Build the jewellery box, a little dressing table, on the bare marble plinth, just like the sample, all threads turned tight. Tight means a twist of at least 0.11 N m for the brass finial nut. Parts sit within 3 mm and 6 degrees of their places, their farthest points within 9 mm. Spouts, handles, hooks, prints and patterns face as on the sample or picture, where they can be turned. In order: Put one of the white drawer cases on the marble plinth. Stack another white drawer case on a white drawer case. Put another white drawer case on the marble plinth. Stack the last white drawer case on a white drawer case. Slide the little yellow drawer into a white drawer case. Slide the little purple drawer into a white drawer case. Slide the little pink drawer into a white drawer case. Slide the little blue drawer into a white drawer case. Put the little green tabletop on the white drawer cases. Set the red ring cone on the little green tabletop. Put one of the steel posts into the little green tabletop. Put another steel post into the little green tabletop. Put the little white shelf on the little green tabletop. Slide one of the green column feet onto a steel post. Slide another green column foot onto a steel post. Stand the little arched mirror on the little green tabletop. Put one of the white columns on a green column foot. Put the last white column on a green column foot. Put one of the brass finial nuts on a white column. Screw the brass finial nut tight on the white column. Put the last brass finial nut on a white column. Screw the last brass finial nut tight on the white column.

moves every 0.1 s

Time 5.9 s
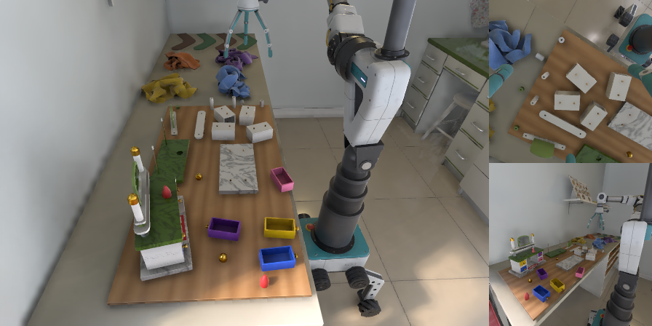C540 R504596539500600500507500400175t500404700i583548700m417548700e580530585

R501499499
R501497499
R502493499e504493499
R502487499e506483496
R502480498e508473495
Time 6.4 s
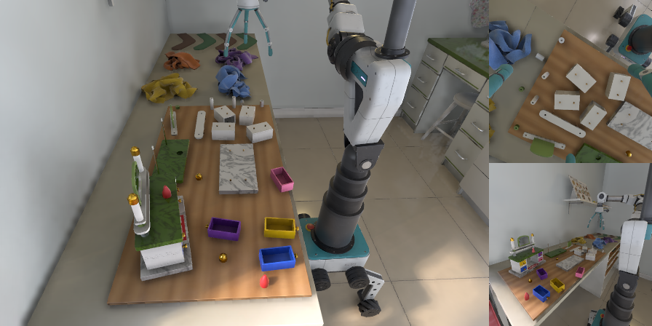C540 R504594539500600500507500400175t500404700i583548700m417548700e581527584

R502476498500500501500e507469495
R501471498e507465494
R501467499e507464493
R501469499e505467494
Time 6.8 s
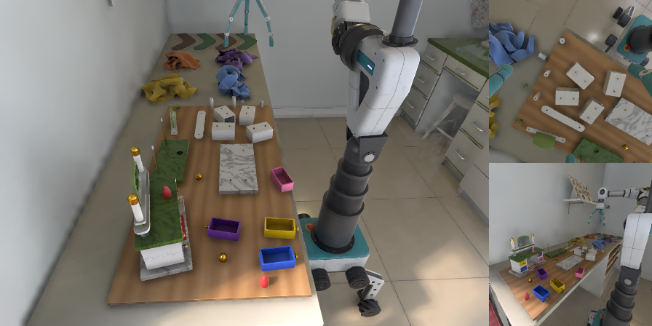C540 R504585539500600500507500400175t500404700i583548700m417548700e583514581

R501472499e504470496
R501475499e503472498
R501474499e502472498
R501475499e502472498
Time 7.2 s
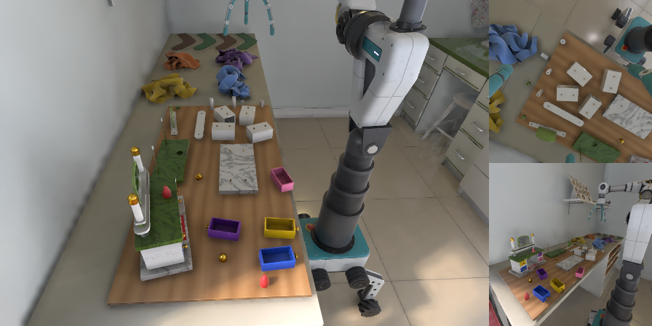C540 R504575539500600499507500400175t500404700i583548700m417548700e585502579

R501474499e502472498
R501474499e502472498
R501474499e501473499
R501474498e501473499
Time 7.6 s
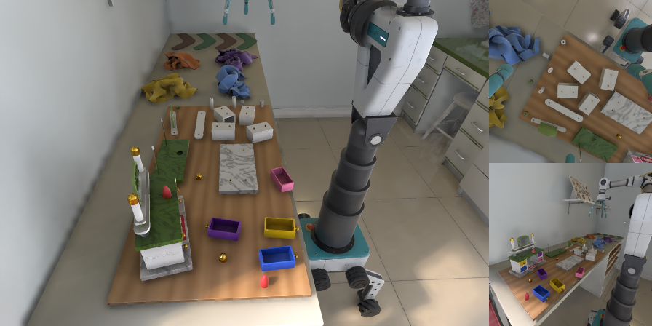C540 R504566539500600499507499400175t500404700i583548700m417548700e585491577

R501473498e501473499
R501473498e501472498
R501474499e501473499
R501473499e501473499
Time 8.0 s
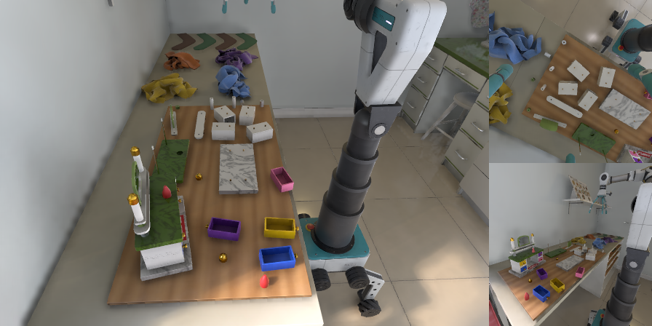C540 R504557539500600500507500400175t500404700i583548700m417548700e586480576

R501474499e501473499
R501473499e501472498
R501473498e501472498
R502473498500500500500e501472498
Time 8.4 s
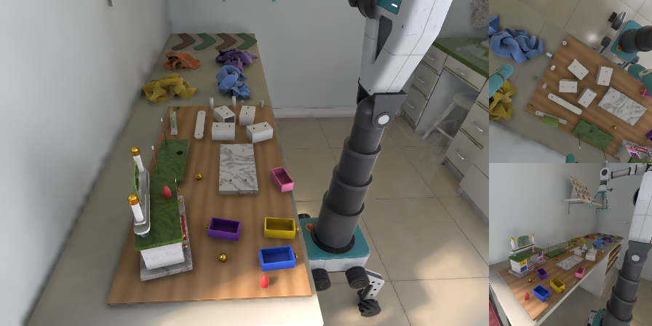C540 R504548539500600500507500400175t500404700i583548700m417548700e586469574

R502475499e501473499
R502478499e500473499
R501482499e500477499
R501488498e500485499
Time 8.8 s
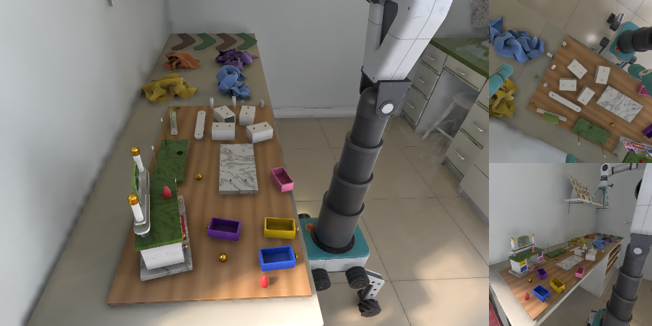C540 R504540539500600499507499400175t500404700i583548700m417548700e586458573

Re501493499
hold
hold
hold
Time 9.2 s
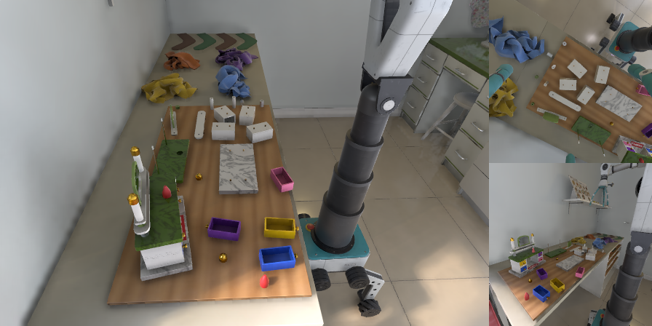C540 R504539539500600499507499400175t500404700i583548700m417548700e587456572

B499503502
B495513509
B489527520
R503497493501500500500 B483539529
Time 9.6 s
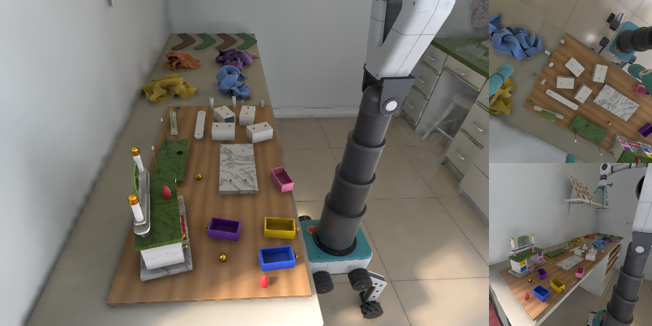C540 R503540534500600498510498400175t500404700i583548700m417548700e586456566

B481544532
B483540529
B488528521
R499500506 B495511510
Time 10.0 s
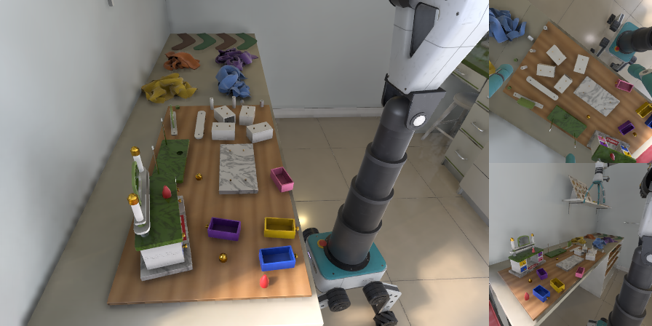C540 R507538502500600501518501402175t500404700i583548700m417548700e585455547

hold
hold
hold
hold
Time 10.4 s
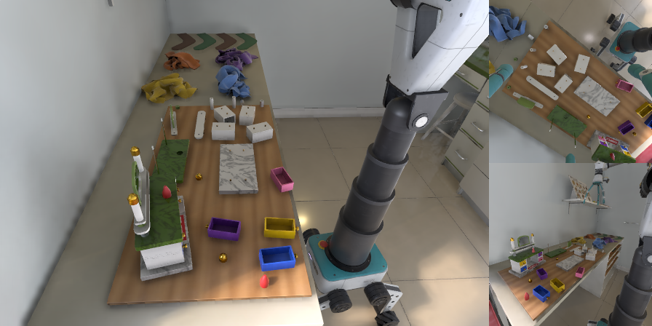C540 R506540508500600499518499402175t500404700i583548700m417548700e585457550

hold
hold
hold
hold
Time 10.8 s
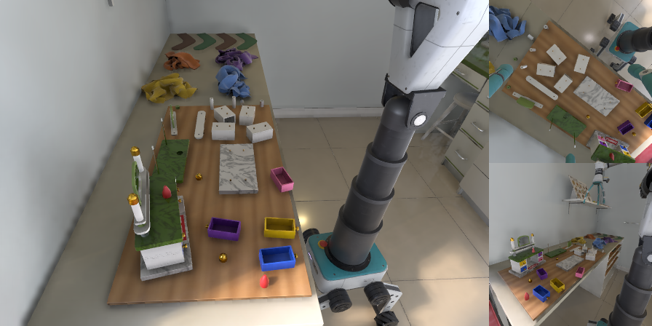C540 R506539506500600500518500402175t500404700i583548700m417548700e585455547

hold
hold
hold
B500500500
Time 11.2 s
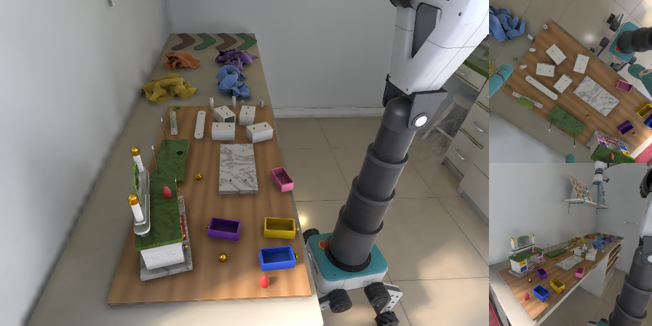C540 R506539506500600500518500402175t500404700i583548700m417548700e585456548

R502499499
R503499500500501500500
R505500503499502500500
R506502509498504501500
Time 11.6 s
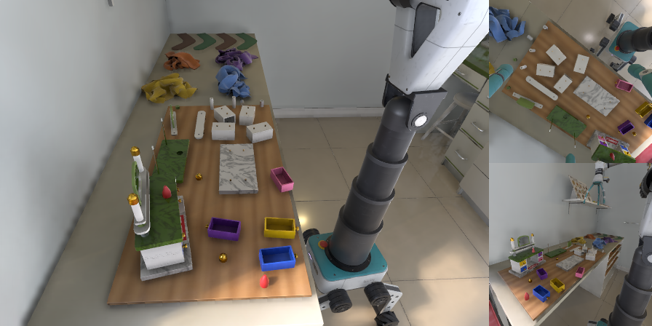C540 R507539507500600499517499401175t500404700i583548700m417548700e586456548

R508503513498505501500
R509505516497506501500
R510507517496506500500e514522522
R511511518495507500500e515527526
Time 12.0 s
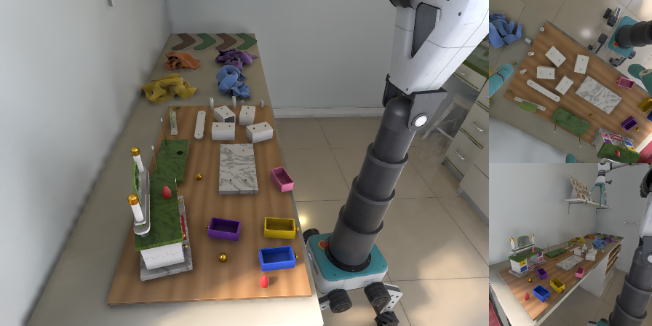C540 R509541512499600495510495401175t500404700i583548700m417548700e590461554

R513514518495508500500e516531527
R514517517494508499500e516533527
R515520514493508499500e515538527
R514524510493507498500e513541527
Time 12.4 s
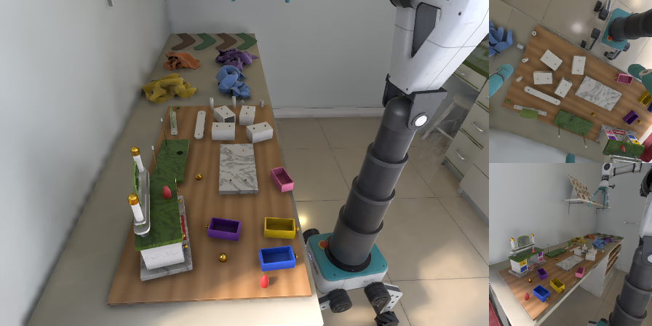C540 R513547518499599488501488401175t500404700i583548700m417548700e596472563

R513527505492507498500e511545526
R512529500492505498500e507548524
R511531494492504498500e503550522
R509533487492502497500e497554521
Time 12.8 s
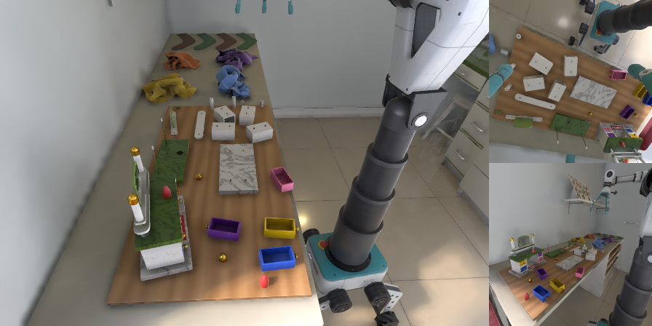C540 R518558519500597477493477403175t500404700i583548700m417548700e599488572

R507533480492501497500e491553517
R505532473492499496500e486552514
R503530468493497497500e480549509
R503528463495496497500e476545506
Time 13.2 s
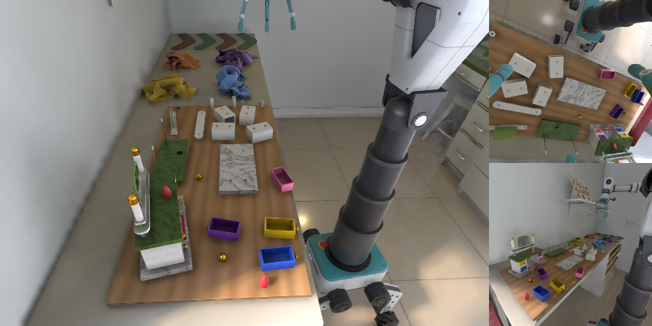C540 R520570510504594468492468406175t500404700i583548700m417548700e594507577

R502525459497494498500e470542502
R502522456498493498500e465535498
R501518454499491499500e462530495
R501515455500491499500e461524492
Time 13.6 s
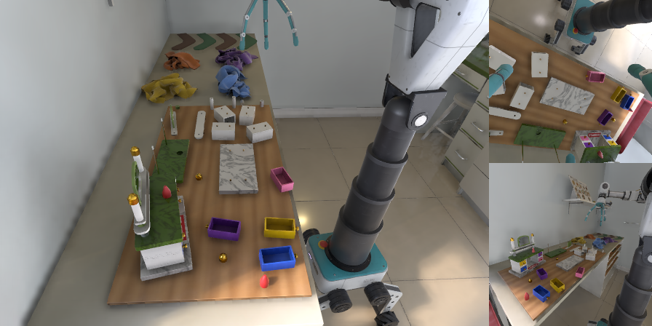C540 R520578495509593465500465406175t500404700i583548700m417548700e581521577

R502512456502490500500
R503510459504490501500
R503507461505490503500e460509486
R503505466506490503500e464491486
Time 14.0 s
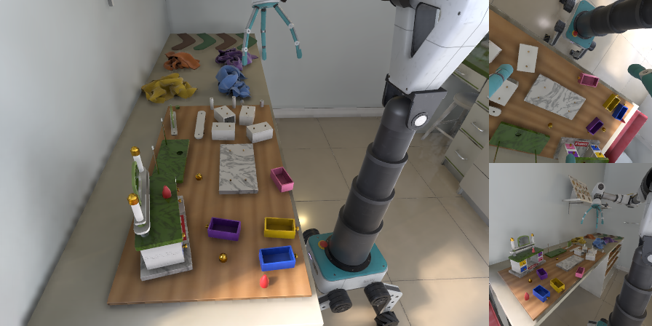C540 R521583481513595470511469406175t500404700i583548700m417548700e565530571

R503503469508490504500e465482485
R503502472509490505500
R502503476509491505500
R502501482509492505500
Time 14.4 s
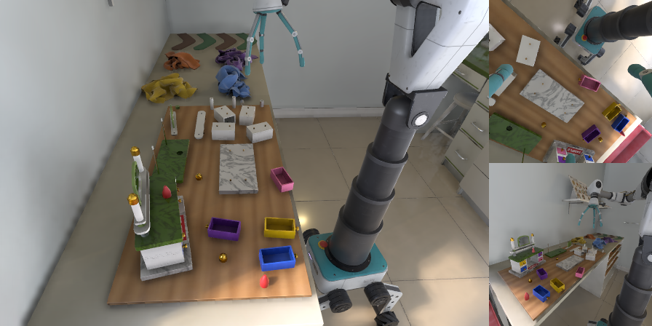C540 R521585472511598481524479405175t500404700i583548700m417548700e551525564

R501500486509494505500
R500499489508495506500
R500499492507495505500
R500498494507496505500e493462492
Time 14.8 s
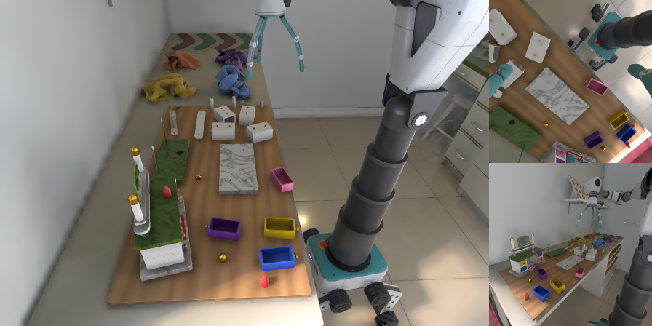C540 R520585468505600492532490406175t500404700i583548700m417548700e542525558

R500498496506497504500e496458493
R500498497506498504500e498463496
R500498498504498503500
R501499499503499502500
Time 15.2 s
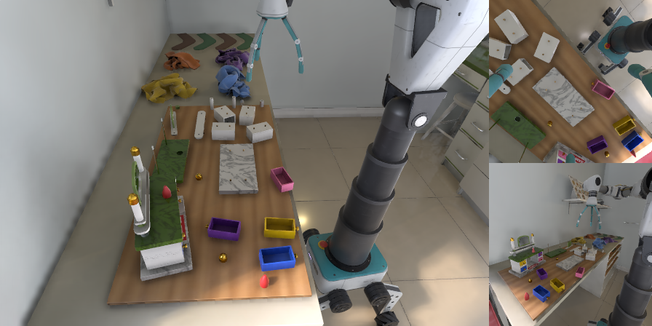C540 R520585468501600499535499406175t500404700i583548700m417548700e539513555

hold
hold
hold
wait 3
R503498497
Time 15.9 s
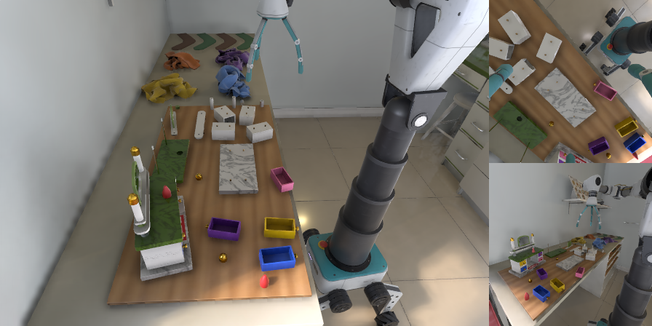C540 R520585468500600500536500407175t500404700i583548700m417548700e538513554

hold
hold
hold
hold
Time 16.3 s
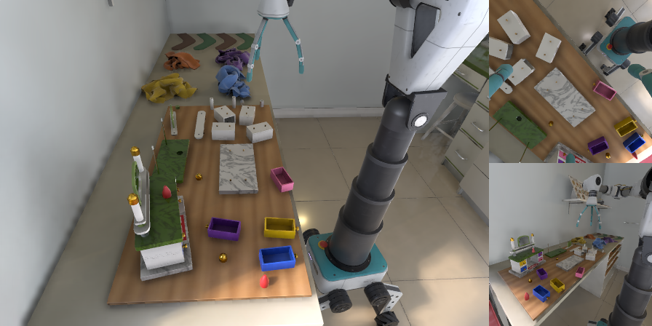C540 R520585468500600500536500407175t500404700i583548700m417548700e538512554

R500508503500492500500t500505500i495497500m505497500
R499519509500483500500t500511500i491495500m509495500
R498535517500471500500t500512500i490494500m510494500
R497548523500461500500t500511500i490495500m510495500e522520520
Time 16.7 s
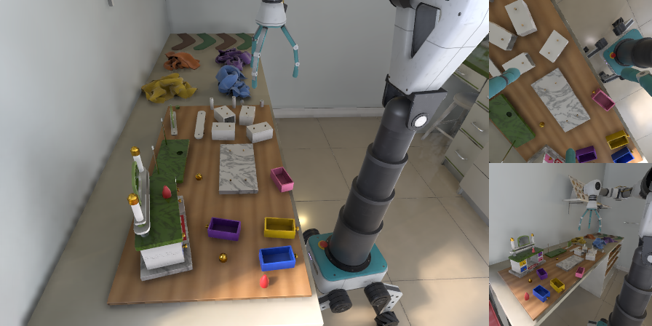C540 R519593472500600500557500418156t500416700i573542700m427542700e540516556

R496557527500453500500t500511500i490495500m510495500e524520520
R495560528500450500500t500511500i491495500m509495500
R495561528500449501500t500511500i491494500m509494500
R495561529500449501500t500511500i491494500m509494500
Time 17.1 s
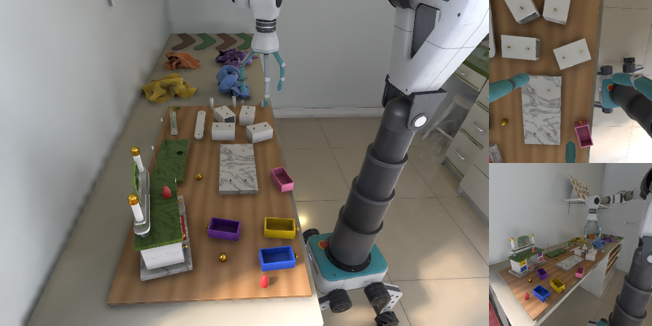C540 R517615482501600500594499465128t500430700i561535700m439535700e547523562

R496561529500448501500t500511500i490494500m510494500
R496561529500449501500t500511500i490495500m510495500
R496560526500453501500t500511500i490494500m510494500e508512504
R496556522500460501500t500511500i490494500m510494500
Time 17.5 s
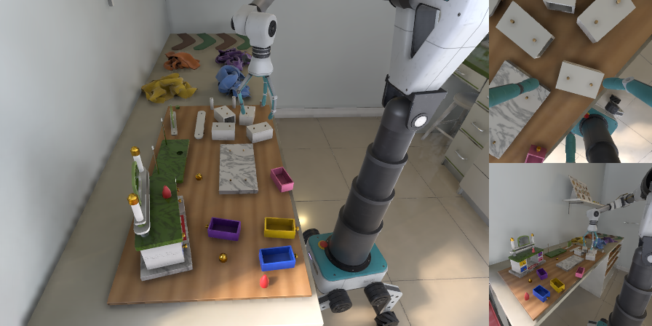C540 R515637492501600500597499524099t500445700i549528700m451528700e552529565

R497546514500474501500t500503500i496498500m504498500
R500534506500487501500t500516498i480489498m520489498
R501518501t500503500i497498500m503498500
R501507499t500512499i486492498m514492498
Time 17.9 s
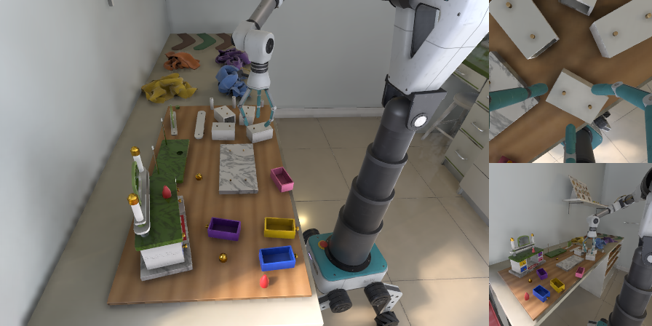C540 R514649495500600500591500541073t500455699i536521699m464521699e550532564

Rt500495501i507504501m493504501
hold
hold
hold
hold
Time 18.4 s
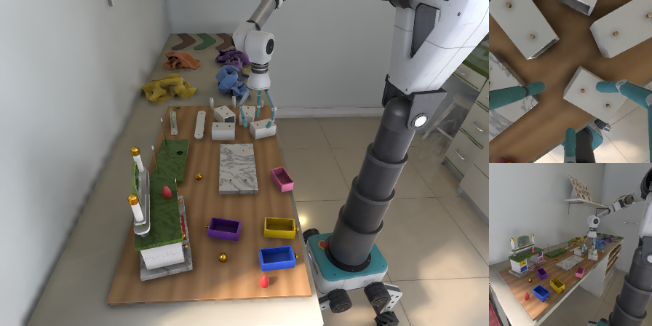C540 R514649495500600500591500541083t500452700i541524700m459524700e550532563

R506494507
R511492515501501500500
R513496518501502500500
R511502515500502500500
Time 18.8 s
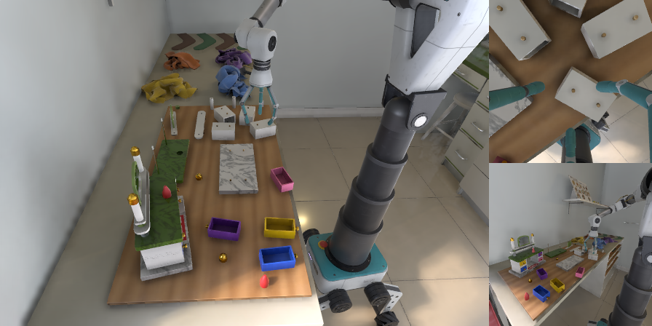C540 R517648499500600500592500540083t500452700i541524700m459524700e555532566

R507504509
R503502504500501500500
hold
hold
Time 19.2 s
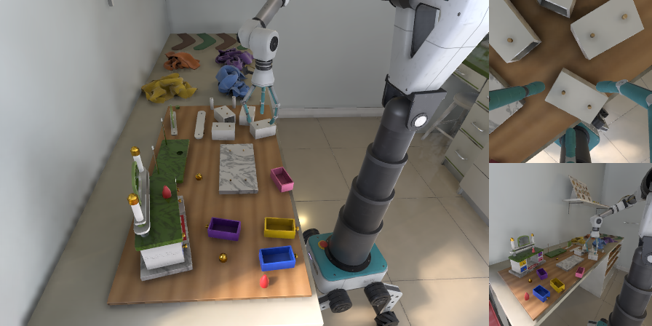C540 R518649502500600500592500538083t500452700i541524700m459524700e557532568

hold
R501506498
R501512498
R501518499
R501520499
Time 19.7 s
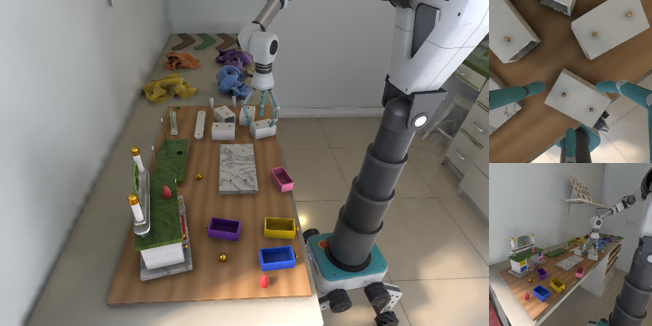C540 R518653502500600500592500538083t500452700i541524700m459524700e556533567

R501519499
R501516499
R501510500
hold
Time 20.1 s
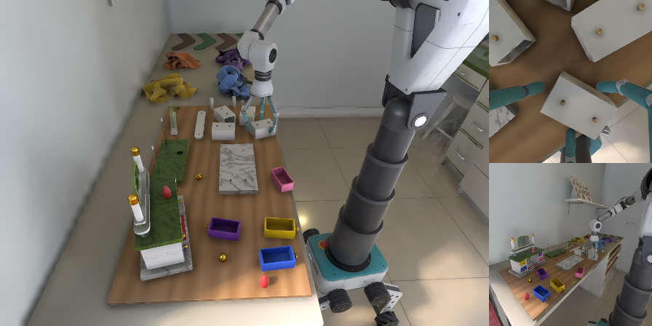C540 R518659502500600500592500538083t500452700i541524700m459524700e553535565

R502500499
Rt500503500i498499500m502498500
Rt500505500i496497500m504497500
Rt500505500
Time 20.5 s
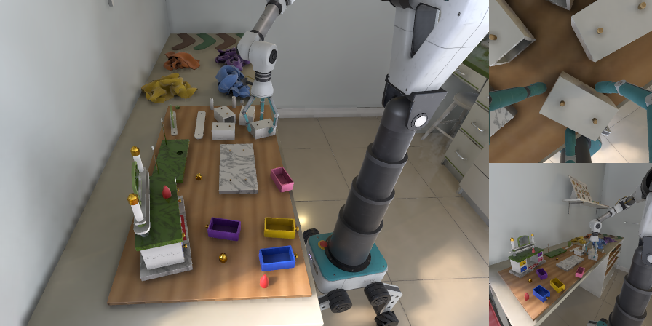C540 R518659502500600500592500538077t500456700i539522700m461522700e553535565

Rt500505500i495497500m505498500
Rt500505500i495498500m505498500
Rt500505500i495498500m505498500
Rt500505500i495497500m505497500
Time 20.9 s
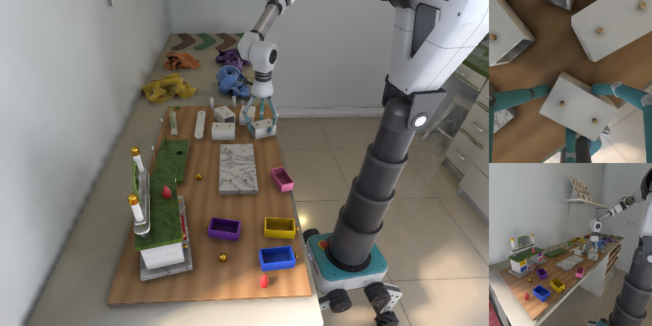C540 R518659502500600500592500538066t500462700i535520700m466520700e553535565

Rt500505500i499500500m501499500
Rt500503499i495497499m504497499
Rt500509498i487493497m513493497
Rt500514496i478488494m522488494
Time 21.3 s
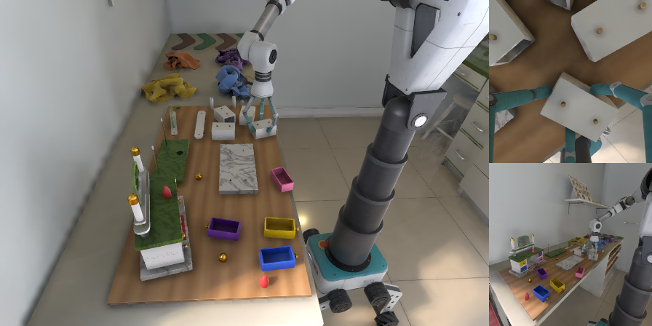C540 R518659502500600500592500538061t500465699i533519700m467518699e553535565

Rt500516496i477487494m524488494
Rt500514497i477488494m523489494
hold
Ri476490494m523490494
Rm524491494
hold
Rt500511498i475491494
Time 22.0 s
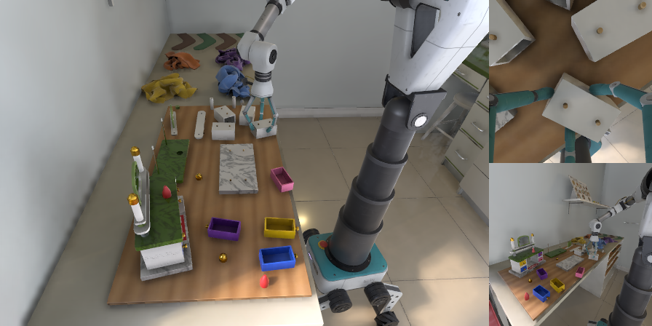C540 R518659502500600500592500538058t500468698i533518699m468518699e553535565

R501497499
R501488499
R499478496500501500500i475492494m524492494
R491474482500504500500e492492496
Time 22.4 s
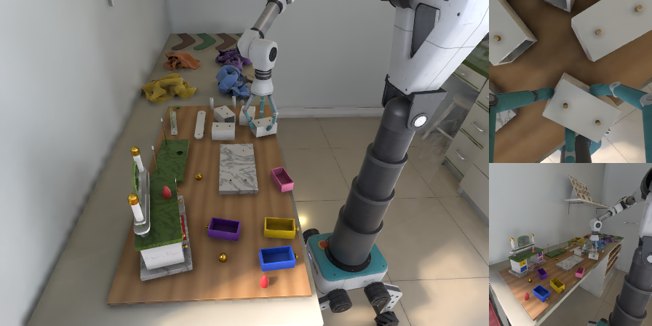C540 R518656501500600500592500538058t500468698i533518699m468518699e554534566

R480476465500508500500
R470483449501511499500i476492495m524493495
R465490441501513499500
R463494437500514499500
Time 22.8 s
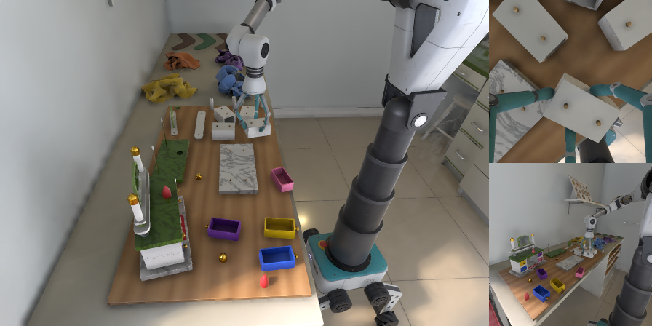C540 R508650486501600500596499527058t500469698i533519699m468519699e540534556

R464496437500514499500t500509498i475492494m525492494
R465496439500513500500e457507450
R467497443500512500500
R475502457500509500500
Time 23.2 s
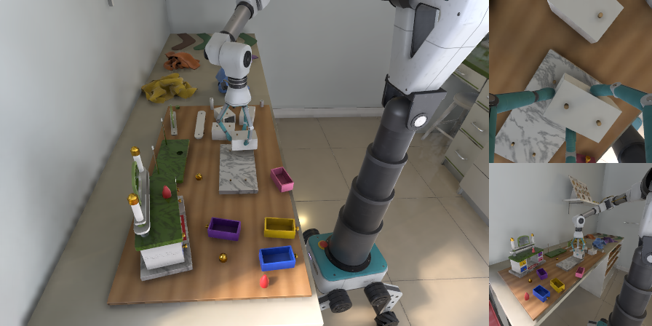C540 R495649465502600501599498511058t500469698i533519699m468519699e524537538

R485508472499506500500
R494508488t500508499i475493494m525493494
R499503496
hold
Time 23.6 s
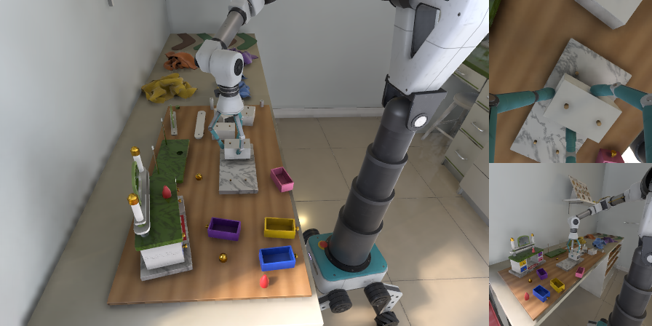C540 R491652458503600500600497505058t500469698i533519699m468519699e520539531

hold
hold
R501499508t500506499i474493494m525494494
R500500517
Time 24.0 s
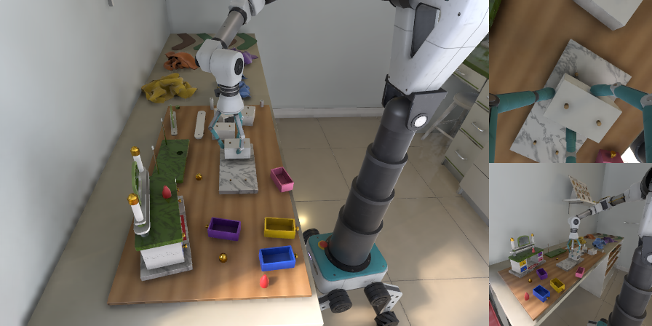C540 R491652459502600500600498505058t500469698i533520699m468520699e520539532

R500500524i474494494
R500500523501500500500
R500501515m526494494
R500502506
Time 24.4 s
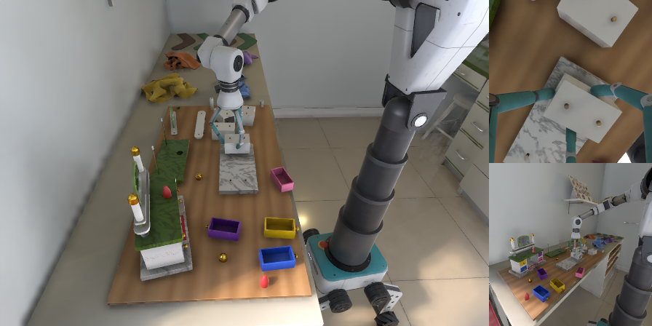C540 R491652466502600500600498505058t500469698i533520699m468520699e523539537

R501504501t500505499
R501504499
R501505499
R501504499
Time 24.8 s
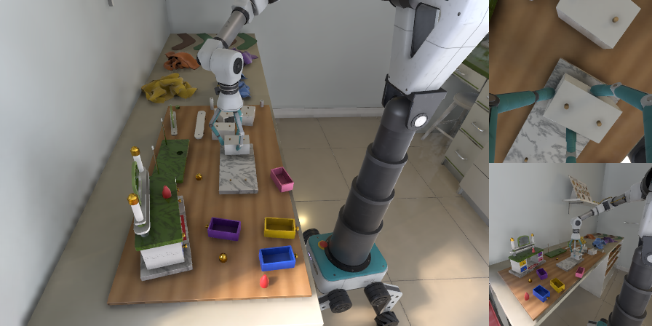C540 R490654467502600500600498505058t500469698i533520699m468520699e523539537

R501505499
R501505499
hold
hold
hold
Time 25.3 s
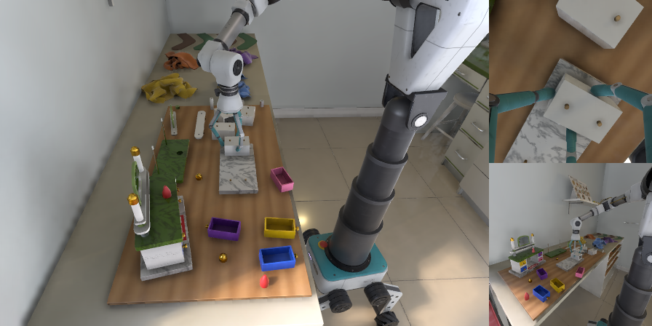C540 R490655467502600500600498505059t500469698i533520699m468520699e523540536

R502500499t500502500i486497498m513497498
R502499499t500501500i500500501m500500501
Rt500499500i501501500m499501500
Rt500498500i501501500m499501500
R502499499t500498500i501501500m499501500
R502497499t500497500i502502500m498501500
R501488499t500490501i507504500m493504500
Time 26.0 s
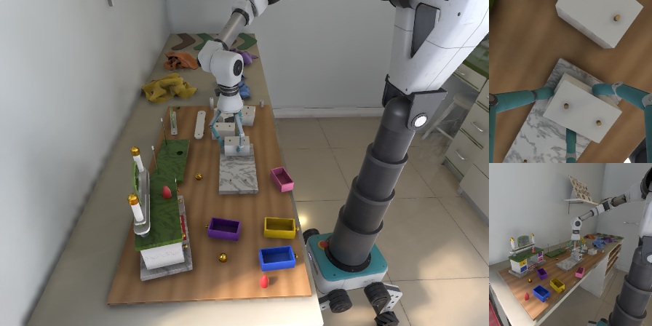C540 R491655467502600501600498505065t500466698i536521700m465521700e523540537

R500477501t500490501i506503500m494503500
R496466511500501500500t500492501i503501500m497501500e508482515
R492463524500502501500t500496500
R485475541500502501500t500495500i501500500m498500500
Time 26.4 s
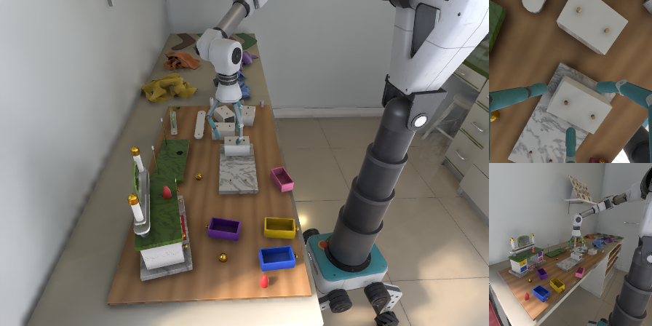C540 R489646470502600500600498504079t500456700i541524700m460524700e526535541

R480492554500502501500
R477504561500503501500m498501500
R478509558500503501500
R483511544
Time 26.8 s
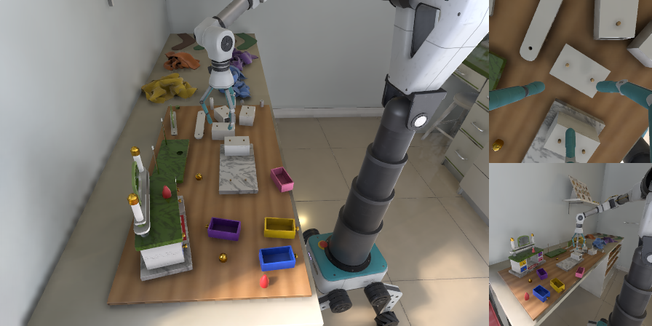C540 R481645490501600500600499501083t500452700i542524700m458524700e534534551

R490513527501501501500
R496510511
hold
hold
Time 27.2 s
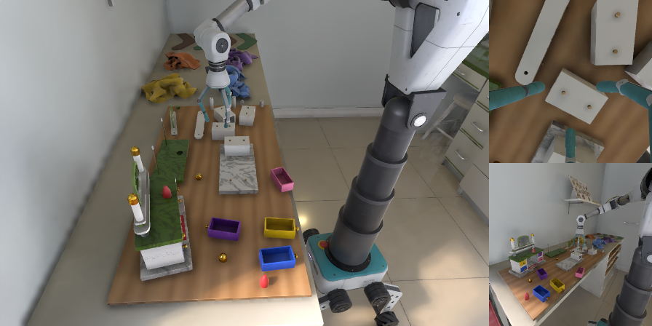C540 R478649498500600500600500500084t500452700i542524700m458524700e536535552

hold
R501505499e499500499
R501512499
R501518499
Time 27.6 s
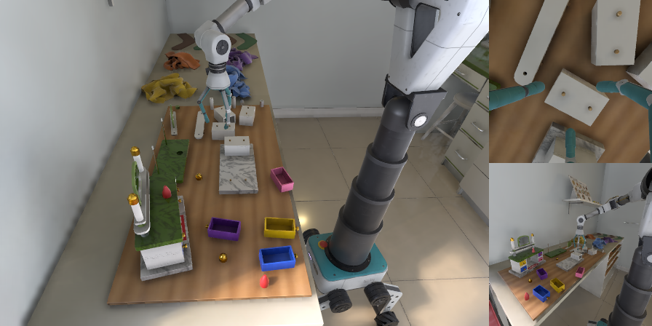C540 R478651497500600501600500500084t500452700i542524700m458524700e535536551

R502520499
R502519499499500501500
R502516499
R501510499
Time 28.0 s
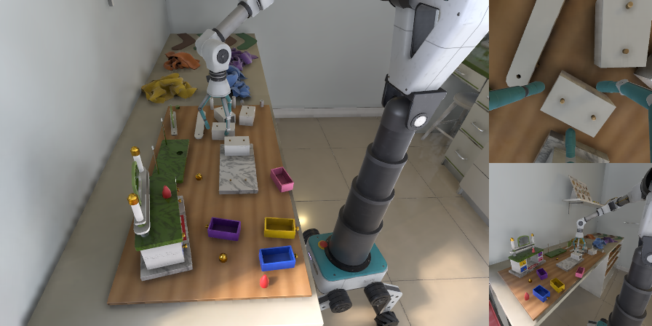C540 R478658497500600500600500500084t500452700i542524700m458524700e534539550

hold
hold
Rt500503500i498499500m502499500
Rt500505500i496498500m504497500
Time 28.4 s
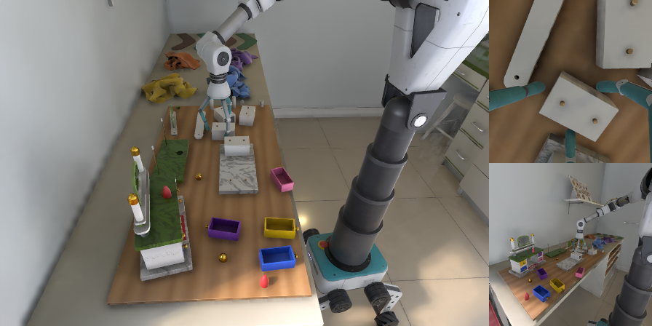C540 R478660497500600500600500500082t500453700i541524700m459524700e534539549

Rt500505500
Rt500505500i496497500m504498500
Rt500505500i496497500m505498500
Rt500505500i496497500m505498500
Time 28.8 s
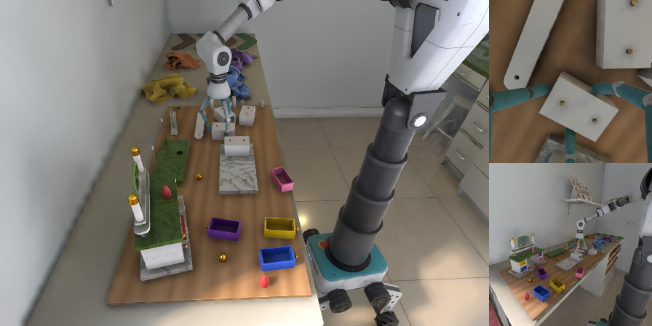C540 R478660497500600500600500500069t500460700i536520700m464521700e534539549

Rt500505500i495498500m504497500
Rt500505500i495498500m504497500
Rt500501500i498499500m502499500
Rt500507499i490494498m510495498
Rt500513497i482489496m519491496
Rt500517496i477487494m523488494
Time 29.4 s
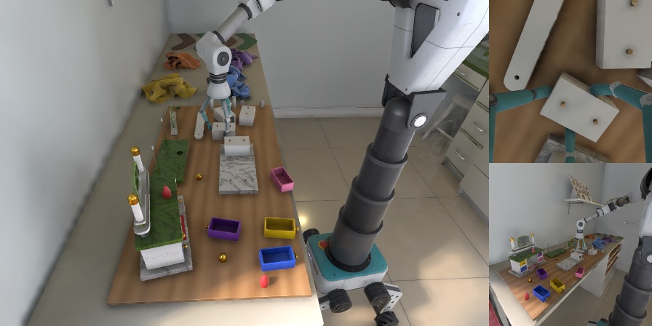C540 R478660497500600500600500500061t500465699i533518700m467519699e534539549

Rm523488494
Rt500512497i477490494
Rm523489494
Ri477491494m523490494
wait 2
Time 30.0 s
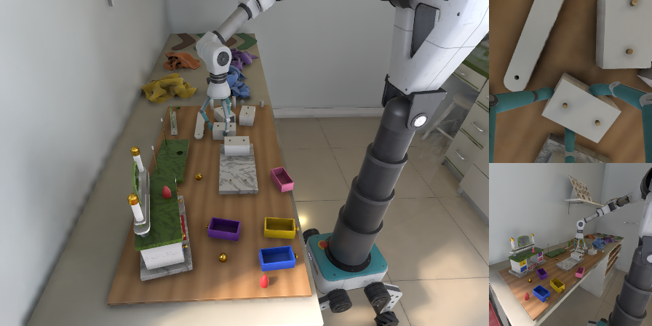C540 R478660497500600500600500500058t500468698i533517699m468518699e534539549

R502487499
R502475498t500511498i476491494m524491494
R502456496
R505446489
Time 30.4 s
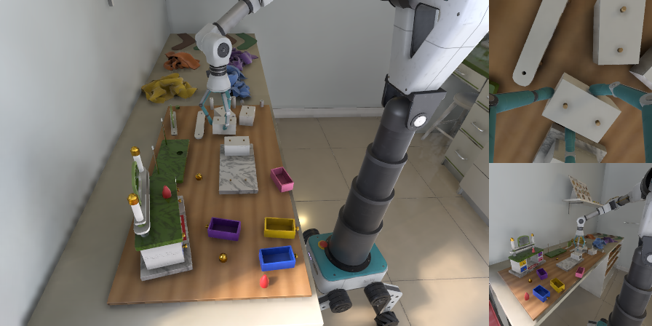C540 R478650497499600500600501500058t500468698i533518699m468518699e535536551

R511451472500499499500i476492494m524492494e498482500
R517466452e487486489
R521481438500498499500
R523490432500497499500
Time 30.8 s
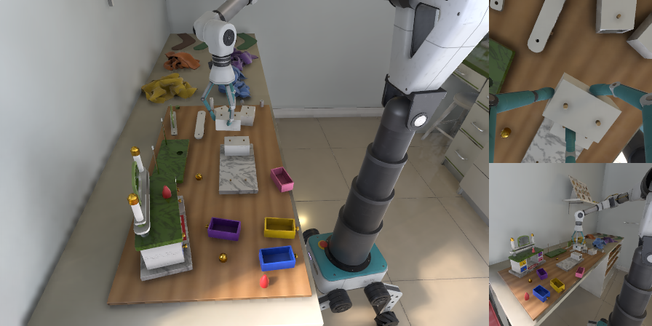C540 R484639480500600499600500502058t500468698i533518699m468519699e532531549

R524494432500497499500i476493494m524492494
R523496437500498499500
R518502452500498499500
R511507469
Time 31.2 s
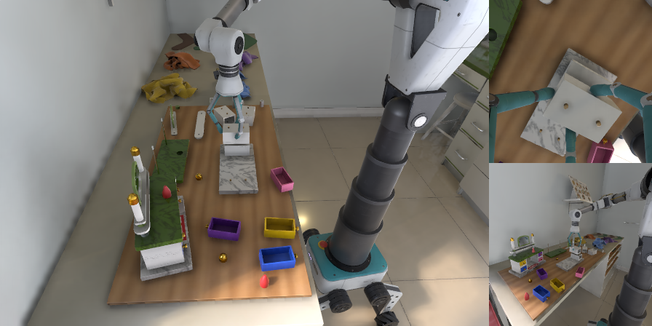C540 R491638460501600500600499505058t500469698i533519699m468519699e523532537

R506508486
Rt500509498i475492494m525493494
hold
hold
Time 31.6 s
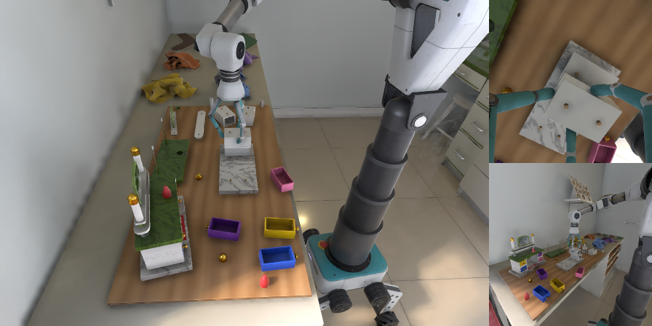C540 R491640458501600500600499505058t500469698i533519699m468520699e521534535

hold
R501499508t500508498i475493494
R500500517
R499500523
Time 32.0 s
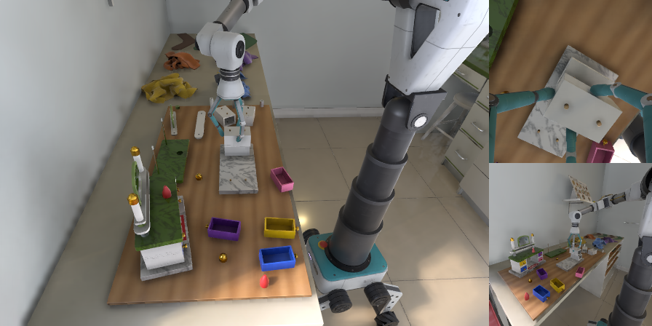C540 R491640462501600500600499505058t500469698i533519699m468520699e522534537

R499500522500501499500t500507499i475493494
R500501515
R500502507
R501504501t500506499i475494494m525493494e500499500
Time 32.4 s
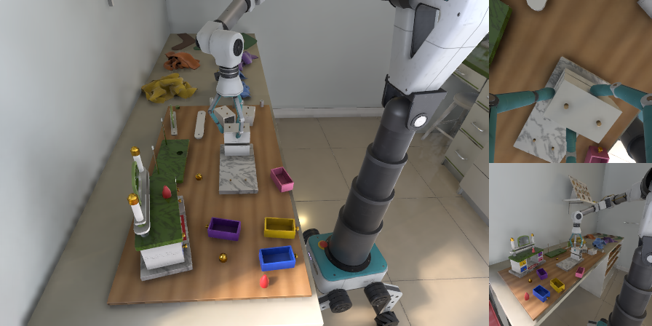C540 R491641467502600499600498504058t500469698i533519699m468520699e525534541

R501504499
R501504498i474494494
R501504498
R502505499
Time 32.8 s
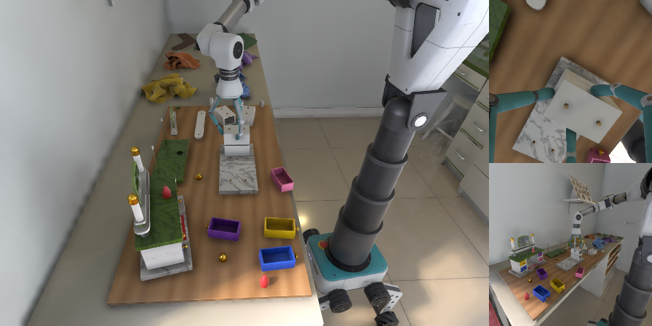C540 R490643467502600499600498504059t500469698i533520699m468520699e525534540

R502505499m525494494
Ri474494494
Rt500505499
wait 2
R501500500t500503500i487497498m513497498
R501499500t500501500i500500501m500500501
Rt500499500i501500500m499500500
R502499499t500498500i501501500m499501500
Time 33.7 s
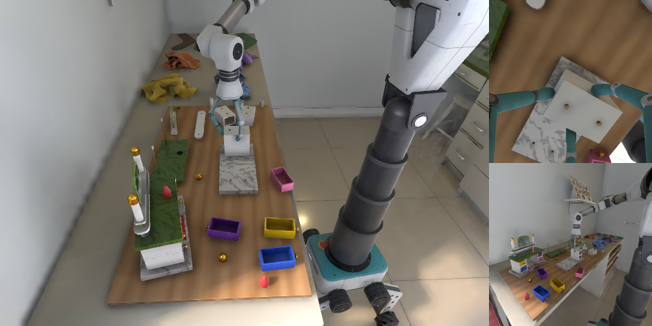C540 R490644467502600499600498504062t500468698i535520700m466520700e525534540

R502499499t500497500i501501500m499501500
R502496499t500497500i502502500m499502500
R501486499t500490501i506504500m494503500
R502475502500498501500t500494501i502501500m498501500
R505468514500489501500t500491501i506503500m494502500
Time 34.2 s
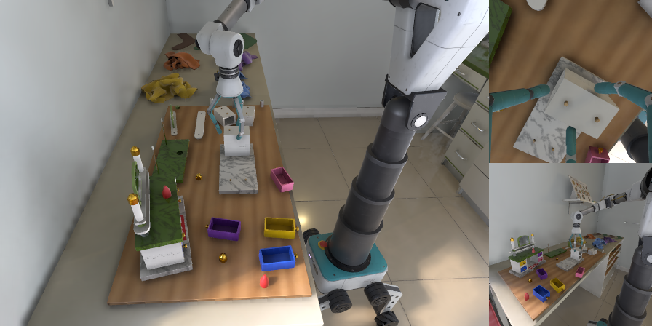C540 R491640467502600499600498505074t500459699i539523700m462523700e525533541

R509468530500479500500t500493500m496502500
R514482549500467500500i503501500
R517498562500458500500t500497500m499500500
R519510570500453501500
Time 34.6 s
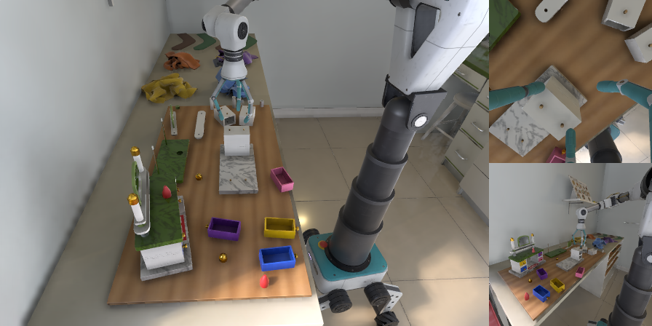C540 R494633482501600500592499539084t500452699i542524700m458524700e536529553

R519513571500451501500
R519514571500450501500
R519514570500450500500
R519517567501452500500
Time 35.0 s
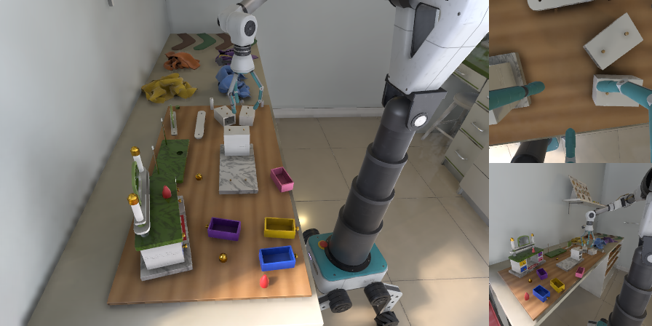C540 R500639508501600499553500585084t500452699i542524700m458524700e556530567

R517519561501457501500
R512523542501470501500
R507524522500483501500
R502517506
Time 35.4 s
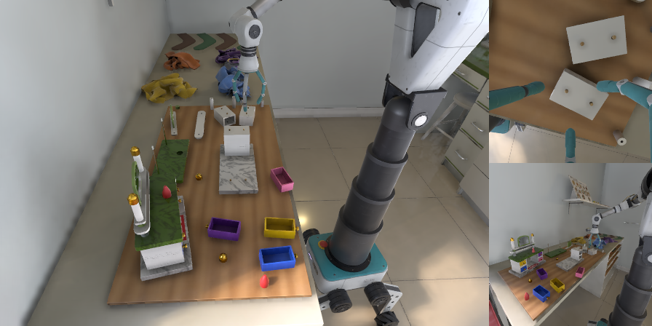C540 R505647525500600500515500599084t500452699i542524700m458524700e567530572

R501508500
hold
R502499499
hold
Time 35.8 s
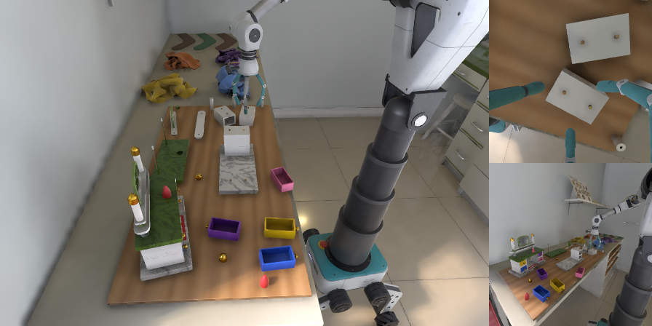C540 R505649525500600500514500599084t500452699i542524700m458524700e566531572

R501500499
R501505499e494499498
R501512499
R500516499
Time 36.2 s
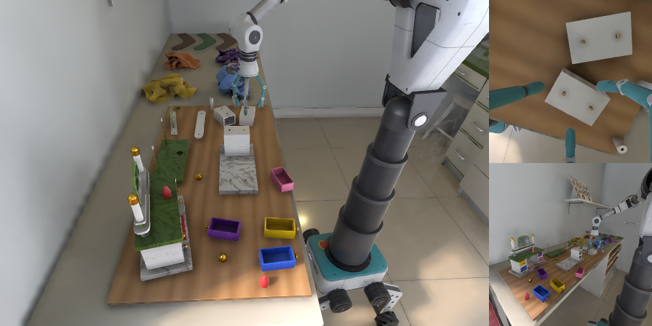C540 R505651525500600500514500599084t500452699i542524700m458524700e565530571

R501519499
R501518499
R502516499501500500500
R502510499
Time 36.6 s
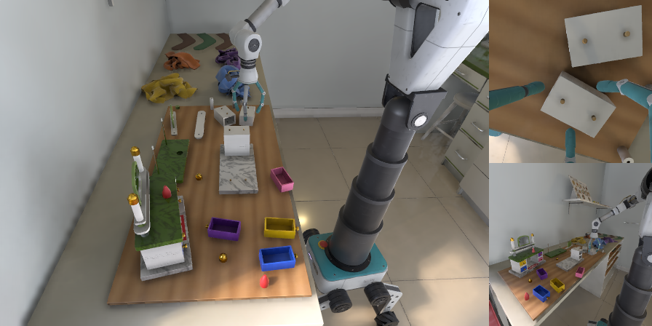C540 R505658525500600500514500599084t500452699i542524700m458524700e561532570

hold
hold
Rt500503500i497499500m503499500
Rt500505500i496498500m504498500
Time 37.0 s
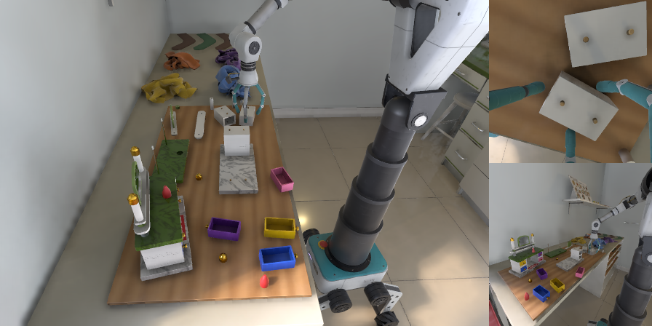C540 R505660525500600501514499599081t500453699i541524700m460523700e560532569

Rt500505500i496498500m504498500
Rt500505500i496497500m504497500
Rt500505500i496497500m504497500
Rt500505500i496497500m504497500
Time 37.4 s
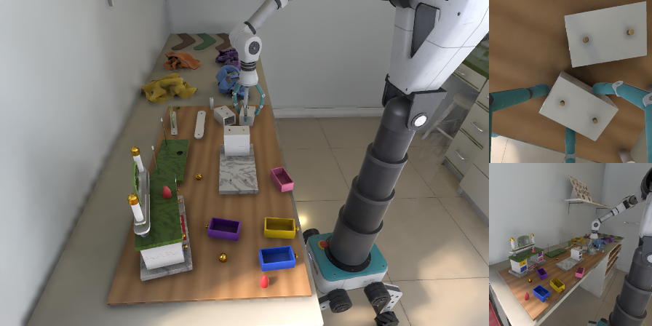C540 R505659525500600501514499599069t500460699i536520700m464520700e560532569

Rt500505500i495498500m505498500
Rt500505500i495498500m505498500
Rt500501500i499500500m501500500
Rt500506499i491495498m509495498
Rt500512497i483490496m517490496
Rt500517496i477487494m523487494
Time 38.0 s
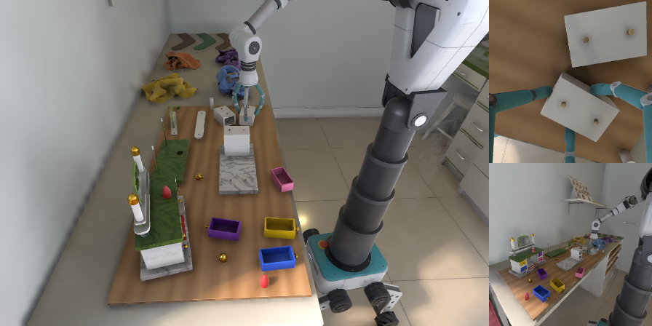C540 R505659525500600501514499599060t500466699i534518699m467517699e560532569

hold
Rt500512498i477490495m523490495
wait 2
R501487499m523491494
R501474499
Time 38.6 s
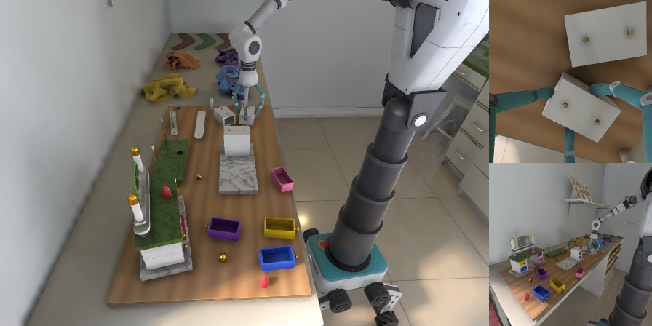C540 R505659526500600501514499599058t500468698i533518699m468517699e561532570

R501454499i476491494
R502440498
R501429497500501500500
R500429492500503499500m524491494
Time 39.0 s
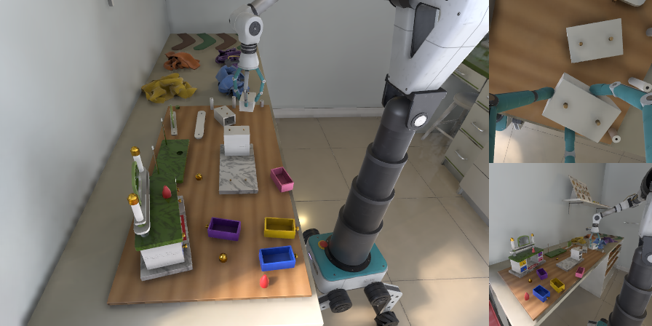C540 R505640525499600500514500599058t500468698i533518699m468517699e569529573

R498440475500509499500
R496457455500516499500
R494477438500522499500i475492494m524492494e459494485
R493491429500525499500e448495477
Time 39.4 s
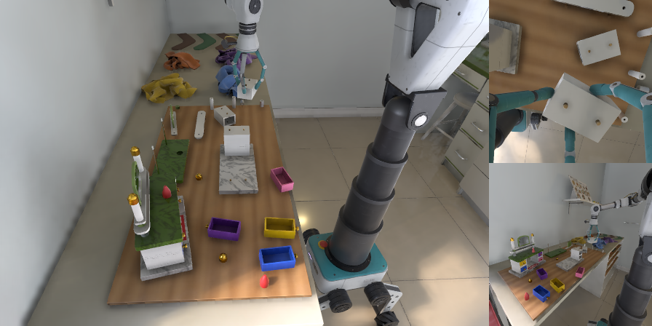C540 R503623513500600500530500595058t500468698i533518699m468518699e565527571

R493499426500526500500e443496470
R493501426500527500500t500510498i476492495m524493495e443498466
R494502426500528500500
R494502426500528500500
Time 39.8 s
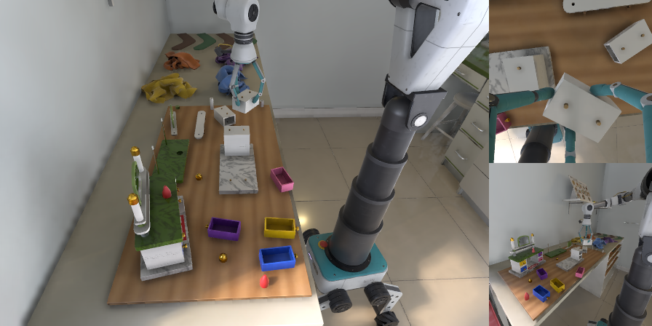C540 R500623486501600501559499580058t500469698i533519699m468518699e543525559

R494502426500528500500t500509498m525493494
R493501426500527500500
R494502426500527500500e455503445
R493502426500527500500
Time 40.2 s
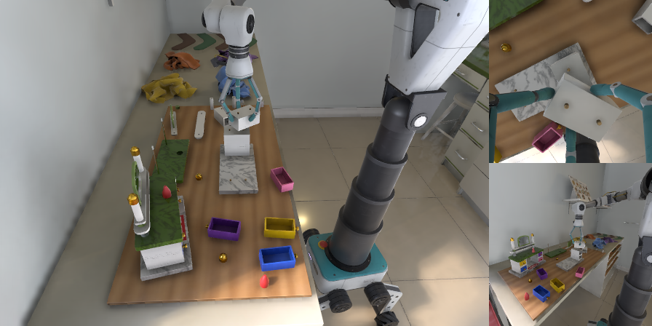C540 R498625460502600501583498556058t500469698i533519699m468519699e524527540

R493502426500528500500i475493494
R493502426500528500500
R494505428500527500500
R494511431500525500500
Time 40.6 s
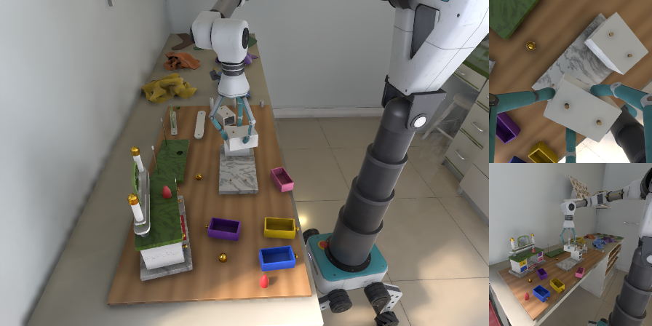C540 R495626434503600501597497525058t500469698i533520699m468519699e512529516

R496523445500520501500t500507499m525493494
R498536462499514501500
R499546481499507501500e498524478
R500550493i475493494
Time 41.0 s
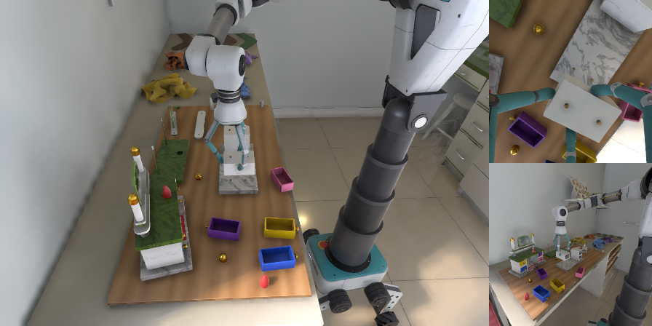C540 R493638418503600501600497506058t500469698i533520699m468519699e508537501

R501544499t500507499
R502535500m525494494
R502520500t500506499i475494494
hold
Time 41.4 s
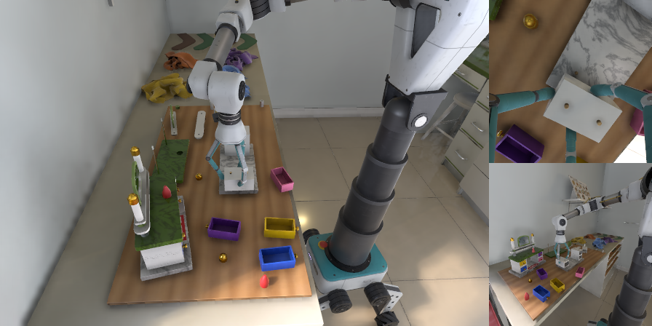C540 R493651418502600500600498505058t500469698i533520699m468519699e508544498

Ri474494494
hold
hold
R500499508500501500500
R499499516t500505499
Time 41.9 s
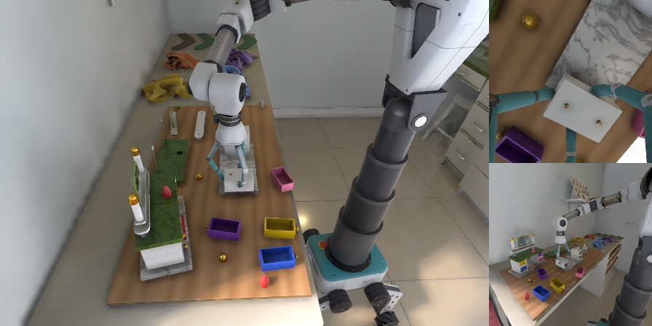C540 R493652418502600500600498505058t500469698i533520699m468519699e509544498

R499499523
R499499522i474494494
R500501515501500499500
R500502506
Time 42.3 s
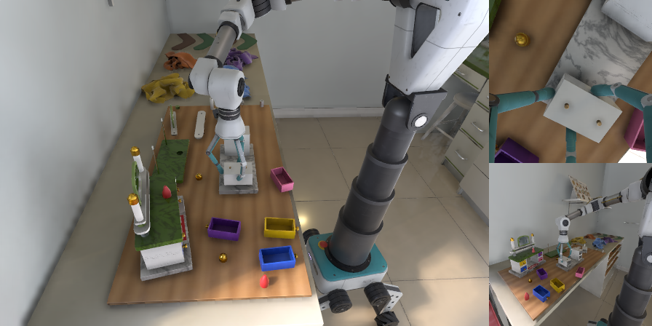C540 R492652426502600500600498505058t500469698i533520699m468519699e510543505

R501504500
R502505499
R502505499
R501504499
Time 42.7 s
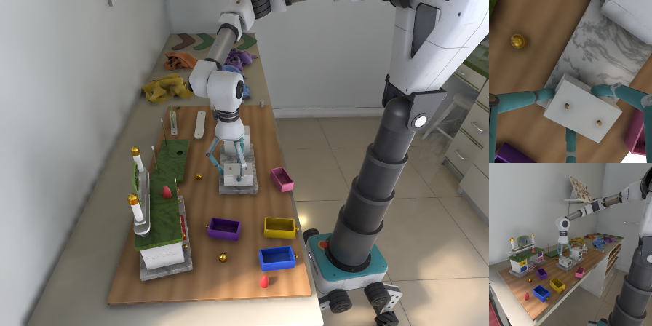C540 R492654427503600501600497504058t500469698i533520699m468519699e510545505

R501505499
R501505499
hold
hold
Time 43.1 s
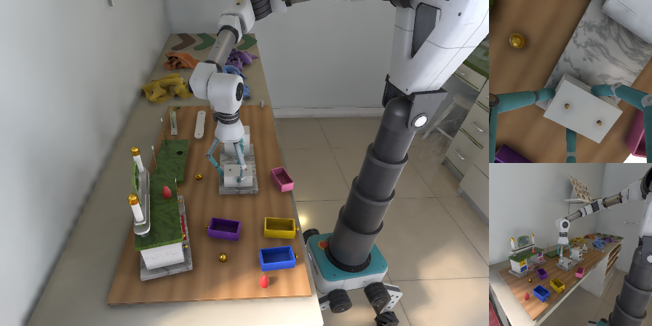C540 R492655426503600501600497505058t500469698i533520699m468520699e510545504

R501501500t500503499i481495496m519495496
R501500500t500501500i493498499m507498499
R501499500t500499500i501500500m499500500
Rt500499500i501501500m499501500
Rt500498500i501501500m499501500
R501497499t500498500i502502500m499501500
R501488499t500492500i505503500m496503500
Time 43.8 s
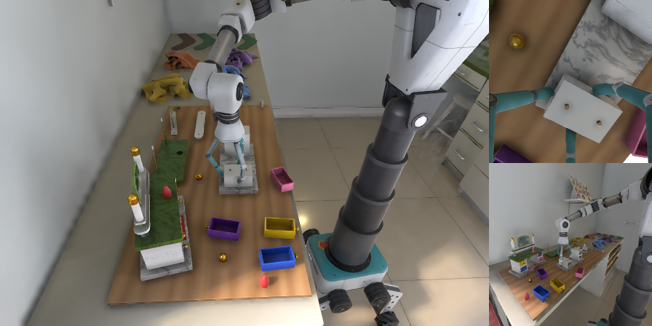C540 R492655427503600501600497505065t500466698i536522699m465521699e510545504

R501476499t500489501i506503500m493504500
R501458502500501501500i503501500m495502500
R501447509500503500500m499500500
R498452528500509500500t500495500i502501500m498501500
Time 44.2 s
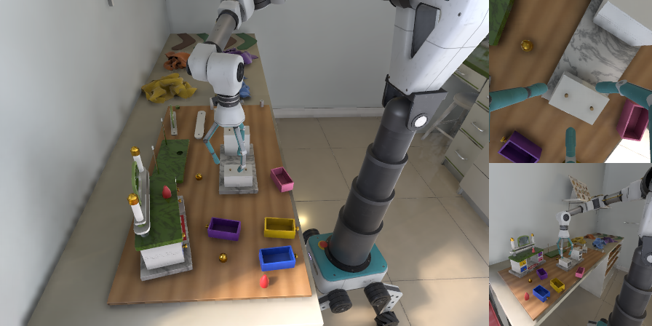C540 R492641428502600500600498502078t500456699i540524699m460523699e510539508

R495467548500514500500m498501500e514478547
R493482563501519500500
R492490569501520501500
R493495571501521500500
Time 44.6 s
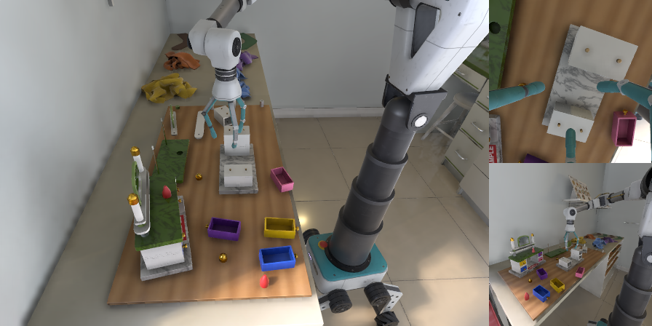C540 R489634451502600500598498480084t500452699i542525699m458524699e516532526

R493496570501521500500
R493496570501521500500
R493496569501521501500e536494546
R493496570501521501500e536494541
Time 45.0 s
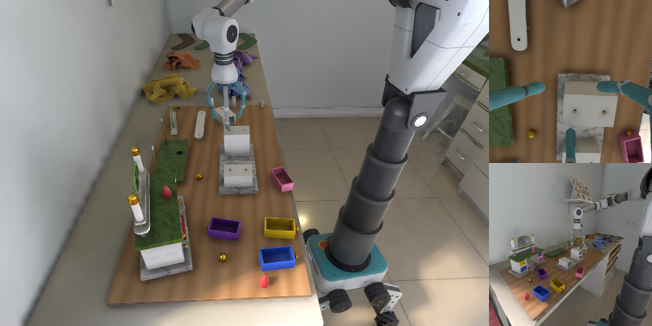C540 R486633476501600500589499455084t500452699i542525699m458524699e528531545

R493496570501521501500
R492495570500521500500
R492496569500521500500
R492496569500521501500
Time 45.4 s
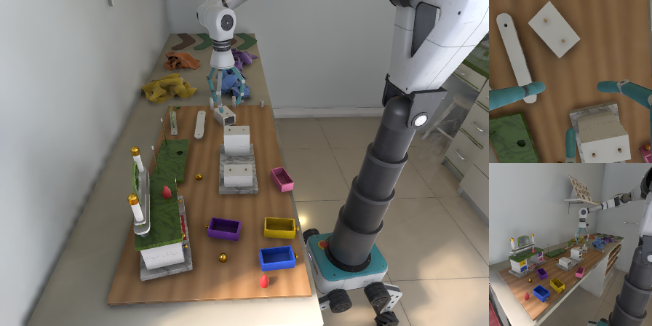C540 R483632501501600499574499433084t500452699i542525699m458524699e542529558

R493497569501521501500
R493503566501520501500
R494512559501518501500
R496527543501513500500
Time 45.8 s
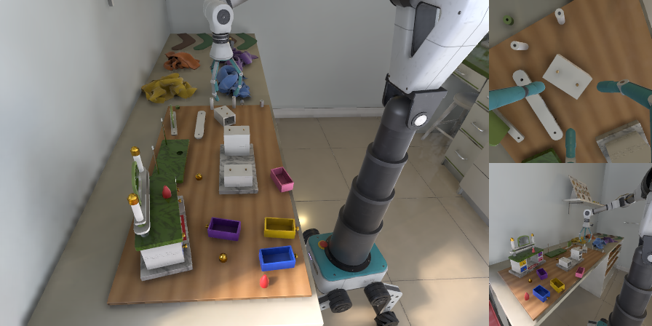C540 R480635525500600500556500417084t500452699i542525699m458524699e552530565

R498537527501508500500e497507498
R499538511e491508494
R500531503
R501518499500501501500
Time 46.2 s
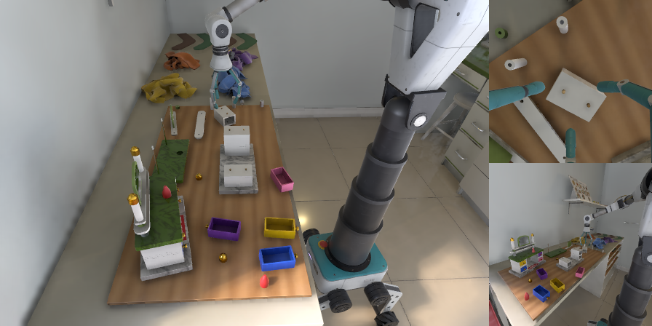C540 R479648530501600500552500415084t500452699i542525699m458524699e550532564

R502508499
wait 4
R501498499
hold
hold
R501504499
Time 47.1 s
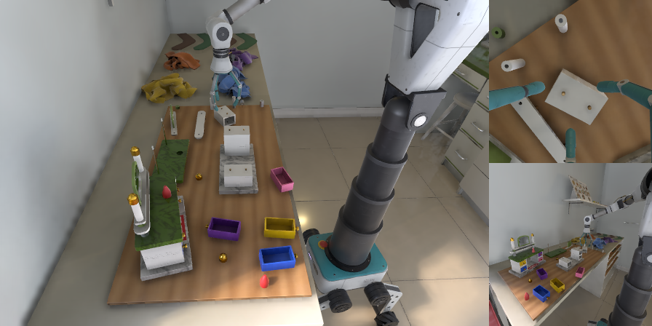C540 R479649530500600500552500414084t500452699i542525699m458524699e550533563

R501511499
R501518499500499500500
R501520498
R501518499
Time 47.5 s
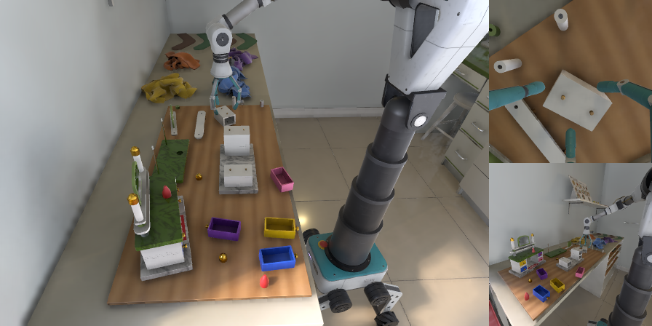C540 R479655529500600500552500415084t500452699i542525699m458524699e548535562

R502515499
R501509499
hold
hold
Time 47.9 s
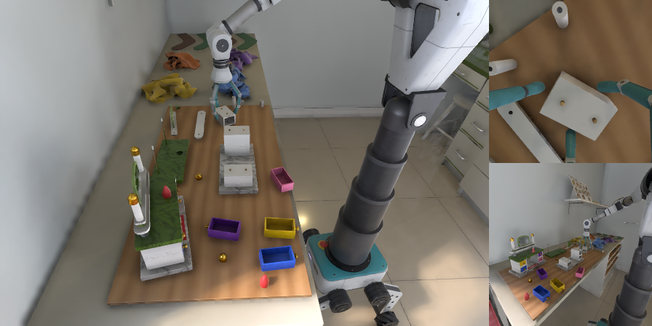C540 R479659529500600500552500415084t500452699i542525699m458524699e547537561

Rt500503500i498498500m502498500
Rt500505500i496497500m504497500
hold
Rt500505500i496498500m504498500
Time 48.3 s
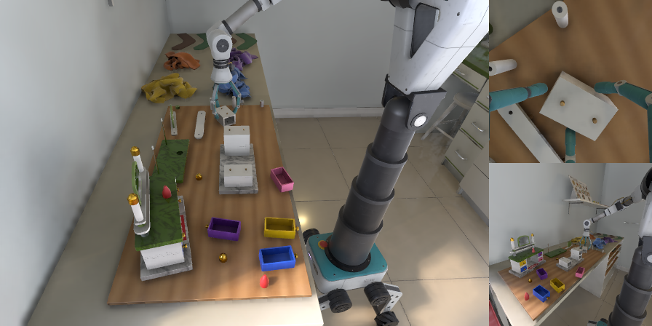C540 R479659529500600500552500415075t500457699i539522699m462522699e547537561

Rt500505500i496498500m504498500
Rt500505500i496498500m504498500
Rt500505500i496498500m504498500
Rt500504500i496498500m504498500
Rt500499500i496498500m504498500
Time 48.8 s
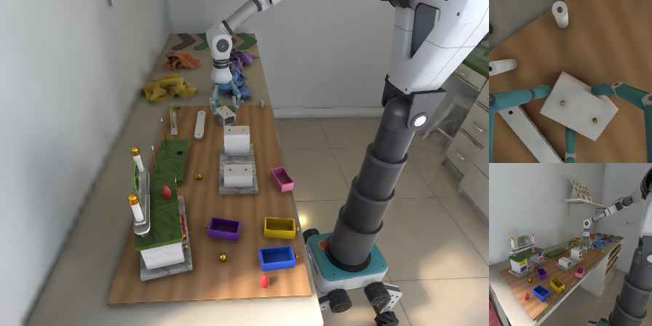C540 R479659529500600500552500415065t500462699i534520699m466519700e547537561

Rt500505499i493496499m507496499
Rt500512498i485491497m515492497
Rt500518496i478488494m522488494
Rt500515497
Rt500511498i477490495m522489495
Rm523490495
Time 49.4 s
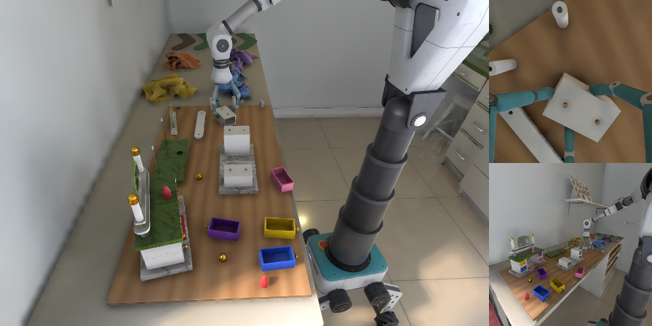C540 R479659529500600500552500415058t500468698i533517699m468517699e547537561

Ri477491495
Rm523491495
hold
R502497499
R502487499i477492495m524492495
R501474499
R501454499
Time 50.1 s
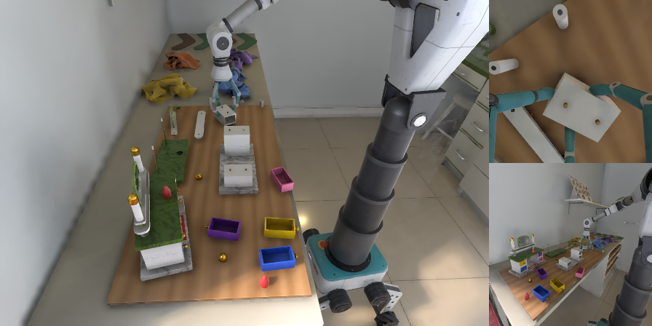C540 R479656530500600500552500415058t500469698i533518699m468518699e548536562

R501439498i476493495
R502429497
R503428492500498500500m525492494
R505441474500493500500
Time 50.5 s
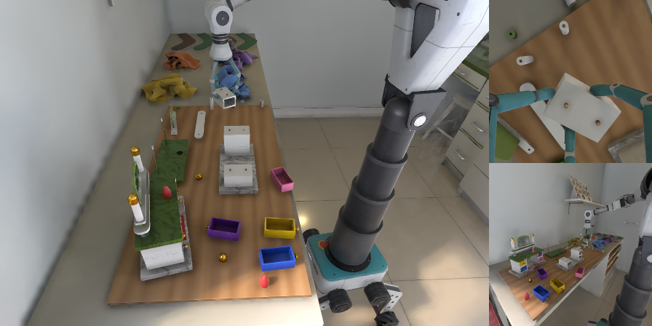C540 R479633529499600500553500415058t500469698i532519699m467518699e554529566

R507458454501488499500t500509498i476493495m525493494e490489495
R508478437501483499500e478494487
R509492429500481499500e471496482
R511501426500480499500t500508499m524494495e466499477
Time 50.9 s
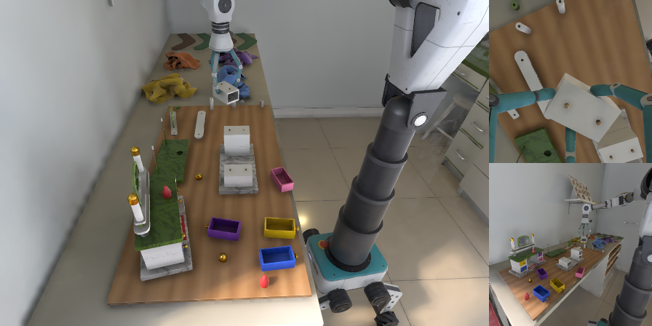C540 R481623510500600500567500426058t500470698i533519699m468519699e548526563

R511503426500480499500
R511503426500480500500
R511503426499480500500t500507498i476494494m524493494
R511503426499480500500
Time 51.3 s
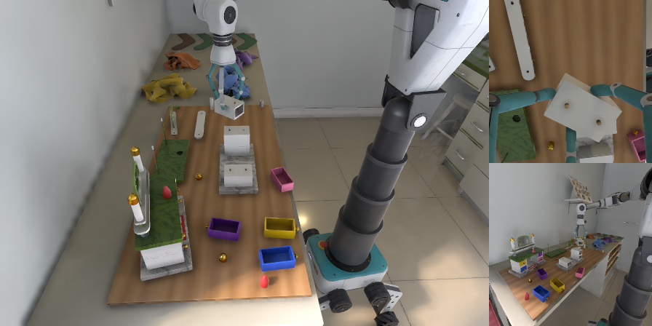C540 R485624483500600501583500445058t500470698i533519699m468519699e535527552

R511502426499479499500t500506498
R511503425499480499500t500506499i475493495e463502454
R511503425499480500500m525494494e465504450
R511503426499480500500t500505499e468504449
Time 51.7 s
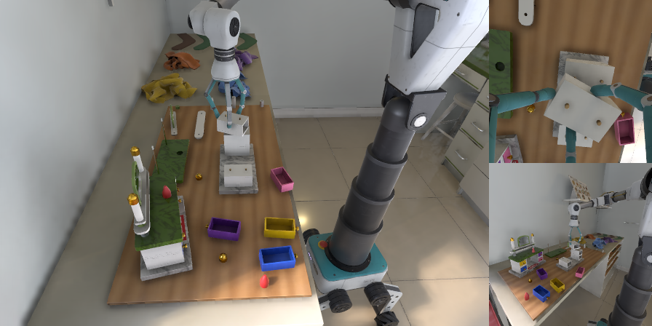C540 R488626457501600500595499468058t500470698i533520699m468520699e521528535

R511502426499480500500i475494494
R511503427499480500500
R510504428499480500500
R510515438500483500500
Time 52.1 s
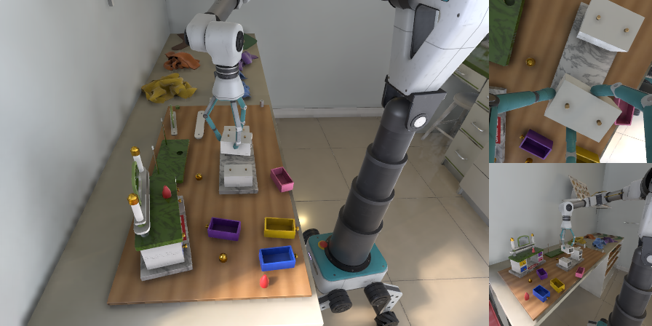C540 R492627431502600500600498492058t500470698i533520699m468520699e511530514

R508525451500487501500t500504499i475495494
R505531471499492501500m525494494
R503529487m525495494
R501519497
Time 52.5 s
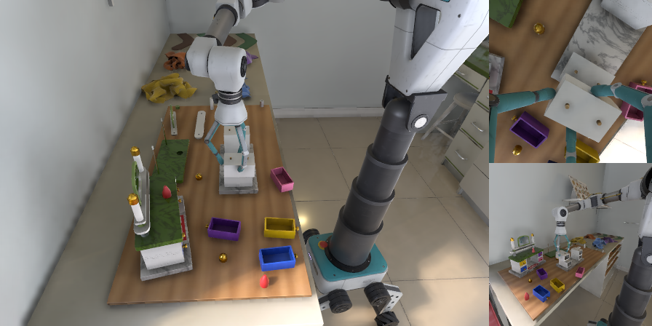C540 R493637418501600500600499505058t500470698i533520699m468520699e508537501

hold
R501501500
hold
hold
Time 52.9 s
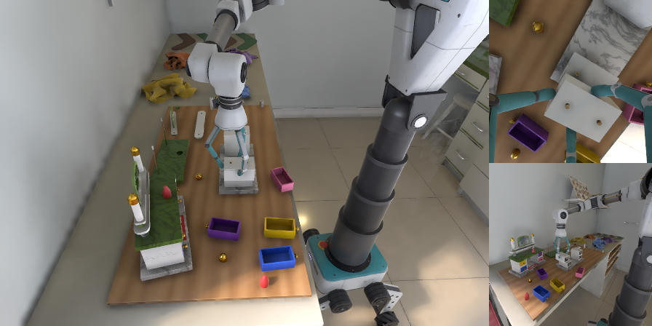C540 R493640418501600499600499505058t500470698i533520699m468520699e508538501

hold
R502499499501500500500
R501499504
R500499512501500499500
R498499520
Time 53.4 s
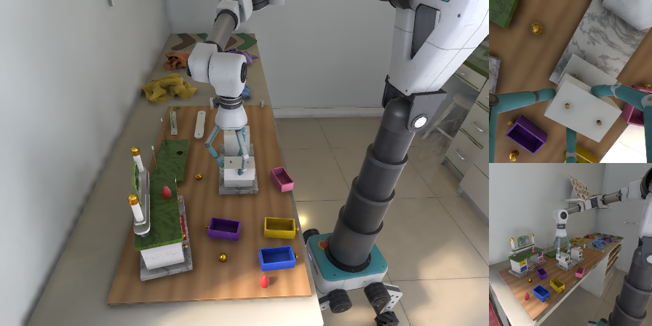C540 R493640419501600500600499505058t500470698i533520699m468520699e508538502

R498499523500500498500e505497521
R499500519
R499502510t500504500m525494494
R500504503
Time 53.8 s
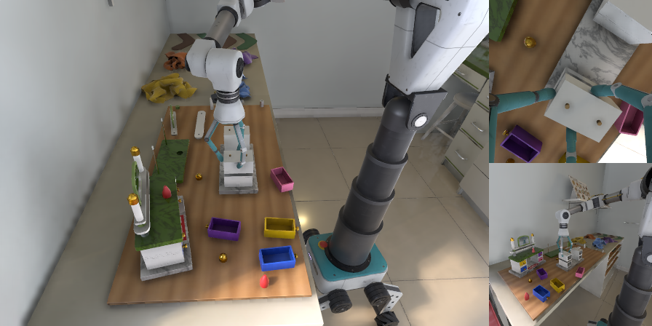C540 R492640427503600500600497505058t500470698i533520699m468520699e510537508

R501505500
R502505499
R502505499
R501504499
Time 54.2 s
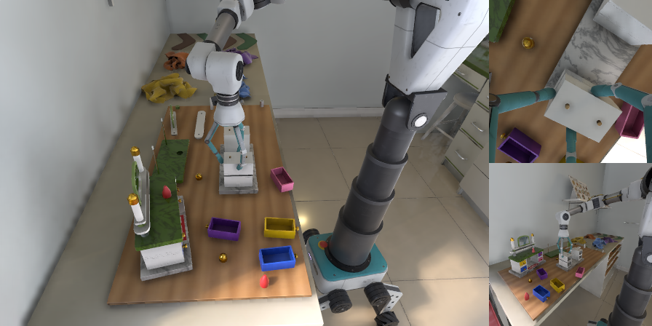C540 R492642427503600500600497505058t500470698i533520699m468520699e510538507

R501505499
R501505499i475494495
hold
hold
Rt500503499i481495496m519495496
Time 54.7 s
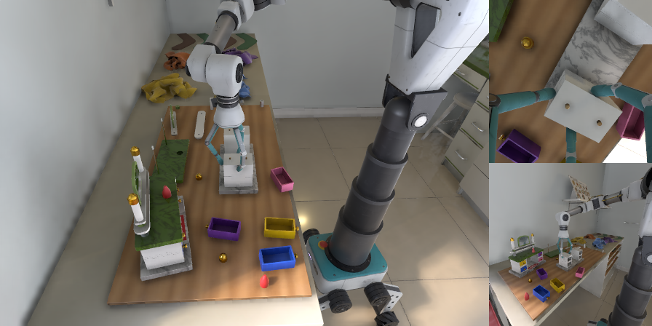C540 R492643427503600500600497505060t500469698i534521699m467520699e510539507

R501499499t500501500i494499499m507499499
Rt500499500i501500500m499500500
Rt500499500i501501500m499501500
R502498500t500498500i501501500m499501500
R502496500t500497500i501501500m499501500
R501488500t500492500i504503500m495503500
R502477498500498500500t500489500i506503500m493504500
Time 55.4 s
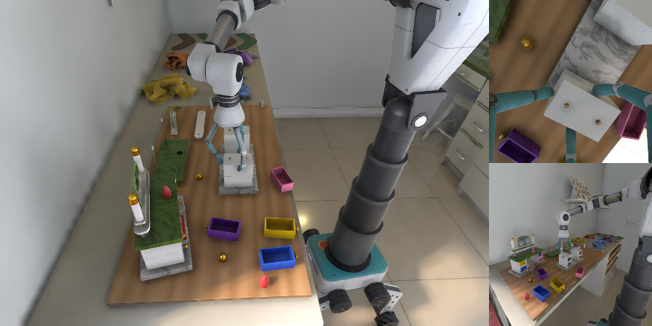C540 R492642427503600500600497505066t500465699i536522699m464522699e510539508

R507467492500488500500t500491501i504502501
R513464485500475500500t500499501i498497501m503498501
R521476476499459501500m504497501
R526492471499449500500i496497500m504497500
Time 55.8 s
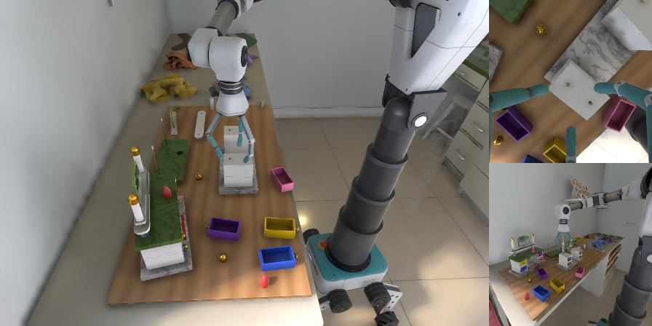C540 R496632423503600500595497531072t500459699i538522700m463522700e509533506

R529504468499443500500t500503500i497498500m502498500e494500472
R529507466499441500500t500501500i498499500
R530507466499440501500t500499500
R530507466498440500500
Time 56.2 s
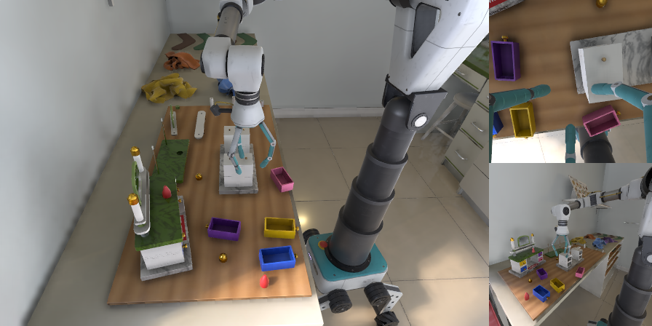C540 R506634411502600501552498586068t500461699i535520700m464520700e507534495

R530508467499440500500t500499500
R529508467499440500500
R530508467499440500500
R530508467499441500500
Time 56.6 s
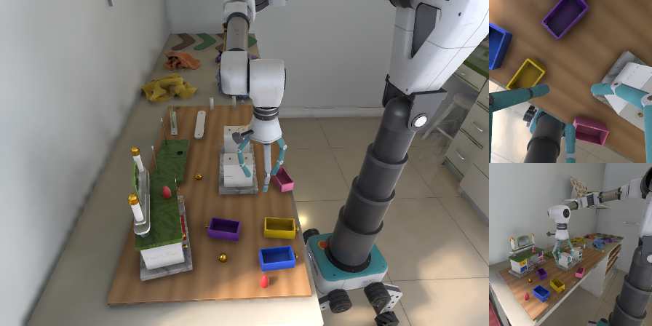C540 R516637399502600501480499598068t500459699i535520700m465520700e506536482

R530508467499441500500
R529508467499441501500e503502464
R529509467499440501500e505503462
R529511468499441500500e506505464
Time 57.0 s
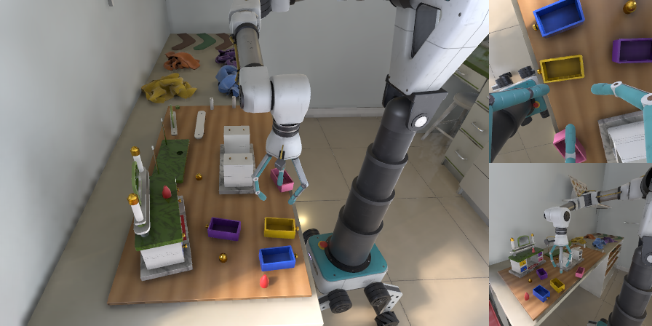C540 R526640388500600501419500559068t500459699i535520700m465520700e507537469

R526521472500448500500
R521530477500459500500
R513533486499475500500
R507529494499488500500
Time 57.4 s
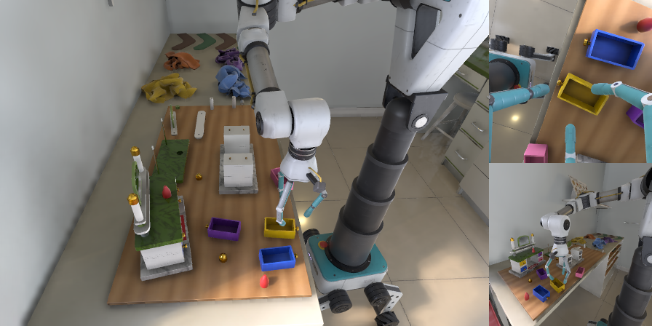C540 R534649379500600501400500509068t500459699i535520700m465520700e510543457

R502518498
hold
hold
hold
hold
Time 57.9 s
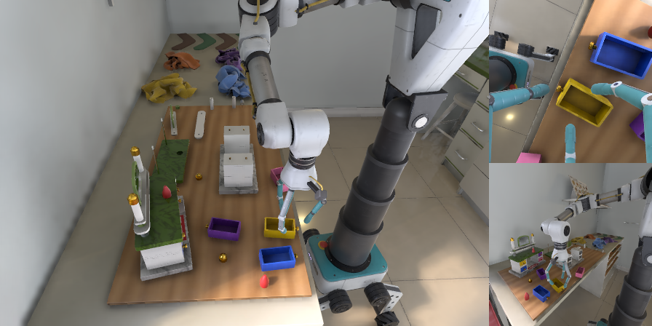C540 R534654379500600500400500506068t500459699i535520700m465520700e511545457

hold
hold
R501500500
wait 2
R501506500
R500512500
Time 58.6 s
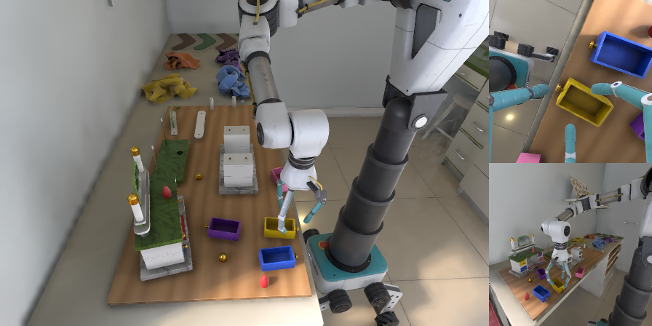C540 R534655379500600500400500506068t500459699i535520700m465520700e511546457

R500518500
R500520500
R501519500
R502517500
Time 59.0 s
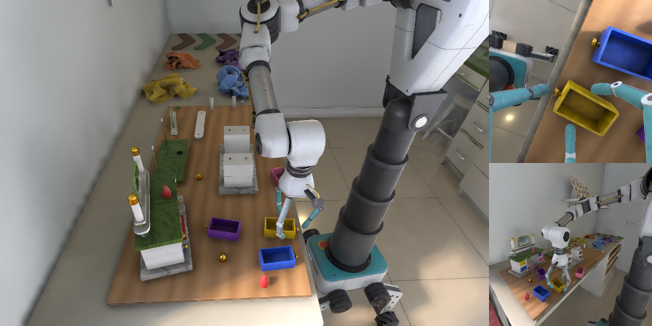C540 R534662380500600500400500506068t500459699i535520700m465520700e512550457

R502510499
R501504499
hold
Rt500503500i497499500m503499500
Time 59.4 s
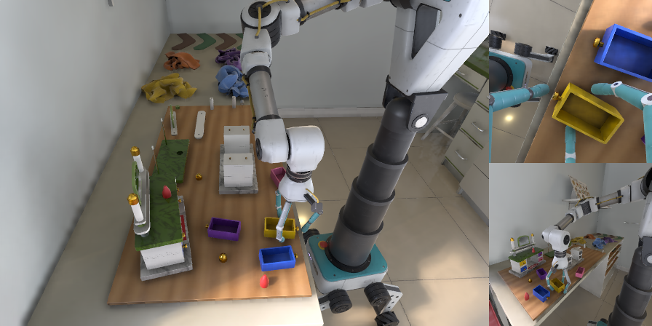C540 R534664379500600500400500506068t500460699i535520700m465520700e513552456

Rt500505500i495497500m505497500
Rt500505500
Rt500505500i495497500m505497500
Rt500505500i495497500m505497500
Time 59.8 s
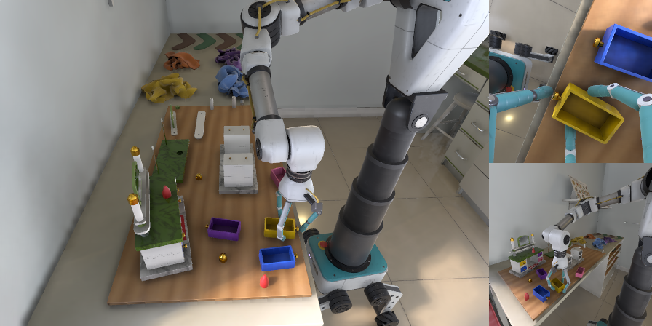C540 R534664379500600500400500506055t500466700i529517700m470517700e513552456

Rt500505500i495497500m505497500
Rt500505500i499500500m501500500
Rt500503499i494497498m506497498
Rt500506498i488494497m511494497
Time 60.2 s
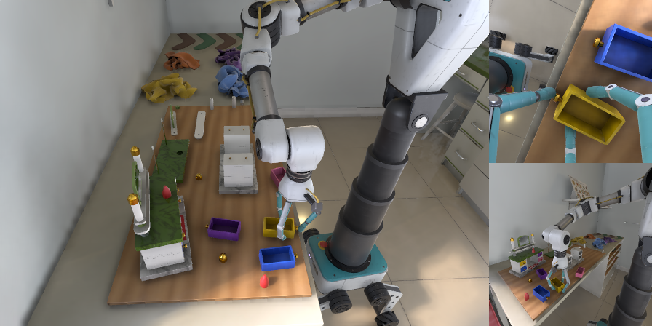C540 R534664379500600500400500506050t500470699i528515700m472516700e513552456

Rt500506498i487493496m513493496
Ri488495497m512495497
hold
hold
R501489502
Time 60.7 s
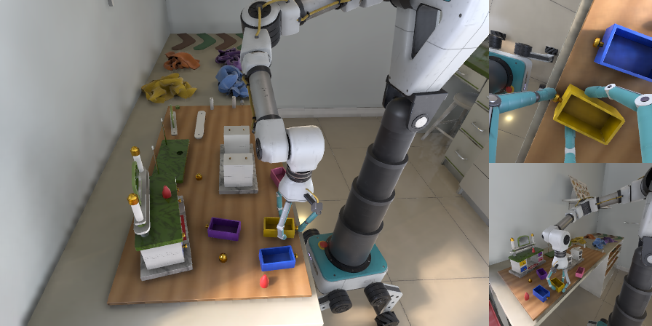C540 R534664380500600500400500506048t500470699i527515699m472515699e513552456

R501479508
R500474527500498500500
R500476548500497500500
R500479564500496501500
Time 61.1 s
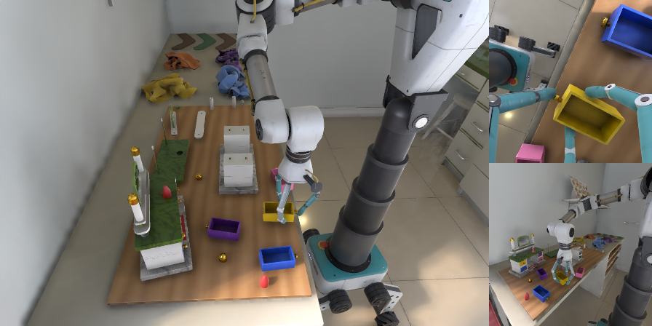C540 R533656391500600500400500504048t500470699i527515699m472515699e509546465

R500479570500496501500
R501479571500496500500i488497497m512496497
R500479569501497500500e498474564
R500482562501497500500e502476559
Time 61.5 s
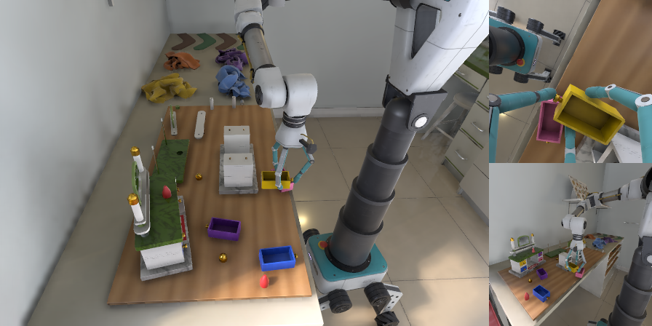C540 R533649416499600499400499499048t500471699i527515699m472515699e506537488

R497485552501497500500e505480553
R492491534e505487539
R487497517i488496497m513497497e504494521
R489500505e501495509
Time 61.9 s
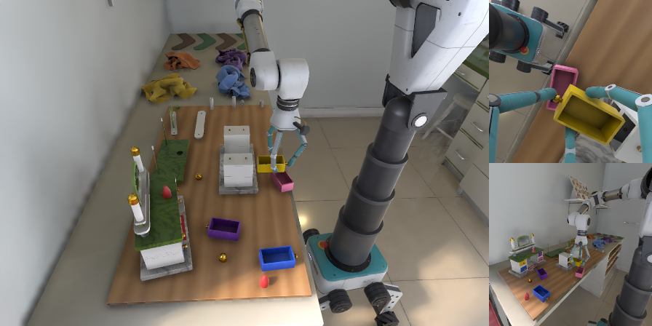C540 R529646428499600499400499497048t500471699i527515699m473516699e508531503

R494500500e501500504
Re501501502
hold
R501499499500500501500
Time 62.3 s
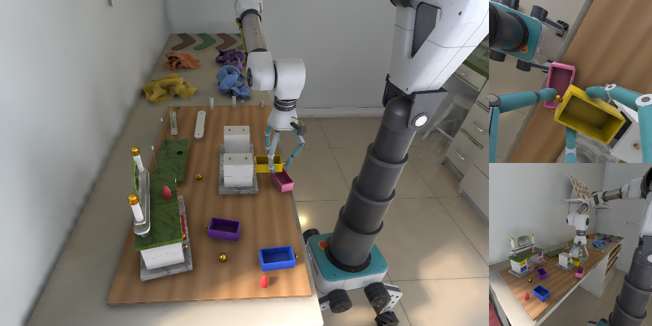C540 R528646428499600500400499497048t500471698i527516699m473516699e508531503

hold
hold
Rt500503500i487497498m512496498
R501500500500501500500
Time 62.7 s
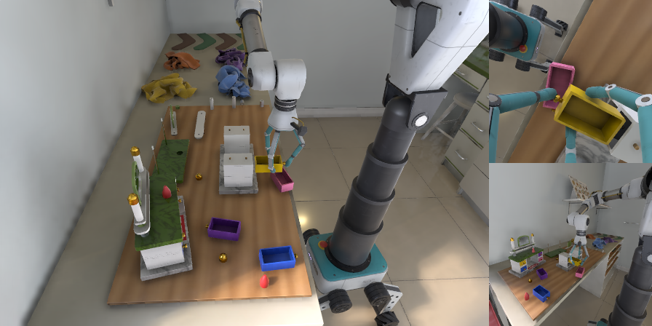C540 R528646428498600499400498497049t500471699i527516699m473516699e508531503

R499500500
R497500499i487496497m513496497
R495499499
R496499499
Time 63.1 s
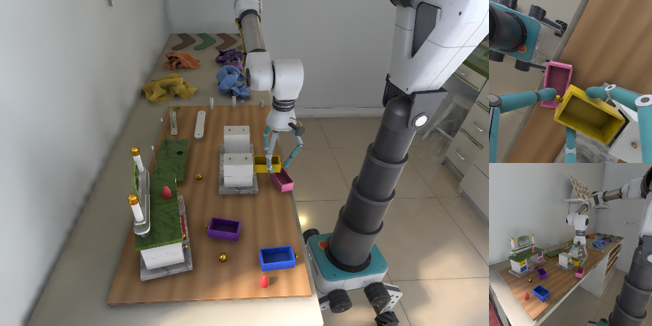C540 R527647428499600499400499498049t500471699i527516700m473516699e508531503

R497499499
R498499499m513497497
R498499499500500501500i487497497
hold
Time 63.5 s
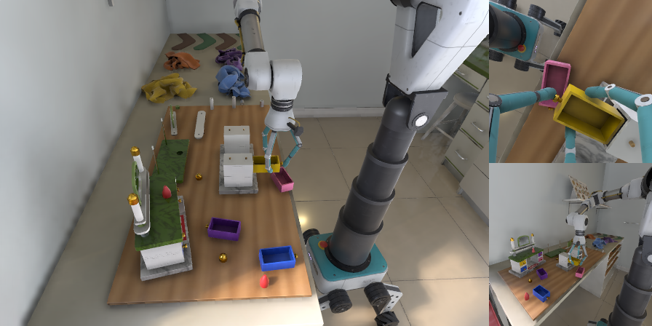C540 R526647428498600499400498498048t500470699i527515699m473515699e508531504

hold
hold
R506499499t500503499
R512499500
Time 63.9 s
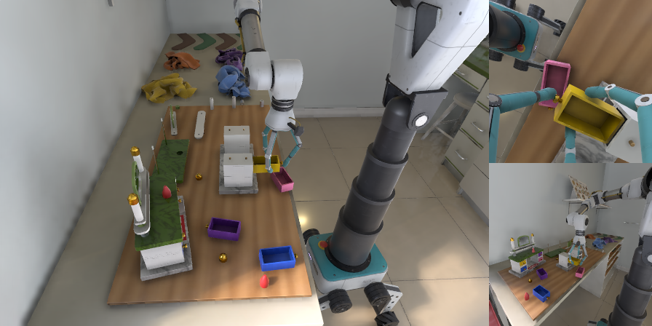C540 R526647428498600499400498498047t500472699i527515699m473516699e508531504

R513499500i487498497
hold
hold
hold
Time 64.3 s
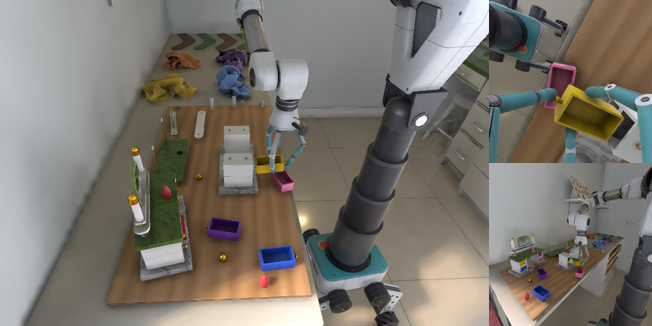C540 R529647428498600499400498498047t500472699i527515699m473516699e508531503

hold
R501500499500500506500
R501500498500500511500
R502500498500500511500
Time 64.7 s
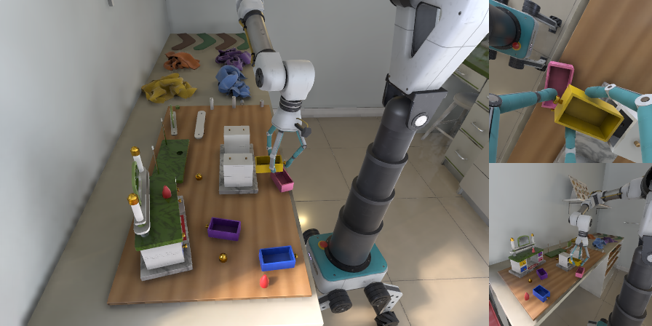C540 R528647428490600499400490498047t500472699i527515699m473516699e507531501

hold
R501499499
hold
R501499499
hold
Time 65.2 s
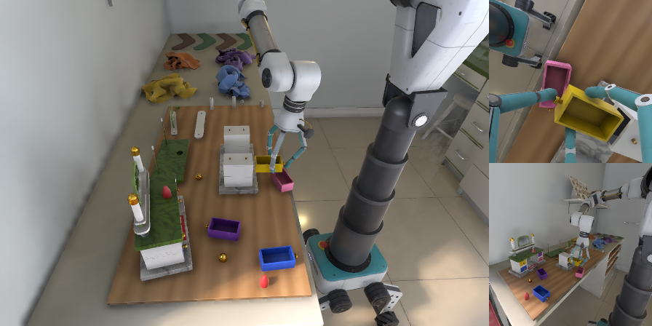C540 R528647428487599499401487498047t500472699i527515699m473516699e507531499

R501499499
R500499499
R498499499
R496499499
R495499499
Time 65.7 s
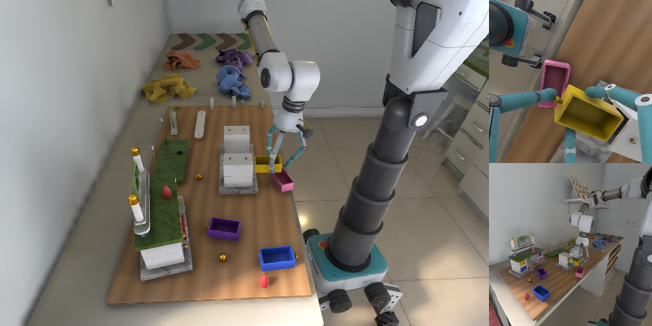C540 R527647428487599499401487498047t500472699i527515699m473516699e507531500

R496499499t500501500
R496499499
R497499499
hold
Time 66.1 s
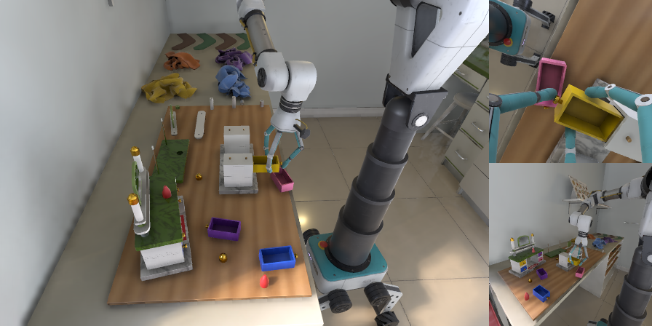C540 R525647428487599499401487498047t500472699i527515699m473516699e507531500

hold
hold
R495499499
R489499499e500494504
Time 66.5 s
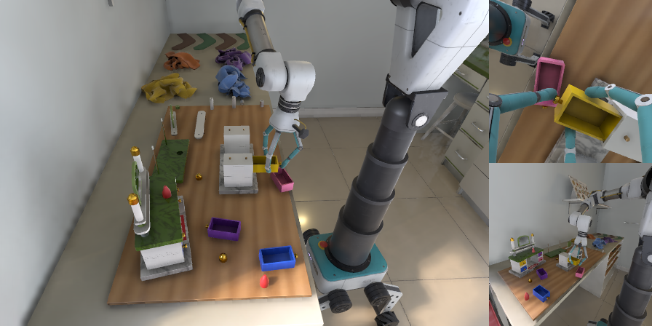C540 R524647428487599499401487498047t500472699i527515699m473516699e507531500

R483499499
R482499499
R482499499
R485499499i490499498m510499498
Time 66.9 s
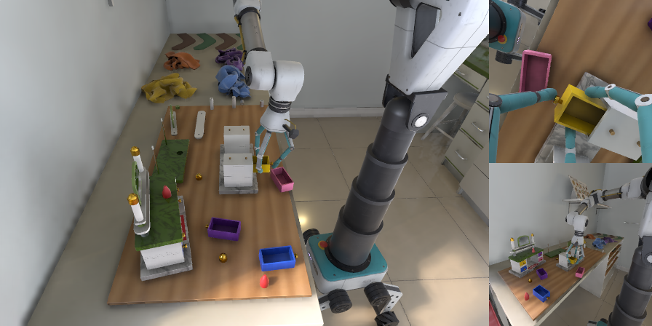C540 R518647428487599499401487498048t500472699i527515699m473516699e507529501

R490499499t500501500i497500500m503500500
R495499499t500499500i501500500m499500500
Rt500498500i501501500m499500500
Rt500497500i501501500m499501500
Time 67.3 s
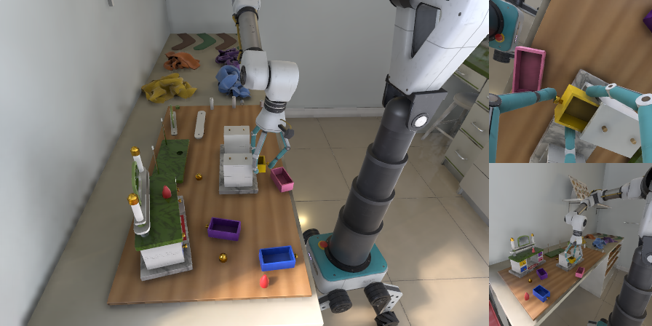C540 R515647428487599499401487498051t500470699i528516700m471516699e507529502

R501499499t500497500i502501500m498502500
R500499499t500494500i504503500m496503500
Rt500488501i509506500m491506500
R500499499t500486501i511507500m489506500
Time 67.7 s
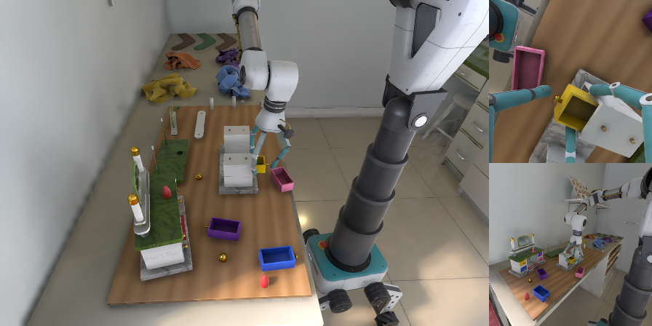C540 R515647428487599499401487498068t500460699i535520700m465521699e507529502

R499499499500500499500m492504500
R496499499t500495500
R490498499500500497500m499501500
R484498499500499495500
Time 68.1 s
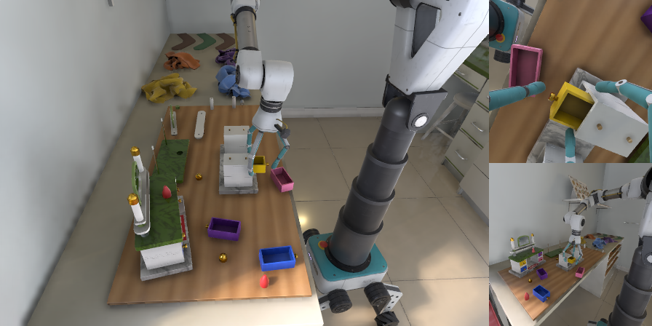C540 R513647427489599499401489498081t500453700i541523700m459523699e508529503

R479497499500499494500
R477497499501499493500
R477497499501499494500
R480498498501499495500
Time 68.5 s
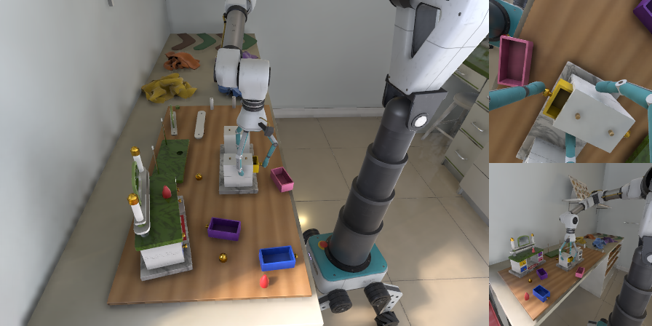C540 R505646427498600500400498496082t500453700i541523700m459524699e508529504

R485499499500500497500
R490499499
R495498499
hold
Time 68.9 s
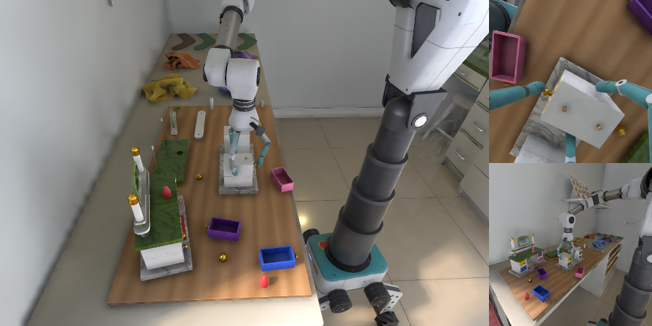C540 R501646427500600500400500497082t500453700i541523700m459524699e508530505

hold
R501499499
hold
R502498499
R507492499
R512482499
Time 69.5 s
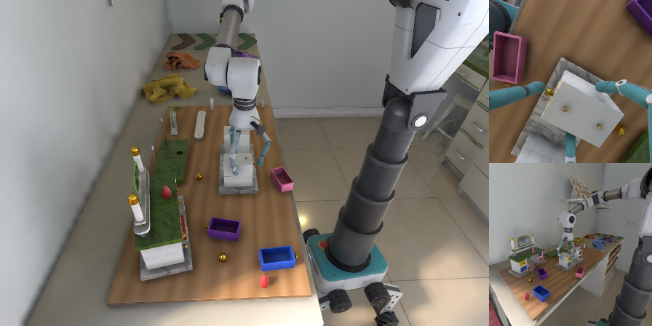C540 R502645427500600500400500497082t500453700i541523700m459524699e508530505

R510465497500506500500
R504454493500514500500t500503500i498499500m502499500
R496461484500531500500t500505500i496498500m504497500
R491479476500546499500t500505500
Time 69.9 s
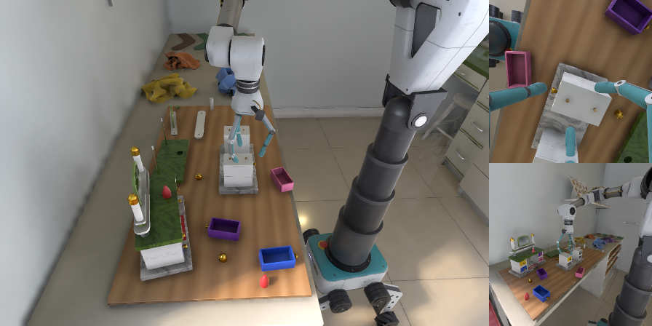C540 R503632424499600500402499520076t500456700i538522700m461522699e508523506

R488496471500556499500t500504500i496498500m504498500e494500474
R487504469500559499500t500504499i495497499m505498499e494503470
R487506469500560500500t500508499i490494499m510495499
R488507469500560501500t500502500i498499500m502499500
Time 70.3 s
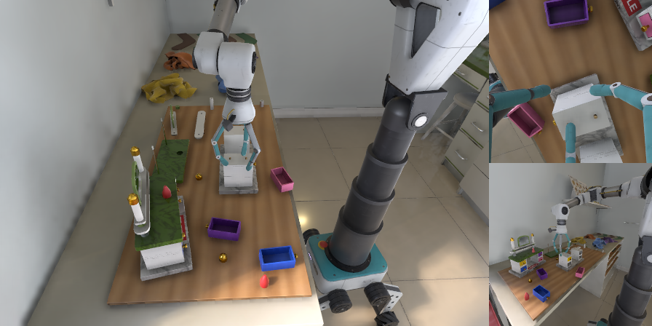C540 R498633413501600500440500580059t500463699i531518699m469518699e506524495

R488507469500561501500t500498501i502501501m498501501
R488508469500561501500
R488508470500561500500t500498500
R488507470500560501500e500507471
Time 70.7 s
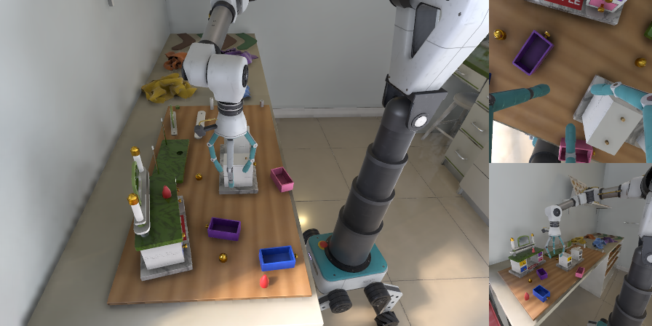C540 R493636403501600500511499599067t500460700i534520700m465520700e505528484

R488507470500560501500e501507471
R488507469500560501500e502509470
R487508470500560501500e503511470
R487508470500561501500e504512468
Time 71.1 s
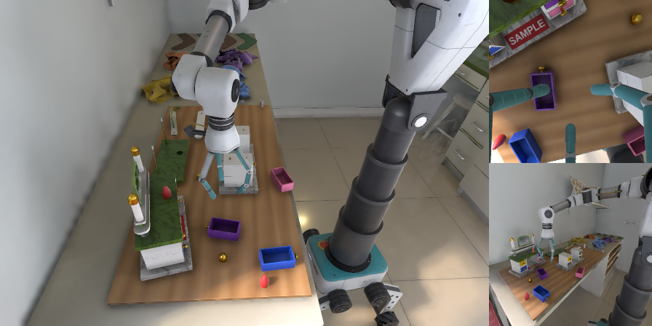C540 R488639392500600501575499566067t500460699i534520700m465520700e506531473

R488509470500561501500e506512469
R489511470499559501500e506514467
R490520473499553501500e508519469
R491530478500544501500
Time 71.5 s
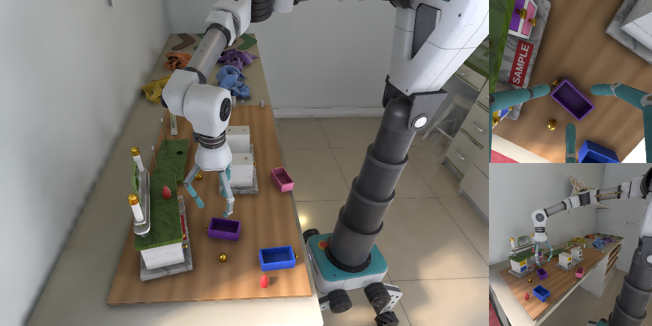C540 R484645382500600500600500501067t500460699i534520700m465520700e508535461

R495532486500528500500
R498528493
R500518499
R501507500499501501500
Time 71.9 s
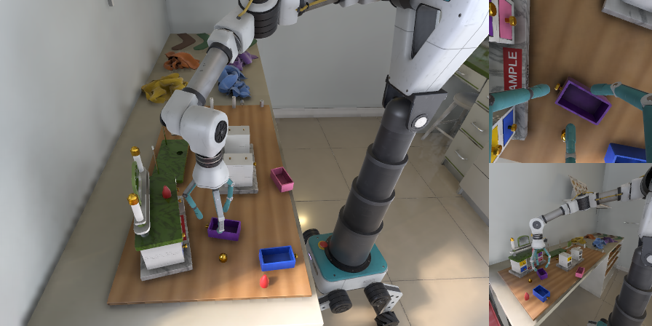C540 R482654379501600500599500484067t500460699i534520700m465520700e511543455

hold
hold
hold
R501506499
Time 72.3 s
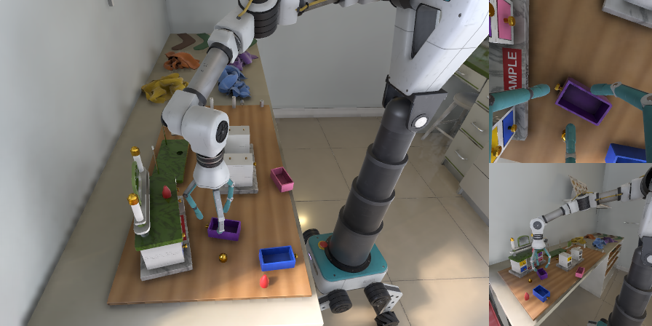C540 R482654379500600500599500483067t500460699i534520700m465520700e511543456

R501512500
R501518500
R501519499
R501519499
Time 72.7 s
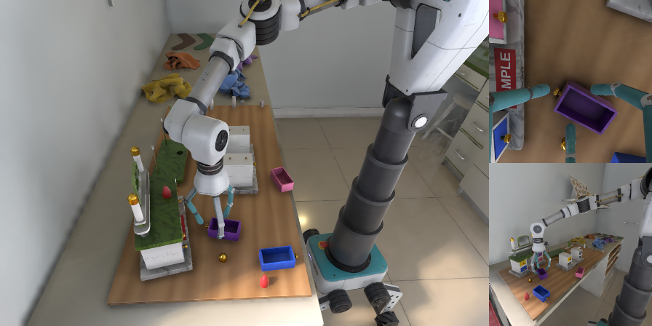C540 R482661379500600500599500483067t500460699i534520700m465520700e512547454

R501516499
R501510500
hold
hold
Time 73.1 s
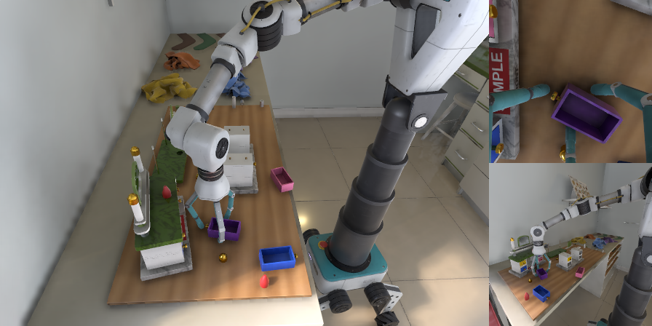C540 R482664379500600500599500483067t500460699i534520700m465520700e514551453

Rt500503500i497498500m503498500
Rt500505500i495497500m504497500
Rt500505500m504497500
Rt500505500i495497500m505497500
Rt500505500i495497500m505498500
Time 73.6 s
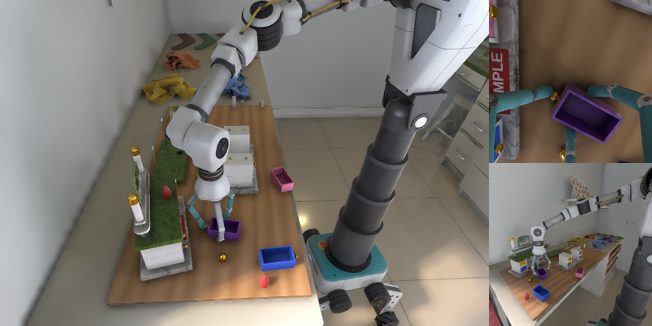C540 R482664379500600500599500483056t500465699i529517700m470517700e514551453

Rt500505500i495497500m505498500
Rt500501499i498499499m502499499
Rt500504499i492496498m508495498
Rt500508498i488494497m512493497
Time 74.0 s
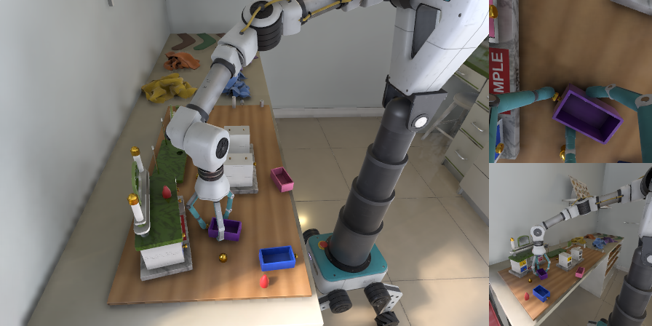C540 R482664379500600500599500483051t500468699i527515700m472516699e514551453

hold
hold
R501487499t500506499
R501474499
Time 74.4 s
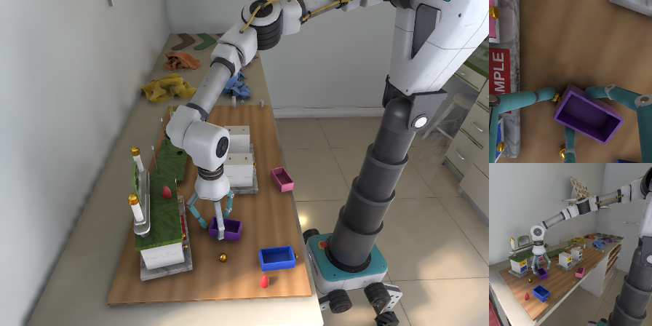C540 R482662379500600500599500483049t500470699i527515700m472515699e513550453

R501454499m512495497
R502440500
R502429501501498500500
R505429506501493500500
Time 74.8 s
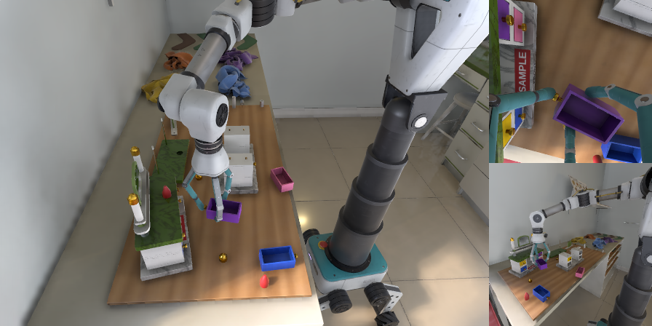C540 R482641380499600500599501485049t500469699i527515700m472515699e509537458

R513441520501478500500
R521457536501461499500
R528477549501447499500i488496497m512496498e492476554
R531490555500440499500e496484557
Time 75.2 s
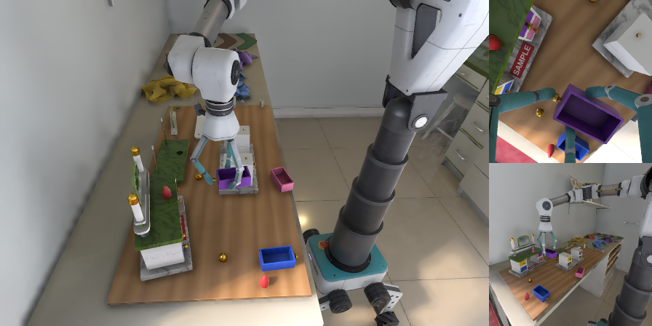C540 R489627393499600500595501533049t500470699i527515700m472515699e506524472

R533499557500437499500
R533501557501437499500
R533502557501437500500
R533502556501437500500
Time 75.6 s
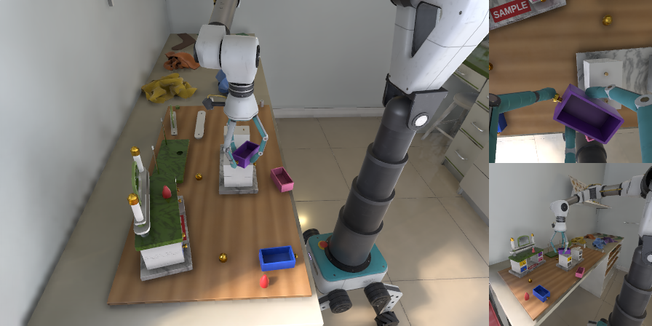C540 R500628414499600500544501590049t500470699i527515700m472516700e506521493

R533502556501437500500e510492552
R532501556501437500500e513491551
R532501556501437500500
R533501556502437499500
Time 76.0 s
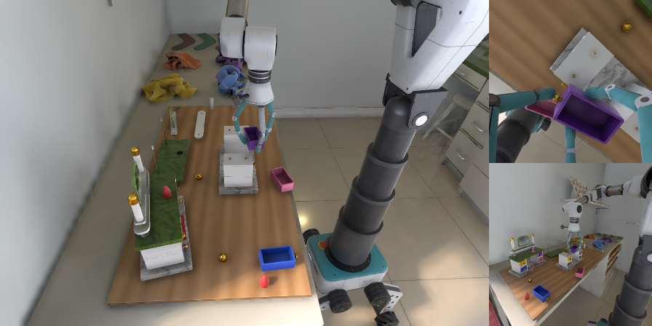C540 R512629434499600499468500595049t500470699i527515700m472516700e510518512

R533501556502437500500
R533501556502437500500
R533502556501437500500t500505499i487496497m513496497e531495555
R532504555501438499500e536504556
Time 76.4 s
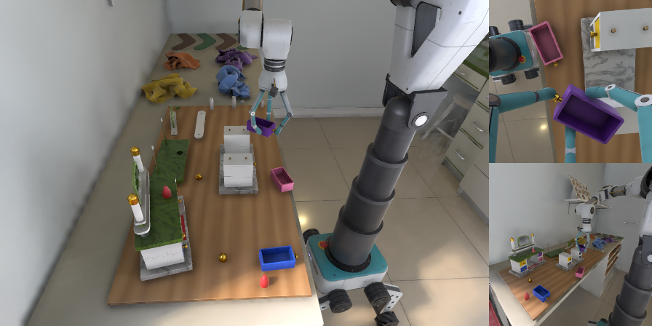C540 R523630455498600499411499545049t500470699i527516700m472516700e519516531

R529513549501445499500e538519555
R523524540502455500500e532529544
R513535524502472500500e516528522
R502539510e502522504
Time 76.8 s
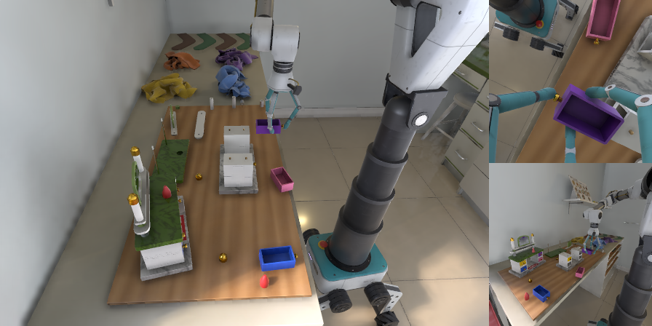C540 R530639468499600500400499497049t500470699i526516700m472516700e529524546

R492531500501496500500e496515496
R487519498e497508496
R490508499e500503500
Re502500503
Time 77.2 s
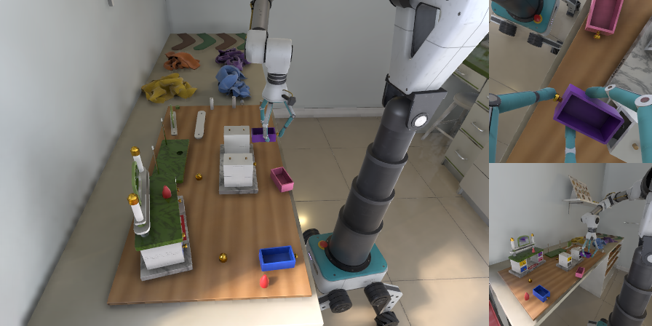C540 R526646468499600501400499495049t500470699i526516700m472516700e527528544

hold
Rt500504499i488496497m513497497
hold
hold
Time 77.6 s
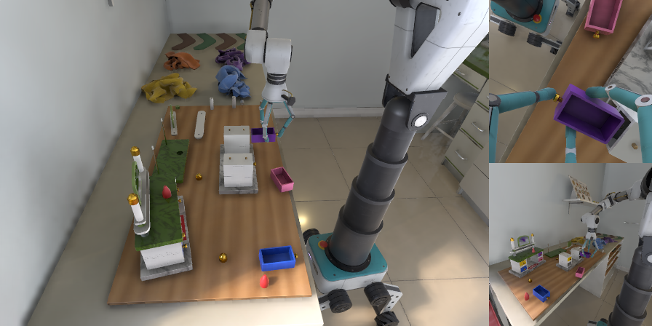C540 R526646468499600500400499495049t500470699i527516700m473516700e527528544

R501499498500500501500
R501499498500500502500
hold
R501499498
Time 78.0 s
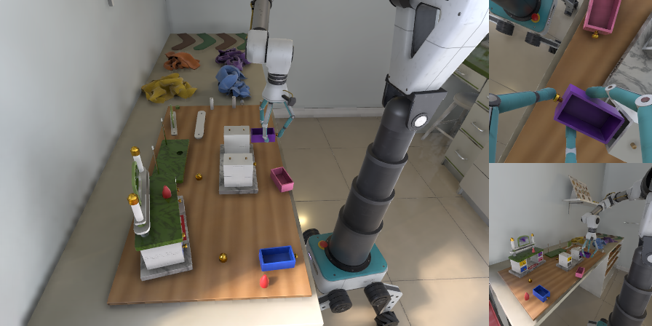C540 R525646468497600500400497495049t500470699i527516700m473516700e527528544

R499499498500500501500
R497499499
R496499499
R496499499
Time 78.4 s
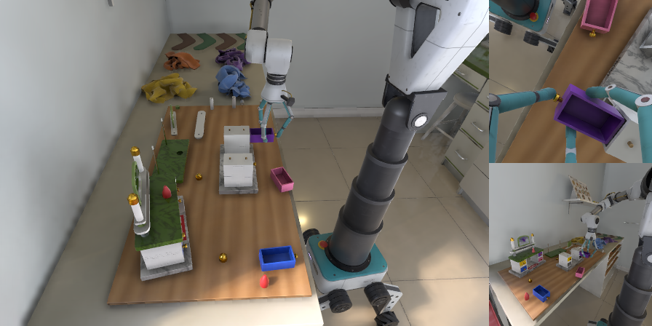C540 R524646468497600500400497495049t500470699i527516700m473516700e527528544

R497499499
R497499499
Rt500503500i487497497
hold
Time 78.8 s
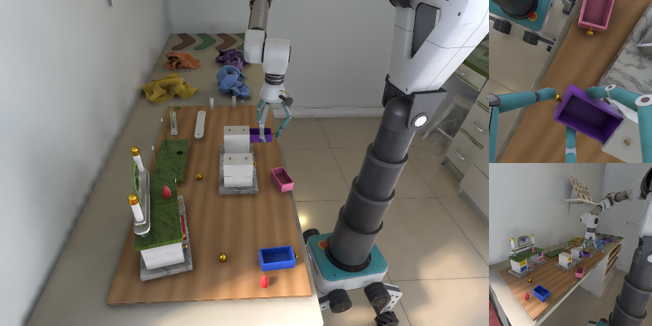C540 R523646468497600500400497495049t500470699i527516700m473516700e527528544

hold
hold
R495499499
R489499499
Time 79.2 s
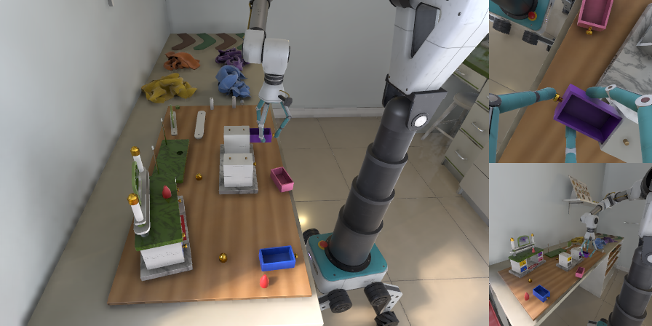C540 R522646468497600500400497495049t500470699i527516700m473516700e527528543

R484499498
R483499498
R483499498
R484499499t500502500i490497498m510497498
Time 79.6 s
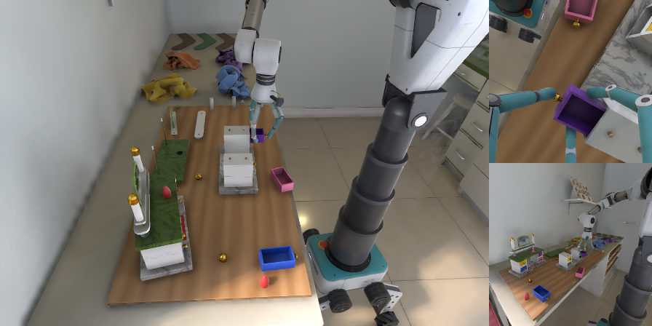C540 R515647468497600500400497495049t500470699i527516700m473516700e526528542

R490499499t500501500i497499499m503499499
R495499499t500499500i501500500m499500500
Rt500499500i501501500m499501500
Rt500498500i501501500m499501500
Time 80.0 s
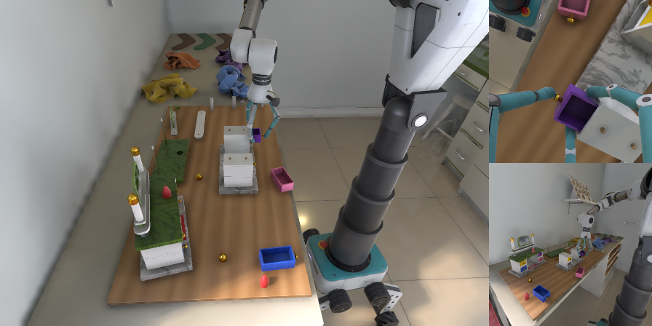C540 R513647467497600500400497495052t500469699i528517700m471517700e526528542

Rt500497500i502502500m498502500
Rt500494500i505503500m495503500
Rt500489500i509505500m491505500
Rt500487500i511506500m490505500
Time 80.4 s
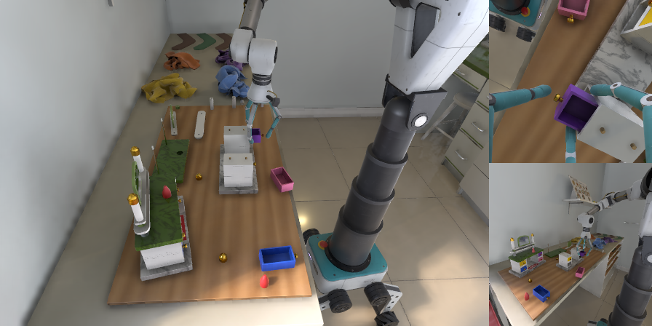C540 R513647467497600500400497495069t500460699i535521700m464521700e526528542

Ri508504500
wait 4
R501499499
hold
R500499499
hold
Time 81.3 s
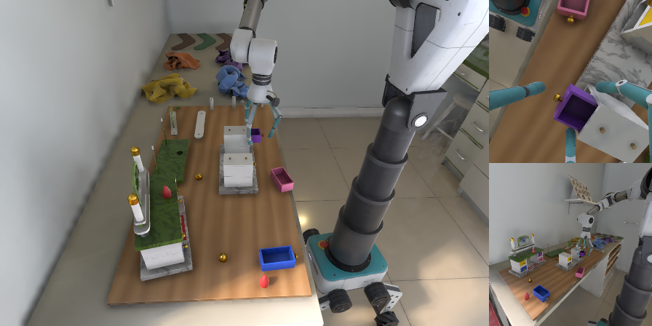C540 R513647467497600500400497495081t500453699i541524700m459523700e526528542

R499499499
R499499499
R497498499
R491498499500500499500
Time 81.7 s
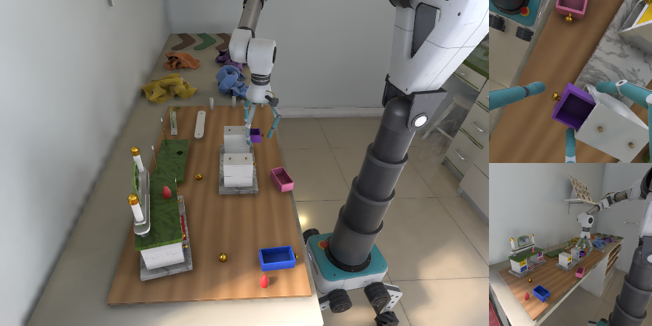C540 R512646467497600500400497495081t500453699i541524700m459523700e526528542

R484498499
R479499498500500498500
R478499498e496498495
R479498499
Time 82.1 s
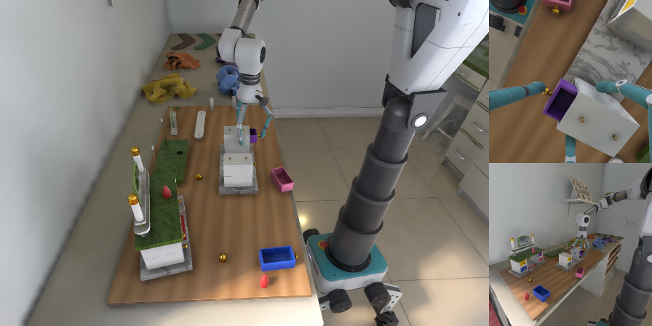C540 R504646467499600500400499495081t500453699i541524700m459523700e525527540

R481498499500501499500
R486498499
R490499499
R495499499
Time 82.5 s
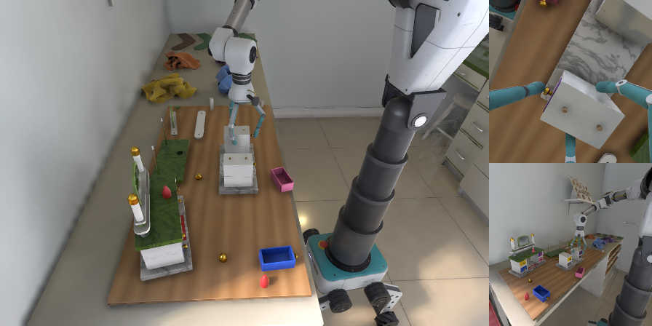C540 R499646467500600500400500496081t500453699i541524700m459523700e524527539

hold
hold
hold
R507490499
R512480499500501500500
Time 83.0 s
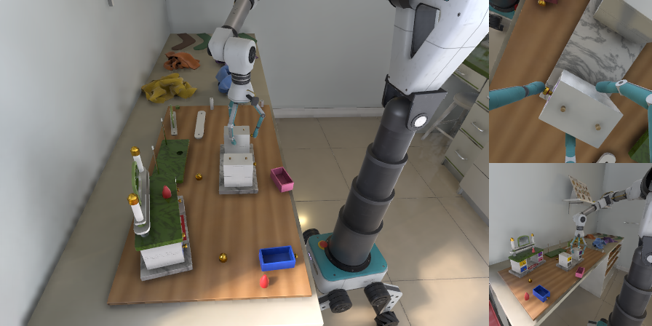C540 R499646467500600500400500496082t500453699i541524700m459523700e524527539

R514464497500509500500
R512454495500520500500t500503500i498498500m502499500
R511462490500537500500t500505500i496497500m504498500e505484506
R513479486500551500500t500505500
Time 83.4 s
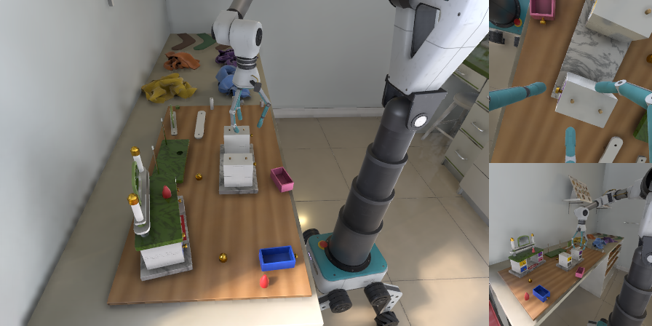C540 R503632466500600500402500518077t500455699i539522700m461523700e526521542

R515494484500560500500t500501500i499500500m501500500
R516502483500563500500t500505500i494497499m506496499
R516504484500564500500t500502500i498499500m502499500e493505490
R516505484500564500500t500503500i496497500m504497500
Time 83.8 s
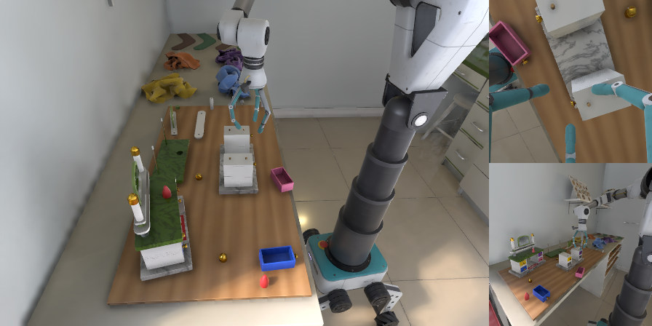C540 R508632460500600500440500580066t500460699i534520699m466520699e524522539

R516505483500564500500t500499500i501500500m499501500
R516506483500564500500
R516506483500564500500i501501500m499501500e494511492
R516506484500564500500e494510491
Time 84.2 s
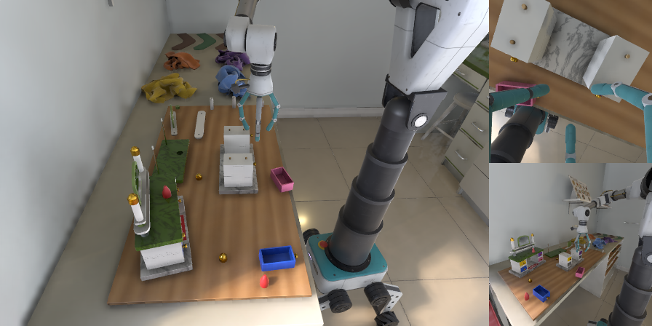C540 R514634455500600500515500599068t500459699i535520699m465520699e521525535

R516505483500564500500e494510490
R516506484500564500500e495512492
R516505484500564500500e495512490
R515506484500564500500
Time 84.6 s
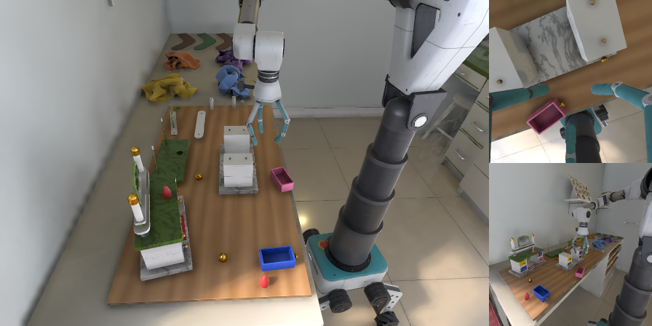C540 R519637449500600500581500559068t500459699i535520699m465520699e518529530

R516506483500564501500
R516506483500564501500
R516505483500564501500e497518492
R516506483500564500500e497517492
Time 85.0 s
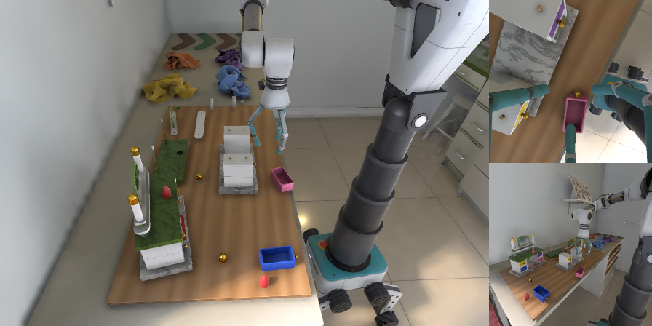C540 R524639443500600500599500485068t500459699i535520699m465520699e516535526

R516508484500564500500e498520490
R515512484500563500500e499523489
R514519486500558500500e501526491
R512525487499550500500e503528492
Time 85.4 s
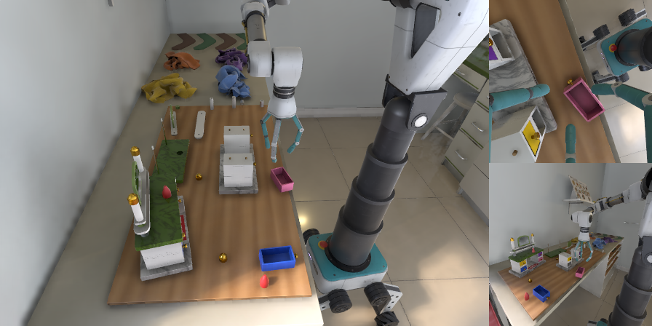C540 R529643438500600501561500420068t500459699i535520699m465520699e515543520

R509529491500533500500e503524494
R505528495500517501500
R502519498
R502509499
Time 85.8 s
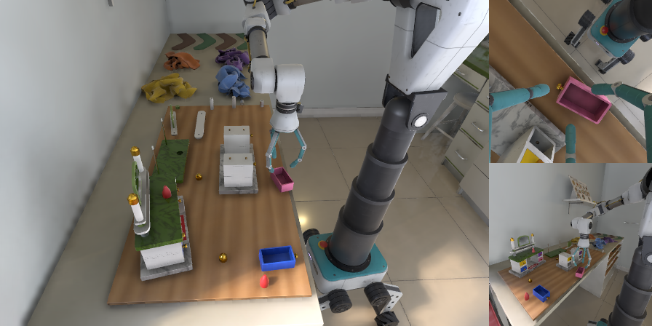C540 R531653436500600501534501406068t500459699i535520699m465520699e516551517

R501502500
hold
hold
R501505499
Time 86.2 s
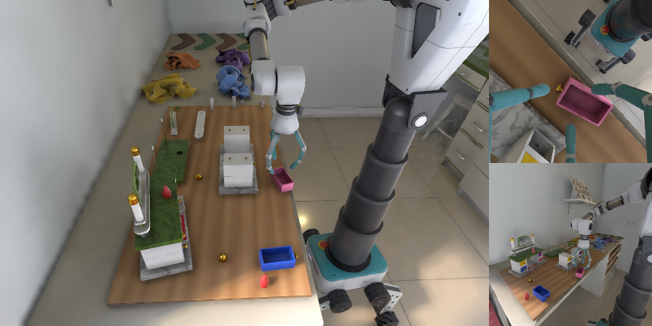C540 R531654436500600500534501406068t500459699i535520699m465520699e516551518

R501512499
R501518499
R502520499
R501519499499500500500
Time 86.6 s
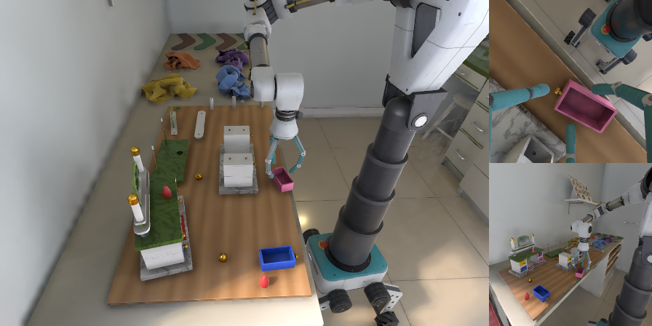C540 R531659436500600500534501406068t500459699i535520699m465520699e517555517

R501516500
R501510500
R501504500500500500500
hold
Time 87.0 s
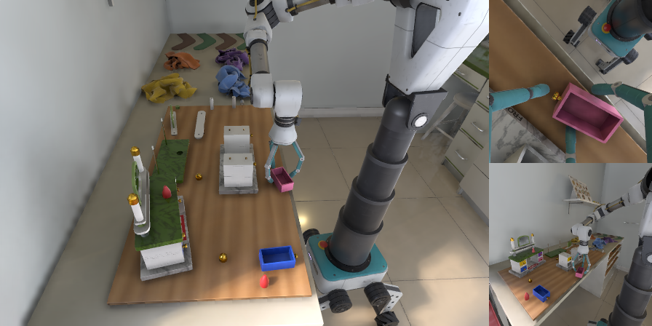C540 R531664436500600500534500406068t500459699i535520699m465520699e518557517

Rt500502500i498499500m502499500
Rt500505500i496498500m504497500
hold
R501499499t500505500i496498500m504497500
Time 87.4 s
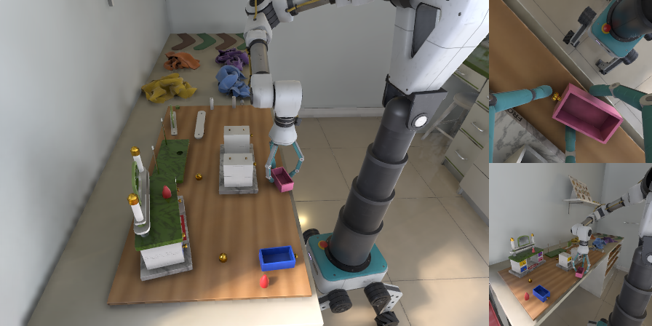C540 R531664436500600500534500406060t500464699i532518699m468518699e518557517

Rt500505500i496497500m504498500
Ri496497500m504498500
Rt500505500i496497500m504498500
Rt500505500i496498500m504498500
Rt500502499i496498499m504498499
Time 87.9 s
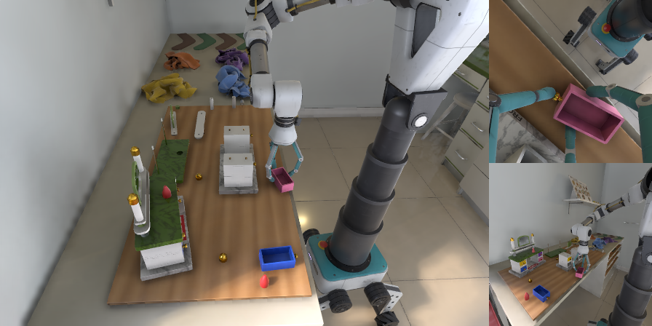C540 R531664436500600500534500406051t500470699i528516700m472516700e518557517

Rt500505499i490495498m509495498
Rt500506498i488494497m512494497
Ri489495497m511495497
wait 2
R501488499
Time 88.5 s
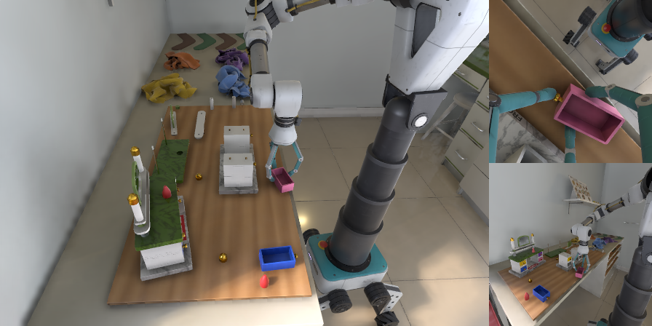C540 R531664436500600500534500406048t500471699i527515699m473515699e518557517

R501478500500496500500e497485505
R501474504500479500500e495477508
R501479510500460500500e496474510
R501487513500446500500e497475510
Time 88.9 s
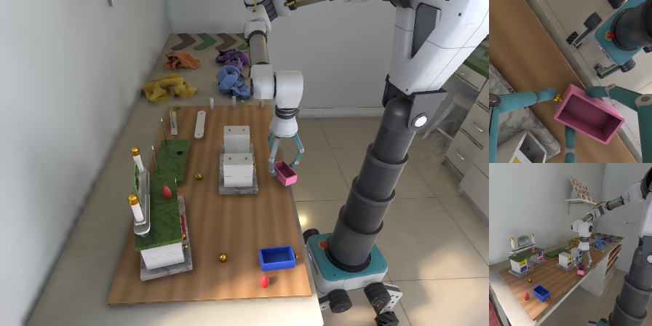C540 R531657437500600500554500416048t500471699i527515699m473515699e516551518

R501493515500441500500e498476509
R501498515501439500500e498479508
R501499515501439501500e499481507
R501500515500438500500i489496497m512496497e500481508
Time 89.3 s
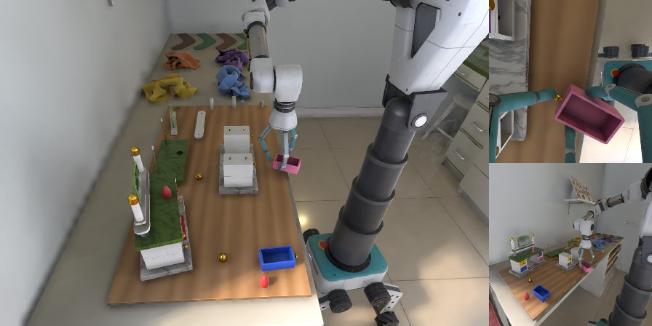C540 R531656443500600500597500474048t500471699i527515699m473515699e515543521

R501500515500438500500e499479506
R501500515500438500500e499478506
R501499515500439501500e500480505
R501499515500439501500e504487512
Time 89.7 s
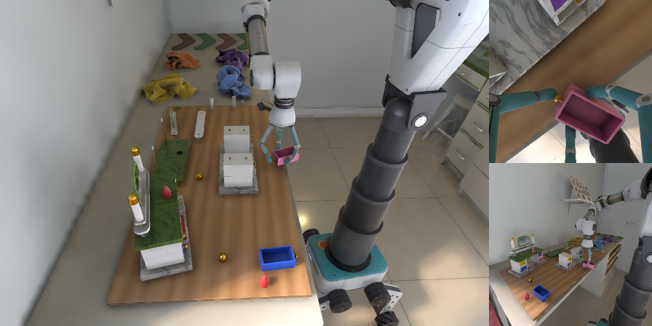C540 R531656449500600500588500548048t500471698i527515699m473516699e514536522

R501499515501438500500e506493515
R501500516501438500500i488497497e510500520
R501500515501438500500e510500521
R501500515500438501500e512501522
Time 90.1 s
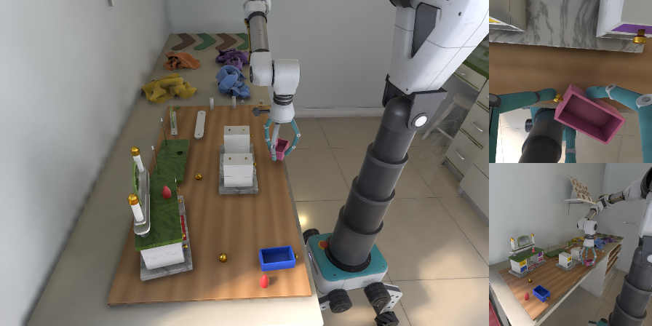C540 R531656455500600500530500595048t500471698i527516699m473516699e517534527

R501499515500438501500e512500521
R501499515500438501500e512498521
R501500515501438500500e513502521
R500500515501438500500e513501520
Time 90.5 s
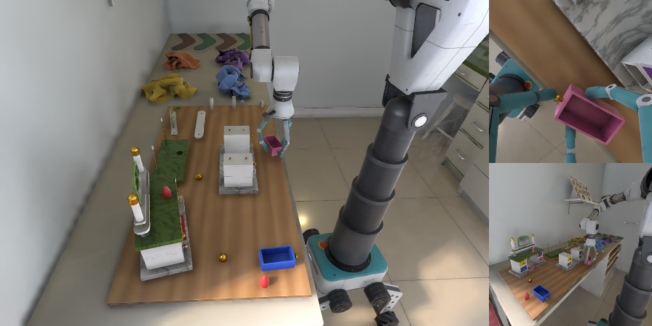C540 R531656460499600499456500590048t500471698i527516699m473516699e521534534

R501500515501439500500e514502520
R500499514500440501500e515501520
R500499513500442501500e514500519
R498500511501451501500e511500515
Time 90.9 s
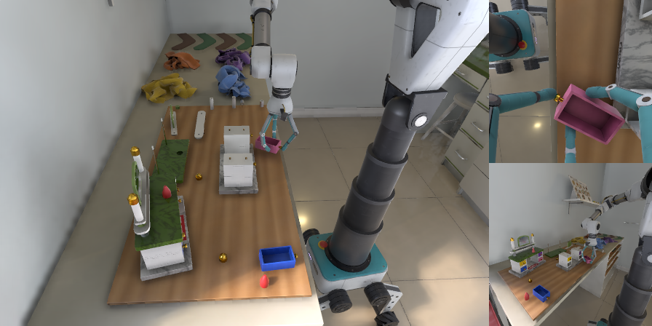C540 R530656466499600499407500536048t500471698i527516699m473516699e525535540

R496501509501462500500e511504513
R491501505501474500500
R488502503500483500500t500504500m512497498
R490501501500491501500
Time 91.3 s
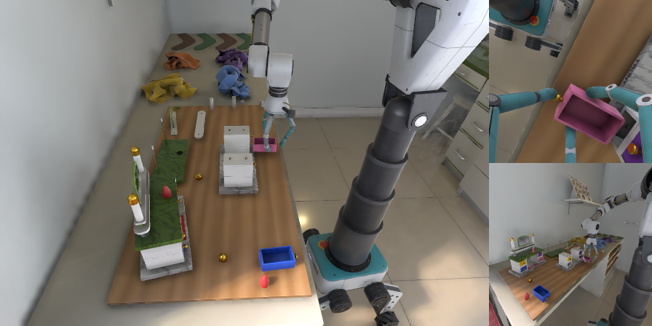C540 R527657468499600500400499499048t500471698i527516699m473516699e527536543

hold
Ri488496498m513496497
hold
R501499499500500500500
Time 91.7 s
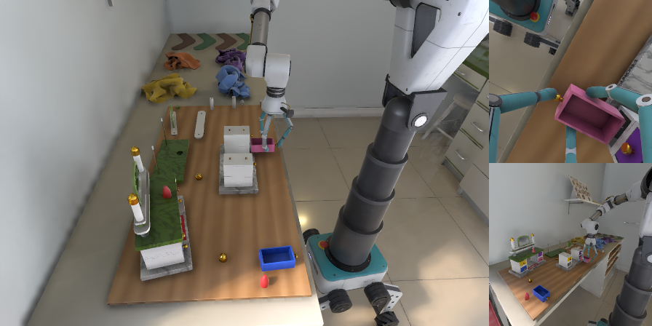C540 R526658469499600500400499495048t500471699i527516699m473516699e527536543

Ri487496497
hold
hold
Ri488497497m512496497
R501499499500500499500
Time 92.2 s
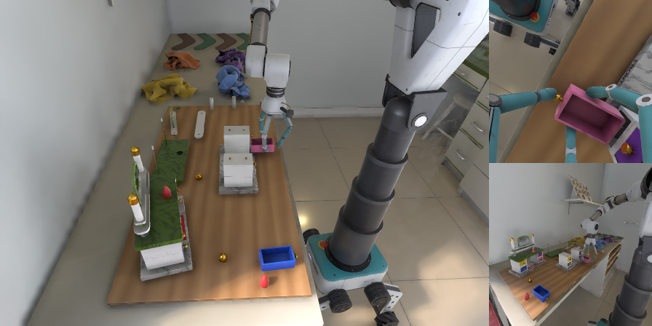C540 R526658469499600499400499495048t500471699i527516699m473516699e527536543

R499499498t500503499
R497499498
R496499498
R496499499
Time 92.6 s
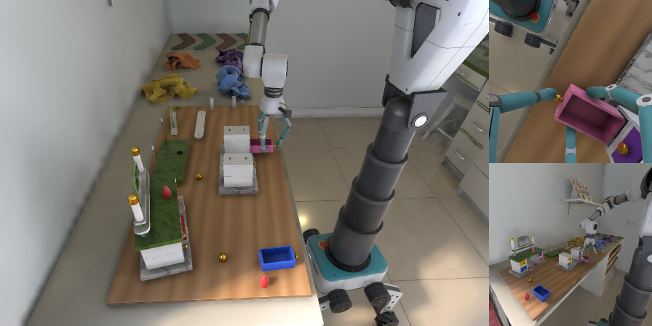C540 R525658468500600499400500495048t500471699i527516699m473516699e527535542

R497498499
R498498499
R499499499
hold
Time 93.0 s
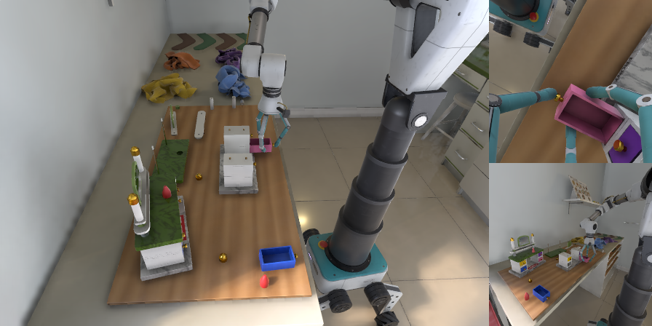C540 R523658468500600499400500495048t500471699i527516699m473516699e527535542

hold
hold
R495499499
R489499499
R483499498
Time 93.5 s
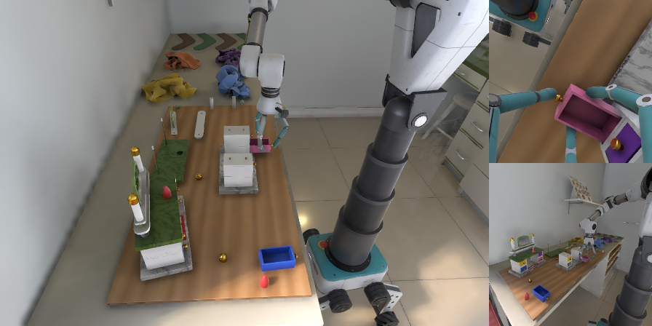C540 R522658468500600499400500495048t500471699i527516699m473516699e527535542

R482499498
R482499498
R484498498t500502500i491498498m509497498
R490498499t500501500i497499500m503499500
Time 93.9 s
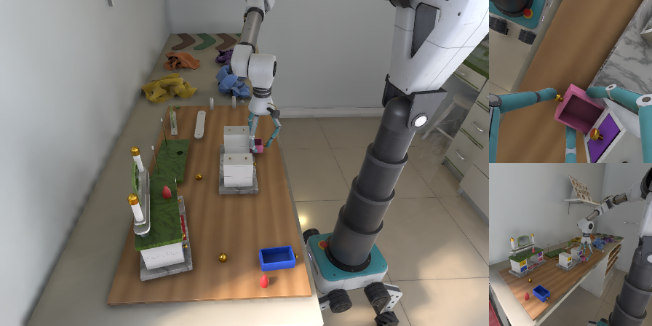C540 R515658468500600499400500495049t500471699i527516699m473516699e526535541

R495499499t500499500i501500500m499500500
Rt500499500i501501500m499501500
R501499499t500498500i501501500m499501500
Rt500497500i502501500m498501500
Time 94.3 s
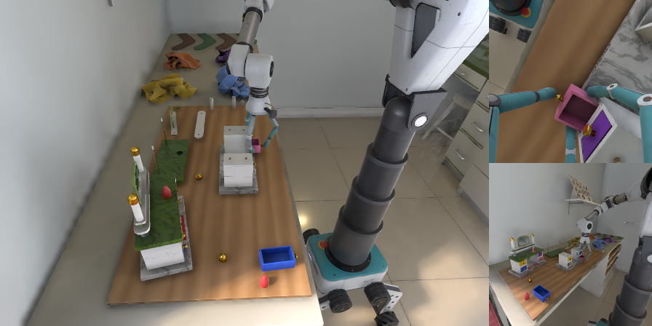C540 R513658468500600499400500495052t500470699i529517699m471517699e525535541

Rt500493500i505503500m496503500
Rt500488500i509505500m491505500
Rt500486500i510506500m490506500
Rm492504500
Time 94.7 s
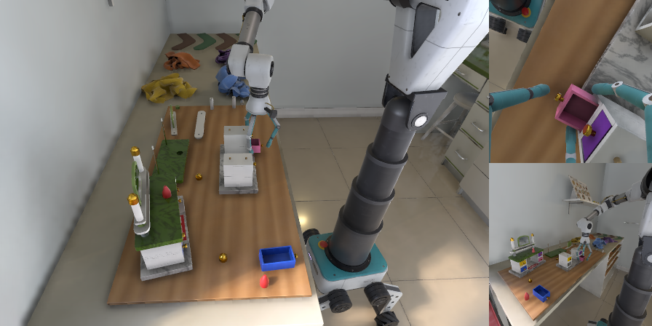C540 R513658468500600499400500495073t500457699i537522699m463522700e525535541

Ri504502500
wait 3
Rt500500501
R500499499
hold
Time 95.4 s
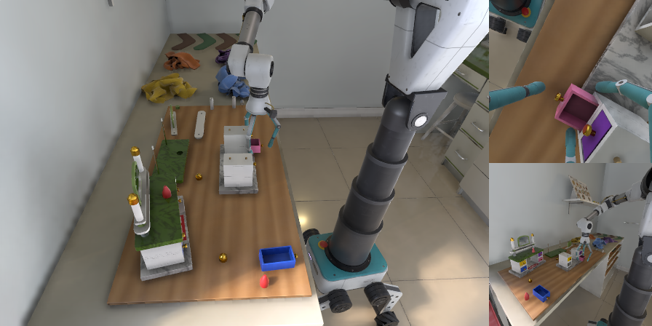C540 R513658468500600499400500495081t500453700i541524699m459524699e525535541

R500499499
R500499499
R499499499
R497499499
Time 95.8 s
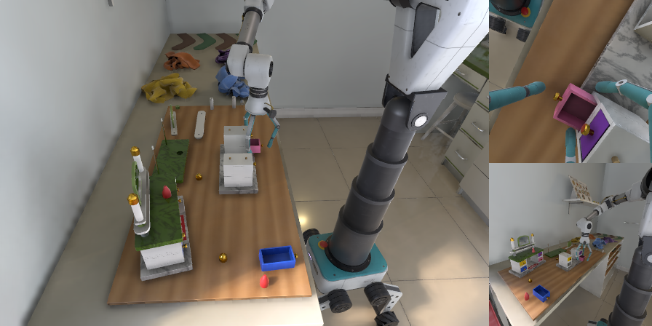C540 R513658468500600499400500495081t500453700i541524699m459524699e525535540

R491499499
R484499499501500500500
R480498498
R478498498
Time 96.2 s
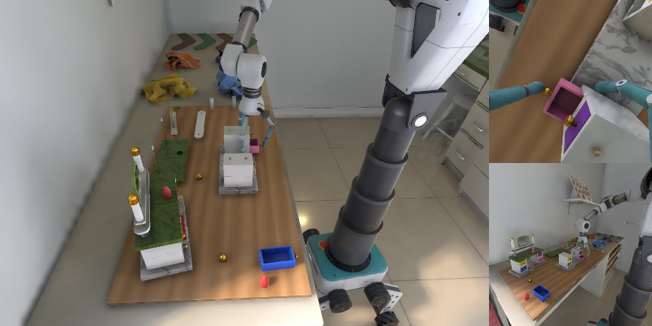C540 R507658468500600500400500495081t500453700i541524699m459524699e524535539

R479499498500499500500
R481499498
R485499499
R489499499
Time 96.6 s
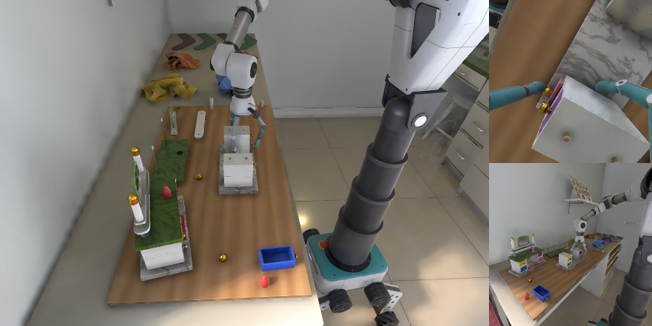C540 R500658467501600500400501494081t500453700i541524699m459524699e523535537

R495499499
hold
hold
hold
R507490499t500500499
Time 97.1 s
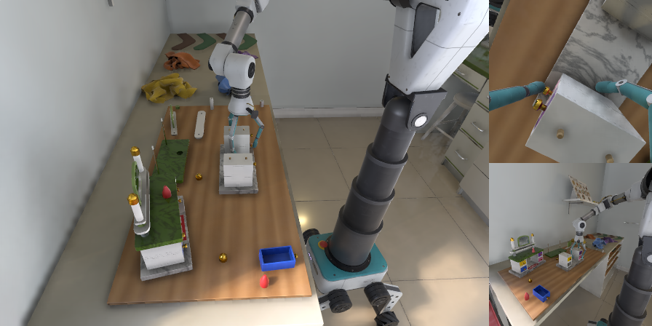C540 R499658467500600500400500495082t500453700i541524699m459524699e523535537

R512479500e505487509
R511458500
R507441498
R505432490
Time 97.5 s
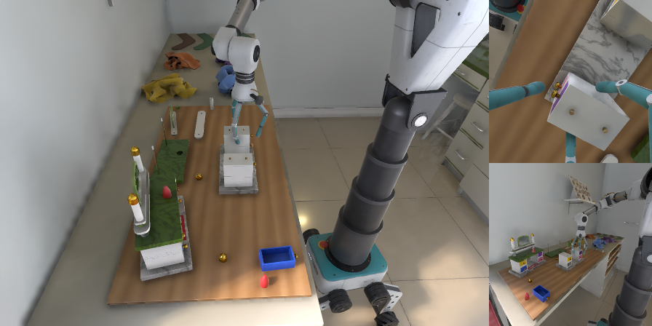C540 R502642467500600500400500495082t500453699i541524699m459524699e525529541

R507435478t500503500i498499500m502498500
R511456459501499500500t500505500i496498500m504497500e485480480
R515478441501498500500e471489457
R518495429t500504500i496497500m504498500
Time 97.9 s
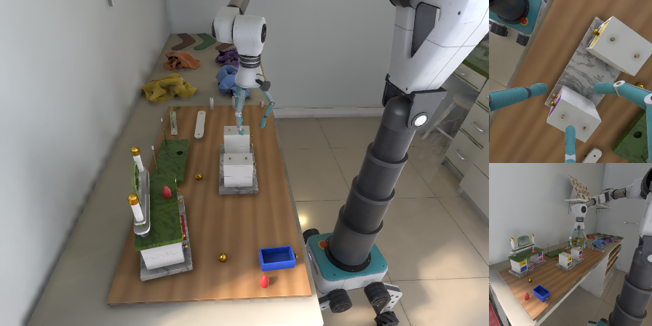C540 R506628452500600500400500493073t500457699i537522699m463521700e521521535

R519502425500498500500t500504500i495497499m506497499
R520505425t500502500i499499500m502499500
R521505426499498500500t500503500i496498500m504498500e476508433
R520505426t500500501i501501501m498501501
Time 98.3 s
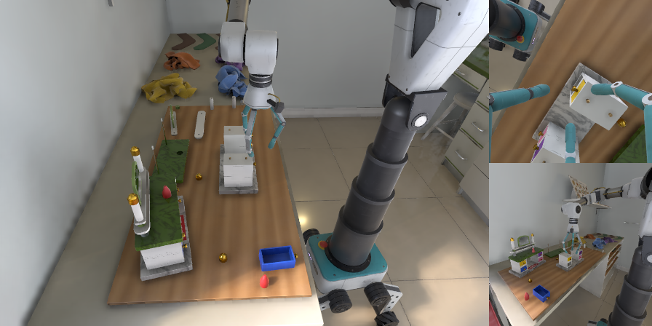C540 R512630426500600501400500491065t500461699i534519699m467519699e509523510

R520505426m499501500
R520505426500498500500
R520505426t500499500
R520505427499498500500
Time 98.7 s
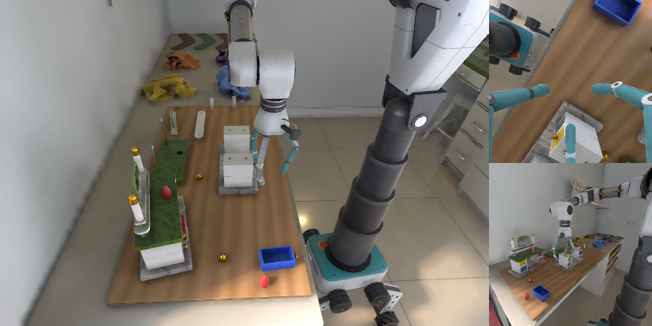C540 R519632399500600501401501489068t500460700i535520700m465520699e505527483

R520505427
R520506427499498501500
R520506427
R519511429
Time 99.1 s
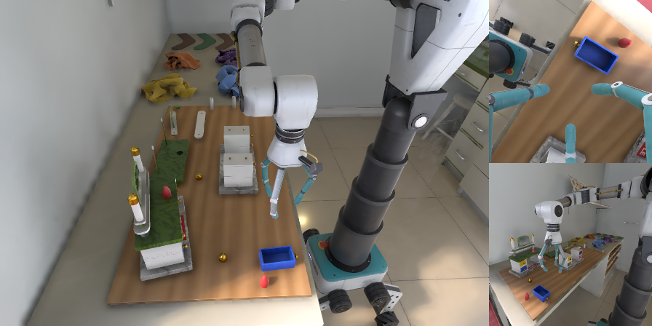C540 R526635373500600501401500487068t500459700i535520700m465520699e509533458

R517519436499499500500
R513532452
R509541470499499500500
R504542487
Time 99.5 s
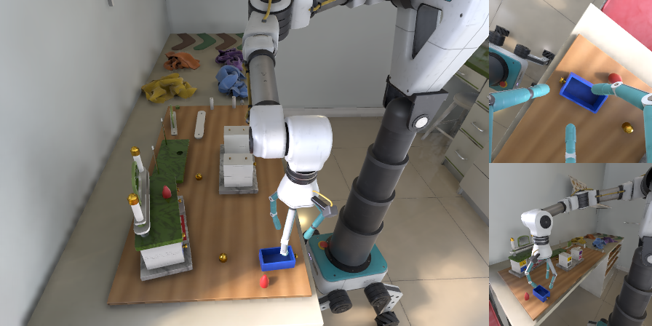C540 R530647357501600501401501487068t500459700i535520700m465520699e517542440

R502535496
R501521499
hold
R501501500
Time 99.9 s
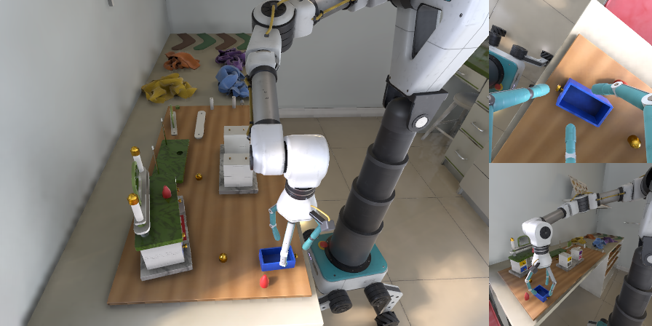C540 R530654356501600500401501486068t500459700i535520700m465520699e519548438

hold
hold
hold
hold
R501505500
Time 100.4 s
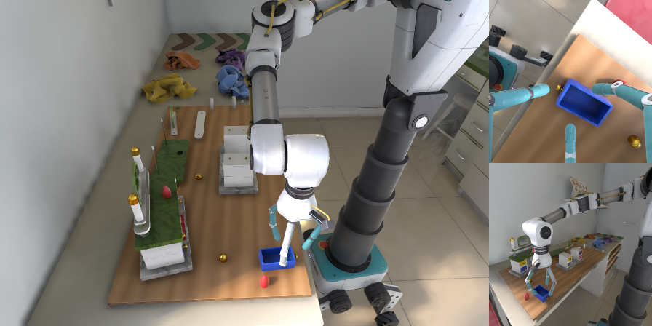C540 R530654356500600500401500486068t500459700i535520700m465520699e519548439

R500512500500500501500
R501518500
R501520500
R501519500
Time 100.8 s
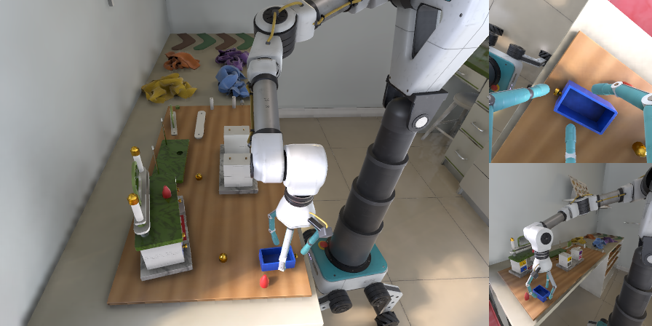C540 R530660357500600500401500486068t500459700i535520700m465520699e520551438

R501516500
R501510500
hold
hold
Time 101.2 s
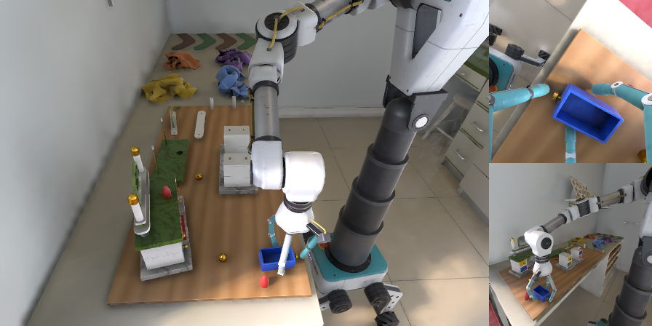C540 R530664357500600500401500486068t500459700i535520700m465520699e522554437

Rt500503500i497498500m502499500
Rt500506500i495497500m504497500
hold
Rt500506500i495497500m504497500
Rt500506500i495497500m504498500
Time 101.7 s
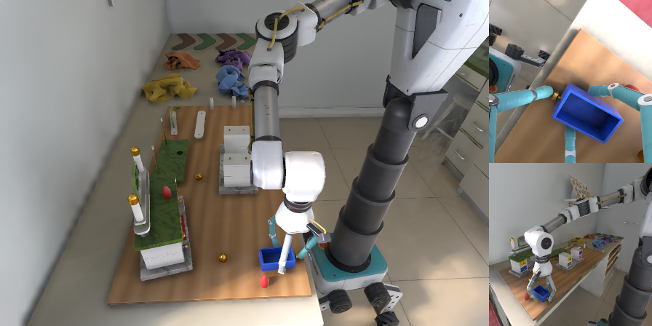C540 R530664357500600500401500486057t500466700i530517700m469517699e522554437

Rt500506500i495497500m504498500
Rt500506500i495497500m504498500
Rt500503499i496498499m504498499
Rt500506498i490495497m510495498
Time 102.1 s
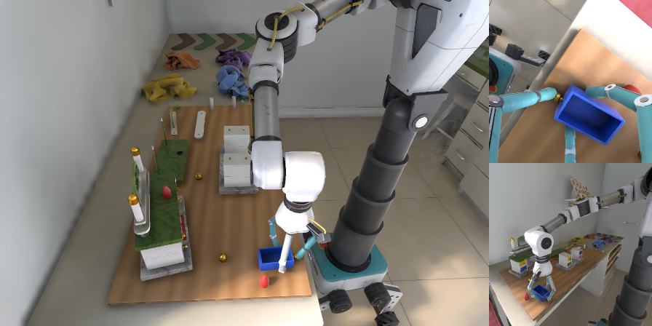C540 R530664357500600500401500486050t500471700i527516700m471516700e522554437

Rt500507497i488494496m512493497
Rt500507498m512494497
hold
hold
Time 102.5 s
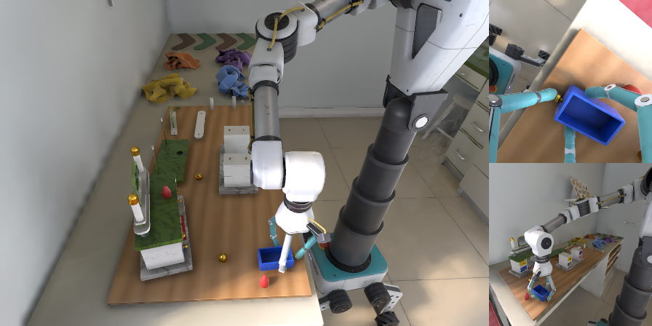C540 R530664357500600500401500486047t500472699i526515699m472515699e522554437

R501489502m512495497
R501481509m512496497
R502480528500501500500e481479526
R503486550500502500500
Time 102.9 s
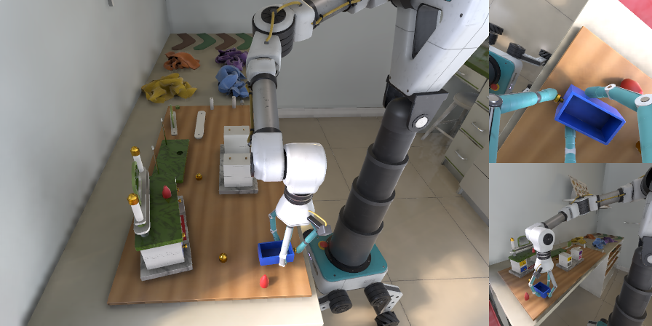C540 R530660360499600500401499486047t500472699i527515699m472516699e518550441

R504490566i488496497
R504492572500502500500
R505492573500502500500
R505493572501502500500
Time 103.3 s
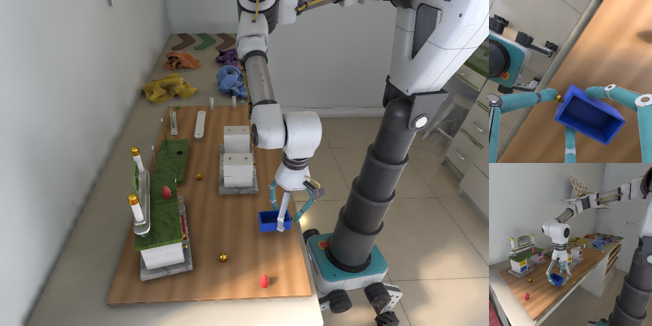C540 R531657384499600499401499489047t500472699i526515699m472516699e509543461

R505493572501502500500
R505493571501502500500
R505493572501502500500
R505494569501502500500
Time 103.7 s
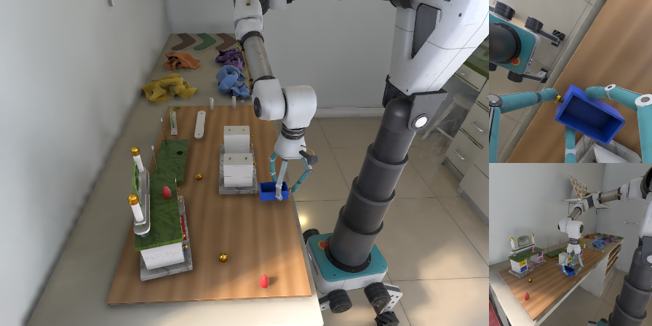C540 R532654410498600499400498491047t500472699i526515699m472516699e506537483

R503501558501502499500t500505499i487496497
R499507542e504495537
R492510523501501500500e503499520
R487509508
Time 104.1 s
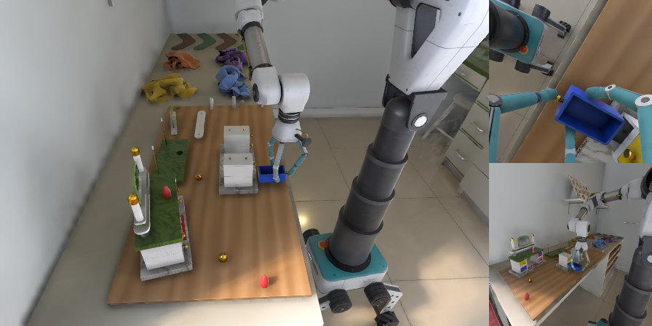C540 R531656428499600499400499493047t500472699i526516699m472516699e507535498

R489505500
hold
Rt500504499i488496497m512497497
hold
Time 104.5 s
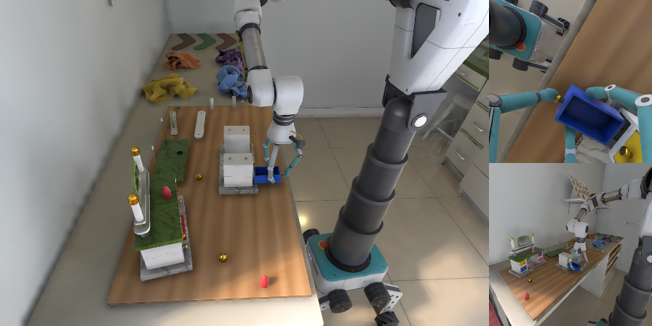C540 R528658428499600500400499494047t500472699i526516699m472516699e507535499

hold
R501500500
R501500500501500501500
R499500500
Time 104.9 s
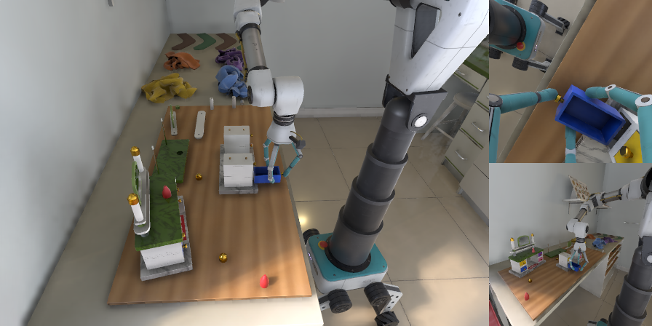C540 R528658428498600500400498494047t500473699i526516699m472516699e507535498

R497499499
R495499499
R496499499
R497499499
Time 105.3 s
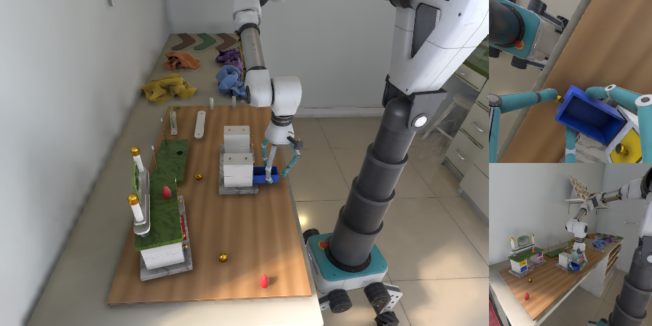C540 R526658428498600501400498494047t500473699i526516699m472516699e507535498

R498499499t500503500i487497497m513496497
R498499499
hold
hold
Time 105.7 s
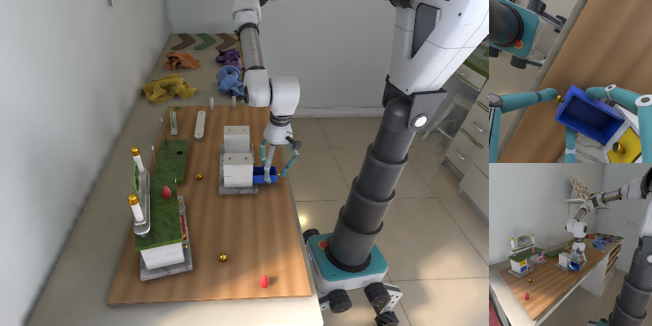C540 R526658428498600501400498494048t500472699i526516699m472516699e507535498

hold
R496499499m513497497
R489499499
R484499498
R482499498
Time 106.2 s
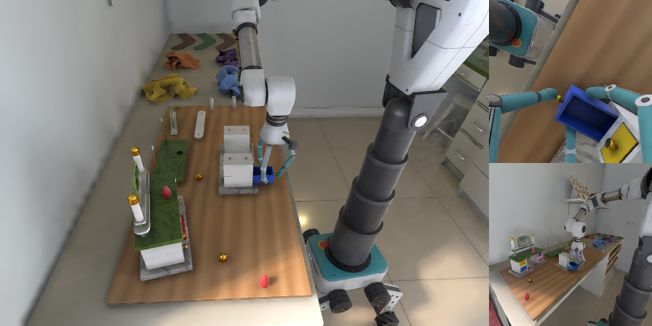C540 R522658428498600501400498494048t500472699i526516699m472516699e507535499

R483499498
R484499499t500502499i490498498m510498498
R490499499t500501500i497499500m503499500
Rt500499500i501500500m499500500
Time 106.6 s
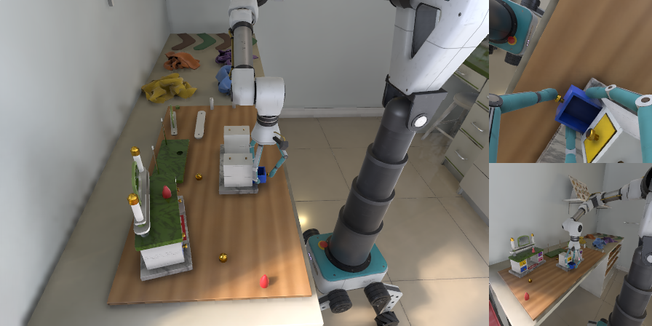C540 R516658428498600501400498494048t500472699i527516699m472517699e507535500

R500499499t500498500i501501500m499501500
R501499499t500498500i501501500m499501500
Rt500497500i502501500m498501500
Rt500493500i504503500m495503500
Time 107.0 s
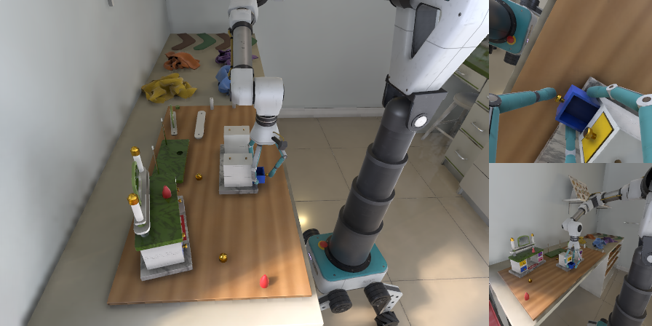C540 R516658428498600501400498494053t500470699i528517700m470518699e507535500

Rt500487500i509505500m491506500
Rt500485500i511506500m488507500
Rm492504500
Rm497501500
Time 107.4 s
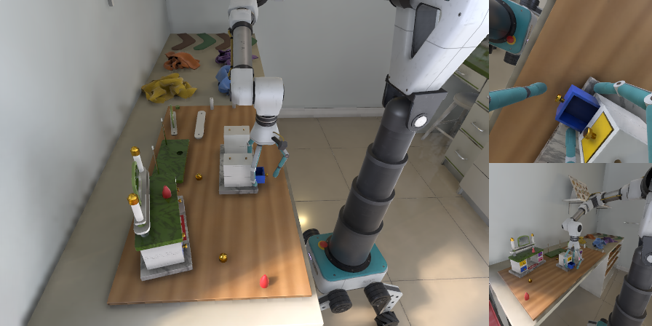C540 R516658428498600501400498494080t500454699i539523700m458524699e507535500

hold
Ri501500500
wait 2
R500499499
hold
R500499499
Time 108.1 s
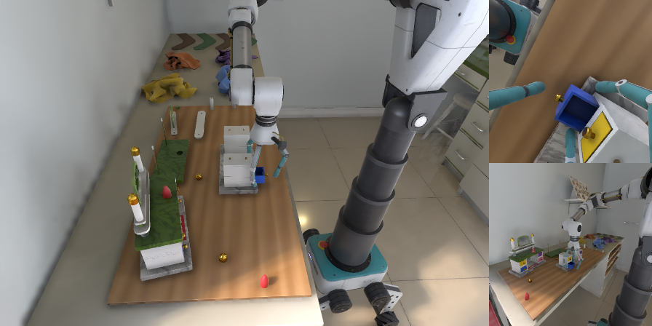C540 R515658428498600501400498494082t500453699i541523700m458524699e507535500

R500499499
R499499499
R497499499
R491499499
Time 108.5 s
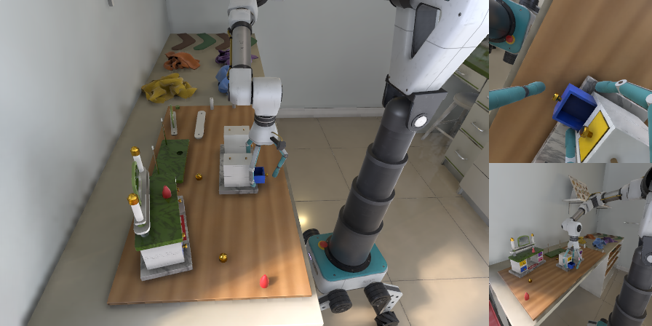C540 R514658428498600501400498493082t500453699i541523700m458524699e507535500

R484499499500501499500
R479498499
R477498499499501499500
R477498499
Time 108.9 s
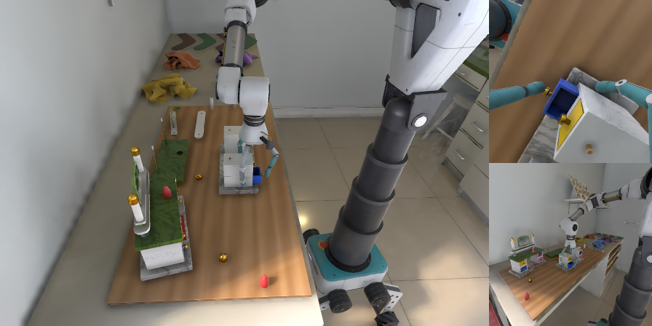C540 R507658427499600500400499495082t500453699i541523700m458524699e508535501

R479499498500501499500
R484499498
R490499498
R495499499
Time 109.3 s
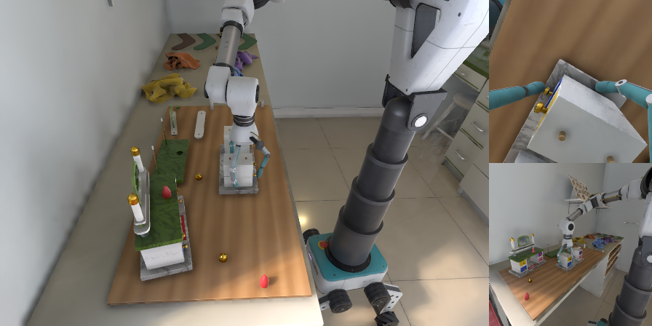C540 R501658427500600500400501495082t500453699i541523700m458524699e508536501

hold
hold
hold
R507492500
R512482500
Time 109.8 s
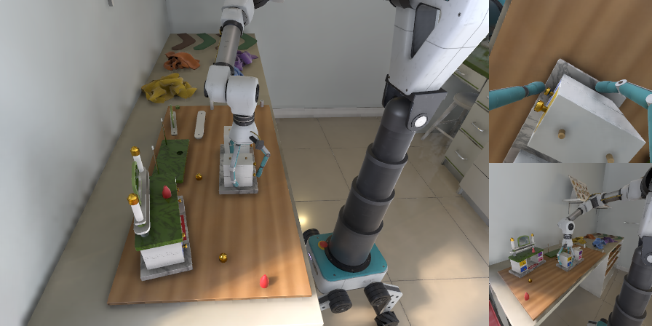C540 R502657427500600500400500495082t500453699i541523700m458524699e508536501

R511464500e500475510
R507448500
R502437503500500500500
R500437510t500497500i503502500m498501500
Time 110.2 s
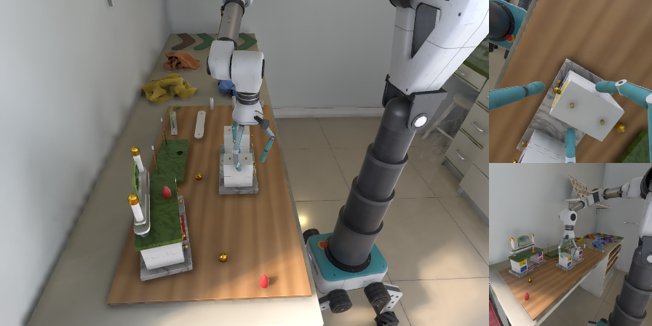C540 R504639428500600500400500495082t500453699i541523700m458524699e508525505

R497454527t500492500i508505500m493504500
R495475543t500486500i512507500m489507500
R495493544t500484500i514508500m486508500e516493541
R495500535t500483500i515509500m485509500
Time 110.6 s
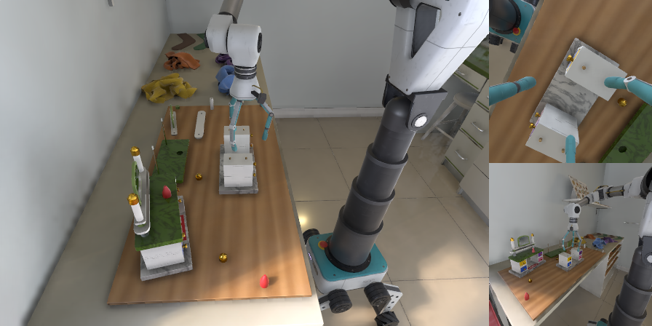C540 R502630442500600500400500495114t500436699i555532700m445532699e513518519

R498502518t500483500i515509500m484509500
Rt500483500i515509500m484509500
Rt500486501i512507500m488507500
Rm493504500
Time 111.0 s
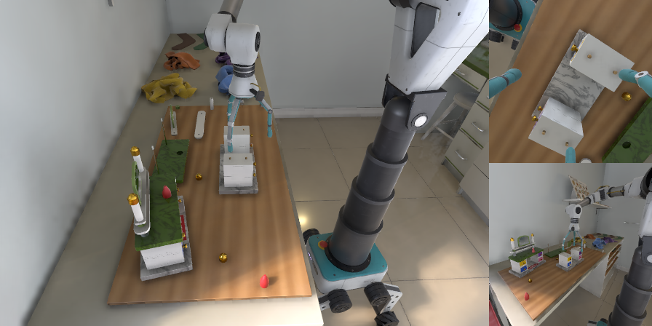C540 R501630445500600500400500495157t500415700i573542700m427542700e514518523

R502499499t500497500
R500499500
R491497501
R479495502
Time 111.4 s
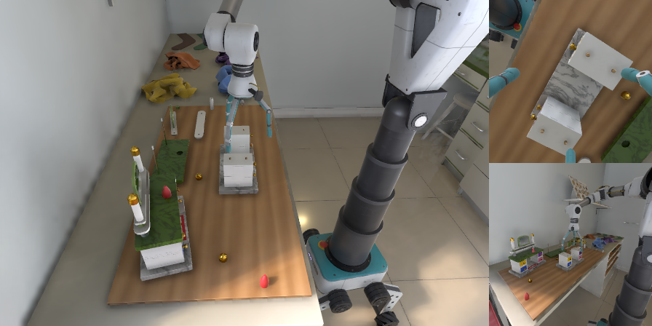C540 R499630445500600500400500495160t500414699i574543700m425543700e514518523

R462492504
R447490506
R437488508
R434488509
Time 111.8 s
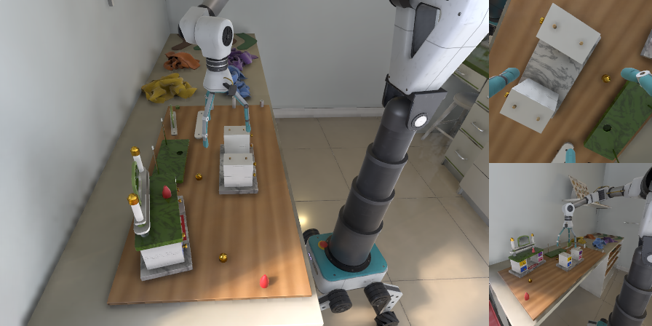C540 R480627447501600500400501495160t500414699i574543700m425543700e514519522

R433487509e494502486
R432487509
R432486508
R433487508
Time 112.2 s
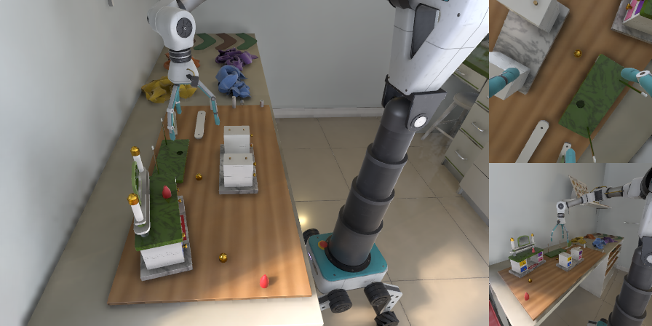C540 R455623451501600500400501495160t500414699i574543700m425543700e511520515

R434493508
R438501508
R453517506
R470532504
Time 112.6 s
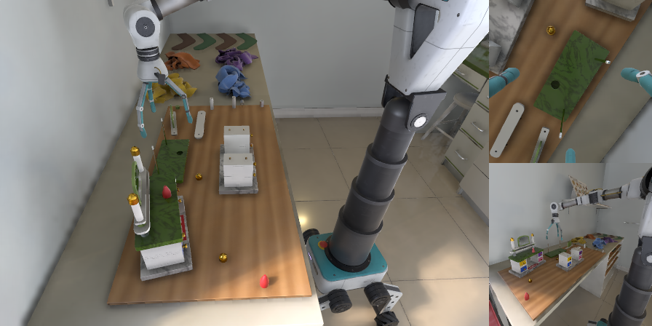C540 R435625453502600500400502495160t500414699i574543700m425543700e507527502

R486545502
R495549501
R500551500
R501549499
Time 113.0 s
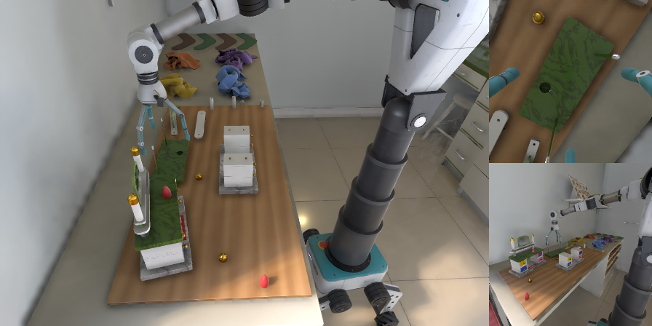C540 R432643454501600500400501495160t500414699i574543700m425543700e507540494

R502542499
R502532499
R502518499
R502507500
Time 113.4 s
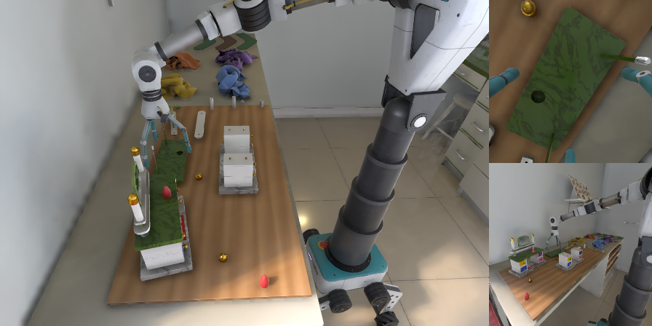C540 R432654454500600500400500495160t500414699i574543700m425543700e508549488

hold
hold
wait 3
R503497499
hold
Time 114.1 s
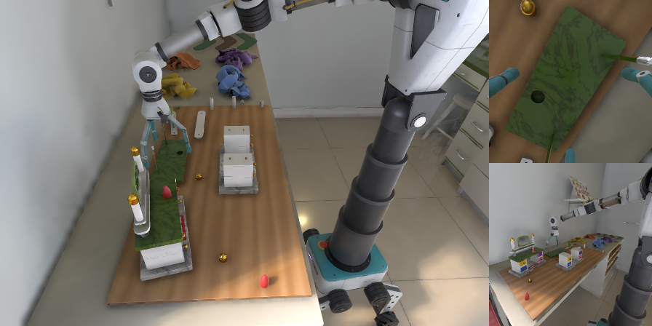C540 R432654454500600500400500495160t500414699i574543700m425543700e508549488

hold
hold
R502508500
R502518500
R503525499
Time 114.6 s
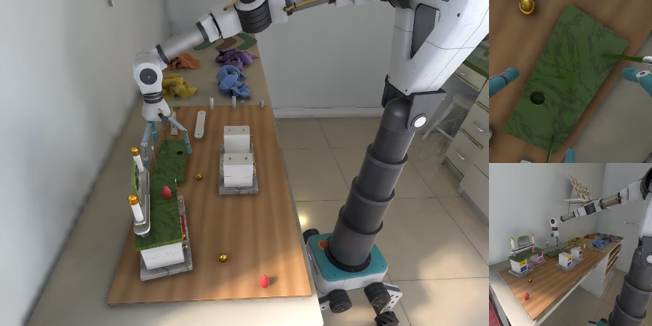C540 R432657454500600500400500495160t500414699i574543700m425543700e509551487

R502523499
R503514499
R503506500
hold
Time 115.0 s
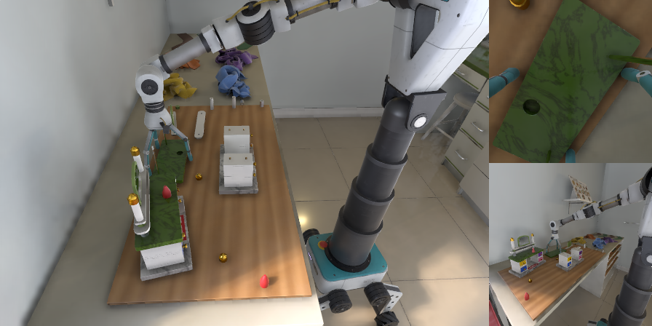C540 R432664454500600500400500495160t500414699i574543700m425543700e510556482

Rt500503500i499499500m502499500
Rt500505500i497498500m504498500
Rt500505500m504498500
Rt500505500i497498500m504498500
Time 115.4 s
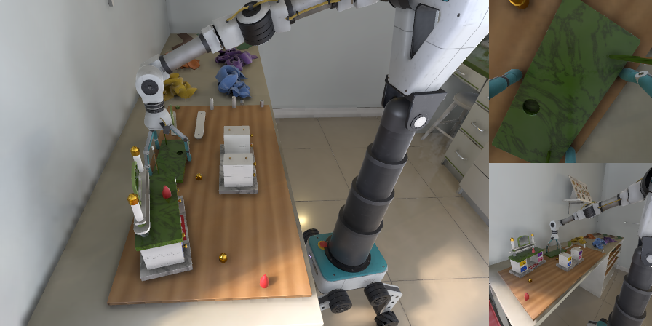C540 R432664454500600500400500495152t500418700i572541700m429541700e511557482

Rt500505500i497498500m504498500
Rt500505500i497498500m504498500
Rt500505500i497498500m504498500
Rt500501500i497498500m504497500
Rt500499500i497498500m504497500
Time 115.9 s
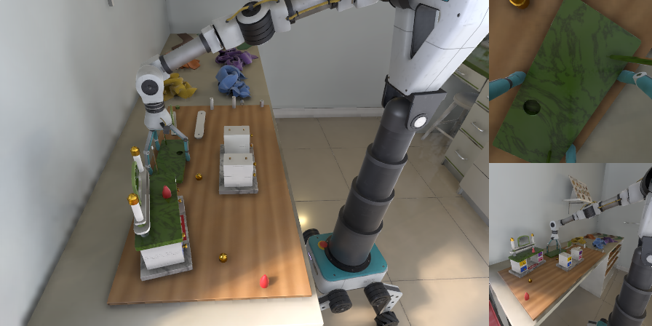C540 R432664454500600500400500495140t500423699i567539700m435538699e511557482

Ri497498500m499500500
Ri497498500
Ri497498500
Rt500501500i500499500m501499500
Rt500509501i492495501m510494501
Rt500516502i483490502m519488502
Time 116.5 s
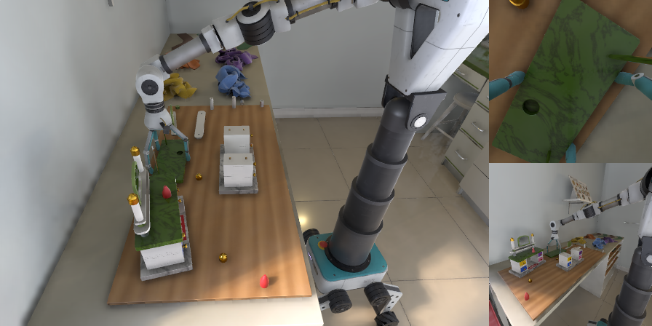C540 R432664454500600500400500495135t500424699i562537700m438537700e511557482

Rt500520502i477486502m523486502
Rt500520502i484486501m516486501
Rt500525501i489484500m511485500
Rt500522501i493484499m506484499
Ri494483499m506483499
Ri495482499m505482499
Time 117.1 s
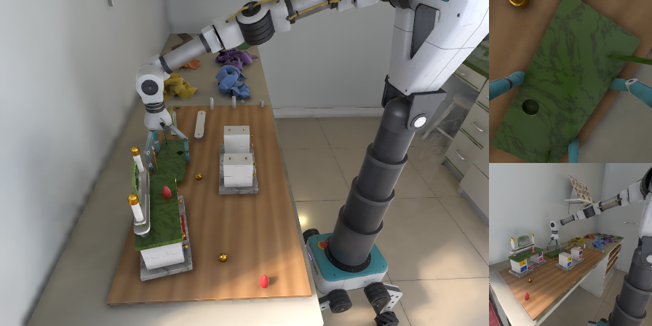C540 R432664454500600500400500495122t500424699i552535701m448535700e511557482

hold
Ri496482500m503483500
Ri497482500
hold
R503496499i499482500m501483500
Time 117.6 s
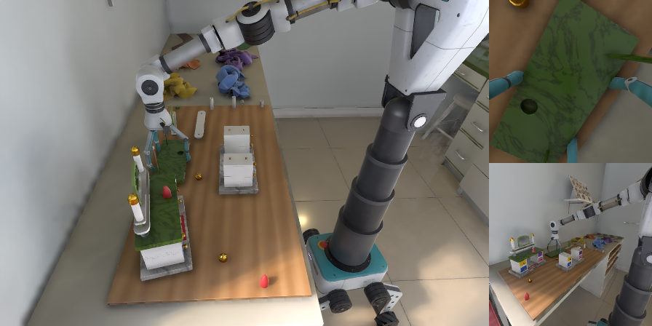C540 R432664454500600500400500495122t500422699i553533700m447534700e511557482

hold
hold
hold
R503486500
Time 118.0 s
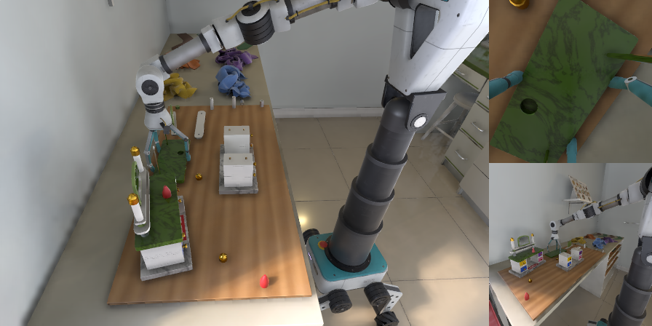C540 R432664454500600500400500495123t500422698i554533701m447533700e510556482

R503474500
R502455500
R505442499
R515436498e495452537
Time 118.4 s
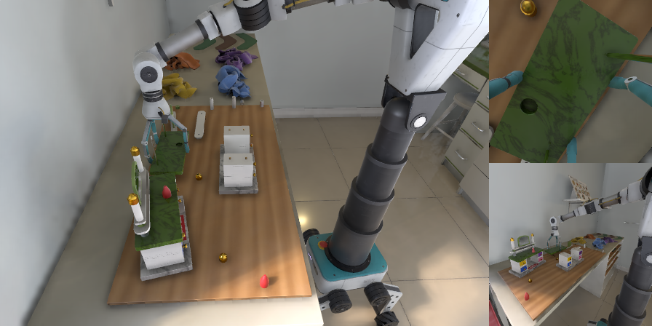C540 R432651454500600500400500495123t500422698i554533701m447533700e508546491

R529440496e499450542
R548457495
R561474492
R570487491
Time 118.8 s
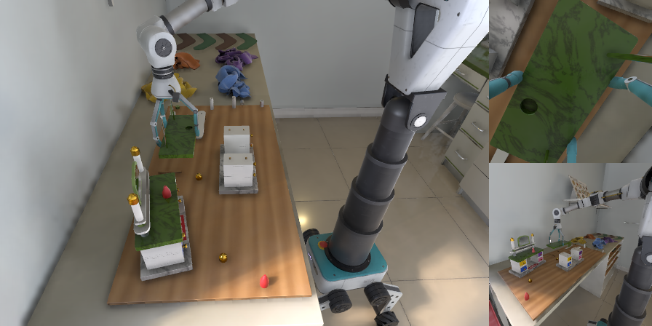C540 R446635452499600500400499495123t500422698i554533701m447533700e509529508

R572492490
R573493490500500499500t500525502i497484500e510483529
R572493489
R570493490
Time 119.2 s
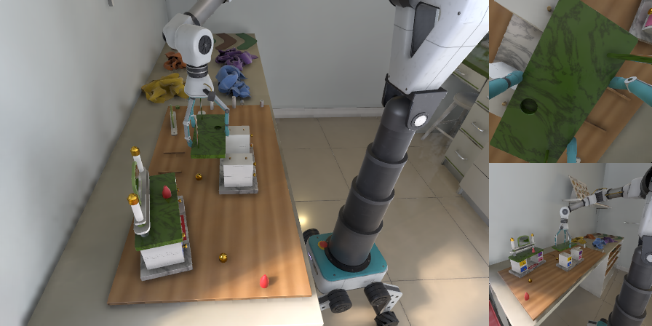C540 R471633449499600500400499495123t500422698i553533701m447533700e513522519

R566495491500500499500
R550500493
R532506496e502500504
R515507497
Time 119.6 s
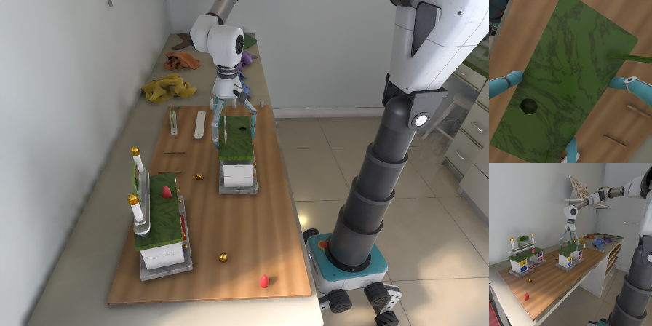C540 R490633447498600500400498495123t500422698i553533701m447533700e514520523

hold
R502499499
hold
hold
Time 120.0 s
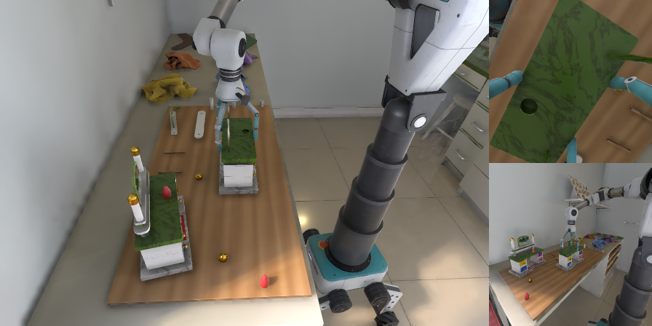C540 R491635447499600500400499495123t500422698i553533701m447533700e514520522

hold
hold
R500499499
R500500499
hold
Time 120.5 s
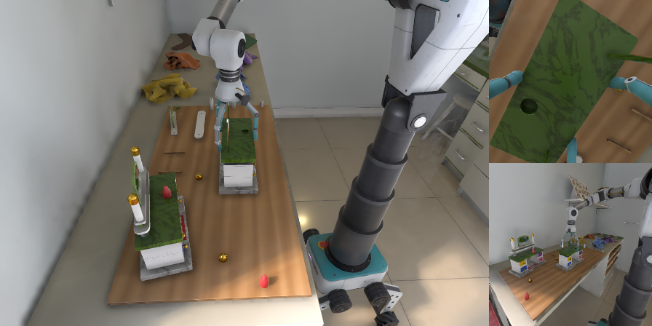C540 R491635447499600500400499495123t500422698i553533701m447533700e514521522

hold
R501498499
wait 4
R501500499
R501501499
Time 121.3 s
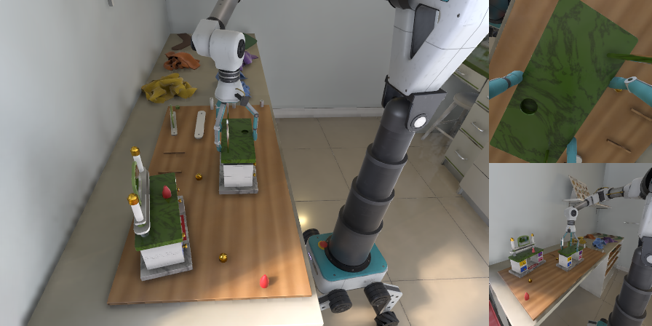C540 R490635447499600500400499495123t500422698i553533701m447533700e514521522

R501503499
R502504499
R502504499
R502504499
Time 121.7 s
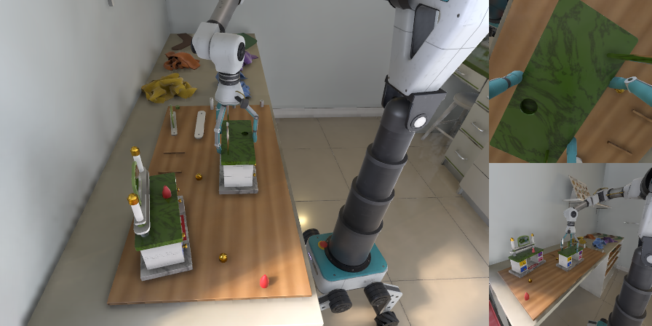C540 R490637447499600500400499495123t500422698i553533701m447533700e514522521

R501504499
R501506499
R501504499
hold
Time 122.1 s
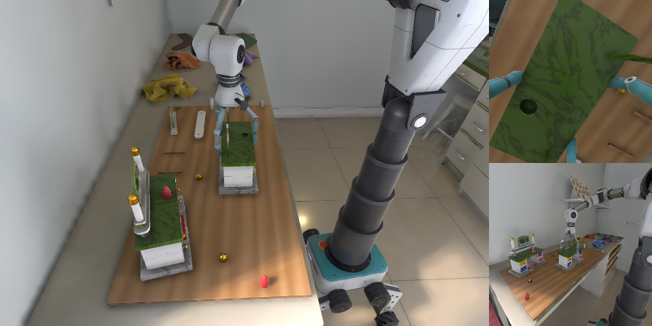C540 R490639447500600500400500495123t500422698i553533701m446533700e513523521

hold
R501500499500500501500t500516502i497493500m502493500
R502499499t500503500i500498500m500499500
Rt500499500i501500500m499500500
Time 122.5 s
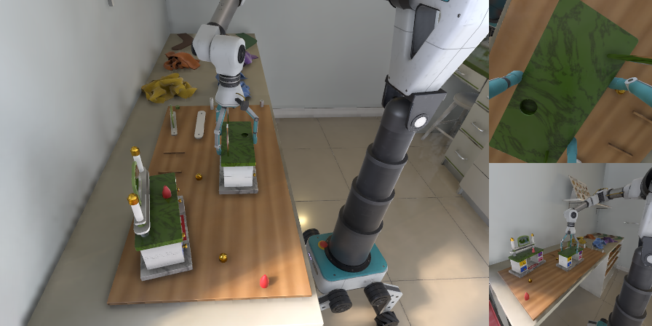C540 R490639447499600500400499495124t500421698i553534701m446534700e513523521

Rt500498500i502500500m498500500
Rt500498500i503500500
R502497500t500498500i504500500m497500500
R502487500t500495501i512504500m489505500
R501475499t500498501i515506499m484506499
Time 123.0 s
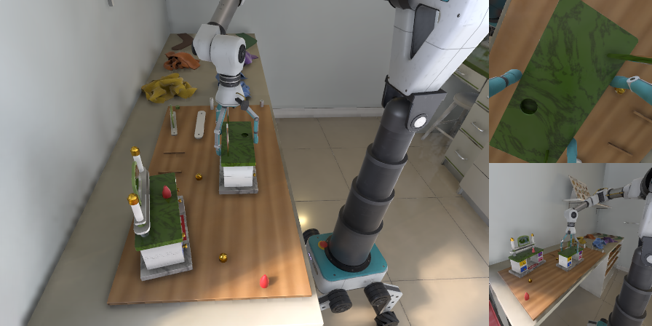C540 R490638447499600500400499495134t500417698i558536701m442536700e514522522

R501457499t500502501i513505499
R501443499t500505500i504502499m496501499e508472512
R501433499t500504501i500499500e510467513
R502429498i498499500e511467512
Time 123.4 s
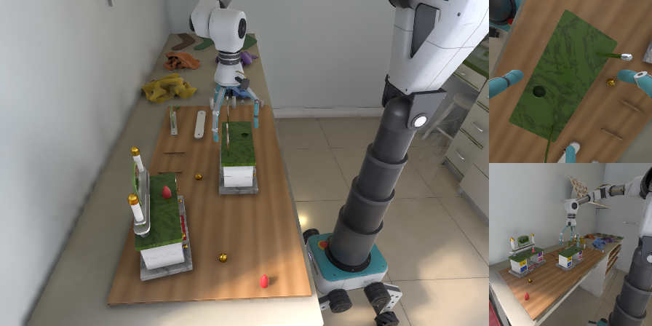C540 R490620447498600499400498495147t500420699i569540700m431540699e516513525

R503429498t500501500e511469509
R503431493t500502500i498499500m503498500
R506446477t500508500i494497500m507496500
R511467458t500512500i490494500m511494500
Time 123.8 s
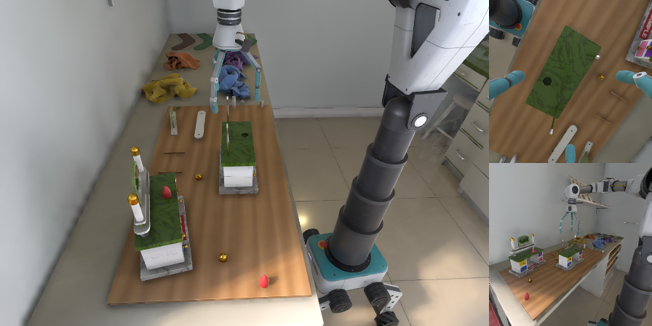C540 R491596444498600499400498495140t500423700i567538700m434538699e519502526

R514492442500500500500t500511500i490494500m511494500e482492456
R515510435t500511500i490494500m511494500e479501447
R516520433499500500500t500512500i490494500m511494500e480506445
R517523433t500512500i490494500m511494500
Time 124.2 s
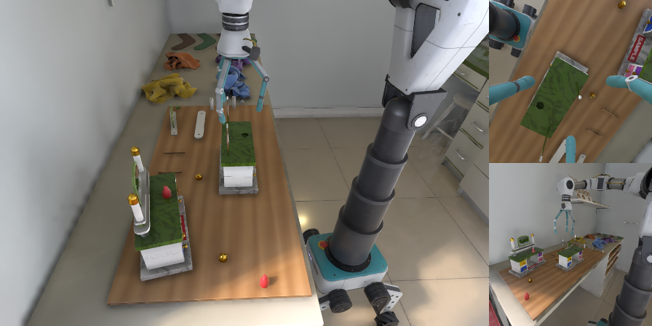C540 R496597423499600500400499495108t500439700i553531700m448530699e512501507

R517523434t500511500i490494500m511494500
R517523434498500501500t500512500i490494500m510494500
R516522434t500512500i490494500m510494500
R516522434t500512500i490494500m510494500e496517440
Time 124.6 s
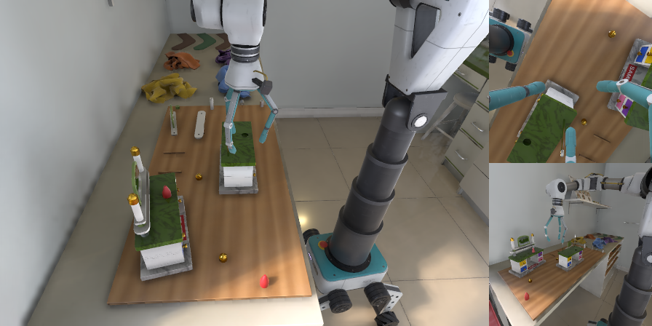C540 R501605399499600499400499495078t500455700i541523700m462523699e507506485

R516522434t500512500i489494500m510494500e500518439
R517523434499500501500t500512500i489494500m510494500e504519439
R517523434t500512500i489494500m510494500e508522439
R516522434498500501500t500506500i490494500m508495500e512522439
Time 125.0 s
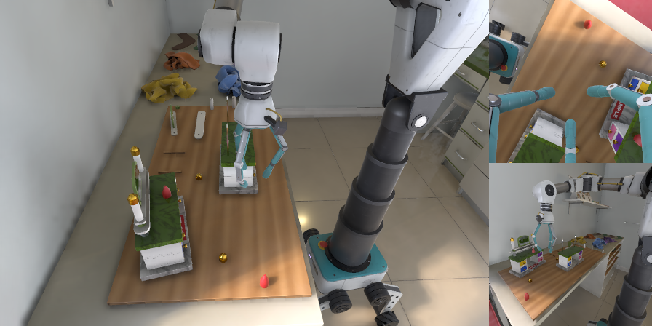C540 R507614376498600498400498495048t500470700i528516700m474515699e508513461

R516523434t500506500i495497500m504497500
R516523435t500502500m501499500
R516527438t500508498i493496498m507496498
R514532444498500501500t500501500i499499500m501499500
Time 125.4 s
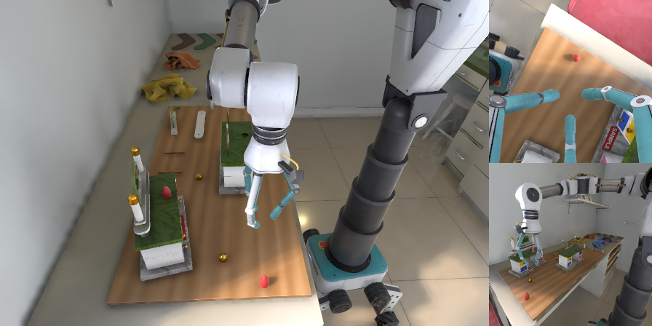C540 R512623353498600497400498496035t500476699i521512699m479512699e515522439

R511539459
R507545473
R504549487i501501500
R502549495
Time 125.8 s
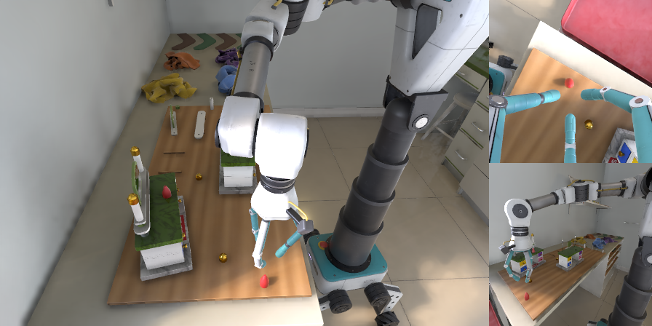C540 R515638341498600496400498496034t500477700i521512700m480511699e523535427

R501542500
R501533501
R500519501
R501508501
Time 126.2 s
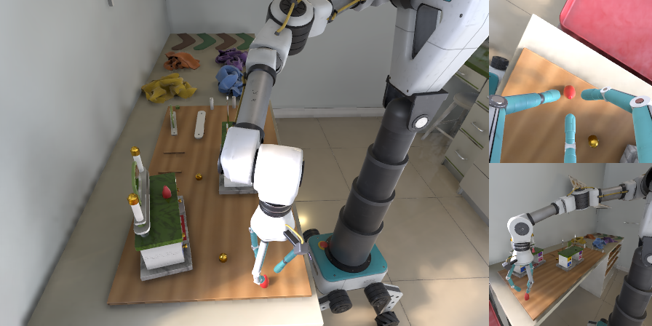C540 R515651340498600496400498496035t500476700i521512699m479511699e526544426

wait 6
R501499501
hold
R501499501
hold
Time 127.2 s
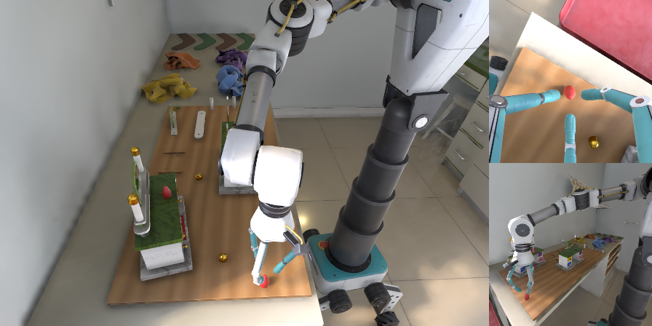C540 R515652341497600495400497495035t500476700i521512699m479511699e526544426

hold
R501506500
R501514500
R501521500e508521499
R501522500e509522498
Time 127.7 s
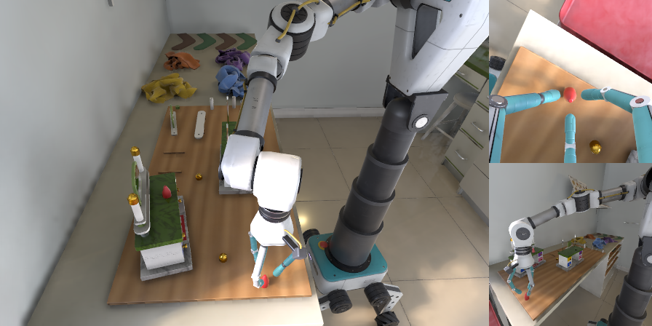C540 R515656340498600495400497495035t500476700i521512699m479511699e527548425

R501522501
R501518501
R501512501500500501500
hold
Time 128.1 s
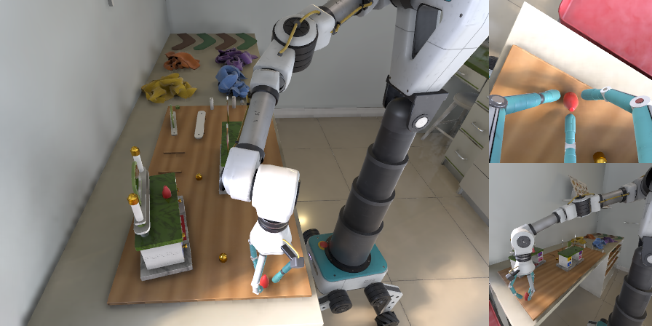C540 R515663341498600496400497495035t500476700i521512699m479511699e530553424

hold
Rt500503500i498499500m502499500
Rt500505500i496498500m504498500
Rt500505500
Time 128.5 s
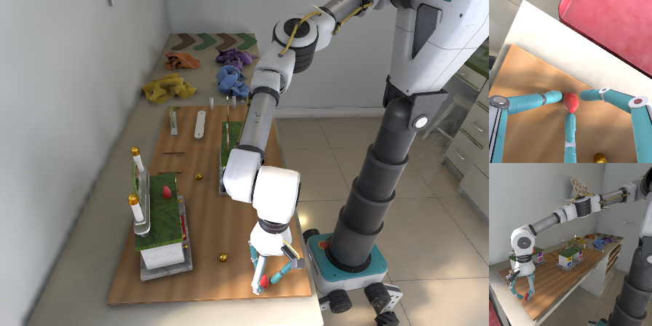C540 R515664341497600496400497495028t500480700i518511699m482510699e530554424

Rt500505500i496498500m504498500
Rt500505500i496497500m504498500
Rt500505500i496497500m504498500
Rt500506500i496497500m504498500
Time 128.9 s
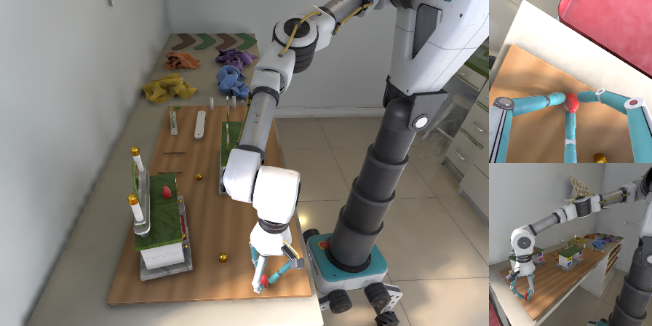C540 R515664341497600496400497495020t500485700i515509700m486508699e530554424

R501499500t500502499i498499499m501499499
Rt500506497i493496497m507496497
Rt500509496i487493495m512493495
Rt500510497
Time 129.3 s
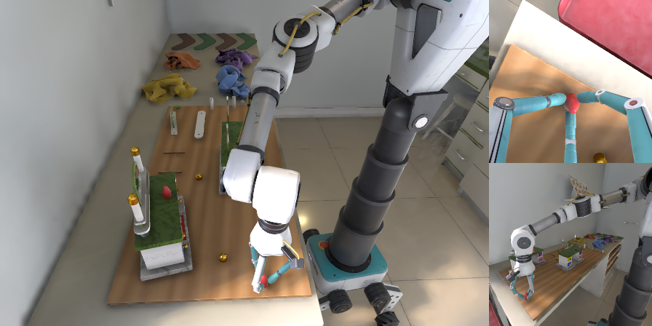C540 R515664341497600496400497495017t500487699i514509699m486508699e530554424

Ri488492495m512493496
hold
hold
R501487500i488493496
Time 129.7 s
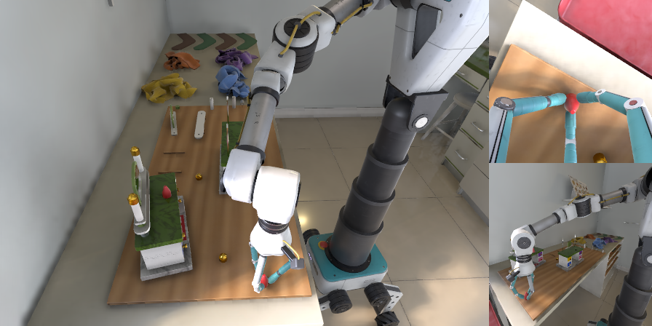C540 R515664341497600496400497495017t500487699i514508699m486508699e530554424

R501473500
R501453501
R501441504
R500437516
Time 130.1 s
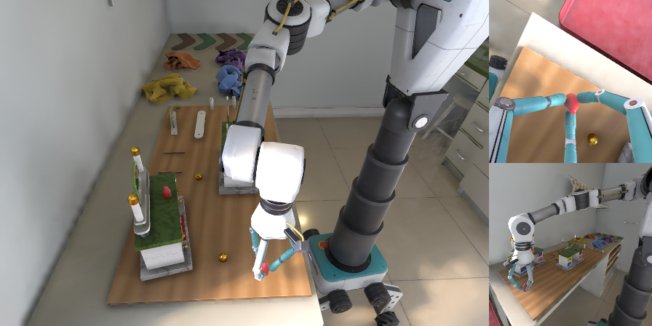C540 R515647341496600495400496495017t500487699i514508699m486508699e525544427

R498443533
R496460553
R494475566
R494487573
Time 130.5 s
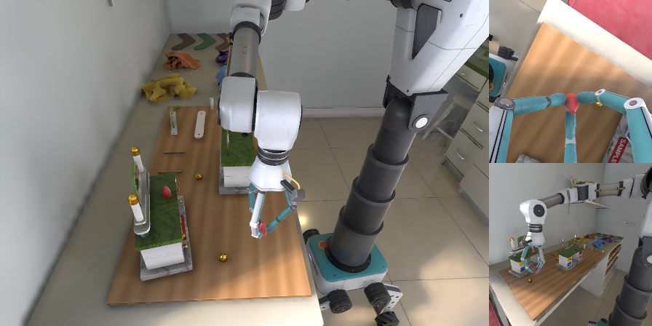C540 R513634360496600495400496496017t500487699i514508699m486508699e514530444

R494490575
R494491574
R494491574
R494492573e493482566
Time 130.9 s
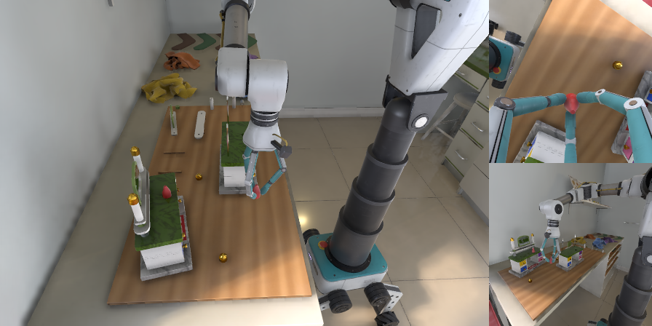C540 R510631387496600495400496495017t500487699i514508699m486508699e506524469

R494492573501500500500
R495492573
R494491573
R494491573
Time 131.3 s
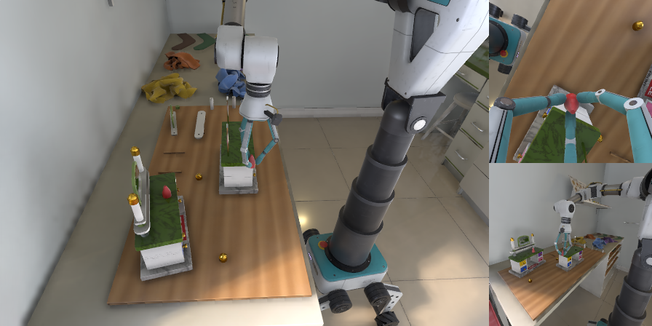C540 R507628413496600495400496495017t500487699i514508699m486508699e506518494

R494492572e515490571
R494491572e521490570
R494492572e526492568
R495496571e531497567
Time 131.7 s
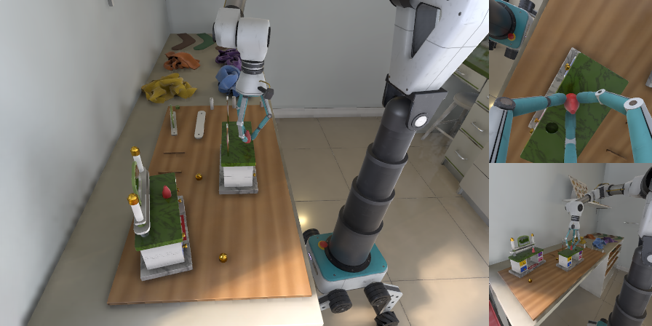C540 R504626440496600495400496495017t500487699i514508699m486508699e513514520

R495499565
R497509545
R499517523
R500516506
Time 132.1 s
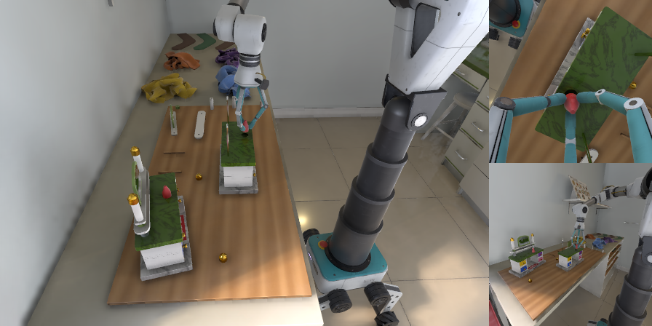C540 R503630455497600495400496495017t500487699i514508699m486508699e522516535

hold
hold
hold
hold
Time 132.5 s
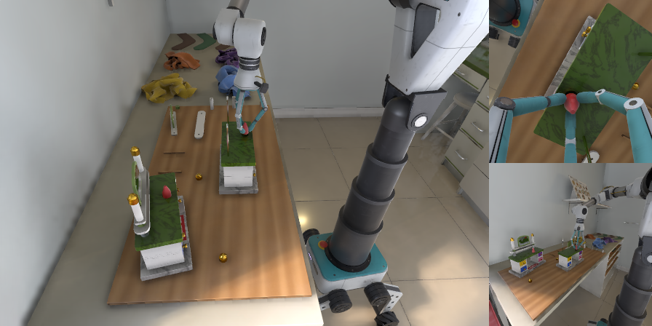C540 R503631455497600495400496495017t500487699i514508699m486508699e521517535

hold
hold
R501499498
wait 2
Rt500508497m513494495
hold
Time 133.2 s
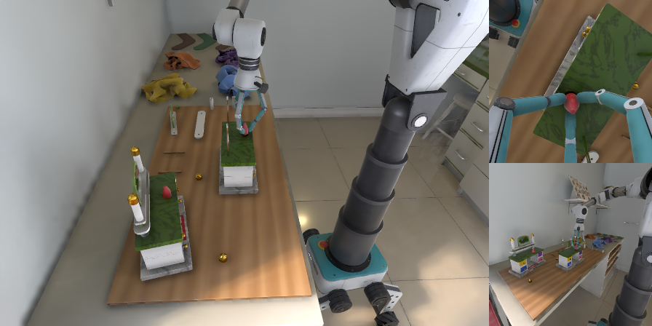C540 R503631455497600495400496495017t500487699i514508699m487508699e521517535

hold
R502499499500500501500
R502500499501500502500
R502502499
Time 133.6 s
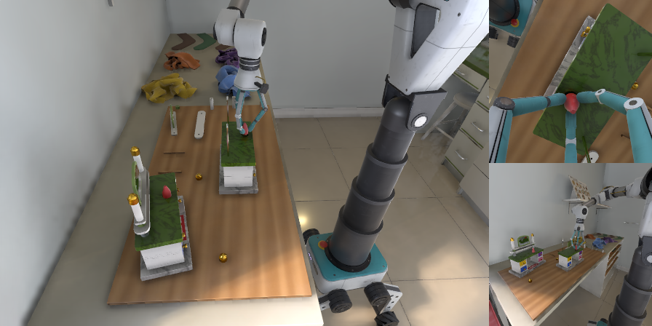C540 R503631455496600496400495495017t500487699i514508699m487508699e521517535

R502503499
R502505499
R501505499
R501505499
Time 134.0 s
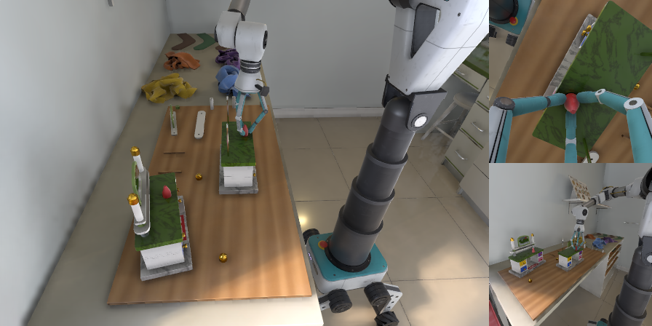C540 R503633455495600496400495495017t500487699i514508699m487508699e521517534

R501504499
R502504499
R502503499
Rt500508498i487493495m512493496
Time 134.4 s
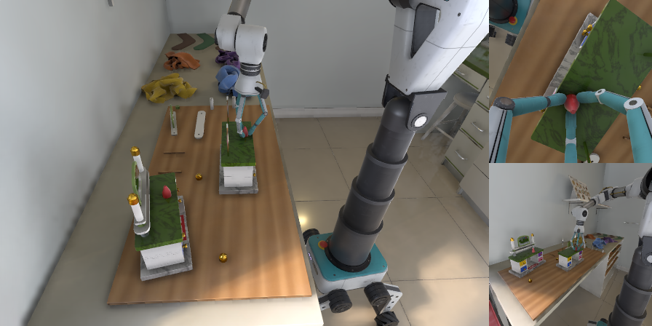C540 R503635455495600496400495495017t500487699i514508699m487508699e520518533

R501500499
hold
hold
Rt500504499i494496498m506496498
R501499499t500501500i500500501m501500500
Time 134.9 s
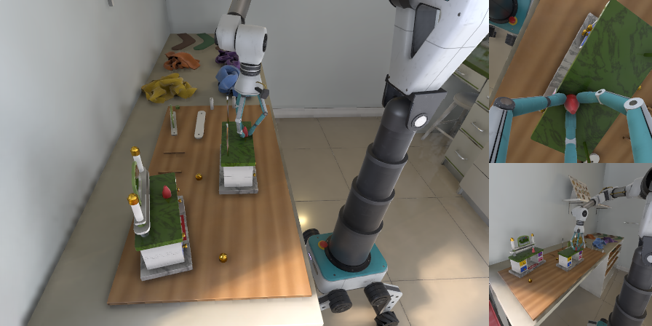C540 R503635455495600496400495495017t500487699i514509699m486508699e520518533

Rt500499500i501501500m499501500
Rt500498500i501501500m499501500
Rt500497500i502501500m498501500
R502497500t500497500i502501500m498501500
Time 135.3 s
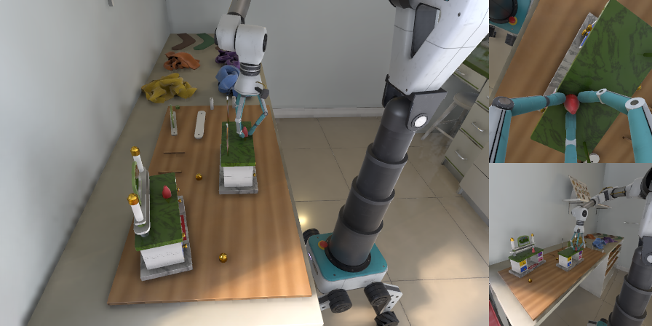C540 R503635455495600496400495495021t500485699i516510700m485510699e520518533

R502487500t500493500i503502500m496502500
R502474500t500493500i502501500m498501500
R501456505500502500500t500496500i502500500e514480517
R501448515499506499500t500500501i500499500e523477527
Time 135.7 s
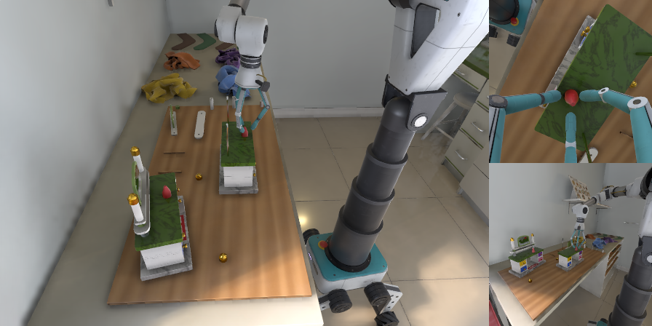C540 R503627455495600496400495496031t500478699i518511700m482511699e522515536

R500463536498515499500
R500488556497522498500t500501500
R499509569497527497500e555526559
R499517573497529497500
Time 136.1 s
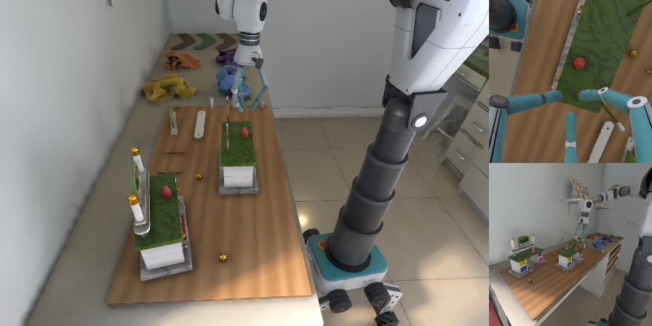C540 R502619472496600494402497519029t500479699i518510700m482511699e537515553

R499519573497529497500
R499519572497529497500
R499519572497529497500
R499520572497529497500
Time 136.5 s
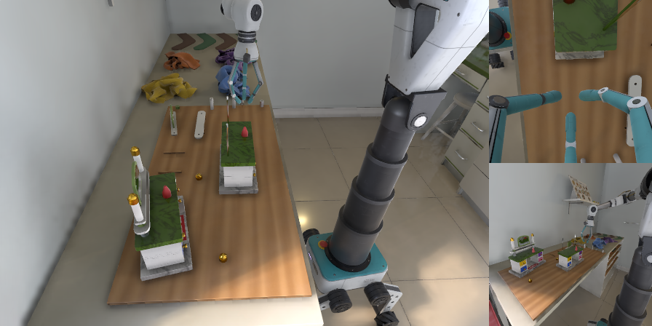C540 R501627499497600491415503553029t500479699i518510700m482511699e558523568

R498519572497529497500
R499519572498529496500
R499519572498528496500
R499520572498528496500
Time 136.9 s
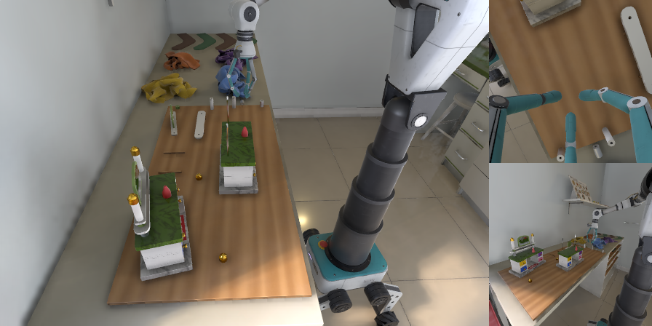C540 R500634524498599488439509579029t500479699i518510700m482511699e573528575

R499519572498529496500
R499519572498529495500
R498519572498529495500
R498521570498528495500
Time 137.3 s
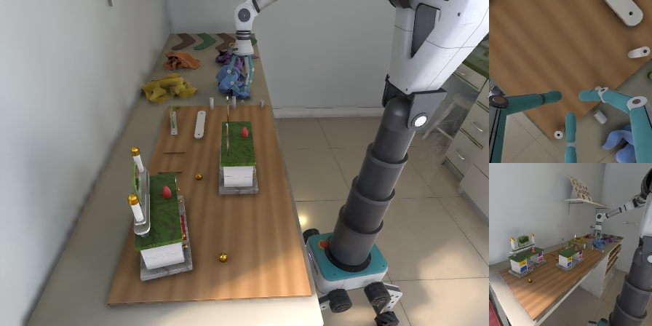C540 R499642551500599484472515595029t500479699i518510700m482511699e579529576

R499527560498523496500
R500534546499518497500
R500536527
R500532511501505500500
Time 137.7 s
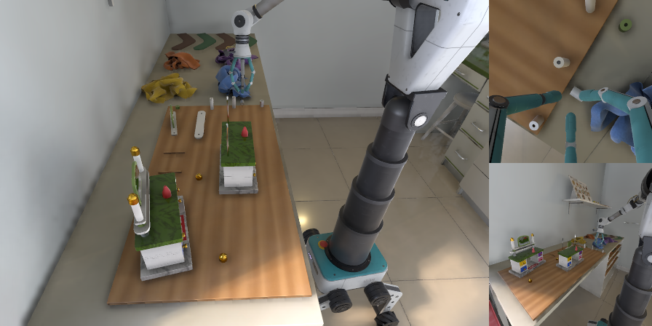C540 R499653569501598482496518598029t500479699i518510700m482511699e573531574

R501519501
R502508499
hold
R502498498
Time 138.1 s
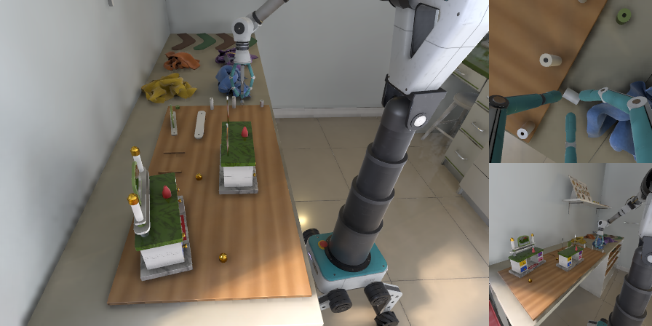C540 R499659570500598483497517598029t500479699i518510700m482511699e570532573

hold
R502499498
R502505498496500500500
R503511498493500499500
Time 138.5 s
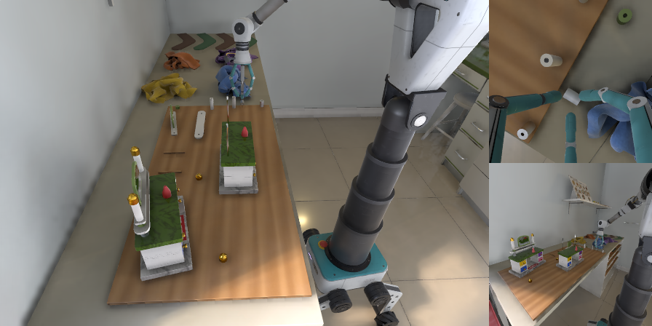C540 R499659569500598481497519598029t500479699i518510700m482511699e570532573

R502515499494500500500
R501515499
R501514499
R502512499500500500500e492513495
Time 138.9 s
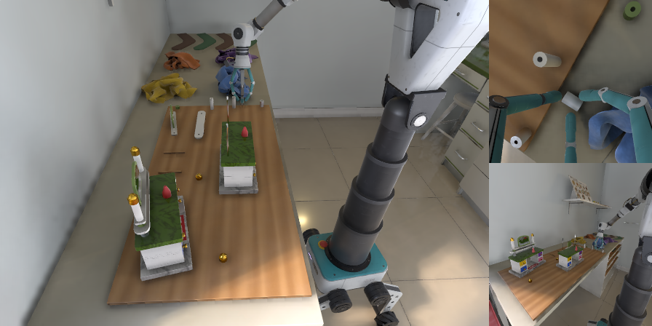C540 R499665569500597476497524597029t500479699i518510700m482511699e566535572

R502507499
hold
hold
Rt500502500i497498500m502498500
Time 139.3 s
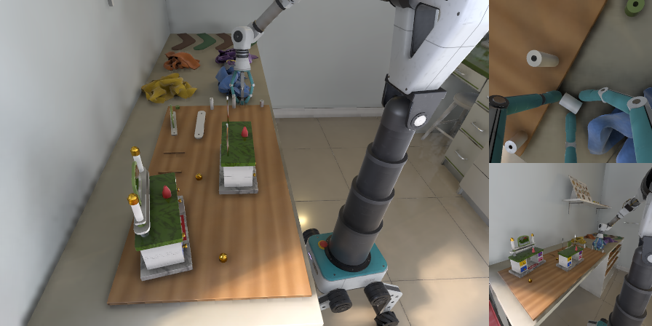C540 R499668569501597476497524597029t500479699i518510700m482511699e566537571

R502498499t500504500i495497500m504497500
Rt500504500
Rt500504500i495497500m504498500
Rt500499500i499500500m501500500
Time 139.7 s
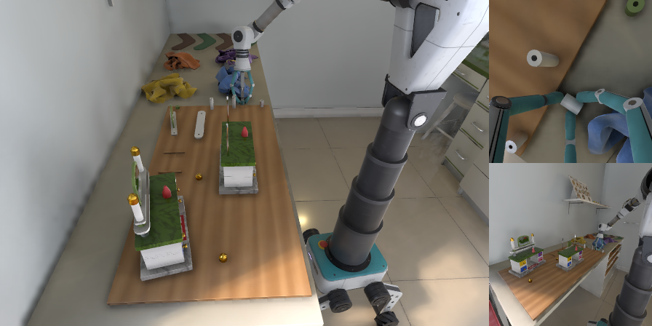C540 R499668569501597476497524597021t500483700i514508700m485509700e566537571

Rt500503499i494497498m505497498
Rt500508497i489494495m511494496
Rt500510497i487493495m512493496
Rm512494496
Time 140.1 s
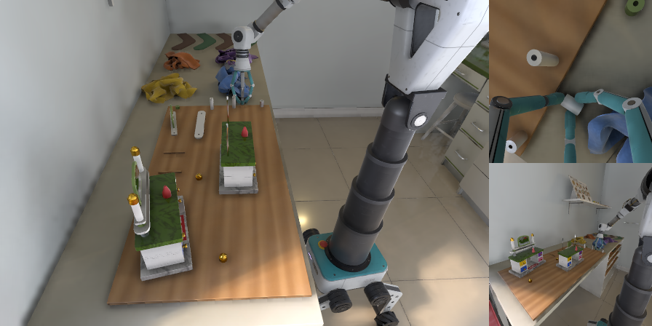C540 R499668569501597476497524597018t500484698i513507699m486507699e566537571

Rt500507498
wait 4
R502497498
hold
Ri488495496m513495496
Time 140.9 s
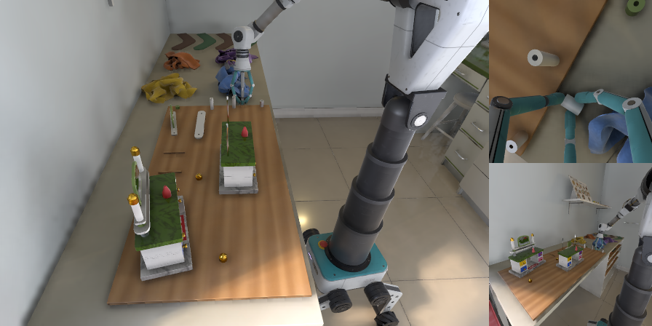C540 R499668569501597476497524597018t500485698i513507699m486507699e566537571

hold
hold
R501488499
R502479497500501500500
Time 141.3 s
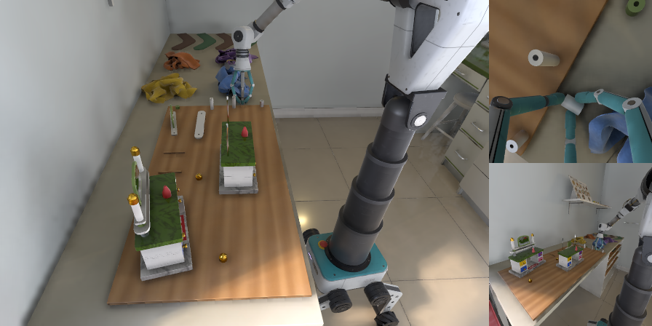C540 R499667569501597476497524597018t500485698i513507699m486508699e566537571

R503473491500505500500
R507474483500511500500
R508483473501518500500
R510493466501524500500i487495495
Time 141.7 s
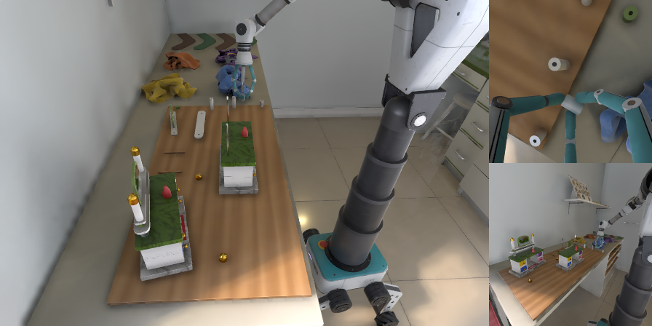C540 R500659565498597477508523597018t500485698i513507699m486508699e573532574

R511501462500527500500
R512503461499528500500
R512504461499528500500
R511503463499526500500
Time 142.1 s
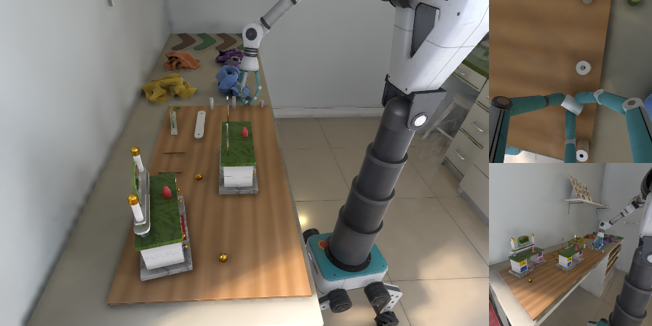C540 R503660552490597479540523589017t500485698i513507699m486508699e579531576

R508504470499520500500
R506505480499514500500i487496495m514495495
R504507489
R503508495500504500500t500504499i490497497m510496497
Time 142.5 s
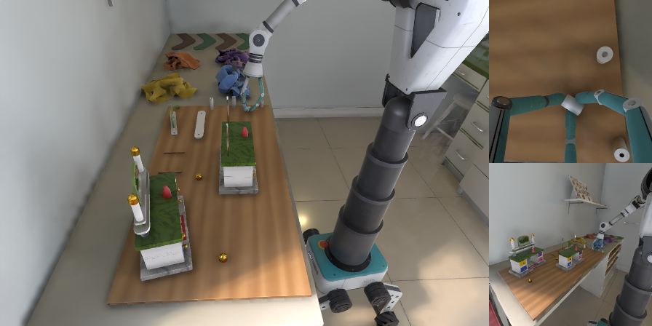C540 R505663544486597481557524579018t500485698i513507699m486508699e579531576

R502505497500501500500t500501500i496499499m503498499
Rt500499500i500499500m499500500
Rt500498500i501500500
Rt500498500i502501500m499501500
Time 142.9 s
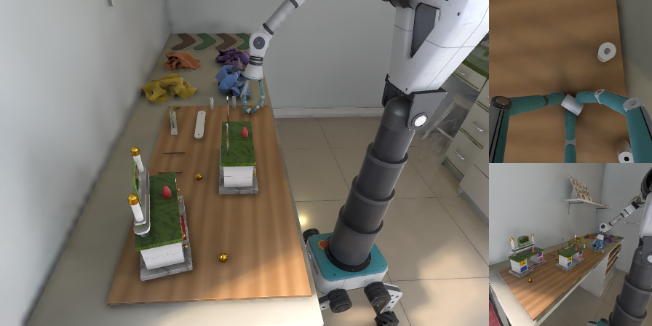C540 R505665543486597481557524578021t500483699i514508699m484509699e578531576

Rt500498500i502501500m498501500
R501498499t500497500i502501500m498502500
Rt500498500i503502500m498502500
Rt500498500i503502500
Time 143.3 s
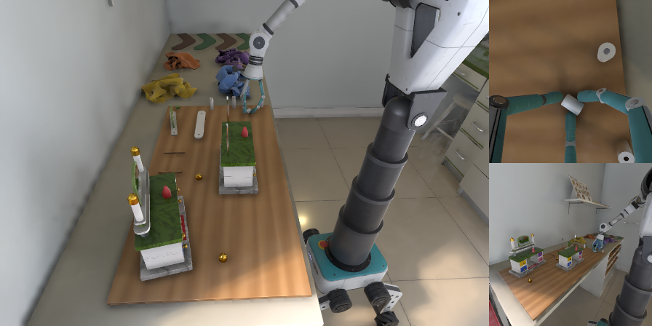C540 R505664543486597481557524578027t500480699i516509699m482510700e578531576

Rm499500500
Rt500498501m499500500
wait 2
R502490499
R502483499499500501500
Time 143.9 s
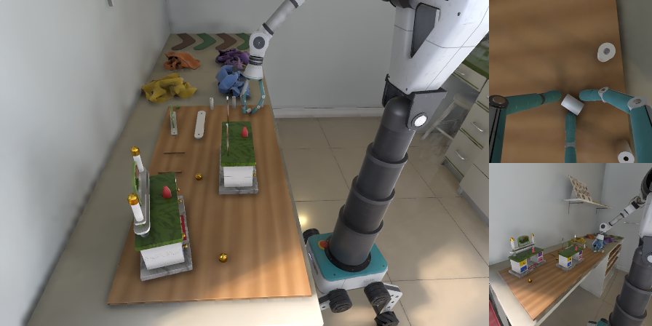C540 R505664544486597481557524578031t500478700i519510700m481511700e578531576

R504480500492500505500
R506483501485500510500
R507487505481500514500
R506493507482501515500
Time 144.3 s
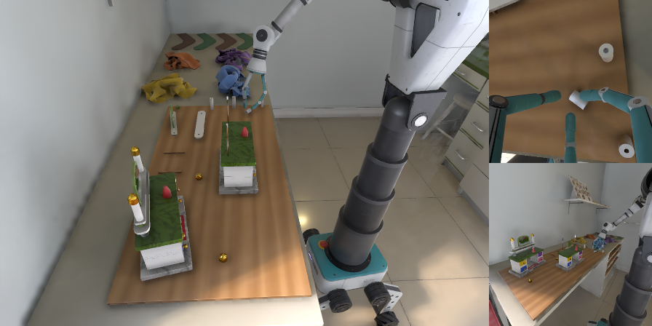C540 R506658543477592467554540574031t500478700i519510700m481511700e587528578

R505499507484501514500
R504503504484501513500
R504504503484500513500
R503505503485500512500
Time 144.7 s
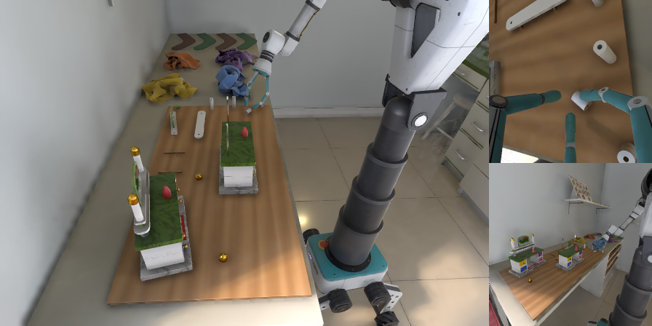C540 R507658544464578449547562563031t500478700i519510700m481511700e591530578

R502508504488501511500
R501510503491501508500
R501507502496501505500
hold
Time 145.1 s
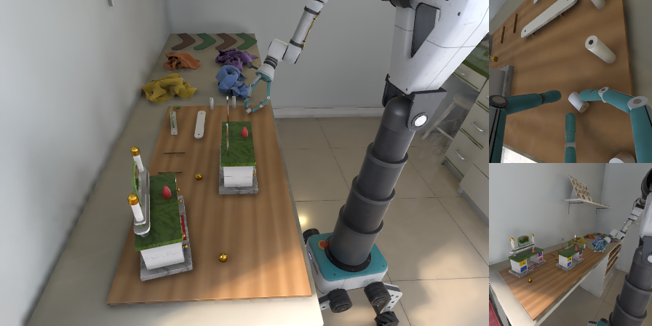C540 R507661545456567440540574554031t500478700i519510700m481511700e584532577

hold
hold
hold
hold
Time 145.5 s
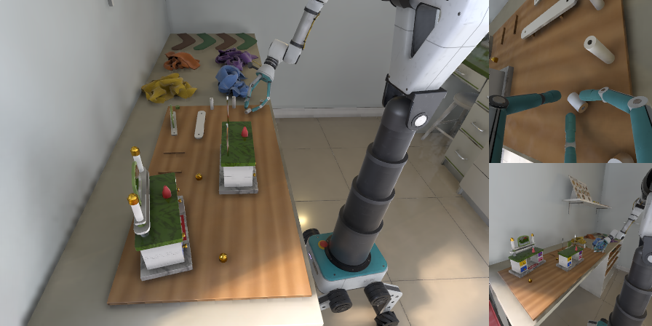C540 R507661545456567440540574554031t500478700i519510700m481511700e584532577

hold
R500498498
hold
hold
hold
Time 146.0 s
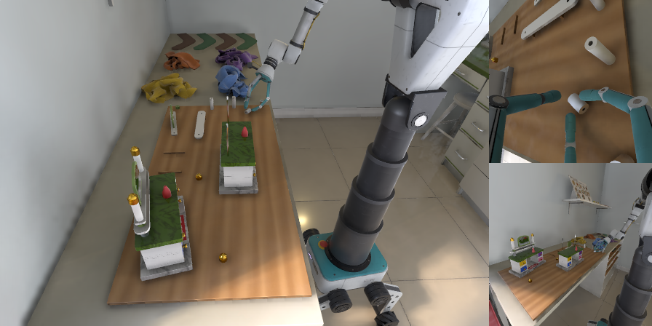C540 R506661545456567440540574554031t500478700i519510700m481511700e584532577

hold
R501505500
R501511500t500503500i497499500m503499500
R501511500500499500500t500505500i496498500m504497500
Rt500505500i496498500m504497500
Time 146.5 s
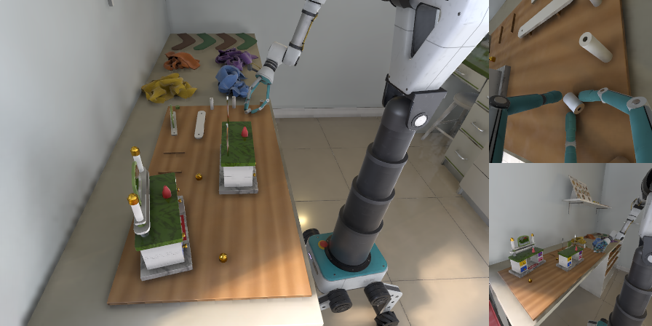C540 R506664545456567440540574554026t500481700i516510699m483510700e580533576

Rt500505500i496497500m504497500
Rt500505500i496498500m505498500
Rt500505500i499500500m501500500
Rt500501500i498500500m502500500
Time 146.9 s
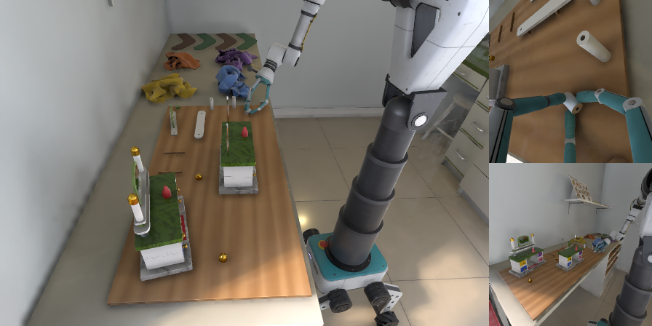C540 R506665545456567440539574554018t500486700i515508700m485508700e580534576

Rt500504498i493497497m507497497
Rt500508497i487493495m513493495
Rt500511496i484491494m516492494
hold
Ri485494495
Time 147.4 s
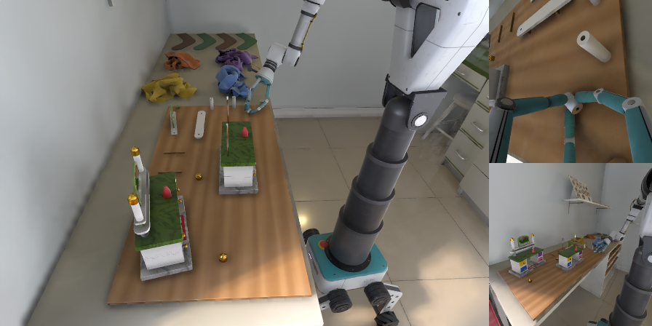C540 R506665545456567440539574554014t500489698i513506699m487506699e580534576

Rt500508497
Ri484494494m516494494
hold
hold
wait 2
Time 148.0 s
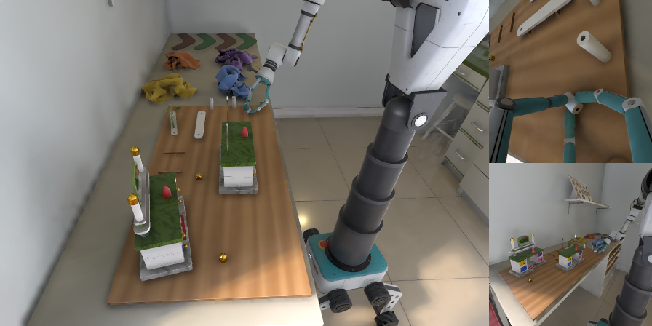C540 R507665545456567440539574554013t500490698i513506699m487506699e580534576

R502499499
hold
Rt500506498i483495494m517495494
R501499499
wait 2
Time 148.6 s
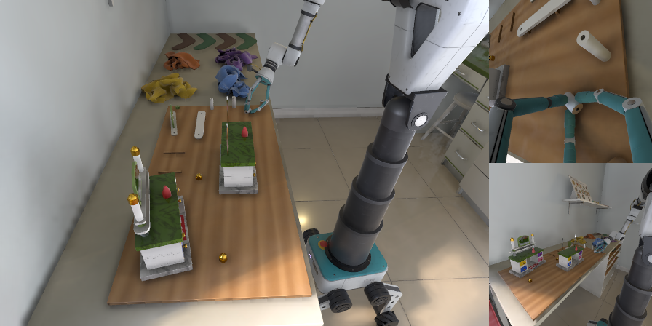C540 R507665545456567440539574554014t500489698i513506699m487506699e580534576

R501492499
R501484499
R501478499
R502478499t500504499i483496494m517496494e513492504
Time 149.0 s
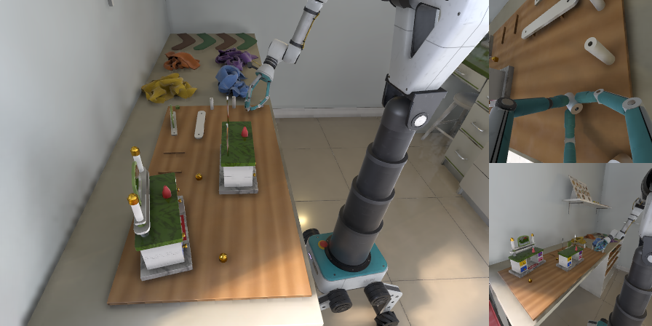C540 R507660545456567440540574554012t500491697i513506699m487506699e584532577

R501484499e505494502
Rt500503499
Rt500503500i483496494
R501498499
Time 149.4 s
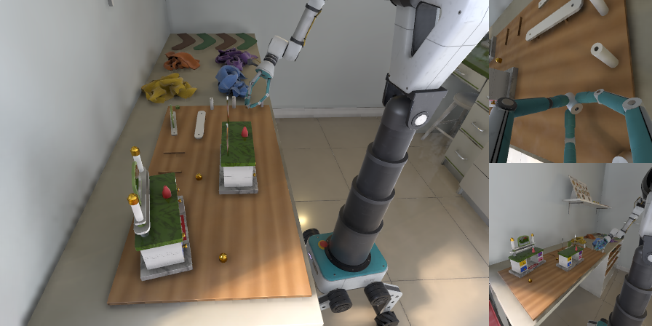C540 R507657545456567440539574554013t500491698i513507699m487507699e587530578

Rt500503500
Rm518496494
Rm518497494
R501493498t500502499
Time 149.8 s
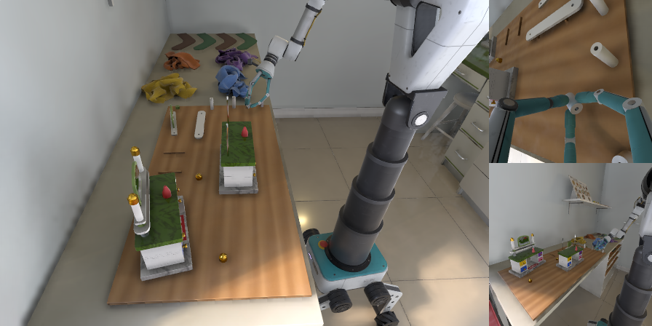C540 R507657545456567440539574554013t500491698i513507699m487507699e587530578

R500483497i482497494
R498474488503501496500
R495468475507501491500
R491466464510501488500
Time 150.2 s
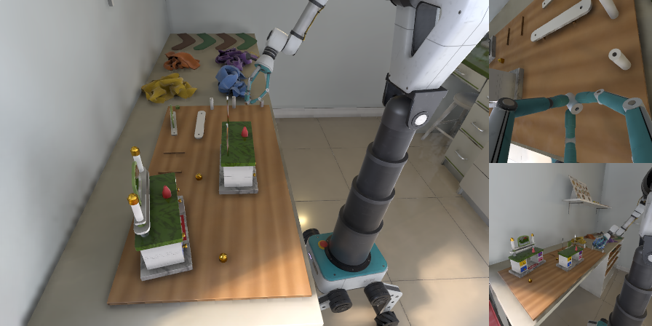C540 R506649540460573444545569557013t500491698i513507699m487507699e593527579

R488467461511502487500
R488470461511502488500t500501500
R489471463511502488500
R490471462511502488500
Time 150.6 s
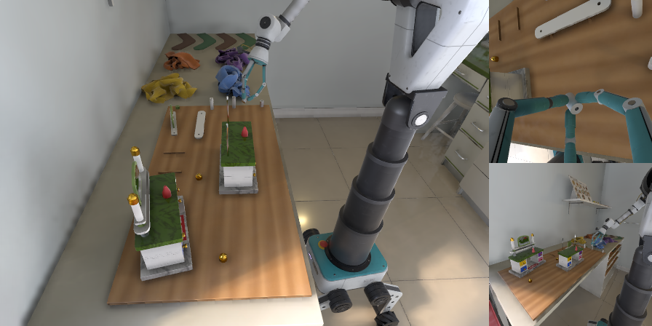C540 R502640527471585455555553565013t500490698i513507699m487507699e591521578

R489471462512502487500
R488471461512502486500
R486468457514503485500
R484464450517504483500
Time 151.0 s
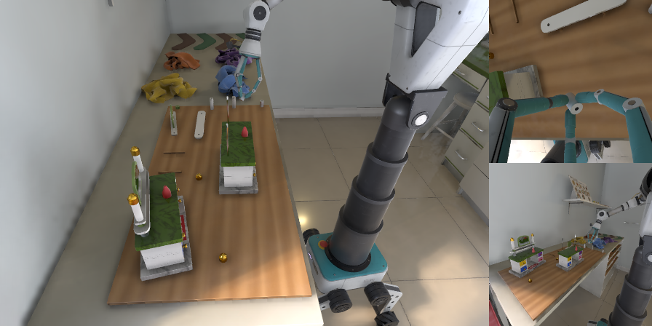C540 R499630513485594470564533570013t500490698i513507699m487507699e582524577

R482460445519505482500e433548477
R481458442520505482500
R482458440520505482500
R483457439521505482500
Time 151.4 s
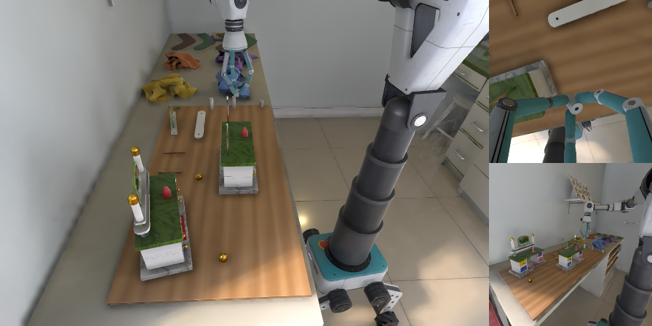C540 R493616495505600493572501570013t500490698i513507699m487507699e556541566

R483457438521504482500e407512425
R484458437521504482500e412485418
R484461438521503482500e422466414
R485465441521503483500e434459410
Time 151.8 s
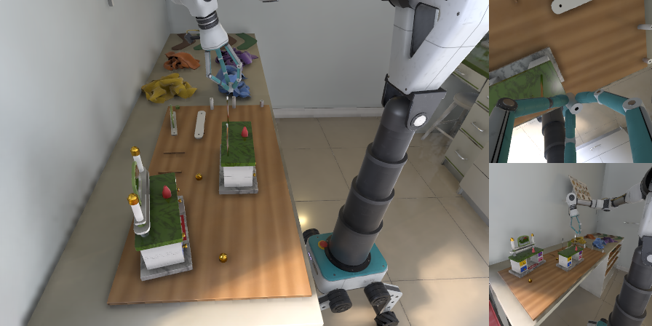C540 R488602474528594518571467562013t500490698i513507699m487507699e524540537

R488480455517503488500e455465427
R494499473511502494500e477479456
R499510490e492491483
R502509499e498497496
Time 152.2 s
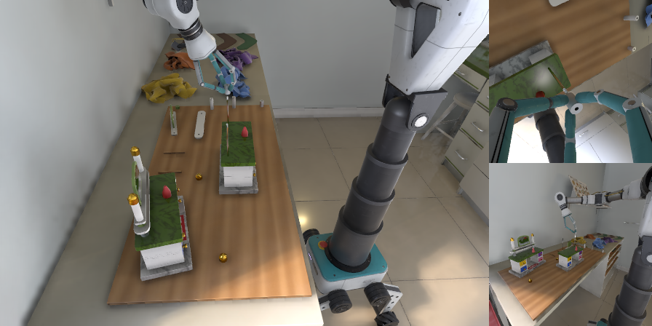C540 R486601466536589529569454555013t500490698i513507699m487507699e512531517

hold
R501500500499500500500
hold
hold
R502499498
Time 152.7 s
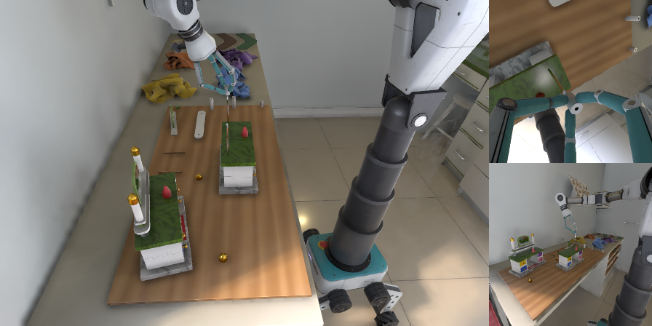C540 R486602466536589528569454556013t500490698i513507699m487507699e512530518

R502500498501500500500e499498498
R502502498e497495495
R502503498501500499500e498494496
R501503498e500494499
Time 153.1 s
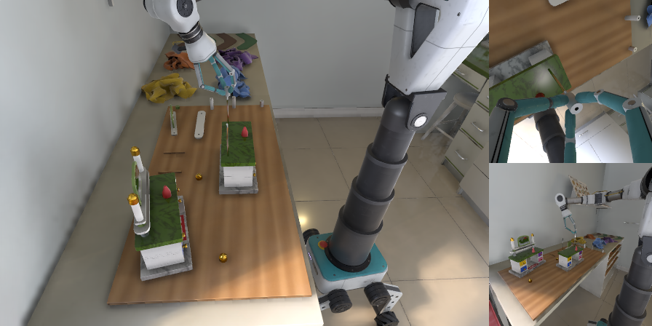C540 R486603466537588529569453555013t500490698i513507699m487507699e512529517

R501503499e499494498
R501504499e500496500
R502504499e500495500
R502504499e500497500
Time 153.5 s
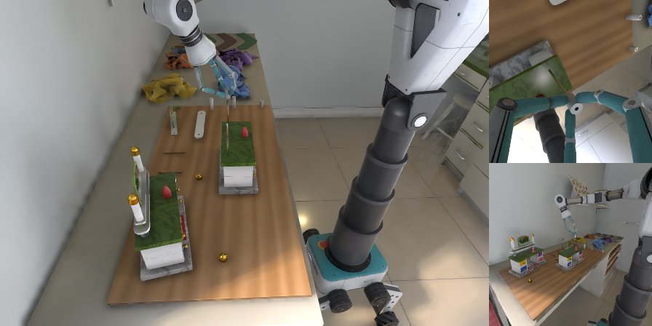C540 R486605466537588529569453555013t500490698i513507699m487507699e511527516

hold
hold
hold
hold
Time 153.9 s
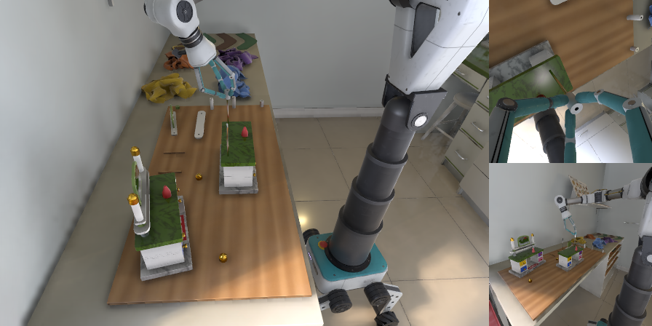C540 R486605466537588529569453555013t500490698i513507699m487507699e511526516

R501507499
R501516499e499498497
R502525499
R501528499
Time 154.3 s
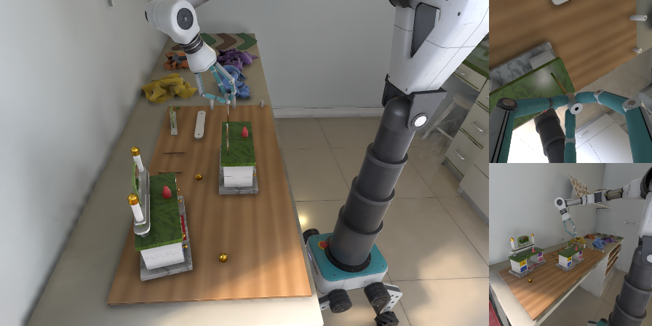C540 R486610466537588529569453555013t500490698i513507699m487507699e511526515

R502530499
R502531499
R502531499
R502531499
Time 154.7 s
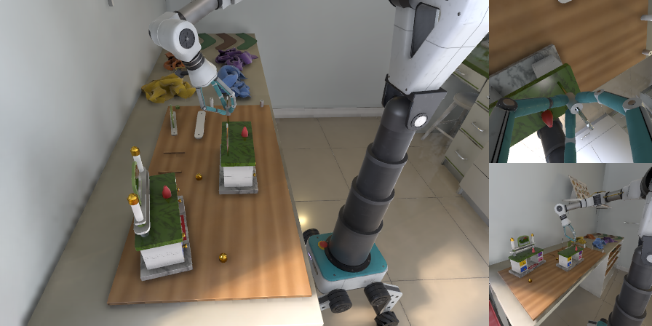C540 R486622466537588529569453555013t500490698i513507699m487507699e511531513

R502528499
R502524499
R501518499
R501512499
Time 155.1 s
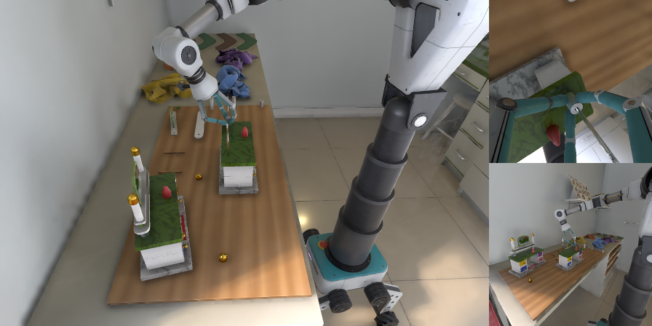C540 R486631466537588529569452555013t500490698i513507699m487507699e510536511

R501506499
hold
hold
R502499499t500501500i486497496m513497496
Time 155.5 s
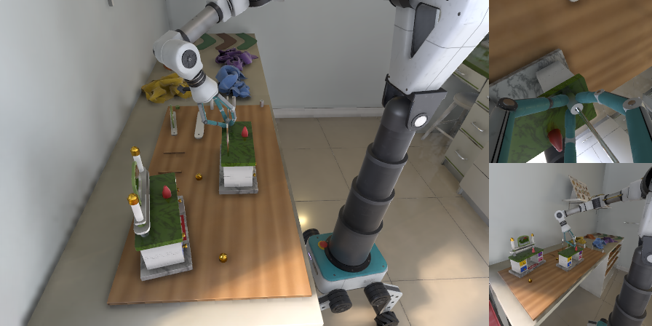C540 R486633466537588529569453555013t500491698i513507699m487507699e510537511

R502497499i495499499m505499499
R502496499t500499500i501500500m499500500
R501496499t500498500i501501500m499501500
R501496499t500498500i501501500m498501500
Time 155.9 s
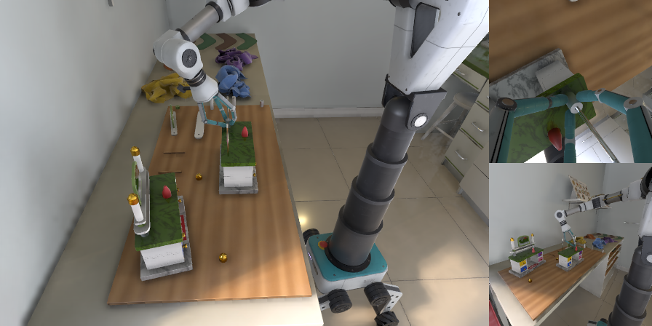C540 R486632466537588529569453555017t500489699i515508700m485508700e510537511

R501495499t500497500i501502500m498502500
R502487499t500493500i504503499m496503499
R502474500t500492501m497502500
R501456500i502502500
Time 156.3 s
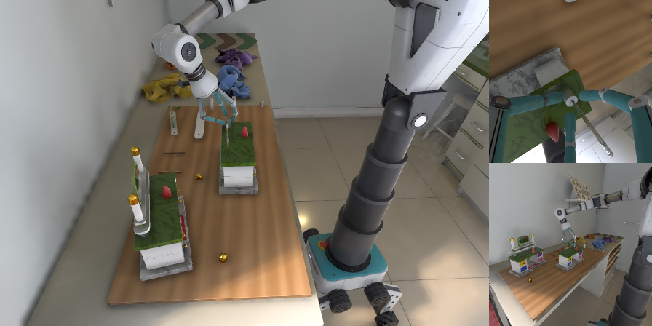C540 R486626466537588529569453555028t500481699i519511699m482510699e511535512

R501441500i500500501
R502430501t500499500e503466512
R504430505500500501500t500497500i501500500m499501500
R511447523498500503500e515467534
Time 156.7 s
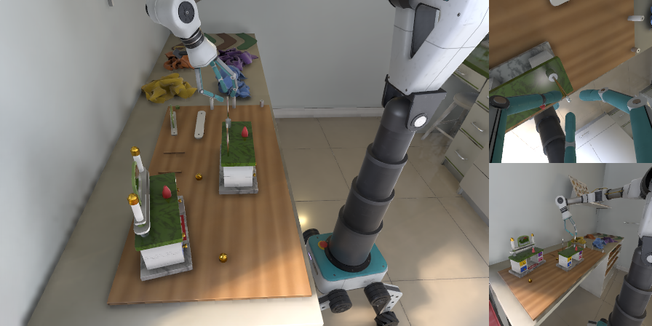C540 R487603467536589529569454556031t500478700i519511700m481511700e512524517

R519470542496500504500e526478553
R526494559495500506500e537491567
R528510565494500506500e545501570
R528519565494500507500
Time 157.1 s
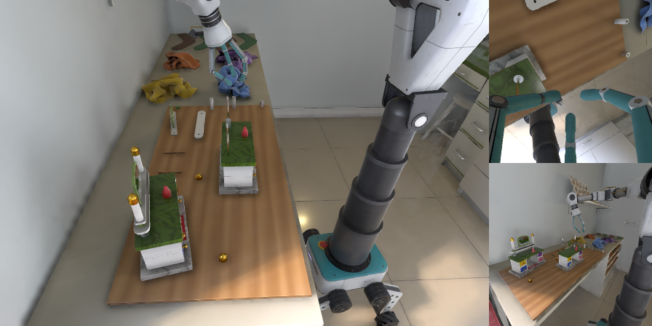C540 R494602487529593523572463558032t500477700i520511700m481511700e523518538

R528522564494500507500
R528522564495500507500
R528522564495500507500
R528521564494500507500
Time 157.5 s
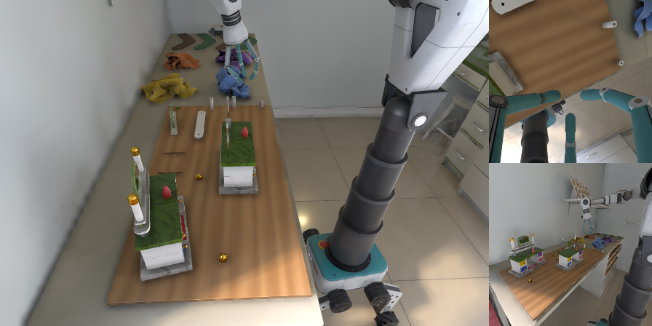C540 R503610510520597516575474561032t500477700i520511700m481511700e545522560

R528521564494500508500
R529521564494500508500
R529522564495500508500
R528522565495500507500
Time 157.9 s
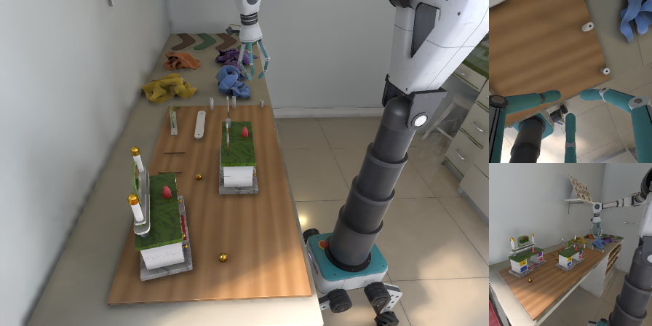C540 R512619533511599508577487562032t500477700i520511700m481511700e573526575

R527523564495500507500e575509514
R526526562495500507500e569508509
R525531556495500507500e558508504
R519538543496500505500e536506501
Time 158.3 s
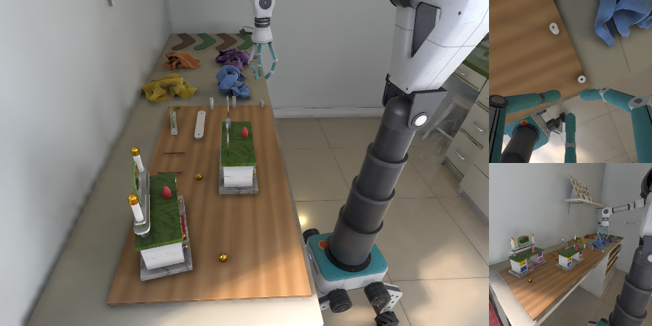C540 R520629555503600501578497563032t500477700i520511700m481511700e598529579

R513544528498500504500
R506549513
R503550505
R501543500
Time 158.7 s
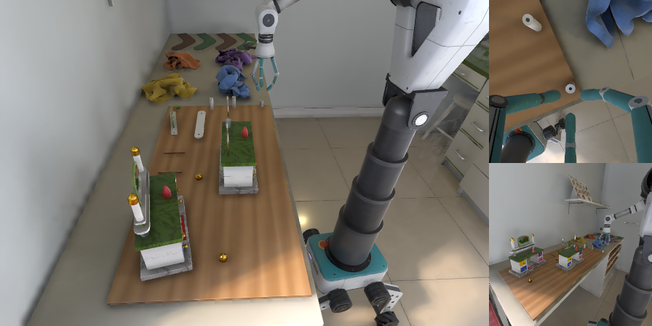C540 R523647560500600500578500563032t500477700i520511700m481511700e599530579

R501533499
R501519499
hold
R501501499
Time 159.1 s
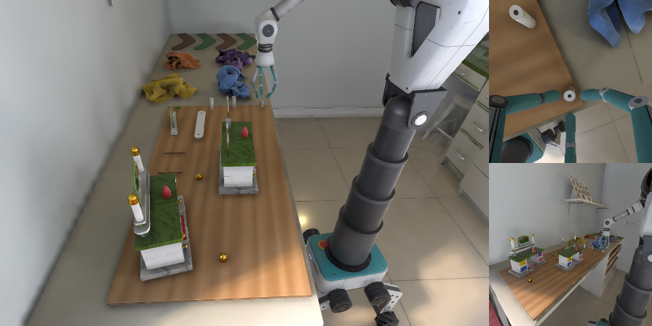C540 R523654560500600500578500563032t500477700i520511700m481511700e593529579

hold
hold
R500508498
R500517498
R500523498
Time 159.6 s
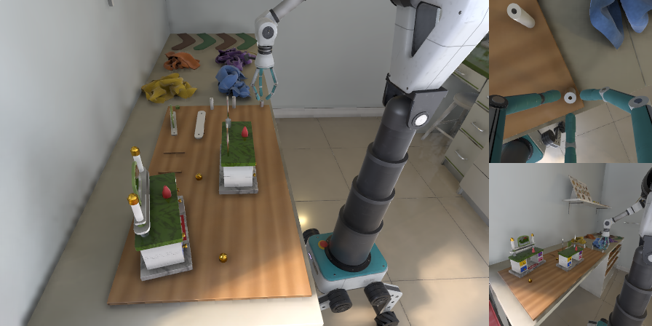C540 R522657560500600500578500563032t500477700i520511700m481511700e591529578

R501523499
R501515499
hold
hold
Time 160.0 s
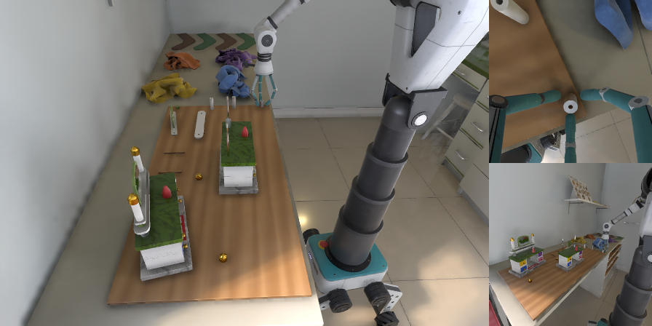C540 R522664560500600500578500563032t500477700i520511700m481511700e586530577

Rt500503500i497499500m503498500
Rt500505500i495498500m505497500
Rt500505500
Rt500505500i496497500m505497500
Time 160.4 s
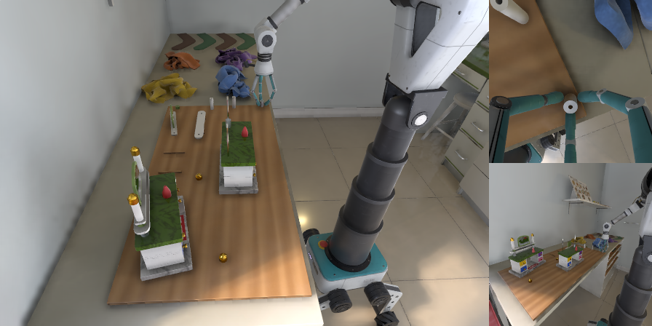C540 R522664560500600500578500563022t500482700i515509700m485509700e586530577

Rt500505500i496497500m505497500
Rt500505500i496497500m505497500
Rt500505500i495498500m505497500
Rt500503499i496498498m504498498
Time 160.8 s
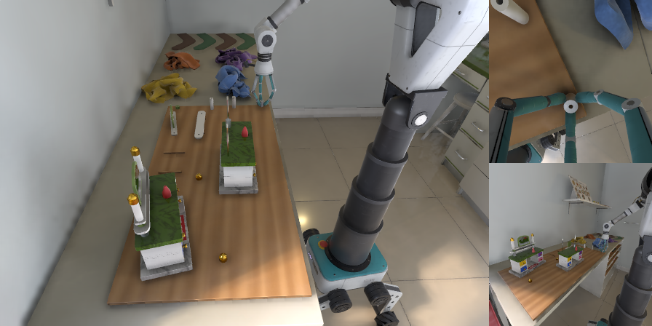C540 R522664560500600500578500563015t500486700i513507700m488507701e586530577

Rt500507497i491495496m510494496
Rt500510496i487492494m513492494
hold
Rt500509497
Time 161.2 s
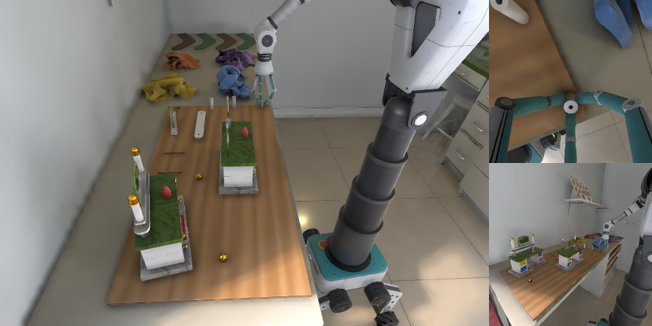C540 R522664560500600500578500563014t500487699i512507699m489507700e586530577

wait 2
R502487498
R501474497
R499458488
R496449475499500500500
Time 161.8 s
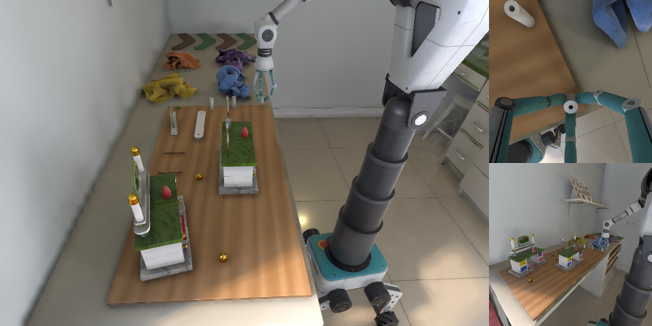C540 R522656559500600500578500563014t500487699i512507699m489507700e591529578

R491452457
R487460443
R484466434
R483468432
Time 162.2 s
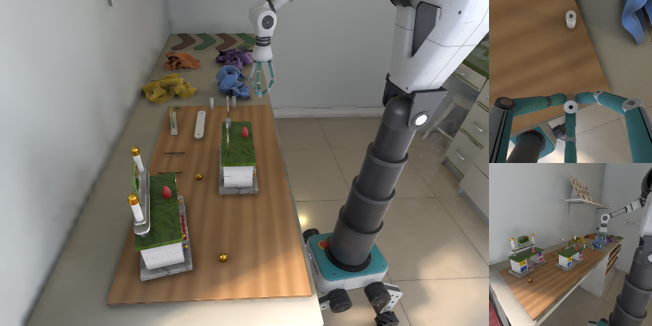C540 R518641541500600499578501563014t500487699i512507699m489506700e589528578

R484469432
R485469432
R485469432
R485469432
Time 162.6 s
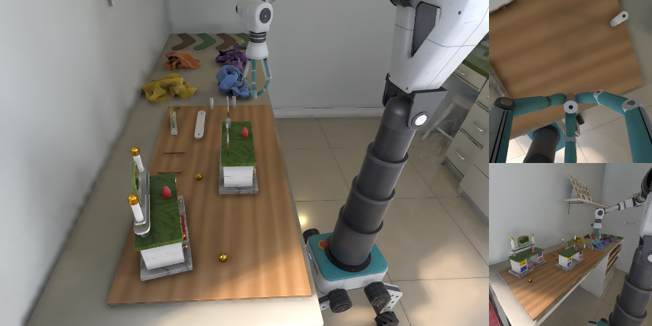C540 R512631518500600500578500563014t500487699i512507699m489506700e573527574

R485469432
R485469432e445491476
R485469432
R485469433499500499500
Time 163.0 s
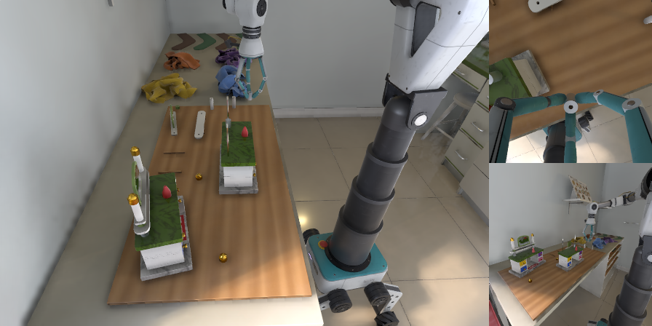C540 R506620493500600500578500563014t500487699i512507699m489506700e552525565

R485469433
R485469433
R485469432e453486456
R485469432e455484451
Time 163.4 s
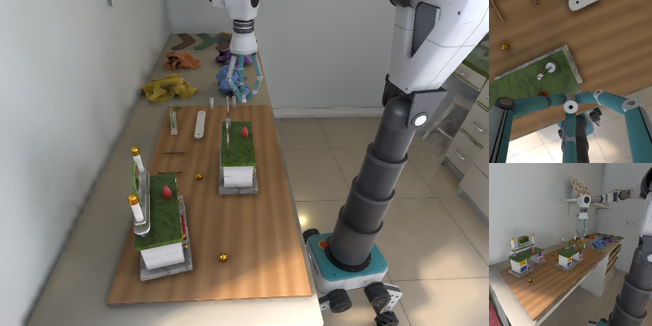C540 R500610470501600499578500563014t500487699i512507699m489506700e533521550

R485468433
R485468433
R485469433
R485471434
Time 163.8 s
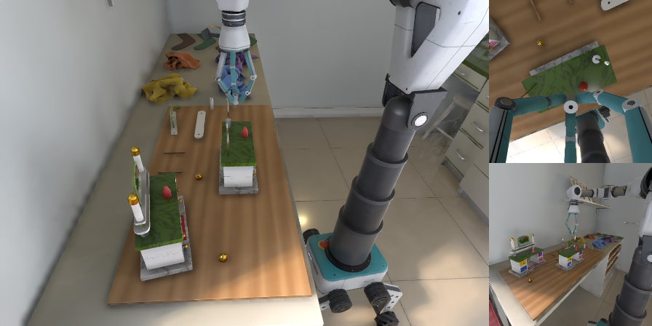C540 R494599446501600499578500563014t500487699i512507699m489506700e518515530

R487484439
R489499448e481499454
R494515467
R498522485
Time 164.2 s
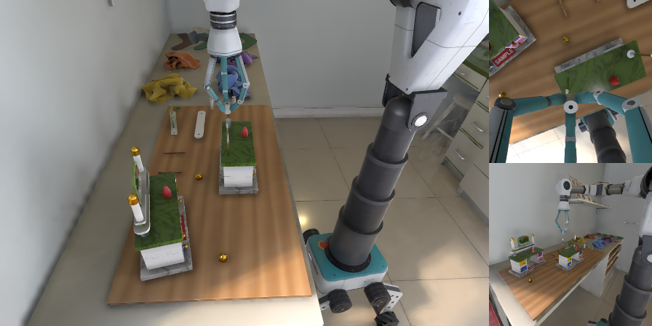C540 R490597426501600499578499563014t500487699i512507699m489506700e511514512

R501518497
Ri488494496m513493495
hold
hold
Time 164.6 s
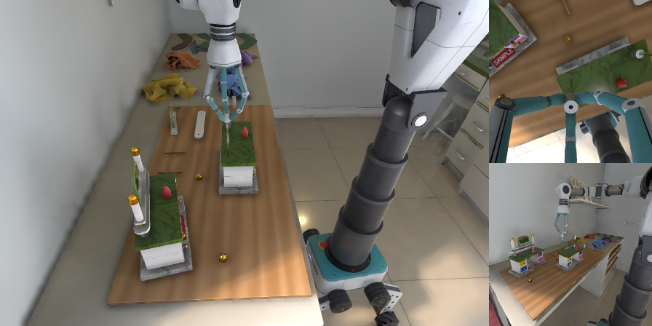C540 R489602426501600499578500563014t500487699i512507699m489507700e510516512

hold
R502500499
R502501499501500500500
R502503499
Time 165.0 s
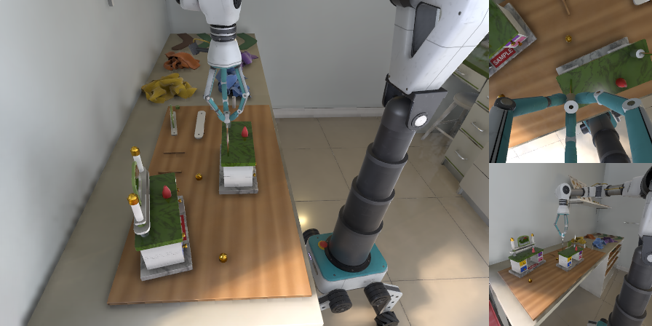C540 R490602426501600499578500563014t500487699i512507699m489507700e510516512

R502503498
R502504498
R501504499
R501504499
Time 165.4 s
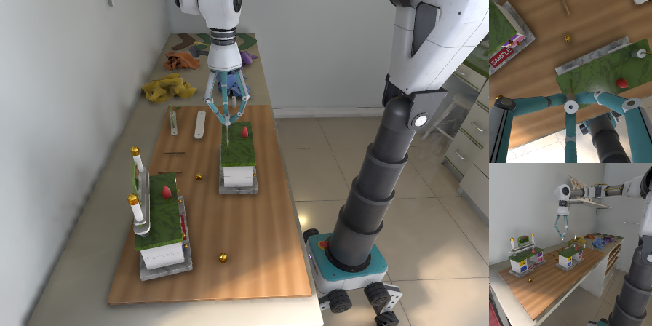C540 R490604426501600500578499563014t500487699i512507699m489507700e510517511

R501504499
hold
R502501499
hold
hold
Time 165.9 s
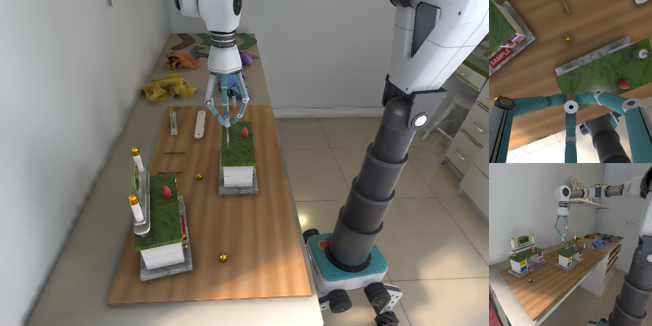C540 R490605426501600500578499563014t500487699i512507699m489507700e510518511

hold
R501507499
R501516499
R501526499
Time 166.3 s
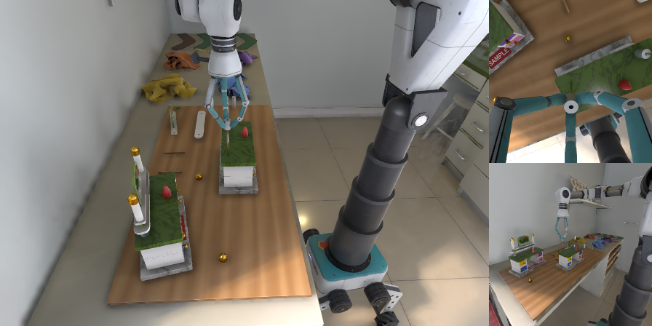C540 R490609426501600500578499563014t500487699i512507699m489507700e510519511

R501529499
R502531500
R502531499
R502531499
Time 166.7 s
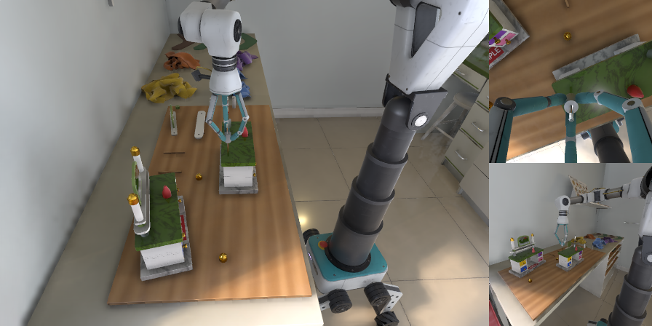C540 R490620426501600500578499563014t500487699i512507699m489507700e509525510

R501531499
R501529500e500514498
R501525500e500511498
R501518499
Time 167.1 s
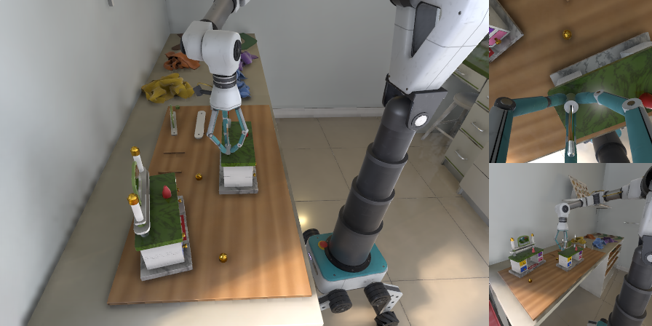C540 R490631426501600500578499563014t500487699i512507699m489507700e509530508

R502512499
R502506499
hold
hold
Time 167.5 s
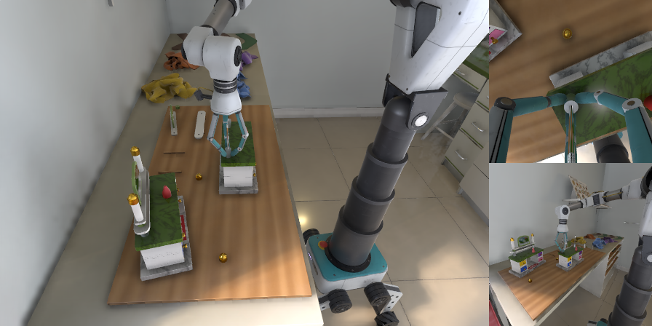C540 R490633426501600499578500563014t500487699i512507699m489507700e509531508

R501499499t500506498i491495497m510494496
R501498499t500502499i497498499m503498499
Rt500499500i501500500m499500500
Rt500499500i501501500m499501500
Rt500498500i502501500m499501500
R501496499t500498500i502501500m498501500
R501487499t500495500i504503500m495503500
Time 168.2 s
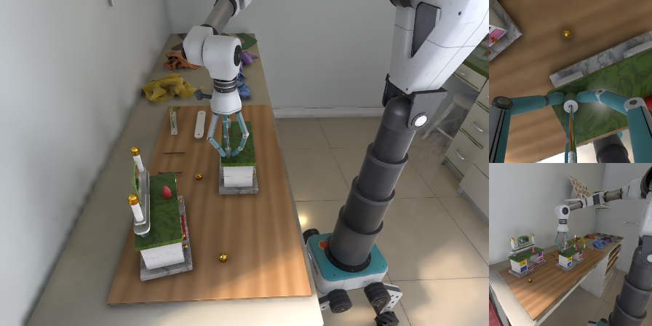C540 R490632426501600500578499563020t500484699i515509700m487508700e509531508

R501473499i503502500m495503500
R502454499t500496500m496502500
R502439500
R501429502500501500500
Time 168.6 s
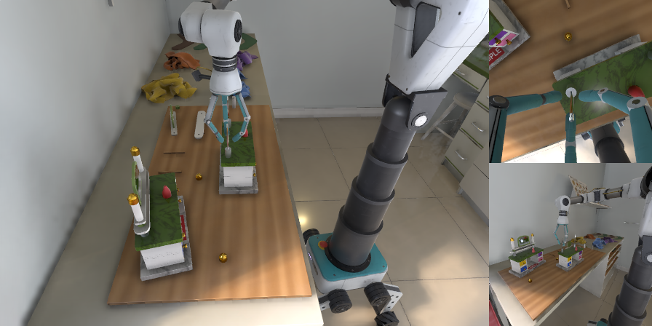C540 R490616426501600499578500563029t500479699i517510700m482511700e509525510

R499430508501502500500t500497500i503501500m498501500e506466514
R492447525501505500500t500492500i508504500m493504500e511473526
R484470545501509500500t500487500i512507500m488506500
R479494561500512499500t500484500i514509500m486508500
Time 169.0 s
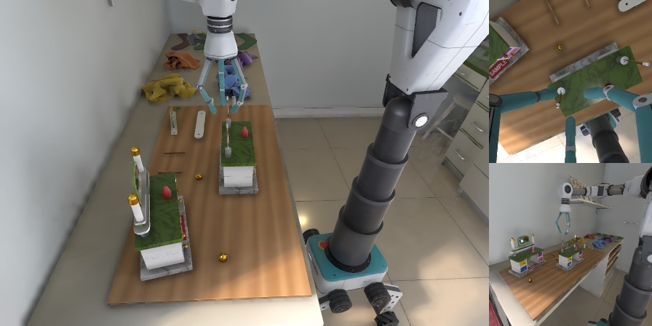C540 R486599436500600500582500557050t500468699i527515700m473515700e513515518

R477509567500514499500t500488500i511507500m489506500
R477516568500514500500t500493500
R477518567501514500500
R477518567501514501500e525508538
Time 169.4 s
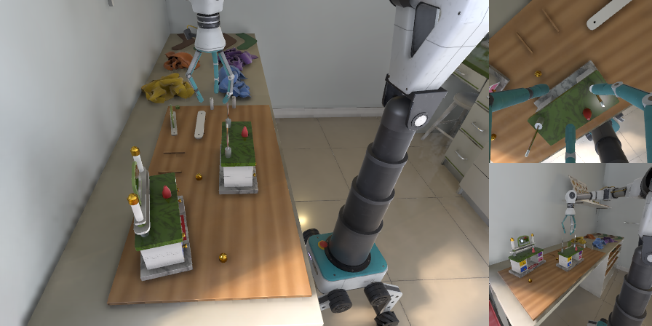C540 R477605461501600499591499541069t500459699i535521700m465520700e521518535

R477518567501514501500e523507532
R477517567501513501500
R477517567501513500500
R477517567500514500500
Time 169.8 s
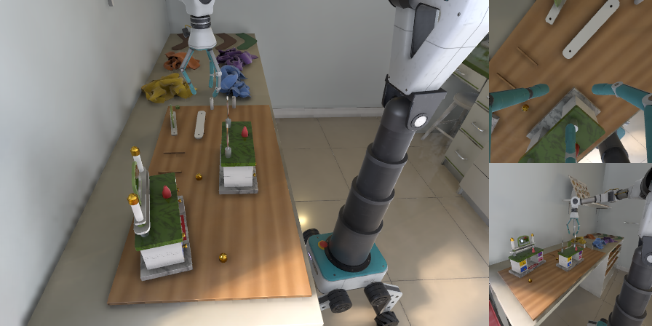C540 R468611485501600500597499526069t500459699i535521700m465520700e529521546

R477518567500514501500
R478521566501514501500
R479526561501512501500e509510509
R484534547501510501500
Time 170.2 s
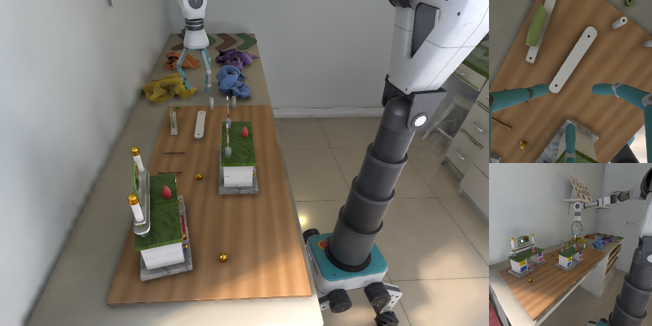C540 R459620509501600499600499509069t500459699i535521700m465520700e535525552

R489542532501507501500
R496549516
R499552506
R501554501
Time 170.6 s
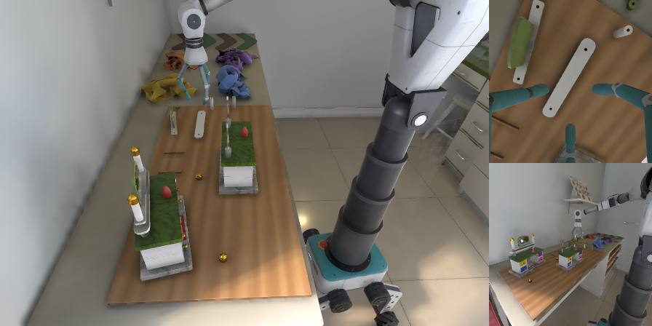C540 R457638515501600500600499505069t500459699i535521700m465520700e533531550

R501553499
R502545498
R502535499
R502520499
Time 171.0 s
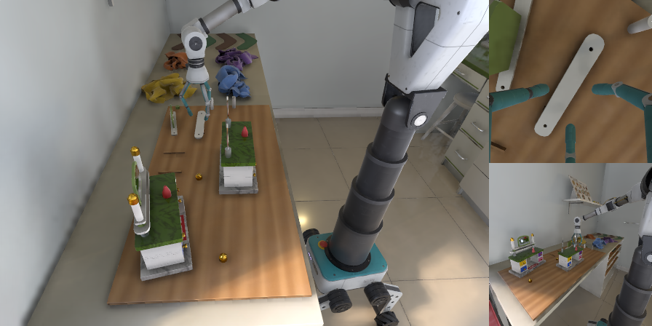C540 R457654515500600500600500505069t500459699i535521700m465520700e531539546

hold
hold
hold
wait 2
R501508499
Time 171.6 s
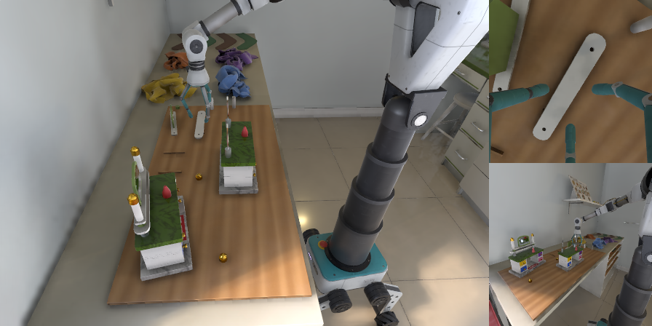C540 R457655515500600500600500505069t500459699i535521700m465520700e531540546

R501517499
R501524498
R501522499500500500500
R501515499
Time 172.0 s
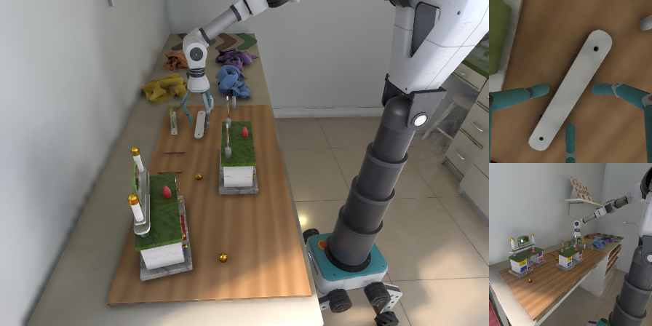C540 R457663515500600500600500505069t500459699i535521700m465520700e529544543

hold
hold
Rt500503500i498498500m503498500
Rt500505500i496497500m505497500
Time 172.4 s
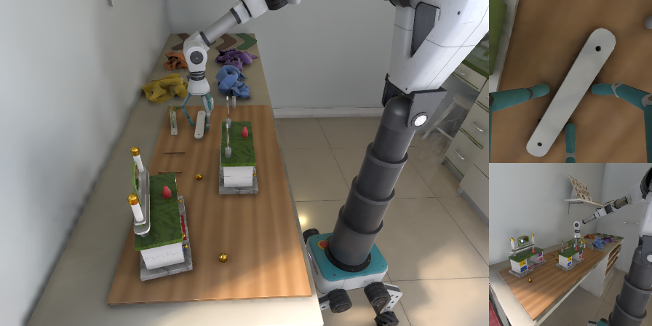C540 R457665515500600500600500505066t500460699i535520700m466519700e529546542

Ri496497500
Rt500505500i495497500m505497500
Rt500505500i495498500m505497500
Rt500505500i495497500m505497500
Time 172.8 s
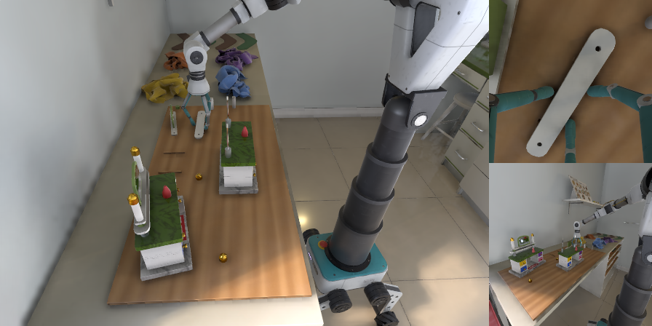C540 R457665515500600500600500505052t500467699i529517700m472516700e529546542

Rt500505500i495497500m505497500
Rt500505500i495497500m505497500
Rt500505500i495497500m505497500
Rt500499500i495497500m501499500
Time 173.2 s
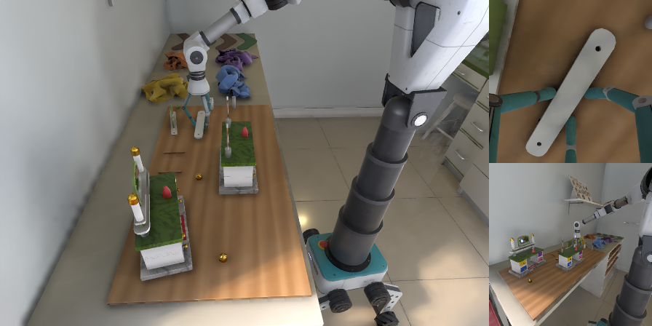C540 R457665515500600500600500505044t500470700i524514700m477514700e529546542

Rt500499500i495497500
Ri495496499m499500499
Ri495496499
Rt500505499i496496498m506496498
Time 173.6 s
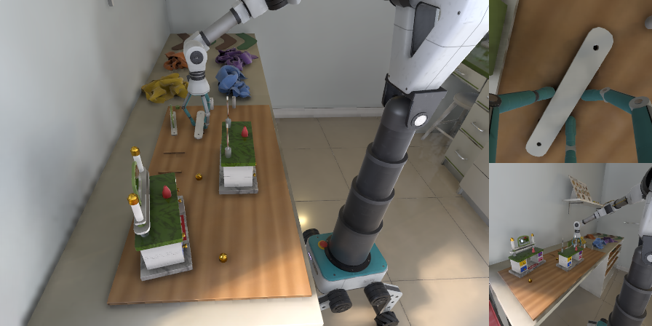C540 R457665515500600500600500505042t500468700i519512700m476514699e529546542

Rt500510498i492494497m512493497
Rt500514497i488492496m516491496
Rt500514496i489491496m510492497
Rt500515496i492490497m505492498
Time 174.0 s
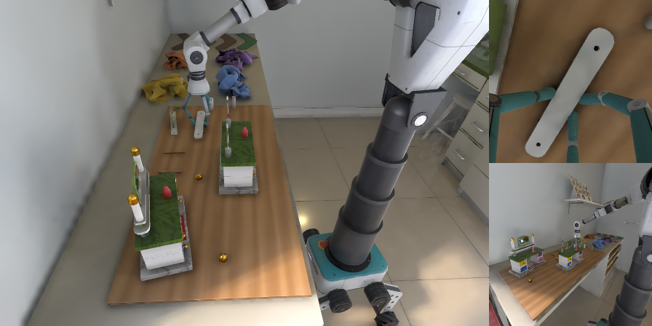C540 R457665515500600500600500505031t500470699i513512698m486512698e529546542

Rt500512497i496489498m501491499
Ri492491497m507492497
hold
hold
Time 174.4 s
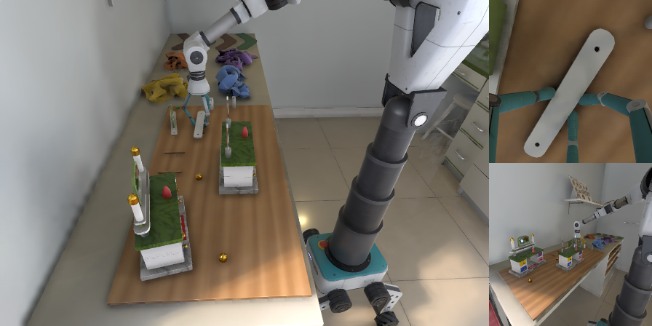C540 R457665515500600500600500505030t500470699i512512698m487512698e529546542

R502487499
R502474499e501486506
R501454499
R502441499
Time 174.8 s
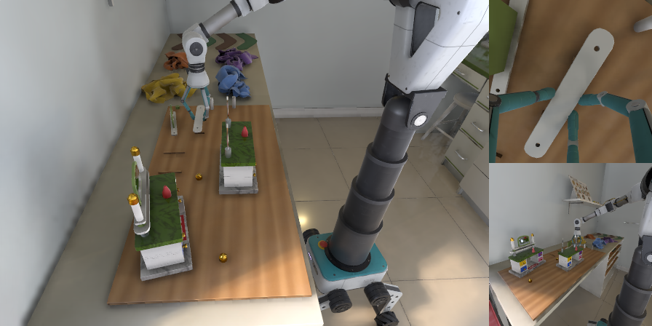C540 R457655515500600500600500505030t500470699i512512698m488512697e530541545

R502431498i495490497m505492498
R504428495
R509431484
R515438471
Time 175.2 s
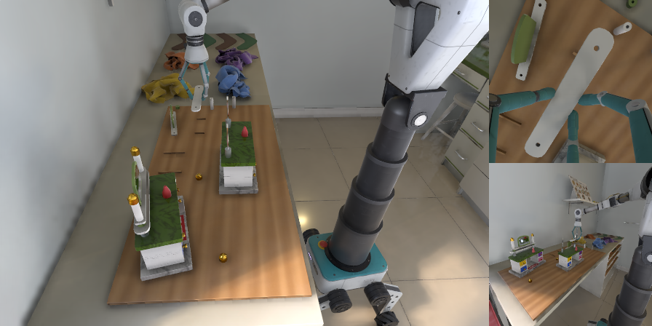C540 R458630512499600500600501505030t500470699i512511698m488512698e534530551

R522450456i493492496m506492497
R528460446e497484498
R530467440e495485494
R531469439i496491498e491487491
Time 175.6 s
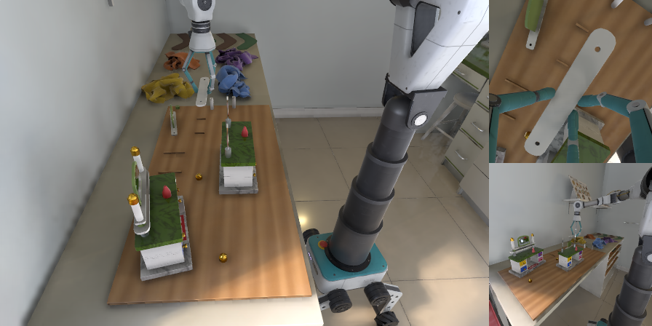C540 R468616493499600500600501505029t500470699i510512697m488511697e534523551

R531470439e488488487
R531469439
R531469439
R531468439
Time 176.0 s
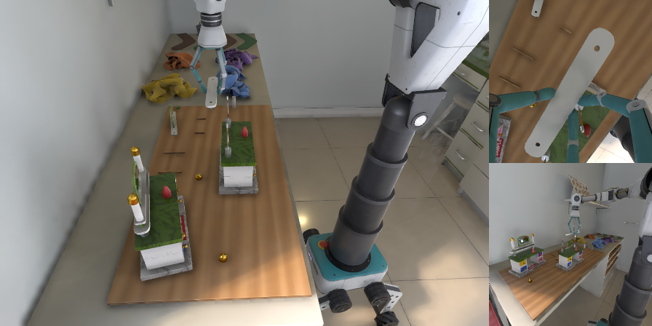C540 R478606472500600500600500505029t500470699i511512697m489511697e529519545

R531469440
R530471441
R528485446499500500500e482490472
R523501455
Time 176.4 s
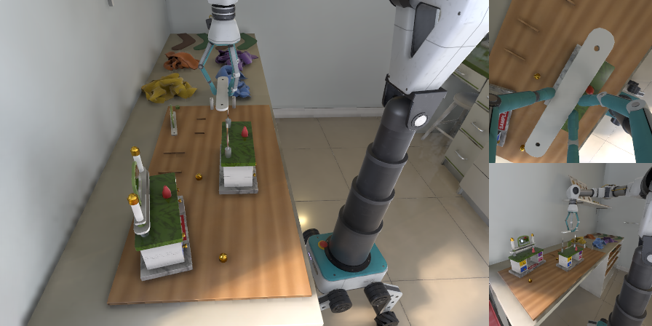C540 R488598452499600500600501505029t500470699i511512697m489511697e521514535

R516516471
R508522487500500500500t500513497i496490498m504492498
R503517497
hold
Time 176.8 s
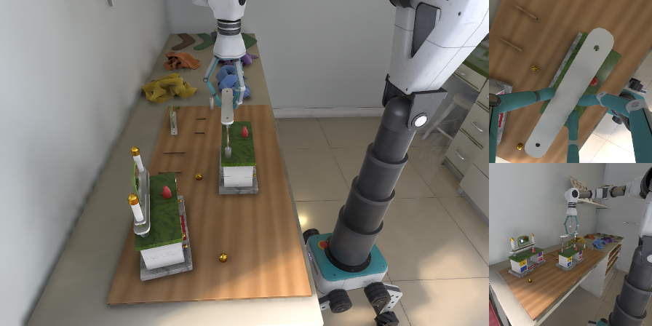C540 R491604447500600500600500505029t500470699i511511698m489511697e518516530

Ri494492497m505492498
hold
hold
R502501498500500501500
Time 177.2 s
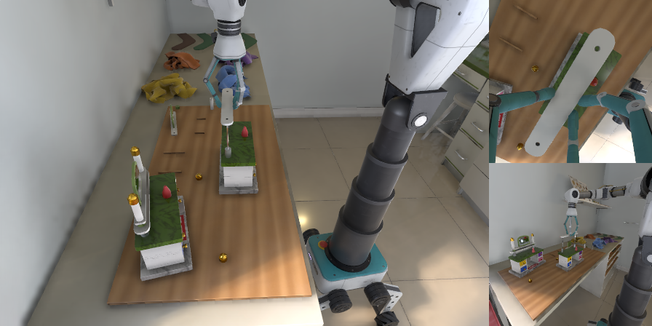C540 R491605447499600500600501505029t500470699i510512697m488511697e518516530

R502502498501500502500
R502503498
R501503498
R501504499
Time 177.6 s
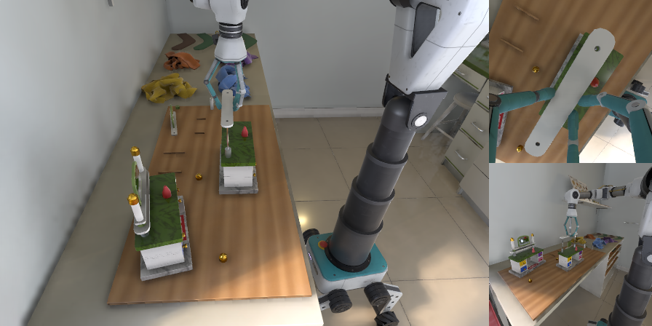C540 R491606446498600501600502505029t500470699i510512697m488511697e518517529

R501504499
R502504499i496491497
R502504499
R502503499
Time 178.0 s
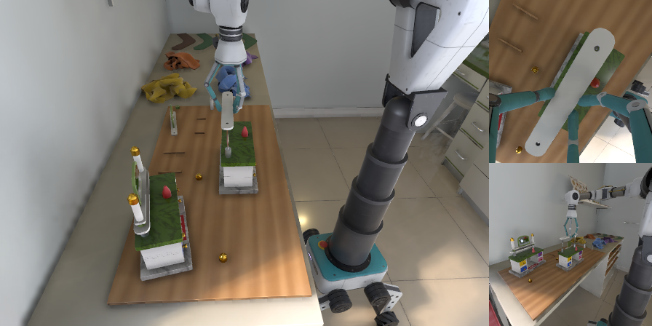C540 R491608447498600501600502505029t500470699i511512697m489511697e518517529

hold
hold
hold
R501492499
R501487499
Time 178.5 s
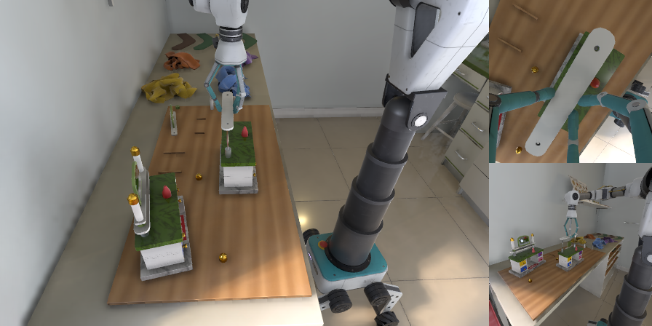C540 R491607447498600501600502505029t500470699i511512697m489511697e518518529

R501487499
hold
hold
hold
R502500500498500501500
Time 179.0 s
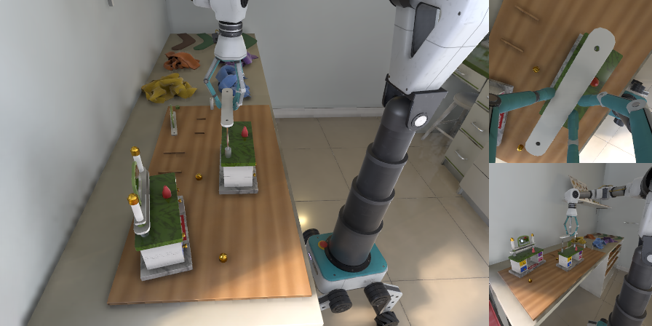C540 R491605447498600501600502505029t500470699i511512697m489511697e518516529

R502500501496500502500
R502500501
hold
R501501499
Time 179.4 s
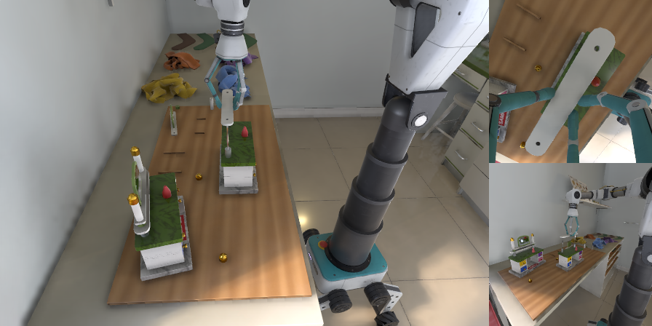C540 R491605447496600497600504505029t500470699i511512697m489511697e519517532

R501503498
R502504498i497491498m506492497
R502504499
R502505499
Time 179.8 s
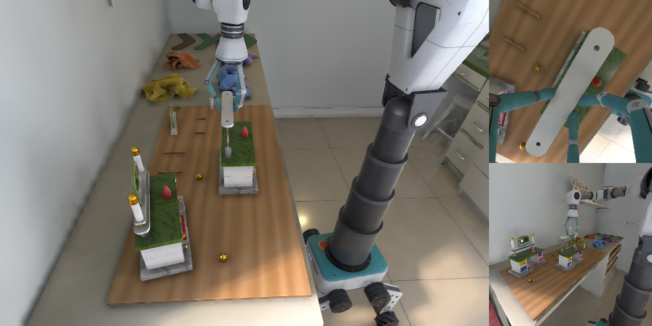C540 R491607447496600497600504505029t500470699i511511697m489512697e519518532

R501505499
hold
hold
hold
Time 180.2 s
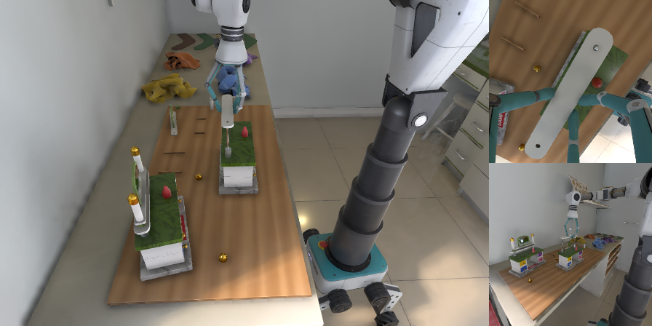C540 R491609447496600497600504505029t500470699i511511697m489512697e519519532

R502492499
R502486499
R502486499i495491498m504491498
hold
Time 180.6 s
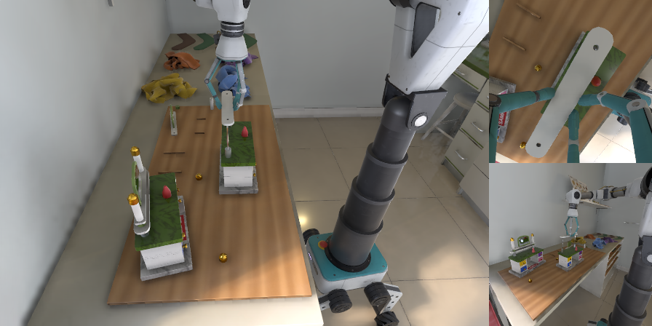C540 R491605447496600497600504505029t500470699i511511697m489512697e519517532

hold
hold
R501500499501501501500
R501501499503501501500
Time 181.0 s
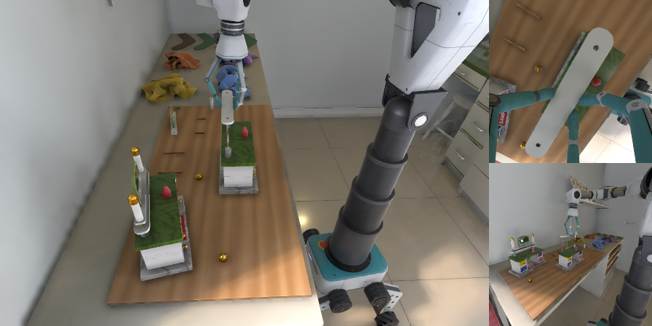C540 R491605447496600498600504504029t500470699i511511698m489512697e519517532

R501501499503501501500
hold
R502500499
R502502499
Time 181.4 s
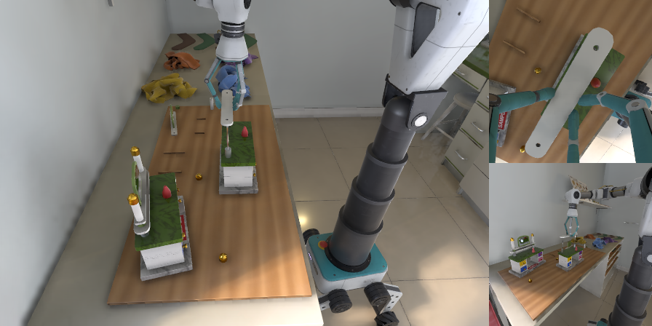C540 R491606447495600500600505504029t500470699i511511698m489512697e519517531

R502504499
R501505499
R501504499
R502504499
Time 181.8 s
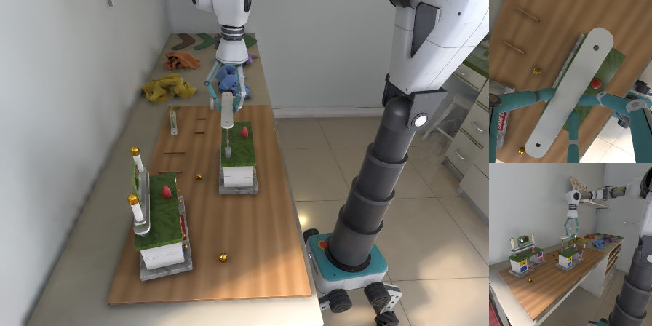C540 R491608447495600500600505504029t500470699i511511698m489512697e518518530

hold
R502501499
hold
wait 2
R501507499
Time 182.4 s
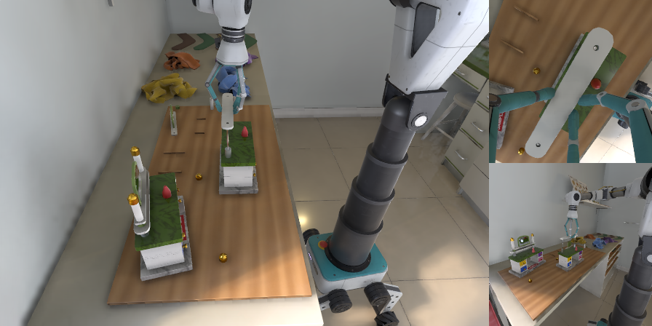C540 R491609447495600500600505504029t500470699i511511698m489512697e518518530

R501515499e500505501
R501524499
R501527499
R502529499
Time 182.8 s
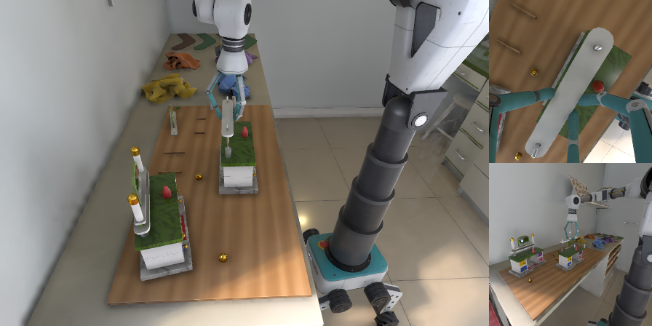C540 R491616447495600500600505504029t500470699i511511698m489512697e518521529

R501529500
R502527499
R501523499
R502517499
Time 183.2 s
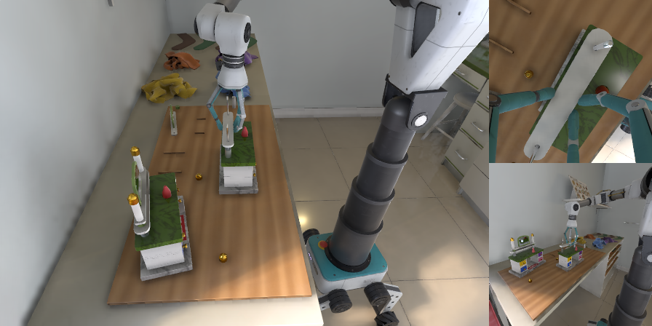C540 R491626447496600500600504504029t500470699i511511698m489511697e517526528

R501511499
hold
hold
hold
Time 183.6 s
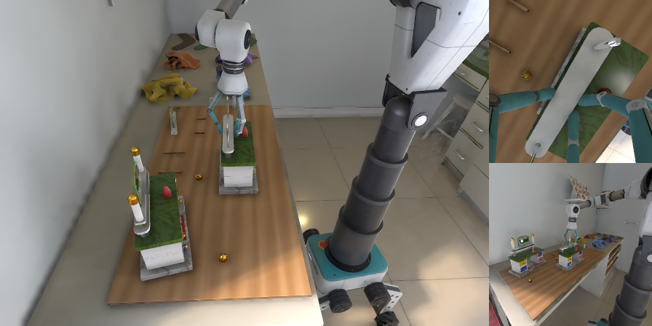C540 R491629447495600500600505504030t500468699i512512698m489512697e517527528

Rt500510498i497493498m503493498
R501498499t500503499i499498499m501497499
Rt500499500i501500500m499500500
Rt500499500i501501500m499501500
Rt500499500i502501500m498501500
R501496499t500498500i503501500m498501500
R502487499t500495500i507503501m492503501
R502475499t500490500i517507501m483506501
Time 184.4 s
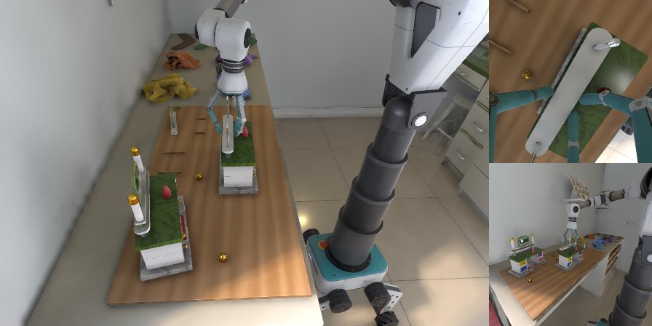C540 R491628447495600500600505504037t500465699i515513698m486514697e517527528

R501456499t500493500i516506501m484505501
R501441500t500498500i512503501m488503501e506471509
R501431501t500503500m495501501
R500431506t500502500i498498500m501498501
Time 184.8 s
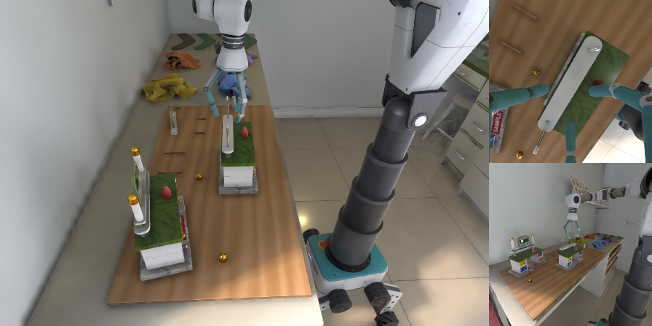C540 R491610447495600500600505504063t500460699i531519699m469518699e518518530

R496448523t500507500i492495500m507495500
R491470543t500511500i490494500m510494500
R488495559500500499500t500512500i491495500m509495500
R486511566t500511500i496497500m504498500e534508543
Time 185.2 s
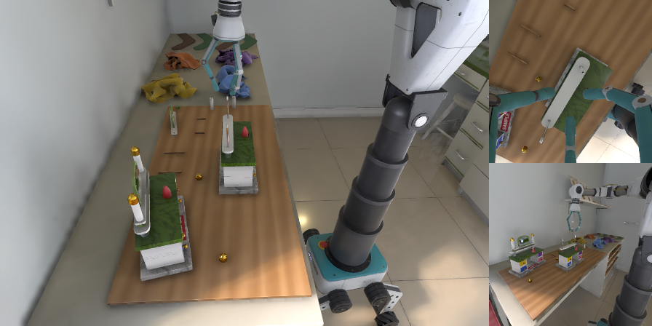C540 R488596459495600500600505504041t500471699i522513699m478513699e526514541

R485520567501500499500t500505500i498498500m502499500
R485522566501500499500t500501500
R485522565t500503499i493496498m507496498
R486522566t500501500i499500500m501500500
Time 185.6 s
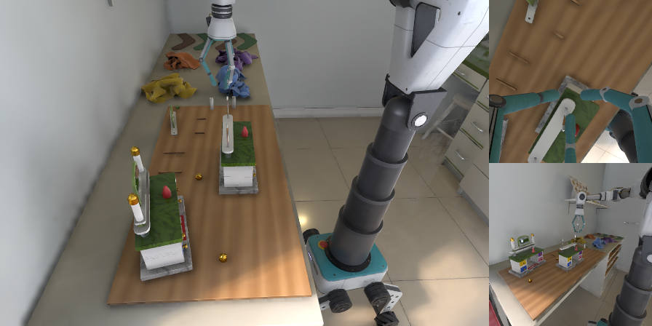C540 R482604484497600500600503504033t500476699i519511699m481511699e537518554

R486522567t500504499i496498499m504498499
R486523566500500500500t500500501i503502501m497502501
R485522566500500499500
R485522566i503502501e518508514
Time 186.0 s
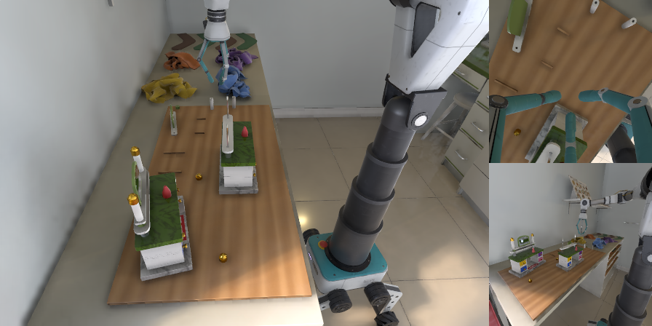C540 R477613508498600499600502504031t500478699i518511699m481511699e547523562

R485522566e515506511
R486522566501500500500e511505507
R486522566
R485521566501500500500
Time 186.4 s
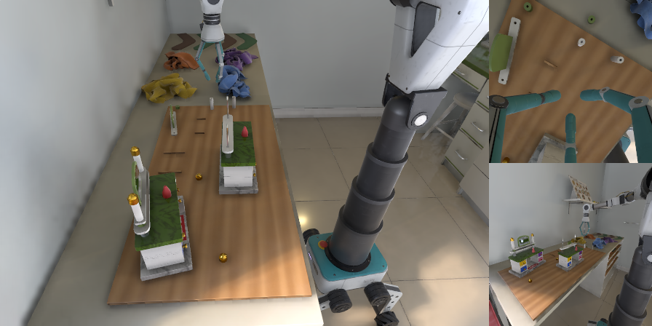C540 R471621532499600499600501504032t500477700i519511699m480511699e552525565

R485522566
R485522566500500500500
R486526563
R488530558501500500500
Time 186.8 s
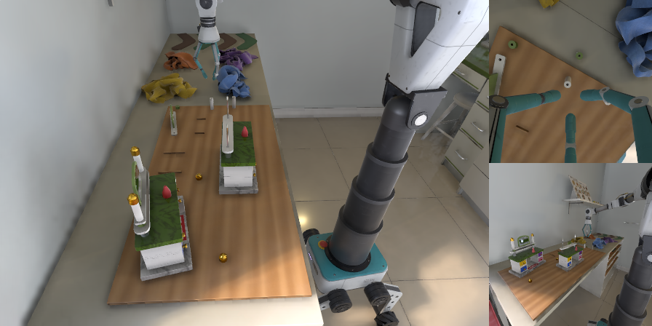C540 R465630556500600499600500504032t500477700i519511699m480511699e550529564

R491537543
R494543528
R498548513
R500549505
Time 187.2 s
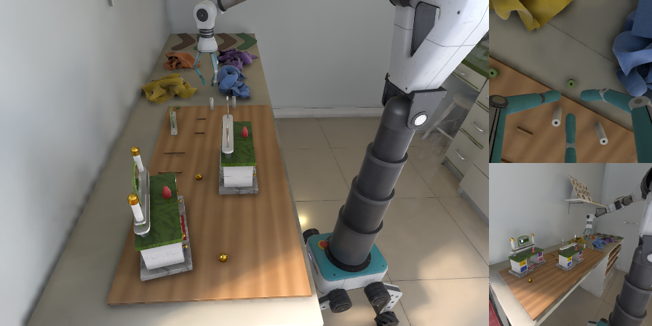C540 R462645569500600499600500504032t500477700i519511699m480511699e544537559

R502543500
R502534499
R502519498
R502507498
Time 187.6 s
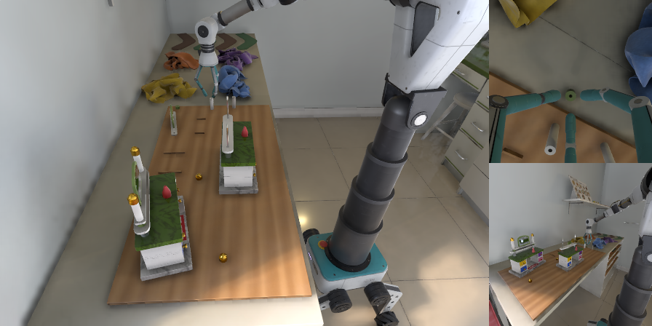C540 R462659569500600500600500504032t500477700i519511699m480511699e541544555

hold
hold
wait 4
R502497498
hold
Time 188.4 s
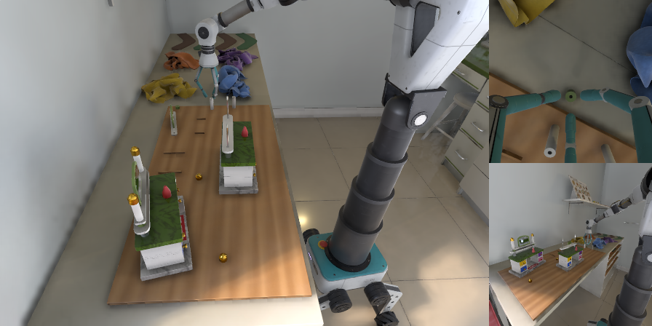C540 R462659569500600500600500504032t500477700i519511699m480511699e541544555

hold
hold
R503507498
R503516497
R503522497
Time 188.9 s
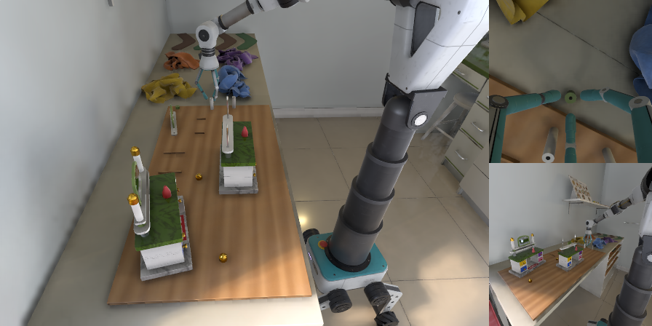C540 R462663569500600500600500504032t500477700i519511699m480511699e541546554

R503521498
R503513499
R502505498500500500500
hold
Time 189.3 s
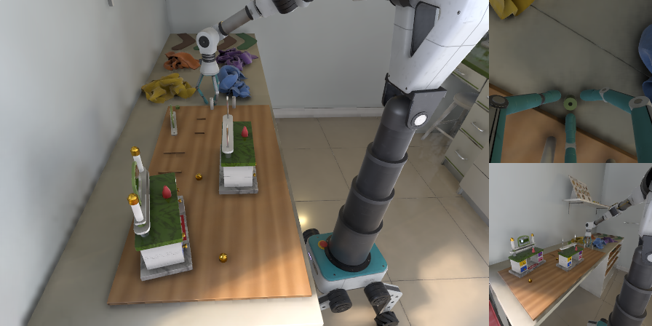C540 R462668569500600500600500504032t500477700i519511699m480511699e539550551

Rt500503500i498499500m502499500
Rt500506500i496497500m503498500
Rm504498500
Rt500506500i496497500m503498500
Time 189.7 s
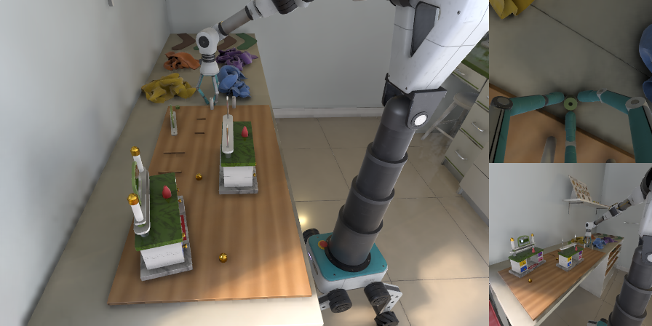C540 R462668569500600500600500504023t500483700i516509699m484510699e539550551

Rt500506500i496498500m503498500
Rt500506500i496498500m503498500
Rt500506500i496498500m503498500
Rt500502500i499499500m501500500
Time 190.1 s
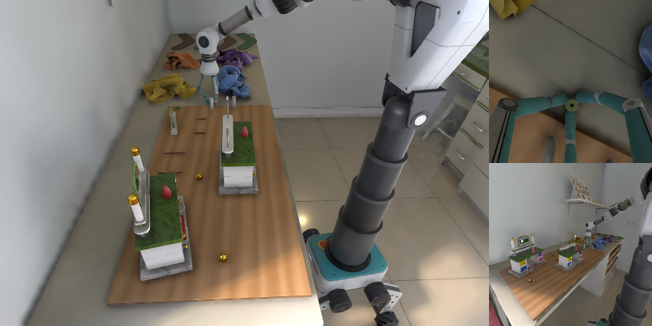C540 R462668569500600500600500504016t500489700i513508700m486508700e539550551

Rt500505498i493496498m506496498
Rt500509496i488493495m511493496
Ri487492494m512492495
Rm512493495
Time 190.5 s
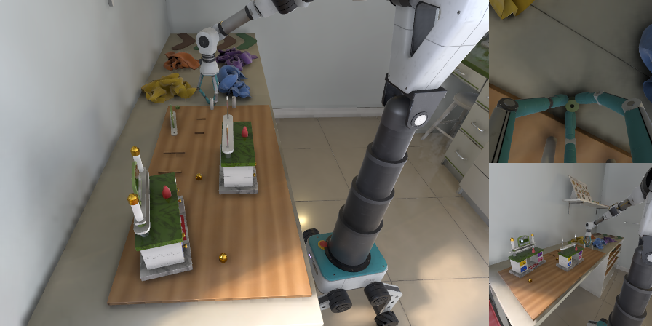C540 R462668569500600500600500504014t500490699i512507699m486507699e539550551

hold
Rm512495496
hold
hold
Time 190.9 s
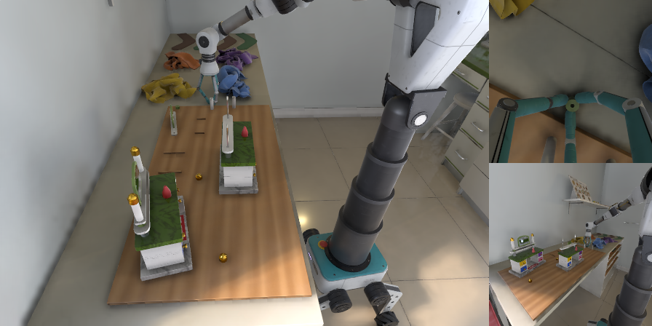C540 R462668569500600500600500504014t500490699i512507699m487508699e539550551

R502487499
R502474499e501485506
R502455499
R503441496
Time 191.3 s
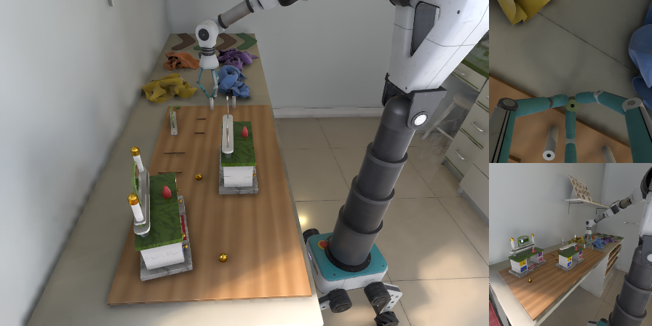C540 R462659569500600500600500504014t500490699i512507699m487508699e541544554

R505434487i487494496
R508435475
R512447459
R514459446
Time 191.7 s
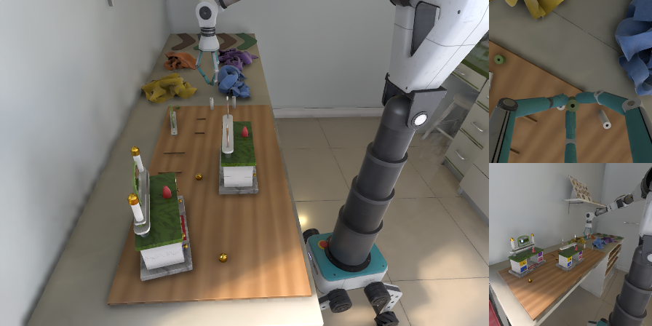C540 R465638559499600500600501504014t500490699i512507700m487508699e548532562

R516468437
R516471434
R517472433
R518472433e495490498
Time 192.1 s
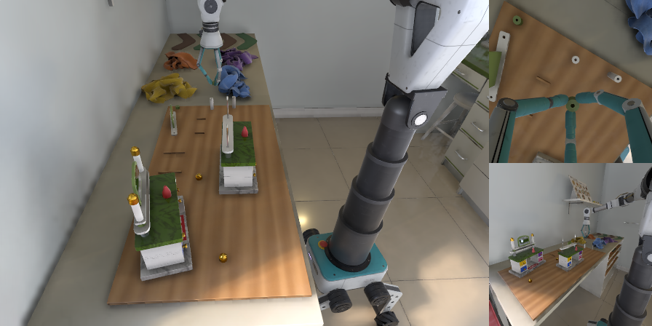C540 R470628536499600500600500504014t500490699i512507700m487508699e551527564

R518472433i486493495m512495496
R517472433
R517473434
R517473434
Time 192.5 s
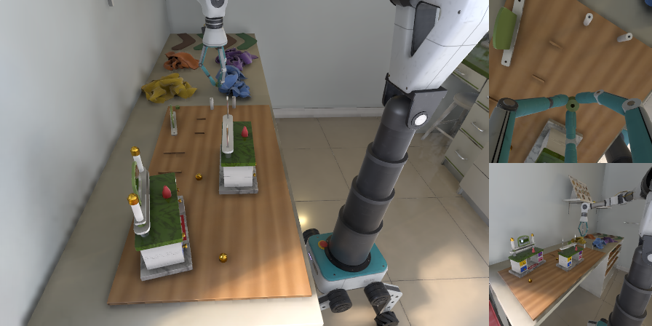C540 R476618512500600500600500504014t500490699i512507700m487508699e548524562

R517473434e480491485
R517472433e477490482
R517473433e474488478
R517473434
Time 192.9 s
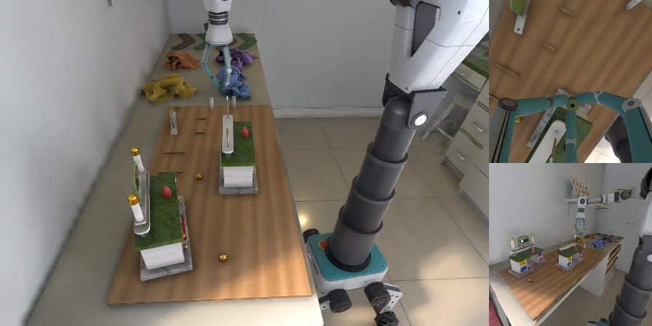C540 R482609489500600500600500504014t500490699i512507700m487508699e540520556

R517473436
R516476439
R513487453
R508498469
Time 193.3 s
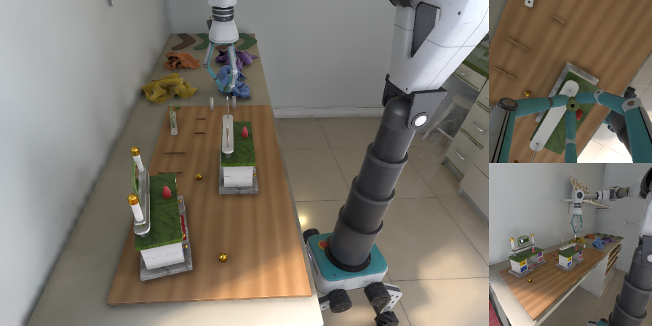C540 R486602469500600500600500504014t500490699i512507700m487508699e530517546

R505503486
R503502495
hold
hold
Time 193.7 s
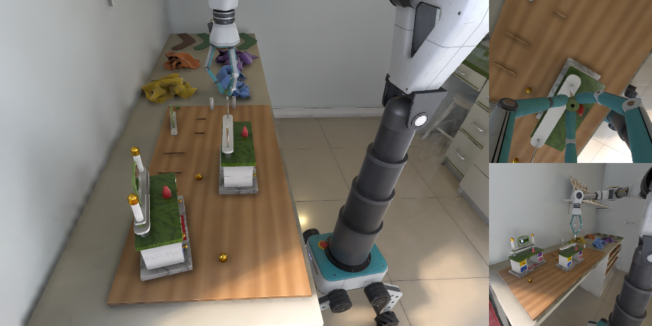C540 R487603467500600500600500504014t500490699i512507700m487508699e528517544

hold
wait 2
R501500500
Rt500507498i486494495m513496496
hold
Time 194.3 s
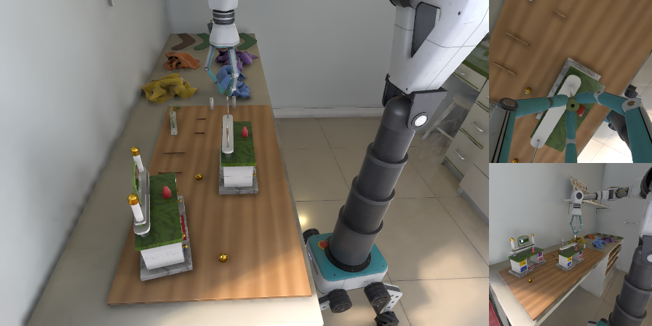C540 R487604467500600500600500504014t500490699i512508700m487509699e528517545

hold
R501499498501500500500
R501500498m512493496
R501501498502500501500
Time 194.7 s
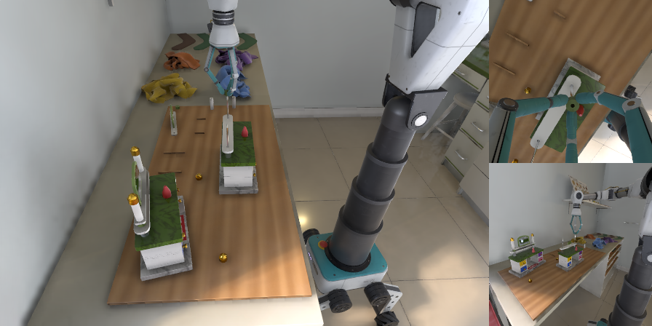C540 R487604467500600501600500504014t500490699i512508700m487509699e528517544

R501503498
R502504499
R502504499500500500500
R502504499i486493494
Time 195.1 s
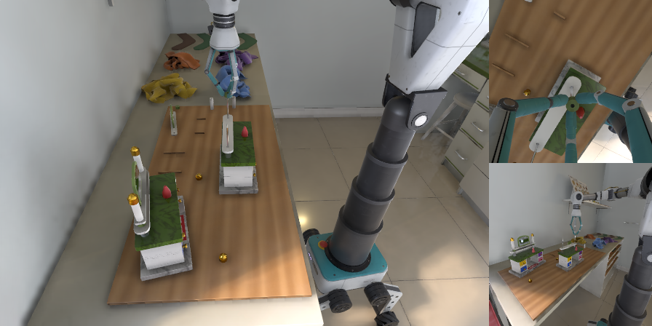C540 R487606467500600502600500504014t500490699i512508699m487509699e527518543

R501504499
hold
hold
hold
R502509499e500502500
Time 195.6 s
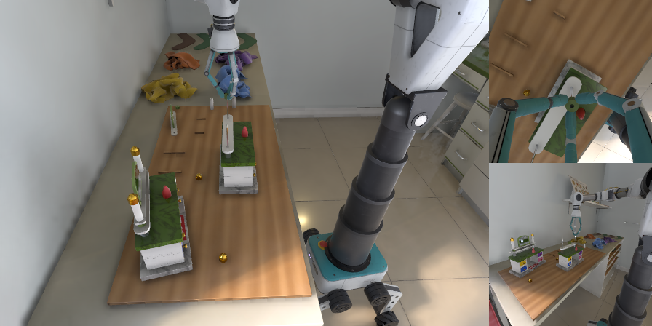C540 R487607467500600502600500504014t500490699i511508699m487509699e527518543

R502519499e499505499
R501529499
R501533499
R501533499
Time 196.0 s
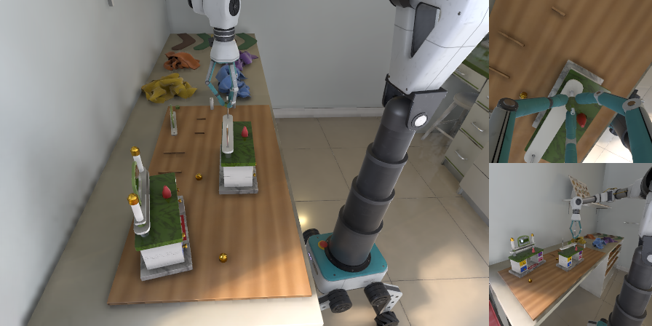C540 R487616467500600502600500504014t500490699i512508699m487509699e526521542

R502530499
R502523499
R502516499
hold
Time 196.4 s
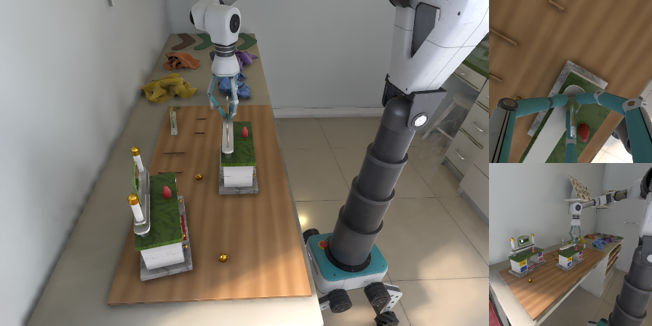C540 R487625467500600502600500504014t500490699i512508699m487509699e525525541

R501502499
R501500499
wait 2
R501499499t500503499i493497498m507497498
R501498499t500499500i500500501m500500501
Ri501500500m499500500
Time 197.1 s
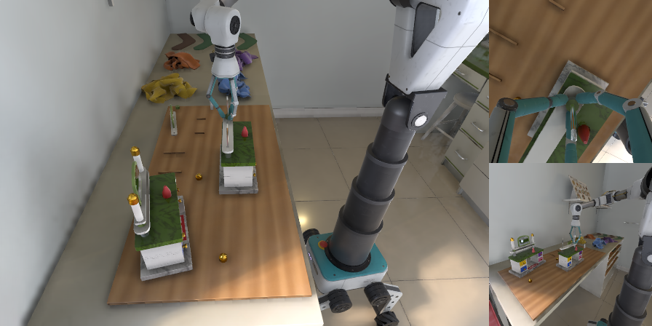C540 R487626467500600501600500504016t500489699i513508700m486509700e525525541

Rt500498500i501501500m499501500
Rt500498500i501501499m498501499
R502497499t500497500i502501500m498502500
R502487499t500492500i505503500m495503500
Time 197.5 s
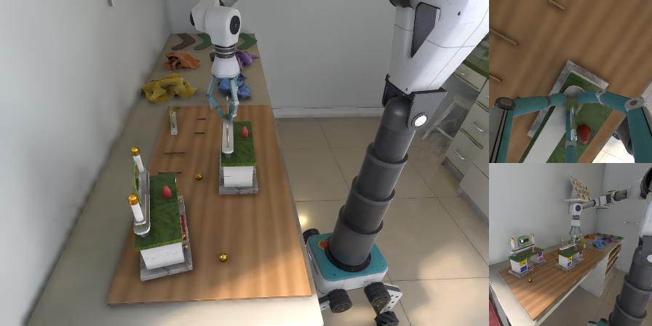C540 R487625467500600502600500504021t500486699i515509699m484510699e525525541

R501474499i504502500m497501500
R501456499m499500500
R501441499m501499500e507476507
R501431500500501500500i500499500m501499500e508473507
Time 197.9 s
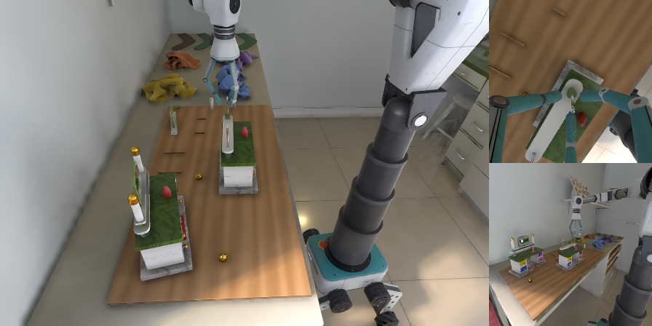C540 R487610467499600501600501504029t500479699i518511699m482511699e527520543

R498430503500503500500t500498500i502500500m499500500e510473509
R488442516500513500500
R475458532500523501500t500498500
R464478546500533501500
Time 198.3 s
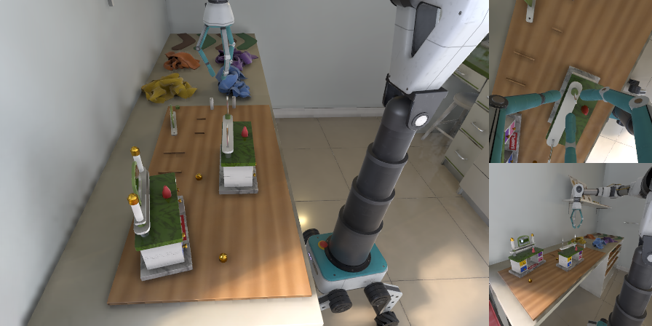C540 R481590474499600501599501486032t500477699i520511699m481511699e530512546

R458493553500537502500
R456502555500539502500
R456504555500540503500
R457504553500539503500e505502505
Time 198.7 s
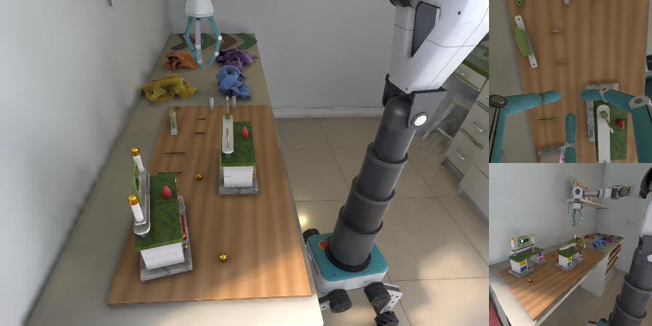C540 R464591494498600501581503441032t500477699i520511699m481511699e534514550

R460504551500537503500
R467503542500530503500
R477502530500522502500
R488500516500512502500
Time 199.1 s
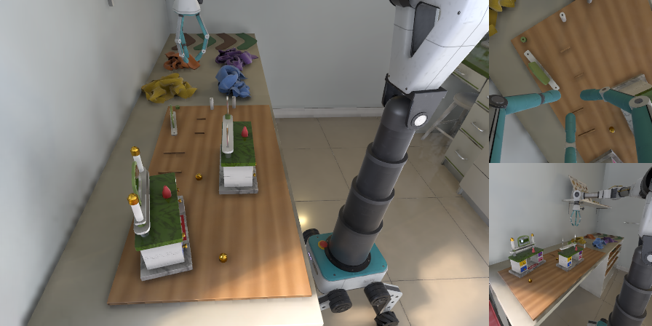C540 R453593509496600502555504417032t500477699i520511699m481511699e534514551

R496499505
hold
hold
hold
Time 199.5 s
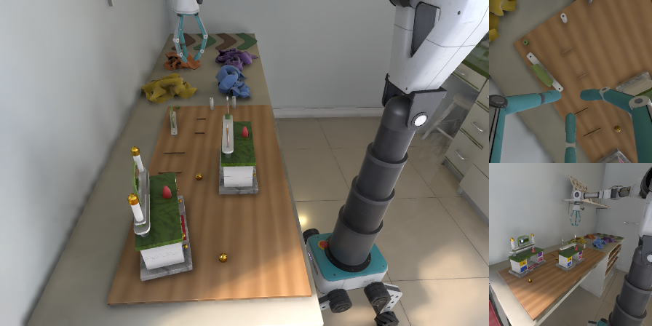C540 R452593509495600502553504416032t500477699i520511699m481511699e534514551

hold
R502501499
R502505499e500514501
R502511499e498523500
R501518500e499531500
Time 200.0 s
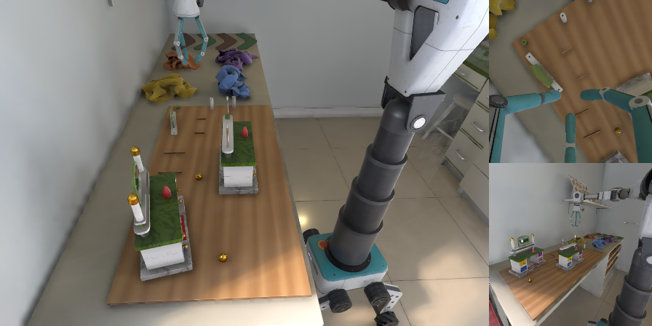C540 R452596509495600502554504416032t500477699i520511699m481511699e534518551

R501522499e499534500
R501527499e499538500
R502531499e499540500
R501532499e499539500
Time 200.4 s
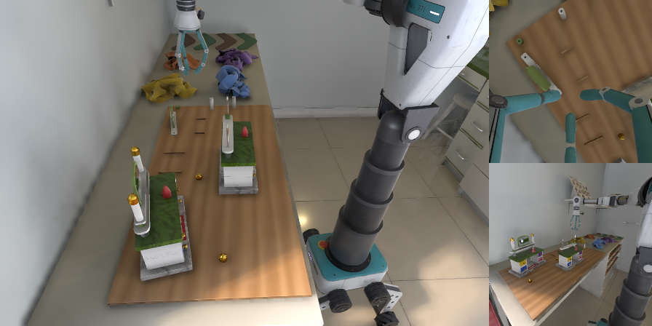C540 R452606509495600502554504416032t500477699i520511699m481511699e534530551

R502531499e499537500
R501527499e499535500
R502527499e499535500
R501523499e498530500
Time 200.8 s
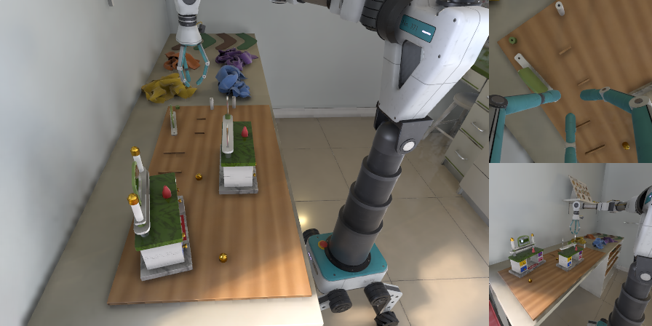C540 R452617509495600502554504416032t500477699i520511699m481511699e534543551

R501524499e498530500
R501524499500500500500e498531500
R502524499e499533501
R502524499e498531501
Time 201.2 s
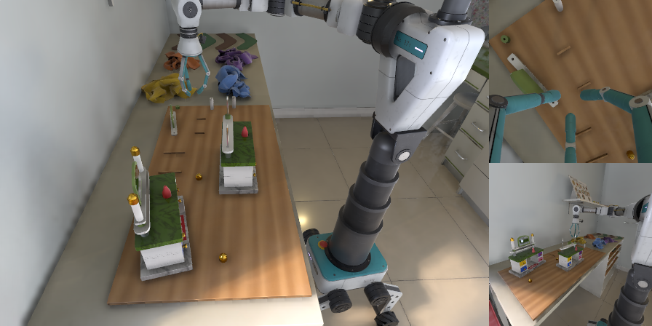C540 R452626509495600502554504416032t500477699i520511699m481511699e533554552

R502524499e498531501
R501525499e498532501
R501526499e498534501
R501523499e498530501
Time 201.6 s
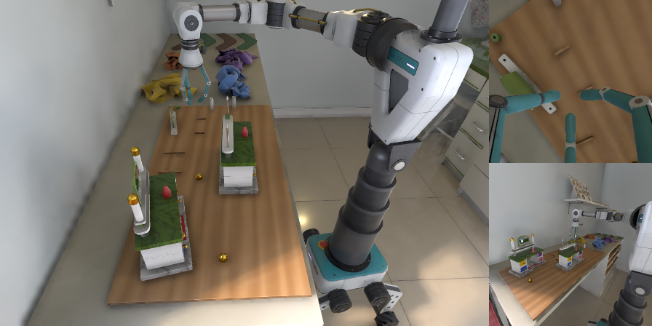C540 R452636509495600502554504416032t500477699i520511699m481511699e533565552

R502521499e498528501
R502519499e498526501
R502519499e498526501
R501518499e498524501
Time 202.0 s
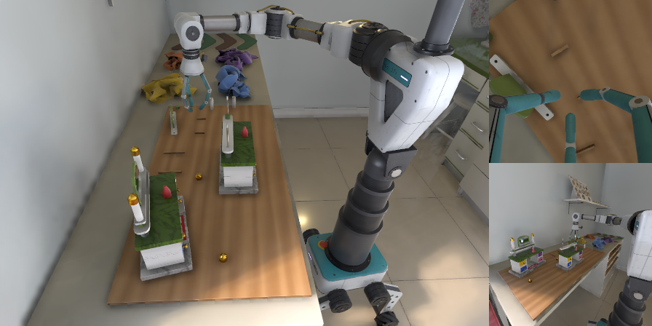C540 R452643509495600502554504416032t500477699i520511699m481511699e533574553

R501517499e497524501
R501519499e497528501
R501519499e497529502
R502518500e497530502
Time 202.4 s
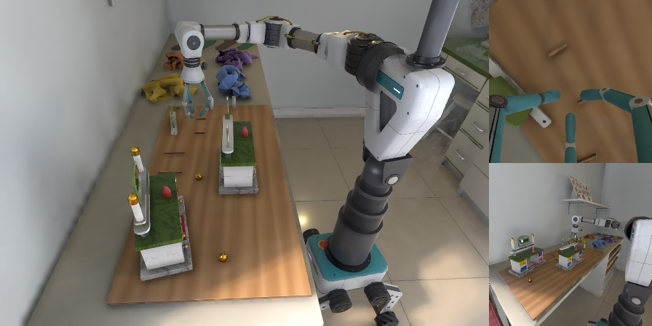C540 R452651509495600502554504416032t500477699i520511699m481511699e532583553

R502512500e497527502
R501506499e498521501
R501501499
hold
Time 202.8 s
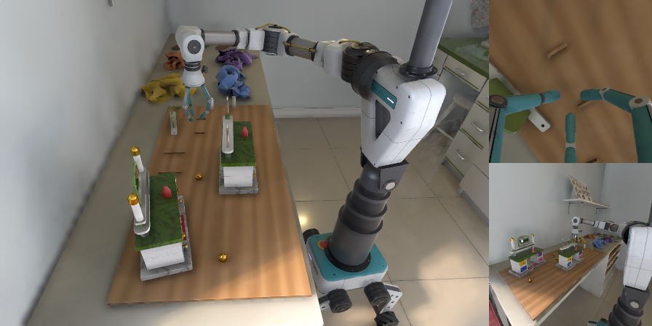C540 R452653509495600502554504416032t500477699i520511699m481511699e531591554

hold
hold
R496499508
R490497518
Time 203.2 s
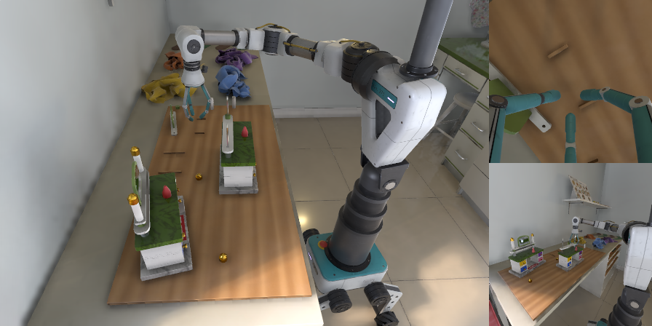C540 R451653511495600502554504416032t500477699i520511699m481511699e531591554

R480494533
R472493545
R467492553
R465492557
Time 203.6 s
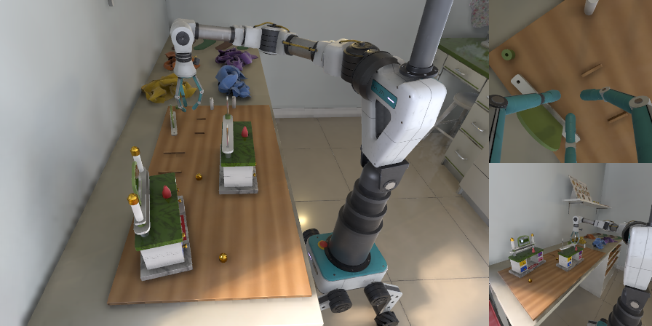C540 R441651527496600501554503416032t500477699i520511699m481511699e530590552

R465492557
R465493557501501501500
R468499552
R472508545
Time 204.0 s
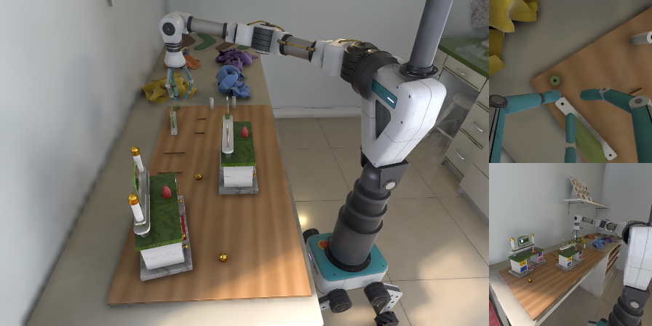C540 R428650547496600501553503415032t500477699i520511699m481511699e522587545

R483517529
R493520513
R500515503
hold
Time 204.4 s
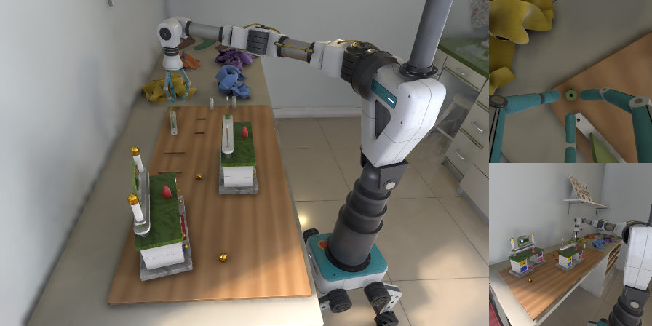C540 R424656553496600502553504415032t500477699i520511699m481511699e517588539

hold
hold
hold
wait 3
R503498498
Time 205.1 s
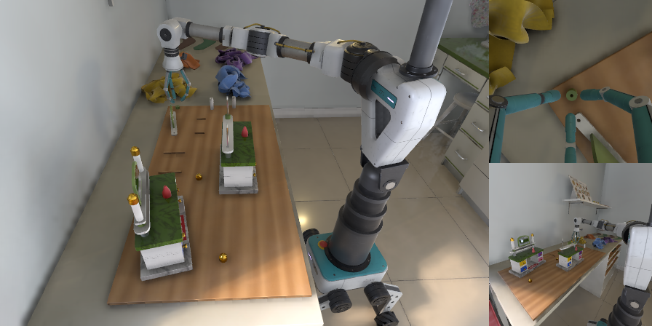C540 R424656553495600502553504415032t500477699i520511699m481511699e518588539

hold
hold
hold
R502508498
R502517498
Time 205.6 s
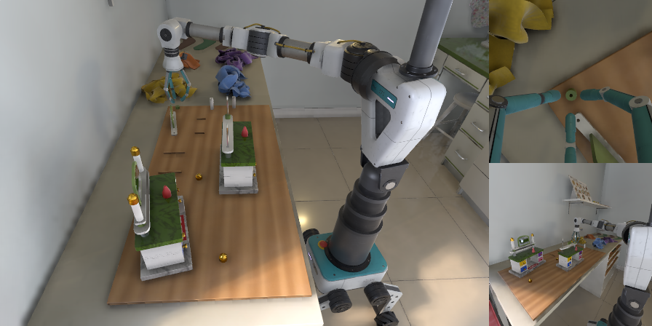C540 R424657552495600502553504415032t500477699i520511699m481511699e518588540

R502523498
R501522499
R502514499
R502506499
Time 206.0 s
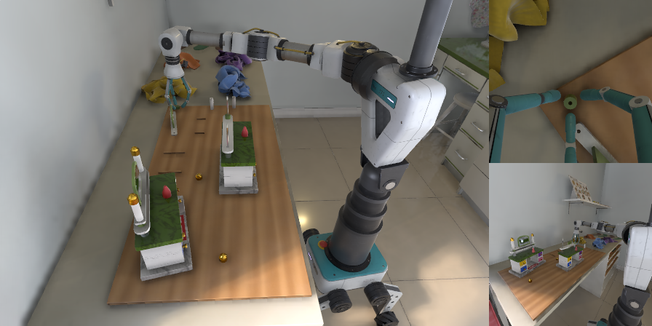C540 R424665552495600502553504415032t500477699i520511699m481511699e518592539

hold
Rt500503500i498499500m502499500
Rt500505500i496498500m504498500
Rt500505500
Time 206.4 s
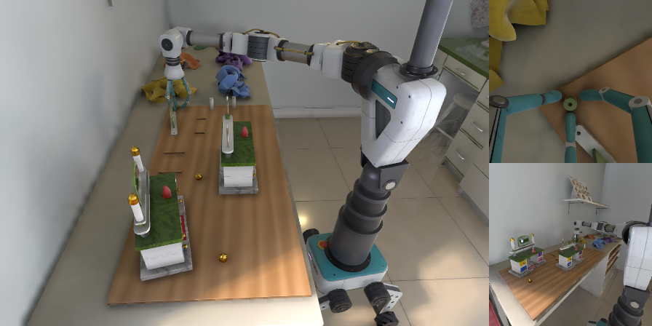C540 R424666552495600502553504415028t500480699i518510699m482510699e518592539

Rt500505500i496498500m504498500
Rt500505500i496498500m504498500
Rt500505500m504498500
Rt500505500i496498500m504497500
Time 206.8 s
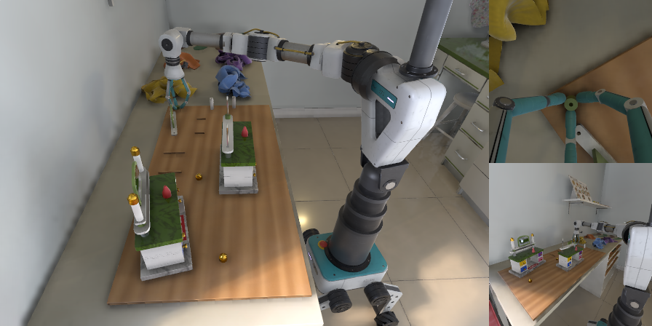C540 R424666552495600502553504415017t500486700i514508699m487508699e518592539

Rt500501500i496498500m500499500
Rt500503499i496498499m504497499
Rt500507497i491495496m510494496
Rt500510496i489493495m514493494
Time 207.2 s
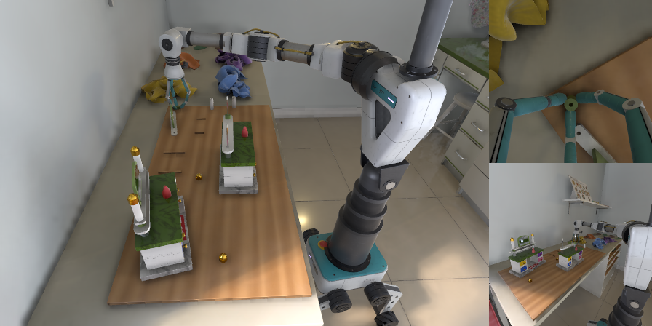C540 R424666552495600502553504415015t500487699i512507699m488507700e518592539

Rm513493495
Rm512493495
Rm511493496
hold
hold
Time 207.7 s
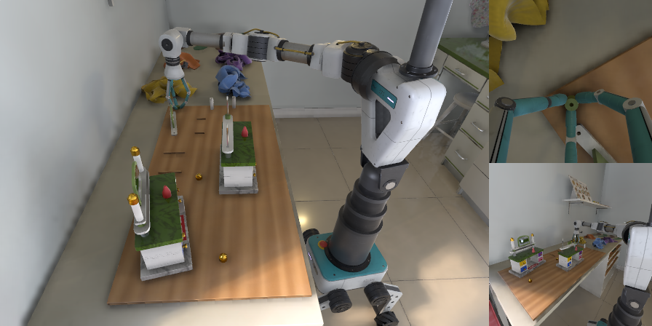C540 R424666552495600502553504415014t500488699i513507699m489507699e518592539

R502487498
R503475497
R507459489
R513452479
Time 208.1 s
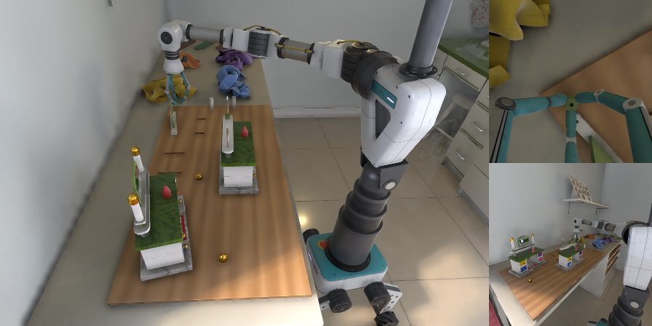C540 R425657550495600502553504415014t500488699i513507699m489507699e518589540

R520455463
R527464449
R532471441i488495496m511492496
R533474439499500499500
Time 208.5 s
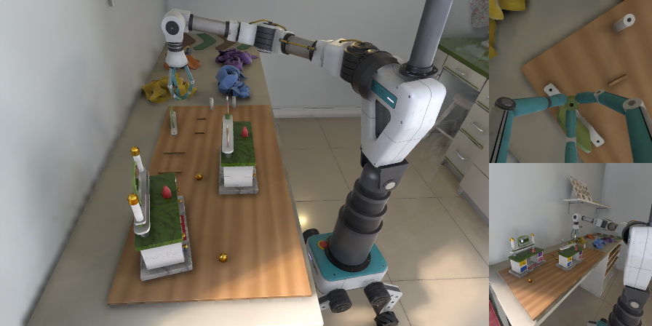C540 R434644533494600503553505415014t500488699i512508699m488507699e525587548

R533474438
R532474437
R532474438
R532474438
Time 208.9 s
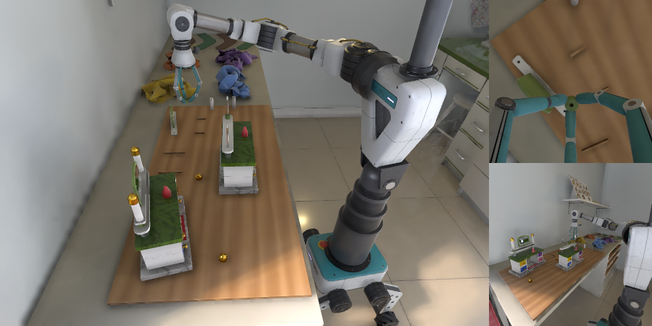C540 R445635511495600502553505415014t500488699i512508699m488507699e526586549

R532474439t500507498i489493496m513493495e491493491
R532474439e490490489
R533474439e489484487
R533474438e489477486
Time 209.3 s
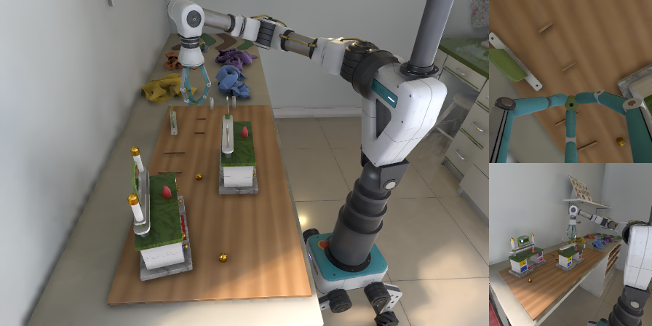C540 R456626490495600502553504415014t500488699i512507699m489507699e523582546

R533475438e488474484
R532475439e486471479
R532475439e487468477
R532474439499500499500e486468473
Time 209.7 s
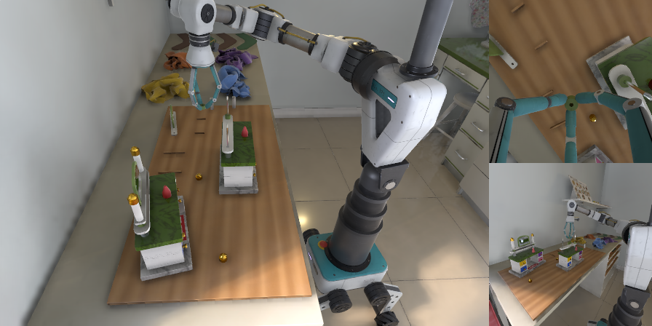C540 R468618468495600502553504415014t500488699i512507699m489507699e519571539

R533474439
R532475439
R532475439500499499500e487471464
R532474439e491462461
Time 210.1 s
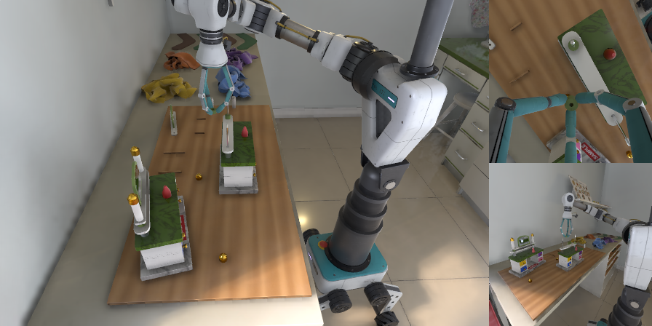C540 R479609446496600502553504415014t500488699i512507699m489507699e513562526

R532474440e493464461
R530477444e493473461
R523488457e493488471
R515499472e495496482
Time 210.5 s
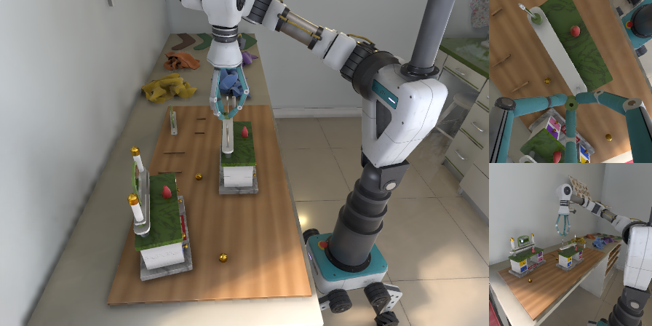C540 R488603428496600503553504416014t500488699i512507699m489507699e510550512

R508503487e497502494
R503502496499500499500
hold
hold
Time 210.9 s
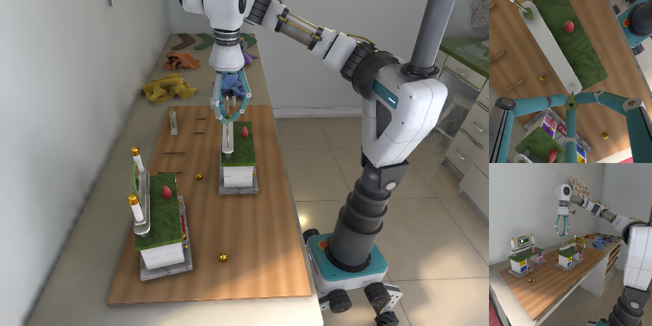C540 R489604426497600502553503415014t500488699i512507699m489507699e509550510

R501499499
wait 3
R501500499
hold
hold
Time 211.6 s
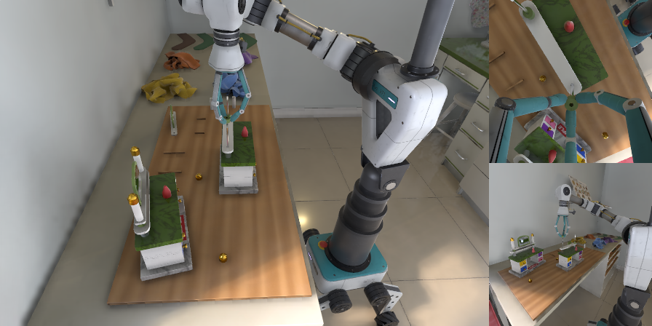C540 R489604426497600501553503415014t500488699i512507699m489507699e509550510

hold
R501499500500500501500
R502500500
R502501500
R502503499
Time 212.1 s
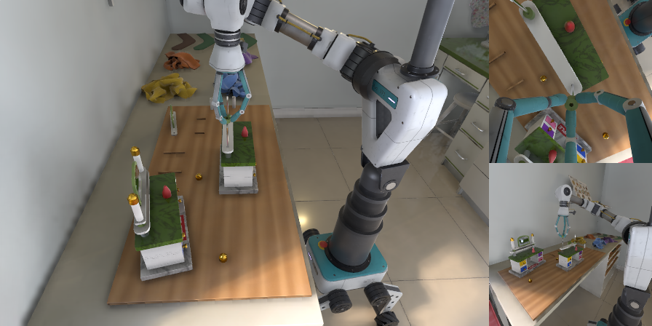C540 R489604426496600501553503416014t500488699i512507699m489507699e510551510

R501504499
R501505499
R501504499
R501504499
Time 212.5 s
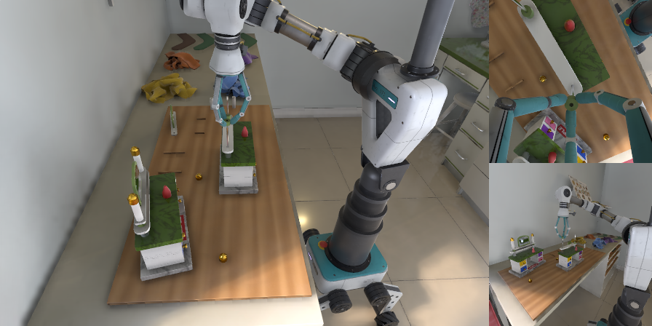C540 R489606426496600501553503415014t500488699i512507699m489507699e509551510

R501503499
hold
hold
hold
R502509499
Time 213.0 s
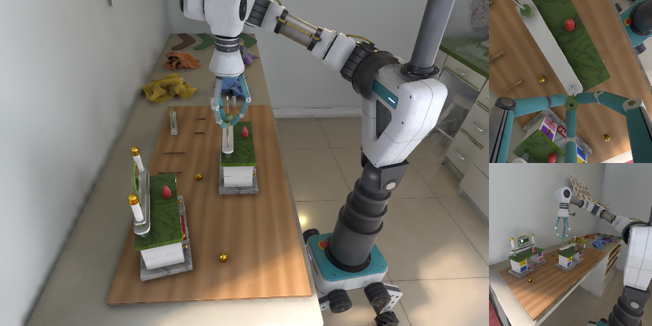C540 R489607426497600501553503415014t500488699i512507699m489507699e509552511

R502519499
R501529499
R501532499
R501532499
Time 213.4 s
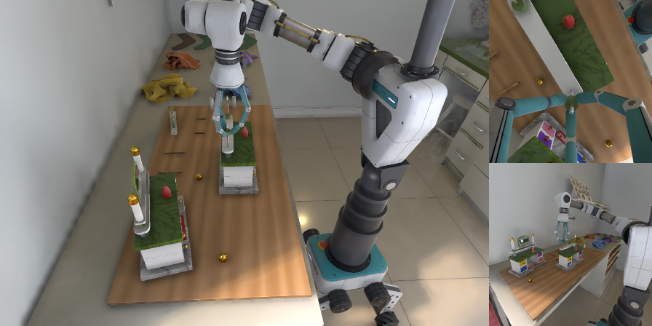C540 R489616426497600502553503415014t500488699i512507699m489507699e508556511

R501530500
R501523500
R502515499
R501507499
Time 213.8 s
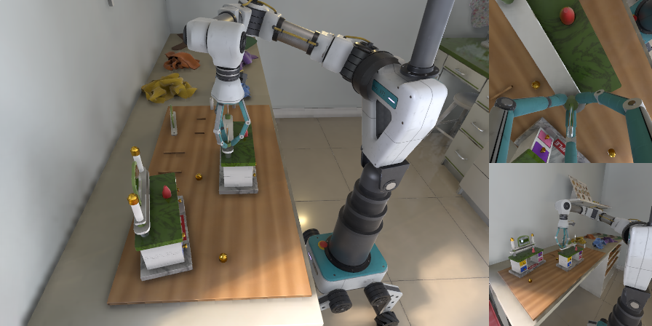C540 R489625426497600501553503415014t500488699i512507699m489507699e507560512

hold
R501500499
hold
hold
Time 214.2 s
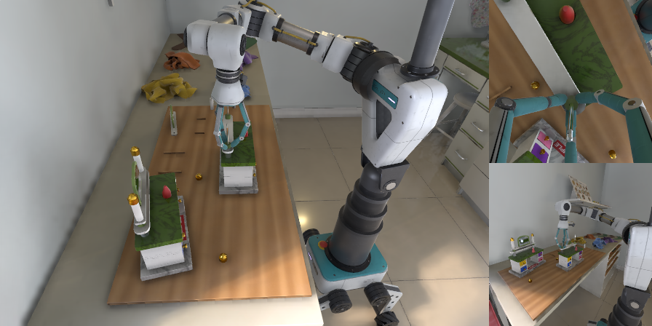C540 R489626426497600501553503415014t500488699i512507699m489507699e507561512

Rt500503499i494497498m506496498
R501499499t500501500i500500501m500500501
Rt500499500i501501500m499501500
Rt500498500i502501500m499501500
R501499499m498501499
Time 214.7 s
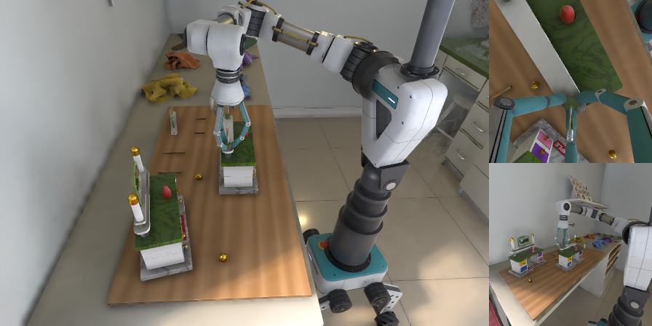C540 R489626426497600501553503415018t500486699i514508699m487508700e507561512

Rt500497500i502501500m498501500
Rt500494500i505503500m495502500
Ri506503500
Ri504502500
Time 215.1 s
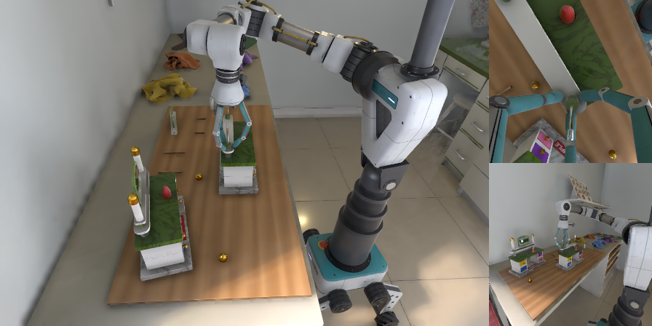C540 R489626426497600501553503415029t500480699i519511699m483510699e507561512

Ri501500500
Ri498499500
hold
Rt500499500
hold
R502492499
R502481500
R495476510500496500500t500498500i502502500m498501500
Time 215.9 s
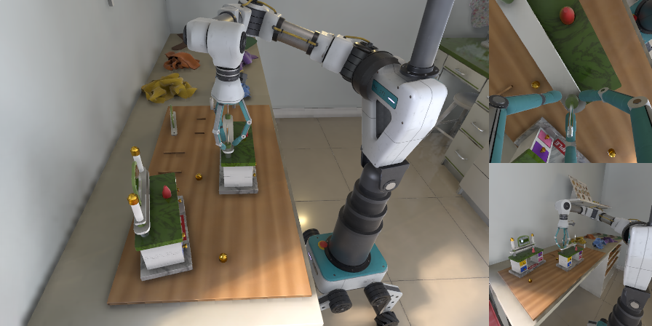C540 R489623426497600501553503415029t500479699i518510699m482511699e507560512

R482481528500489500500
R470491546500483499500m498501500
R462500557501479499500
R460506561501477499500e515514539
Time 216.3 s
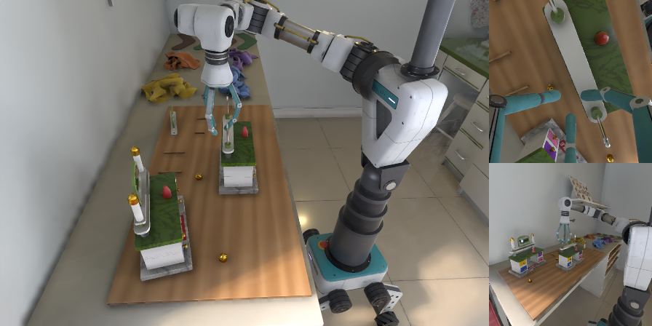C540 R480619440497600501567502426033t500477699i520512699m480512700e511561522

R460509561501477500500e515512535
R460509561501477500500
R460508561501476500500
R460508561501476500500
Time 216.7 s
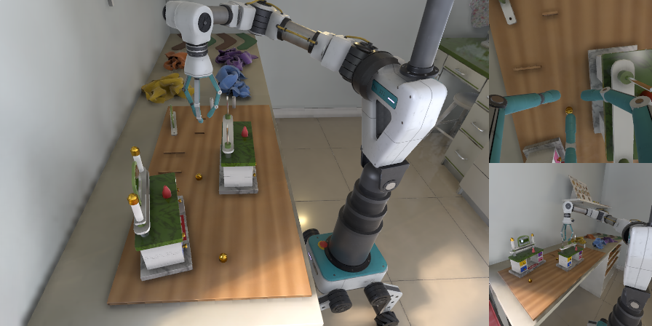C540 R465623462498600500586502448033t500477699i520512699m480512700e516566534

R460509561501476500500
R460509561501476500500
R460509561501476500500
R460508561501476500500
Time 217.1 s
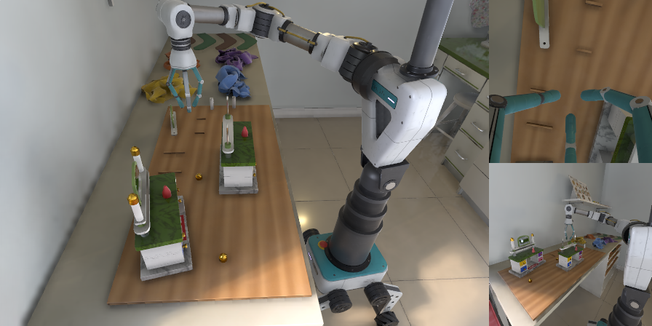C540 R450626484499600500597501475034t500477699i520512699m480512700e519570539

R461508560501476500500
R460508560500476500500
R460508561500476500500e492502489
R464514556500478501500
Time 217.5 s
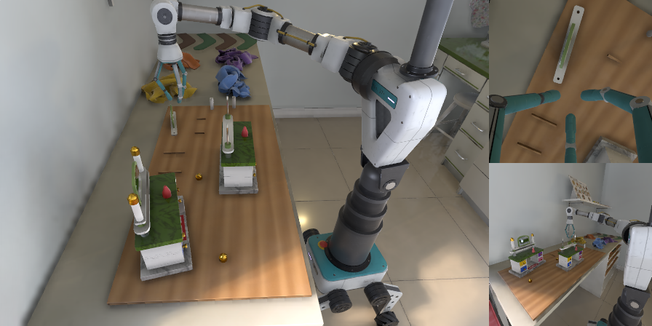C540 R435630506501600499600499504034t500477699i520512699m480512700e518572538

R470524546501482501500
R480532531501487501500
R490533516
R497525505
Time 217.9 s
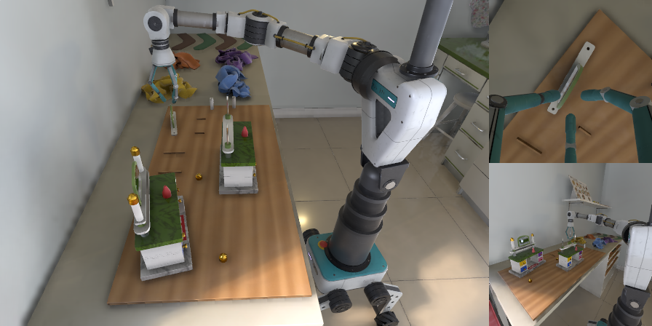C540 R426640520501600499598499522034t500477699i520512699m480512700e515575534

R501513500
hold
hold
hold
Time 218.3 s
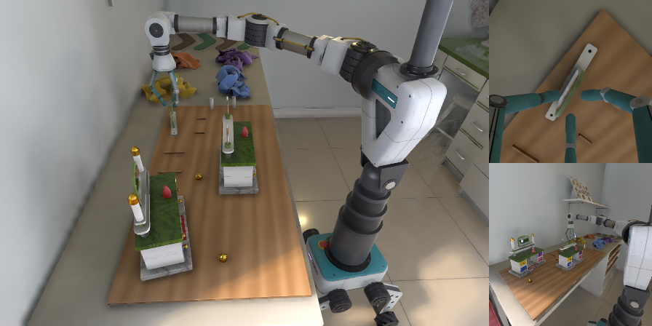C540 R426644520500600500597500522034t500477699i520512699m480512700e515577535

R502506499
R502515499
R502523499
R502525499
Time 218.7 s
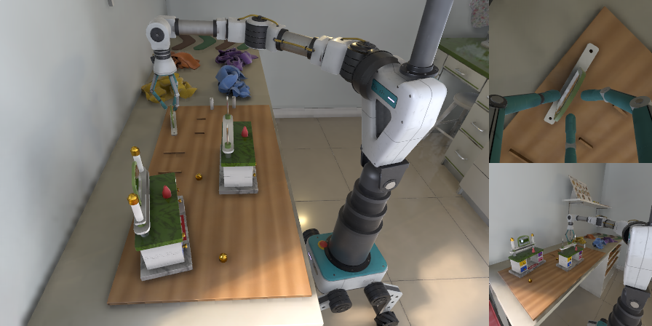C540 R426649520500600500597500522034t500477699i520512699m480512700e515579535

R501525499
R502526499
R501524499
R502521499
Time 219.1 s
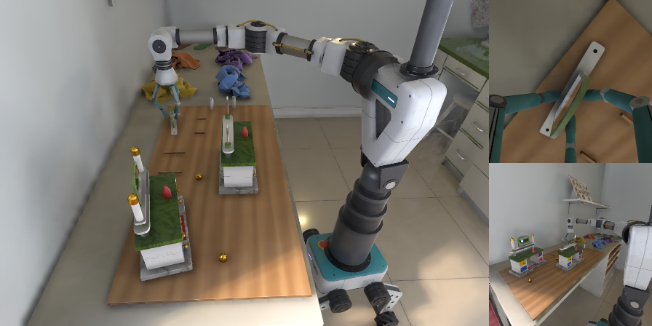C540 R426658520500600500597500522034t500477699i520512699m480512700e515583536

R502512499
R502505499
hold
Rt500502500i499499500m502498500
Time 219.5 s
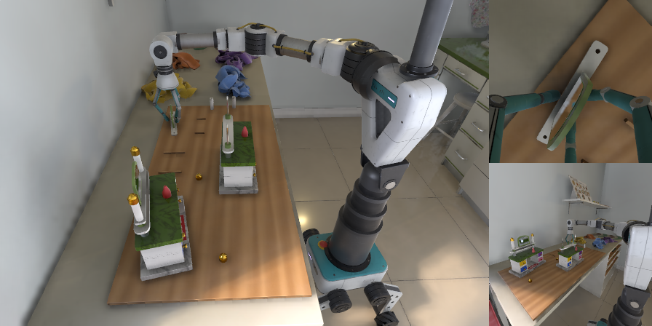C540 R426662520500600500597500522033t500477699i520512699m480512700e515585536

Rt500504500i497498500m504497500
Rt500504500
Rt500504500i497498500m504498500
Rt500504500i497498500m504498500
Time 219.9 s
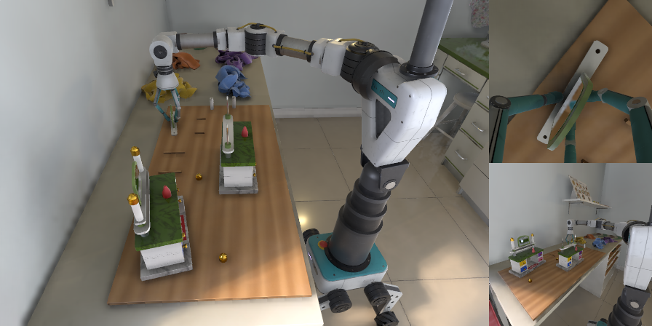C540 R426662520500600500597500522024t500482699i516510699m485509700e515585536

Rt500504500i497498500m504498500
Rt500504500i497498500m504498500
Rt500504500i497498500m504498500
Rt500504500i497498500m504498500
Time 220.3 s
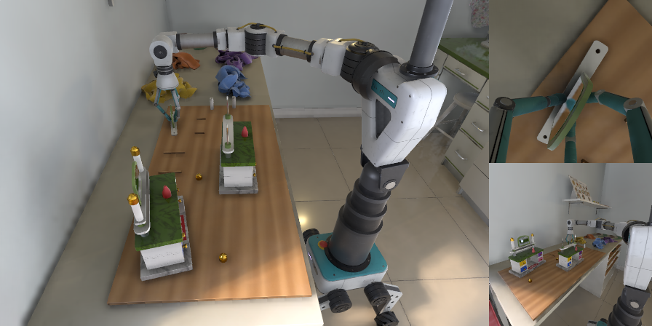C540 R426662520500600500597500522014t500487699i513507699m489506700e515585536

Rt500504500i497498500m504497500
Rt500499500i497498500m500499500
Rt500499500i497498501
Ri496498500
Ri496497500
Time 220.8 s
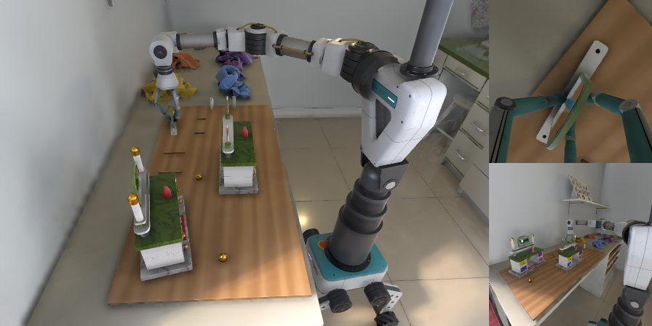C540 R426662520500600500597500522011t500487700i509506700m490506700e515585536

Ri495497500
hold
Ri495497500
Rt500507498i493495496m508496497
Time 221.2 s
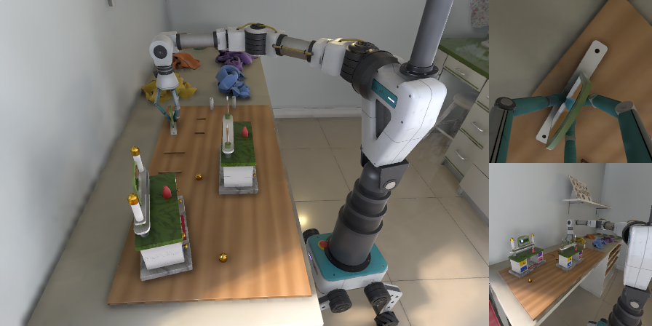C540 R426662520500600500597500522008t500486700i505504700m490505700e515585536

Rt500513495i486491492m516491493
Rt500517493i481487489m521488490
Rt500516494
Rm518489492
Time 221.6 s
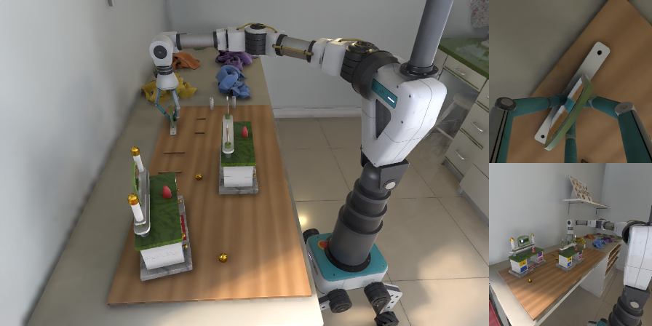C540 R426662520500600500597500522002t500489698i502504699m494504698e515585536

Ri483487491
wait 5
R502497500
hold
hold
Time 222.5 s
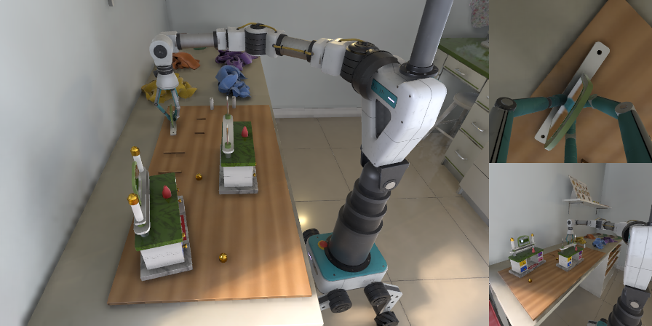C540 R426662520500600500597500522002t500489698i503504699m494504698e515585536

hold
R501488499
R502475498
R503456497500498501500
R507444493501493500500
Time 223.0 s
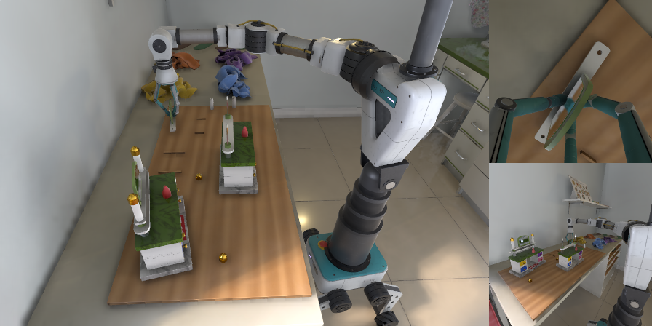C540 R426655520500600500597500523002t500489698i503504699m494504698e515582536

R516441482500480500500
R526446469500466500500
R534454460500454500500
R539459455500448500500e509485510
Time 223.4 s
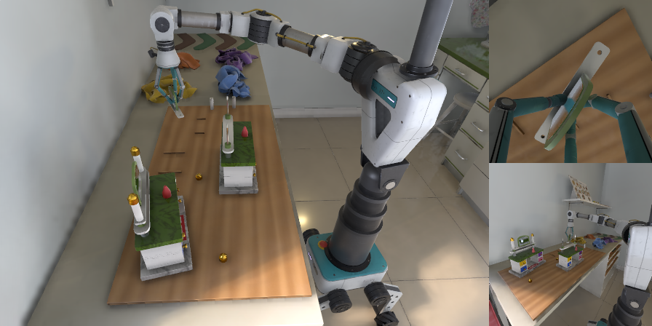C540 R433636511499600500583501555002t500489698i503504699m494504698e519574540

R541463452500445499500e508486507
R542464452500444499500
R541464452500444499500
R541464451499444499500
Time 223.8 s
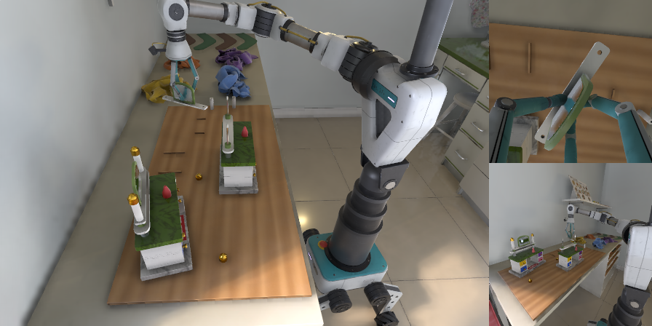C540 R448623494499600500529500596002t500489698i503504699m494504698e522569542

R541465451499444499500
R541464451499444499500
R541464452500444500500e497483490
R541464452500444500500e497476487
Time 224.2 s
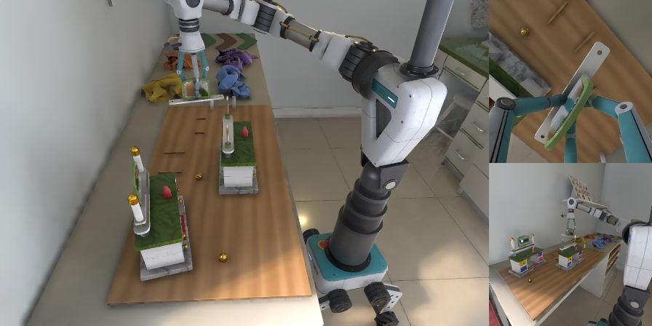C540 R462611477500600499461500592002t500489698i503504699m494504698e521565539

R541464451499444500500e500468486
R541464451499444499500e498469482
R541464452499444499500e499469481
R541468453500445500500e497474479
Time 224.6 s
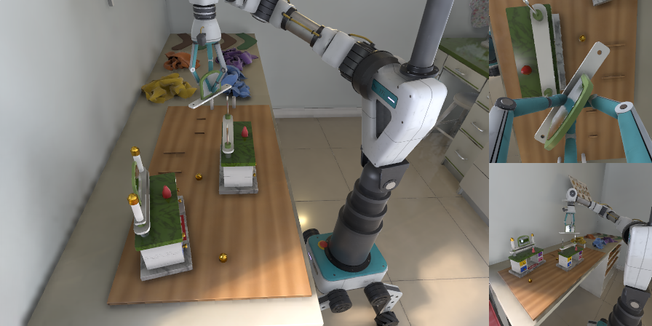C540 R476598460500600499411501546002t500489698i503504699m494504698e520553533

R537482457499450500500e495485482
R531499464499458500500
R519514478499473499500
R509520490
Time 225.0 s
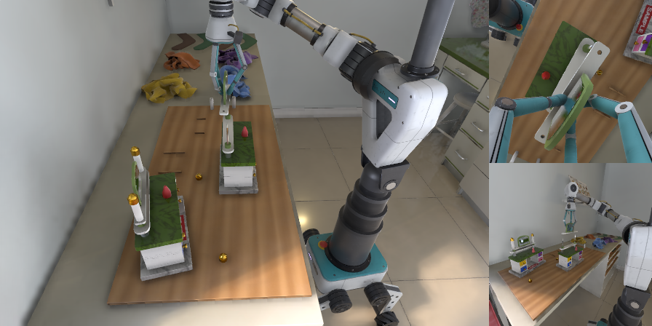C540 R487596447500600499400500494002t500489698i503504699m494504698e518549527

R503516497
hold
hold
hold
hold
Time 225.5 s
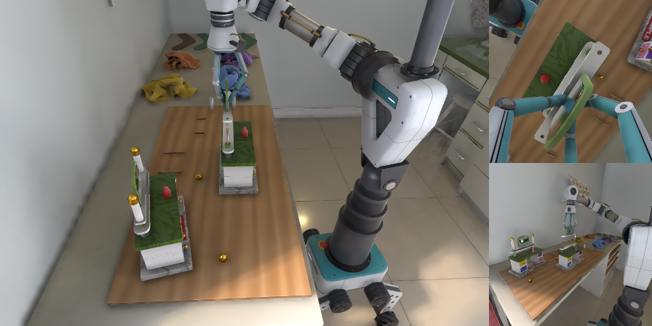C540 R488600447501600498400501491002t500489698i503504699m494504698e517552528

hold
R501499499
R501500499
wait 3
R502499499501500501500
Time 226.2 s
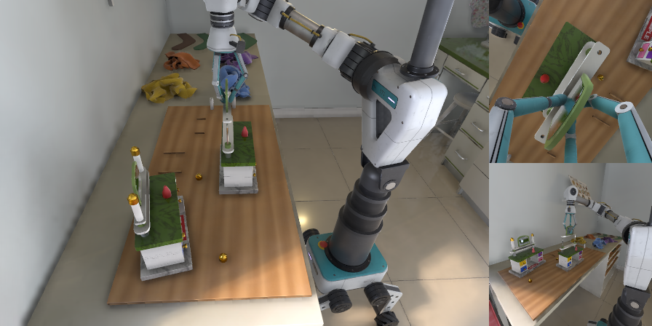C540 R488600447501600498400501491002t500489698i503504699m494504698e517552528

R502500498502500501500
R502502498
R502503498
R501504499
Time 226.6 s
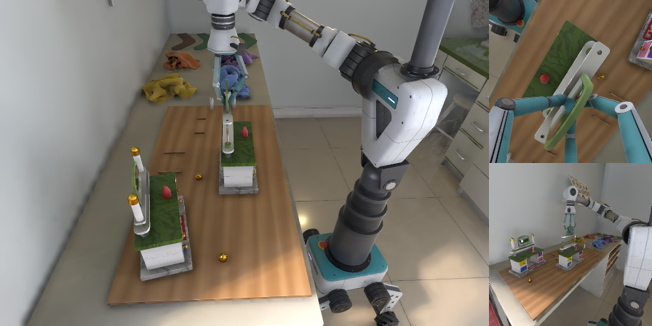C540 R488601446501600500400500491002t500489698i503504699m494504698e517552527

R501504499
R501504499
R502504499
hold
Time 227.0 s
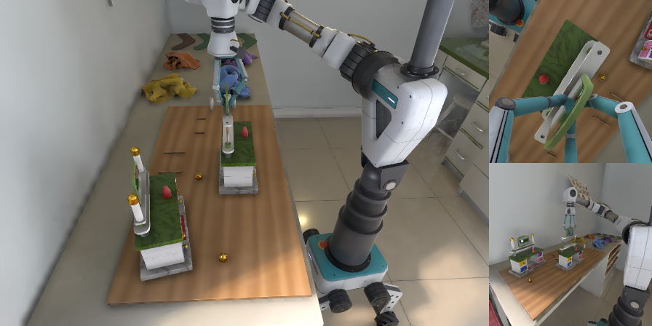C540 R488603446501600500400501491002t500489698i503504699m494504698e517553527

R501501499
R501499499i483488491
R501499499
hold
R502500499
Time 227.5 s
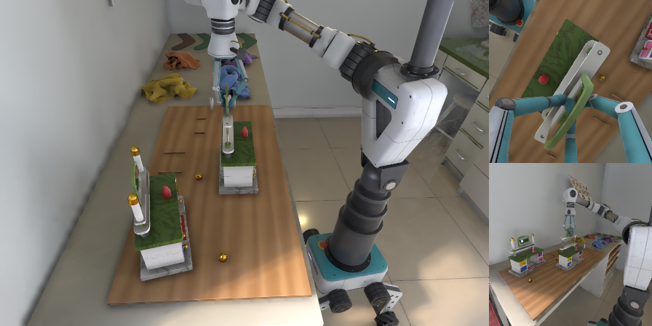C540 R488604446500600500400500491002t500489698i503504699m494504698e516553527

R502507499
R501516499
R501524499
R501528499
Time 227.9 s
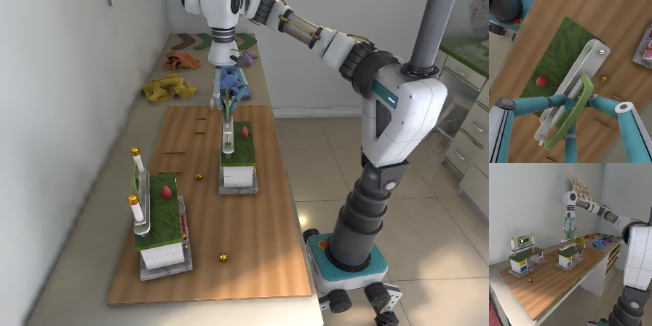C540 R488610446501600500400501491002t500489698i503504699m494504698e516555528

R501527499e500510506
R501524500e500510505
R502517499
R502512499
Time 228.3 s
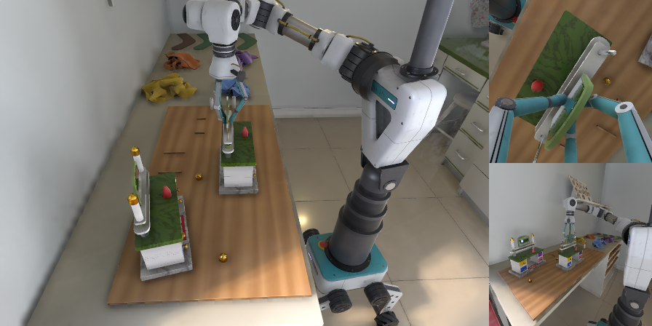C540 R488619446501600500400501491002t500489698i503504699m494504698e516559529

R501506499
hold
hold
R501499499t500511496i487491494m513492494
Rt500504499i496497498m505497498
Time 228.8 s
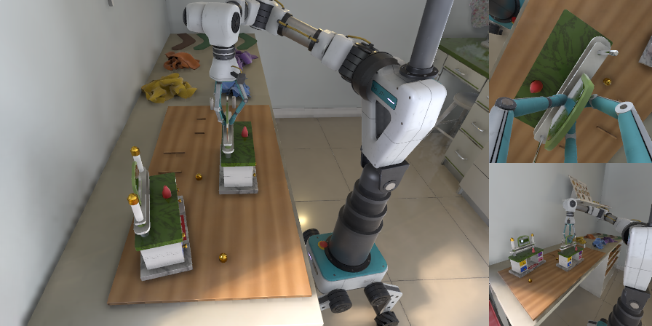C540 R488619446501600500400500491003t500489698i503504699m494504698e515559530

Rt500499500i501500500m499500500
Rt500499500i501501500m499501500
Rt500498500i501501500m498501500
R501497499t500498500i502501500m498501500
R502488499t500494500i507503500m494503500
R502475499t500492500i513505500m492504500
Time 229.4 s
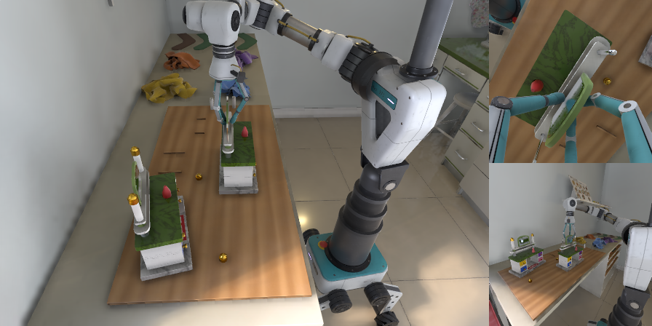C540 R488618447501600500400501491015t500483699i508507699m489507698e515559530

R502457499t500495501m493504501
R501444502t500499501m495502501e506477495
R498445515500503500500
R495457531500506500500t500499500i502500500m497501500e518485518
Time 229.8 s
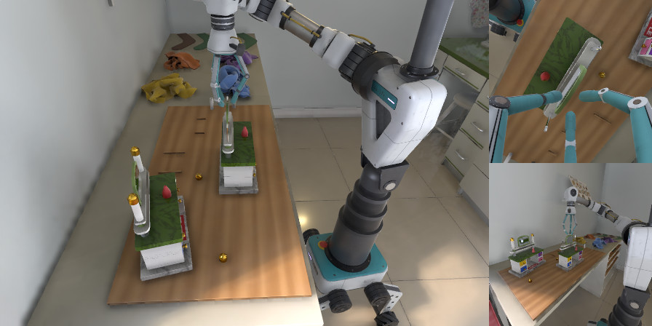C540 R487600449500600500400500493027t500480700i517511699m483510699e517552528

R491483548500509500500e521499530
R488505559500511500500e524513540
R487521564501512500500e526522544
R487526564501512500500e526525541
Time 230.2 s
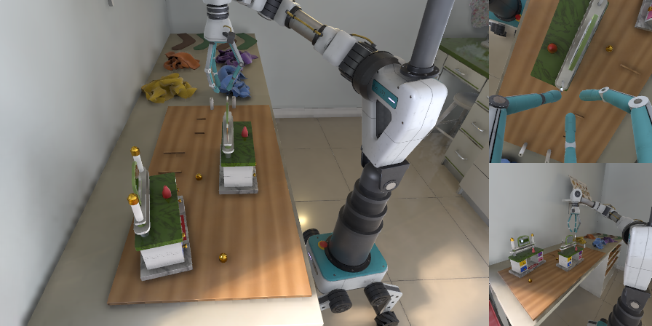C540 R482602470501600500400501506031t500478700i519511699m481511699e526554541

R487526563501512501500e527525538
R487526563501512501500e528523535
R487525563501512501500
R488525563501513500500
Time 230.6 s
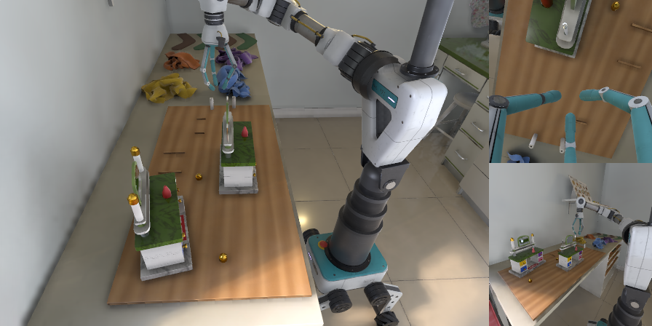C540 R477611493500600500402500521031t500478700i519511699m481511699e535562554

R487526563500513500500
R487526563500512500500
R487526564501512501500
R488525564501512501500
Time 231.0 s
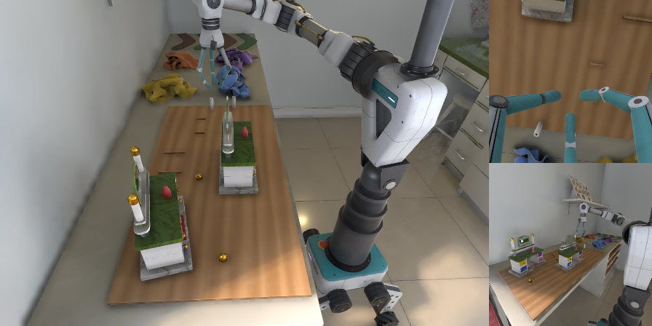C540 R472621516500600500407500536031t500478700i519511699m481511699e544570562

R487525563501512501500
R487526563501512500500
R487526563501512500500
R488528561501512501500
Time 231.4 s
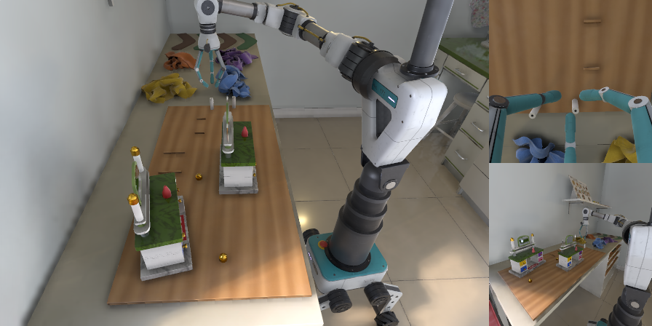C540 R467631539500600500413501550031t500478700i519511699m481511699e550575566

R491533550501510501500
R493538536501507501500e505507504
R497537519
R499529508
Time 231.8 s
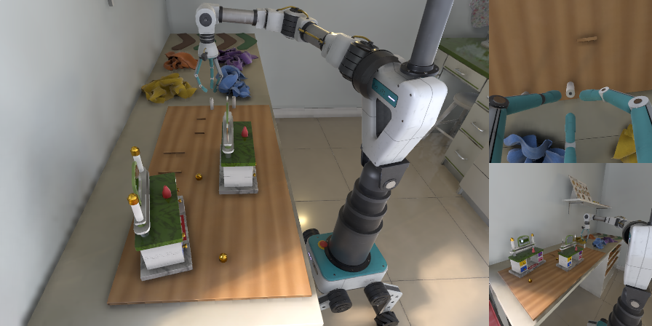C540 R464644552500600500417500556031t500478700i519511699m481511699e552578568

R501517501500501501500
R501507498
hold
hold
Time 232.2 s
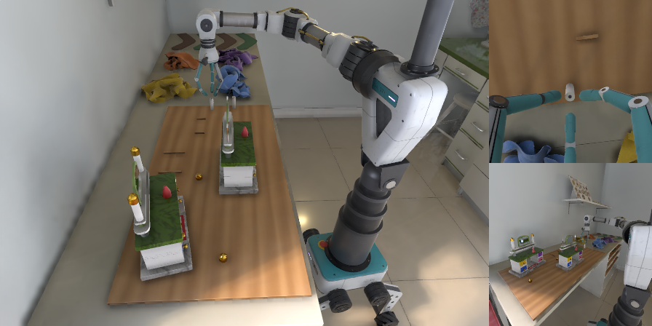C540 R464648552499600500418500557031t500478700i519511699m481511699e553579568

hold
R501508499
R501517499
R502525499
R501527499
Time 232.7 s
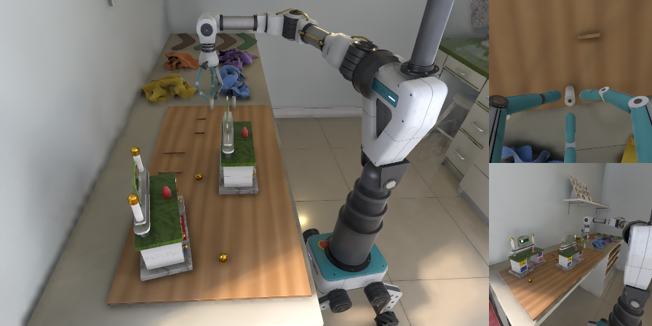C540 R464653552500600500418500557031t500478700i519511699m481511699e553581568

R502526499500500500500
R501523499
R501515499
hold
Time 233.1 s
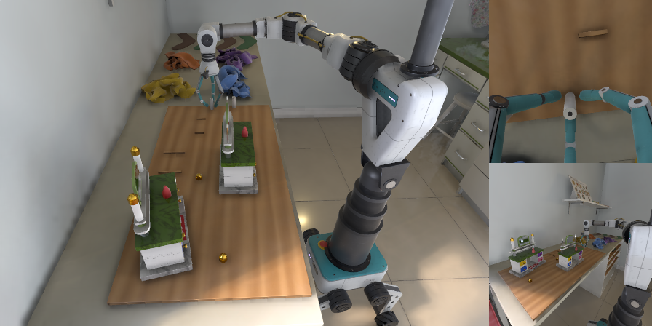C540 R464662552500600500418500557031t500478700i519511699m481511699e553582568

hold
Rt500503500i498499500m502499500
Rt500505500i496498500m504498500
Rt500505500
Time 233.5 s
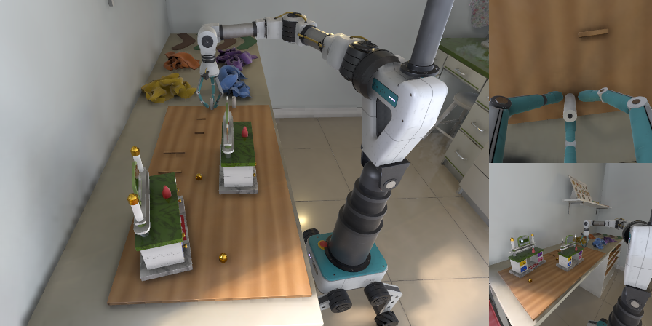C540 R464663552500600500418500557024t500482700i516509699m483509699e553582568

Rt500505500i496498500m504498500
Rt500505500i496498500m504498500
Rt500505500m504498500
Rt500505500i496498500m504498500
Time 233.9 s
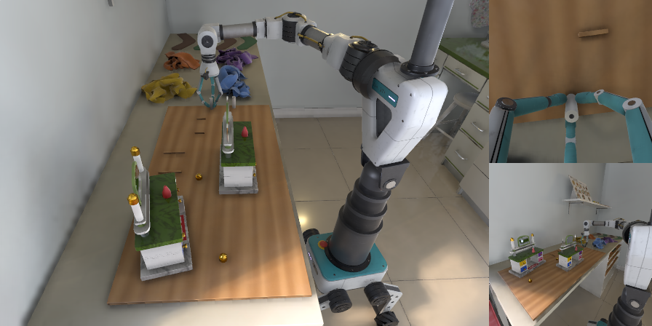C540 R464662552500600500418500557014t500488700i512507699m488507699e553582568

Rt500505500i496498500m504498500
Rt500501500i499499500m501499500
Rt500505498i494496498m506496498
Rt500509496i489493495m511493495
Rt500511495i486492494m514492494
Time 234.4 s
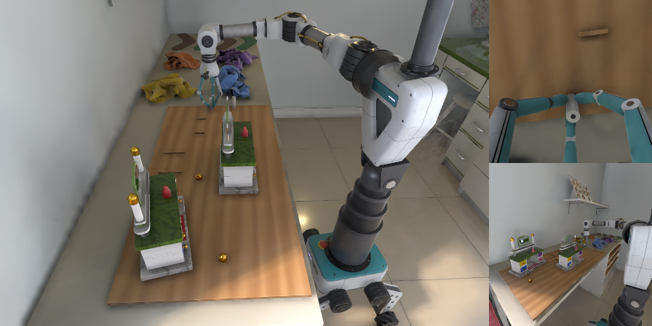C540 R464662552500600500418500557010t500491699i511507699m489506699e553582568

Rt500510496
Ri486492494
Rt500509497m513493495
hold
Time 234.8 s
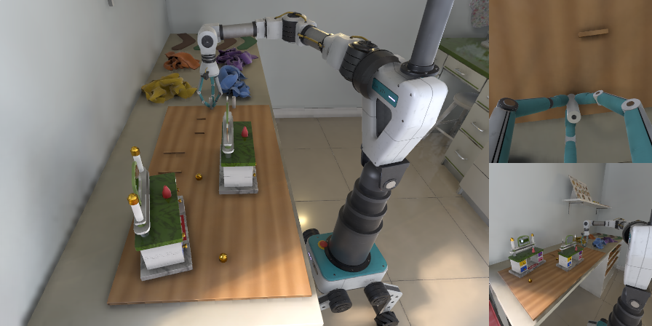C540 R464662552500600500418500557010t500491699i511507699m490506699e553582568

hold
R502488498
R503477493
R508466477
R513461460
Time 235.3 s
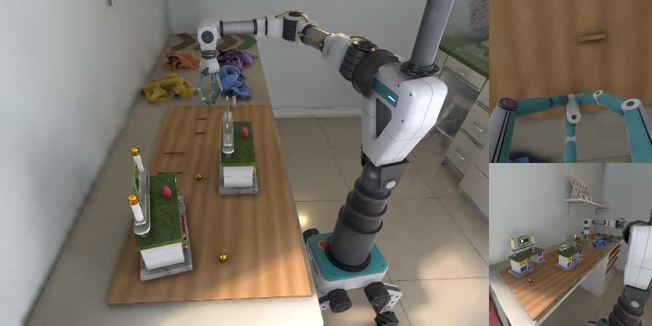C540 R465656550500600500418500557010t500491699i511507699m490506699e553581568

R516459447
R517458442501500501500i487491494m514494495
R517459441
R518459441
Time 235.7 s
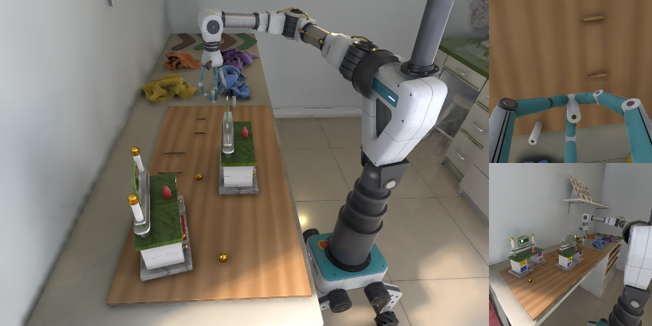C540 R470642530498600501418498557010t500491699i511507699m490507699e552579567

R518458441500500500500
R518458441
R518458441500500501500
R518458441
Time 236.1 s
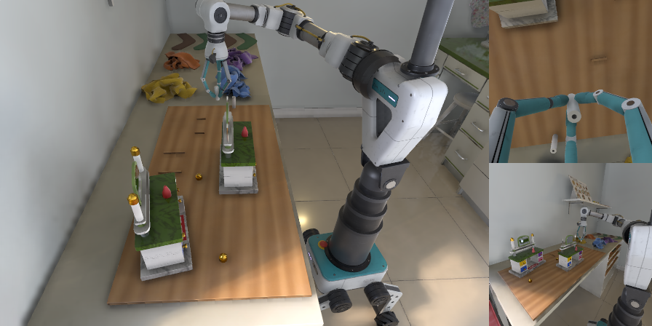C540 R476628509497600502418497557010t500491699i512506699m490507699e545574563

R518459442e480470481
R517459441e480465479
R518458441500500501500t500508497i485493494m512493495
R518459442
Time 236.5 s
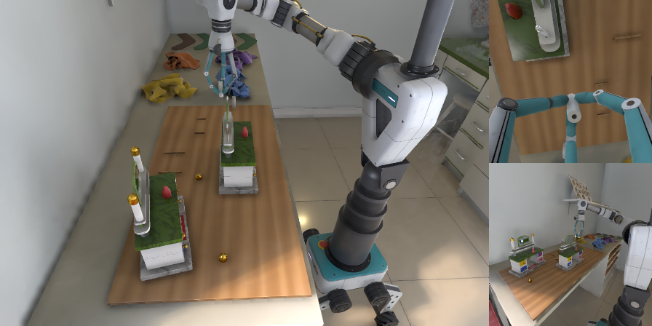C540 R482613489496600502418496557010t500491699i512507699m490507699e537563555

R517460443
R516463446500500501500
R513476458e485482477
R510490472e492489486
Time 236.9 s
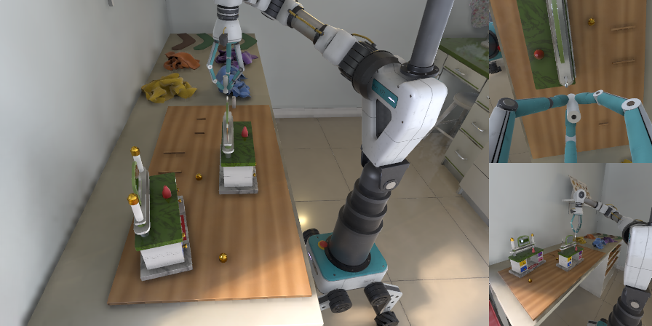C540 R487601470495600502418494557010t500491699i511507699m490506699e529554544

R506499487
hold
R501500499
hold
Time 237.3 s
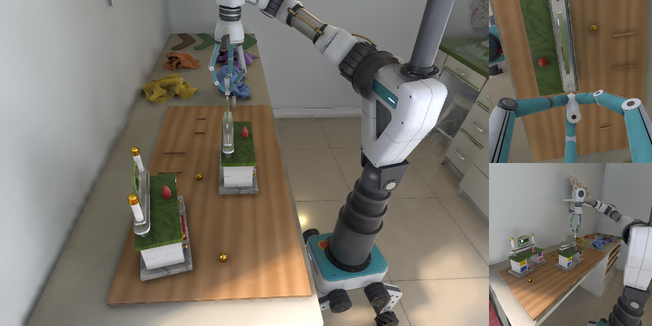C540 R488601467495600502418495557010t500491699i511507699m490506699e528553542

Rt500508498i485492494m513494495
hold
R501500499
R501501499500499499500
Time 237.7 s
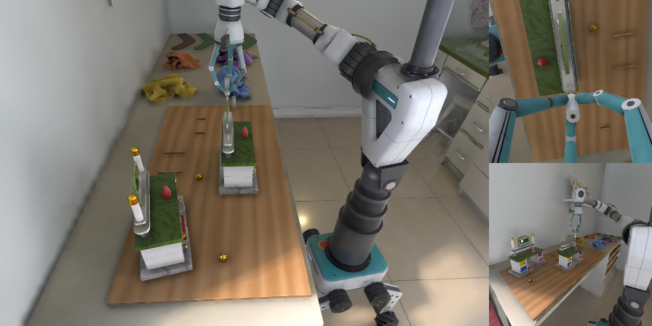C540 R488601467495600502418495557010t500491699i511507699m490506699e528553543

R501502499
R501502499
R502503499
R502504499
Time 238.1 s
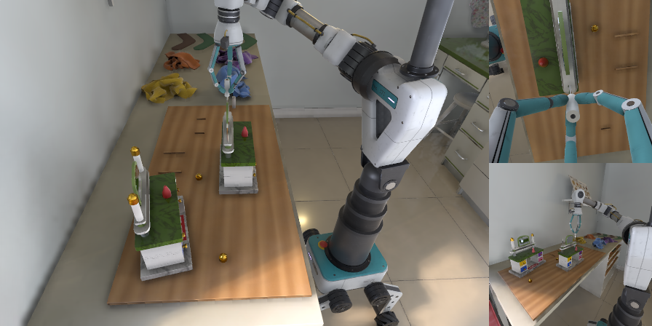C540 R488602467496600502417496556010t500491699i511507699m490506699e528553543

R502505499
R501505499
hold
hold
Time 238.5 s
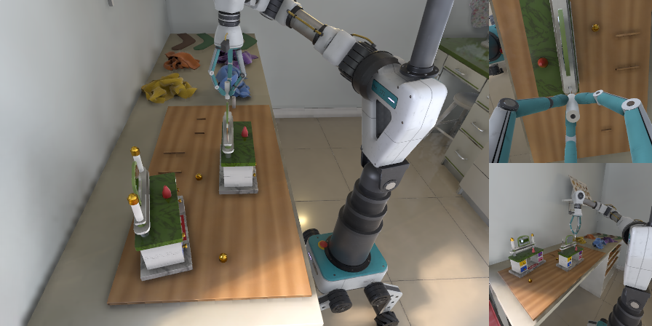C540 R488604467496600502417496556010t500491699i511507699m490506699e527554543

hold
R502506499
R502515499
R501523499
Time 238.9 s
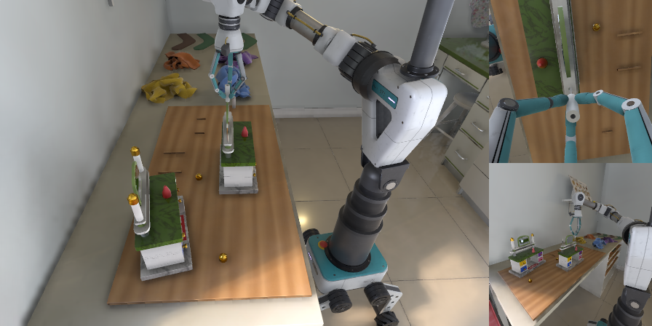C540 R488608467496600502418496556010t500491699i511507699m490506699e527555543

R501526499
R501525499
R501521499
R502516499
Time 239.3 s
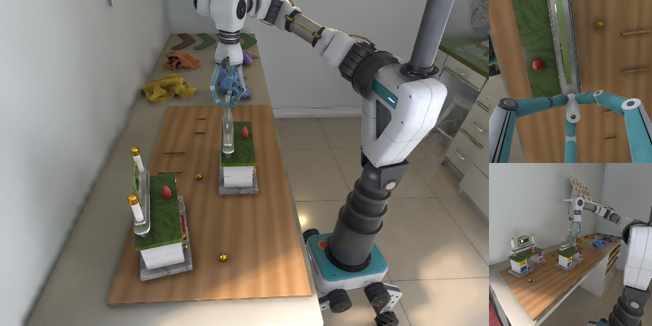C540 R488616467496600502417496556010t500491699i511507699m490506699e527559545

R502511499
hold
R501501499i485491494m514495495
hold
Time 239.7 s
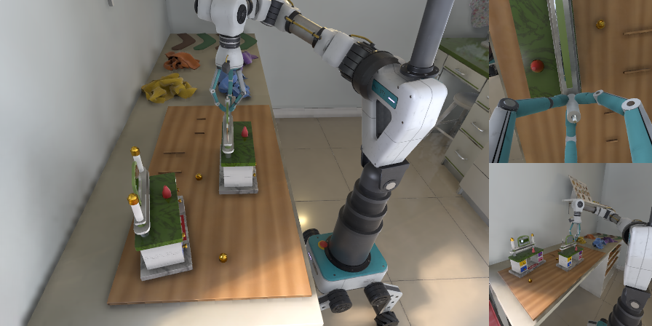C540 R488619467496600502418496556010t500491699i511507699m490507699e527561545

R501500499
hold
Rt500506498i489494495m510496496
Rt500502500i496498499m503498499
R501499499t500499500i501500500m499500500
Rt500499500i501501500m499501500
R501498499t500498500i501501500m499501500
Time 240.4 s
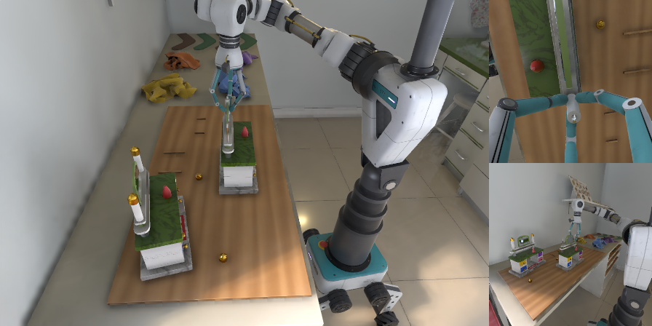C540 R488619467496600502418496556013t500489699i513507699m489508699e527561545

R502498499t500498500i502501500m498501500e503497502
R502496499t500493500i505502500m495503500e503497502
R502488499t500492500i505503500
R501477500i502502500m496501500
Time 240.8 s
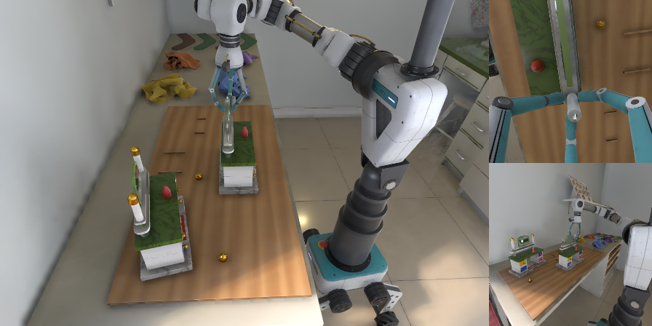C540 R488617467496600502417496556024t500483699i517510699m485510699e527559545

R501460502501501500500
R501451508500503500500t500498500i501501500m498501500
R502465526500506500500t500498500m498501500
R502490545499510500500e527509529
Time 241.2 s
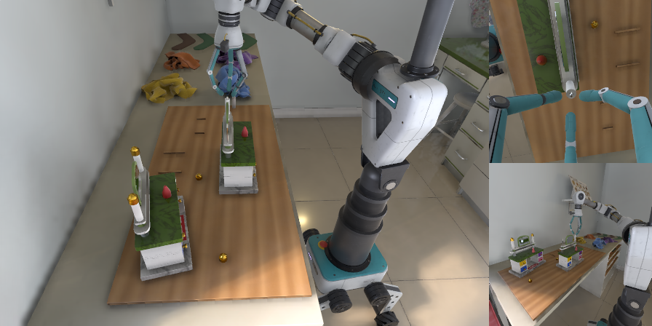C540 R488603470496600502419496559030t500479700i518511699m482511699e529555545

R502513559499513500500
R503524563499514500500
R503528563500514499500
R502529561500514499500
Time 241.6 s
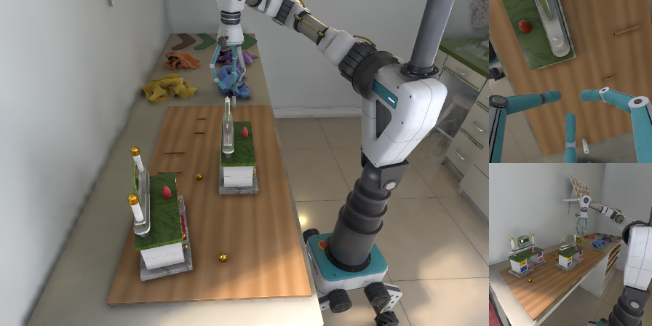C540 R489610492497600501430497571031t500478700i519511699m481511699e542564559

R502529561500514499500
R502529561500514500500
R502528561500514500500
R502528561500514499500
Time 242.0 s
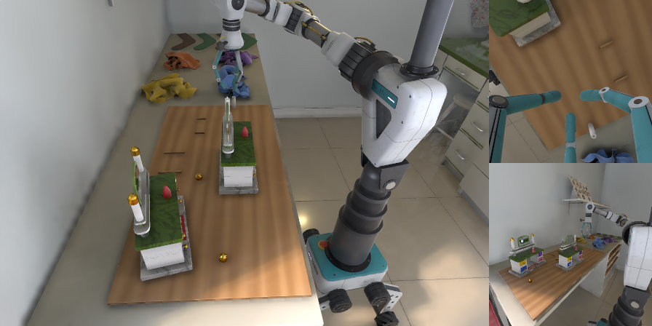C540 R489621514498600500443498582031t500478700i519511699m481511699e555575569

R502528561500515499500
R502529561500514499500
R503529561500514500500
R503529560501514500500
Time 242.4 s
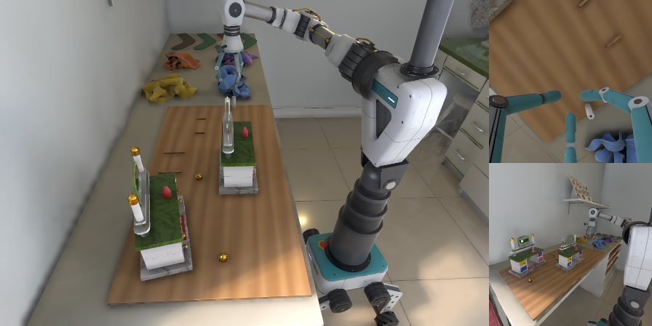C540 R489632537500600500459500591031t500478700i519511699m481511699e567583574

R502530556501513500500
R502531549500511499500
R501530532500507500500
R502526516
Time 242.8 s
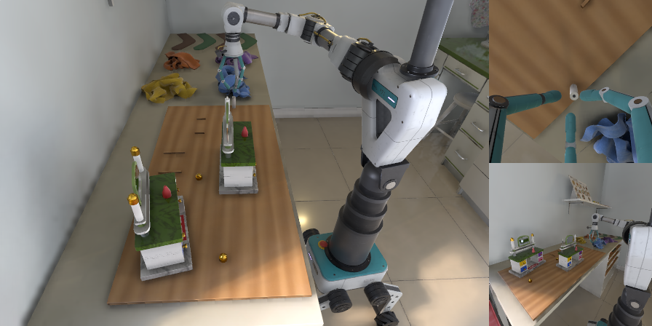C540 R489644555501600499472501596031t500478700i519511699m481511699e575586576

R501516504501501501500
hold
hold
hold
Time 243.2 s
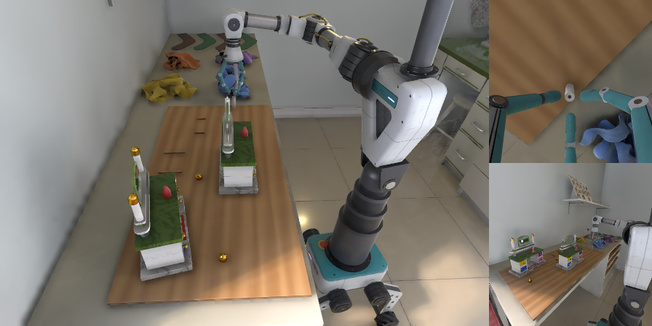C540 R489648556500600500473500596031t500478700i519511699m481511699e576587576

R501508498
R501517497
R502525498
R501527499
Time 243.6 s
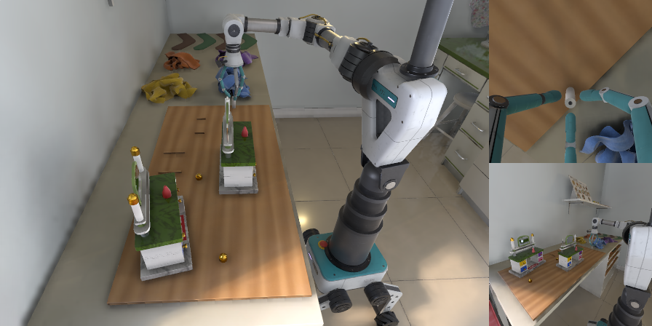C540 R489654556500600500473500596031t500478700i519511699m481511699e577587576

R502526499
R501523499
R501514499
R501506499
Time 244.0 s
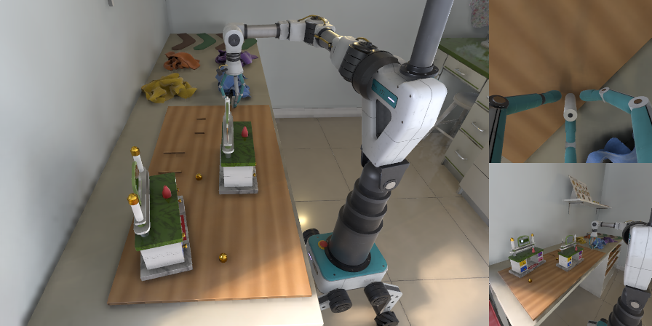C540 R489662556500600500473500596031t500478700i519511699m481511699e577588576

hold
Rt500503500i498498500m502499500
Rt500505500i496497500m504498500
Rt500505500
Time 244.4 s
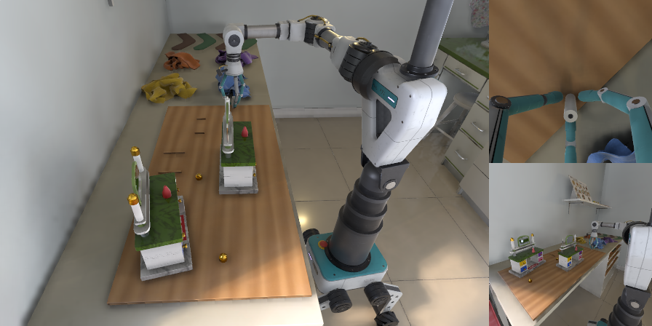C540 R489663556500600500473500596024t500482700i516509699m484510699e577588576

Rt500505500i496498500m504498500
Rt500505500i496498500m504498500
Rt500505500i496498500m504498500
Rt500505500i496498500m504497500
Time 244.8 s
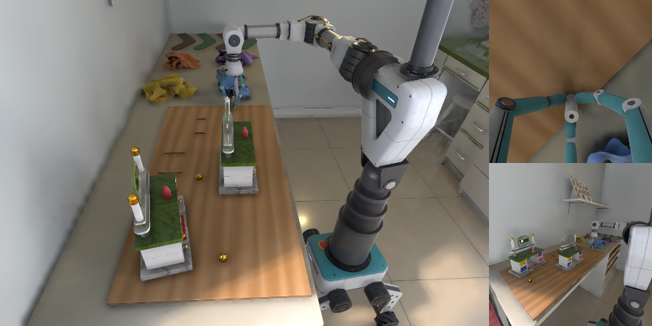C540 R489662556500600500473500596014t500488700i512507699m488508699e577588576

Rt500505500i496498500m504497500
Rt500502499i498499499m502499499
Rt500505498i493495497m507496497
Rt500509496i488492495m512493495
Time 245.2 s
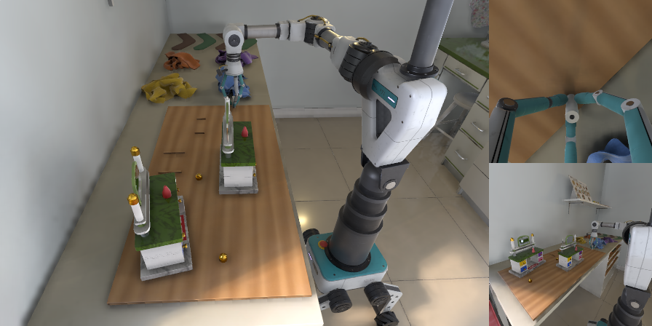C540 R489662556500600500473500596011t500489699i511506699m489507699e577588576

Rt500511496i486492494m514492494
hold
Ri487494495
Rt500509497m513491495
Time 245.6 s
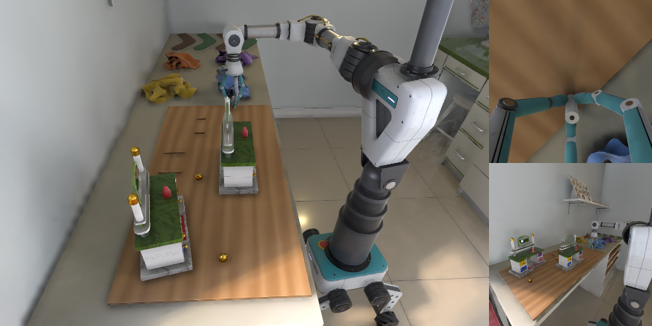C540 R489662556500600500473500596010t500490699i510505699m489507699e577588576

hold
hold
R501488499
R501475499
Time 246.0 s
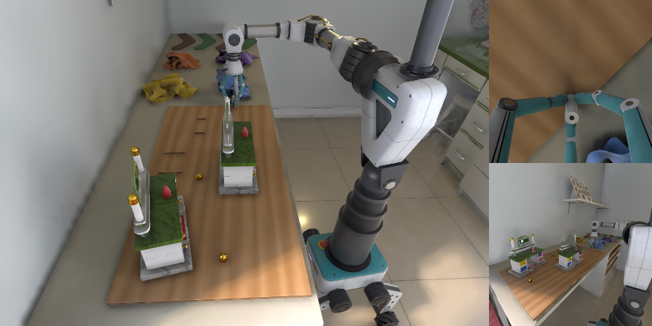C540 R489661556500600500473500596010t500490699i510505699m489507699e577588576

R501456499
R501442499i487495495m514491494
R501432499
R501428498
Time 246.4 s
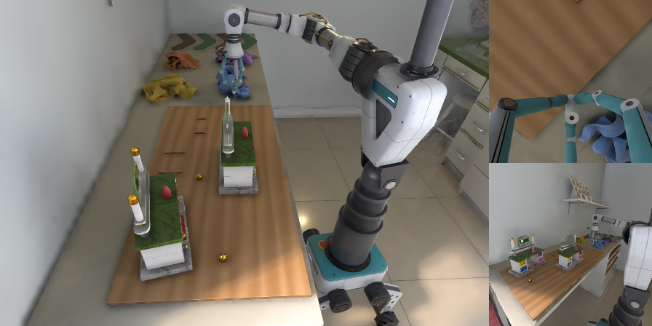C540 R489641556499600500473500596010t500490699i510506699m489507699e576586576

R501427498
R501431496
R502449493
R502469489
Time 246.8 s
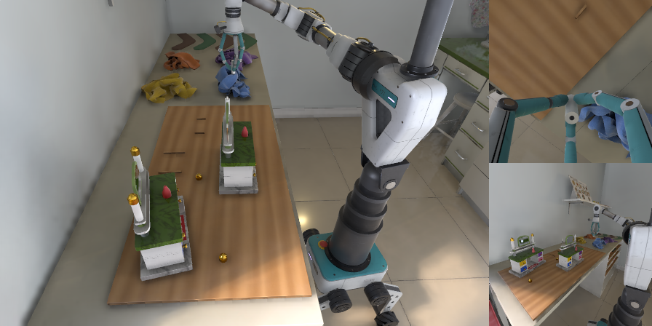C540 R489619554499600500473500596010t500490699i510506699m489507699e570582574

R501483487
R501487487e492495497
R501487487e493495497
R501487487e494494497
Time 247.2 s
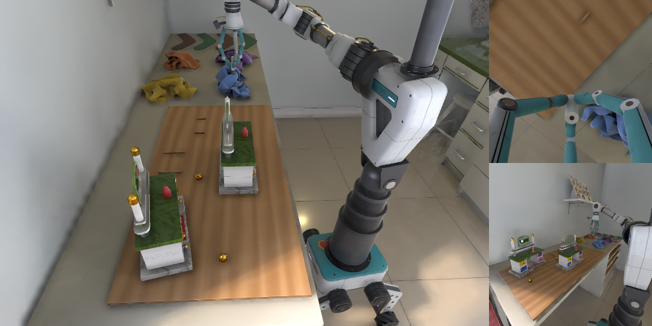C540 R489614550500600500473500596010t500490699i510506699m489507699e567581573

R501488487
R501488486
R502487473
R502486453
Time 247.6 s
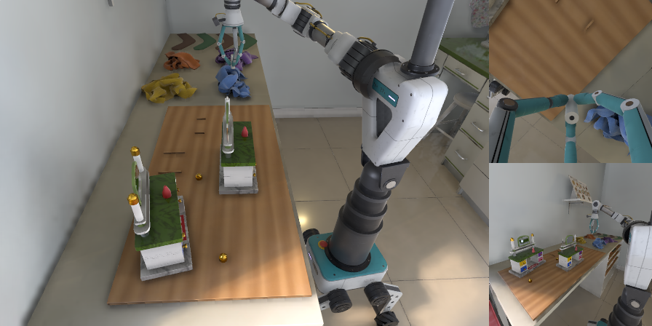C540 R489610543500600500473500596010t500490699i510506699m489507699e565578573

R501486436i486496495m514492494
R501486429
R501486428e481458484
R501486428500500500500e482453482
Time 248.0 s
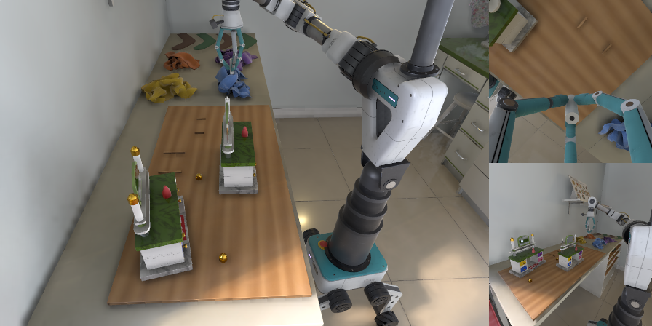C540 R489607520500600501473499596010t500491699i509507699m489507699e555572568

R502484426500501500500e483445478
R503481422
R503485426
R502487429500500500500
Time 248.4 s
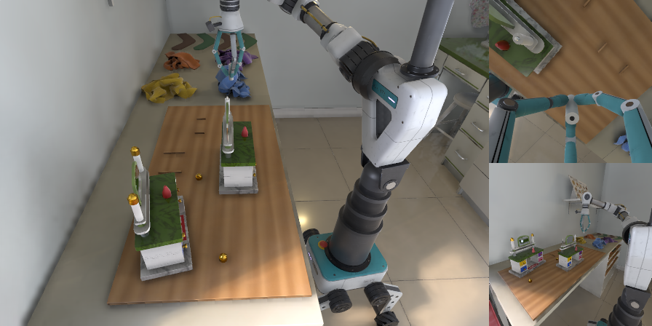C540 R489601493500600502474498596010t500491699i509507699m489507699e547553558

R501487429e470470464
R501487429e471470460
R501486429e473471458
R501486429i487494495e473474455
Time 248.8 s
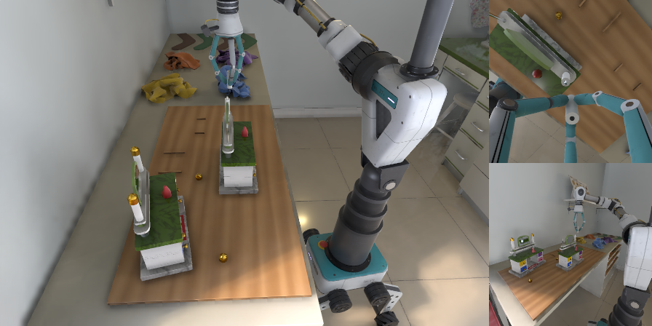C540 R489597468500600502473498596010t500491699i509507699m489507699e536541543

R502486429e474476452
R502487428e476477448
R502487428
R501487429500500500500
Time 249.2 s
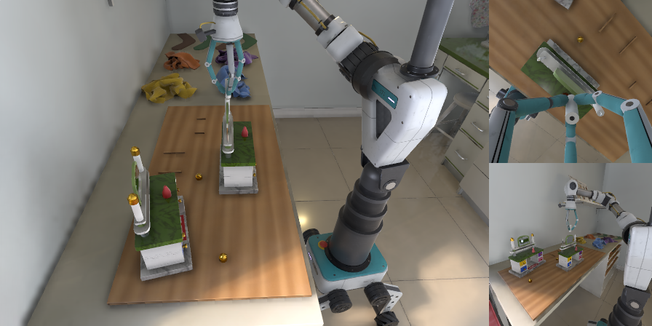C540 R490592443500600502473498596010t500491699i510506699m489507699e527532524

R501497437
R501512447
R502523466e488503477
R502527483
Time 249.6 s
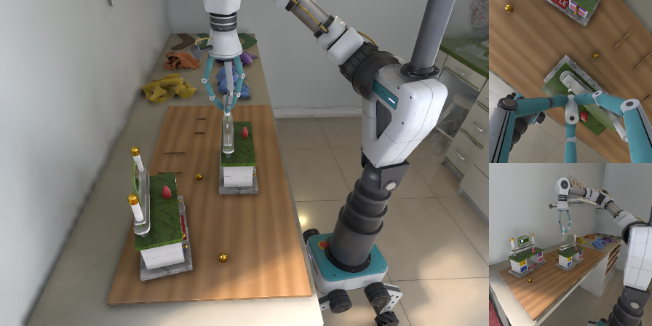C540 R489597425500600503474497596010t500491699i510506699m489507699e521530507

R502520495
Rt499508497m515493494
R501502500500500501500
hold
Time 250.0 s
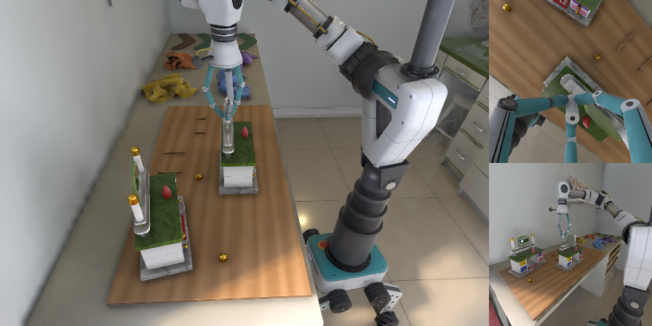C540 R489601425500600503473497596010t500491699i510506699m489508699e520531507

hold
R501500499501500500500
R501501499
R501502499501500499500
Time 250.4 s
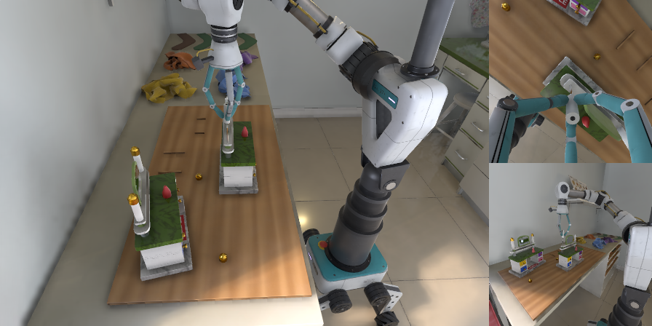C540 R489601425500600503473497596010t500491699i510506699m489508699e519531507

R502503499
R502504499
R502505499
R501505499
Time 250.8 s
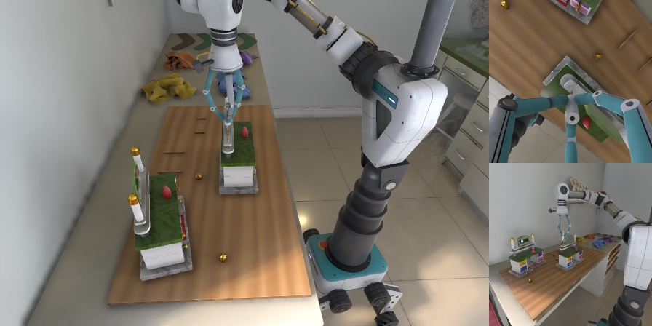C540 R490603425501600504473497596010t500491699i510506699m489508699e519531507

R501504499
hold
hold
hold
R501507499
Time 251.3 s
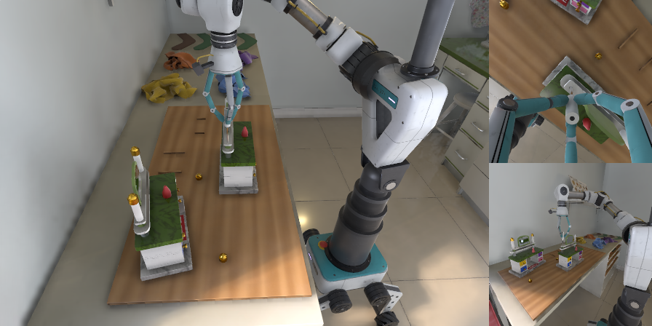C540 R490604425501600504473497596010t500491699i510506699m489508699e519532507

R501516499
R501524499
R502527499t499507498i487495496m515491494
R502525499
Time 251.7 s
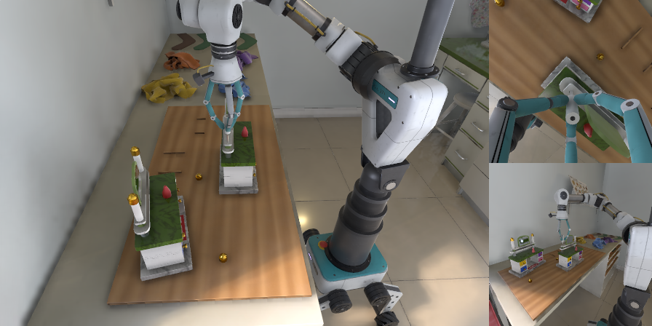C540 R490611425501600504473496596010t500491699i510506699m489508699e517535507

R502522499e496508502
R501516499
R501511499
R501505499
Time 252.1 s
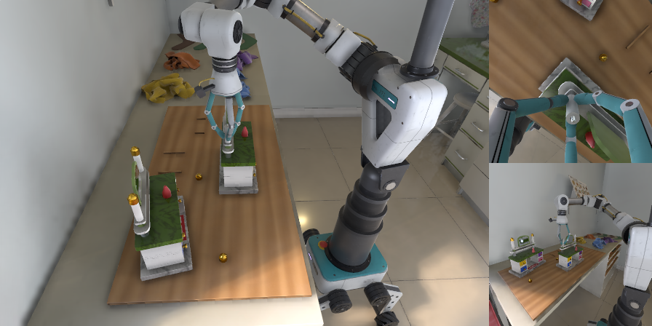C540 R490618425501600504473496596010t500491699i510506699m489507699e516537507

hold
R502501499
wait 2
R501500499t500503499i493497498m508495497
R501499499t500499500i499500500m500500501
Ri501501500m499500500
Rt500498500i501501500m499501500
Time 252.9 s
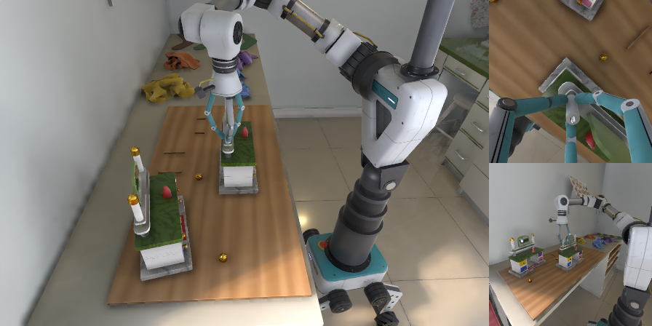C540 R490619425500600504473497596013t500489699i511507700m488508700e515537507

Rt500498500i502501500m499501499
R502497499t500497500i502501500m498501500
R502488499t500493500i505503500m495503500
R501476499t500493500i504502500m496502500
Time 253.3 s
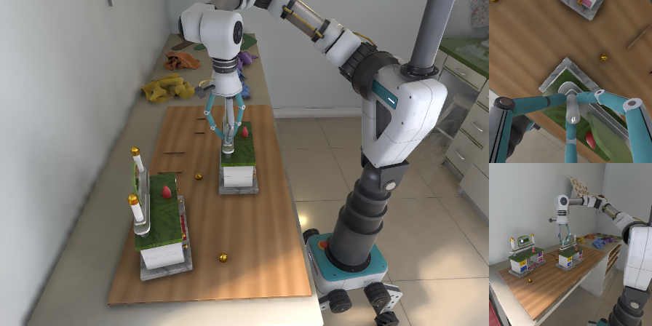C540 R490618425501600504473497596019t500485699i514509700m485510699e516537507

R498460500500497500500m498500500
R493450502500491500500t500497501i502501500m499500500e508487499
R479461507499474500500t500496501i504502500m497501500e502498502
R465482512499457499500e493513504
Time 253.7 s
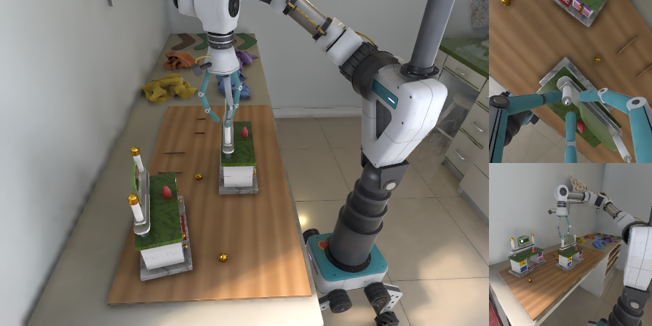C540 R487603426500600503462497592029t500479700i518511700m482511699e518533507

R454504515498446499500e486526506
R450518517498443499500e484530506
R457528515498449500500
R467536512499458500500
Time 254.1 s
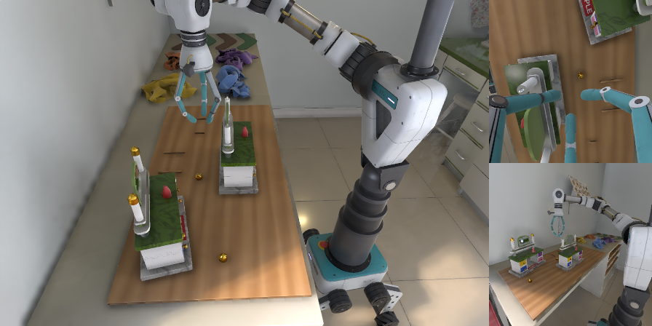C540 R470608432501600501413500550034t500477700i520512700m480512699e513542509

R479544507500472501500
R489548503500484501500
R496550501
R500550500e493523505
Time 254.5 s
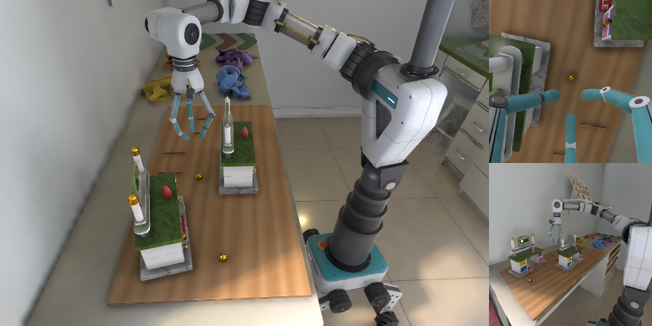C540 R464624434500600500403500526034t500477700i520512700m480512699e509552511

R501550499e494521504
R502550498e493522501
R502550499e493523501
R501548499e494523501
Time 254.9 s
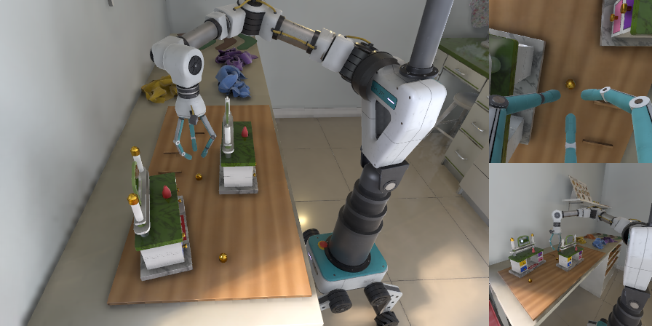C540 R464643434500600500403500526034t500477700i520512700m480512699e507559511

R502542500e494520499
R502532499
R502518499
R501507499
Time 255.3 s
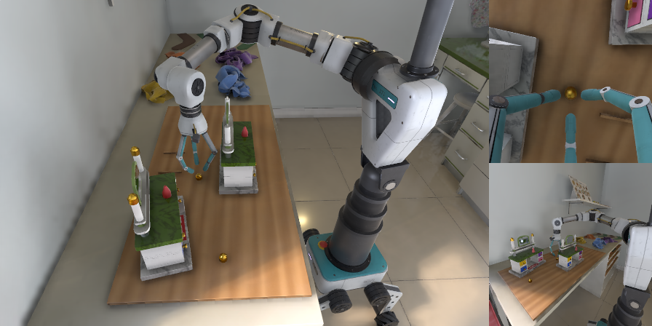C540 R464656434500600500403500526034t500477700i520512700m480512699e505565511

hold
hold
hold
R501508499
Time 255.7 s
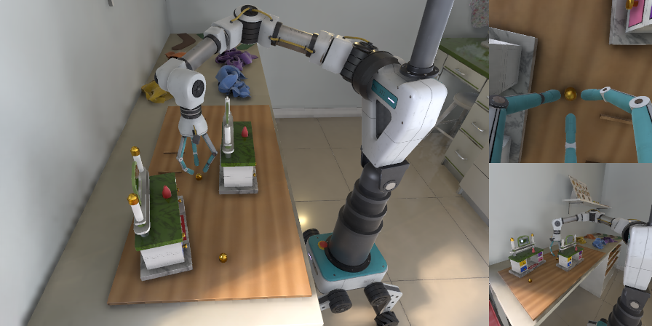C540 R464656434500600500403500526034t500477700i520512700m480512699e505565511

R501518500500499500500
R501525500
R501523499
R501515499
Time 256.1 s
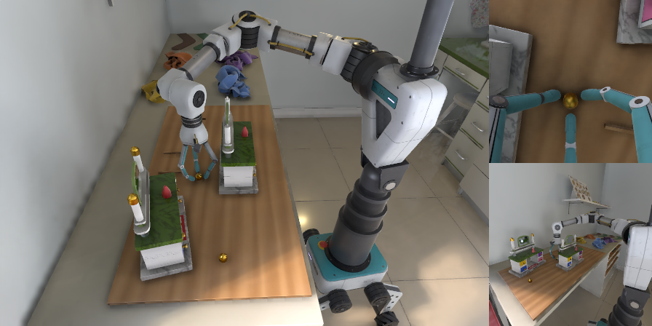C540 R464665434500600500403500525034t500477700i520512700m480512699e504569510

hold
hold
Rt500504500i497498500m502498500
Rt500506500i495497500m504497500
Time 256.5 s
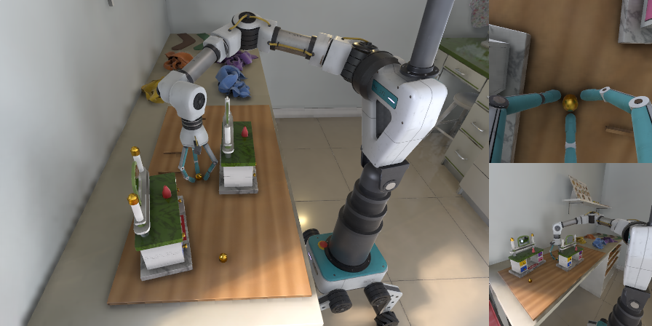C540 R464666434500600500403500525031t500479700i519511700m481511699e504570510

Rt500506500
Rt500506500i495497500m504498500
Rt500506500i495497500m504498500
Rt500506500m504498500
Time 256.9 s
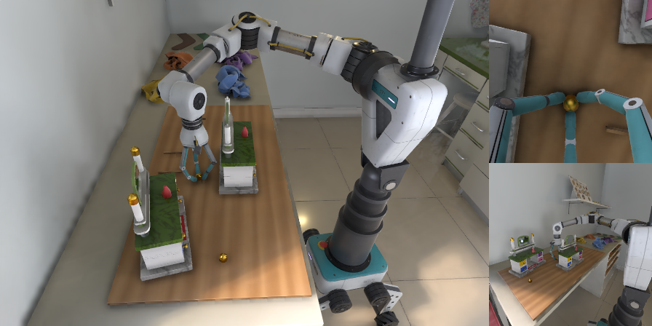C540 R464666434500600500403500525019t500485700i514508700m485509700e504570510

Rt500502499i498499499m501499499
Rt500506497i493495497m507496497
Rt500510496i488492495m512493495
Rt500511496i487492495m513493495
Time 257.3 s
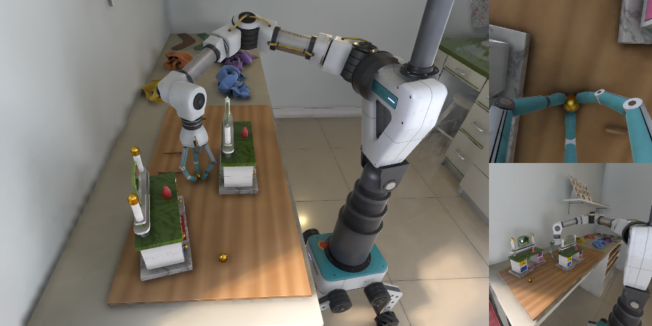C540 R463666434500600500403500525017t500486699i513508699m486508699e504570510

R502499499t500510497m512493496
hold
Rt500509497
hold
hold
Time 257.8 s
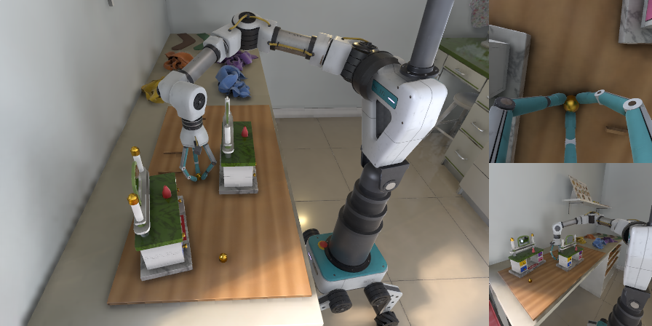C540 R464666434500600500403500525017t500487699i513508699m486508699e504570510

R501487499
R501473499
R501453499e505480503
R501438500e507473503
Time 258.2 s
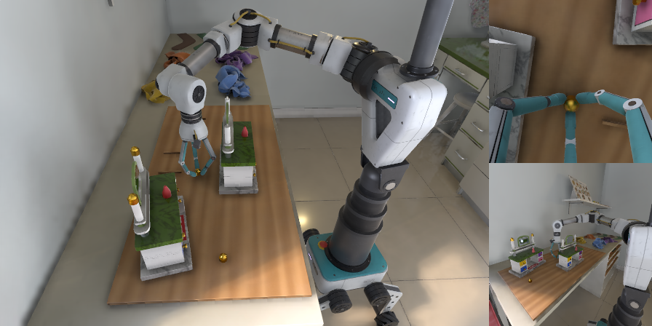C540 R464658434500600500403500525017t500487699i513508699m486508699e505566511

R501428499e509469503
R501425499e509470500
R502424499e509471498
R502424500e509472496
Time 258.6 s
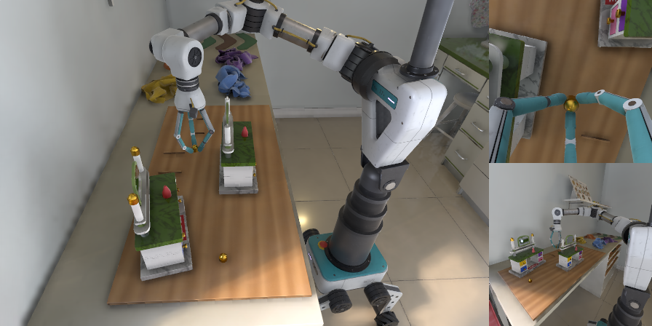C540 R464633434500600500403500525017t500487699i513508699m486508699e508555511

R502423500e510471495
R505427504500496500500i488491495m513494495e511472497
R516439518500485500500
R528455535500473500500
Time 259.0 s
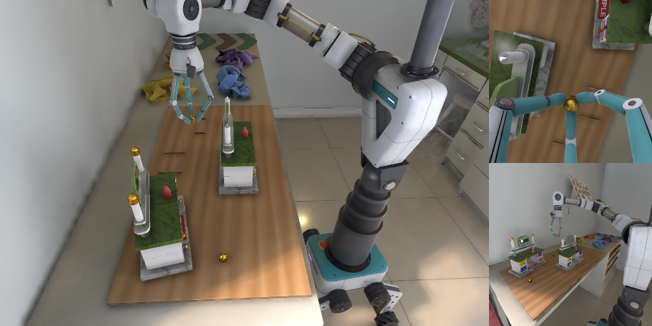C540 R465607436500600500402500519017t500487699i513508699m487508699e513545511

R538475551501463500500
R542489557501458500500
R544497558501456500500e530516560
R542500554501458499500e531517555
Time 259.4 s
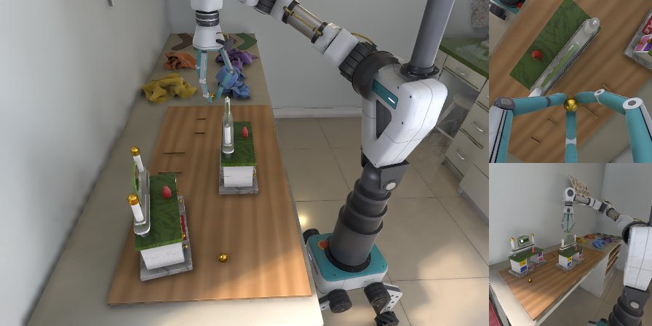C540 R479601455499600500404499471017t500487699i513508699m487509699e522547531

R533505541501468499500
R522510526501479499500
R510509511501490499500i487493495m511493496
hold
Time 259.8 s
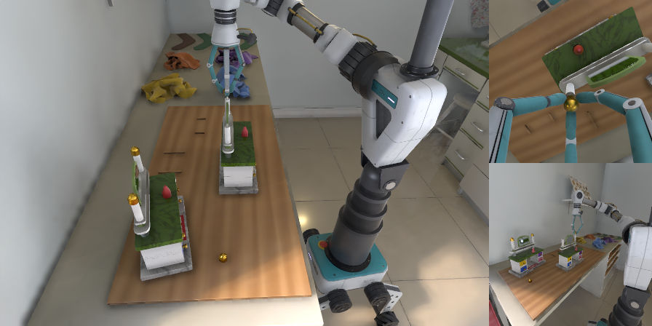C540 R488604467499600500418499443017t500487699i513508699m487508699e529552543

hold
R502499498
hold
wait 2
R502500499
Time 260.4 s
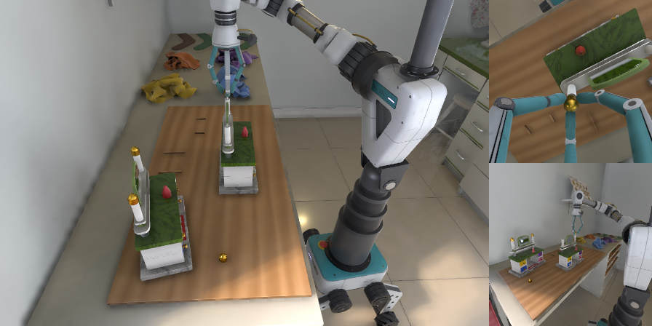C540 R488604467500600500418500442017t500487699i513508699m486508699e529552543

R502501499
R502503499
R501504499
R501504499
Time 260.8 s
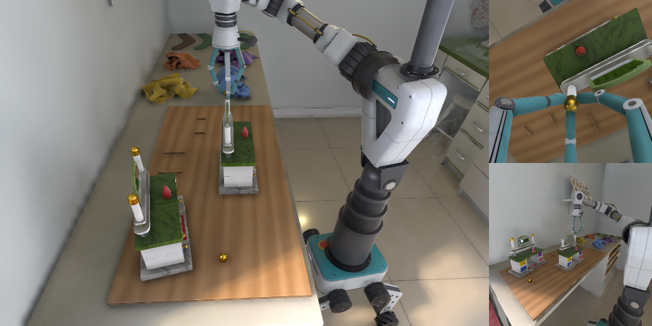C540 R488605467500600500418500442017t500487699i513508699m486508699e529552543

R501505499
R501504499
R501503499
Rt500508498i487491495m513494496
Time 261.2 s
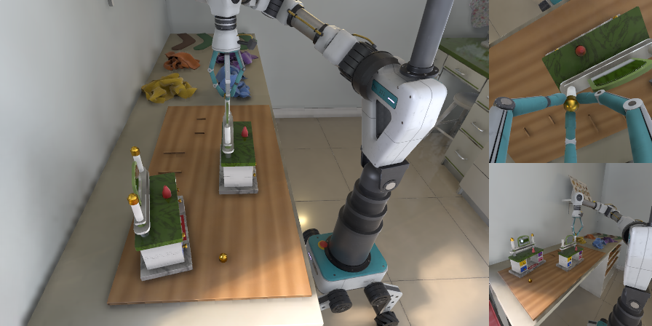C540 R488607467500600500418500442017t500487699i512508699m486508699e529553544

hold
hold
R502500499500524500500
R502500498500548500500e503496501
R501500498500565500500
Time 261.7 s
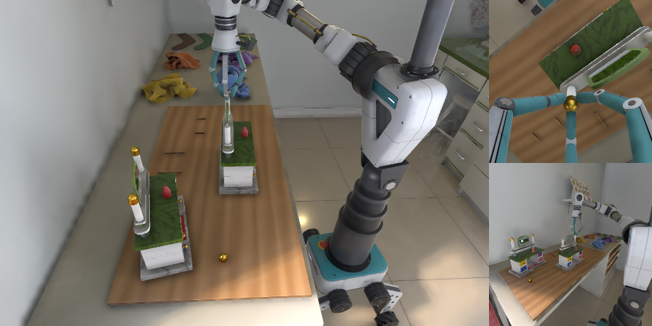C540 R488607467500600500407500464017t500486699i513507699m487509699e529553544

R501500497500570500500e505492501
R501500497500571500500
R500500498500571500500e505492501
R500500498500571500500i487493495m512493496
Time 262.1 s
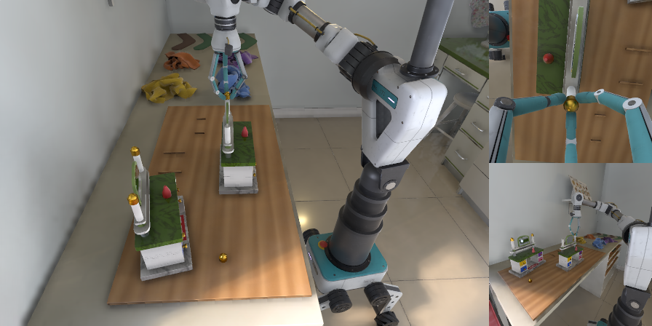C540 R488607467500600500412500547017t500486699i513507699m487509699e530549543

R500500498500571501500e505492500
R500500498500571501500
R499500499500571500500e506492501
R499500499500571500500
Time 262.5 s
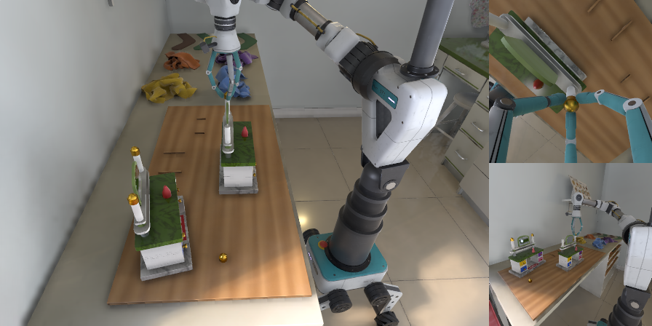C540 R487607467500600500479500598017t500487699i512508699m486509699e531546542

R499500499500571500500e506492501
R500500500500571500500
R500500500500571500500e507491501
R500500500500571500500i487493495m512492495
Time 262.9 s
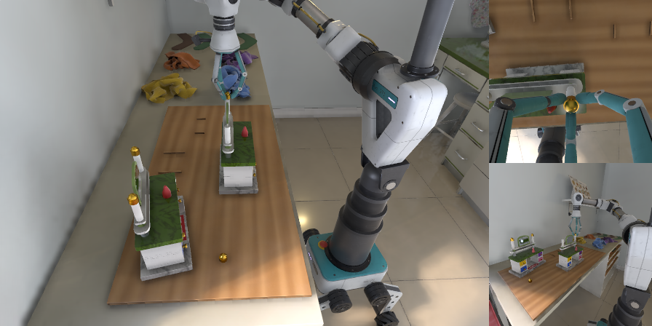C540 R487607467501600500561500579017t500487699i512508699m486509699e533543542

R500500500500571501500
R501500500501571501500
R501500501501571500500
R501500501500571500500e501503503
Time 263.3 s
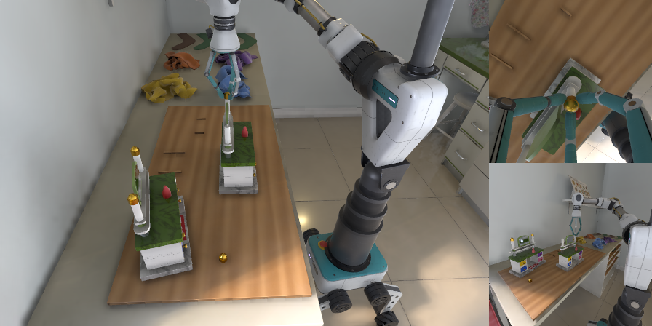C540 R487607467500600500600500504017t500487699i512508699m486508699e535539542

R501500500500570500500
R502501500500570500500
R502500500500571500500e500506504
R502500500500571500500
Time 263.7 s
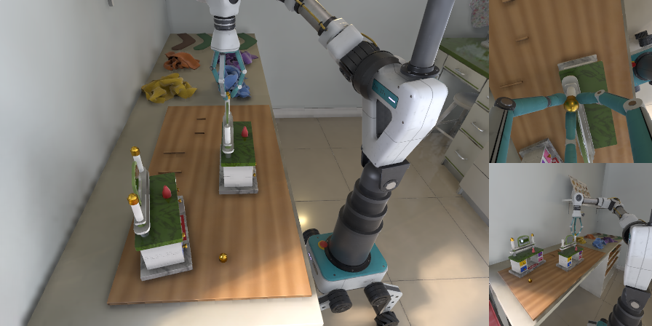C540 R487607467500600500568500426017t500487699i512508699m486508699e536539542

R502501500500571500500
R503500499500570500500
R503500499500567500500
R502500499500547500500e505493499
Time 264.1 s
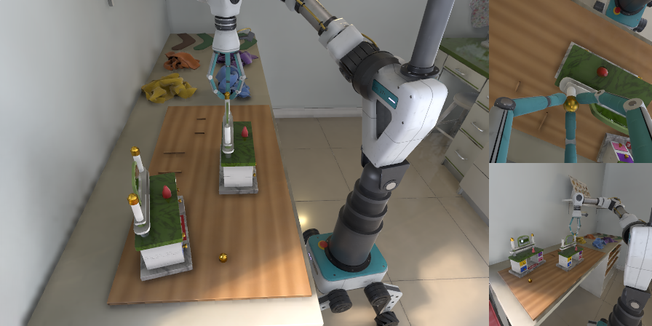C540 R488607467500600500488500401017t500487699i512508699m486508699e537539542

hold
hold
R501500499500501500500
hold
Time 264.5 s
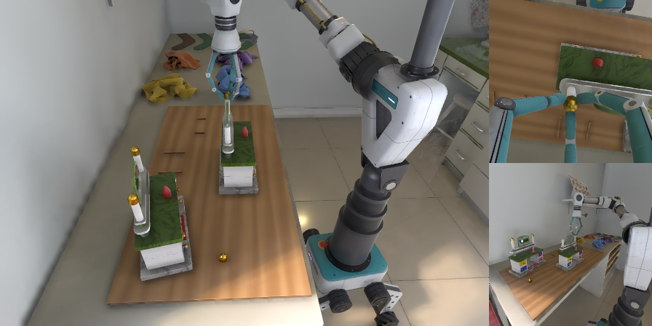C540 R488607467500600500468500405017t500487699i512508699m486508699e537537542

Rt500506498i491494497m509495497
Rt500502499i497498499m503498499
Rt500499500i501500500m499500500
Rt500499500i501501500m499501500
Rt500498500i501501500m498501500
Rt500498500i502501500m498501500
Rt500497500i503502500m497502500
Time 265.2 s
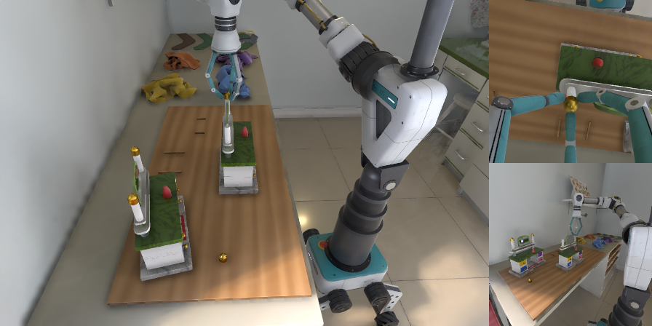C540 R488608467500600500468500405023t500484699i515510699m483510699e537537542

Rt500497500i502501500m499501500
Rt500497500
Ri501500500
hold
Rt500499500
R501498499500496500500m500500501
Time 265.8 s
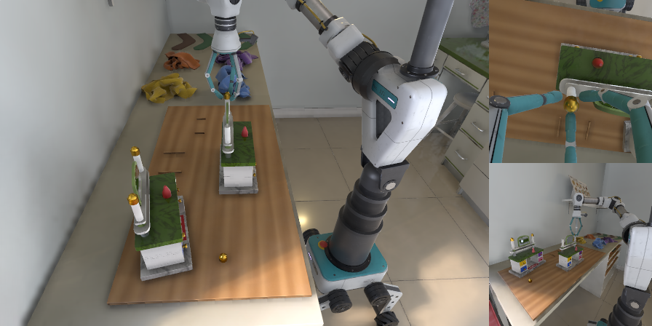C540 R488608467500600500468500405028t500480699i517511699m482510699e537537542

R501498499500475500500
R501499499500452500500
R501499499500435500500e494513504
R501499499501430500500
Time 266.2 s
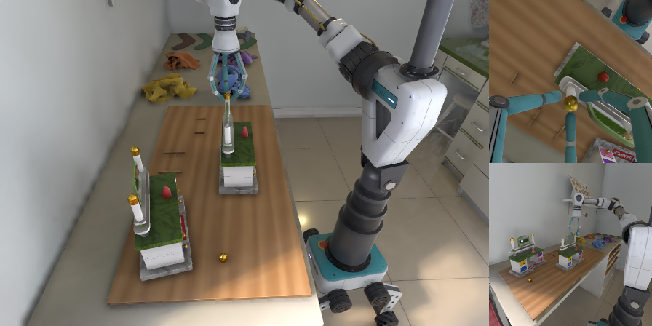C540 R488608467500600500525500403028t500479700i517511699m482511700e536540542

R502498498500428501500
R502498498500428501500e494514504
R501499499500428500500
R501498499501428500500e495510502
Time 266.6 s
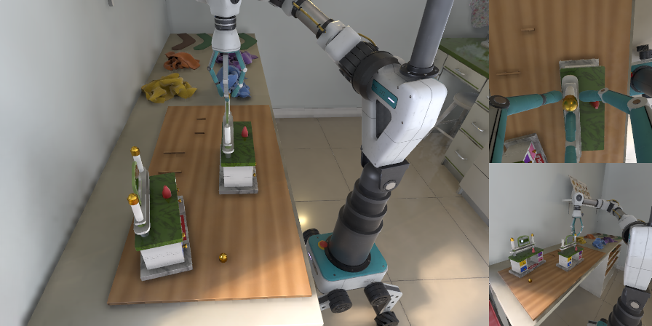C540 R488607467500600500591500459028t500479700i517511699m482510700e533544543

R501499499501427500500
R501498499500427500500
R501499499500428500500e496511503
R501499499500428500500
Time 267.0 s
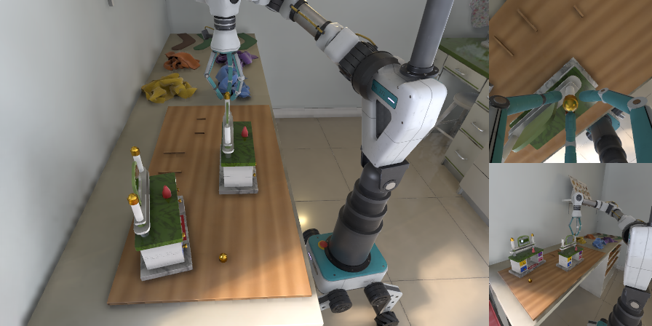C540 R487607467500600500589500545028t500479700i518511699m482510700e531547543

R501499499500428501500
R502499499500428500500e496511502
R501499499500428500500
R501498499500427500500
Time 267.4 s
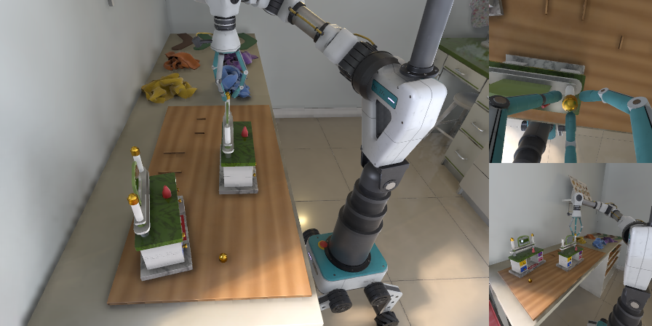C540 R487607467500600500521500598028t500479700i518511699m482510700e530551543

R502498499500427500500e497510502
R502499499500428500500
R502499499500428500500e498508502
R501499499500428500500
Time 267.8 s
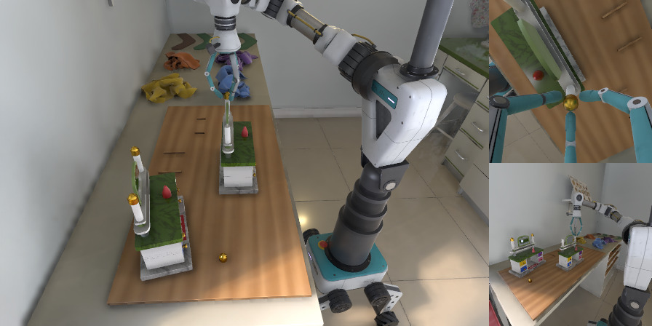C540 R488607467500600500437500578028t500479700i518511699m482510700e528554543

R501499499500427500500
R501499499500428500500e498508502
R501499499500428500500
R501498499500428500500
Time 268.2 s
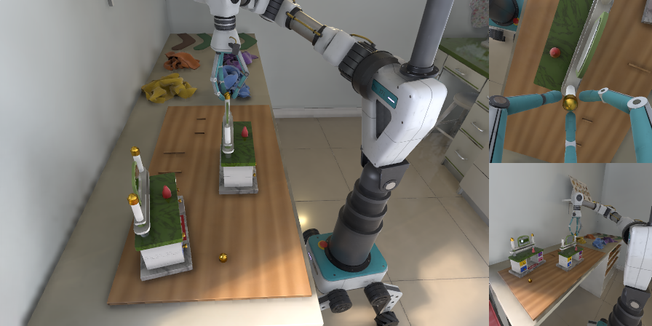C540 R488607467500600500400500500028t500479700i518511699m482510700e527556543

R502499499500427500500e498509502
R501499499500431500500t500503500i498498500m503498500
R501499499500452500500t500505500i496497500m505497500
Rt500505500
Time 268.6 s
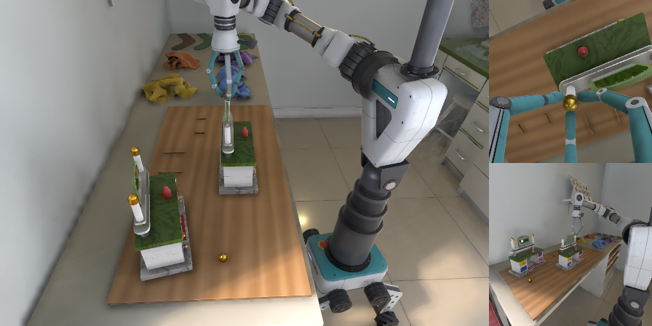C540 R488607467500600500426500433021t500483700i515509699m486508700e526559543

Rt500505500i496498500m505497500
Rt500501500i499500500m505497500
R502498499t500502499i497498499m504498498
Rt500506497i492495497m508495496
Rt500508498i491495497m509495496
R502498499500504501500t500507498
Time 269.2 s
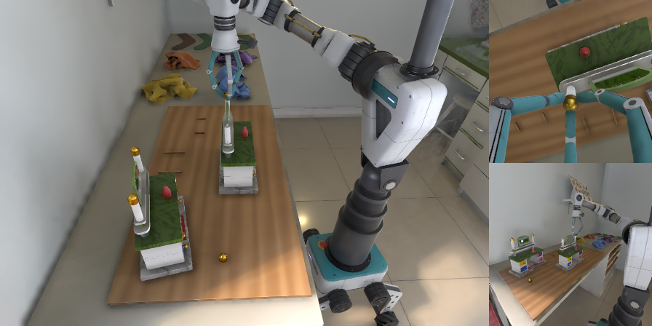C540 R488607467501600500427500432017t500485699i514508699m487507700e526559543

R502498499500524501500
R501498499500548500500m509494497e504495502
R501499499500565500500i491495497
R501499499500571500500
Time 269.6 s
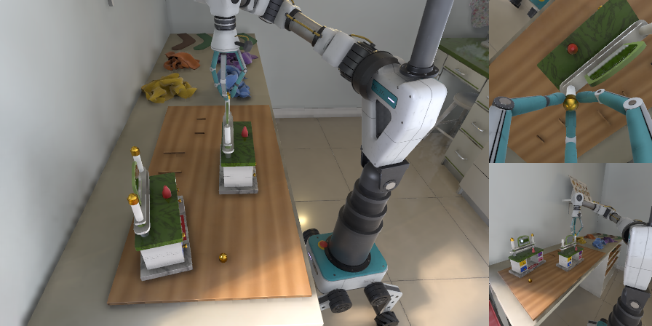C540 R488607467500600500404500472017t500485699i514507699m488508700e527557543

R501499499500572500500t500507498i490495496m510493496e505493502
R501499499500572500500t500508498i489494496m511493496
R501498499500572500500t500509497i488494495m512492495
R501499499500572500500i488494496e505495503
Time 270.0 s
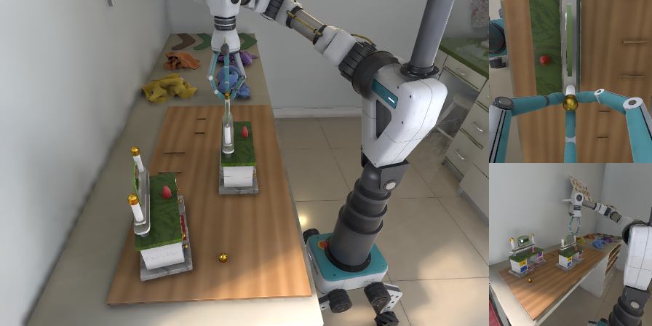C540 R488607467500600500417500556017t500485699i513507699m488507700e528555544

R501499499500573500500
R501498499500573500500
R501498499500573500500e505494502
R501499499500572500500
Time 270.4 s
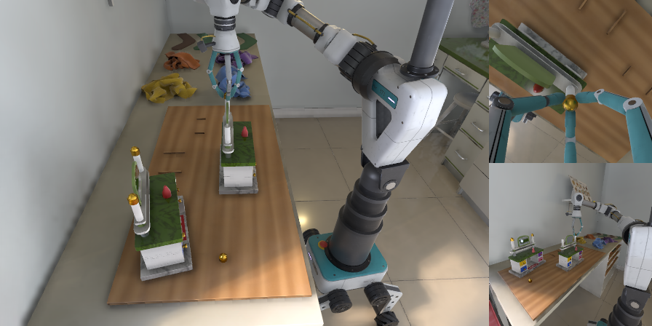C540 R488607467501600500492500600017t500485699i513507699m487507700e529552544

R502498499500572501500e506491501
R502499499501572500500
R502499499501572500500e506491501
R501499499500573500500
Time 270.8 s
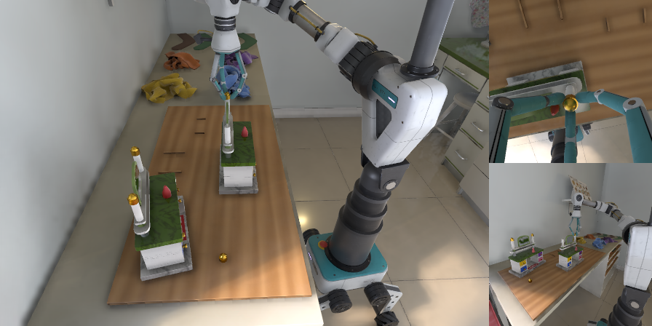C540 R488608467500600500573500569017t500485699i513507699m488507699e531549543

R501498499500573500500
R501498499500572500500e506492501
R501499499500572500500
R502499499500572500500
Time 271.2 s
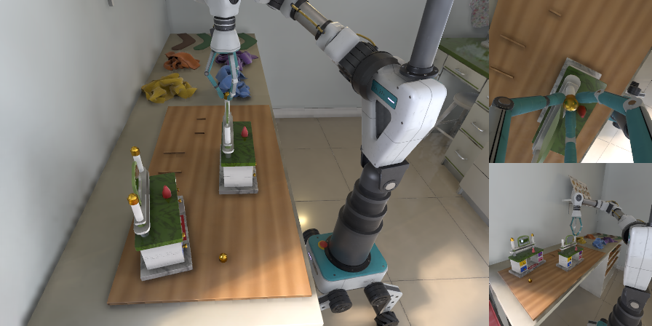C540 R487607467500600500599500487017t500485699i513507699m488507700e532545543

R502499500500573500500e506491500
R502499499500573500500
R502498499501572500500e507488499
R502499499500572500500
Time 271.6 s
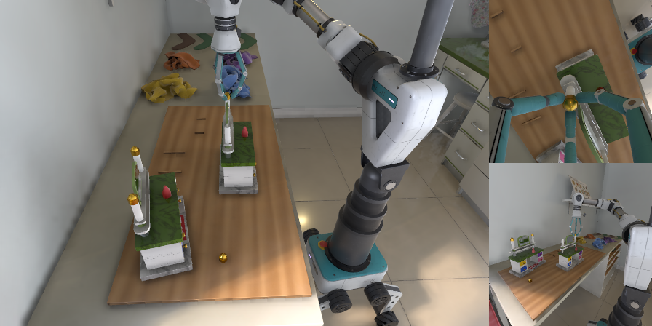C540 R488608467500600500552500414017t500485699i513507699m488507700e534542542

R501499499500572500500e507488498
R501499499500569500500
R501499499500548500500
R501499499500524500500
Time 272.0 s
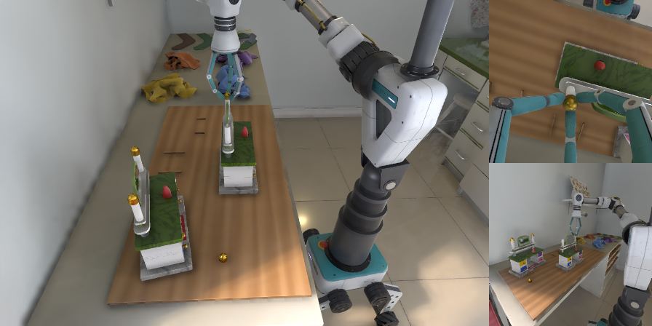C540 R487608467500600500474500403017t500485699i513507699m488507699e537537541

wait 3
Rt500508498i489495496m511493496
Rt500504499i495498498m505497498
R502498499t500499500i501500500m499500500
Rm499501500
Rt500498500i501501500m499501500
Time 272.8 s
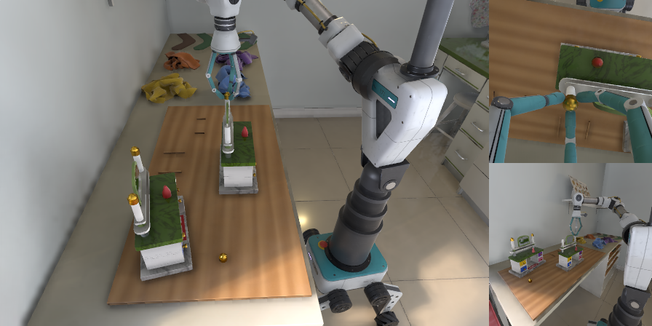C540 R488607467500600500468500405021t500483699i515508699m486508700e537537541

Rt500498500i502501500m499501500
Rt500497500i503502500m498501500
Rt500498500i502501500
Rm497501500
hold
Rt500499500i501501500
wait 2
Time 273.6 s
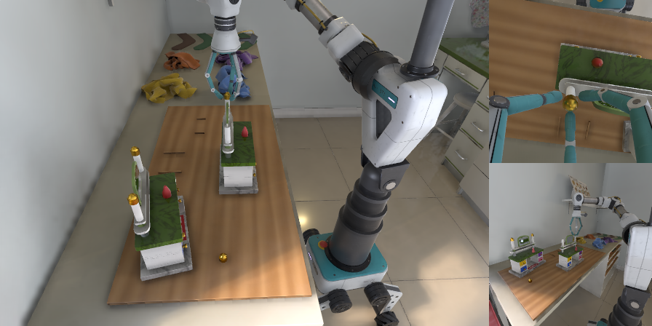C540 R488607467500600500468500405028t500480699i518510699m482510700e537537541

R501499499500483500500
R501499499500458500500
R501499499500438500500e495512504
R501499499500430500500
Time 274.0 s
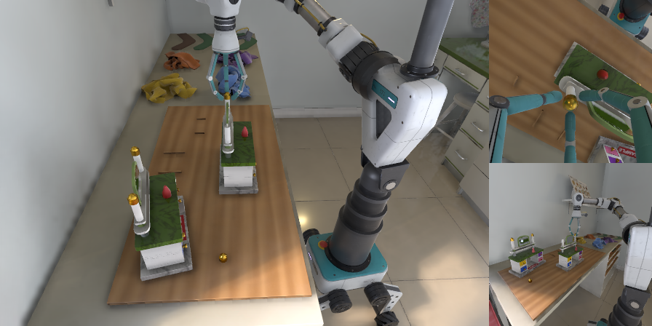C540 R487607467500600500519500402028t500480699i518510699m482510700e535539542

R502499499500429500500
R502498499500428501500e495513504
R501499499500428501500
R501498499500427500500
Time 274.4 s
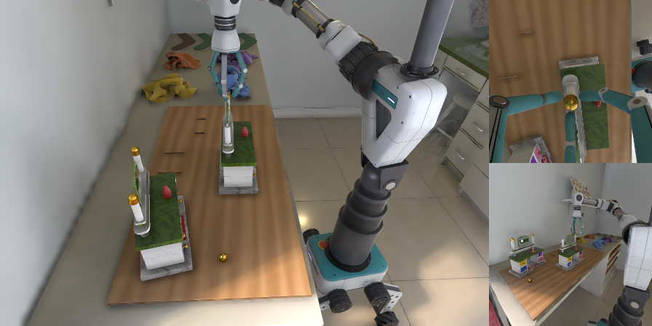C540 R488607467500600500588500453028t500480699i518510699m482510700e534543543

R502499499501428500500e495512503
R501499499500428500500
R502498499500428500500
R502498499500427500500e496511503
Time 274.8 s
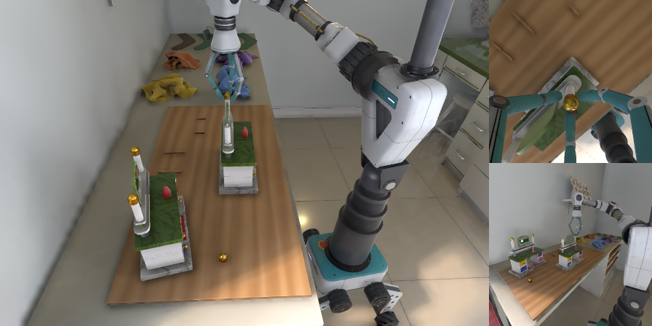C540 R488607467501600500592500539028t500480699i518510699m482510700e531547543

R501499500500428501500
R501499499500428501500
R501499499500428500500e497510503
R501499499500427500500
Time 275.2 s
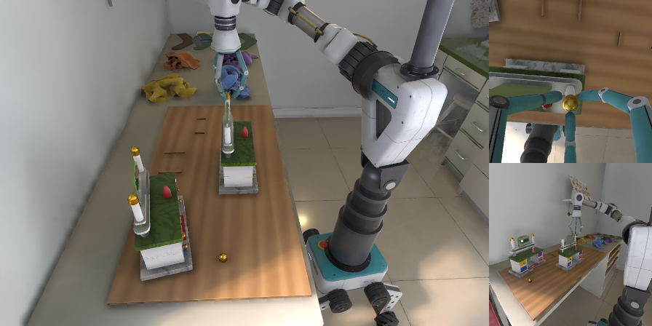C540 R487607467500600500528500596028t500480699i518510699m482510700e530551544

R501499499500427500500
R502499499500428500500e497510502
R502499499500428500500
R501498499500428500500
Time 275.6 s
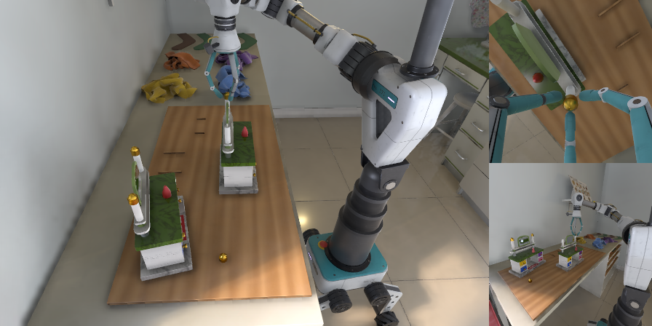C540 R488607467500600500443500582028t500480699i518510699m482510700e528554544

R501498499500428500500e498508502
R501499499500428500500
R502499499500427500500
R502499499500427500500e498509502
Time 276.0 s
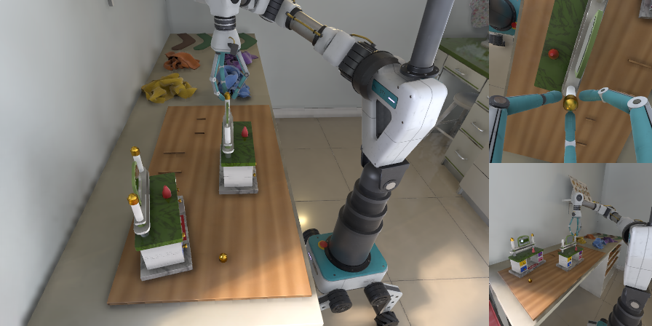C540 R488607467500600500400500506028t500480699i518510699m482510700e527556543

R501499499500428500500
R501499499500429501500t500501500i499500500m502499500
R501499499500445501500t500505500i496498500m505497500
R501499499500469500500
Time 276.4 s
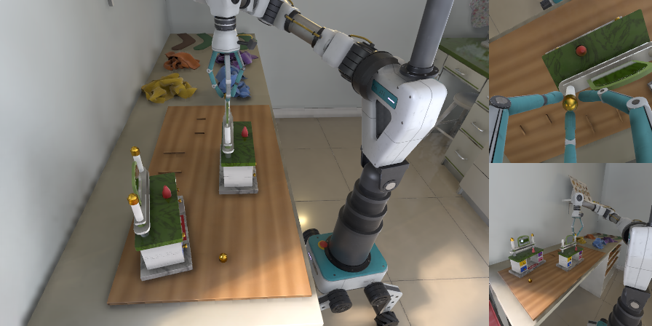C540 R488607467500600500424500435022t500483699i516509699m485508700e526559543

Rt500505500i496497500m505497499
Rt500500501i496497500m506497499
Rt500499500i496497500m501500500
Rt500504499i497498499m504498499
Rt500509497i492496497m509495497
Ri491495496m511494496
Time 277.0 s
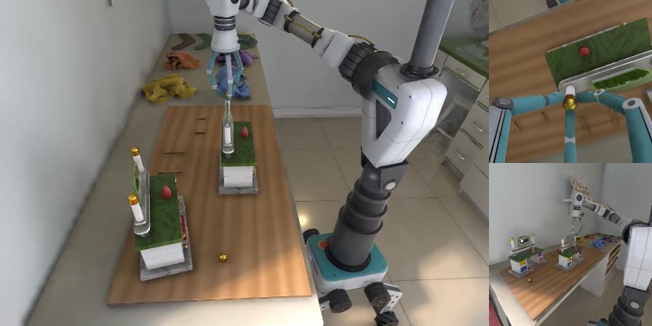C540 R488607467500600500427500431018t500484700i513508700m487507700e525560543

R502499499500518500500t500507498m510495496e504495502
R502499499500542500500
R502498499500562500500
R501499499500570500500i492496497
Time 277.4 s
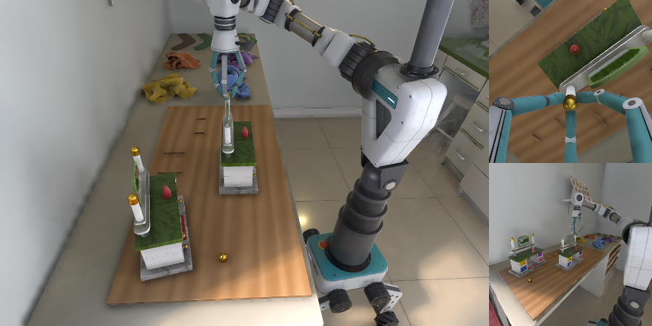C540 R488607467500600500406500466017t500485699i513507699m487508700e526558543

R501499499501572500500e504493501
R501498499501572500500t500507497i490495496m511493495
R501498499500572501500t500509497i488494496m512493495
R501499499500572501500i487494495m513492495e506493503
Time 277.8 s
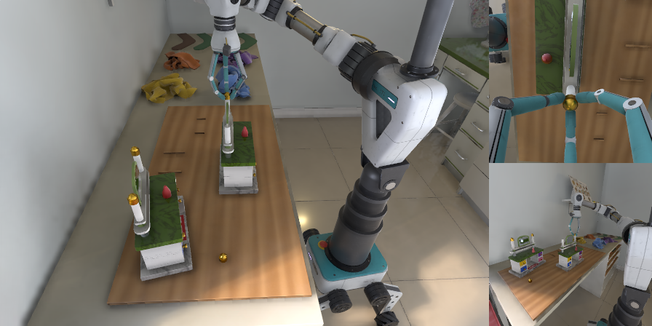C540 R487607467500600500414500551017t500485699i513507699m488507699e527555543

R502499499500572500500
R502498499500573500500
R502499499500573500500i488494496e505494502
R501498499500572500500
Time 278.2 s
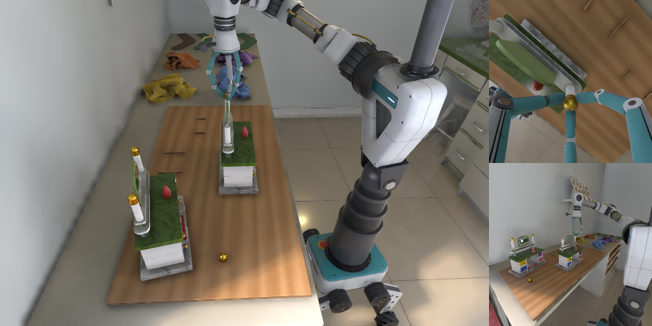C540 R488608467500600500486500599017t500485699i513507699m488507699e529552544

R502498499500572500500
R501499499500572501500e506493502
R501499499500573501500
R502498499500573500500
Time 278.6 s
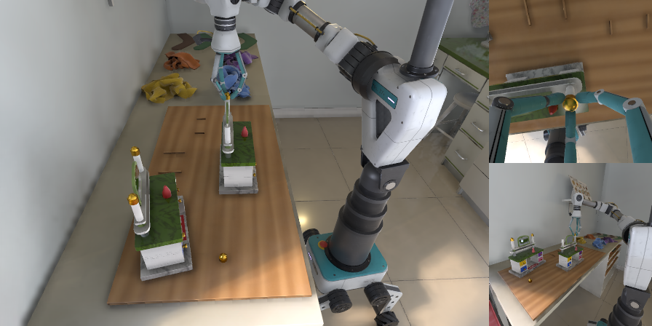C540 R488607467500600500568500573017t500485699i513507699m488507699e531549544

R501499499500572500500e505493501
R501499499500572500500
R502498499500572500500i487495495e506490500
R502499499500573500500
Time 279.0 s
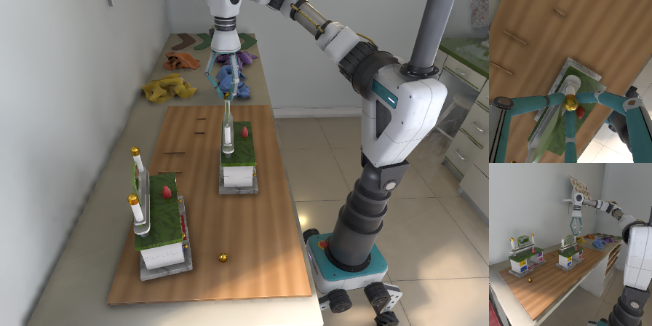C540 R488608467500600500600500493017t500485699i513508699m488507699e532546543

R502499500500573500500e506490499
R502499499500572500500
R501499499500572500500
R501499499500572500500e506490499
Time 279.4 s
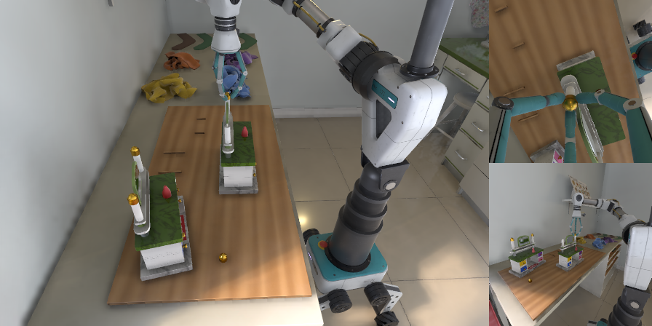C540 R488608467500600500558500418016t500485699i512508699m487507699e534542543

R501498499500573500500
R502499499500572500500
R502499499500555500500e506492499
R502499499500530500500
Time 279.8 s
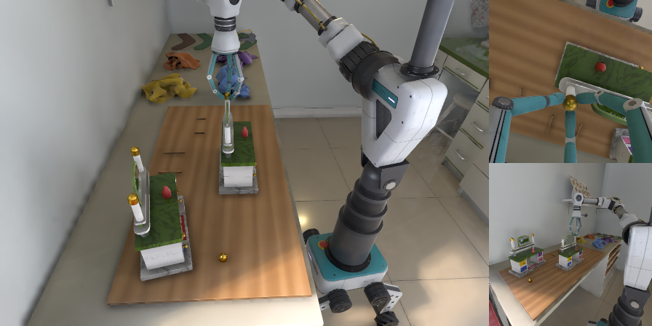C540 R488608467500600500477500403016t500485699i512508699m487507699e536538542

R502498499500511500500t500506498i491496497m511495496
Ri492496498m510496497
hold
Rm511495496
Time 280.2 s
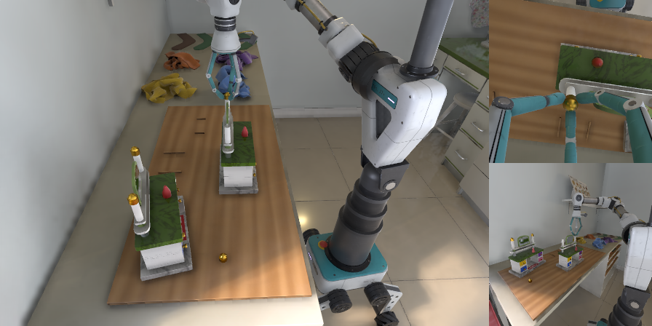C540 R488608467500600500468500405017t500485699i513508699m487508700e537537541

hold
Rt500504499i495497498m507497498
Rt500501500i499499500m502499500
Rt500499500i501500500m499500500
Rt500499500i501501500m499501500
R501499499t500498500i502501500m498501500
Rt500498500i502502500m498502500
Rt500497500i503502500
Rt500498500i502501500m498502500
hold
Rt500499500i501500500m499500499
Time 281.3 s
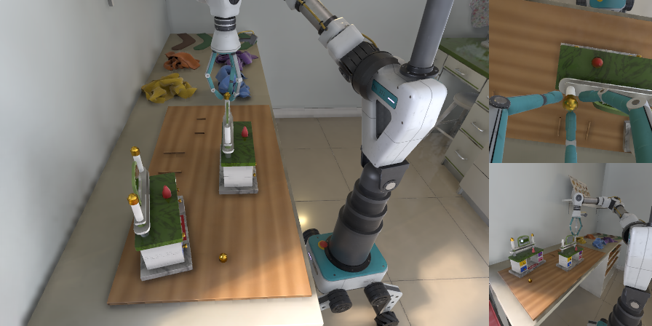C540 R488608467500600500468500405027t500480699i517511700m483510700e537537541

hold
hold
R501498499500492500500
R501499499500470500500
R501499499500448500500
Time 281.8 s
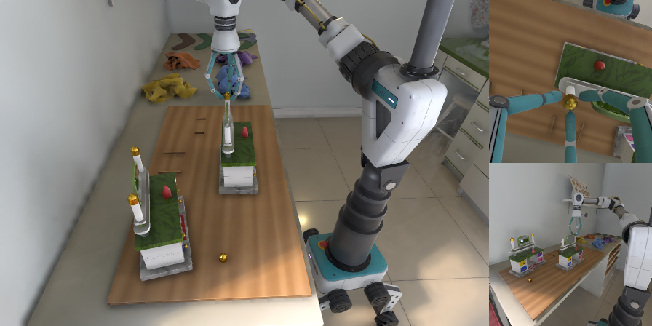C540 R488607467500600500488500401028t500480699i518511700m483510699e536538541

R501500499500434500500e494514505
R501499499500429500500
R502498499500428500500
R502498499500428501500e495512503
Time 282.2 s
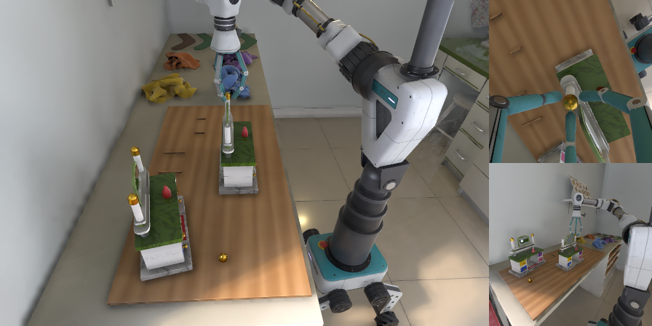C540 R488607467500600500568500426028t500480699i518511700m483510699e534543542

R501499499500428500500
R502499499500427501500
R501499499500427500500e496512504
R501499499500428500500
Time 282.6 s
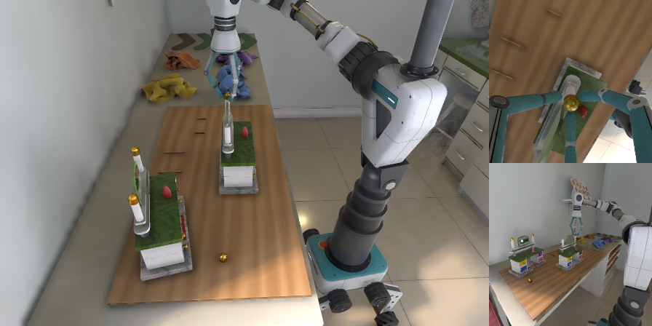C540 R487608467500600500600500507028t500480699i518511700m483510699e532546543

R501498499500428500500
R502498499500428501500e496511502
R502499499500428501500
R502499499500428500500e497509502
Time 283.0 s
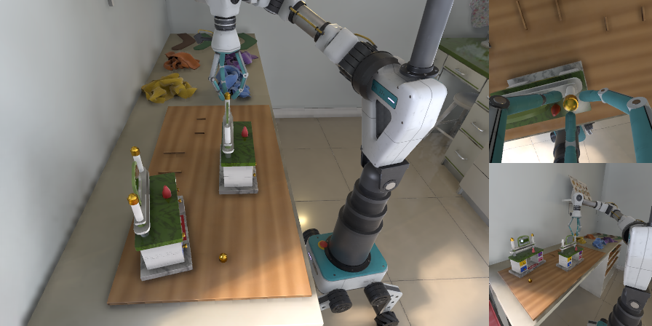C540 R488607467500600500558500582028t500480699i518511700m483510699e530550543

R501499499500427500500
R501499499500427500500
R501499499500428500500e497509502
R502499499500428500500
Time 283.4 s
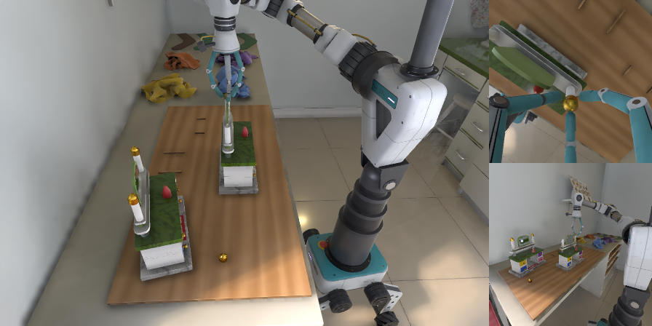C540 R487608467500600500473500596028t500480699i518511700m483510699e529553544

R501498499500428501500
R501499499500428501500e498509502
R501499499500428500500
R502499499501427500500
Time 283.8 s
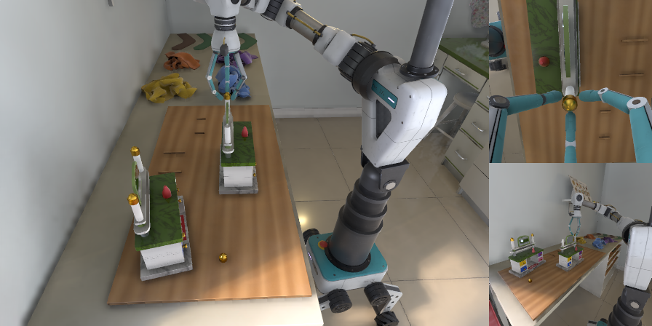C540 R488607467500600500408500539028t500480699i518511700m483510699e528555544

R502499499501427500500e497509501
R501498499500428500500
R501498499500428500500
R501499499500435500500t500504500i496497500m503498500e499507502
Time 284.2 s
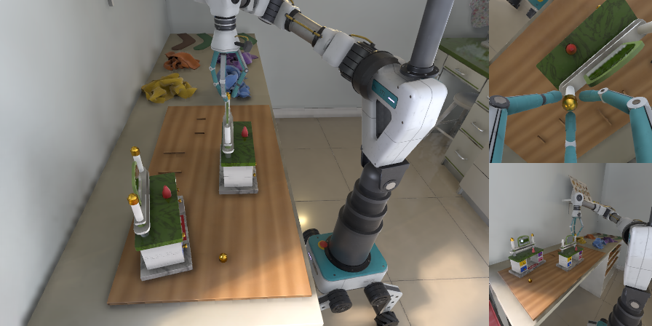C540 R488607467500600500412500453028t500480699i518511700m483510699e526558543

R501499499500457500500t500505500m504498500
R502498499500480500500i495497500
R502498499t500500501i495497500m504498500
Rt500499500i495497500m504498500
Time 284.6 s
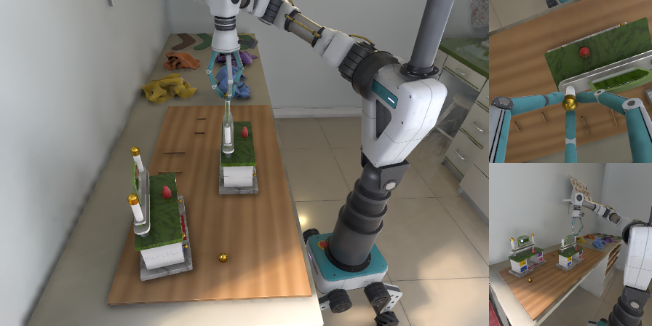C540 R488607467500600500427500431019t500482700i513508700m487508700e526559543

R501499499t500503499i497498499m502499499
Rt500507497i492495496m506496497
Rt500511496i487493494m512493495
R501499499500507500500t500510497
R501499499500530500500
R501498499500552500500t500508498i488493496m510494497
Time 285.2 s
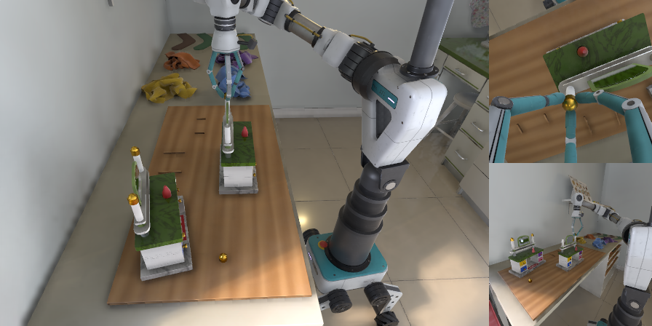C540 R488608467500600500420500440017t500485699i512507699m487508699e526559543

R501499499500567500500t500506499i491495497m507496498e504495502
R501499499500571500500
R502499499500572500500t500507498i490495496m509495497e505493502
R502499499500572500500t500508497i488494496m510494496
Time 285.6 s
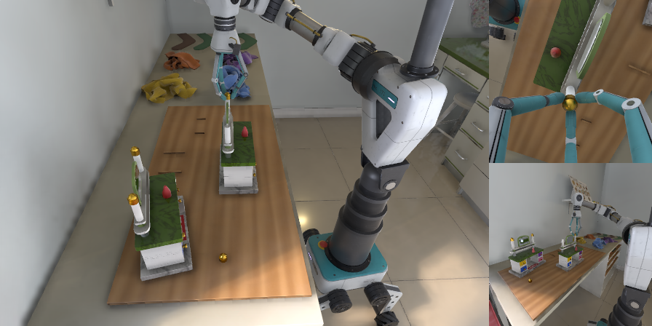C540 R487607467500600500402500520017t500485699i512507700m487508699e527556543

R502499499500572500500t500509497i487494495m511493495e505492501
R502499499500573500500m512493495
R501499499500573500500
R501499499500573500500e505494502
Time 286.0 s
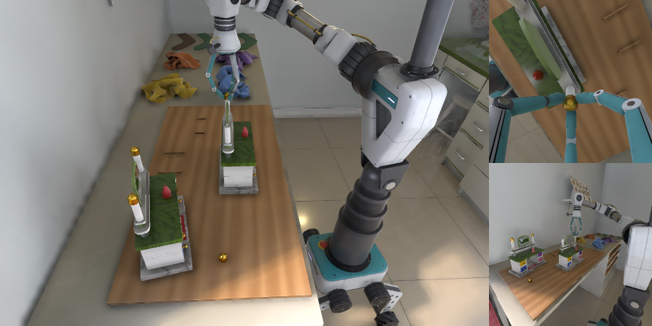C540 R488608467500600500454500589017t500485699i512508700m488508699e528554544

R501499499500572500500
R502499498500572500500
R502499498500572500500e505493501
R501499498500572500500
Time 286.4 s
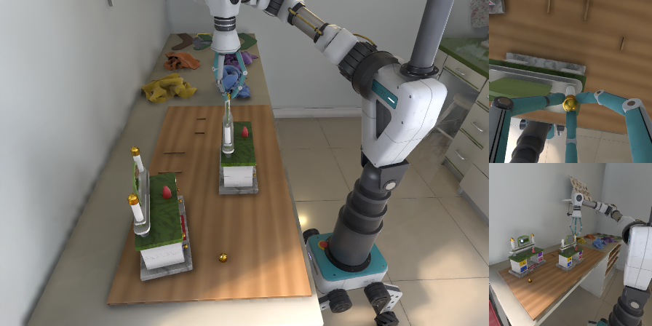C540 R488608467500600500540500592017t500485699i512508699m488509699e530551544

R501499499501573500500
R501499499501573500500e505492501
R501499499500573500500
R501499498500572501500e507490501
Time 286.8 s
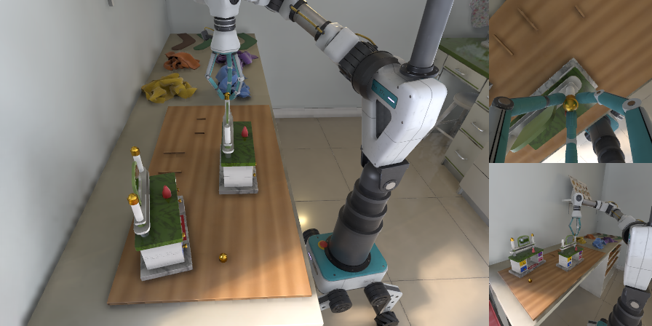C540 R488608467500600500597500526017t500485699i512508700m488509699e531547543

R501499499500572500500
R501499498500572500500
R501499499500572500500i486495495m511492496e506491500
R501499499500572500500
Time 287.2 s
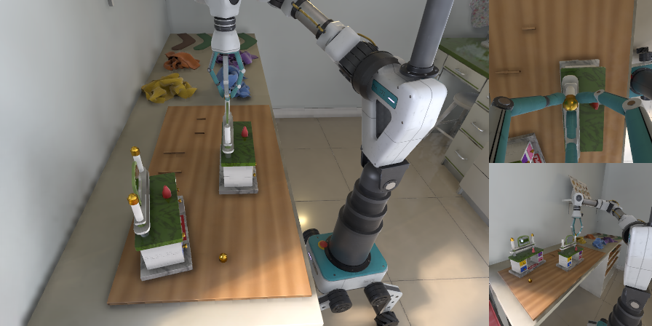C540 R488608467500600500581500442017t500485699i513508700m488509699e533544543

R502499498500573500500
R502499498500573500500e507490499
R501499498500573500500
R501499499500565500500
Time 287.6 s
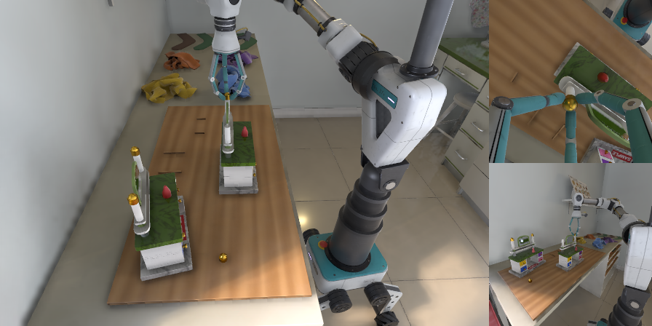C540 R488608467500600500505500400017t500485699i512508699m487508699e535539542

R501499499500543500500
Rt500508498i488495496m511495496
Rt500506498i490496497m508496497
hold
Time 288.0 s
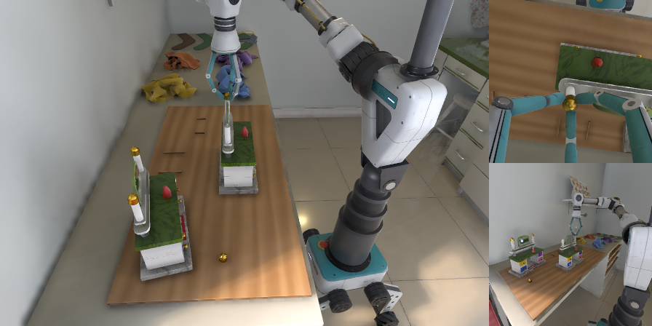C540 R488608467500600500468500405017t500485699i512508699m487508699e536538541

hold
Rt500504499i494497498m506497498
Rt500501500i498499500m501499500
Rt500499500i501500500m499500500
Rt500499500i501501500m499501500
Rt500498500i502501500m498501500
Rt500497500i502502500m498501500
Rm498501500
Ri503501500
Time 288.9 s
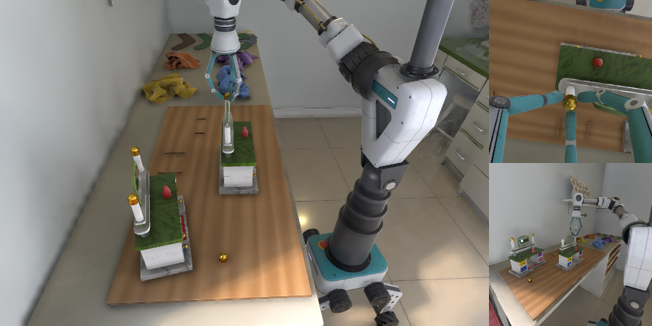C540 R487608467500600500468500405025t500480699i516510700m484510699e536538541

Rm499500500
Rm499500500
R502498499500493500500m499500500
R502498499500471500500t500499500e499505503
R501499499500448500500
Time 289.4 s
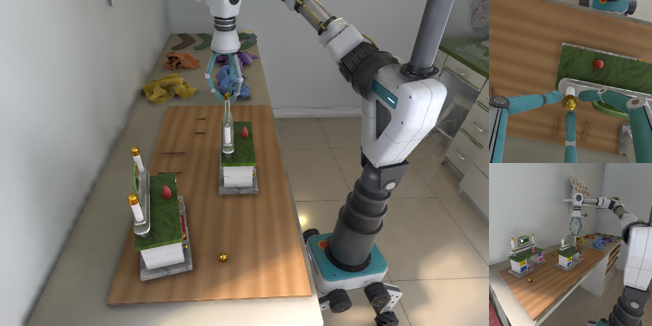C540 R488608467500600500479500402027t500480699i518510700m483510699e536538542

R501499499500433500500
R501499499500429500500e494514505
R501499499500428501500
R501498499500428501500
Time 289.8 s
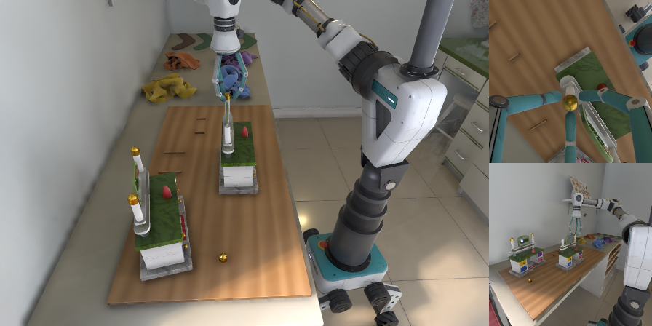C540 R487608467500600500559500419028t500479699i518510700m483510699e534543543

R502498499500427500500e495512503
R501499499500428500500
R501499499500428500500
R502499499500428500500e496511503
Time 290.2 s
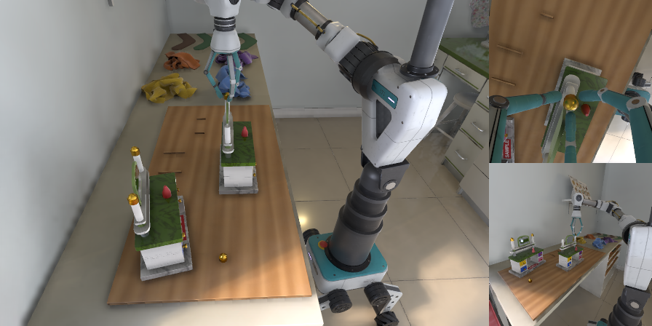C540 R488608467500600500600500495028t500479699i518510700m483510699e532547543

R502499499500427501500
R501499499500427501500
R502499499500428500500e496511502
R501499499501428500500
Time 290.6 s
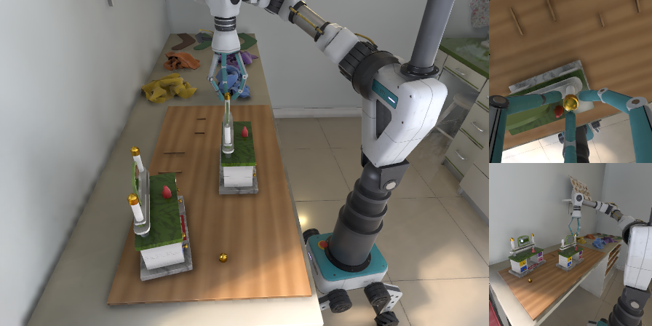C540 R488608467500600500566500575028t500479699i518510700m483510699e530550544

R501498499500428500500e497508501
R501498499500427500500
R501498499500428500500
R502499499500428500500e497510502
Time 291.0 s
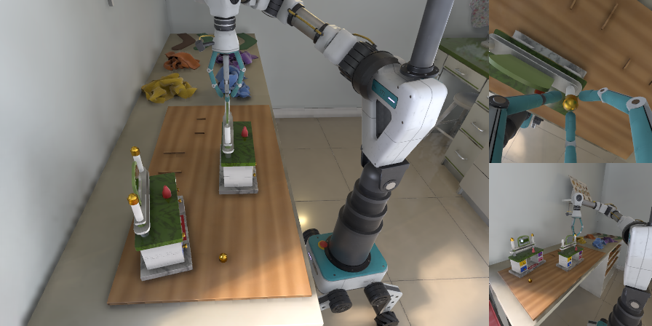C540 R487608467500600500483500599028t500479699i518510700m483510699e528553543

R502499499500428500500
R502499499500428500500e499508503
R501499499500428500500
R501499499500427500500
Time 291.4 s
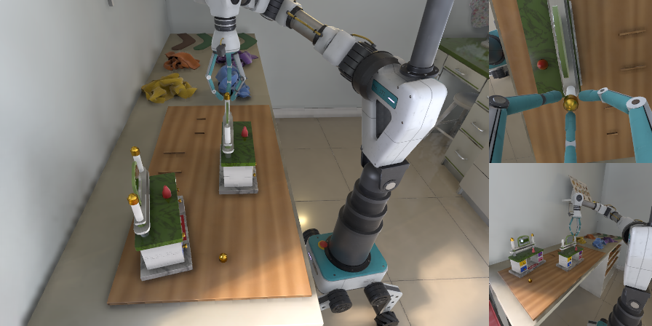C540 R488608467500600500413500549028t500479699i518510700m483510699e527555543

R501499499500427500500e498509502
R501499499500428500500
R501498499500428500500
R501499499500435500500t500503500i496498499m503498500e498507501
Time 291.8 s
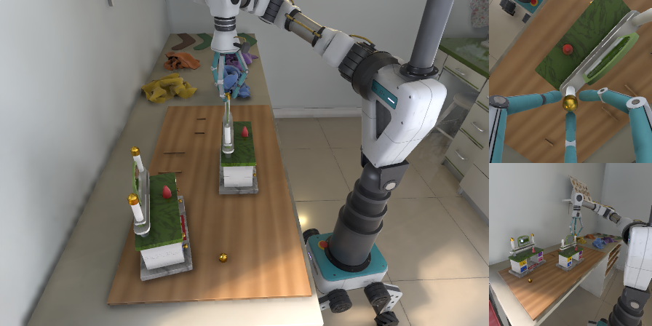C540 R488608467500600500407500463028t500479699i518510700m483510699e526558543

R501499499500457500500t500504500i495497499m504498500
Rt500504500i495497500
Rt500504500i496498500m504498500
Rt500504500i501500500m500500501
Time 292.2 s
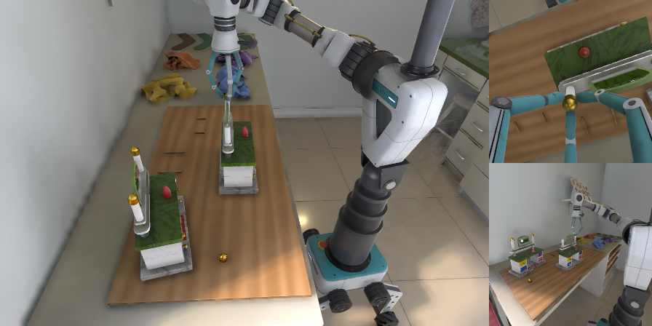C540 R487608467500600500427500431019t500483699i513508700m486508699e526559543

Rt500502499i497498499m502499499
Rt500505498i492495497m508496497
Rt500509497i486492495m513492495
R502499499500506500500t500510497i485492495m514492495
R502499499500527500500i486492495
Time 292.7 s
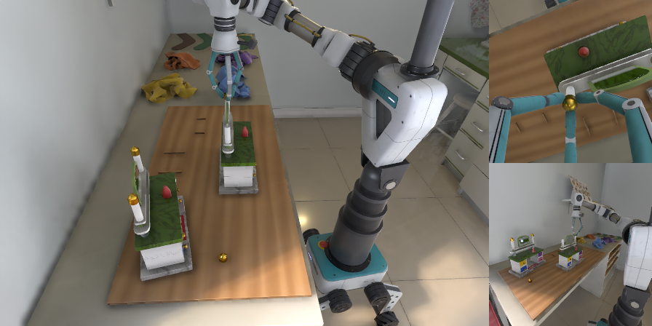C540 R487608467500600500424500435016t500485699i512507699m487508699e526559543

R502499499500549500500
R502499499500562500500e505495503
R502499499500566500500
R502499499500567500500
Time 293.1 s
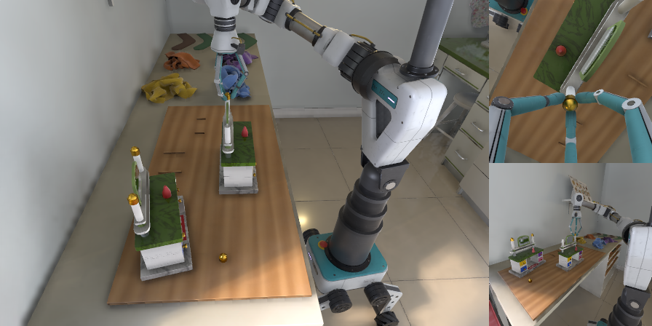C540 R488608467500600500400500503016t500485699i512507699m488508699e527557544

R501499499500568500500e504495502
R501499499500568500500
R502499499500568500500
R502499499500568500500e505494502
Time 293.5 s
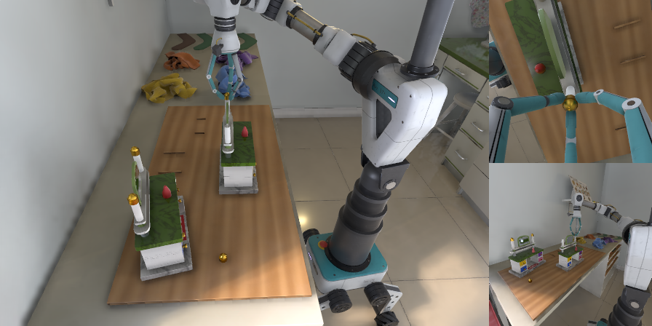C540 R488608467500600500435500576016t500485699i512507699m488508699e528555544

R501499499500568500500
R501499498500568500500i486493495m512491495
R501499498500567500500e504494501
R501499498500567500500
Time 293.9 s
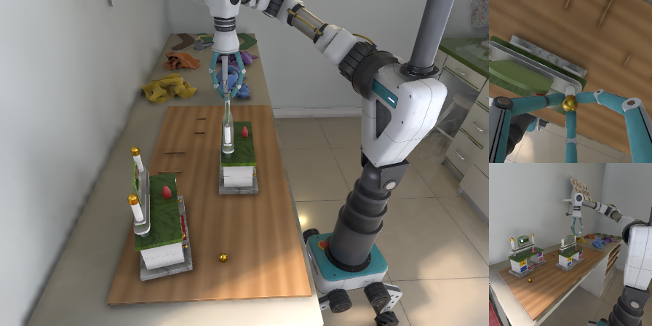C540 R487608467500600500513500599016t500485699i512507699m488508699e529553544

R501499498500566500500
R502499498500563500500e504495501
R501499499500558500500i485494494m511490495
R501499499501550500500
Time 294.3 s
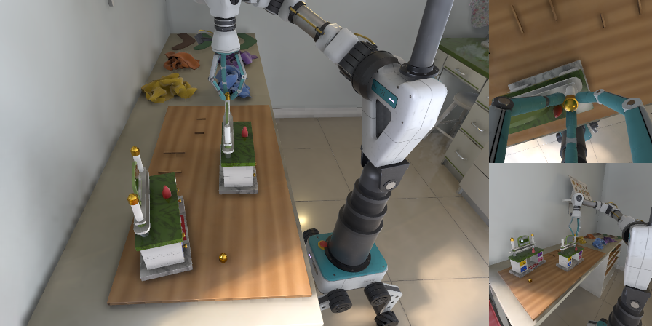C540 R488608467500600500577500563016t500485699i513507699m488508699e530550544

R501499499500539500500e504495501
R501499498500523500500
hold
R502499499500503500500
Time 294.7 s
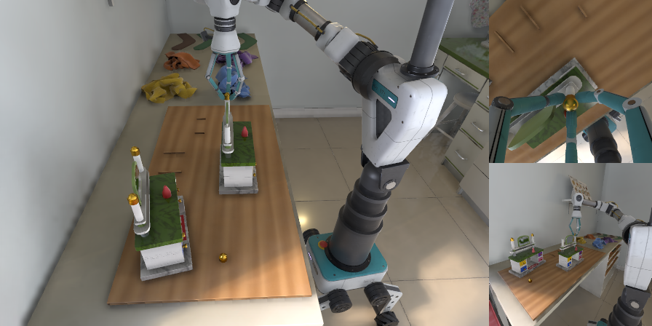C540 R488608467500600500592500540016t500485699i513507699m488508699e531548543

Ri484496495m510489495
hold
R501499499500503500500
R501499499500512500500
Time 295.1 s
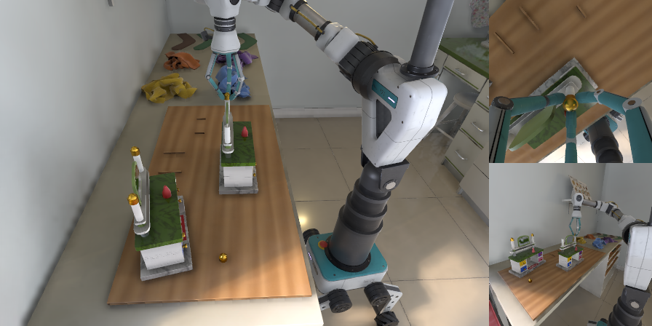C540 R488608467500600500593500538016t500485699i513507699m488508699e531548543

R501499499500520500500
R501499498501526501500
R501499498501525500500
R501499499500517500500
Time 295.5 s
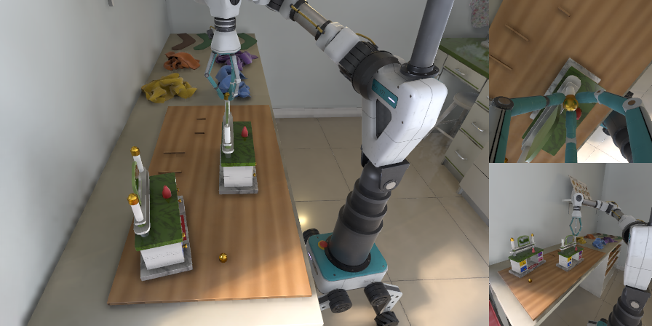C540 R488608467500600500600500510016t500485699i513507699m488508699e531547543

R501499499
hold
Ri483495494m510489495
hold
R502499499500503500500
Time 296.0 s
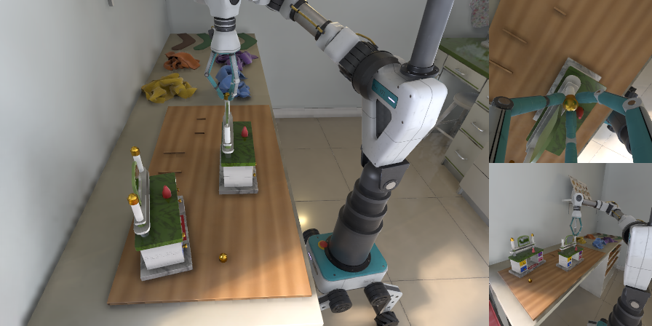C540 R488608467500600500600500506016t500485699i513507699m488508699e531547543

R501499499500512500500i484496495m510488495
R501499499500521500500
R501499499500526500500e504496501
R501499498500525500500
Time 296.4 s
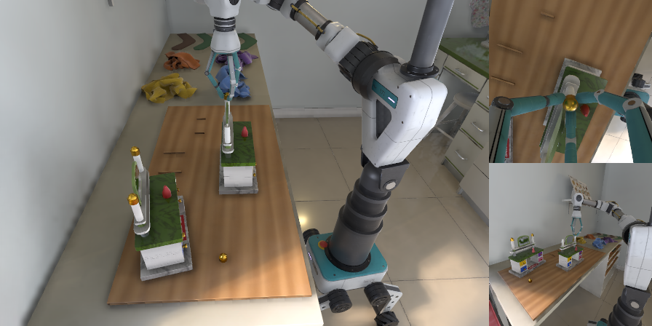C540 R487608467500600500598500482016t500485699i513507699m488508699e532547543

R502499499501517500500
hold
R501499499
Ri483496494
hold
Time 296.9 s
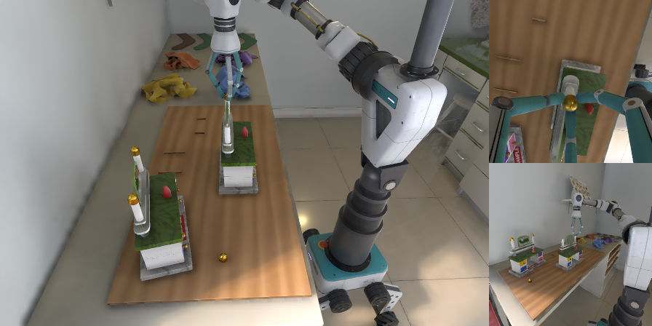C540 R488608467501600500596500471016t500485699i513507699m488508699e532545543

R501499499500503501500
R501499499500512501500
R502499499500521501500
R501499499500526500500
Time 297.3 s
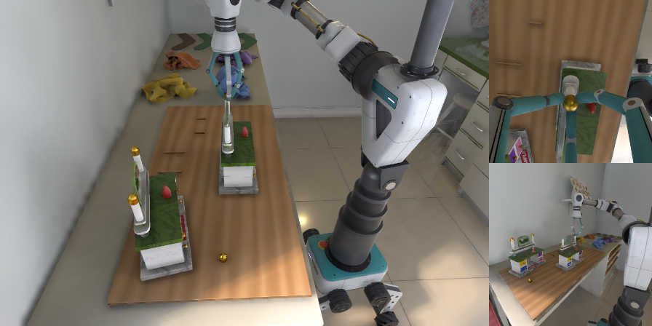C540 R488608467500600500592500460016t500485699i513507699m488508699e533545543

R501499499500525500500
R501499499500517500500t501509497i483498495
hold
Rt501509497i483499495m509485495
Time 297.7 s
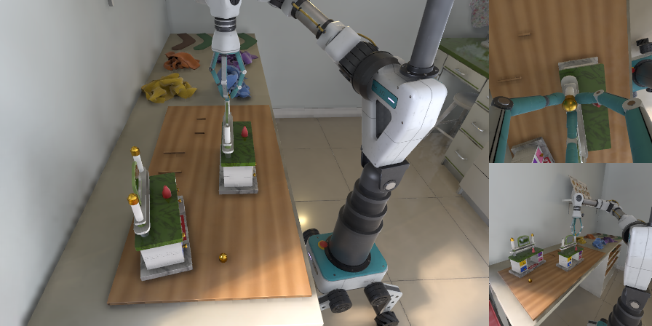C540 R488608467500600500580500441016t500484699i510509699m488509699e533544543

Rt501510497i487495496
hold
R501499499500502500500t501510497i488494496
R501499499500508500500
R501499499500514500500t501510497i488493495m508485495
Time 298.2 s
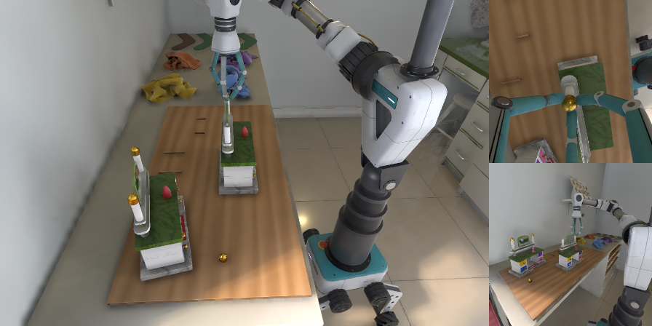C540 R488608467500600500577500436016t500484699i510508699m489509699e533544543

R501499499500517500500e503497501
R501499499500516500500
R501499499500511500500
R501499499
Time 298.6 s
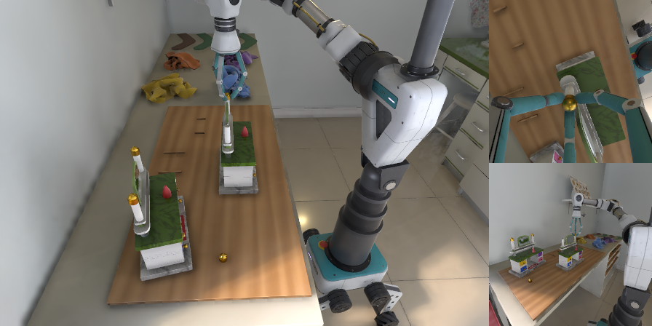C540 R488608467500600500565500424016t500484699i512507699m487506699e534543542

hold
hold
R501499499500507500500t501511496i485495495m511488495
R501499499500513500500t501512496
R501499499500517501500t501512496i484494494m512488494
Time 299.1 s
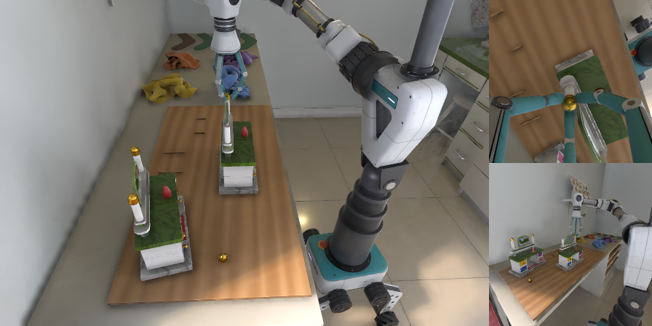C540 R488608467501600500560500420016t500485699i512507699m487506699e534543542

R501499499500517501500t501511496
R502499499500513500500
Ri482496494m510487495
hold
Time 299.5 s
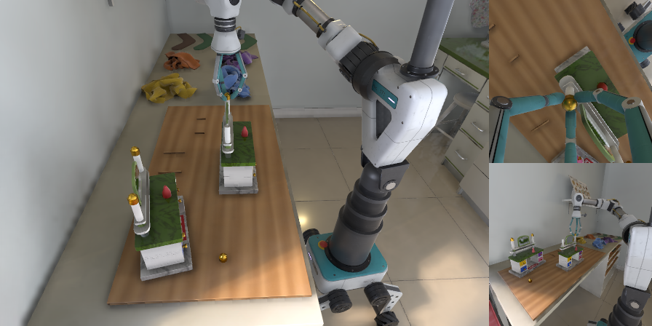C540 R488608467500600500546500411017t500484698i513505699m488508699e534542542

hold
Rt501509498i487498496m509489496
Rt500503499i496500499m503496499
R500498499t500499500i501500500m500501500
Rt500499500i501501500m499500500
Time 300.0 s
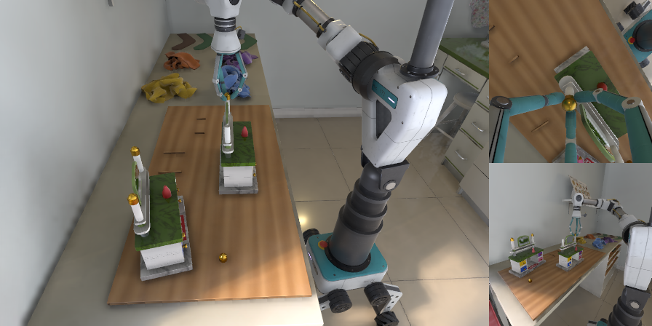C540 R488608467500600500546500411018t500483699i514505699m487509699e534542542

Rt500498500i501501500m498500500
Rt500498500i501502500m498500500
Rt500498500m498501500
Rt500500499
Rt500501500
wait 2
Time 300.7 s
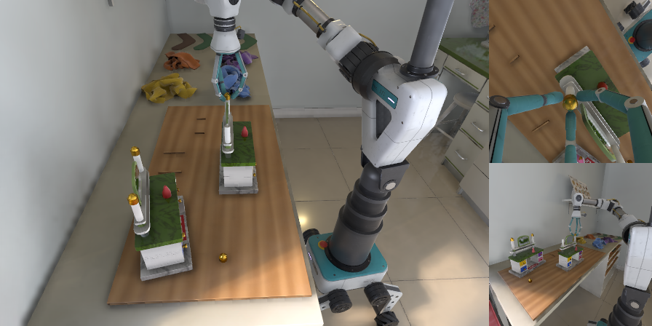C540 R487608467500600500546500411023t500482699i516507699m484510699e534542542

R502498499t500499500i502502500m499500500
R502496499t500498500
R502487499t500498501i502503500m498501500
R501474498500499501500
R501457493500496501500e503484491
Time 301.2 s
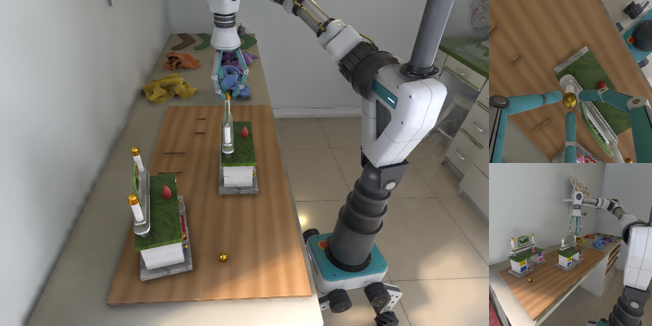C540 R488604467500600500546500411028t500480700i518510699m482510700e534541542

R501448483500490500500t500497500i502502500m498501500e500478482
R502464463501477500500m498501500
R502489443501465500500i502501500
R502510430501457500500
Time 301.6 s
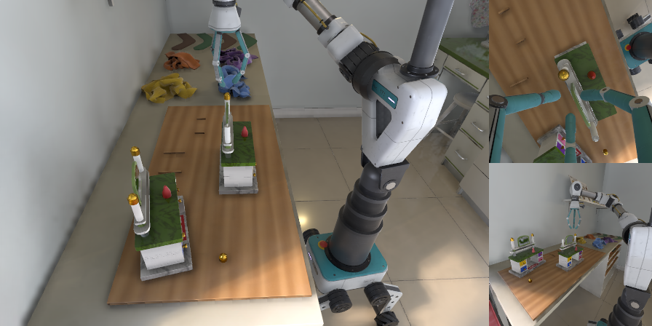C540 R488592456500600500566500425033t500477700i520512699m480511700e531534532

R502518426500454500500
R503520427499453500500e469503450
R503521427499454500500
R502521428499454500500
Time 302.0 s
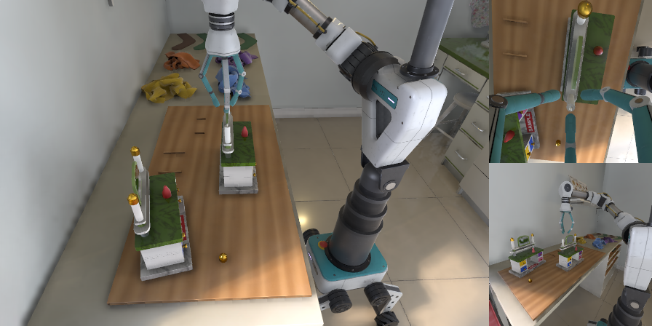C540 R488599430500600501596500473034t500477700i520512699m480512700e520534512

R502521427499454500500
R502521427499454500500
R502520427499454501500
R503520428499454501500e485518438
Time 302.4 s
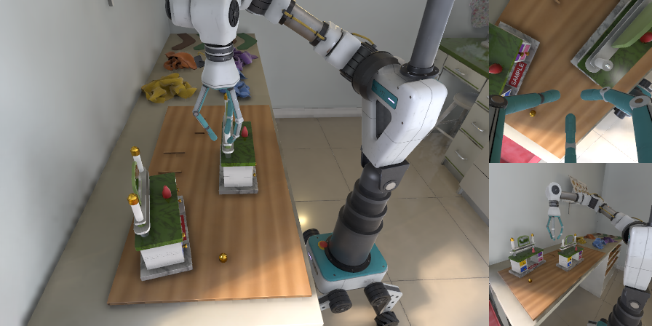C540 R488606404501600501596499529034t500477700i520512699m480512700e511539490

R502520428499454501500e490518436
R503521428499453500500
R502522428499454500500
R502525430499455501500
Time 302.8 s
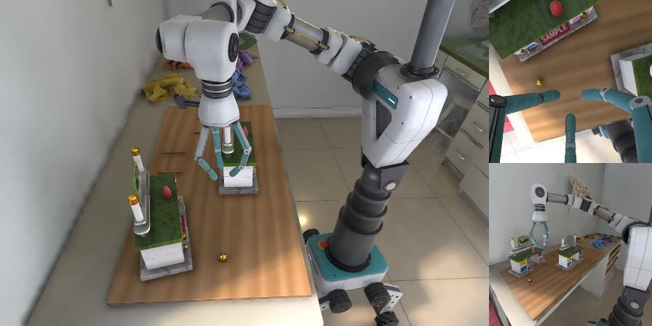C540 R489614378501600501565499576034t500477700i520512699m480512700e508546465

R502528434499458501500
R502536449499467501500
R502544465499477501500
R501550483499488501500
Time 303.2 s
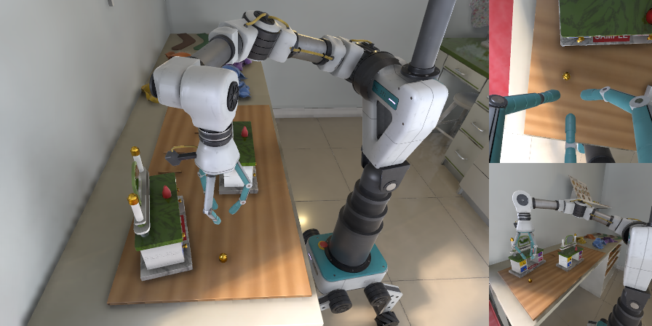C540 R489627359501600501527499596034t500477700i520512699m480512700e510556446

R501553493
R501554498
R502553499
R501546500
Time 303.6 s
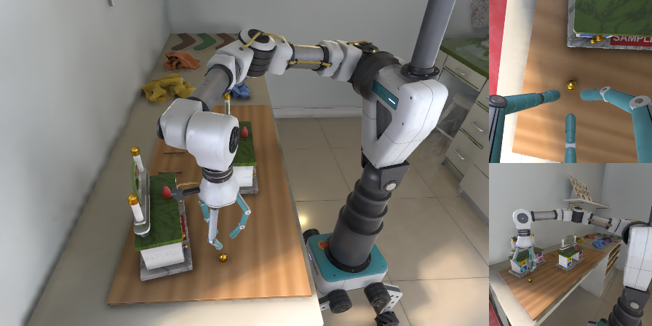C540 R489646357500600500522500598034t500477700i520512699m480512700e507566444

R501536500
R501521500
R502509500
hold
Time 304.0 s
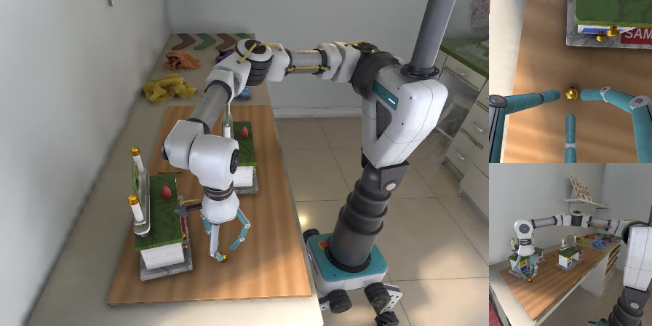C540 R489656357500600500522500597034t500477700i520512699m480512700e506572444

hold
hold
R500508500
R500518500
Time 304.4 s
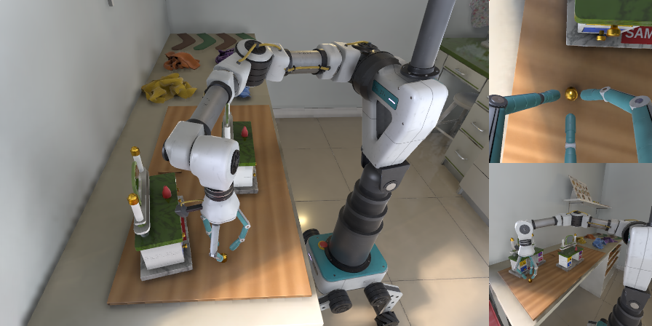C540 R489658357500600500522500597034t500477700i520512699m480512700e506572444

R500525500501499500500
R501524499
R501516499e501508496
hold
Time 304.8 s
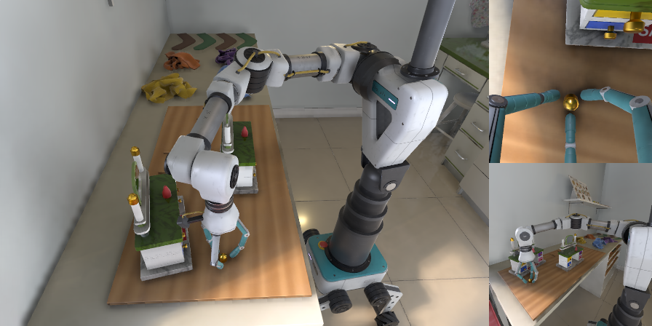C540 R489666357500600500521499598034t500477700i520512699m480512700e506576443

hold
Rt500503500i498499500m503498500
Rt500505500i496498500m504497500
R501499500t500505500m504497500
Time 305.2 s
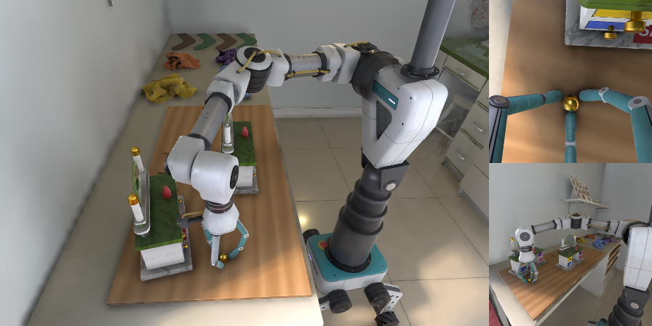C540 R489666357500600500522500598027t500480700i518510699m483509700e506576443

Rt500505500i496498500m505498500
Rt500505500i496498500m505498500
Rt500505500i496498500m505498500
Rt500501500i496498500m500499500
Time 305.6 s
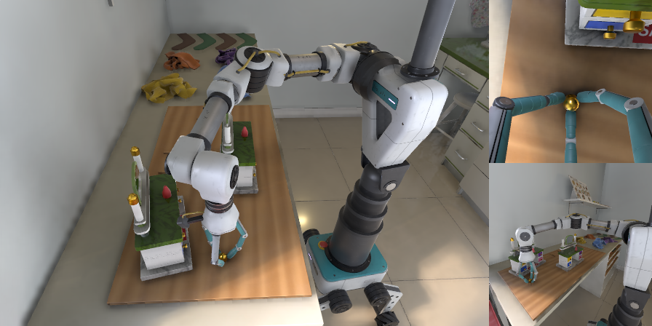C540 R489666357500600500522500598019t500485700i515509700m487508700e506576443

Rt500504498i496497498m504497498
Rt500508497i491494496m510493496
Rt500509497i490494496m512493495
Rt500507498i492496497m509494496
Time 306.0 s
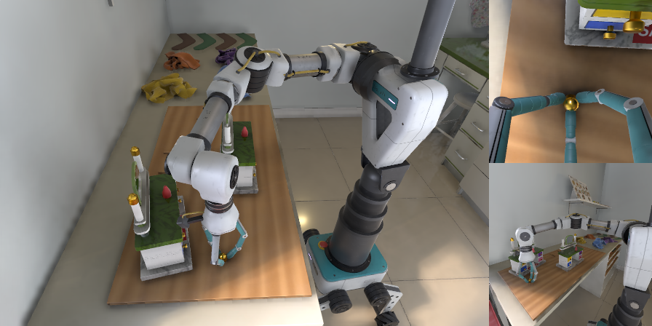C540 R489666357500600500522500598017t500485699i514508699m488508699e506576443

Rm508495497
hold
hold
R501488501500499500500
R501476505500494500500
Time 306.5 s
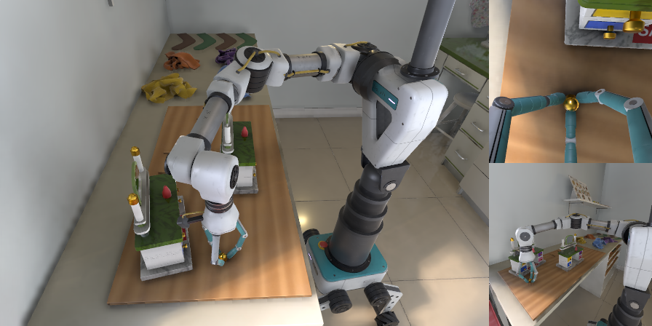C540 R489665357500600500521500598017t500485699i514508699m487508699e506576443

R501462520500477501500
R502455537500460500500
R502451549500447500500i491496497m509494497
R502449554500442500500t500508498i491495497m510494497
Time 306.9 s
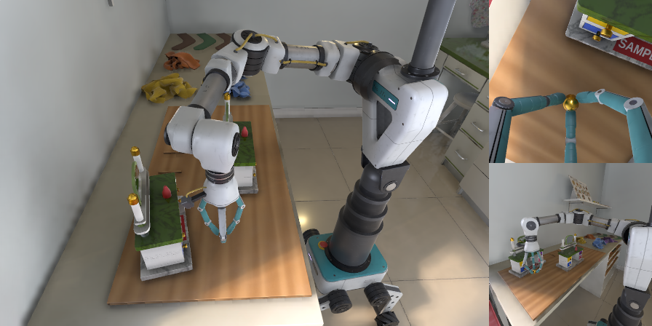C540 R489651368500600500481500598017t500485699i514508699m487508699e503567456

R502449554500440500500i489494496m511493496
R503449554501440500500t500509497m512492495
R503449553502440499500i488494496e501481550
R502449553502439500500e504481550
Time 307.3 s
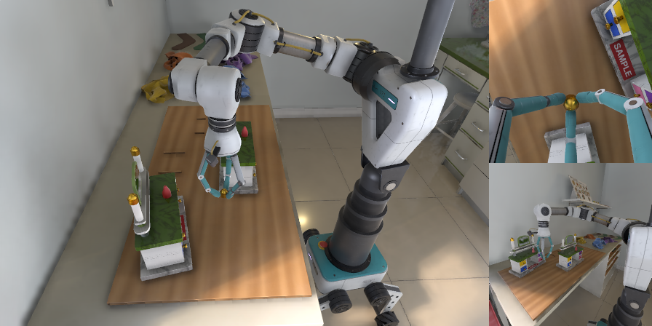C540 R489633388499600499420500560017t500486699i514508699m488508699e502559476

R502449553501439500500
R502449553501439500500
R502449553501440499500
R502450552502440500500
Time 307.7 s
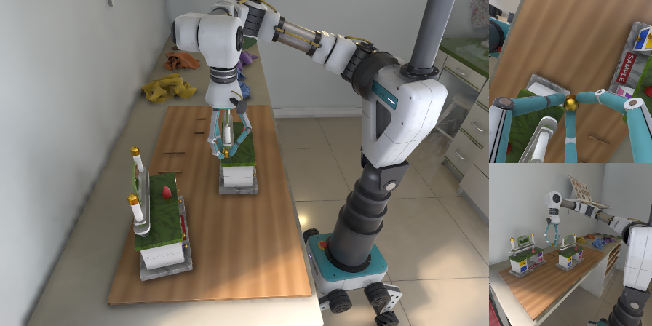C540 R489615407499600499401499489017t500486699i513508699m488508699e504554495

R502452552502441500500e512491541
R503458548502444500500
R503480535501459500500
R502502519501477500500
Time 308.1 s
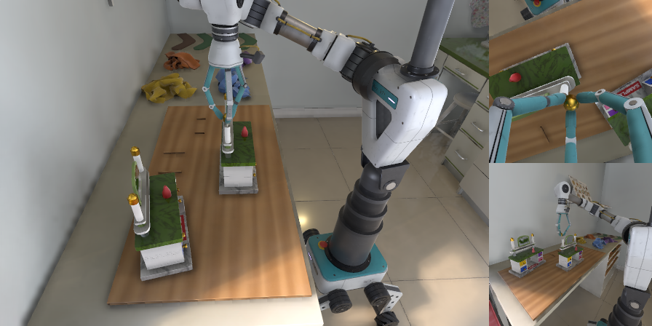C540 R490600424499600499429499430017t500486699i513508699m488508699e508552508

R500512506501491500500
hold
R502501498
R502499499501500500500
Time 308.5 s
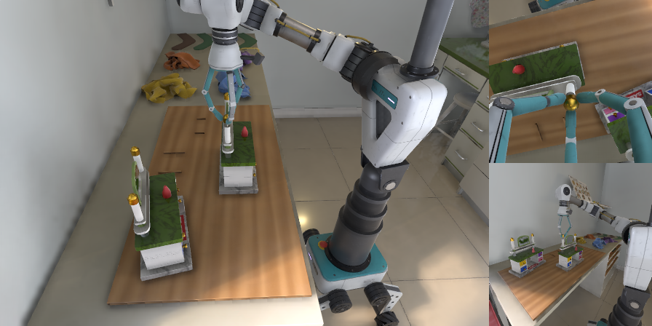C540 R489604426499600500434499424017t500486699i513508699m488508699e508554510

R502499499
hold
R502499499
R502500500
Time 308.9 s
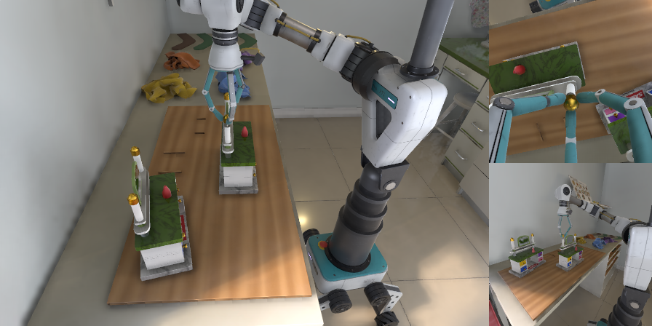C540 R490604426499600500434500424017t500486699i513508699m488508699e508554510

R501502500
R501503500
R501504499
R502505499
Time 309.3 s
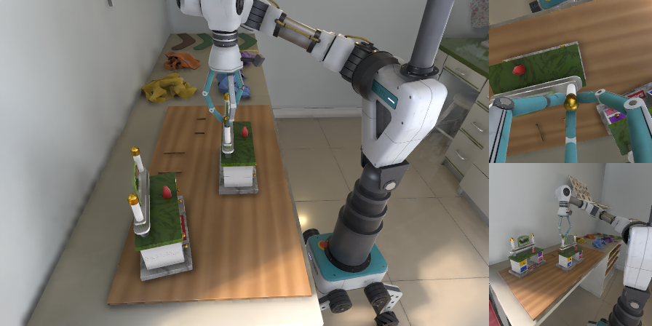C540 R490605426499600500434500425017t500486699i513508699m488508699e508555510

R502505499
R501505499
R501503499
hold
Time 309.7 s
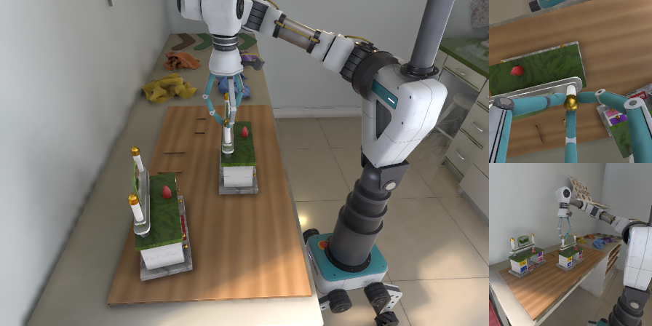C540 R490607426499600500434500424017t500486699i514508699m488508699e507556510

hold
R501499499500524500500
R502499499499548500500e503494502
R502499498500565500500
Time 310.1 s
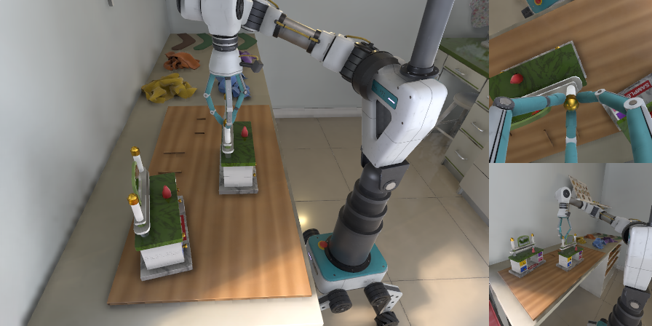C540 R490607426500600500418500443017t500486699i514508699m488508699e508555510

R502499498500569500500e505489503
R502500498500570500500
R501499498500570500500
R501499498500570500500e505489501
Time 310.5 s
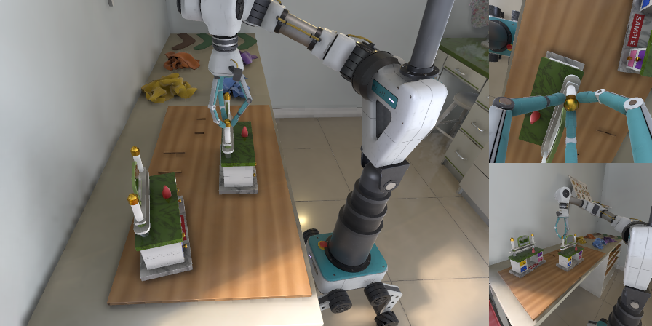C540 R490607426500600501403500524017t500486699i514508699m488508699e509551511

R501500498500570500500
R501499498500570501500
R501499498500570501500e506489503
R500500498500570501500t500508498i487495496
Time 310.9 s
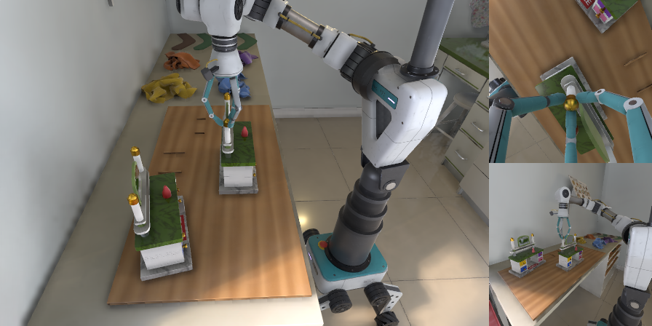C540 R490607426500600501455499590017t500486699i513508699m488508699e511547510

R500500499500570500500e507487502
R500500499500570500500
R500499499500570500500
R500500499500570500500e508487501
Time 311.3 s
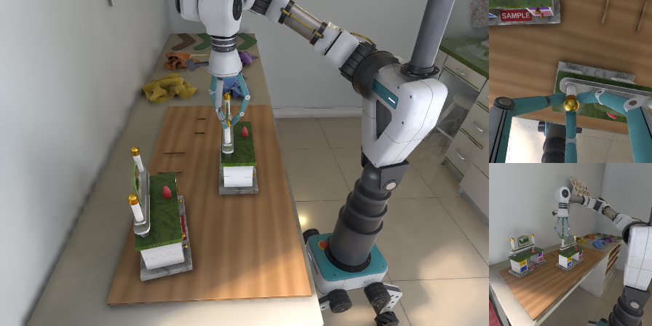C540 R489607426501600500539499592017t500486699i513508699m487508699e514542510

R500499499500570500500
R500500500500570501500
R501500500500570501500
R501500500500570500500e510484500
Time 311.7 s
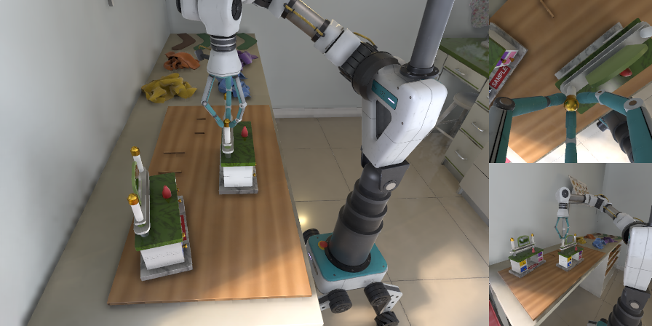C540 R489607426500600500595500530017t500486699i513508699m488508699e517537511

R501500500500570500500
R501500500500570500500
R502500500500570500500
R502500500500570500500e512483497
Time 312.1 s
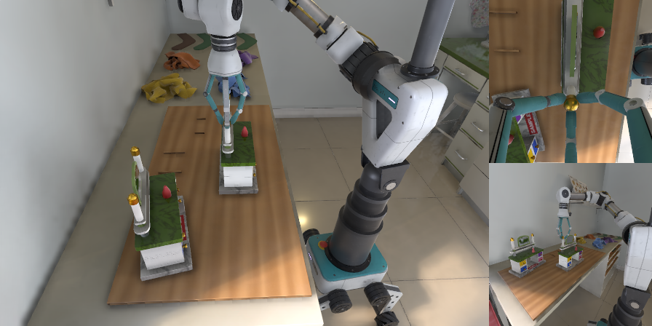C540 R489607426500600499585500447017t500486699i513508699m488508699e521530510

R502500500500570500500
R502500500500570500500
R502500499500567500500
R502500499500547500500e510487495
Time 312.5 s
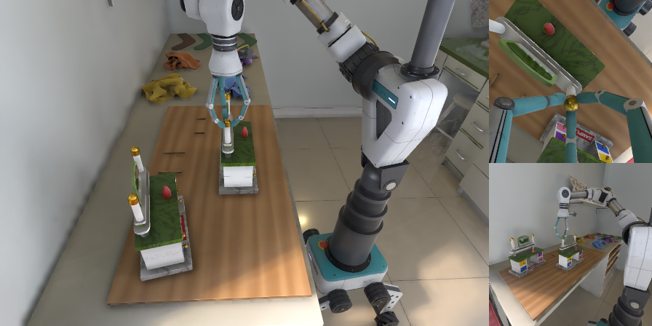C540 R489607426500600499516499401017t500486699i513508699m488508699e526523508

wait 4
Rt500504499i494497498m506496498
R501499499t500501500i500500501m501500500
Rt500499500i501501500m499500500
Rt500498500i501501500m499501500
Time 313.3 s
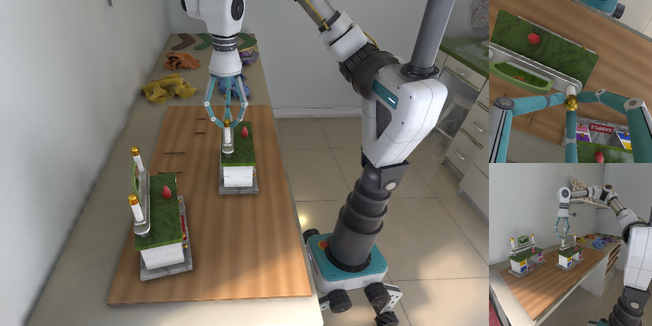C540 R489607426500600500495499400020t500485699i515509700m486509699e528521507

Rt500498500i501501500m498501500
R502499499500500500500t500497500i502501500m498501500
Rt500497500i502501500m498501500
Rt500497500m498501500
Rm498500500
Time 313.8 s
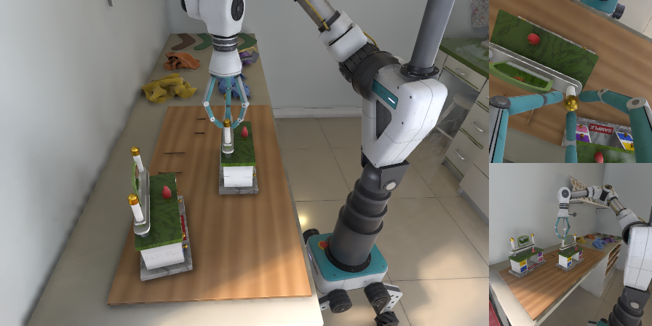C540 R489607426500600499495499400027t500480700i517511700m483510700e527521507

hold
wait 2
R501499499500487500500i501500500
R501499499501463500500
R501499499501442500500
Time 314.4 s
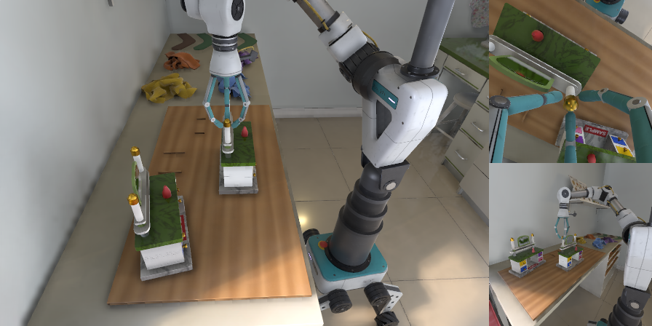C540 R489607426500600500512500401028t500480700i518511700m483510700e526523507

R501499499501431500500e485521508
R501499499500429500500
R502498499500428500500
R502499499500428500500e488519506
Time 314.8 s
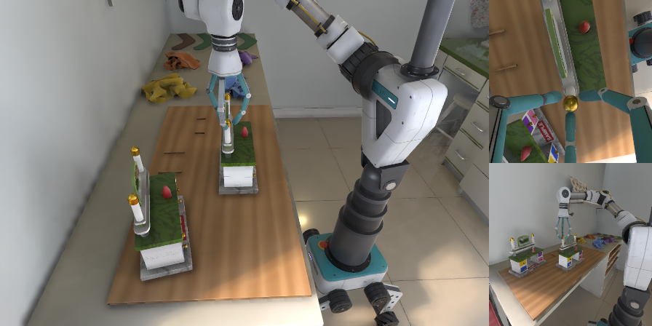C540 R490607426500600500583500444028t500480700i518511700m483510700e521530510

R501499499500428500500
R501499498500428500500
R501498499500427501500
R501498499500427501500e491517503
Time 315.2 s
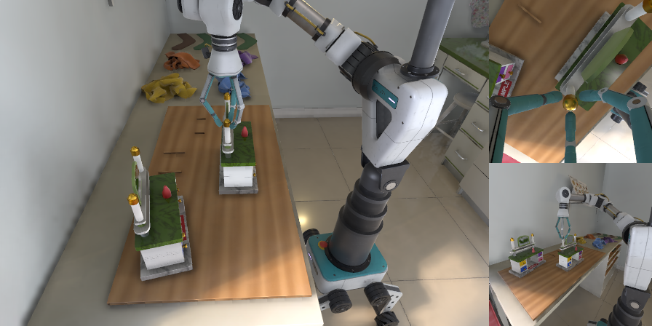C540 R489607426500600500596500530028t500480700i518511700m483510700e517537511

R502498499500428500500
R502499499501428500500
R501499499500428500500e492516503
R501499499500428500500
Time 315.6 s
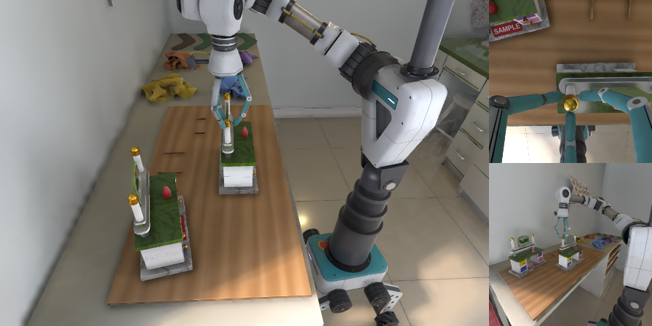C540 R489607426500600500537500593028t500480700i518511700m483510700e514542511

R502499499500428500500
R502499499500428500500e492517501
R501500499500427500500
R501499499500427500500e494514501
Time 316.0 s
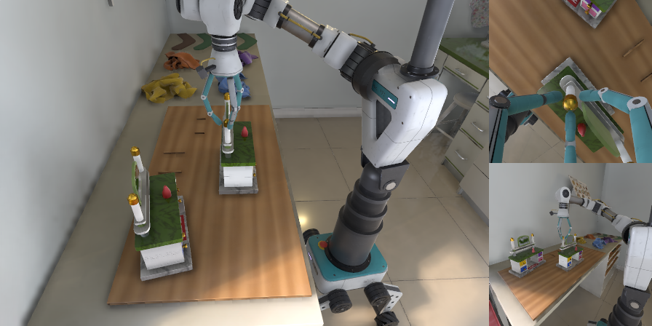C540 R489607426500600500451500587028t500480700i518511700m483510700e511547511

R502499499500428500500
R501499499500428500500
R501499499500428500500e495513501
R501499499500428500500
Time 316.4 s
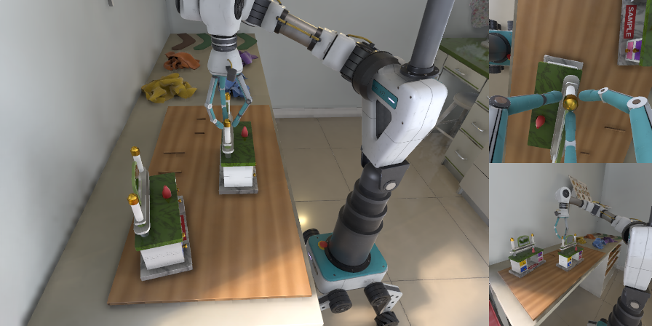C540 R489607426500600500401500517028t500480700i518511700m483510700e509552511

R502499499500428500500
R502499499500427500500e495513499
R501499499500427500500
R501499499500441500500t500505500i495497500m504497500
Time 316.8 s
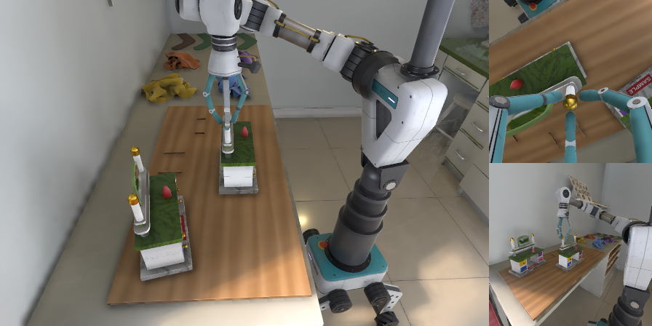C540 R489607426501600500425500434028t500480700i518511700m483510700e507556510

R502499499500465500500
Rt500505500m504498500
Rt500501500i495497500m505498500
Rt500502499i498498499m502499499
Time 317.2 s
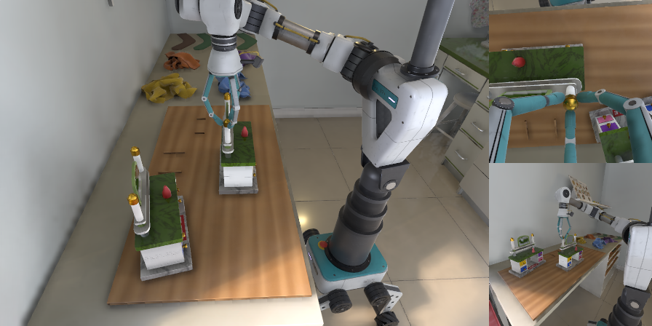C540 R490607426501600500449500414019t500484700i513508700m486508700e507558510

Rt500506498i493495497m507496497
Rt500510497i488492495m512493495
Rt500510497i487492495m513493495
R501499499500513501500
R501499499500537501500e503494503
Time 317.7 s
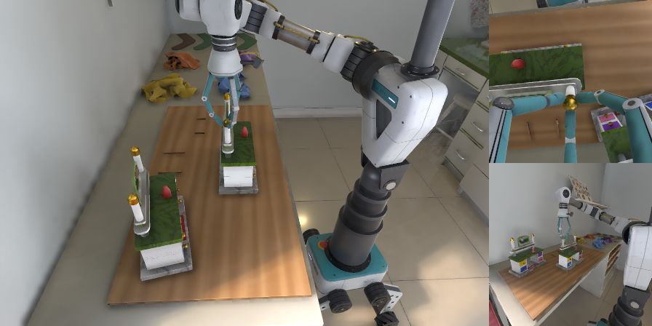C540 R489607426500600500441500419017t500485699i513507700m487507699e507558510

R501499499500558500500
R501499499500568500500i487494495m511492496e505489503
R501499499500571500500
R501498499500572500500e506488504
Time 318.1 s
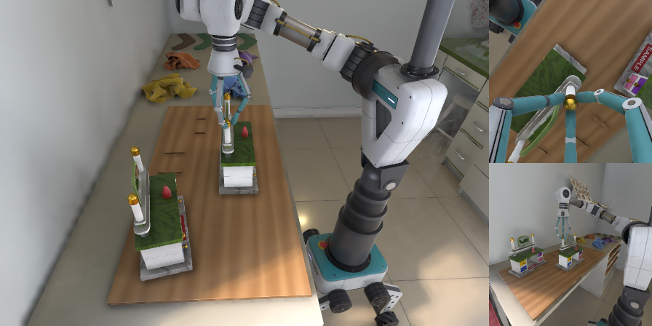C540 R489607426500600500401500487017t500485699i513507699m488507699e508554511

R501499499500573500500
R502499499500573500500
R502499499500572500500e506488503
R501499499500572500500
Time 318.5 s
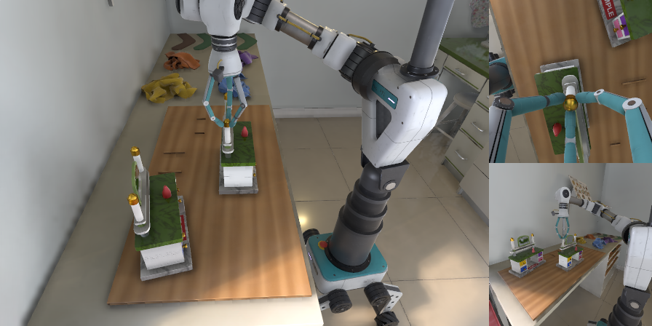C540 R490607426501600500428500569017t500485699i513507699m487507699e510550511

R501499499500572500500
R501499499500573500500e507487502
R501499499501573500500
R501499499501572501500
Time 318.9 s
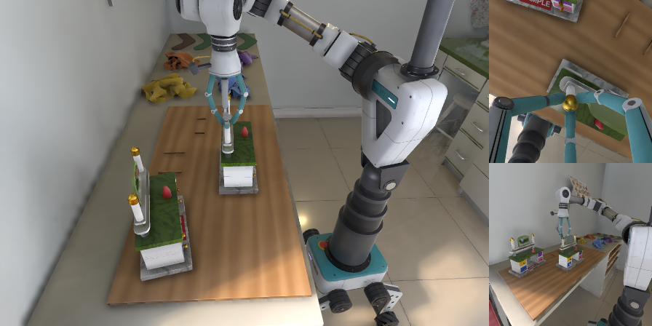C540 R489607426501600500509500600017t500485699i513507699m487507699e513544511

R502499499500572501500
R501499499500572501500e509485502
R501499500500573500500
R501499499500573500500
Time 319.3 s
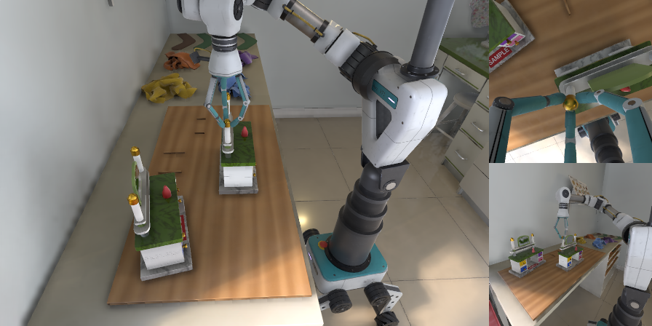C540 R489607426500600500583500556017t500485699i513507699m487507699e516539511

R501499499500573500500e509485499
R502499499500572500500
R502499499500572500500
R502499499500572500500i487494495m511491495e511483497
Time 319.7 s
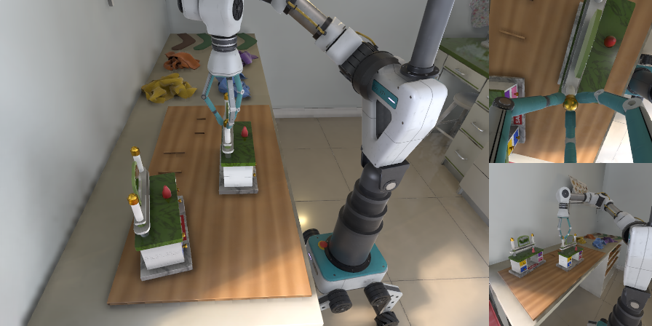C540 R489607426500600500595500470017t500485699i513507699m487507699e519533510

R501499499500572500500
R502499499500572500500
R502499499500572500500e513482494
R501499499500573500500
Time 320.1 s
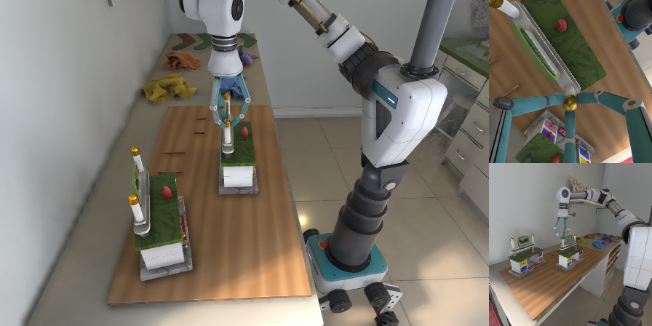C540 R490607426500600500537500407016t500485699i512508699m487507699e524526508

R501499499501559500500
R501499499500536500500
hold
hold
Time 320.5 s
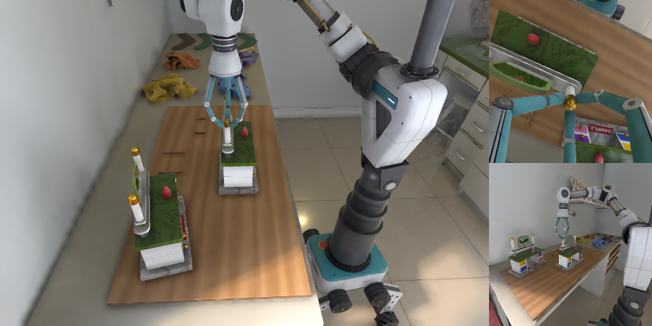C540 R489607426500600500495500400016t500485699i512508699m487506699e527522506

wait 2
Rt500505498i494497498m506496498
Rt500501500i500500501m500500501
Rt500499500i501500500m499500500
Rt500498500i501501500m499501500
Rt500498500i501501499m498501499
Rt500497500i502502500m498501500
Rm498501500
Rt500498500i502501500m498501500
Ri502500500m499501500
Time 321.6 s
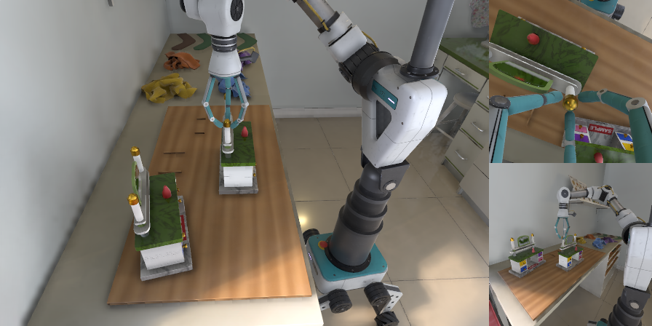C540 R489607426500600500495500400026t500480699i517510699m483509699e527522506

Rm499501500
Ri501500500m500501500
hold
R502499499500487500500
R502499499500463500500
R501499500500442500500e487517507
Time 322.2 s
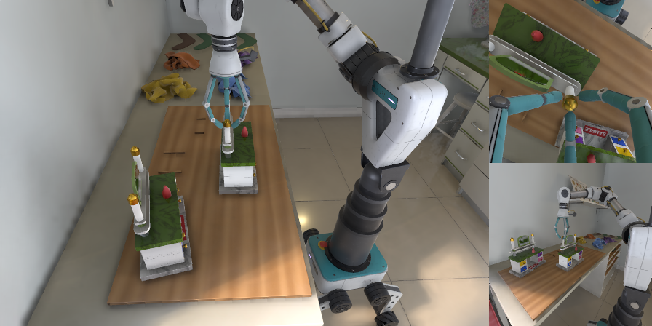C540 R490607426500600500512500401027t500480699i517510699m483510699e526524507

R501499499500431500500
R501499499500428500500
R502499499500428501500
R501499499500428501500e488520506
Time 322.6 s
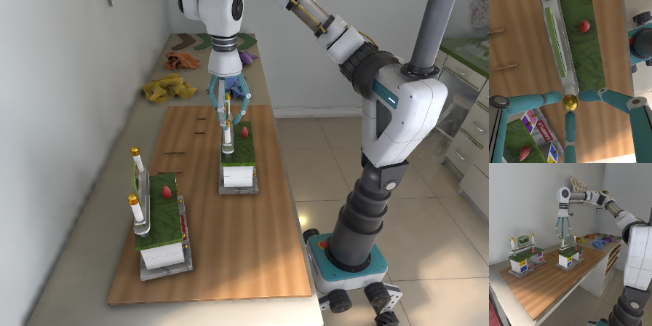C540 R490607426500600500583500444027t500480699i517510699m483510699e521531510

R501499500500428500500
R502499499500428500500
R501499499500428500500e489519503
R501499499500428501500
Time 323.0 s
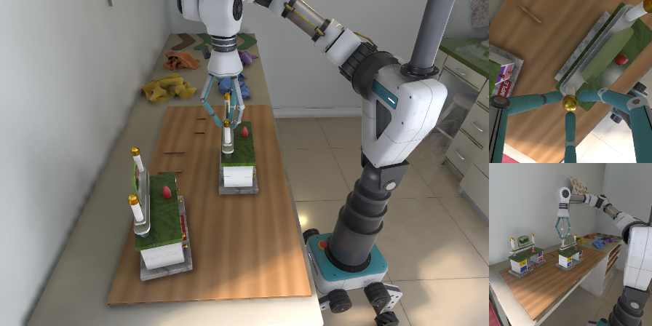C540 R489607426501600500596500530027t500480699i517510699m483510699e517537511

R501498499500428501500e492515502
R502499499500428500500
R501499499501428500500
R501499499500427500500e492516501
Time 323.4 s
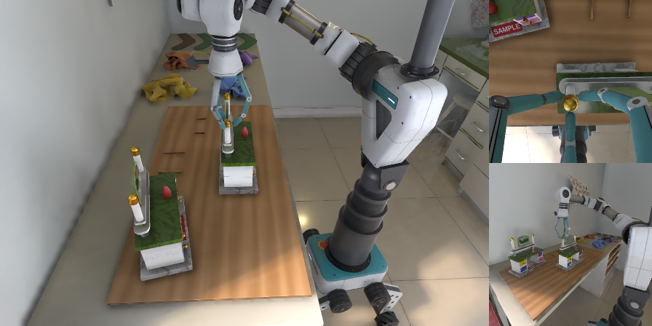C540 R490607426500600500537500593027t500480699i517510699m483510699e514543511

R501499499500427500500
R502499499500428500500
R502499499500428500500e494514501
R501499499500428500500
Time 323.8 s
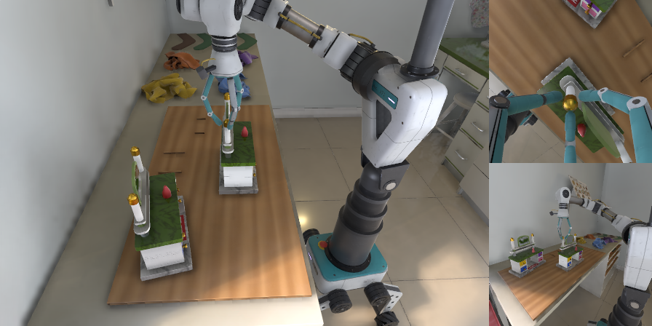C540 R489607426500600500451500587027t500480699i517510699m483510699e511548511

R501499499500427500500
R501499499500428500500e494514500
R502499499500428500500
R502499499500428500500
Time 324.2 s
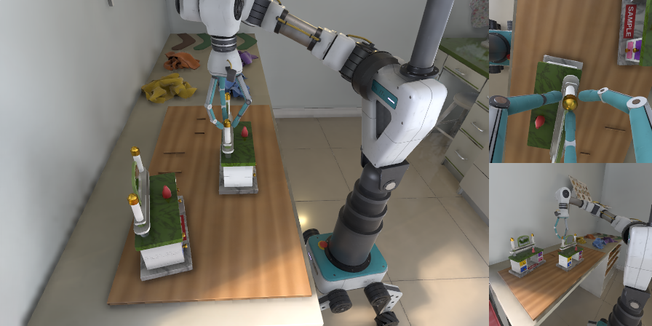C540 R489607426500600500401500517027t500480699i517510699m483510699e509552511

R502499499500427500500e495513499
R501499499500427500500
R501499499500428500500
R502499499500441500500t500505500i496498500m504498500e497509500
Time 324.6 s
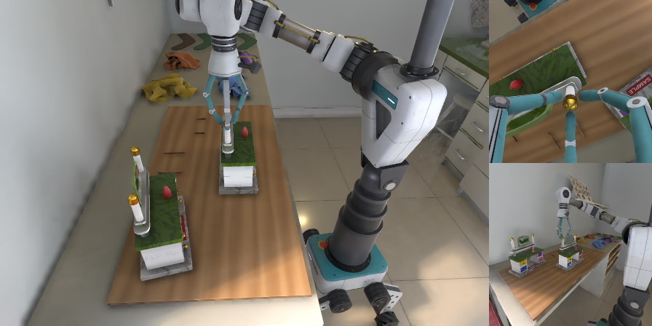C540 R490607426500600500425500434027t500480699i517510699m483510699e507557510

R501499499500465500500
Rt500505500i496498500m504498500
Rt500501500i496497500m504498500
Rt500499500i496497500m501500500
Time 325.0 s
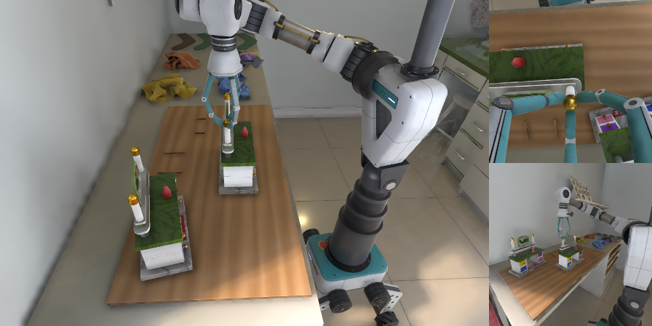C540 R489607426501600500449500414019t500484700i514508700m486508700e507557510

R501499499501500501500t500505498i495497498m505497498
Rt500510497i491495496m509495496
Rt500509498m508495497
R501499499500513500500t500507498i492495497
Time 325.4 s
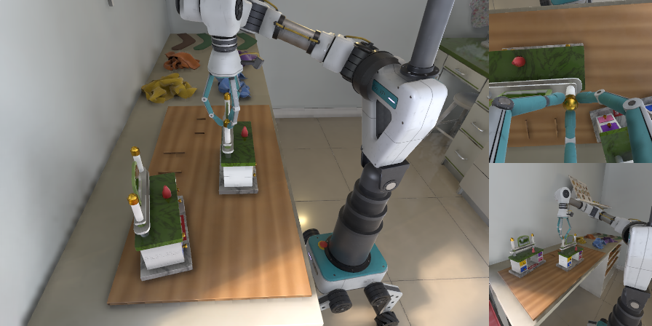C540 R489607426500600501449500414017t500485699i513508699m487507699e507557510

R501499499500537500500
R501499499500558500500t500507498m508495497
R502499499500569500500i491496497e505491506
R502499499500572500500
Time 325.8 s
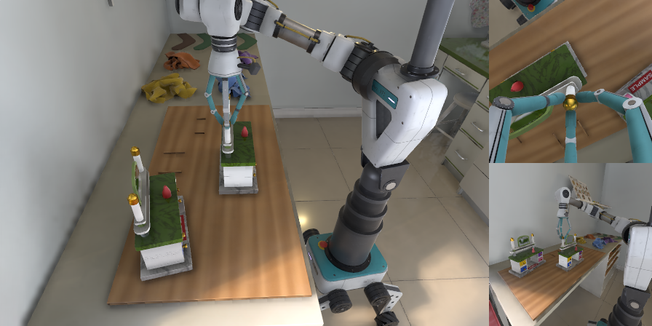C540 R489607426500600501410501456017t500485699i513507699m487508699e508555510

R502499499500572501500t500508497i489495496m509493497
R501499499500572501500t500509497i488494495m510492496e506488504
R501499499500572501500
R501499499500572500500
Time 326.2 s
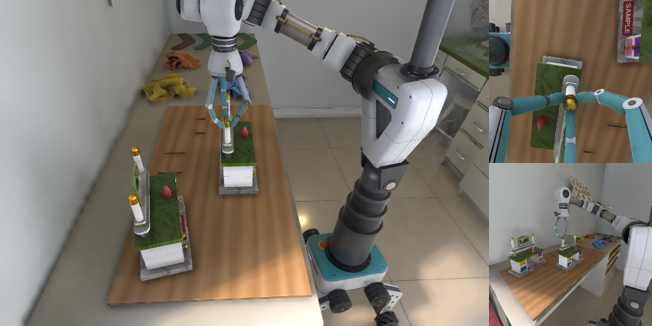C540 R490607426500600501409500542017t500485699i513507699m487507699e510550511

R501499499500572500500e506489503
R501499499500573500500
R501499499500573501500
R502499499500573501500e507488503
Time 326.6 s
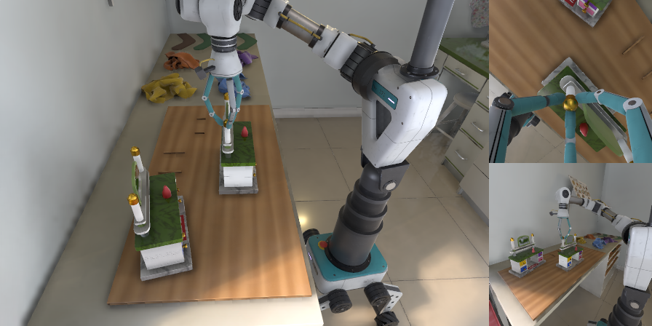C540 R489607426501600500476500597017t500485699i513507699m487507699e512546511

R501499499500572501500
R501499500500572500500e508486502
R501499499500572500500
R501499499500573500500
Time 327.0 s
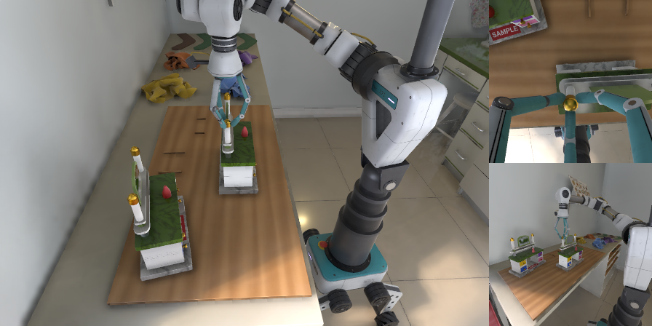C540 R489607426500600500560500580017t500485699i513507699m487507699e515541511

R502499499500573500500e509485500
R502499499500572500500
R502499499500572501500
R501499499500572500500e510483498
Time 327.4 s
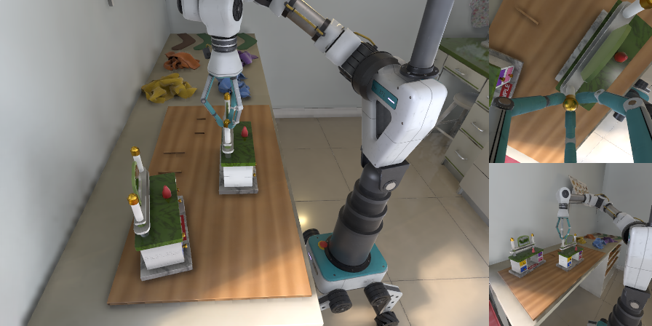C540 R489608426500600500600500503017t500485699i513507699m487507699e518535511

R501499499500572500500
R502499499500572500500
R502499499501573500500
R501499499500573500500e513482494
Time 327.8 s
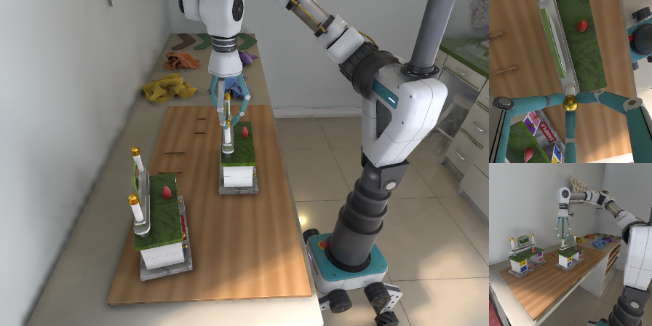C540 R489608426500600500565500424017t500485699i513507699m487507699e522529509

R501499499500573500500
R502499499500559500500
R502499499500535500500
R501499499
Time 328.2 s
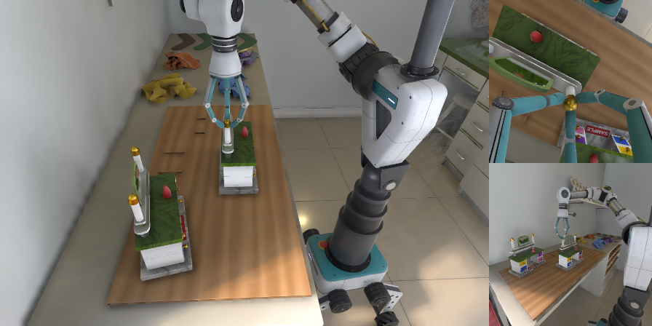C540 R489608426500600500498500400017t500485699i513507699m487507699e526523507

R501499499500503500500
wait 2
Rt500505499i494497498m505496498
Rt500501500i500500501m500500501
Rt500499500i501500500m499500500
R502499499t500498500i501501500m499501500
Rt500498499i502501499m498501499
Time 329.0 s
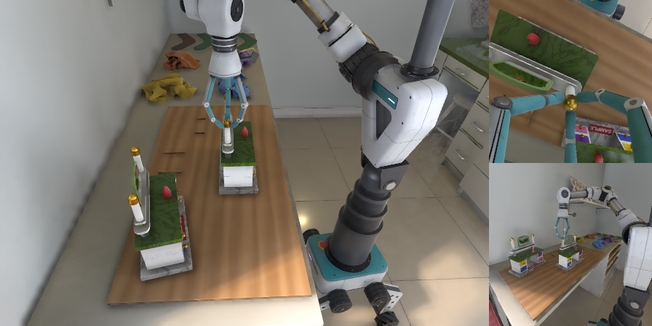C540 R489608426500600500495500400021t500483699i515508699m486508699e526523507

Rt500497500m498501500
Rt500498500m498501500
Ri501501500m498501500
Rt500499500
Ri501501501
R501499499500487500500t500499500
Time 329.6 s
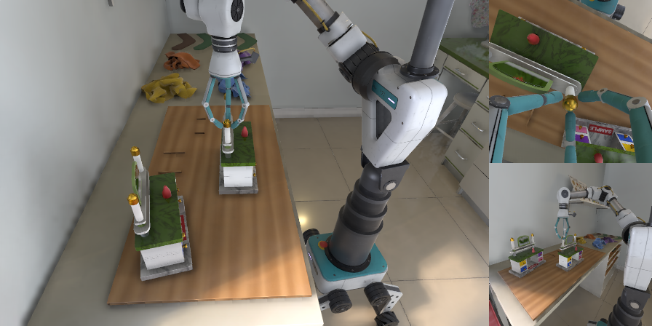C540 R490608426500600500496500400026t500480699i517510699m483510699e526523507

R501499499500463500500
R501499499500442500500e488517508
R501499500500431500500
R501499500500429500500
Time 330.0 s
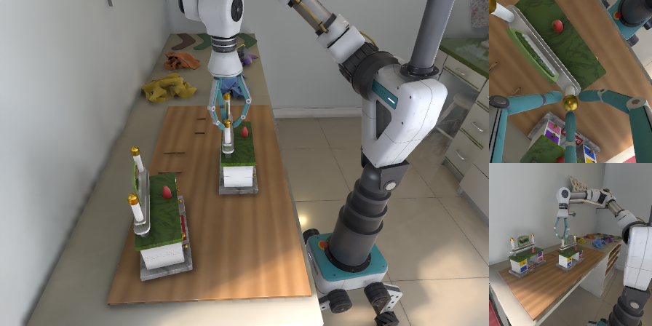C540 R489608426500600500551500414027t500480699i517510700m483510699e523527509

R502499499500428500500
R501499499500428500500e488519505
R501498499500428501500
R501498499500428501500
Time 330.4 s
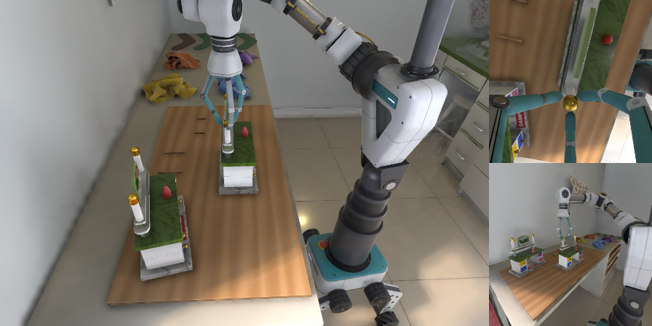C540 R489607426500600500599500485027t500480699i517510700m483510699e518534510

R502499499500428500500e490518504
R501500499500428500500
R501499499500428500500
R501498499500427500500e492516502
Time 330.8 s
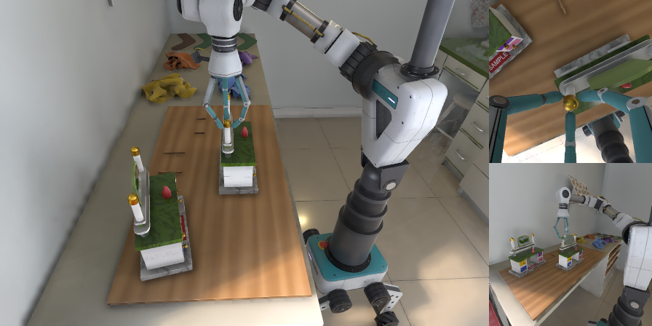C540 R490607426500600500574500568027t500480699i517510700m483510699e515540511

R501499500500427500500
R502499499500428500500
R502499499500428500500
R501499499500428500500e494513501
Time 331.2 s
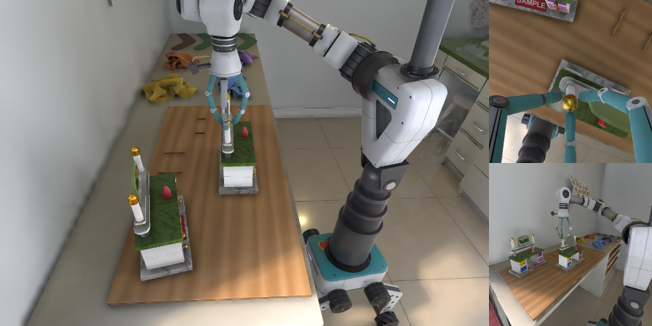C540 R490607426501600500493500600027t500480699i517510700m483510699e512546511

R501499499500428500500
R501499499500428500500
R502499499500427500500
R501499499500427500500e495513501
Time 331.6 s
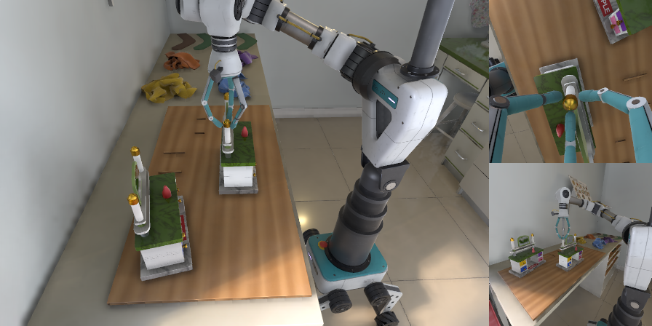C540 R489607426500600500418500558027t500480699i517510700m483510699e510551511

R502499499500428500500
R502499499500428500500
R502499499500428500500
R501499499500428500500e496512501
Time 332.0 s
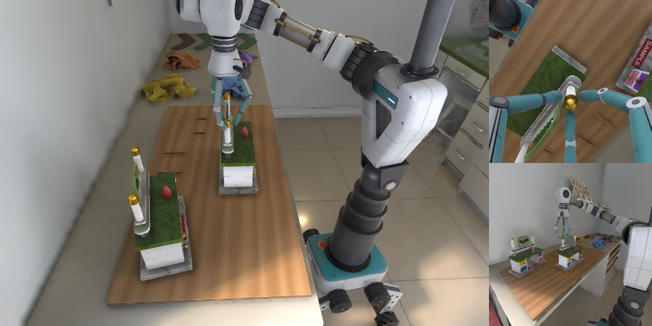C540 R490607426500600500404500473027t500480699i517510700m483510699e508555510

R501499499500428500500
R501499499500441500500t500504500i495497500m504498500
R501499499500464500500
Rt500504500i495497500
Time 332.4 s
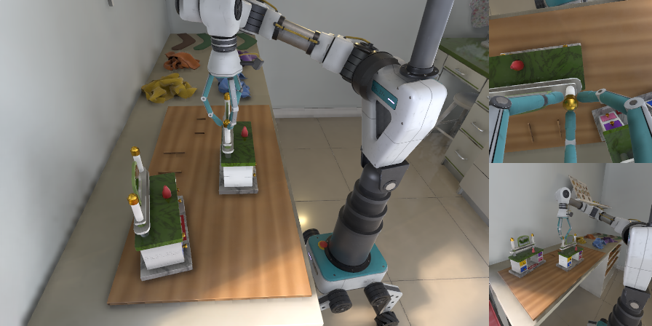C540 R489608426501600500446500416021t500483699i514508700m485508699e507558510

Rt500504500i499499499m504498500
Rt500499500m504498500
Rt500501500i496497499m502499500
Rt500505498i490494497m506496497
R502499499i491495497
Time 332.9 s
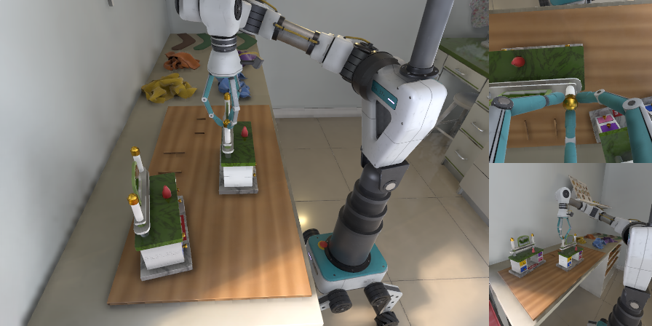C540 R489607426500600500449500414018t500484699i513508700m487507699e507558510

R502499499500513500500t500506498i491494497m508496497
R502499499500537500500t500506498i491494496e503494503
R501499499500558500500
R502499499501569501500m508495497
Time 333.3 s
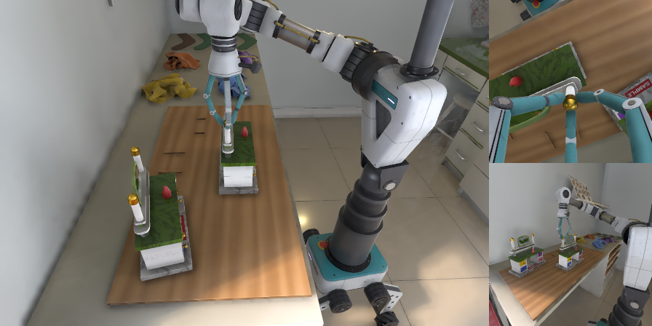C540 R489608426500600500416500446017t500485699i513507699m487508699e507556510

R502499499500572500500i490495497e505489503
R501499499500572500500t500506498i488495496m509494496
R501499499500572500500t500507498i487494496m510493496
R501499499500572500500t500508497i486493495m511492495
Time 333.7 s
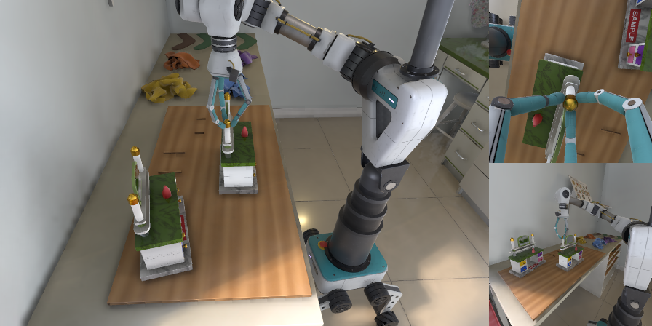C540 R489608426500600500405500532017t500485699i513507699m488507699e509552511

R501499499500572500500m511493496e506488503
R502499499500573501500
R502498499500573501500i487494495
R502499499500573500500e506488501
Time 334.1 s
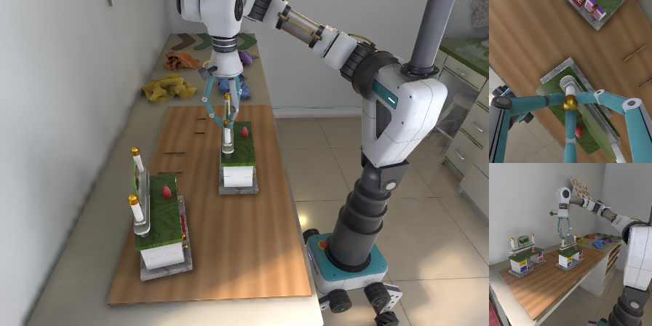C540 R489608426500600500465500594017t500485698i512508699m487507699e511548511

R501499499500572500500
R501499499500572500500
R501499499500572500500e508486502
R501499499500572500500
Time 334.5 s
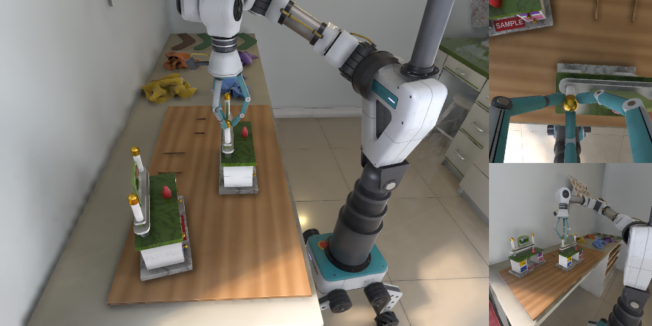C540 R489608426501600500551500586017t500485698i512508699m487507699e513543511

R501499499500573500500
R502499499500573500500
R501499499500573500500e509485499
R501499499501572500500
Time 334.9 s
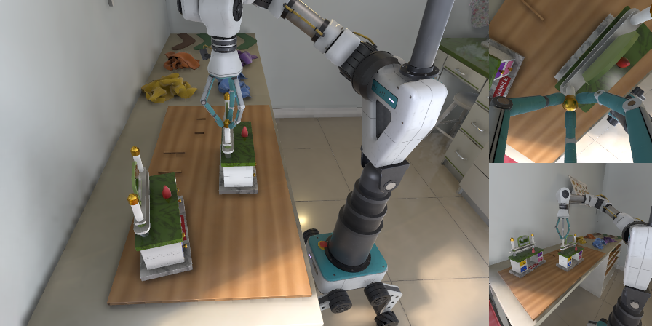C540 R489608426501600500599500514017t500485698i512508699m487507699e516537511

R501499499501572500500
R501499499500572501500e511483498
R501499499500572501500
R502499499500572500500
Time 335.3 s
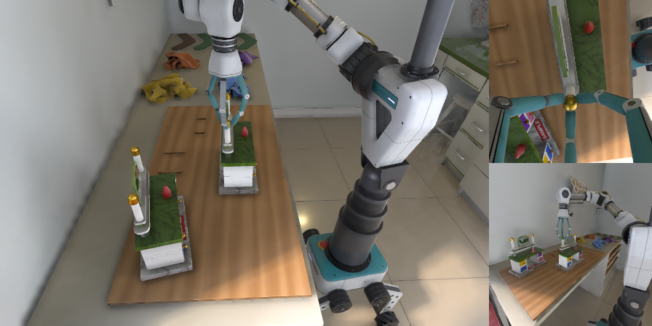C540 R489608426500600500573500432017t500485698i512508699m487507699e521531510

R502499499500572500500e512482495
R501499499500573500500
R501499499500559500500
R501499499500536500500
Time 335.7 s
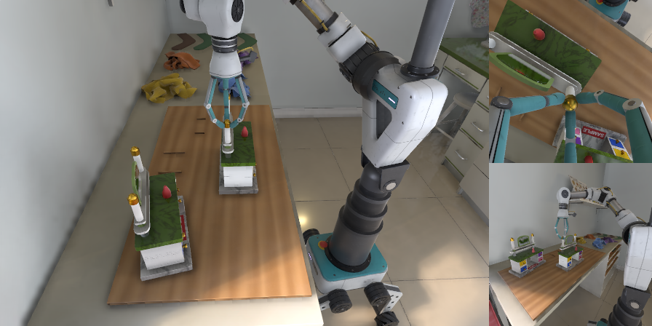C540 R489608426500600500502500400017t500485698i512508699m487507699e525524507

Rt500506499i488494496m509495497
Rt500505500i490496497m508496498
Rt500505499
hold
Rt500503499i495498498m504498498
Rt500499500i500499500m500500499
Ri501500500m499500500
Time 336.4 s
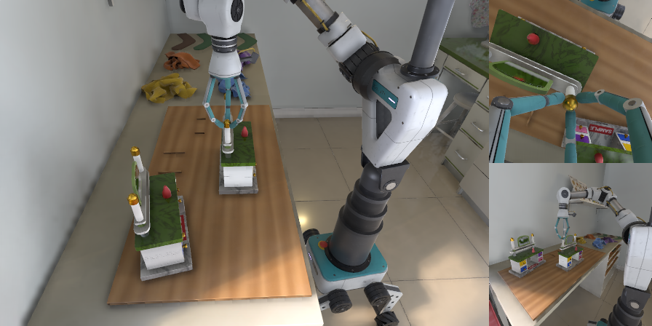C540 R489608426500600500495500400020t500483699i514508700m486508699e526523507

Rt500498500i501501500m499501500
Rt500498500i501501500m498501500
Rt500497500i502502500m497501500
Rt500498500i502501500m498501500
Ri502501500m498501500
Ri502501500
Rt500499500
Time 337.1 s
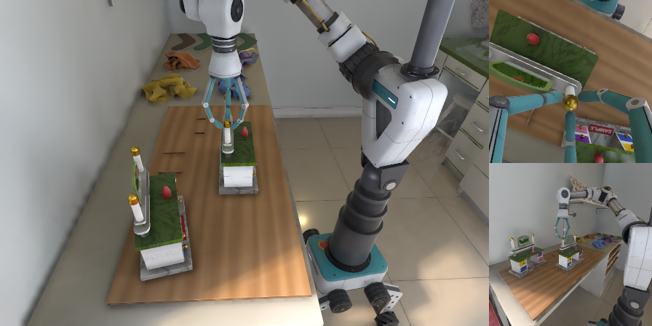C540 R489608426500600500495500400026t500480699i517510700m483510699e526523507

R502498499500487500500i501500500
R502499500500463500500e493510505
R501499500500442500500
R501499500500431500500
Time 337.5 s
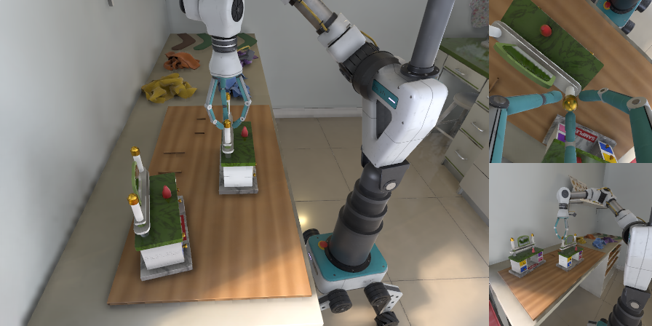C540 R490608426500600500531500405028t500479699i518510700m483510699e524526508

R501499499500428500500
R501499499500428500500e487521506
R501499499500428500500
R502499499500428500500
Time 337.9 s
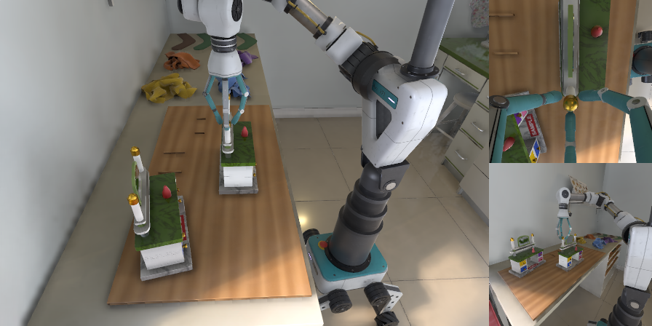C540 R489608426501600500593499464028t500479699i518510700m483510699e519533510

R502499499500428501500e490518504
R501499499500428501500
R501498499500428500500
R501499499500428500500e491517502
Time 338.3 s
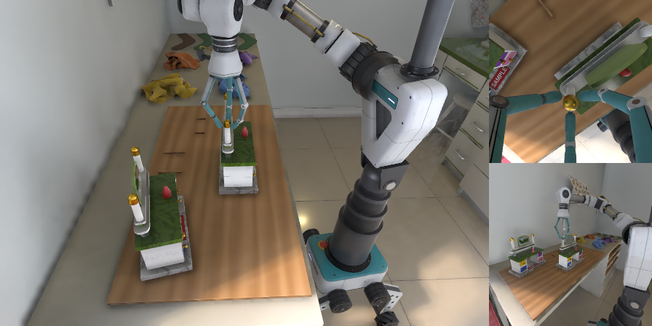C540 R490608426500600500587500550028t500479699i518510700m483510699e515539511

R501499499500428500500
R502499499500427500500
R502499499500427500500e493515502
R501499499500428500500
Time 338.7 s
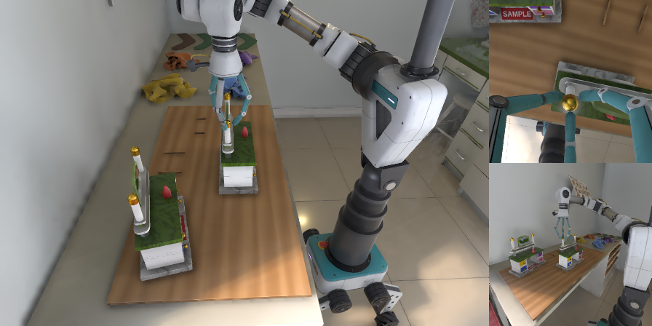C540 R490608426500600500515500599028t500479699i518510700m483510699e513545511

R501499499500428500500
R502499499500428500500
R501499499500428500500e494514501
R501499499500428500500
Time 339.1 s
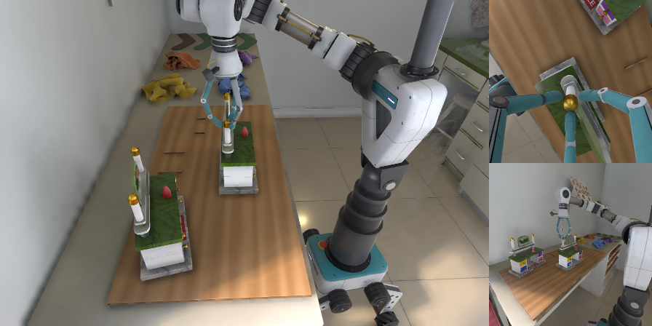C540 R489608426500600500433500574028t500479699i518510700m483510699e510550511

R502498499500427500500
R502499499500427500500e495513500
R501500499500428500500
R501499499500428500500
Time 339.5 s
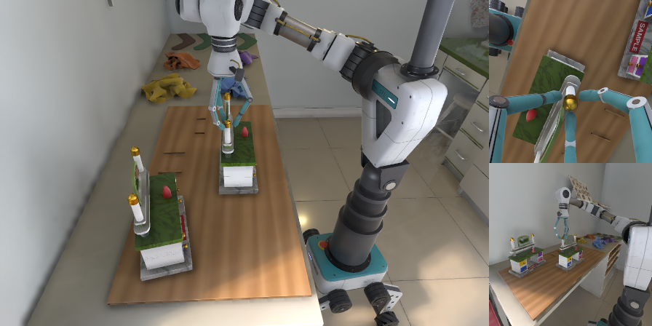C540 R489608426500600500400500494028t500479699i518510700m483510699e508554511

R502499499500428500500e496512501
R501499499500427500500
R501499499500441500500t500504501i495497500m504498501
R501499499500465500500
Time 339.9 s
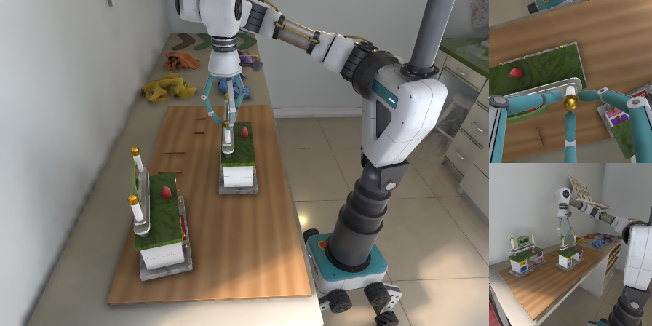C540 R489608426500600500439500421026t500480699i517510700m483510699e507558510

R502499499500486500500t500505500i495497500m504498500
Rt500506500i499499500m505497500
Rt500503499m505497499
Rt500504499i495496498m505497498
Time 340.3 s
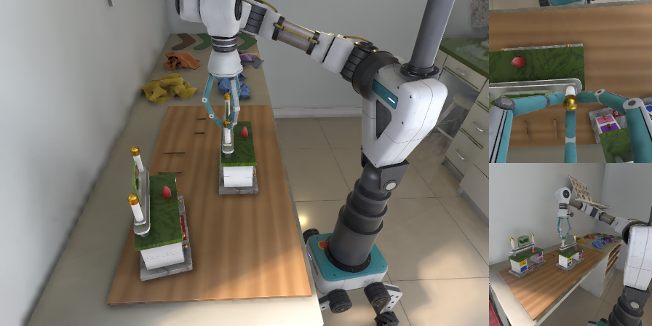C540 R489608426501600500449500414018t500485700i514508700m487508700e507559510

R501499499t500507497i488493496m510494496
Rt500508497i488493495m511494495
R501499499501513500500
R501499499501535500500e503493503
R502499499500555501500
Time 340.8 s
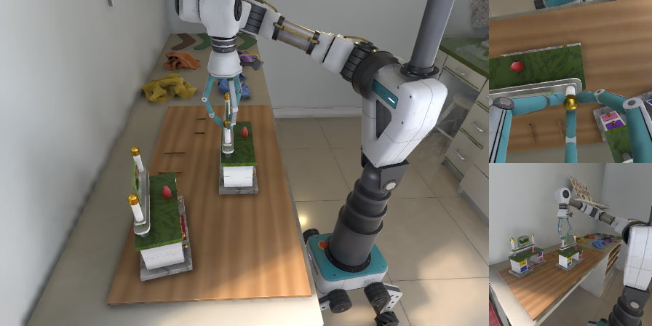C540 R489608426501600500436501423017t500485699i513507699m488508699e507558510

R502499499500565501500t500508497i488494496
R502499499500568501500m510493496
R501499499500568500500t500509497i487494495m511492495e505490504
R501499499500568500500t500510497i485493495m513491495
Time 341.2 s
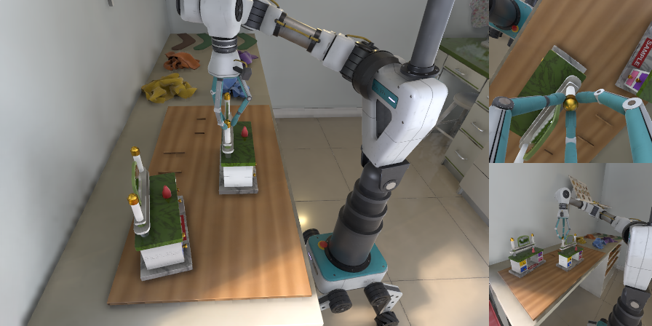C540 R490608426500600500400500494017t500485699i513507699m488508699e508554511

R501499499500568500500t500511497i484493495
R501499499500569500500
R501499499500569500500e506489504
R501499499500569501500
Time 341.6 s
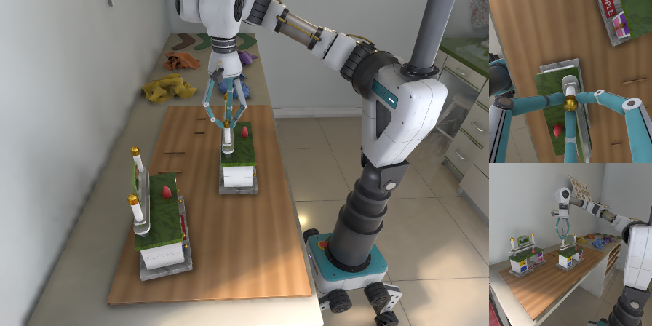C540 R489608426501600500429500570016t500486699i512508699m487507699e510550511

R501499500500568501500
R501499499500568500500
R501499500500569500500e507487502
R501499499500567500500
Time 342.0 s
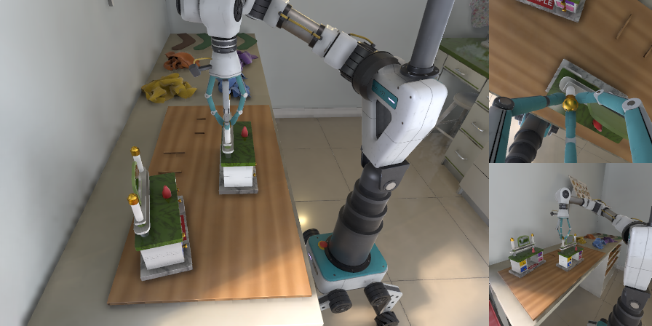C540 R489608426501600500505500600016t500486699i512507700m487508699e512546511

R502499499500563501500
R502499499500555500500
R501499500500547500500
R501499499500534500500
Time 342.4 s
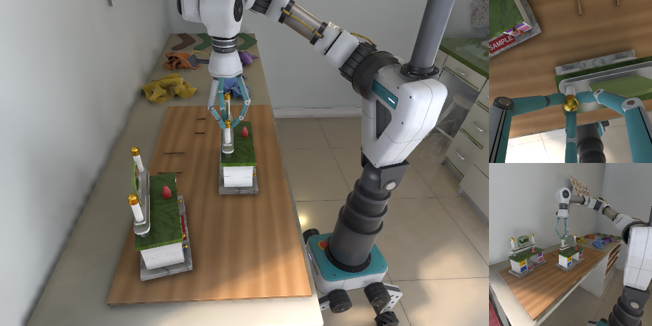C540 R490608426500600500569500573016t500486699i513507700m488508699e514542511

R501499500500519500500i484495494m513490495
hold
Ri483496494m512488495
hold
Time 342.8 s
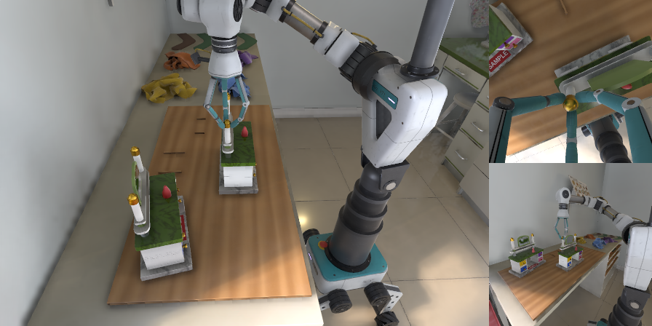C540 R489608426500600500580500560016t500486699i513506700m488509699e515541511

hold
R502499499500510500500e502496499
R502499499500520500500
R502499499500527500500
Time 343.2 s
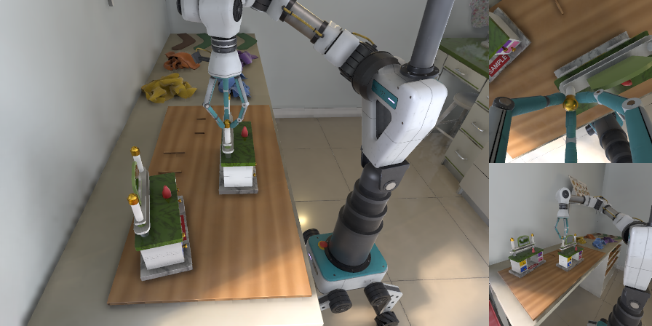C540 R489608426500600500585500552016t500486699i513507699m488508700e515540511

R502499499500526500500
R501499499500518500500i483497494m512488494
hold
hold
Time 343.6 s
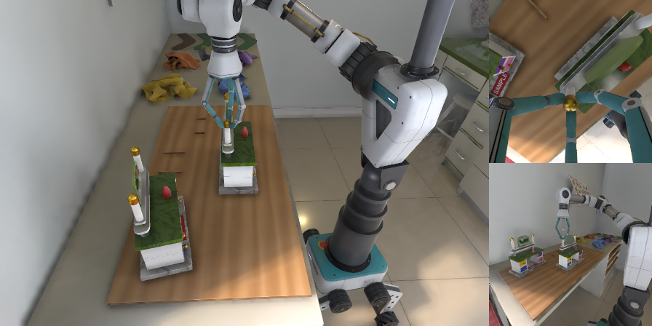C540 R489608426501600500595500530016t500486699i513507699m488508699e516538511

hold
R502499499501510500500
R502499499501520500500
R501499499500527501500
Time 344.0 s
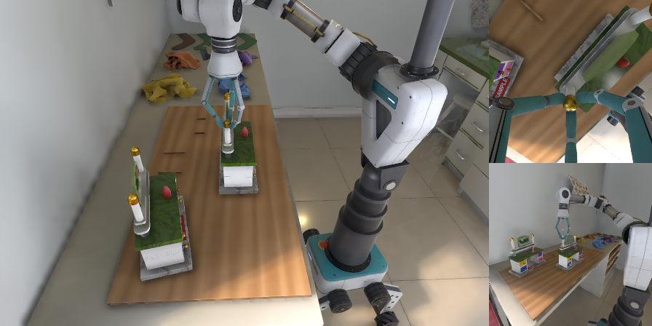C540 R489608426501600500598499520016t500485699i513507699m488508699e516538511

R501499500500527501500t500510497i482498494m511487494e505493501
R502499500500519500500
hold
R501499499500503500500
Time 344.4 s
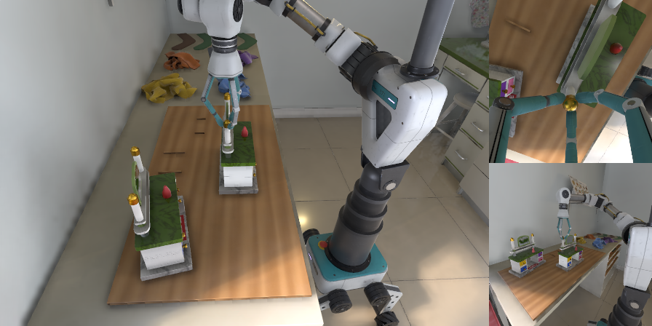C540 R489608426500600500600500495016t500485699i513507699m488508699e518535511

hold
hold
R502499499500510500500i482498494m511485494
R502499499500520500500
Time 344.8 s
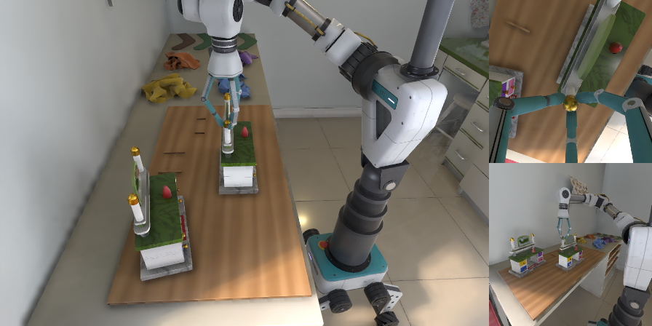C540 R489608426500600500600500493017t500485699i513507699m488509699e518535511

R502499499500527500500
R501499498500526500500
R500499499500519500500i488494495m510484494
Ri493491497m508483495
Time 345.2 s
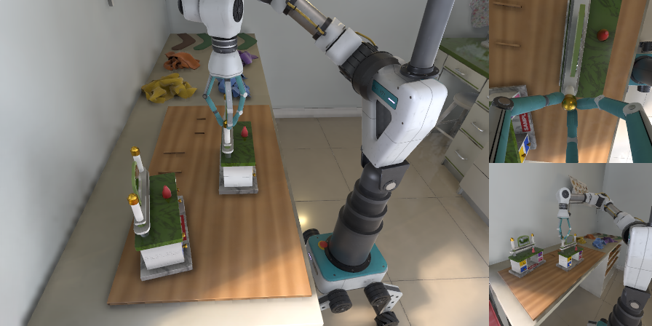C540 R490608426500600500593500464016t500484700i506512698m490509699e519534510

R501499500t500512496i495490497
hold
Ri494488497m511490495
Rt500510497i495491497m508493496
Rt500503499i498497499m503498499
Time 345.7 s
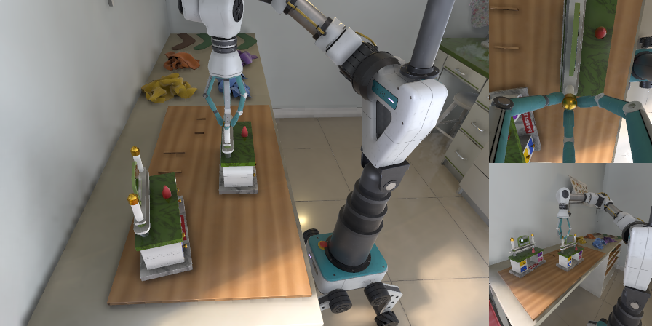C540 R490608426500600500592500461016t500484700i508511699m488504699e519533510

Rt500499500i500501500m499500500
Ri501501500m498500500
Rt500498500m498500500
Rt500498500i502501500m498500500
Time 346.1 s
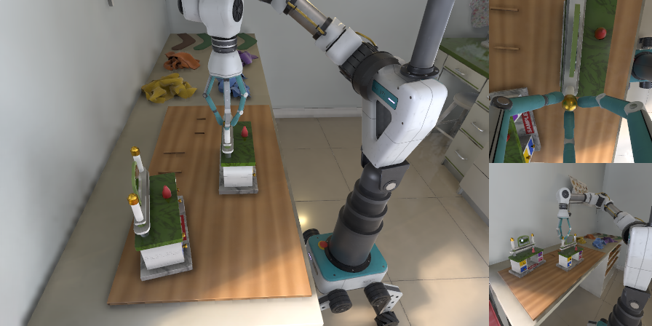C540 R490608426500600500592500461021t500482700i509513699m485506699e519534510

Rt500496500i505501500m496502500
Ri507500501m496504500
Ri507498501m498504500
hold
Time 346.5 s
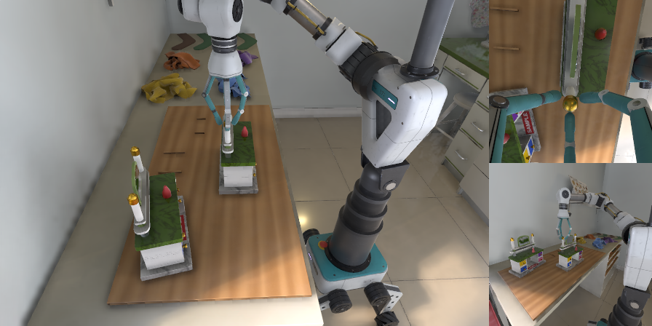C540 R489608426500600500592500461030t500478700i516512699m481510699e519534510

hold
Ri501499500
hold
Ri501500500
Ri501500500
hold
R501499499500497500500
R501498499500481500500
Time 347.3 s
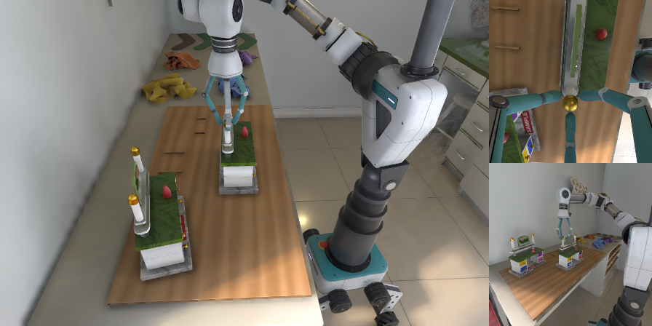C540 R489608426500600500593500463030t500478700i518511700m481510699e519534510

R501498499500465500500t500504500i497498500m502499500e495508502
R501498499500468500500t500506500i495497500m504498500
Rt500506500m504498500
Rt500506500i495497500m504498500
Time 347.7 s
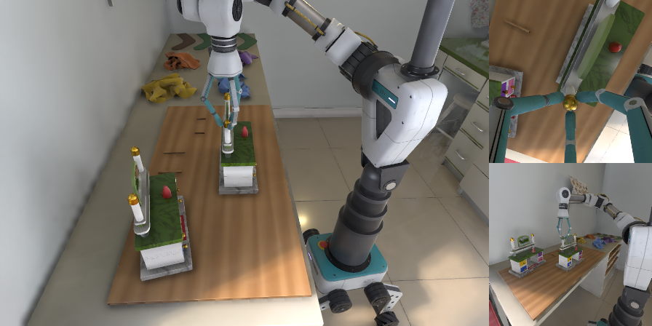C540 R489608426501600500600499495021t500484700i515508700m485509699e518535511

Rt500501500i499500500m504498500
Rm504498500
Rt500505498i494497498m504498498
Rt500510497i489493496m508495497
R501499499500501501500t500511497i488493496m509495497
R502499499500509501500t500509497i489493496m509494497
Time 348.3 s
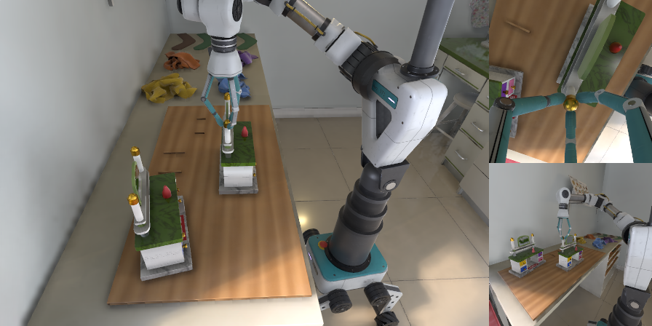C540 R489608426500600500600500494017t500486700i514508700m487508699e518535511

R502499499500519500500
R502499499500526500500m509494496
R502499499500526500500
R502499499500518500500
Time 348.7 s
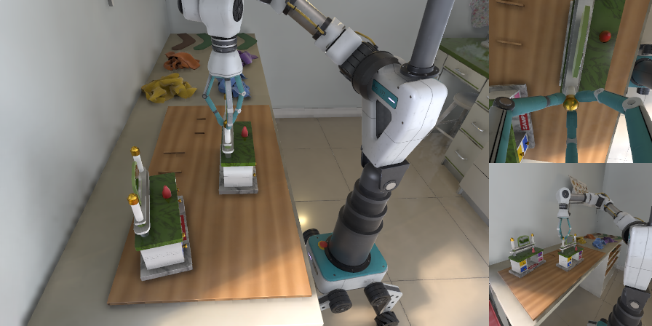C540 R489608426500600500594500465017t500486699i514506700m488509699e519534510

R502499499500509500500i487496496m508492497
Ri486497496m507491497
Rt500510497i485497495m508489496
Rt500511496i483496494m509488495
R501499499500501500500t500512496i483496494m510488495
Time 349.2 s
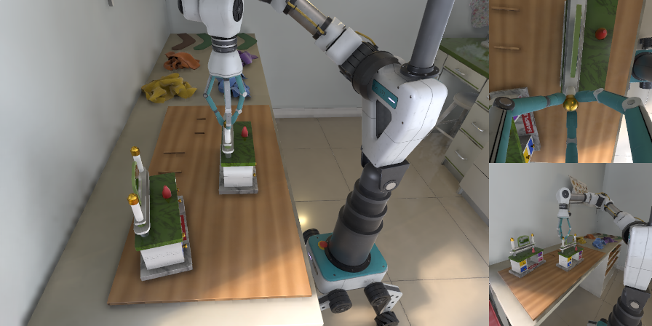C540 R489608426500600500592500461016t500486699i514506699m488509699e519533510

R501499499500507500500m510488495
R502498499500513500500
R502498499500517500500
R502499499500517500500i482497494m509486495
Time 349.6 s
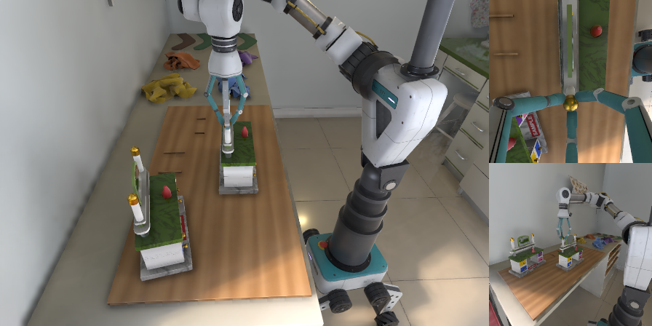C540 R489608426500600500587500450016t500486699i514505699m488509699e519533510

R502499499500512500500
Rt500511497i481499495
hold
Ri482501495m509484495
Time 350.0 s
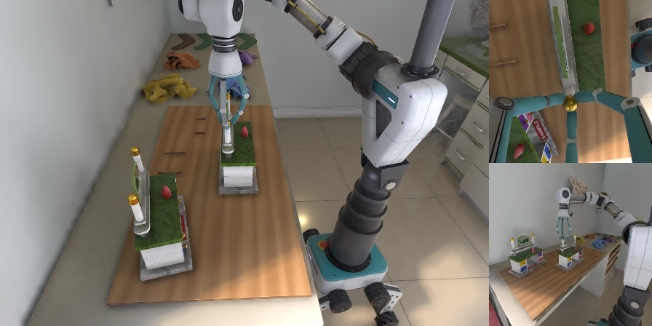C540 R490608426500600500581500442016t500486699i513505699m487509699e520532510

R501499498
R501499498500502500500
R501499498501507500500e502497499
R501499498501513500500
R501499498500517500500
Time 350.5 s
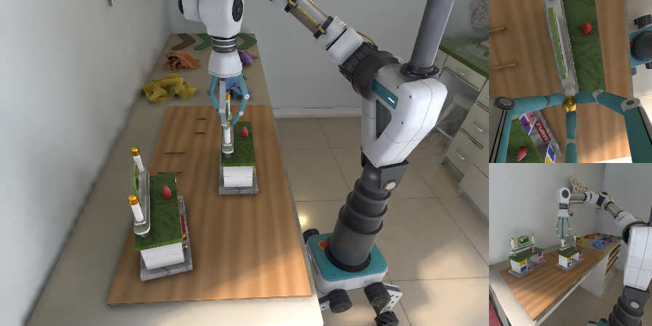C540 R490608426500600501577500436016t500485700i512506699m487509699e520531509

R501499498500517500500
R501499499500512501500i489495496m508484495
hold
R501499500500502500500i494488497m509487495
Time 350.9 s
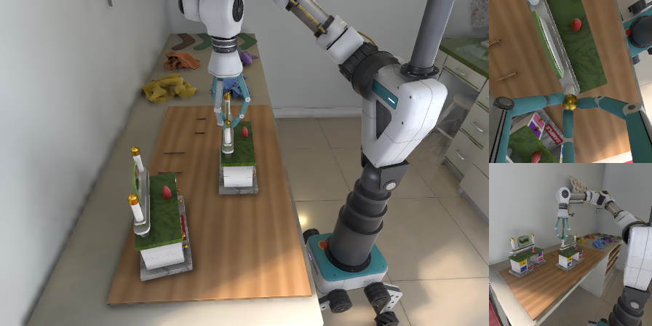C540 R490608426500600500566500425016t500485700i507512699m486503699e521530509

Ri495487497m511492495
hold
Rt500510497i495491497m509495497
Rt500503499i498497499m502498499
Rt500499500i500501500m499500500
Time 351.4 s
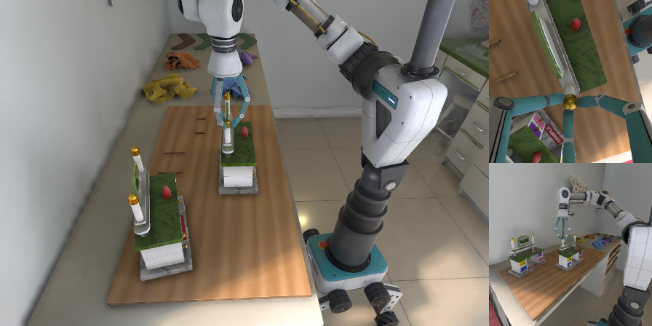C540 R489608426500600500566500425018t500484700i508513699m486505699e521530509

Rt500498500i501501500m498500500
Rt500498500m498500500
Rt500498500i502500500m498500500
Rt500495500i507502500m496503500
Rt500496500i508499500m497504500
Ri507498500m499504500
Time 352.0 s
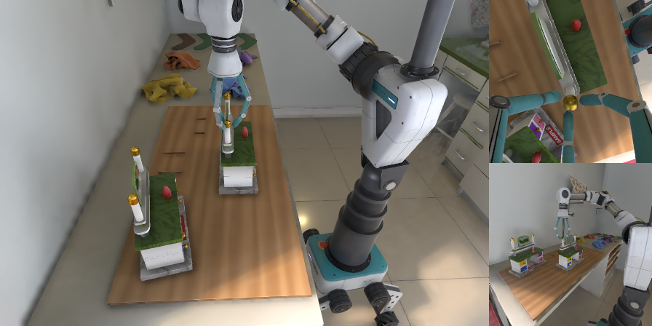C540 R489608426500600500566500425029t500478700i515514699m481508699e521530509

hold
Ri502498500m500501500
Rt500501499m500501500
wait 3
Ri499499500m501500500
Rt500504499i494496498m506497498
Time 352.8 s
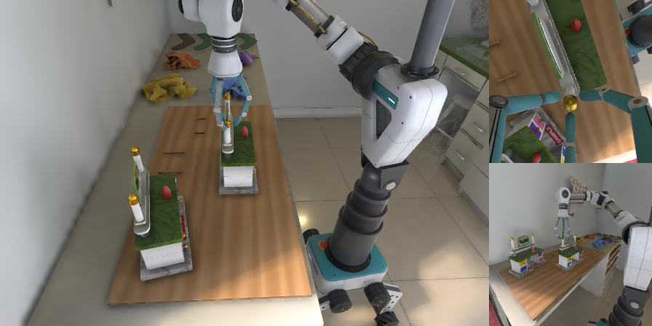C540 R489608426500600500566500425029t500479699i518510699m482510699e521530509

R501498499t500499500i499500500m501500500
Rt500499501
Rt500498501i503502501m497502501
R502498499
R502496499
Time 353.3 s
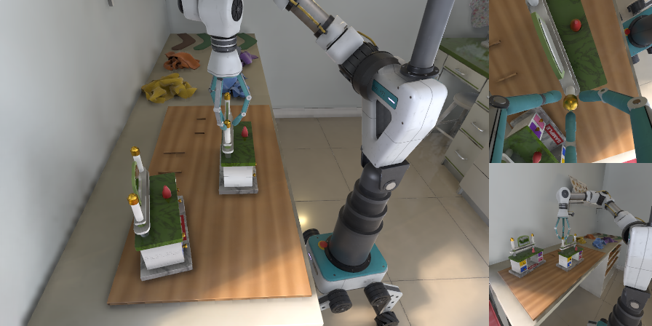C540 R489608426500600500566500425029t500479700i518510699m482510699e521530509

R502488499
R504478501500501500500t500497500i503501500m497501500
R518473510500506500500t500492500i508504500m492504500
R534474521500512500500t500487500i512507500m488507500e524486527
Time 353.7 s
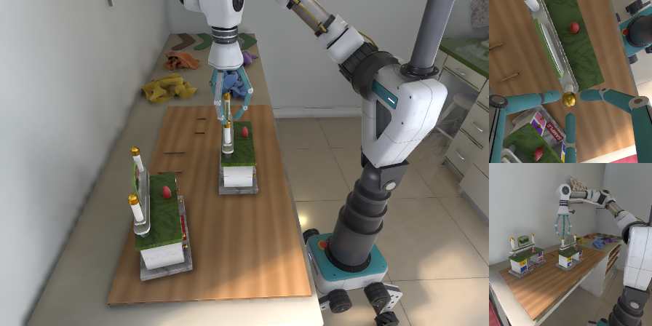C540 R491602427501600500564500423035t500475700i521512699m479512699e523528510

R549481532500517501500t500484500i515509500m486508500
R557488538500519500500t500483500i515509500m485509500
R560493540500520500500t500483500i515509500m485509500e528506549
R559494540501520499500e526512549
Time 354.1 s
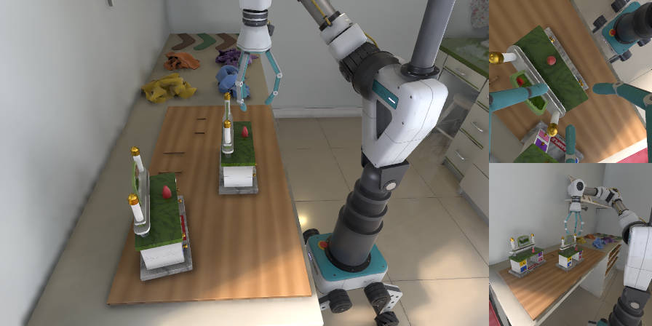C540 R509597440499600500546500411078t500454700i539523699m461523699e535525526

R558494539501520499500
R556493536501519499500
R546494529500516499500e523514534
R533496521501511499500e512516525
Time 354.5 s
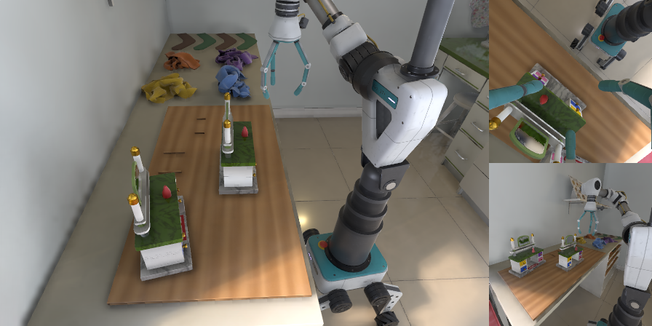C540 R529594454499600500524500403090t500449700i544526699m456526699e545528541

R518498511501506499500e502514515
R508499503501503499500
R503499499
hold
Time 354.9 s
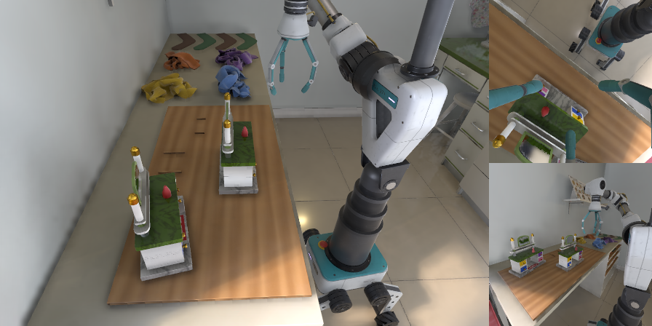C540 R533594457500600500518500402090t500449700i544526699m456526699e545531543

hold
hold
hold
hold
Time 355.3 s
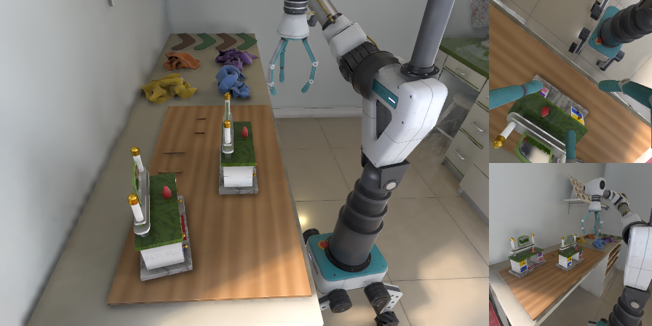C540 R533594457500600500518500402090t500449700i544526699m456526699e545531543

hold
hold
hold
hold
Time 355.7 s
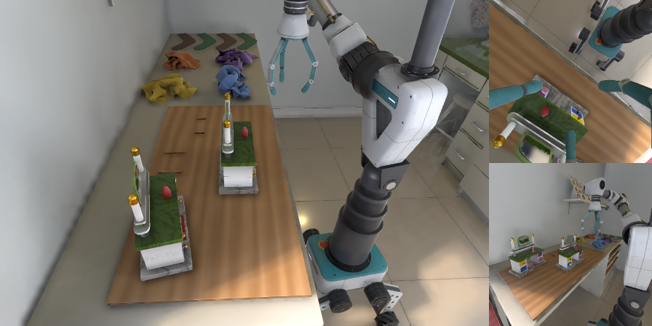C540 R533594457500600500518500402090t500449700i544526699m456526699e545531543

hold
hold
hold
hold
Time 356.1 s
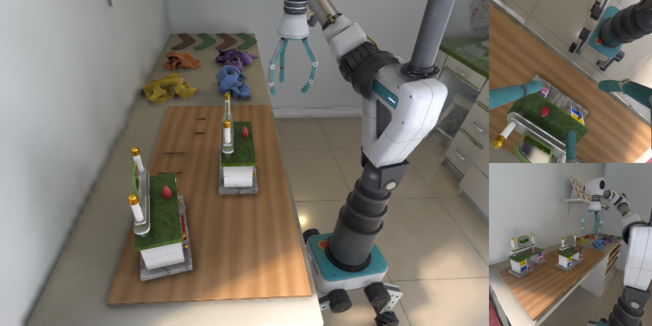C540 R533594457500600500518500402090t500449700i544526699m456526699e545531543

done
